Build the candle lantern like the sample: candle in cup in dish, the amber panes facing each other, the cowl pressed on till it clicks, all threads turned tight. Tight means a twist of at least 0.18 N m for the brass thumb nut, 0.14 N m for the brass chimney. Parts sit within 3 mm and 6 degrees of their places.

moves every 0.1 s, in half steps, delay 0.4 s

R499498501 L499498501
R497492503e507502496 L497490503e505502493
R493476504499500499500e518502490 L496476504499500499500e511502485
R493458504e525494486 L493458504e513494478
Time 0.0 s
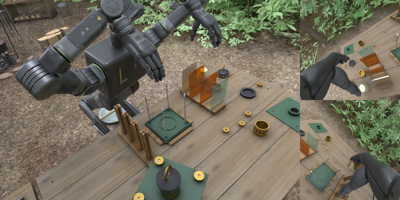C541 R485599405500600500574500433096t515488623i521606624m504606625r487607622l472604602e405580381 L543611467500600500426500567096t515512623i521394624m504394625r487393622l472396602e551594552

R494444505e529482490 L493444504499500499500e511484477
R496440504e526476496 L494440502e507476475
R497448503e520474498 L499448501e503474482
R499452499e514472501 L500452500e501472486
R500458500e510472502 L499458499e499472490
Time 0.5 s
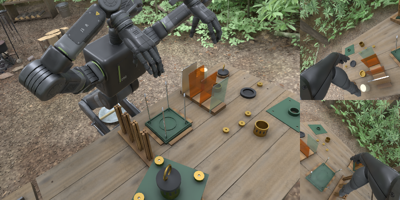C541 R484593405501600499574499433096t515488623i521606624m504606625r487607622l472604602e408580379 L543606468501600499426501567096t515512623i521394624m504394625r487393622l472396602e553594550

R500460500e510474502 L499460499e499474490
R500462500e511478501 L500460500e498476489
R500460497e514480501 L501460499e501478486
R502466496e517484498 L500466497e501484483
R502476496501500501500e517492495 L500478497501500501500e502490485
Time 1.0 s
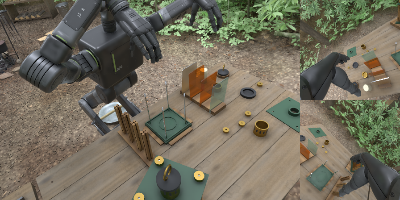C541 R484581406500600500574499433096t515488623i521606624m504606625r487607622l472604602e412573379 L542593468501600499426501567096t515512623i521394624m504394625r487393622l472396602e554587546

R501492499e514502495 L500492497e501504486
Re509506498 L500500500e504510489
hold
hold
hold
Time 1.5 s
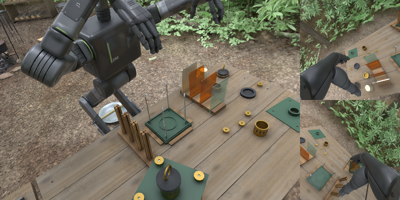C541 R485573405500600500574500433096t515488623i521606624m504606625r487607622l472604602e416569379 L543586467500600500426500567096t515512623i521394624m504394625r487393622l472396602e554582542

hold
B503503493
B510508477
B519514458
B525517447
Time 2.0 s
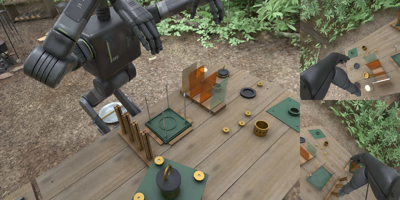C541 R485574405500600500574500433096t515488623i521606624m504606625r487607622l472604602e417569379 L543586467500600500426500567096t515512623i521394624m504394625r487393622l472396602e554583541

B526518448
B521515458
B511508477
hold
hold
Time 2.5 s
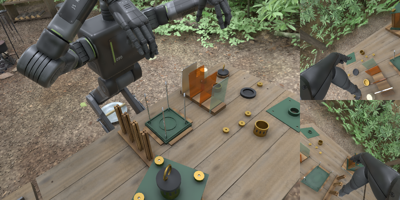C541 R482574398500600500566500425096t515488623i521606624m504606625r487607622l472604602e413569380 L548586453500600500434500575096t515512623i521394624m504394625r487393622l472396602e566583528

hold
hold
hold
hold
hold
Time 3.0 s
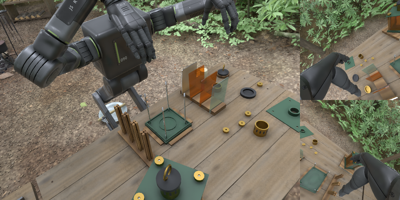C541 R481573395500600500561500421096t515488623i521606624m504606625r487607622l472604602e410569381 L549586446500600500439500579096t515512623i521394624m504394625r487393622l472396602e574583516

hold
R496498502
hold
L500500500i501500500r500513502l500503502
R499498502 Li502500500m501500500r500546492l502524507
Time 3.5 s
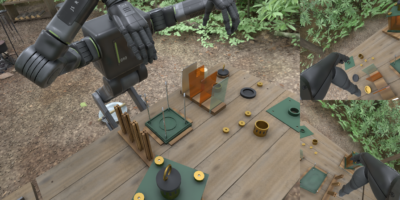C541 R482574394500600500561501421096t515488623i521606624m504606625r487607622l472604602e410569381 L550586445500600500439500579096t515512623i521394624m504394625r487393622l472396602e574583516

Li502500500m502500500r502561468l506556494
Lr503548450l507560465
Lr502520455l504537454
Lr501504476l501508468
Lr500500492l500499486
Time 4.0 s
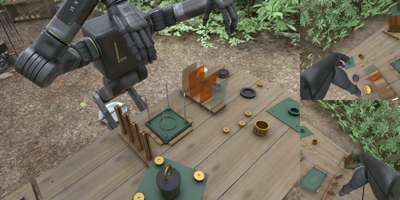C541 R482574394500600500561500421096t515488623i521606624m504606625r487607622l472604602e410569381 L550586445500600500439500579096t515512623i522395624m505394625r487427619l473412609e574584516

R497498500 Lt500499500i501503501m500501500r500500497l501499494
R489506491500492500500e480506497 L504508501t500495501i500507501m500505500e501502511
R480516477500480500500e449516493 L513524503i500507501e505504529
R464530456500462500500e412532492 L526550505501500498500t500494501m500505500e507508552
R450544437500446500500e395554491 L536570506t500496501m500501500e507522562
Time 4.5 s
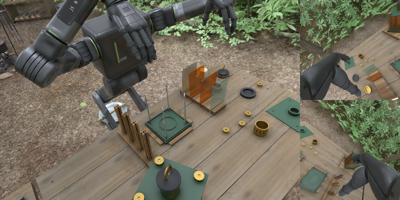C541 R482574394500600500561500421096t515488623i521606624m504606625r487607622l472604602e411569381 L550586445500600500439500579096t515512623i523395624m506394625r490460567l478461562e574583516

R441552423501434498500e392578491 L546586506501500498500t500488502i500504501m500505501r500499499l500500499e510538561
R438558418500430497500 L552592505t500499500i500499500m500502500r500499500l501500500
R437558415498428499500 L555598505501500498500i500499500r500500501l500500501
R438558418498428499500 L556598506501500496500t500505499r500500501l500500501
R444552425498434499500 L555596508
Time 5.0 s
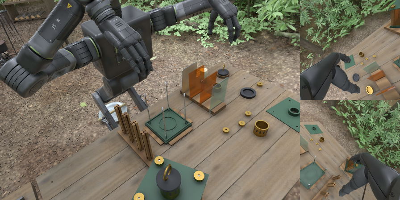C541 R475581385499600500581501441096t515488623i521606624m504606625r487607622l472604602e396575379 L556597446501600501439500579089t515505625i523402626m506399625r490460566l479461560e575586525

R451546436498442499500 L555598508
R466532456497458500500 L553596507501500498500
R478520473499472502500 L556598506
R489508489499486502500 L556598506500500497500
L557598509500500497500
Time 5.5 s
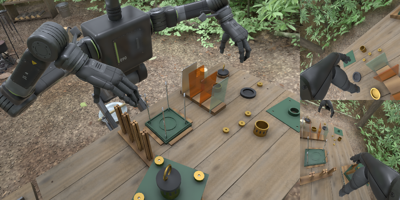C541 R461595364501600501600499496096t515488623i521606624m504606625r487607622l472604602e378593379 L570622448502600502439500579088t515504625i523402626m506402625r490460566l479461560e576598537

L555596508501500496500
L555596508
L551592507
L546586506501500498500
L530566504
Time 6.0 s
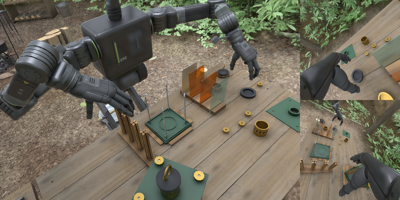C541 R457599359500600500599500514096t515488623i521606624m504606625r487607622l472604602e378597379 L584647449504600503439500579088t515504624i523402626m506402625r490460566l479461560e574606545

R499498502 L516548502
L504524501
hold
hold
L499498502
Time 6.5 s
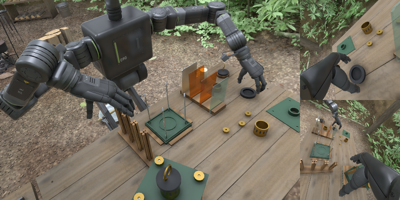C541 R457599359500600500599500513096t515488623i521606624m504606625r487607622l472604602e378597379 L595668450505600505439499580088t515504624i523402626m506402625r490460566l479461560e573612546

hold
hold
L499496502
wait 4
R498496503 L499496502
hold
L498496503
L498496503
hold
hold
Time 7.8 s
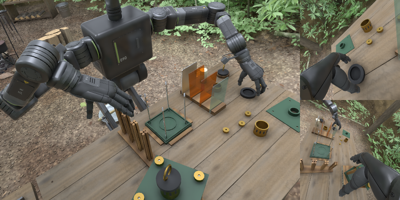C541 R457599359500600500599500513096t515488623i521606624m504606625r487607622l472604602e378597379 L596670450505600504439500579088t515504624i523402626m506402625r490460566l479461560e573613546

L499510502t500496500i500503500m500504500
L499522502t500495500i500504500m500505500
L499530502
L497524500498502499500t500499500i500499500m500501500
L497514500t500493501i500502500m500504500r500500499l500500498
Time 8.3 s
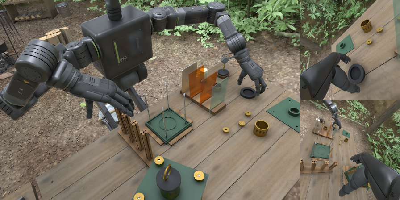C541 R457599359500600500599500513096t515488623i521606624m504606625r487607622l472604602e378596379 L596669450505600504439500580088t515504624i523402626m506402625r490460566l479461560e573613547

Lt500499500i500499500m501501500r500500499l500500499
L499498502t500494500i500503500m500503500r500500499
Lt500502499i500500499m500502500r500500501
Lt500498500i500506500m500505500r500500501
Lt500497500i500509500m500505500
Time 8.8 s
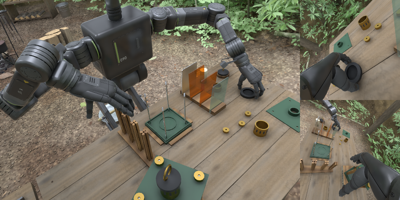C541 R457599359500600500599500513096t515488623i521606624m504606625r487607622l472604602e378597379 L595675450506600504440501580075t515497625i523406626m506408625r490460566l478461559e573615546

Li500505500m500505500
Lt500501500i500504500m500501500
Lt500495500i500501500m500502500r500500499
Lt500487500i500504500m500505499r500500497l501500498
Lt501481499i500506500m500508499
Li500507500r500500497l501499497
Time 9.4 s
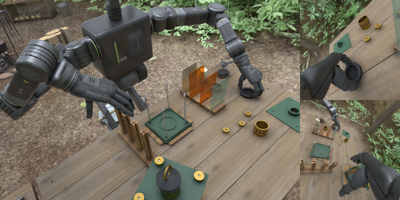C541 R457599359500600500599500513096t515488623i521606624m504606625r487607622l472604602e378597379 L595675450506600504440500580067t515495625i523413625m506413625r490460566l478461559e573615546

Lt501482499i499509500m500510499r500500497
Li499510500r500500497l501500498
Lr500500497l500500498
Lr500500497l500500498
hold
L499484502i499509500r500499497l500499498e502488501
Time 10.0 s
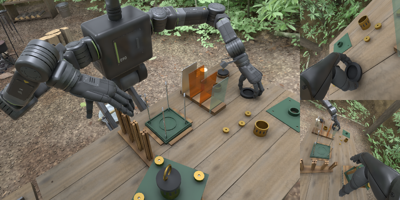C541 R457599359500600500599500513096t515488623i521606624m504606625r487607622l472604602e378597379 L595675450506600504440500580064t515493625i524413626m506414625r490460561l479460555e573615546

L499462502
L499430502500498500500
L499404502r499499499l500499499
L499386502
L499378502500498500500
L497378500r500498499
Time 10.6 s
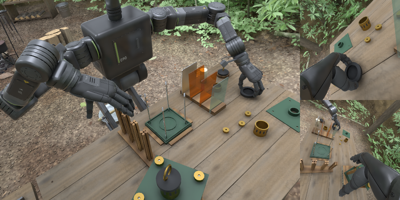C541 R457599359500600500599500513096t515488623i521606624m504606625r487607622l472604602e378597379 L596672450506600504440500580064t515493625i524414626m506414625r490459557l479459552e573613547

L497378500
L487382497500498500500e506468479
L469390491e508466468
L441414478e509472456
Re496496502 L412450469e508480451
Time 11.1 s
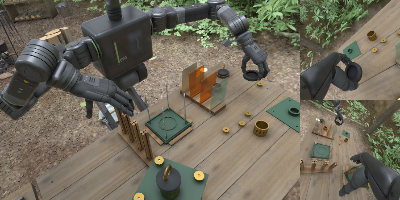C541 R457599359500600500599500513096t515488623i521606624m504606625r487607622l472604602e378597379 L595646450506600504439501579064t515493625i524414626m506414625r490458556l478458551e573607547

L393480461501498498500
L385492458
R498498503 L385498458500498500500
L387500459
L386498461499498502500
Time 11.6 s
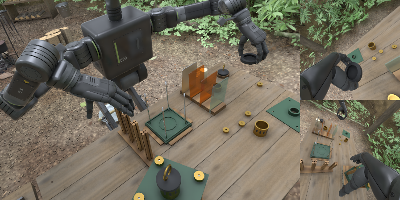C541 R457599359500600500599500513096t515488623i521606624m504606625r487607622l472604602e378596379 L585624446506600504438500578064t515493625i524414626m506414625r490457556l478458551e575600539

L386498461e490482403
L387498459500498500500e482478394
L387498459e474464395
L387498459e463444399
L387496459e452420409
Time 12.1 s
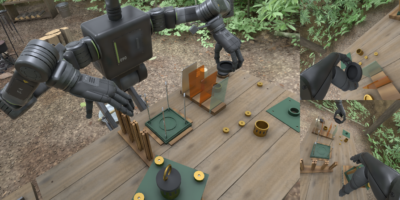C541 R457599359500600500599500513096t515488623i521606624m504606625r487607622l472604602e377596379 L558623435506600504437501577064t515493625i524414626m506414625r490457556l478458551e577598519

L386498461499498502500e442422408
L387498462e430430409
L387500462e423442411
L391500460500498500500e420456414
L400520465e418466423
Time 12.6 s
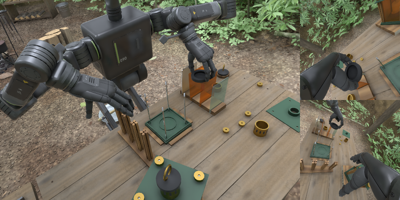C541 R457599359500600500599500513096t515488623i521606624m504606625r487607622l472604602e377596379 L530623424506600504436501577064t515493625i524414626m506414625r490457556l478458551e569587494

L417550470e428486433
L445584482499498502500
L475606493
L494614501499498502500
L502618504
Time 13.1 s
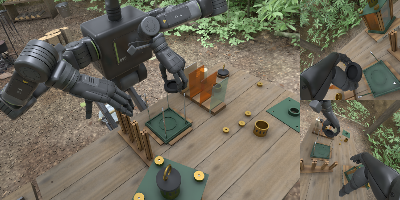C541 R456599359500600500599500513096t515488623i521606624m504606625r487607622l472604602e377596379 L502625414506600504434501575064t515493625i524414626m506414625r490457556l478458551e551573472

L500612503
L500602503
L500582503
L500556503500498500500
L500530503
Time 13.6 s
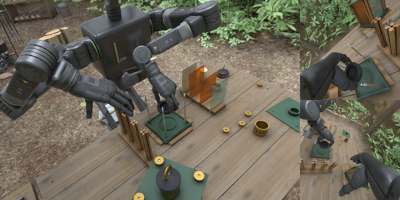C541 R457599359500600500599500513096t515488623i521606624m504606625r487607622l472604602e378596379 L495650411506600504433501574064t515493625i524414626m506414625r490457556l478458551e545584462

L500512503
hold
hold
hold
hold
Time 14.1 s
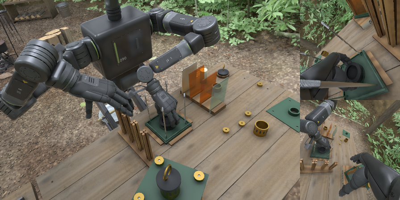C541 R457599359500600500599500513096t515488623i521606624m504606625r487607622l472604602e377596379 L495669411506600505433501574064t515493625i524414626m506414625r490457556l478458551e544596459

hold
hold
L503496502
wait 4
L499500504
L501504506
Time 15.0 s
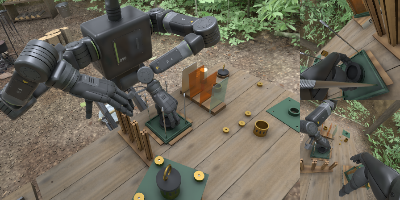C541 R457599359500600500599500513096t515488623i521606624m504606625r487607622l472604602e377596379 L496669411506600504433501574064t515493625i524414626m506414625r490457556l478458551e545597459

L501506506
L500506503
L500506503
L500506503
L502504501
hold
L500498503
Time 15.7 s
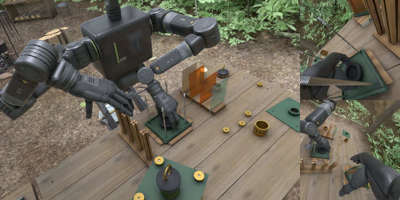C541 R457599359500600500599500513096t515488623i521606624m504606625r487607622l472604602e377596379 L496671411506600505433500574064t515493625i524414626m506414625r490457556l478458551e545598459

hold
hold
hold
hold
hold
Lt500488500i499506500m501506500
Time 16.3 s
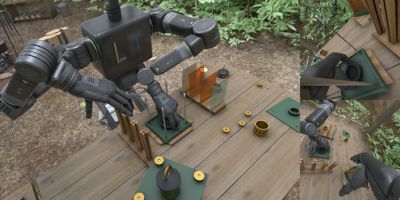C541 R457599359500600500599500513096t515488623i521606624m504606625r487607622l472604602e377596379 L496672411506600504433501574064t515493625i524414626m506414625r490457556l478458551e544598459

Lt500497500i500501500m500502500
Lt500501500i500499500m500499500
Lt500501500i500498500m500499500
Lt500501500i500498500m500498500
Lt500502500i500497500m500497500
Lt500506500i500495500m500493500r500501502l500501501
Lr500503503l500500503
Lt500503500i500497500m500497500r500501505l500501504
Lr500501503
L500490503t500497500i500503500m500503500r500501507l501502506
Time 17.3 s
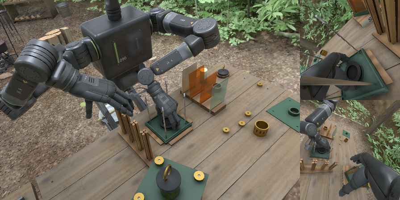C541 R457599359500600500599500513096t515488623i521606624m504606625r487607622l472604602e377596379 L496672411506600505433501574071t515496625i524410626m506410626r490457556l478458551e544598459

L500470503498502499500t500496500m500504500
L500442503i500503500m500505500
L502412501500504500500t500497500i500503500m500504500
L500392503500506500500t500497500i500503500e511438519
L500380503500508500500t500497500i500501500l500500499e510430523
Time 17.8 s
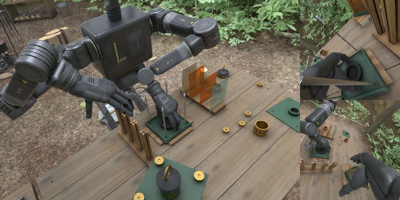C541 R457599359500600500599500513096t515488623i521606624m504606625r487607622l472604602e377596379 L496671411506600505433501574077t515499625i524408626m506407626r490460564l478461558e544598459

L500378503500508500500t500501500i500499500l501500500e506428525
Re500498500 L503378505502508501500t499500500i500500499m500501500e508432529
L516386515500508500500t500493500i500504500m500504499r500500499l500500499
L543410536500508500500t500485500i500507500m500508499r500500497l500500497
L569442557500508500500t500500499i500501500m500499500r500499500l500500501
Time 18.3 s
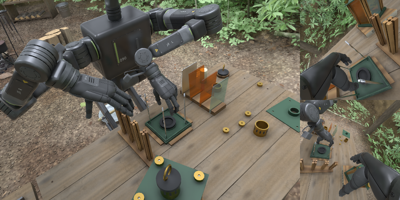C541 R457599359500600500599500513096t515488623i521606624m504606625r487607622l472604602e377596379 L496648411506600504436501577068t515495625i524412626m506412626r490460566l478461559e547586463

L589470571500508500500t500505500i500498500r500500501l500500501
L596490576500508500500
L596498576500508500500t500503500e569516619
L594500577502508501500
L594498577502506501500
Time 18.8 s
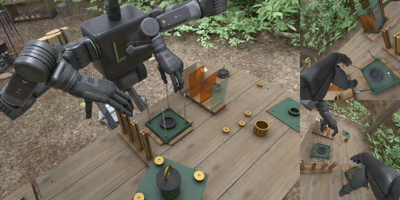C541 R456599359500600500599500513096t515488623i521606624m504606625r487607622l472604602e377596379 L505626419506600503442501581058t515488624i524415625m506415625r490460565l479461559e554574475

L594498577500506500500
L597498577501506498500
L597498577501508498500
L597498577500508500500
L594502577500508500500
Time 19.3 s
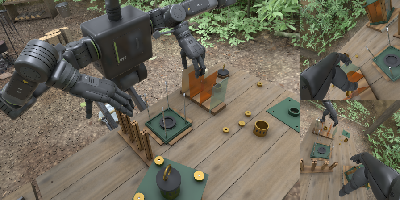C541 R457599359500600500599500513096t515488623i521606624m504606625r487607622l472604602e377596379 L528625438506600503447501585066t515493624i524413626m506413625r490460566l478461559e571579506

L591516575500508500500
L579538565500508500500
L555572543501508498500
L528600522501508498500
L509614507501508498500
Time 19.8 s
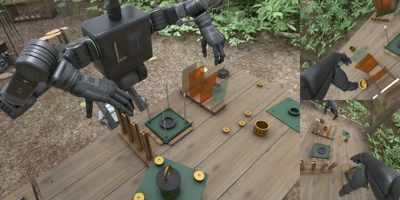C541 R457599359500600500599500513096t515488623i521606624m504606625r487607622l472604602e377596379 L552626457506600503453501588066t515493624i524413626m506413625r490460566l478461559e574591543

L502616501500508500500
L498610499500506500500
L499596502500504500500
L499570502498504499500
L500542500
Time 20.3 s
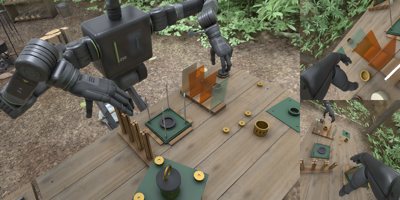C541 R457599359500600500599500513096t515488623i521606624m504606625r487607622l472604602e377596379 L562647464507600503459500591066t515493624i524413625m506413625r490460566l478461559e567601562

L500518500
L500504500
hold
hold
hold
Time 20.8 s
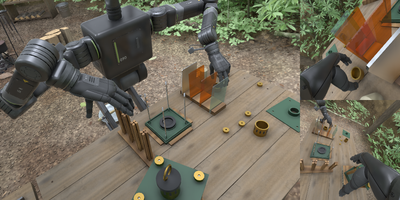C541 R457599359500600500599500513096t515488623i521606624m504606625r487607622l472604602e377596379 L562666464507600502463500593066t515493624i524413625m506413625r490460566l478461559e567605562

hold
hold
L497500500
hold
hold
L500498500
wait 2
L499512502t500496500i500503500m500504500e502496497
L497526500t500495500i500505500m500505500
L497532500t500495500m500505500
L499528502i500501500m500501500
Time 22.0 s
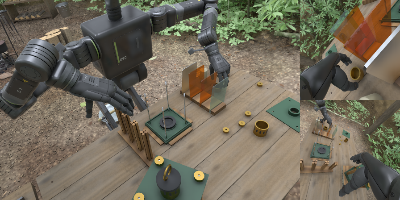C541 R457599359500600500599500513096t515488623i521606624m504606625r487607622l472604602e377596379 L561666464507600502463501593066t515493624i524413625m506413625r490460566l478461559e568605562

L499516502t500492500i500503500m500504500r500499499l501500499
L499506502t500499500i500501500m500501500r500499500l501500500
Lt500494499i500504499m500505499r500500499l500500499
Lt500499500i500503500m500503500r500500501l500500501
Lt500496500i500505500m500505500
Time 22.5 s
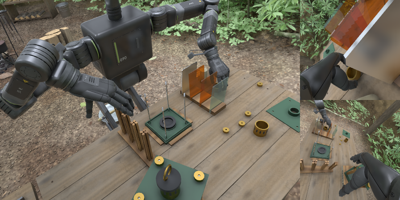C541 R457599359500600500599500513096t515488623i521606624m504606625r487607622l472604602e377596379 L561672464507600502463501593056t515488624i524418626m506417625r490460566l478461559e568605560

Lt500502500i500505500m500505500r500500501
Lt500502500i500505500m500505500
Lt500497500i500501500m500501500
Lt500488499i500502500m500501500r500500498l500500498
Lt501483497i499504499m500503498r500500497l501500497
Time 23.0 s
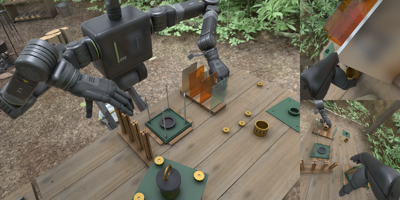C541 R457599359500600500599500513096t515488623i521606624m504606625r487607622l472604602e377596379 L561673464507600502463501593045t515483624i524423625m506423625r490460566l479461560e568605560

Li499506499m500505498r500500497
Lt501486498i499508499m500508498r500500497l501499497
Li499509499m500509498r500500497
Lr500500497l500500498
Lr500500497l500500498
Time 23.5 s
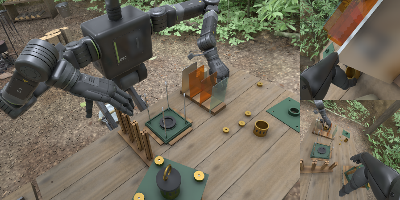C541 R457599359500600500599500513096t515488623i521606624m504606625r487607622l472604602e377596379 L561673464507600502463501593042t515481624i524424625m506424625r490460564l479461558e568605560

hold
Lt501485497m500507498r500499497l500499498
L499486502
L499464502500498500500
L500432500500496500500r499499499l500499498
L500404500500494500500
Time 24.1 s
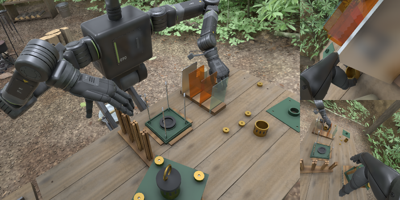C541 R457599359500600500599500513096t515488623i521606624m504606625r487607622l472604602e377596379 L561673464507600502462501593041t515482624i523426625m506425625r490460559l479460554e568605560

L500386500500494500500
L499380502500494500500m500507499r500499499
L496380499500492500500
L492378497500492500500
Re501500498 L476392481500492500500e519462454
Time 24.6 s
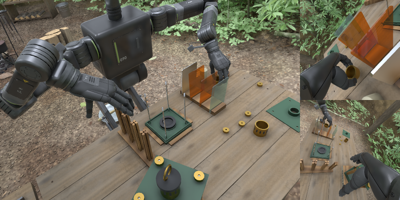C541 R457599359500600500599500513096t515488623i521606624m504606625r487607622l472604602e377596379 L561659464507600503460500592041t515482624i523426625m506425625r490458557l478458551e568604562

L451418462500492500500
L426450442500492500500
L412476430502492501500
L405492427500492500500e517450353
L405498427500492500500e502450349
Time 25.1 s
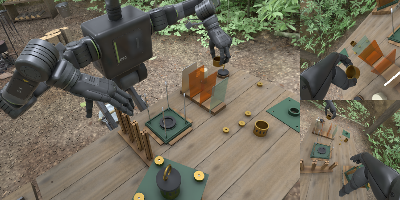C541 R457599359500600500599500513096t515488623i521606624m504606625r487607622l472604602e377596379 L558631462507600502454501589041t515481624i523426626m506425626r490458556l478458551e569598558

L405498427500492500500e489456346
L406498428500494500500e474460349
L405498427500494500500e462462355
L405498430500492500500e450470361
L403498429499492502500e436472368
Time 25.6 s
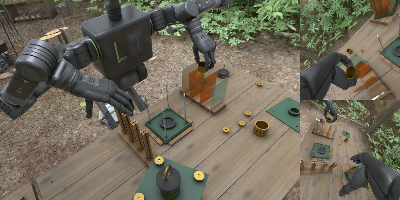C541 R457599359500600500599500513096t515488623i521606624m504606625r487607622l472604602e377596379 L537627445507600503448501585041t515481624i523426626m506425626r490458556l478458551e575585526

L405496430497494500500
L407502431498494499500
L409510431498492499500
L425536443499492502500
L449570462499492502500
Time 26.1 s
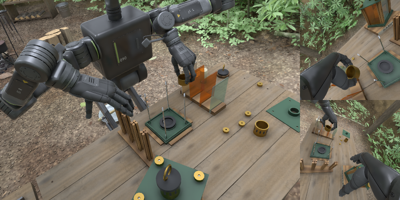C541 R457599359500600500599500513096t515488623i521606624m504606625r487607622l472604602e377596379 L514627426506600504442500582041t515481624i523426626m506425626r490458556l478458551e565577490

L475600483499492502500e470550454
L491612495498492499500e482554465
L499610502498494499500e490558474
L500602503500494500500e492562478
L500582503499496502500e494552485
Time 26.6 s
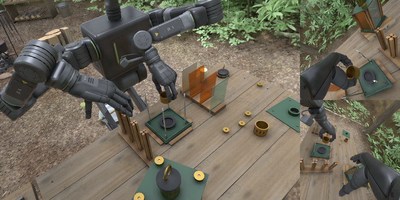C541 R456599359500600500599500513096t515488623i521606624m504606625r487607622l472604602e378596379 L496637411506600505437500578041t515481624i523426626m506425626r490458556l478458551e548578466

L500554503e495534491
L500528503e492516494
L500512503
L500500503500498500500
hold
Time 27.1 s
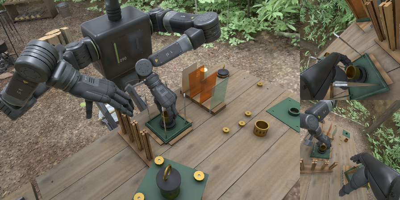C541 R457599359500600500599500513096t515488623i521606624m504606625r487607622l472604602e377596379 L495662411506600504433501575041t515481624i523426626m506425626r490458556l478458551e545592460

L500496503
hold
hold
hold
hold
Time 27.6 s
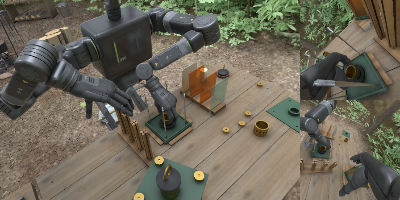C541 R457599359500600500599500513096t515488623i521606624m504606625r487607622l472604602e377596379 L495665411506600504433501574041t515481624i523426626m506425626r490458556l478458551e545595459

L502496504
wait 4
L500500503
L500502503
L502506504
L500506503
L500508503
L500508503
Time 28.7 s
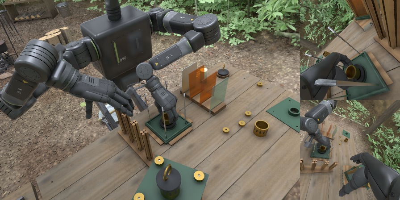C541 R457599359500600500599500513096t515488623i521606624m504606625r487607622l472604602e377596379 L495665411506600504433501574041t515481624i523426626m506425626r490458556l478458551e545595459

L500508503
L500506503
L500504503
hold
hold
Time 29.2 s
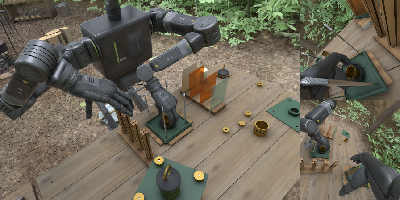C541 R457599359500600500599500513096t515488623i521606624m504606625r487607622l472604602e377596379 L495667411506600504433501574041t515481624i523426626m506425626r490458556l478458551e545596459

Lt501493499i500504499m500504499
Lt500501500i500501500m500501500
Li500499500m500499500
Lt500501500i500498500m500498500
Lt500501500i500497500m500497500
Lt500502500i500497500m500497500
Lt500508500i500492500m500493500r500500503l500501503
Li500492500m500493500r500501504
Lr500503504l501502506
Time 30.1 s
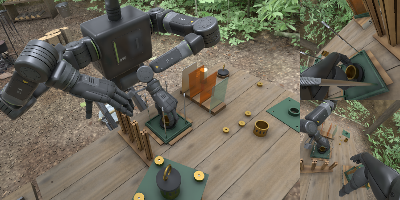C541 R457599359500600500599500513096t515488623i521606624m504606625r487607622l472604602e377596379 L495669411506600504433501574045t515484624i524424625m506423626r490458556l478458551e545597459

Li500498500r500501505l500501504
Ll500500503
Lr500500504l500500502
L500486503500502500500t500498500m500501500r500500503l501501503
L500464503500506500500t500493500i500503500m500503499r500500501l501501501
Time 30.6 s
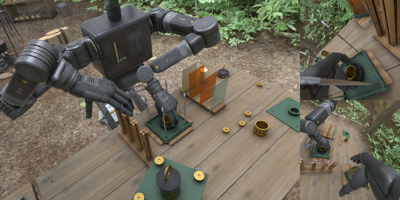C541 R457599359500600500599500513096t515488623i521606624m504606625r487607622l472604602e377596379 L495669411506600504433501574062t515491624i524415626m506415626r490460560l479460555e545597459

L500434503500512500500t500498500i500502500r500500501l501500501
L500410503500520500500t500497500e515440522
L500390503500526500500t500501500i500501500e521430532
L500382503500528500500e520430536
L502380504500530500500i500501500e522440540
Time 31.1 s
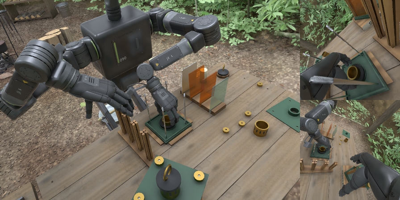C541 R457599359500600500599500513096t515488623i521606624m504606625r487607622l472604602e377596379 L495665411506600504435501576057t515488624i524416626m506417625r490460565l479461559e545595460

L503382505500530500500e524446544
L514390521499532502500e535454559
L533416549500534503500e554470581
L554444573502536501500
L567472589502534501500
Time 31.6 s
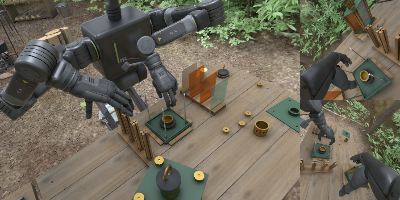C541 R457599359500600500599500513096t515488623i521606624m504606625r487607622l472604602e377596379 L496638411507600503453501588056t515488624i524417626m506417625r490460566l479461559e550580468

L571492594500530500500
L571498597500528500500
L570498596500528500500
L571498597502530501500
L571500597502530501500e521550670
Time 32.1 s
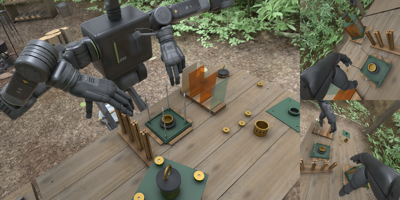C541 R457599359500600500599500513096t515488623i521606624m504606625r487607622l472604602e377596379 L506622426507600501480500598056t515488624i524417626m506417625r490460566l479461559e564575489

L571500597502530501500e500546671
L571498597500530500500
L572496596500530500500
L571500597503530500500
L572498596503530500500
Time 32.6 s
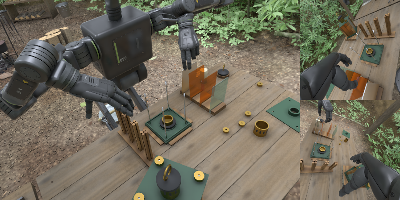C541 R457599359500600500599500513096t515488623i521606624m504606625r487607622l472604602e377596379 L523622449506600499505500600056t515488624i524417626m506417625r490460566l479461559e575587527

L569512590501532498500
L564536581500534500500
L544568560500536500500
L527594534502534501500
L508606512501532498500
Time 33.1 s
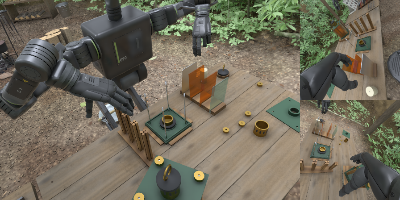C541 R457599359500600500599500513096t515488623i521606624m504606625r487607622l472604602e377596379 L540622473506600498530500595056t515488624i524417626m506417625r490460566l479461559e566598565

L502606501501528498500
L500586500501522498500
L501560498
L500532500
hold
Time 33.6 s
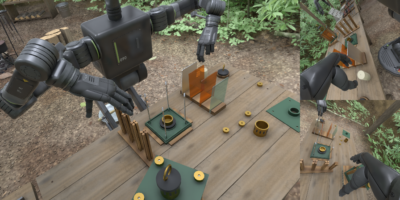C541 R457599359500600500599500513096t515488623i521606624m504606625r487607622l472604602e377596379 L548642484504600497555500583056t515488624i524417626m506417625r490460566l479461559e555603580

L499502502
hold
hold
hold
hold
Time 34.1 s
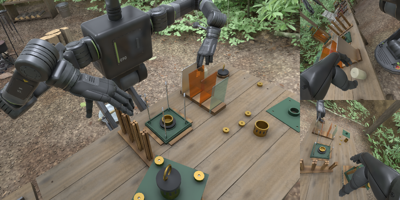C541 R457599359500600500599500513096t515488623i521606624m504606625r487607622l472604602e377596379 L548653484504600497561500579056t515488624i524417626m506417625r490460566l479461559e556603579

L498498499
L498498496
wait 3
L499518502t500497500i500503500m500502501
L499536502t500495500i500505500m500505501
L500544500i500505500m500505500
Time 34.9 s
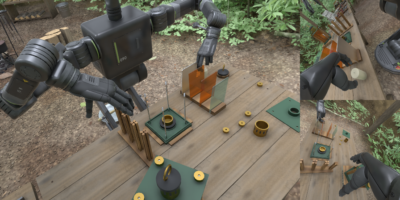C541 R457599359500600500599500513096t515488623i521606624m504606625r487607622l472604602e377596379 L548653483504600497561500579056t515488624i524417626m506417625r490460566l479461559e556603578

L500536500t500499500i500501500m500501500
L500522500t500494499i500503499m500503499r500500499l500500499
Lt500499500i500501500m500501500r500500501l500501500
L498500499t500494499i500504499m500504499r500500499l500500499
Lt500499500i500501500m500502500r500500501l500500501
Lt500496500i500504500m500504500
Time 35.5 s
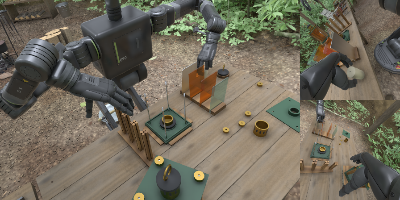C541 R457599359500600500599500513096t515488623i521606624m504606625r487607622l472604602e377596379 L548661483504600497561500579047t515484624i524422626m506422625r490460566l479461559e557603578

Li500503501m500504501
Lt500497500i500504500m500504500
Lt500497500i500505500m500505500
Lt500499500i500501500m500501500
Lt500494499i500503499m500502499r500500498l500500498
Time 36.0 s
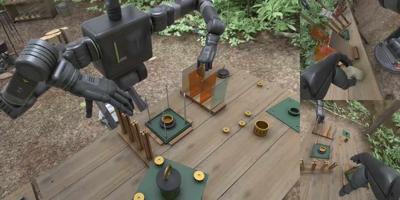C541 R457599359500600500599500513096t515488623i521606624m504606625r487607622l472604602e377596379 L548662483504600497561500579039t515480624i524426625m506426625r490460566l479461560e557603578

Lt501488498i499505499m500504498r500500497
Lt501486497i499506499m500506498r500500497l501500497
Lt501486497i499507499m500507498r500500497l501499497
Lr500500497
Li499508498r500500497l501500498
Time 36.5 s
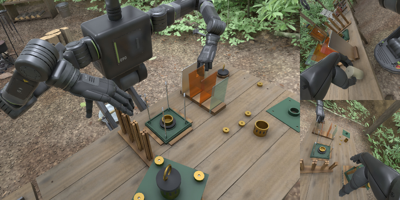C541 R457599359500600500599500513096t515488623i521606624m504606625r487607622l472604602e377596379 L548662483504600497561500579033t515478624i524430625m506430625r490460565l479461559e557603578

Lr500500497l500500498
hold
L500486500i499507499r500499497l500500498
L500464500
L500434500l500499498e497504508
L499406502r499499498e499504502
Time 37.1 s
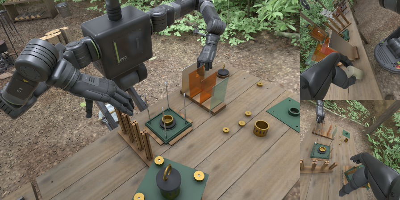C541 R457599359500600500599500513096t515488623i521606624m504606625r487607622l472604602e377596379 L548662483504600497561500579031t516476624i524430625m506430625r490460560l479460555e557603578

L500388500e502504497
L500380500
L498382499r500498499l500499499
L495382493
L483394476
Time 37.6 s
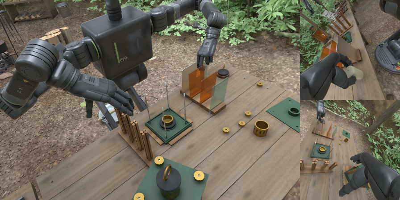C541 R457599359500600500599500513096t515488623i521606624m504606625r487607622l472604602e377596379 L548651483505600497561500579031t516476624i524430626m506430625r490459557l479459552e556603578

L463418450
L443448424e551468410
L433478411e545464401
L428494407e540464394
L428500407e533466391
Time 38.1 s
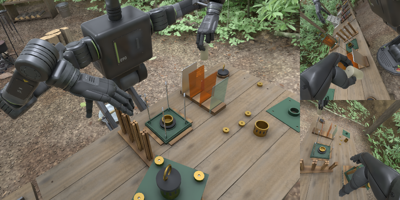C541 R457599359500600500599500513096t515488623i521606624m504606625r487607622l472604602e377596379 L547623482505600497561500579031t516476624i524430626m506430625r490457556l478458551e561601572

L428500404e526462383
L428498404
L426498406
L428498407
L428500407e487470378
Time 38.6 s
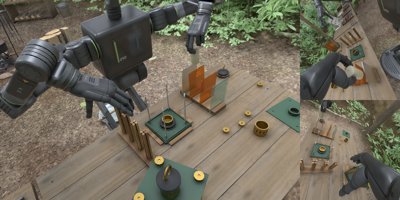C541 R457599359500600500599500513096t515488623i521606624m504606625r487607622l472604602e377596379 L532616461505600498561499579031t516476624i524430626m506430625r490457556l478458551e573593547

L429498406e478470380
L431500407e468470386
L431500407e460474389
L435518415
L445546428
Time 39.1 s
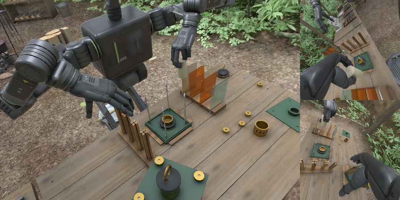C541 R457599359500600500599500513096t515488623i521606624m504606625r487607622l472604602e377596379 L514616437504600498561499579031t516476624i524430626m506430625r490457556l478458551e574584516

L463578450
L485602478
L498610496e504550485
L503602502e508544496
L502584504
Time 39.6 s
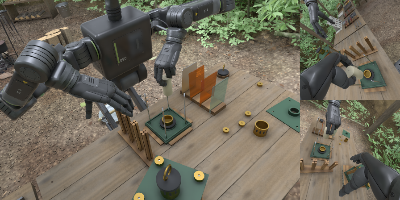C541 R456599359500600500599500513096t515488623i521606624m504606625r487607622l472604602e377596379 L498620414505600498561499579031t516476624i524430626m506430625r490457556l478458551e566580489

L500558503
L500532503
hold
hold
hold
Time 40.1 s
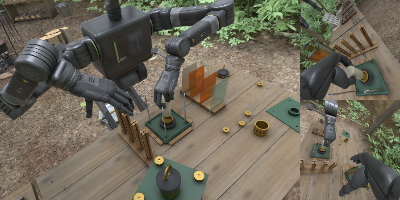C541 R457599359500600500599500513096t515488623i521606624m504606625r487607622l472604602e377596379 L495645411504600497561499579031t516476624i524430626m506430625r490457556l478458551e566591484

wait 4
L502498504
Lt500486497m500506499
hold
hold
hold
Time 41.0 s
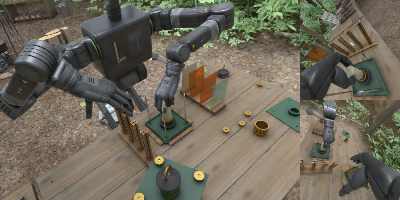C541 R457599359500600500599500513096t515488623i521606624m504606625r487607622l472604602e377596379 L495649411504600497561500579031t516476624i524430626m506430625r490457556l478458551e566593484

L502500504502500501500
L502500504503500505500
L503502502503500505500
L503500502502500504500
hold
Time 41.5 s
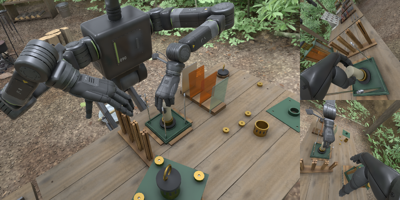C541 R457599359500600500599500513096t515488623i521606624m504606625r487607622l472604602e377596379 L496649411504600497561500579031t515476624i524430626m506430626r490457556l478458551e566593485

hold
hold
hold
hold
L500500503
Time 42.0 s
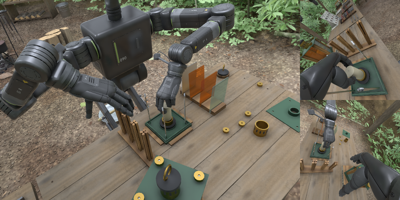C541 R457599359500600500599500513096t515488623i521606624m504606625r487607622l472604602e377596379 L496650411501600499561500579031t515476624i524430626m506430626r490457556l478458551e567595485

L500502500
L500504500
L500506500
L500508503
L500508503
L500508503
L500508503
L500508503
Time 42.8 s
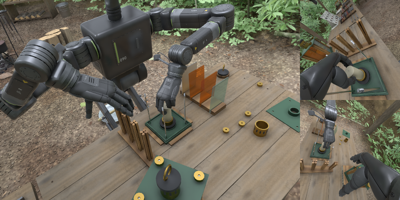C541 R457599359500600500599500513096t515488623i521606624m504606625r487607622l472604602e377596379 L496651411501600499561500579031t515476624i524430626m506430626r490457556l478458551e566595485

L500508503t502487497
L500508503
L500508503
L500508503
L500510503
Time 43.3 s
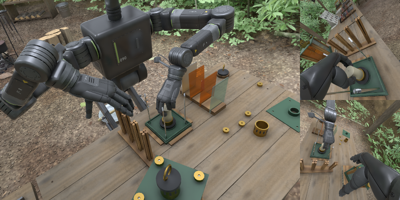C541 R457599359500600500599500513096t515488623i521606624m504606625r487607622l472604602e377596379 L496654411501600499561500579031t515476624i524430626m506430626r490457556l478458551e567597485

hold
L500496503
hold
L502498501
hold
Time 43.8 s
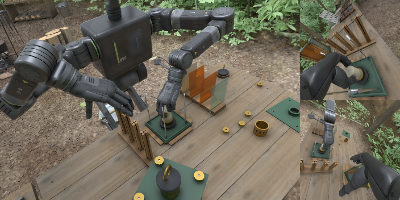C541 R457599359500600500599500513096t515488623i521606624m504606625r487607622l472604602e377596379 L496656411501600499561500579031t516476624i524430626m506430626r490457556l478458551e566599484

hold
hold
hold
L500496503
L500492503
L500490503
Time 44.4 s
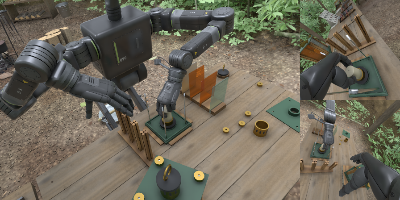C541 R457599359500600500599500513096t515488623i521606624m504606625r487607622l472604602e377596379 L496656411501600499561500579031t516476624i524430626m506430626r490457556l478458551e566599484

L500488503
L500490503
L502490501
L502490501
L500488503
L500488503
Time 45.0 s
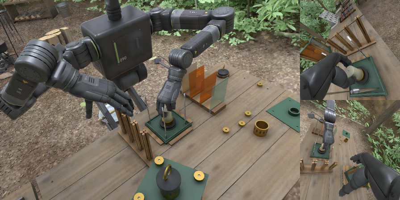C541 R457599359500600500599500513096t515488623i521606624m504606625r487607622l472604602e377596379 L496655411501600499561500579031t516476624i524430626m506430626r490457556l478458551e567598485

L500490503t500487497
L500490503
L500490503
L500490503
L500490503
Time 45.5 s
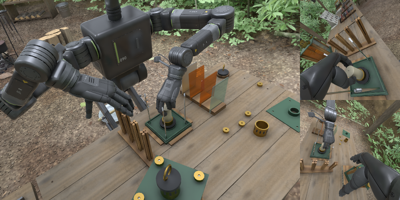C541 R457599359500600500599500513096t515488623i521606624m504606625r487607622l472604602e377596379 L496653411501600499561500579031t516476624i524430626m506430626r490457556l478458551e567597485

hold
L500496503
L500504503
L500508503
L500510503
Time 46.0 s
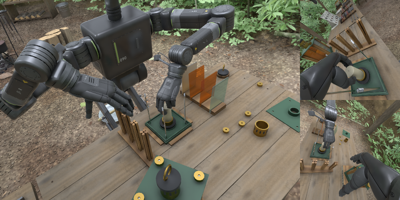C541 R457599359500600500599500513096t515488623i521606624m504606625r487607622l472604602e377596379 L496651411501600499561500579031t516476624i524430626m506430626r490457556l478458551e567596485

L500508503
L500510503
L500510503
L500510503
L500508503
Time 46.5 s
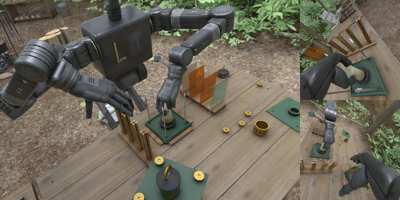C541 R457599359500600500599500513096t515488623i521606624m504606625r487607622l472604602e377596379 L496653411501600499561500579031t516476624i524430626m506430626r490457556l478458551e567597485

L500508503
L500508503
L500506503
L500498503
hold
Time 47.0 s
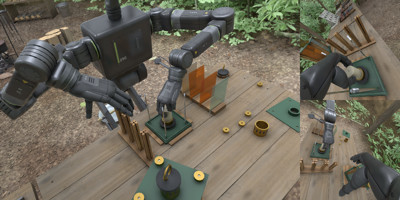C541 R457599359500600500599500513096t515488623i521606624m504606625r487607622l472604602e377596379 L496656411501600499561500579031t516476624i524430626m506430626r490457556l478458551e567599485

hold
hold
hold
L500498503
hold
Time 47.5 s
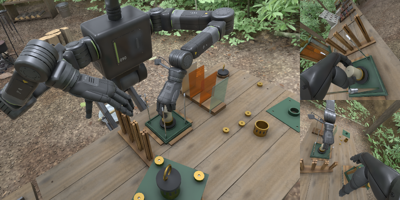C541 R457599359500600500599500513096t515488623i521606624m504606625r487607622l472604602e377596379 L496656411501600499561500579031t516476624i524430626m506430626r490457556l478458551e567599485

hold
Ri501500500m501500500r500484501l500495502
Ri502500500r500456492l502471507
Ri502500500m502500500r502438465l506442491
Rr503453448l507442463
Rr502480458l505468455
Rr501497481l501493468
Rl500500490
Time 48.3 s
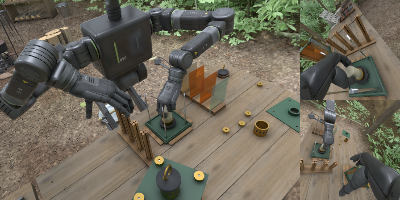C541 R457599359500600500599500513096t515488623i522605624m505606625r487586622l472594606e377596379 L496656411501600499561500579031t516476624i524430626m506430626r490457556l478458551e567599485

Rt500501500i500495501m500498500r500501496l500501495 Lt500489497i500506498m500505498
R503506510500496500500t500507501i500490501m500493500 Lt500495499i500503499m500502499
R508518519500488500500t500511501i501486501m500488500 L500496503t500501500i500499500m500499500
R514534531500478500500t500514501i501488500m500488500r500500499 L500478503
R518548542500472500500t500512500i500489500m500488500 L500454503500498500500t500501500i499498500m500498500
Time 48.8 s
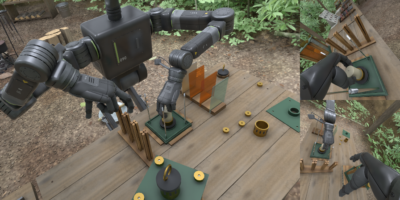C541 R457599359500600500599500513096t515488623i523606624m506606625r490539570l479538562e377596379 L496656411501600499561500579031t516476624i524430626m506430626r490457556l478458551e567599485

R520558552500466500500t500512500i500489500m500488500 L502422501500496500500t500502500i500497500m500498500
R522564553501462498500t500513500i500488500m500488500 L500400503502494501500t500504500i500495500m500495500
R522566556501460498500t500513500i500489500m500488500 L505382504499492502500t500508500i500492500m500491500r500501502l500501501e495440509
R525568555501460498500t500510500i500495500m500490500 L512380504500492500500m500493500r500502506l501502505e496436515
R523562551498464499500t500503500i500497500m500495500 L543400511500490500500r500502504l500502504e507452533
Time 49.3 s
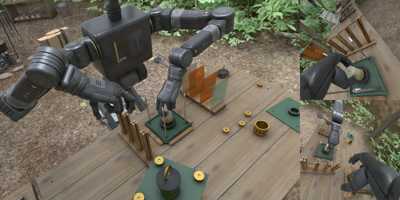C541 R459605364500600500597500526072t515503624i524588626m506592625r490540566l478539560e377599379 L496652411501600499561500579035t515478624i524428626m506429626r490457556l478458551e567597485

R520558546498466499500t500502500m500497500e510520497 L575426518502490501500r500502506l501501506e519476556
R514550534500476500500t500505499i500495499m500497499 L605456525502490501500r500501505
R509534520t499500500i500499500m500499500 L614474527500492500500l501500504
R504520508t500501500 L619490528500492500500r500500502
R500508503500500500500t500499500i500502500 L617490526500492500500r500500501
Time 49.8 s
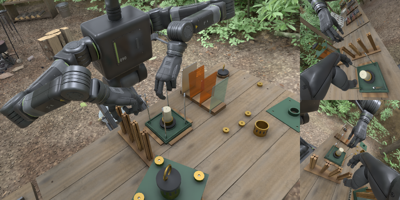C541 R464622376501600500583499555041t515519624i524574626m506575625r490540566l478539560e379606379 L499627411501600499556500583051t515486624i523420625m506420626r490459560l478460554e566584488

R499500502 L617490526500492500500r500500501e518512565
L619490527500492500500
L620490526500492500500
L621490527500492500500
L619490527500492500500
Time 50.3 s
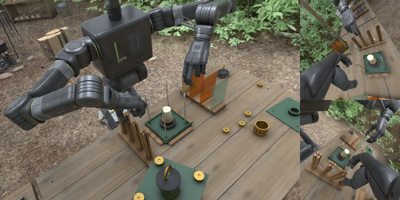C541 R466630381501600500577499564037t515521624i524573625m506573625r490540566l478539560e379609379 L527620418500600500549500587052t515487624i523420625m506420626r490460565l479461559e573587506

L617490526500490500500e503506528
L604490524501492498500e501502521
L589490520501494498500e500500513
L562494516500496500500e501502506
L538496510e500500503
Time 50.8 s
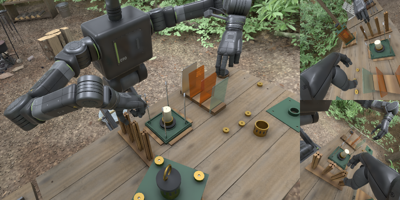C541 R466630381501600500577499564038t515520624i524573625m506573625r490540566l478539560e379609379 L556618424500600500543500590052t515487624i523420625m506420626r490460566l479461560e576591519

L516496505
hold
hold
hold
hold
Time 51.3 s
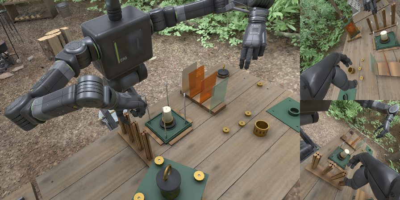C541 R466630381501600500577499564038t515520624i524573625m506573625r490540566l478539560e379609379 L576617429499600500538501592052t515487624i523420625m506420626r490460566l479461560e576592523

hold
L497498500
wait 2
L496498502
hold
L499498502
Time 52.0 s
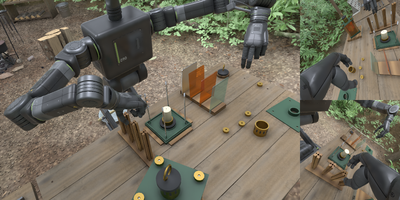C541 R466630381501600500577499564038t515520624i524573625m506573625r490540566l478539560e379609379 L577617429500600500538500592052t515487624i523420625m506420626r490460566l479461560e576591523

R499504502t500504500i500496500m500496500
R499522502m500495500
R497536500t500504500i500496500
R497540500t500501500i500499500m500499500
R497530500t501507499i499497500m500497499r500500498l501500499
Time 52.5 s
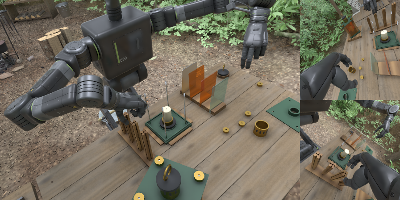C541 R466630381501600500577499564038t515520624i524573625m506573625r490540566l478539560e379609379 L576617429500600500538500592052t515487624i523420625m506420626r490460566l479461560e576591523

R499516502t500501500i500499500m500499500r500499500l501500500
Rt500505499i500497499m500497499r500500499l500500499
Rt499498501i500500501m500501501r500500501l500500501
Rt500501501i500497501m500497501
Rt500502501i500497501m500496501
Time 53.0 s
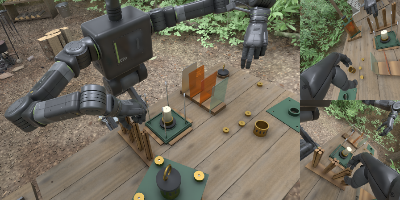C541 R466638381501600500577499564025t516527624i523568625m506568625r490540565l479539559e378612379 L576617429500600500538500592052t515487624i523420625m506420626r490460566l479461560e576591523

Rt500504500i500493500m500494500
Rt500505500i500494500m500494500
Rt500501499i500497499m500498499
Rt501508498i500497498m500497498r500500499l500500499
Rt501516495i499494497m500494496r500500497l500500497
Rt502521493i498491497m500491496l501500497
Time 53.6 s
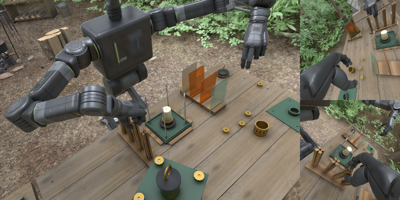C541 R466638381501600500577499564019t515529625i524563626m506563626r490540566l479539560e377612380 L576617429500600500538500592052t515487624i523420625m506420626r490460566l479461560e576591523

Ri498490497r500500497
Rr500500497l501501497
hold
Rr500500497l500500498
Rr500500497l500500498
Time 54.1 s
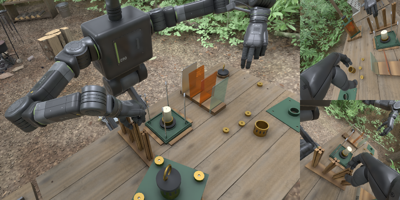C541 R466638381501600500577499564015t515531624i524561625m506561625r490540564l479539557e377612380 L576617429500600500538500592052t515487624i523420625m506420626r490460566l479461560e576591523

hold
R499482502r500501498l500501498
R499462502
R499430502e513472493
R499408502r499501499l500501499e520464491
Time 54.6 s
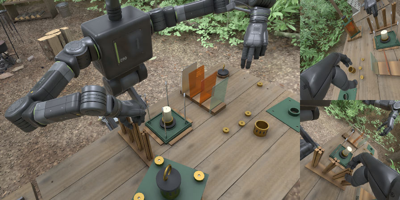C541 R466638381501600500577499564015t515532624i523561625m507561625r490540559l479540554e378612380 L576617429500600500538500592052t515487624i523420625m506420626r490460566l479461560e576591523

R499390502e527458488
R500384503e536458487
R507384508r500501499e544454486
R516384512e554450487
R535394523e563446488
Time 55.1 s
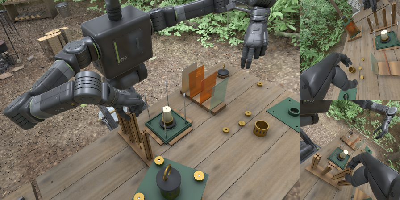C541 R466624381501600500577499564015t515532624i523561625m507561625r490541557l478541552e380608378 L576617429500600500538500592052t515487624i523420625m506420626r490460566l479461560e576591523

R554404532
R574428546
R589448552
R596474556
R599488558
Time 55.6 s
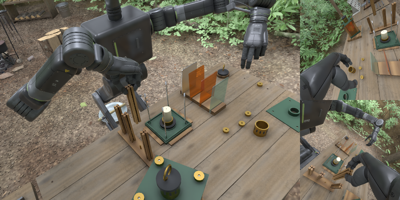C541 R471597384501600500577499564015t515532624i523561625m507561625r490542556l478542551e391596375 L576617429500600500538500592052t515487624i523420625m506420626r490460566l479461560e576591523

R601498559e585478511
R599502558e584478516
R592502555e575482518
R584506549
R561510536
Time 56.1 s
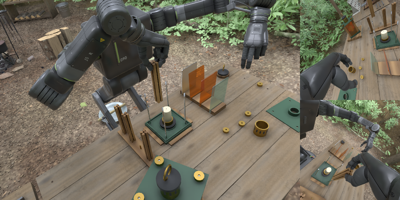C541 R493588397501600500577499564015t515532624i523561625m507561625r490542556l478542551e413587376 L577617429500600500538500592052t515487624i523420625m506420626r490460566l479461560e576591523

R532516520
R509516507
hold
hold
hold
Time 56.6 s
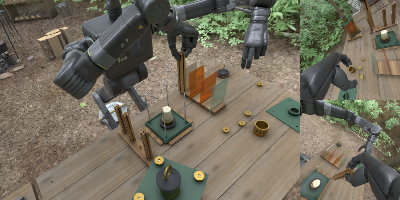C541 R514590409500600500577500564015t515532624i523561625m507561625r490542556l478542551e432583380 L577617429499600500538500592052t515487624i523420625m506420626r490460566l479461560e576591523

hold
R496500502
R497502500
R497504500
R497506500
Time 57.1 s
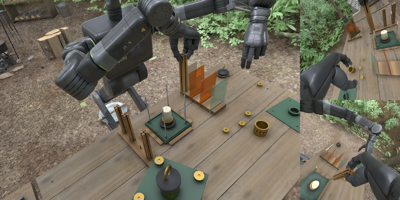C541 R515592409501600500577499564015t515532624i523561625m507561625r490542556l478542551e433584380 L577617429499600500538500592052t515487624i523420625m506420626r490460566l479461560e576591523

R499506502
R497508500
R497508500
R497510500
R497508500
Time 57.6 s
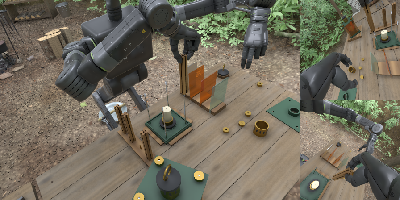C541 R515593409501600500577499564015t515532624i523561625m507561625r490542556l478542551e433585380 L577617429499600500538500592052t515487624i523420625m506420626r490460566l479461560e576591523

hold
hold
hold
hold
hold
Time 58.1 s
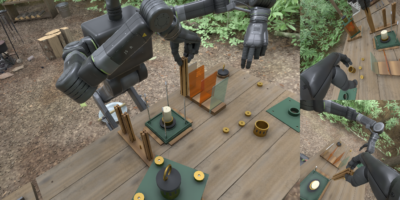C541 R515596409501600500577499564015t515532624i523561625m507561625r490542556l478542551e432586380 L577617429499600500538500592052t515487624i523420625m506420626r490460566l479461560e576591523

hold
R494498501
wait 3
R498516499500502500500
R498538499
R497560498
R496570499500502500500e483540489
R497576500e482538491
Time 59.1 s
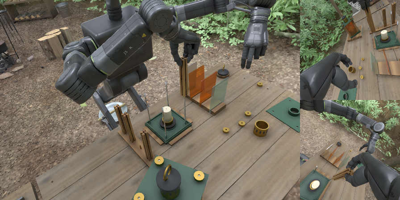C541 R515596409501600500577499564015t515532624i523561625m507561625r490542556l478542551e432587379 L577617429499600500538500592052t515487624i523420625m506420626r490460566l479461560e576591523

R497578500502502501500
R497578500
R497580500502502501500
R498576499
R498574499500502500500
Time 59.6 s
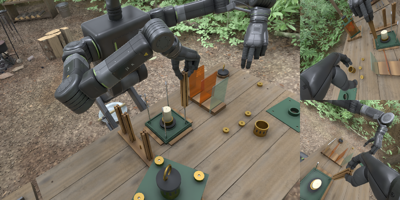C541 R515612409501600500578499563015t515532624i523561625m507561625r490542556l478542551e429594377 L577617429499600500538500592052t515487624i523420625m506420626r490460566l479461560e576591523

R497560500
R496544499t503519494r500501499e488520498
R497528500500500497500
R497520500
R497510500500500497500
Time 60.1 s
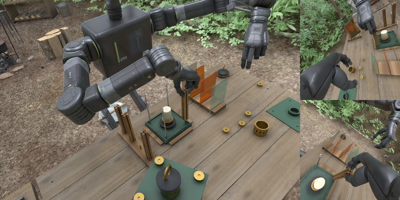C541 R515632408500600501579500562015t515532624i523561625m507561625r490542556l478542551e426606376 L577617429499600500538500592052t515487624i523420625m506420626r490460566l479461560e576591523

hold
hold
hold
Rt501510497i500495498m499496498
Rt499500500i500499500m500499500
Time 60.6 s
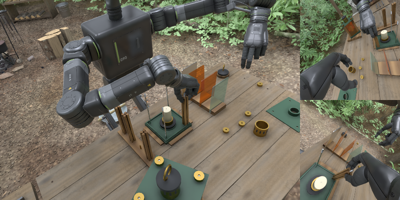C541 R515638408501600501579499562015t516532624i524562625m507561625r490543556l478542551e424609376 L577617429499600500538500592052t515487624i523420625m506420626r490460566l479461560e576591523

Rt500499500i500501500m500501500
Rt500499500i499502500m500502500
Rt500499500i500502500m500502500
Rt500498500i500503500m500503500
Rt500492500i500507500m500507500r500499504l500498502
Rt500493500m500507500l501498503
Rr500497504l501498505
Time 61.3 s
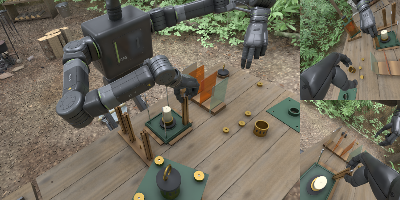C541 R515638408501600501579499562019t516530624i523564626m506563625r490543556l478542551e424610376 L577617429499600500538500592052t515487624i523420625m506420626r490460566l479461560e576591523

Rr500499505l500500504
Rr500499505l500500502
Rr500500504l500500502
R497488500
R497468500r500500502l500500502
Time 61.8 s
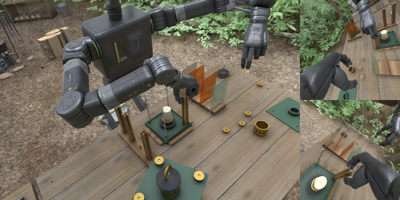C541 R515638408501600501579499562033t515522624i523571626m506571625r490540560l479539555e424610376 L577617429499600500538500592052t515487624i523420625m506420626r490460566l479461560e576591523

R494438501t500498500i500502500m500502500r500500501
R488414498l501500501
R462418493i500502500l501500501
R425446482500498500500e439476490
R394480472
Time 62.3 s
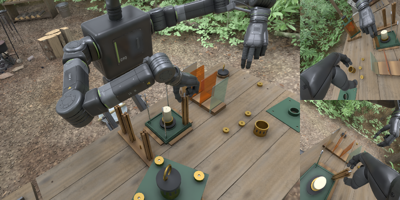C541 R515634408501600501579498562034t515522624i523571626m506571625r490540566l478539558e424609376 L577617429499600500538500592052t515487624i523420625m506420626r490460566l479461560e576591523

R381502470
R378512470500498500500
R383516471
R384516469
R386516471502498501500e388506526
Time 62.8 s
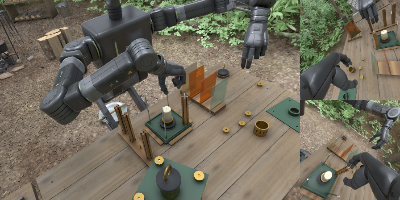C541 R500621404501600501578498562038t515520624i524573626m506573625r490540566l479539559e414602374 L577617429499600500538500592052t515487624i523420625m506420626r490460566l479461560e576591523

R389514473
R395514475500498503500
R418518481
R450524489
R478520495
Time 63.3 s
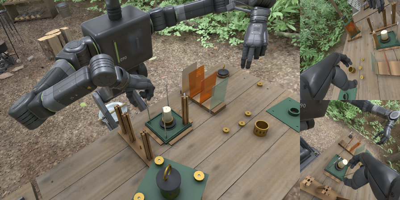C541 R471626396502600501577498563038t515520624i524573626m506573625r490540566l479539559e385606377 L577617429499600500538500592052t515487624i523420625m506420626r490460566l479461560e576591523

R493510499
hold
hold
hold
hold
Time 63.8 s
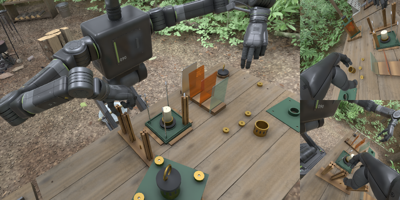C541 R457630392501600501577499564038t515520624i524573626m506573625r490540566l479539559e368607383 L576617429500600500538500592052t515487624i523420625m506420626r490460566l479461560e576591523

hold
hold
R502500501
hold
hold
R500498503
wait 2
R499514502t500503500i500497500m500497500
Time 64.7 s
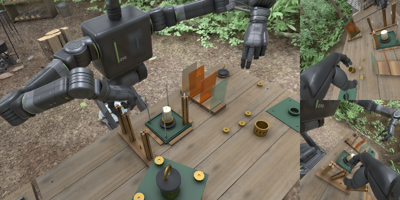C541 R457631393501600501577499564038t515520624i524573626m506573625r490540566l479539559e368607383 L576617429500600500538500592052t515487624i523420625m506420626r490460566l479461560e576591523

R496532502t500505500i500495500m500495500
R496540502t500502500i500498500m500498500
R498534503t500505499i500497499m500498499
R499518502t500501500i500498500m500498500
Rt500504500i500497500m500497500
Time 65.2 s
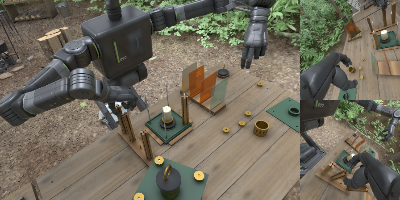C541 R457633393501600501577499564035t515522624i524572626m506572625r490540566l479539559e368608383 L576617429500600500538500592052t515487624i523420625m506420626r490460566l479461560e576591523

Rt501510498i499494499m500495499r500500497l500500498
R499498502t499500500i500498500m500498500r499500500l500499500
Rt499502500i500496500m500496500r500500501l500500501
Rt499495502i501502501m500496501
Rt500497501m500496500
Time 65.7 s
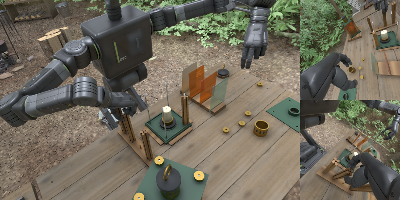C541 R457639393501600501577499564025t515527624i523567625m506567625r490540566l479539559e367610385 L576617429500600500538500592052t515487624i523420625m506420626r490460566l479461560e576591523

Rt501500500i500499500m499500500
Rt501510498i499494499m500497499r500500499l500500499
Rt500504500i500497500m500498500r500500499
Rt500501500m500499500
Rt500507498i500496499m500496498r500500499
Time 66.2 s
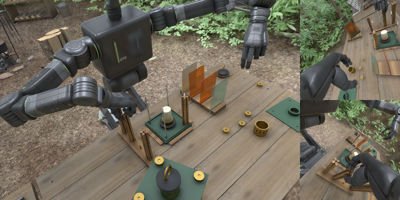C541 R457639393501600501577499564022t515527625i524566626m506561625r490540566l479539560e366610385 L576617429500600500538500592052t515487624i523420625m506420626r490460566l479461560e576591523

Rt501516495i499492497m500493496r500500497l501500497
Rt502519494i498491497m500491496
Rr500500497
Rt502519494m499491497r500500497l501500498
Ri499491497l500500498
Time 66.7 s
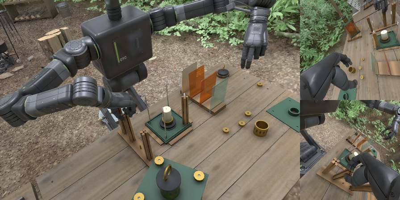C541 R457639393501600501577499564016t515530624i524562625m506561625r490540565l478539559e366609385 L576617429500600500538500592052t515487624i523420625m506420626r490460566l479461560e576591523

Rm499490496r500500497l500500498
Rl500500498
R499488502r500501497l500501498
R499472502
R500446503
R502424501r499501499l500501499
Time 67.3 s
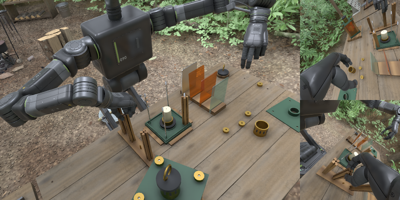C541 R457639393501600501577499564015t515531624i523561625m506561625r490540560l479539554e366610385 L576617429500600500538500592052t515487624i523420625m506420626r490460566l479461560e576591523

R506406502e529470482
R514398501
R527394501r500501499l500501499
R541398499
R557408499
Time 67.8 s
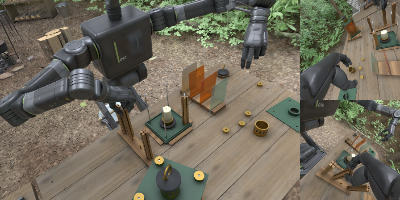C541 R457630393501600501577499564015t515531624i523561625m506561625r490541557l478541552e369608383 L576617429500600500538500592052t515487624i523420625m506420626r490460566l479461560e576591523

R571422500
R584434500e595454483
R592444499498502499500
R591452498498502499500
R584462500
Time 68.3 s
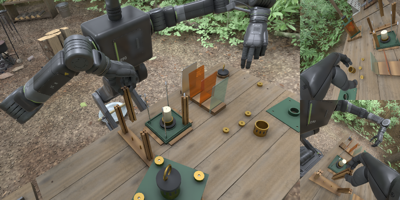C541 R465605392501600501577499564015t515531624i523561625m506561625r490542556l478542551e384599377 L576617429500600500538500592052t515487624i523420625m506420626r490460566l479461560e576591523

R564474500
R541494499
R517506498
R503508500
hold
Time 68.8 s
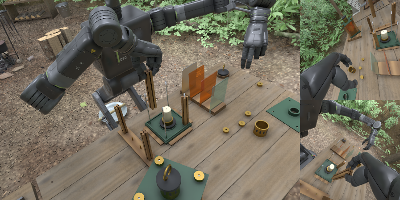C541 R487592392500600501577499563015t515531624i523561625m506561625r490542556l478542551e408589375 L577617429499600500538500592052t515487624i523420625m506420626r490460566l479461560e576591523

hold
hold
hold
hold
hold
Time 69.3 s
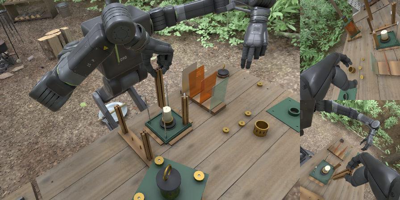C541 R493592392501600501577499563015t515531624i523561625m506561625r490542556l478542551e413588375 L577617429499600500538500592052t515487624i523420625m506420626r490460566l479461560e576591523

R494498501
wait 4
R499500502
R499502502
R500506500
R500506500
R497508500
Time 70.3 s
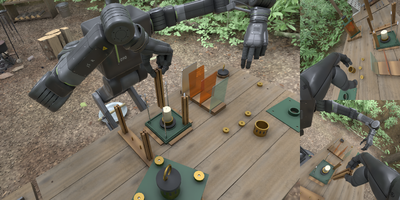C541 R493592392501600500577499563015t515531624i523561625m506561625r490542556l478542551e413588375 L577617429499600500538500592052t515487624i523420625m506420626r490460566l479461560e576591523

R496508502
R496508502
R499508502
hold
hold
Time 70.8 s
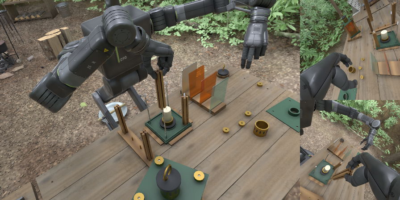C541 R493594392501600501577499563015t515531624i523561625m506561625r490542556l478542551e412589375 L577617429499600500538500592052t515487624i523420625m506420626r490460566l479461560e576591523

hold
R496516502
R496536502
R497560500
R497570500501500498500e478536495
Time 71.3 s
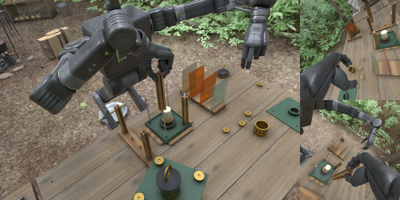C541 R493596392501600500577499563015t515531624i523561625m506561625r490542556l478542551e412590375 L577617429499600500538500592052t515487624i523420625m506420626r490460566l479461560e576591523

R497580500e472540496
R496578502
R496578502501498498500
R497578500
R497580500
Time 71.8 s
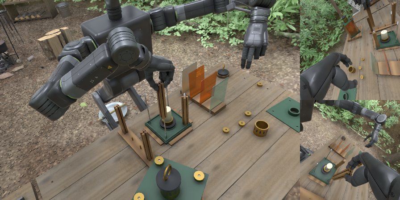C541 R493608392501600501577499563015t515531624i523561625m506561625r490542556l478542551e409596374 L577617429499600500538500592052t515487624i523420625m506420626r490460566l479461560e576591523

R499574502
R498560503
R498544503498500499500
R497530500
R497520500496500499500e496502502
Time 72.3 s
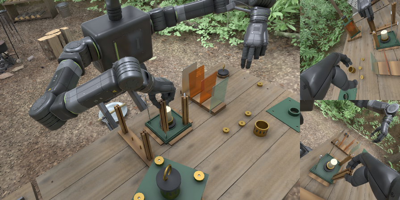C541 R493628392502600502577498564015t515531624i523561625m506561625r490542556l478542551e404607374 L577617429499600500538500592052t515487624i523420625m506420626r490460566l479461560e576591523

R499510502e497496500
hold
hold
hold
Rt501514496i499494499m500492497r500501500
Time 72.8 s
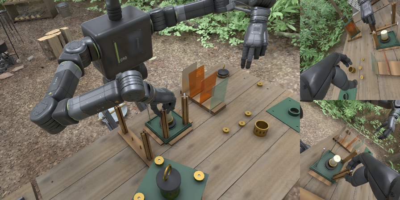C541 R493638392502600500577499564015t515531624i523561625m506561625r490542556l478542551e401612374 L577617429499600500538500592052t515487624i523420625m506420626r490460566l479461560e576591523

Rt500505499i500498500m500497499
Rt500499500i500501500m500501500r500499500
Rt500499500m500501500r500499500
Rt500499500i500502500m500502500
Rt500498500i500503500m500502500
Rt500494500i500506500m500507500r500500501l500499501
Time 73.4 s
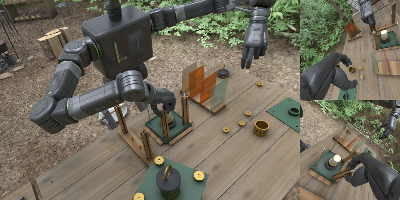C541 R493638392502600500577499564016t515530624i524562626m506561625r490543556l478542551e401611374 L577617429499600500538500592052t515487624i523420625m506420626r490460566l479461560e576591523

Rt500493500i500507500m500508500r500498503
Rt500495500r500499506l501498505
Rr500499504l501499503
Rr500500503l501499506
Rr500500502
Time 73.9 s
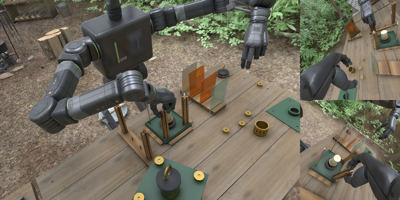C541 R493638392502600500577499564026t515526624i524567625m506567625r490542557l478541551e401611374 L577617429499600500538500592052t515487624i523420625m506420626r490460566l479461560e576591523

R497496500r500500502l500499504
R497480500r500500502
R496460502t500498500i500502500m500502500r500500502
R485440506r500500502
R466436511r500500502
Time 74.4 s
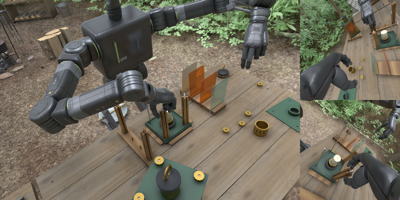C541 R493638392502600500577499564034t515522624i524571626m506571625r490540563l479540558e401611374 L577617429499600500538500592052t515487624i523420625m506420626r490460566l479461560e576591523

R434454519502500501500
R408480526
R392498530
R391502531e395494529
R393504532
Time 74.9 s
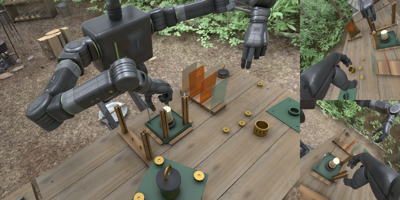C541 R489627393502600500577499564038t515520624i524573626m506573626r490540566l478539560e400607374 L577617429499600500538500592052t515487624i523420625m506420626r490460566l479461560e576591523

R396504532
R402506530502500501500
R413506526
R442512518
R470516509
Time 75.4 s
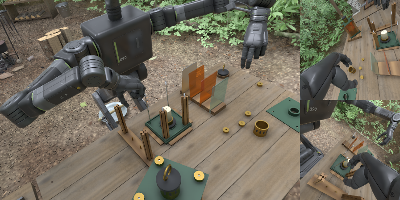C541 R463627400502600500577499564038t515520624i524573626m506573626r490540566l478539560e376606380 L576617429499600500538500592052t515487624i523420625m506420626r490460566l479461560e576591523

R489514504
hold
hold
R500500503
hold
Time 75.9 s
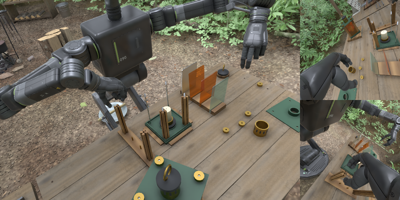C541 R448630404502600500577499564038t515520624i524573626m506573626r490540566l478539560e358605390 L576617429500600500538500592052t515487624i523420625m506420626r490460566l479461560e576591523

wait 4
R500498500
hold
hold
R500498503
hold
hold
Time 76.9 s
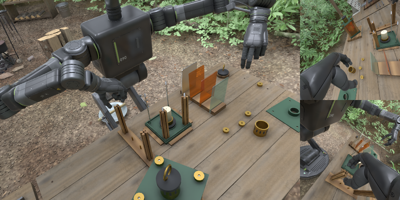C541 R448630404501600501577499564038t515520624i524573626m506573626r490540566l478539560e357605390 L576617429500600500538500592052t515487624i523420625m506420626r490460566l479461560e576591523

R499516502t500505500i500495500m500495500
R498532503t500506499i500497499m500497499r500500499
R498540503t500502500i500498500m500498500r499500500
R499532502t500503500i500498500m500498500
R499520502t501509498i500495499m500495499r500501498l501500498
R499508502t500501500i500499500m500499500r501500500l501500500
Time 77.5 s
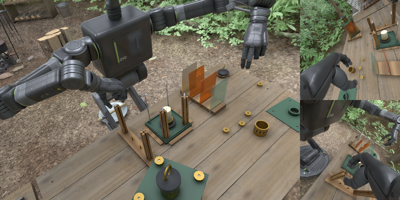C541 R448631404501600501577499564036t515521624i524572626m506572626r490540566l478539560e357605390 L576617429500600500538500592052t515487624i523420625m506420626r490460566l479461560e576591523

Rt500506499i500497500m500496499r500500499l500500499
Rt499498501i500500501m500499501r500500501l500500501
Rt500501501i500496501m500496501
Rt500501501i500495500m500496501
Rt500504501i500494500m500495500
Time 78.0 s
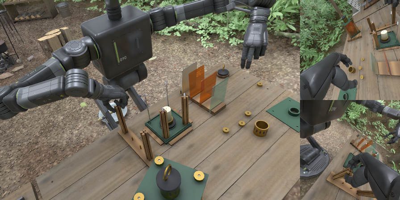C541 R448638405501600501577499564022t516530623i524566625m506567625r490540565l479539559e356606391 L576617429500600500538500592052t515487624i523420625m506420626r490460566l479461560e576591523

Rt500502500i500495499m500496499
Rt501508498m500497498l500500499
R499498502t501516495i499494498m500494497r500500497l500500497
Rt502522492i498491497m499492496l501500497
Rt502520493m499491496r500500497
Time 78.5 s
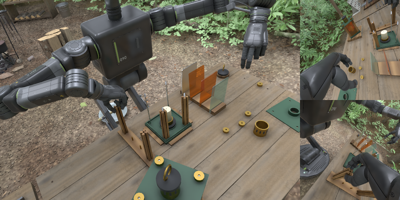C541 R448638405501600501577499564018t515530625i524562626m506562626r490540566l479539560e356606392 L576617429500600500538500592052t515487624i523420625m506420626r490460566l479461560e576591523

Rt502520493i498489496m499489496r500500497l501501497
hold
Rr500500497
Rr500500497l500500498
hold
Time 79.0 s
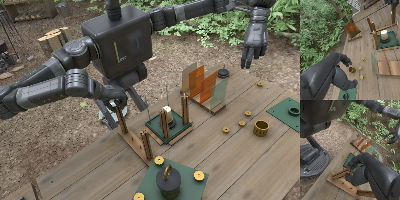C541 R448638405501600501577499564014t515532624i524561626m506562625r490540563l479539557e356606392 L576617429500600500538500592052t515487624i523420625m506420626r490460566l479461560e576591523

R499488502
R499468502r500501498l500501498
R499440502
R500414503
R500394503r499501499l500501499
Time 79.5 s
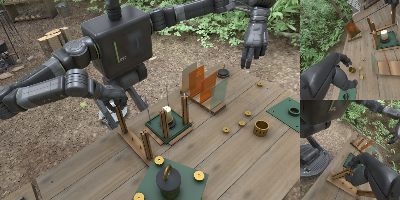C541 R448638405501600501577499564014t515532624i523561625m506561625r490540558l479540553e356606392 L576617429500600500538500592052t515487624i523420625m506420626r490460566l479461560e576591523

R500384503e541476471
R505382504e549470467
R514384508r500502499e564460464
R532390518e581458459
R552402528e592452461
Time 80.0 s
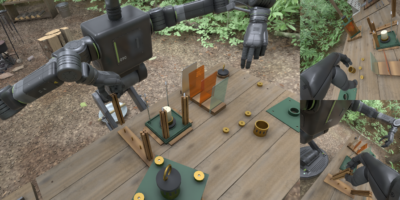C541 R448620405502600501577498564014t515532624i523561625m506561625r490541556l478541551e360604388 L576617429500600500538500592052t515487624i523420625m506420626r490460566l479461560e576591523

R570424537e601452465
R588444547e605448474
R597468551e607460480
R600486554500502500500e604466488
R603496553e602472494
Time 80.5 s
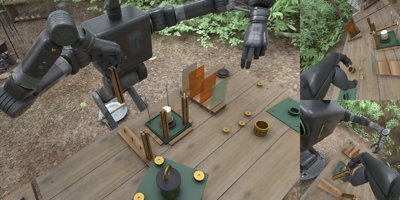C541 R455594408501600501577499564014t515532624i523561625m506561625r490543555l478542550e376595380 L576617429500600500538500592052t515487624i523420625m506420626r490460566l479461560e576591523

R603502554e601472501
R599504553e596478507
R592506548e590480512
R573508537e568490511
R541516522e538500504
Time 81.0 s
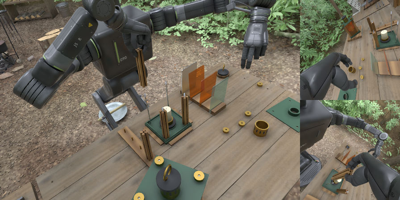C541 R480588421500600501577500563014t515532624i523561625m506561625r490543555l478542550e403584376 L577617429500600500538500592052t515487624i523420625m506420626r490460566l479461560e576591523

R515518510
R502510501
R497502500500500497500
hold
hold
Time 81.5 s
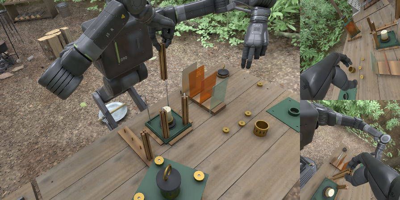C541 R498591430500600500577500563014t515532624i523561625m506561625r490543555l478542550e422580378 L577617429499600500538500592052t515487624i523420625m506420626r490460566l479461560e576591523

R497498500
hold
hold
hold
hold
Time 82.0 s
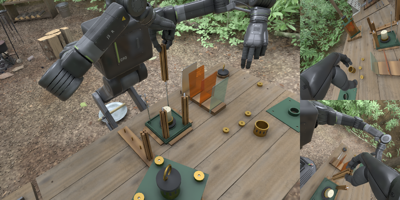C541 R498592431501600500577499563014t515532624i523561625m506561625r490543555l478542550e422581378 L577617429499600500538500592052t515487624i523420625m506420626r490460566l479461560e576591523

R496498499
hold
hold
R494498501
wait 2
R499498502
R499502502
R500504500
R500506500
R499506502
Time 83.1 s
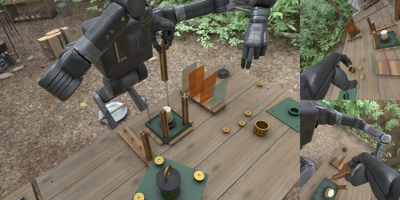C541 R498592430501600500577499563014t515532624i523561625m506561625r490543555l478542550e422581378 L577617429499600500538500592052t515487624i523420625m506420626r490460566l479461560e576591523

R499508502
R497510500
R497510500
R494508501
hold
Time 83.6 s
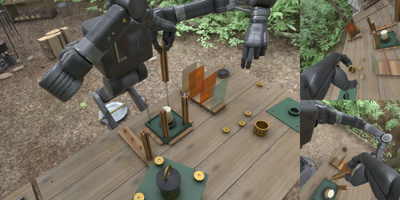C541 R498594430501600500577499563014t515532624i523561625m506561625r490543555l478542550e422582378 L577617429499600500538500592052t515487624i523420625m506420626r490460566l479461560e576591523

hold
hold
R497516500
R497536500
R497560500500502500500
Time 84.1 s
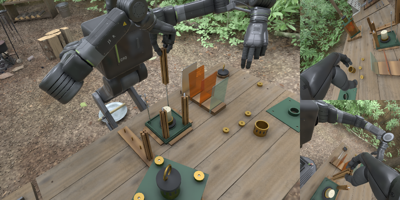C541 R498596430501600500577499563014t515532624i523561625m506561625r490543555l478542550e422584377 L577617429499600500538500592052t515487624i523420625m506420626r490460566l479461560e576591523

R497572500498502499500e482532491
R496578502498502499500e482538491
R494578501498502499500e483540492
R494576501498502499500e485542493
R496578502498502499500
R496578502498502499500
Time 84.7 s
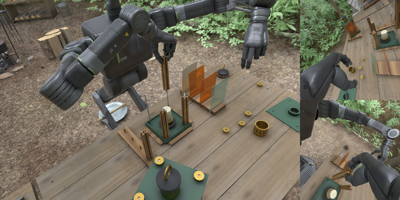C541 R499606430501600500578499563014t515532624i523561625m506561625r490543555l478542550e420589376 L577617429499600500538500592052t515487624i523420625m506420626r490460566l479461560e576591523

R497574500
R497560500
R497544500500502500500
R497530500501502498500
R497522500
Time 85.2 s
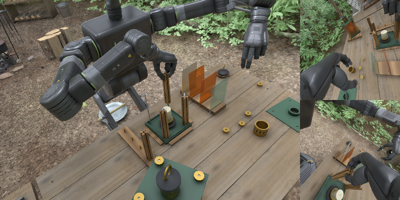C541 R498626431502600499579499561014t515532624i523561625m506561625r490543555l478542550e416599374 L577617429499600500538500592052t515487624i523420625m506420626r490460566l479461560e576591523

R497510500503500500500
hold
hold
R497498500
hold
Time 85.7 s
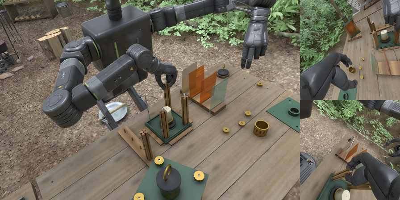C541 R498638431503600499580498560014t515532624i523561625m506561625r490543555l478542550e415606374 L577617429499600500538500592052t515487624i523420625m506420626r490460566l479461560e576591523

Rt501511497i499495499m500495498
Rt500501500i500499500m500499500
Rt500499500i500501500m500501500
Rt500499500i500502500m500502500
Rt500499500i500502500m500502500
Rt500498500i500503500m500503500
Rt500492500i500508500m500508500r500498504l501498502
Rt500493500l500498505
Rr500498507l500499504
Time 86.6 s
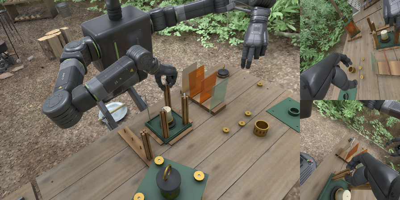C541 R498638430502600500580498560019t515529625i523563626m506563626r490543555l478542550e414606374 L577617429499600500538500592052t515487624i523420625m506420626r490460566l479461560e576591523

Rl500499506
hold
Rr500500502l501499504
R497488500r500500502
R497470500r500500502
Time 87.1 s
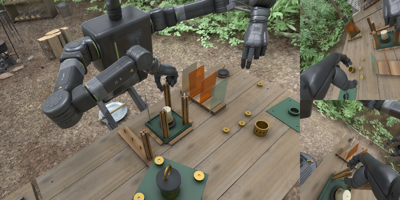C541 R498638430502600500580498560034t515522625i523571626m506571626r490541561l478540555e414606374 L577617429499600500538500592052t515487624i523420625m506420626r490460566l479461560e576591523

R497444500t501498500i500502500m500502500e501466498
R497420498r500500501
R489418476500498500500t500499500
R473442440
R462472409
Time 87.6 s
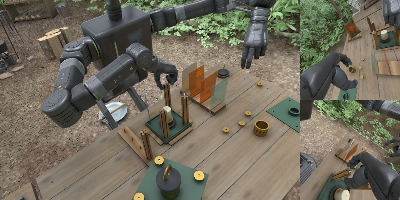C541 R498635430502600500580498560035t515522625i524571626m506571626r490541565l479539560e415605374 L577617429499600500538500592052t515487624i523420625m506420626r490460566l479461560e576591523

R457496397502498501500
R456508394
R458512395e443516504
R459512397499498502500e448510505
R459512397
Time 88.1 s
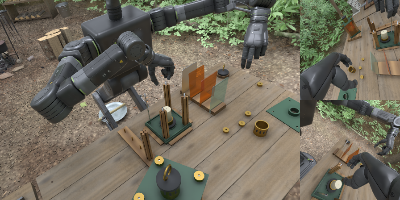C541 R493621418502600500579498561038t515520625i524573626m506573626r490541566l479539560e409599374 L577617429499600500538500592052t515487624i523420625m506420626r490460566l479461560e576591523

R458512398499498502500
R458512395499498502500
R460514402
R464514410
R472516432500498500500
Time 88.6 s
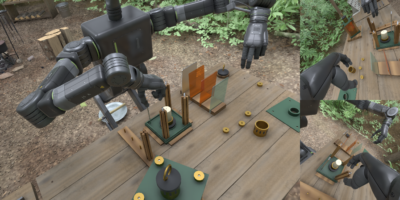C541 R484624392501600501578498563038t515520625i524573626m506573626r490541566l479539560e395603374 L577617429499600500538500592052t515487624i523420625m506420626r490460566l479461560e576591523

R481518459
R492518484
hold
R499502502
hold
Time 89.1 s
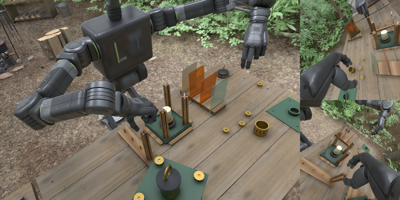C541 R476629370501600502577498564038t515520625i524573626m506573626r490541566l479539560e391606375 L576617429500600500538500592052t515487624i523420625m506420626r490460566l479461560e576591523

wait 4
R500498503
hold
R500498503
hold
hold
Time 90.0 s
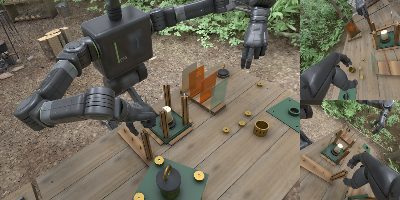C541 R475631369501600501577498564038t515520625i524573626m506573626r490541566l479539560e390607375 L577617429500600500538500592052t515487624i523420625m506420626r490460566l479461560e576591523

R499514502t500502500i500497500m500497500e497496500
R498532503t501507499i500495499m500496499l500501499e493506502
R498540503t500503500i500496500l500501500
R498534503t500505499i500497499m500497499
R499518502t500510498i500494499m500494499r500500498l500500498
R499506502t500502500i500498500m500499500r500499500l500499500
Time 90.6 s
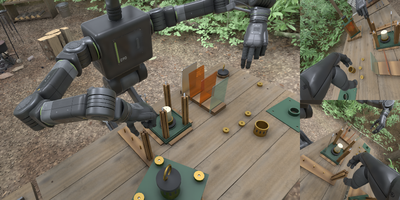C541 R475632369501600501577499564035t515521625i524572626m506572626r490541566l479539560e390607375 L577617429499600500538500592052t515487624i523420625m506420626r490460566l479461560e576591523

Rt501507498i500496499m500497499r500500499l500500499
Rt500498501i500500501m500499501r500500501l500500501
Rt500501501i500497501m500497501
Rt499495502i500502501m500497501
Rt500496501i500502500m500495500
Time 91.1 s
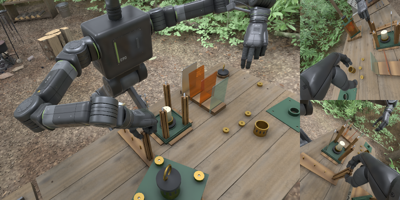C541 R475638369501600501577498564021t515530624i524566625m506567625r490540565l478539559e389610376 L576617429499600500538500592052t515487624i523420625m506420626r490460566l479461560e576591523

Rt500501500i500497500m500499500
Rt501511497i499492498m500497498r500500499l501500499
Rt500504500i500497500m500498500r500500501l501500500
Rt500502500i500498500m500499500
Rt501509498i500495499m500495499r500500499l500500499
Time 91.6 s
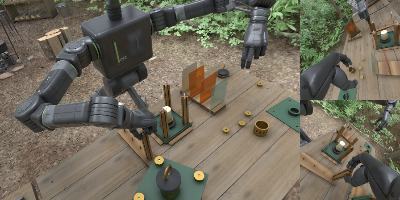C541 R475638369501600501577498564022t515527625i524566626m506562625r490540566l478539559e389610376 L576617429500600500538500592052t515487624i523420625m506420626r490460566l479461560e576591523

Rt502518494i499491497m500492496r500500497l500500497
Rt502521493i498490497m499490496
Rt502521493i498489496m499490495r500500497l501500497
Rr500500497
Rt502520493r500500497l501501498
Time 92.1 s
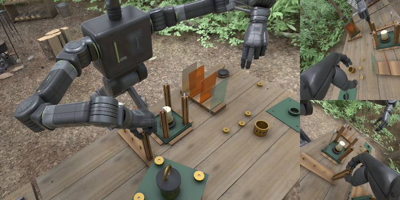C541 R475638369501600501577498564016t515530625i524561626m506561625r490540565l479539558e389609376 L576617429500600500538500592052t515487624i523420625m506420626r490460566l479461560e576591523

Ri499490497m500490496r500500497l500500498
hold
R499488502r500501497l500500498
R499470502
R498442503
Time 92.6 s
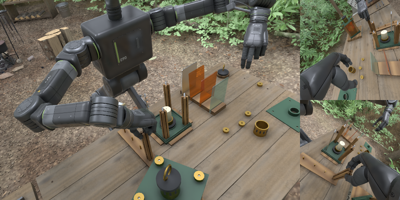C541 R475638369501600501577498564014t515531624i524561625m506561625r490540561l479540554e389610376 L576617429500600500538500592052t515487624i523420625m506420626r490460566l479461560e576591523

R499416507r499501499l500501499
R499398517
R501394534e519452495
R501400554r500501499l500501499e508452499
R501410572
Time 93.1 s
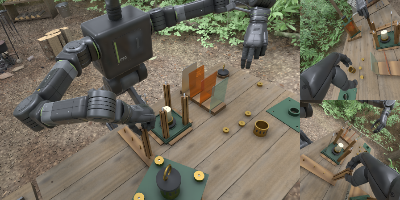C541 R475631369501600501577498564014t515531624i524561626m507561625r491541557l479540552e390608376 L576617429500600500538500592052t515487624i523420625m506420626r490460566l479461560e576591523

R500420587
R503434597500502500500
R503442602
R502446604
R501448598
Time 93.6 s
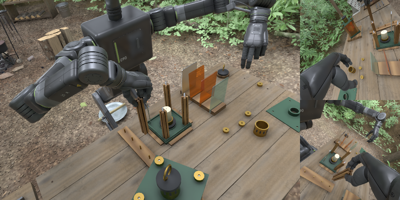C541 R476607381501600501577499564014t515531624i524561626m507561625r490542556l478541551e393597375 L576617429500600500538500592052t515487624i523420625m506420626r490460566l479461560e576591523

R502450594e523462503
R502468575e515466504
R499492550e503486502
R497506523
R497506508
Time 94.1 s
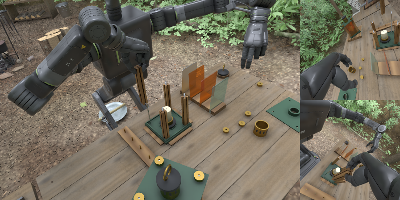C541 R476594405501600500578499563014t515531624i524561626m507561625r490542556l478541551e396590375 L577617429499600500538500592052t515487624i523420625m506420626r490460566l479461560e576591523

hold
hold
hold
hold
R499498502501504498500
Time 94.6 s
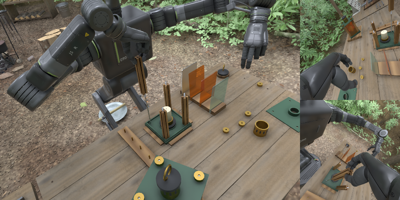C541 R476592414501600501578499563014t515531624i524561626m507561625r490542556l478541551e398586376 L577617429499600500538500592052t515487624i523420625m506420626r490460566l479461560e576591523

R499500502501506498500
R497500500501506498500
R497500500501504498500
Rt503520493r500501499
R499498502500502500500
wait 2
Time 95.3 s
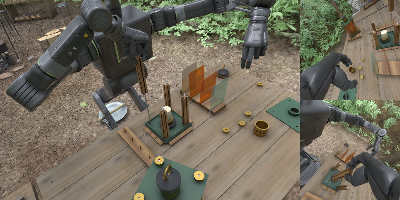C541 R476593414502600502579498561014t515531624i524561626m507561625r490542556l478541551e397586376 L577617429499600500538500592052t515487624i523420625m506420626r490460566l479461560e576591523

hold
R497500500
R497502500
R497506500
R499508502
R499510502
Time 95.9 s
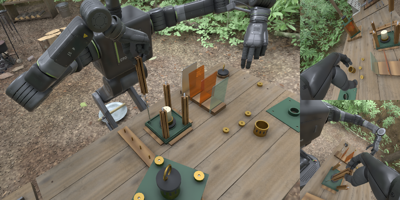C541 R476593414502600502580497560014t516531624i524561626m507561625r490543556l478542551e396586376 L577617429499600500538500592052t515487624i523420625m506420626r490460566l479461560e576591523

R497512500
R496510502
hold
hold
hold
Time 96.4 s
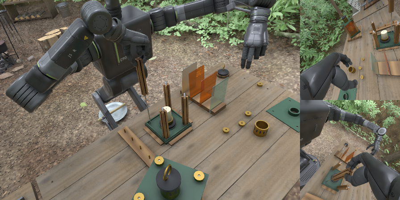C541 R477594414502600502580497560014t516531624i524561626m507561625r490543556l478542551e396587376 L577617429499600500538500592052t515487624i523420625m506420626r490460566l479461560e576591523

R499516502
R497536500
R497560500
R497570500
R499578502
R499580502500498497500e475536503
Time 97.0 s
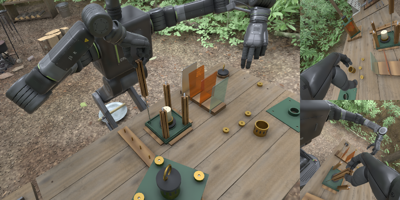C541 R476597414502600502580497560014t516531624i524561626m507561625r490543556l478542551e395589376 L577617429499600500538500592052t515487624i523420625m506420626r490460566l479461560e576591523

R497580500
R497578500i497489496
R499578502
R499574502
R499560502
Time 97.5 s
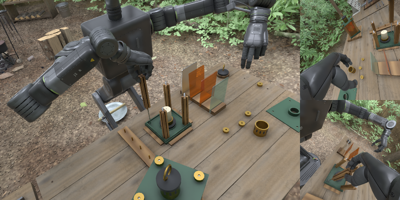C541 R477614414502600502580497560014t516531624i524561626m507561625r490543556l478542551e390598376 L577617429499600500538500592052t515487624i523420625m506420626r490460566l479461560e576591523

R499544502
R499528502500500500500
R499520502500500503500
R499510502
hold
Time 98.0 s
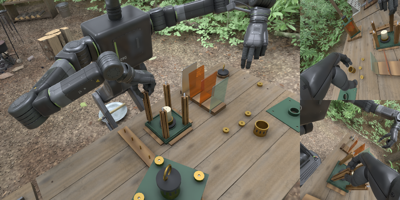C541 R476633414503600502580497560014t516531624i523561626m507561625r490543556l478542551e386606377 L577617429499600500538500592052t515487624i523420625m506420626r490460566l479461560e576591523

hold
Rt502515495i499492497m499493497
Rt501505499i500497499m500497499
Rt500499500i500501500m500501500
Rt500499500i500501500
Rt500499500i500502500m500502500
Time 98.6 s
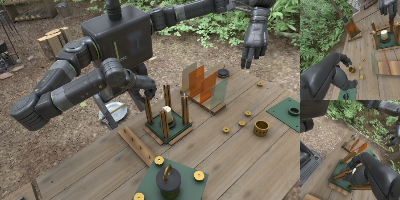C541 R476638414501600502580498560014t516531624i523561626m507560625r490543556l478542551e386608377 L577617429499600500538500592052t515487624i523420625m506420626r490460566l479461560e576591523

Rt500498500i500502500m500502500
Rt500495500i500506500m500507500r500499501l500499501
Rt499493500i500508500m500508500r500499502l501497503
Rt499495500r500499505l500499504
Rm500503500r500499504l500499504
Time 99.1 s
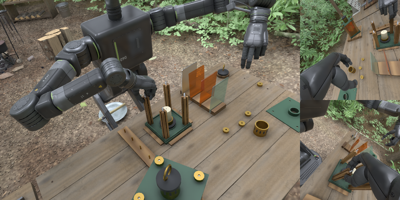C541 R476638414501600502580498560019t516529625i523563626m506562625r490543556l478542551e386608377 L577617429499600500538500592052t515487624i523420625m506420626r490460566l479461560e576591523

Rr500499506l500500506
Rr500499505
R497496500r500499504
R497480500r500500502
R500460500500504500500t500504500i501497500m500497500
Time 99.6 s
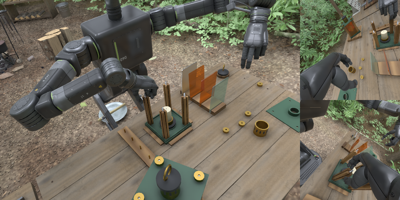C541 R476638414501600502580498560034t515522625i523571626m507571625r490541560l478540554e386608377 L577617429499600500538500592052t515487624i523420625m506420626r490460566l479461560e576591523

R502432501498518499500i500498500m500499500e502464497
R506418505498536499500t501510498i500495499m500496499r500500499l501500499e504448498
R530426514500554497500t500502500i500498500m500499500r500500501l501500500
R561452526500564497500t500507498i500495499m500496499r500500499l500500499
R588482534500564497500t499498500i500499500m500499500r500500501l500500501
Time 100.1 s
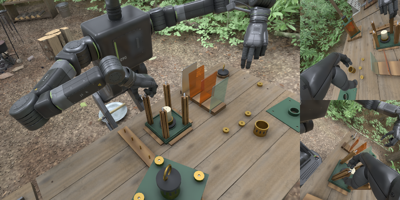C541 R476635414501600502580498560033t515523625i523571626m507570625r490540565l478539559e386607377 L576617429499600500538500592052t515487624i523420625m506420626r490460566l479461560e576591523

R601502539500560497500t500504499i500498499m500497499r499500500
R603512541500558497500t500496501i500502500m500501500r500500501
R603514541500558497500t500504500i500498500m500498500r500500499l500500499
R602514542500558497500t500497501i500501501m500501501r500500501l500499500e645462526
R601514539498560496500e646460541 L496496502
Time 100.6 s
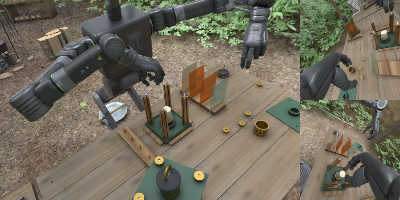C541 R487621418503600500598497521020t515531623i524565625m506566625r490540565l479539559e396595375 L576616429500600500538500592052t515487624i523420625m506420626r490460566l479461560e576591523

R601514539498560496500r500500501l500500501
R603514541498560496500
R601516539500558497500
R600514538500558497500
R591514534500554497500e611492595
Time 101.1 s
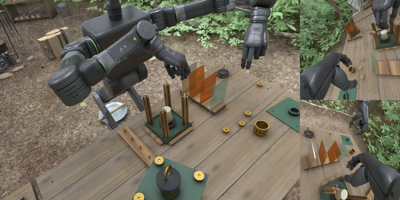C541 R513624427504600498596495472022t515529624i524566625m506566625r490540566l478539559e430586379 L577617429499600500538500592052t515487624i523420625m506420626r490460566l479461560e576591523

R578516531497548498500e590498589
R552518521498532499500
R526520513500516497500
R506514502
hold
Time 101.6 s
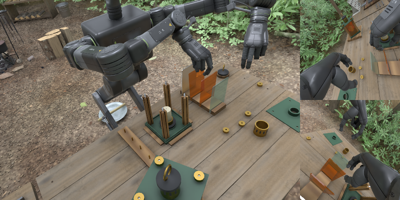C541 R538628437505600495571493430023t515528624i524566625m506566625r490540566l478539560e462582399 L577617429499600500538500592052t515487624i523420625m506420626r490460566l479461560e576591523

R497500500500500500500
hold
hold
hold
hold
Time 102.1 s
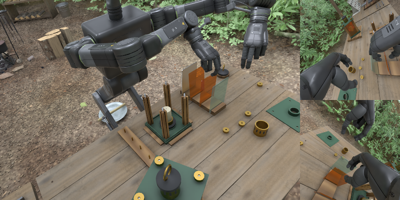C541 R545632440505600494560492420023t515528624i524566625m506566625r490540566l478539560e470584408 L576617429499600500538500592052t515487624i523420625m506420626r490460566l479461560e576591522

hold
hold
R496496499
hold
hold
R496498499
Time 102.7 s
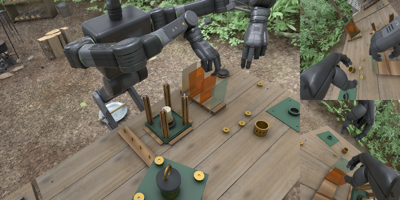C541 R546632440505600494560492420023t515528624i524566625m506566625r490540566l478539560e470584408 L577617429499600500538500592052t515487624i523420625m506420626r490460566l479461560e576591523

hold
hold
R496518502t500503500i500497500m500497500
R495536503t500506499i500497499m500497499
R495546503t502524492i499488496m499489495r500500498l501500498
R496540502t500501500i500499500m500499500r500500499l501500500
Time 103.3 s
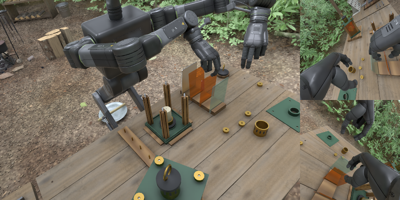C541 R545632440505600494560492420023t515528624i524566625m506566625r490540566l478539560e470584407 L577617429499600500538500592052t515487624i523420625m506420626r490460566l479461560e576591523

R497524500t501514495i499493498m500493498r500500498l500500499
Rt503521490i498488496m500489496r500500497l500500497
Rt503523489m499488495l501500497
Rt503522488i498486495m499488494r500500497l501501497
Rt506535474i497478489m498480488r500500497l501501498
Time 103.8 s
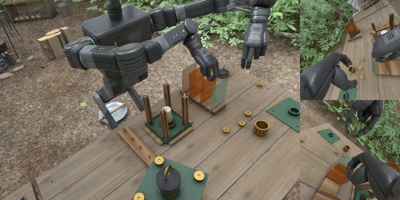C541 R545641440505600494560492420005t516540622i523560624m506560623r490540565l479539559e471588407 L577617429499600500538500592052t515487624i523420625m506420626r490460566l479461560e576591523

Rt507537472i496477488m498479487l500500498
Rt507539471i496475487m498477487r500500497l500500498
Rl500500498
Rm498477486r500501497l500501498
Rl500501498
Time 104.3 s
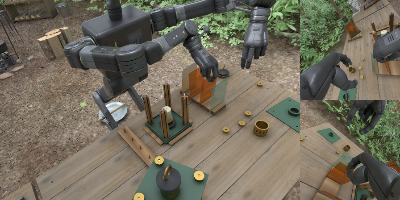C541 R545641440505600494560492420000t516545620i522556624m507557623r490540561l479540555e471589407 L577617429499600500538500592052t515487624i523420625m506420626r490460566l479461560e576591523

hold
R497486500r499501499l500501499
R497466500
R497442500500490500500e490468497
R496424499500472500500r500502499e475460483
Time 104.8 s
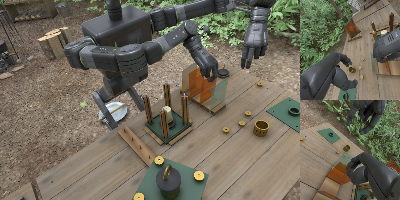C541 R545641440505600494560492420000t516545620i523556624m506556623r490541557l479541552e471589407 L577617429499600500538500592052t515487624i523420625m506420626r490460566l479461560e576591523

R491412498500456497500e461458469
R487408494500450497500e448446466
R482412491500446497500e442448464
R477418490500446497500i495474486e437460460
R472428488501446498500e441488456
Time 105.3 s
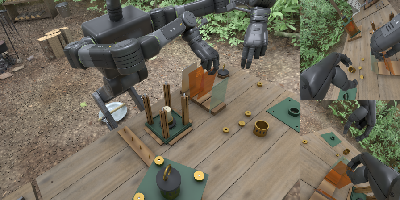C541 R545630440505600494569492428000t516545620i523556624m506555623r490543556l478542551e469584406 L577617429499600500538500592052t515487624i523420625m506420626r490460566l479461560e576591523

R465434483501446498500e442504454
R457440476501446498500e439516452
R451446474500444497500e438522453
R443454472500444497500e444538455
R440462470500446497500e445542459
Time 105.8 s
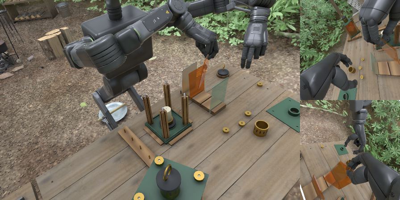C541 R540610438509600497593490465000t516545620i523556624m506555623r490543556l478542551e455574396 L576617429499600500538500592052t515487624i523420625m506420626r490460566l479461560e576591523

R432466467498446499500e443542463
R427468463498446499500e441532468
R421472461500446500500
R420474457500446500500
R427478463500450500500
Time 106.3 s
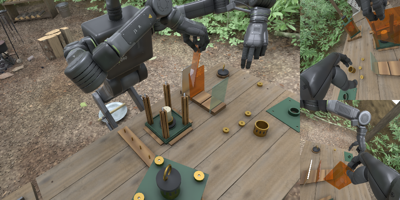C541 R528599431512599502599488511000t516545620i523556624m506555623r490543556l478542551e440581384 L577617429499600500538500592052t515487624i523420625m506420626r490460566l479461560e576591523

R440490470500458500500
R459504481500470500500t506538472i495473485
R477516490
R490518497
R494512501
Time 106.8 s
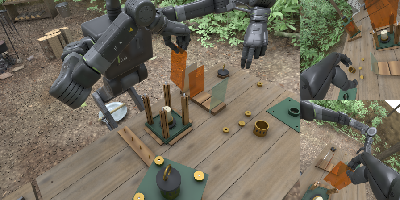C541 R510593421511599507584487552000t516545620i523556624m506555623r490543556l478542551e427589377 L576617429499600500538500592052t515487624i523420625m506420626r490460566l479461560e576591523

hold
hold
hold
hold
R496500499504496495500
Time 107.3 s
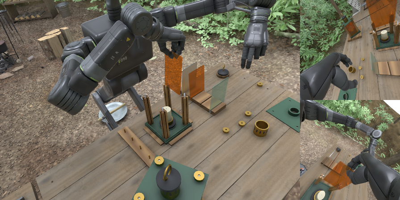C541 R506596419510599508579487560000t516545620i523556624m506555623r490543556l478542551e424594376 L577617429499600500538500592052t515487624i523420625m506420626r490460566l479461560e576591523

R494504498507494491500
R492508497511490489500
R492510497513490487500
R492506497510492490500
R496504499505496494500
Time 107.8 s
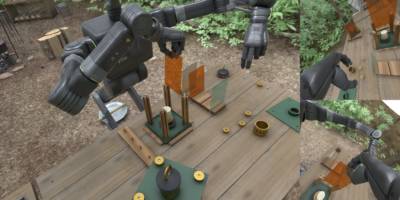C541 R506597419512599510578485561000t516545620i523556624m506555623r490543556l478542551e423595376 L577617429499600500538500592052t515487624i523420625m506420626r490460566l479461560e576591523

R497498500502498497500
hold
R497498500t505538473i495473484
hold
hold
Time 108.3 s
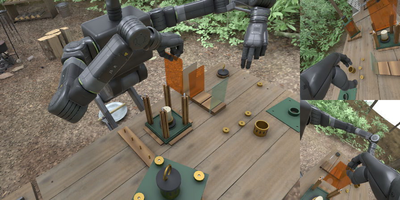C541 R506599419518597518572474564000t516545620i523556624m506555623r490543556l478542551e420602375 L577617429499600500538500592052t515487624i523420625m506420626r490460566l479461560e576591523

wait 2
R496498502
R496502502
R496504502
R497506500
R497506500
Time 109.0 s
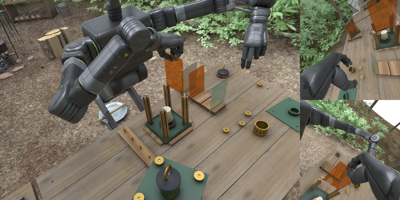C541 R506599419519596519572474564000t516545620i523556624m506555623r490543556l478542551e420603375 L577617429499600500538500592052t515487624i523420625m506420626r490460566l479461560e576591523

R497508500
R497508500
R497508500
hold
hold
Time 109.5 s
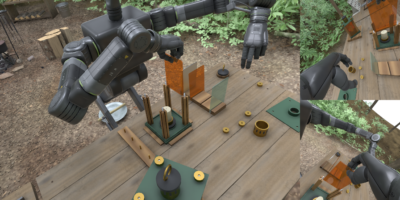C541 R506601419519596519572474564000t516545620i523556624m506555623r490543556l478542551e420604375 L577617429499600500538500592052t515487624i523420625m506420626r490460566l479461560e576591523

hold
R496514502e493504499
R496532502e487514500
R497554500t505537474i495472483
R497564500
R497572500
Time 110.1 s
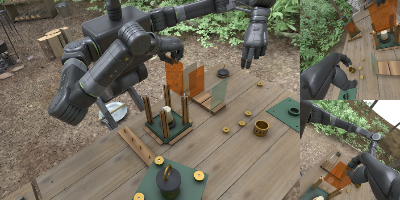C541 R506602419519596519572474564000t516545620i523556624m506555623r490543556l478542551e419605375 L577617429499600500538500592052t515487624i523420625m506420626r490460566l479461560e576591523

R497570500
R497570500
R496570499
R496568499e479534504
R497566500e481530505
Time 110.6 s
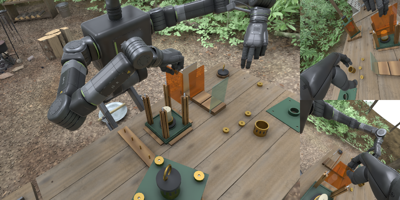C541 R506615419519596519572474564000t516545620i523556624m506555623r490543556l478542551e416612375 L577617429499600500538500592052t515487624i523420625m506420626r490460566l479461560e576591523

R497552500
R497534500
R497522500
R499516502
R497508500
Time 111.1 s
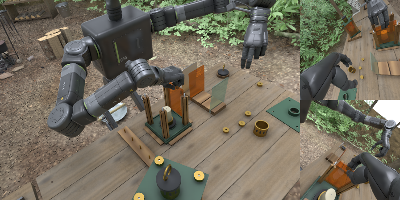C541 R506633419519596519572474564000t516545620i523556624m506555623r490543556l478542551e411621376 L577617429499600500538500592052t515487624i523420625m506420626r490460566l479461560e576591523

R497502500
hold
hold
Rt501521490i498485493m500488494
Rt500499500i500499500m500499500
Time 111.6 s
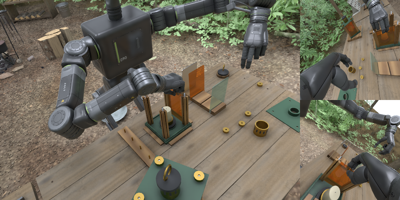C541 R506640419519596519572474564000t516545620i523556624m506555623r490543556l478542551e410625377 L577617429499600500538500592052t515487624i523420625m506420626r490460566l479461560e576591523

Ri500501500m499501500
Rt500499500i499502500m499501500
Rt500499499i499502499m500502499
Rt500498500i500502500m500502500
Rt499491501i500506500m500506500r500498504l500500502
Rt499489503i501506501m500506501l500499503
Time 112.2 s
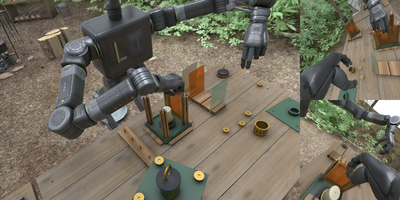C541 R506640419519596519572474564000t516543621i523558625m506557624r490543556l478542551e410625377 L577617429499600500538500592052t515487624i523420625m506420626r490460566l479461560e576591523

R499488502501500498500i501503501m501504501r500498507l501498506
R499472502t500495502r500500504
R497450500500508500500t500496501i500502500m500502501r500500504l500500503
R497432500500522503500t500497501i500502500l500500502
R502436514499542507500r500500502l500500502
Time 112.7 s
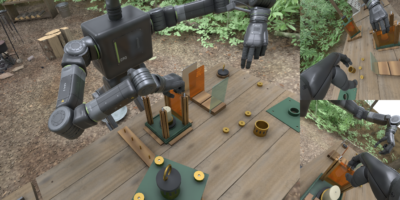C541 R506640419519596519572474564016t515533623i523564625m506563624r490541559l478541553e410625377 L577617429499600500538500592052t515487624i523420625m506420626r490460566l479461560e576591523

R514454537500560510500m500501500
R526478561500570510500t500499500r500499501e545452495
R535492579501574508500r500499501e583462505
R539502587501576508500
R541502586501578508500
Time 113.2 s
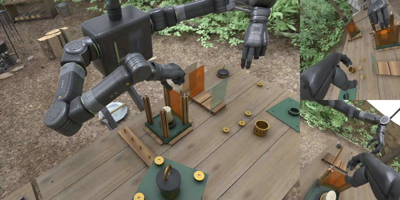C541 R506628420519597515584476549023t515528624i524566625m506566625r490541565l478540559e410618375 L577617429499600500538500592052t515487624i523420625m506420626r490460566l479461560e576591523

R541504583501578508500
R541504584501578508500
R538504584501576508500e652418595
R538504584500576510500e636390615
R537504575500574510500e608386624
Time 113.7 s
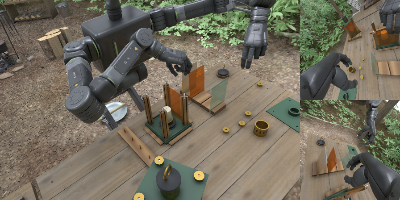C541 R515627439516599503598484489024t515527624i524566625m506566625r490540566l478540559e432607378 L577617429499600500538500592052t515487624i523420625m506420626r490460566l479461560e576591523

R534506570501568508500e589412626
R523510551501552506500e557442602
R511518531500530503500e532468563
R503514512e512482530
R498510503e501486511
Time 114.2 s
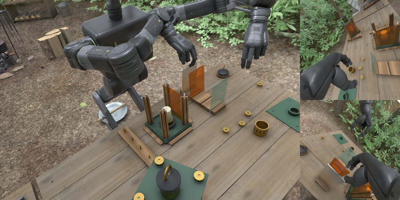C541 R525629458508600495573491433024t515527624i524566625m506566625r490540566l478540559e467586403 L577617429499600500538500592052t515487624i523420625m506420626r490460566l479461560e576591523

R497502500500500500500e498482509
Re498482509
hold
hold
hold
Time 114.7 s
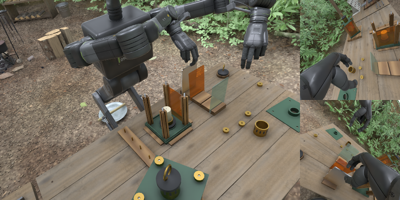C541 R527632464505600494560492420024t515527624i524566625m506566625r490540566l478540559e474577417 L576617429499600500538500592052t515487624i523420625m506420626r490460566l479461560e576591522

hold
R497518500t500503500i500497500m500497500e499488507
R496536502t501506499i500497499m500498499e504498508
R496544502t502524492i498488496m500489495r500500498l501500499e508510506
R496538502t500503500i500497500m500497500r500500501l501499501e509518502
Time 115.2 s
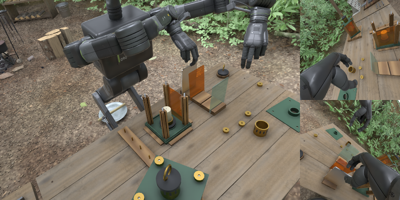C541 R527632464504600494560492420024t515527624i524566625m506566625r490540566l478540559e474575418 L577617429499600500538500592052t515487624i523420625m506420626r490460566l479461560e576591522

R497522500t501513495i499494498m500494498r500500499l500500499
Rt503522489i498488495m499489495r500500497l500500497
Rt503523489i498487495m499488495r500500497l501500497
Rt503521489i498487495m499488495r500500497l501501498
Rt506535476i497479490m499481489r500500497l500501498
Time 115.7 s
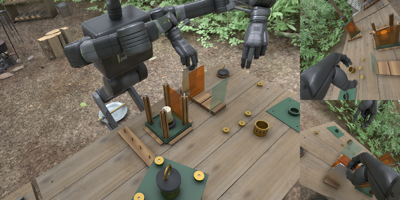C541 R527641464504600494560492420004t516540622i523559624m506559623r490540566l479539559e475576419 L577617429499600500538500592052t515487624i523420625m506420626r490460566l479461560e576591522

Rt507537472i497478488m499480487l500500498
Rt507539471i496476488m499478487r500500497l500500498
Rt507539471i496475487m498477486r500501497l500501498
Rl500501498
Rr500501498l500501498
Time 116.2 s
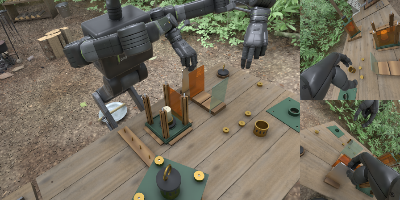C541 R527641464504600494560492420000t516545620i523556623m506556623r490540561l479540555e475576419 L577617429499600500538500592052t515487624i523420625m506420626r490460566l479461560e576591522

hold
R497486500
R497468500r499501499l500501499
R498440499e487470500
R497414500e474432513
R495394496i496474486m499479487r500502499e457398525
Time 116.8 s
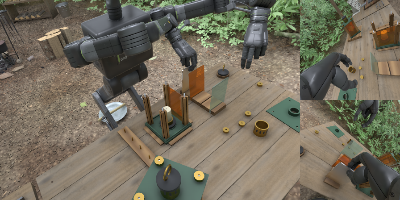C541 R527641464505600494560492420000t516545620i522556624m506556623r490541557l478541552e475576419 L577617429499600500538500592052t515487624i523420625m506420626r490460566l479461560e576591522

R493384492498500499500e441382530
R489386481e433398521
R483390466498500499500e429418505
R477402446498500499500e430448475
R469418427e429466457
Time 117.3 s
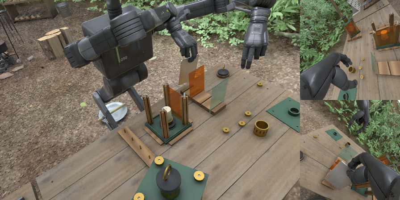C541 R527626464504600494560492420000t517545620i522556624m506555623r490542556l478542551e470564421 L577617429499600500538500592052t515487624i523420625m506420626r490460566l479461560e576591522

R463440412498500499500e426478449
R460458402e423488442
R457472397497500498500t505539471m499479486e424502435
R456482394e425512433
R456486394e424518438
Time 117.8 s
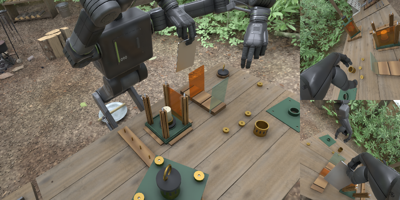C541 R523601454506600493560491420000t517545620i523556624m506555623r490543556l478542551e452546418 L577617429499600500538500592052t515487624i523420625m506420626r490460566l479461560e576591522

R456488394498500499500e423522442
R456486394
R456486394
R460492405497500500500
R466500420
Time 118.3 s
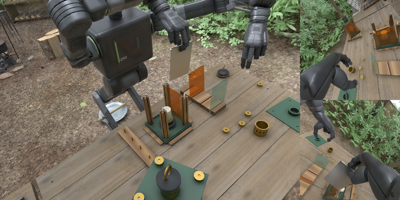C541 R514595428507599491560489421000t517545620i523556624m506555623r490543556l478542551e433546402 L577617429499600500538500592052t515487624i523420625m506420626r490460566l479461560e576591523

R477512449t505538472i495473485
R487518474498500499500
R495518493
hold
hold
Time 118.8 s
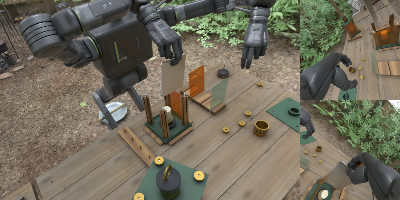C541 R505593403507599490560488421000t517545620i523556624m506555623r490543556l478542551e416553391 L576617429499600500538500592052t515487624i523420625m506420626r490460566l479461560e576591523

hold
hold
hold
R496500502497496498500
R495502503495492493500e486500499
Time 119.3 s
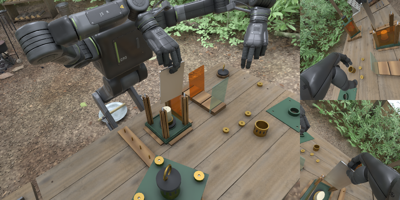C541 R504597400508599489560487421000t517545620i523556624m506555623r490543556l478542551e414556389 L577617429499600500538500592052t515487624i523420625m506420626r490460566l479461560e576591523

R492506504492488491500
R490506503490486490500t504538473i495473484
R492508504489486491500
R493504502491490493500
R495502503494494495500
hold
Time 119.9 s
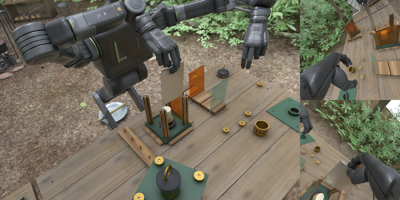C541 R504598400513598486564481425000t517545620i523556624m506555623r490543556l478542551e412556388 L577617429499600500538500592052t515487624i523420625m506420626r490460566l479461560e576591523

R497498500498498499500
hold
R497498500
hold
hold
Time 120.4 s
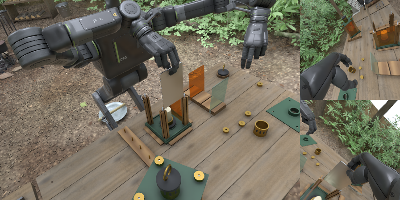C541 R503599401518597481567474431000t517545620i523556624m506555623r490543556l478542551e408558387 L577617429499600500538500592052t515487624i523420625m506420626r490460566l479461560e576591523

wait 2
R497500500
R497504500
R496508502
R496510502t503537474m499479486
R497510500
R497510500
hold
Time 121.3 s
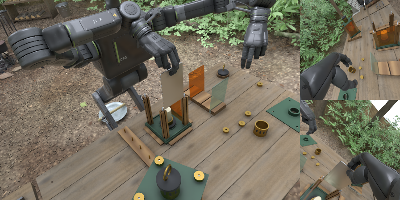C541 R503599400518597481568474431000t517545620i523556624m506555623r490543556l478542551e408559386 L577617429499600500538500592052t515487624i523420625m506420626r490460566l479461560e576591523

hold
hold
R497514500
R497532500
R497554500
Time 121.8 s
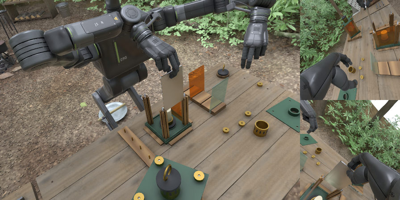C541 R503602401518597481568474431000t516545620i523556624m506555623r490543556l478542551e409560386 L577617429499600500538500592052t515487624i523420625m506420626r490460566l479461560e576591523

R497564500e511522489
R496570502e514524488
R496570502e516528487
R496570502e520534485
R497572500e520536485
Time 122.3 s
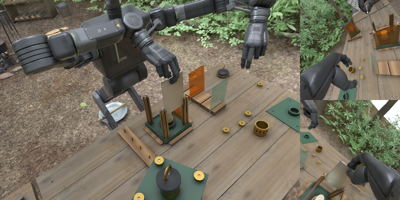C541 R503610401518597481568474431000t516545620i523556624m506555623r490543556l478542551e410562384 L577617429499600500538500592052t515487624i523420625m506420626r490460566l479461560e576591523

R497570500e521538486
R499566502e518534486
R497550500
R496536502i495472483
R496522502
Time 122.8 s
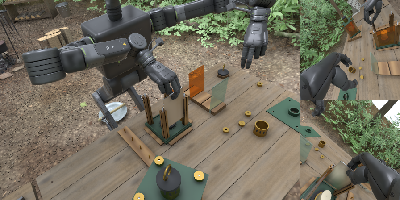C541 R503628401518597481568474431000t516545620i523556624m506555623r490543556l478542551e414569381 L577617429499600500538500592052t515487624i523420625m506420626r490460566l479461560e576591523

R496518502
R497508500
hold
R499498502501500498500
hold
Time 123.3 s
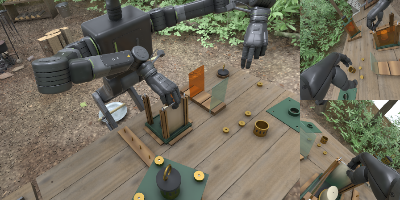C541 R503639401518597481568474431000t516545620i523556624m506555623r490543556l478542551e418576379 L577617429499600500538500592052t515487624i523420625m506420626r490460566l479461560e576591523

hold
Rt500521490i498485493m499489494
Rt501500500i500499500m500499500
Rt500499500i500501500m500501500
R497500500t500499500i499502500m501502500
Rt500499499i499502499m500502499
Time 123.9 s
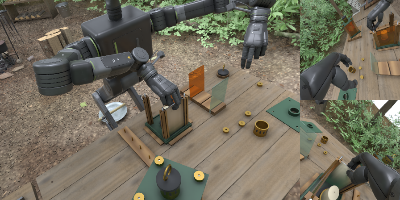C541 R503640401519596482567474431000t516545620i523556624m506555623r490543556l478542551e418577379 L577617429499600500538500592052t515487624i523420625m506420626r490460566l479461560e576591523

Rt500498500i499502500m500502500
Rt499491501i500506500m500506500r500498504l501498502
Rt499489503i501506501m501506501l500499502
R497488500i501503501r500498507l500499504
R497472500m500502501r500500504l500499503
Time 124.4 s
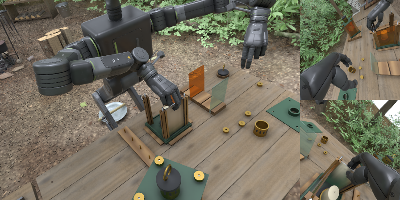C541 R503640401519597482567474431001t516542621i523559624m506557624r490543556l478542551e418577379 L577617429499600500538500592052t515487624i523420625m506420626r490460566l479461560e576591523

R499446502500502500500t500496501i500501500m500503501r500500504l501498504e490468510
R501426506i500502500r500500502l501498503e489452517
R513426528502504501500r500500502l501499504
R533452562503506502500r500500502l500500502
R550478588503506502500t500499500
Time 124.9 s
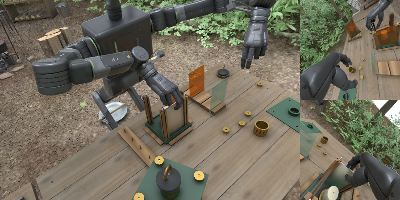C541 R503638401519597482567474431018t515531624i524564625m506564624r490541562l478541555e417576379 L577617429499600500538500592052t515487624i523420625m506420626r490460566l479461560e576591523

R557494596503506502500r500499501l500500501e617474549
R557498596503506502500e613478557
R554498596502506501500e608484563
R552498595502504501500e602492568
R552498595503504502500e596502569
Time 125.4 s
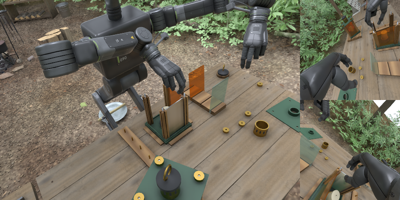C541 R509625411517597483565476428023t515528624i524566625m506566625r490541565l479539559e427566385 L576617429500600500538500592052t515487624i523420625m506420626r490460566l479461560e576591523

R552498595503506502500e594526562
R554496596503506502500e592530570
R549508587503506502500
R541520571
R524532550503504500500
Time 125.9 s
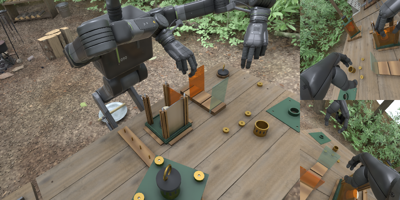C541 R523625435514598484562479425024t515527624i524566625m506566625r490540566l479539560e453563401 L577617429499600500538500592052t515487624i523420625m506420626r490460566l479461560e576591523

R510532523
R499524504
hold
hold
R497498500
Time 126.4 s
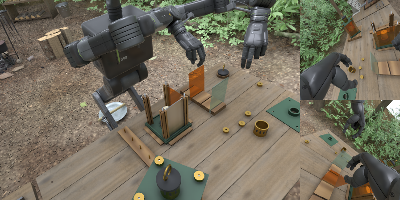C541 R534629455511598485559482421024t515527624i524566625m506566625r490540566l479539560e470569417 L577617429499600500538500592052t515487624i523420625m506420626r490460566l479461560e576591522

hold
hold
hold
R497510500t500504500i500495500m500495500
R497522500
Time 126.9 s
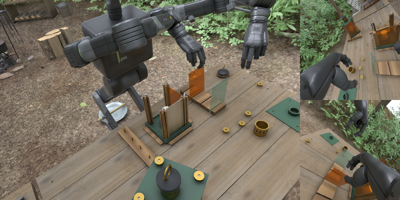C541 R534632455511598486558482421024t515527624i524566625m506566625r490540566l479539560e472571417 L577617429499600500538500592052t515487624i523420625m506420626r490460566l479461560e576591522

R496532502t500501500i500499500m500499500e513530500
R496534502t501512497i499495498m500495498r500500499l500501499e515546494
R496530502t500501500i500499500m500499500r500500501l500501500e513544493
R496522502498500499500t500506498i500496499m500497499r500500499l500500499e509536495
R496510502t501514495i499492498m499492497r500500497l501500498
Rt500501500i500499500m500499500r500500499l501500500
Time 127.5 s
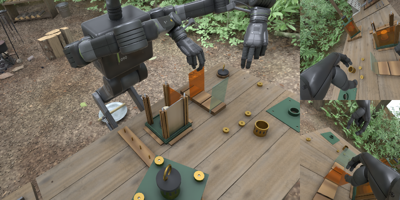C541 R534636455511598486559482421017t515531624i524562625m506562625r490540566l479539560e473574417 L577617429499600500538500592052t515487624i523420625m506420626r490460566l479461560e576591522

Rt500506498i500498499m500497499r500500499l500500499
Rt500499500i500500501m500500501r500500502l500500501
Rt503522490i498488496m499489495r500500499l500500499
Rt506537476i496479490m499480489r500500497l500500498
Rt507541470i496476487m499478486l501500497
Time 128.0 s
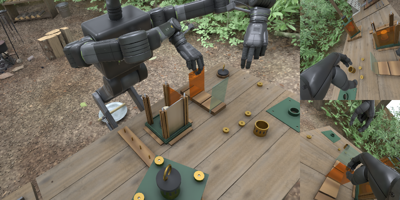C541 R534641455511598485558481421002t516540622i523557624m506557624r490540564l479539558e475581416 L577617429499600500538500592052t515487624i523420625m506420626r490460566l479461560e576591522

Rt507541469i495475486m499477485r500500497
Rt507541470m499476485r500500497l501501498
Ri495474486l500501498
Rr500500497l500500498
Rr500501497l500500498
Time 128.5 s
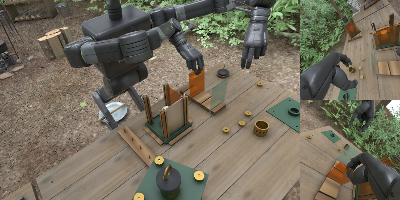C541 R534641455511598485558481421000t516544620i523555624m506555623r490540562l479539556e475581416 L577617429499600500538500592052t515487624i523420625m506420626r490460566l479461560e576591522

hold
R497486500
R497468500m498476484r499501499l500501499
R497438500500492500500
R496412499502476501500e469454481
R495392496502464501500i494474485r500502499l500501499e447424473
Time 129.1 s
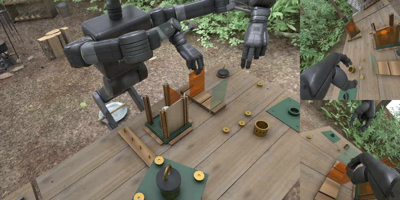C541 R534641455512598485559481421000t516544621i523555624m506555624r490541557l479540552e475581416 L577617429499600500538500592052t515487624i523420625m506420626r490460566l479461560e576591523

R495384496502456501500e431408474
R491382493499452502500e418400478
R483386486500448503500e410420469
R471396475502448501500e409458448
R460414463502448501500e415500430
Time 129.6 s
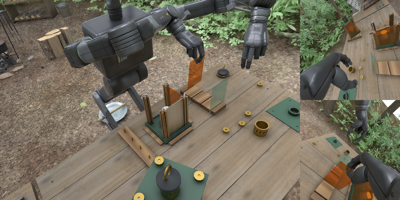C541 R534623455513598487571482432000t517545621i524556625m506555624r490542556l478542551e469572412 L577617429499600500538500592052t515487624i523420625m506420626r490460566l479461560e576591522

R450428447500446500500
R438446436500446503500e411552412
R427462427500446503500t506539471i494473484e405566414
R421478420500448503500
R418488417500452500500
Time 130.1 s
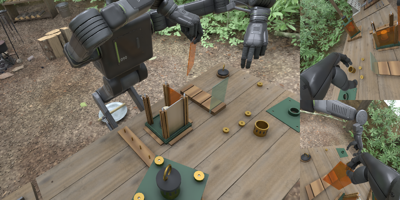C541 R528598450516599494593483469000t517545621i524556625m506555624r490543556l478542551e447557401 L577617429499600500538500592052t515487624i523420625m506420626r490460566l479461560e576591522

R418494417500454503500
R418498417500454503500
R416498416500454503500
R418498417499454502500e427560483
R418498417499454502500e436550490
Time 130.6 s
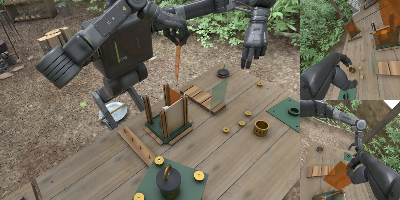C541 R511592431516599501598484511000t517545621i523556625m506555624r490543556l478542551e424572381 L577617429499600500538500592052t515487624i523420625m506420626r490460566l479461560e576591523

R426502423500458503500e452538496
R439510439500464503500
R460516461499476502500
R479524481499488502500
R492518497
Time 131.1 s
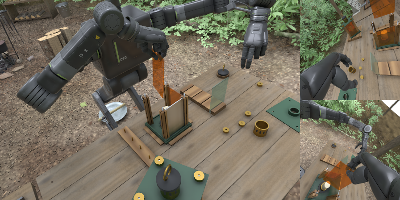C541 R491592410513599507587485548000t517545621i523556625m506555624r490543556l478542551e404588375 L576617429499600500538500592052t515487624i523420625m506420626r490460566l479461560e576591523

R499510502
R499500502499500502500
Rt505539472i494472483
R499498502
hold
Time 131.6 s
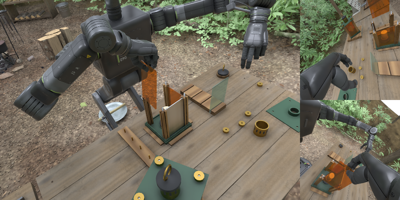C541 R484596403511599509579486559000t517545621i523556625m506555624r490543556l478542551e398595375 L576617429499600500538500592052t515487624i523420625m506420626r490460566l479461560e576591523

hold
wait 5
R499500502502498497500
R497502500505496494500
R496506499509494489500
R494508498510492487500
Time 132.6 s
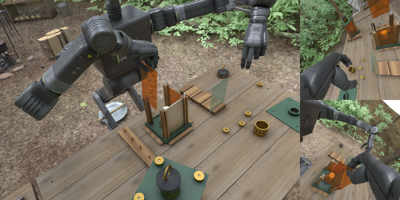C541 R484597403510599508579487559000t517545621i524555625m506555624r490543556l478542551e398595375 L576617429499600500538500592052t515487624i523420625m506420626r490460566l479461560e576591523

R494506498510494487500
R494504498507494491500t505538473
R496502499505496494500
hold
R499498502501500498500
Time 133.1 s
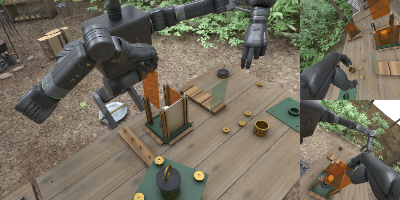C541 R484598402517597515575477562000t517545621i524555625m506555624r490543556l478542551e396599375 L576617429499600500538500592052t515487624i523420625m506420626r490460566l479461560e576591523

hold
hold
hold
hold
R499500502
R499502502
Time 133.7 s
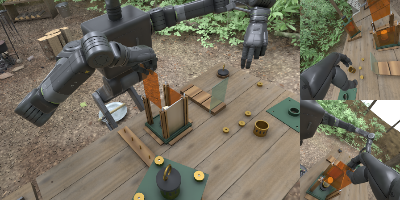C541 R484599402521596519573472562000t517544621i524555625m506555624r490543556l478542551e394602375 L576617429499600500538500592052t515487624i523420625m506420626r490460566l479461560e576591523

R499506502
R499508502
R499510502
R498510503
R498508503t504538474
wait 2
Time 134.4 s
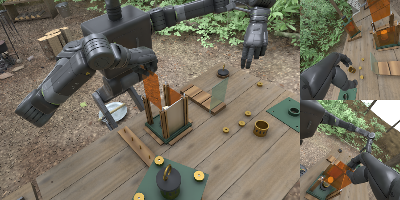C541 R484601402520596518573472562000t517544621i524555625m506555624r490543556l478542551e394602375 L576617429499600500538500592052t515487624i523420625m506420626r490460566l479461560e576591523

hold
R497514500
R497532500
R497552500e479522504
R499564502e478526505
R497570500501500498500e477530507
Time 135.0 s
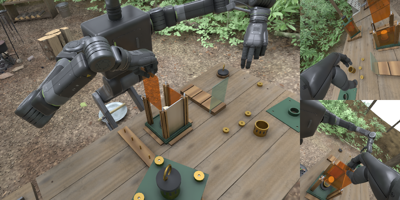C541 R484602402520596518573472562000t516544621i524555625m506554624r490543556l478542551e393604375 L576617429499600500538500592052t515487624i523420625m506420626r490460566l479461560e576591523

R499572502e478532508
R497572500
R497570500i494472482
R497570500
R499564502
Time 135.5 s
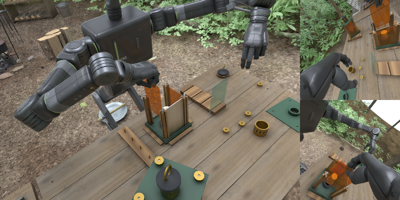C541 R484615402521596519573472562000t516544621i524555625m506554624r490543556l478542551e389609376 L576617429499600500538500592052t515487624i523420625m506420626r490460566l479461560e576591523

R498550503
R499536502
R499524502
R499518502
hold
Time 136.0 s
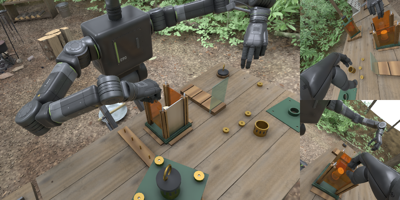C541 R484633402521596519573472562000t516544621i523555624m506554624r490543556l478542551e385617378 L576617429499600500538500592052t515487624i523420625m506420626r490460566l479461560e576591523

hold
hold
Rt501521490i497485493m499487493
Rt500501500i500499500m500499500
Rt500499500i500501500m499501500
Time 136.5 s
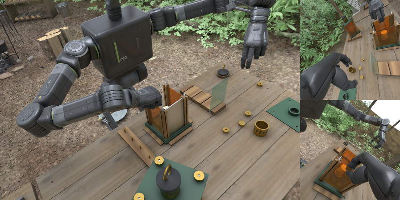C541 R484640402521596519573471562000t516544621i523555624m506554624r490543556l478542551e384620379 L576617429499600500538500592052t515487624i523420625m506420626r490460566l479461560e576591523

R499500502t500499500i501501500m499501500
Rt500499499i500501499m500501499
Rt500498499i500502499m500502499
Rt499491501i500507500m500507500r500498504l500499503
Rt499488503i500507501m500507501r500499504
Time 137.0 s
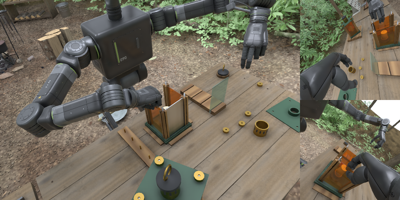C541 R484640402521596519573472562000t517542622i523557625m506556625r490543556l478542551e384620379 L576617429500600500538500592052t515487624i523420625m506420626r490460566l479461560e576591523

Rt499491503i500504501r500498507l501498506
Rl500499503
R497488500r500500503l500500503
R497470500r500500502l500500502
R502446501500508500500t500498500i500502500m500502500r500500502
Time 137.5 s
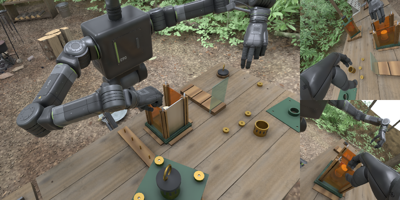C541 R484640402521596519573472562017t516532623i523564625m507563625r490542559l478541554e384620379 L576617429499600500538500592052t515487624i523420625m506420626r490460566l479461560e576591523

R505426504499522502500e498460493
R526430513501538506500r500500502l501500501e509452489
R561452526501552508500t500499500
R593478538501558508500
R607492542501562508500l500499501
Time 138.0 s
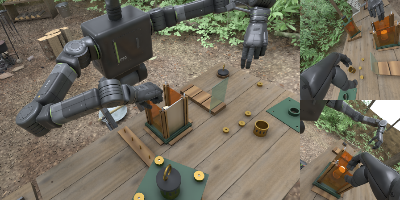C541 R484633402522596519575472560021t515529624i523565625m507565625r490541565l478540558e384618378 L576617429499600500538500592052t515487624i523420625m506420626r490460566l479461560e576591523

R609496543501564508500
R609496543501564506500
R609496543499564507500
R607498542499566507500
R609498543501566508500
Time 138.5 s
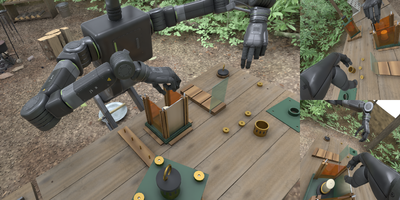C541 R502625409520598509596478520024t515528624i523566625m507566625r490541566l479539559e396607374 L577617429499600500538500592052t515487624i523420625m506420626r490460566l479461560e576591523

R609498540499564507500
R609498540501564508500
R609500540500564510500e648456597
R598508537500564510500e631446609
R579520529498562509500e609464607
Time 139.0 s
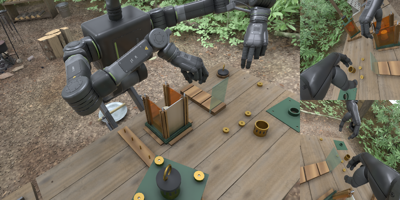C541 R529625419515599500593485467024t515528624i523566625m507566625r490541566l478539560e432598378 L577617429499600500538500592052t515487624i523420625m506420626r490460566l479461560e576591523

R551530520499548504500e578492582
R521534509500526503500e541514542
R504524501e513508516
R496514499e505510504
Re503506502
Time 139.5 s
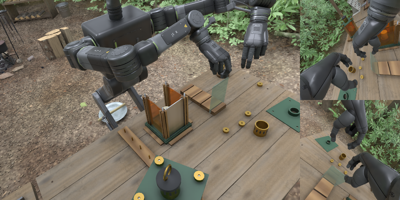C541 R553627428506600494565492425024t515528624i523566625m507566625r490541566l478539560e466587401 L577617429499600500538500592052t515487624i523420625m506420626r490460566l479461560e576591523

hold
hold
hold
hold
hold
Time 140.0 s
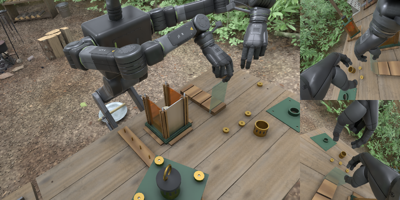C541 R554632428505600494560492420024t515528624i523566625m507566625r490541566l478539560e471589406 L576617429499600500538500592052t515487624i523420625m506420626r490460566l479461560e576591522

hold
R496498499
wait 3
R496508499t500504500i500495500m500496500
R496522499
R496534499t500502500i500498500m500499500
R497536500t501512497i500495498m499495498r500500498l501500499
R497530500t500501500i500499500m500498500r500499500l501500500
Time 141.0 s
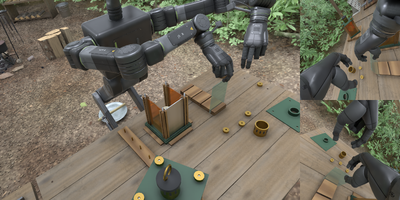C541 R554632428505600494560492420024t515528624i523566625m507566625r490541566l478539560e470589406 L577617429499600500538500592052t515487624i523420625m506420626r490460566l479461560e576591523

R496522502t500507498i500496499m500496499r500500499l500500499
Rt501516494i499491497m500492497r500500497l500500498
R497502500t499497501i500501501m500501501r500500501l500500501
Rt499491503r500500501l500500501
Rt501510496i499495498m499495498r500500501l500501500
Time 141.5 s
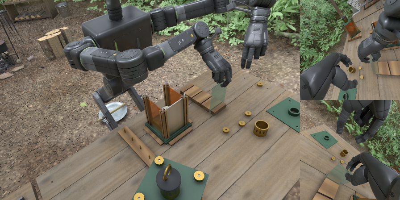C541 R554640428505600494560492420008t516537623i523560624m506560624r490540566l479539559e471594405 L577617429499600500538500592052t515487624i523420625m506420626r490460566l479461560e576591523

Rt505536480i497481491m499481490r500500497l501500498
Rt509548465i496473486m498474484l501500497
Rt501504499i500498500m502498500r500500501l500500501
Rt504523488i498488495m503489494r500501500l500501500
Rt507539472i497478488m500480487r500501497l500501498
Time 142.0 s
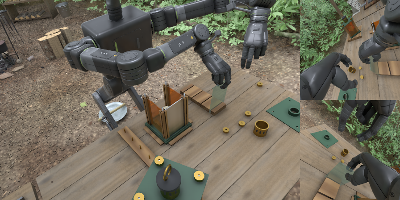C541 R554641428505600494560492420006t515537623i523558625m506559624r490540566l479539559e471595405 L577617429499600500538500592052t515487624i523420625m506420626r490460566l479461560e576591523

Rt508542468i496476486m499478485r500500497
Ri496475486m498476485r500500497
Rt508541469r500500497l500501498
Rl500501498
Rr500500497l500501498
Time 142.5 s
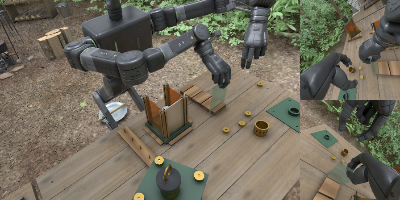C541 R554641428505600494560492420000t516544621i522556624m506556623r490541563l479540557e471595405 L577617429499600500538500592052t515487624i523420625m506420626r490460566l479461560e576591523

R496492502
R496476502r500501498l500501498e501480506
R497454500e501474506
R497426500e501462508
R494406501t507541469m498477485r499501499l500500499e496438512
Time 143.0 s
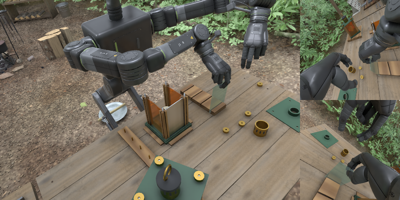C541 R554641428505600494560492420000t516544621i523555624m506555623r490541559l478541553e471595405 L577617429499600500538500592052t515487624i523420625m506420626r490460566l479461560e576591523

R491386498498500499500e489412517 Le500500500
R483384499e476400517
R467392500498500499500e470414509
R452394496e455412502
R428408494498500499500e438414492
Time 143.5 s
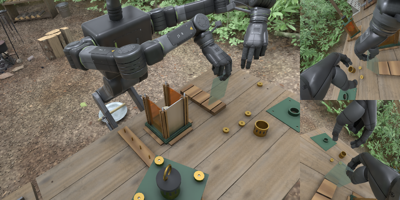C541 R554629428505600494560492420000t517544621i523556624m506554623r490542557l478542551e470587406 L577617429499600500538500592052t515487624i523420625m506420626r490460566l479461560e576591523

R411426493497500498500e423418485
R397448492
R391462493
R384476492500500500500
R384484492e417486460
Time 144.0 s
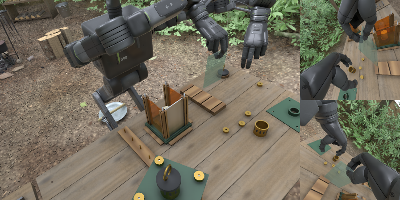C541 R545603427506600493560490421000t517544621i523556624m506554623r490542556l478542551e460564407 L577617429499600500538500592052t515487624i523420625m506420626r490460566l479461560e576591523

R382488491497500500500e413488465
R384488492t506541470i495474486r500501499e412490469
R384488492
R388488493500500500500
R404498493
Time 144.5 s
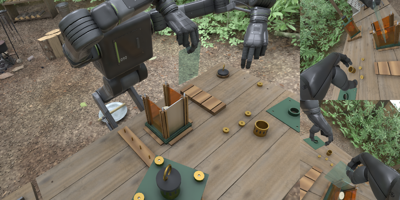C541 R519595425508599491560488421000t517544621i523556624m506554623r490542556l478542551e439555398 L577617429499600500538500592052t515487624i523420625m506420626r490460566l479461560e576591523

R425508494500498500500
R457516496
R480520499
R494514501
R497506500
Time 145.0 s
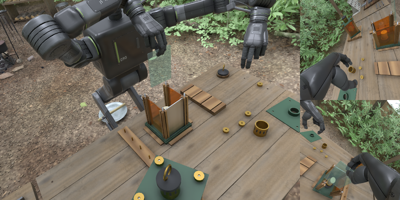C541 R492593422509599490560487421000t517545621i523556624m506554623r490543556l478542551e418554390 L576617429499600500538500592052t515487624i523420625m506420626r490460566l479461560e576591523

hold
Rt505540471i495474485
hold
hold
R496502502497496498500
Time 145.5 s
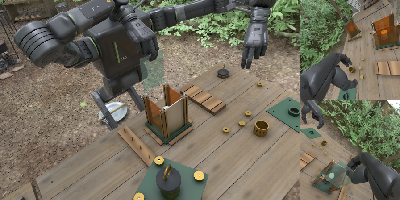C541 R487596422508599490561487421000t517545621i523556624m506554623r490543556l478542551e414557388 L577617429499600500538500592052t515487624i523420625m506420626r490460566l479461560e576591523

R495506503494492495500
R492508504492488494500
R493508502492486494500
R493506502494488495500
R494502501495494496500
R497500500
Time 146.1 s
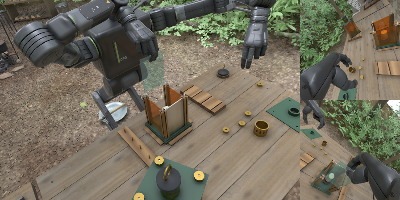C541 R487597422510599488562485423000t517545621i523556624m506554623r490543556l478542551e413557388 L577617429499600500538500592052t515487624i523420625m506420626r490460566l479461560e576591523

hold
hold
R496498502
hold
Rt504540471i495473484
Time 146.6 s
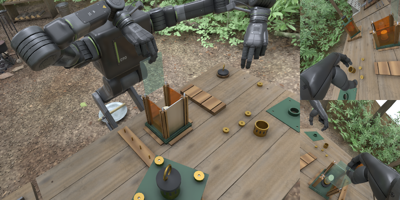C541 R486599422514598484567479429000t517545621i523556624m506554623r490543556l478542551e411559387 L577617429499600500538500592052t515487624i523420625m506420626r490460566l479461560e576591523

hold
hold
R497500500
R496502502500498497500
R496506502
R496508502
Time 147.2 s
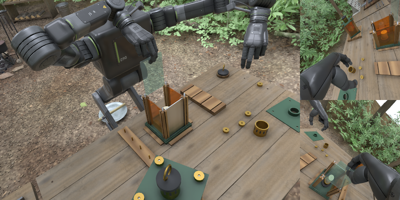C541 R486599422514598484567479429000t516545621i523556624m506554623r490543556l478542551e411559387 L577617429499600500538500592052t515487624i523420625m506420626r490460566l479461560e576591523

R497510500
R499510502
R497506500
R497502500
hold
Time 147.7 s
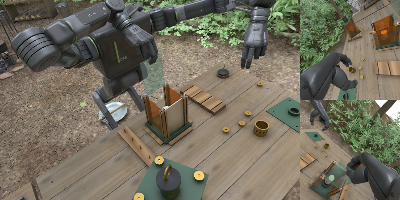C541 R486600422516598484567478430000t516545621i523556624m506554623r490543556l478542551e411560386 L577617429499600500538500592052t515487624i523420625m506420626r490460566l479461560e576591523

Rt504539472
hold
R496500502
R496514502e500500500
R497532500
R497550500
R497562500500498500500
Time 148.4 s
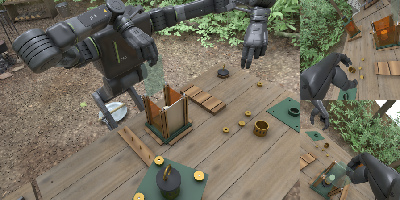C541 R486602422516598484567478430000t516544621i523556624m506554623r490543556l478542551e412560386 L577617429499600500538500592052t515487624i523420625m506420626r490460566l479461560e576591523

R497570500
R499554502500500500500
R499526502
hold
hold
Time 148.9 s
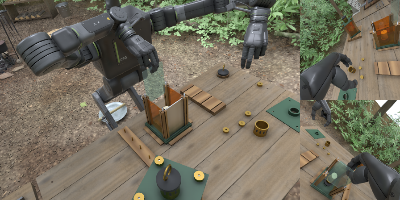C541 R486611422515598484568478430000t516544621i523556624m506554623r490543556l478542551e414563384 L577617429499600500538500592052t515487624i523420625m506420626r490460566l479461560e576591523

hold
hold
R497494500
R497490500t503539473
R497490500
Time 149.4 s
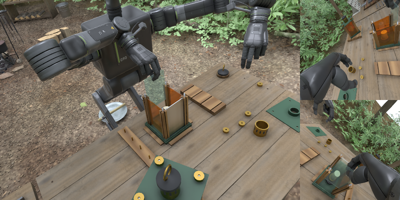C541 R486619422515598484568478430000t516544621i523556624m506554623r490543556l478542551e417567383 L577617429499600500538500592052t515487624i523420625m506420626r490460566l479461560e576591523

hold
hold
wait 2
R500510500
R500514500
R499512502
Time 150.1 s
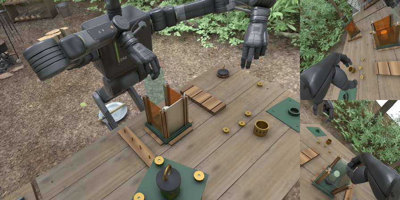C541 R486618422515598484568478430000t516544621i523556624m506554623r490543556l478542551e417566383 L577617429499600500538500592052t515487624i523420625m506420626r490460566l479461560e576591523

hold
hold
hold
R497492500
R498488499
hold
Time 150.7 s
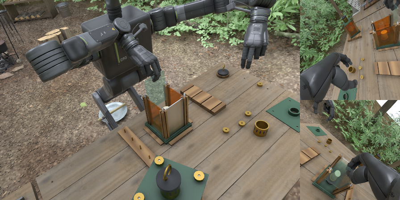C541 R487620422515598484568478430000t516544621i523556624m506554623r490543556l478542551e418567383 L577617429499600500538500592052t515487624i523420625m506420626r490460566l479461560e576591523

R497494500
hold
hold
hold
R499510502
R499516502499502502500e512498502
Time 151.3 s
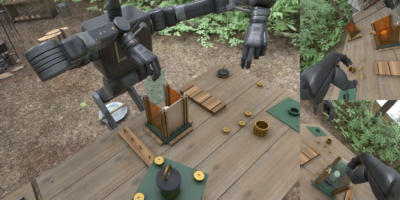C541 R487619422515598484568478430000t516544621i523556624m506554623r490543556l478542551e418567383 L577617429499600500538500592052t515487624i523420625m506420626r490460566l479461560e576591523

R499514502
hold
R497498500
hold
hold
R497492500
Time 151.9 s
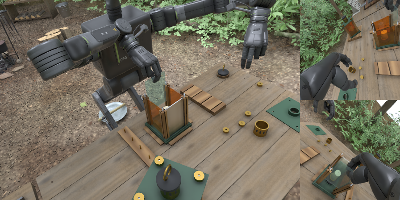C541 R487621422514598484567478429000t516544621i523556624m506554623r490543556l478542551e419567383 L577617429499600500538500592052t515487624i523420625m506420626r490460566l479461560e576591523

R499488502
hold
hold
hold
Rt502539473i495473483m498477484
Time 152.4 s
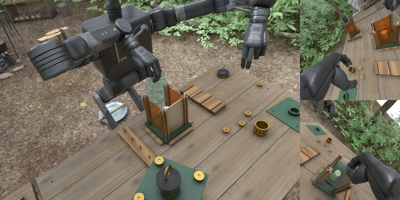C541 R487621422514598484567478429000t516544621i523556624m506554623r490543556l478542551e419567383 L577617429499600500538500592052t515487624i523420625m506420626r490460566l479461560e576591523

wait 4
R500498500 L499498504501498498500 B500500499
R505498504501498498500 L504498511 B499500495
R511498506501496498500 L511496519500496500500 B499499490
R517496508500494500500 L516496525500494500500 B498498486
R521498509500492500500 L520496533500492500500 B498498483
R524498511500490500500 L521498536500492500500 B498498480
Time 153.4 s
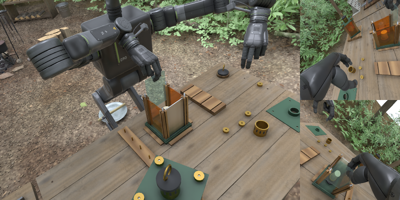C541 R487620422514598484567478429000t516544621i523555624m506554623r490543556l478542551e419566383 L577617429500600500538500592052t515487624i523420625m506420626r490460566l479461560e576591523

R523498512500492497500 L523496537498492499500 B498498480
R523498512498492499500 L522498535500492500500 B498498481
R520498509500492500500 L518496530500492500500 B498499483
R514496507500494500500 L515498524 B498499487
R508496503 L507498514 B499499492
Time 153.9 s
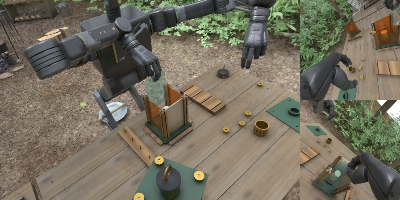C541 R487620422514598484567479429000t516544621i523555624m506554623r490543556l478542551e416567385 L577617429500600500538500593052t515487624i523420625m506420626r490460566l479461560e576592522

R501498503 L502498508
R499498502
hold
hold
hold
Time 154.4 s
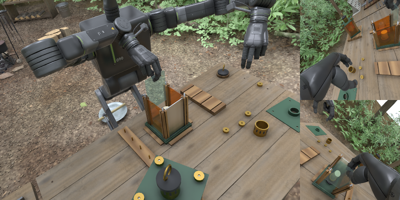C541 R487620422514598484567478429000t516544621i523555624m506554623r490543556l478542551e412567388 L577617429499600500538500592052t515487624i523420625m506420626r490460566l479461560e576593522

R496518502
R494540501
R494564501498502499500
R494572501
R493566503498502499500
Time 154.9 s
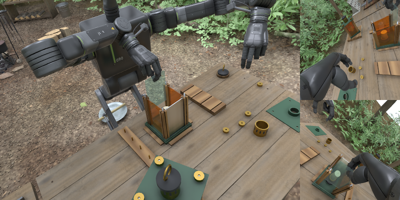C541 R487620422514598484567478429000t516544621i523555624m506554623r490543556l478542551e413567388 L577617429499600500538500592052t515487624i523420625m506420626r490460566l479461560e577593522

R494550501498502499500e522524495
R494532501
R496522502
R496512502
hold
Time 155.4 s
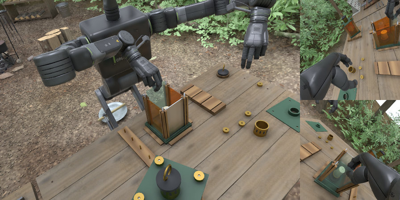C541 R487634423515597483566478429000t516544621i523555624m506554623r490543556l478542551e419575385 L577617429499600500538500592052t515487624i523420625m506420626r490460566l479461560e577593522

hold
R497498501500502500500t503539474i495473484
R496496500500506500500
hold
R496498502
hold
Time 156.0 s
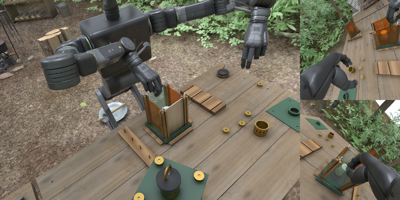C541 R487640423515597482566477428000t516544621i523555624m506554623r490543556l478542551e421578385 L577617429499600500538500592052t515487624i523420625m506420626r490460566l479461560e576593522

hold
hold
hold
hold
Rt500522489i497486493m499488493 L512510496500492500500t500504500i500496500m500496500
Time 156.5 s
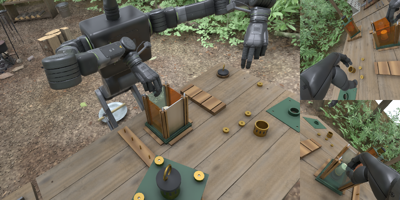C541 R486640423514597482564477426000t516544621i523555624m506554623r490543556l478542551e422578385 L577617429499600500538500592052t515487624i523420625m506420626r490460566l479461560e576593522

R497494501t501500500i500499500m500499500 L530526490500484500500
R497478501t500499500i500501500m500501500 L550548484500474500500
R498456499t499499500i501501500m499501500 L566560478500468500500
R493430493500492500500t499499499i500502499m499501499 L577570475500462500500
R483416482502484501500t500499499m500502499e413462499 L581572473499458497500
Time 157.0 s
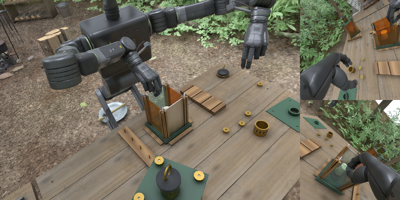C541 R486640423514597482564477427000t516544622i523555624m507554623r490543556l478542551e422578385 L577617429500600500537500593054t515487624i523419625m506419626r490460566l479461560e576593522

R462424455503478502500t500491500i500508500m500507500r500498504l501498502e363486492 L581576473499456497500
R443446429504476505500t500490502i500506501m500506501l500499503e327516490 L579574472499458497500
R429462410506474506500m500505502r500498507l501498505 L582578471500458500500
R426466408506472506500t499496502i500500501l500499503 L583574470498458499500
R423466416506468506500i500500501r500500504l501498503 L584576473499458497500e494518449
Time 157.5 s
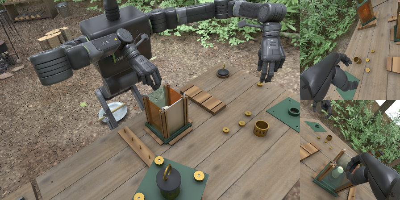C541 R485628421514597483568478430002t516540622i523558624m506557623r490543556l478542551e413572385 L594633424499600500510500599060t515490624i523416625m506416626r490460566l479461560e577598520

R416466428505464508500r500500502l501499503 L584576473499458497500
R407462446505460508500r500500502 L578570474499460497500
R396462462504460509500r500500502 L569568477499464497500
R390462483502460508500l500500501 L546552484499476497500
R387462499501462510500 L524538492498488499500
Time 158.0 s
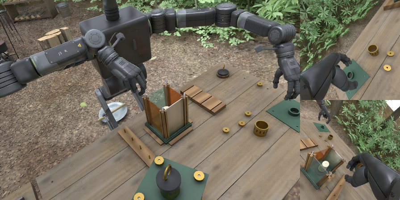C541 R470618401513599491583484446019t515530624i523564625m507564625r490540563l478539556e371581387 L615652417499600500474500597060t515490624i523416625m506416626r490460566l479461560e577604510

R387464514501466510500 L507518497498496499500
R388464524501468510500 L502506501
R391466530501472510500
R395468535501474510500
R410474533502478508500
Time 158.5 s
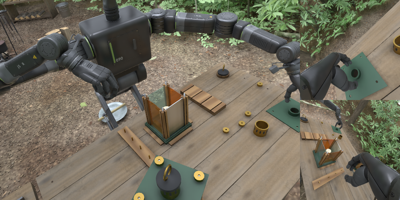C541 R445609393508600497596491475019t515530624i523564625m507564625r490540566l479538559e345592401 L629667412500600500452500588060t515490624i523416625m506416626r490460566l479461560e573610496

R428480528503482507500
R454488521503488507500
R474492512
hold
hold
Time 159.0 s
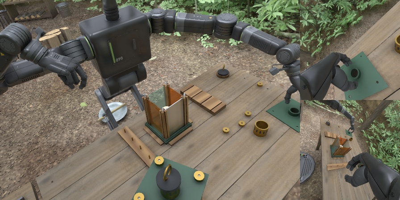C541 R419601399503600499600497498019t515530624i523564625m507564625r490540566l479538559e333598414 L630668412500600500451500587060t515490624i523416625m506416626r490460566l479461560e573610496

hold
hold
hold
R501498503
hold
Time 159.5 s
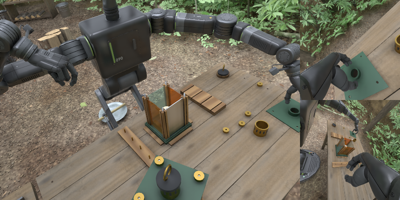C541 R412599402501600500600499503019t515530624i523564625m507564625r490540566l479538559e331600416 L630668412500600500451500587060t515490624i523416625m506416626r490460566l479461560e573610496

hold
R501500503
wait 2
L500512500t500496500i500503500m500503500
L500526500t500494500i500505500m500505500
R499498502 L499534502t500495500m500505500
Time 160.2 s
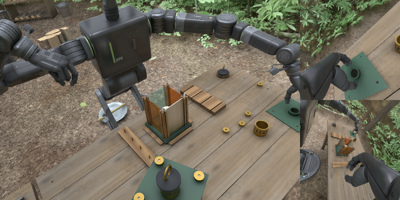C541 R413599402500600500600500503019t515530624i523564625m507564625r490540566l479538559e331599416 L630668412500600500451500587060t515490624i523416625m506416626r490460566l479461560e573610496

L501528503t500496500i500502500m500502499
Lt500487499i500506500m500506499r500500498l500500498
L499504502t500498500i500502500m500502500r499500500l500501500
Lt500503500i501500500m500500501r500500501
Lt500504501i500504500m500503501r500500501l500500501
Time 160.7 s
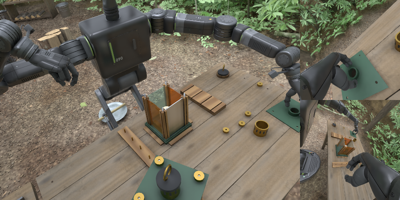C541 R413600402500600500600500503019t515530624i523564625m507564625r490540566l479538559e331599416 L630673412500600500451500587051t515486624i523420625m506420626r490460566l479461560e573613495

Lt500502500m500505500
Li500506500m500506500
Lt500497499i500501499m500502499
Lt501488498i499504499m500504498r500500498l501500499
Lt501478496i499509498m500509497r500500497l501500497
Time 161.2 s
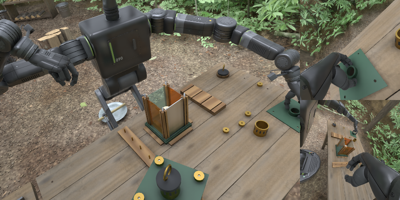C541 R413599402500600500600500503019t515530624i523564625m507564625r490540566l479538559e331599416 L630675412500600500451500587045t515483624i524423626m506423626r490460566l479461560e572614495

Lt502473493i499513497m499512496r500500497
Lr500500497l501500497
Lt502474493i498515497m499514496r500500497
Lr500500497l501500498
Lt501481496i499511498m500511497r500500497l500500498
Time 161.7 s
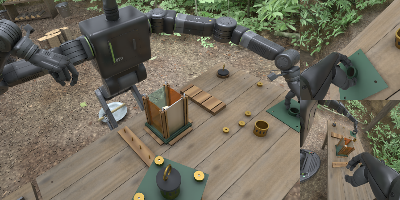C541 R413599402500600500600500503019t515530624i523564625m507564625r490540566l479538559e331599416 L630675412500600500451500587036t515479624i523429625m506428625r490460564l479461558e572614495

Lt501481496i499509498m501510497l500500498
Lt501482496m501509497r500499497l500500498
L497496501t501483496i499508498m500508497l500499498
L486482500
L467466500r500499499l500499499
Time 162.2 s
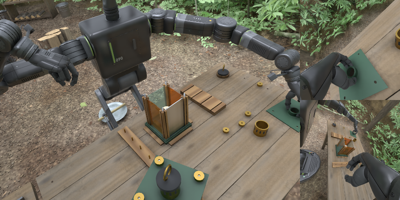C541 R413599402500600500600500503019t515530624i523564625m507564625r490540566l479538559e331599416 L630675412500600500451500587034t515479624i523430625m505429625r490460560l479461554e572614495

L440448502500498500500t501480495i499510498m500510497l500499499e519456552
L415440503t501477494i499512497m500512496r499499499l500499499
L401438503500498500500t502474493i499513497m500513496r499499499l500499499
L396438500500498500500t502472492m499514495r499498499
L396438500500496500500t503473492
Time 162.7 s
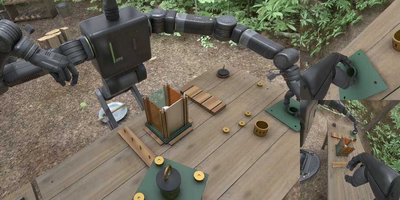C541 R413599402500600500600500503019t515530624i523564625m507564625r490540566l479538559e331599416 L627673412500600500451500587035t515479624i524429625m506429625r490459557l479460552e574612498

L397440501t503474493m499513496
L397440501t503476493i498512497m500512496e501470517
L396438500501498503500t503477494i498511497e499468502
L397438501t502478494i498510497m500511496e498470496
L396438500500498500500t502480495m500510497e496472491
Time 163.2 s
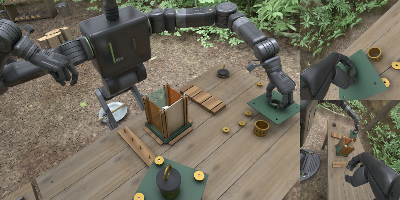C541 R413599402500600500600500503019t515530624i523564625m507564625r490540566l479538559e331600416 L604659412501600500449501586034t515478624i524430625m506429625r490457556l478458551e577602510

L397440501500498500500i499510498
L397440501t502479495
L397440501501498503500t502478494m499511496
L397440501502498501500
L397440501500496500500t502480495e486458458
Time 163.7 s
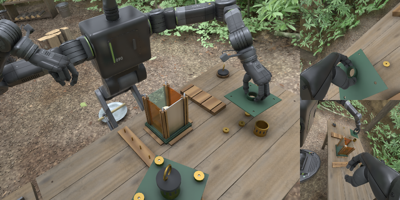C541 R413599402500600500600500503019t515530624i523564625m507564625r490540566l479538559e331599416 L579645412500600500447500585034t515479624i524430625m506429625r489457556l478458551e576595511

L397442501e481454455
L397440501
L399440502502498501500
L399440502t502479494i498511497
L399440502500498500500
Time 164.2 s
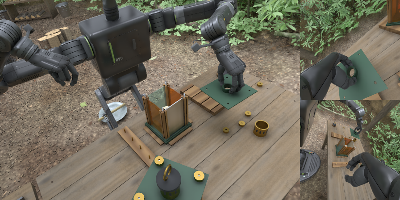C541 R413599402500600500600500503019t515530624i523564625m507564625r490540566l479538559e331599416 L554631411501600500445501584034t515478624i524430625m506429625r489457556l478458551e574588504

L397440501500498500500e455444443
L397444501500496500500t502475493i499512497m500512496e446440442
L395452502t502473492i499513496
L394468504499496502500m500513495
L402506504
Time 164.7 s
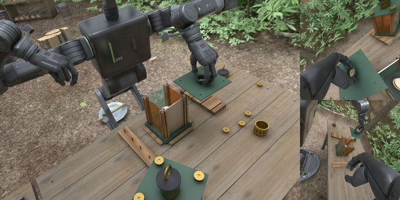C541 R412600402500600500600500503019t515530624i523564625m507564625r490540566l479538559e331599416 L528617411501600500444500583034t515479624i523430625m506429625r489457556l478458551e568577491

L418544502500496500500m500513496
L447574502502496501500
L474580500e484522466
L494564501t502475493i498512497m500512496e496524481
L501540503t502476493e498516489
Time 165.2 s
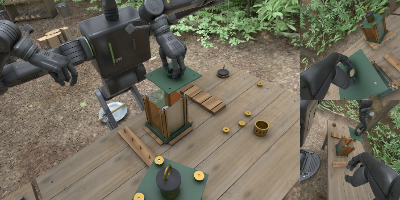C541 R412599402500600500600500503019t515530624i523564625m507564625r490540566l479538559e331599416 L502608411500600499441501581034t515478624i524430625m506429625r489457556l478458551e554565476

L502518504t502477494i498511497m500511496
Lt502478494
L502498501
Li499510498
hold
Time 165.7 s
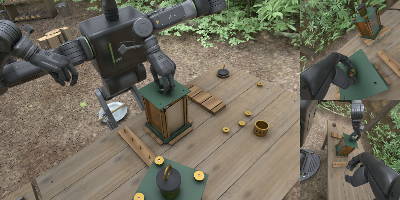C541 R413600402500600500600500503019t515530624i523564625m507564625r490540566l479538559e332600415 L495625411500600500440500580034t515479624i524430625m507429625r489457556l478458551e550570468

Lt502477494i499511497
hold
L501496503
hold
hold
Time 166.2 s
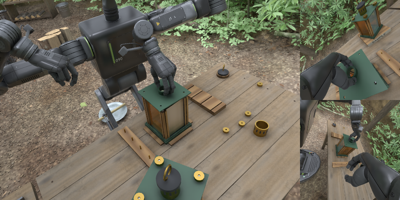C541 R412599402500600500600500503019t515530624i523564625m507564625r490540566l479538559e332600415 L495626411500600500440500580034t515478624i524430625m507429625r489457556l478458551e550571468

hold
L503496502
hold
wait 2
L502498501501496498500
L502498501501494498500
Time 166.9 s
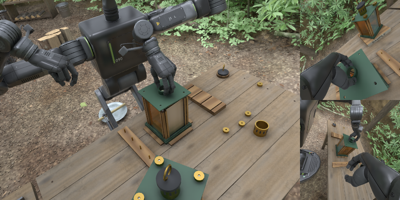C541 R412599402500600500600500503019t515530624i523564625m507564625r490540566l479538559e332600415 L495626411500600500440500580034t515479624i524430625m507429625r489457556l478458551e550571468

L502498501501494498500
L502498504500494500500t503477494m499511496
L502498504
hold
hold
hold
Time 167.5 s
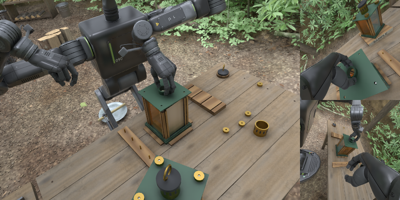C541 R412600402500600500600500503019t515530624i523564625m507564625r490540566l479538559e332600415 L495626411501600501437500578034t515479624i524430625m507429625r489457556l478458551e549570467

Lt503476493
hold
hold
L502498501500502500500t502474493i498513497m500512496
L501502503500504500500
L501506503
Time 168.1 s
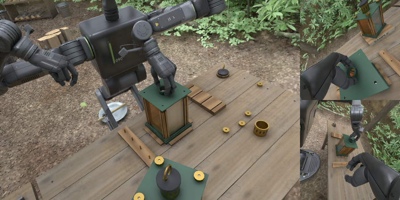C541 R412599402500600500600500503019t515530624i523564625m507564625r490540566l479538559e332600415 L495626411501600501436500577034t516478624i524430625m506429625r489457556l478458551e549570467

L501508503500502500500t502475493
L502508501t501476493i498512497m499511496
L502508501t501478494
L502508501i499511497
L502508501m500510497
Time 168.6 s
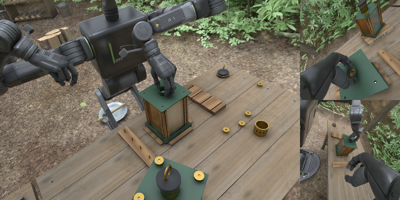C541 R412599402500600500600500503019t515530624i523564625m507564625r490540566l479538559e332600415 L495627411501600501438500578034t516478624i524430625m507429625r489457556l478458551e550571467

L501510503
L501510503
L501506503
L502502501
hold
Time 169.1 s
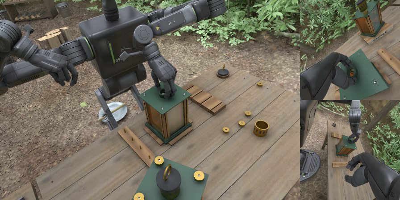C541 R412599402500600500600500503019t515530624i523564625m507564625r490540566l479538559e332600415 L495630411501600501438500578034t516478624i524430625m506429625r489457556l478458551e550573466

hold
Lt501489498i499506499m500506498
Lt500501500i500501500m500501500
Li500499500m500499500
Lt500501500i500498500m500498500
Lt500501500i500497500m500497500
Lt500502500i500497500m500497500
Lt500507500i500492500m500491500r500502504l500501503
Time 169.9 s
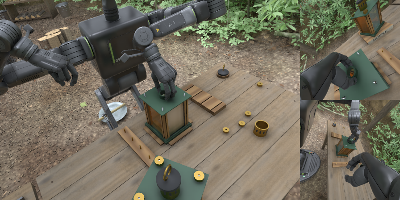C541 R412599402500600500600500503019t515530624i523564625m507564625r490540566l479538559e332600415 L495631411501600501438500578036t516480624i524429625m506429625r489457556l478458551e550573466

Lt500508500i500491500m500489500r500501503
Lt500506500m500490499r500502507l501502506
Lt500502500m500493499l501500504
Lm500499500r500500504
Lm500503500r500500502l500500502
L501488503t500494500i500505500m500505501r500501503l501501503
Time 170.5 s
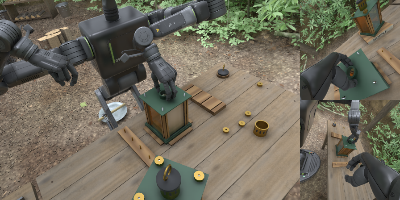C541 R412599402500600500600500503019t515530624i523564625m507564625r490540566l479538559e332600415 L495632411501600501438500578052t515487624i524420625m506419625r490458558l478459553e550574466

L501468503m500506500
L518454497i500505500
L550456489t500497500i500503500m500505500
L581468480t499500500i499500500m500501500
L601484474t500493499i499504500m500503500r500499499l500500499e550512553
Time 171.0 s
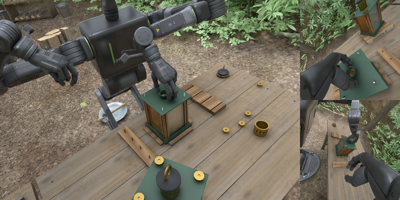C541 R412599402500600500600500503019t515530624i523564625m507564625r490540566l479538559e332600415 L495631411501600501438500578055t515488624i524419625m506417625r490460565l478460558e550573466

L610496472t500499500i500501500r500499500l500501500e548516554
L610500472500502500500t500493499i500504499m500504499r500500499l500500499e542518550
L608500471t500502500i500499500m500501500r500500501l500500501
L608500471
L607510473t500504501
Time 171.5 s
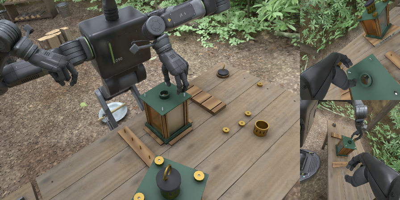C541 R412599402500600500600500503019t515530624i523564625m507564625r490540566l479538559e332600415 L508623408501600501438500578044t515482624i523424625m506422625r490460566l479461560e557573474

L606526475497500501500
L595546477
L583566481r500500499e518540516
L562584485e514540509
L542596489498502499500e511544505
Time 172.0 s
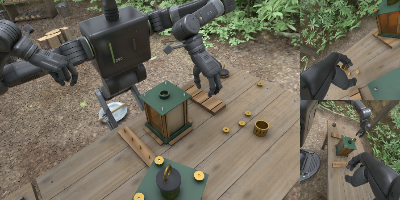C541 R412599402500600500600500503019t515530624i523564625m507564625r490540566l479538559e332600416 L535624401501600501439499579041t515481624i523425625m506425625r490460567l478461560e566578485

L525604494e508550498
L513606499e505550496
L503604502e503548495
L501596503e499544490
L500578504
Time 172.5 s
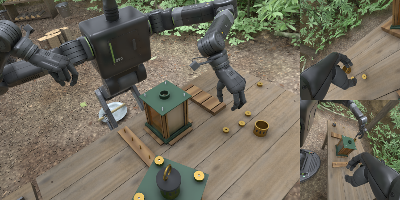C541 R412600402500600500600500503019t515530624i523564625m507564625r490540566l479538559e331600416 L553641396500600501439500579042t515482625i523425625m506425625r490460566l478461560e570589489

L501552503
L501528503
hold
hold
L500498500
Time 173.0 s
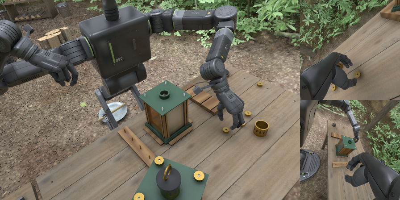C541 R412600402500600500600500503019t515530624i523564625m507564625r490540566l479538559e331600416 L555666396500600500440500580042t515482625i523425625m506425625r490460566l478461560e570600487

hold
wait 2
L501510503t500495500i500504500m500504500
L501522503
L501530503t500498499i501500500m501500500l501500499
L502526501t500494499i500502500m500502500r500500499
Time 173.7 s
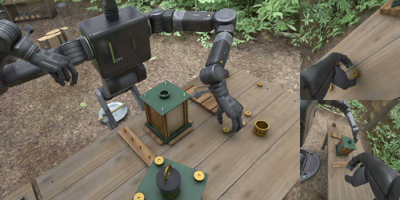C541 R412599402500600500600500503019t515530624i523564625m507564625r490540566l479538559e331600416 L555670395500600500439500580042t515482625i523425625m506425625r490460566l478461560e570602487

Lt500499500r500500501
Lt500497500r501500500
L499498502t500492498i500504499m500504499r500500498l500500498
Lt500497500i500504500m500504500r499500500l500500501
Lt500498501m500504501r500500501l500500501
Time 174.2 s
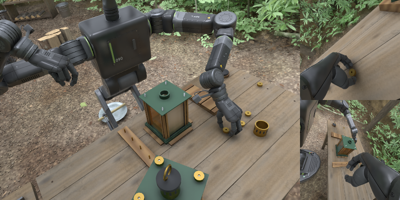C541 R412600402500600500600500503019t515530624i523564625m507564625r490540566l479538559e331600416 L555675396500600500439500580033t515476624i524428625m506428625r490460565l479461559e570605486

Lt500500501i500503501m500503501
Lt500497500i500504500m500505500
Li500505500
Lt500496499i500501499m500502499r500500499
Lt501491498i500502499m500503498r500500497l500500498
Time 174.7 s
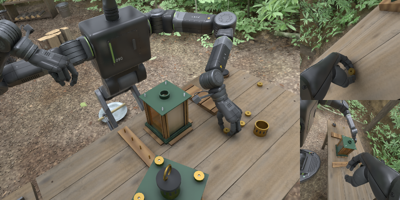C541 R412599402500600500600500503019t515530624i523564625m507564625r490540566l479538559e331600416 L555675395501600500439500580024t515472624i523433625m506433625r490460566l479461560e570605486

Lt501486496i499505498m500506497
Lr500500497l501500497
Li499506499m500507498r500500497
Ll501499497
Lt500492498i499504499m500505498r500500497
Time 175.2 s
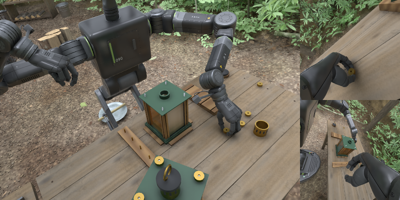C541 R412599402500600500600500503019t515530624i523564625m507564625r490540566l479538559e331600416 L555675396500600500439500580019t515469624i524435625m506436625r490460564l479461559e570605486

Ll500500498
L501494503r499500497l500500498
L501476503500496500500i500504499l500500498
L502454501500490500500
L497424501500480500500r500499498l500499498e495460490
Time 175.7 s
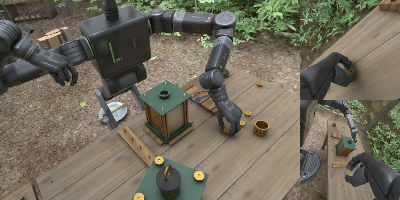C541 R412599402500600500600500503019t515530624i523564625m507564625r490540566l479538559e331600416 L555675396500600500439500580018t516469624i523436625m507436625r491460560l479460555e570605486

L490404501500470500500e490450482
L478396501500464500500e484446473
L468400501500462500500t501489497i499505499m499506498r500498499l500499499e478450467
L453406499500462500500t501488497e470452457
L442416499500462500500t501487496i499506498m499507498e460456447
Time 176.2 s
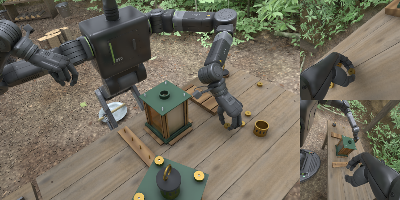C541 R413599402500600500600500503019t515530624i523564625m507564625r490540566l479538559e331600416 L555665395500600500432500574018t515469624i524436625m507436625r490459557l478459552e570602486

L426430498502460501500m500508498e451460438
L414438498502460501500
L402448497500462500500
L398456497501464498500e419450430
L395464497500464500500e404426439
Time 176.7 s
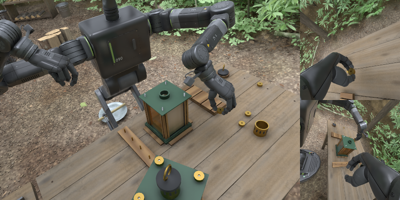C541 R412599402500600500600500503019t515530624i523564625m507564625r490540566l479538559e331599416 L544643395500600500412500548018t515469624i524436625m506436625r490457556l478458551e564590477

L393464496500464500500e393416449
L392464498500464500500e390434454
L395466497500466500500e397476449
L402470497502468501500e412510452
L416476499502472501500
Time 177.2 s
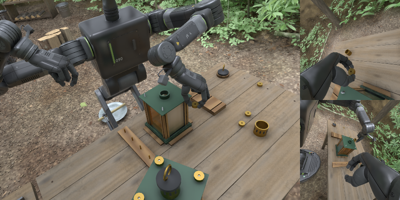C541 R412600402500600500600500503019t515530624i523564625m507564625r490540566l479538559e332600415 L519632393500600500402500517018t515469624i524437625m506436626r490457556l478458551e546578460

L443494500500480500500
L471506501500490500500
L491510504
L499504502499500502500
Lt500491498i499503500m500506498
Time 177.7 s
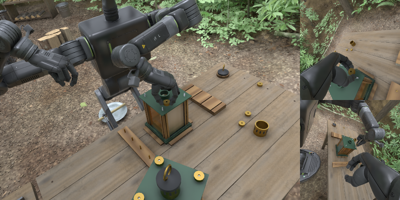C541 R412600402500600500600500503019t515530624i523564625m507564625r490540566l479538559e332600415 L495625392501600501400501490018t515469624i524437625m506436626r490457556l478458551e523572448

hold
Li499504499
hold
hold
hold
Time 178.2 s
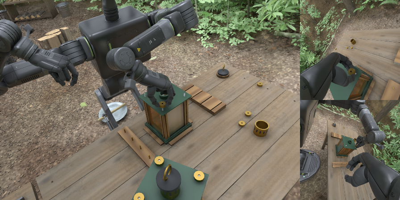C541 R413599402500600500600500503019t515530624i523564625m507564625r490540566l479538559e332599415 L493626392500600500401500488018t515469624i524436625m506436626r490457556l478458551e520573447

L501500503
L500504504
L498508503
L501508503
L501510503
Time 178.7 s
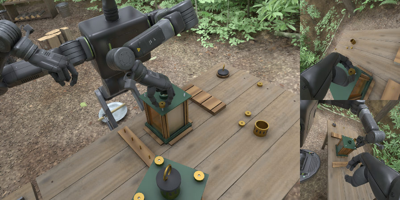C541 R412599402500600500600500503019t515530624i523564625m507564625r490540566l479538559e332600415 L493626392500600500401500488018t515470624i523437625m506436626r490457556l478458551e520573447

L501510503
L501510503
L502508501
hold
hold
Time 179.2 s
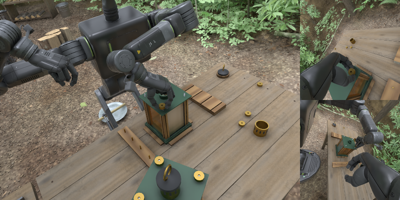C541 R412599402500600500600500503019t515530624i523564625m507564625r490540566l479538559e332600415 L492629392500600500401500488018t515470624i523437625m506436626r490457556l478458551e520574446

L501498503t501488497m499507497
Li500504499
hold
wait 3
L501498503500542500500t500491497i499503499m500506497
L501498503500584500500
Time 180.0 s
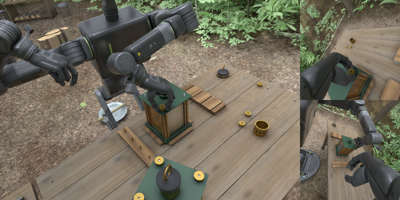C541 R412600402500600500600500503019t515530624i523564625m507564625r490540566l479538559e332600415 L492630392500600500401500488018t515469624i524437625m506436625r490457556l478458551e520575446

L502498504499612502500t500492498m500505498e574478540
L502498504499612502500t500491498
L502498504500612500500t500489497i500504499m500506498
L502498501500612500500t500487497i500505499m500507498e586512552
L502498501502612501500t500486496i499506499m500508497
L503498502501612503500t499489497i499504499m500507498
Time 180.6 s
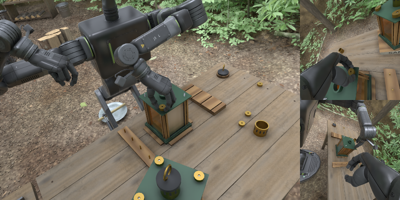C541 R412599402500600500600500503019t515530624i523564625m507564625r490540566l479538559e332599415 L492630392500600500409500542018t516469624i523436625m506436625r490457556l478458551e529573450

L503498502499610502500t499488496i499504499m500507497e571542549
L503500502499610502500t499489497
L502498501500604500500m500506498
L503498499499600502500
L503498499499598502500
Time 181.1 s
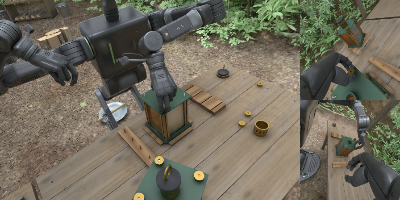C541 R412599402500600500600500503019t515530624i523564625m507564625r490540566l479538559e332600415 L492630392500600501481499598018t516469624i524437625m506437625r490457556l478458551e549576464

L503498499499598502500t499493498i500502499m501504498e497574479
L503500499500602500500t499495499i500501500m500502499
L503500499502606501500t500499500i500501500m500501500
L500500500502596501500t500501500i499500500m499499500
L499498502502560501500i499499500m500498500
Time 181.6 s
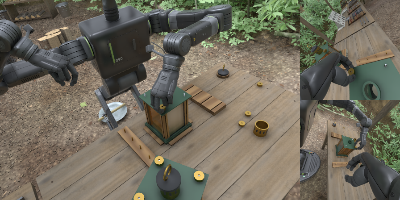C541 R412599402500600500600500503019t515530624i523564625m507564625r490540566l479538559e332600416 L493630392500600500563499578018t516469624i524437625m506437625r490457556l478458551e559589470

L500498504t500502500i500499500m500497500
Lt500502500i500498500m500497500
Lt500504500i500496500m500496500
Li500497500r500501502l500501501
Lt499502500r500502506l501503503
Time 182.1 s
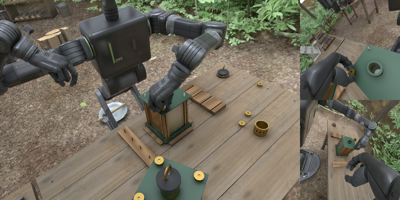C541 R412600402500600500600500503019t515530624i523564625m507564625r490540566l479538559e331599416 L493630391500600501598500520022t516472625i523435626m506435625r490457556l478458551e551600460

L499498502500498500500r500501505l501502505
L501498503498468499500r500501503
L502498504498428499500r500500502l500500502
L504498505498402499500r500500502l500500503e544462549
L500496504500398500500m501501500r500500502
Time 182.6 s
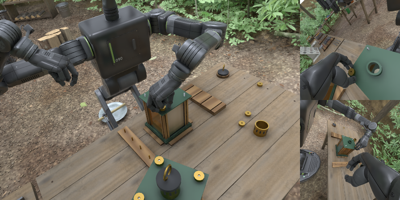C541 R412600402500600500600500503019t515530624i523564625m507564625r490540566l479538559e332599416 L493630392500600501598500520030t515475625i523431626m506431625r490459560l478460553e551600459

L498496503499400502500r500500502l500500503
L496498502499400502500r500500502
L498498503500398500500r500500502
L499498502500396500500e468460475
L500498500500392500500
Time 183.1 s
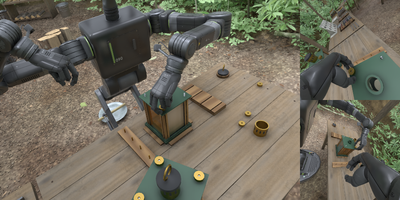C541 R413599402500600500600500503019t515530624i523564625m507564625r490540566l479538559e332599416 L493630392501600501566499575030t515476625i523431626m506431625r490459563l478461558e558594468

L500498500500390500500r500500501
L500498500498388499500e427462444
L499498502498388499500
L499498502500390500500e412478444
L501498503503390499500e403468451
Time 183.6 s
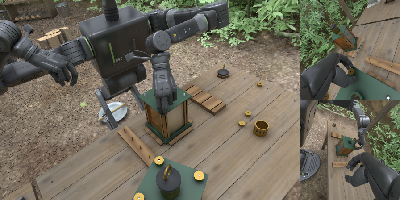C541 R412600402500600500600500503019t515530624i523564625m507564625r490540566l479538559e331600416 L493631392500600501485499599030t515476625i523431626m507432625r490459565l478461559e554584466

L502498501501390498500e404472458
L502498501501390498500
L499500502500390500500t500493500i500506500m500505500e419516460
L502498501500390500500e414494471
L501498503500410500500t500497500i500503500m500502500e424482482
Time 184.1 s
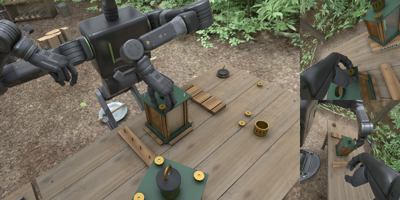C541 R412599402500600500600500503019t515530624i523564625m507564625r490540566l479538559e332599416 L492630392500600501412500547030t515476625i523431626m507432625r490459566l478461559e535576453

L501496503498452499500t500496499i500502499m500502499r500500499
L501498503500504500500t501498499i500503499m500503499r500501500
L502498504500558500500m500502499e531492510
L502498504500594500500t501493498i499505499m499504499r500500499e564500519
L501498503499608502500t500487496i499507498m499505498r500500497l501500497
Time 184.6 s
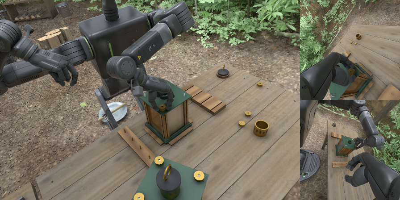C541 R412600402500600500600500503019t515530624i523564625m507564625r490540566l479538559e332599415 L492630392500600501407500464021t515471625i524435626m507435626r490459566l478461559e515574445

L501498503499608502500t500484496i499508498m500506498e575490535
L501498503500608500500r500500497
L501498503500610500500t500486496r500500497l501499498
L502498501502608501500t500487496l501499498
L503498502501608503500t500489497i499506498m500505498r500500497l500500498
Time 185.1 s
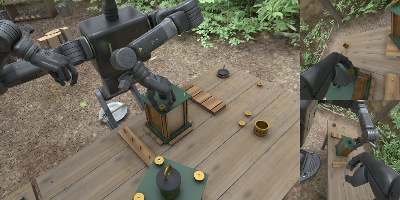C541 R412599402500600500600500503019t515530624i523564625m507564625r490540566l479538559e332599415 L492631392500600500402500522017t516469624i524437625m506437625r490460564l479461558e524573448

L503498502499610502500t500491497i499505498m500504498r500500497l500500498e582530554
L502498501499608502500t500492498i499504499m500503499l500500498
L502498501500604500500t500492498r499499498l500499498
L502498501502602501500t500489497i498506499m500505499
L502498501499600502500m500505498l500499499
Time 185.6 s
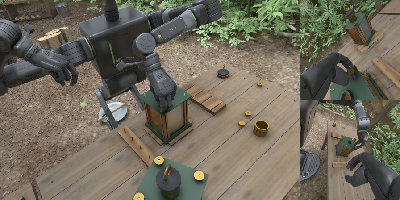C541 R412599402500600500600500503019t515530624i523564625m507564625r490540566l479538559e332600415 L493630392500600501459499591017t515469624i524437625m506436625r491460560l479460554e545574460

L502498501499598502500t500490497i499505498m500504498r500499499l500499499
L502498501499596502500t500492498m500503499
L502498501500598500500t499494498i500503499m500502499e484570466
L503498499500604500500t500497499i500501500m500501500
L503498499500606500500t500499500i500500501m500499500r500501501
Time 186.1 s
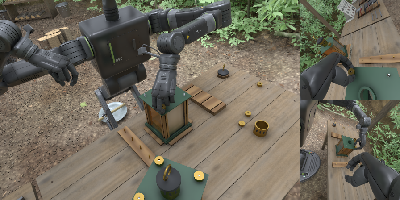C541 R412600402500600500600500503019t515530624i523564625m507564625r490540566l479538559e331599416 L493630392500600501544499590017t515469624i524437626m506437625r490459557l478459552e558585469

L502498501499576502500t500501500i499499500
L500498504499538502500t499502500i499499500m500498500
Lt499502500i499498500m500497500
Lt499504500i500495500m500495500l500501501
L501500503m500497500r500500503l501502503
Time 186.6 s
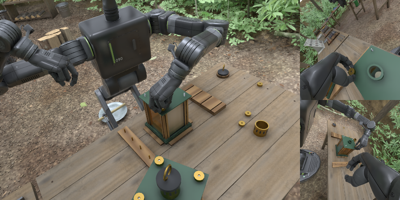C541 R412599402500600500600500503019t515530624i523564625m507564625r490540566l479538559e332600416 L493630392500600501596500527020t516470625i524435626m506436625r490459557l478458551e554600462

Li500498500r500501504l500501502
Ll500501505
Lr500499504l500501504
Li500500499r500499504l501501504
hold
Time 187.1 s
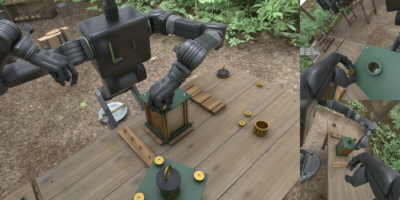C541 R412599402500600500600500503019t515530624i523564625m507564625r490540566l479538559e332600415 L493630392499600500598500519029t515475625i524431626m506431625r490460559l479460553e551601459

L502500501r500500502l500500502
Ll500500501
hold
L501498503501484498500
L500498504501446498500e530482531
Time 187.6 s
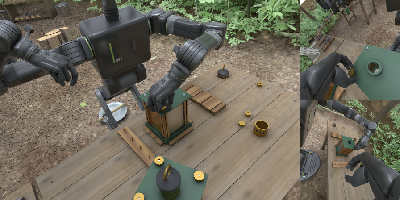C541 R412599402500600500600500503019t515530624i523564625m507564625r490540566l479538559e332600416 L493631392500600500598500519030t515476625i523431625m506431625r490460565l479461559e551601459

L501496506498412499500
L501496506498398499500
L500496504497400501500
L498498503499400502500
L498498503499400502500
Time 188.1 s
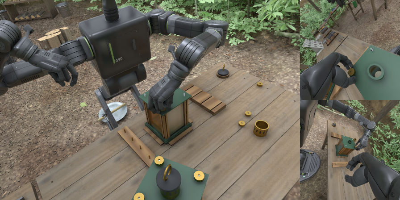C541 R412600402500600500600500503019t515530624i523564625m507564625r490540566l479538559e332600416 L493631392501600501592499540030t515476625i523431625m506431625r490460566l479461559e553600461

L499498502500396500500
L499496502500394500500
L500498500500390500500
L500498500500390500500
L500498500500388500500
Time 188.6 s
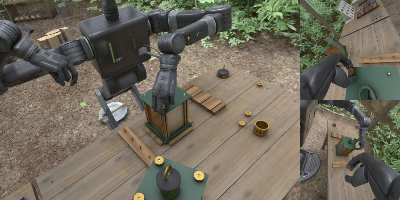C541 R412600402500600500600500503019t515530624i523564625m507564625r490540566l479538559e331600416 L493631392500600501530499595030t515476625i523431625m506431625r490460566l479461559e559589469

L500496500500388500500e413476443
L499500502501390498500e407470448
L501498503501390498500e404472453
L501498503501390498500e410486459
L502496501500390500500t500497499i500501500m500502500
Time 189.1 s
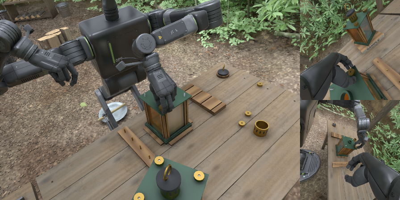C541 R412600402500600500600500503019t515530624i523564625m507564625r490540566l479538559e332599416 L492631392500600500441500581030t515476625i523431625m506431625r490460566l479461559e546580459

L500500500500390500500t500494499i500504500m500505500e414502467
L502500501501396498500t500495500e413482480
L502496501501430498500i500504500m500504500
L501496503500476500500t500498500i500504500m501500500
L501500503499534502500t500497499i500501500m500503499e520498506
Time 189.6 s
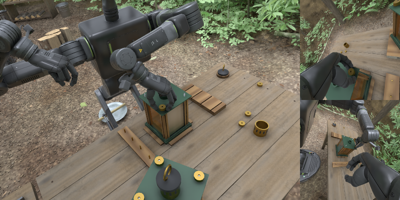C541 R412600402500600500600500503019t515530624i523564625m507564625r490540566l479538559e332600415 L492631392500600500400500501027t515474624i523432625m506432625r490460566l479461559e525576448

L501500503499578502500t501493498i500502499m500505498r500500497l500500498e556502516
L501498503499604502500t501492498m499506498l501500497
L502498504500608500500t500492498i499503499m500505498r500500497
L502496504500608500500t499491497i499503499m500505498r500500497l501499497e572474543
L502498504500608500500t498489497i499504499m500505498r500500497
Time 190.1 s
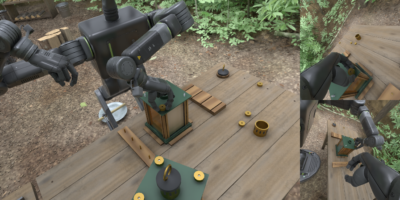C541 R412600402500600500600500503019t515530624i523564625m507564625r490540566l479538559e332599415 L492631391500600501403500476020t515470624i524436625m506435626r490460565l479461559e515574445

L502496504499608502500r500500497l500500498e586508547
L502498504499610502500t498488497i500505499m500507498r500500497l500500498
L503498502499608502500l500500498
L503498502500608500500r500499498l500499498
L503498502502606501500e567538544
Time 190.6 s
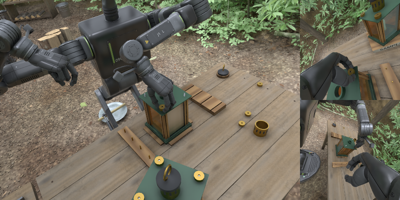C541 R412599402500600500600500503019t515530624i523564625m507564625r490540566l479538559e332599415 L492631392501600501422500563017t517468624i523437625m506436625r490460560l479460555e533571454

L504498500501606503500
L504498500501602503500t497489496r499499499l500499499
L504498500501598503500
L503498499501596503500
L504498498501596503500r500499499l500499499e495572478
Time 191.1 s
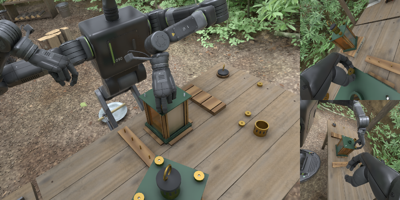C541 R412600402500600500600500503019t515530624i523564625m507564625r490540566l479538559e332600416 L492631392501600501503499600017t516468624i524437625m506436626r491459557l479460552e553579466

L504498498501600503500t499493498i499502499m500505498
L504498498501604503500t500499500i500501500m500501500r500500501l500501500
L501498498501592503500t500501500i500499500m500499500r500501501l500501501
L501498498501556503500t499501500i500499500m500498500
L502498501502522501500t498501500i500498500m500497500
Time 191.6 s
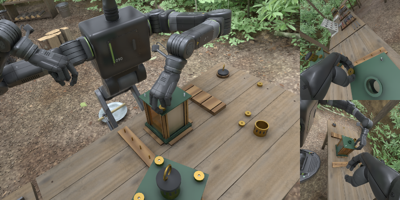C541 R412599402500600500600500503019t515530624i523564625m507564625r490540566l479538559e332600415 L493631392501600500576499565017t516469624i524437625m506436626r490458556l478458551e559593468

Lt499501500i500497500m500497500
Lt499502500i500497500m500497500
Li500498500
Lt499502500r500500502l501500501
L501498503500484500500t499502500l500500503
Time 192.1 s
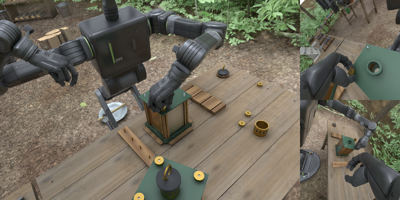C541 R412600402500600500600500503019t515530624i523564625m507564625r490540566l479538559e332600416 L493631392500600500598500519023t516472624i524434625m506433626r490459557l478459552e552601460

L501498503500446500500r500501506l501501503
L502498504500412500500i500499500r500501504l501503504
L500496504500398500500l501502503e538454545
L498496506500400500500r500500502l501501503
L498496503500402500500r500500502
L498498503499402502500r500500502
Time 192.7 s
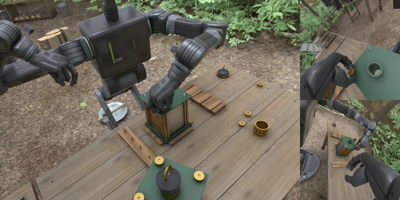C541 R412600402500600500600500503019t515530624i523564625m507564625r490540566l479538559e332599416 L493631391501600500594499533028t515474624i524432625m506431626r490459560l478459554e554600462

L497498501499396502500r500500502l500500501e478458486
L499498502500392500500
L500498500500390500500
L500498500498390499500l500499501
L500498500498388499500
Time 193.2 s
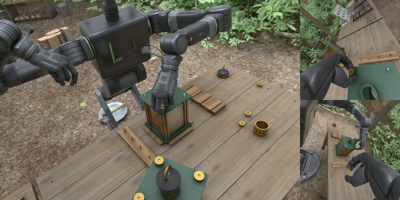C541 R412599402500600500600500503019t515530624i523564625m507564625r490540566l479538559e332600416 L493631392501600501538499592029t515475624i524431625m506431626r490460564l479462558e558588469

L500496500501390498500e413474443
L499500502503390499500e406470447
L499498502501390498500e401468454
L501500503501390498500
L502494501500390500500t500498500i500501500m500503499e418504462
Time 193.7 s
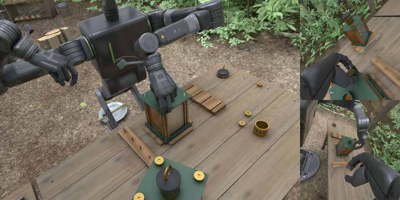C541 R412600402500600500600500503019t515530624i523564625m507564625r490540566l479538559e332599416 L492631392500600500450500586029t515475624i524431625m506431626r490460566l479461559e546580459

L502498501500390500500t500495500i500504500m500506499e419506467
L502500501501394498500e415484481
L501500503501428498500t500496500i500504500m500504500
L501496503498476499500t500499500i499500500m500501500
L501500503499534502500t500494498i499501499m500503498r500500499l500500499
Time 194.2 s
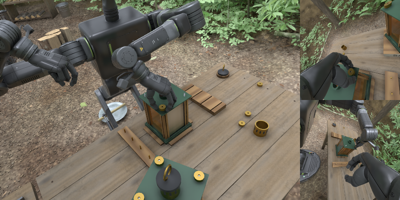C541 R412599402500600500600500503019t515530624i523564625m507564625r490540566l479538559e332600415 L492631392500600500401500511028t515474624i524431625m506432625r490460566l479461560e525576448

L502498504499578502500t501490497i499503499m499505498r500500497l500500497e553496517
L502498504500602500500t500490497i500504499m500505498l501500497e573504523
L502496504500610500500t500492498r500500497
L501496503500610500500t499491497r500500497l501499498e573480542
L501496503499610502500t499489497m500505498l500500498
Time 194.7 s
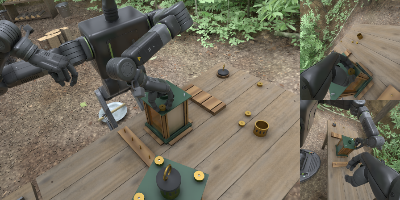C541 R412600402500600500600500503019t515530624i523564625m507564625r490540566l479538559e332599415 L492631392500600501405500469020t515470624i523435625m506435625r490460566l479461559e515573445

L502498504499608502500i499504499r500500497l500500498
L503498502501610503500t499491497i499503499r500500497l500500498
L503496502500610500500t499493498i499502500m500504499l500499498
L503496502500610500500t499491497i500503499r500499498l500499498
L502498501499606502500t499489497m500505498l500499498e564540545
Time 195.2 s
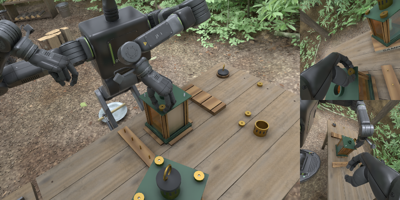C541 R412600402500600500600500503019t515530624i523564625m507564625r490540566l479538559e332600415 L492631392500600501417500555018t516469624i524436625m507436625r490460561l479460555e534571454

L503498499501602503500i500504499r500499498
L503496499501600503500t499488497i499505499m499507498r499499499l500499499
L503498499499598502500t499489497i499504499m499506498r499499499
L503498499499596502500t499488496r499498499
L503498499500596500500t499487496e495570478
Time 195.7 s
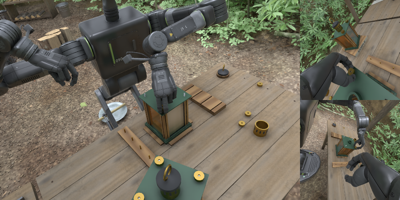C541 R412599402500600500600500503019t515530624i523564625m507564625r490540566l479538559e332600415 L492631392501600501495499600018t516469624i524436624m507436625r490459558l479459552e553579466

L503498499502600501500t499492498i500503500m500503499
L501498498502606501500t500499500i500501500m500501500r500501500
L501496498501594503500t500501500i500499500m500499500
L500498500501556503500t499502500m500499500
L501498503502522501500t498501500i500498500m500497500
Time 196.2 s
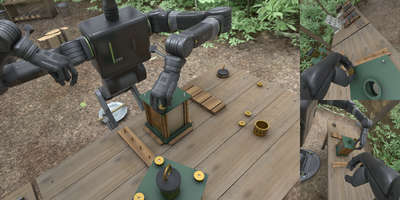C541 R412599402500600500600500503019t515530624i523564625m507564625r490540566l479538559e332600416 L493631392501600500570499571018t516469624i523437625m506436625r490457556l478458551e559593468

Lt499502500i500498500m500497500
Li500498500m500497500
Lt500502500r500501502l500501502
Lt499502500i500499500r500501506l501502503
L501498503500484500500i500499500m500499500l501502506
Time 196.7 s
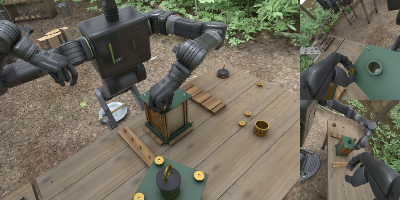C541 R412600402500600500600500503019t515530624i523564625m507564625r490540566l479538559e332600416 L493631391500600500598500519022t516472624i524435625m506435625r490458556l478458551e552601460

L501498503500446500500l500500504
L502498504500412500500i500499500r500500502l500500503
L501498506498398499500r500500502l500500502e538456545
L500496504498398499500r500500502
L496496502500400500500r500500502
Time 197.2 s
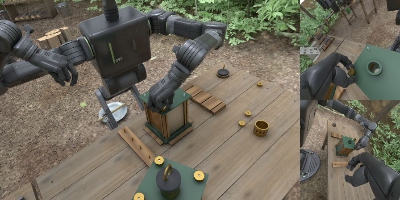C541 R412600402500600500600500503019t515530624i523564625m507564625r490540566l479538559e332600415 L493631392500600501598500522027t515474624i524432625m506432625r490459561l479460555e552600460

L496498502499400502500r500500502l501500501
L498498503499398502500
L499498502500392500500
L500498500500390500500l500501501
L500498500500390500500
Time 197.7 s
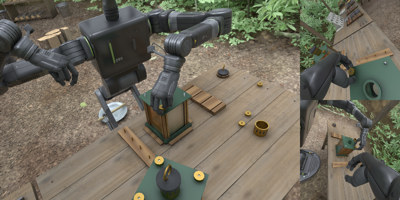C541 R412599402500600500600500503019t515530624i523564625m507564625r490540566l479538559e332600416 L493631392501600501552499585029t515475624i524431625m506431625r490459564l478460558e559591469

L500498500500388500500
L500498500500388500500
L499498502501388498500e407476446
L501498503501390498500e403468455
L502496501501390498500
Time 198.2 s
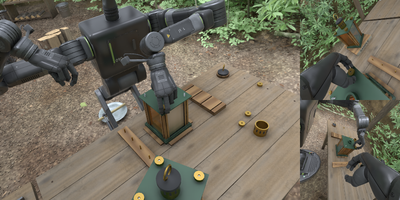C541 R412600402500600500600500503019t515530624i523564625m507564625r490540566l479538559e332600416 L492631392500600501466499594029t515475624i524431625m506431625r490459566l479461560e549580462

L502500501500390500500t500498500i500501500m500502500
L500498500500390500500t500495500i500504500m500505500e414502467
L501500503501396498500t500495500e410480478
L501496503499430497500t500496500i500504500m500504500
L501498503500474500500t500498499i500499500m500501499
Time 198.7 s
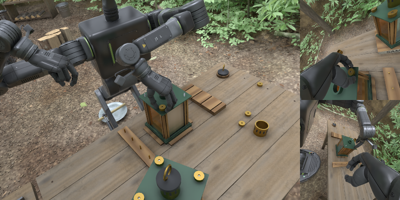C541 R412600402500600500600500503019t515530624i523564625m507564625r490540566l479538559e332600415 L492631392500600500404500529029t515475624i524431625m506431625r490459566l479461560e529575449

L502500504501534503500t501494498i499502499m500504498r500500499l500499498
L502498504501578503500t501490497i499504499m500506498r500500497l501500497e552500514
L502496504499604502500t501490497m500506498l501499497
L502496501499608502500t500489497i500505499r500500497l501499497
L502496501498610499500t499488497m500505498r500500497e573480542
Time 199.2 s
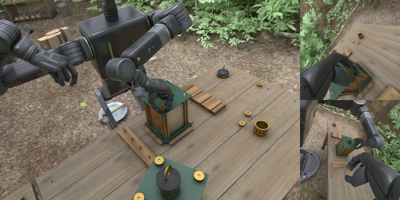C541 R412600402500600500600500503019t515530624i523564625m507564625r490540566l479538559e332599415 L492631392501600501408501462021t515470624i524435625m506435626r490459566l479461560e514574444

L501498503500610500500t499487496i499506498m500506498l500500498
L501498503500608500500r500500497l500500498
L502498501501608503500i499505499l500500498
L503498502499608502500
L503498502499608502500r500499497l500499498
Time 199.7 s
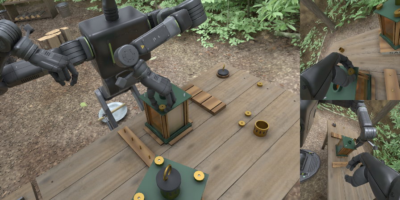C541 R412599402500600500600500503019t515530624i523564625m507564625r490540566l479538559e332600415 L492631392500600501408500539018t516469624i524436625m506436625r490459562l479460556e530572451

L502498501500606500500e565540546
L503498499502604501500
L503498499501602503500
L503498499501598503500r500498499l500499499
L503498499499596502500
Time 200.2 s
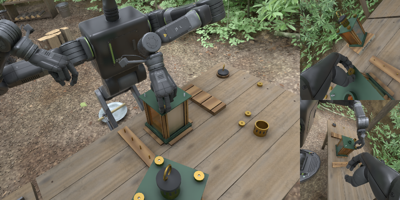C541 R412599402500600500600500503019t515530624i523564625m507564625r490540566l479538559e332600415 L492631392501600500476500597018t515469624i523436625m506437625r490459558l478460553e550577464

L501498498499598502500e495570478
L500498500500602500500t500492498i500503499m500503499
L500498500502604501500t500499500i500501500m500499500r500501500
L499498502502592501500t500501500i500499500
L498498503502556501500t500502500m500498500
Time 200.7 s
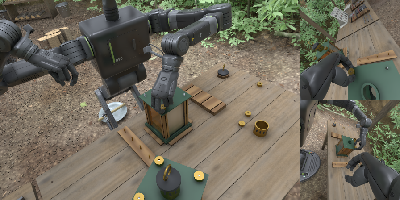C541 R412599402500600500600500503019t515530624i523564625m507564625r490540566l479538559e331600416 L493631392501600501557499582018t516469624i523436625m506437625r490457556l478458551e559589469

L500498504500522500500t499502500i500499500m500497500
L501498506500504500500t499502500i500498500m500496500
Lt499502500i500497500
L501498503500498500500i500498500m500498500r500501502l500501501
L501498503500466500500t500502500m500498500r500501504l501503503
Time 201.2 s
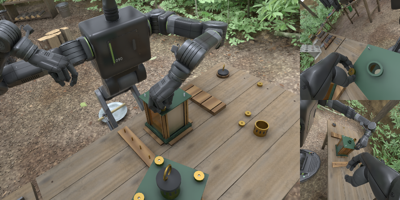C541 R412600402500600500600500503019t515530624i523564625m507564625r490540566l479538559e332600416 L493631391500600500598500521021t516472624i524434625m506437625r490458556l478458551e552600460

L501498503501426498500l500501504
L501498506500402500500r500501506l501502504
L500496504498398499500l501501505e531450541
L500498504499400502500r500500504
L498496503500400500500r500500502
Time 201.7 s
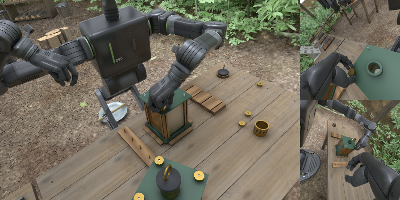C541 R412600402500600500600500503019t515530624i523564625m507564625r490540566l479538559e332600416 L493631391500600500597500526027t515474624i524432625m506432625r490459558l478459552e553600461

L498498503500400500500r500500502l500500501
L497496501500396500500l500500501
L500498500499390502500
L500498500498388499500
L500498500498390499500
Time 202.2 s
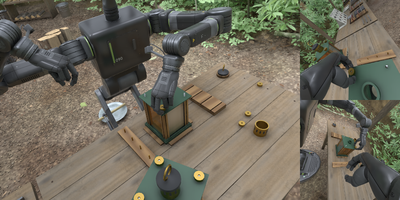C541 R412599402500600500600500503019t515530624i523564625m507564625r490540566l479538559e332600416 L493631392501600501545499589029t515475624i524432625m506431625r490460564l479461558e559590469

L499498502500390500500
L499498502500390500500e412480444
L499498502501390498500e403470451
L502498501501390498500e403476455
L502496501500390500500
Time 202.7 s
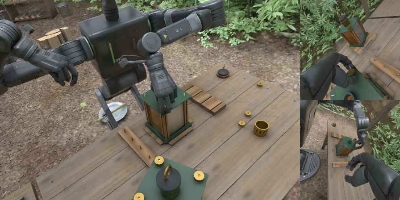C541 R412599402500600500600500503019t515530624i523564625m507564625r490540566l479538559e332600416 L493631392500600500457500590029t515475624i524432625m506431625r490460566l479461559e547580460

L501498503500392500500t500496500i500505500m500504500e420514461
L501502503502390501500e414496471
L502498501500412500500t500496500i500505500m500504500e424478485
L500496500500450500500t500501500i500501500m500499500
L501498503500504500500t500497499i500502499m500501499r500500499
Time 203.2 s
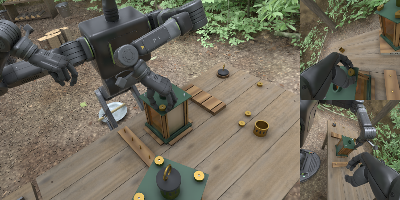C541 R412599402500600500600500503019t515530624i523564625m507564625r490540566l479538559e332600415 L492630391500600500402500520029t515475624i524432625m506431625r490460566l479461559e527575449

L500498504500558500500t500493498i499504498m500504498r500500497l500499498e536498511
L501498506500594500500t501488497i499507498m500506498l501500497e565500520
L501498503499608502500t500491498i499505499r500500497l501500497
L501496503499608502500t500491498i499506499r500500497l501499497
L501496503500608500500t499490497l500500498e574480544
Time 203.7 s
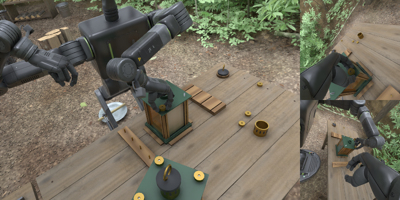C541 R412600402500600500600500503019t515530624i523564625m507564625r490540566l479538559e332600415 L492631391500600501407500464022t515471624i524436626m506433625r491460566l479461559e514574445

L502498504500608500500t499489497i499507498m500506499r499500497l500500498e583502545
L502498504500608500500t499488497l500500498
L502498504501606503500m500507498r500499497l500499498
L503498502502608501500e580530553
L503498502501608503500
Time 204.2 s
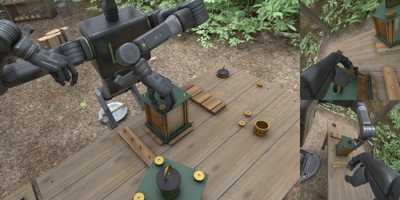C541 R412599402500600500600500503019t515530624i523564625m507564625r490540566l479538559e332600415 L492631392500600500412500548017t516469624i523438625m506435624r491460561l479460555e532572453

L503498502499606502500m500506498r499499499l500499499
L503498502499602502500
L504498500499598502500e530544519
L504498500501594503500t498488496r500499499l500499499
L504498498501596503500e502566485
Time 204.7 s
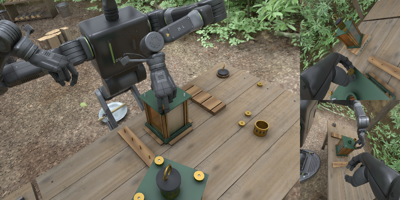C541 R412600402500600500600500503019t515530624i523564625m507564625r490540566l479538559e332600415 L492631392501600501486499599017t516469624i524438625m506436625r490459558l479460553e552578465

L504500498502598501500t498490497i499505499m500505498e485580467
L504500498502602501500t499496499i500502499m500502499
L504498498503604502500t500499500i500499500m500499500r500501501l500501501
L503498499502576504500t500501500i500499500m500499500
L500498500502536504500t499502500i500499500m500498500
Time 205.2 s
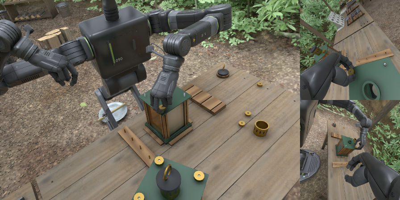C541 R412599402500600500600500503019t515530624i523564625m507564625r490540566l479538559e332600415 L493631392501600500564499576017t516469624i524438625m506436625r490458556l478458551e559591469

Lt498502500i500498500m500497500
Lt499503500i500497500m500496500
Lm500498500
Lt499502500i500498500m500499500r500500502l501500501
L501500503500498500500i500498500l501502503
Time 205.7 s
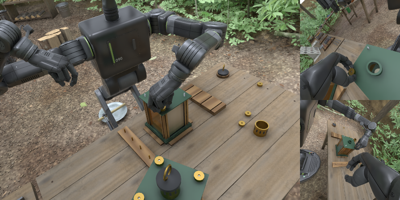C541 R412600402500600500600500503019t515530624i523564625m507564625r490540566l479538559e331599416 L493631392500600500598500519021t518471625i524436626m506435625r490459557l478459552e552601460

L501500503501466498500r500501506l501502503
L502498504499426497500t499501500l500501502e539478539
L501496506498402499500r500500502l500500502
L500496507497398501500r500500502
L498496503499400502500r500500502l501500502e517444530
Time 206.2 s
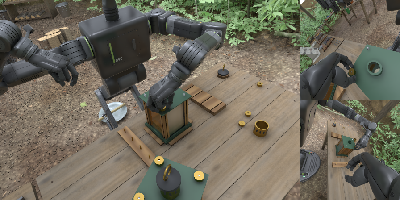C541 R412600402500600500600500503019t515530624i523564625m507564625r490540566l479538559e332599416 L493631392500600501598500519028t516474624i524432626m506432625r490459559l478460553e551601459

L498498503499400502500
L499498502500398500500r500500502l500500502e484454492
L499500502500396500500l500500502
L500498500500392500500
L500496500500390500500
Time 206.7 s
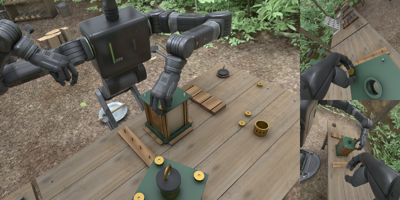C541 R413599402500600500600500503019t515530624i523564625m507564625r490540566l479538559e332600415 L493631392501600500560499580029t515475624i524431626m506432625r490460564l478461557e559593469

L499496502500388500500e425458443
L499498502500388500500
L499498502501390498500
L501500503501390498500e403468451
L502498501501390498500
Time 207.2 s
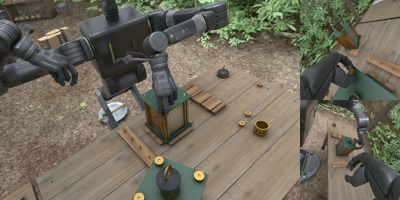C541 R412599402500600500600500503019t515530624i523564625m507564625r490540566l479538559e332600415 L493631392500600501476499597029t515475624i524431626m506432625r490460566l479461559e551582463

L502496501501388498500e411494460
L499500502500390500500t500495500i500506500m500504500e418512462
L500500500500390500500e413492473
L502498501500410500500t500495500i500505500m500505500e423478484
L501496503500452500500m500501500
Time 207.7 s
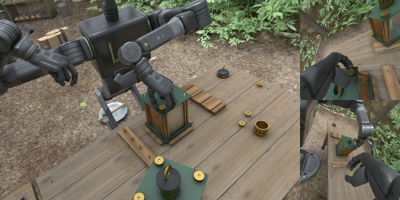C541 R412599402500600500600500503019t515530624i523564625m507564625r490540566l479538559e332599415 L493631392500600500408500538029t515475624i524431626m506432625r490460566l479461559e531575451

L500496504500504500500t500494498i499503499m500503499r500500498l500500499e499498502
L500498504500558500500t501489497i499505498m500505498r500500497l501500497e534498510
L502498504500594500500t500490497i499506498e566506518
L502496504499608502500t500492497i499505498r500500497l501499497
L502498504499610502500t500491497i499505498r500500497e578486538
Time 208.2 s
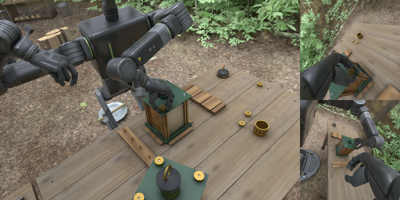C541 R412599402500600500600500503019t515530624i523564625m507564625r490540566l479538559e332599415 L492631391500600501408500462020t515470625i524436626m506434626r490460566l479461559e514573445

L502496504500610500500t500489497m500505498l500500498
L502496504500610500500i499505499r500500497l500500498
L502498504499608502500t499488497i499507499m500506498l500500498
L503498502499608502500r500499497l500499498
L503498502499608502500
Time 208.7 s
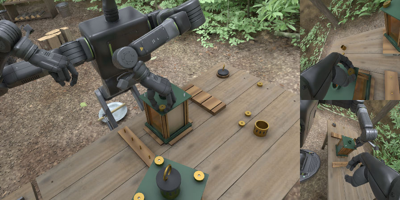C541 R412599402500600500600500503019t515530624i523564625m507564625r490540566l479538559e332600415 L492631392500600501405500530018t516469624i524437625m506436625r490460562l479460555e528573450

L503498502502608501500
L503498502501604503500i499506498r500499499l500499499e559538545
L503498502501604503500
L504498500499598502500t499490497i499505498m500505498r499499499l500499499
L503498499499596502500r499499499
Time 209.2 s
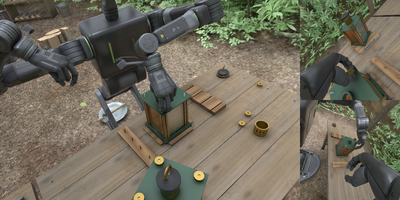C541 R412599402500600500600500503019t515530624i523564625m507564625r490540566l479538559e331599416 L492631392501600501468500595017t516469624i524438626m506436625r490459558l479459552e549576463

L503498499501596503500e502568485
L504498498501598503500r500499499e487578468
L504498498501602503500t500496499i500502499m500502499
L503498499501604503500t500501500i500499500m500499500r500501500
L501496498502576501500i500499500
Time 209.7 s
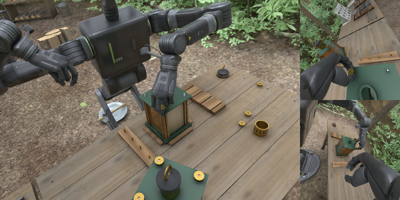C541 R412599402500600500600500503019t515530624i523564625m507564625r490540566l479538559e331599416 L493631392501600500551499586017t516469624i524438625m506436625r490458557l478458551e559587470

L500498500503538502500t499502500i500499500m500498500
Lt499502500i500498500m500497500
Lt499503500i500497500m500496500
Lm500498500
Lt499502500i500498500r500500502l500502503
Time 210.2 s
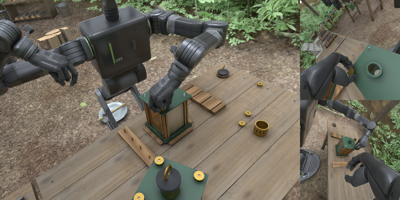C541 R412599402500600500600500503019t515530624i523564625m507564625r490540566l479538559e332600415 L493631392501600499597499523021t517471624i524436625m507435625r490458556l478458551e552601460

L499498502500496500500r500501506l500501503
L501498503500466500500t499501500l501502506
L502498504498426499500l500500503e542478543
L501498506498402499500r500500502l500500503
L498496506498400499500r500500502l500500502
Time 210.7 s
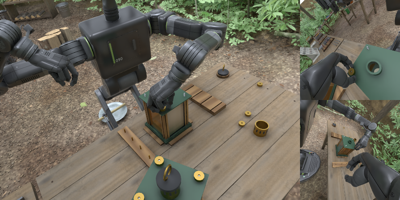C541 R412599402500600500600500503019t515530624i523564625m507564625r490540566l479538559e332600415 L493631392500600501598500519028t516474624i524432625m507431625r490459557l478459552e551601459

L498498503500400500500r500500502
L499496502499400502500r500500502
L499498502499398502500r500500502l501500501
L499498502499394502500
L499498502500390500500
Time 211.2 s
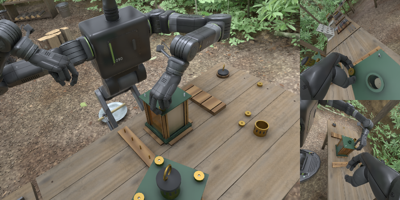C541 R413599402500600500600500503019t515530624i523564625m507564625r490540566l479538559e332600415 L493631392501600501572499569029t515475624i524432625m507431625r490460563l478460557e558595467

L499496502500390500500l500501501
L500496500500390500500
L500498500500390500500
L500498500501390498500e410480443
L499500502501388498500e402468450
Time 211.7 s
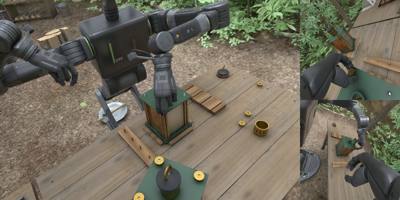C541 R412599402500600500600500503019t515530624i523564625m507564625r490540566l479538559e332600416 L493631392500600501493499600029t515475624i524432625m507431625r490460566l479460559e554583466

L499498502501388498500e400472456
L501498503501388498500
L502498501500392500500t500495500i499505500m500505500e421510464
L502498501500390500500e417496474
L502498501500410500500t500495500i500505500m500505500e424480485
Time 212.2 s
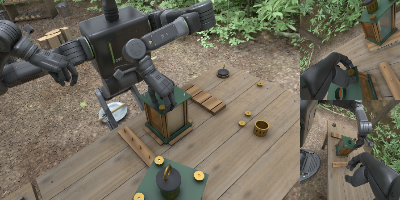C541 R412600402500600500600500503019t515530624i523564625m507564625r490540566l479538559e332600415 L492631392500600500416500555029t515475624i524432625m507431625r490460566l478461560e535577452

L501498503500452500500t500498499i500501499m500501499
L501498503500504500500t500493498i499503499m499503498r500500498l501500498
L500498504500558500500t501488496i499505498m499506497r500500497e536498511
L500498504500592500500t500491497l501500497e563506516
L501498506499608502500t500493498m500505499r500500497l501500497
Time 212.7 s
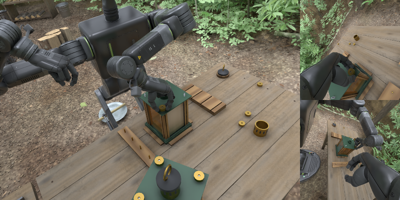C541 R412599402500600500600500503019t515530624i523564625m507564625r490540566l479538559e332599415 L492631391500600501405500468021t515471625i524436626m507435626r490460566l478461560e515575445

L502496504499610502500t499492498r500500497e575482538
L502496504500610500500t499490498i499505499r500500497l500500498
L501496503500608500500t499488497i499506499m500505498r500500497l500500498
L502498504500608500500l500500498
L503498502501608503500t499488496i499507498m500507497r500499497l500499498
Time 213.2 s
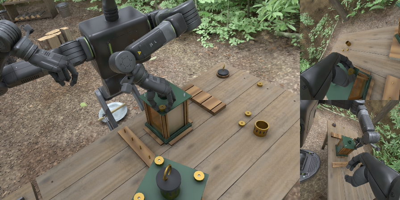C541 R412599402500600500600500503019t515530624i523564625m507564625r490540566l479538559e332599415 L492631392500600501401500512018t516469623i524437625m506436625r490460563l479461557e524574448

L503498502501608503500l500499498
L503498502499608502500e574538552
L503498502499606502500
L503496502499602502500m500506498r500499499l500499499
L504496500501598503500
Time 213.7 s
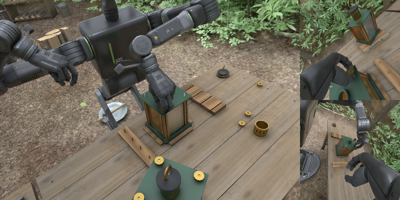C541 R412599402500600500600500503019t515530624i523564625m507564625r490540566l479538559e332600415 L492631392501600501450500587017t516469624i523437625m506436625r490460559l479461553e544574460

L504496500501598503500
L504496498501596503500m500507498r499499499l500499499
L504496498501598503500t499489497i499505499m500506498l500499500e488574471
L504498498501602503500t499495499i500502499m500502499r500499500
L503498499501604503500t499500500i500499500m500499500r501501501l500501500
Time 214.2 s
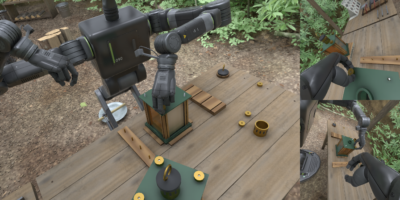C541 R412600402500600500600500503019t515530624i523564625m507564625r490540566l479538559e332600416 L492631392501600501536499593017t516469624i523438625m506436625r490458557l478459551e558585470

L501496498501576503500t499501500m500499500
Lt499502500i500499500m500498500
L499498502502508501500t499502500i500498500m500497500
Li500497500m500497500
Lt500502500
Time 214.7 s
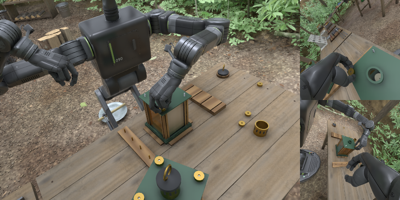C541 R412599402500600500600500503019t515530624i523564625m507564625r490540566l479538559e332600416 L493631392501600500594499535019t517470624i524436625m507435625r490458556l478458551e554600462

L501498503t500501500
L502498501500498500500r500500502l501500501
L502498501501466498500t500501500i500499500l501501503
L502498504501426498500m500499500r499501506l501502504e540476542
L501498506498400499500r499501504l500501506
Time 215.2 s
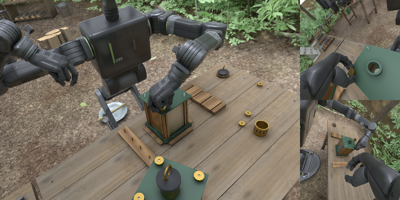C541 R412599402500600500600500503019t515530624i523564625m507564625r490540566l479538559e332600415 L493631392500600500598500519026t516473624i524433625m507432625r491459557l478459551e551601459

L500496507497396501500
L497496505499402502500r500500502l501501502
L498496503500402500500r500500502l501500502
L497498501500402500500r500500502
L499498502500396500500t499501500r500500502
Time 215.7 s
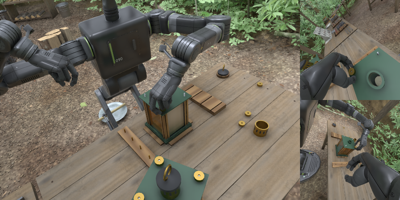C541 R413599402500600500600500503019t515530624i523564625m507564625r490540566l479538559e332600415 L493631392501600500577499563028t516474624i524432625m507431625r490460562l478461556e557597466

L500498500499392502500r500500502l500500501
L500496500498388499500
L500498500498388499500
L499498502500388500500
L499500502500388500500e412486442
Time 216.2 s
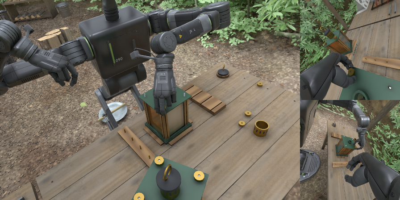C541 R412600402500600500600500503019t515530624i523564625m507564625r490540566l479538559e332600416 L493631392500600501503499600029t515475624i524432625m507431625r490460565l479461559e556585468

L501498503501388498500e402468450
L502498501501388498500t500496500i500504500m500505500e402472457
L502496501500388500500t500495500i500505500
L499500502502404501500i500505500m500505500
L499496502500446500500t500499500i499500500m500501500
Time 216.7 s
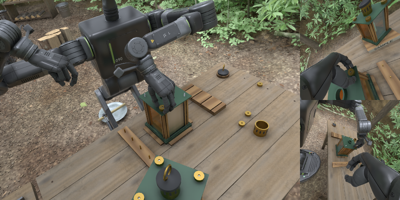C541 R412600402500600500600500503019t515530624i523564625m507564625r490540566l479538559e332600415 L492631392500600500421500562029t515475624i524432625m507431625r490460566l479461560e540578455

L501500503500498500500t501496499i499502499m500503498r500500499l500500499
L501498506500554500500t501491497i499504498m499506497r500500497l500500497
L501498506500592500500t501488496i499506498m499507497l501500497e556468535
L502498504500608500500r500500497
L502496504500610500500t499489497i500506499m500506498r500500497l501499497e578484549
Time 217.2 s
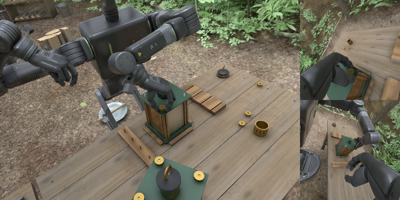C541 R412599402500600500600500503019t515530624i523564625m507564625r490540566l479538559e332600415 L492631391500600500400500495022t515471624i524435626m507434626r490460566l479461560e522577446

L502498504502610501500
L503496502501610503500r500500497l500500498e584516553
L503496502501610503500r500499497l500500498
L503496502499610502500e576532555
L503498502499608502500
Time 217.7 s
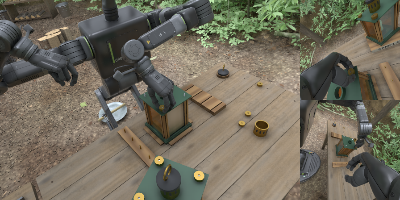C541 R412600402500600500600500503019t515530624i523564625m507564625r490540566l479538559e332599416 L492631392501600501426500567017t517469623i524437625m506436625r490460561l479460555e535573454

L503498502499606502500t498489496r500499498l500499498
L503496499501602503500
L503496499501598503500
L503496499501596503500t498489497r499499499l500499499
L503496499499596502500t498490497
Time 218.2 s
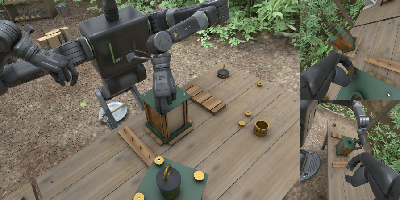C541 R412600402500600500600500503019t515530624i523564625m507564625r490540566l479538559e332600415 L492631392501600501508499600017t516469624i524437625m506436625r490459558l479460553e554579467

L503496499499600502500t499495499i499502499m500503499
L503498499501604503500t500500499i500499500m500499500r501501501l500501501
L501498498501582503500t500501500
L500498500501546503500t500502500i500499500m500498500
Lt499502500i500498500m500497500
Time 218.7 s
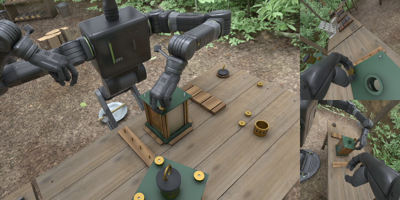C541 R412599402500600500600500503019t515530624i523564625m507564625r490540566l479538559e332600415 L493631392502600500580498561017t516469624i524437625m506436625r490458556l478458551e558593468

Li500498500
hold
L501498503500490500500i500498500r500500501l501500501
L501498503500454500500t499501500m500499500r499500503l501502502
L502498504501418498500i500498500r499500504l501502503e540470545
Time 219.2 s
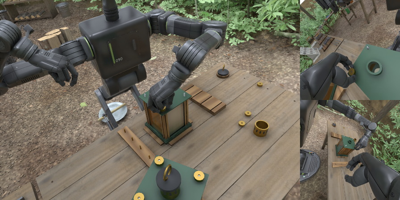C541 R412600402500600500600500503019t515530624i523564625m507564625r490540566l479538559e332600415 L493631392500600500598500519024t517472624i524434625m506433625r491459557l478460552e552600460

L501496506500400500500
L498496506500398500500t499501500r500500503l500500502
L497498505499402502500t499502501l500500502
L499498502499404502500r500500502
L499498502500402500500r500500502l501500502e483466489
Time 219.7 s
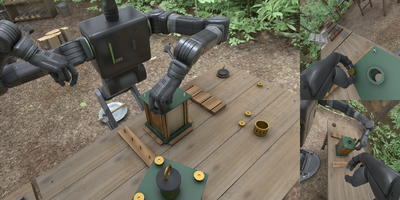C541 R412599402500600500600500503019t515530624i523564625m507564625r490540566l479538559e332600415 L493631392501600501585499553027t516473624i524432625m506432625r490459560l479461554e556598464

L499498502500394500500r500500502
L499498502498390499500r500500502l500500502
L500496500498390499500
L499496502500390500500r500501501
L500498500500388500500t500499500r500501501l500499501e410462443
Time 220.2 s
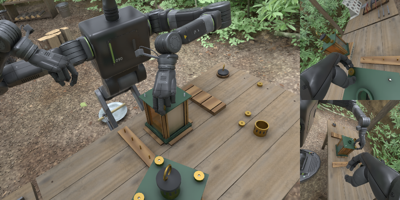C541 R412600402500600500600500503019t515530624i523564625m507564625r490540566l479538559e332600416 L493631392500600501518499598029t515475624i524431625m506432625r490459564l479462557e558586469

L500500500501390498500t500493500i499506500m501505500
L502498501501390498500t500489500i499510500m501510500e403472451
L501498503501414498500t501492498i499504499m500503499r500500499l501500499
L501496503501454498500t502483494i499506498m499506497r500500497l501500497
L501500506t504473488i498509495m499512493
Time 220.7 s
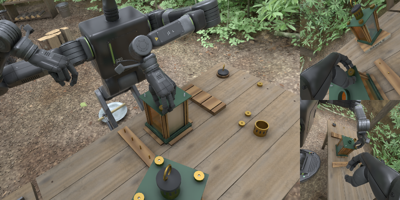C541 R412600402500600500600500503019t515530624i523564625m507564625r490540566l479538559e332600415 L492631392500600500432500573028t515475625i524432625m506432625r490460566l478461559e543578457

Lt503474489i498511496m499514494r500500497l501500497
Lt503473490i498513496m499515494r500500497
L502496504500506500500t502474489r500500497l500500498
L502496504500524500500r500500497l500500498e514490511
L502498504502550501500r500500497l500500498
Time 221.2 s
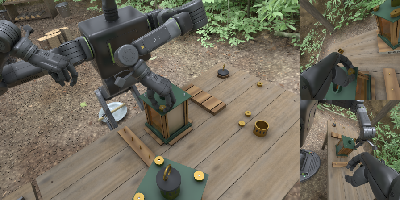C541 R412600402500600500600500503019t515530624i523564625m507564625r490540566l479538559e332599415 L492631392501600500406500534016t516467623i523438624m506435624r490460563l479461557e529575450

L504498505501582503500
L504498505501604503500t499474489r500499498l500499498
L504498505499616502500e587514557
L503498502500618500500
L503498502500618500500t497474489i499513495r499499499l500499499
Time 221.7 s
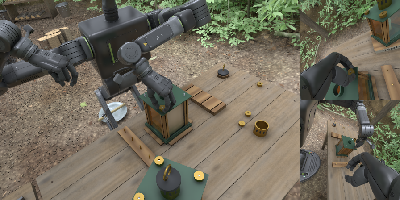C541 R412600402500600500600500503019t515530624i523564625m507564625r490540566l479538559e332599415 L492631392501600501416500554015t518467624i523438625m505437624r490460559l479461554e532574452

L503498502499614502500
L503496502499610502500
L504496500499604502500t495474489r500498499l500499499
L504496500499602502500
L506496499498602503500
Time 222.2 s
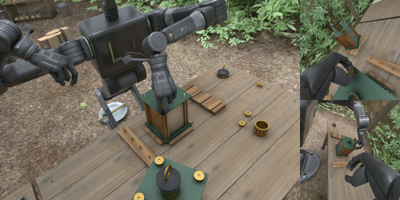C541 R412599402500600500600500503019t515530624i523564625m507564625r490540566l479538559e332599416 L492631392501600501495499600015t519467624i523438625m505437624r490459557l478459552e552579465

L504496498498604503500t491475489e482588465
L504496498499610502500
L502496497499602502500t488476489
L501496498499568502500t486477489m502513494
hold
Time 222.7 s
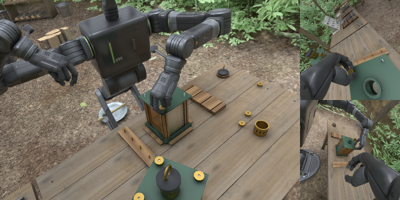C541 R412599402500600500600500503019t515530624i523564625m507564625r490540566l479538559e331599416 L493631392501600501572498569012t522465623i524439624m504438624r490457556l478458551e559592468

L501498503500488500500t482476489m502511495
hold
hold
hold
Li498511497m501512495
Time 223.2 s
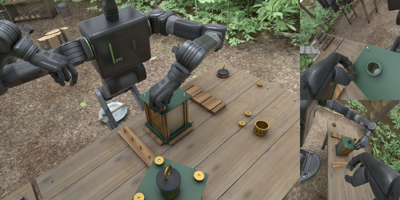C541 R412599402500600500600500503019t515530624i523564625m507564625r490540566l479538559e332600415 L493631392501600501598499521012t525465623i524439624m505439624r490457556l478458551e551603459

Lt491485495i499506498m500507497
Lt498497499i500501499m500502499
Lt502500500i500497501m499500500
Lt502501500i500496501m499500500
Lt500502499i500497500m500499499
Lt499502500i500497500m500498500
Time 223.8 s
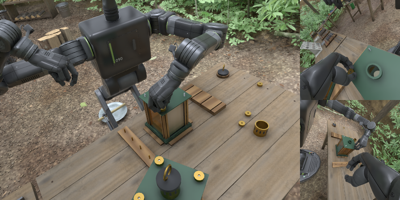C541 R412599402500600500600500503019t515530624i523564625m507564625r490540566l479538559e332600415 L492631393501600502596499528012t521466624i524441624m507436625r490457556l478458551e553603461

Lt496509500i500493500m500493500r500501502l500501502
Lt492511501i500493501r500501504l500501503
Lt492509501m501496501r500503505l501502506
Lt495503500r500501506l501501503
L501488503500498500500t498503500i500495500m501496500
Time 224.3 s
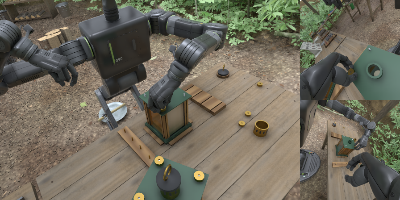C541 R412600402500600500600500503019t515530624i523564625m507564625r490540566l479538559e332600415 L493631392501600501596499528019t525469623i524436624m506434624r490457556l478458551e552603460

L501468503500490500500t499503500r500499503l500500502
L501440503498476499500m500497500r500500502
L502414504498456499500r500500502
L508406505498438499500l500500502e518430528
L523426505500424500500e525430539
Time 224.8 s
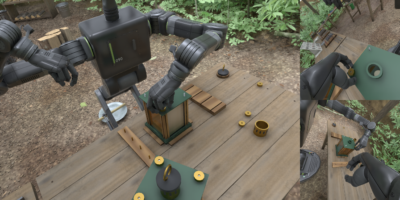C541 R412600402500600500600500503019t515530624i523564625m507564625r490540566l479538559e332600415 L493631392501600501596499528036t516479624i524428625m507428626r490460563l479460556e552602460

L545462507500420500500
L572502510499418502500l501501501
L590532512497422501500
L599556513500430500500
L599566513500434500500
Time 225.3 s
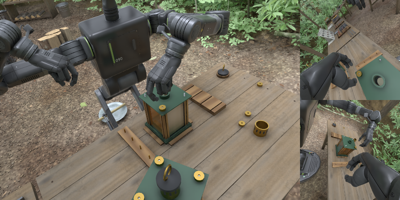C541 R412599402500600500600500503019t515530624i523564625m507564625r490540566l479538559e332599416 L494613392501600501578498563042t515482624i524425625m507425625r490459566l478460559e556589466

L597572512500434500500e532518551
L595572511498432499500e524512544
L595570511498430499500
L591566513500426500500
L587564512500422500500
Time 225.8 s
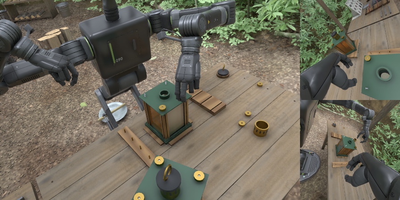C541 R413599402500600500600500503019t515530624i523564625m507564625r490540566l479538559e332600415 L515621395501600501524499597042t515482624i524425625m507425625r490459566l479461560e566589481

L581560511501418498500
L579558510499416497500
L577558509499416497500e492518479
L580558508498416499500e490520475
L577558509500416500500e488524471
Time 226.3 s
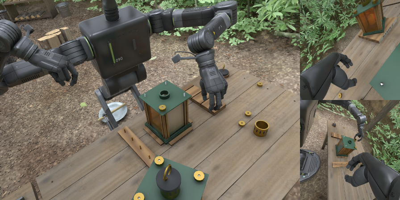C541 R412599402500600500600500503019t515530624i523564625m507564625r490540566l479538559e331600416 L538639398500600501464499593042t515482624i524425625m507425625r490459566l479461560e571593488

L579560510500416500500e484530466
L576558510499418497500e482532465
L572554510499424497500e480532464
L558552509500436500500e479532466
L537542505500460500500
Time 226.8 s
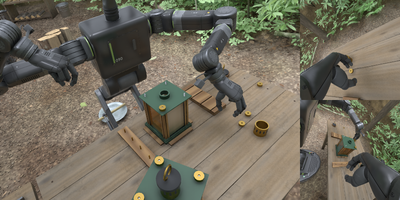C541 R412600402500600500600500503019t515530624i523564625m507564625r490540566l479538559e332600416 L557653400500600500412500547042t515482624i524425625m507425625r490459566l479461560e569599484

L518528505498482499500
L507516504
hold
L501498503500500500500
hold
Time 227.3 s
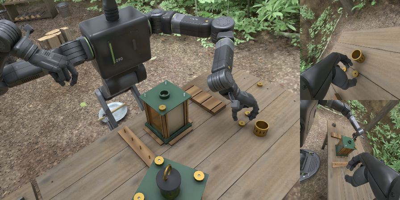C541 R412599402500600500600500503019t515530624i523564625m507564625r490540566l479538559e332600416 L573667401500600501400500491042t515482624i524425625m507425625r490459566l479461560e565606476

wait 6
L500510504
L498524506t500497500i500502500m500503500
L498532506500498500500t500498500i499501500m500501500
L500526504t500493499i499503500m500503499r500500499l500500499
L501516503t499500500i500501500m500501500r500501500l500499500
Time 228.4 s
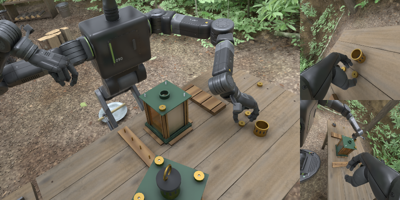C541 R412600402500600500600500503019t515530624i523564625m507564625r490540566l479538559e331600416 L574669402501600500401501489042t515482624i524425625m507425625r490459566l479461560e564608475

Lt500495499i500502499m500503499l500500499
Lt500500501i500501500m500501500r500500501l500500501
Lt500498500i500501500m500501500l500501500
Lt500494499i500503500m500503500r500499498l500500498
Lt500496500i500503500m500504500r499500500l501500500
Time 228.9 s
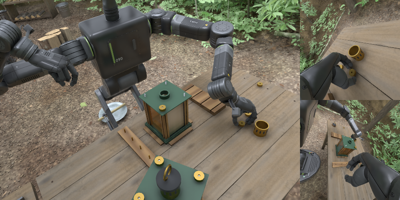C541 R412600402500600500600500503019t515530624i523564625m507564625r490540566l479538559e331600416 L573675403501600501401501488035t515477624i523427625m507427625r490460565l479461559e564611475

Lt500497500i500508500m500504500r500500501l500500501
Lt500498501i500503501m500504501r500500501
Lt500497500i500504500m500504500
Lt500496500i500504500m500505500
Lt500497499i500503499m500502499l501500500
Lt500492498i499504499m500504499r500500497l501499498
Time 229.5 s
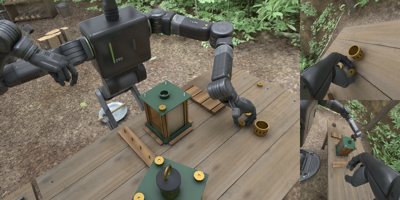C541 R412600402500600500600500503019t515530624i523564625m507564625r490540566l479538559e331600416 L573675403501600500401501488025t515473624i524432625m506432625r490460566l479461559e564611475

Lt501486496i499506498m499506497
Lr500500497l501500497
Lt501487496i499506498m500507497r500500497l501500497
Lr500500497
Lr500500497l500500498
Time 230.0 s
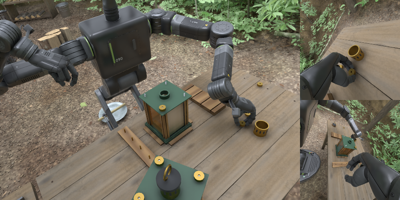C541 R412600402500600500600500503019t515530624i523564625m507564625r490540566l479538559e331600416 L573675402501600500401501488019t515470624i524437625m507436625r490460565l479461559e564611475

Lr500500497l500500498
hold
L501486503r500499497l500499498
L501464503
L498436503500496500500
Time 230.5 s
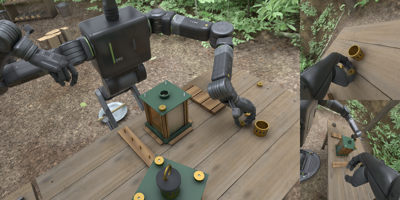C541 R412600402500600500600500503019t515530624i523564625m507564625r490540566l479538559e331600416 L573675402501600500401501488017t515469624i523437625m507436625r490460561l479460555e564611475

L492412505500494500500r499499499l500499499e503454499
L483396508500492500500
L471390512500492500500
L454396520500490500500r500499499l500499499e496432500
L436408526500490500500e488410497
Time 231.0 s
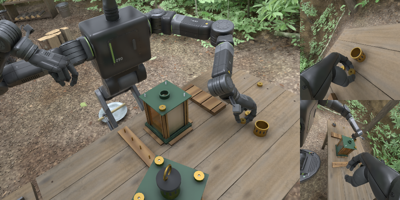C541 R412600402500600500600500503019t515530624i523564625m507564625r490540566l479538559e331600416 L573669403501600500401501487017t515469624i523437625m507436625r490459557l479459552e564608476

L423424532502490501500e480404494
L410440538502492501500e474408493
L403454541502492501500e467412493
L397462543500492500500e459412490
L397472543502492501500e448414486
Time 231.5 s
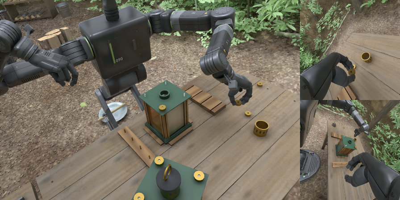C541 R413600402500600500600500503019t515530624i523564625m507564625r490540566l479538559e332600416 L564645406501600500402501480017t515469624i523437625m507436625r490458556l478458551e564592475

L394472544502492501500e435406487
L394474544502492501500e424404490
L394472544502492501500e418412491
L395472542501492503500e424432490
L395474542501492503500e432452488
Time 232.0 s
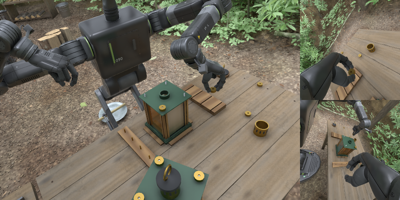C541 R412599402500600500600500503019t515530624i523564625m507564625r490540566l479538559e331600416 L540633415502600500404502473017t515469624i523437625m507436625r490458556l478458551e555571473

L399476540499492502500e425452491
L407476538500492500500e421452495
L426486531502494501500e430460498
L452504519e450476497
L479512510e470490495
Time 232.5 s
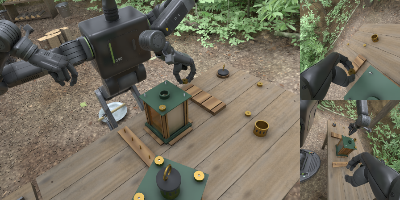C541 R412599402500600500600500503019t515530624i523564625m507564625r490540566l479538559e332600415 L514627425501600501406501467017t515469624i523437625m507436625r490458556l478458551e537552471

L495510504
hold
L503500499
hold
hold
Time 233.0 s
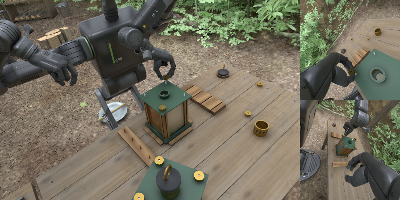C541 R412599402500600500600500503019t515530624i523564625m507564625r490540566l479538559e332600415 L498625431502600501407502463017t515469624i523437625m507436625r490458556l478458551e523543470

hold
hold
hold
L503500499
hold
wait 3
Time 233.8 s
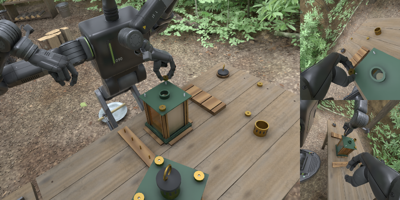C541 R412599402500600500600500503019t515530624i523564625m507564625r490540566l479538559e332600415 L498626431501600501407501463017t515469624i523437625m507436625r490458556l478458551e523544470

L502502501
L500504500
L501506498
L501506498
L502508501
L501508503
L502508501
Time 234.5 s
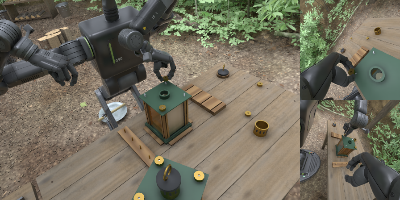C541 R412599402500600500600500503019t515530624i523564625m507564625r490540566l479538559e332600415 L498627430501600501407501463017t515469624i523437625m507436625r490458556l478458551e523544469

L502508501
L502510501
L502508501
hold
L502498501
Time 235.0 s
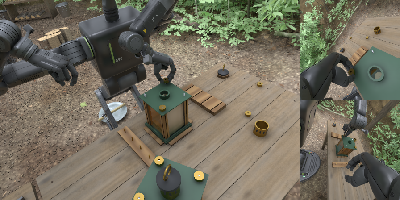C541 R412599402500600500600500503019t515530624i523564625m507564625r490540566l479538559e332600415 L498629430501600501407501463017t515469624i523437625m507436625r490458556l478458551e522545468

hold
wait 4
L502500501500544500500
L502500504500588500500
L502498504501614503500
L502500504501618503500e564498548
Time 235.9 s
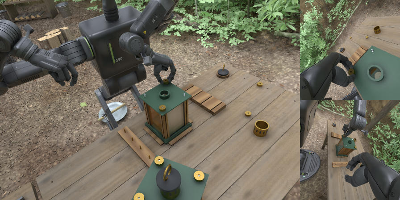C541 R412599402500600500600500503019t515530624i523564625m507564625r490540566l479538559e332600415 L498630430501600501407501463017t515469624i523438625m507436625r490458556l478458551e522545467

L503500502502620501500t499487496i500505499m499506498r500499500
L503500502500618500500
L503500502502616501500e601538569
L503500502502618501500
L503500502501614503500e601562583
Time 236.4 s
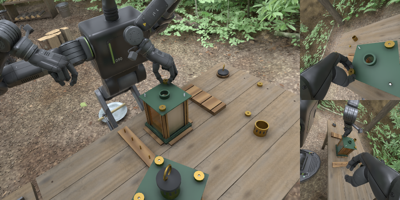C541 R412599402500600500600499503019t515530624i523564625m507564625r490540566l479538559e332600415 L498630430501600501404500529017t516469624i523437625m507437625r490458556l478458551e532544474

L504500500501608503500
L504500500501602503500
L504500500502592501500
L506500499501586503500e539556532
L506500499501584503500e535568513
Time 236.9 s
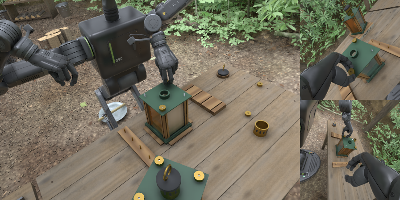C541 R412599402500600500600500503019t515530624i523564625m507564625r490540566l479538559e332600415 L498630431502600501473499596017t516469624i524437625m506436625r490457556l478458551e555554492

L504498498501582503500e536590492
L504500498503586502500e532612468
L504500498503598502500t498488497e519618448
L504500498503608502500t498491498i499504499m500504499
L504500498503614502500t499498500i500501500m500501500
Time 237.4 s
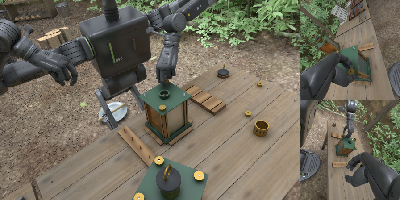C541 R412599402501600500600499503019t515530624i523564625m507564625r490540566l479538559e332600416 L498630431502600500550499586017t516469624i524437625m506436625r490457556l478458551e568569503

L504500498503608502500t500501500i500499500m500499500
L501500498505570503500t500502500i500499500
L501500498503530502500t499502500i500499500m500498500
Lt500502500i500498500m500497500
Lt500502500
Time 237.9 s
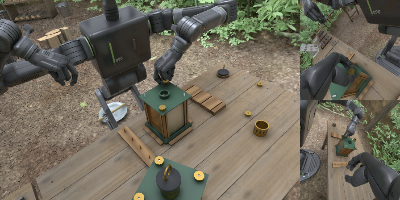C541 R412599402500600500600500503019t515530624i523564625m507564625r490540566l479538559e331600416 L498630431502600500598498520018t516469624i524436625m506436625r490457556l478458551e571592491

Li500498500
hold
Lt499501500m500499500r500502503l501502503
L501498503t499502500i499499500r500503504l501503504
Lr500502507l500501504
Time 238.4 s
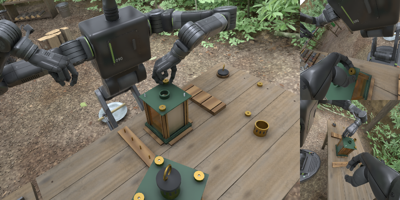C541 R412599402500600500600500503019t515530624i523564625m507564625r490540566l479538559e332600416 L499630430501600500599499489025t516472624i524433626m506433625r490457556l478458551e568595483

Ll500501502
L501500503r500501503l500500502
Lr500500502
Lr500500502l500500502
L502498501500474500500r500500502
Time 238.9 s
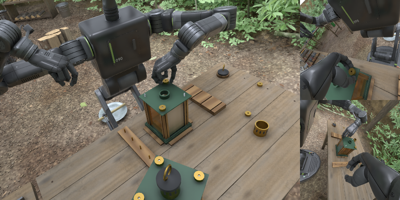C541 R412599402500600500600500503019t515530624i523564625m507564625r490540566l479538559e331600416 L498630430501600501599499489028t515474624i524431626m506431625r490460560l478460555e568595483

L501498503498432499500l500500502e522478554
L502498504498398499500r500500501
L501496506498388499500l501500501e519452574
L501496503497392501500l501500501e506440561
L499498502497402501500
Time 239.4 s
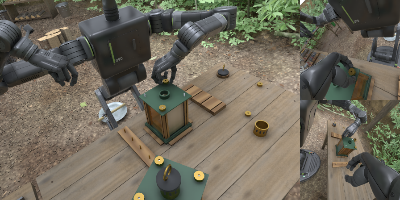C541 R412600402500600500600500503019t515530624i523564625m507564625r490540566l479538559e331600416 L498630430501600501600499494029t515475624i523431626m506431625r490460565l478460557e569595484

L499498502499406502500
L499498502500408500500
L500498500500408500500e472436480
L500500500498404499500l500501500
L500498500498396499500e445422441
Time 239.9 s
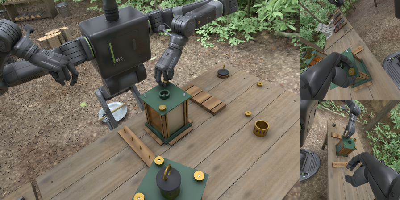C541 R412599402500600500600500503019t515530624i523564625m507564625r490540566l479538559e332600416 L498630430502600501569498573029t515475624i523431626m506431625r490460566l479460559e572583500

L499498502498390499500
L500498500498386499500e414428412
L500500500498386499500
L501500498500386500500e402450419
L500498500500384500500
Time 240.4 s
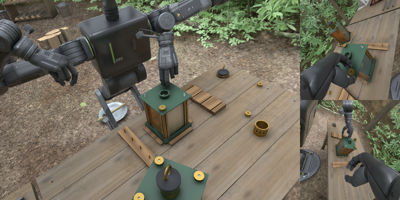C541 R412599402500600500600500503019t515530624i523564625m507564625r490540566l479538559e332600416 L498630431501600501496499600029t515475624i523431626m506431625r490460566l479461559e565569494

L500498500501384498500
L501500503501386498500e420484447
L502500501501386498500e416468468
L503498499498384499500t500495500i500506500m500505500e415460484
L500498500498384499500e418462491
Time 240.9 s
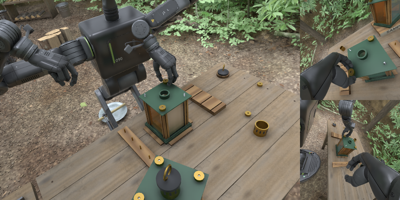C541 R412599402500600500600500503019t515530624i523564625m507564625r490540566l479538559e332600415 L498630430500600500415500553029t515475624i523431626m506431625r490460566l479461559e544555474

L500498500498408499500t500495500i500505500m500505500e421460502
L502498501500448500500t500499499i500501499m500500499
L501498503500504500500t501494498i499504498m500502498r500500498l500499499
L501500503501560503500t501492498i499505498m500504498r500500497l501500497
L501498503501598503500t500494499i499504499m500503499r500500497l501499497
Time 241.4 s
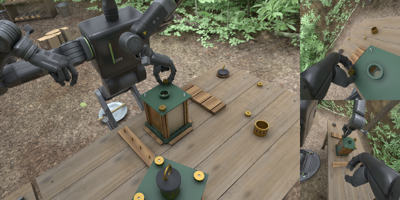C541 R412600402500600500600500503019t515530624i523564625m507564625r490540566l479538559e332600415 L498630430501600501409502459022t515471624i524435626m506435625r490460566l479461559e524548466

L501498503502614501500t500494498i500505499m500503499r500500497
L501498503500614500500t500492498m500503499r500500497l500500498
L501498503502616501500t500491497i499506498m500504498r500500497l500500498
L503498502501614503500t500489497i499507498r500500497l500500498
L503498502502614501500t500490497r500500497l500499498
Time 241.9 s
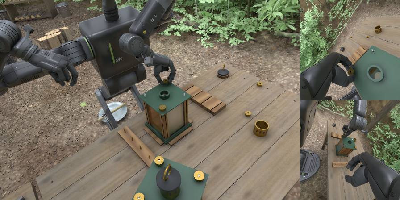C541 R412599402500600500600500503019t515530624i523564625m507564625r490540566l479538559e332600415 L498630430501600501405501470019t516469624i523436625m506436624r490460563l479461557e520543469

L503498502500614500500t500489497m500505499l500499498e598530567
L502498501500612500500r500499498l500499498
L503498502501612503500l500499498e602558579
L504498500501608503500t499491498i499506499m500504499
L504498500502604501500t499493498i499504499m501503499r499499499l500499499
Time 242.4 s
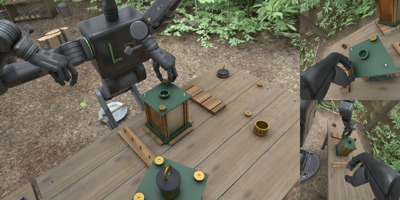C541 R412599402500600500600500503019t515530624i523564625m507564625r490540566l479538559e332600415 L498630430501600501422500563018t516469624i524436625m506436624r490460559l479460554e538544481

L503498499500594500500t499491498i499505499
L503498499500586500500t499489497i499506498m500504498r500499499e542552534
L503498499501582503500t499490497r500498499e537562516
L503498499502584501500t499492498i499504499m500503499e541590495
L503498499502586501500t499490497i499505499e539614475
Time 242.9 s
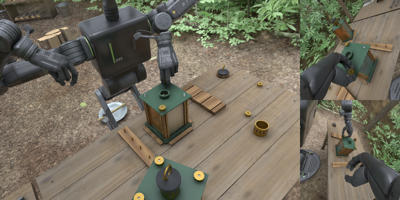C541 R412599402500600500600500503019t515530624i523564625m507564625r490540566l479538559e332600416 L498630431501600501504499600018t516469624i524437625m506437625r490459557l478458551e561558499

L503500499502594501500t499488497m500504499e526624455
L503500499502604501500t499489497
L501500498502614501500t499495499i499503499m500502499
L501500498502614501500t500501500i500500499m500499500
L500498500502586501500t500502500i500499500
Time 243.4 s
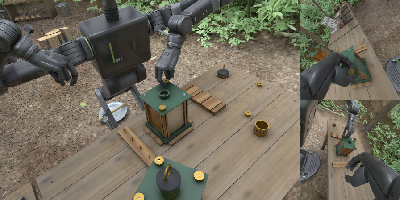C541 R412599402500600500600500503019t515530624i523564625m507564625r490540566l479538559e332600416 L498630431502600501569498572018t516470624i524437625m506437625r490457556l478458551e571577501

L500498500502544501500t500503500i500499500m500498500
L501498503t500503500i500498500m500497500
Lt500503500i500497500m500497500
hold
Lt499501500r500501502l500501501
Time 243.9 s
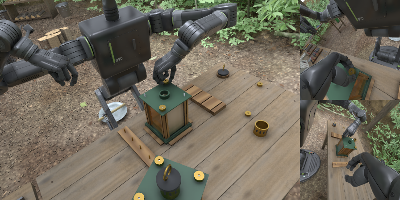C541 R412600402500600500600500503019t515530624i523564625m507564625r490540566l479538559e331600416 L498630430501600501600499494020t516470624i525435625m506436625r490457556l478458551e569594485

Lt499501500i499499500m501499500r500502506l501502505
L502500501498470499500r500501504l500502504e512488526
L502500504499426497500r500503504l501502506
L504498505498396499500m500499500r500502504
L501496506497390501500l501500504e518450576
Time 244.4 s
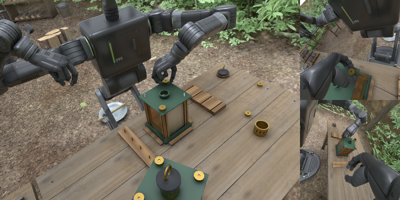C541 R412599402500600500600500503019t515530624i523564625m507564625r490540566l479538559e331600416 L498630430501600501599499489027t516474624i525432625m506433625r490457556l478458551e568594483

L498496503497394501500l500500502e505434560
L496498502499402502500r500499502
L499498502500408500500
L502498501500408500500
L500498500498408499500e470432481
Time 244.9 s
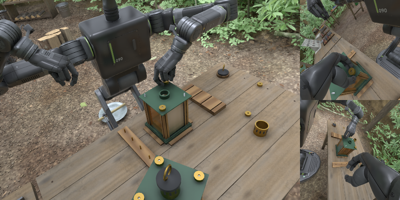C541 R413599402500600500600500503019t515530624i523564625m507564625r490540566l479538559e332600415 L499631430502600501589498546029t515475624i524431625m506431625r490461564l479461558e572588496

L500498500498404499500e455422462
L500498500498398499500
L498498499498392499500e431430423
L498500499498390499500
L500500500498386499500e403438415
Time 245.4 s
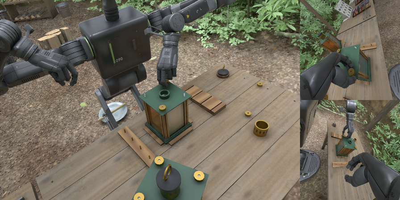C541 R412599402500600500600500503019t515530624i523564625m507564625r490540566l479538559e332600415 L498631431501600501528498596029t515475624i524431625m506431625r490460566l478461560e569573499

L500500500498384499500
L502498501498384499500
L500498500500384500500e415480437
L502500501500384500500
L502500501500386500500e425482462
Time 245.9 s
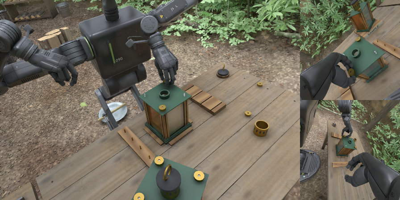C541 R412600402500600500600500503019t515530624i523564625m507564625r490540566l479538559e332600416 L498630430501600501443500582029t515475624i524431625m506431625r490460566l478461560e551557482

L502500501500386500500t500496500i500505500m500504500e425476476
L500498500498386499500e417462490
L500498500500406500500t500496500i500505500m500504500e418462498
L500496500500448500500t499500500i500501500m500500501
L502498501500504500500t500495499i500503499m500502499r500500499l501500499e489494502
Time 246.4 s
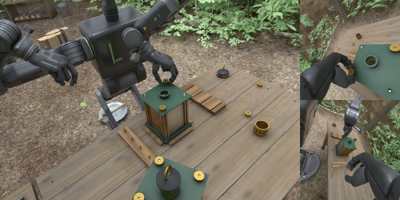C541 R412599402500600500600500503019t515530624i523564625m507564625r490540566l479538559e332600415 L498631430501600501400501498029t515475624i524431625m506431625r490460566l478461560e532551467

L502500504502560501500t501490497i499506498m500505498r500500497l501500497e520500510
L502500504501598503500t501487496i499507498m500507497
L501498503501614503500r500500497l501500497
L501498503500614500500i499506498r500500497l501500497
L502498504500614500500e557494545
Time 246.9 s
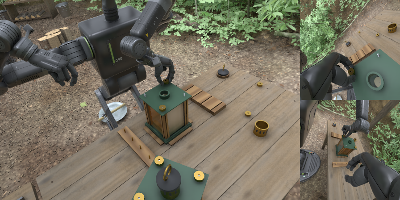C541 R412600402500600500600500503019t515530624i523564625m507564625r490540566l479538559e332600415 L498630430502600501418502443021t515470624i524436626m506434626r490460565l479461559e518544467

L502498504502614501500r500500497l500500498
L503498502502614501500l500500498
L503498502502614501500t499488497r500499497l500499498e600532566
L503498502501614503500
L503498502501612503500e603558580
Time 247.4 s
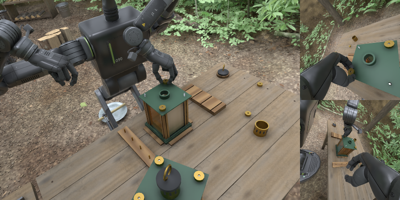C541 R412599402500600500600500503019t515530624i523564625m507564625r490540566l479538559e332600415 L498631430501600501404501529017t516469624i524437625m507436625r490460561l479461555e529543475

L504498500501608503500r499499499l500499499
L504498500502602501500
L506498499501594503500e558562551
L504498498501586503500r500498499l500499499
L504498498501582503500e540566516
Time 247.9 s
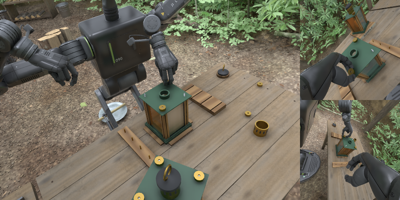C541 R412599402500600500600500503019t515530624i523564625m507564625r490540566l479538559e332600416 L498630431501600501470499595017t516469624i524437625m507436625r491459557l479460552e553551492

L504498498501582503500e542596493
L504498498501584503500e538616474
L504498498502592504500e524622454
L504500498503604502500t499489497i499505499m499504499
L502500497503612502500t500495499i500502500m500502500
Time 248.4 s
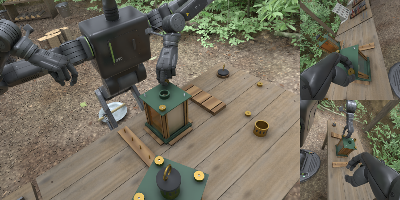C541 R412599402500600500600500503019t515530624i523564625m507564625r490540566l479538559e331600416 L498630431502600501547498588017t516469624i524437625m507436625r490457556l478458551e567566503

L502498497503614502500t500501500i500500499m501500500
L500498496502584504500i500500499m500499500
L501498498503544502500t499502500i500499500m500498500
Lt499502500i500498500m500497500
Lt499503500i499498500
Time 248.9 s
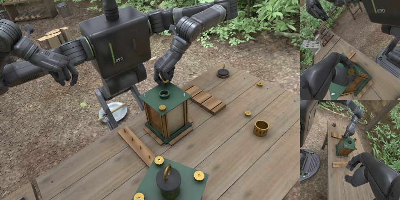C541 R412599402500600500600500503019t515530624i523564625m507564625r490540566l479538559e332600416 L498631431502600500596498527018t516469624i524437625m506435625r490457556l478458551e571590492

Lm500499500
Li500499500r500500501l500500501
L499500502500498500500t500501500r500502504l500501504
L501500503500468500500t500501500i500499500m500499500r500501503l500501503
L502500504498426499500r500502506l501502505e524476560
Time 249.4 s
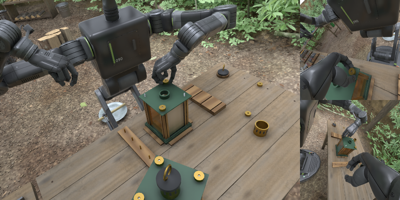C541 R412599402500600500600500503019t515530624i523564625m507564625r490540566l479538559e332600415 L498630430501600501599499488024t516472624i524434625m507432625r490457556l478458551e568594483

L502498504498398499500l500501503
L500496504497390501500r500500504l500500503e518448576
L498496503497394501500r500500502l500500502e506438561
L499496502497402501500t500501500r500500502
L499498502500406500500r500500502l501500501
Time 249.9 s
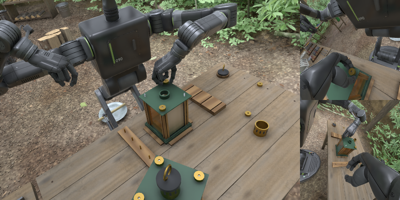C541 R412600402500600500600500503019t515530624i523564625m507564625r490540566l479538559e332600415 L498631430502600501599498510028t515474624i524432625m507432625r490459560l478460555e570592488

L499500502500406500500r500500502l501500501
L500498500498408499500e469436478
L500498500497404501500l500501501e456424465
L500498500497398501500
L500498500498394499500
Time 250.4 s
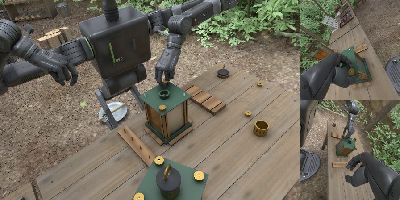C541 R412599402500600500600500503019t515530624i523564625m507564625r490540566l479538559e332600416 L498631431502600501556498583028t515475624i523432625m507431625r490459565l478460558e571579501

L500498500498388499500e413432414
L501498498500386500500
L500500500500384500500e399452417
L500500500500384500500
L500498500499384497500
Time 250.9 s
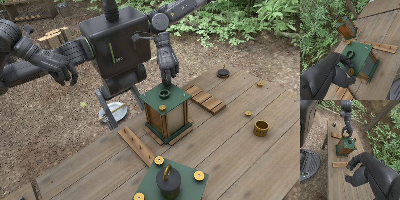C541 R412599402500600500600500503019t515530624i523564625m507564625r490540566l479538559e332600415 L498631431501600501477499597029t515475624i523432625m507431625r490460566l479461560e560563490

L502500501501384498500e424490445
L502500501500384500500e422480462
L502500501498384499500t500495500i500503500m499504500e424474478
L502498501498386499500e419466489
L500498500498406499500i500503500m500504500e419460501
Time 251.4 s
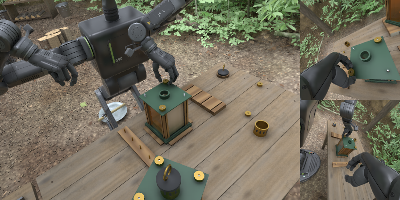C541 R412599402500600500600500503019t515530624i523564625m507564625r490540566l479538559e332600415 L498630430501600501407501536029t515475624i523432625m507431625r490460566l478461560e539552471

L500496500500448500500t500497500i500503500m500503500
L501498503502504501500t500498499i500499500m500501499e496498500
L501500503501562503500t500493498i500502499m500504498r500500498l500499498e530508505
L501500503501598503500t501488496i499505498m500506497r500500497l501500497
L501498503502612501500i499506498m500505498l501499497e548502526
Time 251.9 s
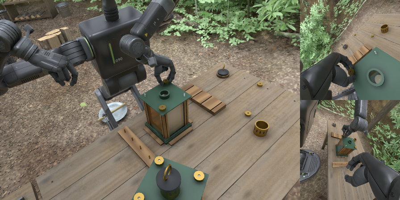C541 R412599402500600500600500503019t515530624i523564625m507564625r490540566l479538559e332600415 L498631430502600501417502445022t515471624i523434625m506435625r490460566l478461560e520545466

L502498501500614500500t500489497i499506499r500500497l501499497
L502498501499614502500m500505499r500500497
L503498502501616503500r500500497l500500498
L503498502502614501500r500500497l500500498e587518557
L503498499502614501500
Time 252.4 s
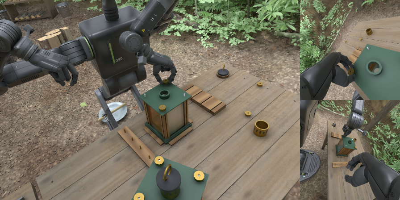C541 R412599402500600500600500503019t515530624i523564625m507564625r490540566l479538559e332600415 L497631430501600501401501489018t516468623i524435625m506436624r490460564l479461557e525545469

L502500501502612501500r500499497l500499498e598544574
L502500501501612503500
L502498501499608502500e588566577
L503498499499604502500r499499498l500499499
L503500499500596500500
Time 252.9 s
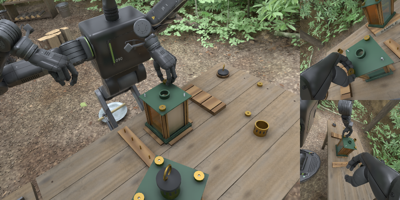C541 R412599402500600500600500503019t515530624i523564625m507564625r490540566l479538559e332599416 L498631431501600502435500576018t516469624i523436625m506436625r490460559l479460553e545549482

L503500499502590501500
L503498499502586501500
L501498498499586502500e533578500
L501498498499586502500e532600480
L503500499500594500500e520606458
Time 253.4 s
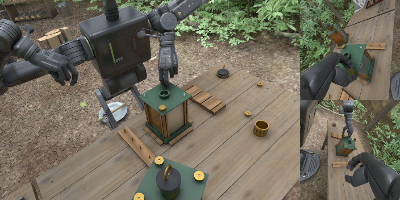C541 R412599402500600500600500503019t515530624i523564625m507564625r490540566l479538559e332600416 L498631431501600501519499598018t516469624i523436625m506437625r490458556l478458551e565564500

L503500499503604499500i500504499m500502499r500499500
L501498498503612499500t499495499i500502500m500501500
L501500498502612501500t499501500i500501500m500501500r500501500
L500498500501584503500t499502500i499500500m500499500r500501500
L500500500500544500500t500502500i499499500m500498500
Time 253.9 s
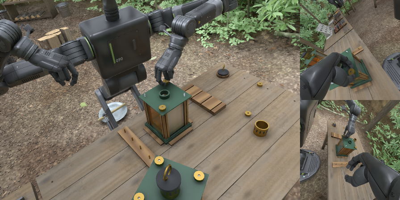C541 R412599402500600500600500503019t515530624i523564625m507564625r490540566l479538559e332600415 L498631430501600501580499560018t516469624i523436625m506437625r490458556l478458551e572584499

Lt500502500i500498500m500497500
Lt500502500i500498500m500497500
Li500498499
Lt499502500i500499500m500498500r500501502l500501502
L501498503r500501504
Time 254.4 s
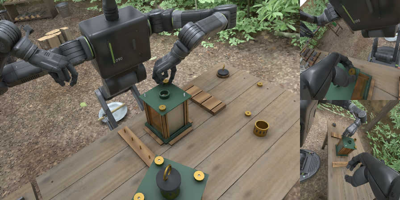C541 R412600402500600500600500503019t515530624i523564625m507564625r490540566l479538559e331600416 L498631430500600501600500490022t516472624i523434625m506436625r490459556l478458551e568594484

L502498504500470500500m500499500l501502505e510484525
L502498504500428500500r500500506l500501504
L502498504498398499500t500501500i500499500m500499500l500500503
L501498506498390499500r500500504l500500502e516448572
L500498504497396501500e500418564
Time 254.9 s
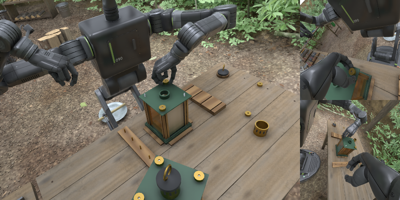C541 R412599402500600500600500503019t515530624i523564625m507564625r490540566l479538559e331599416 L498631430501600501599499490027t516474624i523432625m506432625r490459558l478459553e568594483

L498498503497404501500r500500502l500500501e481392549
L499498502497412501500r500500501l500500501e471394534
L499498502500414500500
L500496500500416500500
L500498500500412500500e453430473
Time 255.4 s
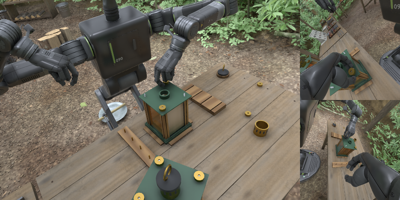C541 R413599402500600500600500503019t515530624i523564625m507564625r490540566l479538559e332600416 L499631430502600501579498561029t515475624i524431625m506431625r490460565l478460558e572583499

L502500501498404499500l501501501
L500498500498398499500e424424440
L498498499498392499500
L498498499498388499500e396434422
L500500500498386499500
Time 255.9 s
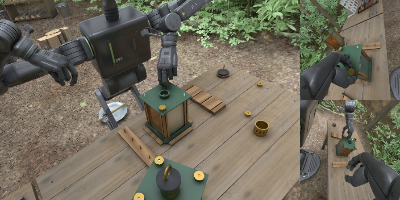C541 R412599402500600500600500503019t515530624i523564625m507564625r490540566l479538559e332600416 L498631431501600502518498598029t515475624i524431625m506431625r490460566l478460559e564562500

L502498501498384499500
L502500501500384500500e406480436
L500500500500384500500
L501500498498386499500
L500498500498386499500t500498500i500503500m500502500
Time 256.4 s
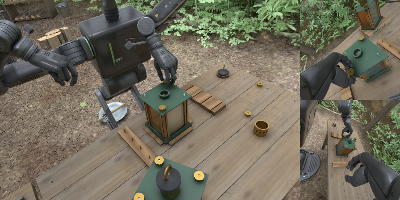C541 R412600402500600500600500503019t515530624i523564625m507564625r490540566l479538559e332600415 L498631430501600501433500575029t515475624i524431625m506431625r490460566l479461559e542546483

L503500499500386500500t500496500i500505500m500504500e458512462
L502500501500392500500t500496500i500505500m500504500e454502476
L502500501500430500500t500496500i500504500m500504500
L502498501500480500500t499500500i500501500m501500500
L501498503499542502500t500496499i500503499m500502499r500500499l500500499
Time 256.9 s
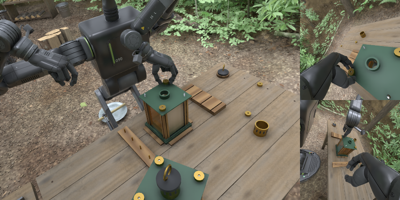C541 R412599402500600500600500503019t515530624i523564625m507564625r490540566l479538559e332600415 L498631430502600501401502486028t515475624i524432625m506431625r490460566l479461559e524544470

L501498503499586502500t501490497i499505498m500505498r500500497l500500497
L501498503502610501500t501488497i499506498m499506498l501500497
L501498503502616501500t500489497r500500497
L501498503502616501500t500488497i499507498m500506498r500500497l501499498
L502498504501614503500l501500498
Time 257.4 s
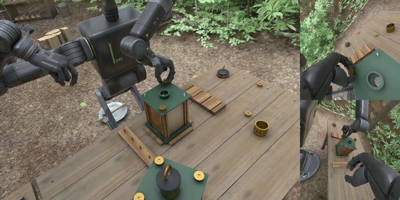C541 R412599402500600500600500503019t515530624i523564625m507564625r490540566l479538559e332600415 L498631430501600501415502448020t515471624i524436626m507435625r490460566l479461559e519544467

L502498504502612501500r500500497l500500498
L503498502500614500500t499488496i499507498r500500497l500500498e595524563
L503498502499614502500
L503498502501614503500r500499497l500499498e606552579
L503498502502610501500
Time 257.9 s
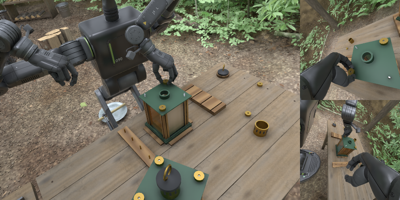C541 R412599402500600500600500503019t515530624i523564625m507564625r490540566l479538559e332600415 L498631430501600501408500540017t516469624i523437625m506436625r490460561l479460555e531543477

L504498500502606501500
L504498500501596503500e565564558
L504498500501588503500r499499499l500499499
L504498498501582503500
L504498498501582503500e541582502
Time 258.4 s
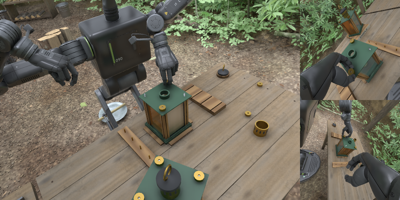C541 R412599402500600500600500503019t515530624i523564625m507564625r490540566l479538559e332600416 L498631431502600501481499598017t516469624i524437625m506436625r490459557l479460552e555553494

L504498498501584503500t499488496r500498499e543608485
L504498498502588501500e535626460
L504498498503598502500
L504498498503610502500t499492498i500504499m500503499
L502498497503614502500t500499500i500501500m500501500r500501500
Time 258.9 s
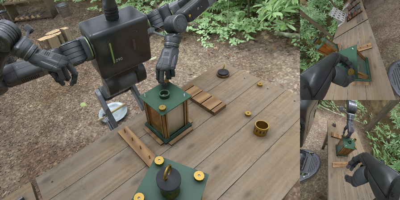C541 R412599402500600500600500503019t515530624i523564625m507564625r490540566l479538559e332600416 L498631431502600501554498584017t516470624i523438625m506437625r490458556l478459551e568569503

L502498497503600502500t500501500i500499500m500499500
L501498498503558502500t499502500m500499500
L500498500502522501500t499502500i499499500m500498500
Lt500502500i499498500m500497500
Lt500502500
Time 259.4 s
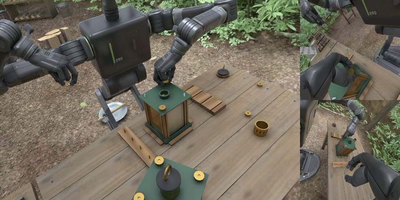C541 R412599402500600500600500503019t515530624i523564625m507564625r490540566l479538559e332600416 L498631431502600500599498514019t516470624i524437625m506436625r490457556l478459551e571591489

L502500501502496501500
L502500501500464500500i500498500m500499500r500502502l500500502
L503500502500422500500t499501500r500502506l500501503e522478559
L503496507498396499500m500499500l501502506
L501496506498392499500t499501500e516444572
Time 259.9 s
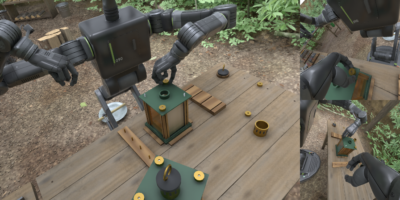C541 R412599402500600500600500503019t515530624i523564625m507564625r490540566l479538559e332600415 L498631430501600500599499488025t516473624i523434625m506433625r490458556l478459551e568594483

L498498503498396499500r500500502l500500503
L499498502497404501500r500500502l500500502e496438540
L499498502499408502500r500500502l500500502
L501498503500410500500r500500502
L499498502500408500500r500500502e471438479
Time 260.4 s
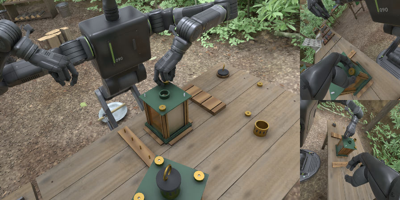C541 R413599402500600500600500503019t515530624i523564625m507564625r490540566l479538559e332600416 L499631430502600501588498547028t515474624i523432625m507432625r490460562l479461556e572587496

L500498500498404499500r500500502l501500501e456428461
L500498500498400499500
L500498500498394499500e428430423
L500498500498390499500
L501498498498384499500e397436411
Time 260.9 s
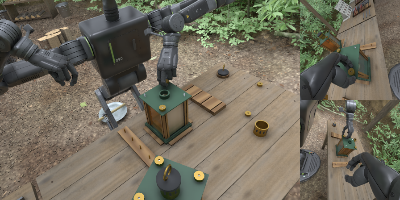C541 R412599402500600500600500503019t515530624i523564625m507564625r490540566l479538559e332600416 L498631431501600502528498596028t515475624i523432625m507431625r490460565l478461559e569573499

L498500499498384499500
L500500500500384500500
L502500501500384500500e415482437
L503498499500384500500
L500498500499384497500e423482461
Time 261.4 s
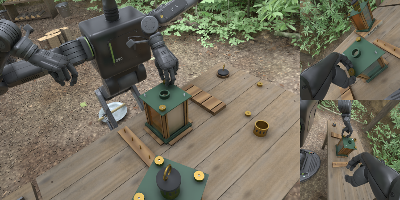C541 R412599402500600500600500503019t515530624i523564625m507564625r490540566l479538559e332600416 L498631430501600501443500582028t515475624i523432625m507431625r490460566l479461560e552556482

L500500500501386498500t500496500i500505500m500504500e424476473
L502500501501386498500e417462490
L502498501498406499500i500505500m500504500e420458504
L500498500497448501500t500499500i500501500m499500500
L499498502499506502500t501497499i500503499m500502499r500500499l500500499e499498502
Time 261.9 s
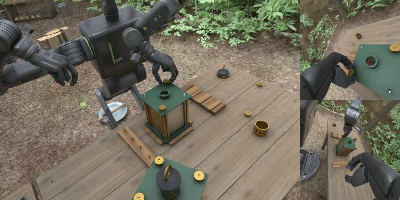C541 R412599402500600500600500503019t515530624i523564625m507564625r490540566l479538559e332600415 L498631430501600501400501497028t515475624i523432625m507431625r490460566l479461560e532551467

L501500503501560503500t501491498i499506498m500505498r500500497l500500497e530506505
L502500504502598501500t501488497i499508498m500507498
L501498503502614501500t500491498i499506499m500504499r500500497l501500497e551502525
L501498503502614501500t500490497i499506498m500504499r500500497l501500498
L501498503502616501500t500489497m500504498l500500498
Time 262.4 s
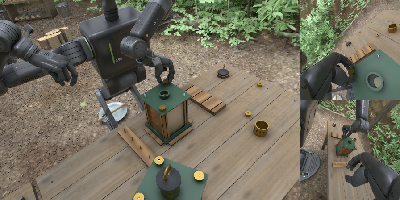C541 R412599402500600500600500503019t515530624i523564625m507564625r490540566l479538559e332600415 L498631430501600501419502442021t515471624i524435626m506434625r490460566l479461559e518545466

L503498502502614501500r500500497l500500498
L503498502501614503500l500500498e586518562
L503498502501614503500r500499497l500499498
L503498502499614502500
L503498502500612500500e600560578
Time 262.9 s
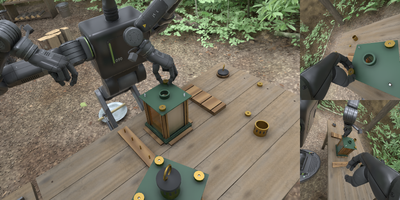C541 R412599402500600500600500503019t515530624i523564625m507564625r490540566l479538559e332600415 L498631430501600501404501528018t516469624i524437625m506436625r490460561l479460555e531545473

L503498502500610500500r500499499l500499498
L504498500502604501500e573562572
L503498499501594503500
L503498499501588503500t499490497r499499499
L504498498501586503500
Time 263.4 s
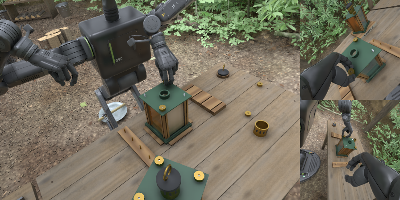C541 R412599402500600500600500503019t515530624i523564625m507564625r490540566l479538559e332600415 L498631431501600501469499595018t516469624i524437625m506436624r490459558l479459553e555555490

L504498498501586503500e533580497
L502498497502584501500e532602475
L504498498502592501500e521608456
L504498498502602501500t498490497i499505499m500503499r500499499
L502498497502610501500t499496499i500502500m500502500
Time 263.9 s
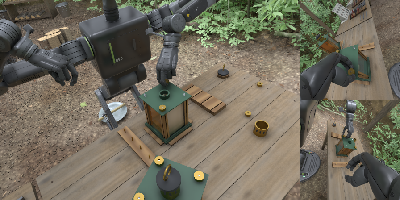C541 R412599402500600500600500503019t515530624i523564625m507564625r490540566l479538559e332600416 L498631431502600501547498588018t516469624i524437625m506436624r490458556l478459551e568569502

L501498498502612501500t500501500i500501500m500499500r500501500
L501498498502584501500t500502500i500500499r500501500e475522435
L500500500502544501500t500502500i500499499m500498499
L501498503502512501500t499502500i500498500m500497500
Lt500502500i499498500m500498500
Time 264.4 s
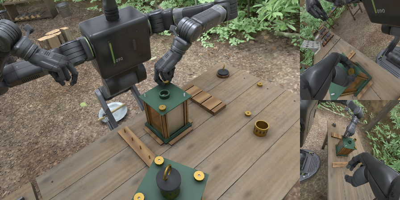C541 R412599402500600500600500503019t515530624i523564625m507564625r490540566l479538559e332600416 L498631430502600501596498527018t516469624i524436626m506436625r490457556l478459551e571590492

Lt500502500
Lt499502500r500501502l500501503
L502500501500498500500t499502500i500499500m500499501r500501506
L502500501498468499500r500501505l501502506
L502500504499426497500l500500504e521478556
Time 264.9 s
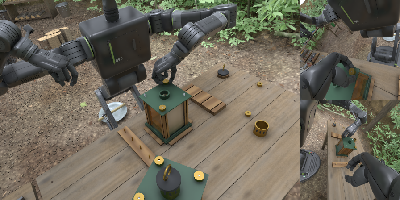C541 R412599402500600500600500503019t515530624i523564625m507564625r490540566l479538559e332600415 L498631430501600501599499489024t516472624i524433625m506433624r490458556l478459551e568593483

L502498504498398499500m500499500r500500502l500500503
L501496506498390499500r500500502l500500502e516448572
L500498504497396501500r500500502e505438560
L499496502497404501500r500500502
L499498502499408502500r500500502l501500501
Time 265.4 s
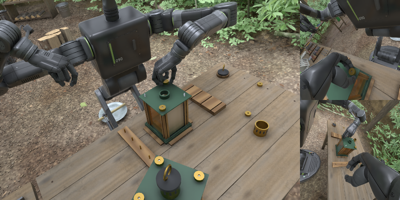C541 R412600402500600500600500503019t515530624i523564625m507564625r490540566l479538559e332600415 L498631430502600501599498511028t515475624i523432625m506432625r490460562l478460556e570592488

L499498502500410500500r500500502e481442500
L500498500500410500500
L500498500498410499500e459432464
L500500500498402499500
L500498500498396499500e429424429
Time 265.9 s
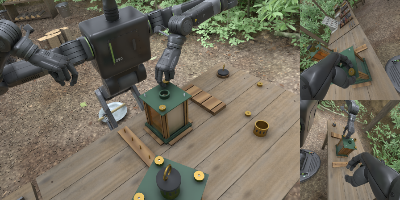C541 R412599402500600500600500503019t515530624i523564625m507564625r490540566l479538559e332600416 L498631430501600501557498582028t515475624i523432625m506431625r490460565l478460558e571579501

L500498500498390499500
L501498498498386499500e401436414
L500500500498384499500
L500500500500384500500e402464426
L500500500500384500500
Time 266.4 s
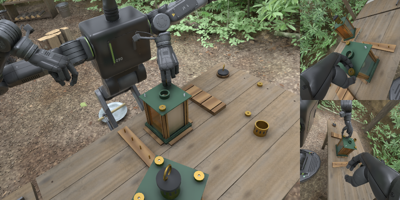C541 R412599402500600500600500503019t515530624i523564625m507564625r490540566l479538559e332600416 L498631431501600501481499598028t515475624i523432625m506431625r490460566l479460559e561563491

L502500501500384500500
L502498501498384499500e433496453
L502498501500384500500t500498500i500503500m500504500e429484469
L500498500501386498500t500497500i500504500m500505500e420468485
L500500500500400500500t500497500i500504500e412456501
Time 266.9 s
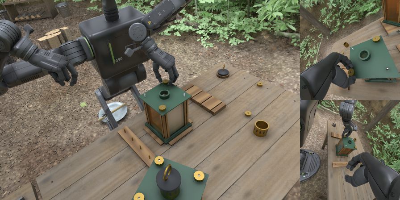C541 R412599402500600500600500503019t515530624i523564625m507564625r490540566l479538559e332600415 L498631430501600501408501540028t515475624i523432625m506431625r490460566l479460559e538551472

L500498500498440499500t499497500i500504500m500503500
L502498501499492502500t499497500m501500500e486492503
L502498504501550503500t500501501i500501500m500501500e526506504
L502500504501592503500t500498499i500502499m500504498
L501500503502612501500t501492498i499505499m499506498r500500497l500500498e548504521
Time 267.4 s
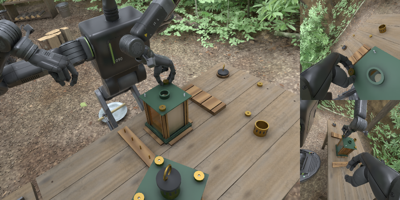C541 R412600402500600500600500503019t515530624i523564625m507564625r490540566l479538559e332600415 L498631430501600502415502447022t516472624i523435625m506435625r490460566l479460559e520546466

L499498502500614500500t501486496i499506498m500506498
L501498503500614500500i499506498r500500497l501500497
L502498501501616503500i499508498m500506498r500500497
L502498501502614501500t500488497m500507498l501499498
L502498501502614501500t499488497i499507498r500500497l500500498e593526566
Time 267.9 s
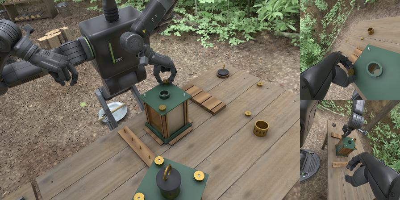C541 R412599402500600500600500503019t515530624i523564625m507564625r490540566l479538559e332600415 L498631430501600501401501485019t516471624i524437625m506436625r490460565l479460559e524545469

L502498501500614500500m500506498l500500498
L503498502501612503500t499489497i499506498m500505498r500499497l500500498
L503498502501610503500t499490497i499504499m500504499l500499498e593566580
L503498502502604501500t499491498r500499498l500499498
L503498502500598500500t499490497i499505499r500499498
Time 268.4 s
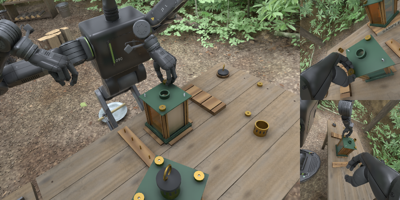C541 R412599402500600500600500503019t515530624i523564625m507564625r490540566l479538559e332600415 L498631430501600501433500574017t516470624i524438625m506437625r490460561l479460555e544548482

L504500500499590502500t499489497i499506498m500505498l500499499
L504500500501586503500r499499499l500499499
L503498499502584501500t499490497r499499499e532574499
L503498499502584501500r500498499e528594478
L504500498502590501500e524618458
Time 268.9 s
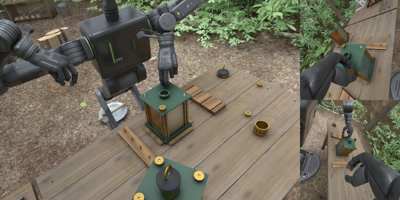C541 R412599402500600500600500503019t515530624i523564625m507564625r490540566l479538559e331600416 L498631431502600501517498599018t515470624i524437626m506437626r490459557l478459552e564563499

L504500498503602502500t499489496e508608439
L503500499503612502500t499495498i499503499m500502499r499500500
L501498498503616502500t499501500i500501500m500499500r500501500
L501498498502590501500t499502501i499500500r500501500
L500498500503550499500t499503501i500499500m500498500
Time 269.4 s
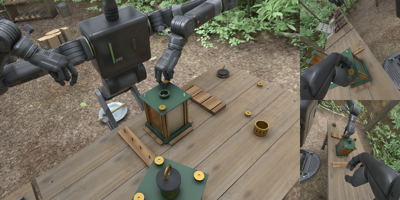C541 R412599402500600500600500503019t515530624i523564625m507564625r490540566l479538559e331600416 L498631430502600500579499562017t516470624i524437625m506437625r490457556l478458551e572583499

L502498504503516499500t500502500m500497500
L501498506t500503500i500498499m500496500
Li500498499
hold
L500498500500490500500t500501500m500499500r500501502l500501503
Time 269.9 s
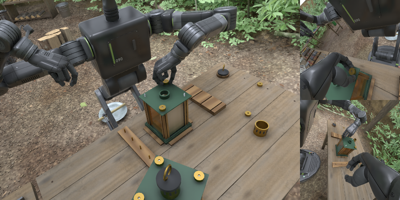C541 R412600402500600500600500503019t515530624i523564625m507564625r490540566l479538559e332600415 L498631430501600500599499490022t515472624i524434626m506436625r490458556l478458551e569596483

L502500501500452500500r500502506e516484538
L502500504498414499500r500501505l501502506
L503498507498392499500l500501503
L500496507498392499500i500499501r500500502l500500503e517448570
L498496503497396501500r500500502l500500502
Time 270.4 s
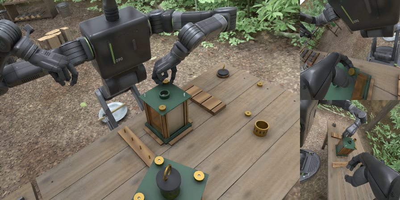C541 R412599402500600500600500503019t515530624i523564625m507564625r490540566l479538559e332600415 L498631430501600501600499491028t515474624i524432625m506432625r490458556l478458551e568596483

L497498501497404501500r500500502e494436532
L499498502499408502500r500500502
L500498500500408500500r500500502l501500501
L500498500500406500500r500500502e468438468
L500498500498400499500
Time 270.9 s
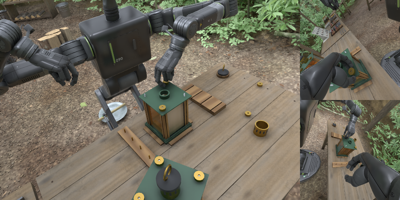C541 R412599402500600500600500503019t515530624i523564625m507564625r490540566l479538559e332600416 L499631431502600501575498566029t515475624i524431626m506432625r490459562l478460557e573586499

L500498500498394499500r500501501l500501501e438426430
L500500500498388499500
L500498500498386499500e409434409
L500498500498384499500
L500498500499384497500
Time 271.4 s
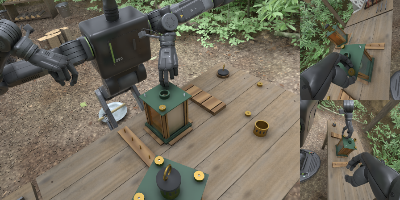C541 R412599402500600500600500503019t515530624i523564625m507564625r490540566l479538559e332600416 L498631431501600501505499600029t515475624i524431626m506432625r490459565l479460559e567571495

L500500500501384498500e410474429
L500500500500382500500e416478442
L502500501500384500500e414466464
L502498501500386500500t500498500i500504500m500502500e413456480
L502498501498384499500t500492500i500507500m500508500e412456489
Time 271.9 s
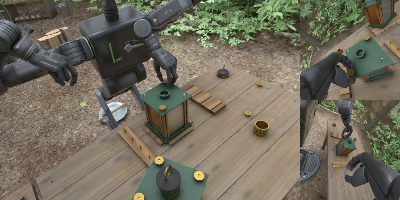C541 R412599402500600500600500503019t515530624i523564625m507564625r490540566l479538559e332600416 L498631430501600500422501562029t515475624i524431626m506432625r490460566l479461560e547557474

L500498500498390499500t500495500i500507500m500505500e407454498
L500500500500424500500t500495500i500507500m500505500e427464503
Lt501495499i499504499m500502499
Lt502484495i498508497m500509496r500499498l500499498
Lt503474489i497514494m500515492r500500497l501500497
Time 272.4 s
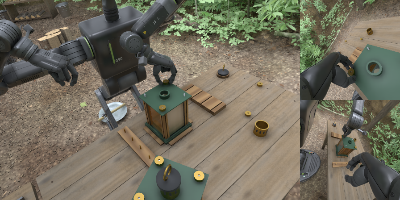C541 R412599402500600500600500503019t515530624i523564625m507564625r490540566l479538559e332600415 L498631430501600501405501469023t515472624i524434626m506434625r490460566l479461560e526549466

L501498503t503474489m499515493r500500497l501500497
L501498503500510500500t502481493i498510496m499512495r500500497l501499497
L501498503500530500500t502479492i498511496m499513495r500500497l501500498e520508498
L500496504500560500500m500512495r500500497l500500498
L501498503501588503500t501480493r500500497l500500498
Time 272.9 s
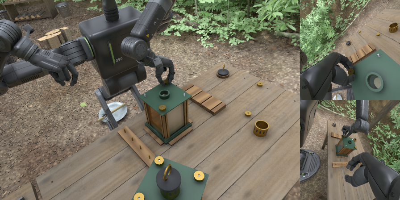C541 R413599402500600500600500503019t515530624i523564625m507564625r490540566l479538559e332600415 L498631430501600501421501439016t515468624i524438626m506436625r490460564l479461558e517544466

L501498503502608501500t501477491i498513495m500513494l500500498
L501496503502616501500t501474489i498514495m500514493r500499498l500499498
L502496504500618500500t501473489i497514495m500515493l500499498
L502496504501618503500r499499498e577504558
L503496502501618503500r499499499l500499499
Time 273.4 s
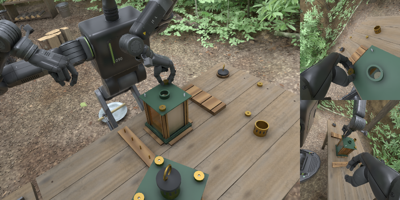C541 R412599402500600500600500503019t515530624i523564625m507564625r490540566l479538559e332600415 L498631430501600501405501470016t517468624i524438625m506437625r491460560l479460554e521544468

L503498502502616501500
L503498502500614500500t501472488i498514495r500498499e605548574
L503498502499608502500
L503496502501602503500
L504498500502596501500e571560564
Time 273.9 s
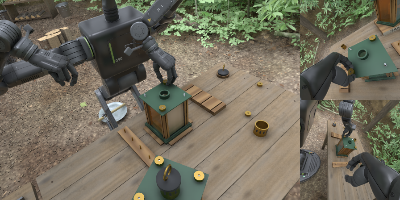C541 R412600402500600500600500503019t515530624i523564625m507564625r490540566l479538559e332600415 L498631430501600501424500565016t517468624i523438625m507437625r490459557l478459552e538545481

L504498500502592501500t498473489
L503496499501586503500
L503496499501584503500e541570517
L503496499501584503500e544596497
L503498499501588503500t495472488m499513494e538614477
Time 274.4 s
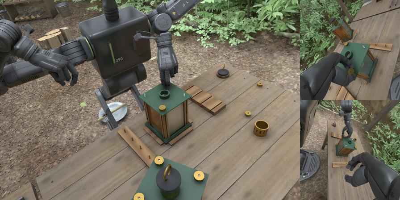C541 R413599402500600500600500503019t515530624i523564625m507564625r490540566l479538559e332600415 L498631431502600501505499600016t519468624i524438625m507438625r490457556l478458551e561559498

L503498499501584503500
L503496499502566501500
L503496499500546500500
L501496498500538500500t492472488m500511495
L502496501500536500500
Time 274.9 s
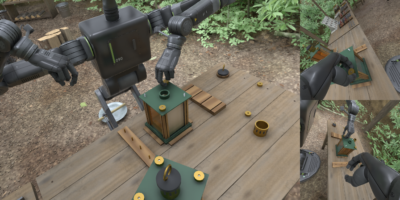C541 R412599402500600500600500503019t515530624i523564625m507564625r490540566l479538559e331600416 L498631430501600501569498572015t520468624i524438625m506439625r490457556l478458551e571578501

L499498502500536500500
L499498502500546500500
L499498502500570500500t494473488i498517494
L499498502502578501500e476518437
L499496502502552501500
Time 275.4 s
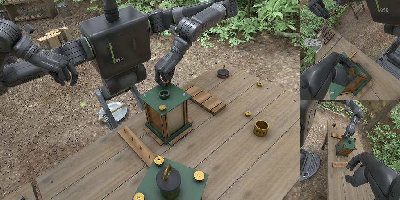C541 R412599402500600500600500503019t515530624i523564625m507564625r490540566l479538559e332600416 L499631430501600501593499537015t518468624i524436626m505440624r490457556l478458551e572587495

L500496504
hold
L500498504500500500500t493474488
hold
hold
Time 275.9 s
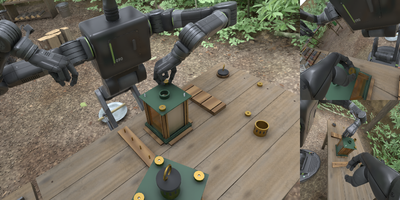C541 R412600402500600500600500503019t515530624i523564625m507564625r490540566l479538559e332600416 L499631430500600501600500490014t518467624i526436626m505441624r490457556l478458551e568592484

hold
Lt492474489m501509496
Lt495479492i497513496m501507497
Lt497492498i499505499m500503499
Lt500501500i500499500m499500500
Li500499500m500499500
Lt499501500i500498500m500497500
L502498504t499501500i500498500m500497500
Lt498504500i500495500m500494500r500500501l500500501
Lt497508499i499494499m501490500r500503503
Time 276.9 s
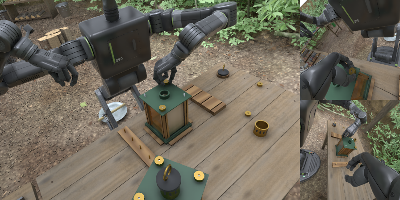C541 R412600402500600500600500503019t515530624i523564625m507564625r490540566l479538559e332600416 L498631430500600501599500490016t519469624i526436626m505441624r490457556l478458551e568592484

Lt497506500m502491500r500502506l501502505
Li498498500m501495501r500501504l500501503
L502496501t499503501i499498501m501498501r500500503l501503504
L502480501500494500500t499504500i499496500m500497500r500500502l501502503
L502456501500484500500r500500502l501501503
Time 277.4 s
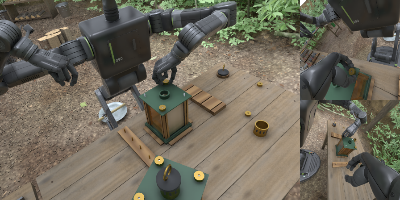C541 R412599402500600500600500503019t515530624i523564625m507564625r490540566l479538559e332600416 L498631430500600501599500489028t517474624i526430626m505433625r490458557l478458552e568592484

L505430503500464500500t500502500m500498500r500500502
L511420502498446499500r500500502e511448547
L534442498498430499500r500500502l500500501e517458567
L560478491500424500500e522478578
L585520485499426502500e524502582
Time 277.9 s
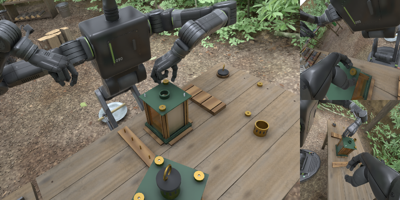C541 R412600402500600500600500503019t515530624i523564625m507564625r490540566l479538559e332600416 L498627430500600501600500494041t515481624i524425625m506426625r490459563l479462558e568590485

L596542483499434502500l500499501
L601560483500438500500
L599562482500438500500
L599564482499436497500
L598562484499436497500
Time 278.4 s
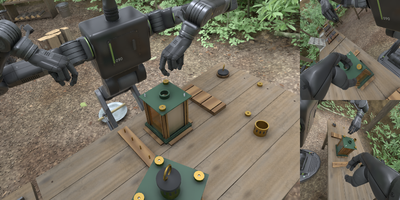C541 R412599402500600500600500503019t515530624i523564625m507564625r490540566l479538559e332600415 L509618428500600501588499548042t515482624i524424625m506425625r490459565l479462559e572583501

L598564484498436499500e504514538
L596564483500436500500
L596562483500436500500
L596564483499436497500
L599564482499436497500
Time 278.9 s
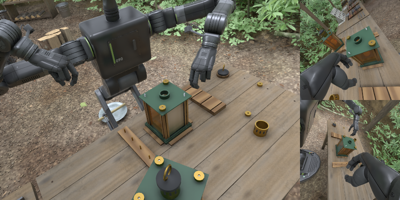C541 R412599402500600500600500503019t515530624i523564625m507564625r490540566l479538559e332600415 L533633424500600501551499586042t515482624i524424625m506425625r490459566l479461560e576589515

L597564481499434497500
L599564482501434498500
L594562482499436497500e500514469
L590562481499438497500
L582556483498444499500
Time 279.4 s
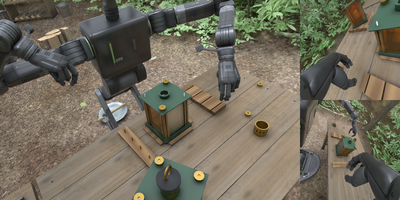C541 R412599402500600500600500503019t515530624i523564625m507564625r490540566l479538559e332600416 L557649420499600501498499600042t515482624i524424625m506425625r490459566l479461560e577593520

L557546489500462500500
L529536495501480498500
L510520499
L502508501
hold
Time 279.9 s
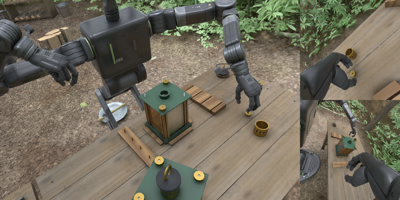C541 R413599402500600500600500503019t515530624i523564625m507564625r490540566l479538559e332600415 L580665416499600500447499585042t515482624i524424625m506425625r490459566l479461560e577598514

hold
hold
L500498500
hold
L501498498
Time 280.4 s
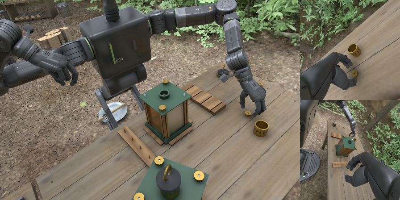C541 R413599402500600500600500503019t515530624i523564625m507564625r490540566l479538559e332600415 L584670415500600501440499580042t515482624i524424625m506425625r490459566l479461560e577600511

hold
L500498500
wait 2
L501510503t500496500i500505500m500504500
L500522504500498500500
L500528504t500499500i500500501m500501500
L500524504t500494499i500501500m500503499r500500499l500500499
L501514503t500499500m500501500r500501500
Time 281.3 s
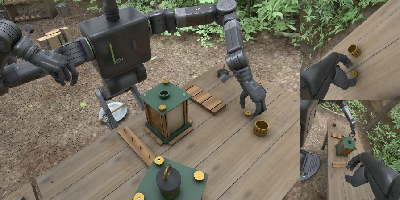C541 R413599402500600500600500503019t515530624i523564625m507564625r490540566l479538559e332600415 L584670415500600501440499580042t515482624i524424625m506425625r490459566l479461560e577600511

Lt500497499i500504499m500502499
Lt500501500i500501500m500500501r500500501
Lt500499500i500502500m500502500
L500498500t500494501i500504501m500504501
Lt500495501i500505500m500505500
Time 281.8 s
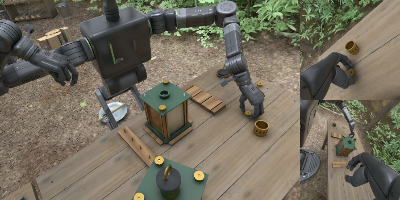C541 R413599402500600500600500503019t515530624i523564625m507564625r490540566l479538559e332600415 L584676416500600501439499580032t515476624i524429625m506429625r490460565l478461559e577602510

Li500505500m500505500
Li500502500m500501500
Lt500495498i500504499m500502499r500500499
Lt500489497i499506498m500505498r500500497l500500498
Lt501487496i499507498m500506497l501500497
Lm500506498r500500497
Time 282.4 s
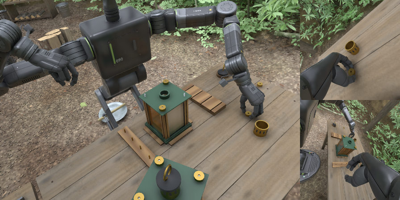C541 R413599402500600500600500503019t515530624i523564625m507564625r490540566l479538559e332600415 L584676416500600501439499580022t515472625i524435626m506435625r490460566l478461559e577602510

Lt501489497r500500497l501499498
Lr500500497l501500498
Lt501489497m500506498r500500497l500500498
Lt501488497r500500497l500500498
Ll500500498
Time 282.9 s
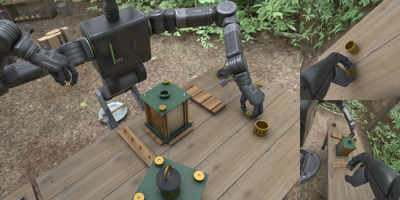C541 R413599402500600500600500503019t515530624i523564625m507564625r490540566l479538559e332600415 L584676416500600501439499580018t515469624i524437625m506436625r490460563l479461557e577602510

L493488500498496499500i499506498r500499498l500499498
L481472500498490499500t501487496m499507497l500499498
L462452497500482500500e498478489
L442440494500472500500r499499499l500499499e494470472
L426434493500464500500e491466459
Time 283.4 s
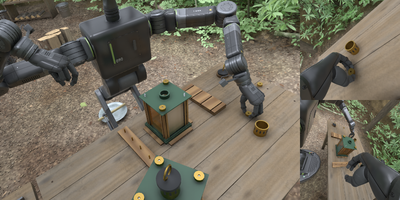C541 R413599402500600500600500503019t515530624i523564625m507564625r490540566l479538559e332600415 L584676416500600501439499580018t515469624i524437625m506436625r491460559l479460553e577602510

L419434494500458500500
L419434494502458501500m500506498r500499499
L418430491502458501500
L417432493502458501500
L417432493502458501500e465458424
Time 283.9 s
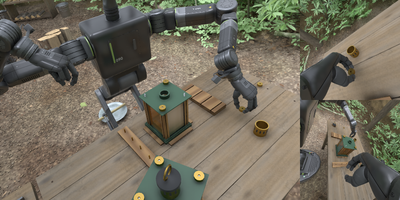C541 R413599402500600500600500503019t515530624i523564625m507564625r490540566l479538559e331600416 L573665415500600500426500567017t515469624i524437625m506436625r490458557l478459551e576597506

L419432494502458501500e458456421
L419430494500458500500e453452425
Re499500502 L416432494502460501500e442436428
L419432494502460501500e429414436
L419432494502458501500e415400444
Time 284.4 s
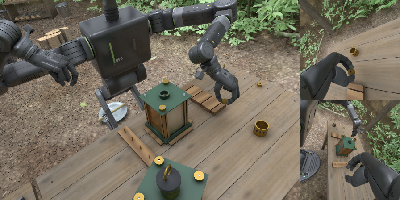C541 R412599402500600500600500503019t515530624i523564625m507564625r490540566l479538559e332600416 L553649412500600500407500537017t515469624i524437625m506436625r490458556l478458551e570589490

L421432495500458500500e404398453
L421434495500458500500e399406462
L422438496500458500500e397420468
L434460496501460503500e413450469
L454492497501464503500e441482470
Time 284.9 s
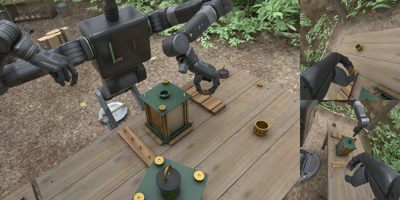C541 R412600402500600500600500503019t515530624i523564625m507564625r490540566l479538559e332600416 L533632410499600500400499502017t515469624i524437625m506436625r490458556l478458551e555572473

L478520501502474501500
L494530501500486500500
L499526502
hold
L501502503
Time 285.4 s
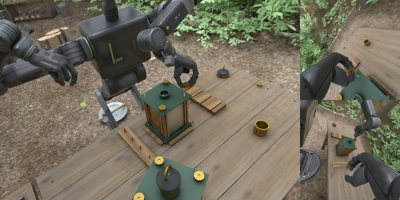C541 R412599402500600500600500503019t515530624i523564625m507564625r490540566l479538559e332600415 L515621408499600500405499468017t515469624i524437625m506436625r490458556l478458551e534556464

hold
hold
hold
hold
hold
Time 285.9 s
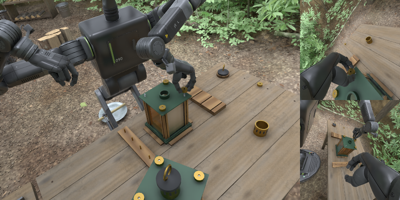C541 R412599402500600500600500503019t515530624i523564625m507564625r490540566l479538559e332600415 L514626408499600500407499462017t515469624i524437625m506436625r490458556l478458551e533558462

L502500504
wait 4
L502500501501500498500
L499502502502500497500
L499504502502500497500
L499506502502500497500
L500508500
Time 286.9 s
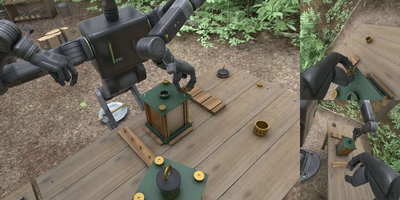C541 R412599402500600500600500503019t515530624i523564625m507564625r490540566l479538559e332600415 L515626408499600500407499463017t515469624i524437625m506436625r490458556l478458551e533558462

L500508500
L502508501
L502508504
L502510504
L501508503
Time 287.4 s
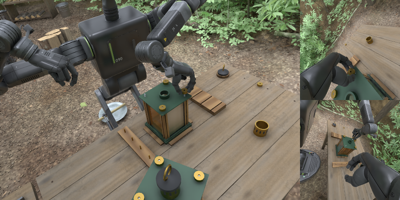C541 R412599402500600500600500503019t515530624i523564625m507564625r490540566l479538559e332600415 L514628408502600502407502463017t515469624i524437625m506436625r490458556l478458551e532559460

L501506503
hold
hold
L502500504502542501500
L502500504502582501500
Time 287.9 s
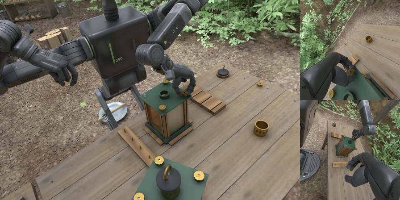C541 R412600402500600500600500503019t515530624i523564625m507564625r490540566l479538559e332600415 L514630408502600502407502463017t515469624i524437625m506436625r490458556l478458551e532560459

L501500506502608501500e548478552
L501500506502610501500
L502500504502612501500
L502500504502610501500e577510570
L504500505502610504500
L504500505503610502500e579534576
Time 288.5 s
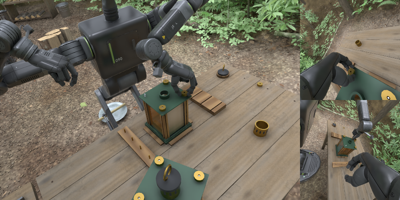C541 R412600402500600500600500503019t515530624i523564625m507564625r490540566l479538559e332600415 L514631408502600502400502505017t516469624i524437625m506436625r490458556l478458551e538558465

L502500504502612501500t499488497r500499499
L502500504501610503500e563546568
L503500502501604503500
L503500502501596503500
L503500502501592503500
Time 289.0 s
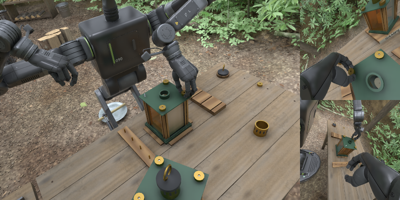C541 R412599402500600500600500503019t515530624i523564625m507564625r490540566l479538559e332600415 L514631409502600502444499583017t517469624i524437625m506436625r490458556l478458551e555561482

L503500502501590503500e530574505
L503500502501592503500e525604483
L504500500502598501500t498488496i499507498e515610465
L504502500503606502500t499492498i499505499m500505499
L504502500503610502500t500498500i500501500m500501500
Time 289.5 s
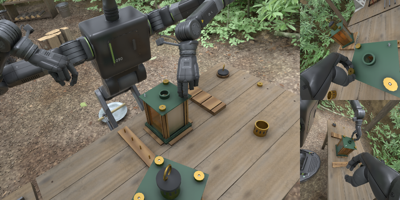C541 R412599402500600500600500503019t515530624i523564625m507564625r490540566l479538559e332600416 L515631409502600502526497596017t516468624i524437625m506436625r490457556l478458551e567573494

L502500501502602504500t500501500i500499500m500499500
L502500501501564503500t500501500i500499500m500499500
L502500501499526502500t500502500i500498500m500498500
Lt500502500i500497500m500497500
Lt500503500i500497500m500497500
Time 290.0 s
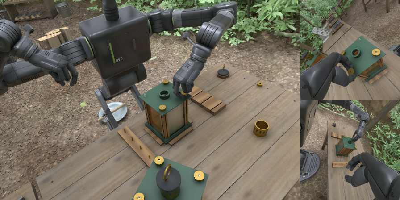C541 R412599402500600500600500503019t515530624i523564625m507564625r490540566l479538559e331600416 L515631409503600502589497545018t516469624i524436625m505436625r490457556l478458551e569594485

Lt500503500m500499500r500501501l500500501
Lt499502500m500499500r500502504l500500503
L501498503501474498500l500501503e510488521
L502498504499432497500t499501500m501499500r500501506l501502505
L502498504498402499500r500501505l500501503
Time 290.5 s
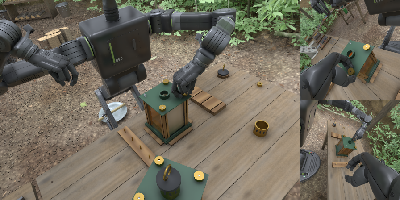C541 R413599402500600500600500503019t515530624i523564625m507564625r490540566l479538559e332600416 L515631409502600501598498517025t516473625i524433625m505432625r490457556l478458551e566596479

L500496504496396500500r500501504l500500503e521456563
L498498503496398500500r500500502l500500502e510438551
L498496503497402498500r500500502
L498500503497402501500
L499498502497404501500l500500501e480442494
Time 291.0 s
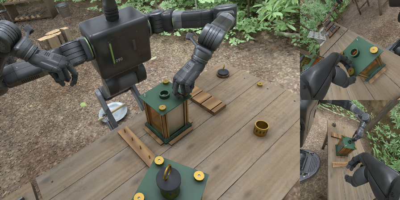C541 R412600402500600500600500503019t515530624i523564625m507564625r490540566l479538559e332600415 L515631409503600502585496552028t515475625i524432625m506431625r490459563l478460556e570593486

L500498500497404501500r500500501
L500498500498400499500e458438457
L500498500498392499500l501501501
L500498500498386499500
L500498500498384499500e427460418
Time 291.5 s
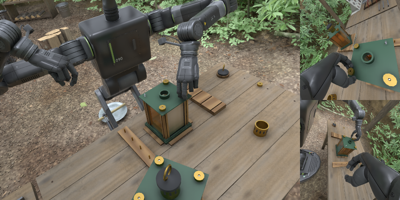C541 R412600402500600500600500503019t515530624i523564625m507564625r490540566l479538559e332600416 L515631409502600502518498598029t515475625i524432625m506431625r490460565l478460558e569579493

L500498500498384499500
L500500500499384497500e418478420
L500500500499384497500
L502500501499384497500e419486437
L501500503498386499500e412472452
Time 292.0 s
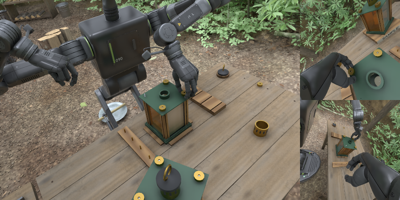C541 R412600402500600500600500503019t515530624i523564625m507564625r490540566l479538559e332600416 L514631409501600501434500575029t515475625i524432625m506431625r490460566l479461560e557567478

L501498503498386499500e414472460
L499498502498384499500t500494500i500505500m500505500e426488463
L500498500498386499500
L503498499498412499500i500505500m500505500
L503500502500454500500t500498499i500501499m500500499
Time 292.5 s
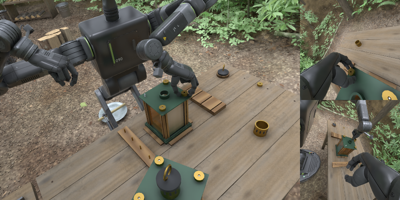C541 R412599402500600500600500503019t515530624i523564625m507564625r490540566l479538559e332600415 L515631409502600501401502487029t515475625i524432625m506431625r490460566l479461560e537562462

L503498502500510500500t501493498i499503499m500502499r500500498l500500498
L501498503500564500500t502487496i499504499m500504498r500500497e504478517
L500498504501600503500t502488497i499504499l501500497
L501498506502614501500i499506499m500504499r500500497e526464540
L502498504502614501500t501488496i499507498m500505498r500500497l501499497
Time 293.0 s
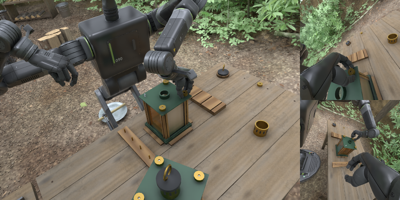C541 R412600402500600500600500503019t515530624i523564625m507564625r490540566l479538559e332599415 L515631408502600502440503420020t514471625i524436625m506435625r490460566l479461560e527563455

L502498504502614501500t500487496r500500497
L502498504503614502500r500500497l500500498e560484559
L502498504503614502500r500500497l500500498
L502498504503614502500
L502498504502614504500e584522577
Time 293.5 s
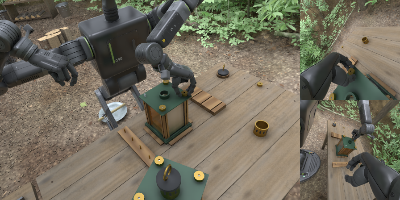C541 R412599402500600500600500503019t515530624i523564625m507564625r490540566l479538559e332600415 L514631408502600501402503483018t516469624i524436625m506437624r490460562l479461556e532557462

L502498504502614504500t499487496r499499498l500499498
L502498504501614503500e578542578
L502498504501610503500
L503498502501602503500r500499499l500499499
L502498501502594504500
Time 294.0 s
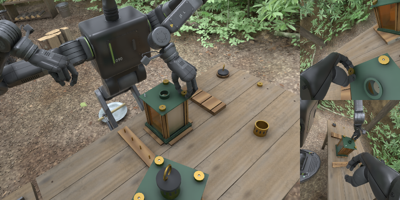C541 R412600402500600500600500503019t515530624i523564625m507564625r490540566l479538559e332600415 L514631409502600502430500572018t516469624i524436625m507437624r491460559l479460553e550557479

L502498501502590504500
L502498501502588504500t499489497r500498499e533584500
L503498499502590504500e529612480
L503498499503598502500e517622461
L503498502502604501500t500492498i499504499m500504499
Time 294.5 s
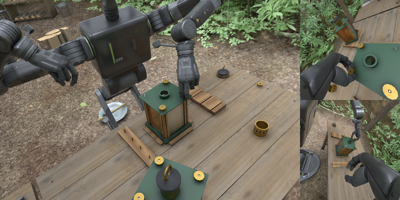C541 R412599402500600500600500503019t515530624i523564625m507564625r490540566l479538559e332600416 L515631409503600502514498599018t516468624i524435625m507436624r490459556l478459551e565569494

L503498502502610501500t500498500i500501500m500501500r500501500
L502498501501600503500t500501500i500499500m500499500
L501498503501564503500t500502500i500499500m500498500
L501498503500526500500t500502500i500498500
Lt500502500i500497500m500497500
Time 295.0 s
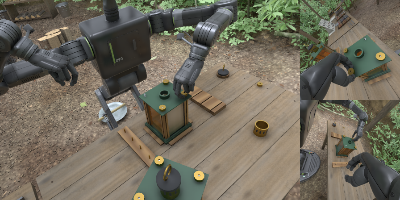C541 R412599402500600500600500503019t515530624i523564625m507564625r490540566l479538559e331600416 L515631409502600502580497560018t515469624i524436625m507436624r490457556l478458551e570592488

Lm500497500
L501500503500498500500i500499500
L502500501498468499500t500502500m500499500r500501502l500501502
L502500501498426499500t500502500r500501506l500502505
L502496504497400498500t500502500r500501505l500501504e530466569
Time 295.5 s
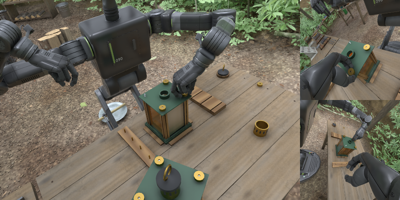C541 R412600402500600500600500503019t515530624i523564625m507564625r490540566l479538559e332600416 L515631409502600502599498517024t515472624i524433625m506433625r490458556l478458551e566597479

L500496507497396498500
L498496506497400498500t500501500r500500502l501502503e511442550
L498498503497402501500m500500501r500500502l501502503
L499498502497402501500
L498500499497402501500r500500502l500500502e481440493
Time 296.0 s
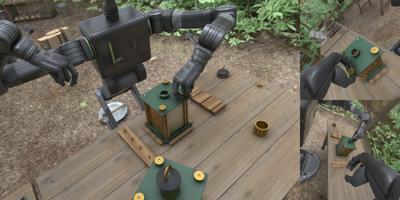C541 R413600402500600500600500503019t515530624i523564625m507564625r490540566l479538559e332600416 L515631408502600502584497554028t515474624i524432625m507431625r490459561l478460555e570594487

L498498499498400499500r500500502
L500498500498394499500l500499501e456438451
L500496500498390499500r500500502l500499501
L500498500497386498500e433450422
L500498500497384498500
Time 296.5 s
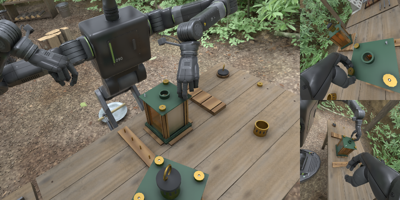C541 R412600402500600500600500503019t515530624i523564625m507564625r490540566l479538559e331600416 L515631409502600502517498599028t515475624i524432625m507431626r490459563l479462558e569581493

L500498500499382497500
L500498500499384497500e417476421
L501500503498384499500e411468434
L501500503498384499500e413474443
L501500503498386499500e417478452
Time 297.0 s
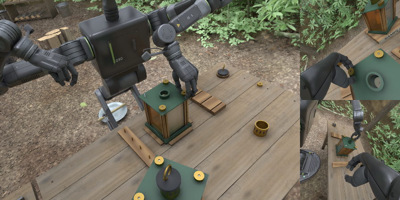C541 R412600402500600500600500503019t515530624i523564625m507564625r490540566l479538559e332600415 L514631409502600501431501572028t515475624i524432625m507431626r490459566l478461560e556568477

L500500500498386499500t500499500i500501500m500502500e420482459
L503496499498384499500t500495500i500505500m500506500e431492463
L502498501498386499500
L502498501498418499500t500495500i500504500e478516479
Lt501496499m500503499r500500499
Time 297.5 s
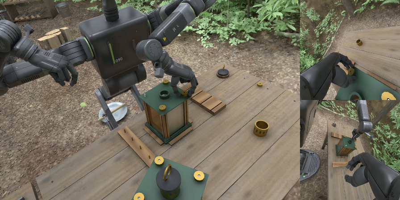C541 R412600402500600500600500503019t515530624i523564625m507564625r490540566l479538559e332600415 L514631409502600501402502482028t515475624i524432625m507431626r490459566l478461560e537562461

L501498503500524500500t501491497i499504498m499506497r500500497l501500497e492486505
L498500503502574501500t502486496i499506498m499508496e497468519
L500498504502606501500r500500497
L500498504502614504500r500500497l501500497
L502498504502614504500t499488496
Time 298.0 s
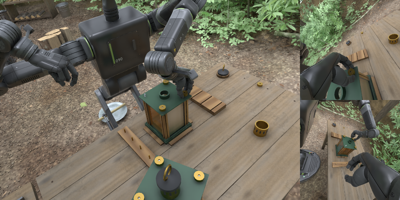C541 R413599402500600500600500503019t515530624i523564625m507564625r490540566l479538559e332600415 L515631408502600502441503419020t514471625i524437626m507435626r490459566l478461560e527563455

L502498504503614502500i499506498r499500497
L502498504502616501500t498488496r499500497l500500498
L502498504502614501500
L502496504501614503500t497488497m500507498r500499497l500499498e580512572
L502498504501614503500
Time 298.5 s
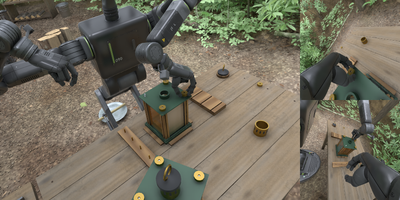C541 R412600402500600500600500503019t515530624i523564625m507564625r490540566l479538559e332599415 L514631408502600502401502486017t517469624i524437625m506437625r491460561l479461555e532556463

L502498504502614504500e583534579
L502498504503614502500t498488496r500499499l500499499
L502498504501608503500
L504498505501600503500
L505498503502594504500r500499499l500499499e540548537
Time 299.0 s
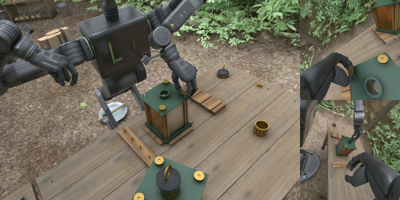C541 R412600402500600500600500503019t515530624i523564625m507564625r490540566l479538559e332600415 L514631409502600502433500574017t516469624i524438625m506437625r490459557l479460552e550557480

L503498502502590504500e534562517
L503498499502588504500e535594496
L504498500502590504500e529620476
L504498500502598504500e513608461
L504498500502604501500t499493498i499503499m500504498
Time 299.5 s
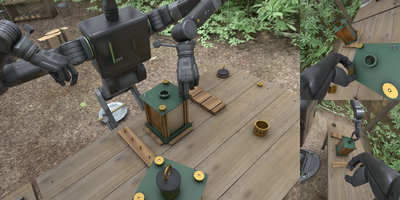C541 R412600402500600500600500503019t515530624i523564625m507564625r490540566l479538559e331600416 L515631409503600502516498599017t515468624i524437625m506436626r490458556l478459551e565569494

L503498502502610501500t500499500i500501500m500501500
L502498501502596501500t500501500i500499500m500499500
L502498501502556504500t500502500i500499500m500499500
L502498501502520501500t499502500i500498500m500498500
Lt499502500i500497500m500497500
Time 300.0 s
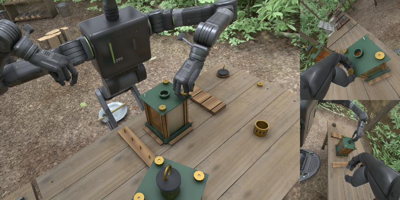C541 R412599402500600500600500503019t515530624i523564625m507564625r490540566l479538559e331600416 L515631409502600502582497558017t515469624i524437625m506436625r490458556l478458551e570591488

Lt499502500i500497500m500497500
L501498503498494499500t500502500i500498500m500497500r500501502l500501501
L501500503498460499500t500502500r500501504l500501503
L502500504498420499500i500499500r500503505l501502506e527478558
L502498504498398499500r500501506l500501504
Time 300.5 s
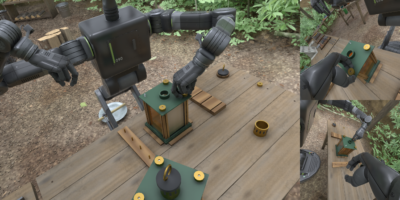C541 R413599402500600500600500503019t515530624i523564625m507564625r490540566l479538559e332600416 L515631409502600502598498517023t515472624i524434625m506434626r490458556l478458551e566596479

L501496506497396498500m501500500e516442560
L498496503497402498500r500499503l500500502
L498496503497406501500r500500502
L497500501497406501500r500500502e487446506
L500498500497406501500l500500502e476438489
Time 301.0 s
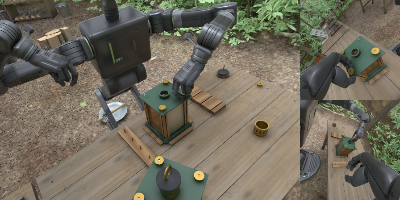C541 R412600402500600500600500503019t515530624i523564625m507564625r490540566l479538559e332600415 L515631409502600502582497557028t515475624i524432625m506431626r490460561l478460556e570592488

L500498500498404499500
L500498500498398499500e456442453
L499500502498392499500r500500501l501501501
L500498500497386498500e430450423
L500496500497384498500
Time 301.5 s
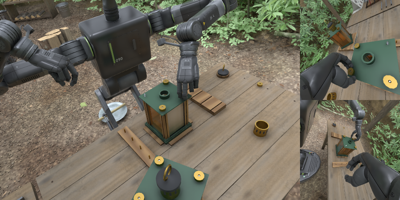C541 R412600402500600500600500503019t515530624i523564625m507564625r490540566l479538559e332600416 L515631409502600502515498599029t515475624i524432625m507431626r490460565l478460558e569578493

L500498500499384497500e419472415
L500500500499382497500
L500500500499384497500e423494427
L499500502500384500500e421490438
L501500503500384500500e417478452
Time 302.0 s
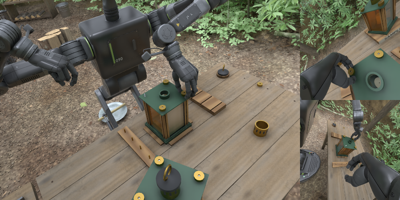C541 R412599402500600500600500503019t515530624i523564625m507564625r490540566l479538559e332600415 L514631409502600501431501572029t515475624i524432625m507431626r490460566l479461560e555565478

L502498501498386499500m500502500e421482460
L502498501498386496500t500496500i500504500m500506500e431494463
L502498501497388498500
L502498501498418499500t500496500i500504500m500505499e476514478
Lt500499500i500499500m500501499
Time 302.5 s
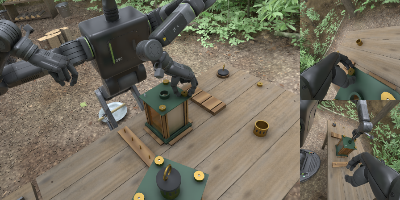C541 R412599402500600500600500503019t515530624i523564625m507564625r490540566l479538559e332600415 L514631408502600502402502482029t515475624i524432625m507431626r490460566l479461560e536562461

L502498501500522500500t501495499i499501500m499503499r500500499l500500499
L501500503501574503500t501490497i499503499m499505498r500500497l500500497e499470521
L500498504501606503500t501489497i499505499m500506498l501500497
L501498506502614501500t500488497i499506499m500507498r500500497
L502496504502614501500t500488497r500500497l501499497
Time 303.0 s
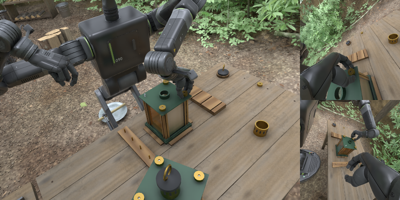C541 R413599402500600500600500503019t515530624i523564625m507564625r490540566l479538559e332599415 L515631408502600502440503420021t515472624i524435625m507436625r490460566l479461560e527562455

L501498503502614501500i499506498
L501498503503616502500t499487496i500507498m500506498r499500497l500500498
L501498503503614502500r499500497l500500498
L501498503503614502500e581512570
L502498504501614503500r500499497l500499498
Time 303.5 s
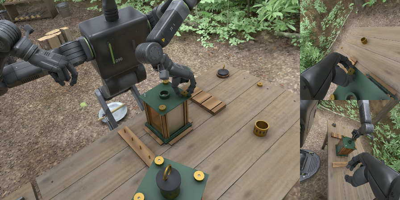C541 R412599402500600500600500503019t515530624i523564625m507564625r490540566l479538559e332600415 L514631409502600501401502486018t516470624i523436625m506438625r491460562l479461556e532555463

L502498504501614503500e583534579
L502498504502614504500
L501498503502608501500r500499499l500499499
L501498503501600503500
L502498501501594503500
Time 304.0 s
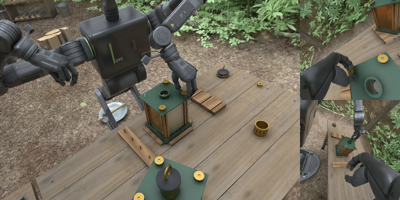C541 R412599402500600500600500503019t515530624i523564625m507564625r490540566l479538559e332600415 L514631409502600502433500574017t516469624i524436625m506438625r490460558l479460553e550557480

L502498501502590504500i498507498m500507497r500499499
L502498501503588502500e531584496
L502498501502592501500e527614477
L503498502502598501500e512610458
L503498502502606501500t500493498i500504499m500503499
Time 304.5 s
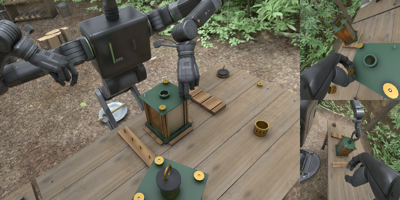C541 R412599402500600500600500503019t515530624i523564625m507564625r490540566l479538559e332600416 L515631409502600501516498599017t515469624i524436625m506437625r490458557l478459551e566570494

L502498501502610501500t500499500i500501500m500501500
L501498503502594501500t500501500i500499500m500499500
L501498503502554501500t500502500i500499500m500499500
L502498504500520500500t500502500i500498500m500498500
L502498504t500502500i500497500m500497500
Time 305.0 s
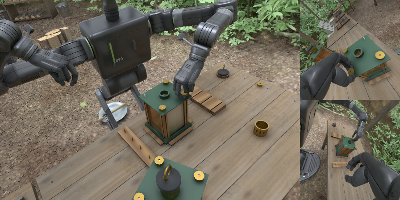C541 R412599402500600500600500503019t515530624i523564625m507564625r490540566l479538559e332600415 L515631409502600502582497557018t515469624i524436625m506438625r490458556l478459551e570592488

Lt500502500m500496500
hold
L499498502500494500500
L502498501498460499500t500501500m500499500r500502502l500501502e513486527
L503498502499420497500t500501500r500502506l501502505
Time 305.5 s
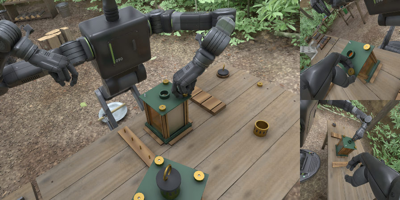C541 R412600402500600500600500503019t515530624i523564625m507564625r490540566l479538559e332600415 L515631409502600501598498517023t515472624i524433625m506435626r490458556l478459551e566596479

L503498507497398498500l500501504
L498498506496398500500t500501500e518448561
L498498503496400500500r500500502l500500502
L497496501498404499500r500500502
L499498502497406501500r500500502e485444505
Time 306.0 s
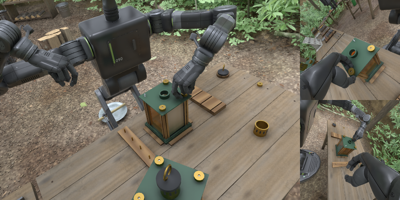C541 R412599402500600500600500503019t515530624i523564625m507564625r490540566l479538559e332600416 L515631408503600502591497542027t515474624i524432625m506431626r490459559l478460553e569594484

L499498502497406501500r500500502l500500502e476438489
L499498502497404501500r500500502
L500498500498400499500r500500502e454440452
L500500500498392499500l501500501
L501498498497386498500
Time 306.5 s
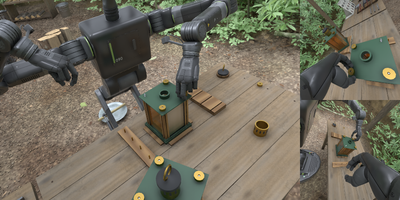C541 R412600402500600500600500503019t515530624i523564625m507564625r490540566l479538559e332600416 L515631409503600502530497595028t515475624i524432625m506431626r490460563l478460557e570581493

L500498500497384498500e423462416
L500498500499384497500l500501501
L502498501499382497500e417478421
L500498500498382499500
L499500502498384499500e423492439
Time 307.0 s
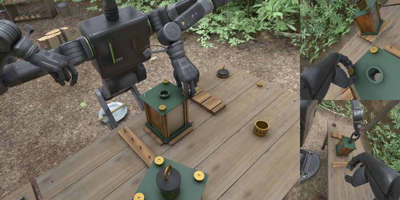C541 R412599402500600500600500503019t515530624i523564625m507564625r490540566l479538559e332600416 L514631409502600501446500584028t515475624i524432625m506431626r490460566l479460559e559567481

L501502503500386500500e417480452
L502498501498386499500i500501500m500502500e421482460
L502496501498386499500t500496501i500505500m500505500e430490465
L500498500498388499500t500496500m500505500
L503498499498418499500t500496500i500504500m500504500
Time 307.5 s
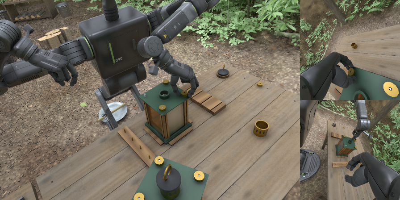C541 R412600402500600500600500503019t515530624i523564625m507564625r490540566l479538559e332600415 L514631409502600501400502502028t515475624i524432625m506431626r490460566l479461560e540563463

L502500501t500497499m500502499
L501500503500524500500t501493498i499503499m500504498r500500498l500499498
L498500503500574500500t501488497i499505498m500506497r500500497l501500497
L500498504501604503500t501487496i499506498m500507497l501500497
L500498504502614504500t500488497r500500497l501499497
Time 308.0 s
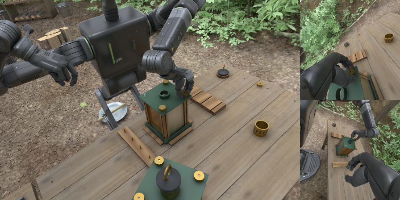C541 R412600402500600500600500503019t515530624i523564625m507564625r490540566l479538559e332600415 L515631408502600502438503422021t515471624i524436626m506435626r490460566l479461560e527563455

L502498504503614502500i499506498m500507498r500500497l501500497e541470547
L502498504502614501500t499489497r500500497l500500498
L501496503502614501500r500500497l500500498
L501498503501614503500e571498567
L502498504501616503500t498488496r500499497l500499498
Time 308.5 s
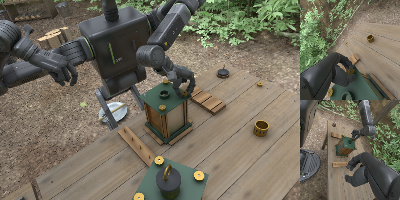C541 R412600402500600500600500503019t515530624i523564625m507564625r490540566l479538559e332600415 L514631408502600502406502467017t517469624i524437625m506436625r490460563l479461556e532559460

L502498504501614503500t498489497i499505499l500499498
L502498504503614502500e584538577
L502498504503614502500t498488496i499506498r499499499l500499499
L502498504502608501500e563546566
L502498504501598503500i499506498r499499499l500499499
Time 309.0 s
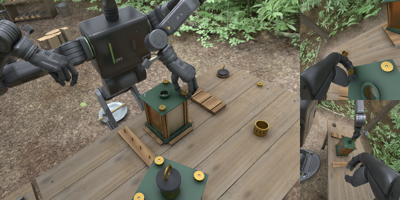C541 R412600402500600500600500503019t515530624i523564625m507564625r490540566l479538559e332600415 L514631409502600502420501560017t516469624i524437625m506437625r491460558l479460553e547556476

L503498502502592504500r500498499
L503498502502590504500
L503498502502588504500e533588497
L503498499502590504500e528620475
L504498500503596502500t498491498i499505499m500506498e513622456
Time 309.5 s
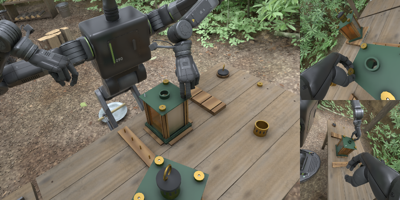C541 R412600402500600500600500503019t515530624i523564625m507564625r490540566l479538559e332600416 L514631409503600502500498600017t516468624i524437625m506436625r490458556l478459551e564567492

L504498500503604502500t499495499i500502500m500503499
L503498502503610502500t500499500i500501500m500501500
L502498501502594504500t500501500i500500499m500499500
L502498501501556503500t500502500i500499500m500499500
L502498501500520500500t499502500i500498500m500498500
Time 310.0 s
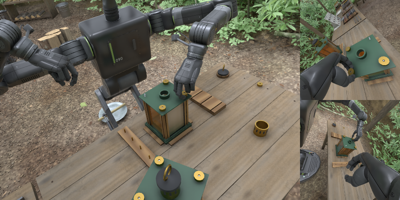C541 R412599402500600500600500503019t515530624i523564625m507564625r490540566l479538559e331600416 L515631409503600502570497571018t515469624i524437625m506436625r490457556l478458551e571589490

Lt499502500i500497500m500497500
hold
Lt500502500m500498500r500501501l500501501
L501500503500496500500t500502500i500499500r500501502
L501500503498462499500i500499500r500502506l501502505
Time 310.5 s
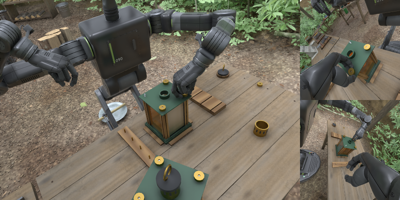C541 R412600402500600500600500503019t515530624i523564625m507564625r490540566l479538559e332600416 L515631408502600501598498518022t516471624i524435625m506434626r490457556l478458551e566597479

L502498504498420499500i500499500r500501504l501501504e530478561
L501498506497398498500t500501500r500503504
L501498506497396498500r500502503l500500502
L498498503498400499500r500501503
L499498502497402501500l500500502
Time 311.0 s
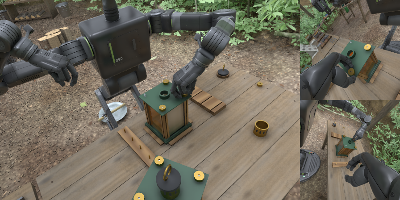C541 R412600402500600500600500503019t515530624i523564625m507564625r490540566l479538559e332600416 L515631408502600502597497526027t515474624i524432625m506431626r490458558l478460553e567597480

L499498502497404501500l500500502e490450508
L499498502497402501500r500499502e485458486
L499496502498400499500
L500498500498394499500l501500501
L500498500497390498500
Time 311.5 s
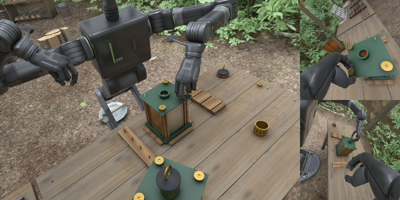C541 R412599402500600500600500503019t515530624i523564625m507564625r490540566l479538559e332600416 L515631409503600502544497590028t515475624i524432625m506431626r490461564l478460557e571588492

L498498499497384498500l500501501
L498498499499384497500e425464410
L500500500499384497500e419460418
L502500501499386497500e402434433
L502498501498384499500e403440443
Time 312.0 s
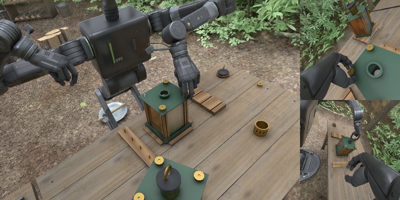C541 R412599402500600500600500503019t515530624i523564625m507564625r490540566l479538559e332600416 L515631409502600502460499592028t515475624i524432625m506431626r490460566l479460559e564578483

L502496501498384499500e404452449
L501500503498384499500e409464457
L502498501499384497500t500498500i500501500m500503499e415472463
L503498499497384498500t500495500i500504500m500506499e434494465
L503498499497392498500e458512469
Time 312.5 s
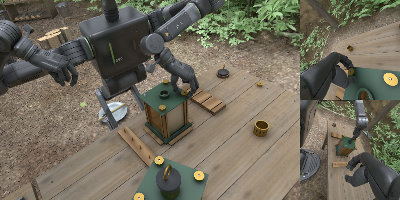C541 R412599402500600500600500503019t515530624i523564625m507564625r490540566l479538559e332600415 L514631408502600501402502518028t515475624i524432625m506431626r490460566l478461560e545566465

L502500501498428499500t500496500i500504500
L501498503500474500500i499500500m500500499
L500498504501534503500t501493498i499502499m500503498r500500498l501499498e496484510
L500498504501582503500t501491497i499502499m500504498r500500497
L500498504502608501500t501494498m500503499l501499497e514460535
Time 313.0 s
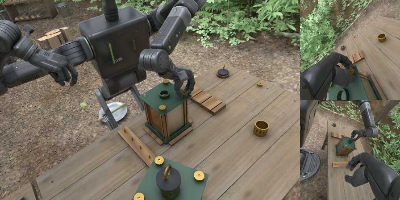C541 R412600402500600500600500503019t515530624i523564625m507564625r490540566l479538559e332600415 L514631408502600501430503428021t515472624i524435625m506436625r490460566l478461560e528562456

L500498504502616501500t500493498m500503499r500500497e536472540
L502498504502614501500t499492498i500504499m500504499r500500497l500500498
L502498504503614502500t499490497m500505499r500500497l500500498
L502496504503614502500t499489497i499505499r500500497l500500498
L502498504502614501500l500499498e573500568
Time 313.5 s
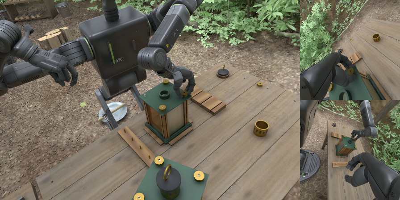C541 R412599402500600500600500503019t515530624i523564625m507564625r490540566l479538559e332600415 L514631408502600501412502453019t516470624i523436625m506436624r490460563l479460557e528558459

L502498504501612503500t499488497i499506499m500506498r500499497l500499498
L502498504501614503500l500499498e583524579
L503498502502614504500t498488496l500499498
L503498502503612502500r499499499
L503498502502606504500e561552560
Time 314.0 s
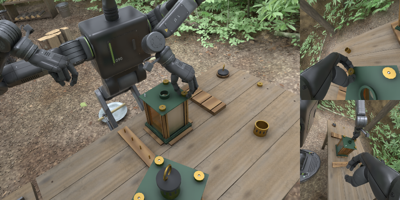C541 R412600402500600500600500503019t515530624i523564625m507564625r490540566l479538559e332600416 L514631409502600502412501547018t516470624i523436625m506437625r491460559l479460554e543555473

L503498502501598503500
L503498502501592503500r500499499
L502498501502588504500e536572511
L503498499502588504500e533594493
L503498499502592504500e524616470
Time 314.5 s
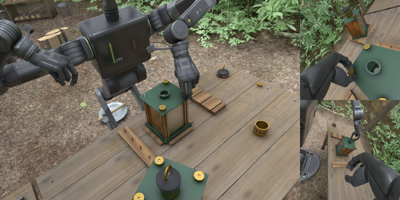C541 R412599402500600500600500503019t515530624i523564625m507564625r490540566l479538559e332600416 L514631409503600502488498599018t516469624i523436625m506437625r490458557l478458551e562565490

L504498500503598502500t499491498i500503499m500504499e507604455
L503498502503606502500t500496499i500502499m500502499
L502498501502612501500t500501500i500501500m500500499
L502498501501588503500i499500500m500499500
L501498503499546502500t500502500i500499500m500498500
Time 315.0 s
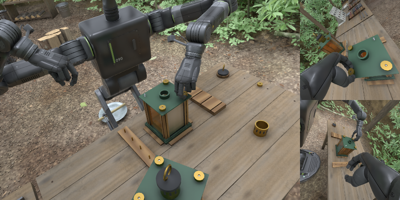C541 R412599402500600500600500503019t515530624i523564625m507564625r490540566l479538559e331600416 L515631409502600501561497580018t515470624i523437625m506437625r490458556l478458551e570584492

L502498504500514500500t500502500i500498500
Lt500503500i500498500m500497500
Lt500502500
L500498500500488500500
L500500500499452497500i500499500m500499500r500501502l500501501e519482538
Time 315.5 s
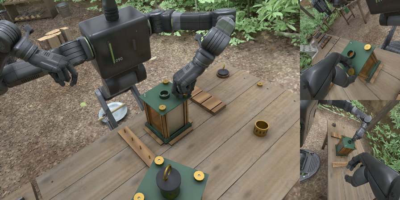C541 R412600402500600500600500503019t515530624i523564625m507564625r490540566l479538559e331600416 L515631408501600501598498518022t515472624i523435625m506435625r490458556l478458551e566596479

L502500504498414496500t500501500r500503503l500500503
L503498507497396498500i500499500r500502506l500501504
L501496506496396500500r500500504e516446560
L498498503497402501500i500499500r500499503
L496498502497406501500r500500502l500500502
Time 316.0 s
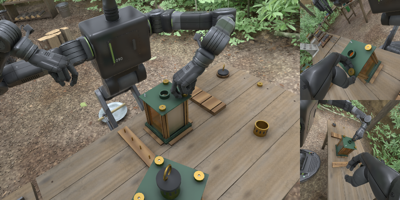C541 R412600402500600500600500503019t515530624i523564625m507564625r490540566l479538559e332600416 L515631408502600502596497528027t515474624i523433625m506432625r490458556l478458551e567595481

L497500501497408501500r500500502e486446503
L500496500498406499500r500500502e472434485
L500498500498402499500r500500502l501500501
L499498502498396499500m500499500r500500502e452442448
L500498500497390498500
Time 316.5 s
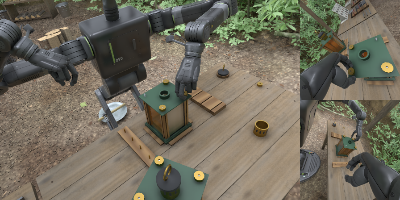C541 R412599402500600500600500503019t515530624i523564625m507564625r490540566l479538559e331600416 L515631409502600502542497591028t515475624i523432625m506432625r490459562l478459556e570583493

L500498500497384498500l500501501
L500500500498384499500e421464415
L500498500498384499500
L502498501499384497500l500501501
L501500503499382497500e425498429
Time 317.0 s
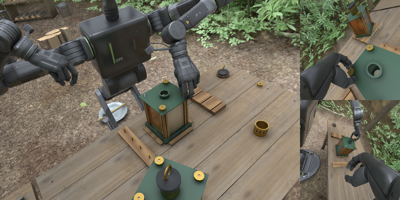C541 R412599402500600500600500503019t515530624i523564625m507564625r490540566l479538559e332600416 L514631409502600502460499592028t515475624i523432625m506431625r490460565l479459558e561569485

L499500502500384500500e420490440
L500500500498386499500e413474454
L500498500498386499500t500499500i500502500m500501500e422480462
L502498501498386499500t500497500i500505500m500504500e439498466
L502498501498390499500e458514469
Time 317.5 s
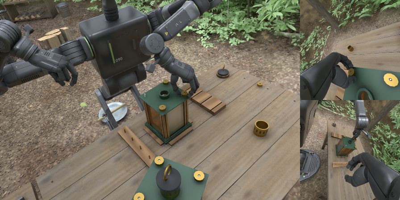C541 R412600402500600500600500503019t515530624i523564625m507564625r490540566l479538559e332600415 L515631409502600501402502517029t515475624i523432625m506431625r490460566l478461559e544564465

L502500501498426499500t500497500i500504500m500504500
L501500503500474500500t500497501i501500500m500504501
L500498504500536500500m500499501
L500498504502582501500t500499499i500502499m500501499l501500500
L500498504502610501500t500494498i499505499m500503498r500500498l501499499
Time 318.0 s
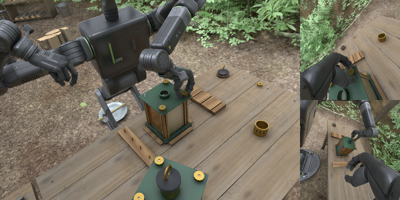C541 R412600402500600500600500503019t515530624i523564625m507564625r490540566l479538559e332600415 L514631408502600502430503428023t515473624i523435625m506434625r490460566l478461559e527562456

L501498503502614504500t501490496i499507498m500506497r500500497l501499497
L501498503502614504500t500488496i499507498m500506498
L501498503502616501500t500488497i499507498r500500497l500500498e553478555
L501496503502616501500r500500497l500500498
L501496506502614501500l500500498
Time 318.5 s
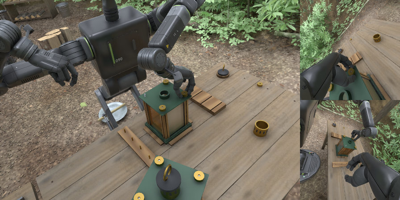C541 R412600402500600500600500503019t515530624i523564625m507564625r490540566l479538559e332600415 L514631408502600502412503453020t516471624i524437625m506436625r490459565l479461559e529559459

L502498504502614504500t499490498i499506499r500500497l501499498e582514573
L502498504502614504500t499489497l500499498
L502498504503614502500i499507498r500499497l500499498e581536577
L502498504502612501500t499488496l500500498
L502498504501606503500l500499498e562550563
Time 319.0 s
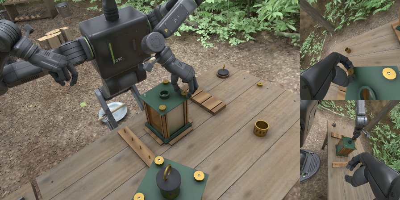C541 R412599402500600500600500503019t515530624i523564625m507564625r490540566l479538559e332600415 L514631409502600502412501547018t516469624i524438625m507436625r490460561l479460555e544556472

L503498502502598504500r499499499
L503498502502592504500
L503498502502590504500e536572514
L502496501502586504500m499507498r500499499e534594495
L503498499503592502500t500490497i499506498m499506498e524614473
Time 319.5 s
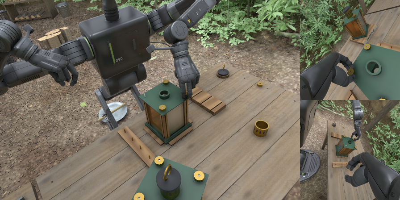C541 R412600402500600500600500503019t515530624i523564625m507564625r490540566l479538559e332600416 L514631409503600502487499599017t515469624i524438625m507436625r490459557l478459552e562565490

L504498500502600501500t500493498i499504499m500504499e509612456
L504498500502606501500t500497499i499502499m500502499
L504498500503610502500t499500500i499500500m500499500
L502498501503588502500t499501500i500499500m500499500r500501500
L502498501501548503500t499501500m500498500
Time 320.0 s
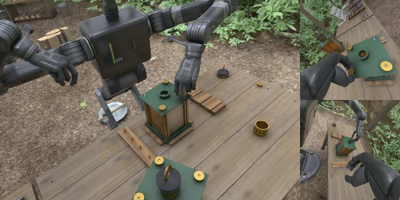C541 R412599402500600500600500503019t515530624i523564625m507564625r490540566l479538559e332600416 L515631409502600502560497580017t515470624i524438625m506437625r490457556l478458551e570585492

Lt499502500i500499500m500497500
L502498504500502500500t500503500i500498500m500496500
Li500498500m500498500
Li500498499
Lr500500501l500500501
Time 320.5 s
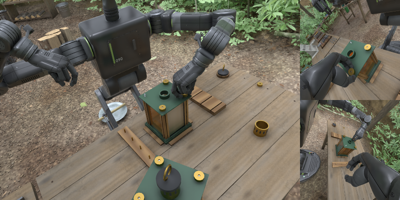C541 R412600402500600500600500503019t515530624i523564625m507564625r490540566l479538559e332600416 L515631408502600501598498519022t515472624i524435626m506435625r490458556l478458551e566597479

Lr500501502l500502504
L501498503501472498500i500499500r500501506l500501503
L501500503499428497500t500501500i500499501l501502505e524478551
L501498506497400498500l500500503
L501496506496394500500m500499500r500500502l500500503e522448566
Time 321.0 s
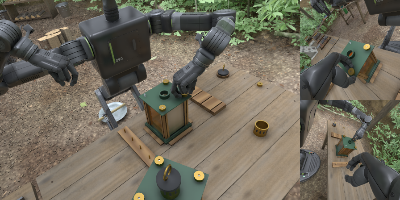C541 R412600402500600500600500503019t515530624i523564625m507564625r490540566l479538559e332600416 L515631408502600501598498518027t515474624i524433625m506432625r490458556l478458551e566597479

L500498504496400500500r500500502l500500502
L499498502498402499500r500500502
L497498501498404499500r500500502
L497498501498404499500r500500502l501500501
L499498502497402498500e484484466
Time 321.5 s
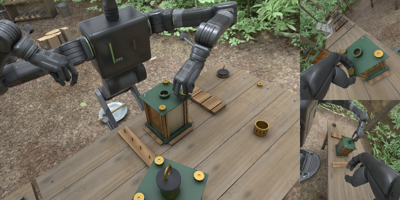C541 R413599402500600500600500503019t515530624i523564625m507564625r490540566l479538559e332600416 L515631409503600502574497567029t515475624i524431626m506432625r490459563l478460557e571591489

L500498500496398500500
L500500500497388501500l500501501
L500498500498382499500t500496500i500506500m500504500
L500498500499380497500e427464409
L500498500498398496500t500496500m500505500
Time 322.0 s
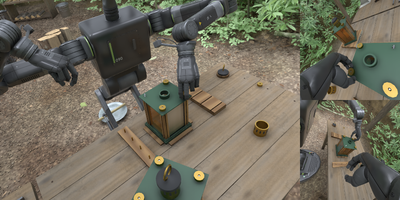C541 R412599402500600500600500503019t515530624i523564625m507564625r490540566l479538559e331600416 L515631409503600502501498600029t515475624i524431626m506431625r490460566l479460559e569581490

L502498501499440497500t500496500i499501499m500504500
L502498504500496500500t500498500i499504499m500501500l500500499
L504500505503556502500t501494498i499506498m500503498r500500497l501500497
L504500505503596502500t501491497m500503498e559518571
L502498504503616502500t500490497i499507498m500503498r500500497l501499497
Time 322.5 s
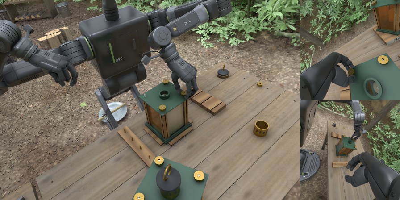C541 R412600402500600500600500503019t515530624i523564625m507564625r490540566l479538559e331600416 L514631408502600501420501560021t515471624i524436626m506435625r490460566l478461560e556575471

L502498504501618503500t499489497m500503499r500500497l501499497
L502498504501612503500i499508498e549542572
L502498504501608503500t499488497i498509498m500505499r500500497l500500498
L502498501501602503500t499489497r500500497l500500498
L502498501501600503500
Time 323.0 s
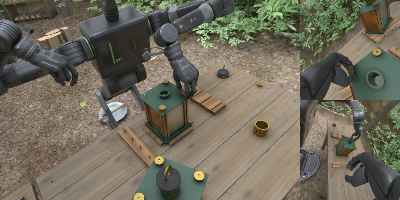C541 R413600402500600500600500503019t515530624i523564625m507564625r490540566l479538559e332600415 L514631409502600502453499588018t516470624i524436625m506437624r490460563l479461557e563578481

L502498501501602503500i499510497r500499497l500499498e506560490
L503498499502606504500e494580461
L504498500502610504500t500494498i499505499m500503499r500500499
L504498500503614502500t500499500i499500500m500500499r500501501l500501501
L502498501501598503500t500501500i499499500m500499500
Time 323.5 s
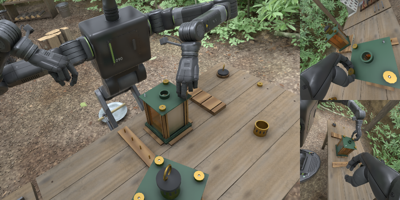C541 R412599402500600500600500503019t515530624i523564625m507564625r490540566l479538559e331600416 L515631409503600502540497592018t515469624i524437626m506437625r490460559l479460553e571588492

L501498503499558502500t500502500i500499500m500498500r500500501
Lt500502500i500498500m500497501
L502498504t500502500i500497500m500497500
Li500497500m500497500
hold
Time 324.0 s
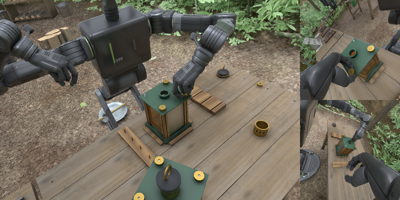C541 R412600402500600500600500503019t515530624i523564625m507564625r490540566l479538559e331600416 L515631408502600502597498526020t516470624i524435626m506436625r490460558l478460553e567602479

L500498500501496498500t500501500i500498500m500499500r500500502l501500502
L502498501501462498500t500502500r500500504l501500504
L502498504498422499500r500501504l500501503
L503498507497398498500l500501503e534474569
L500498504497392498500i500500499r500500502l500500502
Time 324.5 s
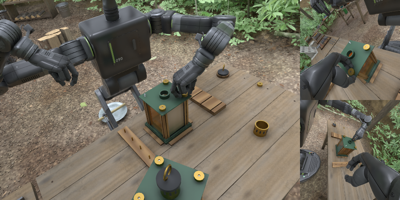C541 R412599402500600500600500503019t515530624i523564625m507564625r490540566l479538559e332600416 L515631409502600501598498517026t516473624i524432626m506432625r491460559l478460553e566602478

L498498503497394501500
L497498501497394501500r500500502l500500501
L499498502497396501500l500500501
L499498502497394498500r499500502l500500501
L499498502497394498500e475456458
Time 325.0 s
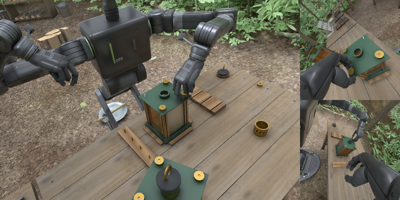C541 R413599402500600500600500503019t515530624i523564625m507564625r490540566l479538559e332600415 L515631409503600502571496570029t515475624i524431626m506432625r491461563l479461558e571598488

L500498500497392498500
L501498498498390499500
L500500500498390499500e439464417
Re498502499 L500498500498390499500t500494500i500505500m500506500e426440422
L500498500499390497500t500490500i500511500m500510500e413410435
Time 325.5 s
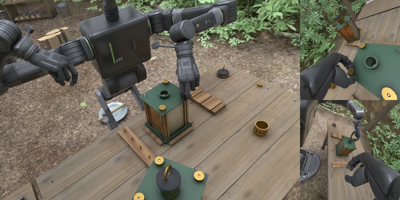C541 R412599402500600500600500503019t515530624i523564625m507564625r490540566l479538559e332600416 L514631409502600502490499600029t515475624i524431625m506432625r490460566l478461559e569589487

L502496501499420497500t500495499i500501500m500502499r500499500e427422458
L501496503499458497500t501488496i499503498m500505497r500499498l501499498
Lt503477490i498508496m500510494r500500497
Lt504474489i498513495m500513494r500500497l501500497
Lt503474490i498513496m499514495r500500497l500500498
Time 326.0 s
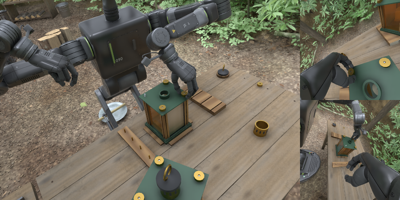C541 R412600402500600500600500503019t515530624i523564625m507564625r490540566l479538559e332600415 L514631408502600501415501552020t515470624i524436625m506435626r490460566l478461559e555576470

L502496501502506501500i498513496m499513495r500500497l500500498
L503496502502526501500r500500497l500500498
L503498502501552503500t503475490m500512495r500500497l501499498
L503498502501584503500t502482494i498509498m500509497r500499497l501499498e552506559
L503498502501606503500t501479492i498510497m500509496r500499497l500499498
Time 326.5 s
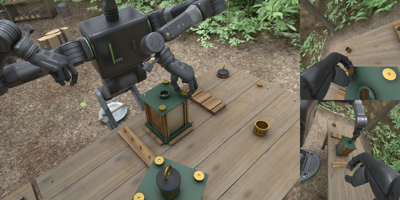C541 R412599402500600500600500503019t515530624i523564625m507564625r490540566l479538559e332600415 L514631409503600501407502536016t515468623i524436624m506437624r490460563l479460556e549570467

L503498502502616501500t500481494i499508498m500508497l500500498
L502498501502616501500t499479492i499510497m500509496r500499498l500499498
L502498501502612501500t499476490i498512496m500510496e550544570
L502498501502606504500t498474489i498513495m501511495r500499499l500499499
L502496501502602504500t497475489r500498499
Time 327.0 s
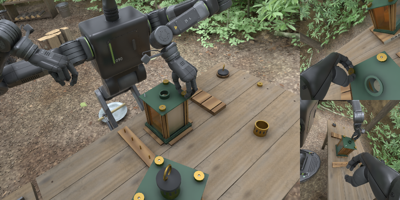C541 R412599402500600500600500503019t515530624i523564625m507564625r490540566l479538559e332600415 L514631409502600502436500577016t518468624i523436625m505438625r490459558l479459553e559572478

L500496500501600503500
L499496502501598503500t495475489
L502496501502602501500e500578467
L502496501502608501500t491476490
L504498500501614503500
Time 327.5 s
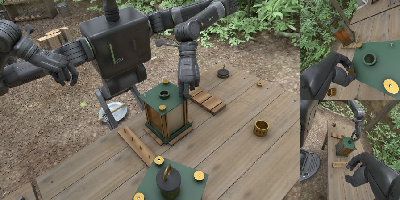C541 R413599402500600500600500503019t515530624i523564625m507564625r490540566l479538559e332600415 L515631409502600503523497597015t521467623i524436625m505438624r490458556l478458551e570583492

L504496500501604503500t487477490i498510497
L502496501502568501500
Lt494478490
Lt494476490i498510497m499514495
hold
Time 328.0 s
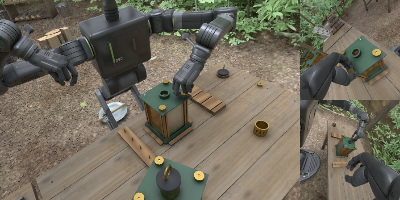C541 R412599402500600500600500503019t515530624i523564625m507564625r490540566l479538559e331600416 L515631409502600501589497546012t526465623i524438624m506438624r490457556l478458551e569598484

L503500499500500500500i499511497m499514494
L503502499i499511496m500515493
Lt492486493i499511496m500515493
Li498511496
Lt492485493
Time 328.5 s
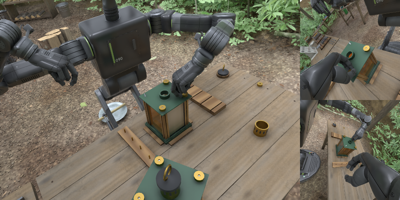C541 R412599402500600500600500503019t515530624i523564625m507564625r490540566l479538559e332600416 L514631409501600502598499517000t527453619i523442624m506439625r490457556l478458551e566600478

Lt492489495i498509497m500512495r499500501l500500501
Lt492502501i500500499m500504498r499500503l501502504
Lt489518505i501491501m500494500r500502507l501502506
Lt489524505i501488501m500490500r500503508l501502506
Lt486527505m500490500r500502506l500501504
Lt484529505m500495501r500501503l500501503
Lt482530504r500500502l500500502
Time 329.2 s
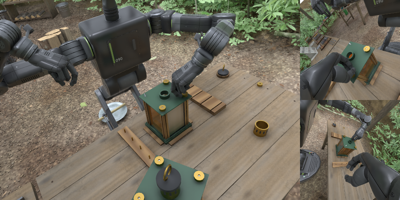C541 R412599402500600500600500503019t515530624i523564625m507564625r490540566l479538559e332600416 L514631409500600502599499517000t528452619i523443624m506441625r490457557l478459552e566601478

Lt483523501
L506502499499478497500t497502500
L504496498499436494500t505491500
L507496500499404494500t507489501e530472561
L506496502498392499500
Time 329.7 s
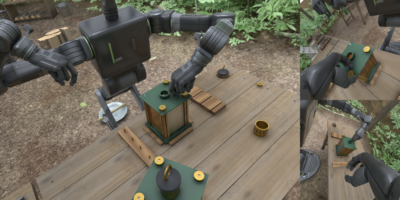C541 R412599402500600500600500503019t515530624i523564625m507564625r490540566l479538559e332600415 L514631409501600501598499518034t514480625i524431625m506431625r490460565l478461559e566600478

L503498502496394500500t502496500
L500498500496396500500
L500498500498398499500
L500498500498396499500e488476481
L500498500498396499500
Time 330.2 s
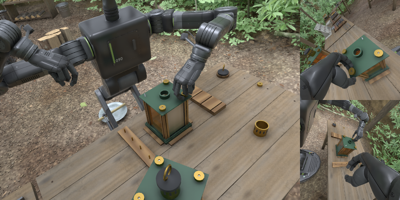C541 R412599402500600500600500503019t515530624i523564625m507564625r490540566l479538559e332600415 L516631408503600502575497566031t514477625i524431625m506431626r490460566l478461560e571596488

L500498500497394498500
L500498500497388498500t500497500i500502500m500503500
L500498500497386498500t500491500i500507500m500509500
L500498500498392499500t500495500i500510500m500506500e437462420
L502498501498428499500t500500499i500504500m500506499
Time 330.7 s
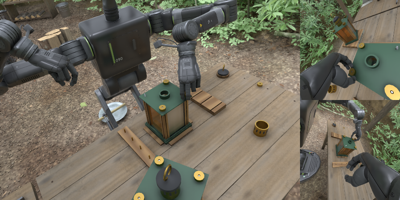C541 R412599402500600500600500503019t515530624i523564625m507564625r490540566l479538559e332600416 L515631408502600502498498600029t515475625i524431625m506431626r490460566l478461560e570589488

L502498501t502501499i500504500m500504499
Lt503485497i499504499m500505498r500500499l501500499
Lt504473492i498509497m500509496r500500497l501500497
Lt504468489i498511495m500510495
L502498501503510499500t505466487i498513495m499513494r500500497l501500497
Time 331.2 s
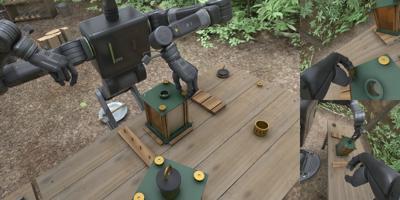C541 R412600402500600500600500503019t515530624i523564625m507564625r490540566l479538559e332600416 L515631408502600501423501564020t513473625i524438625m506438626r490460566l478461560e558581472

L502500501502532501500r500500497l501500498e517498522
L502500501502560501500t505468487i497514495l500500498
L503500502502584501500i497515494r500500497l500500498
L502500504503598502500t502469487l500500498
L501498503502602504500t498469487m501511494r500499497l500499498e544534568
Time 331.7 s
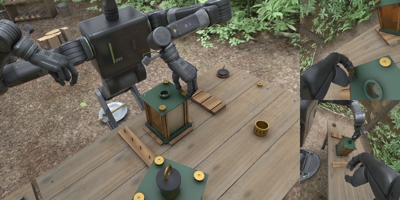C541 R412599402500600500600500503019t515530624i523564625m507564625r490540566l479538559e332600415 L515631408502600501423501564016t513470624i524439625m506440625r490460563l479461557e558581471

L501498503501602503500t494471488i497517493l500499498
L498498503501604503500
L493498503501590503500t487473488i497520492m500508495r500499498l500499498
L492496502501568503500t484475489i497522492m500508496
L498498503500474500500t482475489m501506497r500499499l500499499
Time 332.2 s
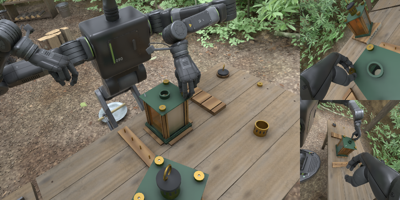C541 R413599402500600500600500503019t515530624i523564625m507564625r490540566l479538559e332600415 L515631409502600503480498598013t523467624i524437626m505442624r490460559l479460553e568586485

Lt480475488r499498499
hold
hold
Lt482473488i495520493
Lt492485495i497511496m500504498
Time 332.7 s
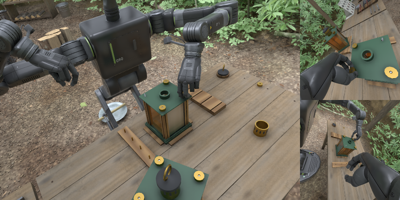C541 R413599402500600500600500503019t515530624i523564625m507564625r490540566l479538559e332600415 L516631408502600502532498595010t528465623i525435626m505446623r490458556l478459551e572592491

Lt499498500i500501500m500501500
L499498502500502500500t500501500i501499500m500499500
Lt500501500i501499500m500498500
Lt499502500i500498500m500497500
Lt499502500i500498500m500496500
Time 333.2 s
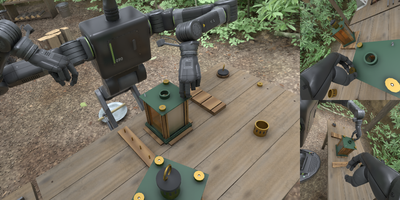C541 R412599402500600500600500503019t515530624i523564625m507564625r490540566l479538559e332600415 L516631409503600502516498599013t525467624i525435626m505444624r489457556l478458551e571590491

Lt495508500i499493499m501487501r500501502l500501501
Lt492508500i498495499m501484501r500502506l501502505
Lt492506500i498498499m502487501r500501504l500501504
Lt494502500i499501500m501496501r501503504l501502504
L502490501t497505500i499497500m500497500r501502504l501502503
L501468503500498500500m500499500l501501503
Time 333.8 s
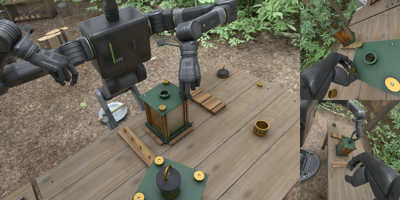C541 R412599402500600500600500503019t515530624i523564625m507564625r490540566l479538559e332600415 L516631409503600501517498599023t525472624i526431626m505438624r490457556l478459551e571590491

L512448507500494500500r500500502
L533440519500486500500t499501500r500499502
L559458530500482500500l500500501
L579496543499484502500l500500501
L596530551499486502500r499500501e526524590
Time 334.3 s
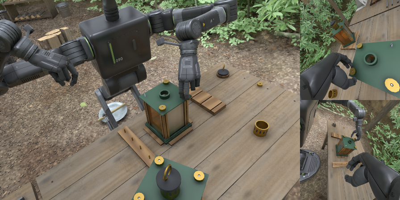C541 R412599402500600500600500503019t515530624i523564625m507564625r490540566l479538559e332600415 L516629409503600502517498599040t516480624i524426625m506425625r491461564l479462557e571589491

L599546553500488500500
L599546553500486500500
L594546553500486500500
L594544553500486500500
L596546551500488500500
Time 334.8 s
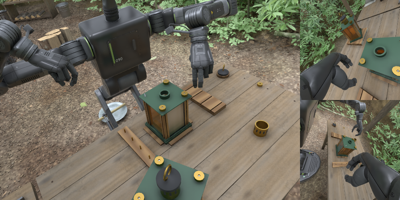C541 R412599402500600500600500503019t515530624i523564625m507564625r490540566l479538559e332600415 L530624416502600501505498600042t515482624i523425625m506425625r490460566l479461559e575589504

L596546551500486500500
L597546552500486500500
L596546551500486500500
L596546551500486500500
L596546551500486500500
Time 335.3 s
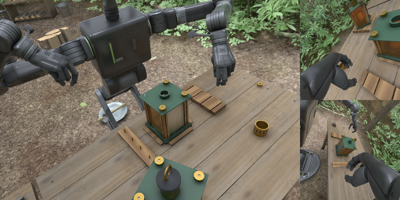C541 R412599402500600500600500503019t515530624i523564625m507564625r490540566l479538559e332600416 L553635429502600501493499600042t515482624i523425625m506425625r490460566l479461559e577598527

L597546552500486500500
L595546548500486500500
L595546548500486500500
L596546551500486500500
L596544551498486499500
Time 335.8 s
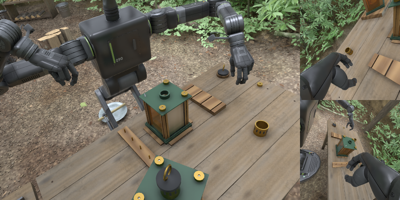C541 R412599402500600500600500503019t515530624i523564625m507564625r490540566l479538559e332600416 L577647443501600501481499598042t515482624i523425625m506425625r490460566l479461559e573602544

L592544549498486499500
L585542545500488500500
L567540536500490500500
L541536521
L518526509
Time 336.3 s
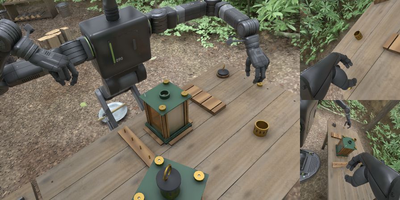C541 R413599402500600500600500503019t515530624i523564625m507564625r490540566l479538559e332600416 L601659455500600501470499595042t515482624i523425625m506425625r490460566l479461559e570604552

L506512502
L501502498
hold
hold
hold
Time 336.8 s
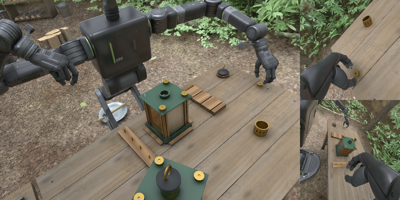C541 R413599402500600500600500503019t515530624i523564625m507564625r490540566l479538559e332600416 L615668463500600501463499593042t515482624i523425625m506425625r490460566l479461559e570605552

hold
hold
L497498498
hold
L499498497
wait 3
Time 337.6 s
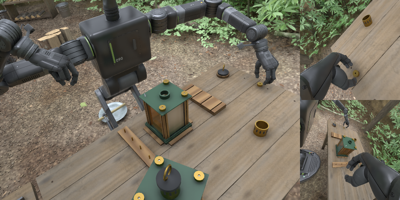C541 R413599402500600500600500503019t515530624i523564625m507564625r490540566l479538559e332600416 L615669463500600501463500593042t515482624i523425625m506425625r490460566l479461559e570605552

L498514499500498500500t500496500i500504500m500504500
L497528501
L497534501t500499500i500499500m500500501
L499528502t500495500i500501500m500502500r500500499
L500516500t500499500m500501500r501500500
Lt500497500m500503499
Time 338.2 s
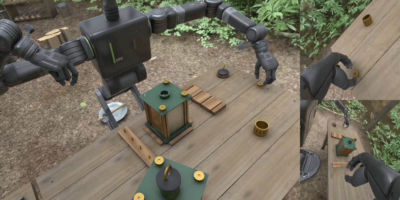C541 R413599402500600500600500503019t515530624i523564625m507564625r490540566l479538559e332600416 L615670463500600501463500593038t515480624i523427625m506427625r490460566l479461559e570605552

Lt500492499i500505500m500505499r500499498l500499498
L498498499t500499500i500502500m500502500r499500500l500500501
Lt500497500i500504500m500504500l500500501
Lt500498501i500504501m500504501r500500501
Li500504500
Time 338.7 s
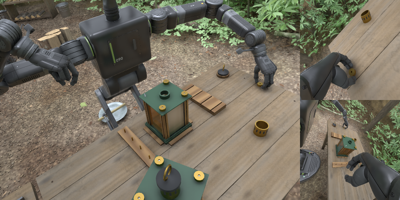C541 R413599402500600500600500503019t515530624i523564625m507564625r490540566l479538559e332600416 L615675463500600501463500593032t515476624i523429625m506430625r491460566l479461559e570606551

Lt500496500i500505500m500504500
Lt500496499i500503499
Lt501491497i500505499m500504498r500500497l501499498
Lt501487496i499506498m500505497
Lr500500497l501499497
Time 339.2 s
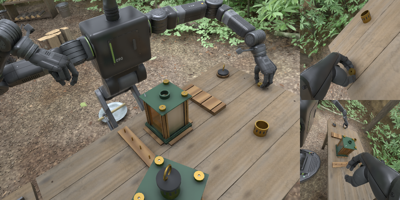C541 R413599402500600500600500503019t515530624i523564625m507564625r490540566l479538559e332600416 L614675463500600500463500593021t515471625i523435626m506436626r490460566l478461560e570606551

Li499507498m500506498r500500497
Lt501488497r500500497l500500498
Lr500500497l500500498
Lt501487496i499507498r500500497l500500498
Ll500499498
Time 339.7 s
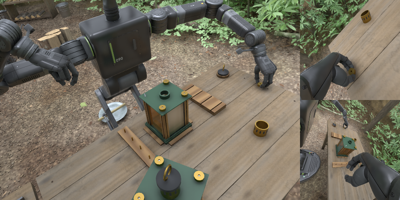C541 R413599402500600500600500503019t515530624i523564625m507564625r490540566l479538559e332600416 L614675463500600501463500593018t515469624i524436625m506437624r490460563l479460557e570606551

L492490497500498500500i499508498r500499497l500499498
L478476491500494500500l500499498
L452464482500488500500
L424458473500482500500
L406454469500478500500r499499499l500499499
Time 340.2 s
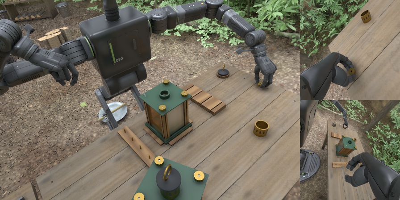C541 R413599402500600500600500503019t515530624i523564625m507564625r490540566l479538559e332600416 L614675463500600501462500593017t515469624i524436625m507437625r490460559l478459553e570606551

L399450465500474500500
L398452464502474501500
L397452461499474502500
L398454464499474502500
L399454465502474501500
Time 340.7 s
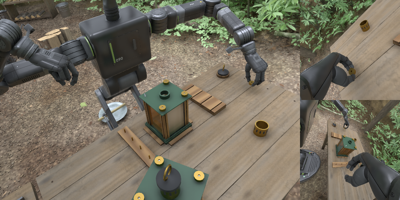C541 R413599402500600500600500503019t515530624i523564625m507564625r490540566l479538559e332600416 L599666458501600500451500587017t515469624i524436625m507437625r490458556l478458551e569605554

L398454464502474501500e525496423
L396454462502474501500
L398452464500474500500
L398454464502474501500
L398454464502474501500
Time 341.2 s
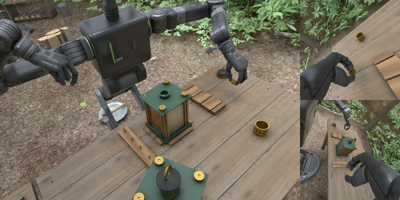C541 R412599402500600500600500503019t515530624i523564625m507564625r490540566l479538559e332600416 L574655449500600501433500574017t515469624i524436625m507437625r490458556l478458551e572605547

L398454464502474501500e493474351
L397454465500474500500e481448355
L398454466500474500500e463418360
L398452466502474501500e446400369
Re501502498 L398452466502474501500e428388381
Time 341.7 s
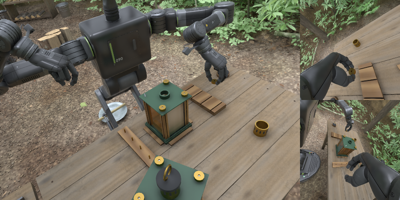C541 R412599402500600500600500503019t515530624i523564625m507564625r490540566l479538559e332600415 L548643439500600501418500557017t515469624i524436625m507437625r490458556l478458551e577603519

L397452465501474503500e413384398
L398452466499474502500e398380414
L398452466500474500500e385386427
L400452467500474500500e376390445
L398452466499474502500e366398460
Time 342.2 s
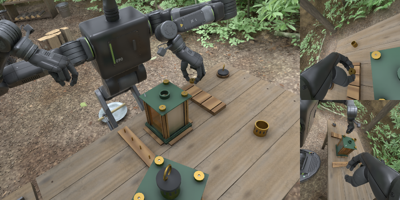C541 R412599402500600500600500503019t515530624i523564625m507564625r490540566l479538559e332600415 L523632430500600501408500538017t515469624i524436625m507437625r490458556l478458551e567584485

L400452467499474502500e360406475
L398458466499474502500e364438471
L397468465500472500500e386488452
L411498469502470501500e413526440
L440536479502470501500e447554438
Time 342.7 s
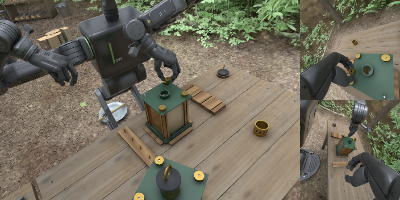C541 R412599402500600500600500503019t515530624i523564625m507564625r490540566l479538559e332600415 L498621421500600501401500516017t515469624i524436625m507437625r490458556l478458551e539556468

L471556489499478502500t502487496r500499500e478554453
L491550499499488502500e491544466
L501530503
hold
hold
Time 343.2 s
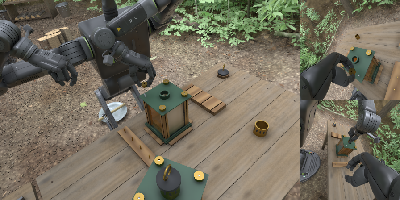C541 R412600402500600500600500503019t515530624i523564625m507564625r490540566l479538559e332600415 L476620414500600501400500491017t515469624i524436625m507437625r490458556l478458551e514553456

hold
L502500501
hold
hold
L502498501i498509497
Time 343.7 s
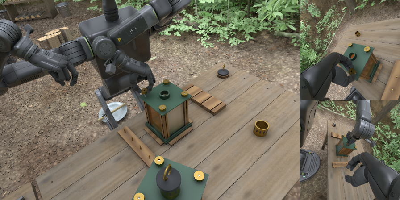C541 R412599402500600500600500503019t515530624i523564625m507564625r490540566l479538559e332600415 L476626414500600501401500488017t516469624i524436625m507437625r490457556l478458551e513559452

hold
hold
hold
L503498502
hold
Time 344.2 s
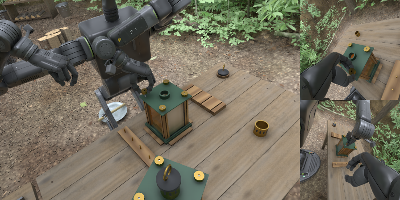C541 R412599402500600500600500503019t515530624i523564625m507564625r490540566l479538559e332600415 L476626413500600501401500488017t516469624i524436625m507438625r490457556l478458551e513559452

hold
L502498504
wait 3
L501500503
L501502503
L501506506
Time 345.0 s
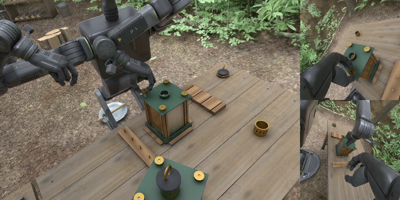C541 R412599402500600500600500503019t515530624i523564625m507564625r490540566l479538559e332600415 L476626414500600501401500488017t516469624i524436625m507438625r490457556l478458551e514559452

L502506504
L502508504
L502508501e504516490
L502508501e506524487
L502508501e506524487
L502508501e501516491
L501508503
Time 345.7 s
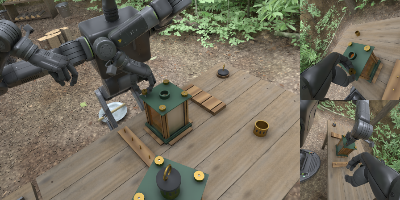C541 R412599402500600500600500503019t515530624i523564625m507564625r490540566l479538559e332600415 L476628414500600501401500488017t516469624i524436625m507438625r490457556l478458551e514560452

hold
L502498501m499504499
L502498501
hold
hold
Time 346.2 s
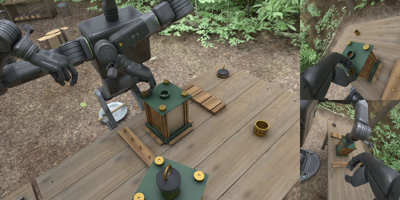C541 R412599402500600500600500503019t515530624i523564625m507564625r490540566l479538559e332600415 L476630414500600501401500488017t516469624i524437625m507438625r490457556l478458551e515564450

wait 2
L502498504500506500500
L502498504500542500500
L503500502499584502500
L503498502499608502500t500487496
L502498501499612502500e568494531
L502500501499612502500
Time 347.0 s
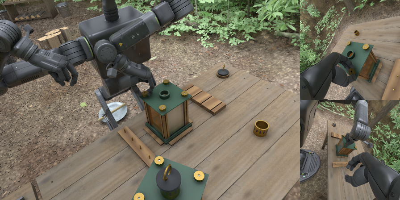C541 R412600402500600500600500503019t515530624i523564625m507564625r490540566l479538559e332600415 L476630414500600501400500492017t516469624i523437625m506438625r490457556l478458551e516564450

L501498503499614502500
L501500503499614502500e598528548
L501500503500614500500
L501498503500614500500
L501498503499612502500e584558551
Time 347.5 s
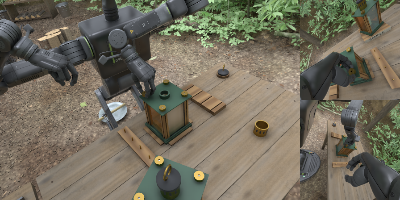C541 R412599402500600500600500503019t515530624i523564625m507564625r490540566l479538559e332599415 L476630414499600501432499574017t516469624i523436625m506438625r490457556l478458551e530563457

L502500504501608503500t500488496
L502500504501600503500
L501500503499596502500
L501498503499594502500e521574497
L501498503502598501500e504606472
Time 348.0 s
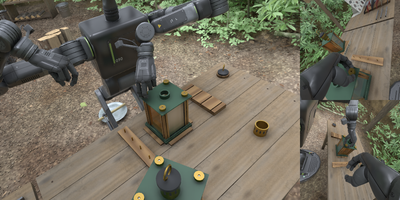C541 R412600402500600500600500503019t515530624i523564625m507564625r490540566l479538559e332600415 L477630414500600501522499598017t515469624i523436625m506438625r490457556l478458551e553573469

L502500501502604501500
L502500501502612501500t501492498i499506498m500503498
L501498503499614502500t500498500i500501500m500501500
L501498503499602502500t500501500i500499500m500499500
L502498504499564502500t500501500i500498500m500498500
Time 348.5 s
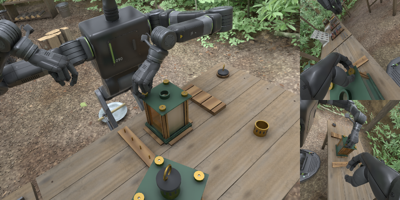C541 R412599402500600500600500503019t515530624i523564625m507564625r490540566l479538559e332600415 L477630414500600501586500551017t514469624i523436625m506437625r490457556l478458551e561591471

Lt500501500i500498500m500498500
L502498504498504499500t500502500i500497500m500497500
Lt500503500m500497500
Lt500502500i500499500
L500500500500470500500
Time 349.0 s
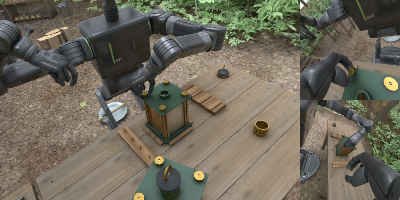C541 R412600402500600500600500503019t515530624i523564625m507564625r490540566l479538559e332600415 L477630414499600501597501478021t515471624i523434625m505435625r490457556l478458551e551603459

L502500501501428498500t500501500m500499500r500502503l500500502
L502498504501398498500r500502506l501502505e555466559
L501496506498390499500t500502500i500499500m501499500r500502506l501504504
L500496504498394499500r500500502l501502504
L498498503500398500500r500500502
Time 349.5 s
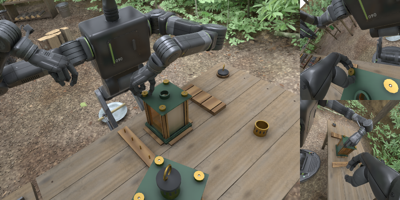C541 R412600402500600500600500503019t515530624i523564625m507564625r490540566l479538559e332600415 L476631414500600501599501489026t515473624i523432625m506432625r490457556l478458551e551603459

L499498502500402500500r500500502l500500502
L499498502499402502500r500501503l500500502e487458494
L499498502500398500500r500500502
L499500502500394500500r500500502l501500502
L500498500500390500500
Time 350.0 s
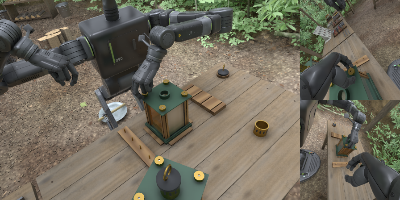C541 R412599402500600500600500503019t515530624i523564625m507564625r490540566l479538559e332600416 L477630414500600501571499570029t514475624i523431625m506431625r490460563l479461557e561592471

L499498502500388500500
L500498500501388498500e409448442
L500498500501388498500e402444450
L502498501501388498500e389426465
L501498503501388498500e393432475
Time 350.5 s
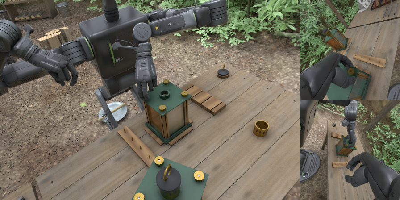C541 R412599402500600500600500503019t515530624i523564625m507564625r490540566l479538559e332600415 L476631414499600501491499600029t514475624i523431625m506431625r490460566l479461560e552581465

L502496501501388498500
L500498500501388498500
L503500499501390498500t501497500i500504500m500504500e436512471
L503500499500390500500t501496500i500505500m500505500
L502498501500402500500i500505500m500505500e460508484
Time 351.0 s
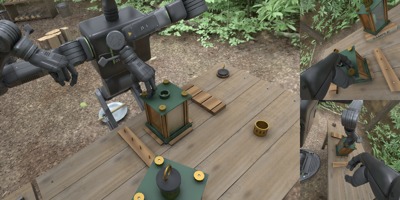C541 R412599402500600500600500503019t515530624i523564625m507564625r490540566l479538559e332600415 L476630414500600501414499551029t514475624i523431625m506431625r490460566l479461560e529566454

L502498501500442500500t500497501i500504500m500503500
L502498501500492500500t500499501i500501500m500501500
L501500503499550502500t500496499i500503499m500503499r500500499l500500499
L501498503499588502500t501491497i499505499m500506498r500500497l500500497
L501498503499608502500t501488496i499506498m499507497
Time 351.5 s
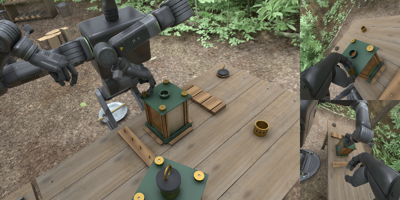C541 R412599402500600500600500503019t515530624i523564625m507564625r490540566l479538559e332600415 L476630414500600501406500465021t515472624i524436626m507435626r490460566l479461560e515567448

L501498503500610500500i499506498r500500497l501500497e551482528
L502498504500612500500t499487496i499508497m500508497r500500497l501499497
L502496504499610502500i499508498
L502498504499610502500r500500497l500500498
L502498504499610502500r500499497l500500498e590520545
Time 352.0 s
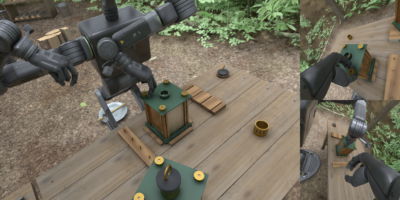C541 R412600402500600500600500503019t515530624i523564625m507564625r490540566l479538559e332599415 L476631414499600501402499519018t517470624i523437625m506437625r490460563l479461557e519565450

L502498504499612502500
L502498504501610503500t498487496i499507498r500499498l500499498
L502498504501610503500e589552554
L502498504499608502500
L502498504499602502500r500499499l500499499
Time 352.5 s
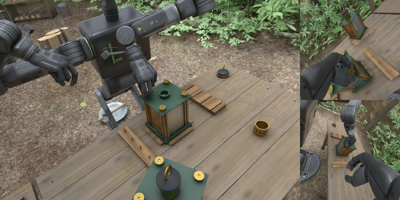C541 R412600402500600500600500503019t515530624i523564625m507564625r490540566l479538559e332600415 L476631414500600501458499591017t516470624i524438625m507437625r490460559l479460553e538566460

L503498502501598503500
L503498502501596503500
L503498502501594503500r499499499e511586486
L502498501501598503500e494608465
L504498500503604502500t500488497
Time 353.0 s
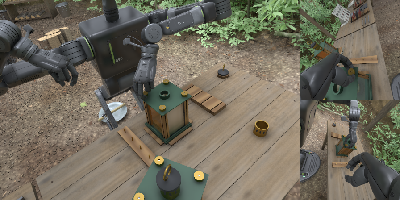C541 R412599402500600500600500503019t515530624i523564625m507564625r490540566l479538559e332600415 L476631414501600500546499589017t515469624i524437625m507436626r490459557l478459552e557578472

L503498499502610501500t500494499i499503499m500504499
L502498501500610500500t500501500i500499500m500501500r501500500
L502498501499586502500m500499500
L502498501501546503500t499502500i500499500m500498500
L503498502500514500500t499502500i500498500m500497500
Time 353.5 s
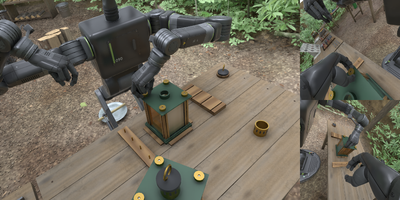C541 R412599402500600500600500503019t515530624i523564625m507564625r490540566l479538559e332600415 L477631414500600501597500525017t515469624i524437625m507436626r490458556l478458551e559599467

L502498504t499503500i500497500m500497500
Li500497500m500497500
Lt500501500i500497500r500501502l500501501
Lt500501500r499501502
L499498502r499501506l501502505
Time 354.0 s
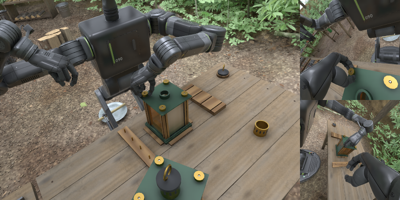C541 R412600402500600500600500503019t515530624i523564625m507564625r490540566l479538559e332600415 L477631414499600501597501476024t515472624i524434626m507434626r491458556l478458551e550604458

Lr500501504
Ll500501502
Lm499500499r500500502l500500502
Lr500500502
hold
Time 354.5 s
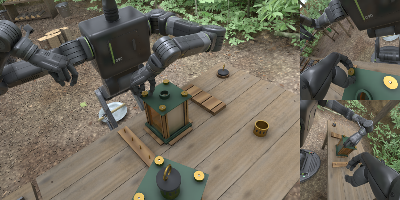C541 R412600402500600500600500503019t515530624i523564625m507564625r490540566l479538559e332600415 L476631414500600501597500477028t515474624i524431626m507431626r490459560l479460554e550604458

L502500501500490500500r500500502l500500502
L502500501500454500500r500500502
L502500504500416500500r500500502
L501496506500394500500l501500501e554464558
L501496506500390500500
L498496503500394500500
L498498503500396500500
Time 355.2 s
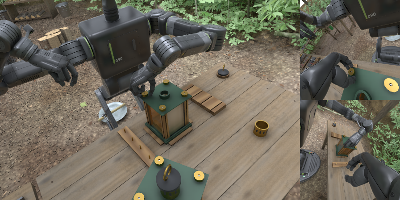C541 R412600402500600500600500503019t515530624i523564625m507564625r490540566l479538559e332600415 L476631414500600501599500488029t515475624i524431626m506431625r490460565l478461558e552604460

L498498503500398500500
L501498503500398500500e481456485
L499498502500396500500
L500498500500392500500
L500496500500390500500
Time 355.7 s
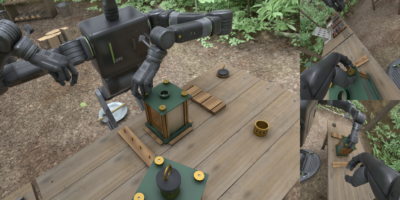C541 R412599402500600500600500503019t515530624i523564625m507564625r490540566l479538559e331600416 L476631414500600501572499570029t515475624i524431626m506431625r490460566l479461559e560592471

L500498500500388500500e410448441
L500498500501388498500e399446443
L500498500501388498500e389426458
L501500503501388498500e384416474
L502496501501388498500e391436478
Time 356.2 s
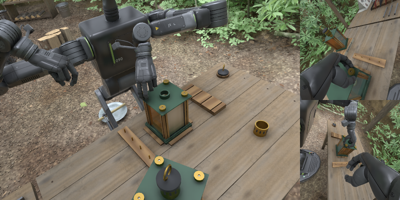C541 R412599402500600500600500503019t515530624i523564625m507564625r490540566l479538559e332600415 L476631414499600501491499600029t515475624i524431626m506431625r490460566l479461559e551581463

L502498501501390498500
L500500500502390501500t500499500i500502500
L503500499500390500500t500496500i500506500m500504500e443514474
L503498499501390498500
L503498499501420498500t500496500m500504500
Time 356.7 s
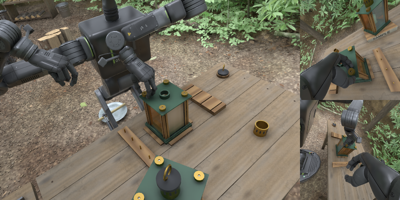C541 R412599402500600500600500503019t515530624i523564625m507564625r490540566l479538559e332600415 L476631414500600500414500551029t515475624i524431626m506431625r490460566l479461559e526564454

Lt500499500m501500500
L501498503499524502500t501496499i499504499m500501500r500500499l500500499
L500498504499572502500t501492498i499506498m500503499r500500497l500500497e515480514
L500498504499600502500
L501498503500610500500t500492498i499508498m500504498r500500497l501500497
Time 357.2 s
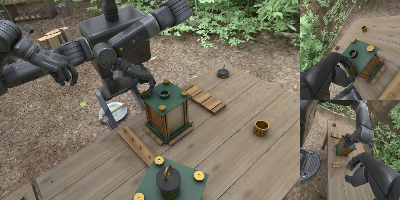C541 R412600402500600500600500503019t515530624i523564625m507564625r490540566l479538559e332600415 L476631414500600501406500465021t515471624i524435626m506435625r490460566l479461559e514567448

L501498503499612502500t499491497m500505498r500500497l501499498
L502498504499610502500t499489497i498509498l501499498
L502498504499610502500m500506498r500500497l500500498e580502539
L502498504499608502500l500500498
L502498504499610502500t500488496m500505498r500499497l500500498
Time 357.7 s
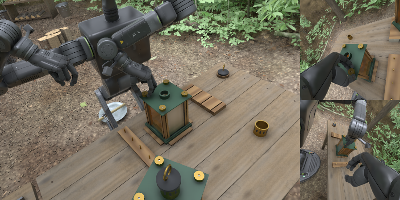C541 R412599402500600500600500503019t515530624i523564625m507564625r490540566l479538559e332600415 L476631414500600501402499519018t516469624i524436626m506436625r490460563l479461556e520564451

L502498504499612502500l500499498e596540551
L503498502499610502500r499499498
L503498502499610502500
L502498501499606502500e566558542
L502498501499600502500t500489497r500499499l500499499
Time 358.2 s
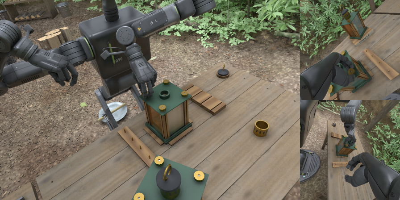C541 R412600402500600500600500503019t515530624i523564625m507564625r490540566l479538559e332600415 L476631414499600501458499591017t515469624i524437626m506436625r491459559l479460553e540567461

L502498501501596503500
L503498499501594503500e518568497
L503498499499594502500e505600477
L503498499499600502500e485608457
L503498499500606500500t500491498i499506498m500504499r500499500
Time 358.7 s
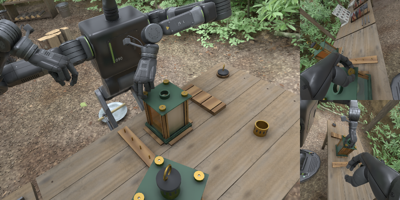C541 R412599402500600500600500503019t515530624i523564625m507564625r490540566l479538559e331599416 L476631414500600501546499589017t515468624i524437626m506436625r490458557l479459551e558579472

L502498501500612500500t500497499i500502499m500501499
L500498500497606501500t500501500i500499500m500499500r500501500
L500498500499570502500t499501500i500499500m500499500r500501500
L501498503500530500500t499501500i500498500m500498500
Lt499501500i500498500m500497500
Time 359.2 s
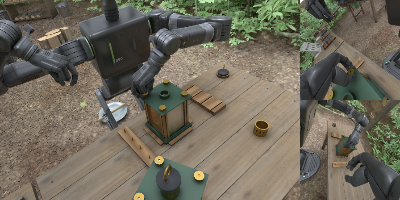C541 R412600402500600500600500503019t515530624i523564625m507564625r490540566l479538559e332600415 L476631414499600501596500527017t515469624i524437626m506436624r490458556l478458551e558600466

Lt499503500i500497500m500497500
Lm500499500
Li500497500r500500502l500501501
L502498501500494500500t500501500m500499501r500500504l500502504
L502498501499458497500r500501503l500501503
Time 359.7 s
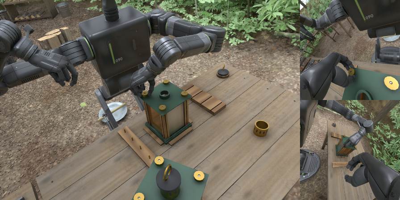C541 R412599402500600500600500503019t515530624i523564625m507564625r490540566l479538559e332600415 L476631414499600501597501477023t515472624i524435626m506434624r490458556l478458551e550604458

L503500502499420497500r500501506l501501505e547476546
L502498504500394500500l500500503
L501498506499390502500r500500504l500500503
L500498504500392500500l500500502
L498498503500398500500r500500502
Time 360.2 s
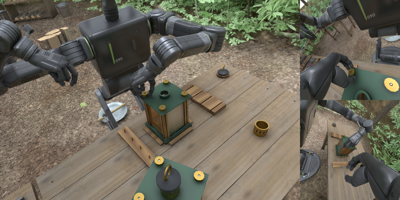C541 R412600402500600500600500503019t515530624i523564625m507564625r490540566l479538559e332600415 L476631414500600501599500486028t515475624i524431626m506432625r490459560l478460554e551604459

L499496502500398500500
L499498502500400500500l500500501
L501498503500396500500
L499498502500392500500
L499496502500390500500l501501501
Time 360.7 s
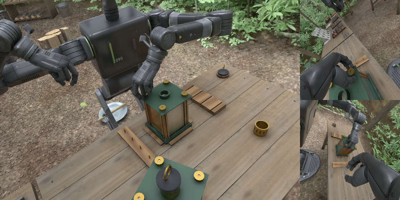C541 R412599402500600500600500503019t515530624i523564625m507564625r490540566l479538559e332600416 L477631414500600501573499568028t515475624i524431626m506432625r490459565l478460558e561593471

L500498500500388500500
L500498500501388498500e407458441
L500498500501390498500e395432457
L499498502501388498500e384412474
L502496501501388498500e392432479
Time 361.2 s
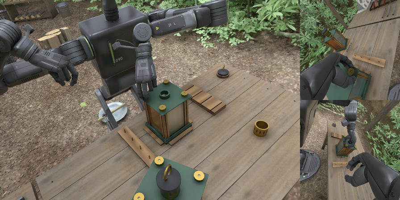C541 R412599402500600500600500503019t515530624i523564625m507564625r490540566l479538559e332600416 L476631414499600501493499600028t515475624i524431626m506432625r490459566l478460559e551580463

L502498501501388498500
L502498501500388500500i500502500m500501500
L502500501500390500500t500495500i500507500m500505500e442514473
L503500499500392500500
L501500498501418498500m500504500
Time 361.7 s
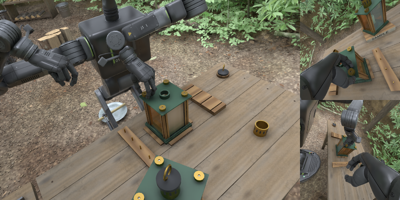C541 R412599402500600500600500503019t515530624i523564625m507564625r490540566l479538559e332600415 L476631414500600500415499553028t515475624i524431626m506432625r490460566l479461560e527564454

L500500500500458500500t501499500i499503499m500501500
L501498503500516500500t502494498i499505498m500503498r500500498l500500498
L500498504501566503500t502488497i499507498m500506497r500500497
L500498504499600502500t501488496i499507498m500506497l501500497
L501498503499610502500t499490497m500505498r500500497e546482524
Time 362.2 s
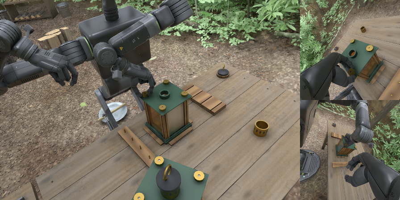C541 R412599402500600500600500503019t515530624i523564625m507564625r490540566l479538559e332599415 L476631414500600501406500467020t514471624i524436626m506436626r490460566l479461560e514567448

L502498504499610502500t499489497r500500497l501499497
L502498504500610500500
L502498504499612502500r500500497l500500498e578502538
L502498504499612502500l500500498
L502498504499610502500r499500497l500500498
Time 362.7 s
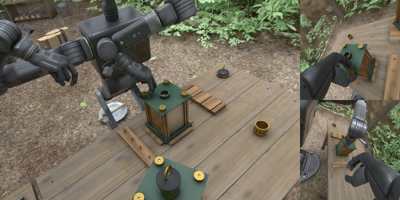C541 R412599402500600500600500503019t515530624i523564625m507564625r490540566l479538559e332600415 L476631414499600501402499518018t516469624i524437626m506437625r490460563l479461557e520565451

L503498502499610502500
L503498502499610502500r500499498l500499498e587546553
L503498502499612502500
L503498502499606502500
L502498501501600503500r499499499l500499499
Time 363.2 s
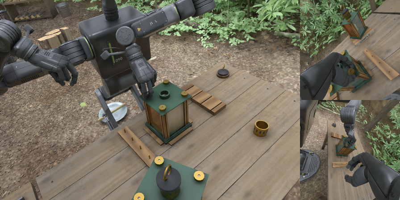C541 R412599402500600500600500503019t515530624i523564625m507564625r490540566l479538559e332599415 L476631414500600501457499590018t515469624i524437626m506436625r490460559l479460553e540567460

L503498499501596503500
L503498499501594503500
L503498499499594502500r500498499e503596476
L503498499499600502500e487608461
L503498499499606502500t500491497i499505498m500504498r500499500
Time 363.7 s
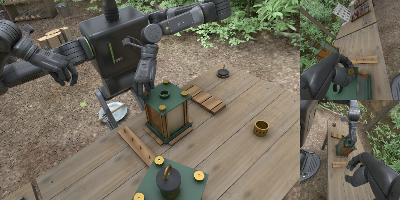C541 R412599402500600500600500503019t515530624i523564625m507564625r490540566l479538559e332600416 L476631414500600501544499590018t515469624i524437626m506436625r490459557l479459551e558580472

L501498498499610502500t500497499i500502499m500502499r500501500
L500498500500608500500t500501500i500499500m500499500
L500498500500574500500m500498500
Lt499501500i500498500m500497500
L502498504t499502500i500498500m500497500
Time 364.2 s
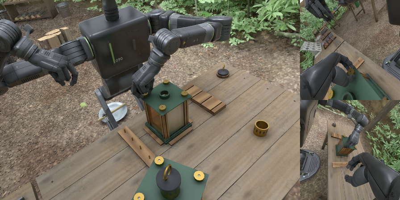C541 R412599402500600500600500503019t515530624i523564625m507564625r490540566l479538559e332600416 L477631414500600501596500528018t515470624i524437626m506436625r490457556l478458551e558600467

Lt499503500i500497500m500497500
L502498504500500500500i500497500r500501501l500500501
Lt500502500r500501502l501502503
Li499499500r500501506l500501504
L502498501500480500500r500501504l501502504
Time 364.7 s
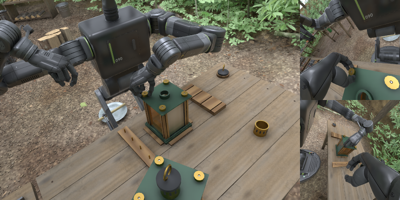C541 R412600402500600500600500503019t515530624i523564625m507564625r490540566l479538559e332599416 L476631414499600501597501477023t515472624i524434626m506434625r490458556l478459551e550604458

L501498503501442498500m500500501l500501505e536484532
L502498504499408497500r500499504
L502498504498392499500r500499504
L500496504500390500500l501500502
L500498504500394500500r500500502
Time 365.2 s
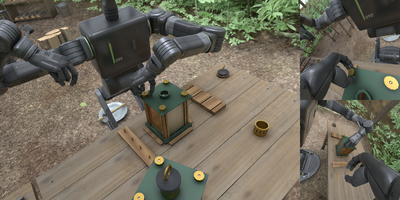C541 R412600402500600500600500503019t515530624i523564625m507564625r490540566l479538559e332599416 L476631414499600501598501480028t515475624i524431626m506432625r490459561l478460555e551604459

L498498503500398500500r500501501
L499498502499400502500r500501501
L499498502499398502500e471454479
L499498502500394500500
L499498502500392500500
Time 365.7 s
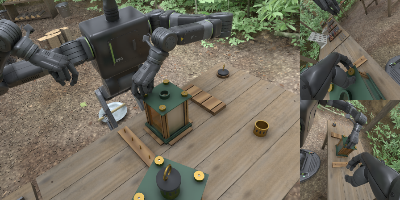C541 R413599402500600500600500503019t515530624i523564625m507564625r490540566l479538559e332600415 L477631414501600501580499560028t515475624i523431626m506432626r490459565l479461559e560594470

L499498502500388500500
L500498500501388498500e409456438
L500498500503386499500e400438449
L500498500501388498500e389416465
L502498501501388498500e391418478
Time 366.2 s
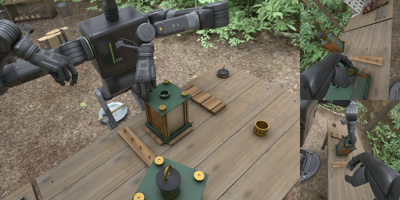C541 R412599402500600500600500503019t515530624i523564625m507564625r490540566l479538559e332600415 L476631414500600501504499600028t515475624i523431626m506432626r490460566l479461559e553582465

L502496501501388498500
L502498501501388498500e417488471
L502500501501390498500t500498501i500504500m500504500
L503498499501388498500t500496501i500506500m500506500
L502500501500396500500t500495500e456516479
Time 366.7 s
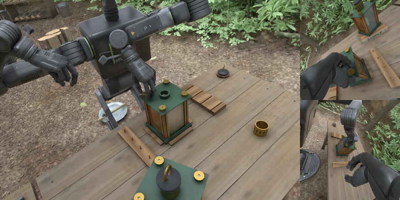C541 R412599402500600500600500503019t515530624i523564625m507564625r490540566l479538559e332600415 L476631414499600500422499562028t515475624i523431626m506432626r490460566l479461559e530566454

L502498501500434500500i500502499m500502499
L499498502500482500500t501493498i500503499m500504498r500500499l500500499
L501498503499540502500t500498500i500502500m500503499r499500500l500499500
L501498503499582502500t501493498i499505499m500505498r500500499l500500499
L501498503499604502500t500489497i499508498m500508497r500500497l500500498
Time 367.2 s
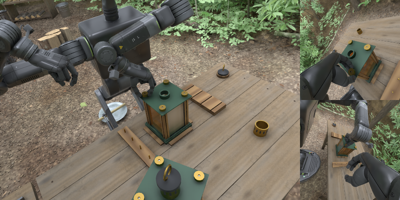C541 R412600402500600500600500503019t515530624i523564625m507564625r490540566l479538559e332600415 L476631414500600501404500473021t515472625i524436626m506435626r490460566l479461559e515567448

L501498503500610500500t500486496m500508497l501500497e548482526
L501498503499610502500t500487496r500500497
L501498503499610502500r500500497l501499498
L501498503499610502500t499489497m500507498l500500498
L501498503499610502500t499490497r500500497l500500498e588516544
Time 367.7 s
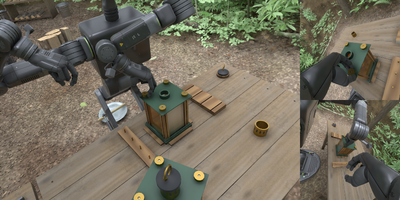C541 R412599402500600500600500503019t515530624i523564625m507564625r490540566l479538559e332600415 L476631414499600501400499506018t516469624i524437626m506436625r490460564l479461558e518565450

L501498503499610502500i499506498m500506498l500500498
L502498504500610500500t500491498i499505499r500499497l500499498
L502498504500612500500t500492498i499504499m500505498l500499498e588554551
L503498502499610502500t500493498
L502498501499604502500t500494499i499504499m500504499r500499499l500499499
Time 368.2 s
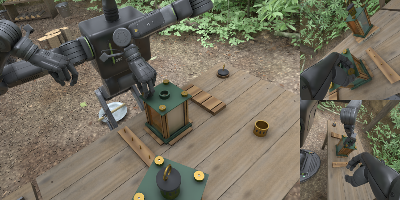C541 R412599402500600500600500503019t515530624i523564625m507564625r490540566l479538559e332600415 L476631414499600501446499584017t515469624i524438625m506436626r490460560l479460554e537566459

L502498501499598502500t499496499i499503499r499498500l500499500
L502498501501596503500m500503499r499499501l500500501
L502498501501594503500t499496499i499502499r500500502e514574492
L502498501499596502500t499497499i500502499r500501502l501501502e496602469
L502500501497602501500t499496499r500501502l501501502
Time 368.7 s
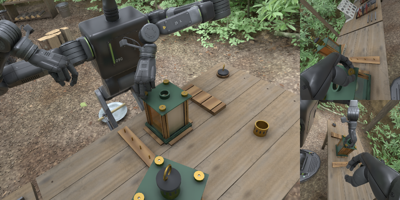C541 R412599402500600500600500503019t515530624i523564625m507564625r490540566l479538559e332600415 L476631414500600501535499594018t515470624i524437626m506436626r490459557l478459552e557578471

L503500499499608502500t499497499i500501500m500502499r500500501l500500501
L503498499500610500500t500499500i500500501m500500501r500499499l500499499
L503500499500598500500t500501500i500499500m500499500l500500499
L502500501498560499500t499502500i500499500m500498500l500500499
L502500501498522499500t499502500i499498500m500497500
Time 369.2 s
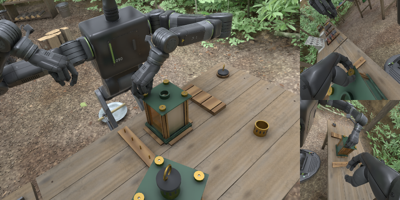C541 R412600402500600500600500503019t515530624i523564625m507564625r490540566l479538559e332600415 L476631414499600501592500538019t515471625i524438625m506437626r490459559l479460554e559598468

L502498504t499502500i499497500m500497500
Lt500503500i500496500m500496500r500501502l500500502
Lr500500502l501501504
Lr500500502
L501498503500484500500r500500502l501501504
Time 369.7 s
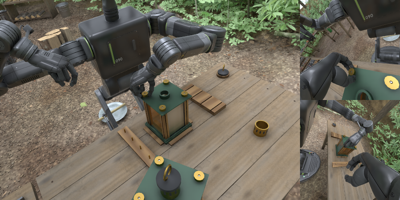C541 R412600402500600500600500503019t515530624i523564625m507564625r490540566l479538559e332600415 L476631413499600501597501476023t515473625i524435626m506434626r490458559l478459553e550604458

L501498503501446498500r500500502
L502498504501410498500r500500502e551474551
L502498504500392500500m500501500r500500502l500500501
L501498506498390499500r500500502
L500498504500394500500
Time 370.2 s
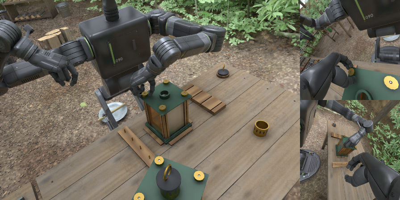C541 R412600402500600500600500503019t515530624i523564625m507564625r490540566l479538559e332600415 L476631414499600501598501479030t515476625i524431626m506430626r490458561l479460557e551604459

L498498503500398500500r500501501
L499498502500398500500r500501501
L499498502500400500500e472454480
L499498502500396500500r500501501
L499498502500390500500
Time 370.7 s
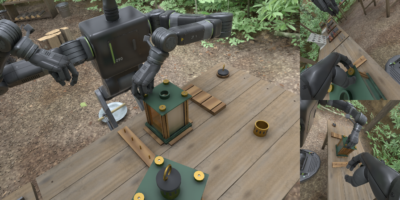C541 R413599402500600500600500503019t515530624i523564625m507564625r490540566l479538559e332600415 L477631414501600501581499559029t515476625i524431626m506431626r490458564l478461559e560595470

L500498500500388500500
L500498500500388500500e408452439
L500498500501388498500e399444446
L499498502502388497500e391420462
L502498501502388497500e387416476
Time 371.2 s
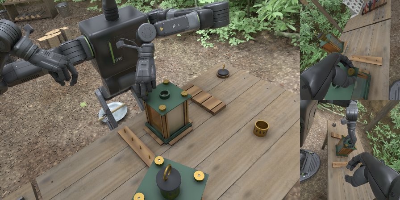C541 R412599402500600500600500503019t515530624i523564625m507564625r490540566l479538559e331599416 L476631414500600501506499600029t515476625i524431626m506431626r490460566l478461559e553582465

L502496501501388498500e400444479
L502498501500386500500
L502500501500390500500t500496500i500504500m500504500
L503500499501390498500t500494500i500506500m500506500
L503500499501396498500t500494500e453512480
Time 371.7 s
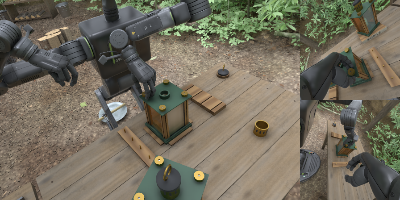C541 R412599402500600500600500503019t515530624i523564625m507564625r490540566l479538559e332600415 L476631414500600501423499564029t515476625i524431626m506431626r490460566l479461559e530567454

L500498500501430498500t500495499i500503499m500503499
L499498502500474500500t500498500
L500498504499534502500t500498499
L502498504499578502500i499503500m500504499
L501498503499604502500t500498500
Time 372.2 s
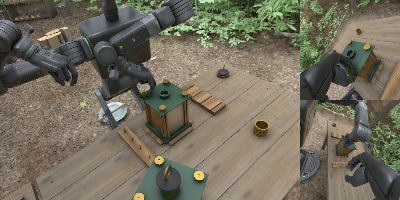C541 R412599402500600500600500503019t515530624i523564625m507564625r490540566l479538559e332600415 L476631414500600501403500475020t515471625i524436626m506435626r490460566l479461559e515567448

L501498503499610502500t500495499i499502499e548482526
L501498503499612502500t500490497i499504498m500504498r500499498l500500498
L501498503500610500500t500488497i499506498m500505498r500500497l501500497
L502498501500610500500t500490498r500500497
L502498501499608502500t500487496i499507498m500507497r500500497l501499497e588514544
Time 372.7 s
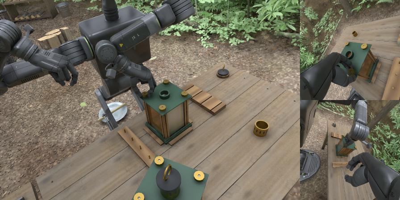C541 R412599402500600500600500503019t515530624i523564625m507564625r490540566l479538559e332599415 L476631414500600501400500504019t515470624i524436626m506437626r490460566l479461559e518565450

L502498501499610502500t501488496m500506497r500500497
L501498503499610502500t501490497i499505499m500505498r500500497l500500498
L502498501499610502500t500492498i499504499r500500497l500500498
L502498501499610502500t501490497i499505498l500500498e578556549
L502498501499604502500r500499497l500499498
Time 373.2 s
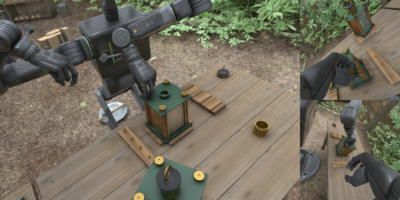C541 R412600402500600500600500503019t515530624i523564625m507564625r490540566l479538559e332600416 L476631414500600501445499583017t515469625i524436625m506437626r490460563l479460556e536565459

L502498501499598502500l500499498
L502498501499594502500t500488497i499506499m500506498
L502496501499592502500t500486496r499499499l500499499e517566496
L500498500499594502500e503596476
L502498501499600502500t500487496i499507498r500499499e485604460
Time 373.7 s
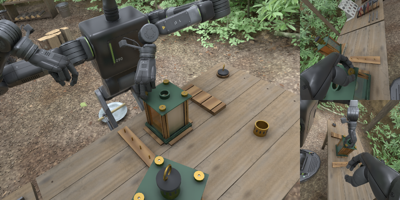C541 R412599402500600500600500503019t515530624i523564625m507564625r490540566l479538559e332600415 L476631414500600501533499594017t515469624i523436625m506437625r490460558l479460553e556577471

L502498501497608501500t500491498i500504499m500504499
L500498500498612499500t500498500i500501500m500501500
L499498502500602500500t500501500i500499500m500499500r500501500
L501498503500566500500t499501500i499498500m500498500
L501498503500528500500t499501500m500497500
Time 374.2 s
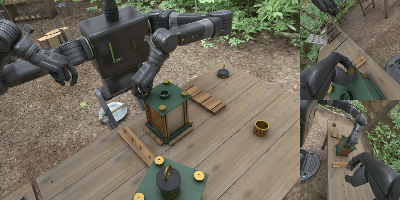C541 R412599402500600500600500503019t515530624i523564625m507564625r490540566l479538559e332600416 L477631414499600501590500543017t515469624i524437626m506437625r490458556l478458551e560597469

L502498504498506499500t499501500i500497500m500497500
Lt499504500i500496500m500496500r500500502l500501501
Lt499504499i500497500r500501504l500500503
Ll500501503
Lt500501500r500500506l501502506
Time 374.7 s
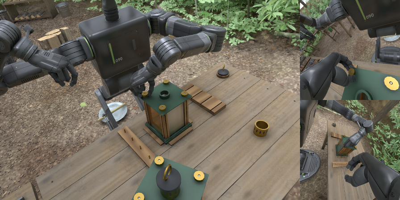C541 R412600402500600500600500503019t515530624i523564625m507564625r490540566l479538559e332600415 L476631414499600501597501477022t516472625i523434626m506435626r490459556l478458551e550604458

L502500501500474500500m501500499
L503500502501434498500r500500504l500500503e540482537
L504498505501402498500l500500502
L501496506500390500500r500500502
L500496504499392502500
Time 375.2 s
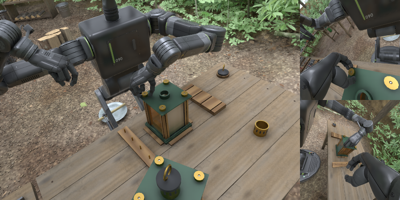C541 R412600402500600500600500503019t515530624i523564625m507564625r490540566l479538559e332600415 L476631414499600501597501477030t515476624i523431626m506431626r490460561l478460555e550604458

L498498503500398500500
L498498503500400500500
L498498503500402500500e486448496
L499498502500398500500
L500498500500394500500
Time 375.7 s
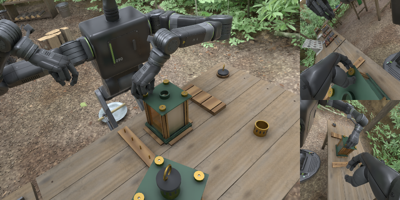C541 R413599402500600500600500503019t515530624i523564625m507564625r490540566l479538559e332600415 L477631414500600501587500549030t515476625i523431626m507431625r490460566l479461559e560597469

L500498500500390500500
L500498500500388500500
L500498500501388498500
L499498502501390498500e397440449
L501498503501388498500e389420465
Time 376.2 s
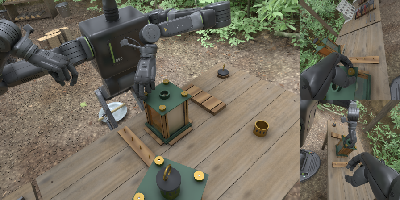C541 R412599402500600500600500503019t515530624i523564625m507564625r490540566l479538559e332600416 L476631414500600501521499598030t515476625i523431626m507431625r490460566l479461559e556584467

L502498501501388498500e393430475
L502498501501388498500
L502498501501388498500e418488472
L502498501501390498500t500495500i500504500m500503501
L501498498500390500500t500494500i500506500m500504501e445506479
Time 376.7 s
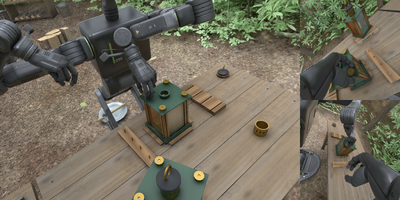C541 R412599402500600500600500503019t515530624i523564625m507564625r490540566l479538559e332599415 L476631414499600500433499575030t515476625i523431626m507431625r490460566l479461559e534570455

L500500500500400500500t500494500i500506500m500505500
L502498501500436500500t500497499i500502499m500501499
L502500501500486500500t501494498i500503498m500502498r500500498l500500499
L502500504499544502500t502489496i499505498m499505498r500500497l501500497e506490506
L502498504499586502500t502487496i499506498
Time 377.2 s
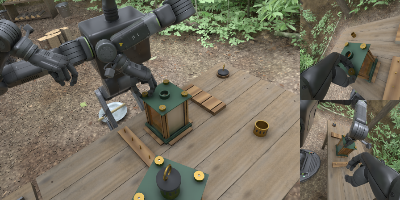C541 R412599402500600500600500503019t515530624i523564625m507564625r490540566l479538559e332599415 L476631414500600501401500489024t515472625i523434626m507433626r490460566l479461559e516566449

L502496504499608502500i499507498m500505498r500500497l501499497
L503498502500610500500r500500497e549482527
L502498501500608500500t500488497m500504499l500500498
L502498501499608502500r500500497l500500498
L502498501499610502500t499490497i499506499m500503499l500500498
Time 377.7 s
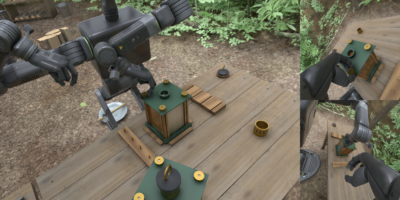C541 R412599402500600500600500503019t515530624i523564625m507564625r490540566l479538559e332600415 L476631414499600501401499489018t516469624i523435625m506436625r491460563l479461557e516566449

L503498502499612502500t500492498i500505499m500502499r499500497l500499498e590518545
L502498501499612502500r499499498l500499498
L502498501499610502500
L502498501499610502500i499505499r500499499l500499499
L502498501500610500500e578554549
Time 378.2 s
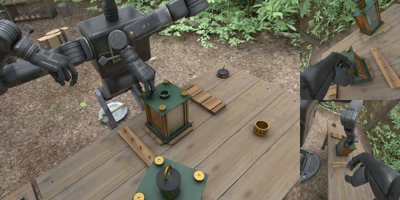C541 R412599402500600500600500503019t515530624i523564625m507564625r490540566l479538559e332600415 L476631414499600501432499574018t515469624i523436625m506436625r491460559l479460553e533565457

L502498501499604502500
L502498501499598502500r500499499
L502498501499592502500t500491497
L502498501499592502500r500499499e512576489
L500498500499594502500r500499499e499602471
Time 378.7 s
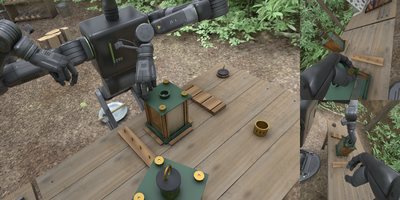C541 R412599402500600500600500503019t515530624i523564625m507564625r490540566l479538559e332600416 L476631414500600501519499598018t515469624i524436625m506436625r490459557l478458551e554575469

L502498501499602502500e482602458
L502498501497608501500t500494499i500503499m500501500
L500498500498612499500t500499500i500501500m500501500
L499498502500598500500t500501500i500499500m500499500r500501500
L501498503500560500500t500502500i500499500m500498500
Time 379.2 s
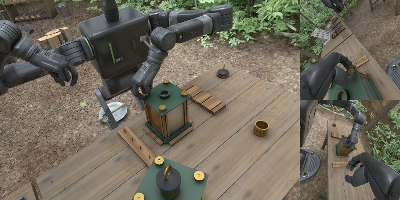C541 R412600402500600500600500503019t515530624i523564625m507564625r490540566l479538559e332600415 L477631414499600501584500554018t515469624i524436625m506436624r490458556l478458551e560593471

Lt500502500i500498500m500497500
Lt500502500i500497500m500497500
Lt500502500r500500501
Lt500502500i500498500r500501504l500500503
Lt500502500m500499500r500501503l500501504
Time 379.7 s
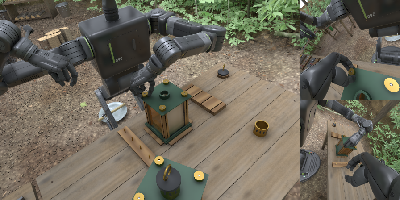C541 R412600402500600500600500503019t515530624i523564625m507564625r490540566l479538559e331600416 L476631414499600501598501478022t515472624i524435626m506435625r490458556l478458551e550604458

L500498500500484500500r500501506l501502506
L502498501500444500500m500499501e535486531
L502498504500408500500r500501503l500500502
L503498507498390499500r500500502l500500502
L500496504500390500500r500500502
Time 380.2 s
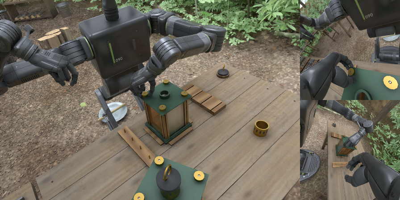C541 R412599402500600500600500503019t515530624i523564625m507564625r490540566l479538559e332599416 L477631414500600501597501477027t515474624i524431626m506432625r490459559l478459554e550604458

L498496503500396500500
L498498503500398500500r500500502l500501501
L498498503500400500500e489452498
L499498502500398500500e474466477
L499498502500396500500
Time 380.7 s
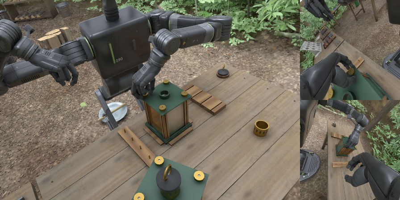C541 R413599402500600500600500503019t515530624i523564625m507564625r490540566l479538559e332600415 L477631414500600501589499545029t515475624i524431626m506431626r490460564l479460559e560597469

L500498500500390500500
L500498500500386500500e419440441
L500498500501384498500e403436441
L500498500501384498500e395428450
L501500503501384498500i500502500m500501500e389422463
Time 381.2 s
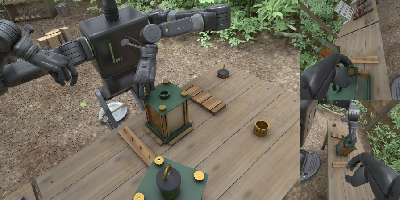C541 R412599402500600500600500503019t515530624i523564625m507564625r490540566l479538559e332600416 L476631414500600501524499597029t515475624i524431626m506431626r490460566l478461560e556586467

L502498501501384498500t500496500i500506500m500506500e392432472
L502496501501384498500
L502498501501412498500t500496500
L502498501501456498500t500501500m500502499
L502500504500516500500t500497499i499503499m500504498r500500499l500500499
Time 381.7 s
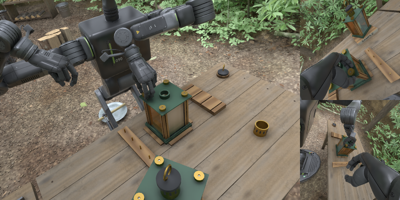C541 R412600402500600500600500503019t515530624i523564625m507564625r490540566l479538559e332600415 L476631414499600501434499575028t515475624i524432626m506432626r490460566l478461560e535571455

L502500504501568503500t501492498i499506498m500507497r500500497l501500497e536482525
L502498504501602503500t501487497i499507498m500508497
L501496503499614502500r500500497l501499497e580494546
L501498503499616502500t499488497i499507498r500500497l501500497
L501498503499616502500i499508498m500507498l500500498
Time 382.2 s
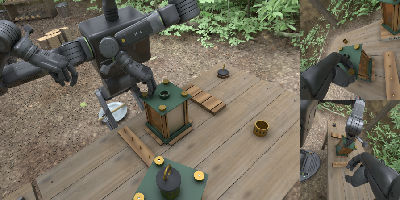C541 R412600402500600500600500503019t515530624i523564625m507564625r490540566l479538559e332600415 L476631414500600501405500530020t515471624i524437626m506435626r490460566l478461560e523567451

L502498504499614502500r500500497l500500498e598544555
L502498504499614502500r500500497l500500498
L502498504499610502500
L503498502498604503500t499490497i498507498r499499498l500499498
L503498502498598503500t498491497i499506498
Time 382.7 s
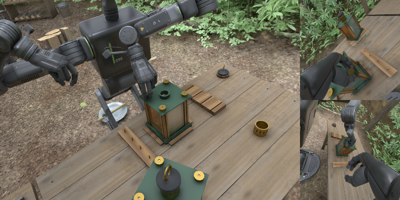C541 R412599402500600500600500503019t515530624i523564625m507564625r490540566l479538559e332600415 L476631414500600502467498594017t517469624i524438625m506437625r491460561l479461555e542568462

L503498502501594503500t498492497m500507497
L502498501501592503500r500499499l500499499e510574488
L503498499501596503500e494594468
L504498500501602503500t499490497
L503498499500610500500t500495499i499503499m500503499
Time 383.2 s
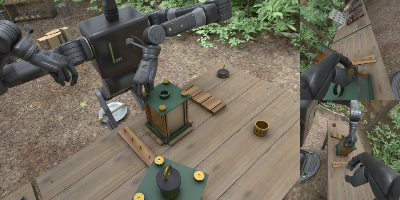C541 R412600402500600500600500503019t515530624i523564625m507564625r490540566l479538559e332600416 L476631414500600501554499584017t516469624i524438626m506437626r490460558l479460552e559581473

L502496501500612500500t500501500i500499500m500500501l500501500
L502496501501588503500m500499500r500501501
L502498501501548503500t499502500i500499500m500498500
Lt499502500i500498500m500497500
Lt499503500i500497500m500496500
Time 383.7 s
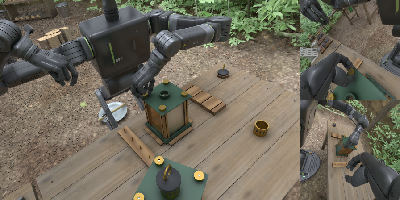C541 R412599402500600500600500503019t515530624i523564625m507564625r490540566l479538559e332600415 L476631414500600501599500516018t516470624i524438625m507437625r490459557l478459551e557599465

hold
L501498503501490498500t500501500i500497500m500497500r500500501l501500502
L501498503501454498500m500499500r500500502
L501498503501418498500t499500501r500499505l501501505e547474546
L502498504498396499500t499501501i499499500r500500504l500501503
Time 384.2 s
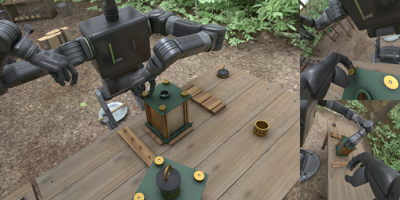C541 R412599402500600500600500503019t515530624i523564625m507564625r490540566l479538559e332600415 L477631414499600501597501477025t516473624i524434626m507433626r490460558l478460551e551603459

L502496504498394499500r500501503
L500496504500396500500r500500502l500500502
L498498503500400500500r500500502
L498498503500404500500r500500502
L501498503500402500500r500500502l500500502e480454490
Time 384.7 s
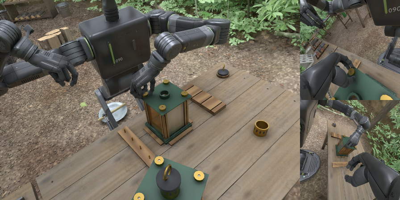C541 R412600402500600500600500503019t515530624i523564625m507564625r490540566l479538559e332600415 L477631414500600501598499522029t515475625i524431626m507431626r490460562l479461556e557599466

L501498503500398500500
L500498500500392500500
L498498499500390500500
L498498499500390500500t500498500i500502500m500502500e416450442
L500498500501390498500t500494500i500507500m500506500
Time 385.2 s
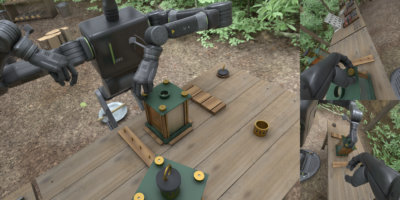C541 R412599402500600500600500503019t515530624i523564625m507564625r490540566l479538559e332600415 L476631414501600501548499588030t515476625i523431626m507431626r490460565l478461558e559585471

L501498503501390498500t500494500i500506500m500506500e396448451
L501498503501416498500t500494500i500506500m500506500e417450471
L501498503501456498500t500498499i500502499m499503499
Lt502487496i499507498m499508496r500500499l501500499
Lt503476491i498512496m499514493r500500497l501500497
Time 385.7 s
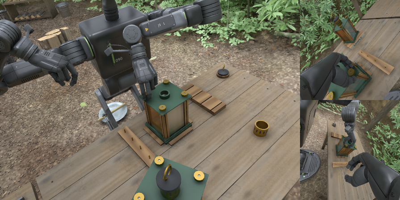C541 R412599402500600500600500503019t515530624i523564625m507564625r490540566l479538559e332599416 L476631414499600501460499592025t515473625i523433626m507433626r490460566l478461559e543574459

L502498504t503470487i498516494m499517492
L502498504500506500500r500500497l501500497
L502498504500524500500r500500497l501500498
L502498504500550500500l500500498
L503498502501580503500t502472488r500500497l500500498e569518537
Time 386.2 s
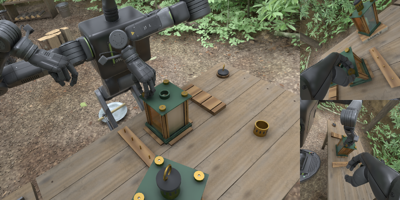C541 R412599402500600500600500503019t515530624i523564625m507564625r490540566l479538559e332600415 L476631414500600501428499570017t516469624i524438625m506436626r490460565l479461558e532568455

L503498502501604503500
L505498503499616502500t501472488r500499497l500499498
L503498502499618502500e588554558
L503498502499614502500t497472488i496516494e568546553
L503496502499606502500r499499499l500499499
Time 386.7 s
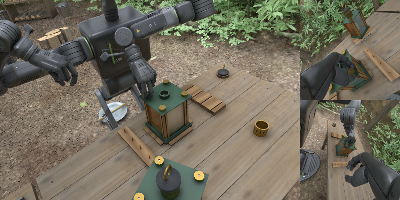C541 R412599402500600500600500503019t515530624i523564625m507564625r490540566l479538559e332600415 L476631414500600501452499588015t517468624i525438625m506437625r491460560l479461554e540570459

L502496501498600503500t493473489r499499499
L502496501498598503500t491474489l500499499
L502496501498590503500e507578485
L499496502498570503500t491473488i498518493m501511494r500499499e496580476
L498496503499552502500e490572475
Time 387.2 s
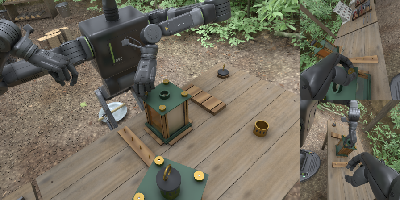C541 R412599402500600500600500503019t515530624i523564625m507564625r490540566l479538559e331599416 L476631414501600502542498591013t523466623i524437625m505439625r490459557l479460552e558580471

L497496505500542500500t489473488i498519493m501509496r500498499e486552477
L498496506500540500500
L500498504500488500500e502486504
Lt488473488m501510495
hold
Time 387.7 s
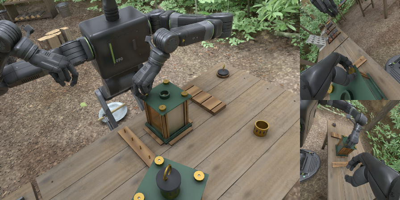C541 R413599402500600500600500503019t515530624i523564625m507564625r490540566l479538559e332600415 L477631413500600501589500546013t522467624i524436626m505441624r490458556l478459551e560597469

hold
Lt490473488
Lt494485494i498510497m501506497
Lt500498500i500501500m500501500
Lt501500500i500499500m500499500
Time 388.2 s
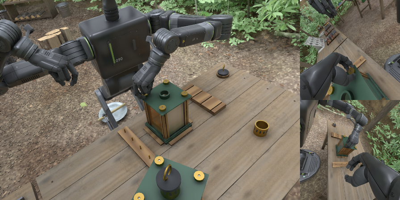C541 R412599402500600500600500503019t515530624i523564625m507564625r490540566l479538559e332600415 L477631414500600501589500546014t518467624i524436626m505440625r490457556l478459551e560598469

Lt500501500i500498500m500498500
Li500498500m500497500
Lt499502500i500498500m500497500
L501498503t498508500i500493500m500491500r500501502l500501502
Lt497509500i499495500m501490500r500502506l500502505
Lt498506500m502493500r500501503l500501504
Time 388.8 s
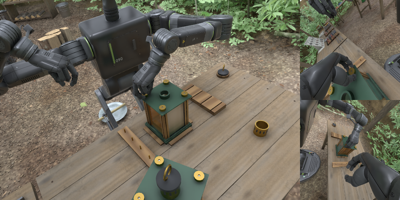C541 R412600402500600500600500503019t515530624i523564625m507564625r490540566l479538559e332600415 L477631414500600501589500545018t519470624i525434626m505439625r490457556l478459551e560598469

Lt498501500m501498501r500502506
L502488501500496500500t499503500i500497499m501497500r500501505l500500502
L502466501500490500500t499508500i500491500m500492500
L501436503498476499500t500514500i500486500m500487500r500500502
L501410503500456500500t500513500i500488500m500488500r500500501l501500502
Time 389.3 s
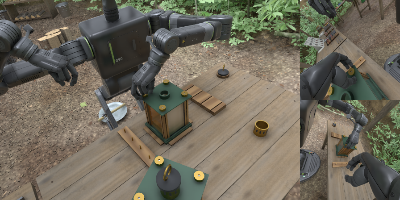C541 R412599402500600500600500503019t515530624i523564625m507564625r490540566l479538559e332600415 L477631414500600501589500545035t516478624i524428626m506428625r490458560l478460555e560598469

L511404502500438500500t500508500e498412522
L528420497500426500500r500500501e502414534
L556454490500420500500l500500501e508432543
L583486484500420500500
L604516478500424500500l500501501
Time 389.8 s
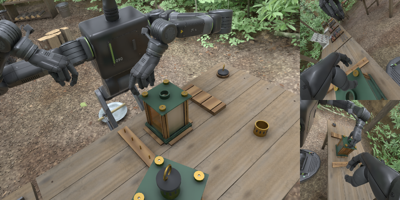C541 R412600402500600500600500503019t515530624i523564625m507564625r490540566l479538559e332600415 L477621414500600501581500559060t515490625i524415626m506415625r490460565l478460557e559590470

L609536477500434500500
L609548477500440500500
L608552479500440500500
L607552478498438499500
L607552478499436497500e510512514
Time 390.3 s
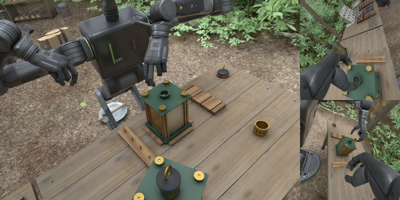C541 R412599402500600500600500503019t515530624i523564625m507564625r490540566l479538559e332600415 L492611411500600500529500596066t515494624i524413625m506413625r490460566l478461559e562577480

L607552478501436498500e508512505
L607552478500436500500e505514503
L607554478500436500500
L607552478498436499500
L607552478499436497500
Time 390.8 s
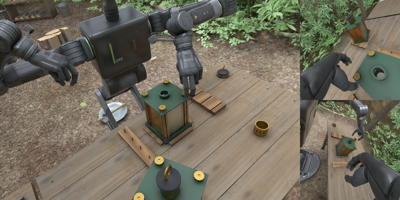C541 R412599402500600500600500503019t515530624i523564625m507564625r490540566l479538559e332600415 L518624405499600500477500597066t515494624i524413625m506413625r490460566l478461560e568582487

L607552478499436497500
L607554478501436498500
L605552479500436500500e486526465
L607552478500436500500e481522459
L607552478498434499500
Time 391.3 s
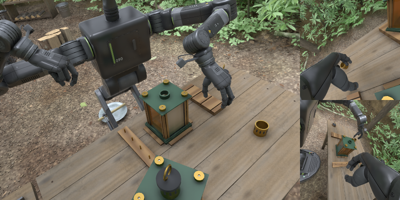C541 R412599402500600500600500503019t515530624i523564625m507564625r490540566l479538559e332600415 L544637399499600500429500571066t515494624i524413625m506413625r490460566l478461560e568587486

L601552479498438499500
L596550480498442499500
L576544484500454500500
L547538489501470498500
L521526497499486497500
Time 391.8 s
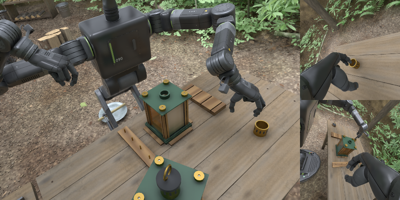C541 R412599402500600500600500503019t515530624i523564625m507564625r490540566l479538559e331600416 L571651394499600500403499523066t515494624i524413625m506413625r490460566l478461560e565594477

L506512499498496499500
L502502501
hold
hold
hold
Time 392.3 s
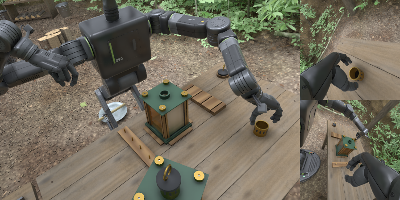C541 R412600402500600500600500503019t515530624i523564625m507564625r490540566l479538559e332600416 L587662390500600500401500488066t515494624i524413625m506413625r490460566l478461560e558602466

L501514506t500495500i500504500m500505500
L502530508t500496500i500502500m500502500r500500499
L502538508500498500500t500499500i500502500r500501500
L501532506t500499500i500501500m500501500r500501500
L501518503t500493500i500504500m500504500r500500499l501500499
L501506503t500498500i500501500m500501500r500499500l501500500
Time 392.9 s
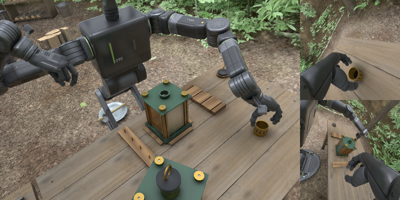C541 R412600402500600500600500503019t515530624i523564625m507564625r490540566l479538559e332600416 L587664391500600500401500488062t515491625i524415625m506415625r490460566l478461560e558603466

Lt500493500i500504500m500504500r500499499l500500499
Lt500499500r500500501l500500501
Lt500496500i500505500m500505500
Lt500496500i500505500m500505500
Li500505500m500505500
Lt500498500i500501500m500501500r500500499l500500499
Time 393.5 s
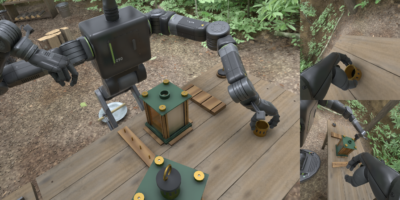C541 R412600402500600500600500503019t515530624i523564625m507564625r490540566l479538559e331600416 L587670391500600500401500487054t515486625i524418625m506418625r490460566l479461559e558606466

Lt501492499i499502500m500503499r500500498l500499498
Lt501487497i499505499m500505498r500500497l501500497
Lt501486497m500506498r500500497l501500497
Lt500485497i499509498m500508498r500500497l501500497
Lt500486498i499508499r500500497
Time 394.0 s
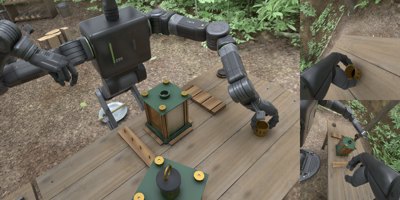C541 R412600402500600500600500503019t515530624i523564625m507564625r490540566l479538559e331600416 L588670391500600500401500487046t515484625i524424626m506423626r490460566l479461559e558606466

Lr500500497l500500498
Lr500500497l500500498
hold
Lr500499497l500499498
hold
hold
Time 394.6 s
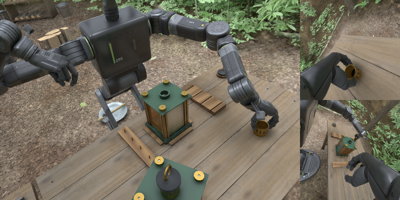C541 R412600402500600500600500503019t515530624i523564625m507564625r490540566l479538559e331600416 L587670391500600500401500487043t515482624i524424625m506424625r490460561l479461555e558606466

L501496503r499499499l500499499
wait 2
L501474503r500499499l500499499
L501446503e503468502
L501412503500498500500e502450504
L500392504500496500500e501444503
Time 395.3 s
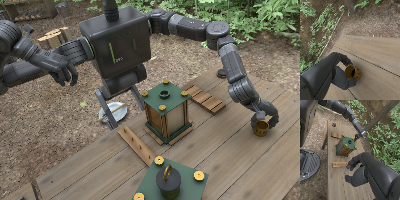C541 R412600402500600500600500503019t515530624i523564625m507564625r490540566l479538559e332600416 L588670391500600500401500487043t515482624i524424625m506424625r490459557l478459552e558606466

L500380504500496500500e497444501
L498378503500496500500e491440499
L488378504500496500500
L476382508500494500500
L454394513500494500500
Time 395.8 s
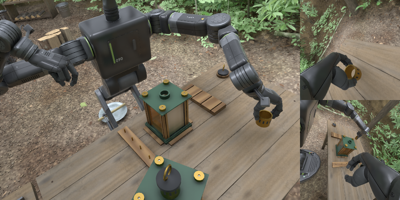C541 R412600402500600500600500503019t515530624i523564625m507564625r490540566l479538559e331600416 L587653391500600500401500486043t515482624i524424625m506424625r490458556l478458551e558598467

L432406518500494500500
Re500502500 L410432523500494500500e487450506
L396456526500494500500e481440507
L387478528500494500500e475436506
L383490528e467434503
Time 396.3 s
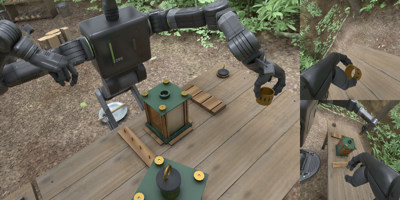C541 R412600402500600500600500503019t515530624i523564625m507564625r490540566l479538559e331600416 L581625393500600500402500481043t515482624i524424625m506424625r490458556l478458551e556585467

L382498529501496503500e459434498
L381500531501494503500e448432496
L384498530501486503500e439442485
L384498530502478501500e438460478
L382496529502472501500e428464471
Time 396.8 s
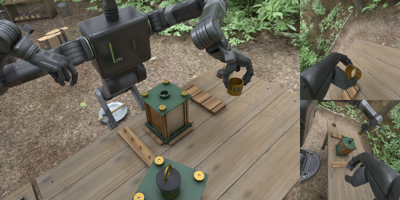C541 R412599402500600500600500503019t515530624i523564625m507564625r490540566l479538559e331600416 L554617398501600499403501477043t515482624i524425625m506424625r490458556l478458551e551570469

L382496529502470501500e419460475
L383498528499470502500e411460477
L383498528499470502500e423478475
L389498526499472502500e450510466
L401502525501476503500e472534458
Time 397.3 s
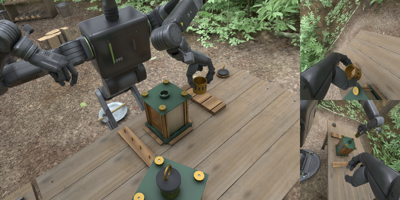C541 R412599402500600500600500503019t515530624i523564625m507564625r490540566l479538559e332600415 L525617405501600500407501462043t515482624i523425625m506424625r490458556l478458551e537558465

L435512516501484503500e486536465
L465518511502490501500e491526477
L488514504
L496506502
R501496503 L502498501499500502500
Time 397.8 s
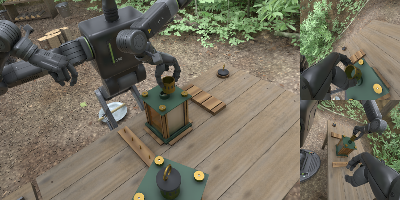C541 R412599402500600500600500503019t515530624i523564625m507564625r490540566l479538559e332600415 L498617410501600499418500443043t515482624i523425625m506424625r490458556l478458551e522555458

L501498503
hold
hold
L502500501
L502502501
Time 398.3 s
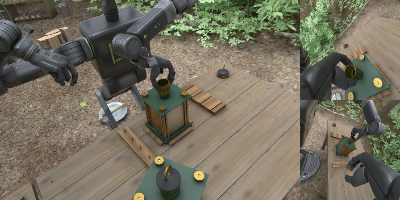C541 R412599402500600500600500503019t515530624i523564625m507564625r490540566l479538559e332600415 L495620411501600500420500440043t515482624i523425625m506424625r490458556l478458551e521558455

L502504501e502510494
L503506502e504512493
L503506502
L502506501
L501508503
L501510503
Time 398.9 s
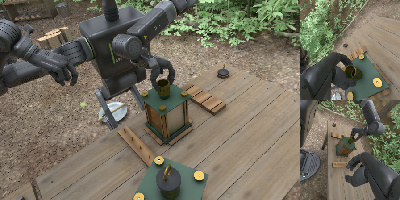C541 R412599402500600500600500503019t515530624i523564625m507564625r490540566l479538559e332600415 L495620411500600500420500440043t515482624i523425625m506424625r490458556l478458551e522559455

L502508501e504514493
L502508501e505516492
L502506501
hold
L501498503
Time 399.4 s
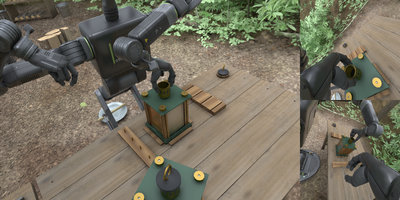C541 R412599402500600500600500503019t515530624i523564625m507564625r490540566l479538559e332600415 L496623411500600500420500440043t515482624i523425625m506424625r490458556l478458551e523561454

hold
hold
hold
hold
hold
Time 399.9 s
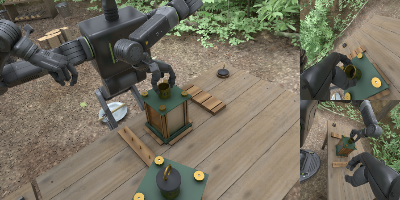C541 R412599402500600500600500503019t515530624i523564625m507564625r490540566l479538559e332599415 L496624411500600500420500440043t515482624i524424625m506424625r490458556l478458551e524563453

L501498503500542500500
L501498503500584500500e518480521
L500498504500608500500e511446542
L501498506500610500500e515436555
L501498506500610500500
L502498504500610500500
L502498504500610500500
L502498504500610500500
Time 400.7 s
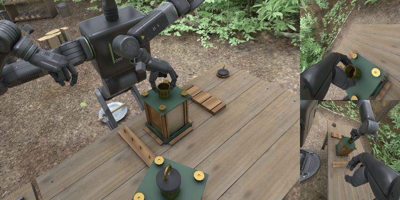C541 R412599402500600500600500503019t515530624i523564625m507564625r490540566l479538559e332599415 L496624411500600500402500481043t515482624i523424625m506424625r490458556l478458551e526558458

L502498504500610500500
L502498504500610500500
L502498504500610500500e587554560
L503498502500610500500
L503498502502606501500
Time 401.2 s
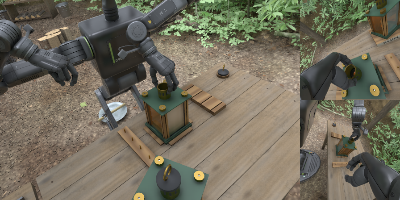C541 R412599402500600500600500503019t515530624i523564625m507564625r490540566l479538559e332599416 L495624411500600500427500568043t516482624i524424625m506424625r490458556l478458551e541555470

L503498502501600503500
L503498502501596503500t498486498i500508499r500499500
L503498502501592503500e529584495
L503498499502594501500e516610467
L504500500502600501500
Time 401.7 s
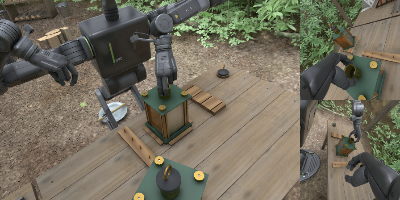C541 R412599402500600500600500503019t515530624i523564625m507564625r490540566l479538559e331599416 L495624411501600500511500599043t516482624i524424625m506423625r490458556l478458551e561569484

L504500500502608501500t500492498i500504499m500505499
L503500499500612500500t500498500i500501500m500501500
L503500499500596500500t500501500i500499500m500499500
L502498501502558501500t499501500i500498500m500498500
L503498502502522501500t499501500i500498500m500498500
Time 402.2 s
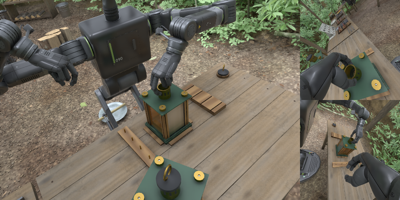C541 R412599402500600500600500503019t515530624i523564625m507564625r490540566l479538559e331600416 L496624411501600500580499560043t514482625i524424625m506423625r490457556l478458551e567590481

L502498504t499502500i500498500m500497500
Lt500506500i499496500m500496500r500501502l500501502
Lt500504500r500503504l500501503
L499498502500496500500m500499500r500502506l501502506
L500498500500466500500t501500500r500501504l500501504
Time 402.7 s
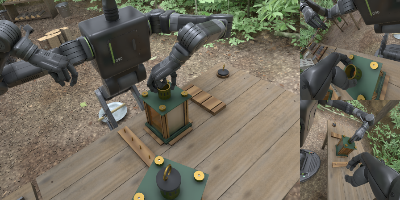C541 R412599402500600500600500503019t515530624i523564625m507564625r490540566l479538559e332600416 L496624411500600500600500501048t515484625i525422625m506421625r490457556l478458551e560597470

L502500501498426499500l500500503e533478549
L502498504498400499500r500500502l500500502
L500498507500394500500
L500496504499396502500r500500502
L499498502499398502500r500500502l501500501e502438530
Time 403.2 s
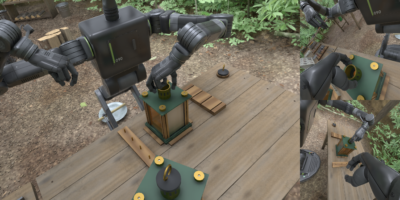C541 R412599402500600500600500503019t515530624i523564625m507564625r490540566l479538559e332600416 L496624411500600500600500509055t514488625i524418625m506418625r490460562l478460556e561597471

L499498502499398502500r500500502
L499498502499398502500
L499500502499398502500r500500501l500501501
L502498501500392500500
L502498501500388500500e433440441
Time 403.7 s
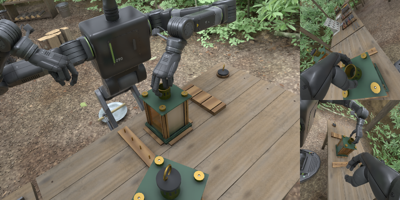C541 R412599402500600500600500503019t515530624i523564625m507564625r490540566l479538559e332600416 L496625411501600500559499581055t515488625i524418625m506418625r490460564l478460558e567586483

L500498500500388500500
L500498500500388500500e414450434
L502498501500388500500
L502498501500390500500e404452449
L501500503500388500500e396442462
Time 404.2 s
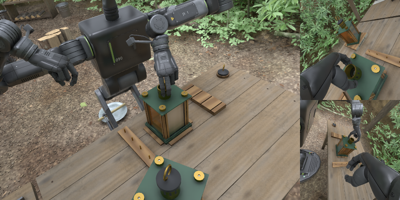C541 R412599402500600500600500503019t515530624i523564625m507564625r490540566l479538559e331599416 L496625411500600500474500596055t515488625i524418625m506418625r490460566l479461560e558572476

L501498503500388500500e391438474
L502498501500388500500e409468471
L500496500500390500500t500496500i500505500m500504500e452526456
L502498501500390500500t500495500m500505500e480558449
L504502500502406501500i500505500m500505500e485544464
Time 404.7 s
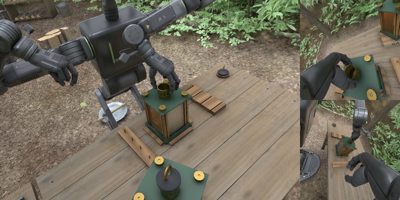C541 R412599402500600500600500503019t515530624i523564625m507564625r490540566l479538559e332599415 L496625411500600499407500536055t515488625i524418625m506418625r490460566l479461560e536560463

L504500500500446500500t500496500i499500500m500505500
L501498503500498500500i500502500m500501500
R500496504 L500498504500554500500t501491499i500504500m500503499r500500498l500500498
L501498503499592502500t501486497i500507499m500506498r500500497l501500497e516470527
L501498503499608502500i499507499e508436550
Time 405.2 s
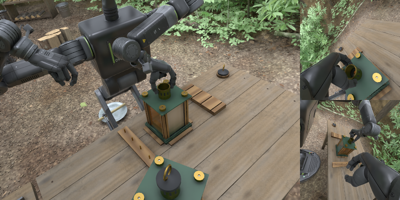C541 R412599402500600500600500503019t515530624i523564625m507564625r490540566l479538559e332599415 L496625411501600500415500447047t515484625i524422625m506422625r490460566l479461560e524562454

L501498503500610500500t500486497i499509498m500508498r500500497l501499497e519438557
L501498503501610498500r500500497
L501498503500612500500i499508499r500500497l500500498
L503498502499610502500t500486498r500500497l500500498
L502498504499608502500
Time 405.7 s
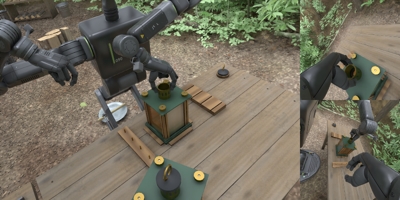C541 R412599402500600500600500503019t515530624i523564625m507564625r490540566l479538559e332599415 L495625411500600500401500487044t516482624i524424625m506424625r490460563l479461557e526556459

L501498503500608500500r500499497l500499498
L501498503500610500500
L501498503500610500500e584556558
L503498502500608500500r499499499l500499499
L503498502502604501500
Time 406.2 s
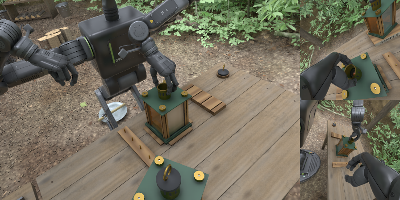C541 R412599402500600500600500503019t515530624i523564625m507564625r490540566l479538559e332599415 L496625411500600500431500572043t516482624i524424625m506424625r490460559l479460554e542555472

L503498502502598501500
L502498501502594501500i499509499r500499499
L502498501499592502500e526596486
L502498501502596501500e515612465
L503498502502604501500i499508499r500499499
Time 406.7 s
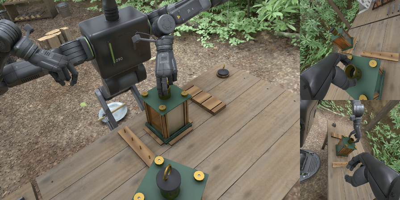C541 R412599402500600500600500503019t515530624i523564625m507564625r490540566l479538559e332600416 L496625411501600500516500599043t516482624i524424625m506424625r490459557l478459552e561569485

L502498501500610500500t500493499i500504499m500503499
L502498501500610500500t500501500i500501500m500500501r500501500
L502498501500586500500t500501500i500499500m500499500r500501500
L501498503500546500500t500502500i500499500m500499500
Lt500502500i500498500m500498500
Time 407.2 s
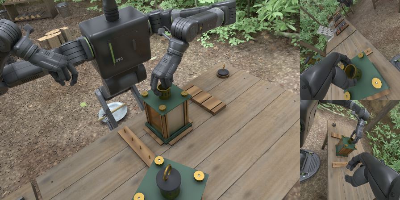C541 R412599402500600500600500503019t515530624i523564625m507564625r490540566l479538559e332600415 L496625411501600500583499556043t516482624i524424626m506424625r490458556l478459551e566591480

Lt500503500i500497500m500496500
Lt499504500i500496500m500495500r500500503l500501503
Lm500497500r500501503
Lr500501507l501503504
L500500500r500500504l501501505
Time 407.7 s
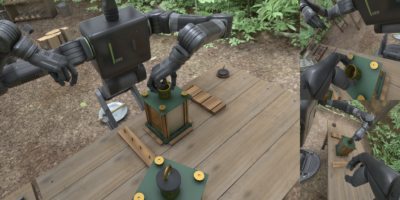C541 R412599402500600500600500503019t515530624i523564625m507564625r490540566l479538559e332600415 L496625411500600500600500501048t516485624i524422626m506422625r490458556l478459551e560597470

Lr500500503
L502500501r500500502
Lr500500502l500500502
Lr500500502
Lt500499500r500500502
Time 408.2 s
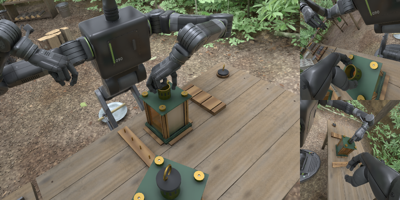C541 R412599402500600500600500503019t515530624i523564625m507564625r490540566l479538559e332600415 L496625411500600500600500501056t515489625i524418626m506418625r490459562l479461556e560597470

L501498503500490500500
L501498503500454500500
L502498504500416500500e534470555
L502498504498396499500
L501496506497394501500
L498498503499396502500
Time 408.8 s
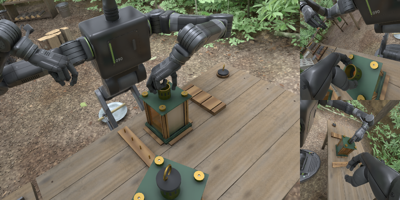C541 R412599402500600500600500503019t515530624i523564625m507564625r490540566l479538559e332600415 L496625411500600500600500503055t515488625i524418626m506418625r490459566l479461560e561597470

L499496502499398502500
L499498502499398502500
L499498502499398502500e473436487
L499498502499396502500
L500496500500394500500
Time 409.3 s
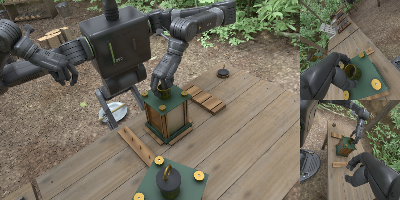C541 R412599402500600500600500503019t515530624i523564625m507564625r490540566l479538559e332600416 L496625411501600500568499574055t515488625i524418626m506418625r490459566l479461560e567587483

L500498500500390500500
L501498498500388500500e420448433
L502500501500388500500
L502498501500388500500e410466436
L501500503500386500500e404460446
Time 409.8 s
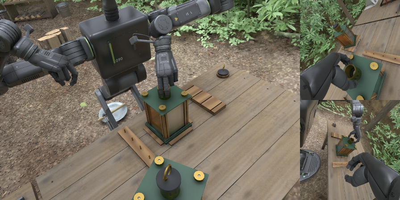C541 R412599402500600500600500503019t515530624i523564625m507564625r490540566l479538559e332600415 L495625411500600500487500599055t515488625i524418626m506418625r490459566l479461560e560573478

L501498503500388500500e395444464
L501498503500390500500e398448474
L500498500500388500500i500501500m500501500
L500496500499388502500t500495500i500505500m500505500e466546450
L502500501502390501500
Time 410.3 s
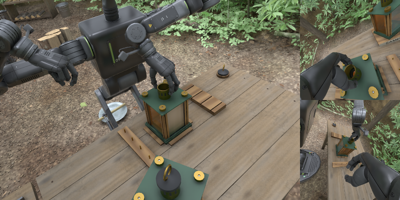C541 R412599402500600500600500503019t515530624i523564625m507564625r490540566l479538559e332599415 L495625411500600499412500547055t515488625i524418626m506418625r490459566l479461560e540562463

L506502502502418501500i500505500m500505500e485534471
L504500500500460500500t500500499i499501500m500501500
L499498502498516499500t500496499i499502499m500502499l500500499
L498498503500566500500t501490499i499504499m500504499r500500497l500500497
L500498504500600500500t501486498i499507499m500507498l501500497e512454536
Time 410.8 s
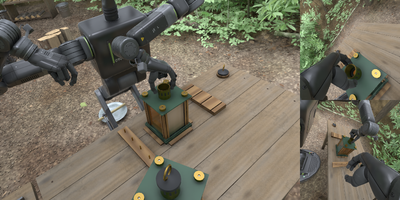C541 R412599402500600500600500503019t515530624i523564625m507564625r490540566l479538559e332599415 L495625411500600500410500456049t515485625i524421626m506421626r490459566l479461560e525563454

L501498503499610502500r500500497e510430556
L502498504500610500500t500487498i500509499m500508498r500500497l501499498
L502498504500610500500l501500498
L503498502500610500500r500500497l500500498
L502498501500610500500i499508499r500500497l500500498
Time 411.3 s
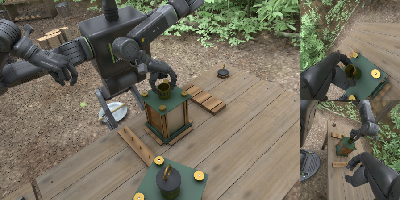C541 R412599402500600500600500503019t515530624i523564625m507564625r490540566l479538559e332599415 L495625411500600500403500474044t516482624i523423625m506423625r490459564l479461557e526560456

L502498501500610500500
L502498501500610500500t499486498r500499497l500499498e591538558
L503498502500610500500
L503498502500610500500
L503498502500606500500r499499499l500499499
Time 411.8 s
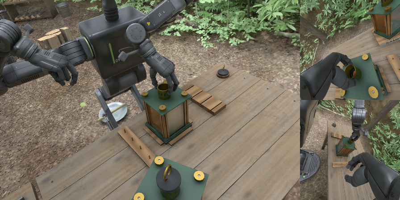C541 R412599402500600500600500503019t515530624i523564625m507564625r490540566l479538559e332600415 L495625411500600500422500563043t516482624i524424625m506424625r490459560l479460554e539555469

L503498502500600500500e552556538
L502498501500596500500
L503498499500594500500e531576500
L503498499502592501500e526608478
L503498499502600501500e510614459
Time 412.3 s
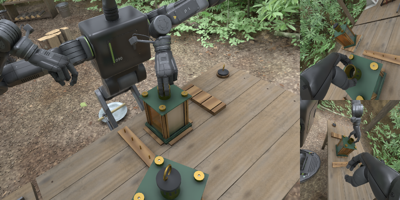C541 R412599402500600500600500503019t515530624i523564625m507564625r490540566l479538559e331599416 L495625411500600500504500600043t515482624i524424625m506424625r490458557l479459552e560568483

L503498499502606501500t500489498i499506499m500505499r500499499
L503498499500612500500t500496500i500502500m500502500
L503498499500608500500t499501500i500499500m500499500r500501500
L502498501502574501500t499502500m500499500r500501500
L501498503502536501500t499502500i500499500m500498500
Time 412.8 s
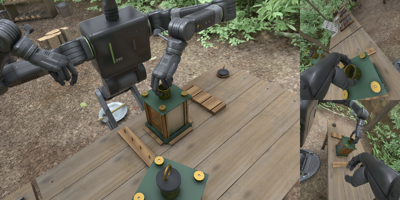C541 R412599402500600500600500503019t515530624i523564625m507564625r490540566l479538559e332599416 L496625411501600500575499566043t516482624i524424625m506424625r490458556l478459551e567588482

Lt499502500i500498500m500497500
Lt499504500i500496500m500496500r500500501l500500501
Lr500501502
Lr500501506l501502505
L499498502500494500500i499499500r500501504l500501503
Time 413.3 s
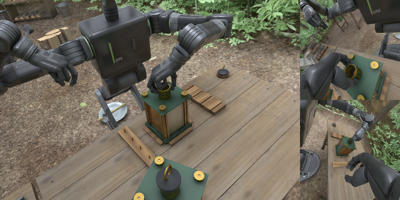C541 R412599402500600500600500503019t515530624i523564625m507564625r490540566l479538559e332599416 L496625410500600500600500502047t516484625i524422625m506422625r490458556l478459551e560597470

L501500503500460500500r500500503l501503504e519486526
L502500504500418500500r500500502l501502503
L502498504500396500500l501501503
L500496504499394502500r500500502e525442558
L498496503499398502500r500500502
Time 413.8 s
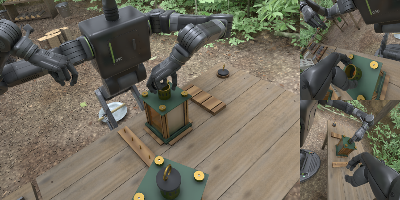C541 R412599402500600500600500503019t515530624i523564625m507564625r490540566l479538559e332599416 L496625411500600500600500502055t515488625i524418625m506419625r490460561l478460555e560597470

L499496502499400502500r500500502l500499501e498428529
L499498502500402500500r500500502
L499498502500400500500e470428491
L499498502499398502500e456424477
L502498501499392502500
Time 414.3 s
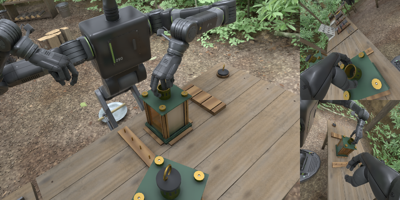C541 R413599402500600500600500503019t515530624i523564625m507564625r490540566l479538559e332599416 L496625411501600500569499572055t515488625i523418625m506418625r490460564l479462558e567586483

L502498501499386502500
L500498500500384500500e412442433
L500498500500382500500
L502498501500382500500
L502500501500382500500t500498500i500502500m501502500e408482437
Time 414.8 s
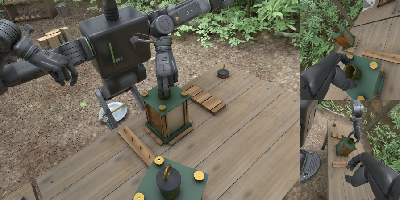C541 R412599402500600500600500503019t515530624i523564625m507564625r490540566l479538559e332600416 L495625411500600500491500600055t515488625i523418625m506418625r490460566l479461559e559569480

L502500501500382500500t500492500i500508500m501508500e406476450
L499500502502388501500t500496500i500505500m500505500e405470463
L499498502500422500500t500494500r500500499e432474481
L501498503500466500500t501490499i500503500m500504499r500500497l500500498
Lt501486497i500506499m500507498
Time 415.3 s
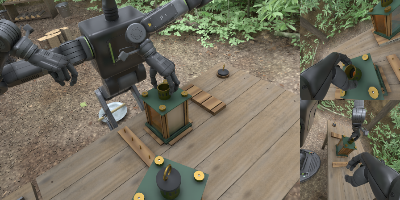C541 R412599402500600500600500503019t515530624i523564625m507564625r490540566l479538559e332599416 L496625411500600499412501547055t515488625i523418625m506419625r490460566l479461559e538559464

L502498504502500501500r500500497l501500497
Lt501485497i499508499m499509498r500500497
Ll501499498
L501498503500520500500r500500497l500500498
L501498503500564500500l500500498
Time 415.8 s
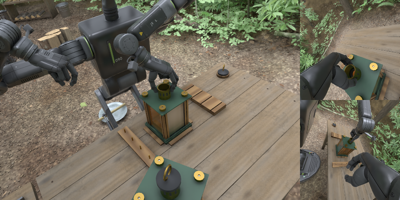C541 R412599402500600500600500503019t515530624i523564625m507564625r490540566l479538559e332599415 L495625411501600499400501495044t515482624i524423626m507423625r490460564l479461558e526555460

L502498504499602502500t500485498r500499497l500500498e560492543
L502498504499618502500
L502498504500620500500r500499498l500499498
L502498504500622500500e595530563
L502498504500608500500
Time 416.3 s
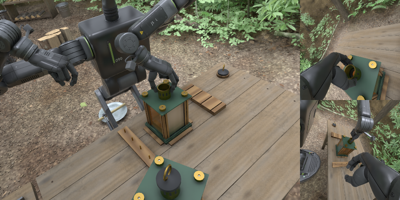C541 R412599402500600500600500503019t515530624i523564625m507564625r490540566l479538559e332599415 L495625411501600500401501511043t515482624i524424625m506424625r490460560l479460554e528555461

L502498504500584500500t498485497r499499499l500499499
L503498502500558500500
L502498501500548500500
L503498502499546502500
L504498500499548502500e531524526
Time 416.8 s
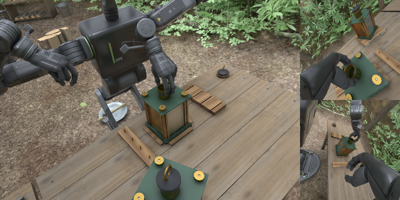C541 R412599402500600500600500503019t515530624i523564625m507564625r490540566l479538559e332599416 L495625411500600500455500589043t516482625i524424626m506424625r490459557l478459552e549559476

L504498500500546500500
L504498500500548500500
L504498500502546501500
L503498499502548501500t496485497m501507498r500499499
L503498499500542500500
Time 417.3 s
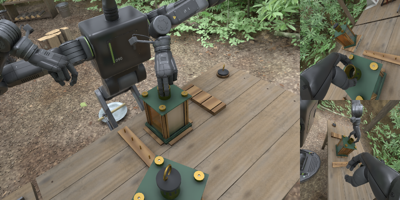C541 R412599402500600500600500503019t515530624i523564625m507564625r490540566l479538559e332599416 L495625411501600499500501600043t516482624i524424626m506424625r490458556l478458551e559566483

L502498501499532502500
L502498501500490500500t493485497
hold
hold
hold
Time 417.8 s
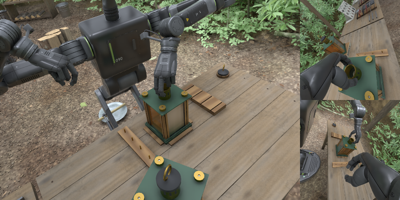C541 R412599402500600500600500503019t515530624i523564625m507564625r490540566l479538559e332600415 L496625411501600500538500593043t518482624i523424626m506424625r490457556l478458551e564573486

hold
L504498500500506500500
L503498499500510500500
L503498499500512500500
L503498499500512500500
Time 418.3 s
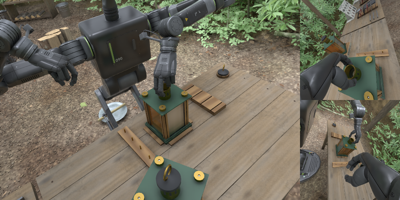C541 R412599402500600500600500503019t515530624i523564625m507564625r490540566l479538559e332600416 L495625411501600500533500594043t514482624i524424626m507424625r490457556l478458551e564572486

L503498499502510501500
hold
hold
hold
Lt497492499i500504500m500503500
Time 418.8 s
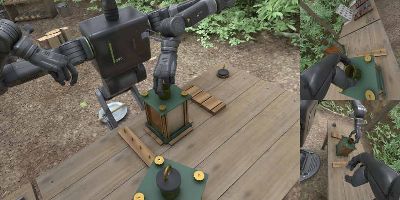C541 R412599402500600500600500503019t515530624i523564625m507564625r490540566l479538559e332600415 L495625411501600499540500592044t516482624i523424626m506424625r490457556l478458551e564574486

Lt501500500i500500501m500501500
Lt500501500i500499500m500499500
Lt499501500i500498500m500498500
Lt498502500m500497500
Lt499502500i500497500m500497500
Lt499508500i500492500m500492500r500501504l501502502
Lt499506500m500494500l501503503
Lr500502507l500502505
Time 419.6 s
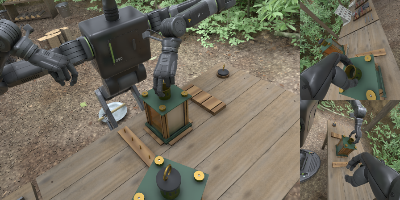C541 R412599402500600500600500503019t515530624i523564625m507564625r490540566l479538559e332600416 L495625411501600500542500591048t517485625i524422626m506422625r490457556l478458551e564574486

Li500499499
L501488503t499505500i500495499m500494500r500500504l500500502
L501466503t499506500i500494500r500500502l501500502
L504438505i500495500m500495500r500500502
L509414508l501500502e493464519
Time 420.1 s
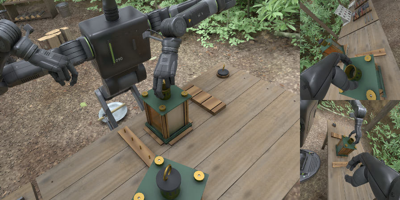C541 R412599402500600500600500503019t515530624i523564625m507564625r490540566l479538559e332600416 L495625411501600500542500591062t516492625i524414626m506415625r490459562l478461555e564574486

L526424526r500500502
L552458552l500500502
L572500574
L582526580
L579538576e539548603
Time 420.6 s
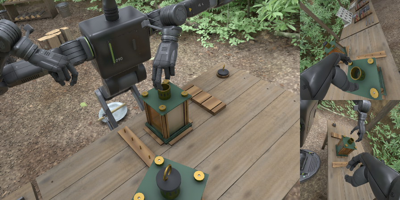C541 R412599402500600500600500503019t515530624i523564625m507564625r490540566l479538559e332600416 L496613412501600500542500591074t515497625i524409625m506409625r490459565l479461558e564570488

L576544574500500500500e529550604
L576544574e522552611
L573544575
L576544574
L576544574
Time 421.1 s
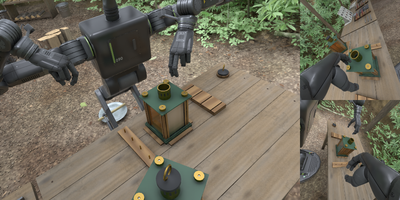C541 R413599402500600500600500503019t515530624i523564625m507564625r490540566l479538559e332600416 L514615429501600500542500591074t515498625i524409625m506409625r490459566l479461560e572577509

L578544575
L576544574
L574544573
L575544571
L575544571
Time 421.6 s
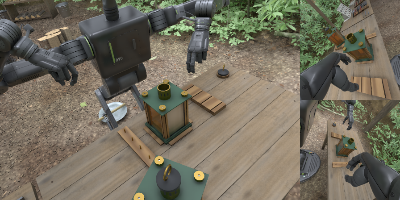C541 R412599402500600500600500503019t515530624i523564625m507564625r490540566l479538559e331599416 L532627448500600499542501591074t515498625i524409625m506409625r490459566l479461560e574591537

L575544571e452534579
L574544573e452534569
Re503502495 L577544573e455532559
L577544573502498501500e455526549
L575544571
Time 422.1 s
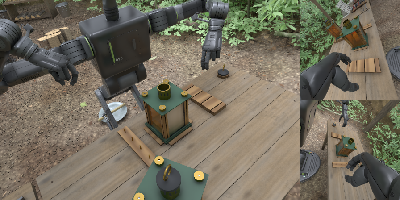C541 R412599403500600500600500503019t515530624i523564625m507564625r490540566l479538559e331599416 L550638467500600499542501591074t515498625i524409625m506409625r490459566l479461560e565603561

L570544568
L566542563
L551536547
L532532528
L514524509
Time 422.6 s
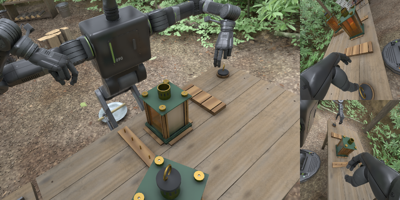C541 R412599403500600500600500503019t515530624i523564625m507564625r490540566l479538559e332600416 L568649485500600499541501591074t515498625i524409625m506409625r490459566l479461560e554610576

hold
L501504498
hold
hold
hold
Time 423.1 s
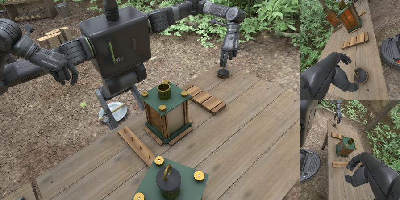C541 R412599403500600500600500503019t515530624i523564625m507564625r490540566l479538559e332600416 L577657494500600500541500591074t515498625i524409625m506409625r490459566l479461560e550610580

hold
hold
L500498496
L500498493
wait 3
L500512500
L500528500t500499500i500503500m500503500e494510501
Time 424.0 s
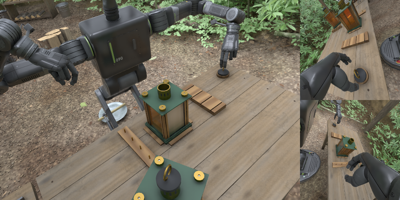C541 R412599403500600500600500503019t515530624i523564625m507564625r490540566l479538559e332600416 L577657494500600500541500591074t515498625i524409625m506409625r490459566l479461560e550610579

L499542502500498500500t500497500i500505500m500505500e496508502
L498548499e496506502
L500550500t500497500e500498500
L501542498t500501500
L501534498t500493500i500504500m500504499r500500498l500500499
L500528500t500499500i500501500m500500499r500500499l501500500
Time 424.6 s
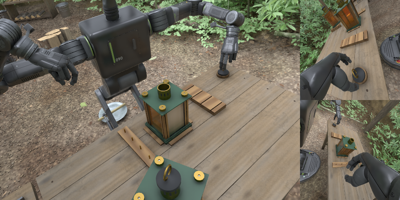C541 R412599403500600500600500503019t515530624i523564625m507564625r490540566l479538559e331599416 L577662494500600500541500591071t515497625i524411625m506411625r490459566l479461560e550611580

L501516498t500495500i500503500m500502500
Lt500501500i500498500m500498501r500500501
L499500497
Lt500499500i500503500m500503500
Lt500497500i500505500m500505500
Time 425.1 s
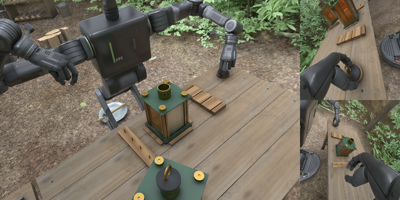C541 R412599403500600500600500503019t515530624i523564625m507564625r490540566l479538559e331599416 L577672494500600500540500592061t515492625i524416625m506416625r490459565l479461559e550611579

Li500505500m500505500
Lt500497500i500505500m500505500
L501498498t500497500m500504500
Lt500501500i500501500m500501500
Lt501490499i500504500m500505499r500500498l500499499
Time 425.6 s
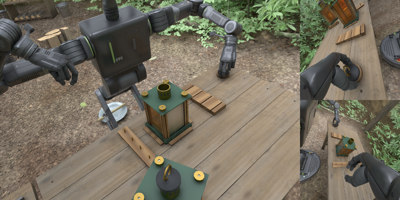C541 R412599403500600500600500503019t515530624i523564625m507564625r490540566l479538559e331599416 L577673494500600500540500592057t515490625i524418625m506418625r490459566l479461560e550611579

Lt502478497i499509499m500510498r500500497l500500497
Lt502470494i499513498m500513496
Lt502473495i499514498m500513496r500500497l501500497
Lt501471494i499517497m500517496r500500497
Lt501472494m500516496l501499498
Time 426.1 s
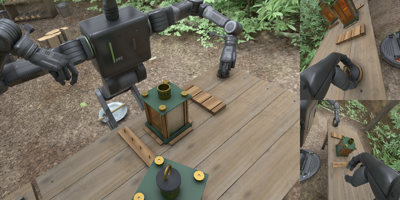C541 R412599403500600500600500503019t515530624i523564625m507564625r490540566l479538559e331599416 L577673494500600500540500592053t515488625i524421626m506421626r490459565l479461559e550611579

Lt501474495i498515498m499514497r500500497l500500498
Lt501477496i498513498m499512497l500500498
L496488495t501481497i499510498m499510497r500499497l500500498
L490470486500502500500t501489499i499507499m500506499r500499497l500499498
L473454468500504500500t501487499m500507499l500499498
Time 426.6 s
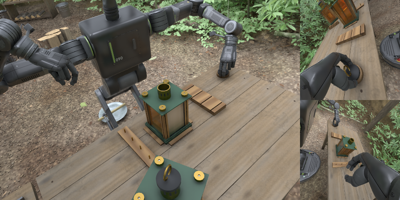C541 R412599403500600500600500503019t515530624i523564625m507564625r490540566l479538559e331599416 L577673494500600500540500592050t515487624i524422625m507422625r490459561l479460555e550611579

L450446447500508500500t501482498i499508499m500508498r500499498
L431442430500512500500t501477497i499510499m500510498l500499499
L425442424500514500500t501476496i499511498m500511497r499499499e537490460
L424442421500514500500r499499499e544488450
L424440421500514500500t501478496m500510497l500499500
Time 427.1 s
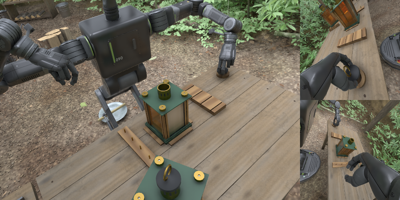C541 R412599403500600500600500503019t515530624i523564625m507564625r490540566l479538559e331599416 L573667490500600500542500591052t515489625i524422625m506423625r490459557l479460552e551610579

L424440421499514502500t501479497
L423440423499514502500
L423440423500512500500
L423440420500514500500
L424442421499514502500e539454397
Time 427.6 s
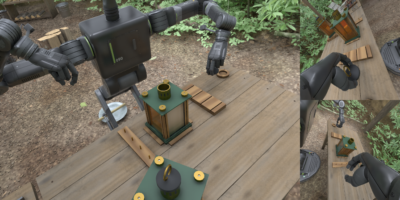C541 R412599403500600500600500503019t515530624i523564625m507564625r490540566l479538559e332600415 L555652472501600500552500585051t515488624i524422625m506423625r490457556l478458551e560607569

Re498498503 L426442422499514502500e530446393
L425440424500512500500e520440390
L425442424500512500500e512446387
L423440423499514502500e500442384
L425440424499514502500
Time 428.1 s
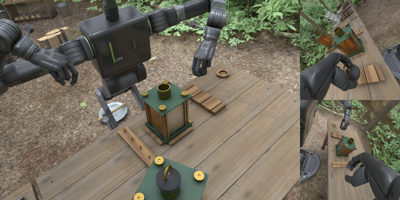C541 R412599402500600500600500503019t515530624i523564625m507564625r490540566l479538559e332600416 L536638452500600500562500578051t515488624i524423625m506423625r490457556l478458551e572598547

L427442425500514500500
L424442426500512500500
L425442424497512501500e466456396
L425440424497514501500e457454399
L431458430497514501500e454466405
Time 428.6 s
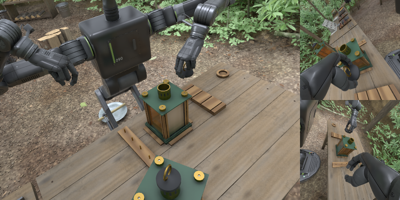C541 R412599402500600500600500503019t515530624i523564625m507564625r490540566l479538559e332600416 L518624433500600500571500571051t515488624i524423625m506423625r490457556l478458551e575583518

L440490441500516500500e463490417
L459520460500512500500e476508440
L483532482499508502500e492514471
L498526496
L502516504
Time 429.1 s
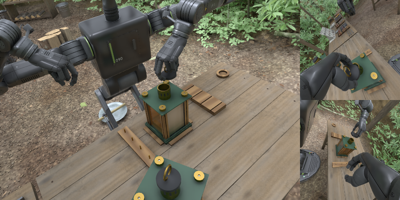C541 R412599402500600500600500503019t515530624i523564625m507564625r490540566l479538559e332600416 L500612414501600500578500562051t515488624i524423625m506423625r490457556l478458551e566572492

hold
hold
hold
hold
hold
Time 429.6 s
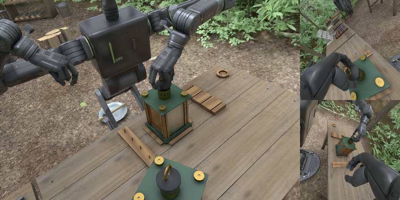C541 R413599402500600500600500503019t515530624i523564625m507564625r490540566l479538559e332599416 L496617410500600500581500558051t515488624i524423625m506423625r490457556l478458551e564574484

hold
hold
L502498504
L503498507
hold
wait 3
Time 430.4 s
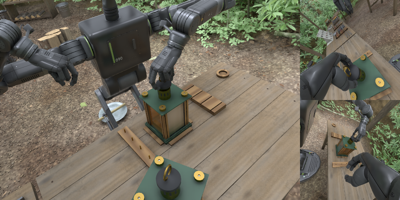C541 R412599402500600500600500503019t515530624i523564625m507564625r490540566l479538559e331599416 L496617410500600500581500558051t515488624i524423625m506423625r490457556l478458551e564574484

L499500502
L499504502
L499506502
L501508503
L501508503
L501508503
L502508501t501478497
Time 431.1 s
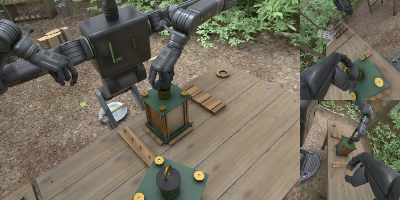C541 R412599402500600500600500503019t515530624i523564625m507564625r490540566l479538559e331599416 L496618411500600500581500558051t515488624i524423625m506423625r490457556l478458551e564574484

L502498501
hold
hold
hold
hold
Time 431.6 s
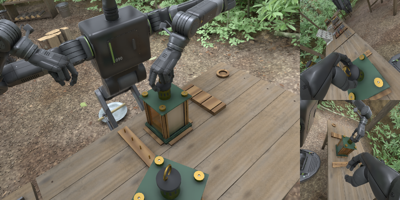C541 R412599402500600500600500503019t515530624i523564625m507564625r490540566l479538559e331599416 L495620411500600500581500558051t515488624i524422625m506422625r490457556l478458551e564576484

hold
hold
L501496503t502477497m500511498
L501492503
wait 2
L501500503t501479497m500510498
L501506503
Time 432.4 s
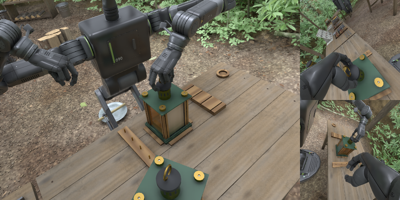C541 R412599402500600500600500503019t515530624i523564625m507564625r490540566l479538559e331599416 L495619411500600500581500558051t515488624i524422625m506422625r490457556l478458551e564575484

L501510503
L502510501
L501498503t502481497i499510499
hold
hold
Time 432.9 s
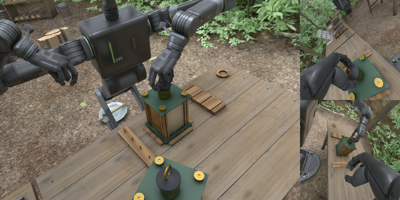C541 R412599402500600500600500503019t515530624i523564625m507564625r490540566l479538559e331599416 L495619411500600500581500558051t515488624i524422625m506422626r490457556l478458551e564575484

hold
hold
hold
hold
L502496501
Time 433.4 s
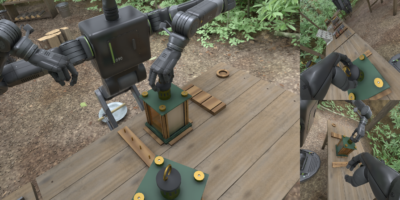C541 R412599402500600500600500503019t515530624i523564625m507564625r490540566l479538559e331599416 L495620411500600500581500558051t515488624i524422625m506422626r490457556l478458551e564576484

L502494501
L502492501
L502490501
L502494501
L502498501
L501504503
L501508503
L501510503
L502508501
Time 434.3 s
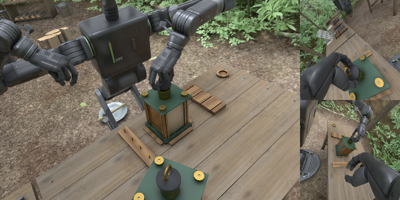C541 R412599402500600500600500503019t515530624i523564625m507564625r490540566l479538559e331599416 L495618411500600500581500558051t515488624i524422625m506423626r490457556l478458551e564575484

L502504501
L502502501
hold
L502498501
hold
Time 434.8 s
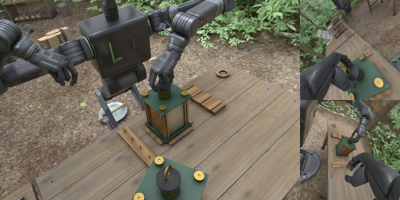C541 R412599402500600500600500503019t515530624i523564625m507564625r490540566l479538559e331599416 L495620411500600500581500558051t515488624i524422625m506423626r490457556l478458551e564576484

hold
hold
hold
hold
Lt501478497m500510497
L501502503t502464491i498518496m500517494r500500501l501501501
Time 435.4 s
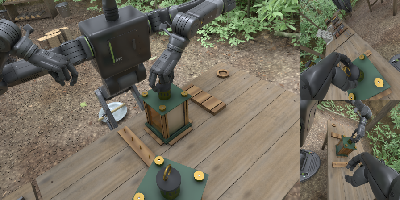C541 R412599402500600500600500503019t515530624i523564625m507564625r490540566l479538559e331599416 L495620410500600500581500558051t515489624i524423625m506423626r490457556l478458551e564576484

L501508503t505448481i498526493m499525490
L502514501t505447480i498527492
L502518501t505447480m499525491r500499499
L502522501t505449482i497526493m500524491l500499499
L502524501t504454486i497523495m500522493
L503524502t503461490i498519496m500518495
L503524502t503469494i499515498m500514497
L503526502503500499500t502475496i499512499m500511498
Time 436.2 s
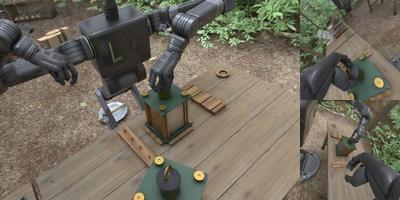C541 R412599402500600500600500503019t515530624i523564625m507564625r490540566l479538559e331599416 L495621410500600499581501558049t515488624i524423625m505424625r490457557l478459552e564577484

Lt502478497i499510499m500510498
Lt502477497
L503522502t503468494i498515497m500514497
L503522502t505455487i497522495m499521494
L503524502t506447481i497526493m499525491
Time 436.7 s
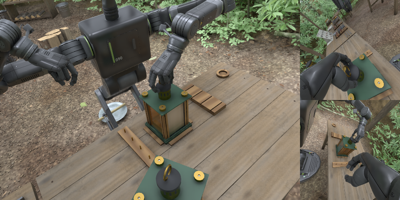C541 R412599402500600500600500503019t515530624i523564625m507564625r490540566l479538559e331599416 L495621410500600499581501558050t514489624i524423625m506424625r490457556l478458551e564577484

hold
L503526502
Lt506450483i497524493m500523492
Lt505456487i498521495m500520494
Lt504462491i498517497m500517496
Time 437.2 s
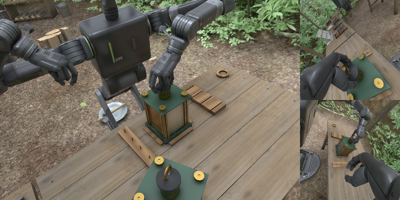C541 R412599403500600500600500503019t515530624i523564625m507564625r490540566l479538559e331599416 L495622410500600499581501558050t513489624i524424625m505424625r490457556l478458551e564577483

Lt504468494i499514498m501514497
Lt504472495i499512498m501512497
L503522502t503475496i499511498m501510498
L503518502t503474496m500511498
L503514502t504464492i498516497m500516496
L502498501t505459488i498520495m499518494
L501490503t504465492i498516497m499514496
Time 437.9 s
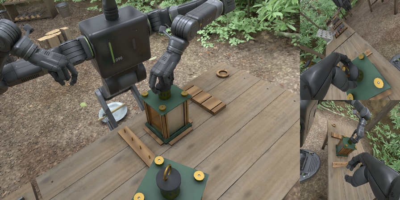C541 R412599402500600500600500503019t515530624i523564625m507564625r490540566l479538559e331599416 L495622410500600499581500558050t513489624i524424625m506424624r490457556l478458551e564577483

L501486503t503471494i498514497m500513496
L499484502t503473495i498513498m500512497
L499480502t503476496i498511498m500510497
L499478502t502481497i499509499m500508498
Lt502484498i499508499m500507498
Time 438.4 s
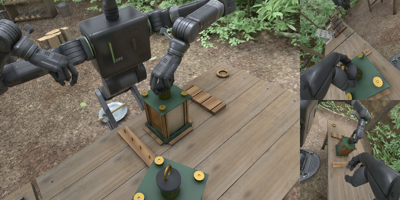C541 R412599402500600500600500503019t515530624i523564625m507564625r490540566l479538559e331599416 L495624411500600500581500558044t514485624i524426625m506427624r490457556l478458551e565578483

Lt502485498i499507499m500506498
Lt502485498
Lt502487498m500503499
Lt501488499i499509499m500504500
Lt501489499
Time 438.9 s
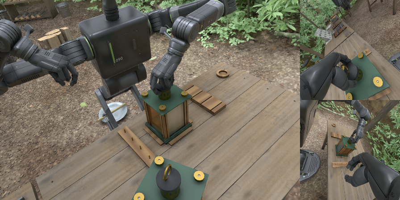C541 R413599402500600500600500503019t515530624i523564625m507564625r490540566l479538559e331599416 L496624411500600501581499558046t514486624i524424626m506426625r490457556l478458551e565578483

Lt501492499i499507499m500503500
Lt501495500i500504500m500501500
Lt500497500i500503500m501500500r500501502l501501502
L503500502m500499500r500502503l501502503
L503498502t500497499r500502504l501502503
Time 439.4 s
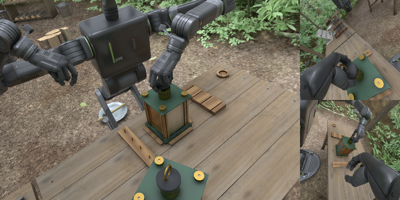C541 R412599402500600500600500503019t515530624i523564625m507564625r490540566l479538559e331599416 L495621410500600500581500558040t514483624i524426625m506429625r490457556l478458551e564577483

Lt500497500r500501503l500501503
Lr500500503
Lt501493499i499505499m500502500
Lt501490499m500503500r500500499l501500499
Lt501491499r500500497l501499498
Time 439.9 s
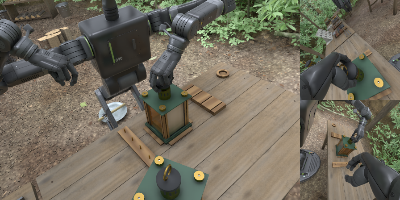C541 R412599402500600500600500503019t515530624i523564625m507564625r490540566l479538559e331599416 L495621410500600500581500558043t514484624i524426626m506428625r490459560l479460554e564577483

Lt501495500i500504500m500501500
Lt501496500i500503500
Lt501497500r500500501l500500501
L501496503m501500500r500500502l500501502
Lt501497500r500500502
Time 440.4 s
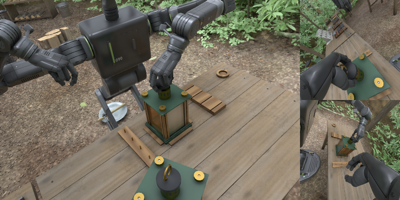C541 R412599402500600500600500503019t515530624i523564625m507564625r490540566l479538559e331599416 L495621410500600500581500558041t514483624i524426625m506429625r490459559l479460554e564577483

Lt501498500i499502500r500500502l500501502
Lr500501502
Li499503500m499500500r500501502l501500502
Lt500496499i500504499
Lm499501499l501500500
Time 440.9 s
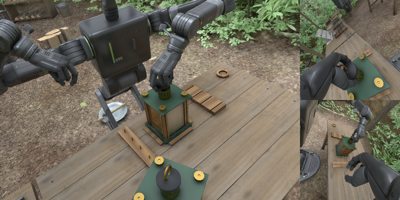C541 R412599402500600500600500503019t515530624i523564625m507564625r490540566l479538559e331599416 L495621410500600500581500558043t514484625i524426626m507428625r490459561l478460555e564577483

Lt500495499r500499499l500500499
Lt501491499i499504499m500503499r500499498l500500498
L502504501t501487499i499507499m500505499r500500497l500500498
L503510502t501486498i499508499m500506499r500500497l500499498
L502514504t501489499i499507500m500504499r500500497l501499498
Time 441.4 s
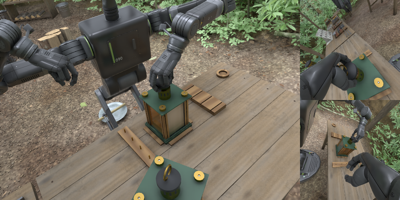C541 R412599402500600500600500503019t515530624i523564625m507564625r490540566l479538559e331599416 L495621411500600500581500558042t514484624i524426625m506428625r490460563l479460557e564577483

L502518504t501495500i500504500m500501500l501499498
L503522502t501496500i500503500r499499498l500499498
L503522502t501496500m501500501r499499500l499500500
L503522502t501493499l500500501
L502514501t501488498i499506499m500506498l501500500
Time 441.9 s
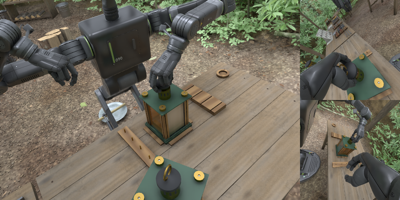C541 R412599402500600500600500503019t515530624i523564625m507564625r490540566l479538559e331599416 L495621410500600499581500558040t514483624i524426625m506429624r490459559l479459554e565577483

L501512503t501487498m500507498r500499499
L501514503r500499498l500499498
Lt502484498i499507499m500508498r500499498
L503512502t502481497i499508499
Lm500508498
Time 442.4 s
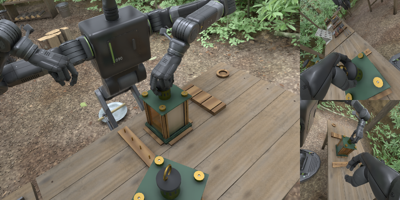C541 R412599402500600500600500503019t515530624i523564625m507564625r490540566l479538559e331599416 L495625410500600500581500558043t514485624i525426625m506427625r490458559l479459553e565579483

Lr500500499
Lt502483498i498507499l500500499
L503494502t502484498m500507498
L502474504t502486499i499506499m500506499
L502468501t501494499i500503499m500503499
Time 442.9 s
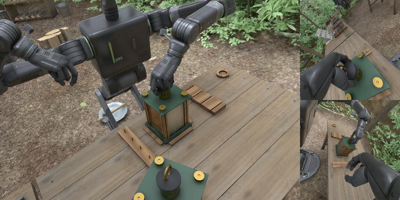C541 R412599402500600500600500503019t515530624i523564625m507564625r490540566l479538559e331599416 L495625410500600499581500558043t514485624i525427625m506427625r490457557l478458552e565579483

Lt500501500i500501500m500501500l500500501
L501486503t499501500i500499500m500500499
Lt499503500m500498500
Lt500503500i500498500m500497500
Lt500504500i500496500m500496500
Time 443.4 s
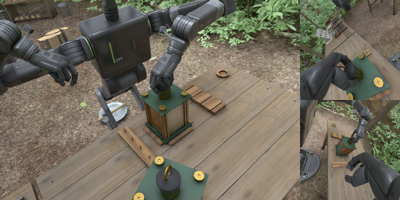C541 R412599402500600500600500503019t515530624i523564625m507564625r490540566l479538559e331599416 L495622410500600500581500558044t515485624i525426625m506427625r490457556l478458551e565579483

Lt500507500i500490500m500491500r500501504l501502502
Lt501505500i499491500m500492500l501501503
Lt501501500i499495499m500494500r500502507l501502505
Lt501498500
L501494503r500500503l500500503
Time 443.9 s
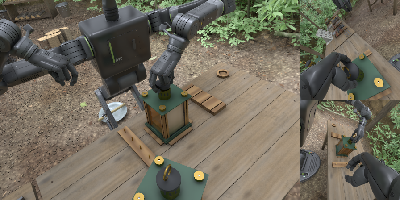C541 R412599402500600500600500503019t515530624i523564625m507564625r490540566l479538559e331599416 L495621410500600500581500558052t514489624i525422626m506423625r490457556l477458552e565578483

L501486503r500500502l500500502
L502480501r500500502
L502480501l501500501
L501486503r500500501l501500501
L501492503r500500501
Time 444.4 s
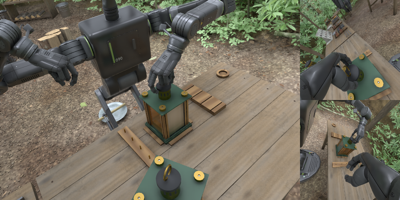C541 R412599402500600500600500503019t515530624i523564625m507564625r490540566l479538559e331599416 L495621411500600500581500558061t515491624i524415625m506416625r490459564l478460557e565578483

Ll500501501
Lt500499500i500502500m500501500
Lt500495500i500506500m500505500
hold
Lt500495500i500505500m500505500
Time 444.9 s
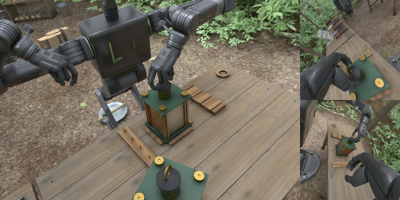C541 R412599402500600500600500503019t515530624i523564625m507564625r490540566l479538559e331599416 L495617411500600500581500558060t515491624i524415625m506416625r490460566l479461559e564577483

Lt500496500i500505500m500505500
Lt500496500
Lt500496500m500503500
Lt500493499i500503500m500503499r500500499l501500499
Lt500501500i500499500m500500501r500501500l501500500
Lt500495500i500502500m500502500r500500499
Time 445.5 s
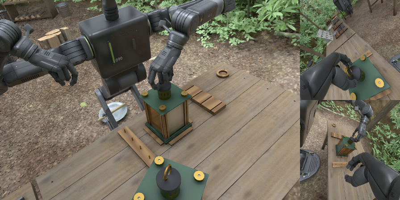C541 R412599402500600500600500503019t515530624i523564625m507564625r490540566l479538559e331599416 L495617411500600500581500558048t515485624i524423625m506422625r490460566l478461560e564577483

Lt500501501i500499501m500499501r500500501
Lt500501500
Li500499500m500499500
hold
L502500501
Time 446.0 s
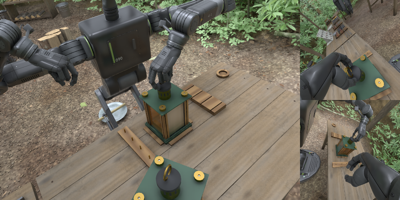C541 R412599402500600500600500503019t515530624i523564625m507564625r490540566l479538559e331599416 L495617411500600500581500558040t515480624i524425625m506425625r490460566l479461559e564577483

L502506501
L502510501
L502514504
L502518504
L502522504
L502528501
L503532502t501494500i500502500m500502500r500500499l500500499
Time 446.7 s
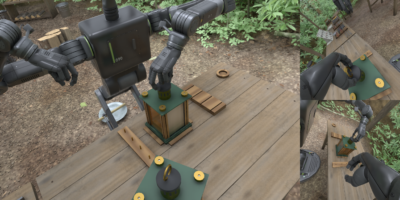C541 R412599402500600500600500503019t515530624i523564625m507564625r490540566l479538559e331599416 L495618410500600500581500558042t515482624i524425625m506425625r490460567l479461560e564577483

L503534502t501487498i499506499m500505499r500500497l500500498
L503536502t501492500i500503500m500502500l500500497
L503538502t501491500m500503500r500500497
Lt502490500i500503500m500504500r500500497l500499498
L503540502t502489499i500504500r500499498
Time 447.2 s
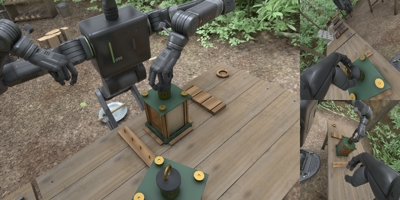C541 R412599403500600500600500503019t515530624i523564625m507564625r490540566l479538559e331599416 L495619410500600499581501559042t514483624i524425625m506426624r490460566l479461560e564578483

Lt502487499m500505500r500499498l500499499
Lt502486499i499505500l500499499
Lt502485498i499506499m500506499r500499498
hold
Lt502483498i500506499m500507499l501500499
Lt503482498i500507499r500500498l501500498
Lt503480497m500508499
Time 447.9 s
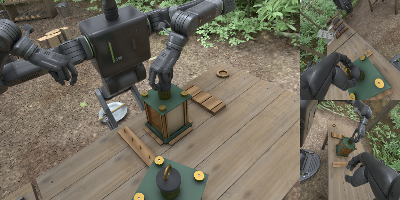C541 R412599403500600500600500503019t515530624i523564625m507564625r490540566l479538559e331599416 L495619411501600498581501559042t514482623i523426625m506426624r490459560l478460555e564578483

L504528500t503479497i499508499r499499498l500499498
L503510502t503478497m500509499
L503504502t502483498i499505499m500506499r500499500l501500500
L503502502t501497500i500496500m500498500r500502503l501501504
L502508501t501509500i500488500m500491500r500502507l500501503
L502516501t501513500i500487500m500489500r500501504l500501506
L502518501t501514500i500489500r500500502l500501504
L502518501t501510500i500496500r500500502
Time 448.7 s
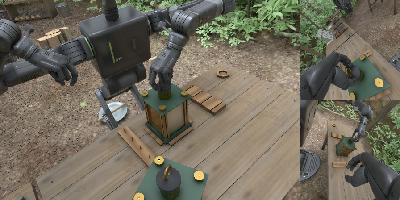C541 R412599402500600500600500503019t515530624i523564625m507564625r490540566l479538559e331599416 L495619411501600500581500558039t514480624i523428625m506425625r490458557l479459552e564578483

L502508501t500503500
Lt500499500r500500502
Lt500497500r500500502
Lt500494500i500504500m500504500
Lt500493500i500505500m500505500
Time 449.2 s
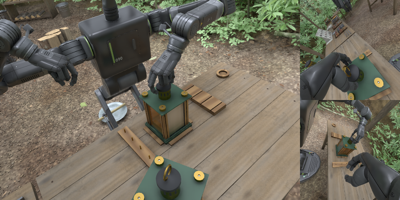C541 R412599402500600500600500503019t515530624i523564625m507564625r490540566l479538559e331599416 L495621410500600500581500558066t515495624i523413625m506414625r490460563l479461559e565579483

Lt500494500i500506500
Lt500500501i500505500m500505500
Lt500498500i500501500m501500500
Lt500490500i500503500m500503500r500500499l500500499
Lt501478497i500508499m500508498r500500497l500500497
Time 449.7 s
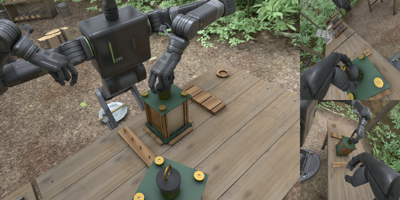C541 R412599402500600500600500503019t515530624i523564625m507564625r490540566l479538559e331599416 L495622410500600500581500558058t515490624i523417625m506418625r490460566l479461559e565579483

Lt502469494i499513498m500513497l501500497
Lm500511497r500500497
Lt502469494i499515498m500514497r500500497l501499498
Ll501499498
Lt502470494r500500497l500500498
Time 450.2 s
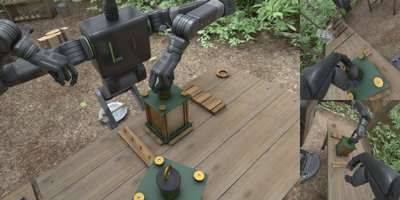C541 R412599402500600500600500503019t515530624i523564625m507564625r490540566l479538559e331599416 L496622411500600500581500558052t515488624i524421625m506421625r490460564l478461557e565579483

Lt502472494i499513498m499511497r500500497l500500498
Lt502476496i499510499m499509498l500500498
L501496503t502480497i499509499m500508498r500499497l500499498
L501492503t502481497i499508499m500507498
L499490502l500499499
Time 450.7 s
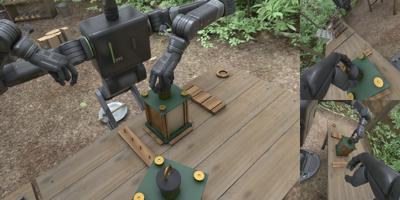C541 R412599402500600500600500503019t515530624i523564625m507564625r490540566l479538559e331599416 L495622410500600500581500558051t515487624i524422625m506422625r490460560l479460554e565579483

Lt502480497i499509499m500508498r499499499l500499499
Lt502478497i499510499m500509498
Lt502477496r500498499
hold
hold
L501498503
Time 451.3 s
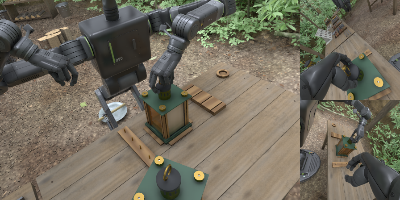C541 R413599402500600500600500503019t515530624i523564625m507564625r490540566l479538559e331599416 L495622411500600500581500558051t515488624i524421625m506422625r490459557l478458551e565579483

hold
hold
hold
L501498503
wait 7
Lt502479497m500508498
Lt501490499i499505499m500504499
Lt500501500i500499500m500500501
Lm500499500
Lt500501500i500498500m500498500
Lt500501500i500498500m500498499
Lt500503500i500497500m500497500
Lt501508500i500492500m500491500r500501502l500501501
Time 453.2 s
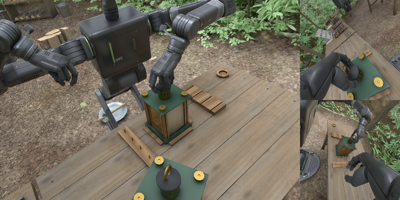C541 R412599402500600500600500503019t515530624i523564625m507564625r490540566l479538559e331599416 L495622411500600500581500558054t515489624i524420625m506421626r490457556l478458551e565580483

Lt500506500m500492500r500502506l501502505
Lt500503500r500501504l500502504
Lr500501503l501502504
L502484501r500502503l501502503
L502460501i500499500m500499500r500502504
L499430502500498500500t500506500i500493500m500494500l500500502
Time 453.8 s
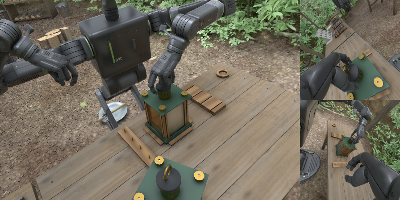C541 R412599402500600500600500503019t515530624i523564625m507564625r490540566l479538559e331599416 L495622411500600500581500558070t515496624i524412626m506411625r490459560l479460554e565580483

L499406502500496500500t500509500i500490500m500490500e485454505
L514402516500488500500t500508500r500499501
L535412539500480500500r500499501l500499501
L556444564500476500500
L572472581500478500500
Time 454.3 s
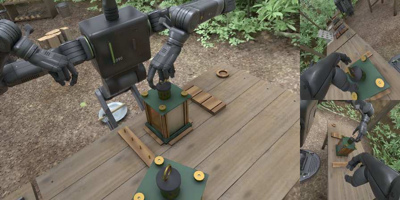C541 R412599402500600500600500503019t515530624i523564625m507564625r490540566l479538559e331599416 L495613410500600500581500559078t515500625i524407626m506407625r490461564l479462558e564577483

L581494589500480500500e539516610
L583502590500480500500e535524617
L583504590500480500500e528532617
L581504589500480500500e519538612
L583504590502480501500e513544615
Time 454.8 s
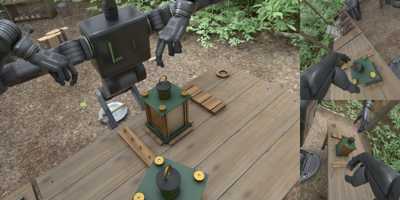C541 R412599402500600500600500503019t515530624i523564625m507564625r490540566l479538559e331599416 L506598423500600500570500571090t515506624i524401625m506401625r490460565l479461559e567571497

L583504590502480501500
L576504581503482499500
L567504571501484498500
L548502552501488498500
L530500531
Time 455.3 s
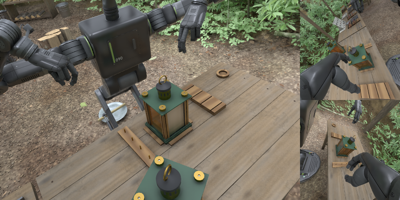C541 R412599402500600500600500503019t515530624i523564625m507564625r490540566l479538559e331599416 L526599446500600499557501582090t515506624i524401625m506401625r490460565l479461559e573579526

L515500514
L507500504502498501500
L503500499
L501498498500500500500
hold
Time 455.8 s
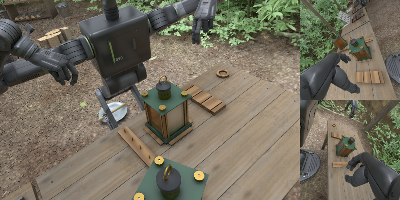C541 R412599403500600500600500503019t515530624i523564625m507564625r490540566l479538559e331599416 L538600460500600499548501588090t515506624i524401625m506401625r490460565l479461559e572589544

hold
hold
hold
L500500496
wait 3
R515506491504502500500t500497500i500503500m500504500
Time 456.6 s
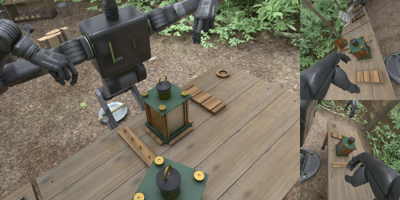C541 R412599402500600500600500503019t515530624i523564625m507564625r490540566l479538559e331599416 L539600460500600499547500588090t515506624i524401625m506401625r490460565l479461559e572589545

R534516479510502499500t500491500i500509500m500509500
R559528466518504497500t500487500i500513500m500513500 L501500498
R578536455523506498500
R590540448525508497500
R594542446527508495500
R594544446527508495500
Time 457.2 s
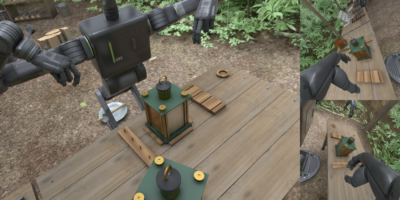C541 R415601401500600503600500502026t515527624i523568626m507568625r490540566l479538559e333599414 L539600460500600499547500588090t515506624i524401625m506401625r490460565l479461559e572589544

R594546446527508495500
R594546446527508495500e570496442
R595546447527508495500e572498446
R595546447527508495500
R595546447527508495500
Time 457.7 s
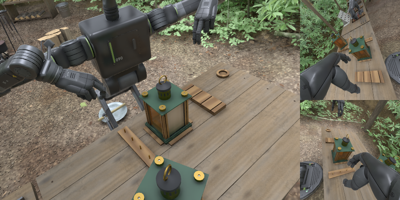C541 R437610390503597525600498496046t515516624i523578626m507578625r490540566l479538559e344595401 L539600459500600499547500588090t515506624i524401625m506401625r490460565l479461559e572589544

R596548449529510495500
R595552458529510495500
R591562472532510494500
R587570489534510495500e577540475
R578576511535510494500
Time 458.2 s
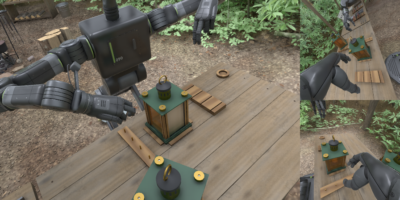C541 R460622378508588546599497489046t515516624i523578626m507578625r490540566l479538559e363596388 L539600459500600500547500588090t515506624i524401625m506401625r490460565l479461559e572589544

R567578533534510495500
R545570545529510495500
R528556546524508496500
R512536536514504497500
R507520523508502498500
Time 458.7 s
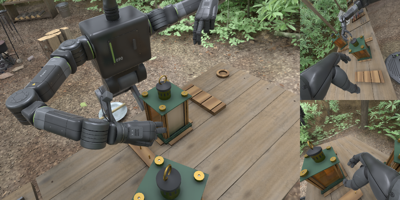C541 R483637374515571568598498481046t515516624i523578626m507578625r490540566l479538559e383606380 L539600459500600500547500588090t515506624i524401625m506401625r490460565l479461559e572589544

R502506511
R500502504
hold
hold
hold
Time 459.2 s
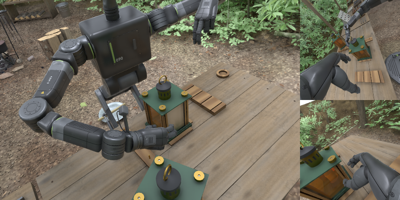C541 R490650383520558579597500476046t515516624i523578626m507578625r490540566l479538559e386616381 L539600459500600499547501588090t515506624i524401625m506401625r490460565l479461559e572589544

hold
hold
R497496501
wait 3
R500506512t500502500i500499500m500499500
R502514523t501507499i500497499m499497499r500500499l500501500
R505520529t500502500i500498500m500498500r500500501l500501501e496502502
R505520529t500504500i500498500m500498500r500499500
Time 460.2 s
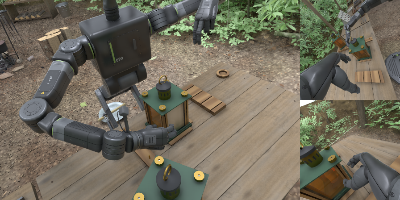C541 R491650384520557579597500475046t515516624i523578626m507578625r490540566l479538559e386617381 L539600459500600500547500588090t515506624i524401625m506401625r490460565l479461559e572589544

R504516524t501511498i500494499m500495499r500500498l501500498
R502512520t500502500i500499500m500499500r500500499l501500500
R501504510t500496500r500500501
Rt499493501l500500501
hold
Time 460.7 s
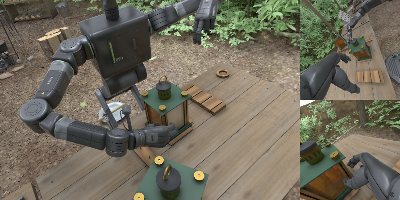C541 R492654389520557579597500475039t515521624i523575625m507575625r490540566l478539560e386617381 L539600459500600500547500588090t515506624i524401625m506401625r490460565l479461559e572589544

Rt500502500i500498500m500498500
Rt500508500i500492500m500492500
Rt500502500i500497500m500497500
Rt500506499i500498499m500498499r500500499l500500499
Rt500500501i500498500m500498500r500501500l500499500
Rt500503500i500496500m500496500l500500501
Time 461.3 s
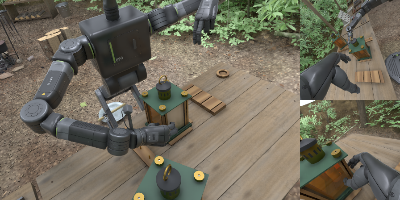C541 R492655391520557579597500475038t515520624i523574625m506574625r490540566l479539560e386618381 L539600459500600500547500588090t515506624i524401625m506401625r490460565l479461559e572589544

Rt500502501l500500501
Rt500505500i500496500m500496500
Rt500504499i500498500m500499500l500500499
Rt501512496i499495498m500496498r500500497l501500497
Rt502519494i499492497m499493497
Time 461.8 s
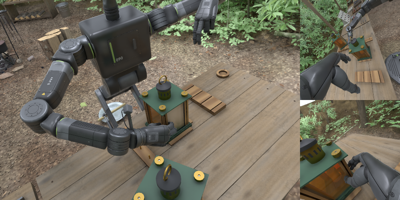C541 R492655391520557579597500475025t515527624i523567625m506567625r490541566l479539560e386618381 L539600459500600500547500588090t515506624i524401625m506401625r490460565l479461559e572589544

Ri499491497r500500497l501501497
Rt502518494i499491498m499491497r500500497l501500497
Rm500491497r500500497l500500498
Rr500500497l500500498
Rr500500497l500500498
hold
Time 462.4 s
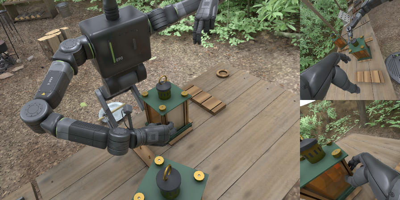C541 R492655391520557579597500475021t514529624i524565625m506565625r490541563l479540556e386618381 L539600459500600500547500588090t515506624i524401625m506401625r490460565l479461559e572589544

Rr500501497l500501498
hold
hold
R500498500
Rt503518495r499501499l500501499
hold
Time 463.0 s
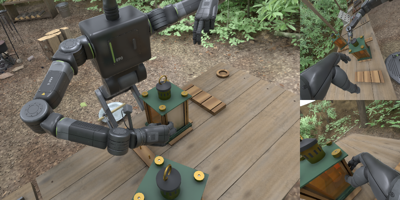C541 R492655391520557579597500475020t514530624i524565625m506565625r490541557l479540552e386618381 L539600459500600500547500588090t515506624i524401625m506401625r490460565l479461559e572589544

hold
R500498500500496500500
R503498499500490500500
R503498499500486500500
R502498501500486500500
R500498500500490500500
R499498502
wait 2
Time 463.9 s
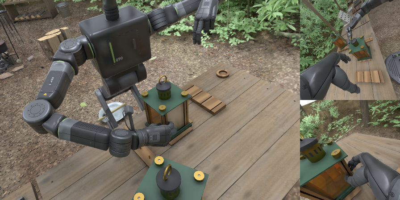C541 R492655390516557580598500481020t515529624i524564625m506564625r490542556l478541551e388619381 L539600459500600500547500588090t515506624i524401625m506401625r490460565l479461559e572589544

R501498503500492500500
R502498504500484500500
R503498502500478500500
R502498504500478500500
R501498506500484500500t504517494i499490497m499490496r500501499
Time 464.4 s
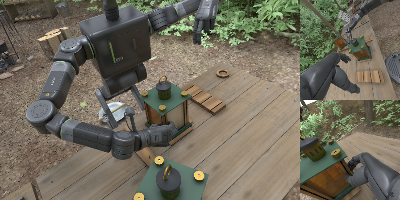C541 R492655390512557581599500486018t514531624i524564625m506564625r490542556l478541551e391619381 L539600459500600500547500588090t515506624i524401625m506401625r490460565l479461559e572589544

hold
R497498505
hold
hold
R499498502500500500500
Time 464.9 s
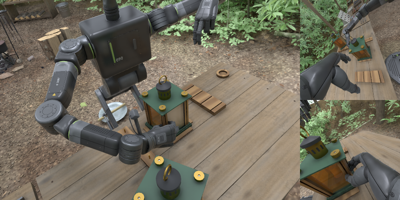C541 R493655390500558582600500501016t514532624i523564625m506563624r490543556l478541551e398620380 L539600459500600500547500588090t515506624i524401625m506401625r490460565l479461559e572589544

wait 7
Rt503512497i499493498m500494498
Rt501503499i500498499m500498499
Rt500499500i500501500m500501500
Rt500499500i500502500m500502500
R497498501t500499500i500502500m500503500
Rt500498500i500502500m500503500
Rt501493500i500506500m500507500r500499502l500499501
Rt501490500i500508500m500508500r500498504l500499503
Rm500507501r500499503
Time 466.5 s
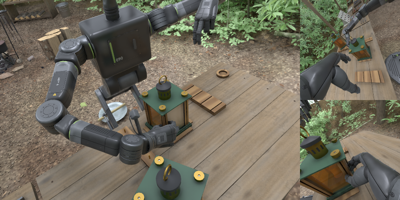C541 R493655390499558582600500501020t514530624i524565625m506564624r490543556l478541551e399620380 L539600459500600500547500588090t515506624i524401625m506401625r490460565l479461559e572589544

Rr500499506l501499505
Rt500498501
R496498502500504500500r500500504l500500503
R495498504500508500500r500500502l500500502
R494498506500512500500r500500502
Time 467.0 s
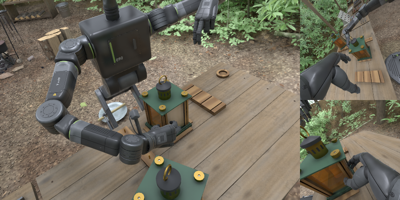C541 R493655390499558582600500501038t515520624i524573625m506573625r490541559l478540554e399620380 L539600459500600500547501588090t515506624i524401625m506401625r490460565l479461559e572589544

R495498504501514498500
R493498500501522498500l501500501
R491498499500530500500r500499501
R488496500500536500500
R489496502500540500500
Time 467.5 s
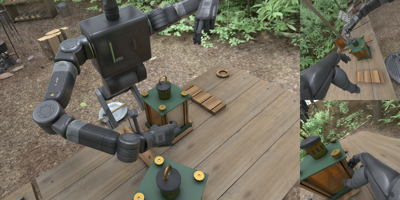C541 R493655391504558582600500495040t515519625i524574625m506574625r490541565l478540558e396620381 L539600459500600500547500588090t515506624i524401625m506401625r490460565l479461559e572589544

R489498502500540500500e439482511
R490498501500542500500e447472509
R490498501500540500500
R492498502500538500500
R494498501500528500500
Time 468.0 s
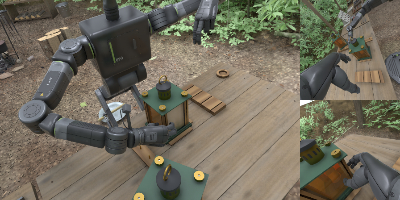C541 R492655390526557578595500468040t515519625i524574625m506574625r490540566l479540559e383619382 L539600459500600500547501588090t515506624i524401625m506401625r490460565l479461559e572589544

R494496501500520500500
R497498501500512500500
hold
R499498502500504500500
R497498501500504500500
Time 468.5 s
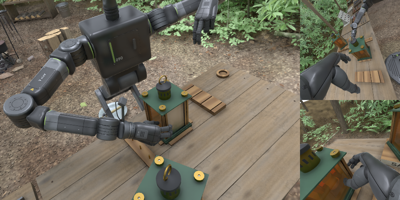C541 R491655390548557566581500441040t515519625i524574625m506574625r490540566l479540559e373612384 L539600459500600500547500588090t515506624i524401625m506401625r490460565l479461559e572589544

R497498501500504500500
R497498501500504500500
R499498502500504500500
hold
R497498501500502500500
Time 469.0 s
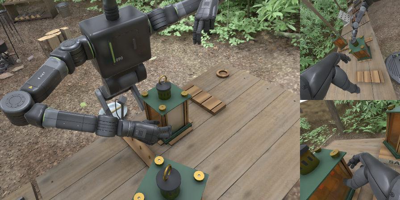C541 R491655390552557564577500437040t515519625i524574625m506574625r490540566l479540559e372609384 L539600459500600500547500588090t515506624i524401625m506401625r490460565l479461559e572589544

R497498501
hold
hold
hold
R501500503
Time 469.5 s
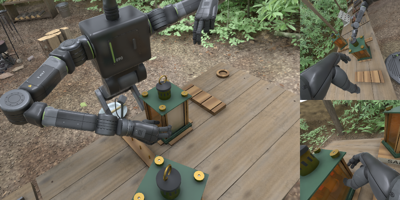C541 R490655390553557562576500435040t515519625i524574625m506574625r490540566l479540559e372607384 L539600459500600500547500588090t515506624i524401625m506401625r490460565l479461559e572589544

R503504507t500504500i500499501m500497500
Rt500510500i500493501m500492500
Rt500513500i500489500m500488500
Rt500513500i500487500m500488500
Rt501506498i499496499m500498499
Rt503513496i499493498m500497498r500501498l500500499
Rt503522491i498489495m500493495r500500497l500500497
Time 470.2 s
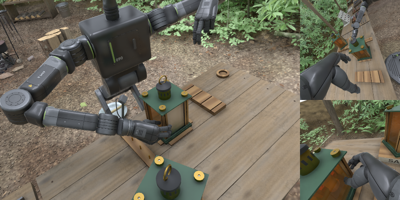C541 R491656391553557562576501435030t514524625i524570626m506569625r490540566l479540559e372607384 L539600459500600500547500588090t515506624i524401625m506401625r490460565l479461559e572589544

Rt503517494i499491497m500494497r500500497
Rt503518494i498490497r500500497l501500498
Rt503519494i498489497m500494498r500500497l501501498
Rt503520494i498488497m500493498r500500497l501501498
Rt503520493r500500497l500500498
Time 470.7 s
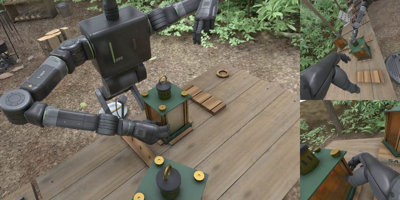C541 R491656391553557562576501435017t514531624i524565625m506562624r490540564l479540557e372607384 L539600459500600500547500588090t515506624i524401625m506401625r490460565l479461559e572589544

Rr500501497l500500498
hold
R502498501500496500500t503521493r500501498l500501498
R503498499500490500500
R504498498500484500500t503522492i499488496m499493497r500501498
R504498498500480500500t503526490i499486495m499492496l500501499
R501498498498482499500t503529488i498485495m499491496r499501499
Rt502531487r499502499
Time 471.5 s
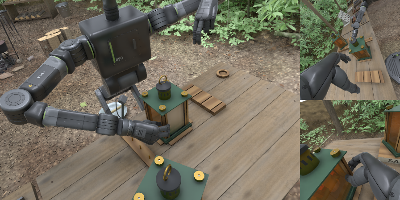C541 R491656390553557562576500435017t514531624i523564626m506561624r490541558l479541553e372607384 L539600459500600500547500588090t515506624i524401625m506401625r490460565l479461559e572589544

hold
Ri498484495
hold
L497498498t500498500i500503500m500503500
L488496485500496500500t500492500i500508500m500509500
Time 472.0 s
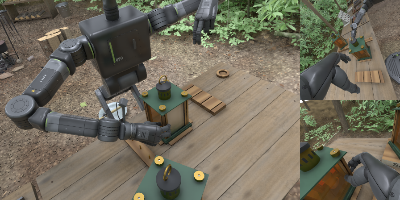C541 R491656390545557568583500445017t515530624i523564625m505559623r490542556l478542551e373614384 L539600459500600500547500588090t515506624i524401625m506401625r490460565l479461559e572589544

L474494467500490500500t500489500i500512500m500512500
L456492442500482500500t500489500i500511500m500512500
L443488421500476500500t500490500i500511500m500512500
Rt501531487m501493497 L435486409500474500500t500490500i500511500m500512500
L431486404500472500500t500490500i500505500m500505500e489432398
L431486404500472500500t500497500i500505500m500504500e477426398
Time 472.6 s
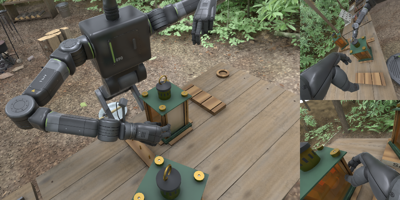C541 R491656390545558568583500445017t515530624i523564625m505559623r490543556l478542551e373614384 L536599455500600500544500590071t515497625i524411626m506411625r490460565l479461559e572587541

L431486407498470499500t500497500m500502500
L432486405498470499500t500500499i500501500m500501500
R503498507t507526489i498484494m499489495 L431486404497472501500t500492499i500504499m500504499
L432484405497472501500t500498500i500501500m500501500e438442399
L433484408498472499500t500494500i500504500m500503500e427444402
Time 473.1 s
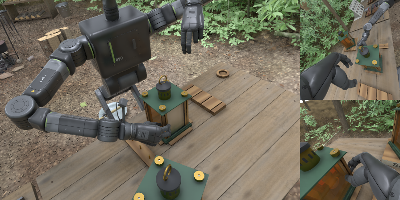C541 R491656390545557568583500445015t513531624i523564625m507559623r490543556l478542551e373614384 L520596432500600501522499598047t515485625i524423626m506423625r490460565l479461559e571572519

L433486408498470499500t500502500i500498500m500499500e419450404
L434494411500470500500m500499500e417464407
L443524421499466502500i500498500e422478417
L456558439497464501500e433492429
L475590465497466501500e458506447
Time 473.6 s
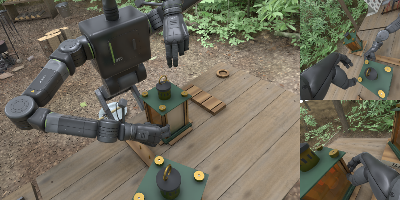C541 R491655389545558568583500445009t511537623i523562625m507559624r490543556l478542551e373614384 L504593407500600501498499600038t515479624i524427625m506426625r490460565l479461559e558557492

L490606489498470499500
L501608503500472500500
L503598507500476500500
L502572504499484502500
L502548504e494512484
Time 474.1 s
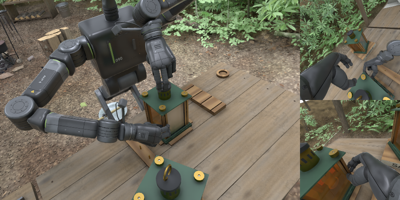C541 R491655389545557568583500445008t511537623i523562625m507559624r490543556l478542551e374614384 L492606391500600500470500595042t515482624i524425625m506425625r490460565l479461559e541553473

L501522503
L500506504
hold
hold
hold
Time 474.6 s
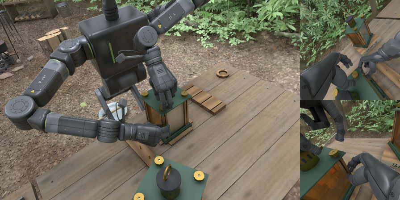C541 R491655389545558568583500445008t511537623i523562625m507559624r490543556l478542551e374614384 L493625391500600500457500590042t515482624i524425625m506425625r490460565l479461559e540558466

hold
hold
L503496507
hold
L501496506
L500496504
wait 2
L501512503t500496500i500504500m500504500
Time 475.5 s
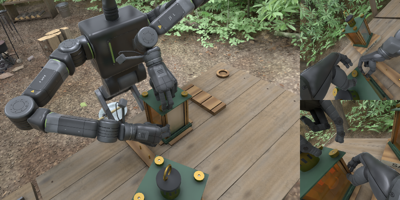C541 R491655389545558568583500445008t511537623i523562625m507559624r490543556l478542551e374614384 L493625392500600500457500590042t515482624i524425625m506425625r490460565l479461559e540558467

L501524503i500502500m500501500
L501530503t501492499i500504499m500503499r500500498l500500499
L502522504t500501500i500501500m500499500r500500501l500500501
L501514506t500497500i500502500m500502500r499500500l501500500
Lt500501501i500500501m500501501r500500501l500500501
L501498503t500498500i500501500m500501500
L501496503t500492498i500504499m500503499r500500498l500500498
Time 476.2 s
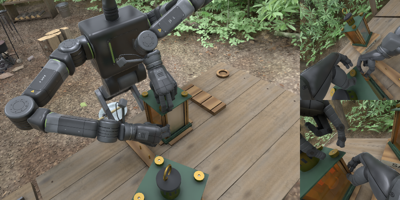C541 R491655389545558568583500445008t511537623i523562625m507559624r490543556l478542551e374614384 L493629392500600500457500590035t515478624i524428625m506427625r490460565l479461559e540559465

Lt500496500i500505500m500504500r500500501l501500500
Lm500509501r500500501
Lt500505501i500503501m500503501l500500501
Li500505500m500505500
Lt500496499i500503499m500501499
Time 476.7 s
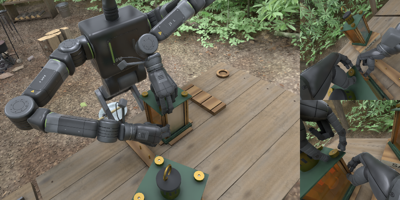C541 R491655389545558568583500445008t511537623i523562625m507559624r490543556l478542551e374614384 L493631392500600500457500590030t515474624i524430625m506429625r490460565l478461559e540560465

Lt501488498i499504498m500504498r500500497l500500498
Lt501484496i499505498m500505497l501500497
Lm500505498r500500497
Li499506498m500505498r500500497l501499497
Lt501489497r500500497
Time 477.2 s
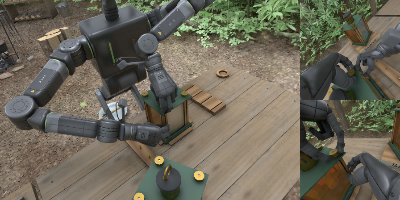C541 R491655389545558568583500445008t511537623i523562625m507559624r490543556l478542551e374614384 L493631392500600500457500590024t515475624i524436626m506436625r490460566l479461560e540560465

Lr500500497l500500498
Lr500500497l500500498
hold
Lr499499498l500499498
hold
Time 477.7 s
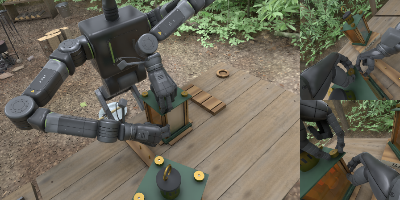C541 R491655389545558568583500445008t511537623i523562625m507559624r490543556l478542551e374614384 L493631392500600500457500590018t515470623i524437625m506437624r491460561l479460555e540560465

R501498503
Lr500499499l500499499
hold
hold
Lr500499499l500500499
hold
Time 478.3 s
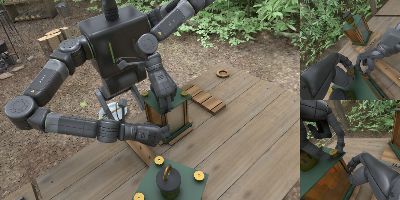C541 R491655389545558568584500445008t511537623i523562625m507559624r490543556l478542551e374614384 L493631392500600500457500590018t515470623i524437625m506437624r490459558l479459552e540560465

Rt505522490i498489496m499493496r500500501 Lt502481494i499509498m499509497
Rt504508497i499498499m500501500r500499502l501498503 Lt503473490i498513496m499512495r500499500
Rt503491501i500508501m500511502r500498505l501498506 Lm499512495
Rt503485502i501512501m500515503r500498508l501498507 Lt503472489i498514495m500513494
Rt503482502i501512501m500513502
Rt502486500i501506500m500506500r500499505l500499503
Rt500496500i500501500r500500502 Li497514495
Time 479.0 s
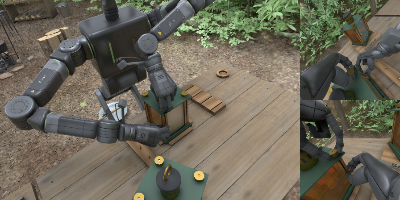C541 R491656389545558568584500445008t512537623i523561625m506558623r490542557l478541553e373614384 L493631392500600500457500590016t515469623i524438625m506438624r490457556l478459551e540560465

Rt499501500r500500501
R500498504500504500500
R502498508500510500500
R503498514500516500500t500501500
R502498511500520500500
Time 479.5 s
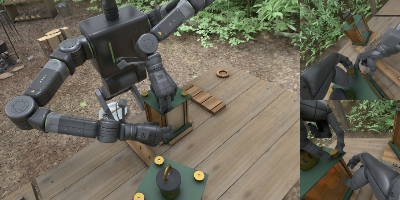C541 R491655389545557568584500445039t516519624i524573625m506573625r490540566l478539559e374614384 L493631392500600500457500590016t515469624i524438625m506438624r490457556l478459551e540560465

R501498510500516500500 L501498503498488499500
L501498503498468499500
R500498504 L501498503500450500500
L501498503500444500500
R501498503500500500500t502500500 L502498504500444500500t507472488r500500499e448492474
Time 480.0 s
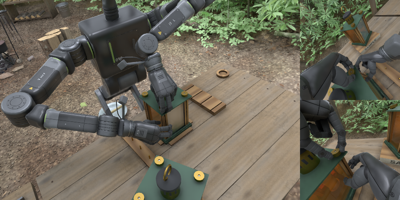C541 R491656391552557563577500436036t515521624i524572626m506573625r490540566l478539559e373610384 L493631392500600500456500590016t515469624i524438625m506438624r490457556l478459551e540560465

Rt501500500 L502498504501444498500
L502496504501444498500t511472489m499514494e455510469
R502496504 L501496503500442500500e470530465
L502498504500454500500t514472489m498515494e483534470
L501498506500474500500
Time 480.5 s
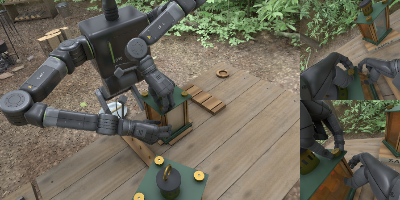C541 R491656391554557562576500435036t515521624i524572626m506573625r490540566l478539559e372607384 L492631392500600500424500565015t509468623i524439625m507437624r490457556l478459551e531559460

Lt516472488
Rt501501500
Lt515472488i496515494m501511495
Lt511479493i497512496m501508497
R501498503 Lt504493498i499504499m500503499
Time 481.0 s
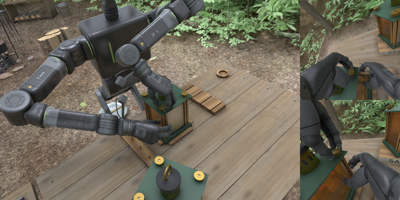C541 R491656391553557562576500435037t514521624i524572626m506573625r490540566l478539559e372607384 L493631392500600500406500534014t509468623i525439625m505439624r490457556l478459551e525563453

R500498500t502501500 L500498500500506500500t499500500i501500500m499500500e507510497
L500498500500538500500t500501500i500499500m499499500e539522506
R500498500 L500498500499572502500t500501500i500498500m500498500
R501498503 L501498503499594502500t501502500i499498500m500497500
L500498504500600500500t501505500i500495500m500495500r500501502l500501501
Rt499500500 L501498506500600500500t504505500i499496500m501494500r500503503e580522549
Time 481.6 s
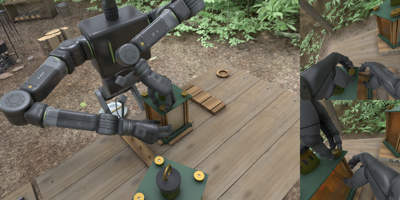C541 R491655391553557562576500435036t515521624i524572626m506573625r490540566l478539559e372607384 L493631392501600500407500537016t509469623i526437625m505439625r490457556l478459551e525564453

L502498504500592500500t504504501r500502506l500501504
L502496504499562502500t503501501r500501504
Lr500500503l501501506
Lt501500500m501500500r500500502
Lt501496500i500502500m501502500r500500505l501501504
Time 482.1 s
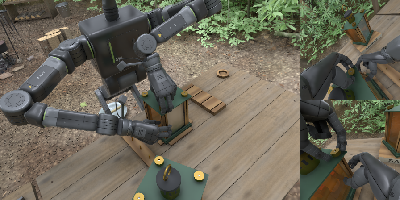C541 R491656391553557562576500435036t515522624i524572626m506573625r490540566l478539559e372607384 L493631392501600500461500592028t512475624i525432625m505432625r490459558l478460552e543569462

Lt501493500i500508500m500507500
Lt501494500i500505500m500505500
Lt501492498i499504499m500503499r500500499l500500499
Lt502482494i498508497m500507497r500500497l500499498
Lt503472488i497513495m499512494l501500497
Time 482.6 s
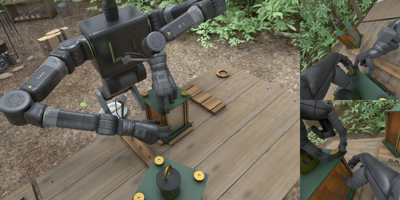C541 R491656391554557562576500435036t515522624i524572626m506573625r490540566l478539559e372607384 L493631392500600500480500598026t515474624i524433625m506432625r490460565l479461559e550572466

L501498503498496499500t503472488i498514495m499513494r500500497l501499497
L502498501498478499500i498515495m499514495r500500497
L502496501500458500500t502473489r500500497l500500498e463478479
L502496501500444500500t501477491i498513496m500512495r500500497l500500498
L503498502500440500500t503475490m500513494r500500497l500500498
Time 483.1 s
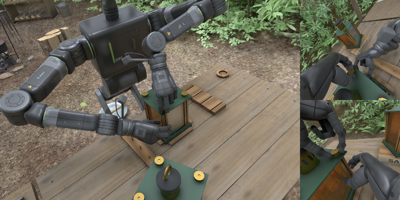C541 R491656391554557562576500435036t515522624i524572626m506573625r490540566l478539559e372607384 L493631392500600500479500598017t516468623i523436625m506436624r490460563l479461557e550572466

L502498504500440500500t505473489m500515494l500499498
L504498505500440500500t507473489m499516493r499499498l500499498
L503496502501440498500
L503496502501440498500e447494471
L505496503500438500500t512474489r500499499l500499499
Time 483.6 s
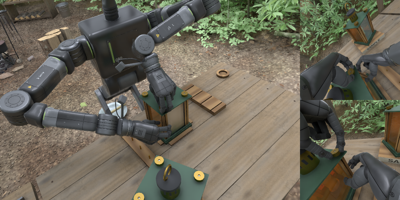C541 R491656391554557562576500435036t515522624i524572626m506573625r490540566l478539559e372607384 L492631392500600500444500583015t511467623i525439625m506435625r491460559l479460553e542568461

L504496505500442500500
L504496505500462500500i496512496m501514494r500499499e475514480
hold
L503498502500496500500
Li497515494m500512494r500498499
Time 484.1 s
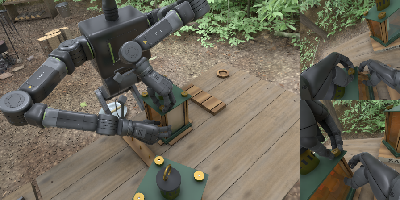C541 R491656391554557562576500435036t515522624i524572626m506573625r490540566l478539559e372607384 L492631392500600500411500545014t511467623i525439625m505437625r490459557l478459551e531567454

hold
hold
hold
R502498504
hold
hold
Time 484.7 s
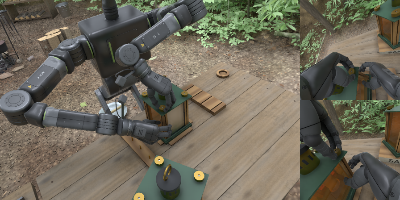C541 R491656391554557562576500435036t515522624i524572626m506573625r490540566l478539559e372607384 L492631392500600500406500534015t516468624i525438625m506438624r490457556l478458551e528569452

hold
Rt501501500i500499500
Rt501506499i500496499m500498500
R503498502t501513498i500493499m500495499r500500497l501501498 Lt504472489m499511495
Rt502521495i499490498m500491498
Rt503521494i499490498m500490497r500500497l501500497
R504498505t503518495i499491498m500491498r500500497l501500498
Rt503517495i499490498l500500498
Rt503516495m500496499r500500497l500500498
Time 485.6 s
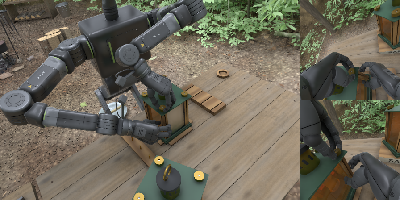C541 R491656391553557562576500435028t514526624i524568625m506571625r490540565l479539559e372607384 L492631392500600500406500534015t516468624i525438625m506438624r490457556l478458551e528569452

Rl500500498
Rt503518494i499490497m500496499r500501497l500501498
Rt503520494i499488497m500494499l500501498
R505498503500496500500t503520493r500501498l500501498
R505498503500490500500r500501498l500501498
R507498504500484500500t503521493m499495498
R507498504498484499500
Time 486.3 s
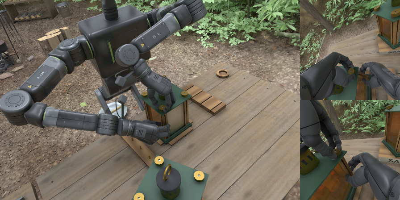C541 R491656391554557562576500435017t514531623i523565625m506562623r490540559l479540554e372607384 L492631392500600500406500534015t515468624i525438625m505438624r490457556l478458551e528569452

Rr500501499
R506498506500494500500
hold
hold
hold
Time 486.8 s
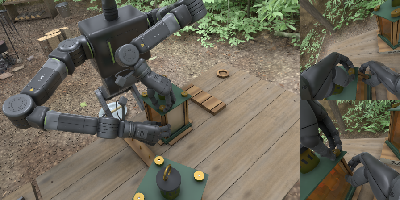C541 R491656390549557566581500441017t515530624i524564625m506561623r490542556l478541551e373612384 L492631392500600500406500534015t515468624i525438625m505438624r490457556l478458551e528569452

R503498507500504500500t501523492m500497499 Lt502486496i498508498m501506498
R500498507500510500500 L502494501t500501500i500501500m500501500
L503478502i500499500m500499500
L506460502500506500500t500499500m500500499
L522454499500528500500t500498499m500499499
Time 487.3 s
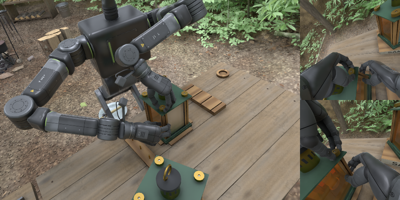C541 R491656390548557567581500442017t515530624i524564625m506560623r490543556l478541551e373613384 L492631392500600500406500534015t515468624i525438625m505438624r490457556l478458551e528569452

R504498505 L539464499500552500500t500504500i500496500m500495500r500502502l500501502
L558474499500572500500t500511500i499490500m500489501r500501504l501502503
L562478499500580500500t500512500i499489500m501488501r500502507l501502505e595506567
L561484505500582500500m501493501l500501503e595514574
L552488514500582500500t500504500m501497500r500500504e589524576
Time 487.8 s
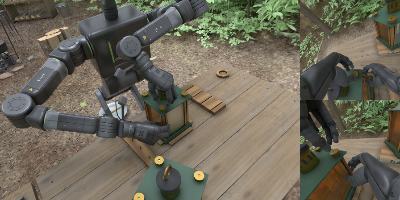C541 R491656390551557565579500438017t515531624i524565625m506561624r490543556l478541551e372611384 L495625392500600500410500545017t515469624i525437625m505437624r490457556l478458551e530566454

L542492527499582502500r500500502l500500502e585538575
L534498536499582502500r500500502e576544574
L527502548500582500500e566542575
Rt500521492 L520504555500580500500r500501501l500500502
L516508557500578500500r500501501
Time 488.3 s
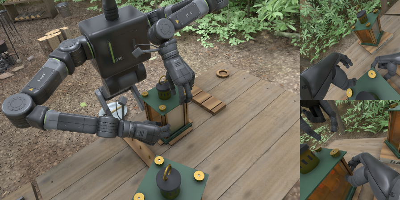C541 R491656390551557565579501438017t515531624i524564625m506561623r490543556l478541551e372611384 L509621393500600500458500591041t515481624i524425625m506425625r490459563l478460556e552568471

L513510554500570500500
L511514538500550500500l501500501
L505516522500526500500
L501514510500510500500
hold
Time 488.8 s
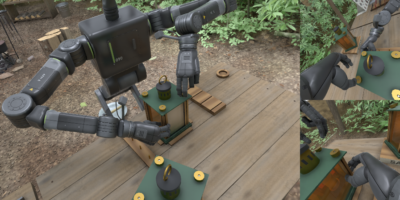C541 R491656390551557565579501438017t514531624i524564625m506561623r490543556l478541551e372611384 L514622404500600500525500597042t515482624i524425625m506425625r490460565l478461559e568579489

hold
hold
hold
L502512504t500495500i500504500m500504500
L502524504t501493499i499503500m500503499l500500499
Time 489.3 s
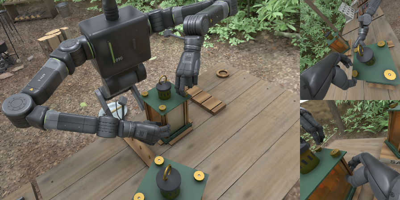C541 R491656390551557565579501438017t514531624i524564625m506561623r490543556l478541551e372611384 L515625408500600500541500591042t515482624i524425625m506425625r490460566l479461560e571585493

L504530505t500499500i500501500m500501500l500501500
L502524504t500497500i500501500m500501500
L502514504t501487498i499507499m500507499r500500498l500500499
Lt500499500i499500500m500500501r500500501l500499500
Lt500490498i499506499m500505499r500500499l500499499
Lt499505501i501500501m500501501r500500501l500500501
Lt499505501i501506500m500507500
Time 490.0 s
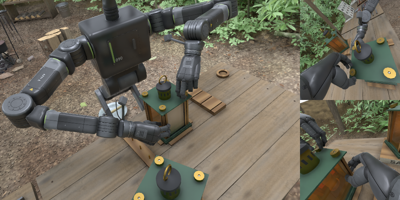C541 R491656390551557565579501438017t514531624i524564625m506561623r490543556l478541551e372611384 L515630408500600500541500591035t515478624i524428625m506427625r490460566l479461560e572587494

Lt500504501i501506501m500507501
Lt501493499i500501499m500502499r500500499l500500499
Lt502481495i499505498m500505497r500500497l501500497
Lt503472490i498509496m499509494
L501498503500496500500t502474490i498511496m499511495r500500497l501499497
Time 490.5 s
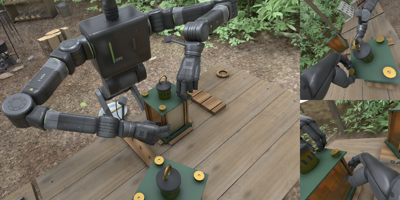C541 R491656390551557565579501438017t514531624i524564625m506561623r490543556l478541551e372611384 L515631408500600500541500591025t515474624i524433625m506433625r490460566l479461559e572588494

L499498502500478500500t502474490i498513496m500512495r500500497e497482501
L499498502500456500500r500500497l500500498
L499498502500442500500i498513496r500500497l500500498
L501498503500438500500t505474490r500500497l500500498
L502498501500436500500t507474490l500499498
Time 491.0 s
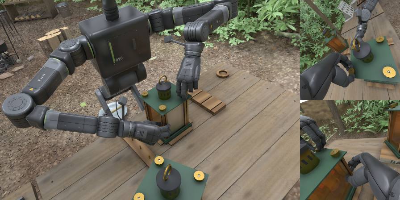C541 R491656390551557565579501438017t514531624i524564625m506561623r490543556l478541551e372611384 L515631409500600500540500592016t516468623i524436624m505437624r490460563l479461557e572588494

L502498501500436500500
L499498502500434500500t511475490r499499498l500499498e474466462
L501498503500434500500
L501498503500434500500t515474490m498513495r500499499l500499499
R504498505498500499500 L499498502500434500500
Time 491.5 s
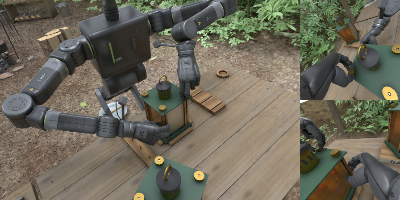C541 R491656390551557565579501438017t514531624i524564625m506561623r490543556l478541551e372612384 L515631409500600500497500600015t510467623i524437624m507437624r491460558l479460553e569582491

L497498501500434500500t517475490r500498499
L494496501500440500500t518476490i496514495m500507497
L492496497500460500500t511475490i497513496m500508497
Lt511475490i497515496m500506498
hold
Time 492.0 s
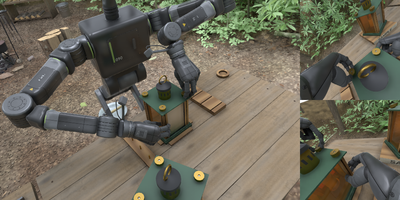C541 R491656390551557565579501438017t514531624i524564625m506561623r490543556l478541551e372611384 L515631409500600500445500583011t507465622i525437624m506441623r490459557l478458551e562575481

L492498497t513480492i498516495m500507497
Lt512483493i498516494m500509496
Lt511486495i498514495m500507497r500500501
Rt500522492m501498499 Lt510500501i498505498m500499500r500500503l501501503
Lt509517505i499494500m501489502r500502508l501503505
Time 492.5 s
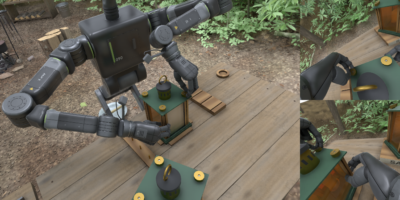C541 R491656390551557564578500438017t514530624i524564625m506561623r490543556l478541551e372611384 L516630409501600500423501564000t506454619i524438625m505444623r490458556l478458551e557573475

Lt509523505i500491500m501485502r500501505l500502504
Lt511526505i500490500
Lt513526505i500495500r500500502l500500502
Lt513521503
Lt503504500
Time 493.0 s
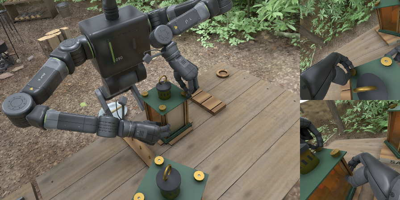C541 R491656390551557564578500438017t514530624i524564625m507561623r490543556l478541551e372611384 L516630409501600500423501564005t506457620i524436625m506438624r490459561l479460555e557573474

L501498506501522503500t497495500r500500502l500500502e512496519
L500500504501560503500t495493500
L501500503500590500500t497495500
L501500503500604500500l501500501
L499498502499606502500e547540568
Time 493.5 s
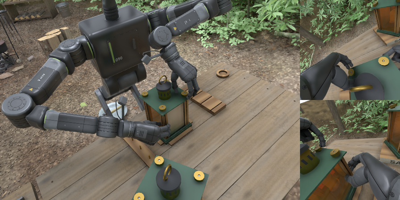C541 R491656390551557565578500438017t514531624i524564625m507561623r490543556l478541551e372611384 L514631408501600500424500565040t519484624i524429625m507429625r490459564l478461558e557574474

L498498503499604502500
L499500502499600502500
L500498500499598502500
L502500501499586502500
L502498501497554501500
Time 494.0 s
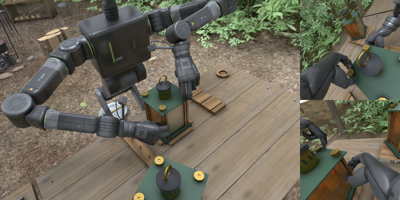C541 R491656390551557565578500438017t514530624i524564625m507561623r490543556l478541551e372611384 L514631408500600501491499600034t515478625i524429625m507429625r490459566l479461560e567580488

hold
hold
hold
hold
hold
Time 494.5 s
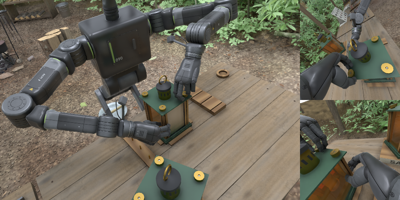C541 R491656390551557565578500438017t514530624i524564625m507561623r490543556l478541551e372611384 L514631408500600500554500584034t515478625i524429625m507429625r490459566l479461560e571589492

L501500503
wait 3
L507496504
L510494506501500503500t500497500i500502500m500502500
Lt500495500i500505500m500504500
Lt500495500m500504500
Lt500495500i500505500m500504500
Lt500495500i500505500m500504500
Lm500504500
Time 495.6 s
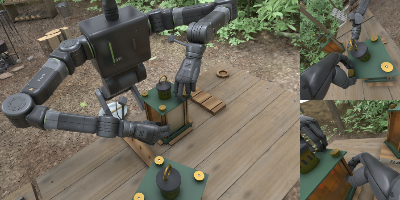C541 R491656390551557565578500438017t514530624i524564625m507561623r490543556l478541551e372611384 L515631408500600500554500584033t515477625i524429625m507429625r490459566l479461560e572589493

Lt500497499i499501500m500501500
Lt500493498i499502499m500502499r500500498l500500498
Lt501488496i499504498m499504498r500500497
Rt501522492m499498500 Ll501500497
Lt501488496i499506498m500506498r500500497
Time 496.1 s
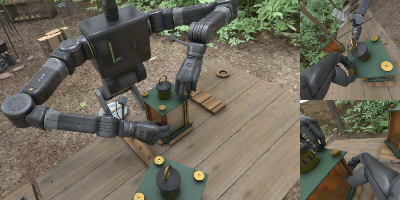C541 R491656390551557565578500438017t514530624i524564625m507561623r490543556l478541551e372611384 L515631409499600500554500584020t516471625i524436625m507435625r490459566l479461560e572589493

Lr500500497l501500497
Lt500488497
Lr500500497l500500498
Lt500487497l500500498
Lr499499497l500500498
Ll500499498
hold
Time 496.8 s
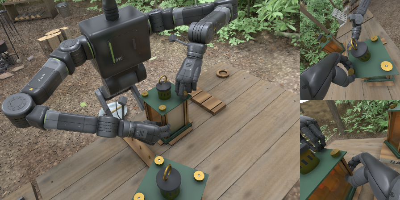C541 R491656390551557565578500438017t514531624i524564625m506561624r490543556l478541551e372611384 L515631409499600500554500584018t516469624i523437625m507436625r491459561l479461555e572589493

L502496501
Lr500499499l500499499
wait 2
Lt501479492i499509497m499510496r500499500
Lt502472488i498513496m499513494
Lt502471488m499514494
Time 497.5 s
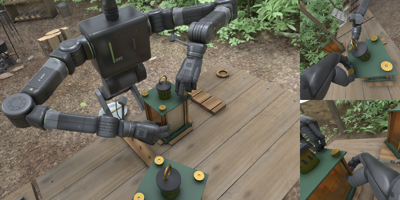C541 R491656390551557565578500438017t514531624i524564625m506561624r490543556l478541551e372611384 L515631409499600500554500584018t515469624i523437625m507436625r490458556l478459551e572589493

Li498514496r500499499l500499500
hold
Lt502471488
L502496501500488500500e497486501
L502496501500468500500
L502496501498452499500
L502496501498446499500
L502496501498446499500
L502496501500446500500t507471488
L503496499500446500500e484470480
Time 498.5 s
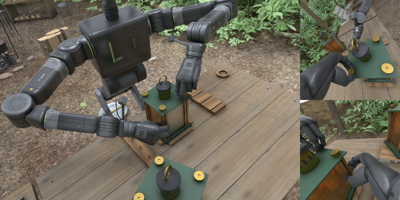C541 R491656390551557565578500438017t514531624i524564625m506561624r490543556l478541551e372611384 L515631409499600501546500589016t515468624i524439625m506437625r490457556l478458551e571587494

L504496500501444498500t512471488m499515493
L504496500499454497500
L507496500t516471488i497509496
hold
L509496501500496500500t519471488m500516493
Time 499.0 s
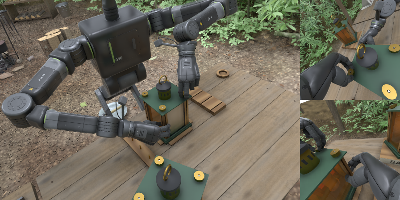C541 R491656390551557565578500438017t514531624i524564625m506561624r490543556l478541551e372611384 L514631409499600500503500600014t507467623i524441625m506436625r490457556l478458551e570582492

Lt520471488
Ri498488496 L502498501500500500500
Lt521470487i497510496
hold
Lt522470486
L501498503500500500500
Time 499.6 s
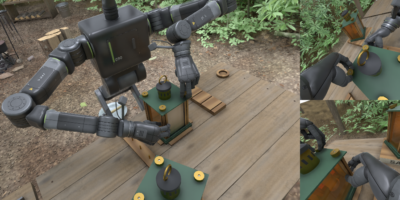C541 R491656390551557564578500438017t514531624i524564625m506561624r490543556l478541551e372611384 L514631409499600500485500599013t506467623i524442624m505436625r490457556l478458551e568579489

Lt523470486m500517492
hold
hold
Lt496476490i498511496m500516494
Lt490491497
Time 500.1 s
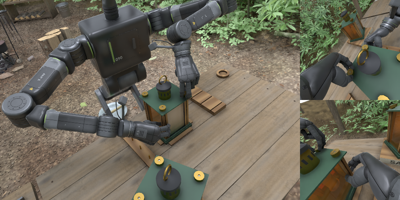C541 R491656390551557565578500438017t514531624i523564625m506561623r490543556l478541551e372611384 L514631409499600500487500599014t508467623i524442624m505435625r490457556l478458551e568579489

Lt491491497
Lt492491495i498512496m499513495
Lt495492495
Lt493501499i498505498m499507497r500501502l500501501
Lt490517504i500493501m500496499r500501504l501503503
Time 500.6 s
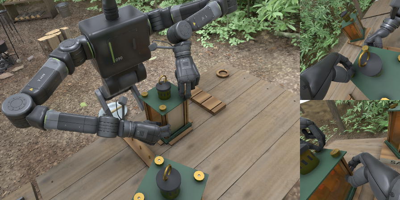C541 R491656390551557565579500438017t514531624i523564625m506561624r490543556l478541551e372611384 L514631408499600500486500599000t527448617i524442624m507441624r490457556l478458551e568579489

Lt489529506i500485502m500489501r500504507l501502505
Lt488532507i501485502m500488501r500502507
Lt486533506i500491501r500501505l500500503
Lt488523502i500498500m500497500r500499503
Lt497504501r500500502l500500502
L500498500500504500500t502494500
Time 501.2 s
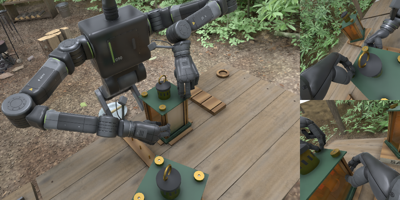C541 R491656391551557565579500438017t514531624i523564625m506561624r490543556l478541551e372611384 L513630408499600499486500599003t525454617i523436626m506437624r490459560l479460554e568579489

L503498502500530500500t504491500l500500502
R502498504 L508496503500566500500i501501499
L511496502500588500500t501497500
L506496502497594501500
L503496502497582501500
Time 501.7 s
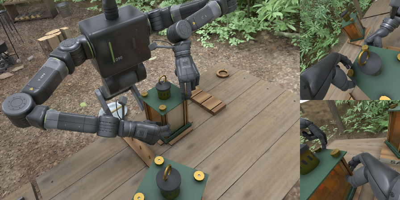C541 R491656391551557565578500438017t514531624i523564625m506561624r490543556l478541551e372611384 L514631409499600500487500599040t512484624i523428626m506429625r490460566l478460558e568579489

L502498501497550501500
L501498503
hold
Rt500521492
hold
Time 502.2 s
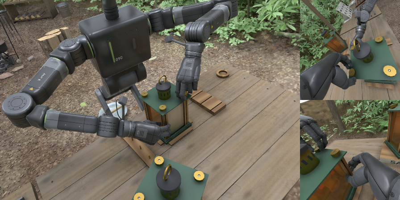C541 R491656391551557565578500438017t514531624i523564625m506561624r490543556l478541551e372611384 L515631408499600500549500587034t515478624i524429625m506429625r490460566l478460559e571588493

hold
hold
L501500503
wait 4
L502500504t500499500i500503500m500502500
Lt500493500i500508500m500508500
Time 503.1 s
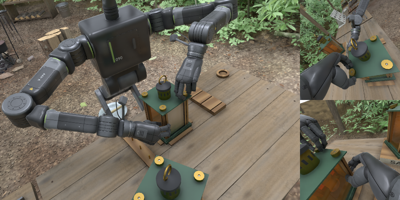C541 R491656391551557565578500438017t513531623i523564625m506562624r490543556l478541551e372611384 L515631408499600500556500583034t515478624i524429625m506429625r490460566l478460559e572589493

Lt500490500i500512500m500512500
Lt500490500i500511500m500511500
Lt500494501i499501500m500505500
Lt501488496i498507497m500505497r500500499l501500499
Lt503474489i497514494m499512493r500500497l501500498
Lt505463482i497520492m499518490l501500497
Lt504465483m499517491r500500497
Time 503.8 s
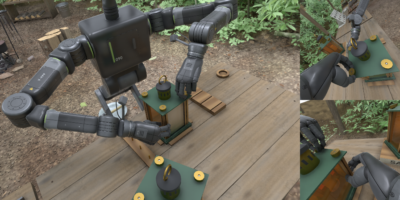C541 R491655391551557565578500438017t513531623i523564625m506562624r490543556l478541551e372611384 L515631409499600500556500583019t515472624i525437626m506438626r490460566l478460559e572589493

Lt504464483i496521492m500517492r500500497l500500498
Li495522491r500500497l500500498
Lm500515493r500500497l500499498
Lt510468485i494523491r500500497l501499498
hold
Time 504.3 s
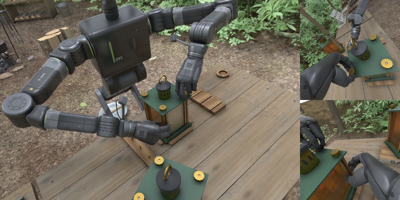C541 R491656391551557565578500438017t513531623i523564625m506561624r490543556l478541551e372611384 L515631409499600500556500583015t515469624i525438625m505441624r490460563l479460556e572589494

L497496505500498500500t512468485r500499498l500499498
L497496505500480500500
L497496505500460500500
L497496505500446500500t513467484i497524490r499499499l500499499
L496498507500444500500
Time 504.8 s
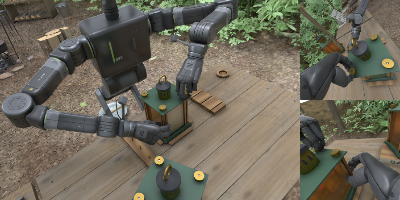C541 R491656391551557565578500438017t513531623i523564625m506561624r490543556l478541551e372611384 L515631408499600500556500583012t510466623i524437626m507442624r491460559l479459553e572589493

L494496506500444500500
L489496507502444501500t514470485i491523489m498505497r500499499
L488496504502444501500t515474488i489521490m499502499
L489496502500448500500t510475489i493518493m499503499r500499499
L489496502500466500500t511472488i499523492m500506498r500499499e485476479
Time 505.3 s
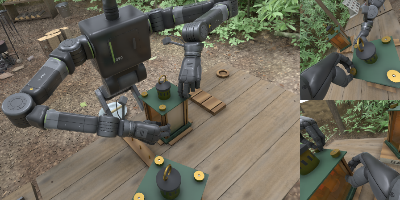C541 R491656391551557565579500438017t513530624i523563625m506561623r490543556l478541551e372611384 L516631408500600500527500596005t510464622i529439626m507448622r490459557l478458551e571586494

L486494503500486500500t511472487i500522492m500507497e490484486
Lt510475488i496521492
Lt508481492i494517494m498507497
L480496506t507488496i494512496m498504499
L499498502500500500500t508491497i496511496m498503499
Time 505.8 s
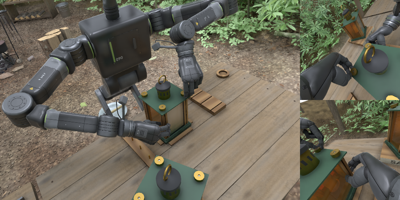C541 R491656391551557565579500438017t513530624i523563625m506560623r490543556l478541551e372611384 L517632409500600500484500599000t508458620i524441625m506451621r490457556l478458551e569581490

Lt508490497m500504498
Lt508488497i498513496m499506498
hold
hold
Lt507487496i497512496m500506498
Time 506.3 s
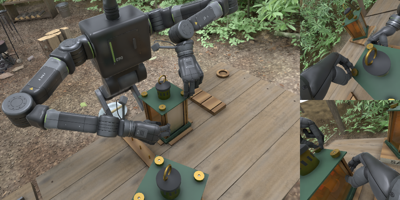C541 R491656391551557565579500438017t513530624i523563625m506560623r490543556l478541551e372611384 L517631408500600500482500598000t509459621i524443626m506448623r490457556l478458551e568580490

Lm500506497
L499498502500500500500t506486495m500507497
Li497512495
Lm499506497
Lt506488495i497511496
hold
Lm500506497
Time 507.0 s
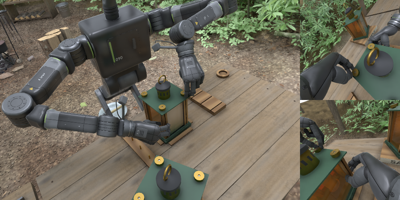C541 R491656391551557565579500438017t513530623i523563625m506560623r490543556l478541551e372611384 L518631408500600499481501598000t510459623i525445626m506449624r490457556l478458551e568580490

Lt505493496i497508496m500505497
Lt504504500i499499499m500496500r500501503l501502502
Lt502519502i500487500m500483501r500501504l501503504
Lt502526504i500483500m500479502r500502508l501502507
Lt502529505i500483500m501484501r500501504
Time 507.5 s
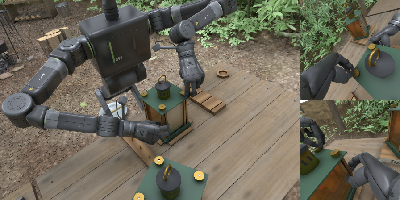C541 R491656391551557565579500438017t513530623i523563625m506560623r490543556l478541551e372611384 L518631407500600499481501598000t513454621i524448626m505448625r490457556l478458551e568580490

Lt503530505l500500504
Lt504522502r500500502
Lt501504500
L499496502t500494500
L487488506502502501500t499491500m501501500r500500502
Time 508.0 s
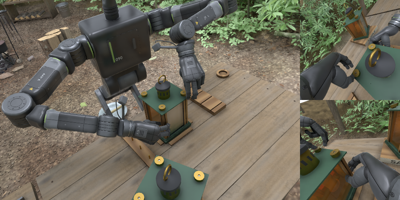C541 R491656391551557565579500438017t513530623i523563625m506560623r490543556l478541551e372611384 L518631408500600500481500598032t514476624i524430625m505427626r490459563l479460558e568580490

L480478509
L486464508t499497500
L495462504499502502500
hold
L501490503
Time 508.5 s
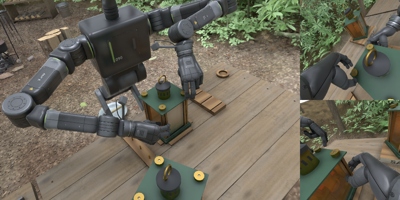C541 R491656391551557565579500438017t513530623i523563625m506560623r490543556l478541551e372611384 L516630408500600500482500598039t516481624i524428625m506427626r490459565l479460559e568580490

hold
hold
L501480503500506500500t500502500i500498500m500498499
L498458503500516500500i500497500m500497499
L491430504500530500500t500502500
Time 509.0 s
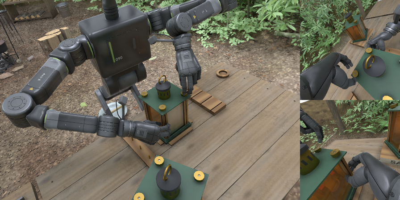C541 R491656391551557565578500438017t513530623i523563625m506561623r490543556l478541551e372611384 L515625409499600500483500599037t515479624i524428625m507427626r490459566l479460559e567578490

L480412506500542500500m500499500e495476508
L459406509498554499500e489474498
L436414511498562499500e483478482
L412438515500566500500e477488462
L398466516500564500500e474496451
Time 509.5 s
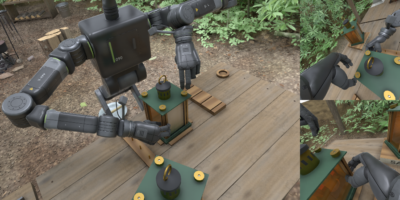C541 R491656391551557565578500438017t513530623i523564625m506561624r490543556l478541551e372611384 L514616409499600501497499600041t515481624i524425625m507425625r490459566l479460559e567576491

L391496519500562500500e473504445
L396522519499560502500
L411556517499562502500
L433580512500562500500
L459592509500556500500
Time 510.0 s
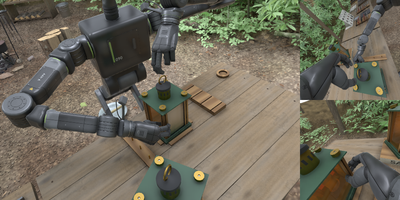C541 R491655391551557565578500438017t513530623i523564625m506561624r490543556l478541551e372611384 L494600411500600500547500588041t515481624i524425625m507425625r490459566l479460559e563571485

L479588508500544500500
L492568505499528502500
L498544503e502524497
Rt501521493m500497499 L501520503e502506501
L502506504
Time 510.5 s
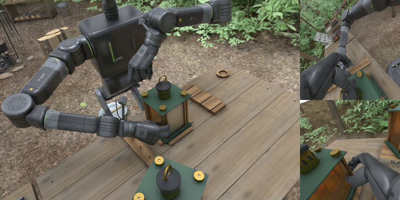C541 R491656391551557565578500438017t513531623i523564625m506561624r490543556l478541551e372611384 L476617414501600500584499554041t515481624i524425625m507425625r490459566l479460559e559582471

hold
hold
hold
L502510501t500496500i500504500m500504500
L503524502t501495500i500502500m500502500r500500499
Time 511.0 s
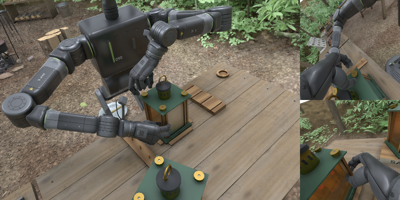C541 R491656391551557565578500438017t513531623i523564625m506561624r490543556l478541551e372611384 L476625414500600500588500547041t515481624i524425625m507425625r490459566l479460559e559589470

L502532504t500498500r500501500
L502526504t500498500i500501500m500501500
L501512503t500494499i500504500m500504500r500500499l500500499
Lt500499500i500501500m499500500r500499500l500501500
Lt500494499i500503500m500503500r500499499l500500499
Lt500500501r500500501l500500501
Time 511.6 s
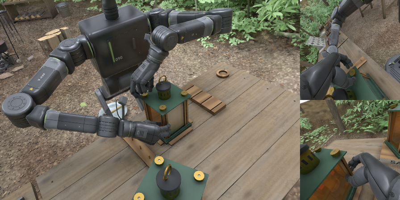C541 R491656391551557565578500438017t513531623i523564625m506561624r490543556l478541551e372611384 L476630414500600500588500547036t515478624i524427625m507427625r490460566l479460559e560592470

Lt500497500i500504500m500504500
Lt500497500i500504500m500504500
Lt500496500i500504500m500504500
Li500505500m500504500
Lt500498500i500501500m500500499
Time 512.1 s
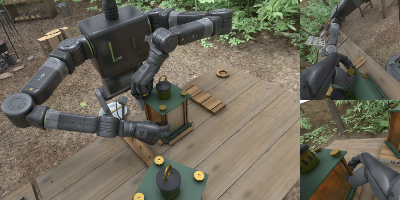C541 R491656391551557565578500438017t513531623i523564625m506561624r490543556l478541551e372611384 L476631414500600500588500547027t515473624i524431625m506431625r490460566l479461559e560593470

Lt500494498i499501499m500502499r500500497l500500498
L501500503t501491497i499502499m500503499l501500497
Lr500500497
Lt500491498i500504499m500504499r500500497l501499497
Lt500490498i500505499m500505499
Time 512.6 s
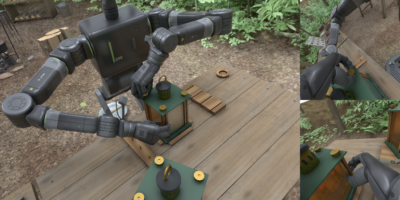C541 R491656391551557565578500438017t513531623i523564625m506561624r490543556l478541551e372611384 L476631414500600500588500547021t515471625i524436625m506435625r490460566l478461560e560593470

L501498503r500500497l500500498
Lt500489497r500500497l500500498
Lt501486496i499505499m499506498l500500498
Lt502478492i498510497m499510496r499499498l500499498
Lt502474490i498512496m499512495r499499498l500499498
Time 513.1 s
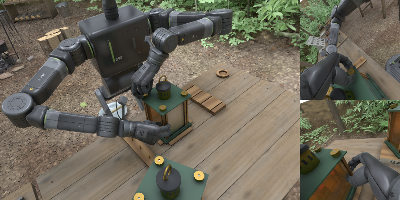C541 R491656391551557565578500438017t513531623i523564625m506561624r490543556l478541551e372611384 L476631414500600500588500547018t515469624i524437625m507436625r491460561l479460555e560593470

Lt502473489i498513496m500513494
Lt502473489m500514494r500499498
Lt502472489l500499499
L501498503500496500500t502472488i498513495r500499499
L501498503500480500500t502471488m499514494r500498499
L499498502500460500500
L499498502500448500500
L499498502500446500500
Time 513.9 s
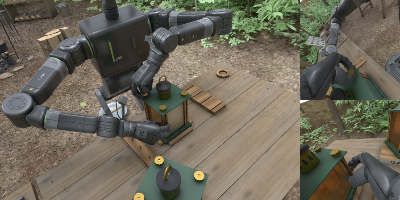C541 R491656391551557565578500438017t513531623i523564625m506561624r490543556l478541551e372611384 L476631414500600500588500547016t516468624i523438625m507437625r490458556l478459551e560593470

L500498500500444500500t507471488i498511496m499516493e492458502
Rm500495498 L500498500498444499500
L502498501498444499500t511471488
L502496501500448500500
L503496499500464500500t515471488m498517492
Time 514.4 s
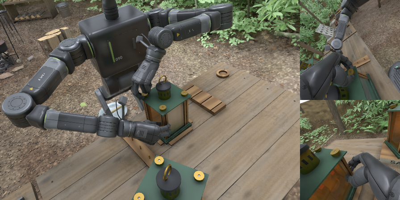C541 R491655391551557564578500438017t513531623i523565625m506562624r490543556l478541551e372611384 L476631414500600500570500572015t511468624i523440624m507435625r490457556l478458551e560587472

L503496499498482499500
Lt518471488i498508497m499518492
hold
Lt519471488
L501498503500500500500
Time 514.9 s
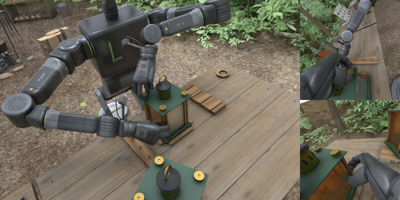C541 R491656391551557565578500438017t513531623i523565625m506562624r490543556l478541551e372611384 L475631414500600500535500594013t506467623i524442624m507435625r490457556l478458551e557580470

Lt520470487m498518491
hold
hold
L501498503500500500500t520470487i497509497m500518492
hold
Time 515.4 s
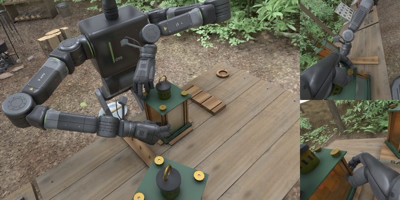C541 R491656391551557565578500438017t513531623i523565625m506561624r490543556l478541551e372611384 L475631414500600500534500594014t507467623i525442624m507435625r490457556l478458551e557580470

Lt521470486
Lt512471487i497511496m500520491
Lt491486494m501515494
Lt490490496i498511496
Lm501512495
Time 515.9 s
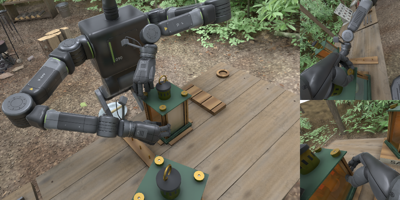C541 R491656391551557565578500438017t513531623i523565625m506561623r490543556l478541551e372611384 L475631414500600500535500594012t516466624i524442624m505435625r490457556l478458551e557580470

Lt492490494m500513494
Lt494494496i498509497m500511495r500500501
Lt492509502i499500500m500502498r500500503l501502503
Lt489525505i501489501m500492500r500501505l501502506
Lt488531506i501485502m500489501r500502505l501502507
Lt486533507m500489501r500501504
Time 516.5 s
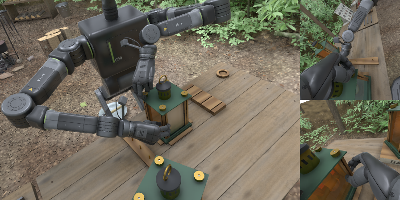C541 R491656391551557565579500438017t514531624i523564625m506561623r490543556l478541551e372611384 L475631414500600499534501594000t527448617i523442624m506441624r490457556l478458551e557580470

Lt486530505i500495501m500494501l500501503
Lt495510501m500499500r500500502
Lt501498500i501501499r500500502
L501498503500516500500t503493500
L503496499500548500500t503494500r500500502
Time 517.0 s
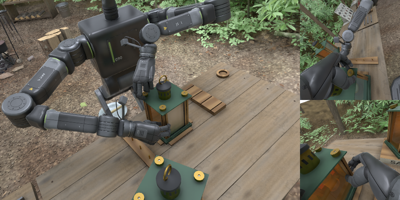C541 R491656391551557564578500438017t514531624i523564625m506561623r490543556l478541551e373611384 L475631415500600500534501594035t515478623i523428626m506429625r490458562l479461558e557580470

L506496499500578500500t501496501i500501500r500501501
L506496499500590500500
L506498499500592500500r500501501
L503498499500596500500
L502498501499592502500
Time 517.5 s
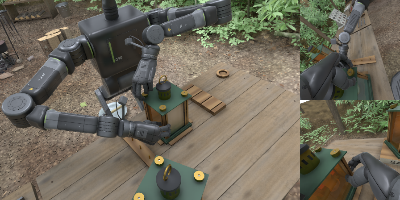C541 R491656391551557565578500438017t514531624i523564625m506561623r490543556l478541551e372611384 L476631414500600500552500585035t515479624i524429625m506429625r490459565l479461559e558582471

L501498503499560502500
L501498503497526501500
hold
hold
L502498504
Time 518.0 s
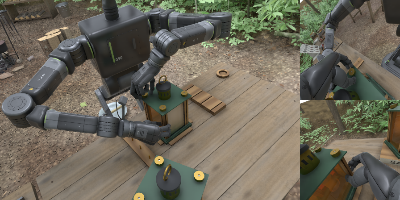C541 R491656391551557565578500438017t514531624i523564625m506561623r490543556l478541551e372611384 L476631413500600501597500525033t515477625i524430626m506429625r490460566l479461559e558595468

hold
L501500506t500496500i500504500m500502500
Lt500491500i500509500m500508500
Lt500488500i500511500m500512500
Lt500495500i500506500m500507500
Lm500500499
L502498504t501487495i498508497m500504497r500500499l500500499
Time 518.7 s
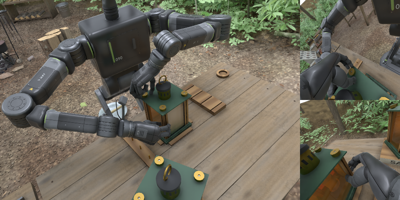C541 R491656391551557565578500438017t513531624i523564625m506561623r490543556l478541551e372611384 L476631414500600500598500520031t515476625i524431626m506430625r490460566l479461559e557597466

Lt503475490i497513495m500510495r500500497l501500497
Lt503472489i497515494m500512495
Lt504474490i498516494r500500497l501499497
Lm499512495r500500497l501500497
Lt504474489l500500498
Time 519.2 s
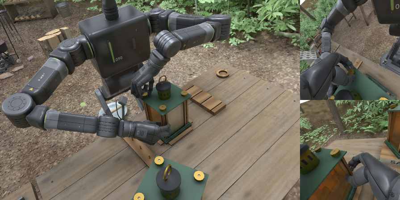C541 R491656391551557565578500438017t513531624i523564625m506561623r490543556l478541551e372611384 L476631414500600500598500520018t514469624i524437626m506436625r490460565l479461559e557597467

Lt504473489m499512495r500500497l500500498
hold
Lt505471488i496516494m500514494r500499497l500499498
L501496503500496500500
L501496503500480500500e505484508
L501496503500460500500r499499498l500499499
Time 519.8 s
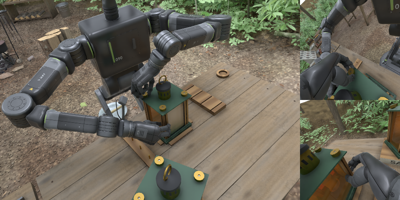C541 R491656391551557565578500438017t513531624i523564625m506561623r490543556l478541551e372611384 L476631414500600500598500520015t514468624i525438625m506437625r491460560l479461554e558597467

L501496503500448500500
L501496503500446500500
L501496503500446500500t510471487r500498499l500499499e509460520
L501496503500446500500t513471487
L501496503500444500500
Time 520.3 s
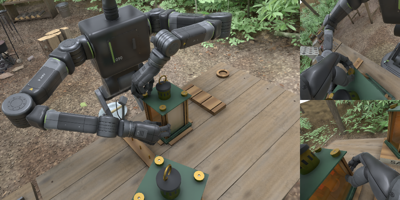C541 R491656391551557565578500438017t513531624i523564625m506561623r490543556l478541551e372611384 L476631414500600500595500532015t512468624i525439625m506437625r490459557l479460552e559594468

L502496501498448499500t513471488m499517493
L504496498498466499500t508472488i497512495m499519492
hold
L504496498500494500500
hold
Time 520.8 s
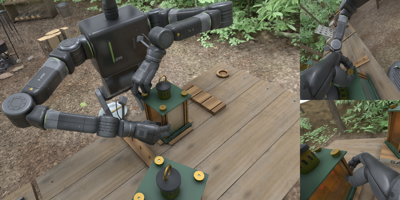C541 R491655391551557565578500438017t513531624i523565625m506562624r490543556l478541551e372611384 L476631415500600501571500571014t514467624i525441625m507434626r490457556l478458551e560586472

Lt510471488i497510496m497520491
hold
L506498499500492500500
L506498499500482500500t512471487
L504498498500472500500
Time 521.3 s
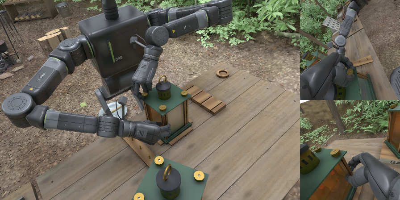C541 R491656391551557565578500438017t513531624i523565625m506562624r490543556l478541551e372611384 L475631415500600500560500580014t513467624i525442624m509434626r490457556l478458551e560583472

L504498498501468498500e488476493
L508496498499466497500t501477490m497521490
L512498503499466497500t493489495i498510496m497515493
L512498503501472498500
L512498503501484498500
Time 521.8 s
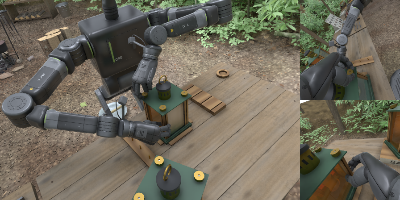C541 R491655391551557565578500438017t513532623i523565625m506562624r490543556l478541551e372611384 L475631415499600500552501585009t522463623i524444624m508435625r490457556l478458551e559582472

Lt493488495
Lt493489495m500515494
hold
L502498504500500500500t492491496i498512496m500514494
hold
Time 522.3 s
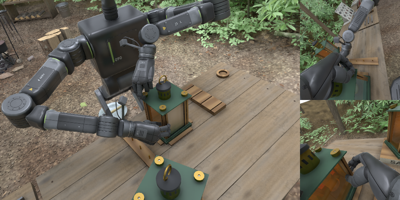C541 R491656391551557565578500438017t513531624i523565625m506562624r490543556l478541551e373611384 L474631414499600500532500595000t526450618i523444624m505438625r490457556l478458551e556578470

hold
Lm500514494
L501498503500500500500
Lt493490495
Lt493489495i499512495
Lt494491495
Li498512495
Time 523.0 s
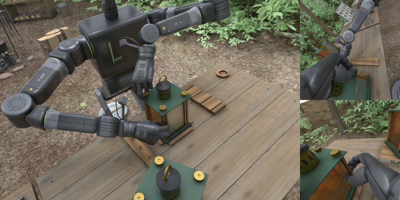C541 R491656391551557565578500438017t513531624i523565625m506562624r490543556l478541551e373611384 L474631414499600499532501595000t525451619i523444625m506439625r490457556l478458551e556578470

Lt494492495i497511496
Lt493501499i499504498m500505497r500501502l500501501
Lt492518504i501492501m500494500r500501503l501502505
Lt492530505i501483501m500487500r500502508l500501506
Lt491532506i501484502m500486501r500501505l501502507
Lt491532505i500490500
Lt493520502i500497500m500497501r500500502
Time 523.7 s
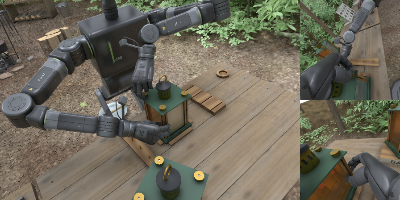C541 R491656391551557565579500438017t514531624i523564625m506561623r490543556l478541551e372611384 L474631413498600499532502595000t523450618i522443625m506442625r490457556l478458551e556578470

Lt499503500i500500499l500500501
Lt501494500r500500502
Lt502492500
Li500501500r500501501
Lr500501501
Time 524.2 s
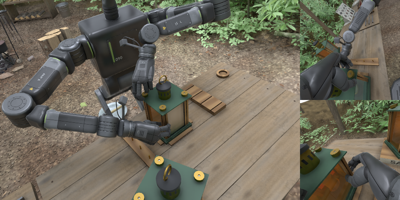C541 R491656391551557565578500438017t514531624i523564625m506561623r490543556l478541551e372611384 L474631414499600499532501595045t514486624i523426626m506427625r490459563l479461559e556578470

Lt500498501
hold
L504488505501498498500t500499500i500500499
L511472505
L514446504502498501500
L513424506502496508500
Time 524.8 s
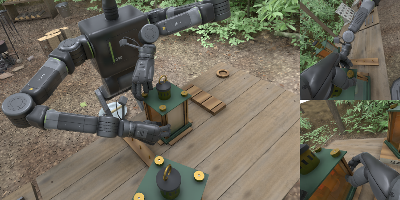C541 R491656391551557565578500438017t514531624i523564625m506561623r490543556l478541551e372611384 L474631414499600499532501595037t515480624i524427626m506427626r490460566l479461560e556578470

L515408507503492518500
L520410510503486528500e526486545
L535420508505484534500
L552438507504484535500
L575460500505484536500
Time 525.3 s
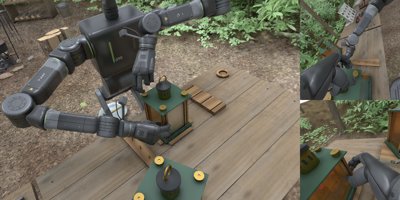C541 R491656391551557565578500438017t513531624i523564625m506561623r490543556l478541551e372611384 L476619414496600500530501595037t515479624i524427625m506427626r490460566l479461560e556574473

L595478496505484536500
L605490491505484536500
L608498490504484535500
L608508490504482535500e532556572
L605514491504482535500
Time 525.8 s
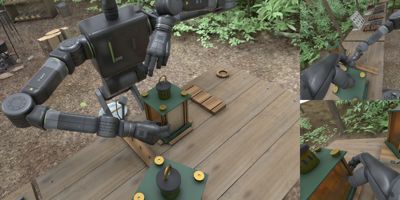C541 R491656391551557565578500438017t513531624i523564625m506561623r490543556l478541551e372611384 L487604415468595501516504599037t515479624i524427625m506427626r490460566l479461560e566577486

L604522493505484536500
L600530495505484536500
L590532496505484534500
L573532497502488527500
L550524499502492520500
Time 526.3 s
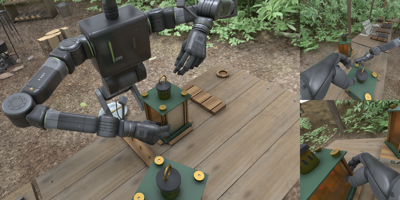C541 R491656391551557565578500438017t513531624i523564625m506561623r490543556l478541551e372611384 L512605412440580497500504600037t515479624i524427625m506427626r490460566l479461560e575591504

L532516499501494513500
L514506500
hold
hold
hold
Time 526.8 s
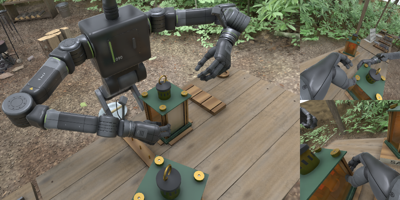C541 R491656391551557565578500438017t513531624i523564625m506561623r490543556l478541551e372611384 L530611411423564492490500599037t515479624i524427625m506427626r490460566l479461560e577603514

hold
hold
L498496503
hold
hold
L499498502
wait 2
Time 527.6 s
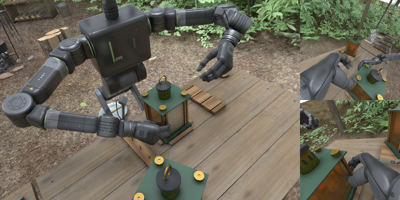C541 R491656391551557565578500438017t513531624i523564625m506561623r490543556l478541551e372611384 L531612411423563492489499599037t515479624i524427625m506427626r490460566l479461560e577604514

Lt500501501i500498501m500500499
Lt500508501i499490502m499509495
Lt500519502i496480502m499525477
Lt501525500i496473499m500526462
Lt500525497i494480497m501517459
Li495488497m501506476
Lt500508498m501500488
Lm500500495
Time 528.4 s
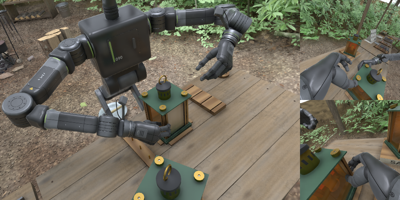C541 R491656391551557565578500438017t513531624i523564625m506561623r490543556l478541551e372611384 L531612411423563492489499599049t515492626i521411628m505447610r490460566l479461560e577604514

hold
Lm500500499
hold
Lt500499500i500502501
L494508501t500494502i499512502
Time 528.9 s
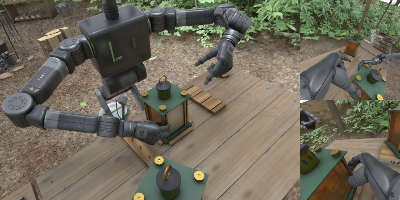C541 R491656391551557565578500438017t513531624i523564625m506561623r490543556l478541551e372611384 L531612411423563492489499599072t515513623i516394624m506457575r490460566l479461560e577604514

L484522499499500502500t500489502i500518502
L475538498t500485501e500508500
L472544496i500510500
L472546496499500502500t500492499i500510499
L471546498t500490500i500510500
L475540498t500488500i500504500
L481528500500502500500t500499500i500501500
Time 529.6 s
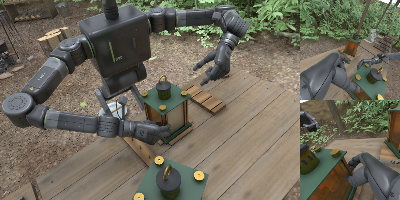C541 R491656391551557565578500438017t513531624i523564625m506561623r490543556l478541551e372611384 L529616411422562492489500599053t515501625i515411626m506456574r490460566l479461560e577605514

L491514499t500493499i500510498m500500498r500500499l500500499
Lt500500499i500503500m499500500r500500501l501500500
L499500502t500496500m500500501r500500501
Lt500493500i500504500m500500501r499500500
Lt501483498i501516497m500500497r500500497l500500498
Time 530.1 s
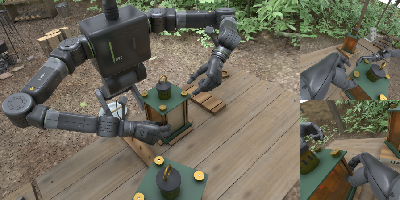C541 R491656391551557565578500438017t513531624i523564625m506561623r490543556l478541551e372611384 L522627409422562492489500599033t515487625i515421626m506456574r490460566l479461560e576609513

Lt500497500i500502500m500500499r500500499l499500500
Lt499505501i499492501m500500501r500500501l500500501
Lt499509501
hold
L496500502t500499500i500501500
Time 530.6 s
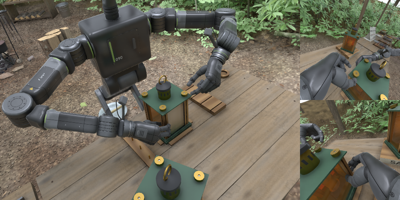C541 R491656391551557565578500438017t513531624i523564625m506561623r490543556l478541551e372611384 L522627409422562492490500599019t515478624i516432624m506456573r490460565l479461559e576609513

L486508503
L475516503i500501500
L471518501
L477514499499498502500
L484510499
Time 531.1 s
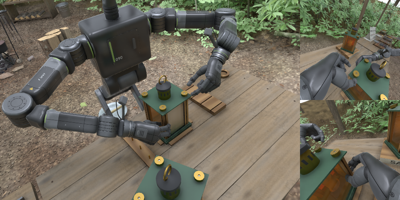C541 R491656391551557565578500438017t513531624i523564625m506561623r490543556l478541551e372611384 L522627409422562492490500599027t515482624i515424625m506457574r490460566l479461560e576609513

L490506501
hold
L498500503
Li500501500
Rt502520493i499488496 Lt500494500i500506500
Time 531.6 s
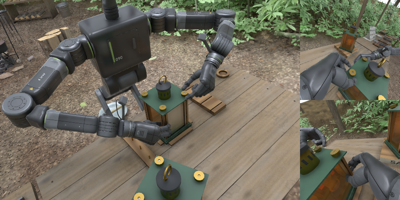C541 R491656391551557565578500438017t513531624i523564625m506561623r490543556l478541551e372611384 L516631409421561491489500599025t515480624i515425625m506457574r490460566l479461560e576610512

Lt500488500i500512500
Lt500488500i500512500
Li501509500
Lt501488496i502512496m500500499r500500499l500500499
Lt502475490i504525489m500500497r500500497l501500497
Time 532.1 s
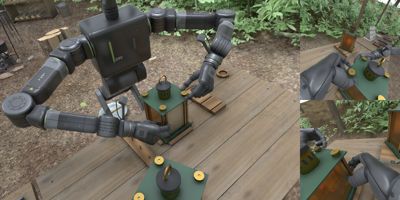C541 R491656391551557565578500438017t513531624i523564625m506561623r490543556l478541551e372611384 L516632409421561491489500599023t515479625i515427626m506457574r490460566l479461560e576611512

Li504523490
Lt501481493i503518493m500500497r500500497l501499497
L503496502t502477491i504521491m500500497r500500497l501500497
Lt502475491i503524490m500500497
Lt503472489i505527488m500500497r500500497l500500498
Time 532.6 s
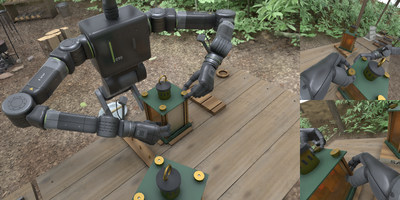C541 R491656391551557565578500438017t514531624i523564625m506561623r490543556l478541551e372611384 L516632409421561491489500599010t515471624i515436625m506456573r490460565l479461559e576611512

Lt504468486i506531485m500500497l500500498
Lt504464483i507534483m500500497r500499497l500500498
Lt504463482i507535481m500500497l500499498
Lm500500497r500499498
L506496502498500499500
hold
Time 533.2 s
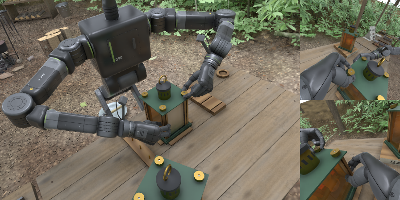C541 R491656391551557565578500438017t514531624i523564625m506561623r490543556l478541551e372611384 L515632409421561492489500599008t515470624i515437625m506456568r490460560l479461554e576611512

Lm500499499r499499499l500499499
L506496502500498500500
L506496502500490500500
L505496503500482500500r500498499l500499500
L504496505498474499500
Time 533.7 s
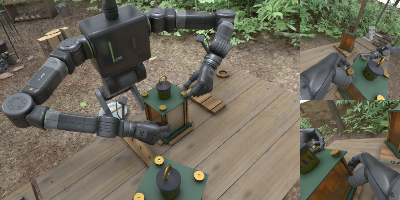C541 R491656391551557565578500438017t514531624i523564625m506561623r490543556l478541551e372611384 L515632409421561492490500599007t516469623i516437625m506456564r490459557l479460552e576611511

L506496506498470499500e503470521
L506496506500466500500
L506496506500464500500t505466483
L505498508500464500500
L507496507498466499500
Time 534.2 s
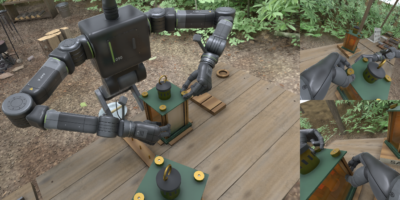C541 R491656391551557565578500438017t514531624i523565625m506561623r490543556l478541551e372611384 L515632409423561482478500597007t515468623i516438624m506455563r490457556l478458551e576609514

L508496505498476499500
hold
Lt508468485i506535481
hold
hold
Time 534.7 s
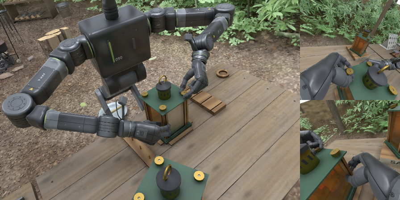C541 R491656391551557565578500438017t514531624i523565625m506561623r490543556l478541551e372611384 L514632409430562463453499588006t514467622i517437625m506455563r490457556l478458551e577606516

hold
Lt498480490i506530483
hold
Li506530483
Li506530483
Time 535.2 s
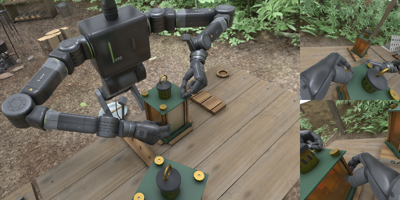C541 R491655390551557565579500438017t515531624i524564625m506561623r490543556l478541551e372611384 L514632407431561461451500587000t523449617i517446622m506455563r490457556l478458551e577607516

Rt499520494i499489497 Lt496488494i505525488
L508498510t495493496i503520490m500500501r500500501
L506498509t493504501i501508496m500499504r500502504l501502503
L506494509t493517505i499494501m500501508r500502508l501502506
L510488514500498500500t492526506i497484502m500501509r500502508l501502507
L515482517t492536505i498477501
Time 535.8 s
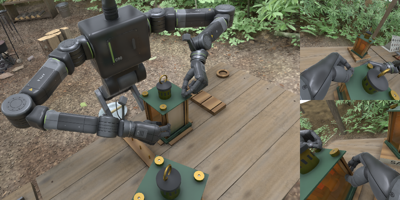C541 R491655391551557565579500438017t515531624i524565625m506561623r490543556l478541551e372611384 L514631408432561461451501587000t523449619i517447624m506455563r490457556l478458551e577607516

L516478515t493532501i499479499m500501503r500501503l500501502
L512478508t497517499i500491499m500500502l500500501
Lt500501500i500501500r500500501
Lt501493501
Lt501493501
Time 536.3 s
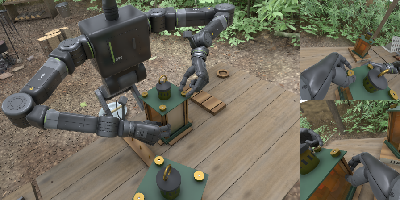C541 R491656391551557564578500438017t514531624i524564625m506561623r490543556l478541551e372611384 L516629410432561460450500586022t515479625i515427626m507456573r490459565l479461559e577606517

Lt501496500
Rt501525490i498486496m500494498
R502498504498496499500t502529487i498484494m500492497
R502496504498492499500t502530486
R505496503500490500500t502532486i497481494m499489496
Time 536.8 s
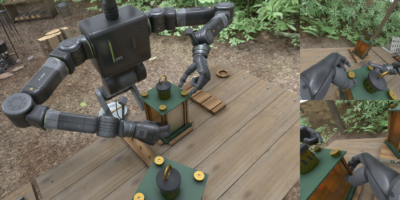C541 R491656390551557565578500438017t514531624i524564625m506561623r490543556l478541551e372611384 L517627410432561460450500586027t514483625i515425625m507456574r490460566l479461559e577604519

R505496503500490500500
hold
R504498505498494499500
hold
hold
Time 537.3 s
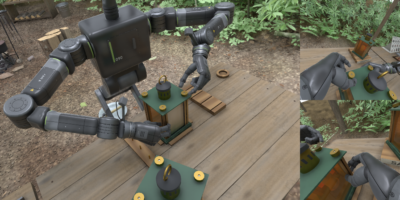C541 R491656390548557567581501441016t514531624i524564625m506560624r490543556l478541551e373613384 L517627410432561460450500586026t515482624i515425625m507456574r490460566l479461559e577604518

hold
R501498503500500500500
hold
hold
Rt507528487i497482493m500488494
hold
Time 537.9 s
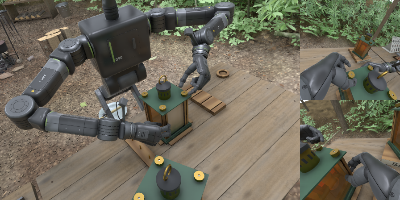C541 R491656390547557568582500443016t514531624i524564626m505560624r490543556l478541551e373614384 L517627410432561460450500586026t515482624i515425625m507456574r490460566l479461559e577604518

Rt507526488i497484494m500490495r499500500
Rt505514495i499493497m500497498r500499502l501499502
Rt504495500i500505500m500508501r500498506l501498506
Rt503486502i501510501m500513502r500498509l500498505
Rt504484502i501511501m500513503l500499503
Rt504485501m500507501r500500504l500500502
Rt502494500i500502500r500500502
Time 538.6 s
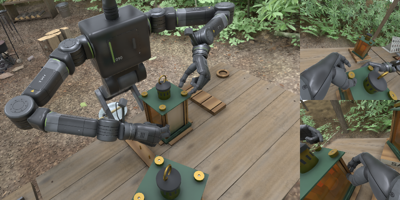C541 R491656389547557567582501443008t512536623i523561625m506558623r490542557l478541552e373614384 L517627410432561460450500586026t515482624i515425625m507456574r490460566l479461559e577604519

Rt499500500l501500502
hold
Rt499503500l500500502
Rl500500501
Rt500501500
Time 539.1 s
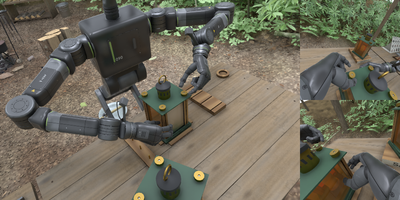C541 R492656390546557568582500443038t516519624i524572626m506572625r490540566l478539558e373614384 L517627410432561460450500586026t515482624i515425625m507456574r490460566l479461559e577604519

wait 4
R497498501500498500500
hold
hold
hold
R501498506
R503498507t500502500i500497500m500497500
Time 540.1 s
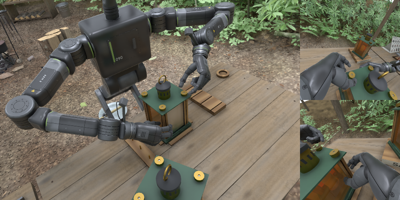C541 R491656390546557568583500444034t515522624i524572626m506572625r490540566l478539559e373614384 L517627410432561460450500586026t515482624i515425625m507456574r490460566l479461559e577604519

R503498507t500508500i500491500m500492500
Rt500511500i500487500m500488500
Rt500506500i500497500m500495500
Rt501509497i499495498m500498498r500500499l500500499
Rt503520492i498489495m500495496r500500497l501500497
Rt503519493i498489496
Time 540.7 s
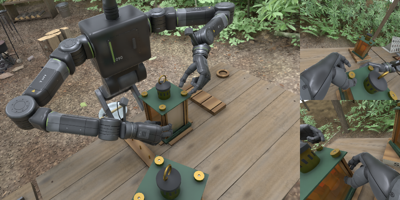C541 R492656391546557568583500444025t515527624i524566626m506566625r490540566l478539559e374614384 L517627410432561460450500586026t515482624i515425625m507456574r490460566l479461559e577604519

Rt502514496i499491497m500497499r500500497l501501497
Rt502517495i498490497m500495498r500500497
R500496500498496499500t503521493i498488496m500494497r500500497l500500498
R502496501498494499500t503524491i498486496m499492497r500500497l500500498
R502496501501492498500t503527489i498485495m499491496r500500497l500500498
R500496500501492498500t504531487i498484494m499490495l500501498
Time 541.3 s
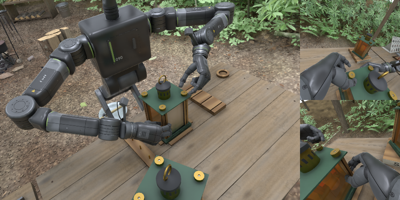C541 R492656391546557568583501444019t515530624i524565625m506562624r490540563l479540556e374614384 L517627410432561460450500586026t515482624i515425625m507456574r490460566l479461559e577604519

R500496500500494500500r500501498l500501498
Rt503531487
R499496502i499485495m500491496r500501498l500501499
hold
hold
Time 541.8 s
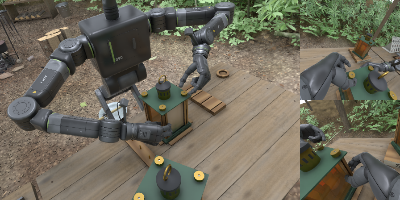C541 R492656391543557570585500447018t515530624i523564625m505561623r490540559l479540553e374616384 L517627410432561460450500586026t515482624i515425625m507456574r490460566l479461559e577604519

Rr499502499 Lt500501500i500498500
Lt500507501i502491501m499499511
Lt500518501i504480501m498489532
Lt500525499i506478500m499459546
Lt500523498i506482499m501445537
Rt502531486 Li505489498m502452517
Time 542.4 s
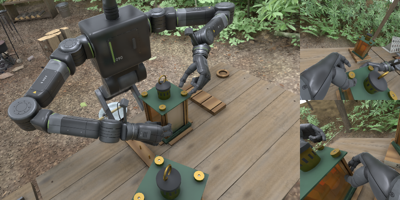C541 R492656391543557570585500448018t515529624i523564625m506561623r490542556l478542551e375616384 L517627410432561460450500586028t515482624i515423625m506456575r490460566l479461559e577604519

Lm501473503
hold
hold
L499478502505496496500t500490501i500505501m500506499
L496456500510492492500t500485501i500510501m500512499
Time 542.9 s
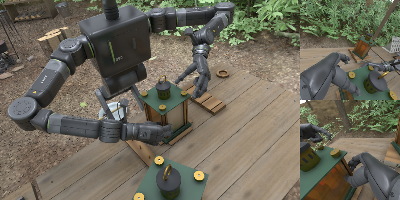C541 R492656391543557570585500448018t515530624i523564625m506561623r490543556l478542551e375616384 L517627410432561460450500586096t515511623i523395625m506400626r490460566l479461559e577604519

L489422495517486485500t500485501i500512501m500511500
Rt501531487 L479406489526478478500t500488500i500511500m500512500
L460396477534470469500t500487500i500511500m500512500e465382376
L439404461541464462500t500487500i500510500m500512500
L418434446546462458500t500494500i500511500m500512500
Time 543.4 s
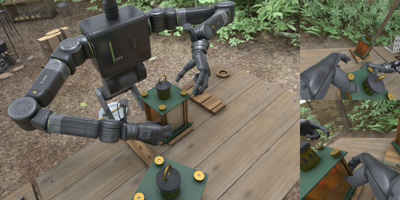C541 R492656391543557570585500448018t515530624i523564625m506561623r490543556l478542551e375616384 L517622410435565461447498585082t515500624i524403626m506403625r490460566l479461559e577602517

L405478437546460458500t500497500i500510500m500505500
L410528441545460460500t500498500i500505500m500505500e338420341
L425564450542462460500t500497500i500503500
L453588470536468466500t501492499i500505499m500505499r500500499
L472590485529474473500t500499500i500501500m500501500r500500499e398500433
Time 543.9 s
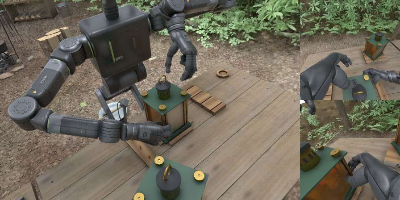C541 R492656391543557570585500448018t515529624i523564625m505561623r490543556l478542551e375616384 L505603401467590473424492565049t515485624i523420626m506421625r490460566l479461559e565575486

Rt500531487 L492572495517484485500r500501500e439498466
L498546499507494493500i500498500r500500501e470502483
L502522504
hold
L501498503
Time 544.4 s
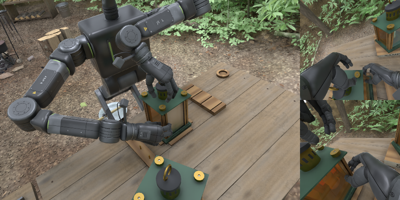C541 R492656391543557570585500448018t515529624i523564625m506561623r490543556l478542551e375616384 L493621392498600499408499539039t515480624i523426625m506425625r490460566l479461559e532566456

hold
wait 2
L498512503t500498500i500502500m500502500
L498524503t501493499m500503499r500500499
L498528503t500497500m500502500
L500522504t500494499i500503499m500503499
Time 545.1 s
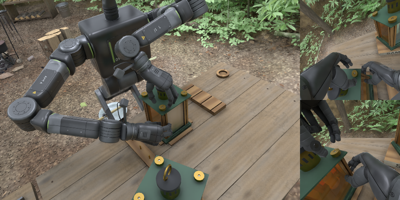C541 R492656391543557570585500448018t515530624i523564625m506561623r490543556l478542551e375616384 L493625392500600500408500539042t515482624i524425625m506425625r490460567l479461559e529566454

L501512503t501484496i499509498m500508498r500500497l500500498
Rt499531486m500491496 L501504503t500498500i500501500m500501500r500499500l501500500
Lt500506501r500500501l500500501
Lt499507502i501498501m500499502
Li500507501m500507501
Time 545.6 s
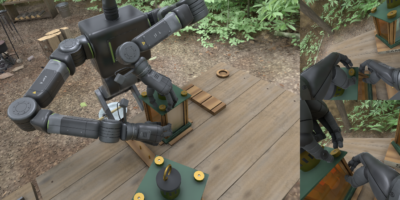C541 R492656391543557570585500448018t515530624i523564625m506561623r490543556l478542551e375616384 L492631392500600500408500539032t515475624i523428625m506428624r490460566l479461559e529569452

Li500511500m500511500
L501498503t500499500m500508500
Lt501489498i500501499m500502498r500500499l501500499
Lt502479495i499504498m500506496r500500497l501500497
Lt503471490i498509496m500511494
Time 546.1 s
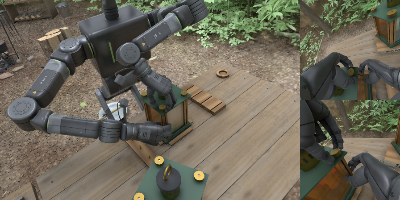C541 R492656391543557570585500448018t515530624i523564625m506561623r490543556l478542551e375616384 L492631392500600500408500539029t515477624i524433626m506434626r490460566l478461560e529569452

Lt502474490i498511496m500513494r500500497l501500497
Lt502474490i498513496m499515494r500500497l501500498
Li498513495m499516493r500500497l500500498
Lr500500497l500500498
Lr500500497l500500498
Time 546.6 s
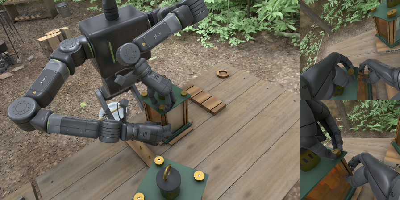C541 R492656391543557570585500448018t515530624i523564625m506561623r490543556l478542551e375616384 L492631392500600500408500539016t516468623i523437625m506436625r490460563l479461557e529569452

hold
Li498512496r500499498l500499498
hold
hold
Lr499499499l500499499
L501498503500502500500
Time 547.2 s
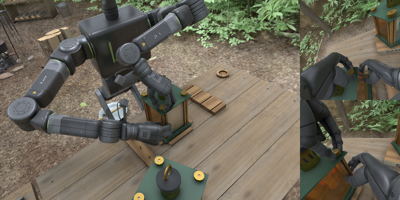C541 R492656391543557570585500448018t515530624i523564625m506561623r490543556l478542551e375616384 L492631392500600500408500539016t516468623i523438624m506436625r491460558l479460553e529569452

L501498503500522500500
L502498504500542500500m499515494r500499499l500499499
L501498506500556500500
Rt498531487i499485495 L501498503498558499500e542498527
L501498503500558500500t498474489m500512494r500499500
L501498503500558500500
L501498503499558502500t495474489i499514495m500511495
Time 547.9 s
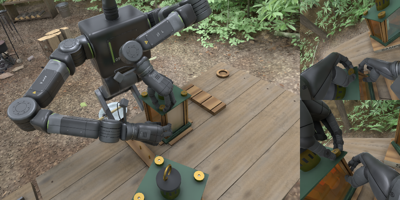C541 R492656391543557570585500448018t515530624i523564625m506561623r490543556l478542551e375616384 L492631392500600500416500555016t518468624i523438625m506438625r490458556l478458551e532569454

L501496503499558502500
L501496503499558502500t492474489e541514528
L501498503498554499500
L501496503498536499500
Lt490475489i498512495
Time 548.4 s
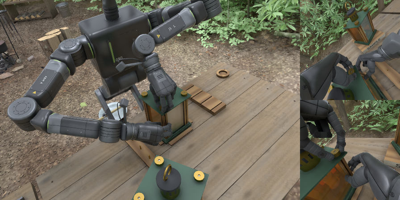C541 R492656391543557570585500448018t514529624i524564625m506561623r490543556l478542551e375616384 L493631392500600500452500588015t521467623i523437625m505439624r490457556l478458551e543571461

hold
hold
Lt493488496i499506499m501506498
Lt501500500i500500501m500501500
Lt500501500i500499500m500499500
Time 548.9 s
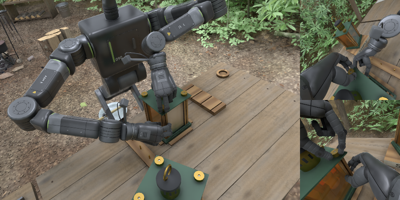C541 R492656391543557570585500448018t514530624i524564625m506561623r490543556l478542551e375616384 L492631392500600500480500598013t522466623i524439624m504438625r490457556l478458551e550573466

Lt499501500i500499500m500498500
Lt498501500i500498500m500498500
Lt498502500i500497500m500497500
Lt495507500i500493500m501493500r500501502l500502503
Lt493509500r500502506l500501503
Lt493507500m501496500r500500505l501503504
Lt496503500m501499500r500501503l501501505
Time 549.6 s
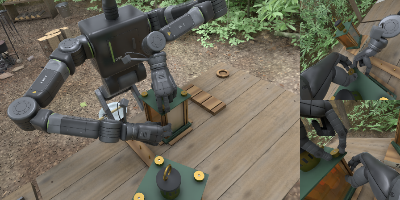C541 R492656391543557570585500448018t514530624i524564625m506561623r490543556l478542551e375616384 L493631392500600500481500598019t523469624i524436625m504436625r490457556l478458551e550573466

L501500503500484500500t498500501r500500502l500500503
L501498503500452500500r500500502l500500503
L499498502500426500500r500500502e445478463
L498496503500414500500r500500502
L501498503500412500500r500500502l501500501e430482458
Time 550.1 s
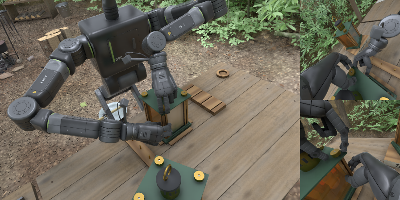C541 R492656391543557570585500448018t514529624i524564625m506561623r490543556l478542551e375616384 L493631392500600500480500598034t515478624i524429625m506429625r490459562l479461556e550573466

L501496503500414500500r500500502
L502498504500430500500r500501501
L501498503500462500500r500501501
hold
hold
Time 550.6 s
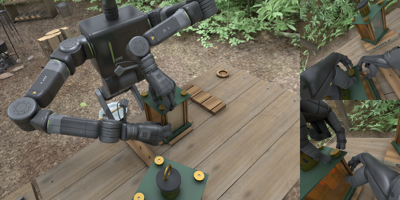C541 R492656391543557570585500448018t514529624i524564625m506561623r490543556l478542551e375616384 L493631392500600500425500567033t515477625i524429625m506429625r490459565l479461559e538569458

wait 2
Lt500496500i500502500m500502500
L499498502t500491500i500508500m500508500
Lt500488500i500511500m500512500
Lt500495500i500510500m500507500
Li499500500m500500499
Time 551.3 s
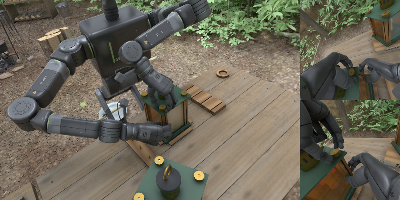C541 R492656391543557570585500448018t514530624i524564625m506561623r490543556l478542551e375616384 L493631392500600500412500547033t515477625i524429625m506429625r490460566l479461559e531569453

Lt501487495i498504498m500505497r500500499l500500499
Lt503476491i498509496m500510495r500500497l500500497
hold
Li498511497r500500497
Lm499510496r500500497l501499498
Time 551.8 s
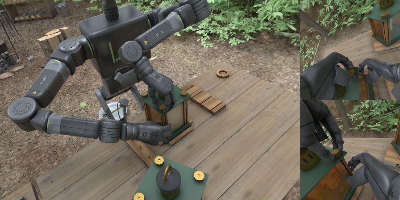C541 R492656391543557570585500448018t514530624i524564625m506561623r490543556l478542551e375616384 L493631392500600500412500547019t515471625i524436626m506436625r490460566l479461559e531569453

Lr500500497l501499498
Lr500500497l501499498
Lt503477492i498511496m500511496r500500497l500500498
L505496503t503474490i498513495m500512495l500500498
Lt504472488i498514495m500513494r500499498l500500498
Lt504470487i498514495m500513494l500499498
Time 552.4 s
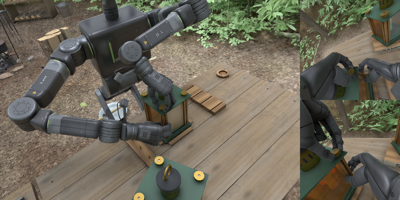C541 R492656391543557570585500448018t514530624i524564625m506561623r490543556l478542551e375616384 L492631392500600500412500547016t515468624i524437625m506437625r490460561l479460555e531569453

Lr499499499
Lr499499499
hold
L503496502500508500500
L503496502500522500500r500499499
L505496503498534499500
L503496502498540499500e529498518
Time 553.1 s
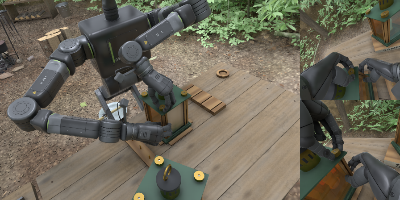C541 R492656391543557570585500448018t514530624i524564625m506561623r490543556l478542551e375616384 L492631392499600500412499547015t515468624i525438625m506438625r490459557l479459551e532569454

Rt499531486i497485495 L503496502500542500500
L502496501500542500500
L502496501498542499500t497471488i497515495r500499499
L502496501497542501500e531502522
L500496500499538502500
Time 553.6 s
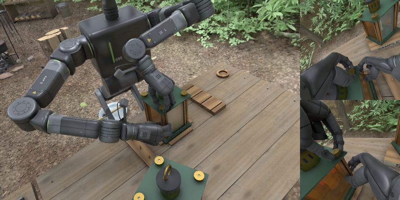C541 R492656391543557570585500448018t514530624i524564625m506561623r490543556l478542551e375616384 L493631393500600500423500563015t518468624i524437625m506439625r490458556l478459551e536569456

L500496500500528500500t492471487m500509495
L498496499498520499500
L498494499498516499500t489472488i498516494m501508496
R501498503500500500500 L501498503500498500500
Lt488472488
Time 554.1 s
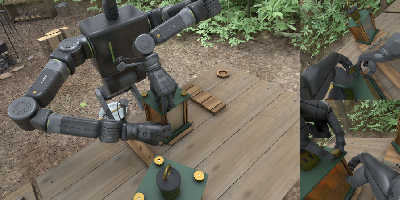C541 R492656391543557570585500448018t514530624i523565625m506561623r490543556l478542551e375616384 L493631393500600500448500585014t524467624i524436625m505441624r490457556l478459551e544570461

Lt487472487
hold
Lt487472487
Rt499524491i499488496m500493497 Lt494479492i498512496m500507497
R500498500t499508498i500496499m500498499 Lt496492498i499504499m500502499
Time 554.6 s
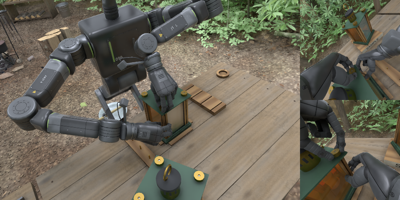C541 R492656391544557570585500447018t514530624i523565625m506562623r490543556l478542551e374616384 L493631393500600501452500588014t523467624i525436625m506441624r490457556l478459551e544571462

Rt500499500i500501500m500501500 Lt501500500i500499500m500499500
Rt500499500i500501500m500502500 Lt500501500i500499500
Rt500499499i500502500m500503500 Lt499501500i500498500m500498500
R499498502t500499499i500502500m500503500 Lt499502500i500498500m500497500
Rt500494500i500506500m500506501r500499501l500499501 Lt498506500i500495500m500493500r500501501l500501501
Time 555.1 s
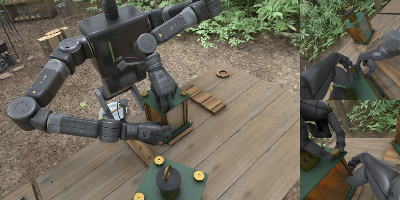C541 R492656391544557570585500447019t514529624i523565625m506561623r490543556l478542551e374616384 L493631393500600501452500588015t522468624i525436625m506440624r490457556l478459551e544571462

Rt500494500i500504500m500506501r500497503l500500503 Lt494510500i499493500m501489500r500501502l501502503
Rt500496501m500505502r500498506l501498505 Lt494508500i499496500r500502506l500502505
Rm501503501r500499504l500499503 Lt495504500i499498500m501496501r500501504
Rt501498501i501503500m501504501r500500503l501498504 L501494503
R496498500r500500502 L501478503t498500500r500502503l500499503
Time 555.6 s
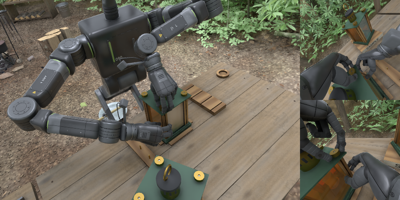C541 R491656390543557570585500447027t514525623i523569625m506566623r490542556l478542551e374616384 L493631393500600501452500588023t523472624i525432625m506436624r490457556l478459551e545571462

R490496494m500503500l501499503 L501456503t499502500i500498500m500498500r500502503
R479494484i500501500r500500502 L501426503500504500500t499507500i500492500m500492500r500501503l501500502
R472490477t500498500i500502500m500502500r500500502 L501404503500508500500t500513500i500487500m500487500l501500501e496460521
R462484471t500493500i500507500m500507500r500500502l500500501 L501386503500514500500t500516500i500484500m500484500r500499501e497456527
R456476465t500490500i500510500m500510500 L504382505500518500500t500518500i500483500m500483500r500499501l500500501e501460529
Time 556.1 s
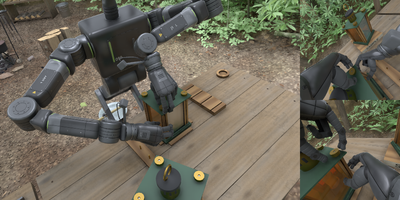C541 R491656390543557570585500448038t515520625i524573625m507573625r490540562l478539557e374616384 L493630393500600501452500588037t516479624i524428625m507428625r490460562l478461556e545570462

R446468454 L522388514500522500500t500514500i500486500m500486500r500499501e518470540
R441458448 L547402527500526500500t500509500r500500501l500501501e536482551
R438450449 L575428543499526502500r500500501e559500568
R442444454r500500501 L593454552499524502500
R454448464 L601472557500522500500
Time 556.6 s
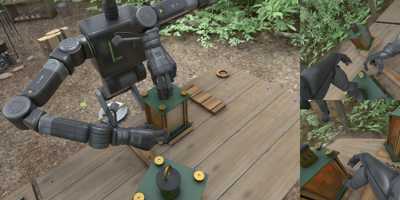C541 R484653384543557570585500447052t515514625i524580625m507580625r490540565l478539560e369616386 L493607393500600501460500592073t515497625i524409626m507409626r490460565l479460559e544561467

R467458474 L603476558500522500500
R482476487 L604478561500522500500
R493490496 L602478560500522500500e548532580
L605476559501522498500e541532578
L603476558501522498500e532530572
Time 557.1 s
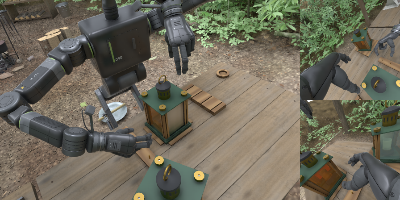C541 R470642371543557570585500447060t515509625i524584625m506584625r490540566l478539560e361612389 L511591402500600500480500598090t515506625i524401626m507401626r490460566l479461560e558562484

R501498503 L603478558500524500500e528534565
L600478556500522500500e520528558
L588478551500520500500e515524547
L572482543501516498500e509516534
L548486528500512500500e504508519
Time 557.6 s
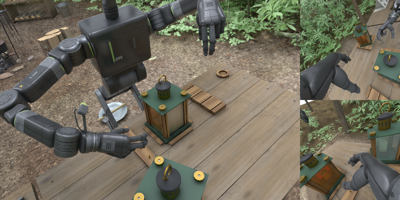C541 R467639369543557570585500448060t515509625i524584625m506584625r490540566l478539560e360611390 L536586417501600500498500600090t515506625i524401626m507401626r490460566l479461560e569571504

L529494518
L512496507
L502496504501500498500
hold
hold
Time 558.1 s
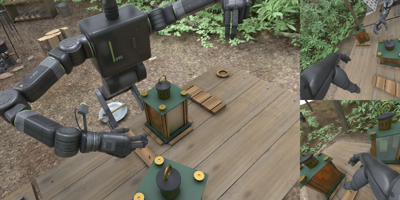C541 R467639370543557570585500448060t515509625i524584625m506584625r490540566l478539560e360611390 L556581428500600500514500599090t515506625i524401626m507401626r490460566l479461560e573576515

hold
hold
hold
L497498501
hold
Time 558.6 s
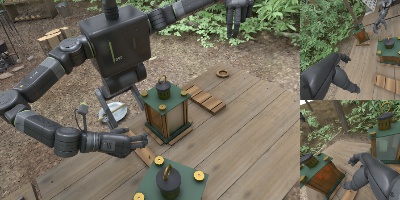C541 R467639370543557570585500448060t515509625i524584625m506584625r490540566l478539560e360611390 L558581429501600500515500599090t515506625i524401626m507401626r490460566l479461560e573576516

hold
hold
hold
hold
hold
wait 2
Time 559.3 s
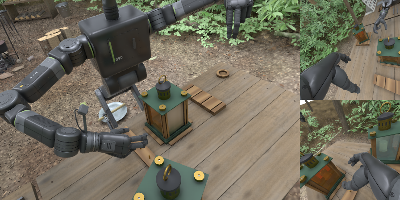C541 R467639370543557570585500448060t515509625i524584625m506584625r490540566l478539560e360611390 L557581429501600500515500599090t515506625i524401626m507401626r490460566l479461560e573576515

hold
hold
hold
hold
hold
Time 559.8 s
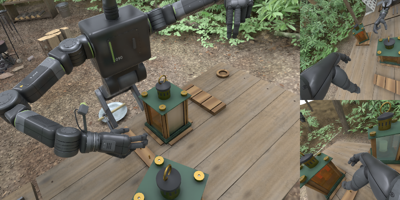C541 R467639370543557570585500448060t515509625i524584625m506584625r490540566l478539560e360611390 L557581429501600500515500599090t515506625i524401626m507401626r490460566l479461560e573576515

done
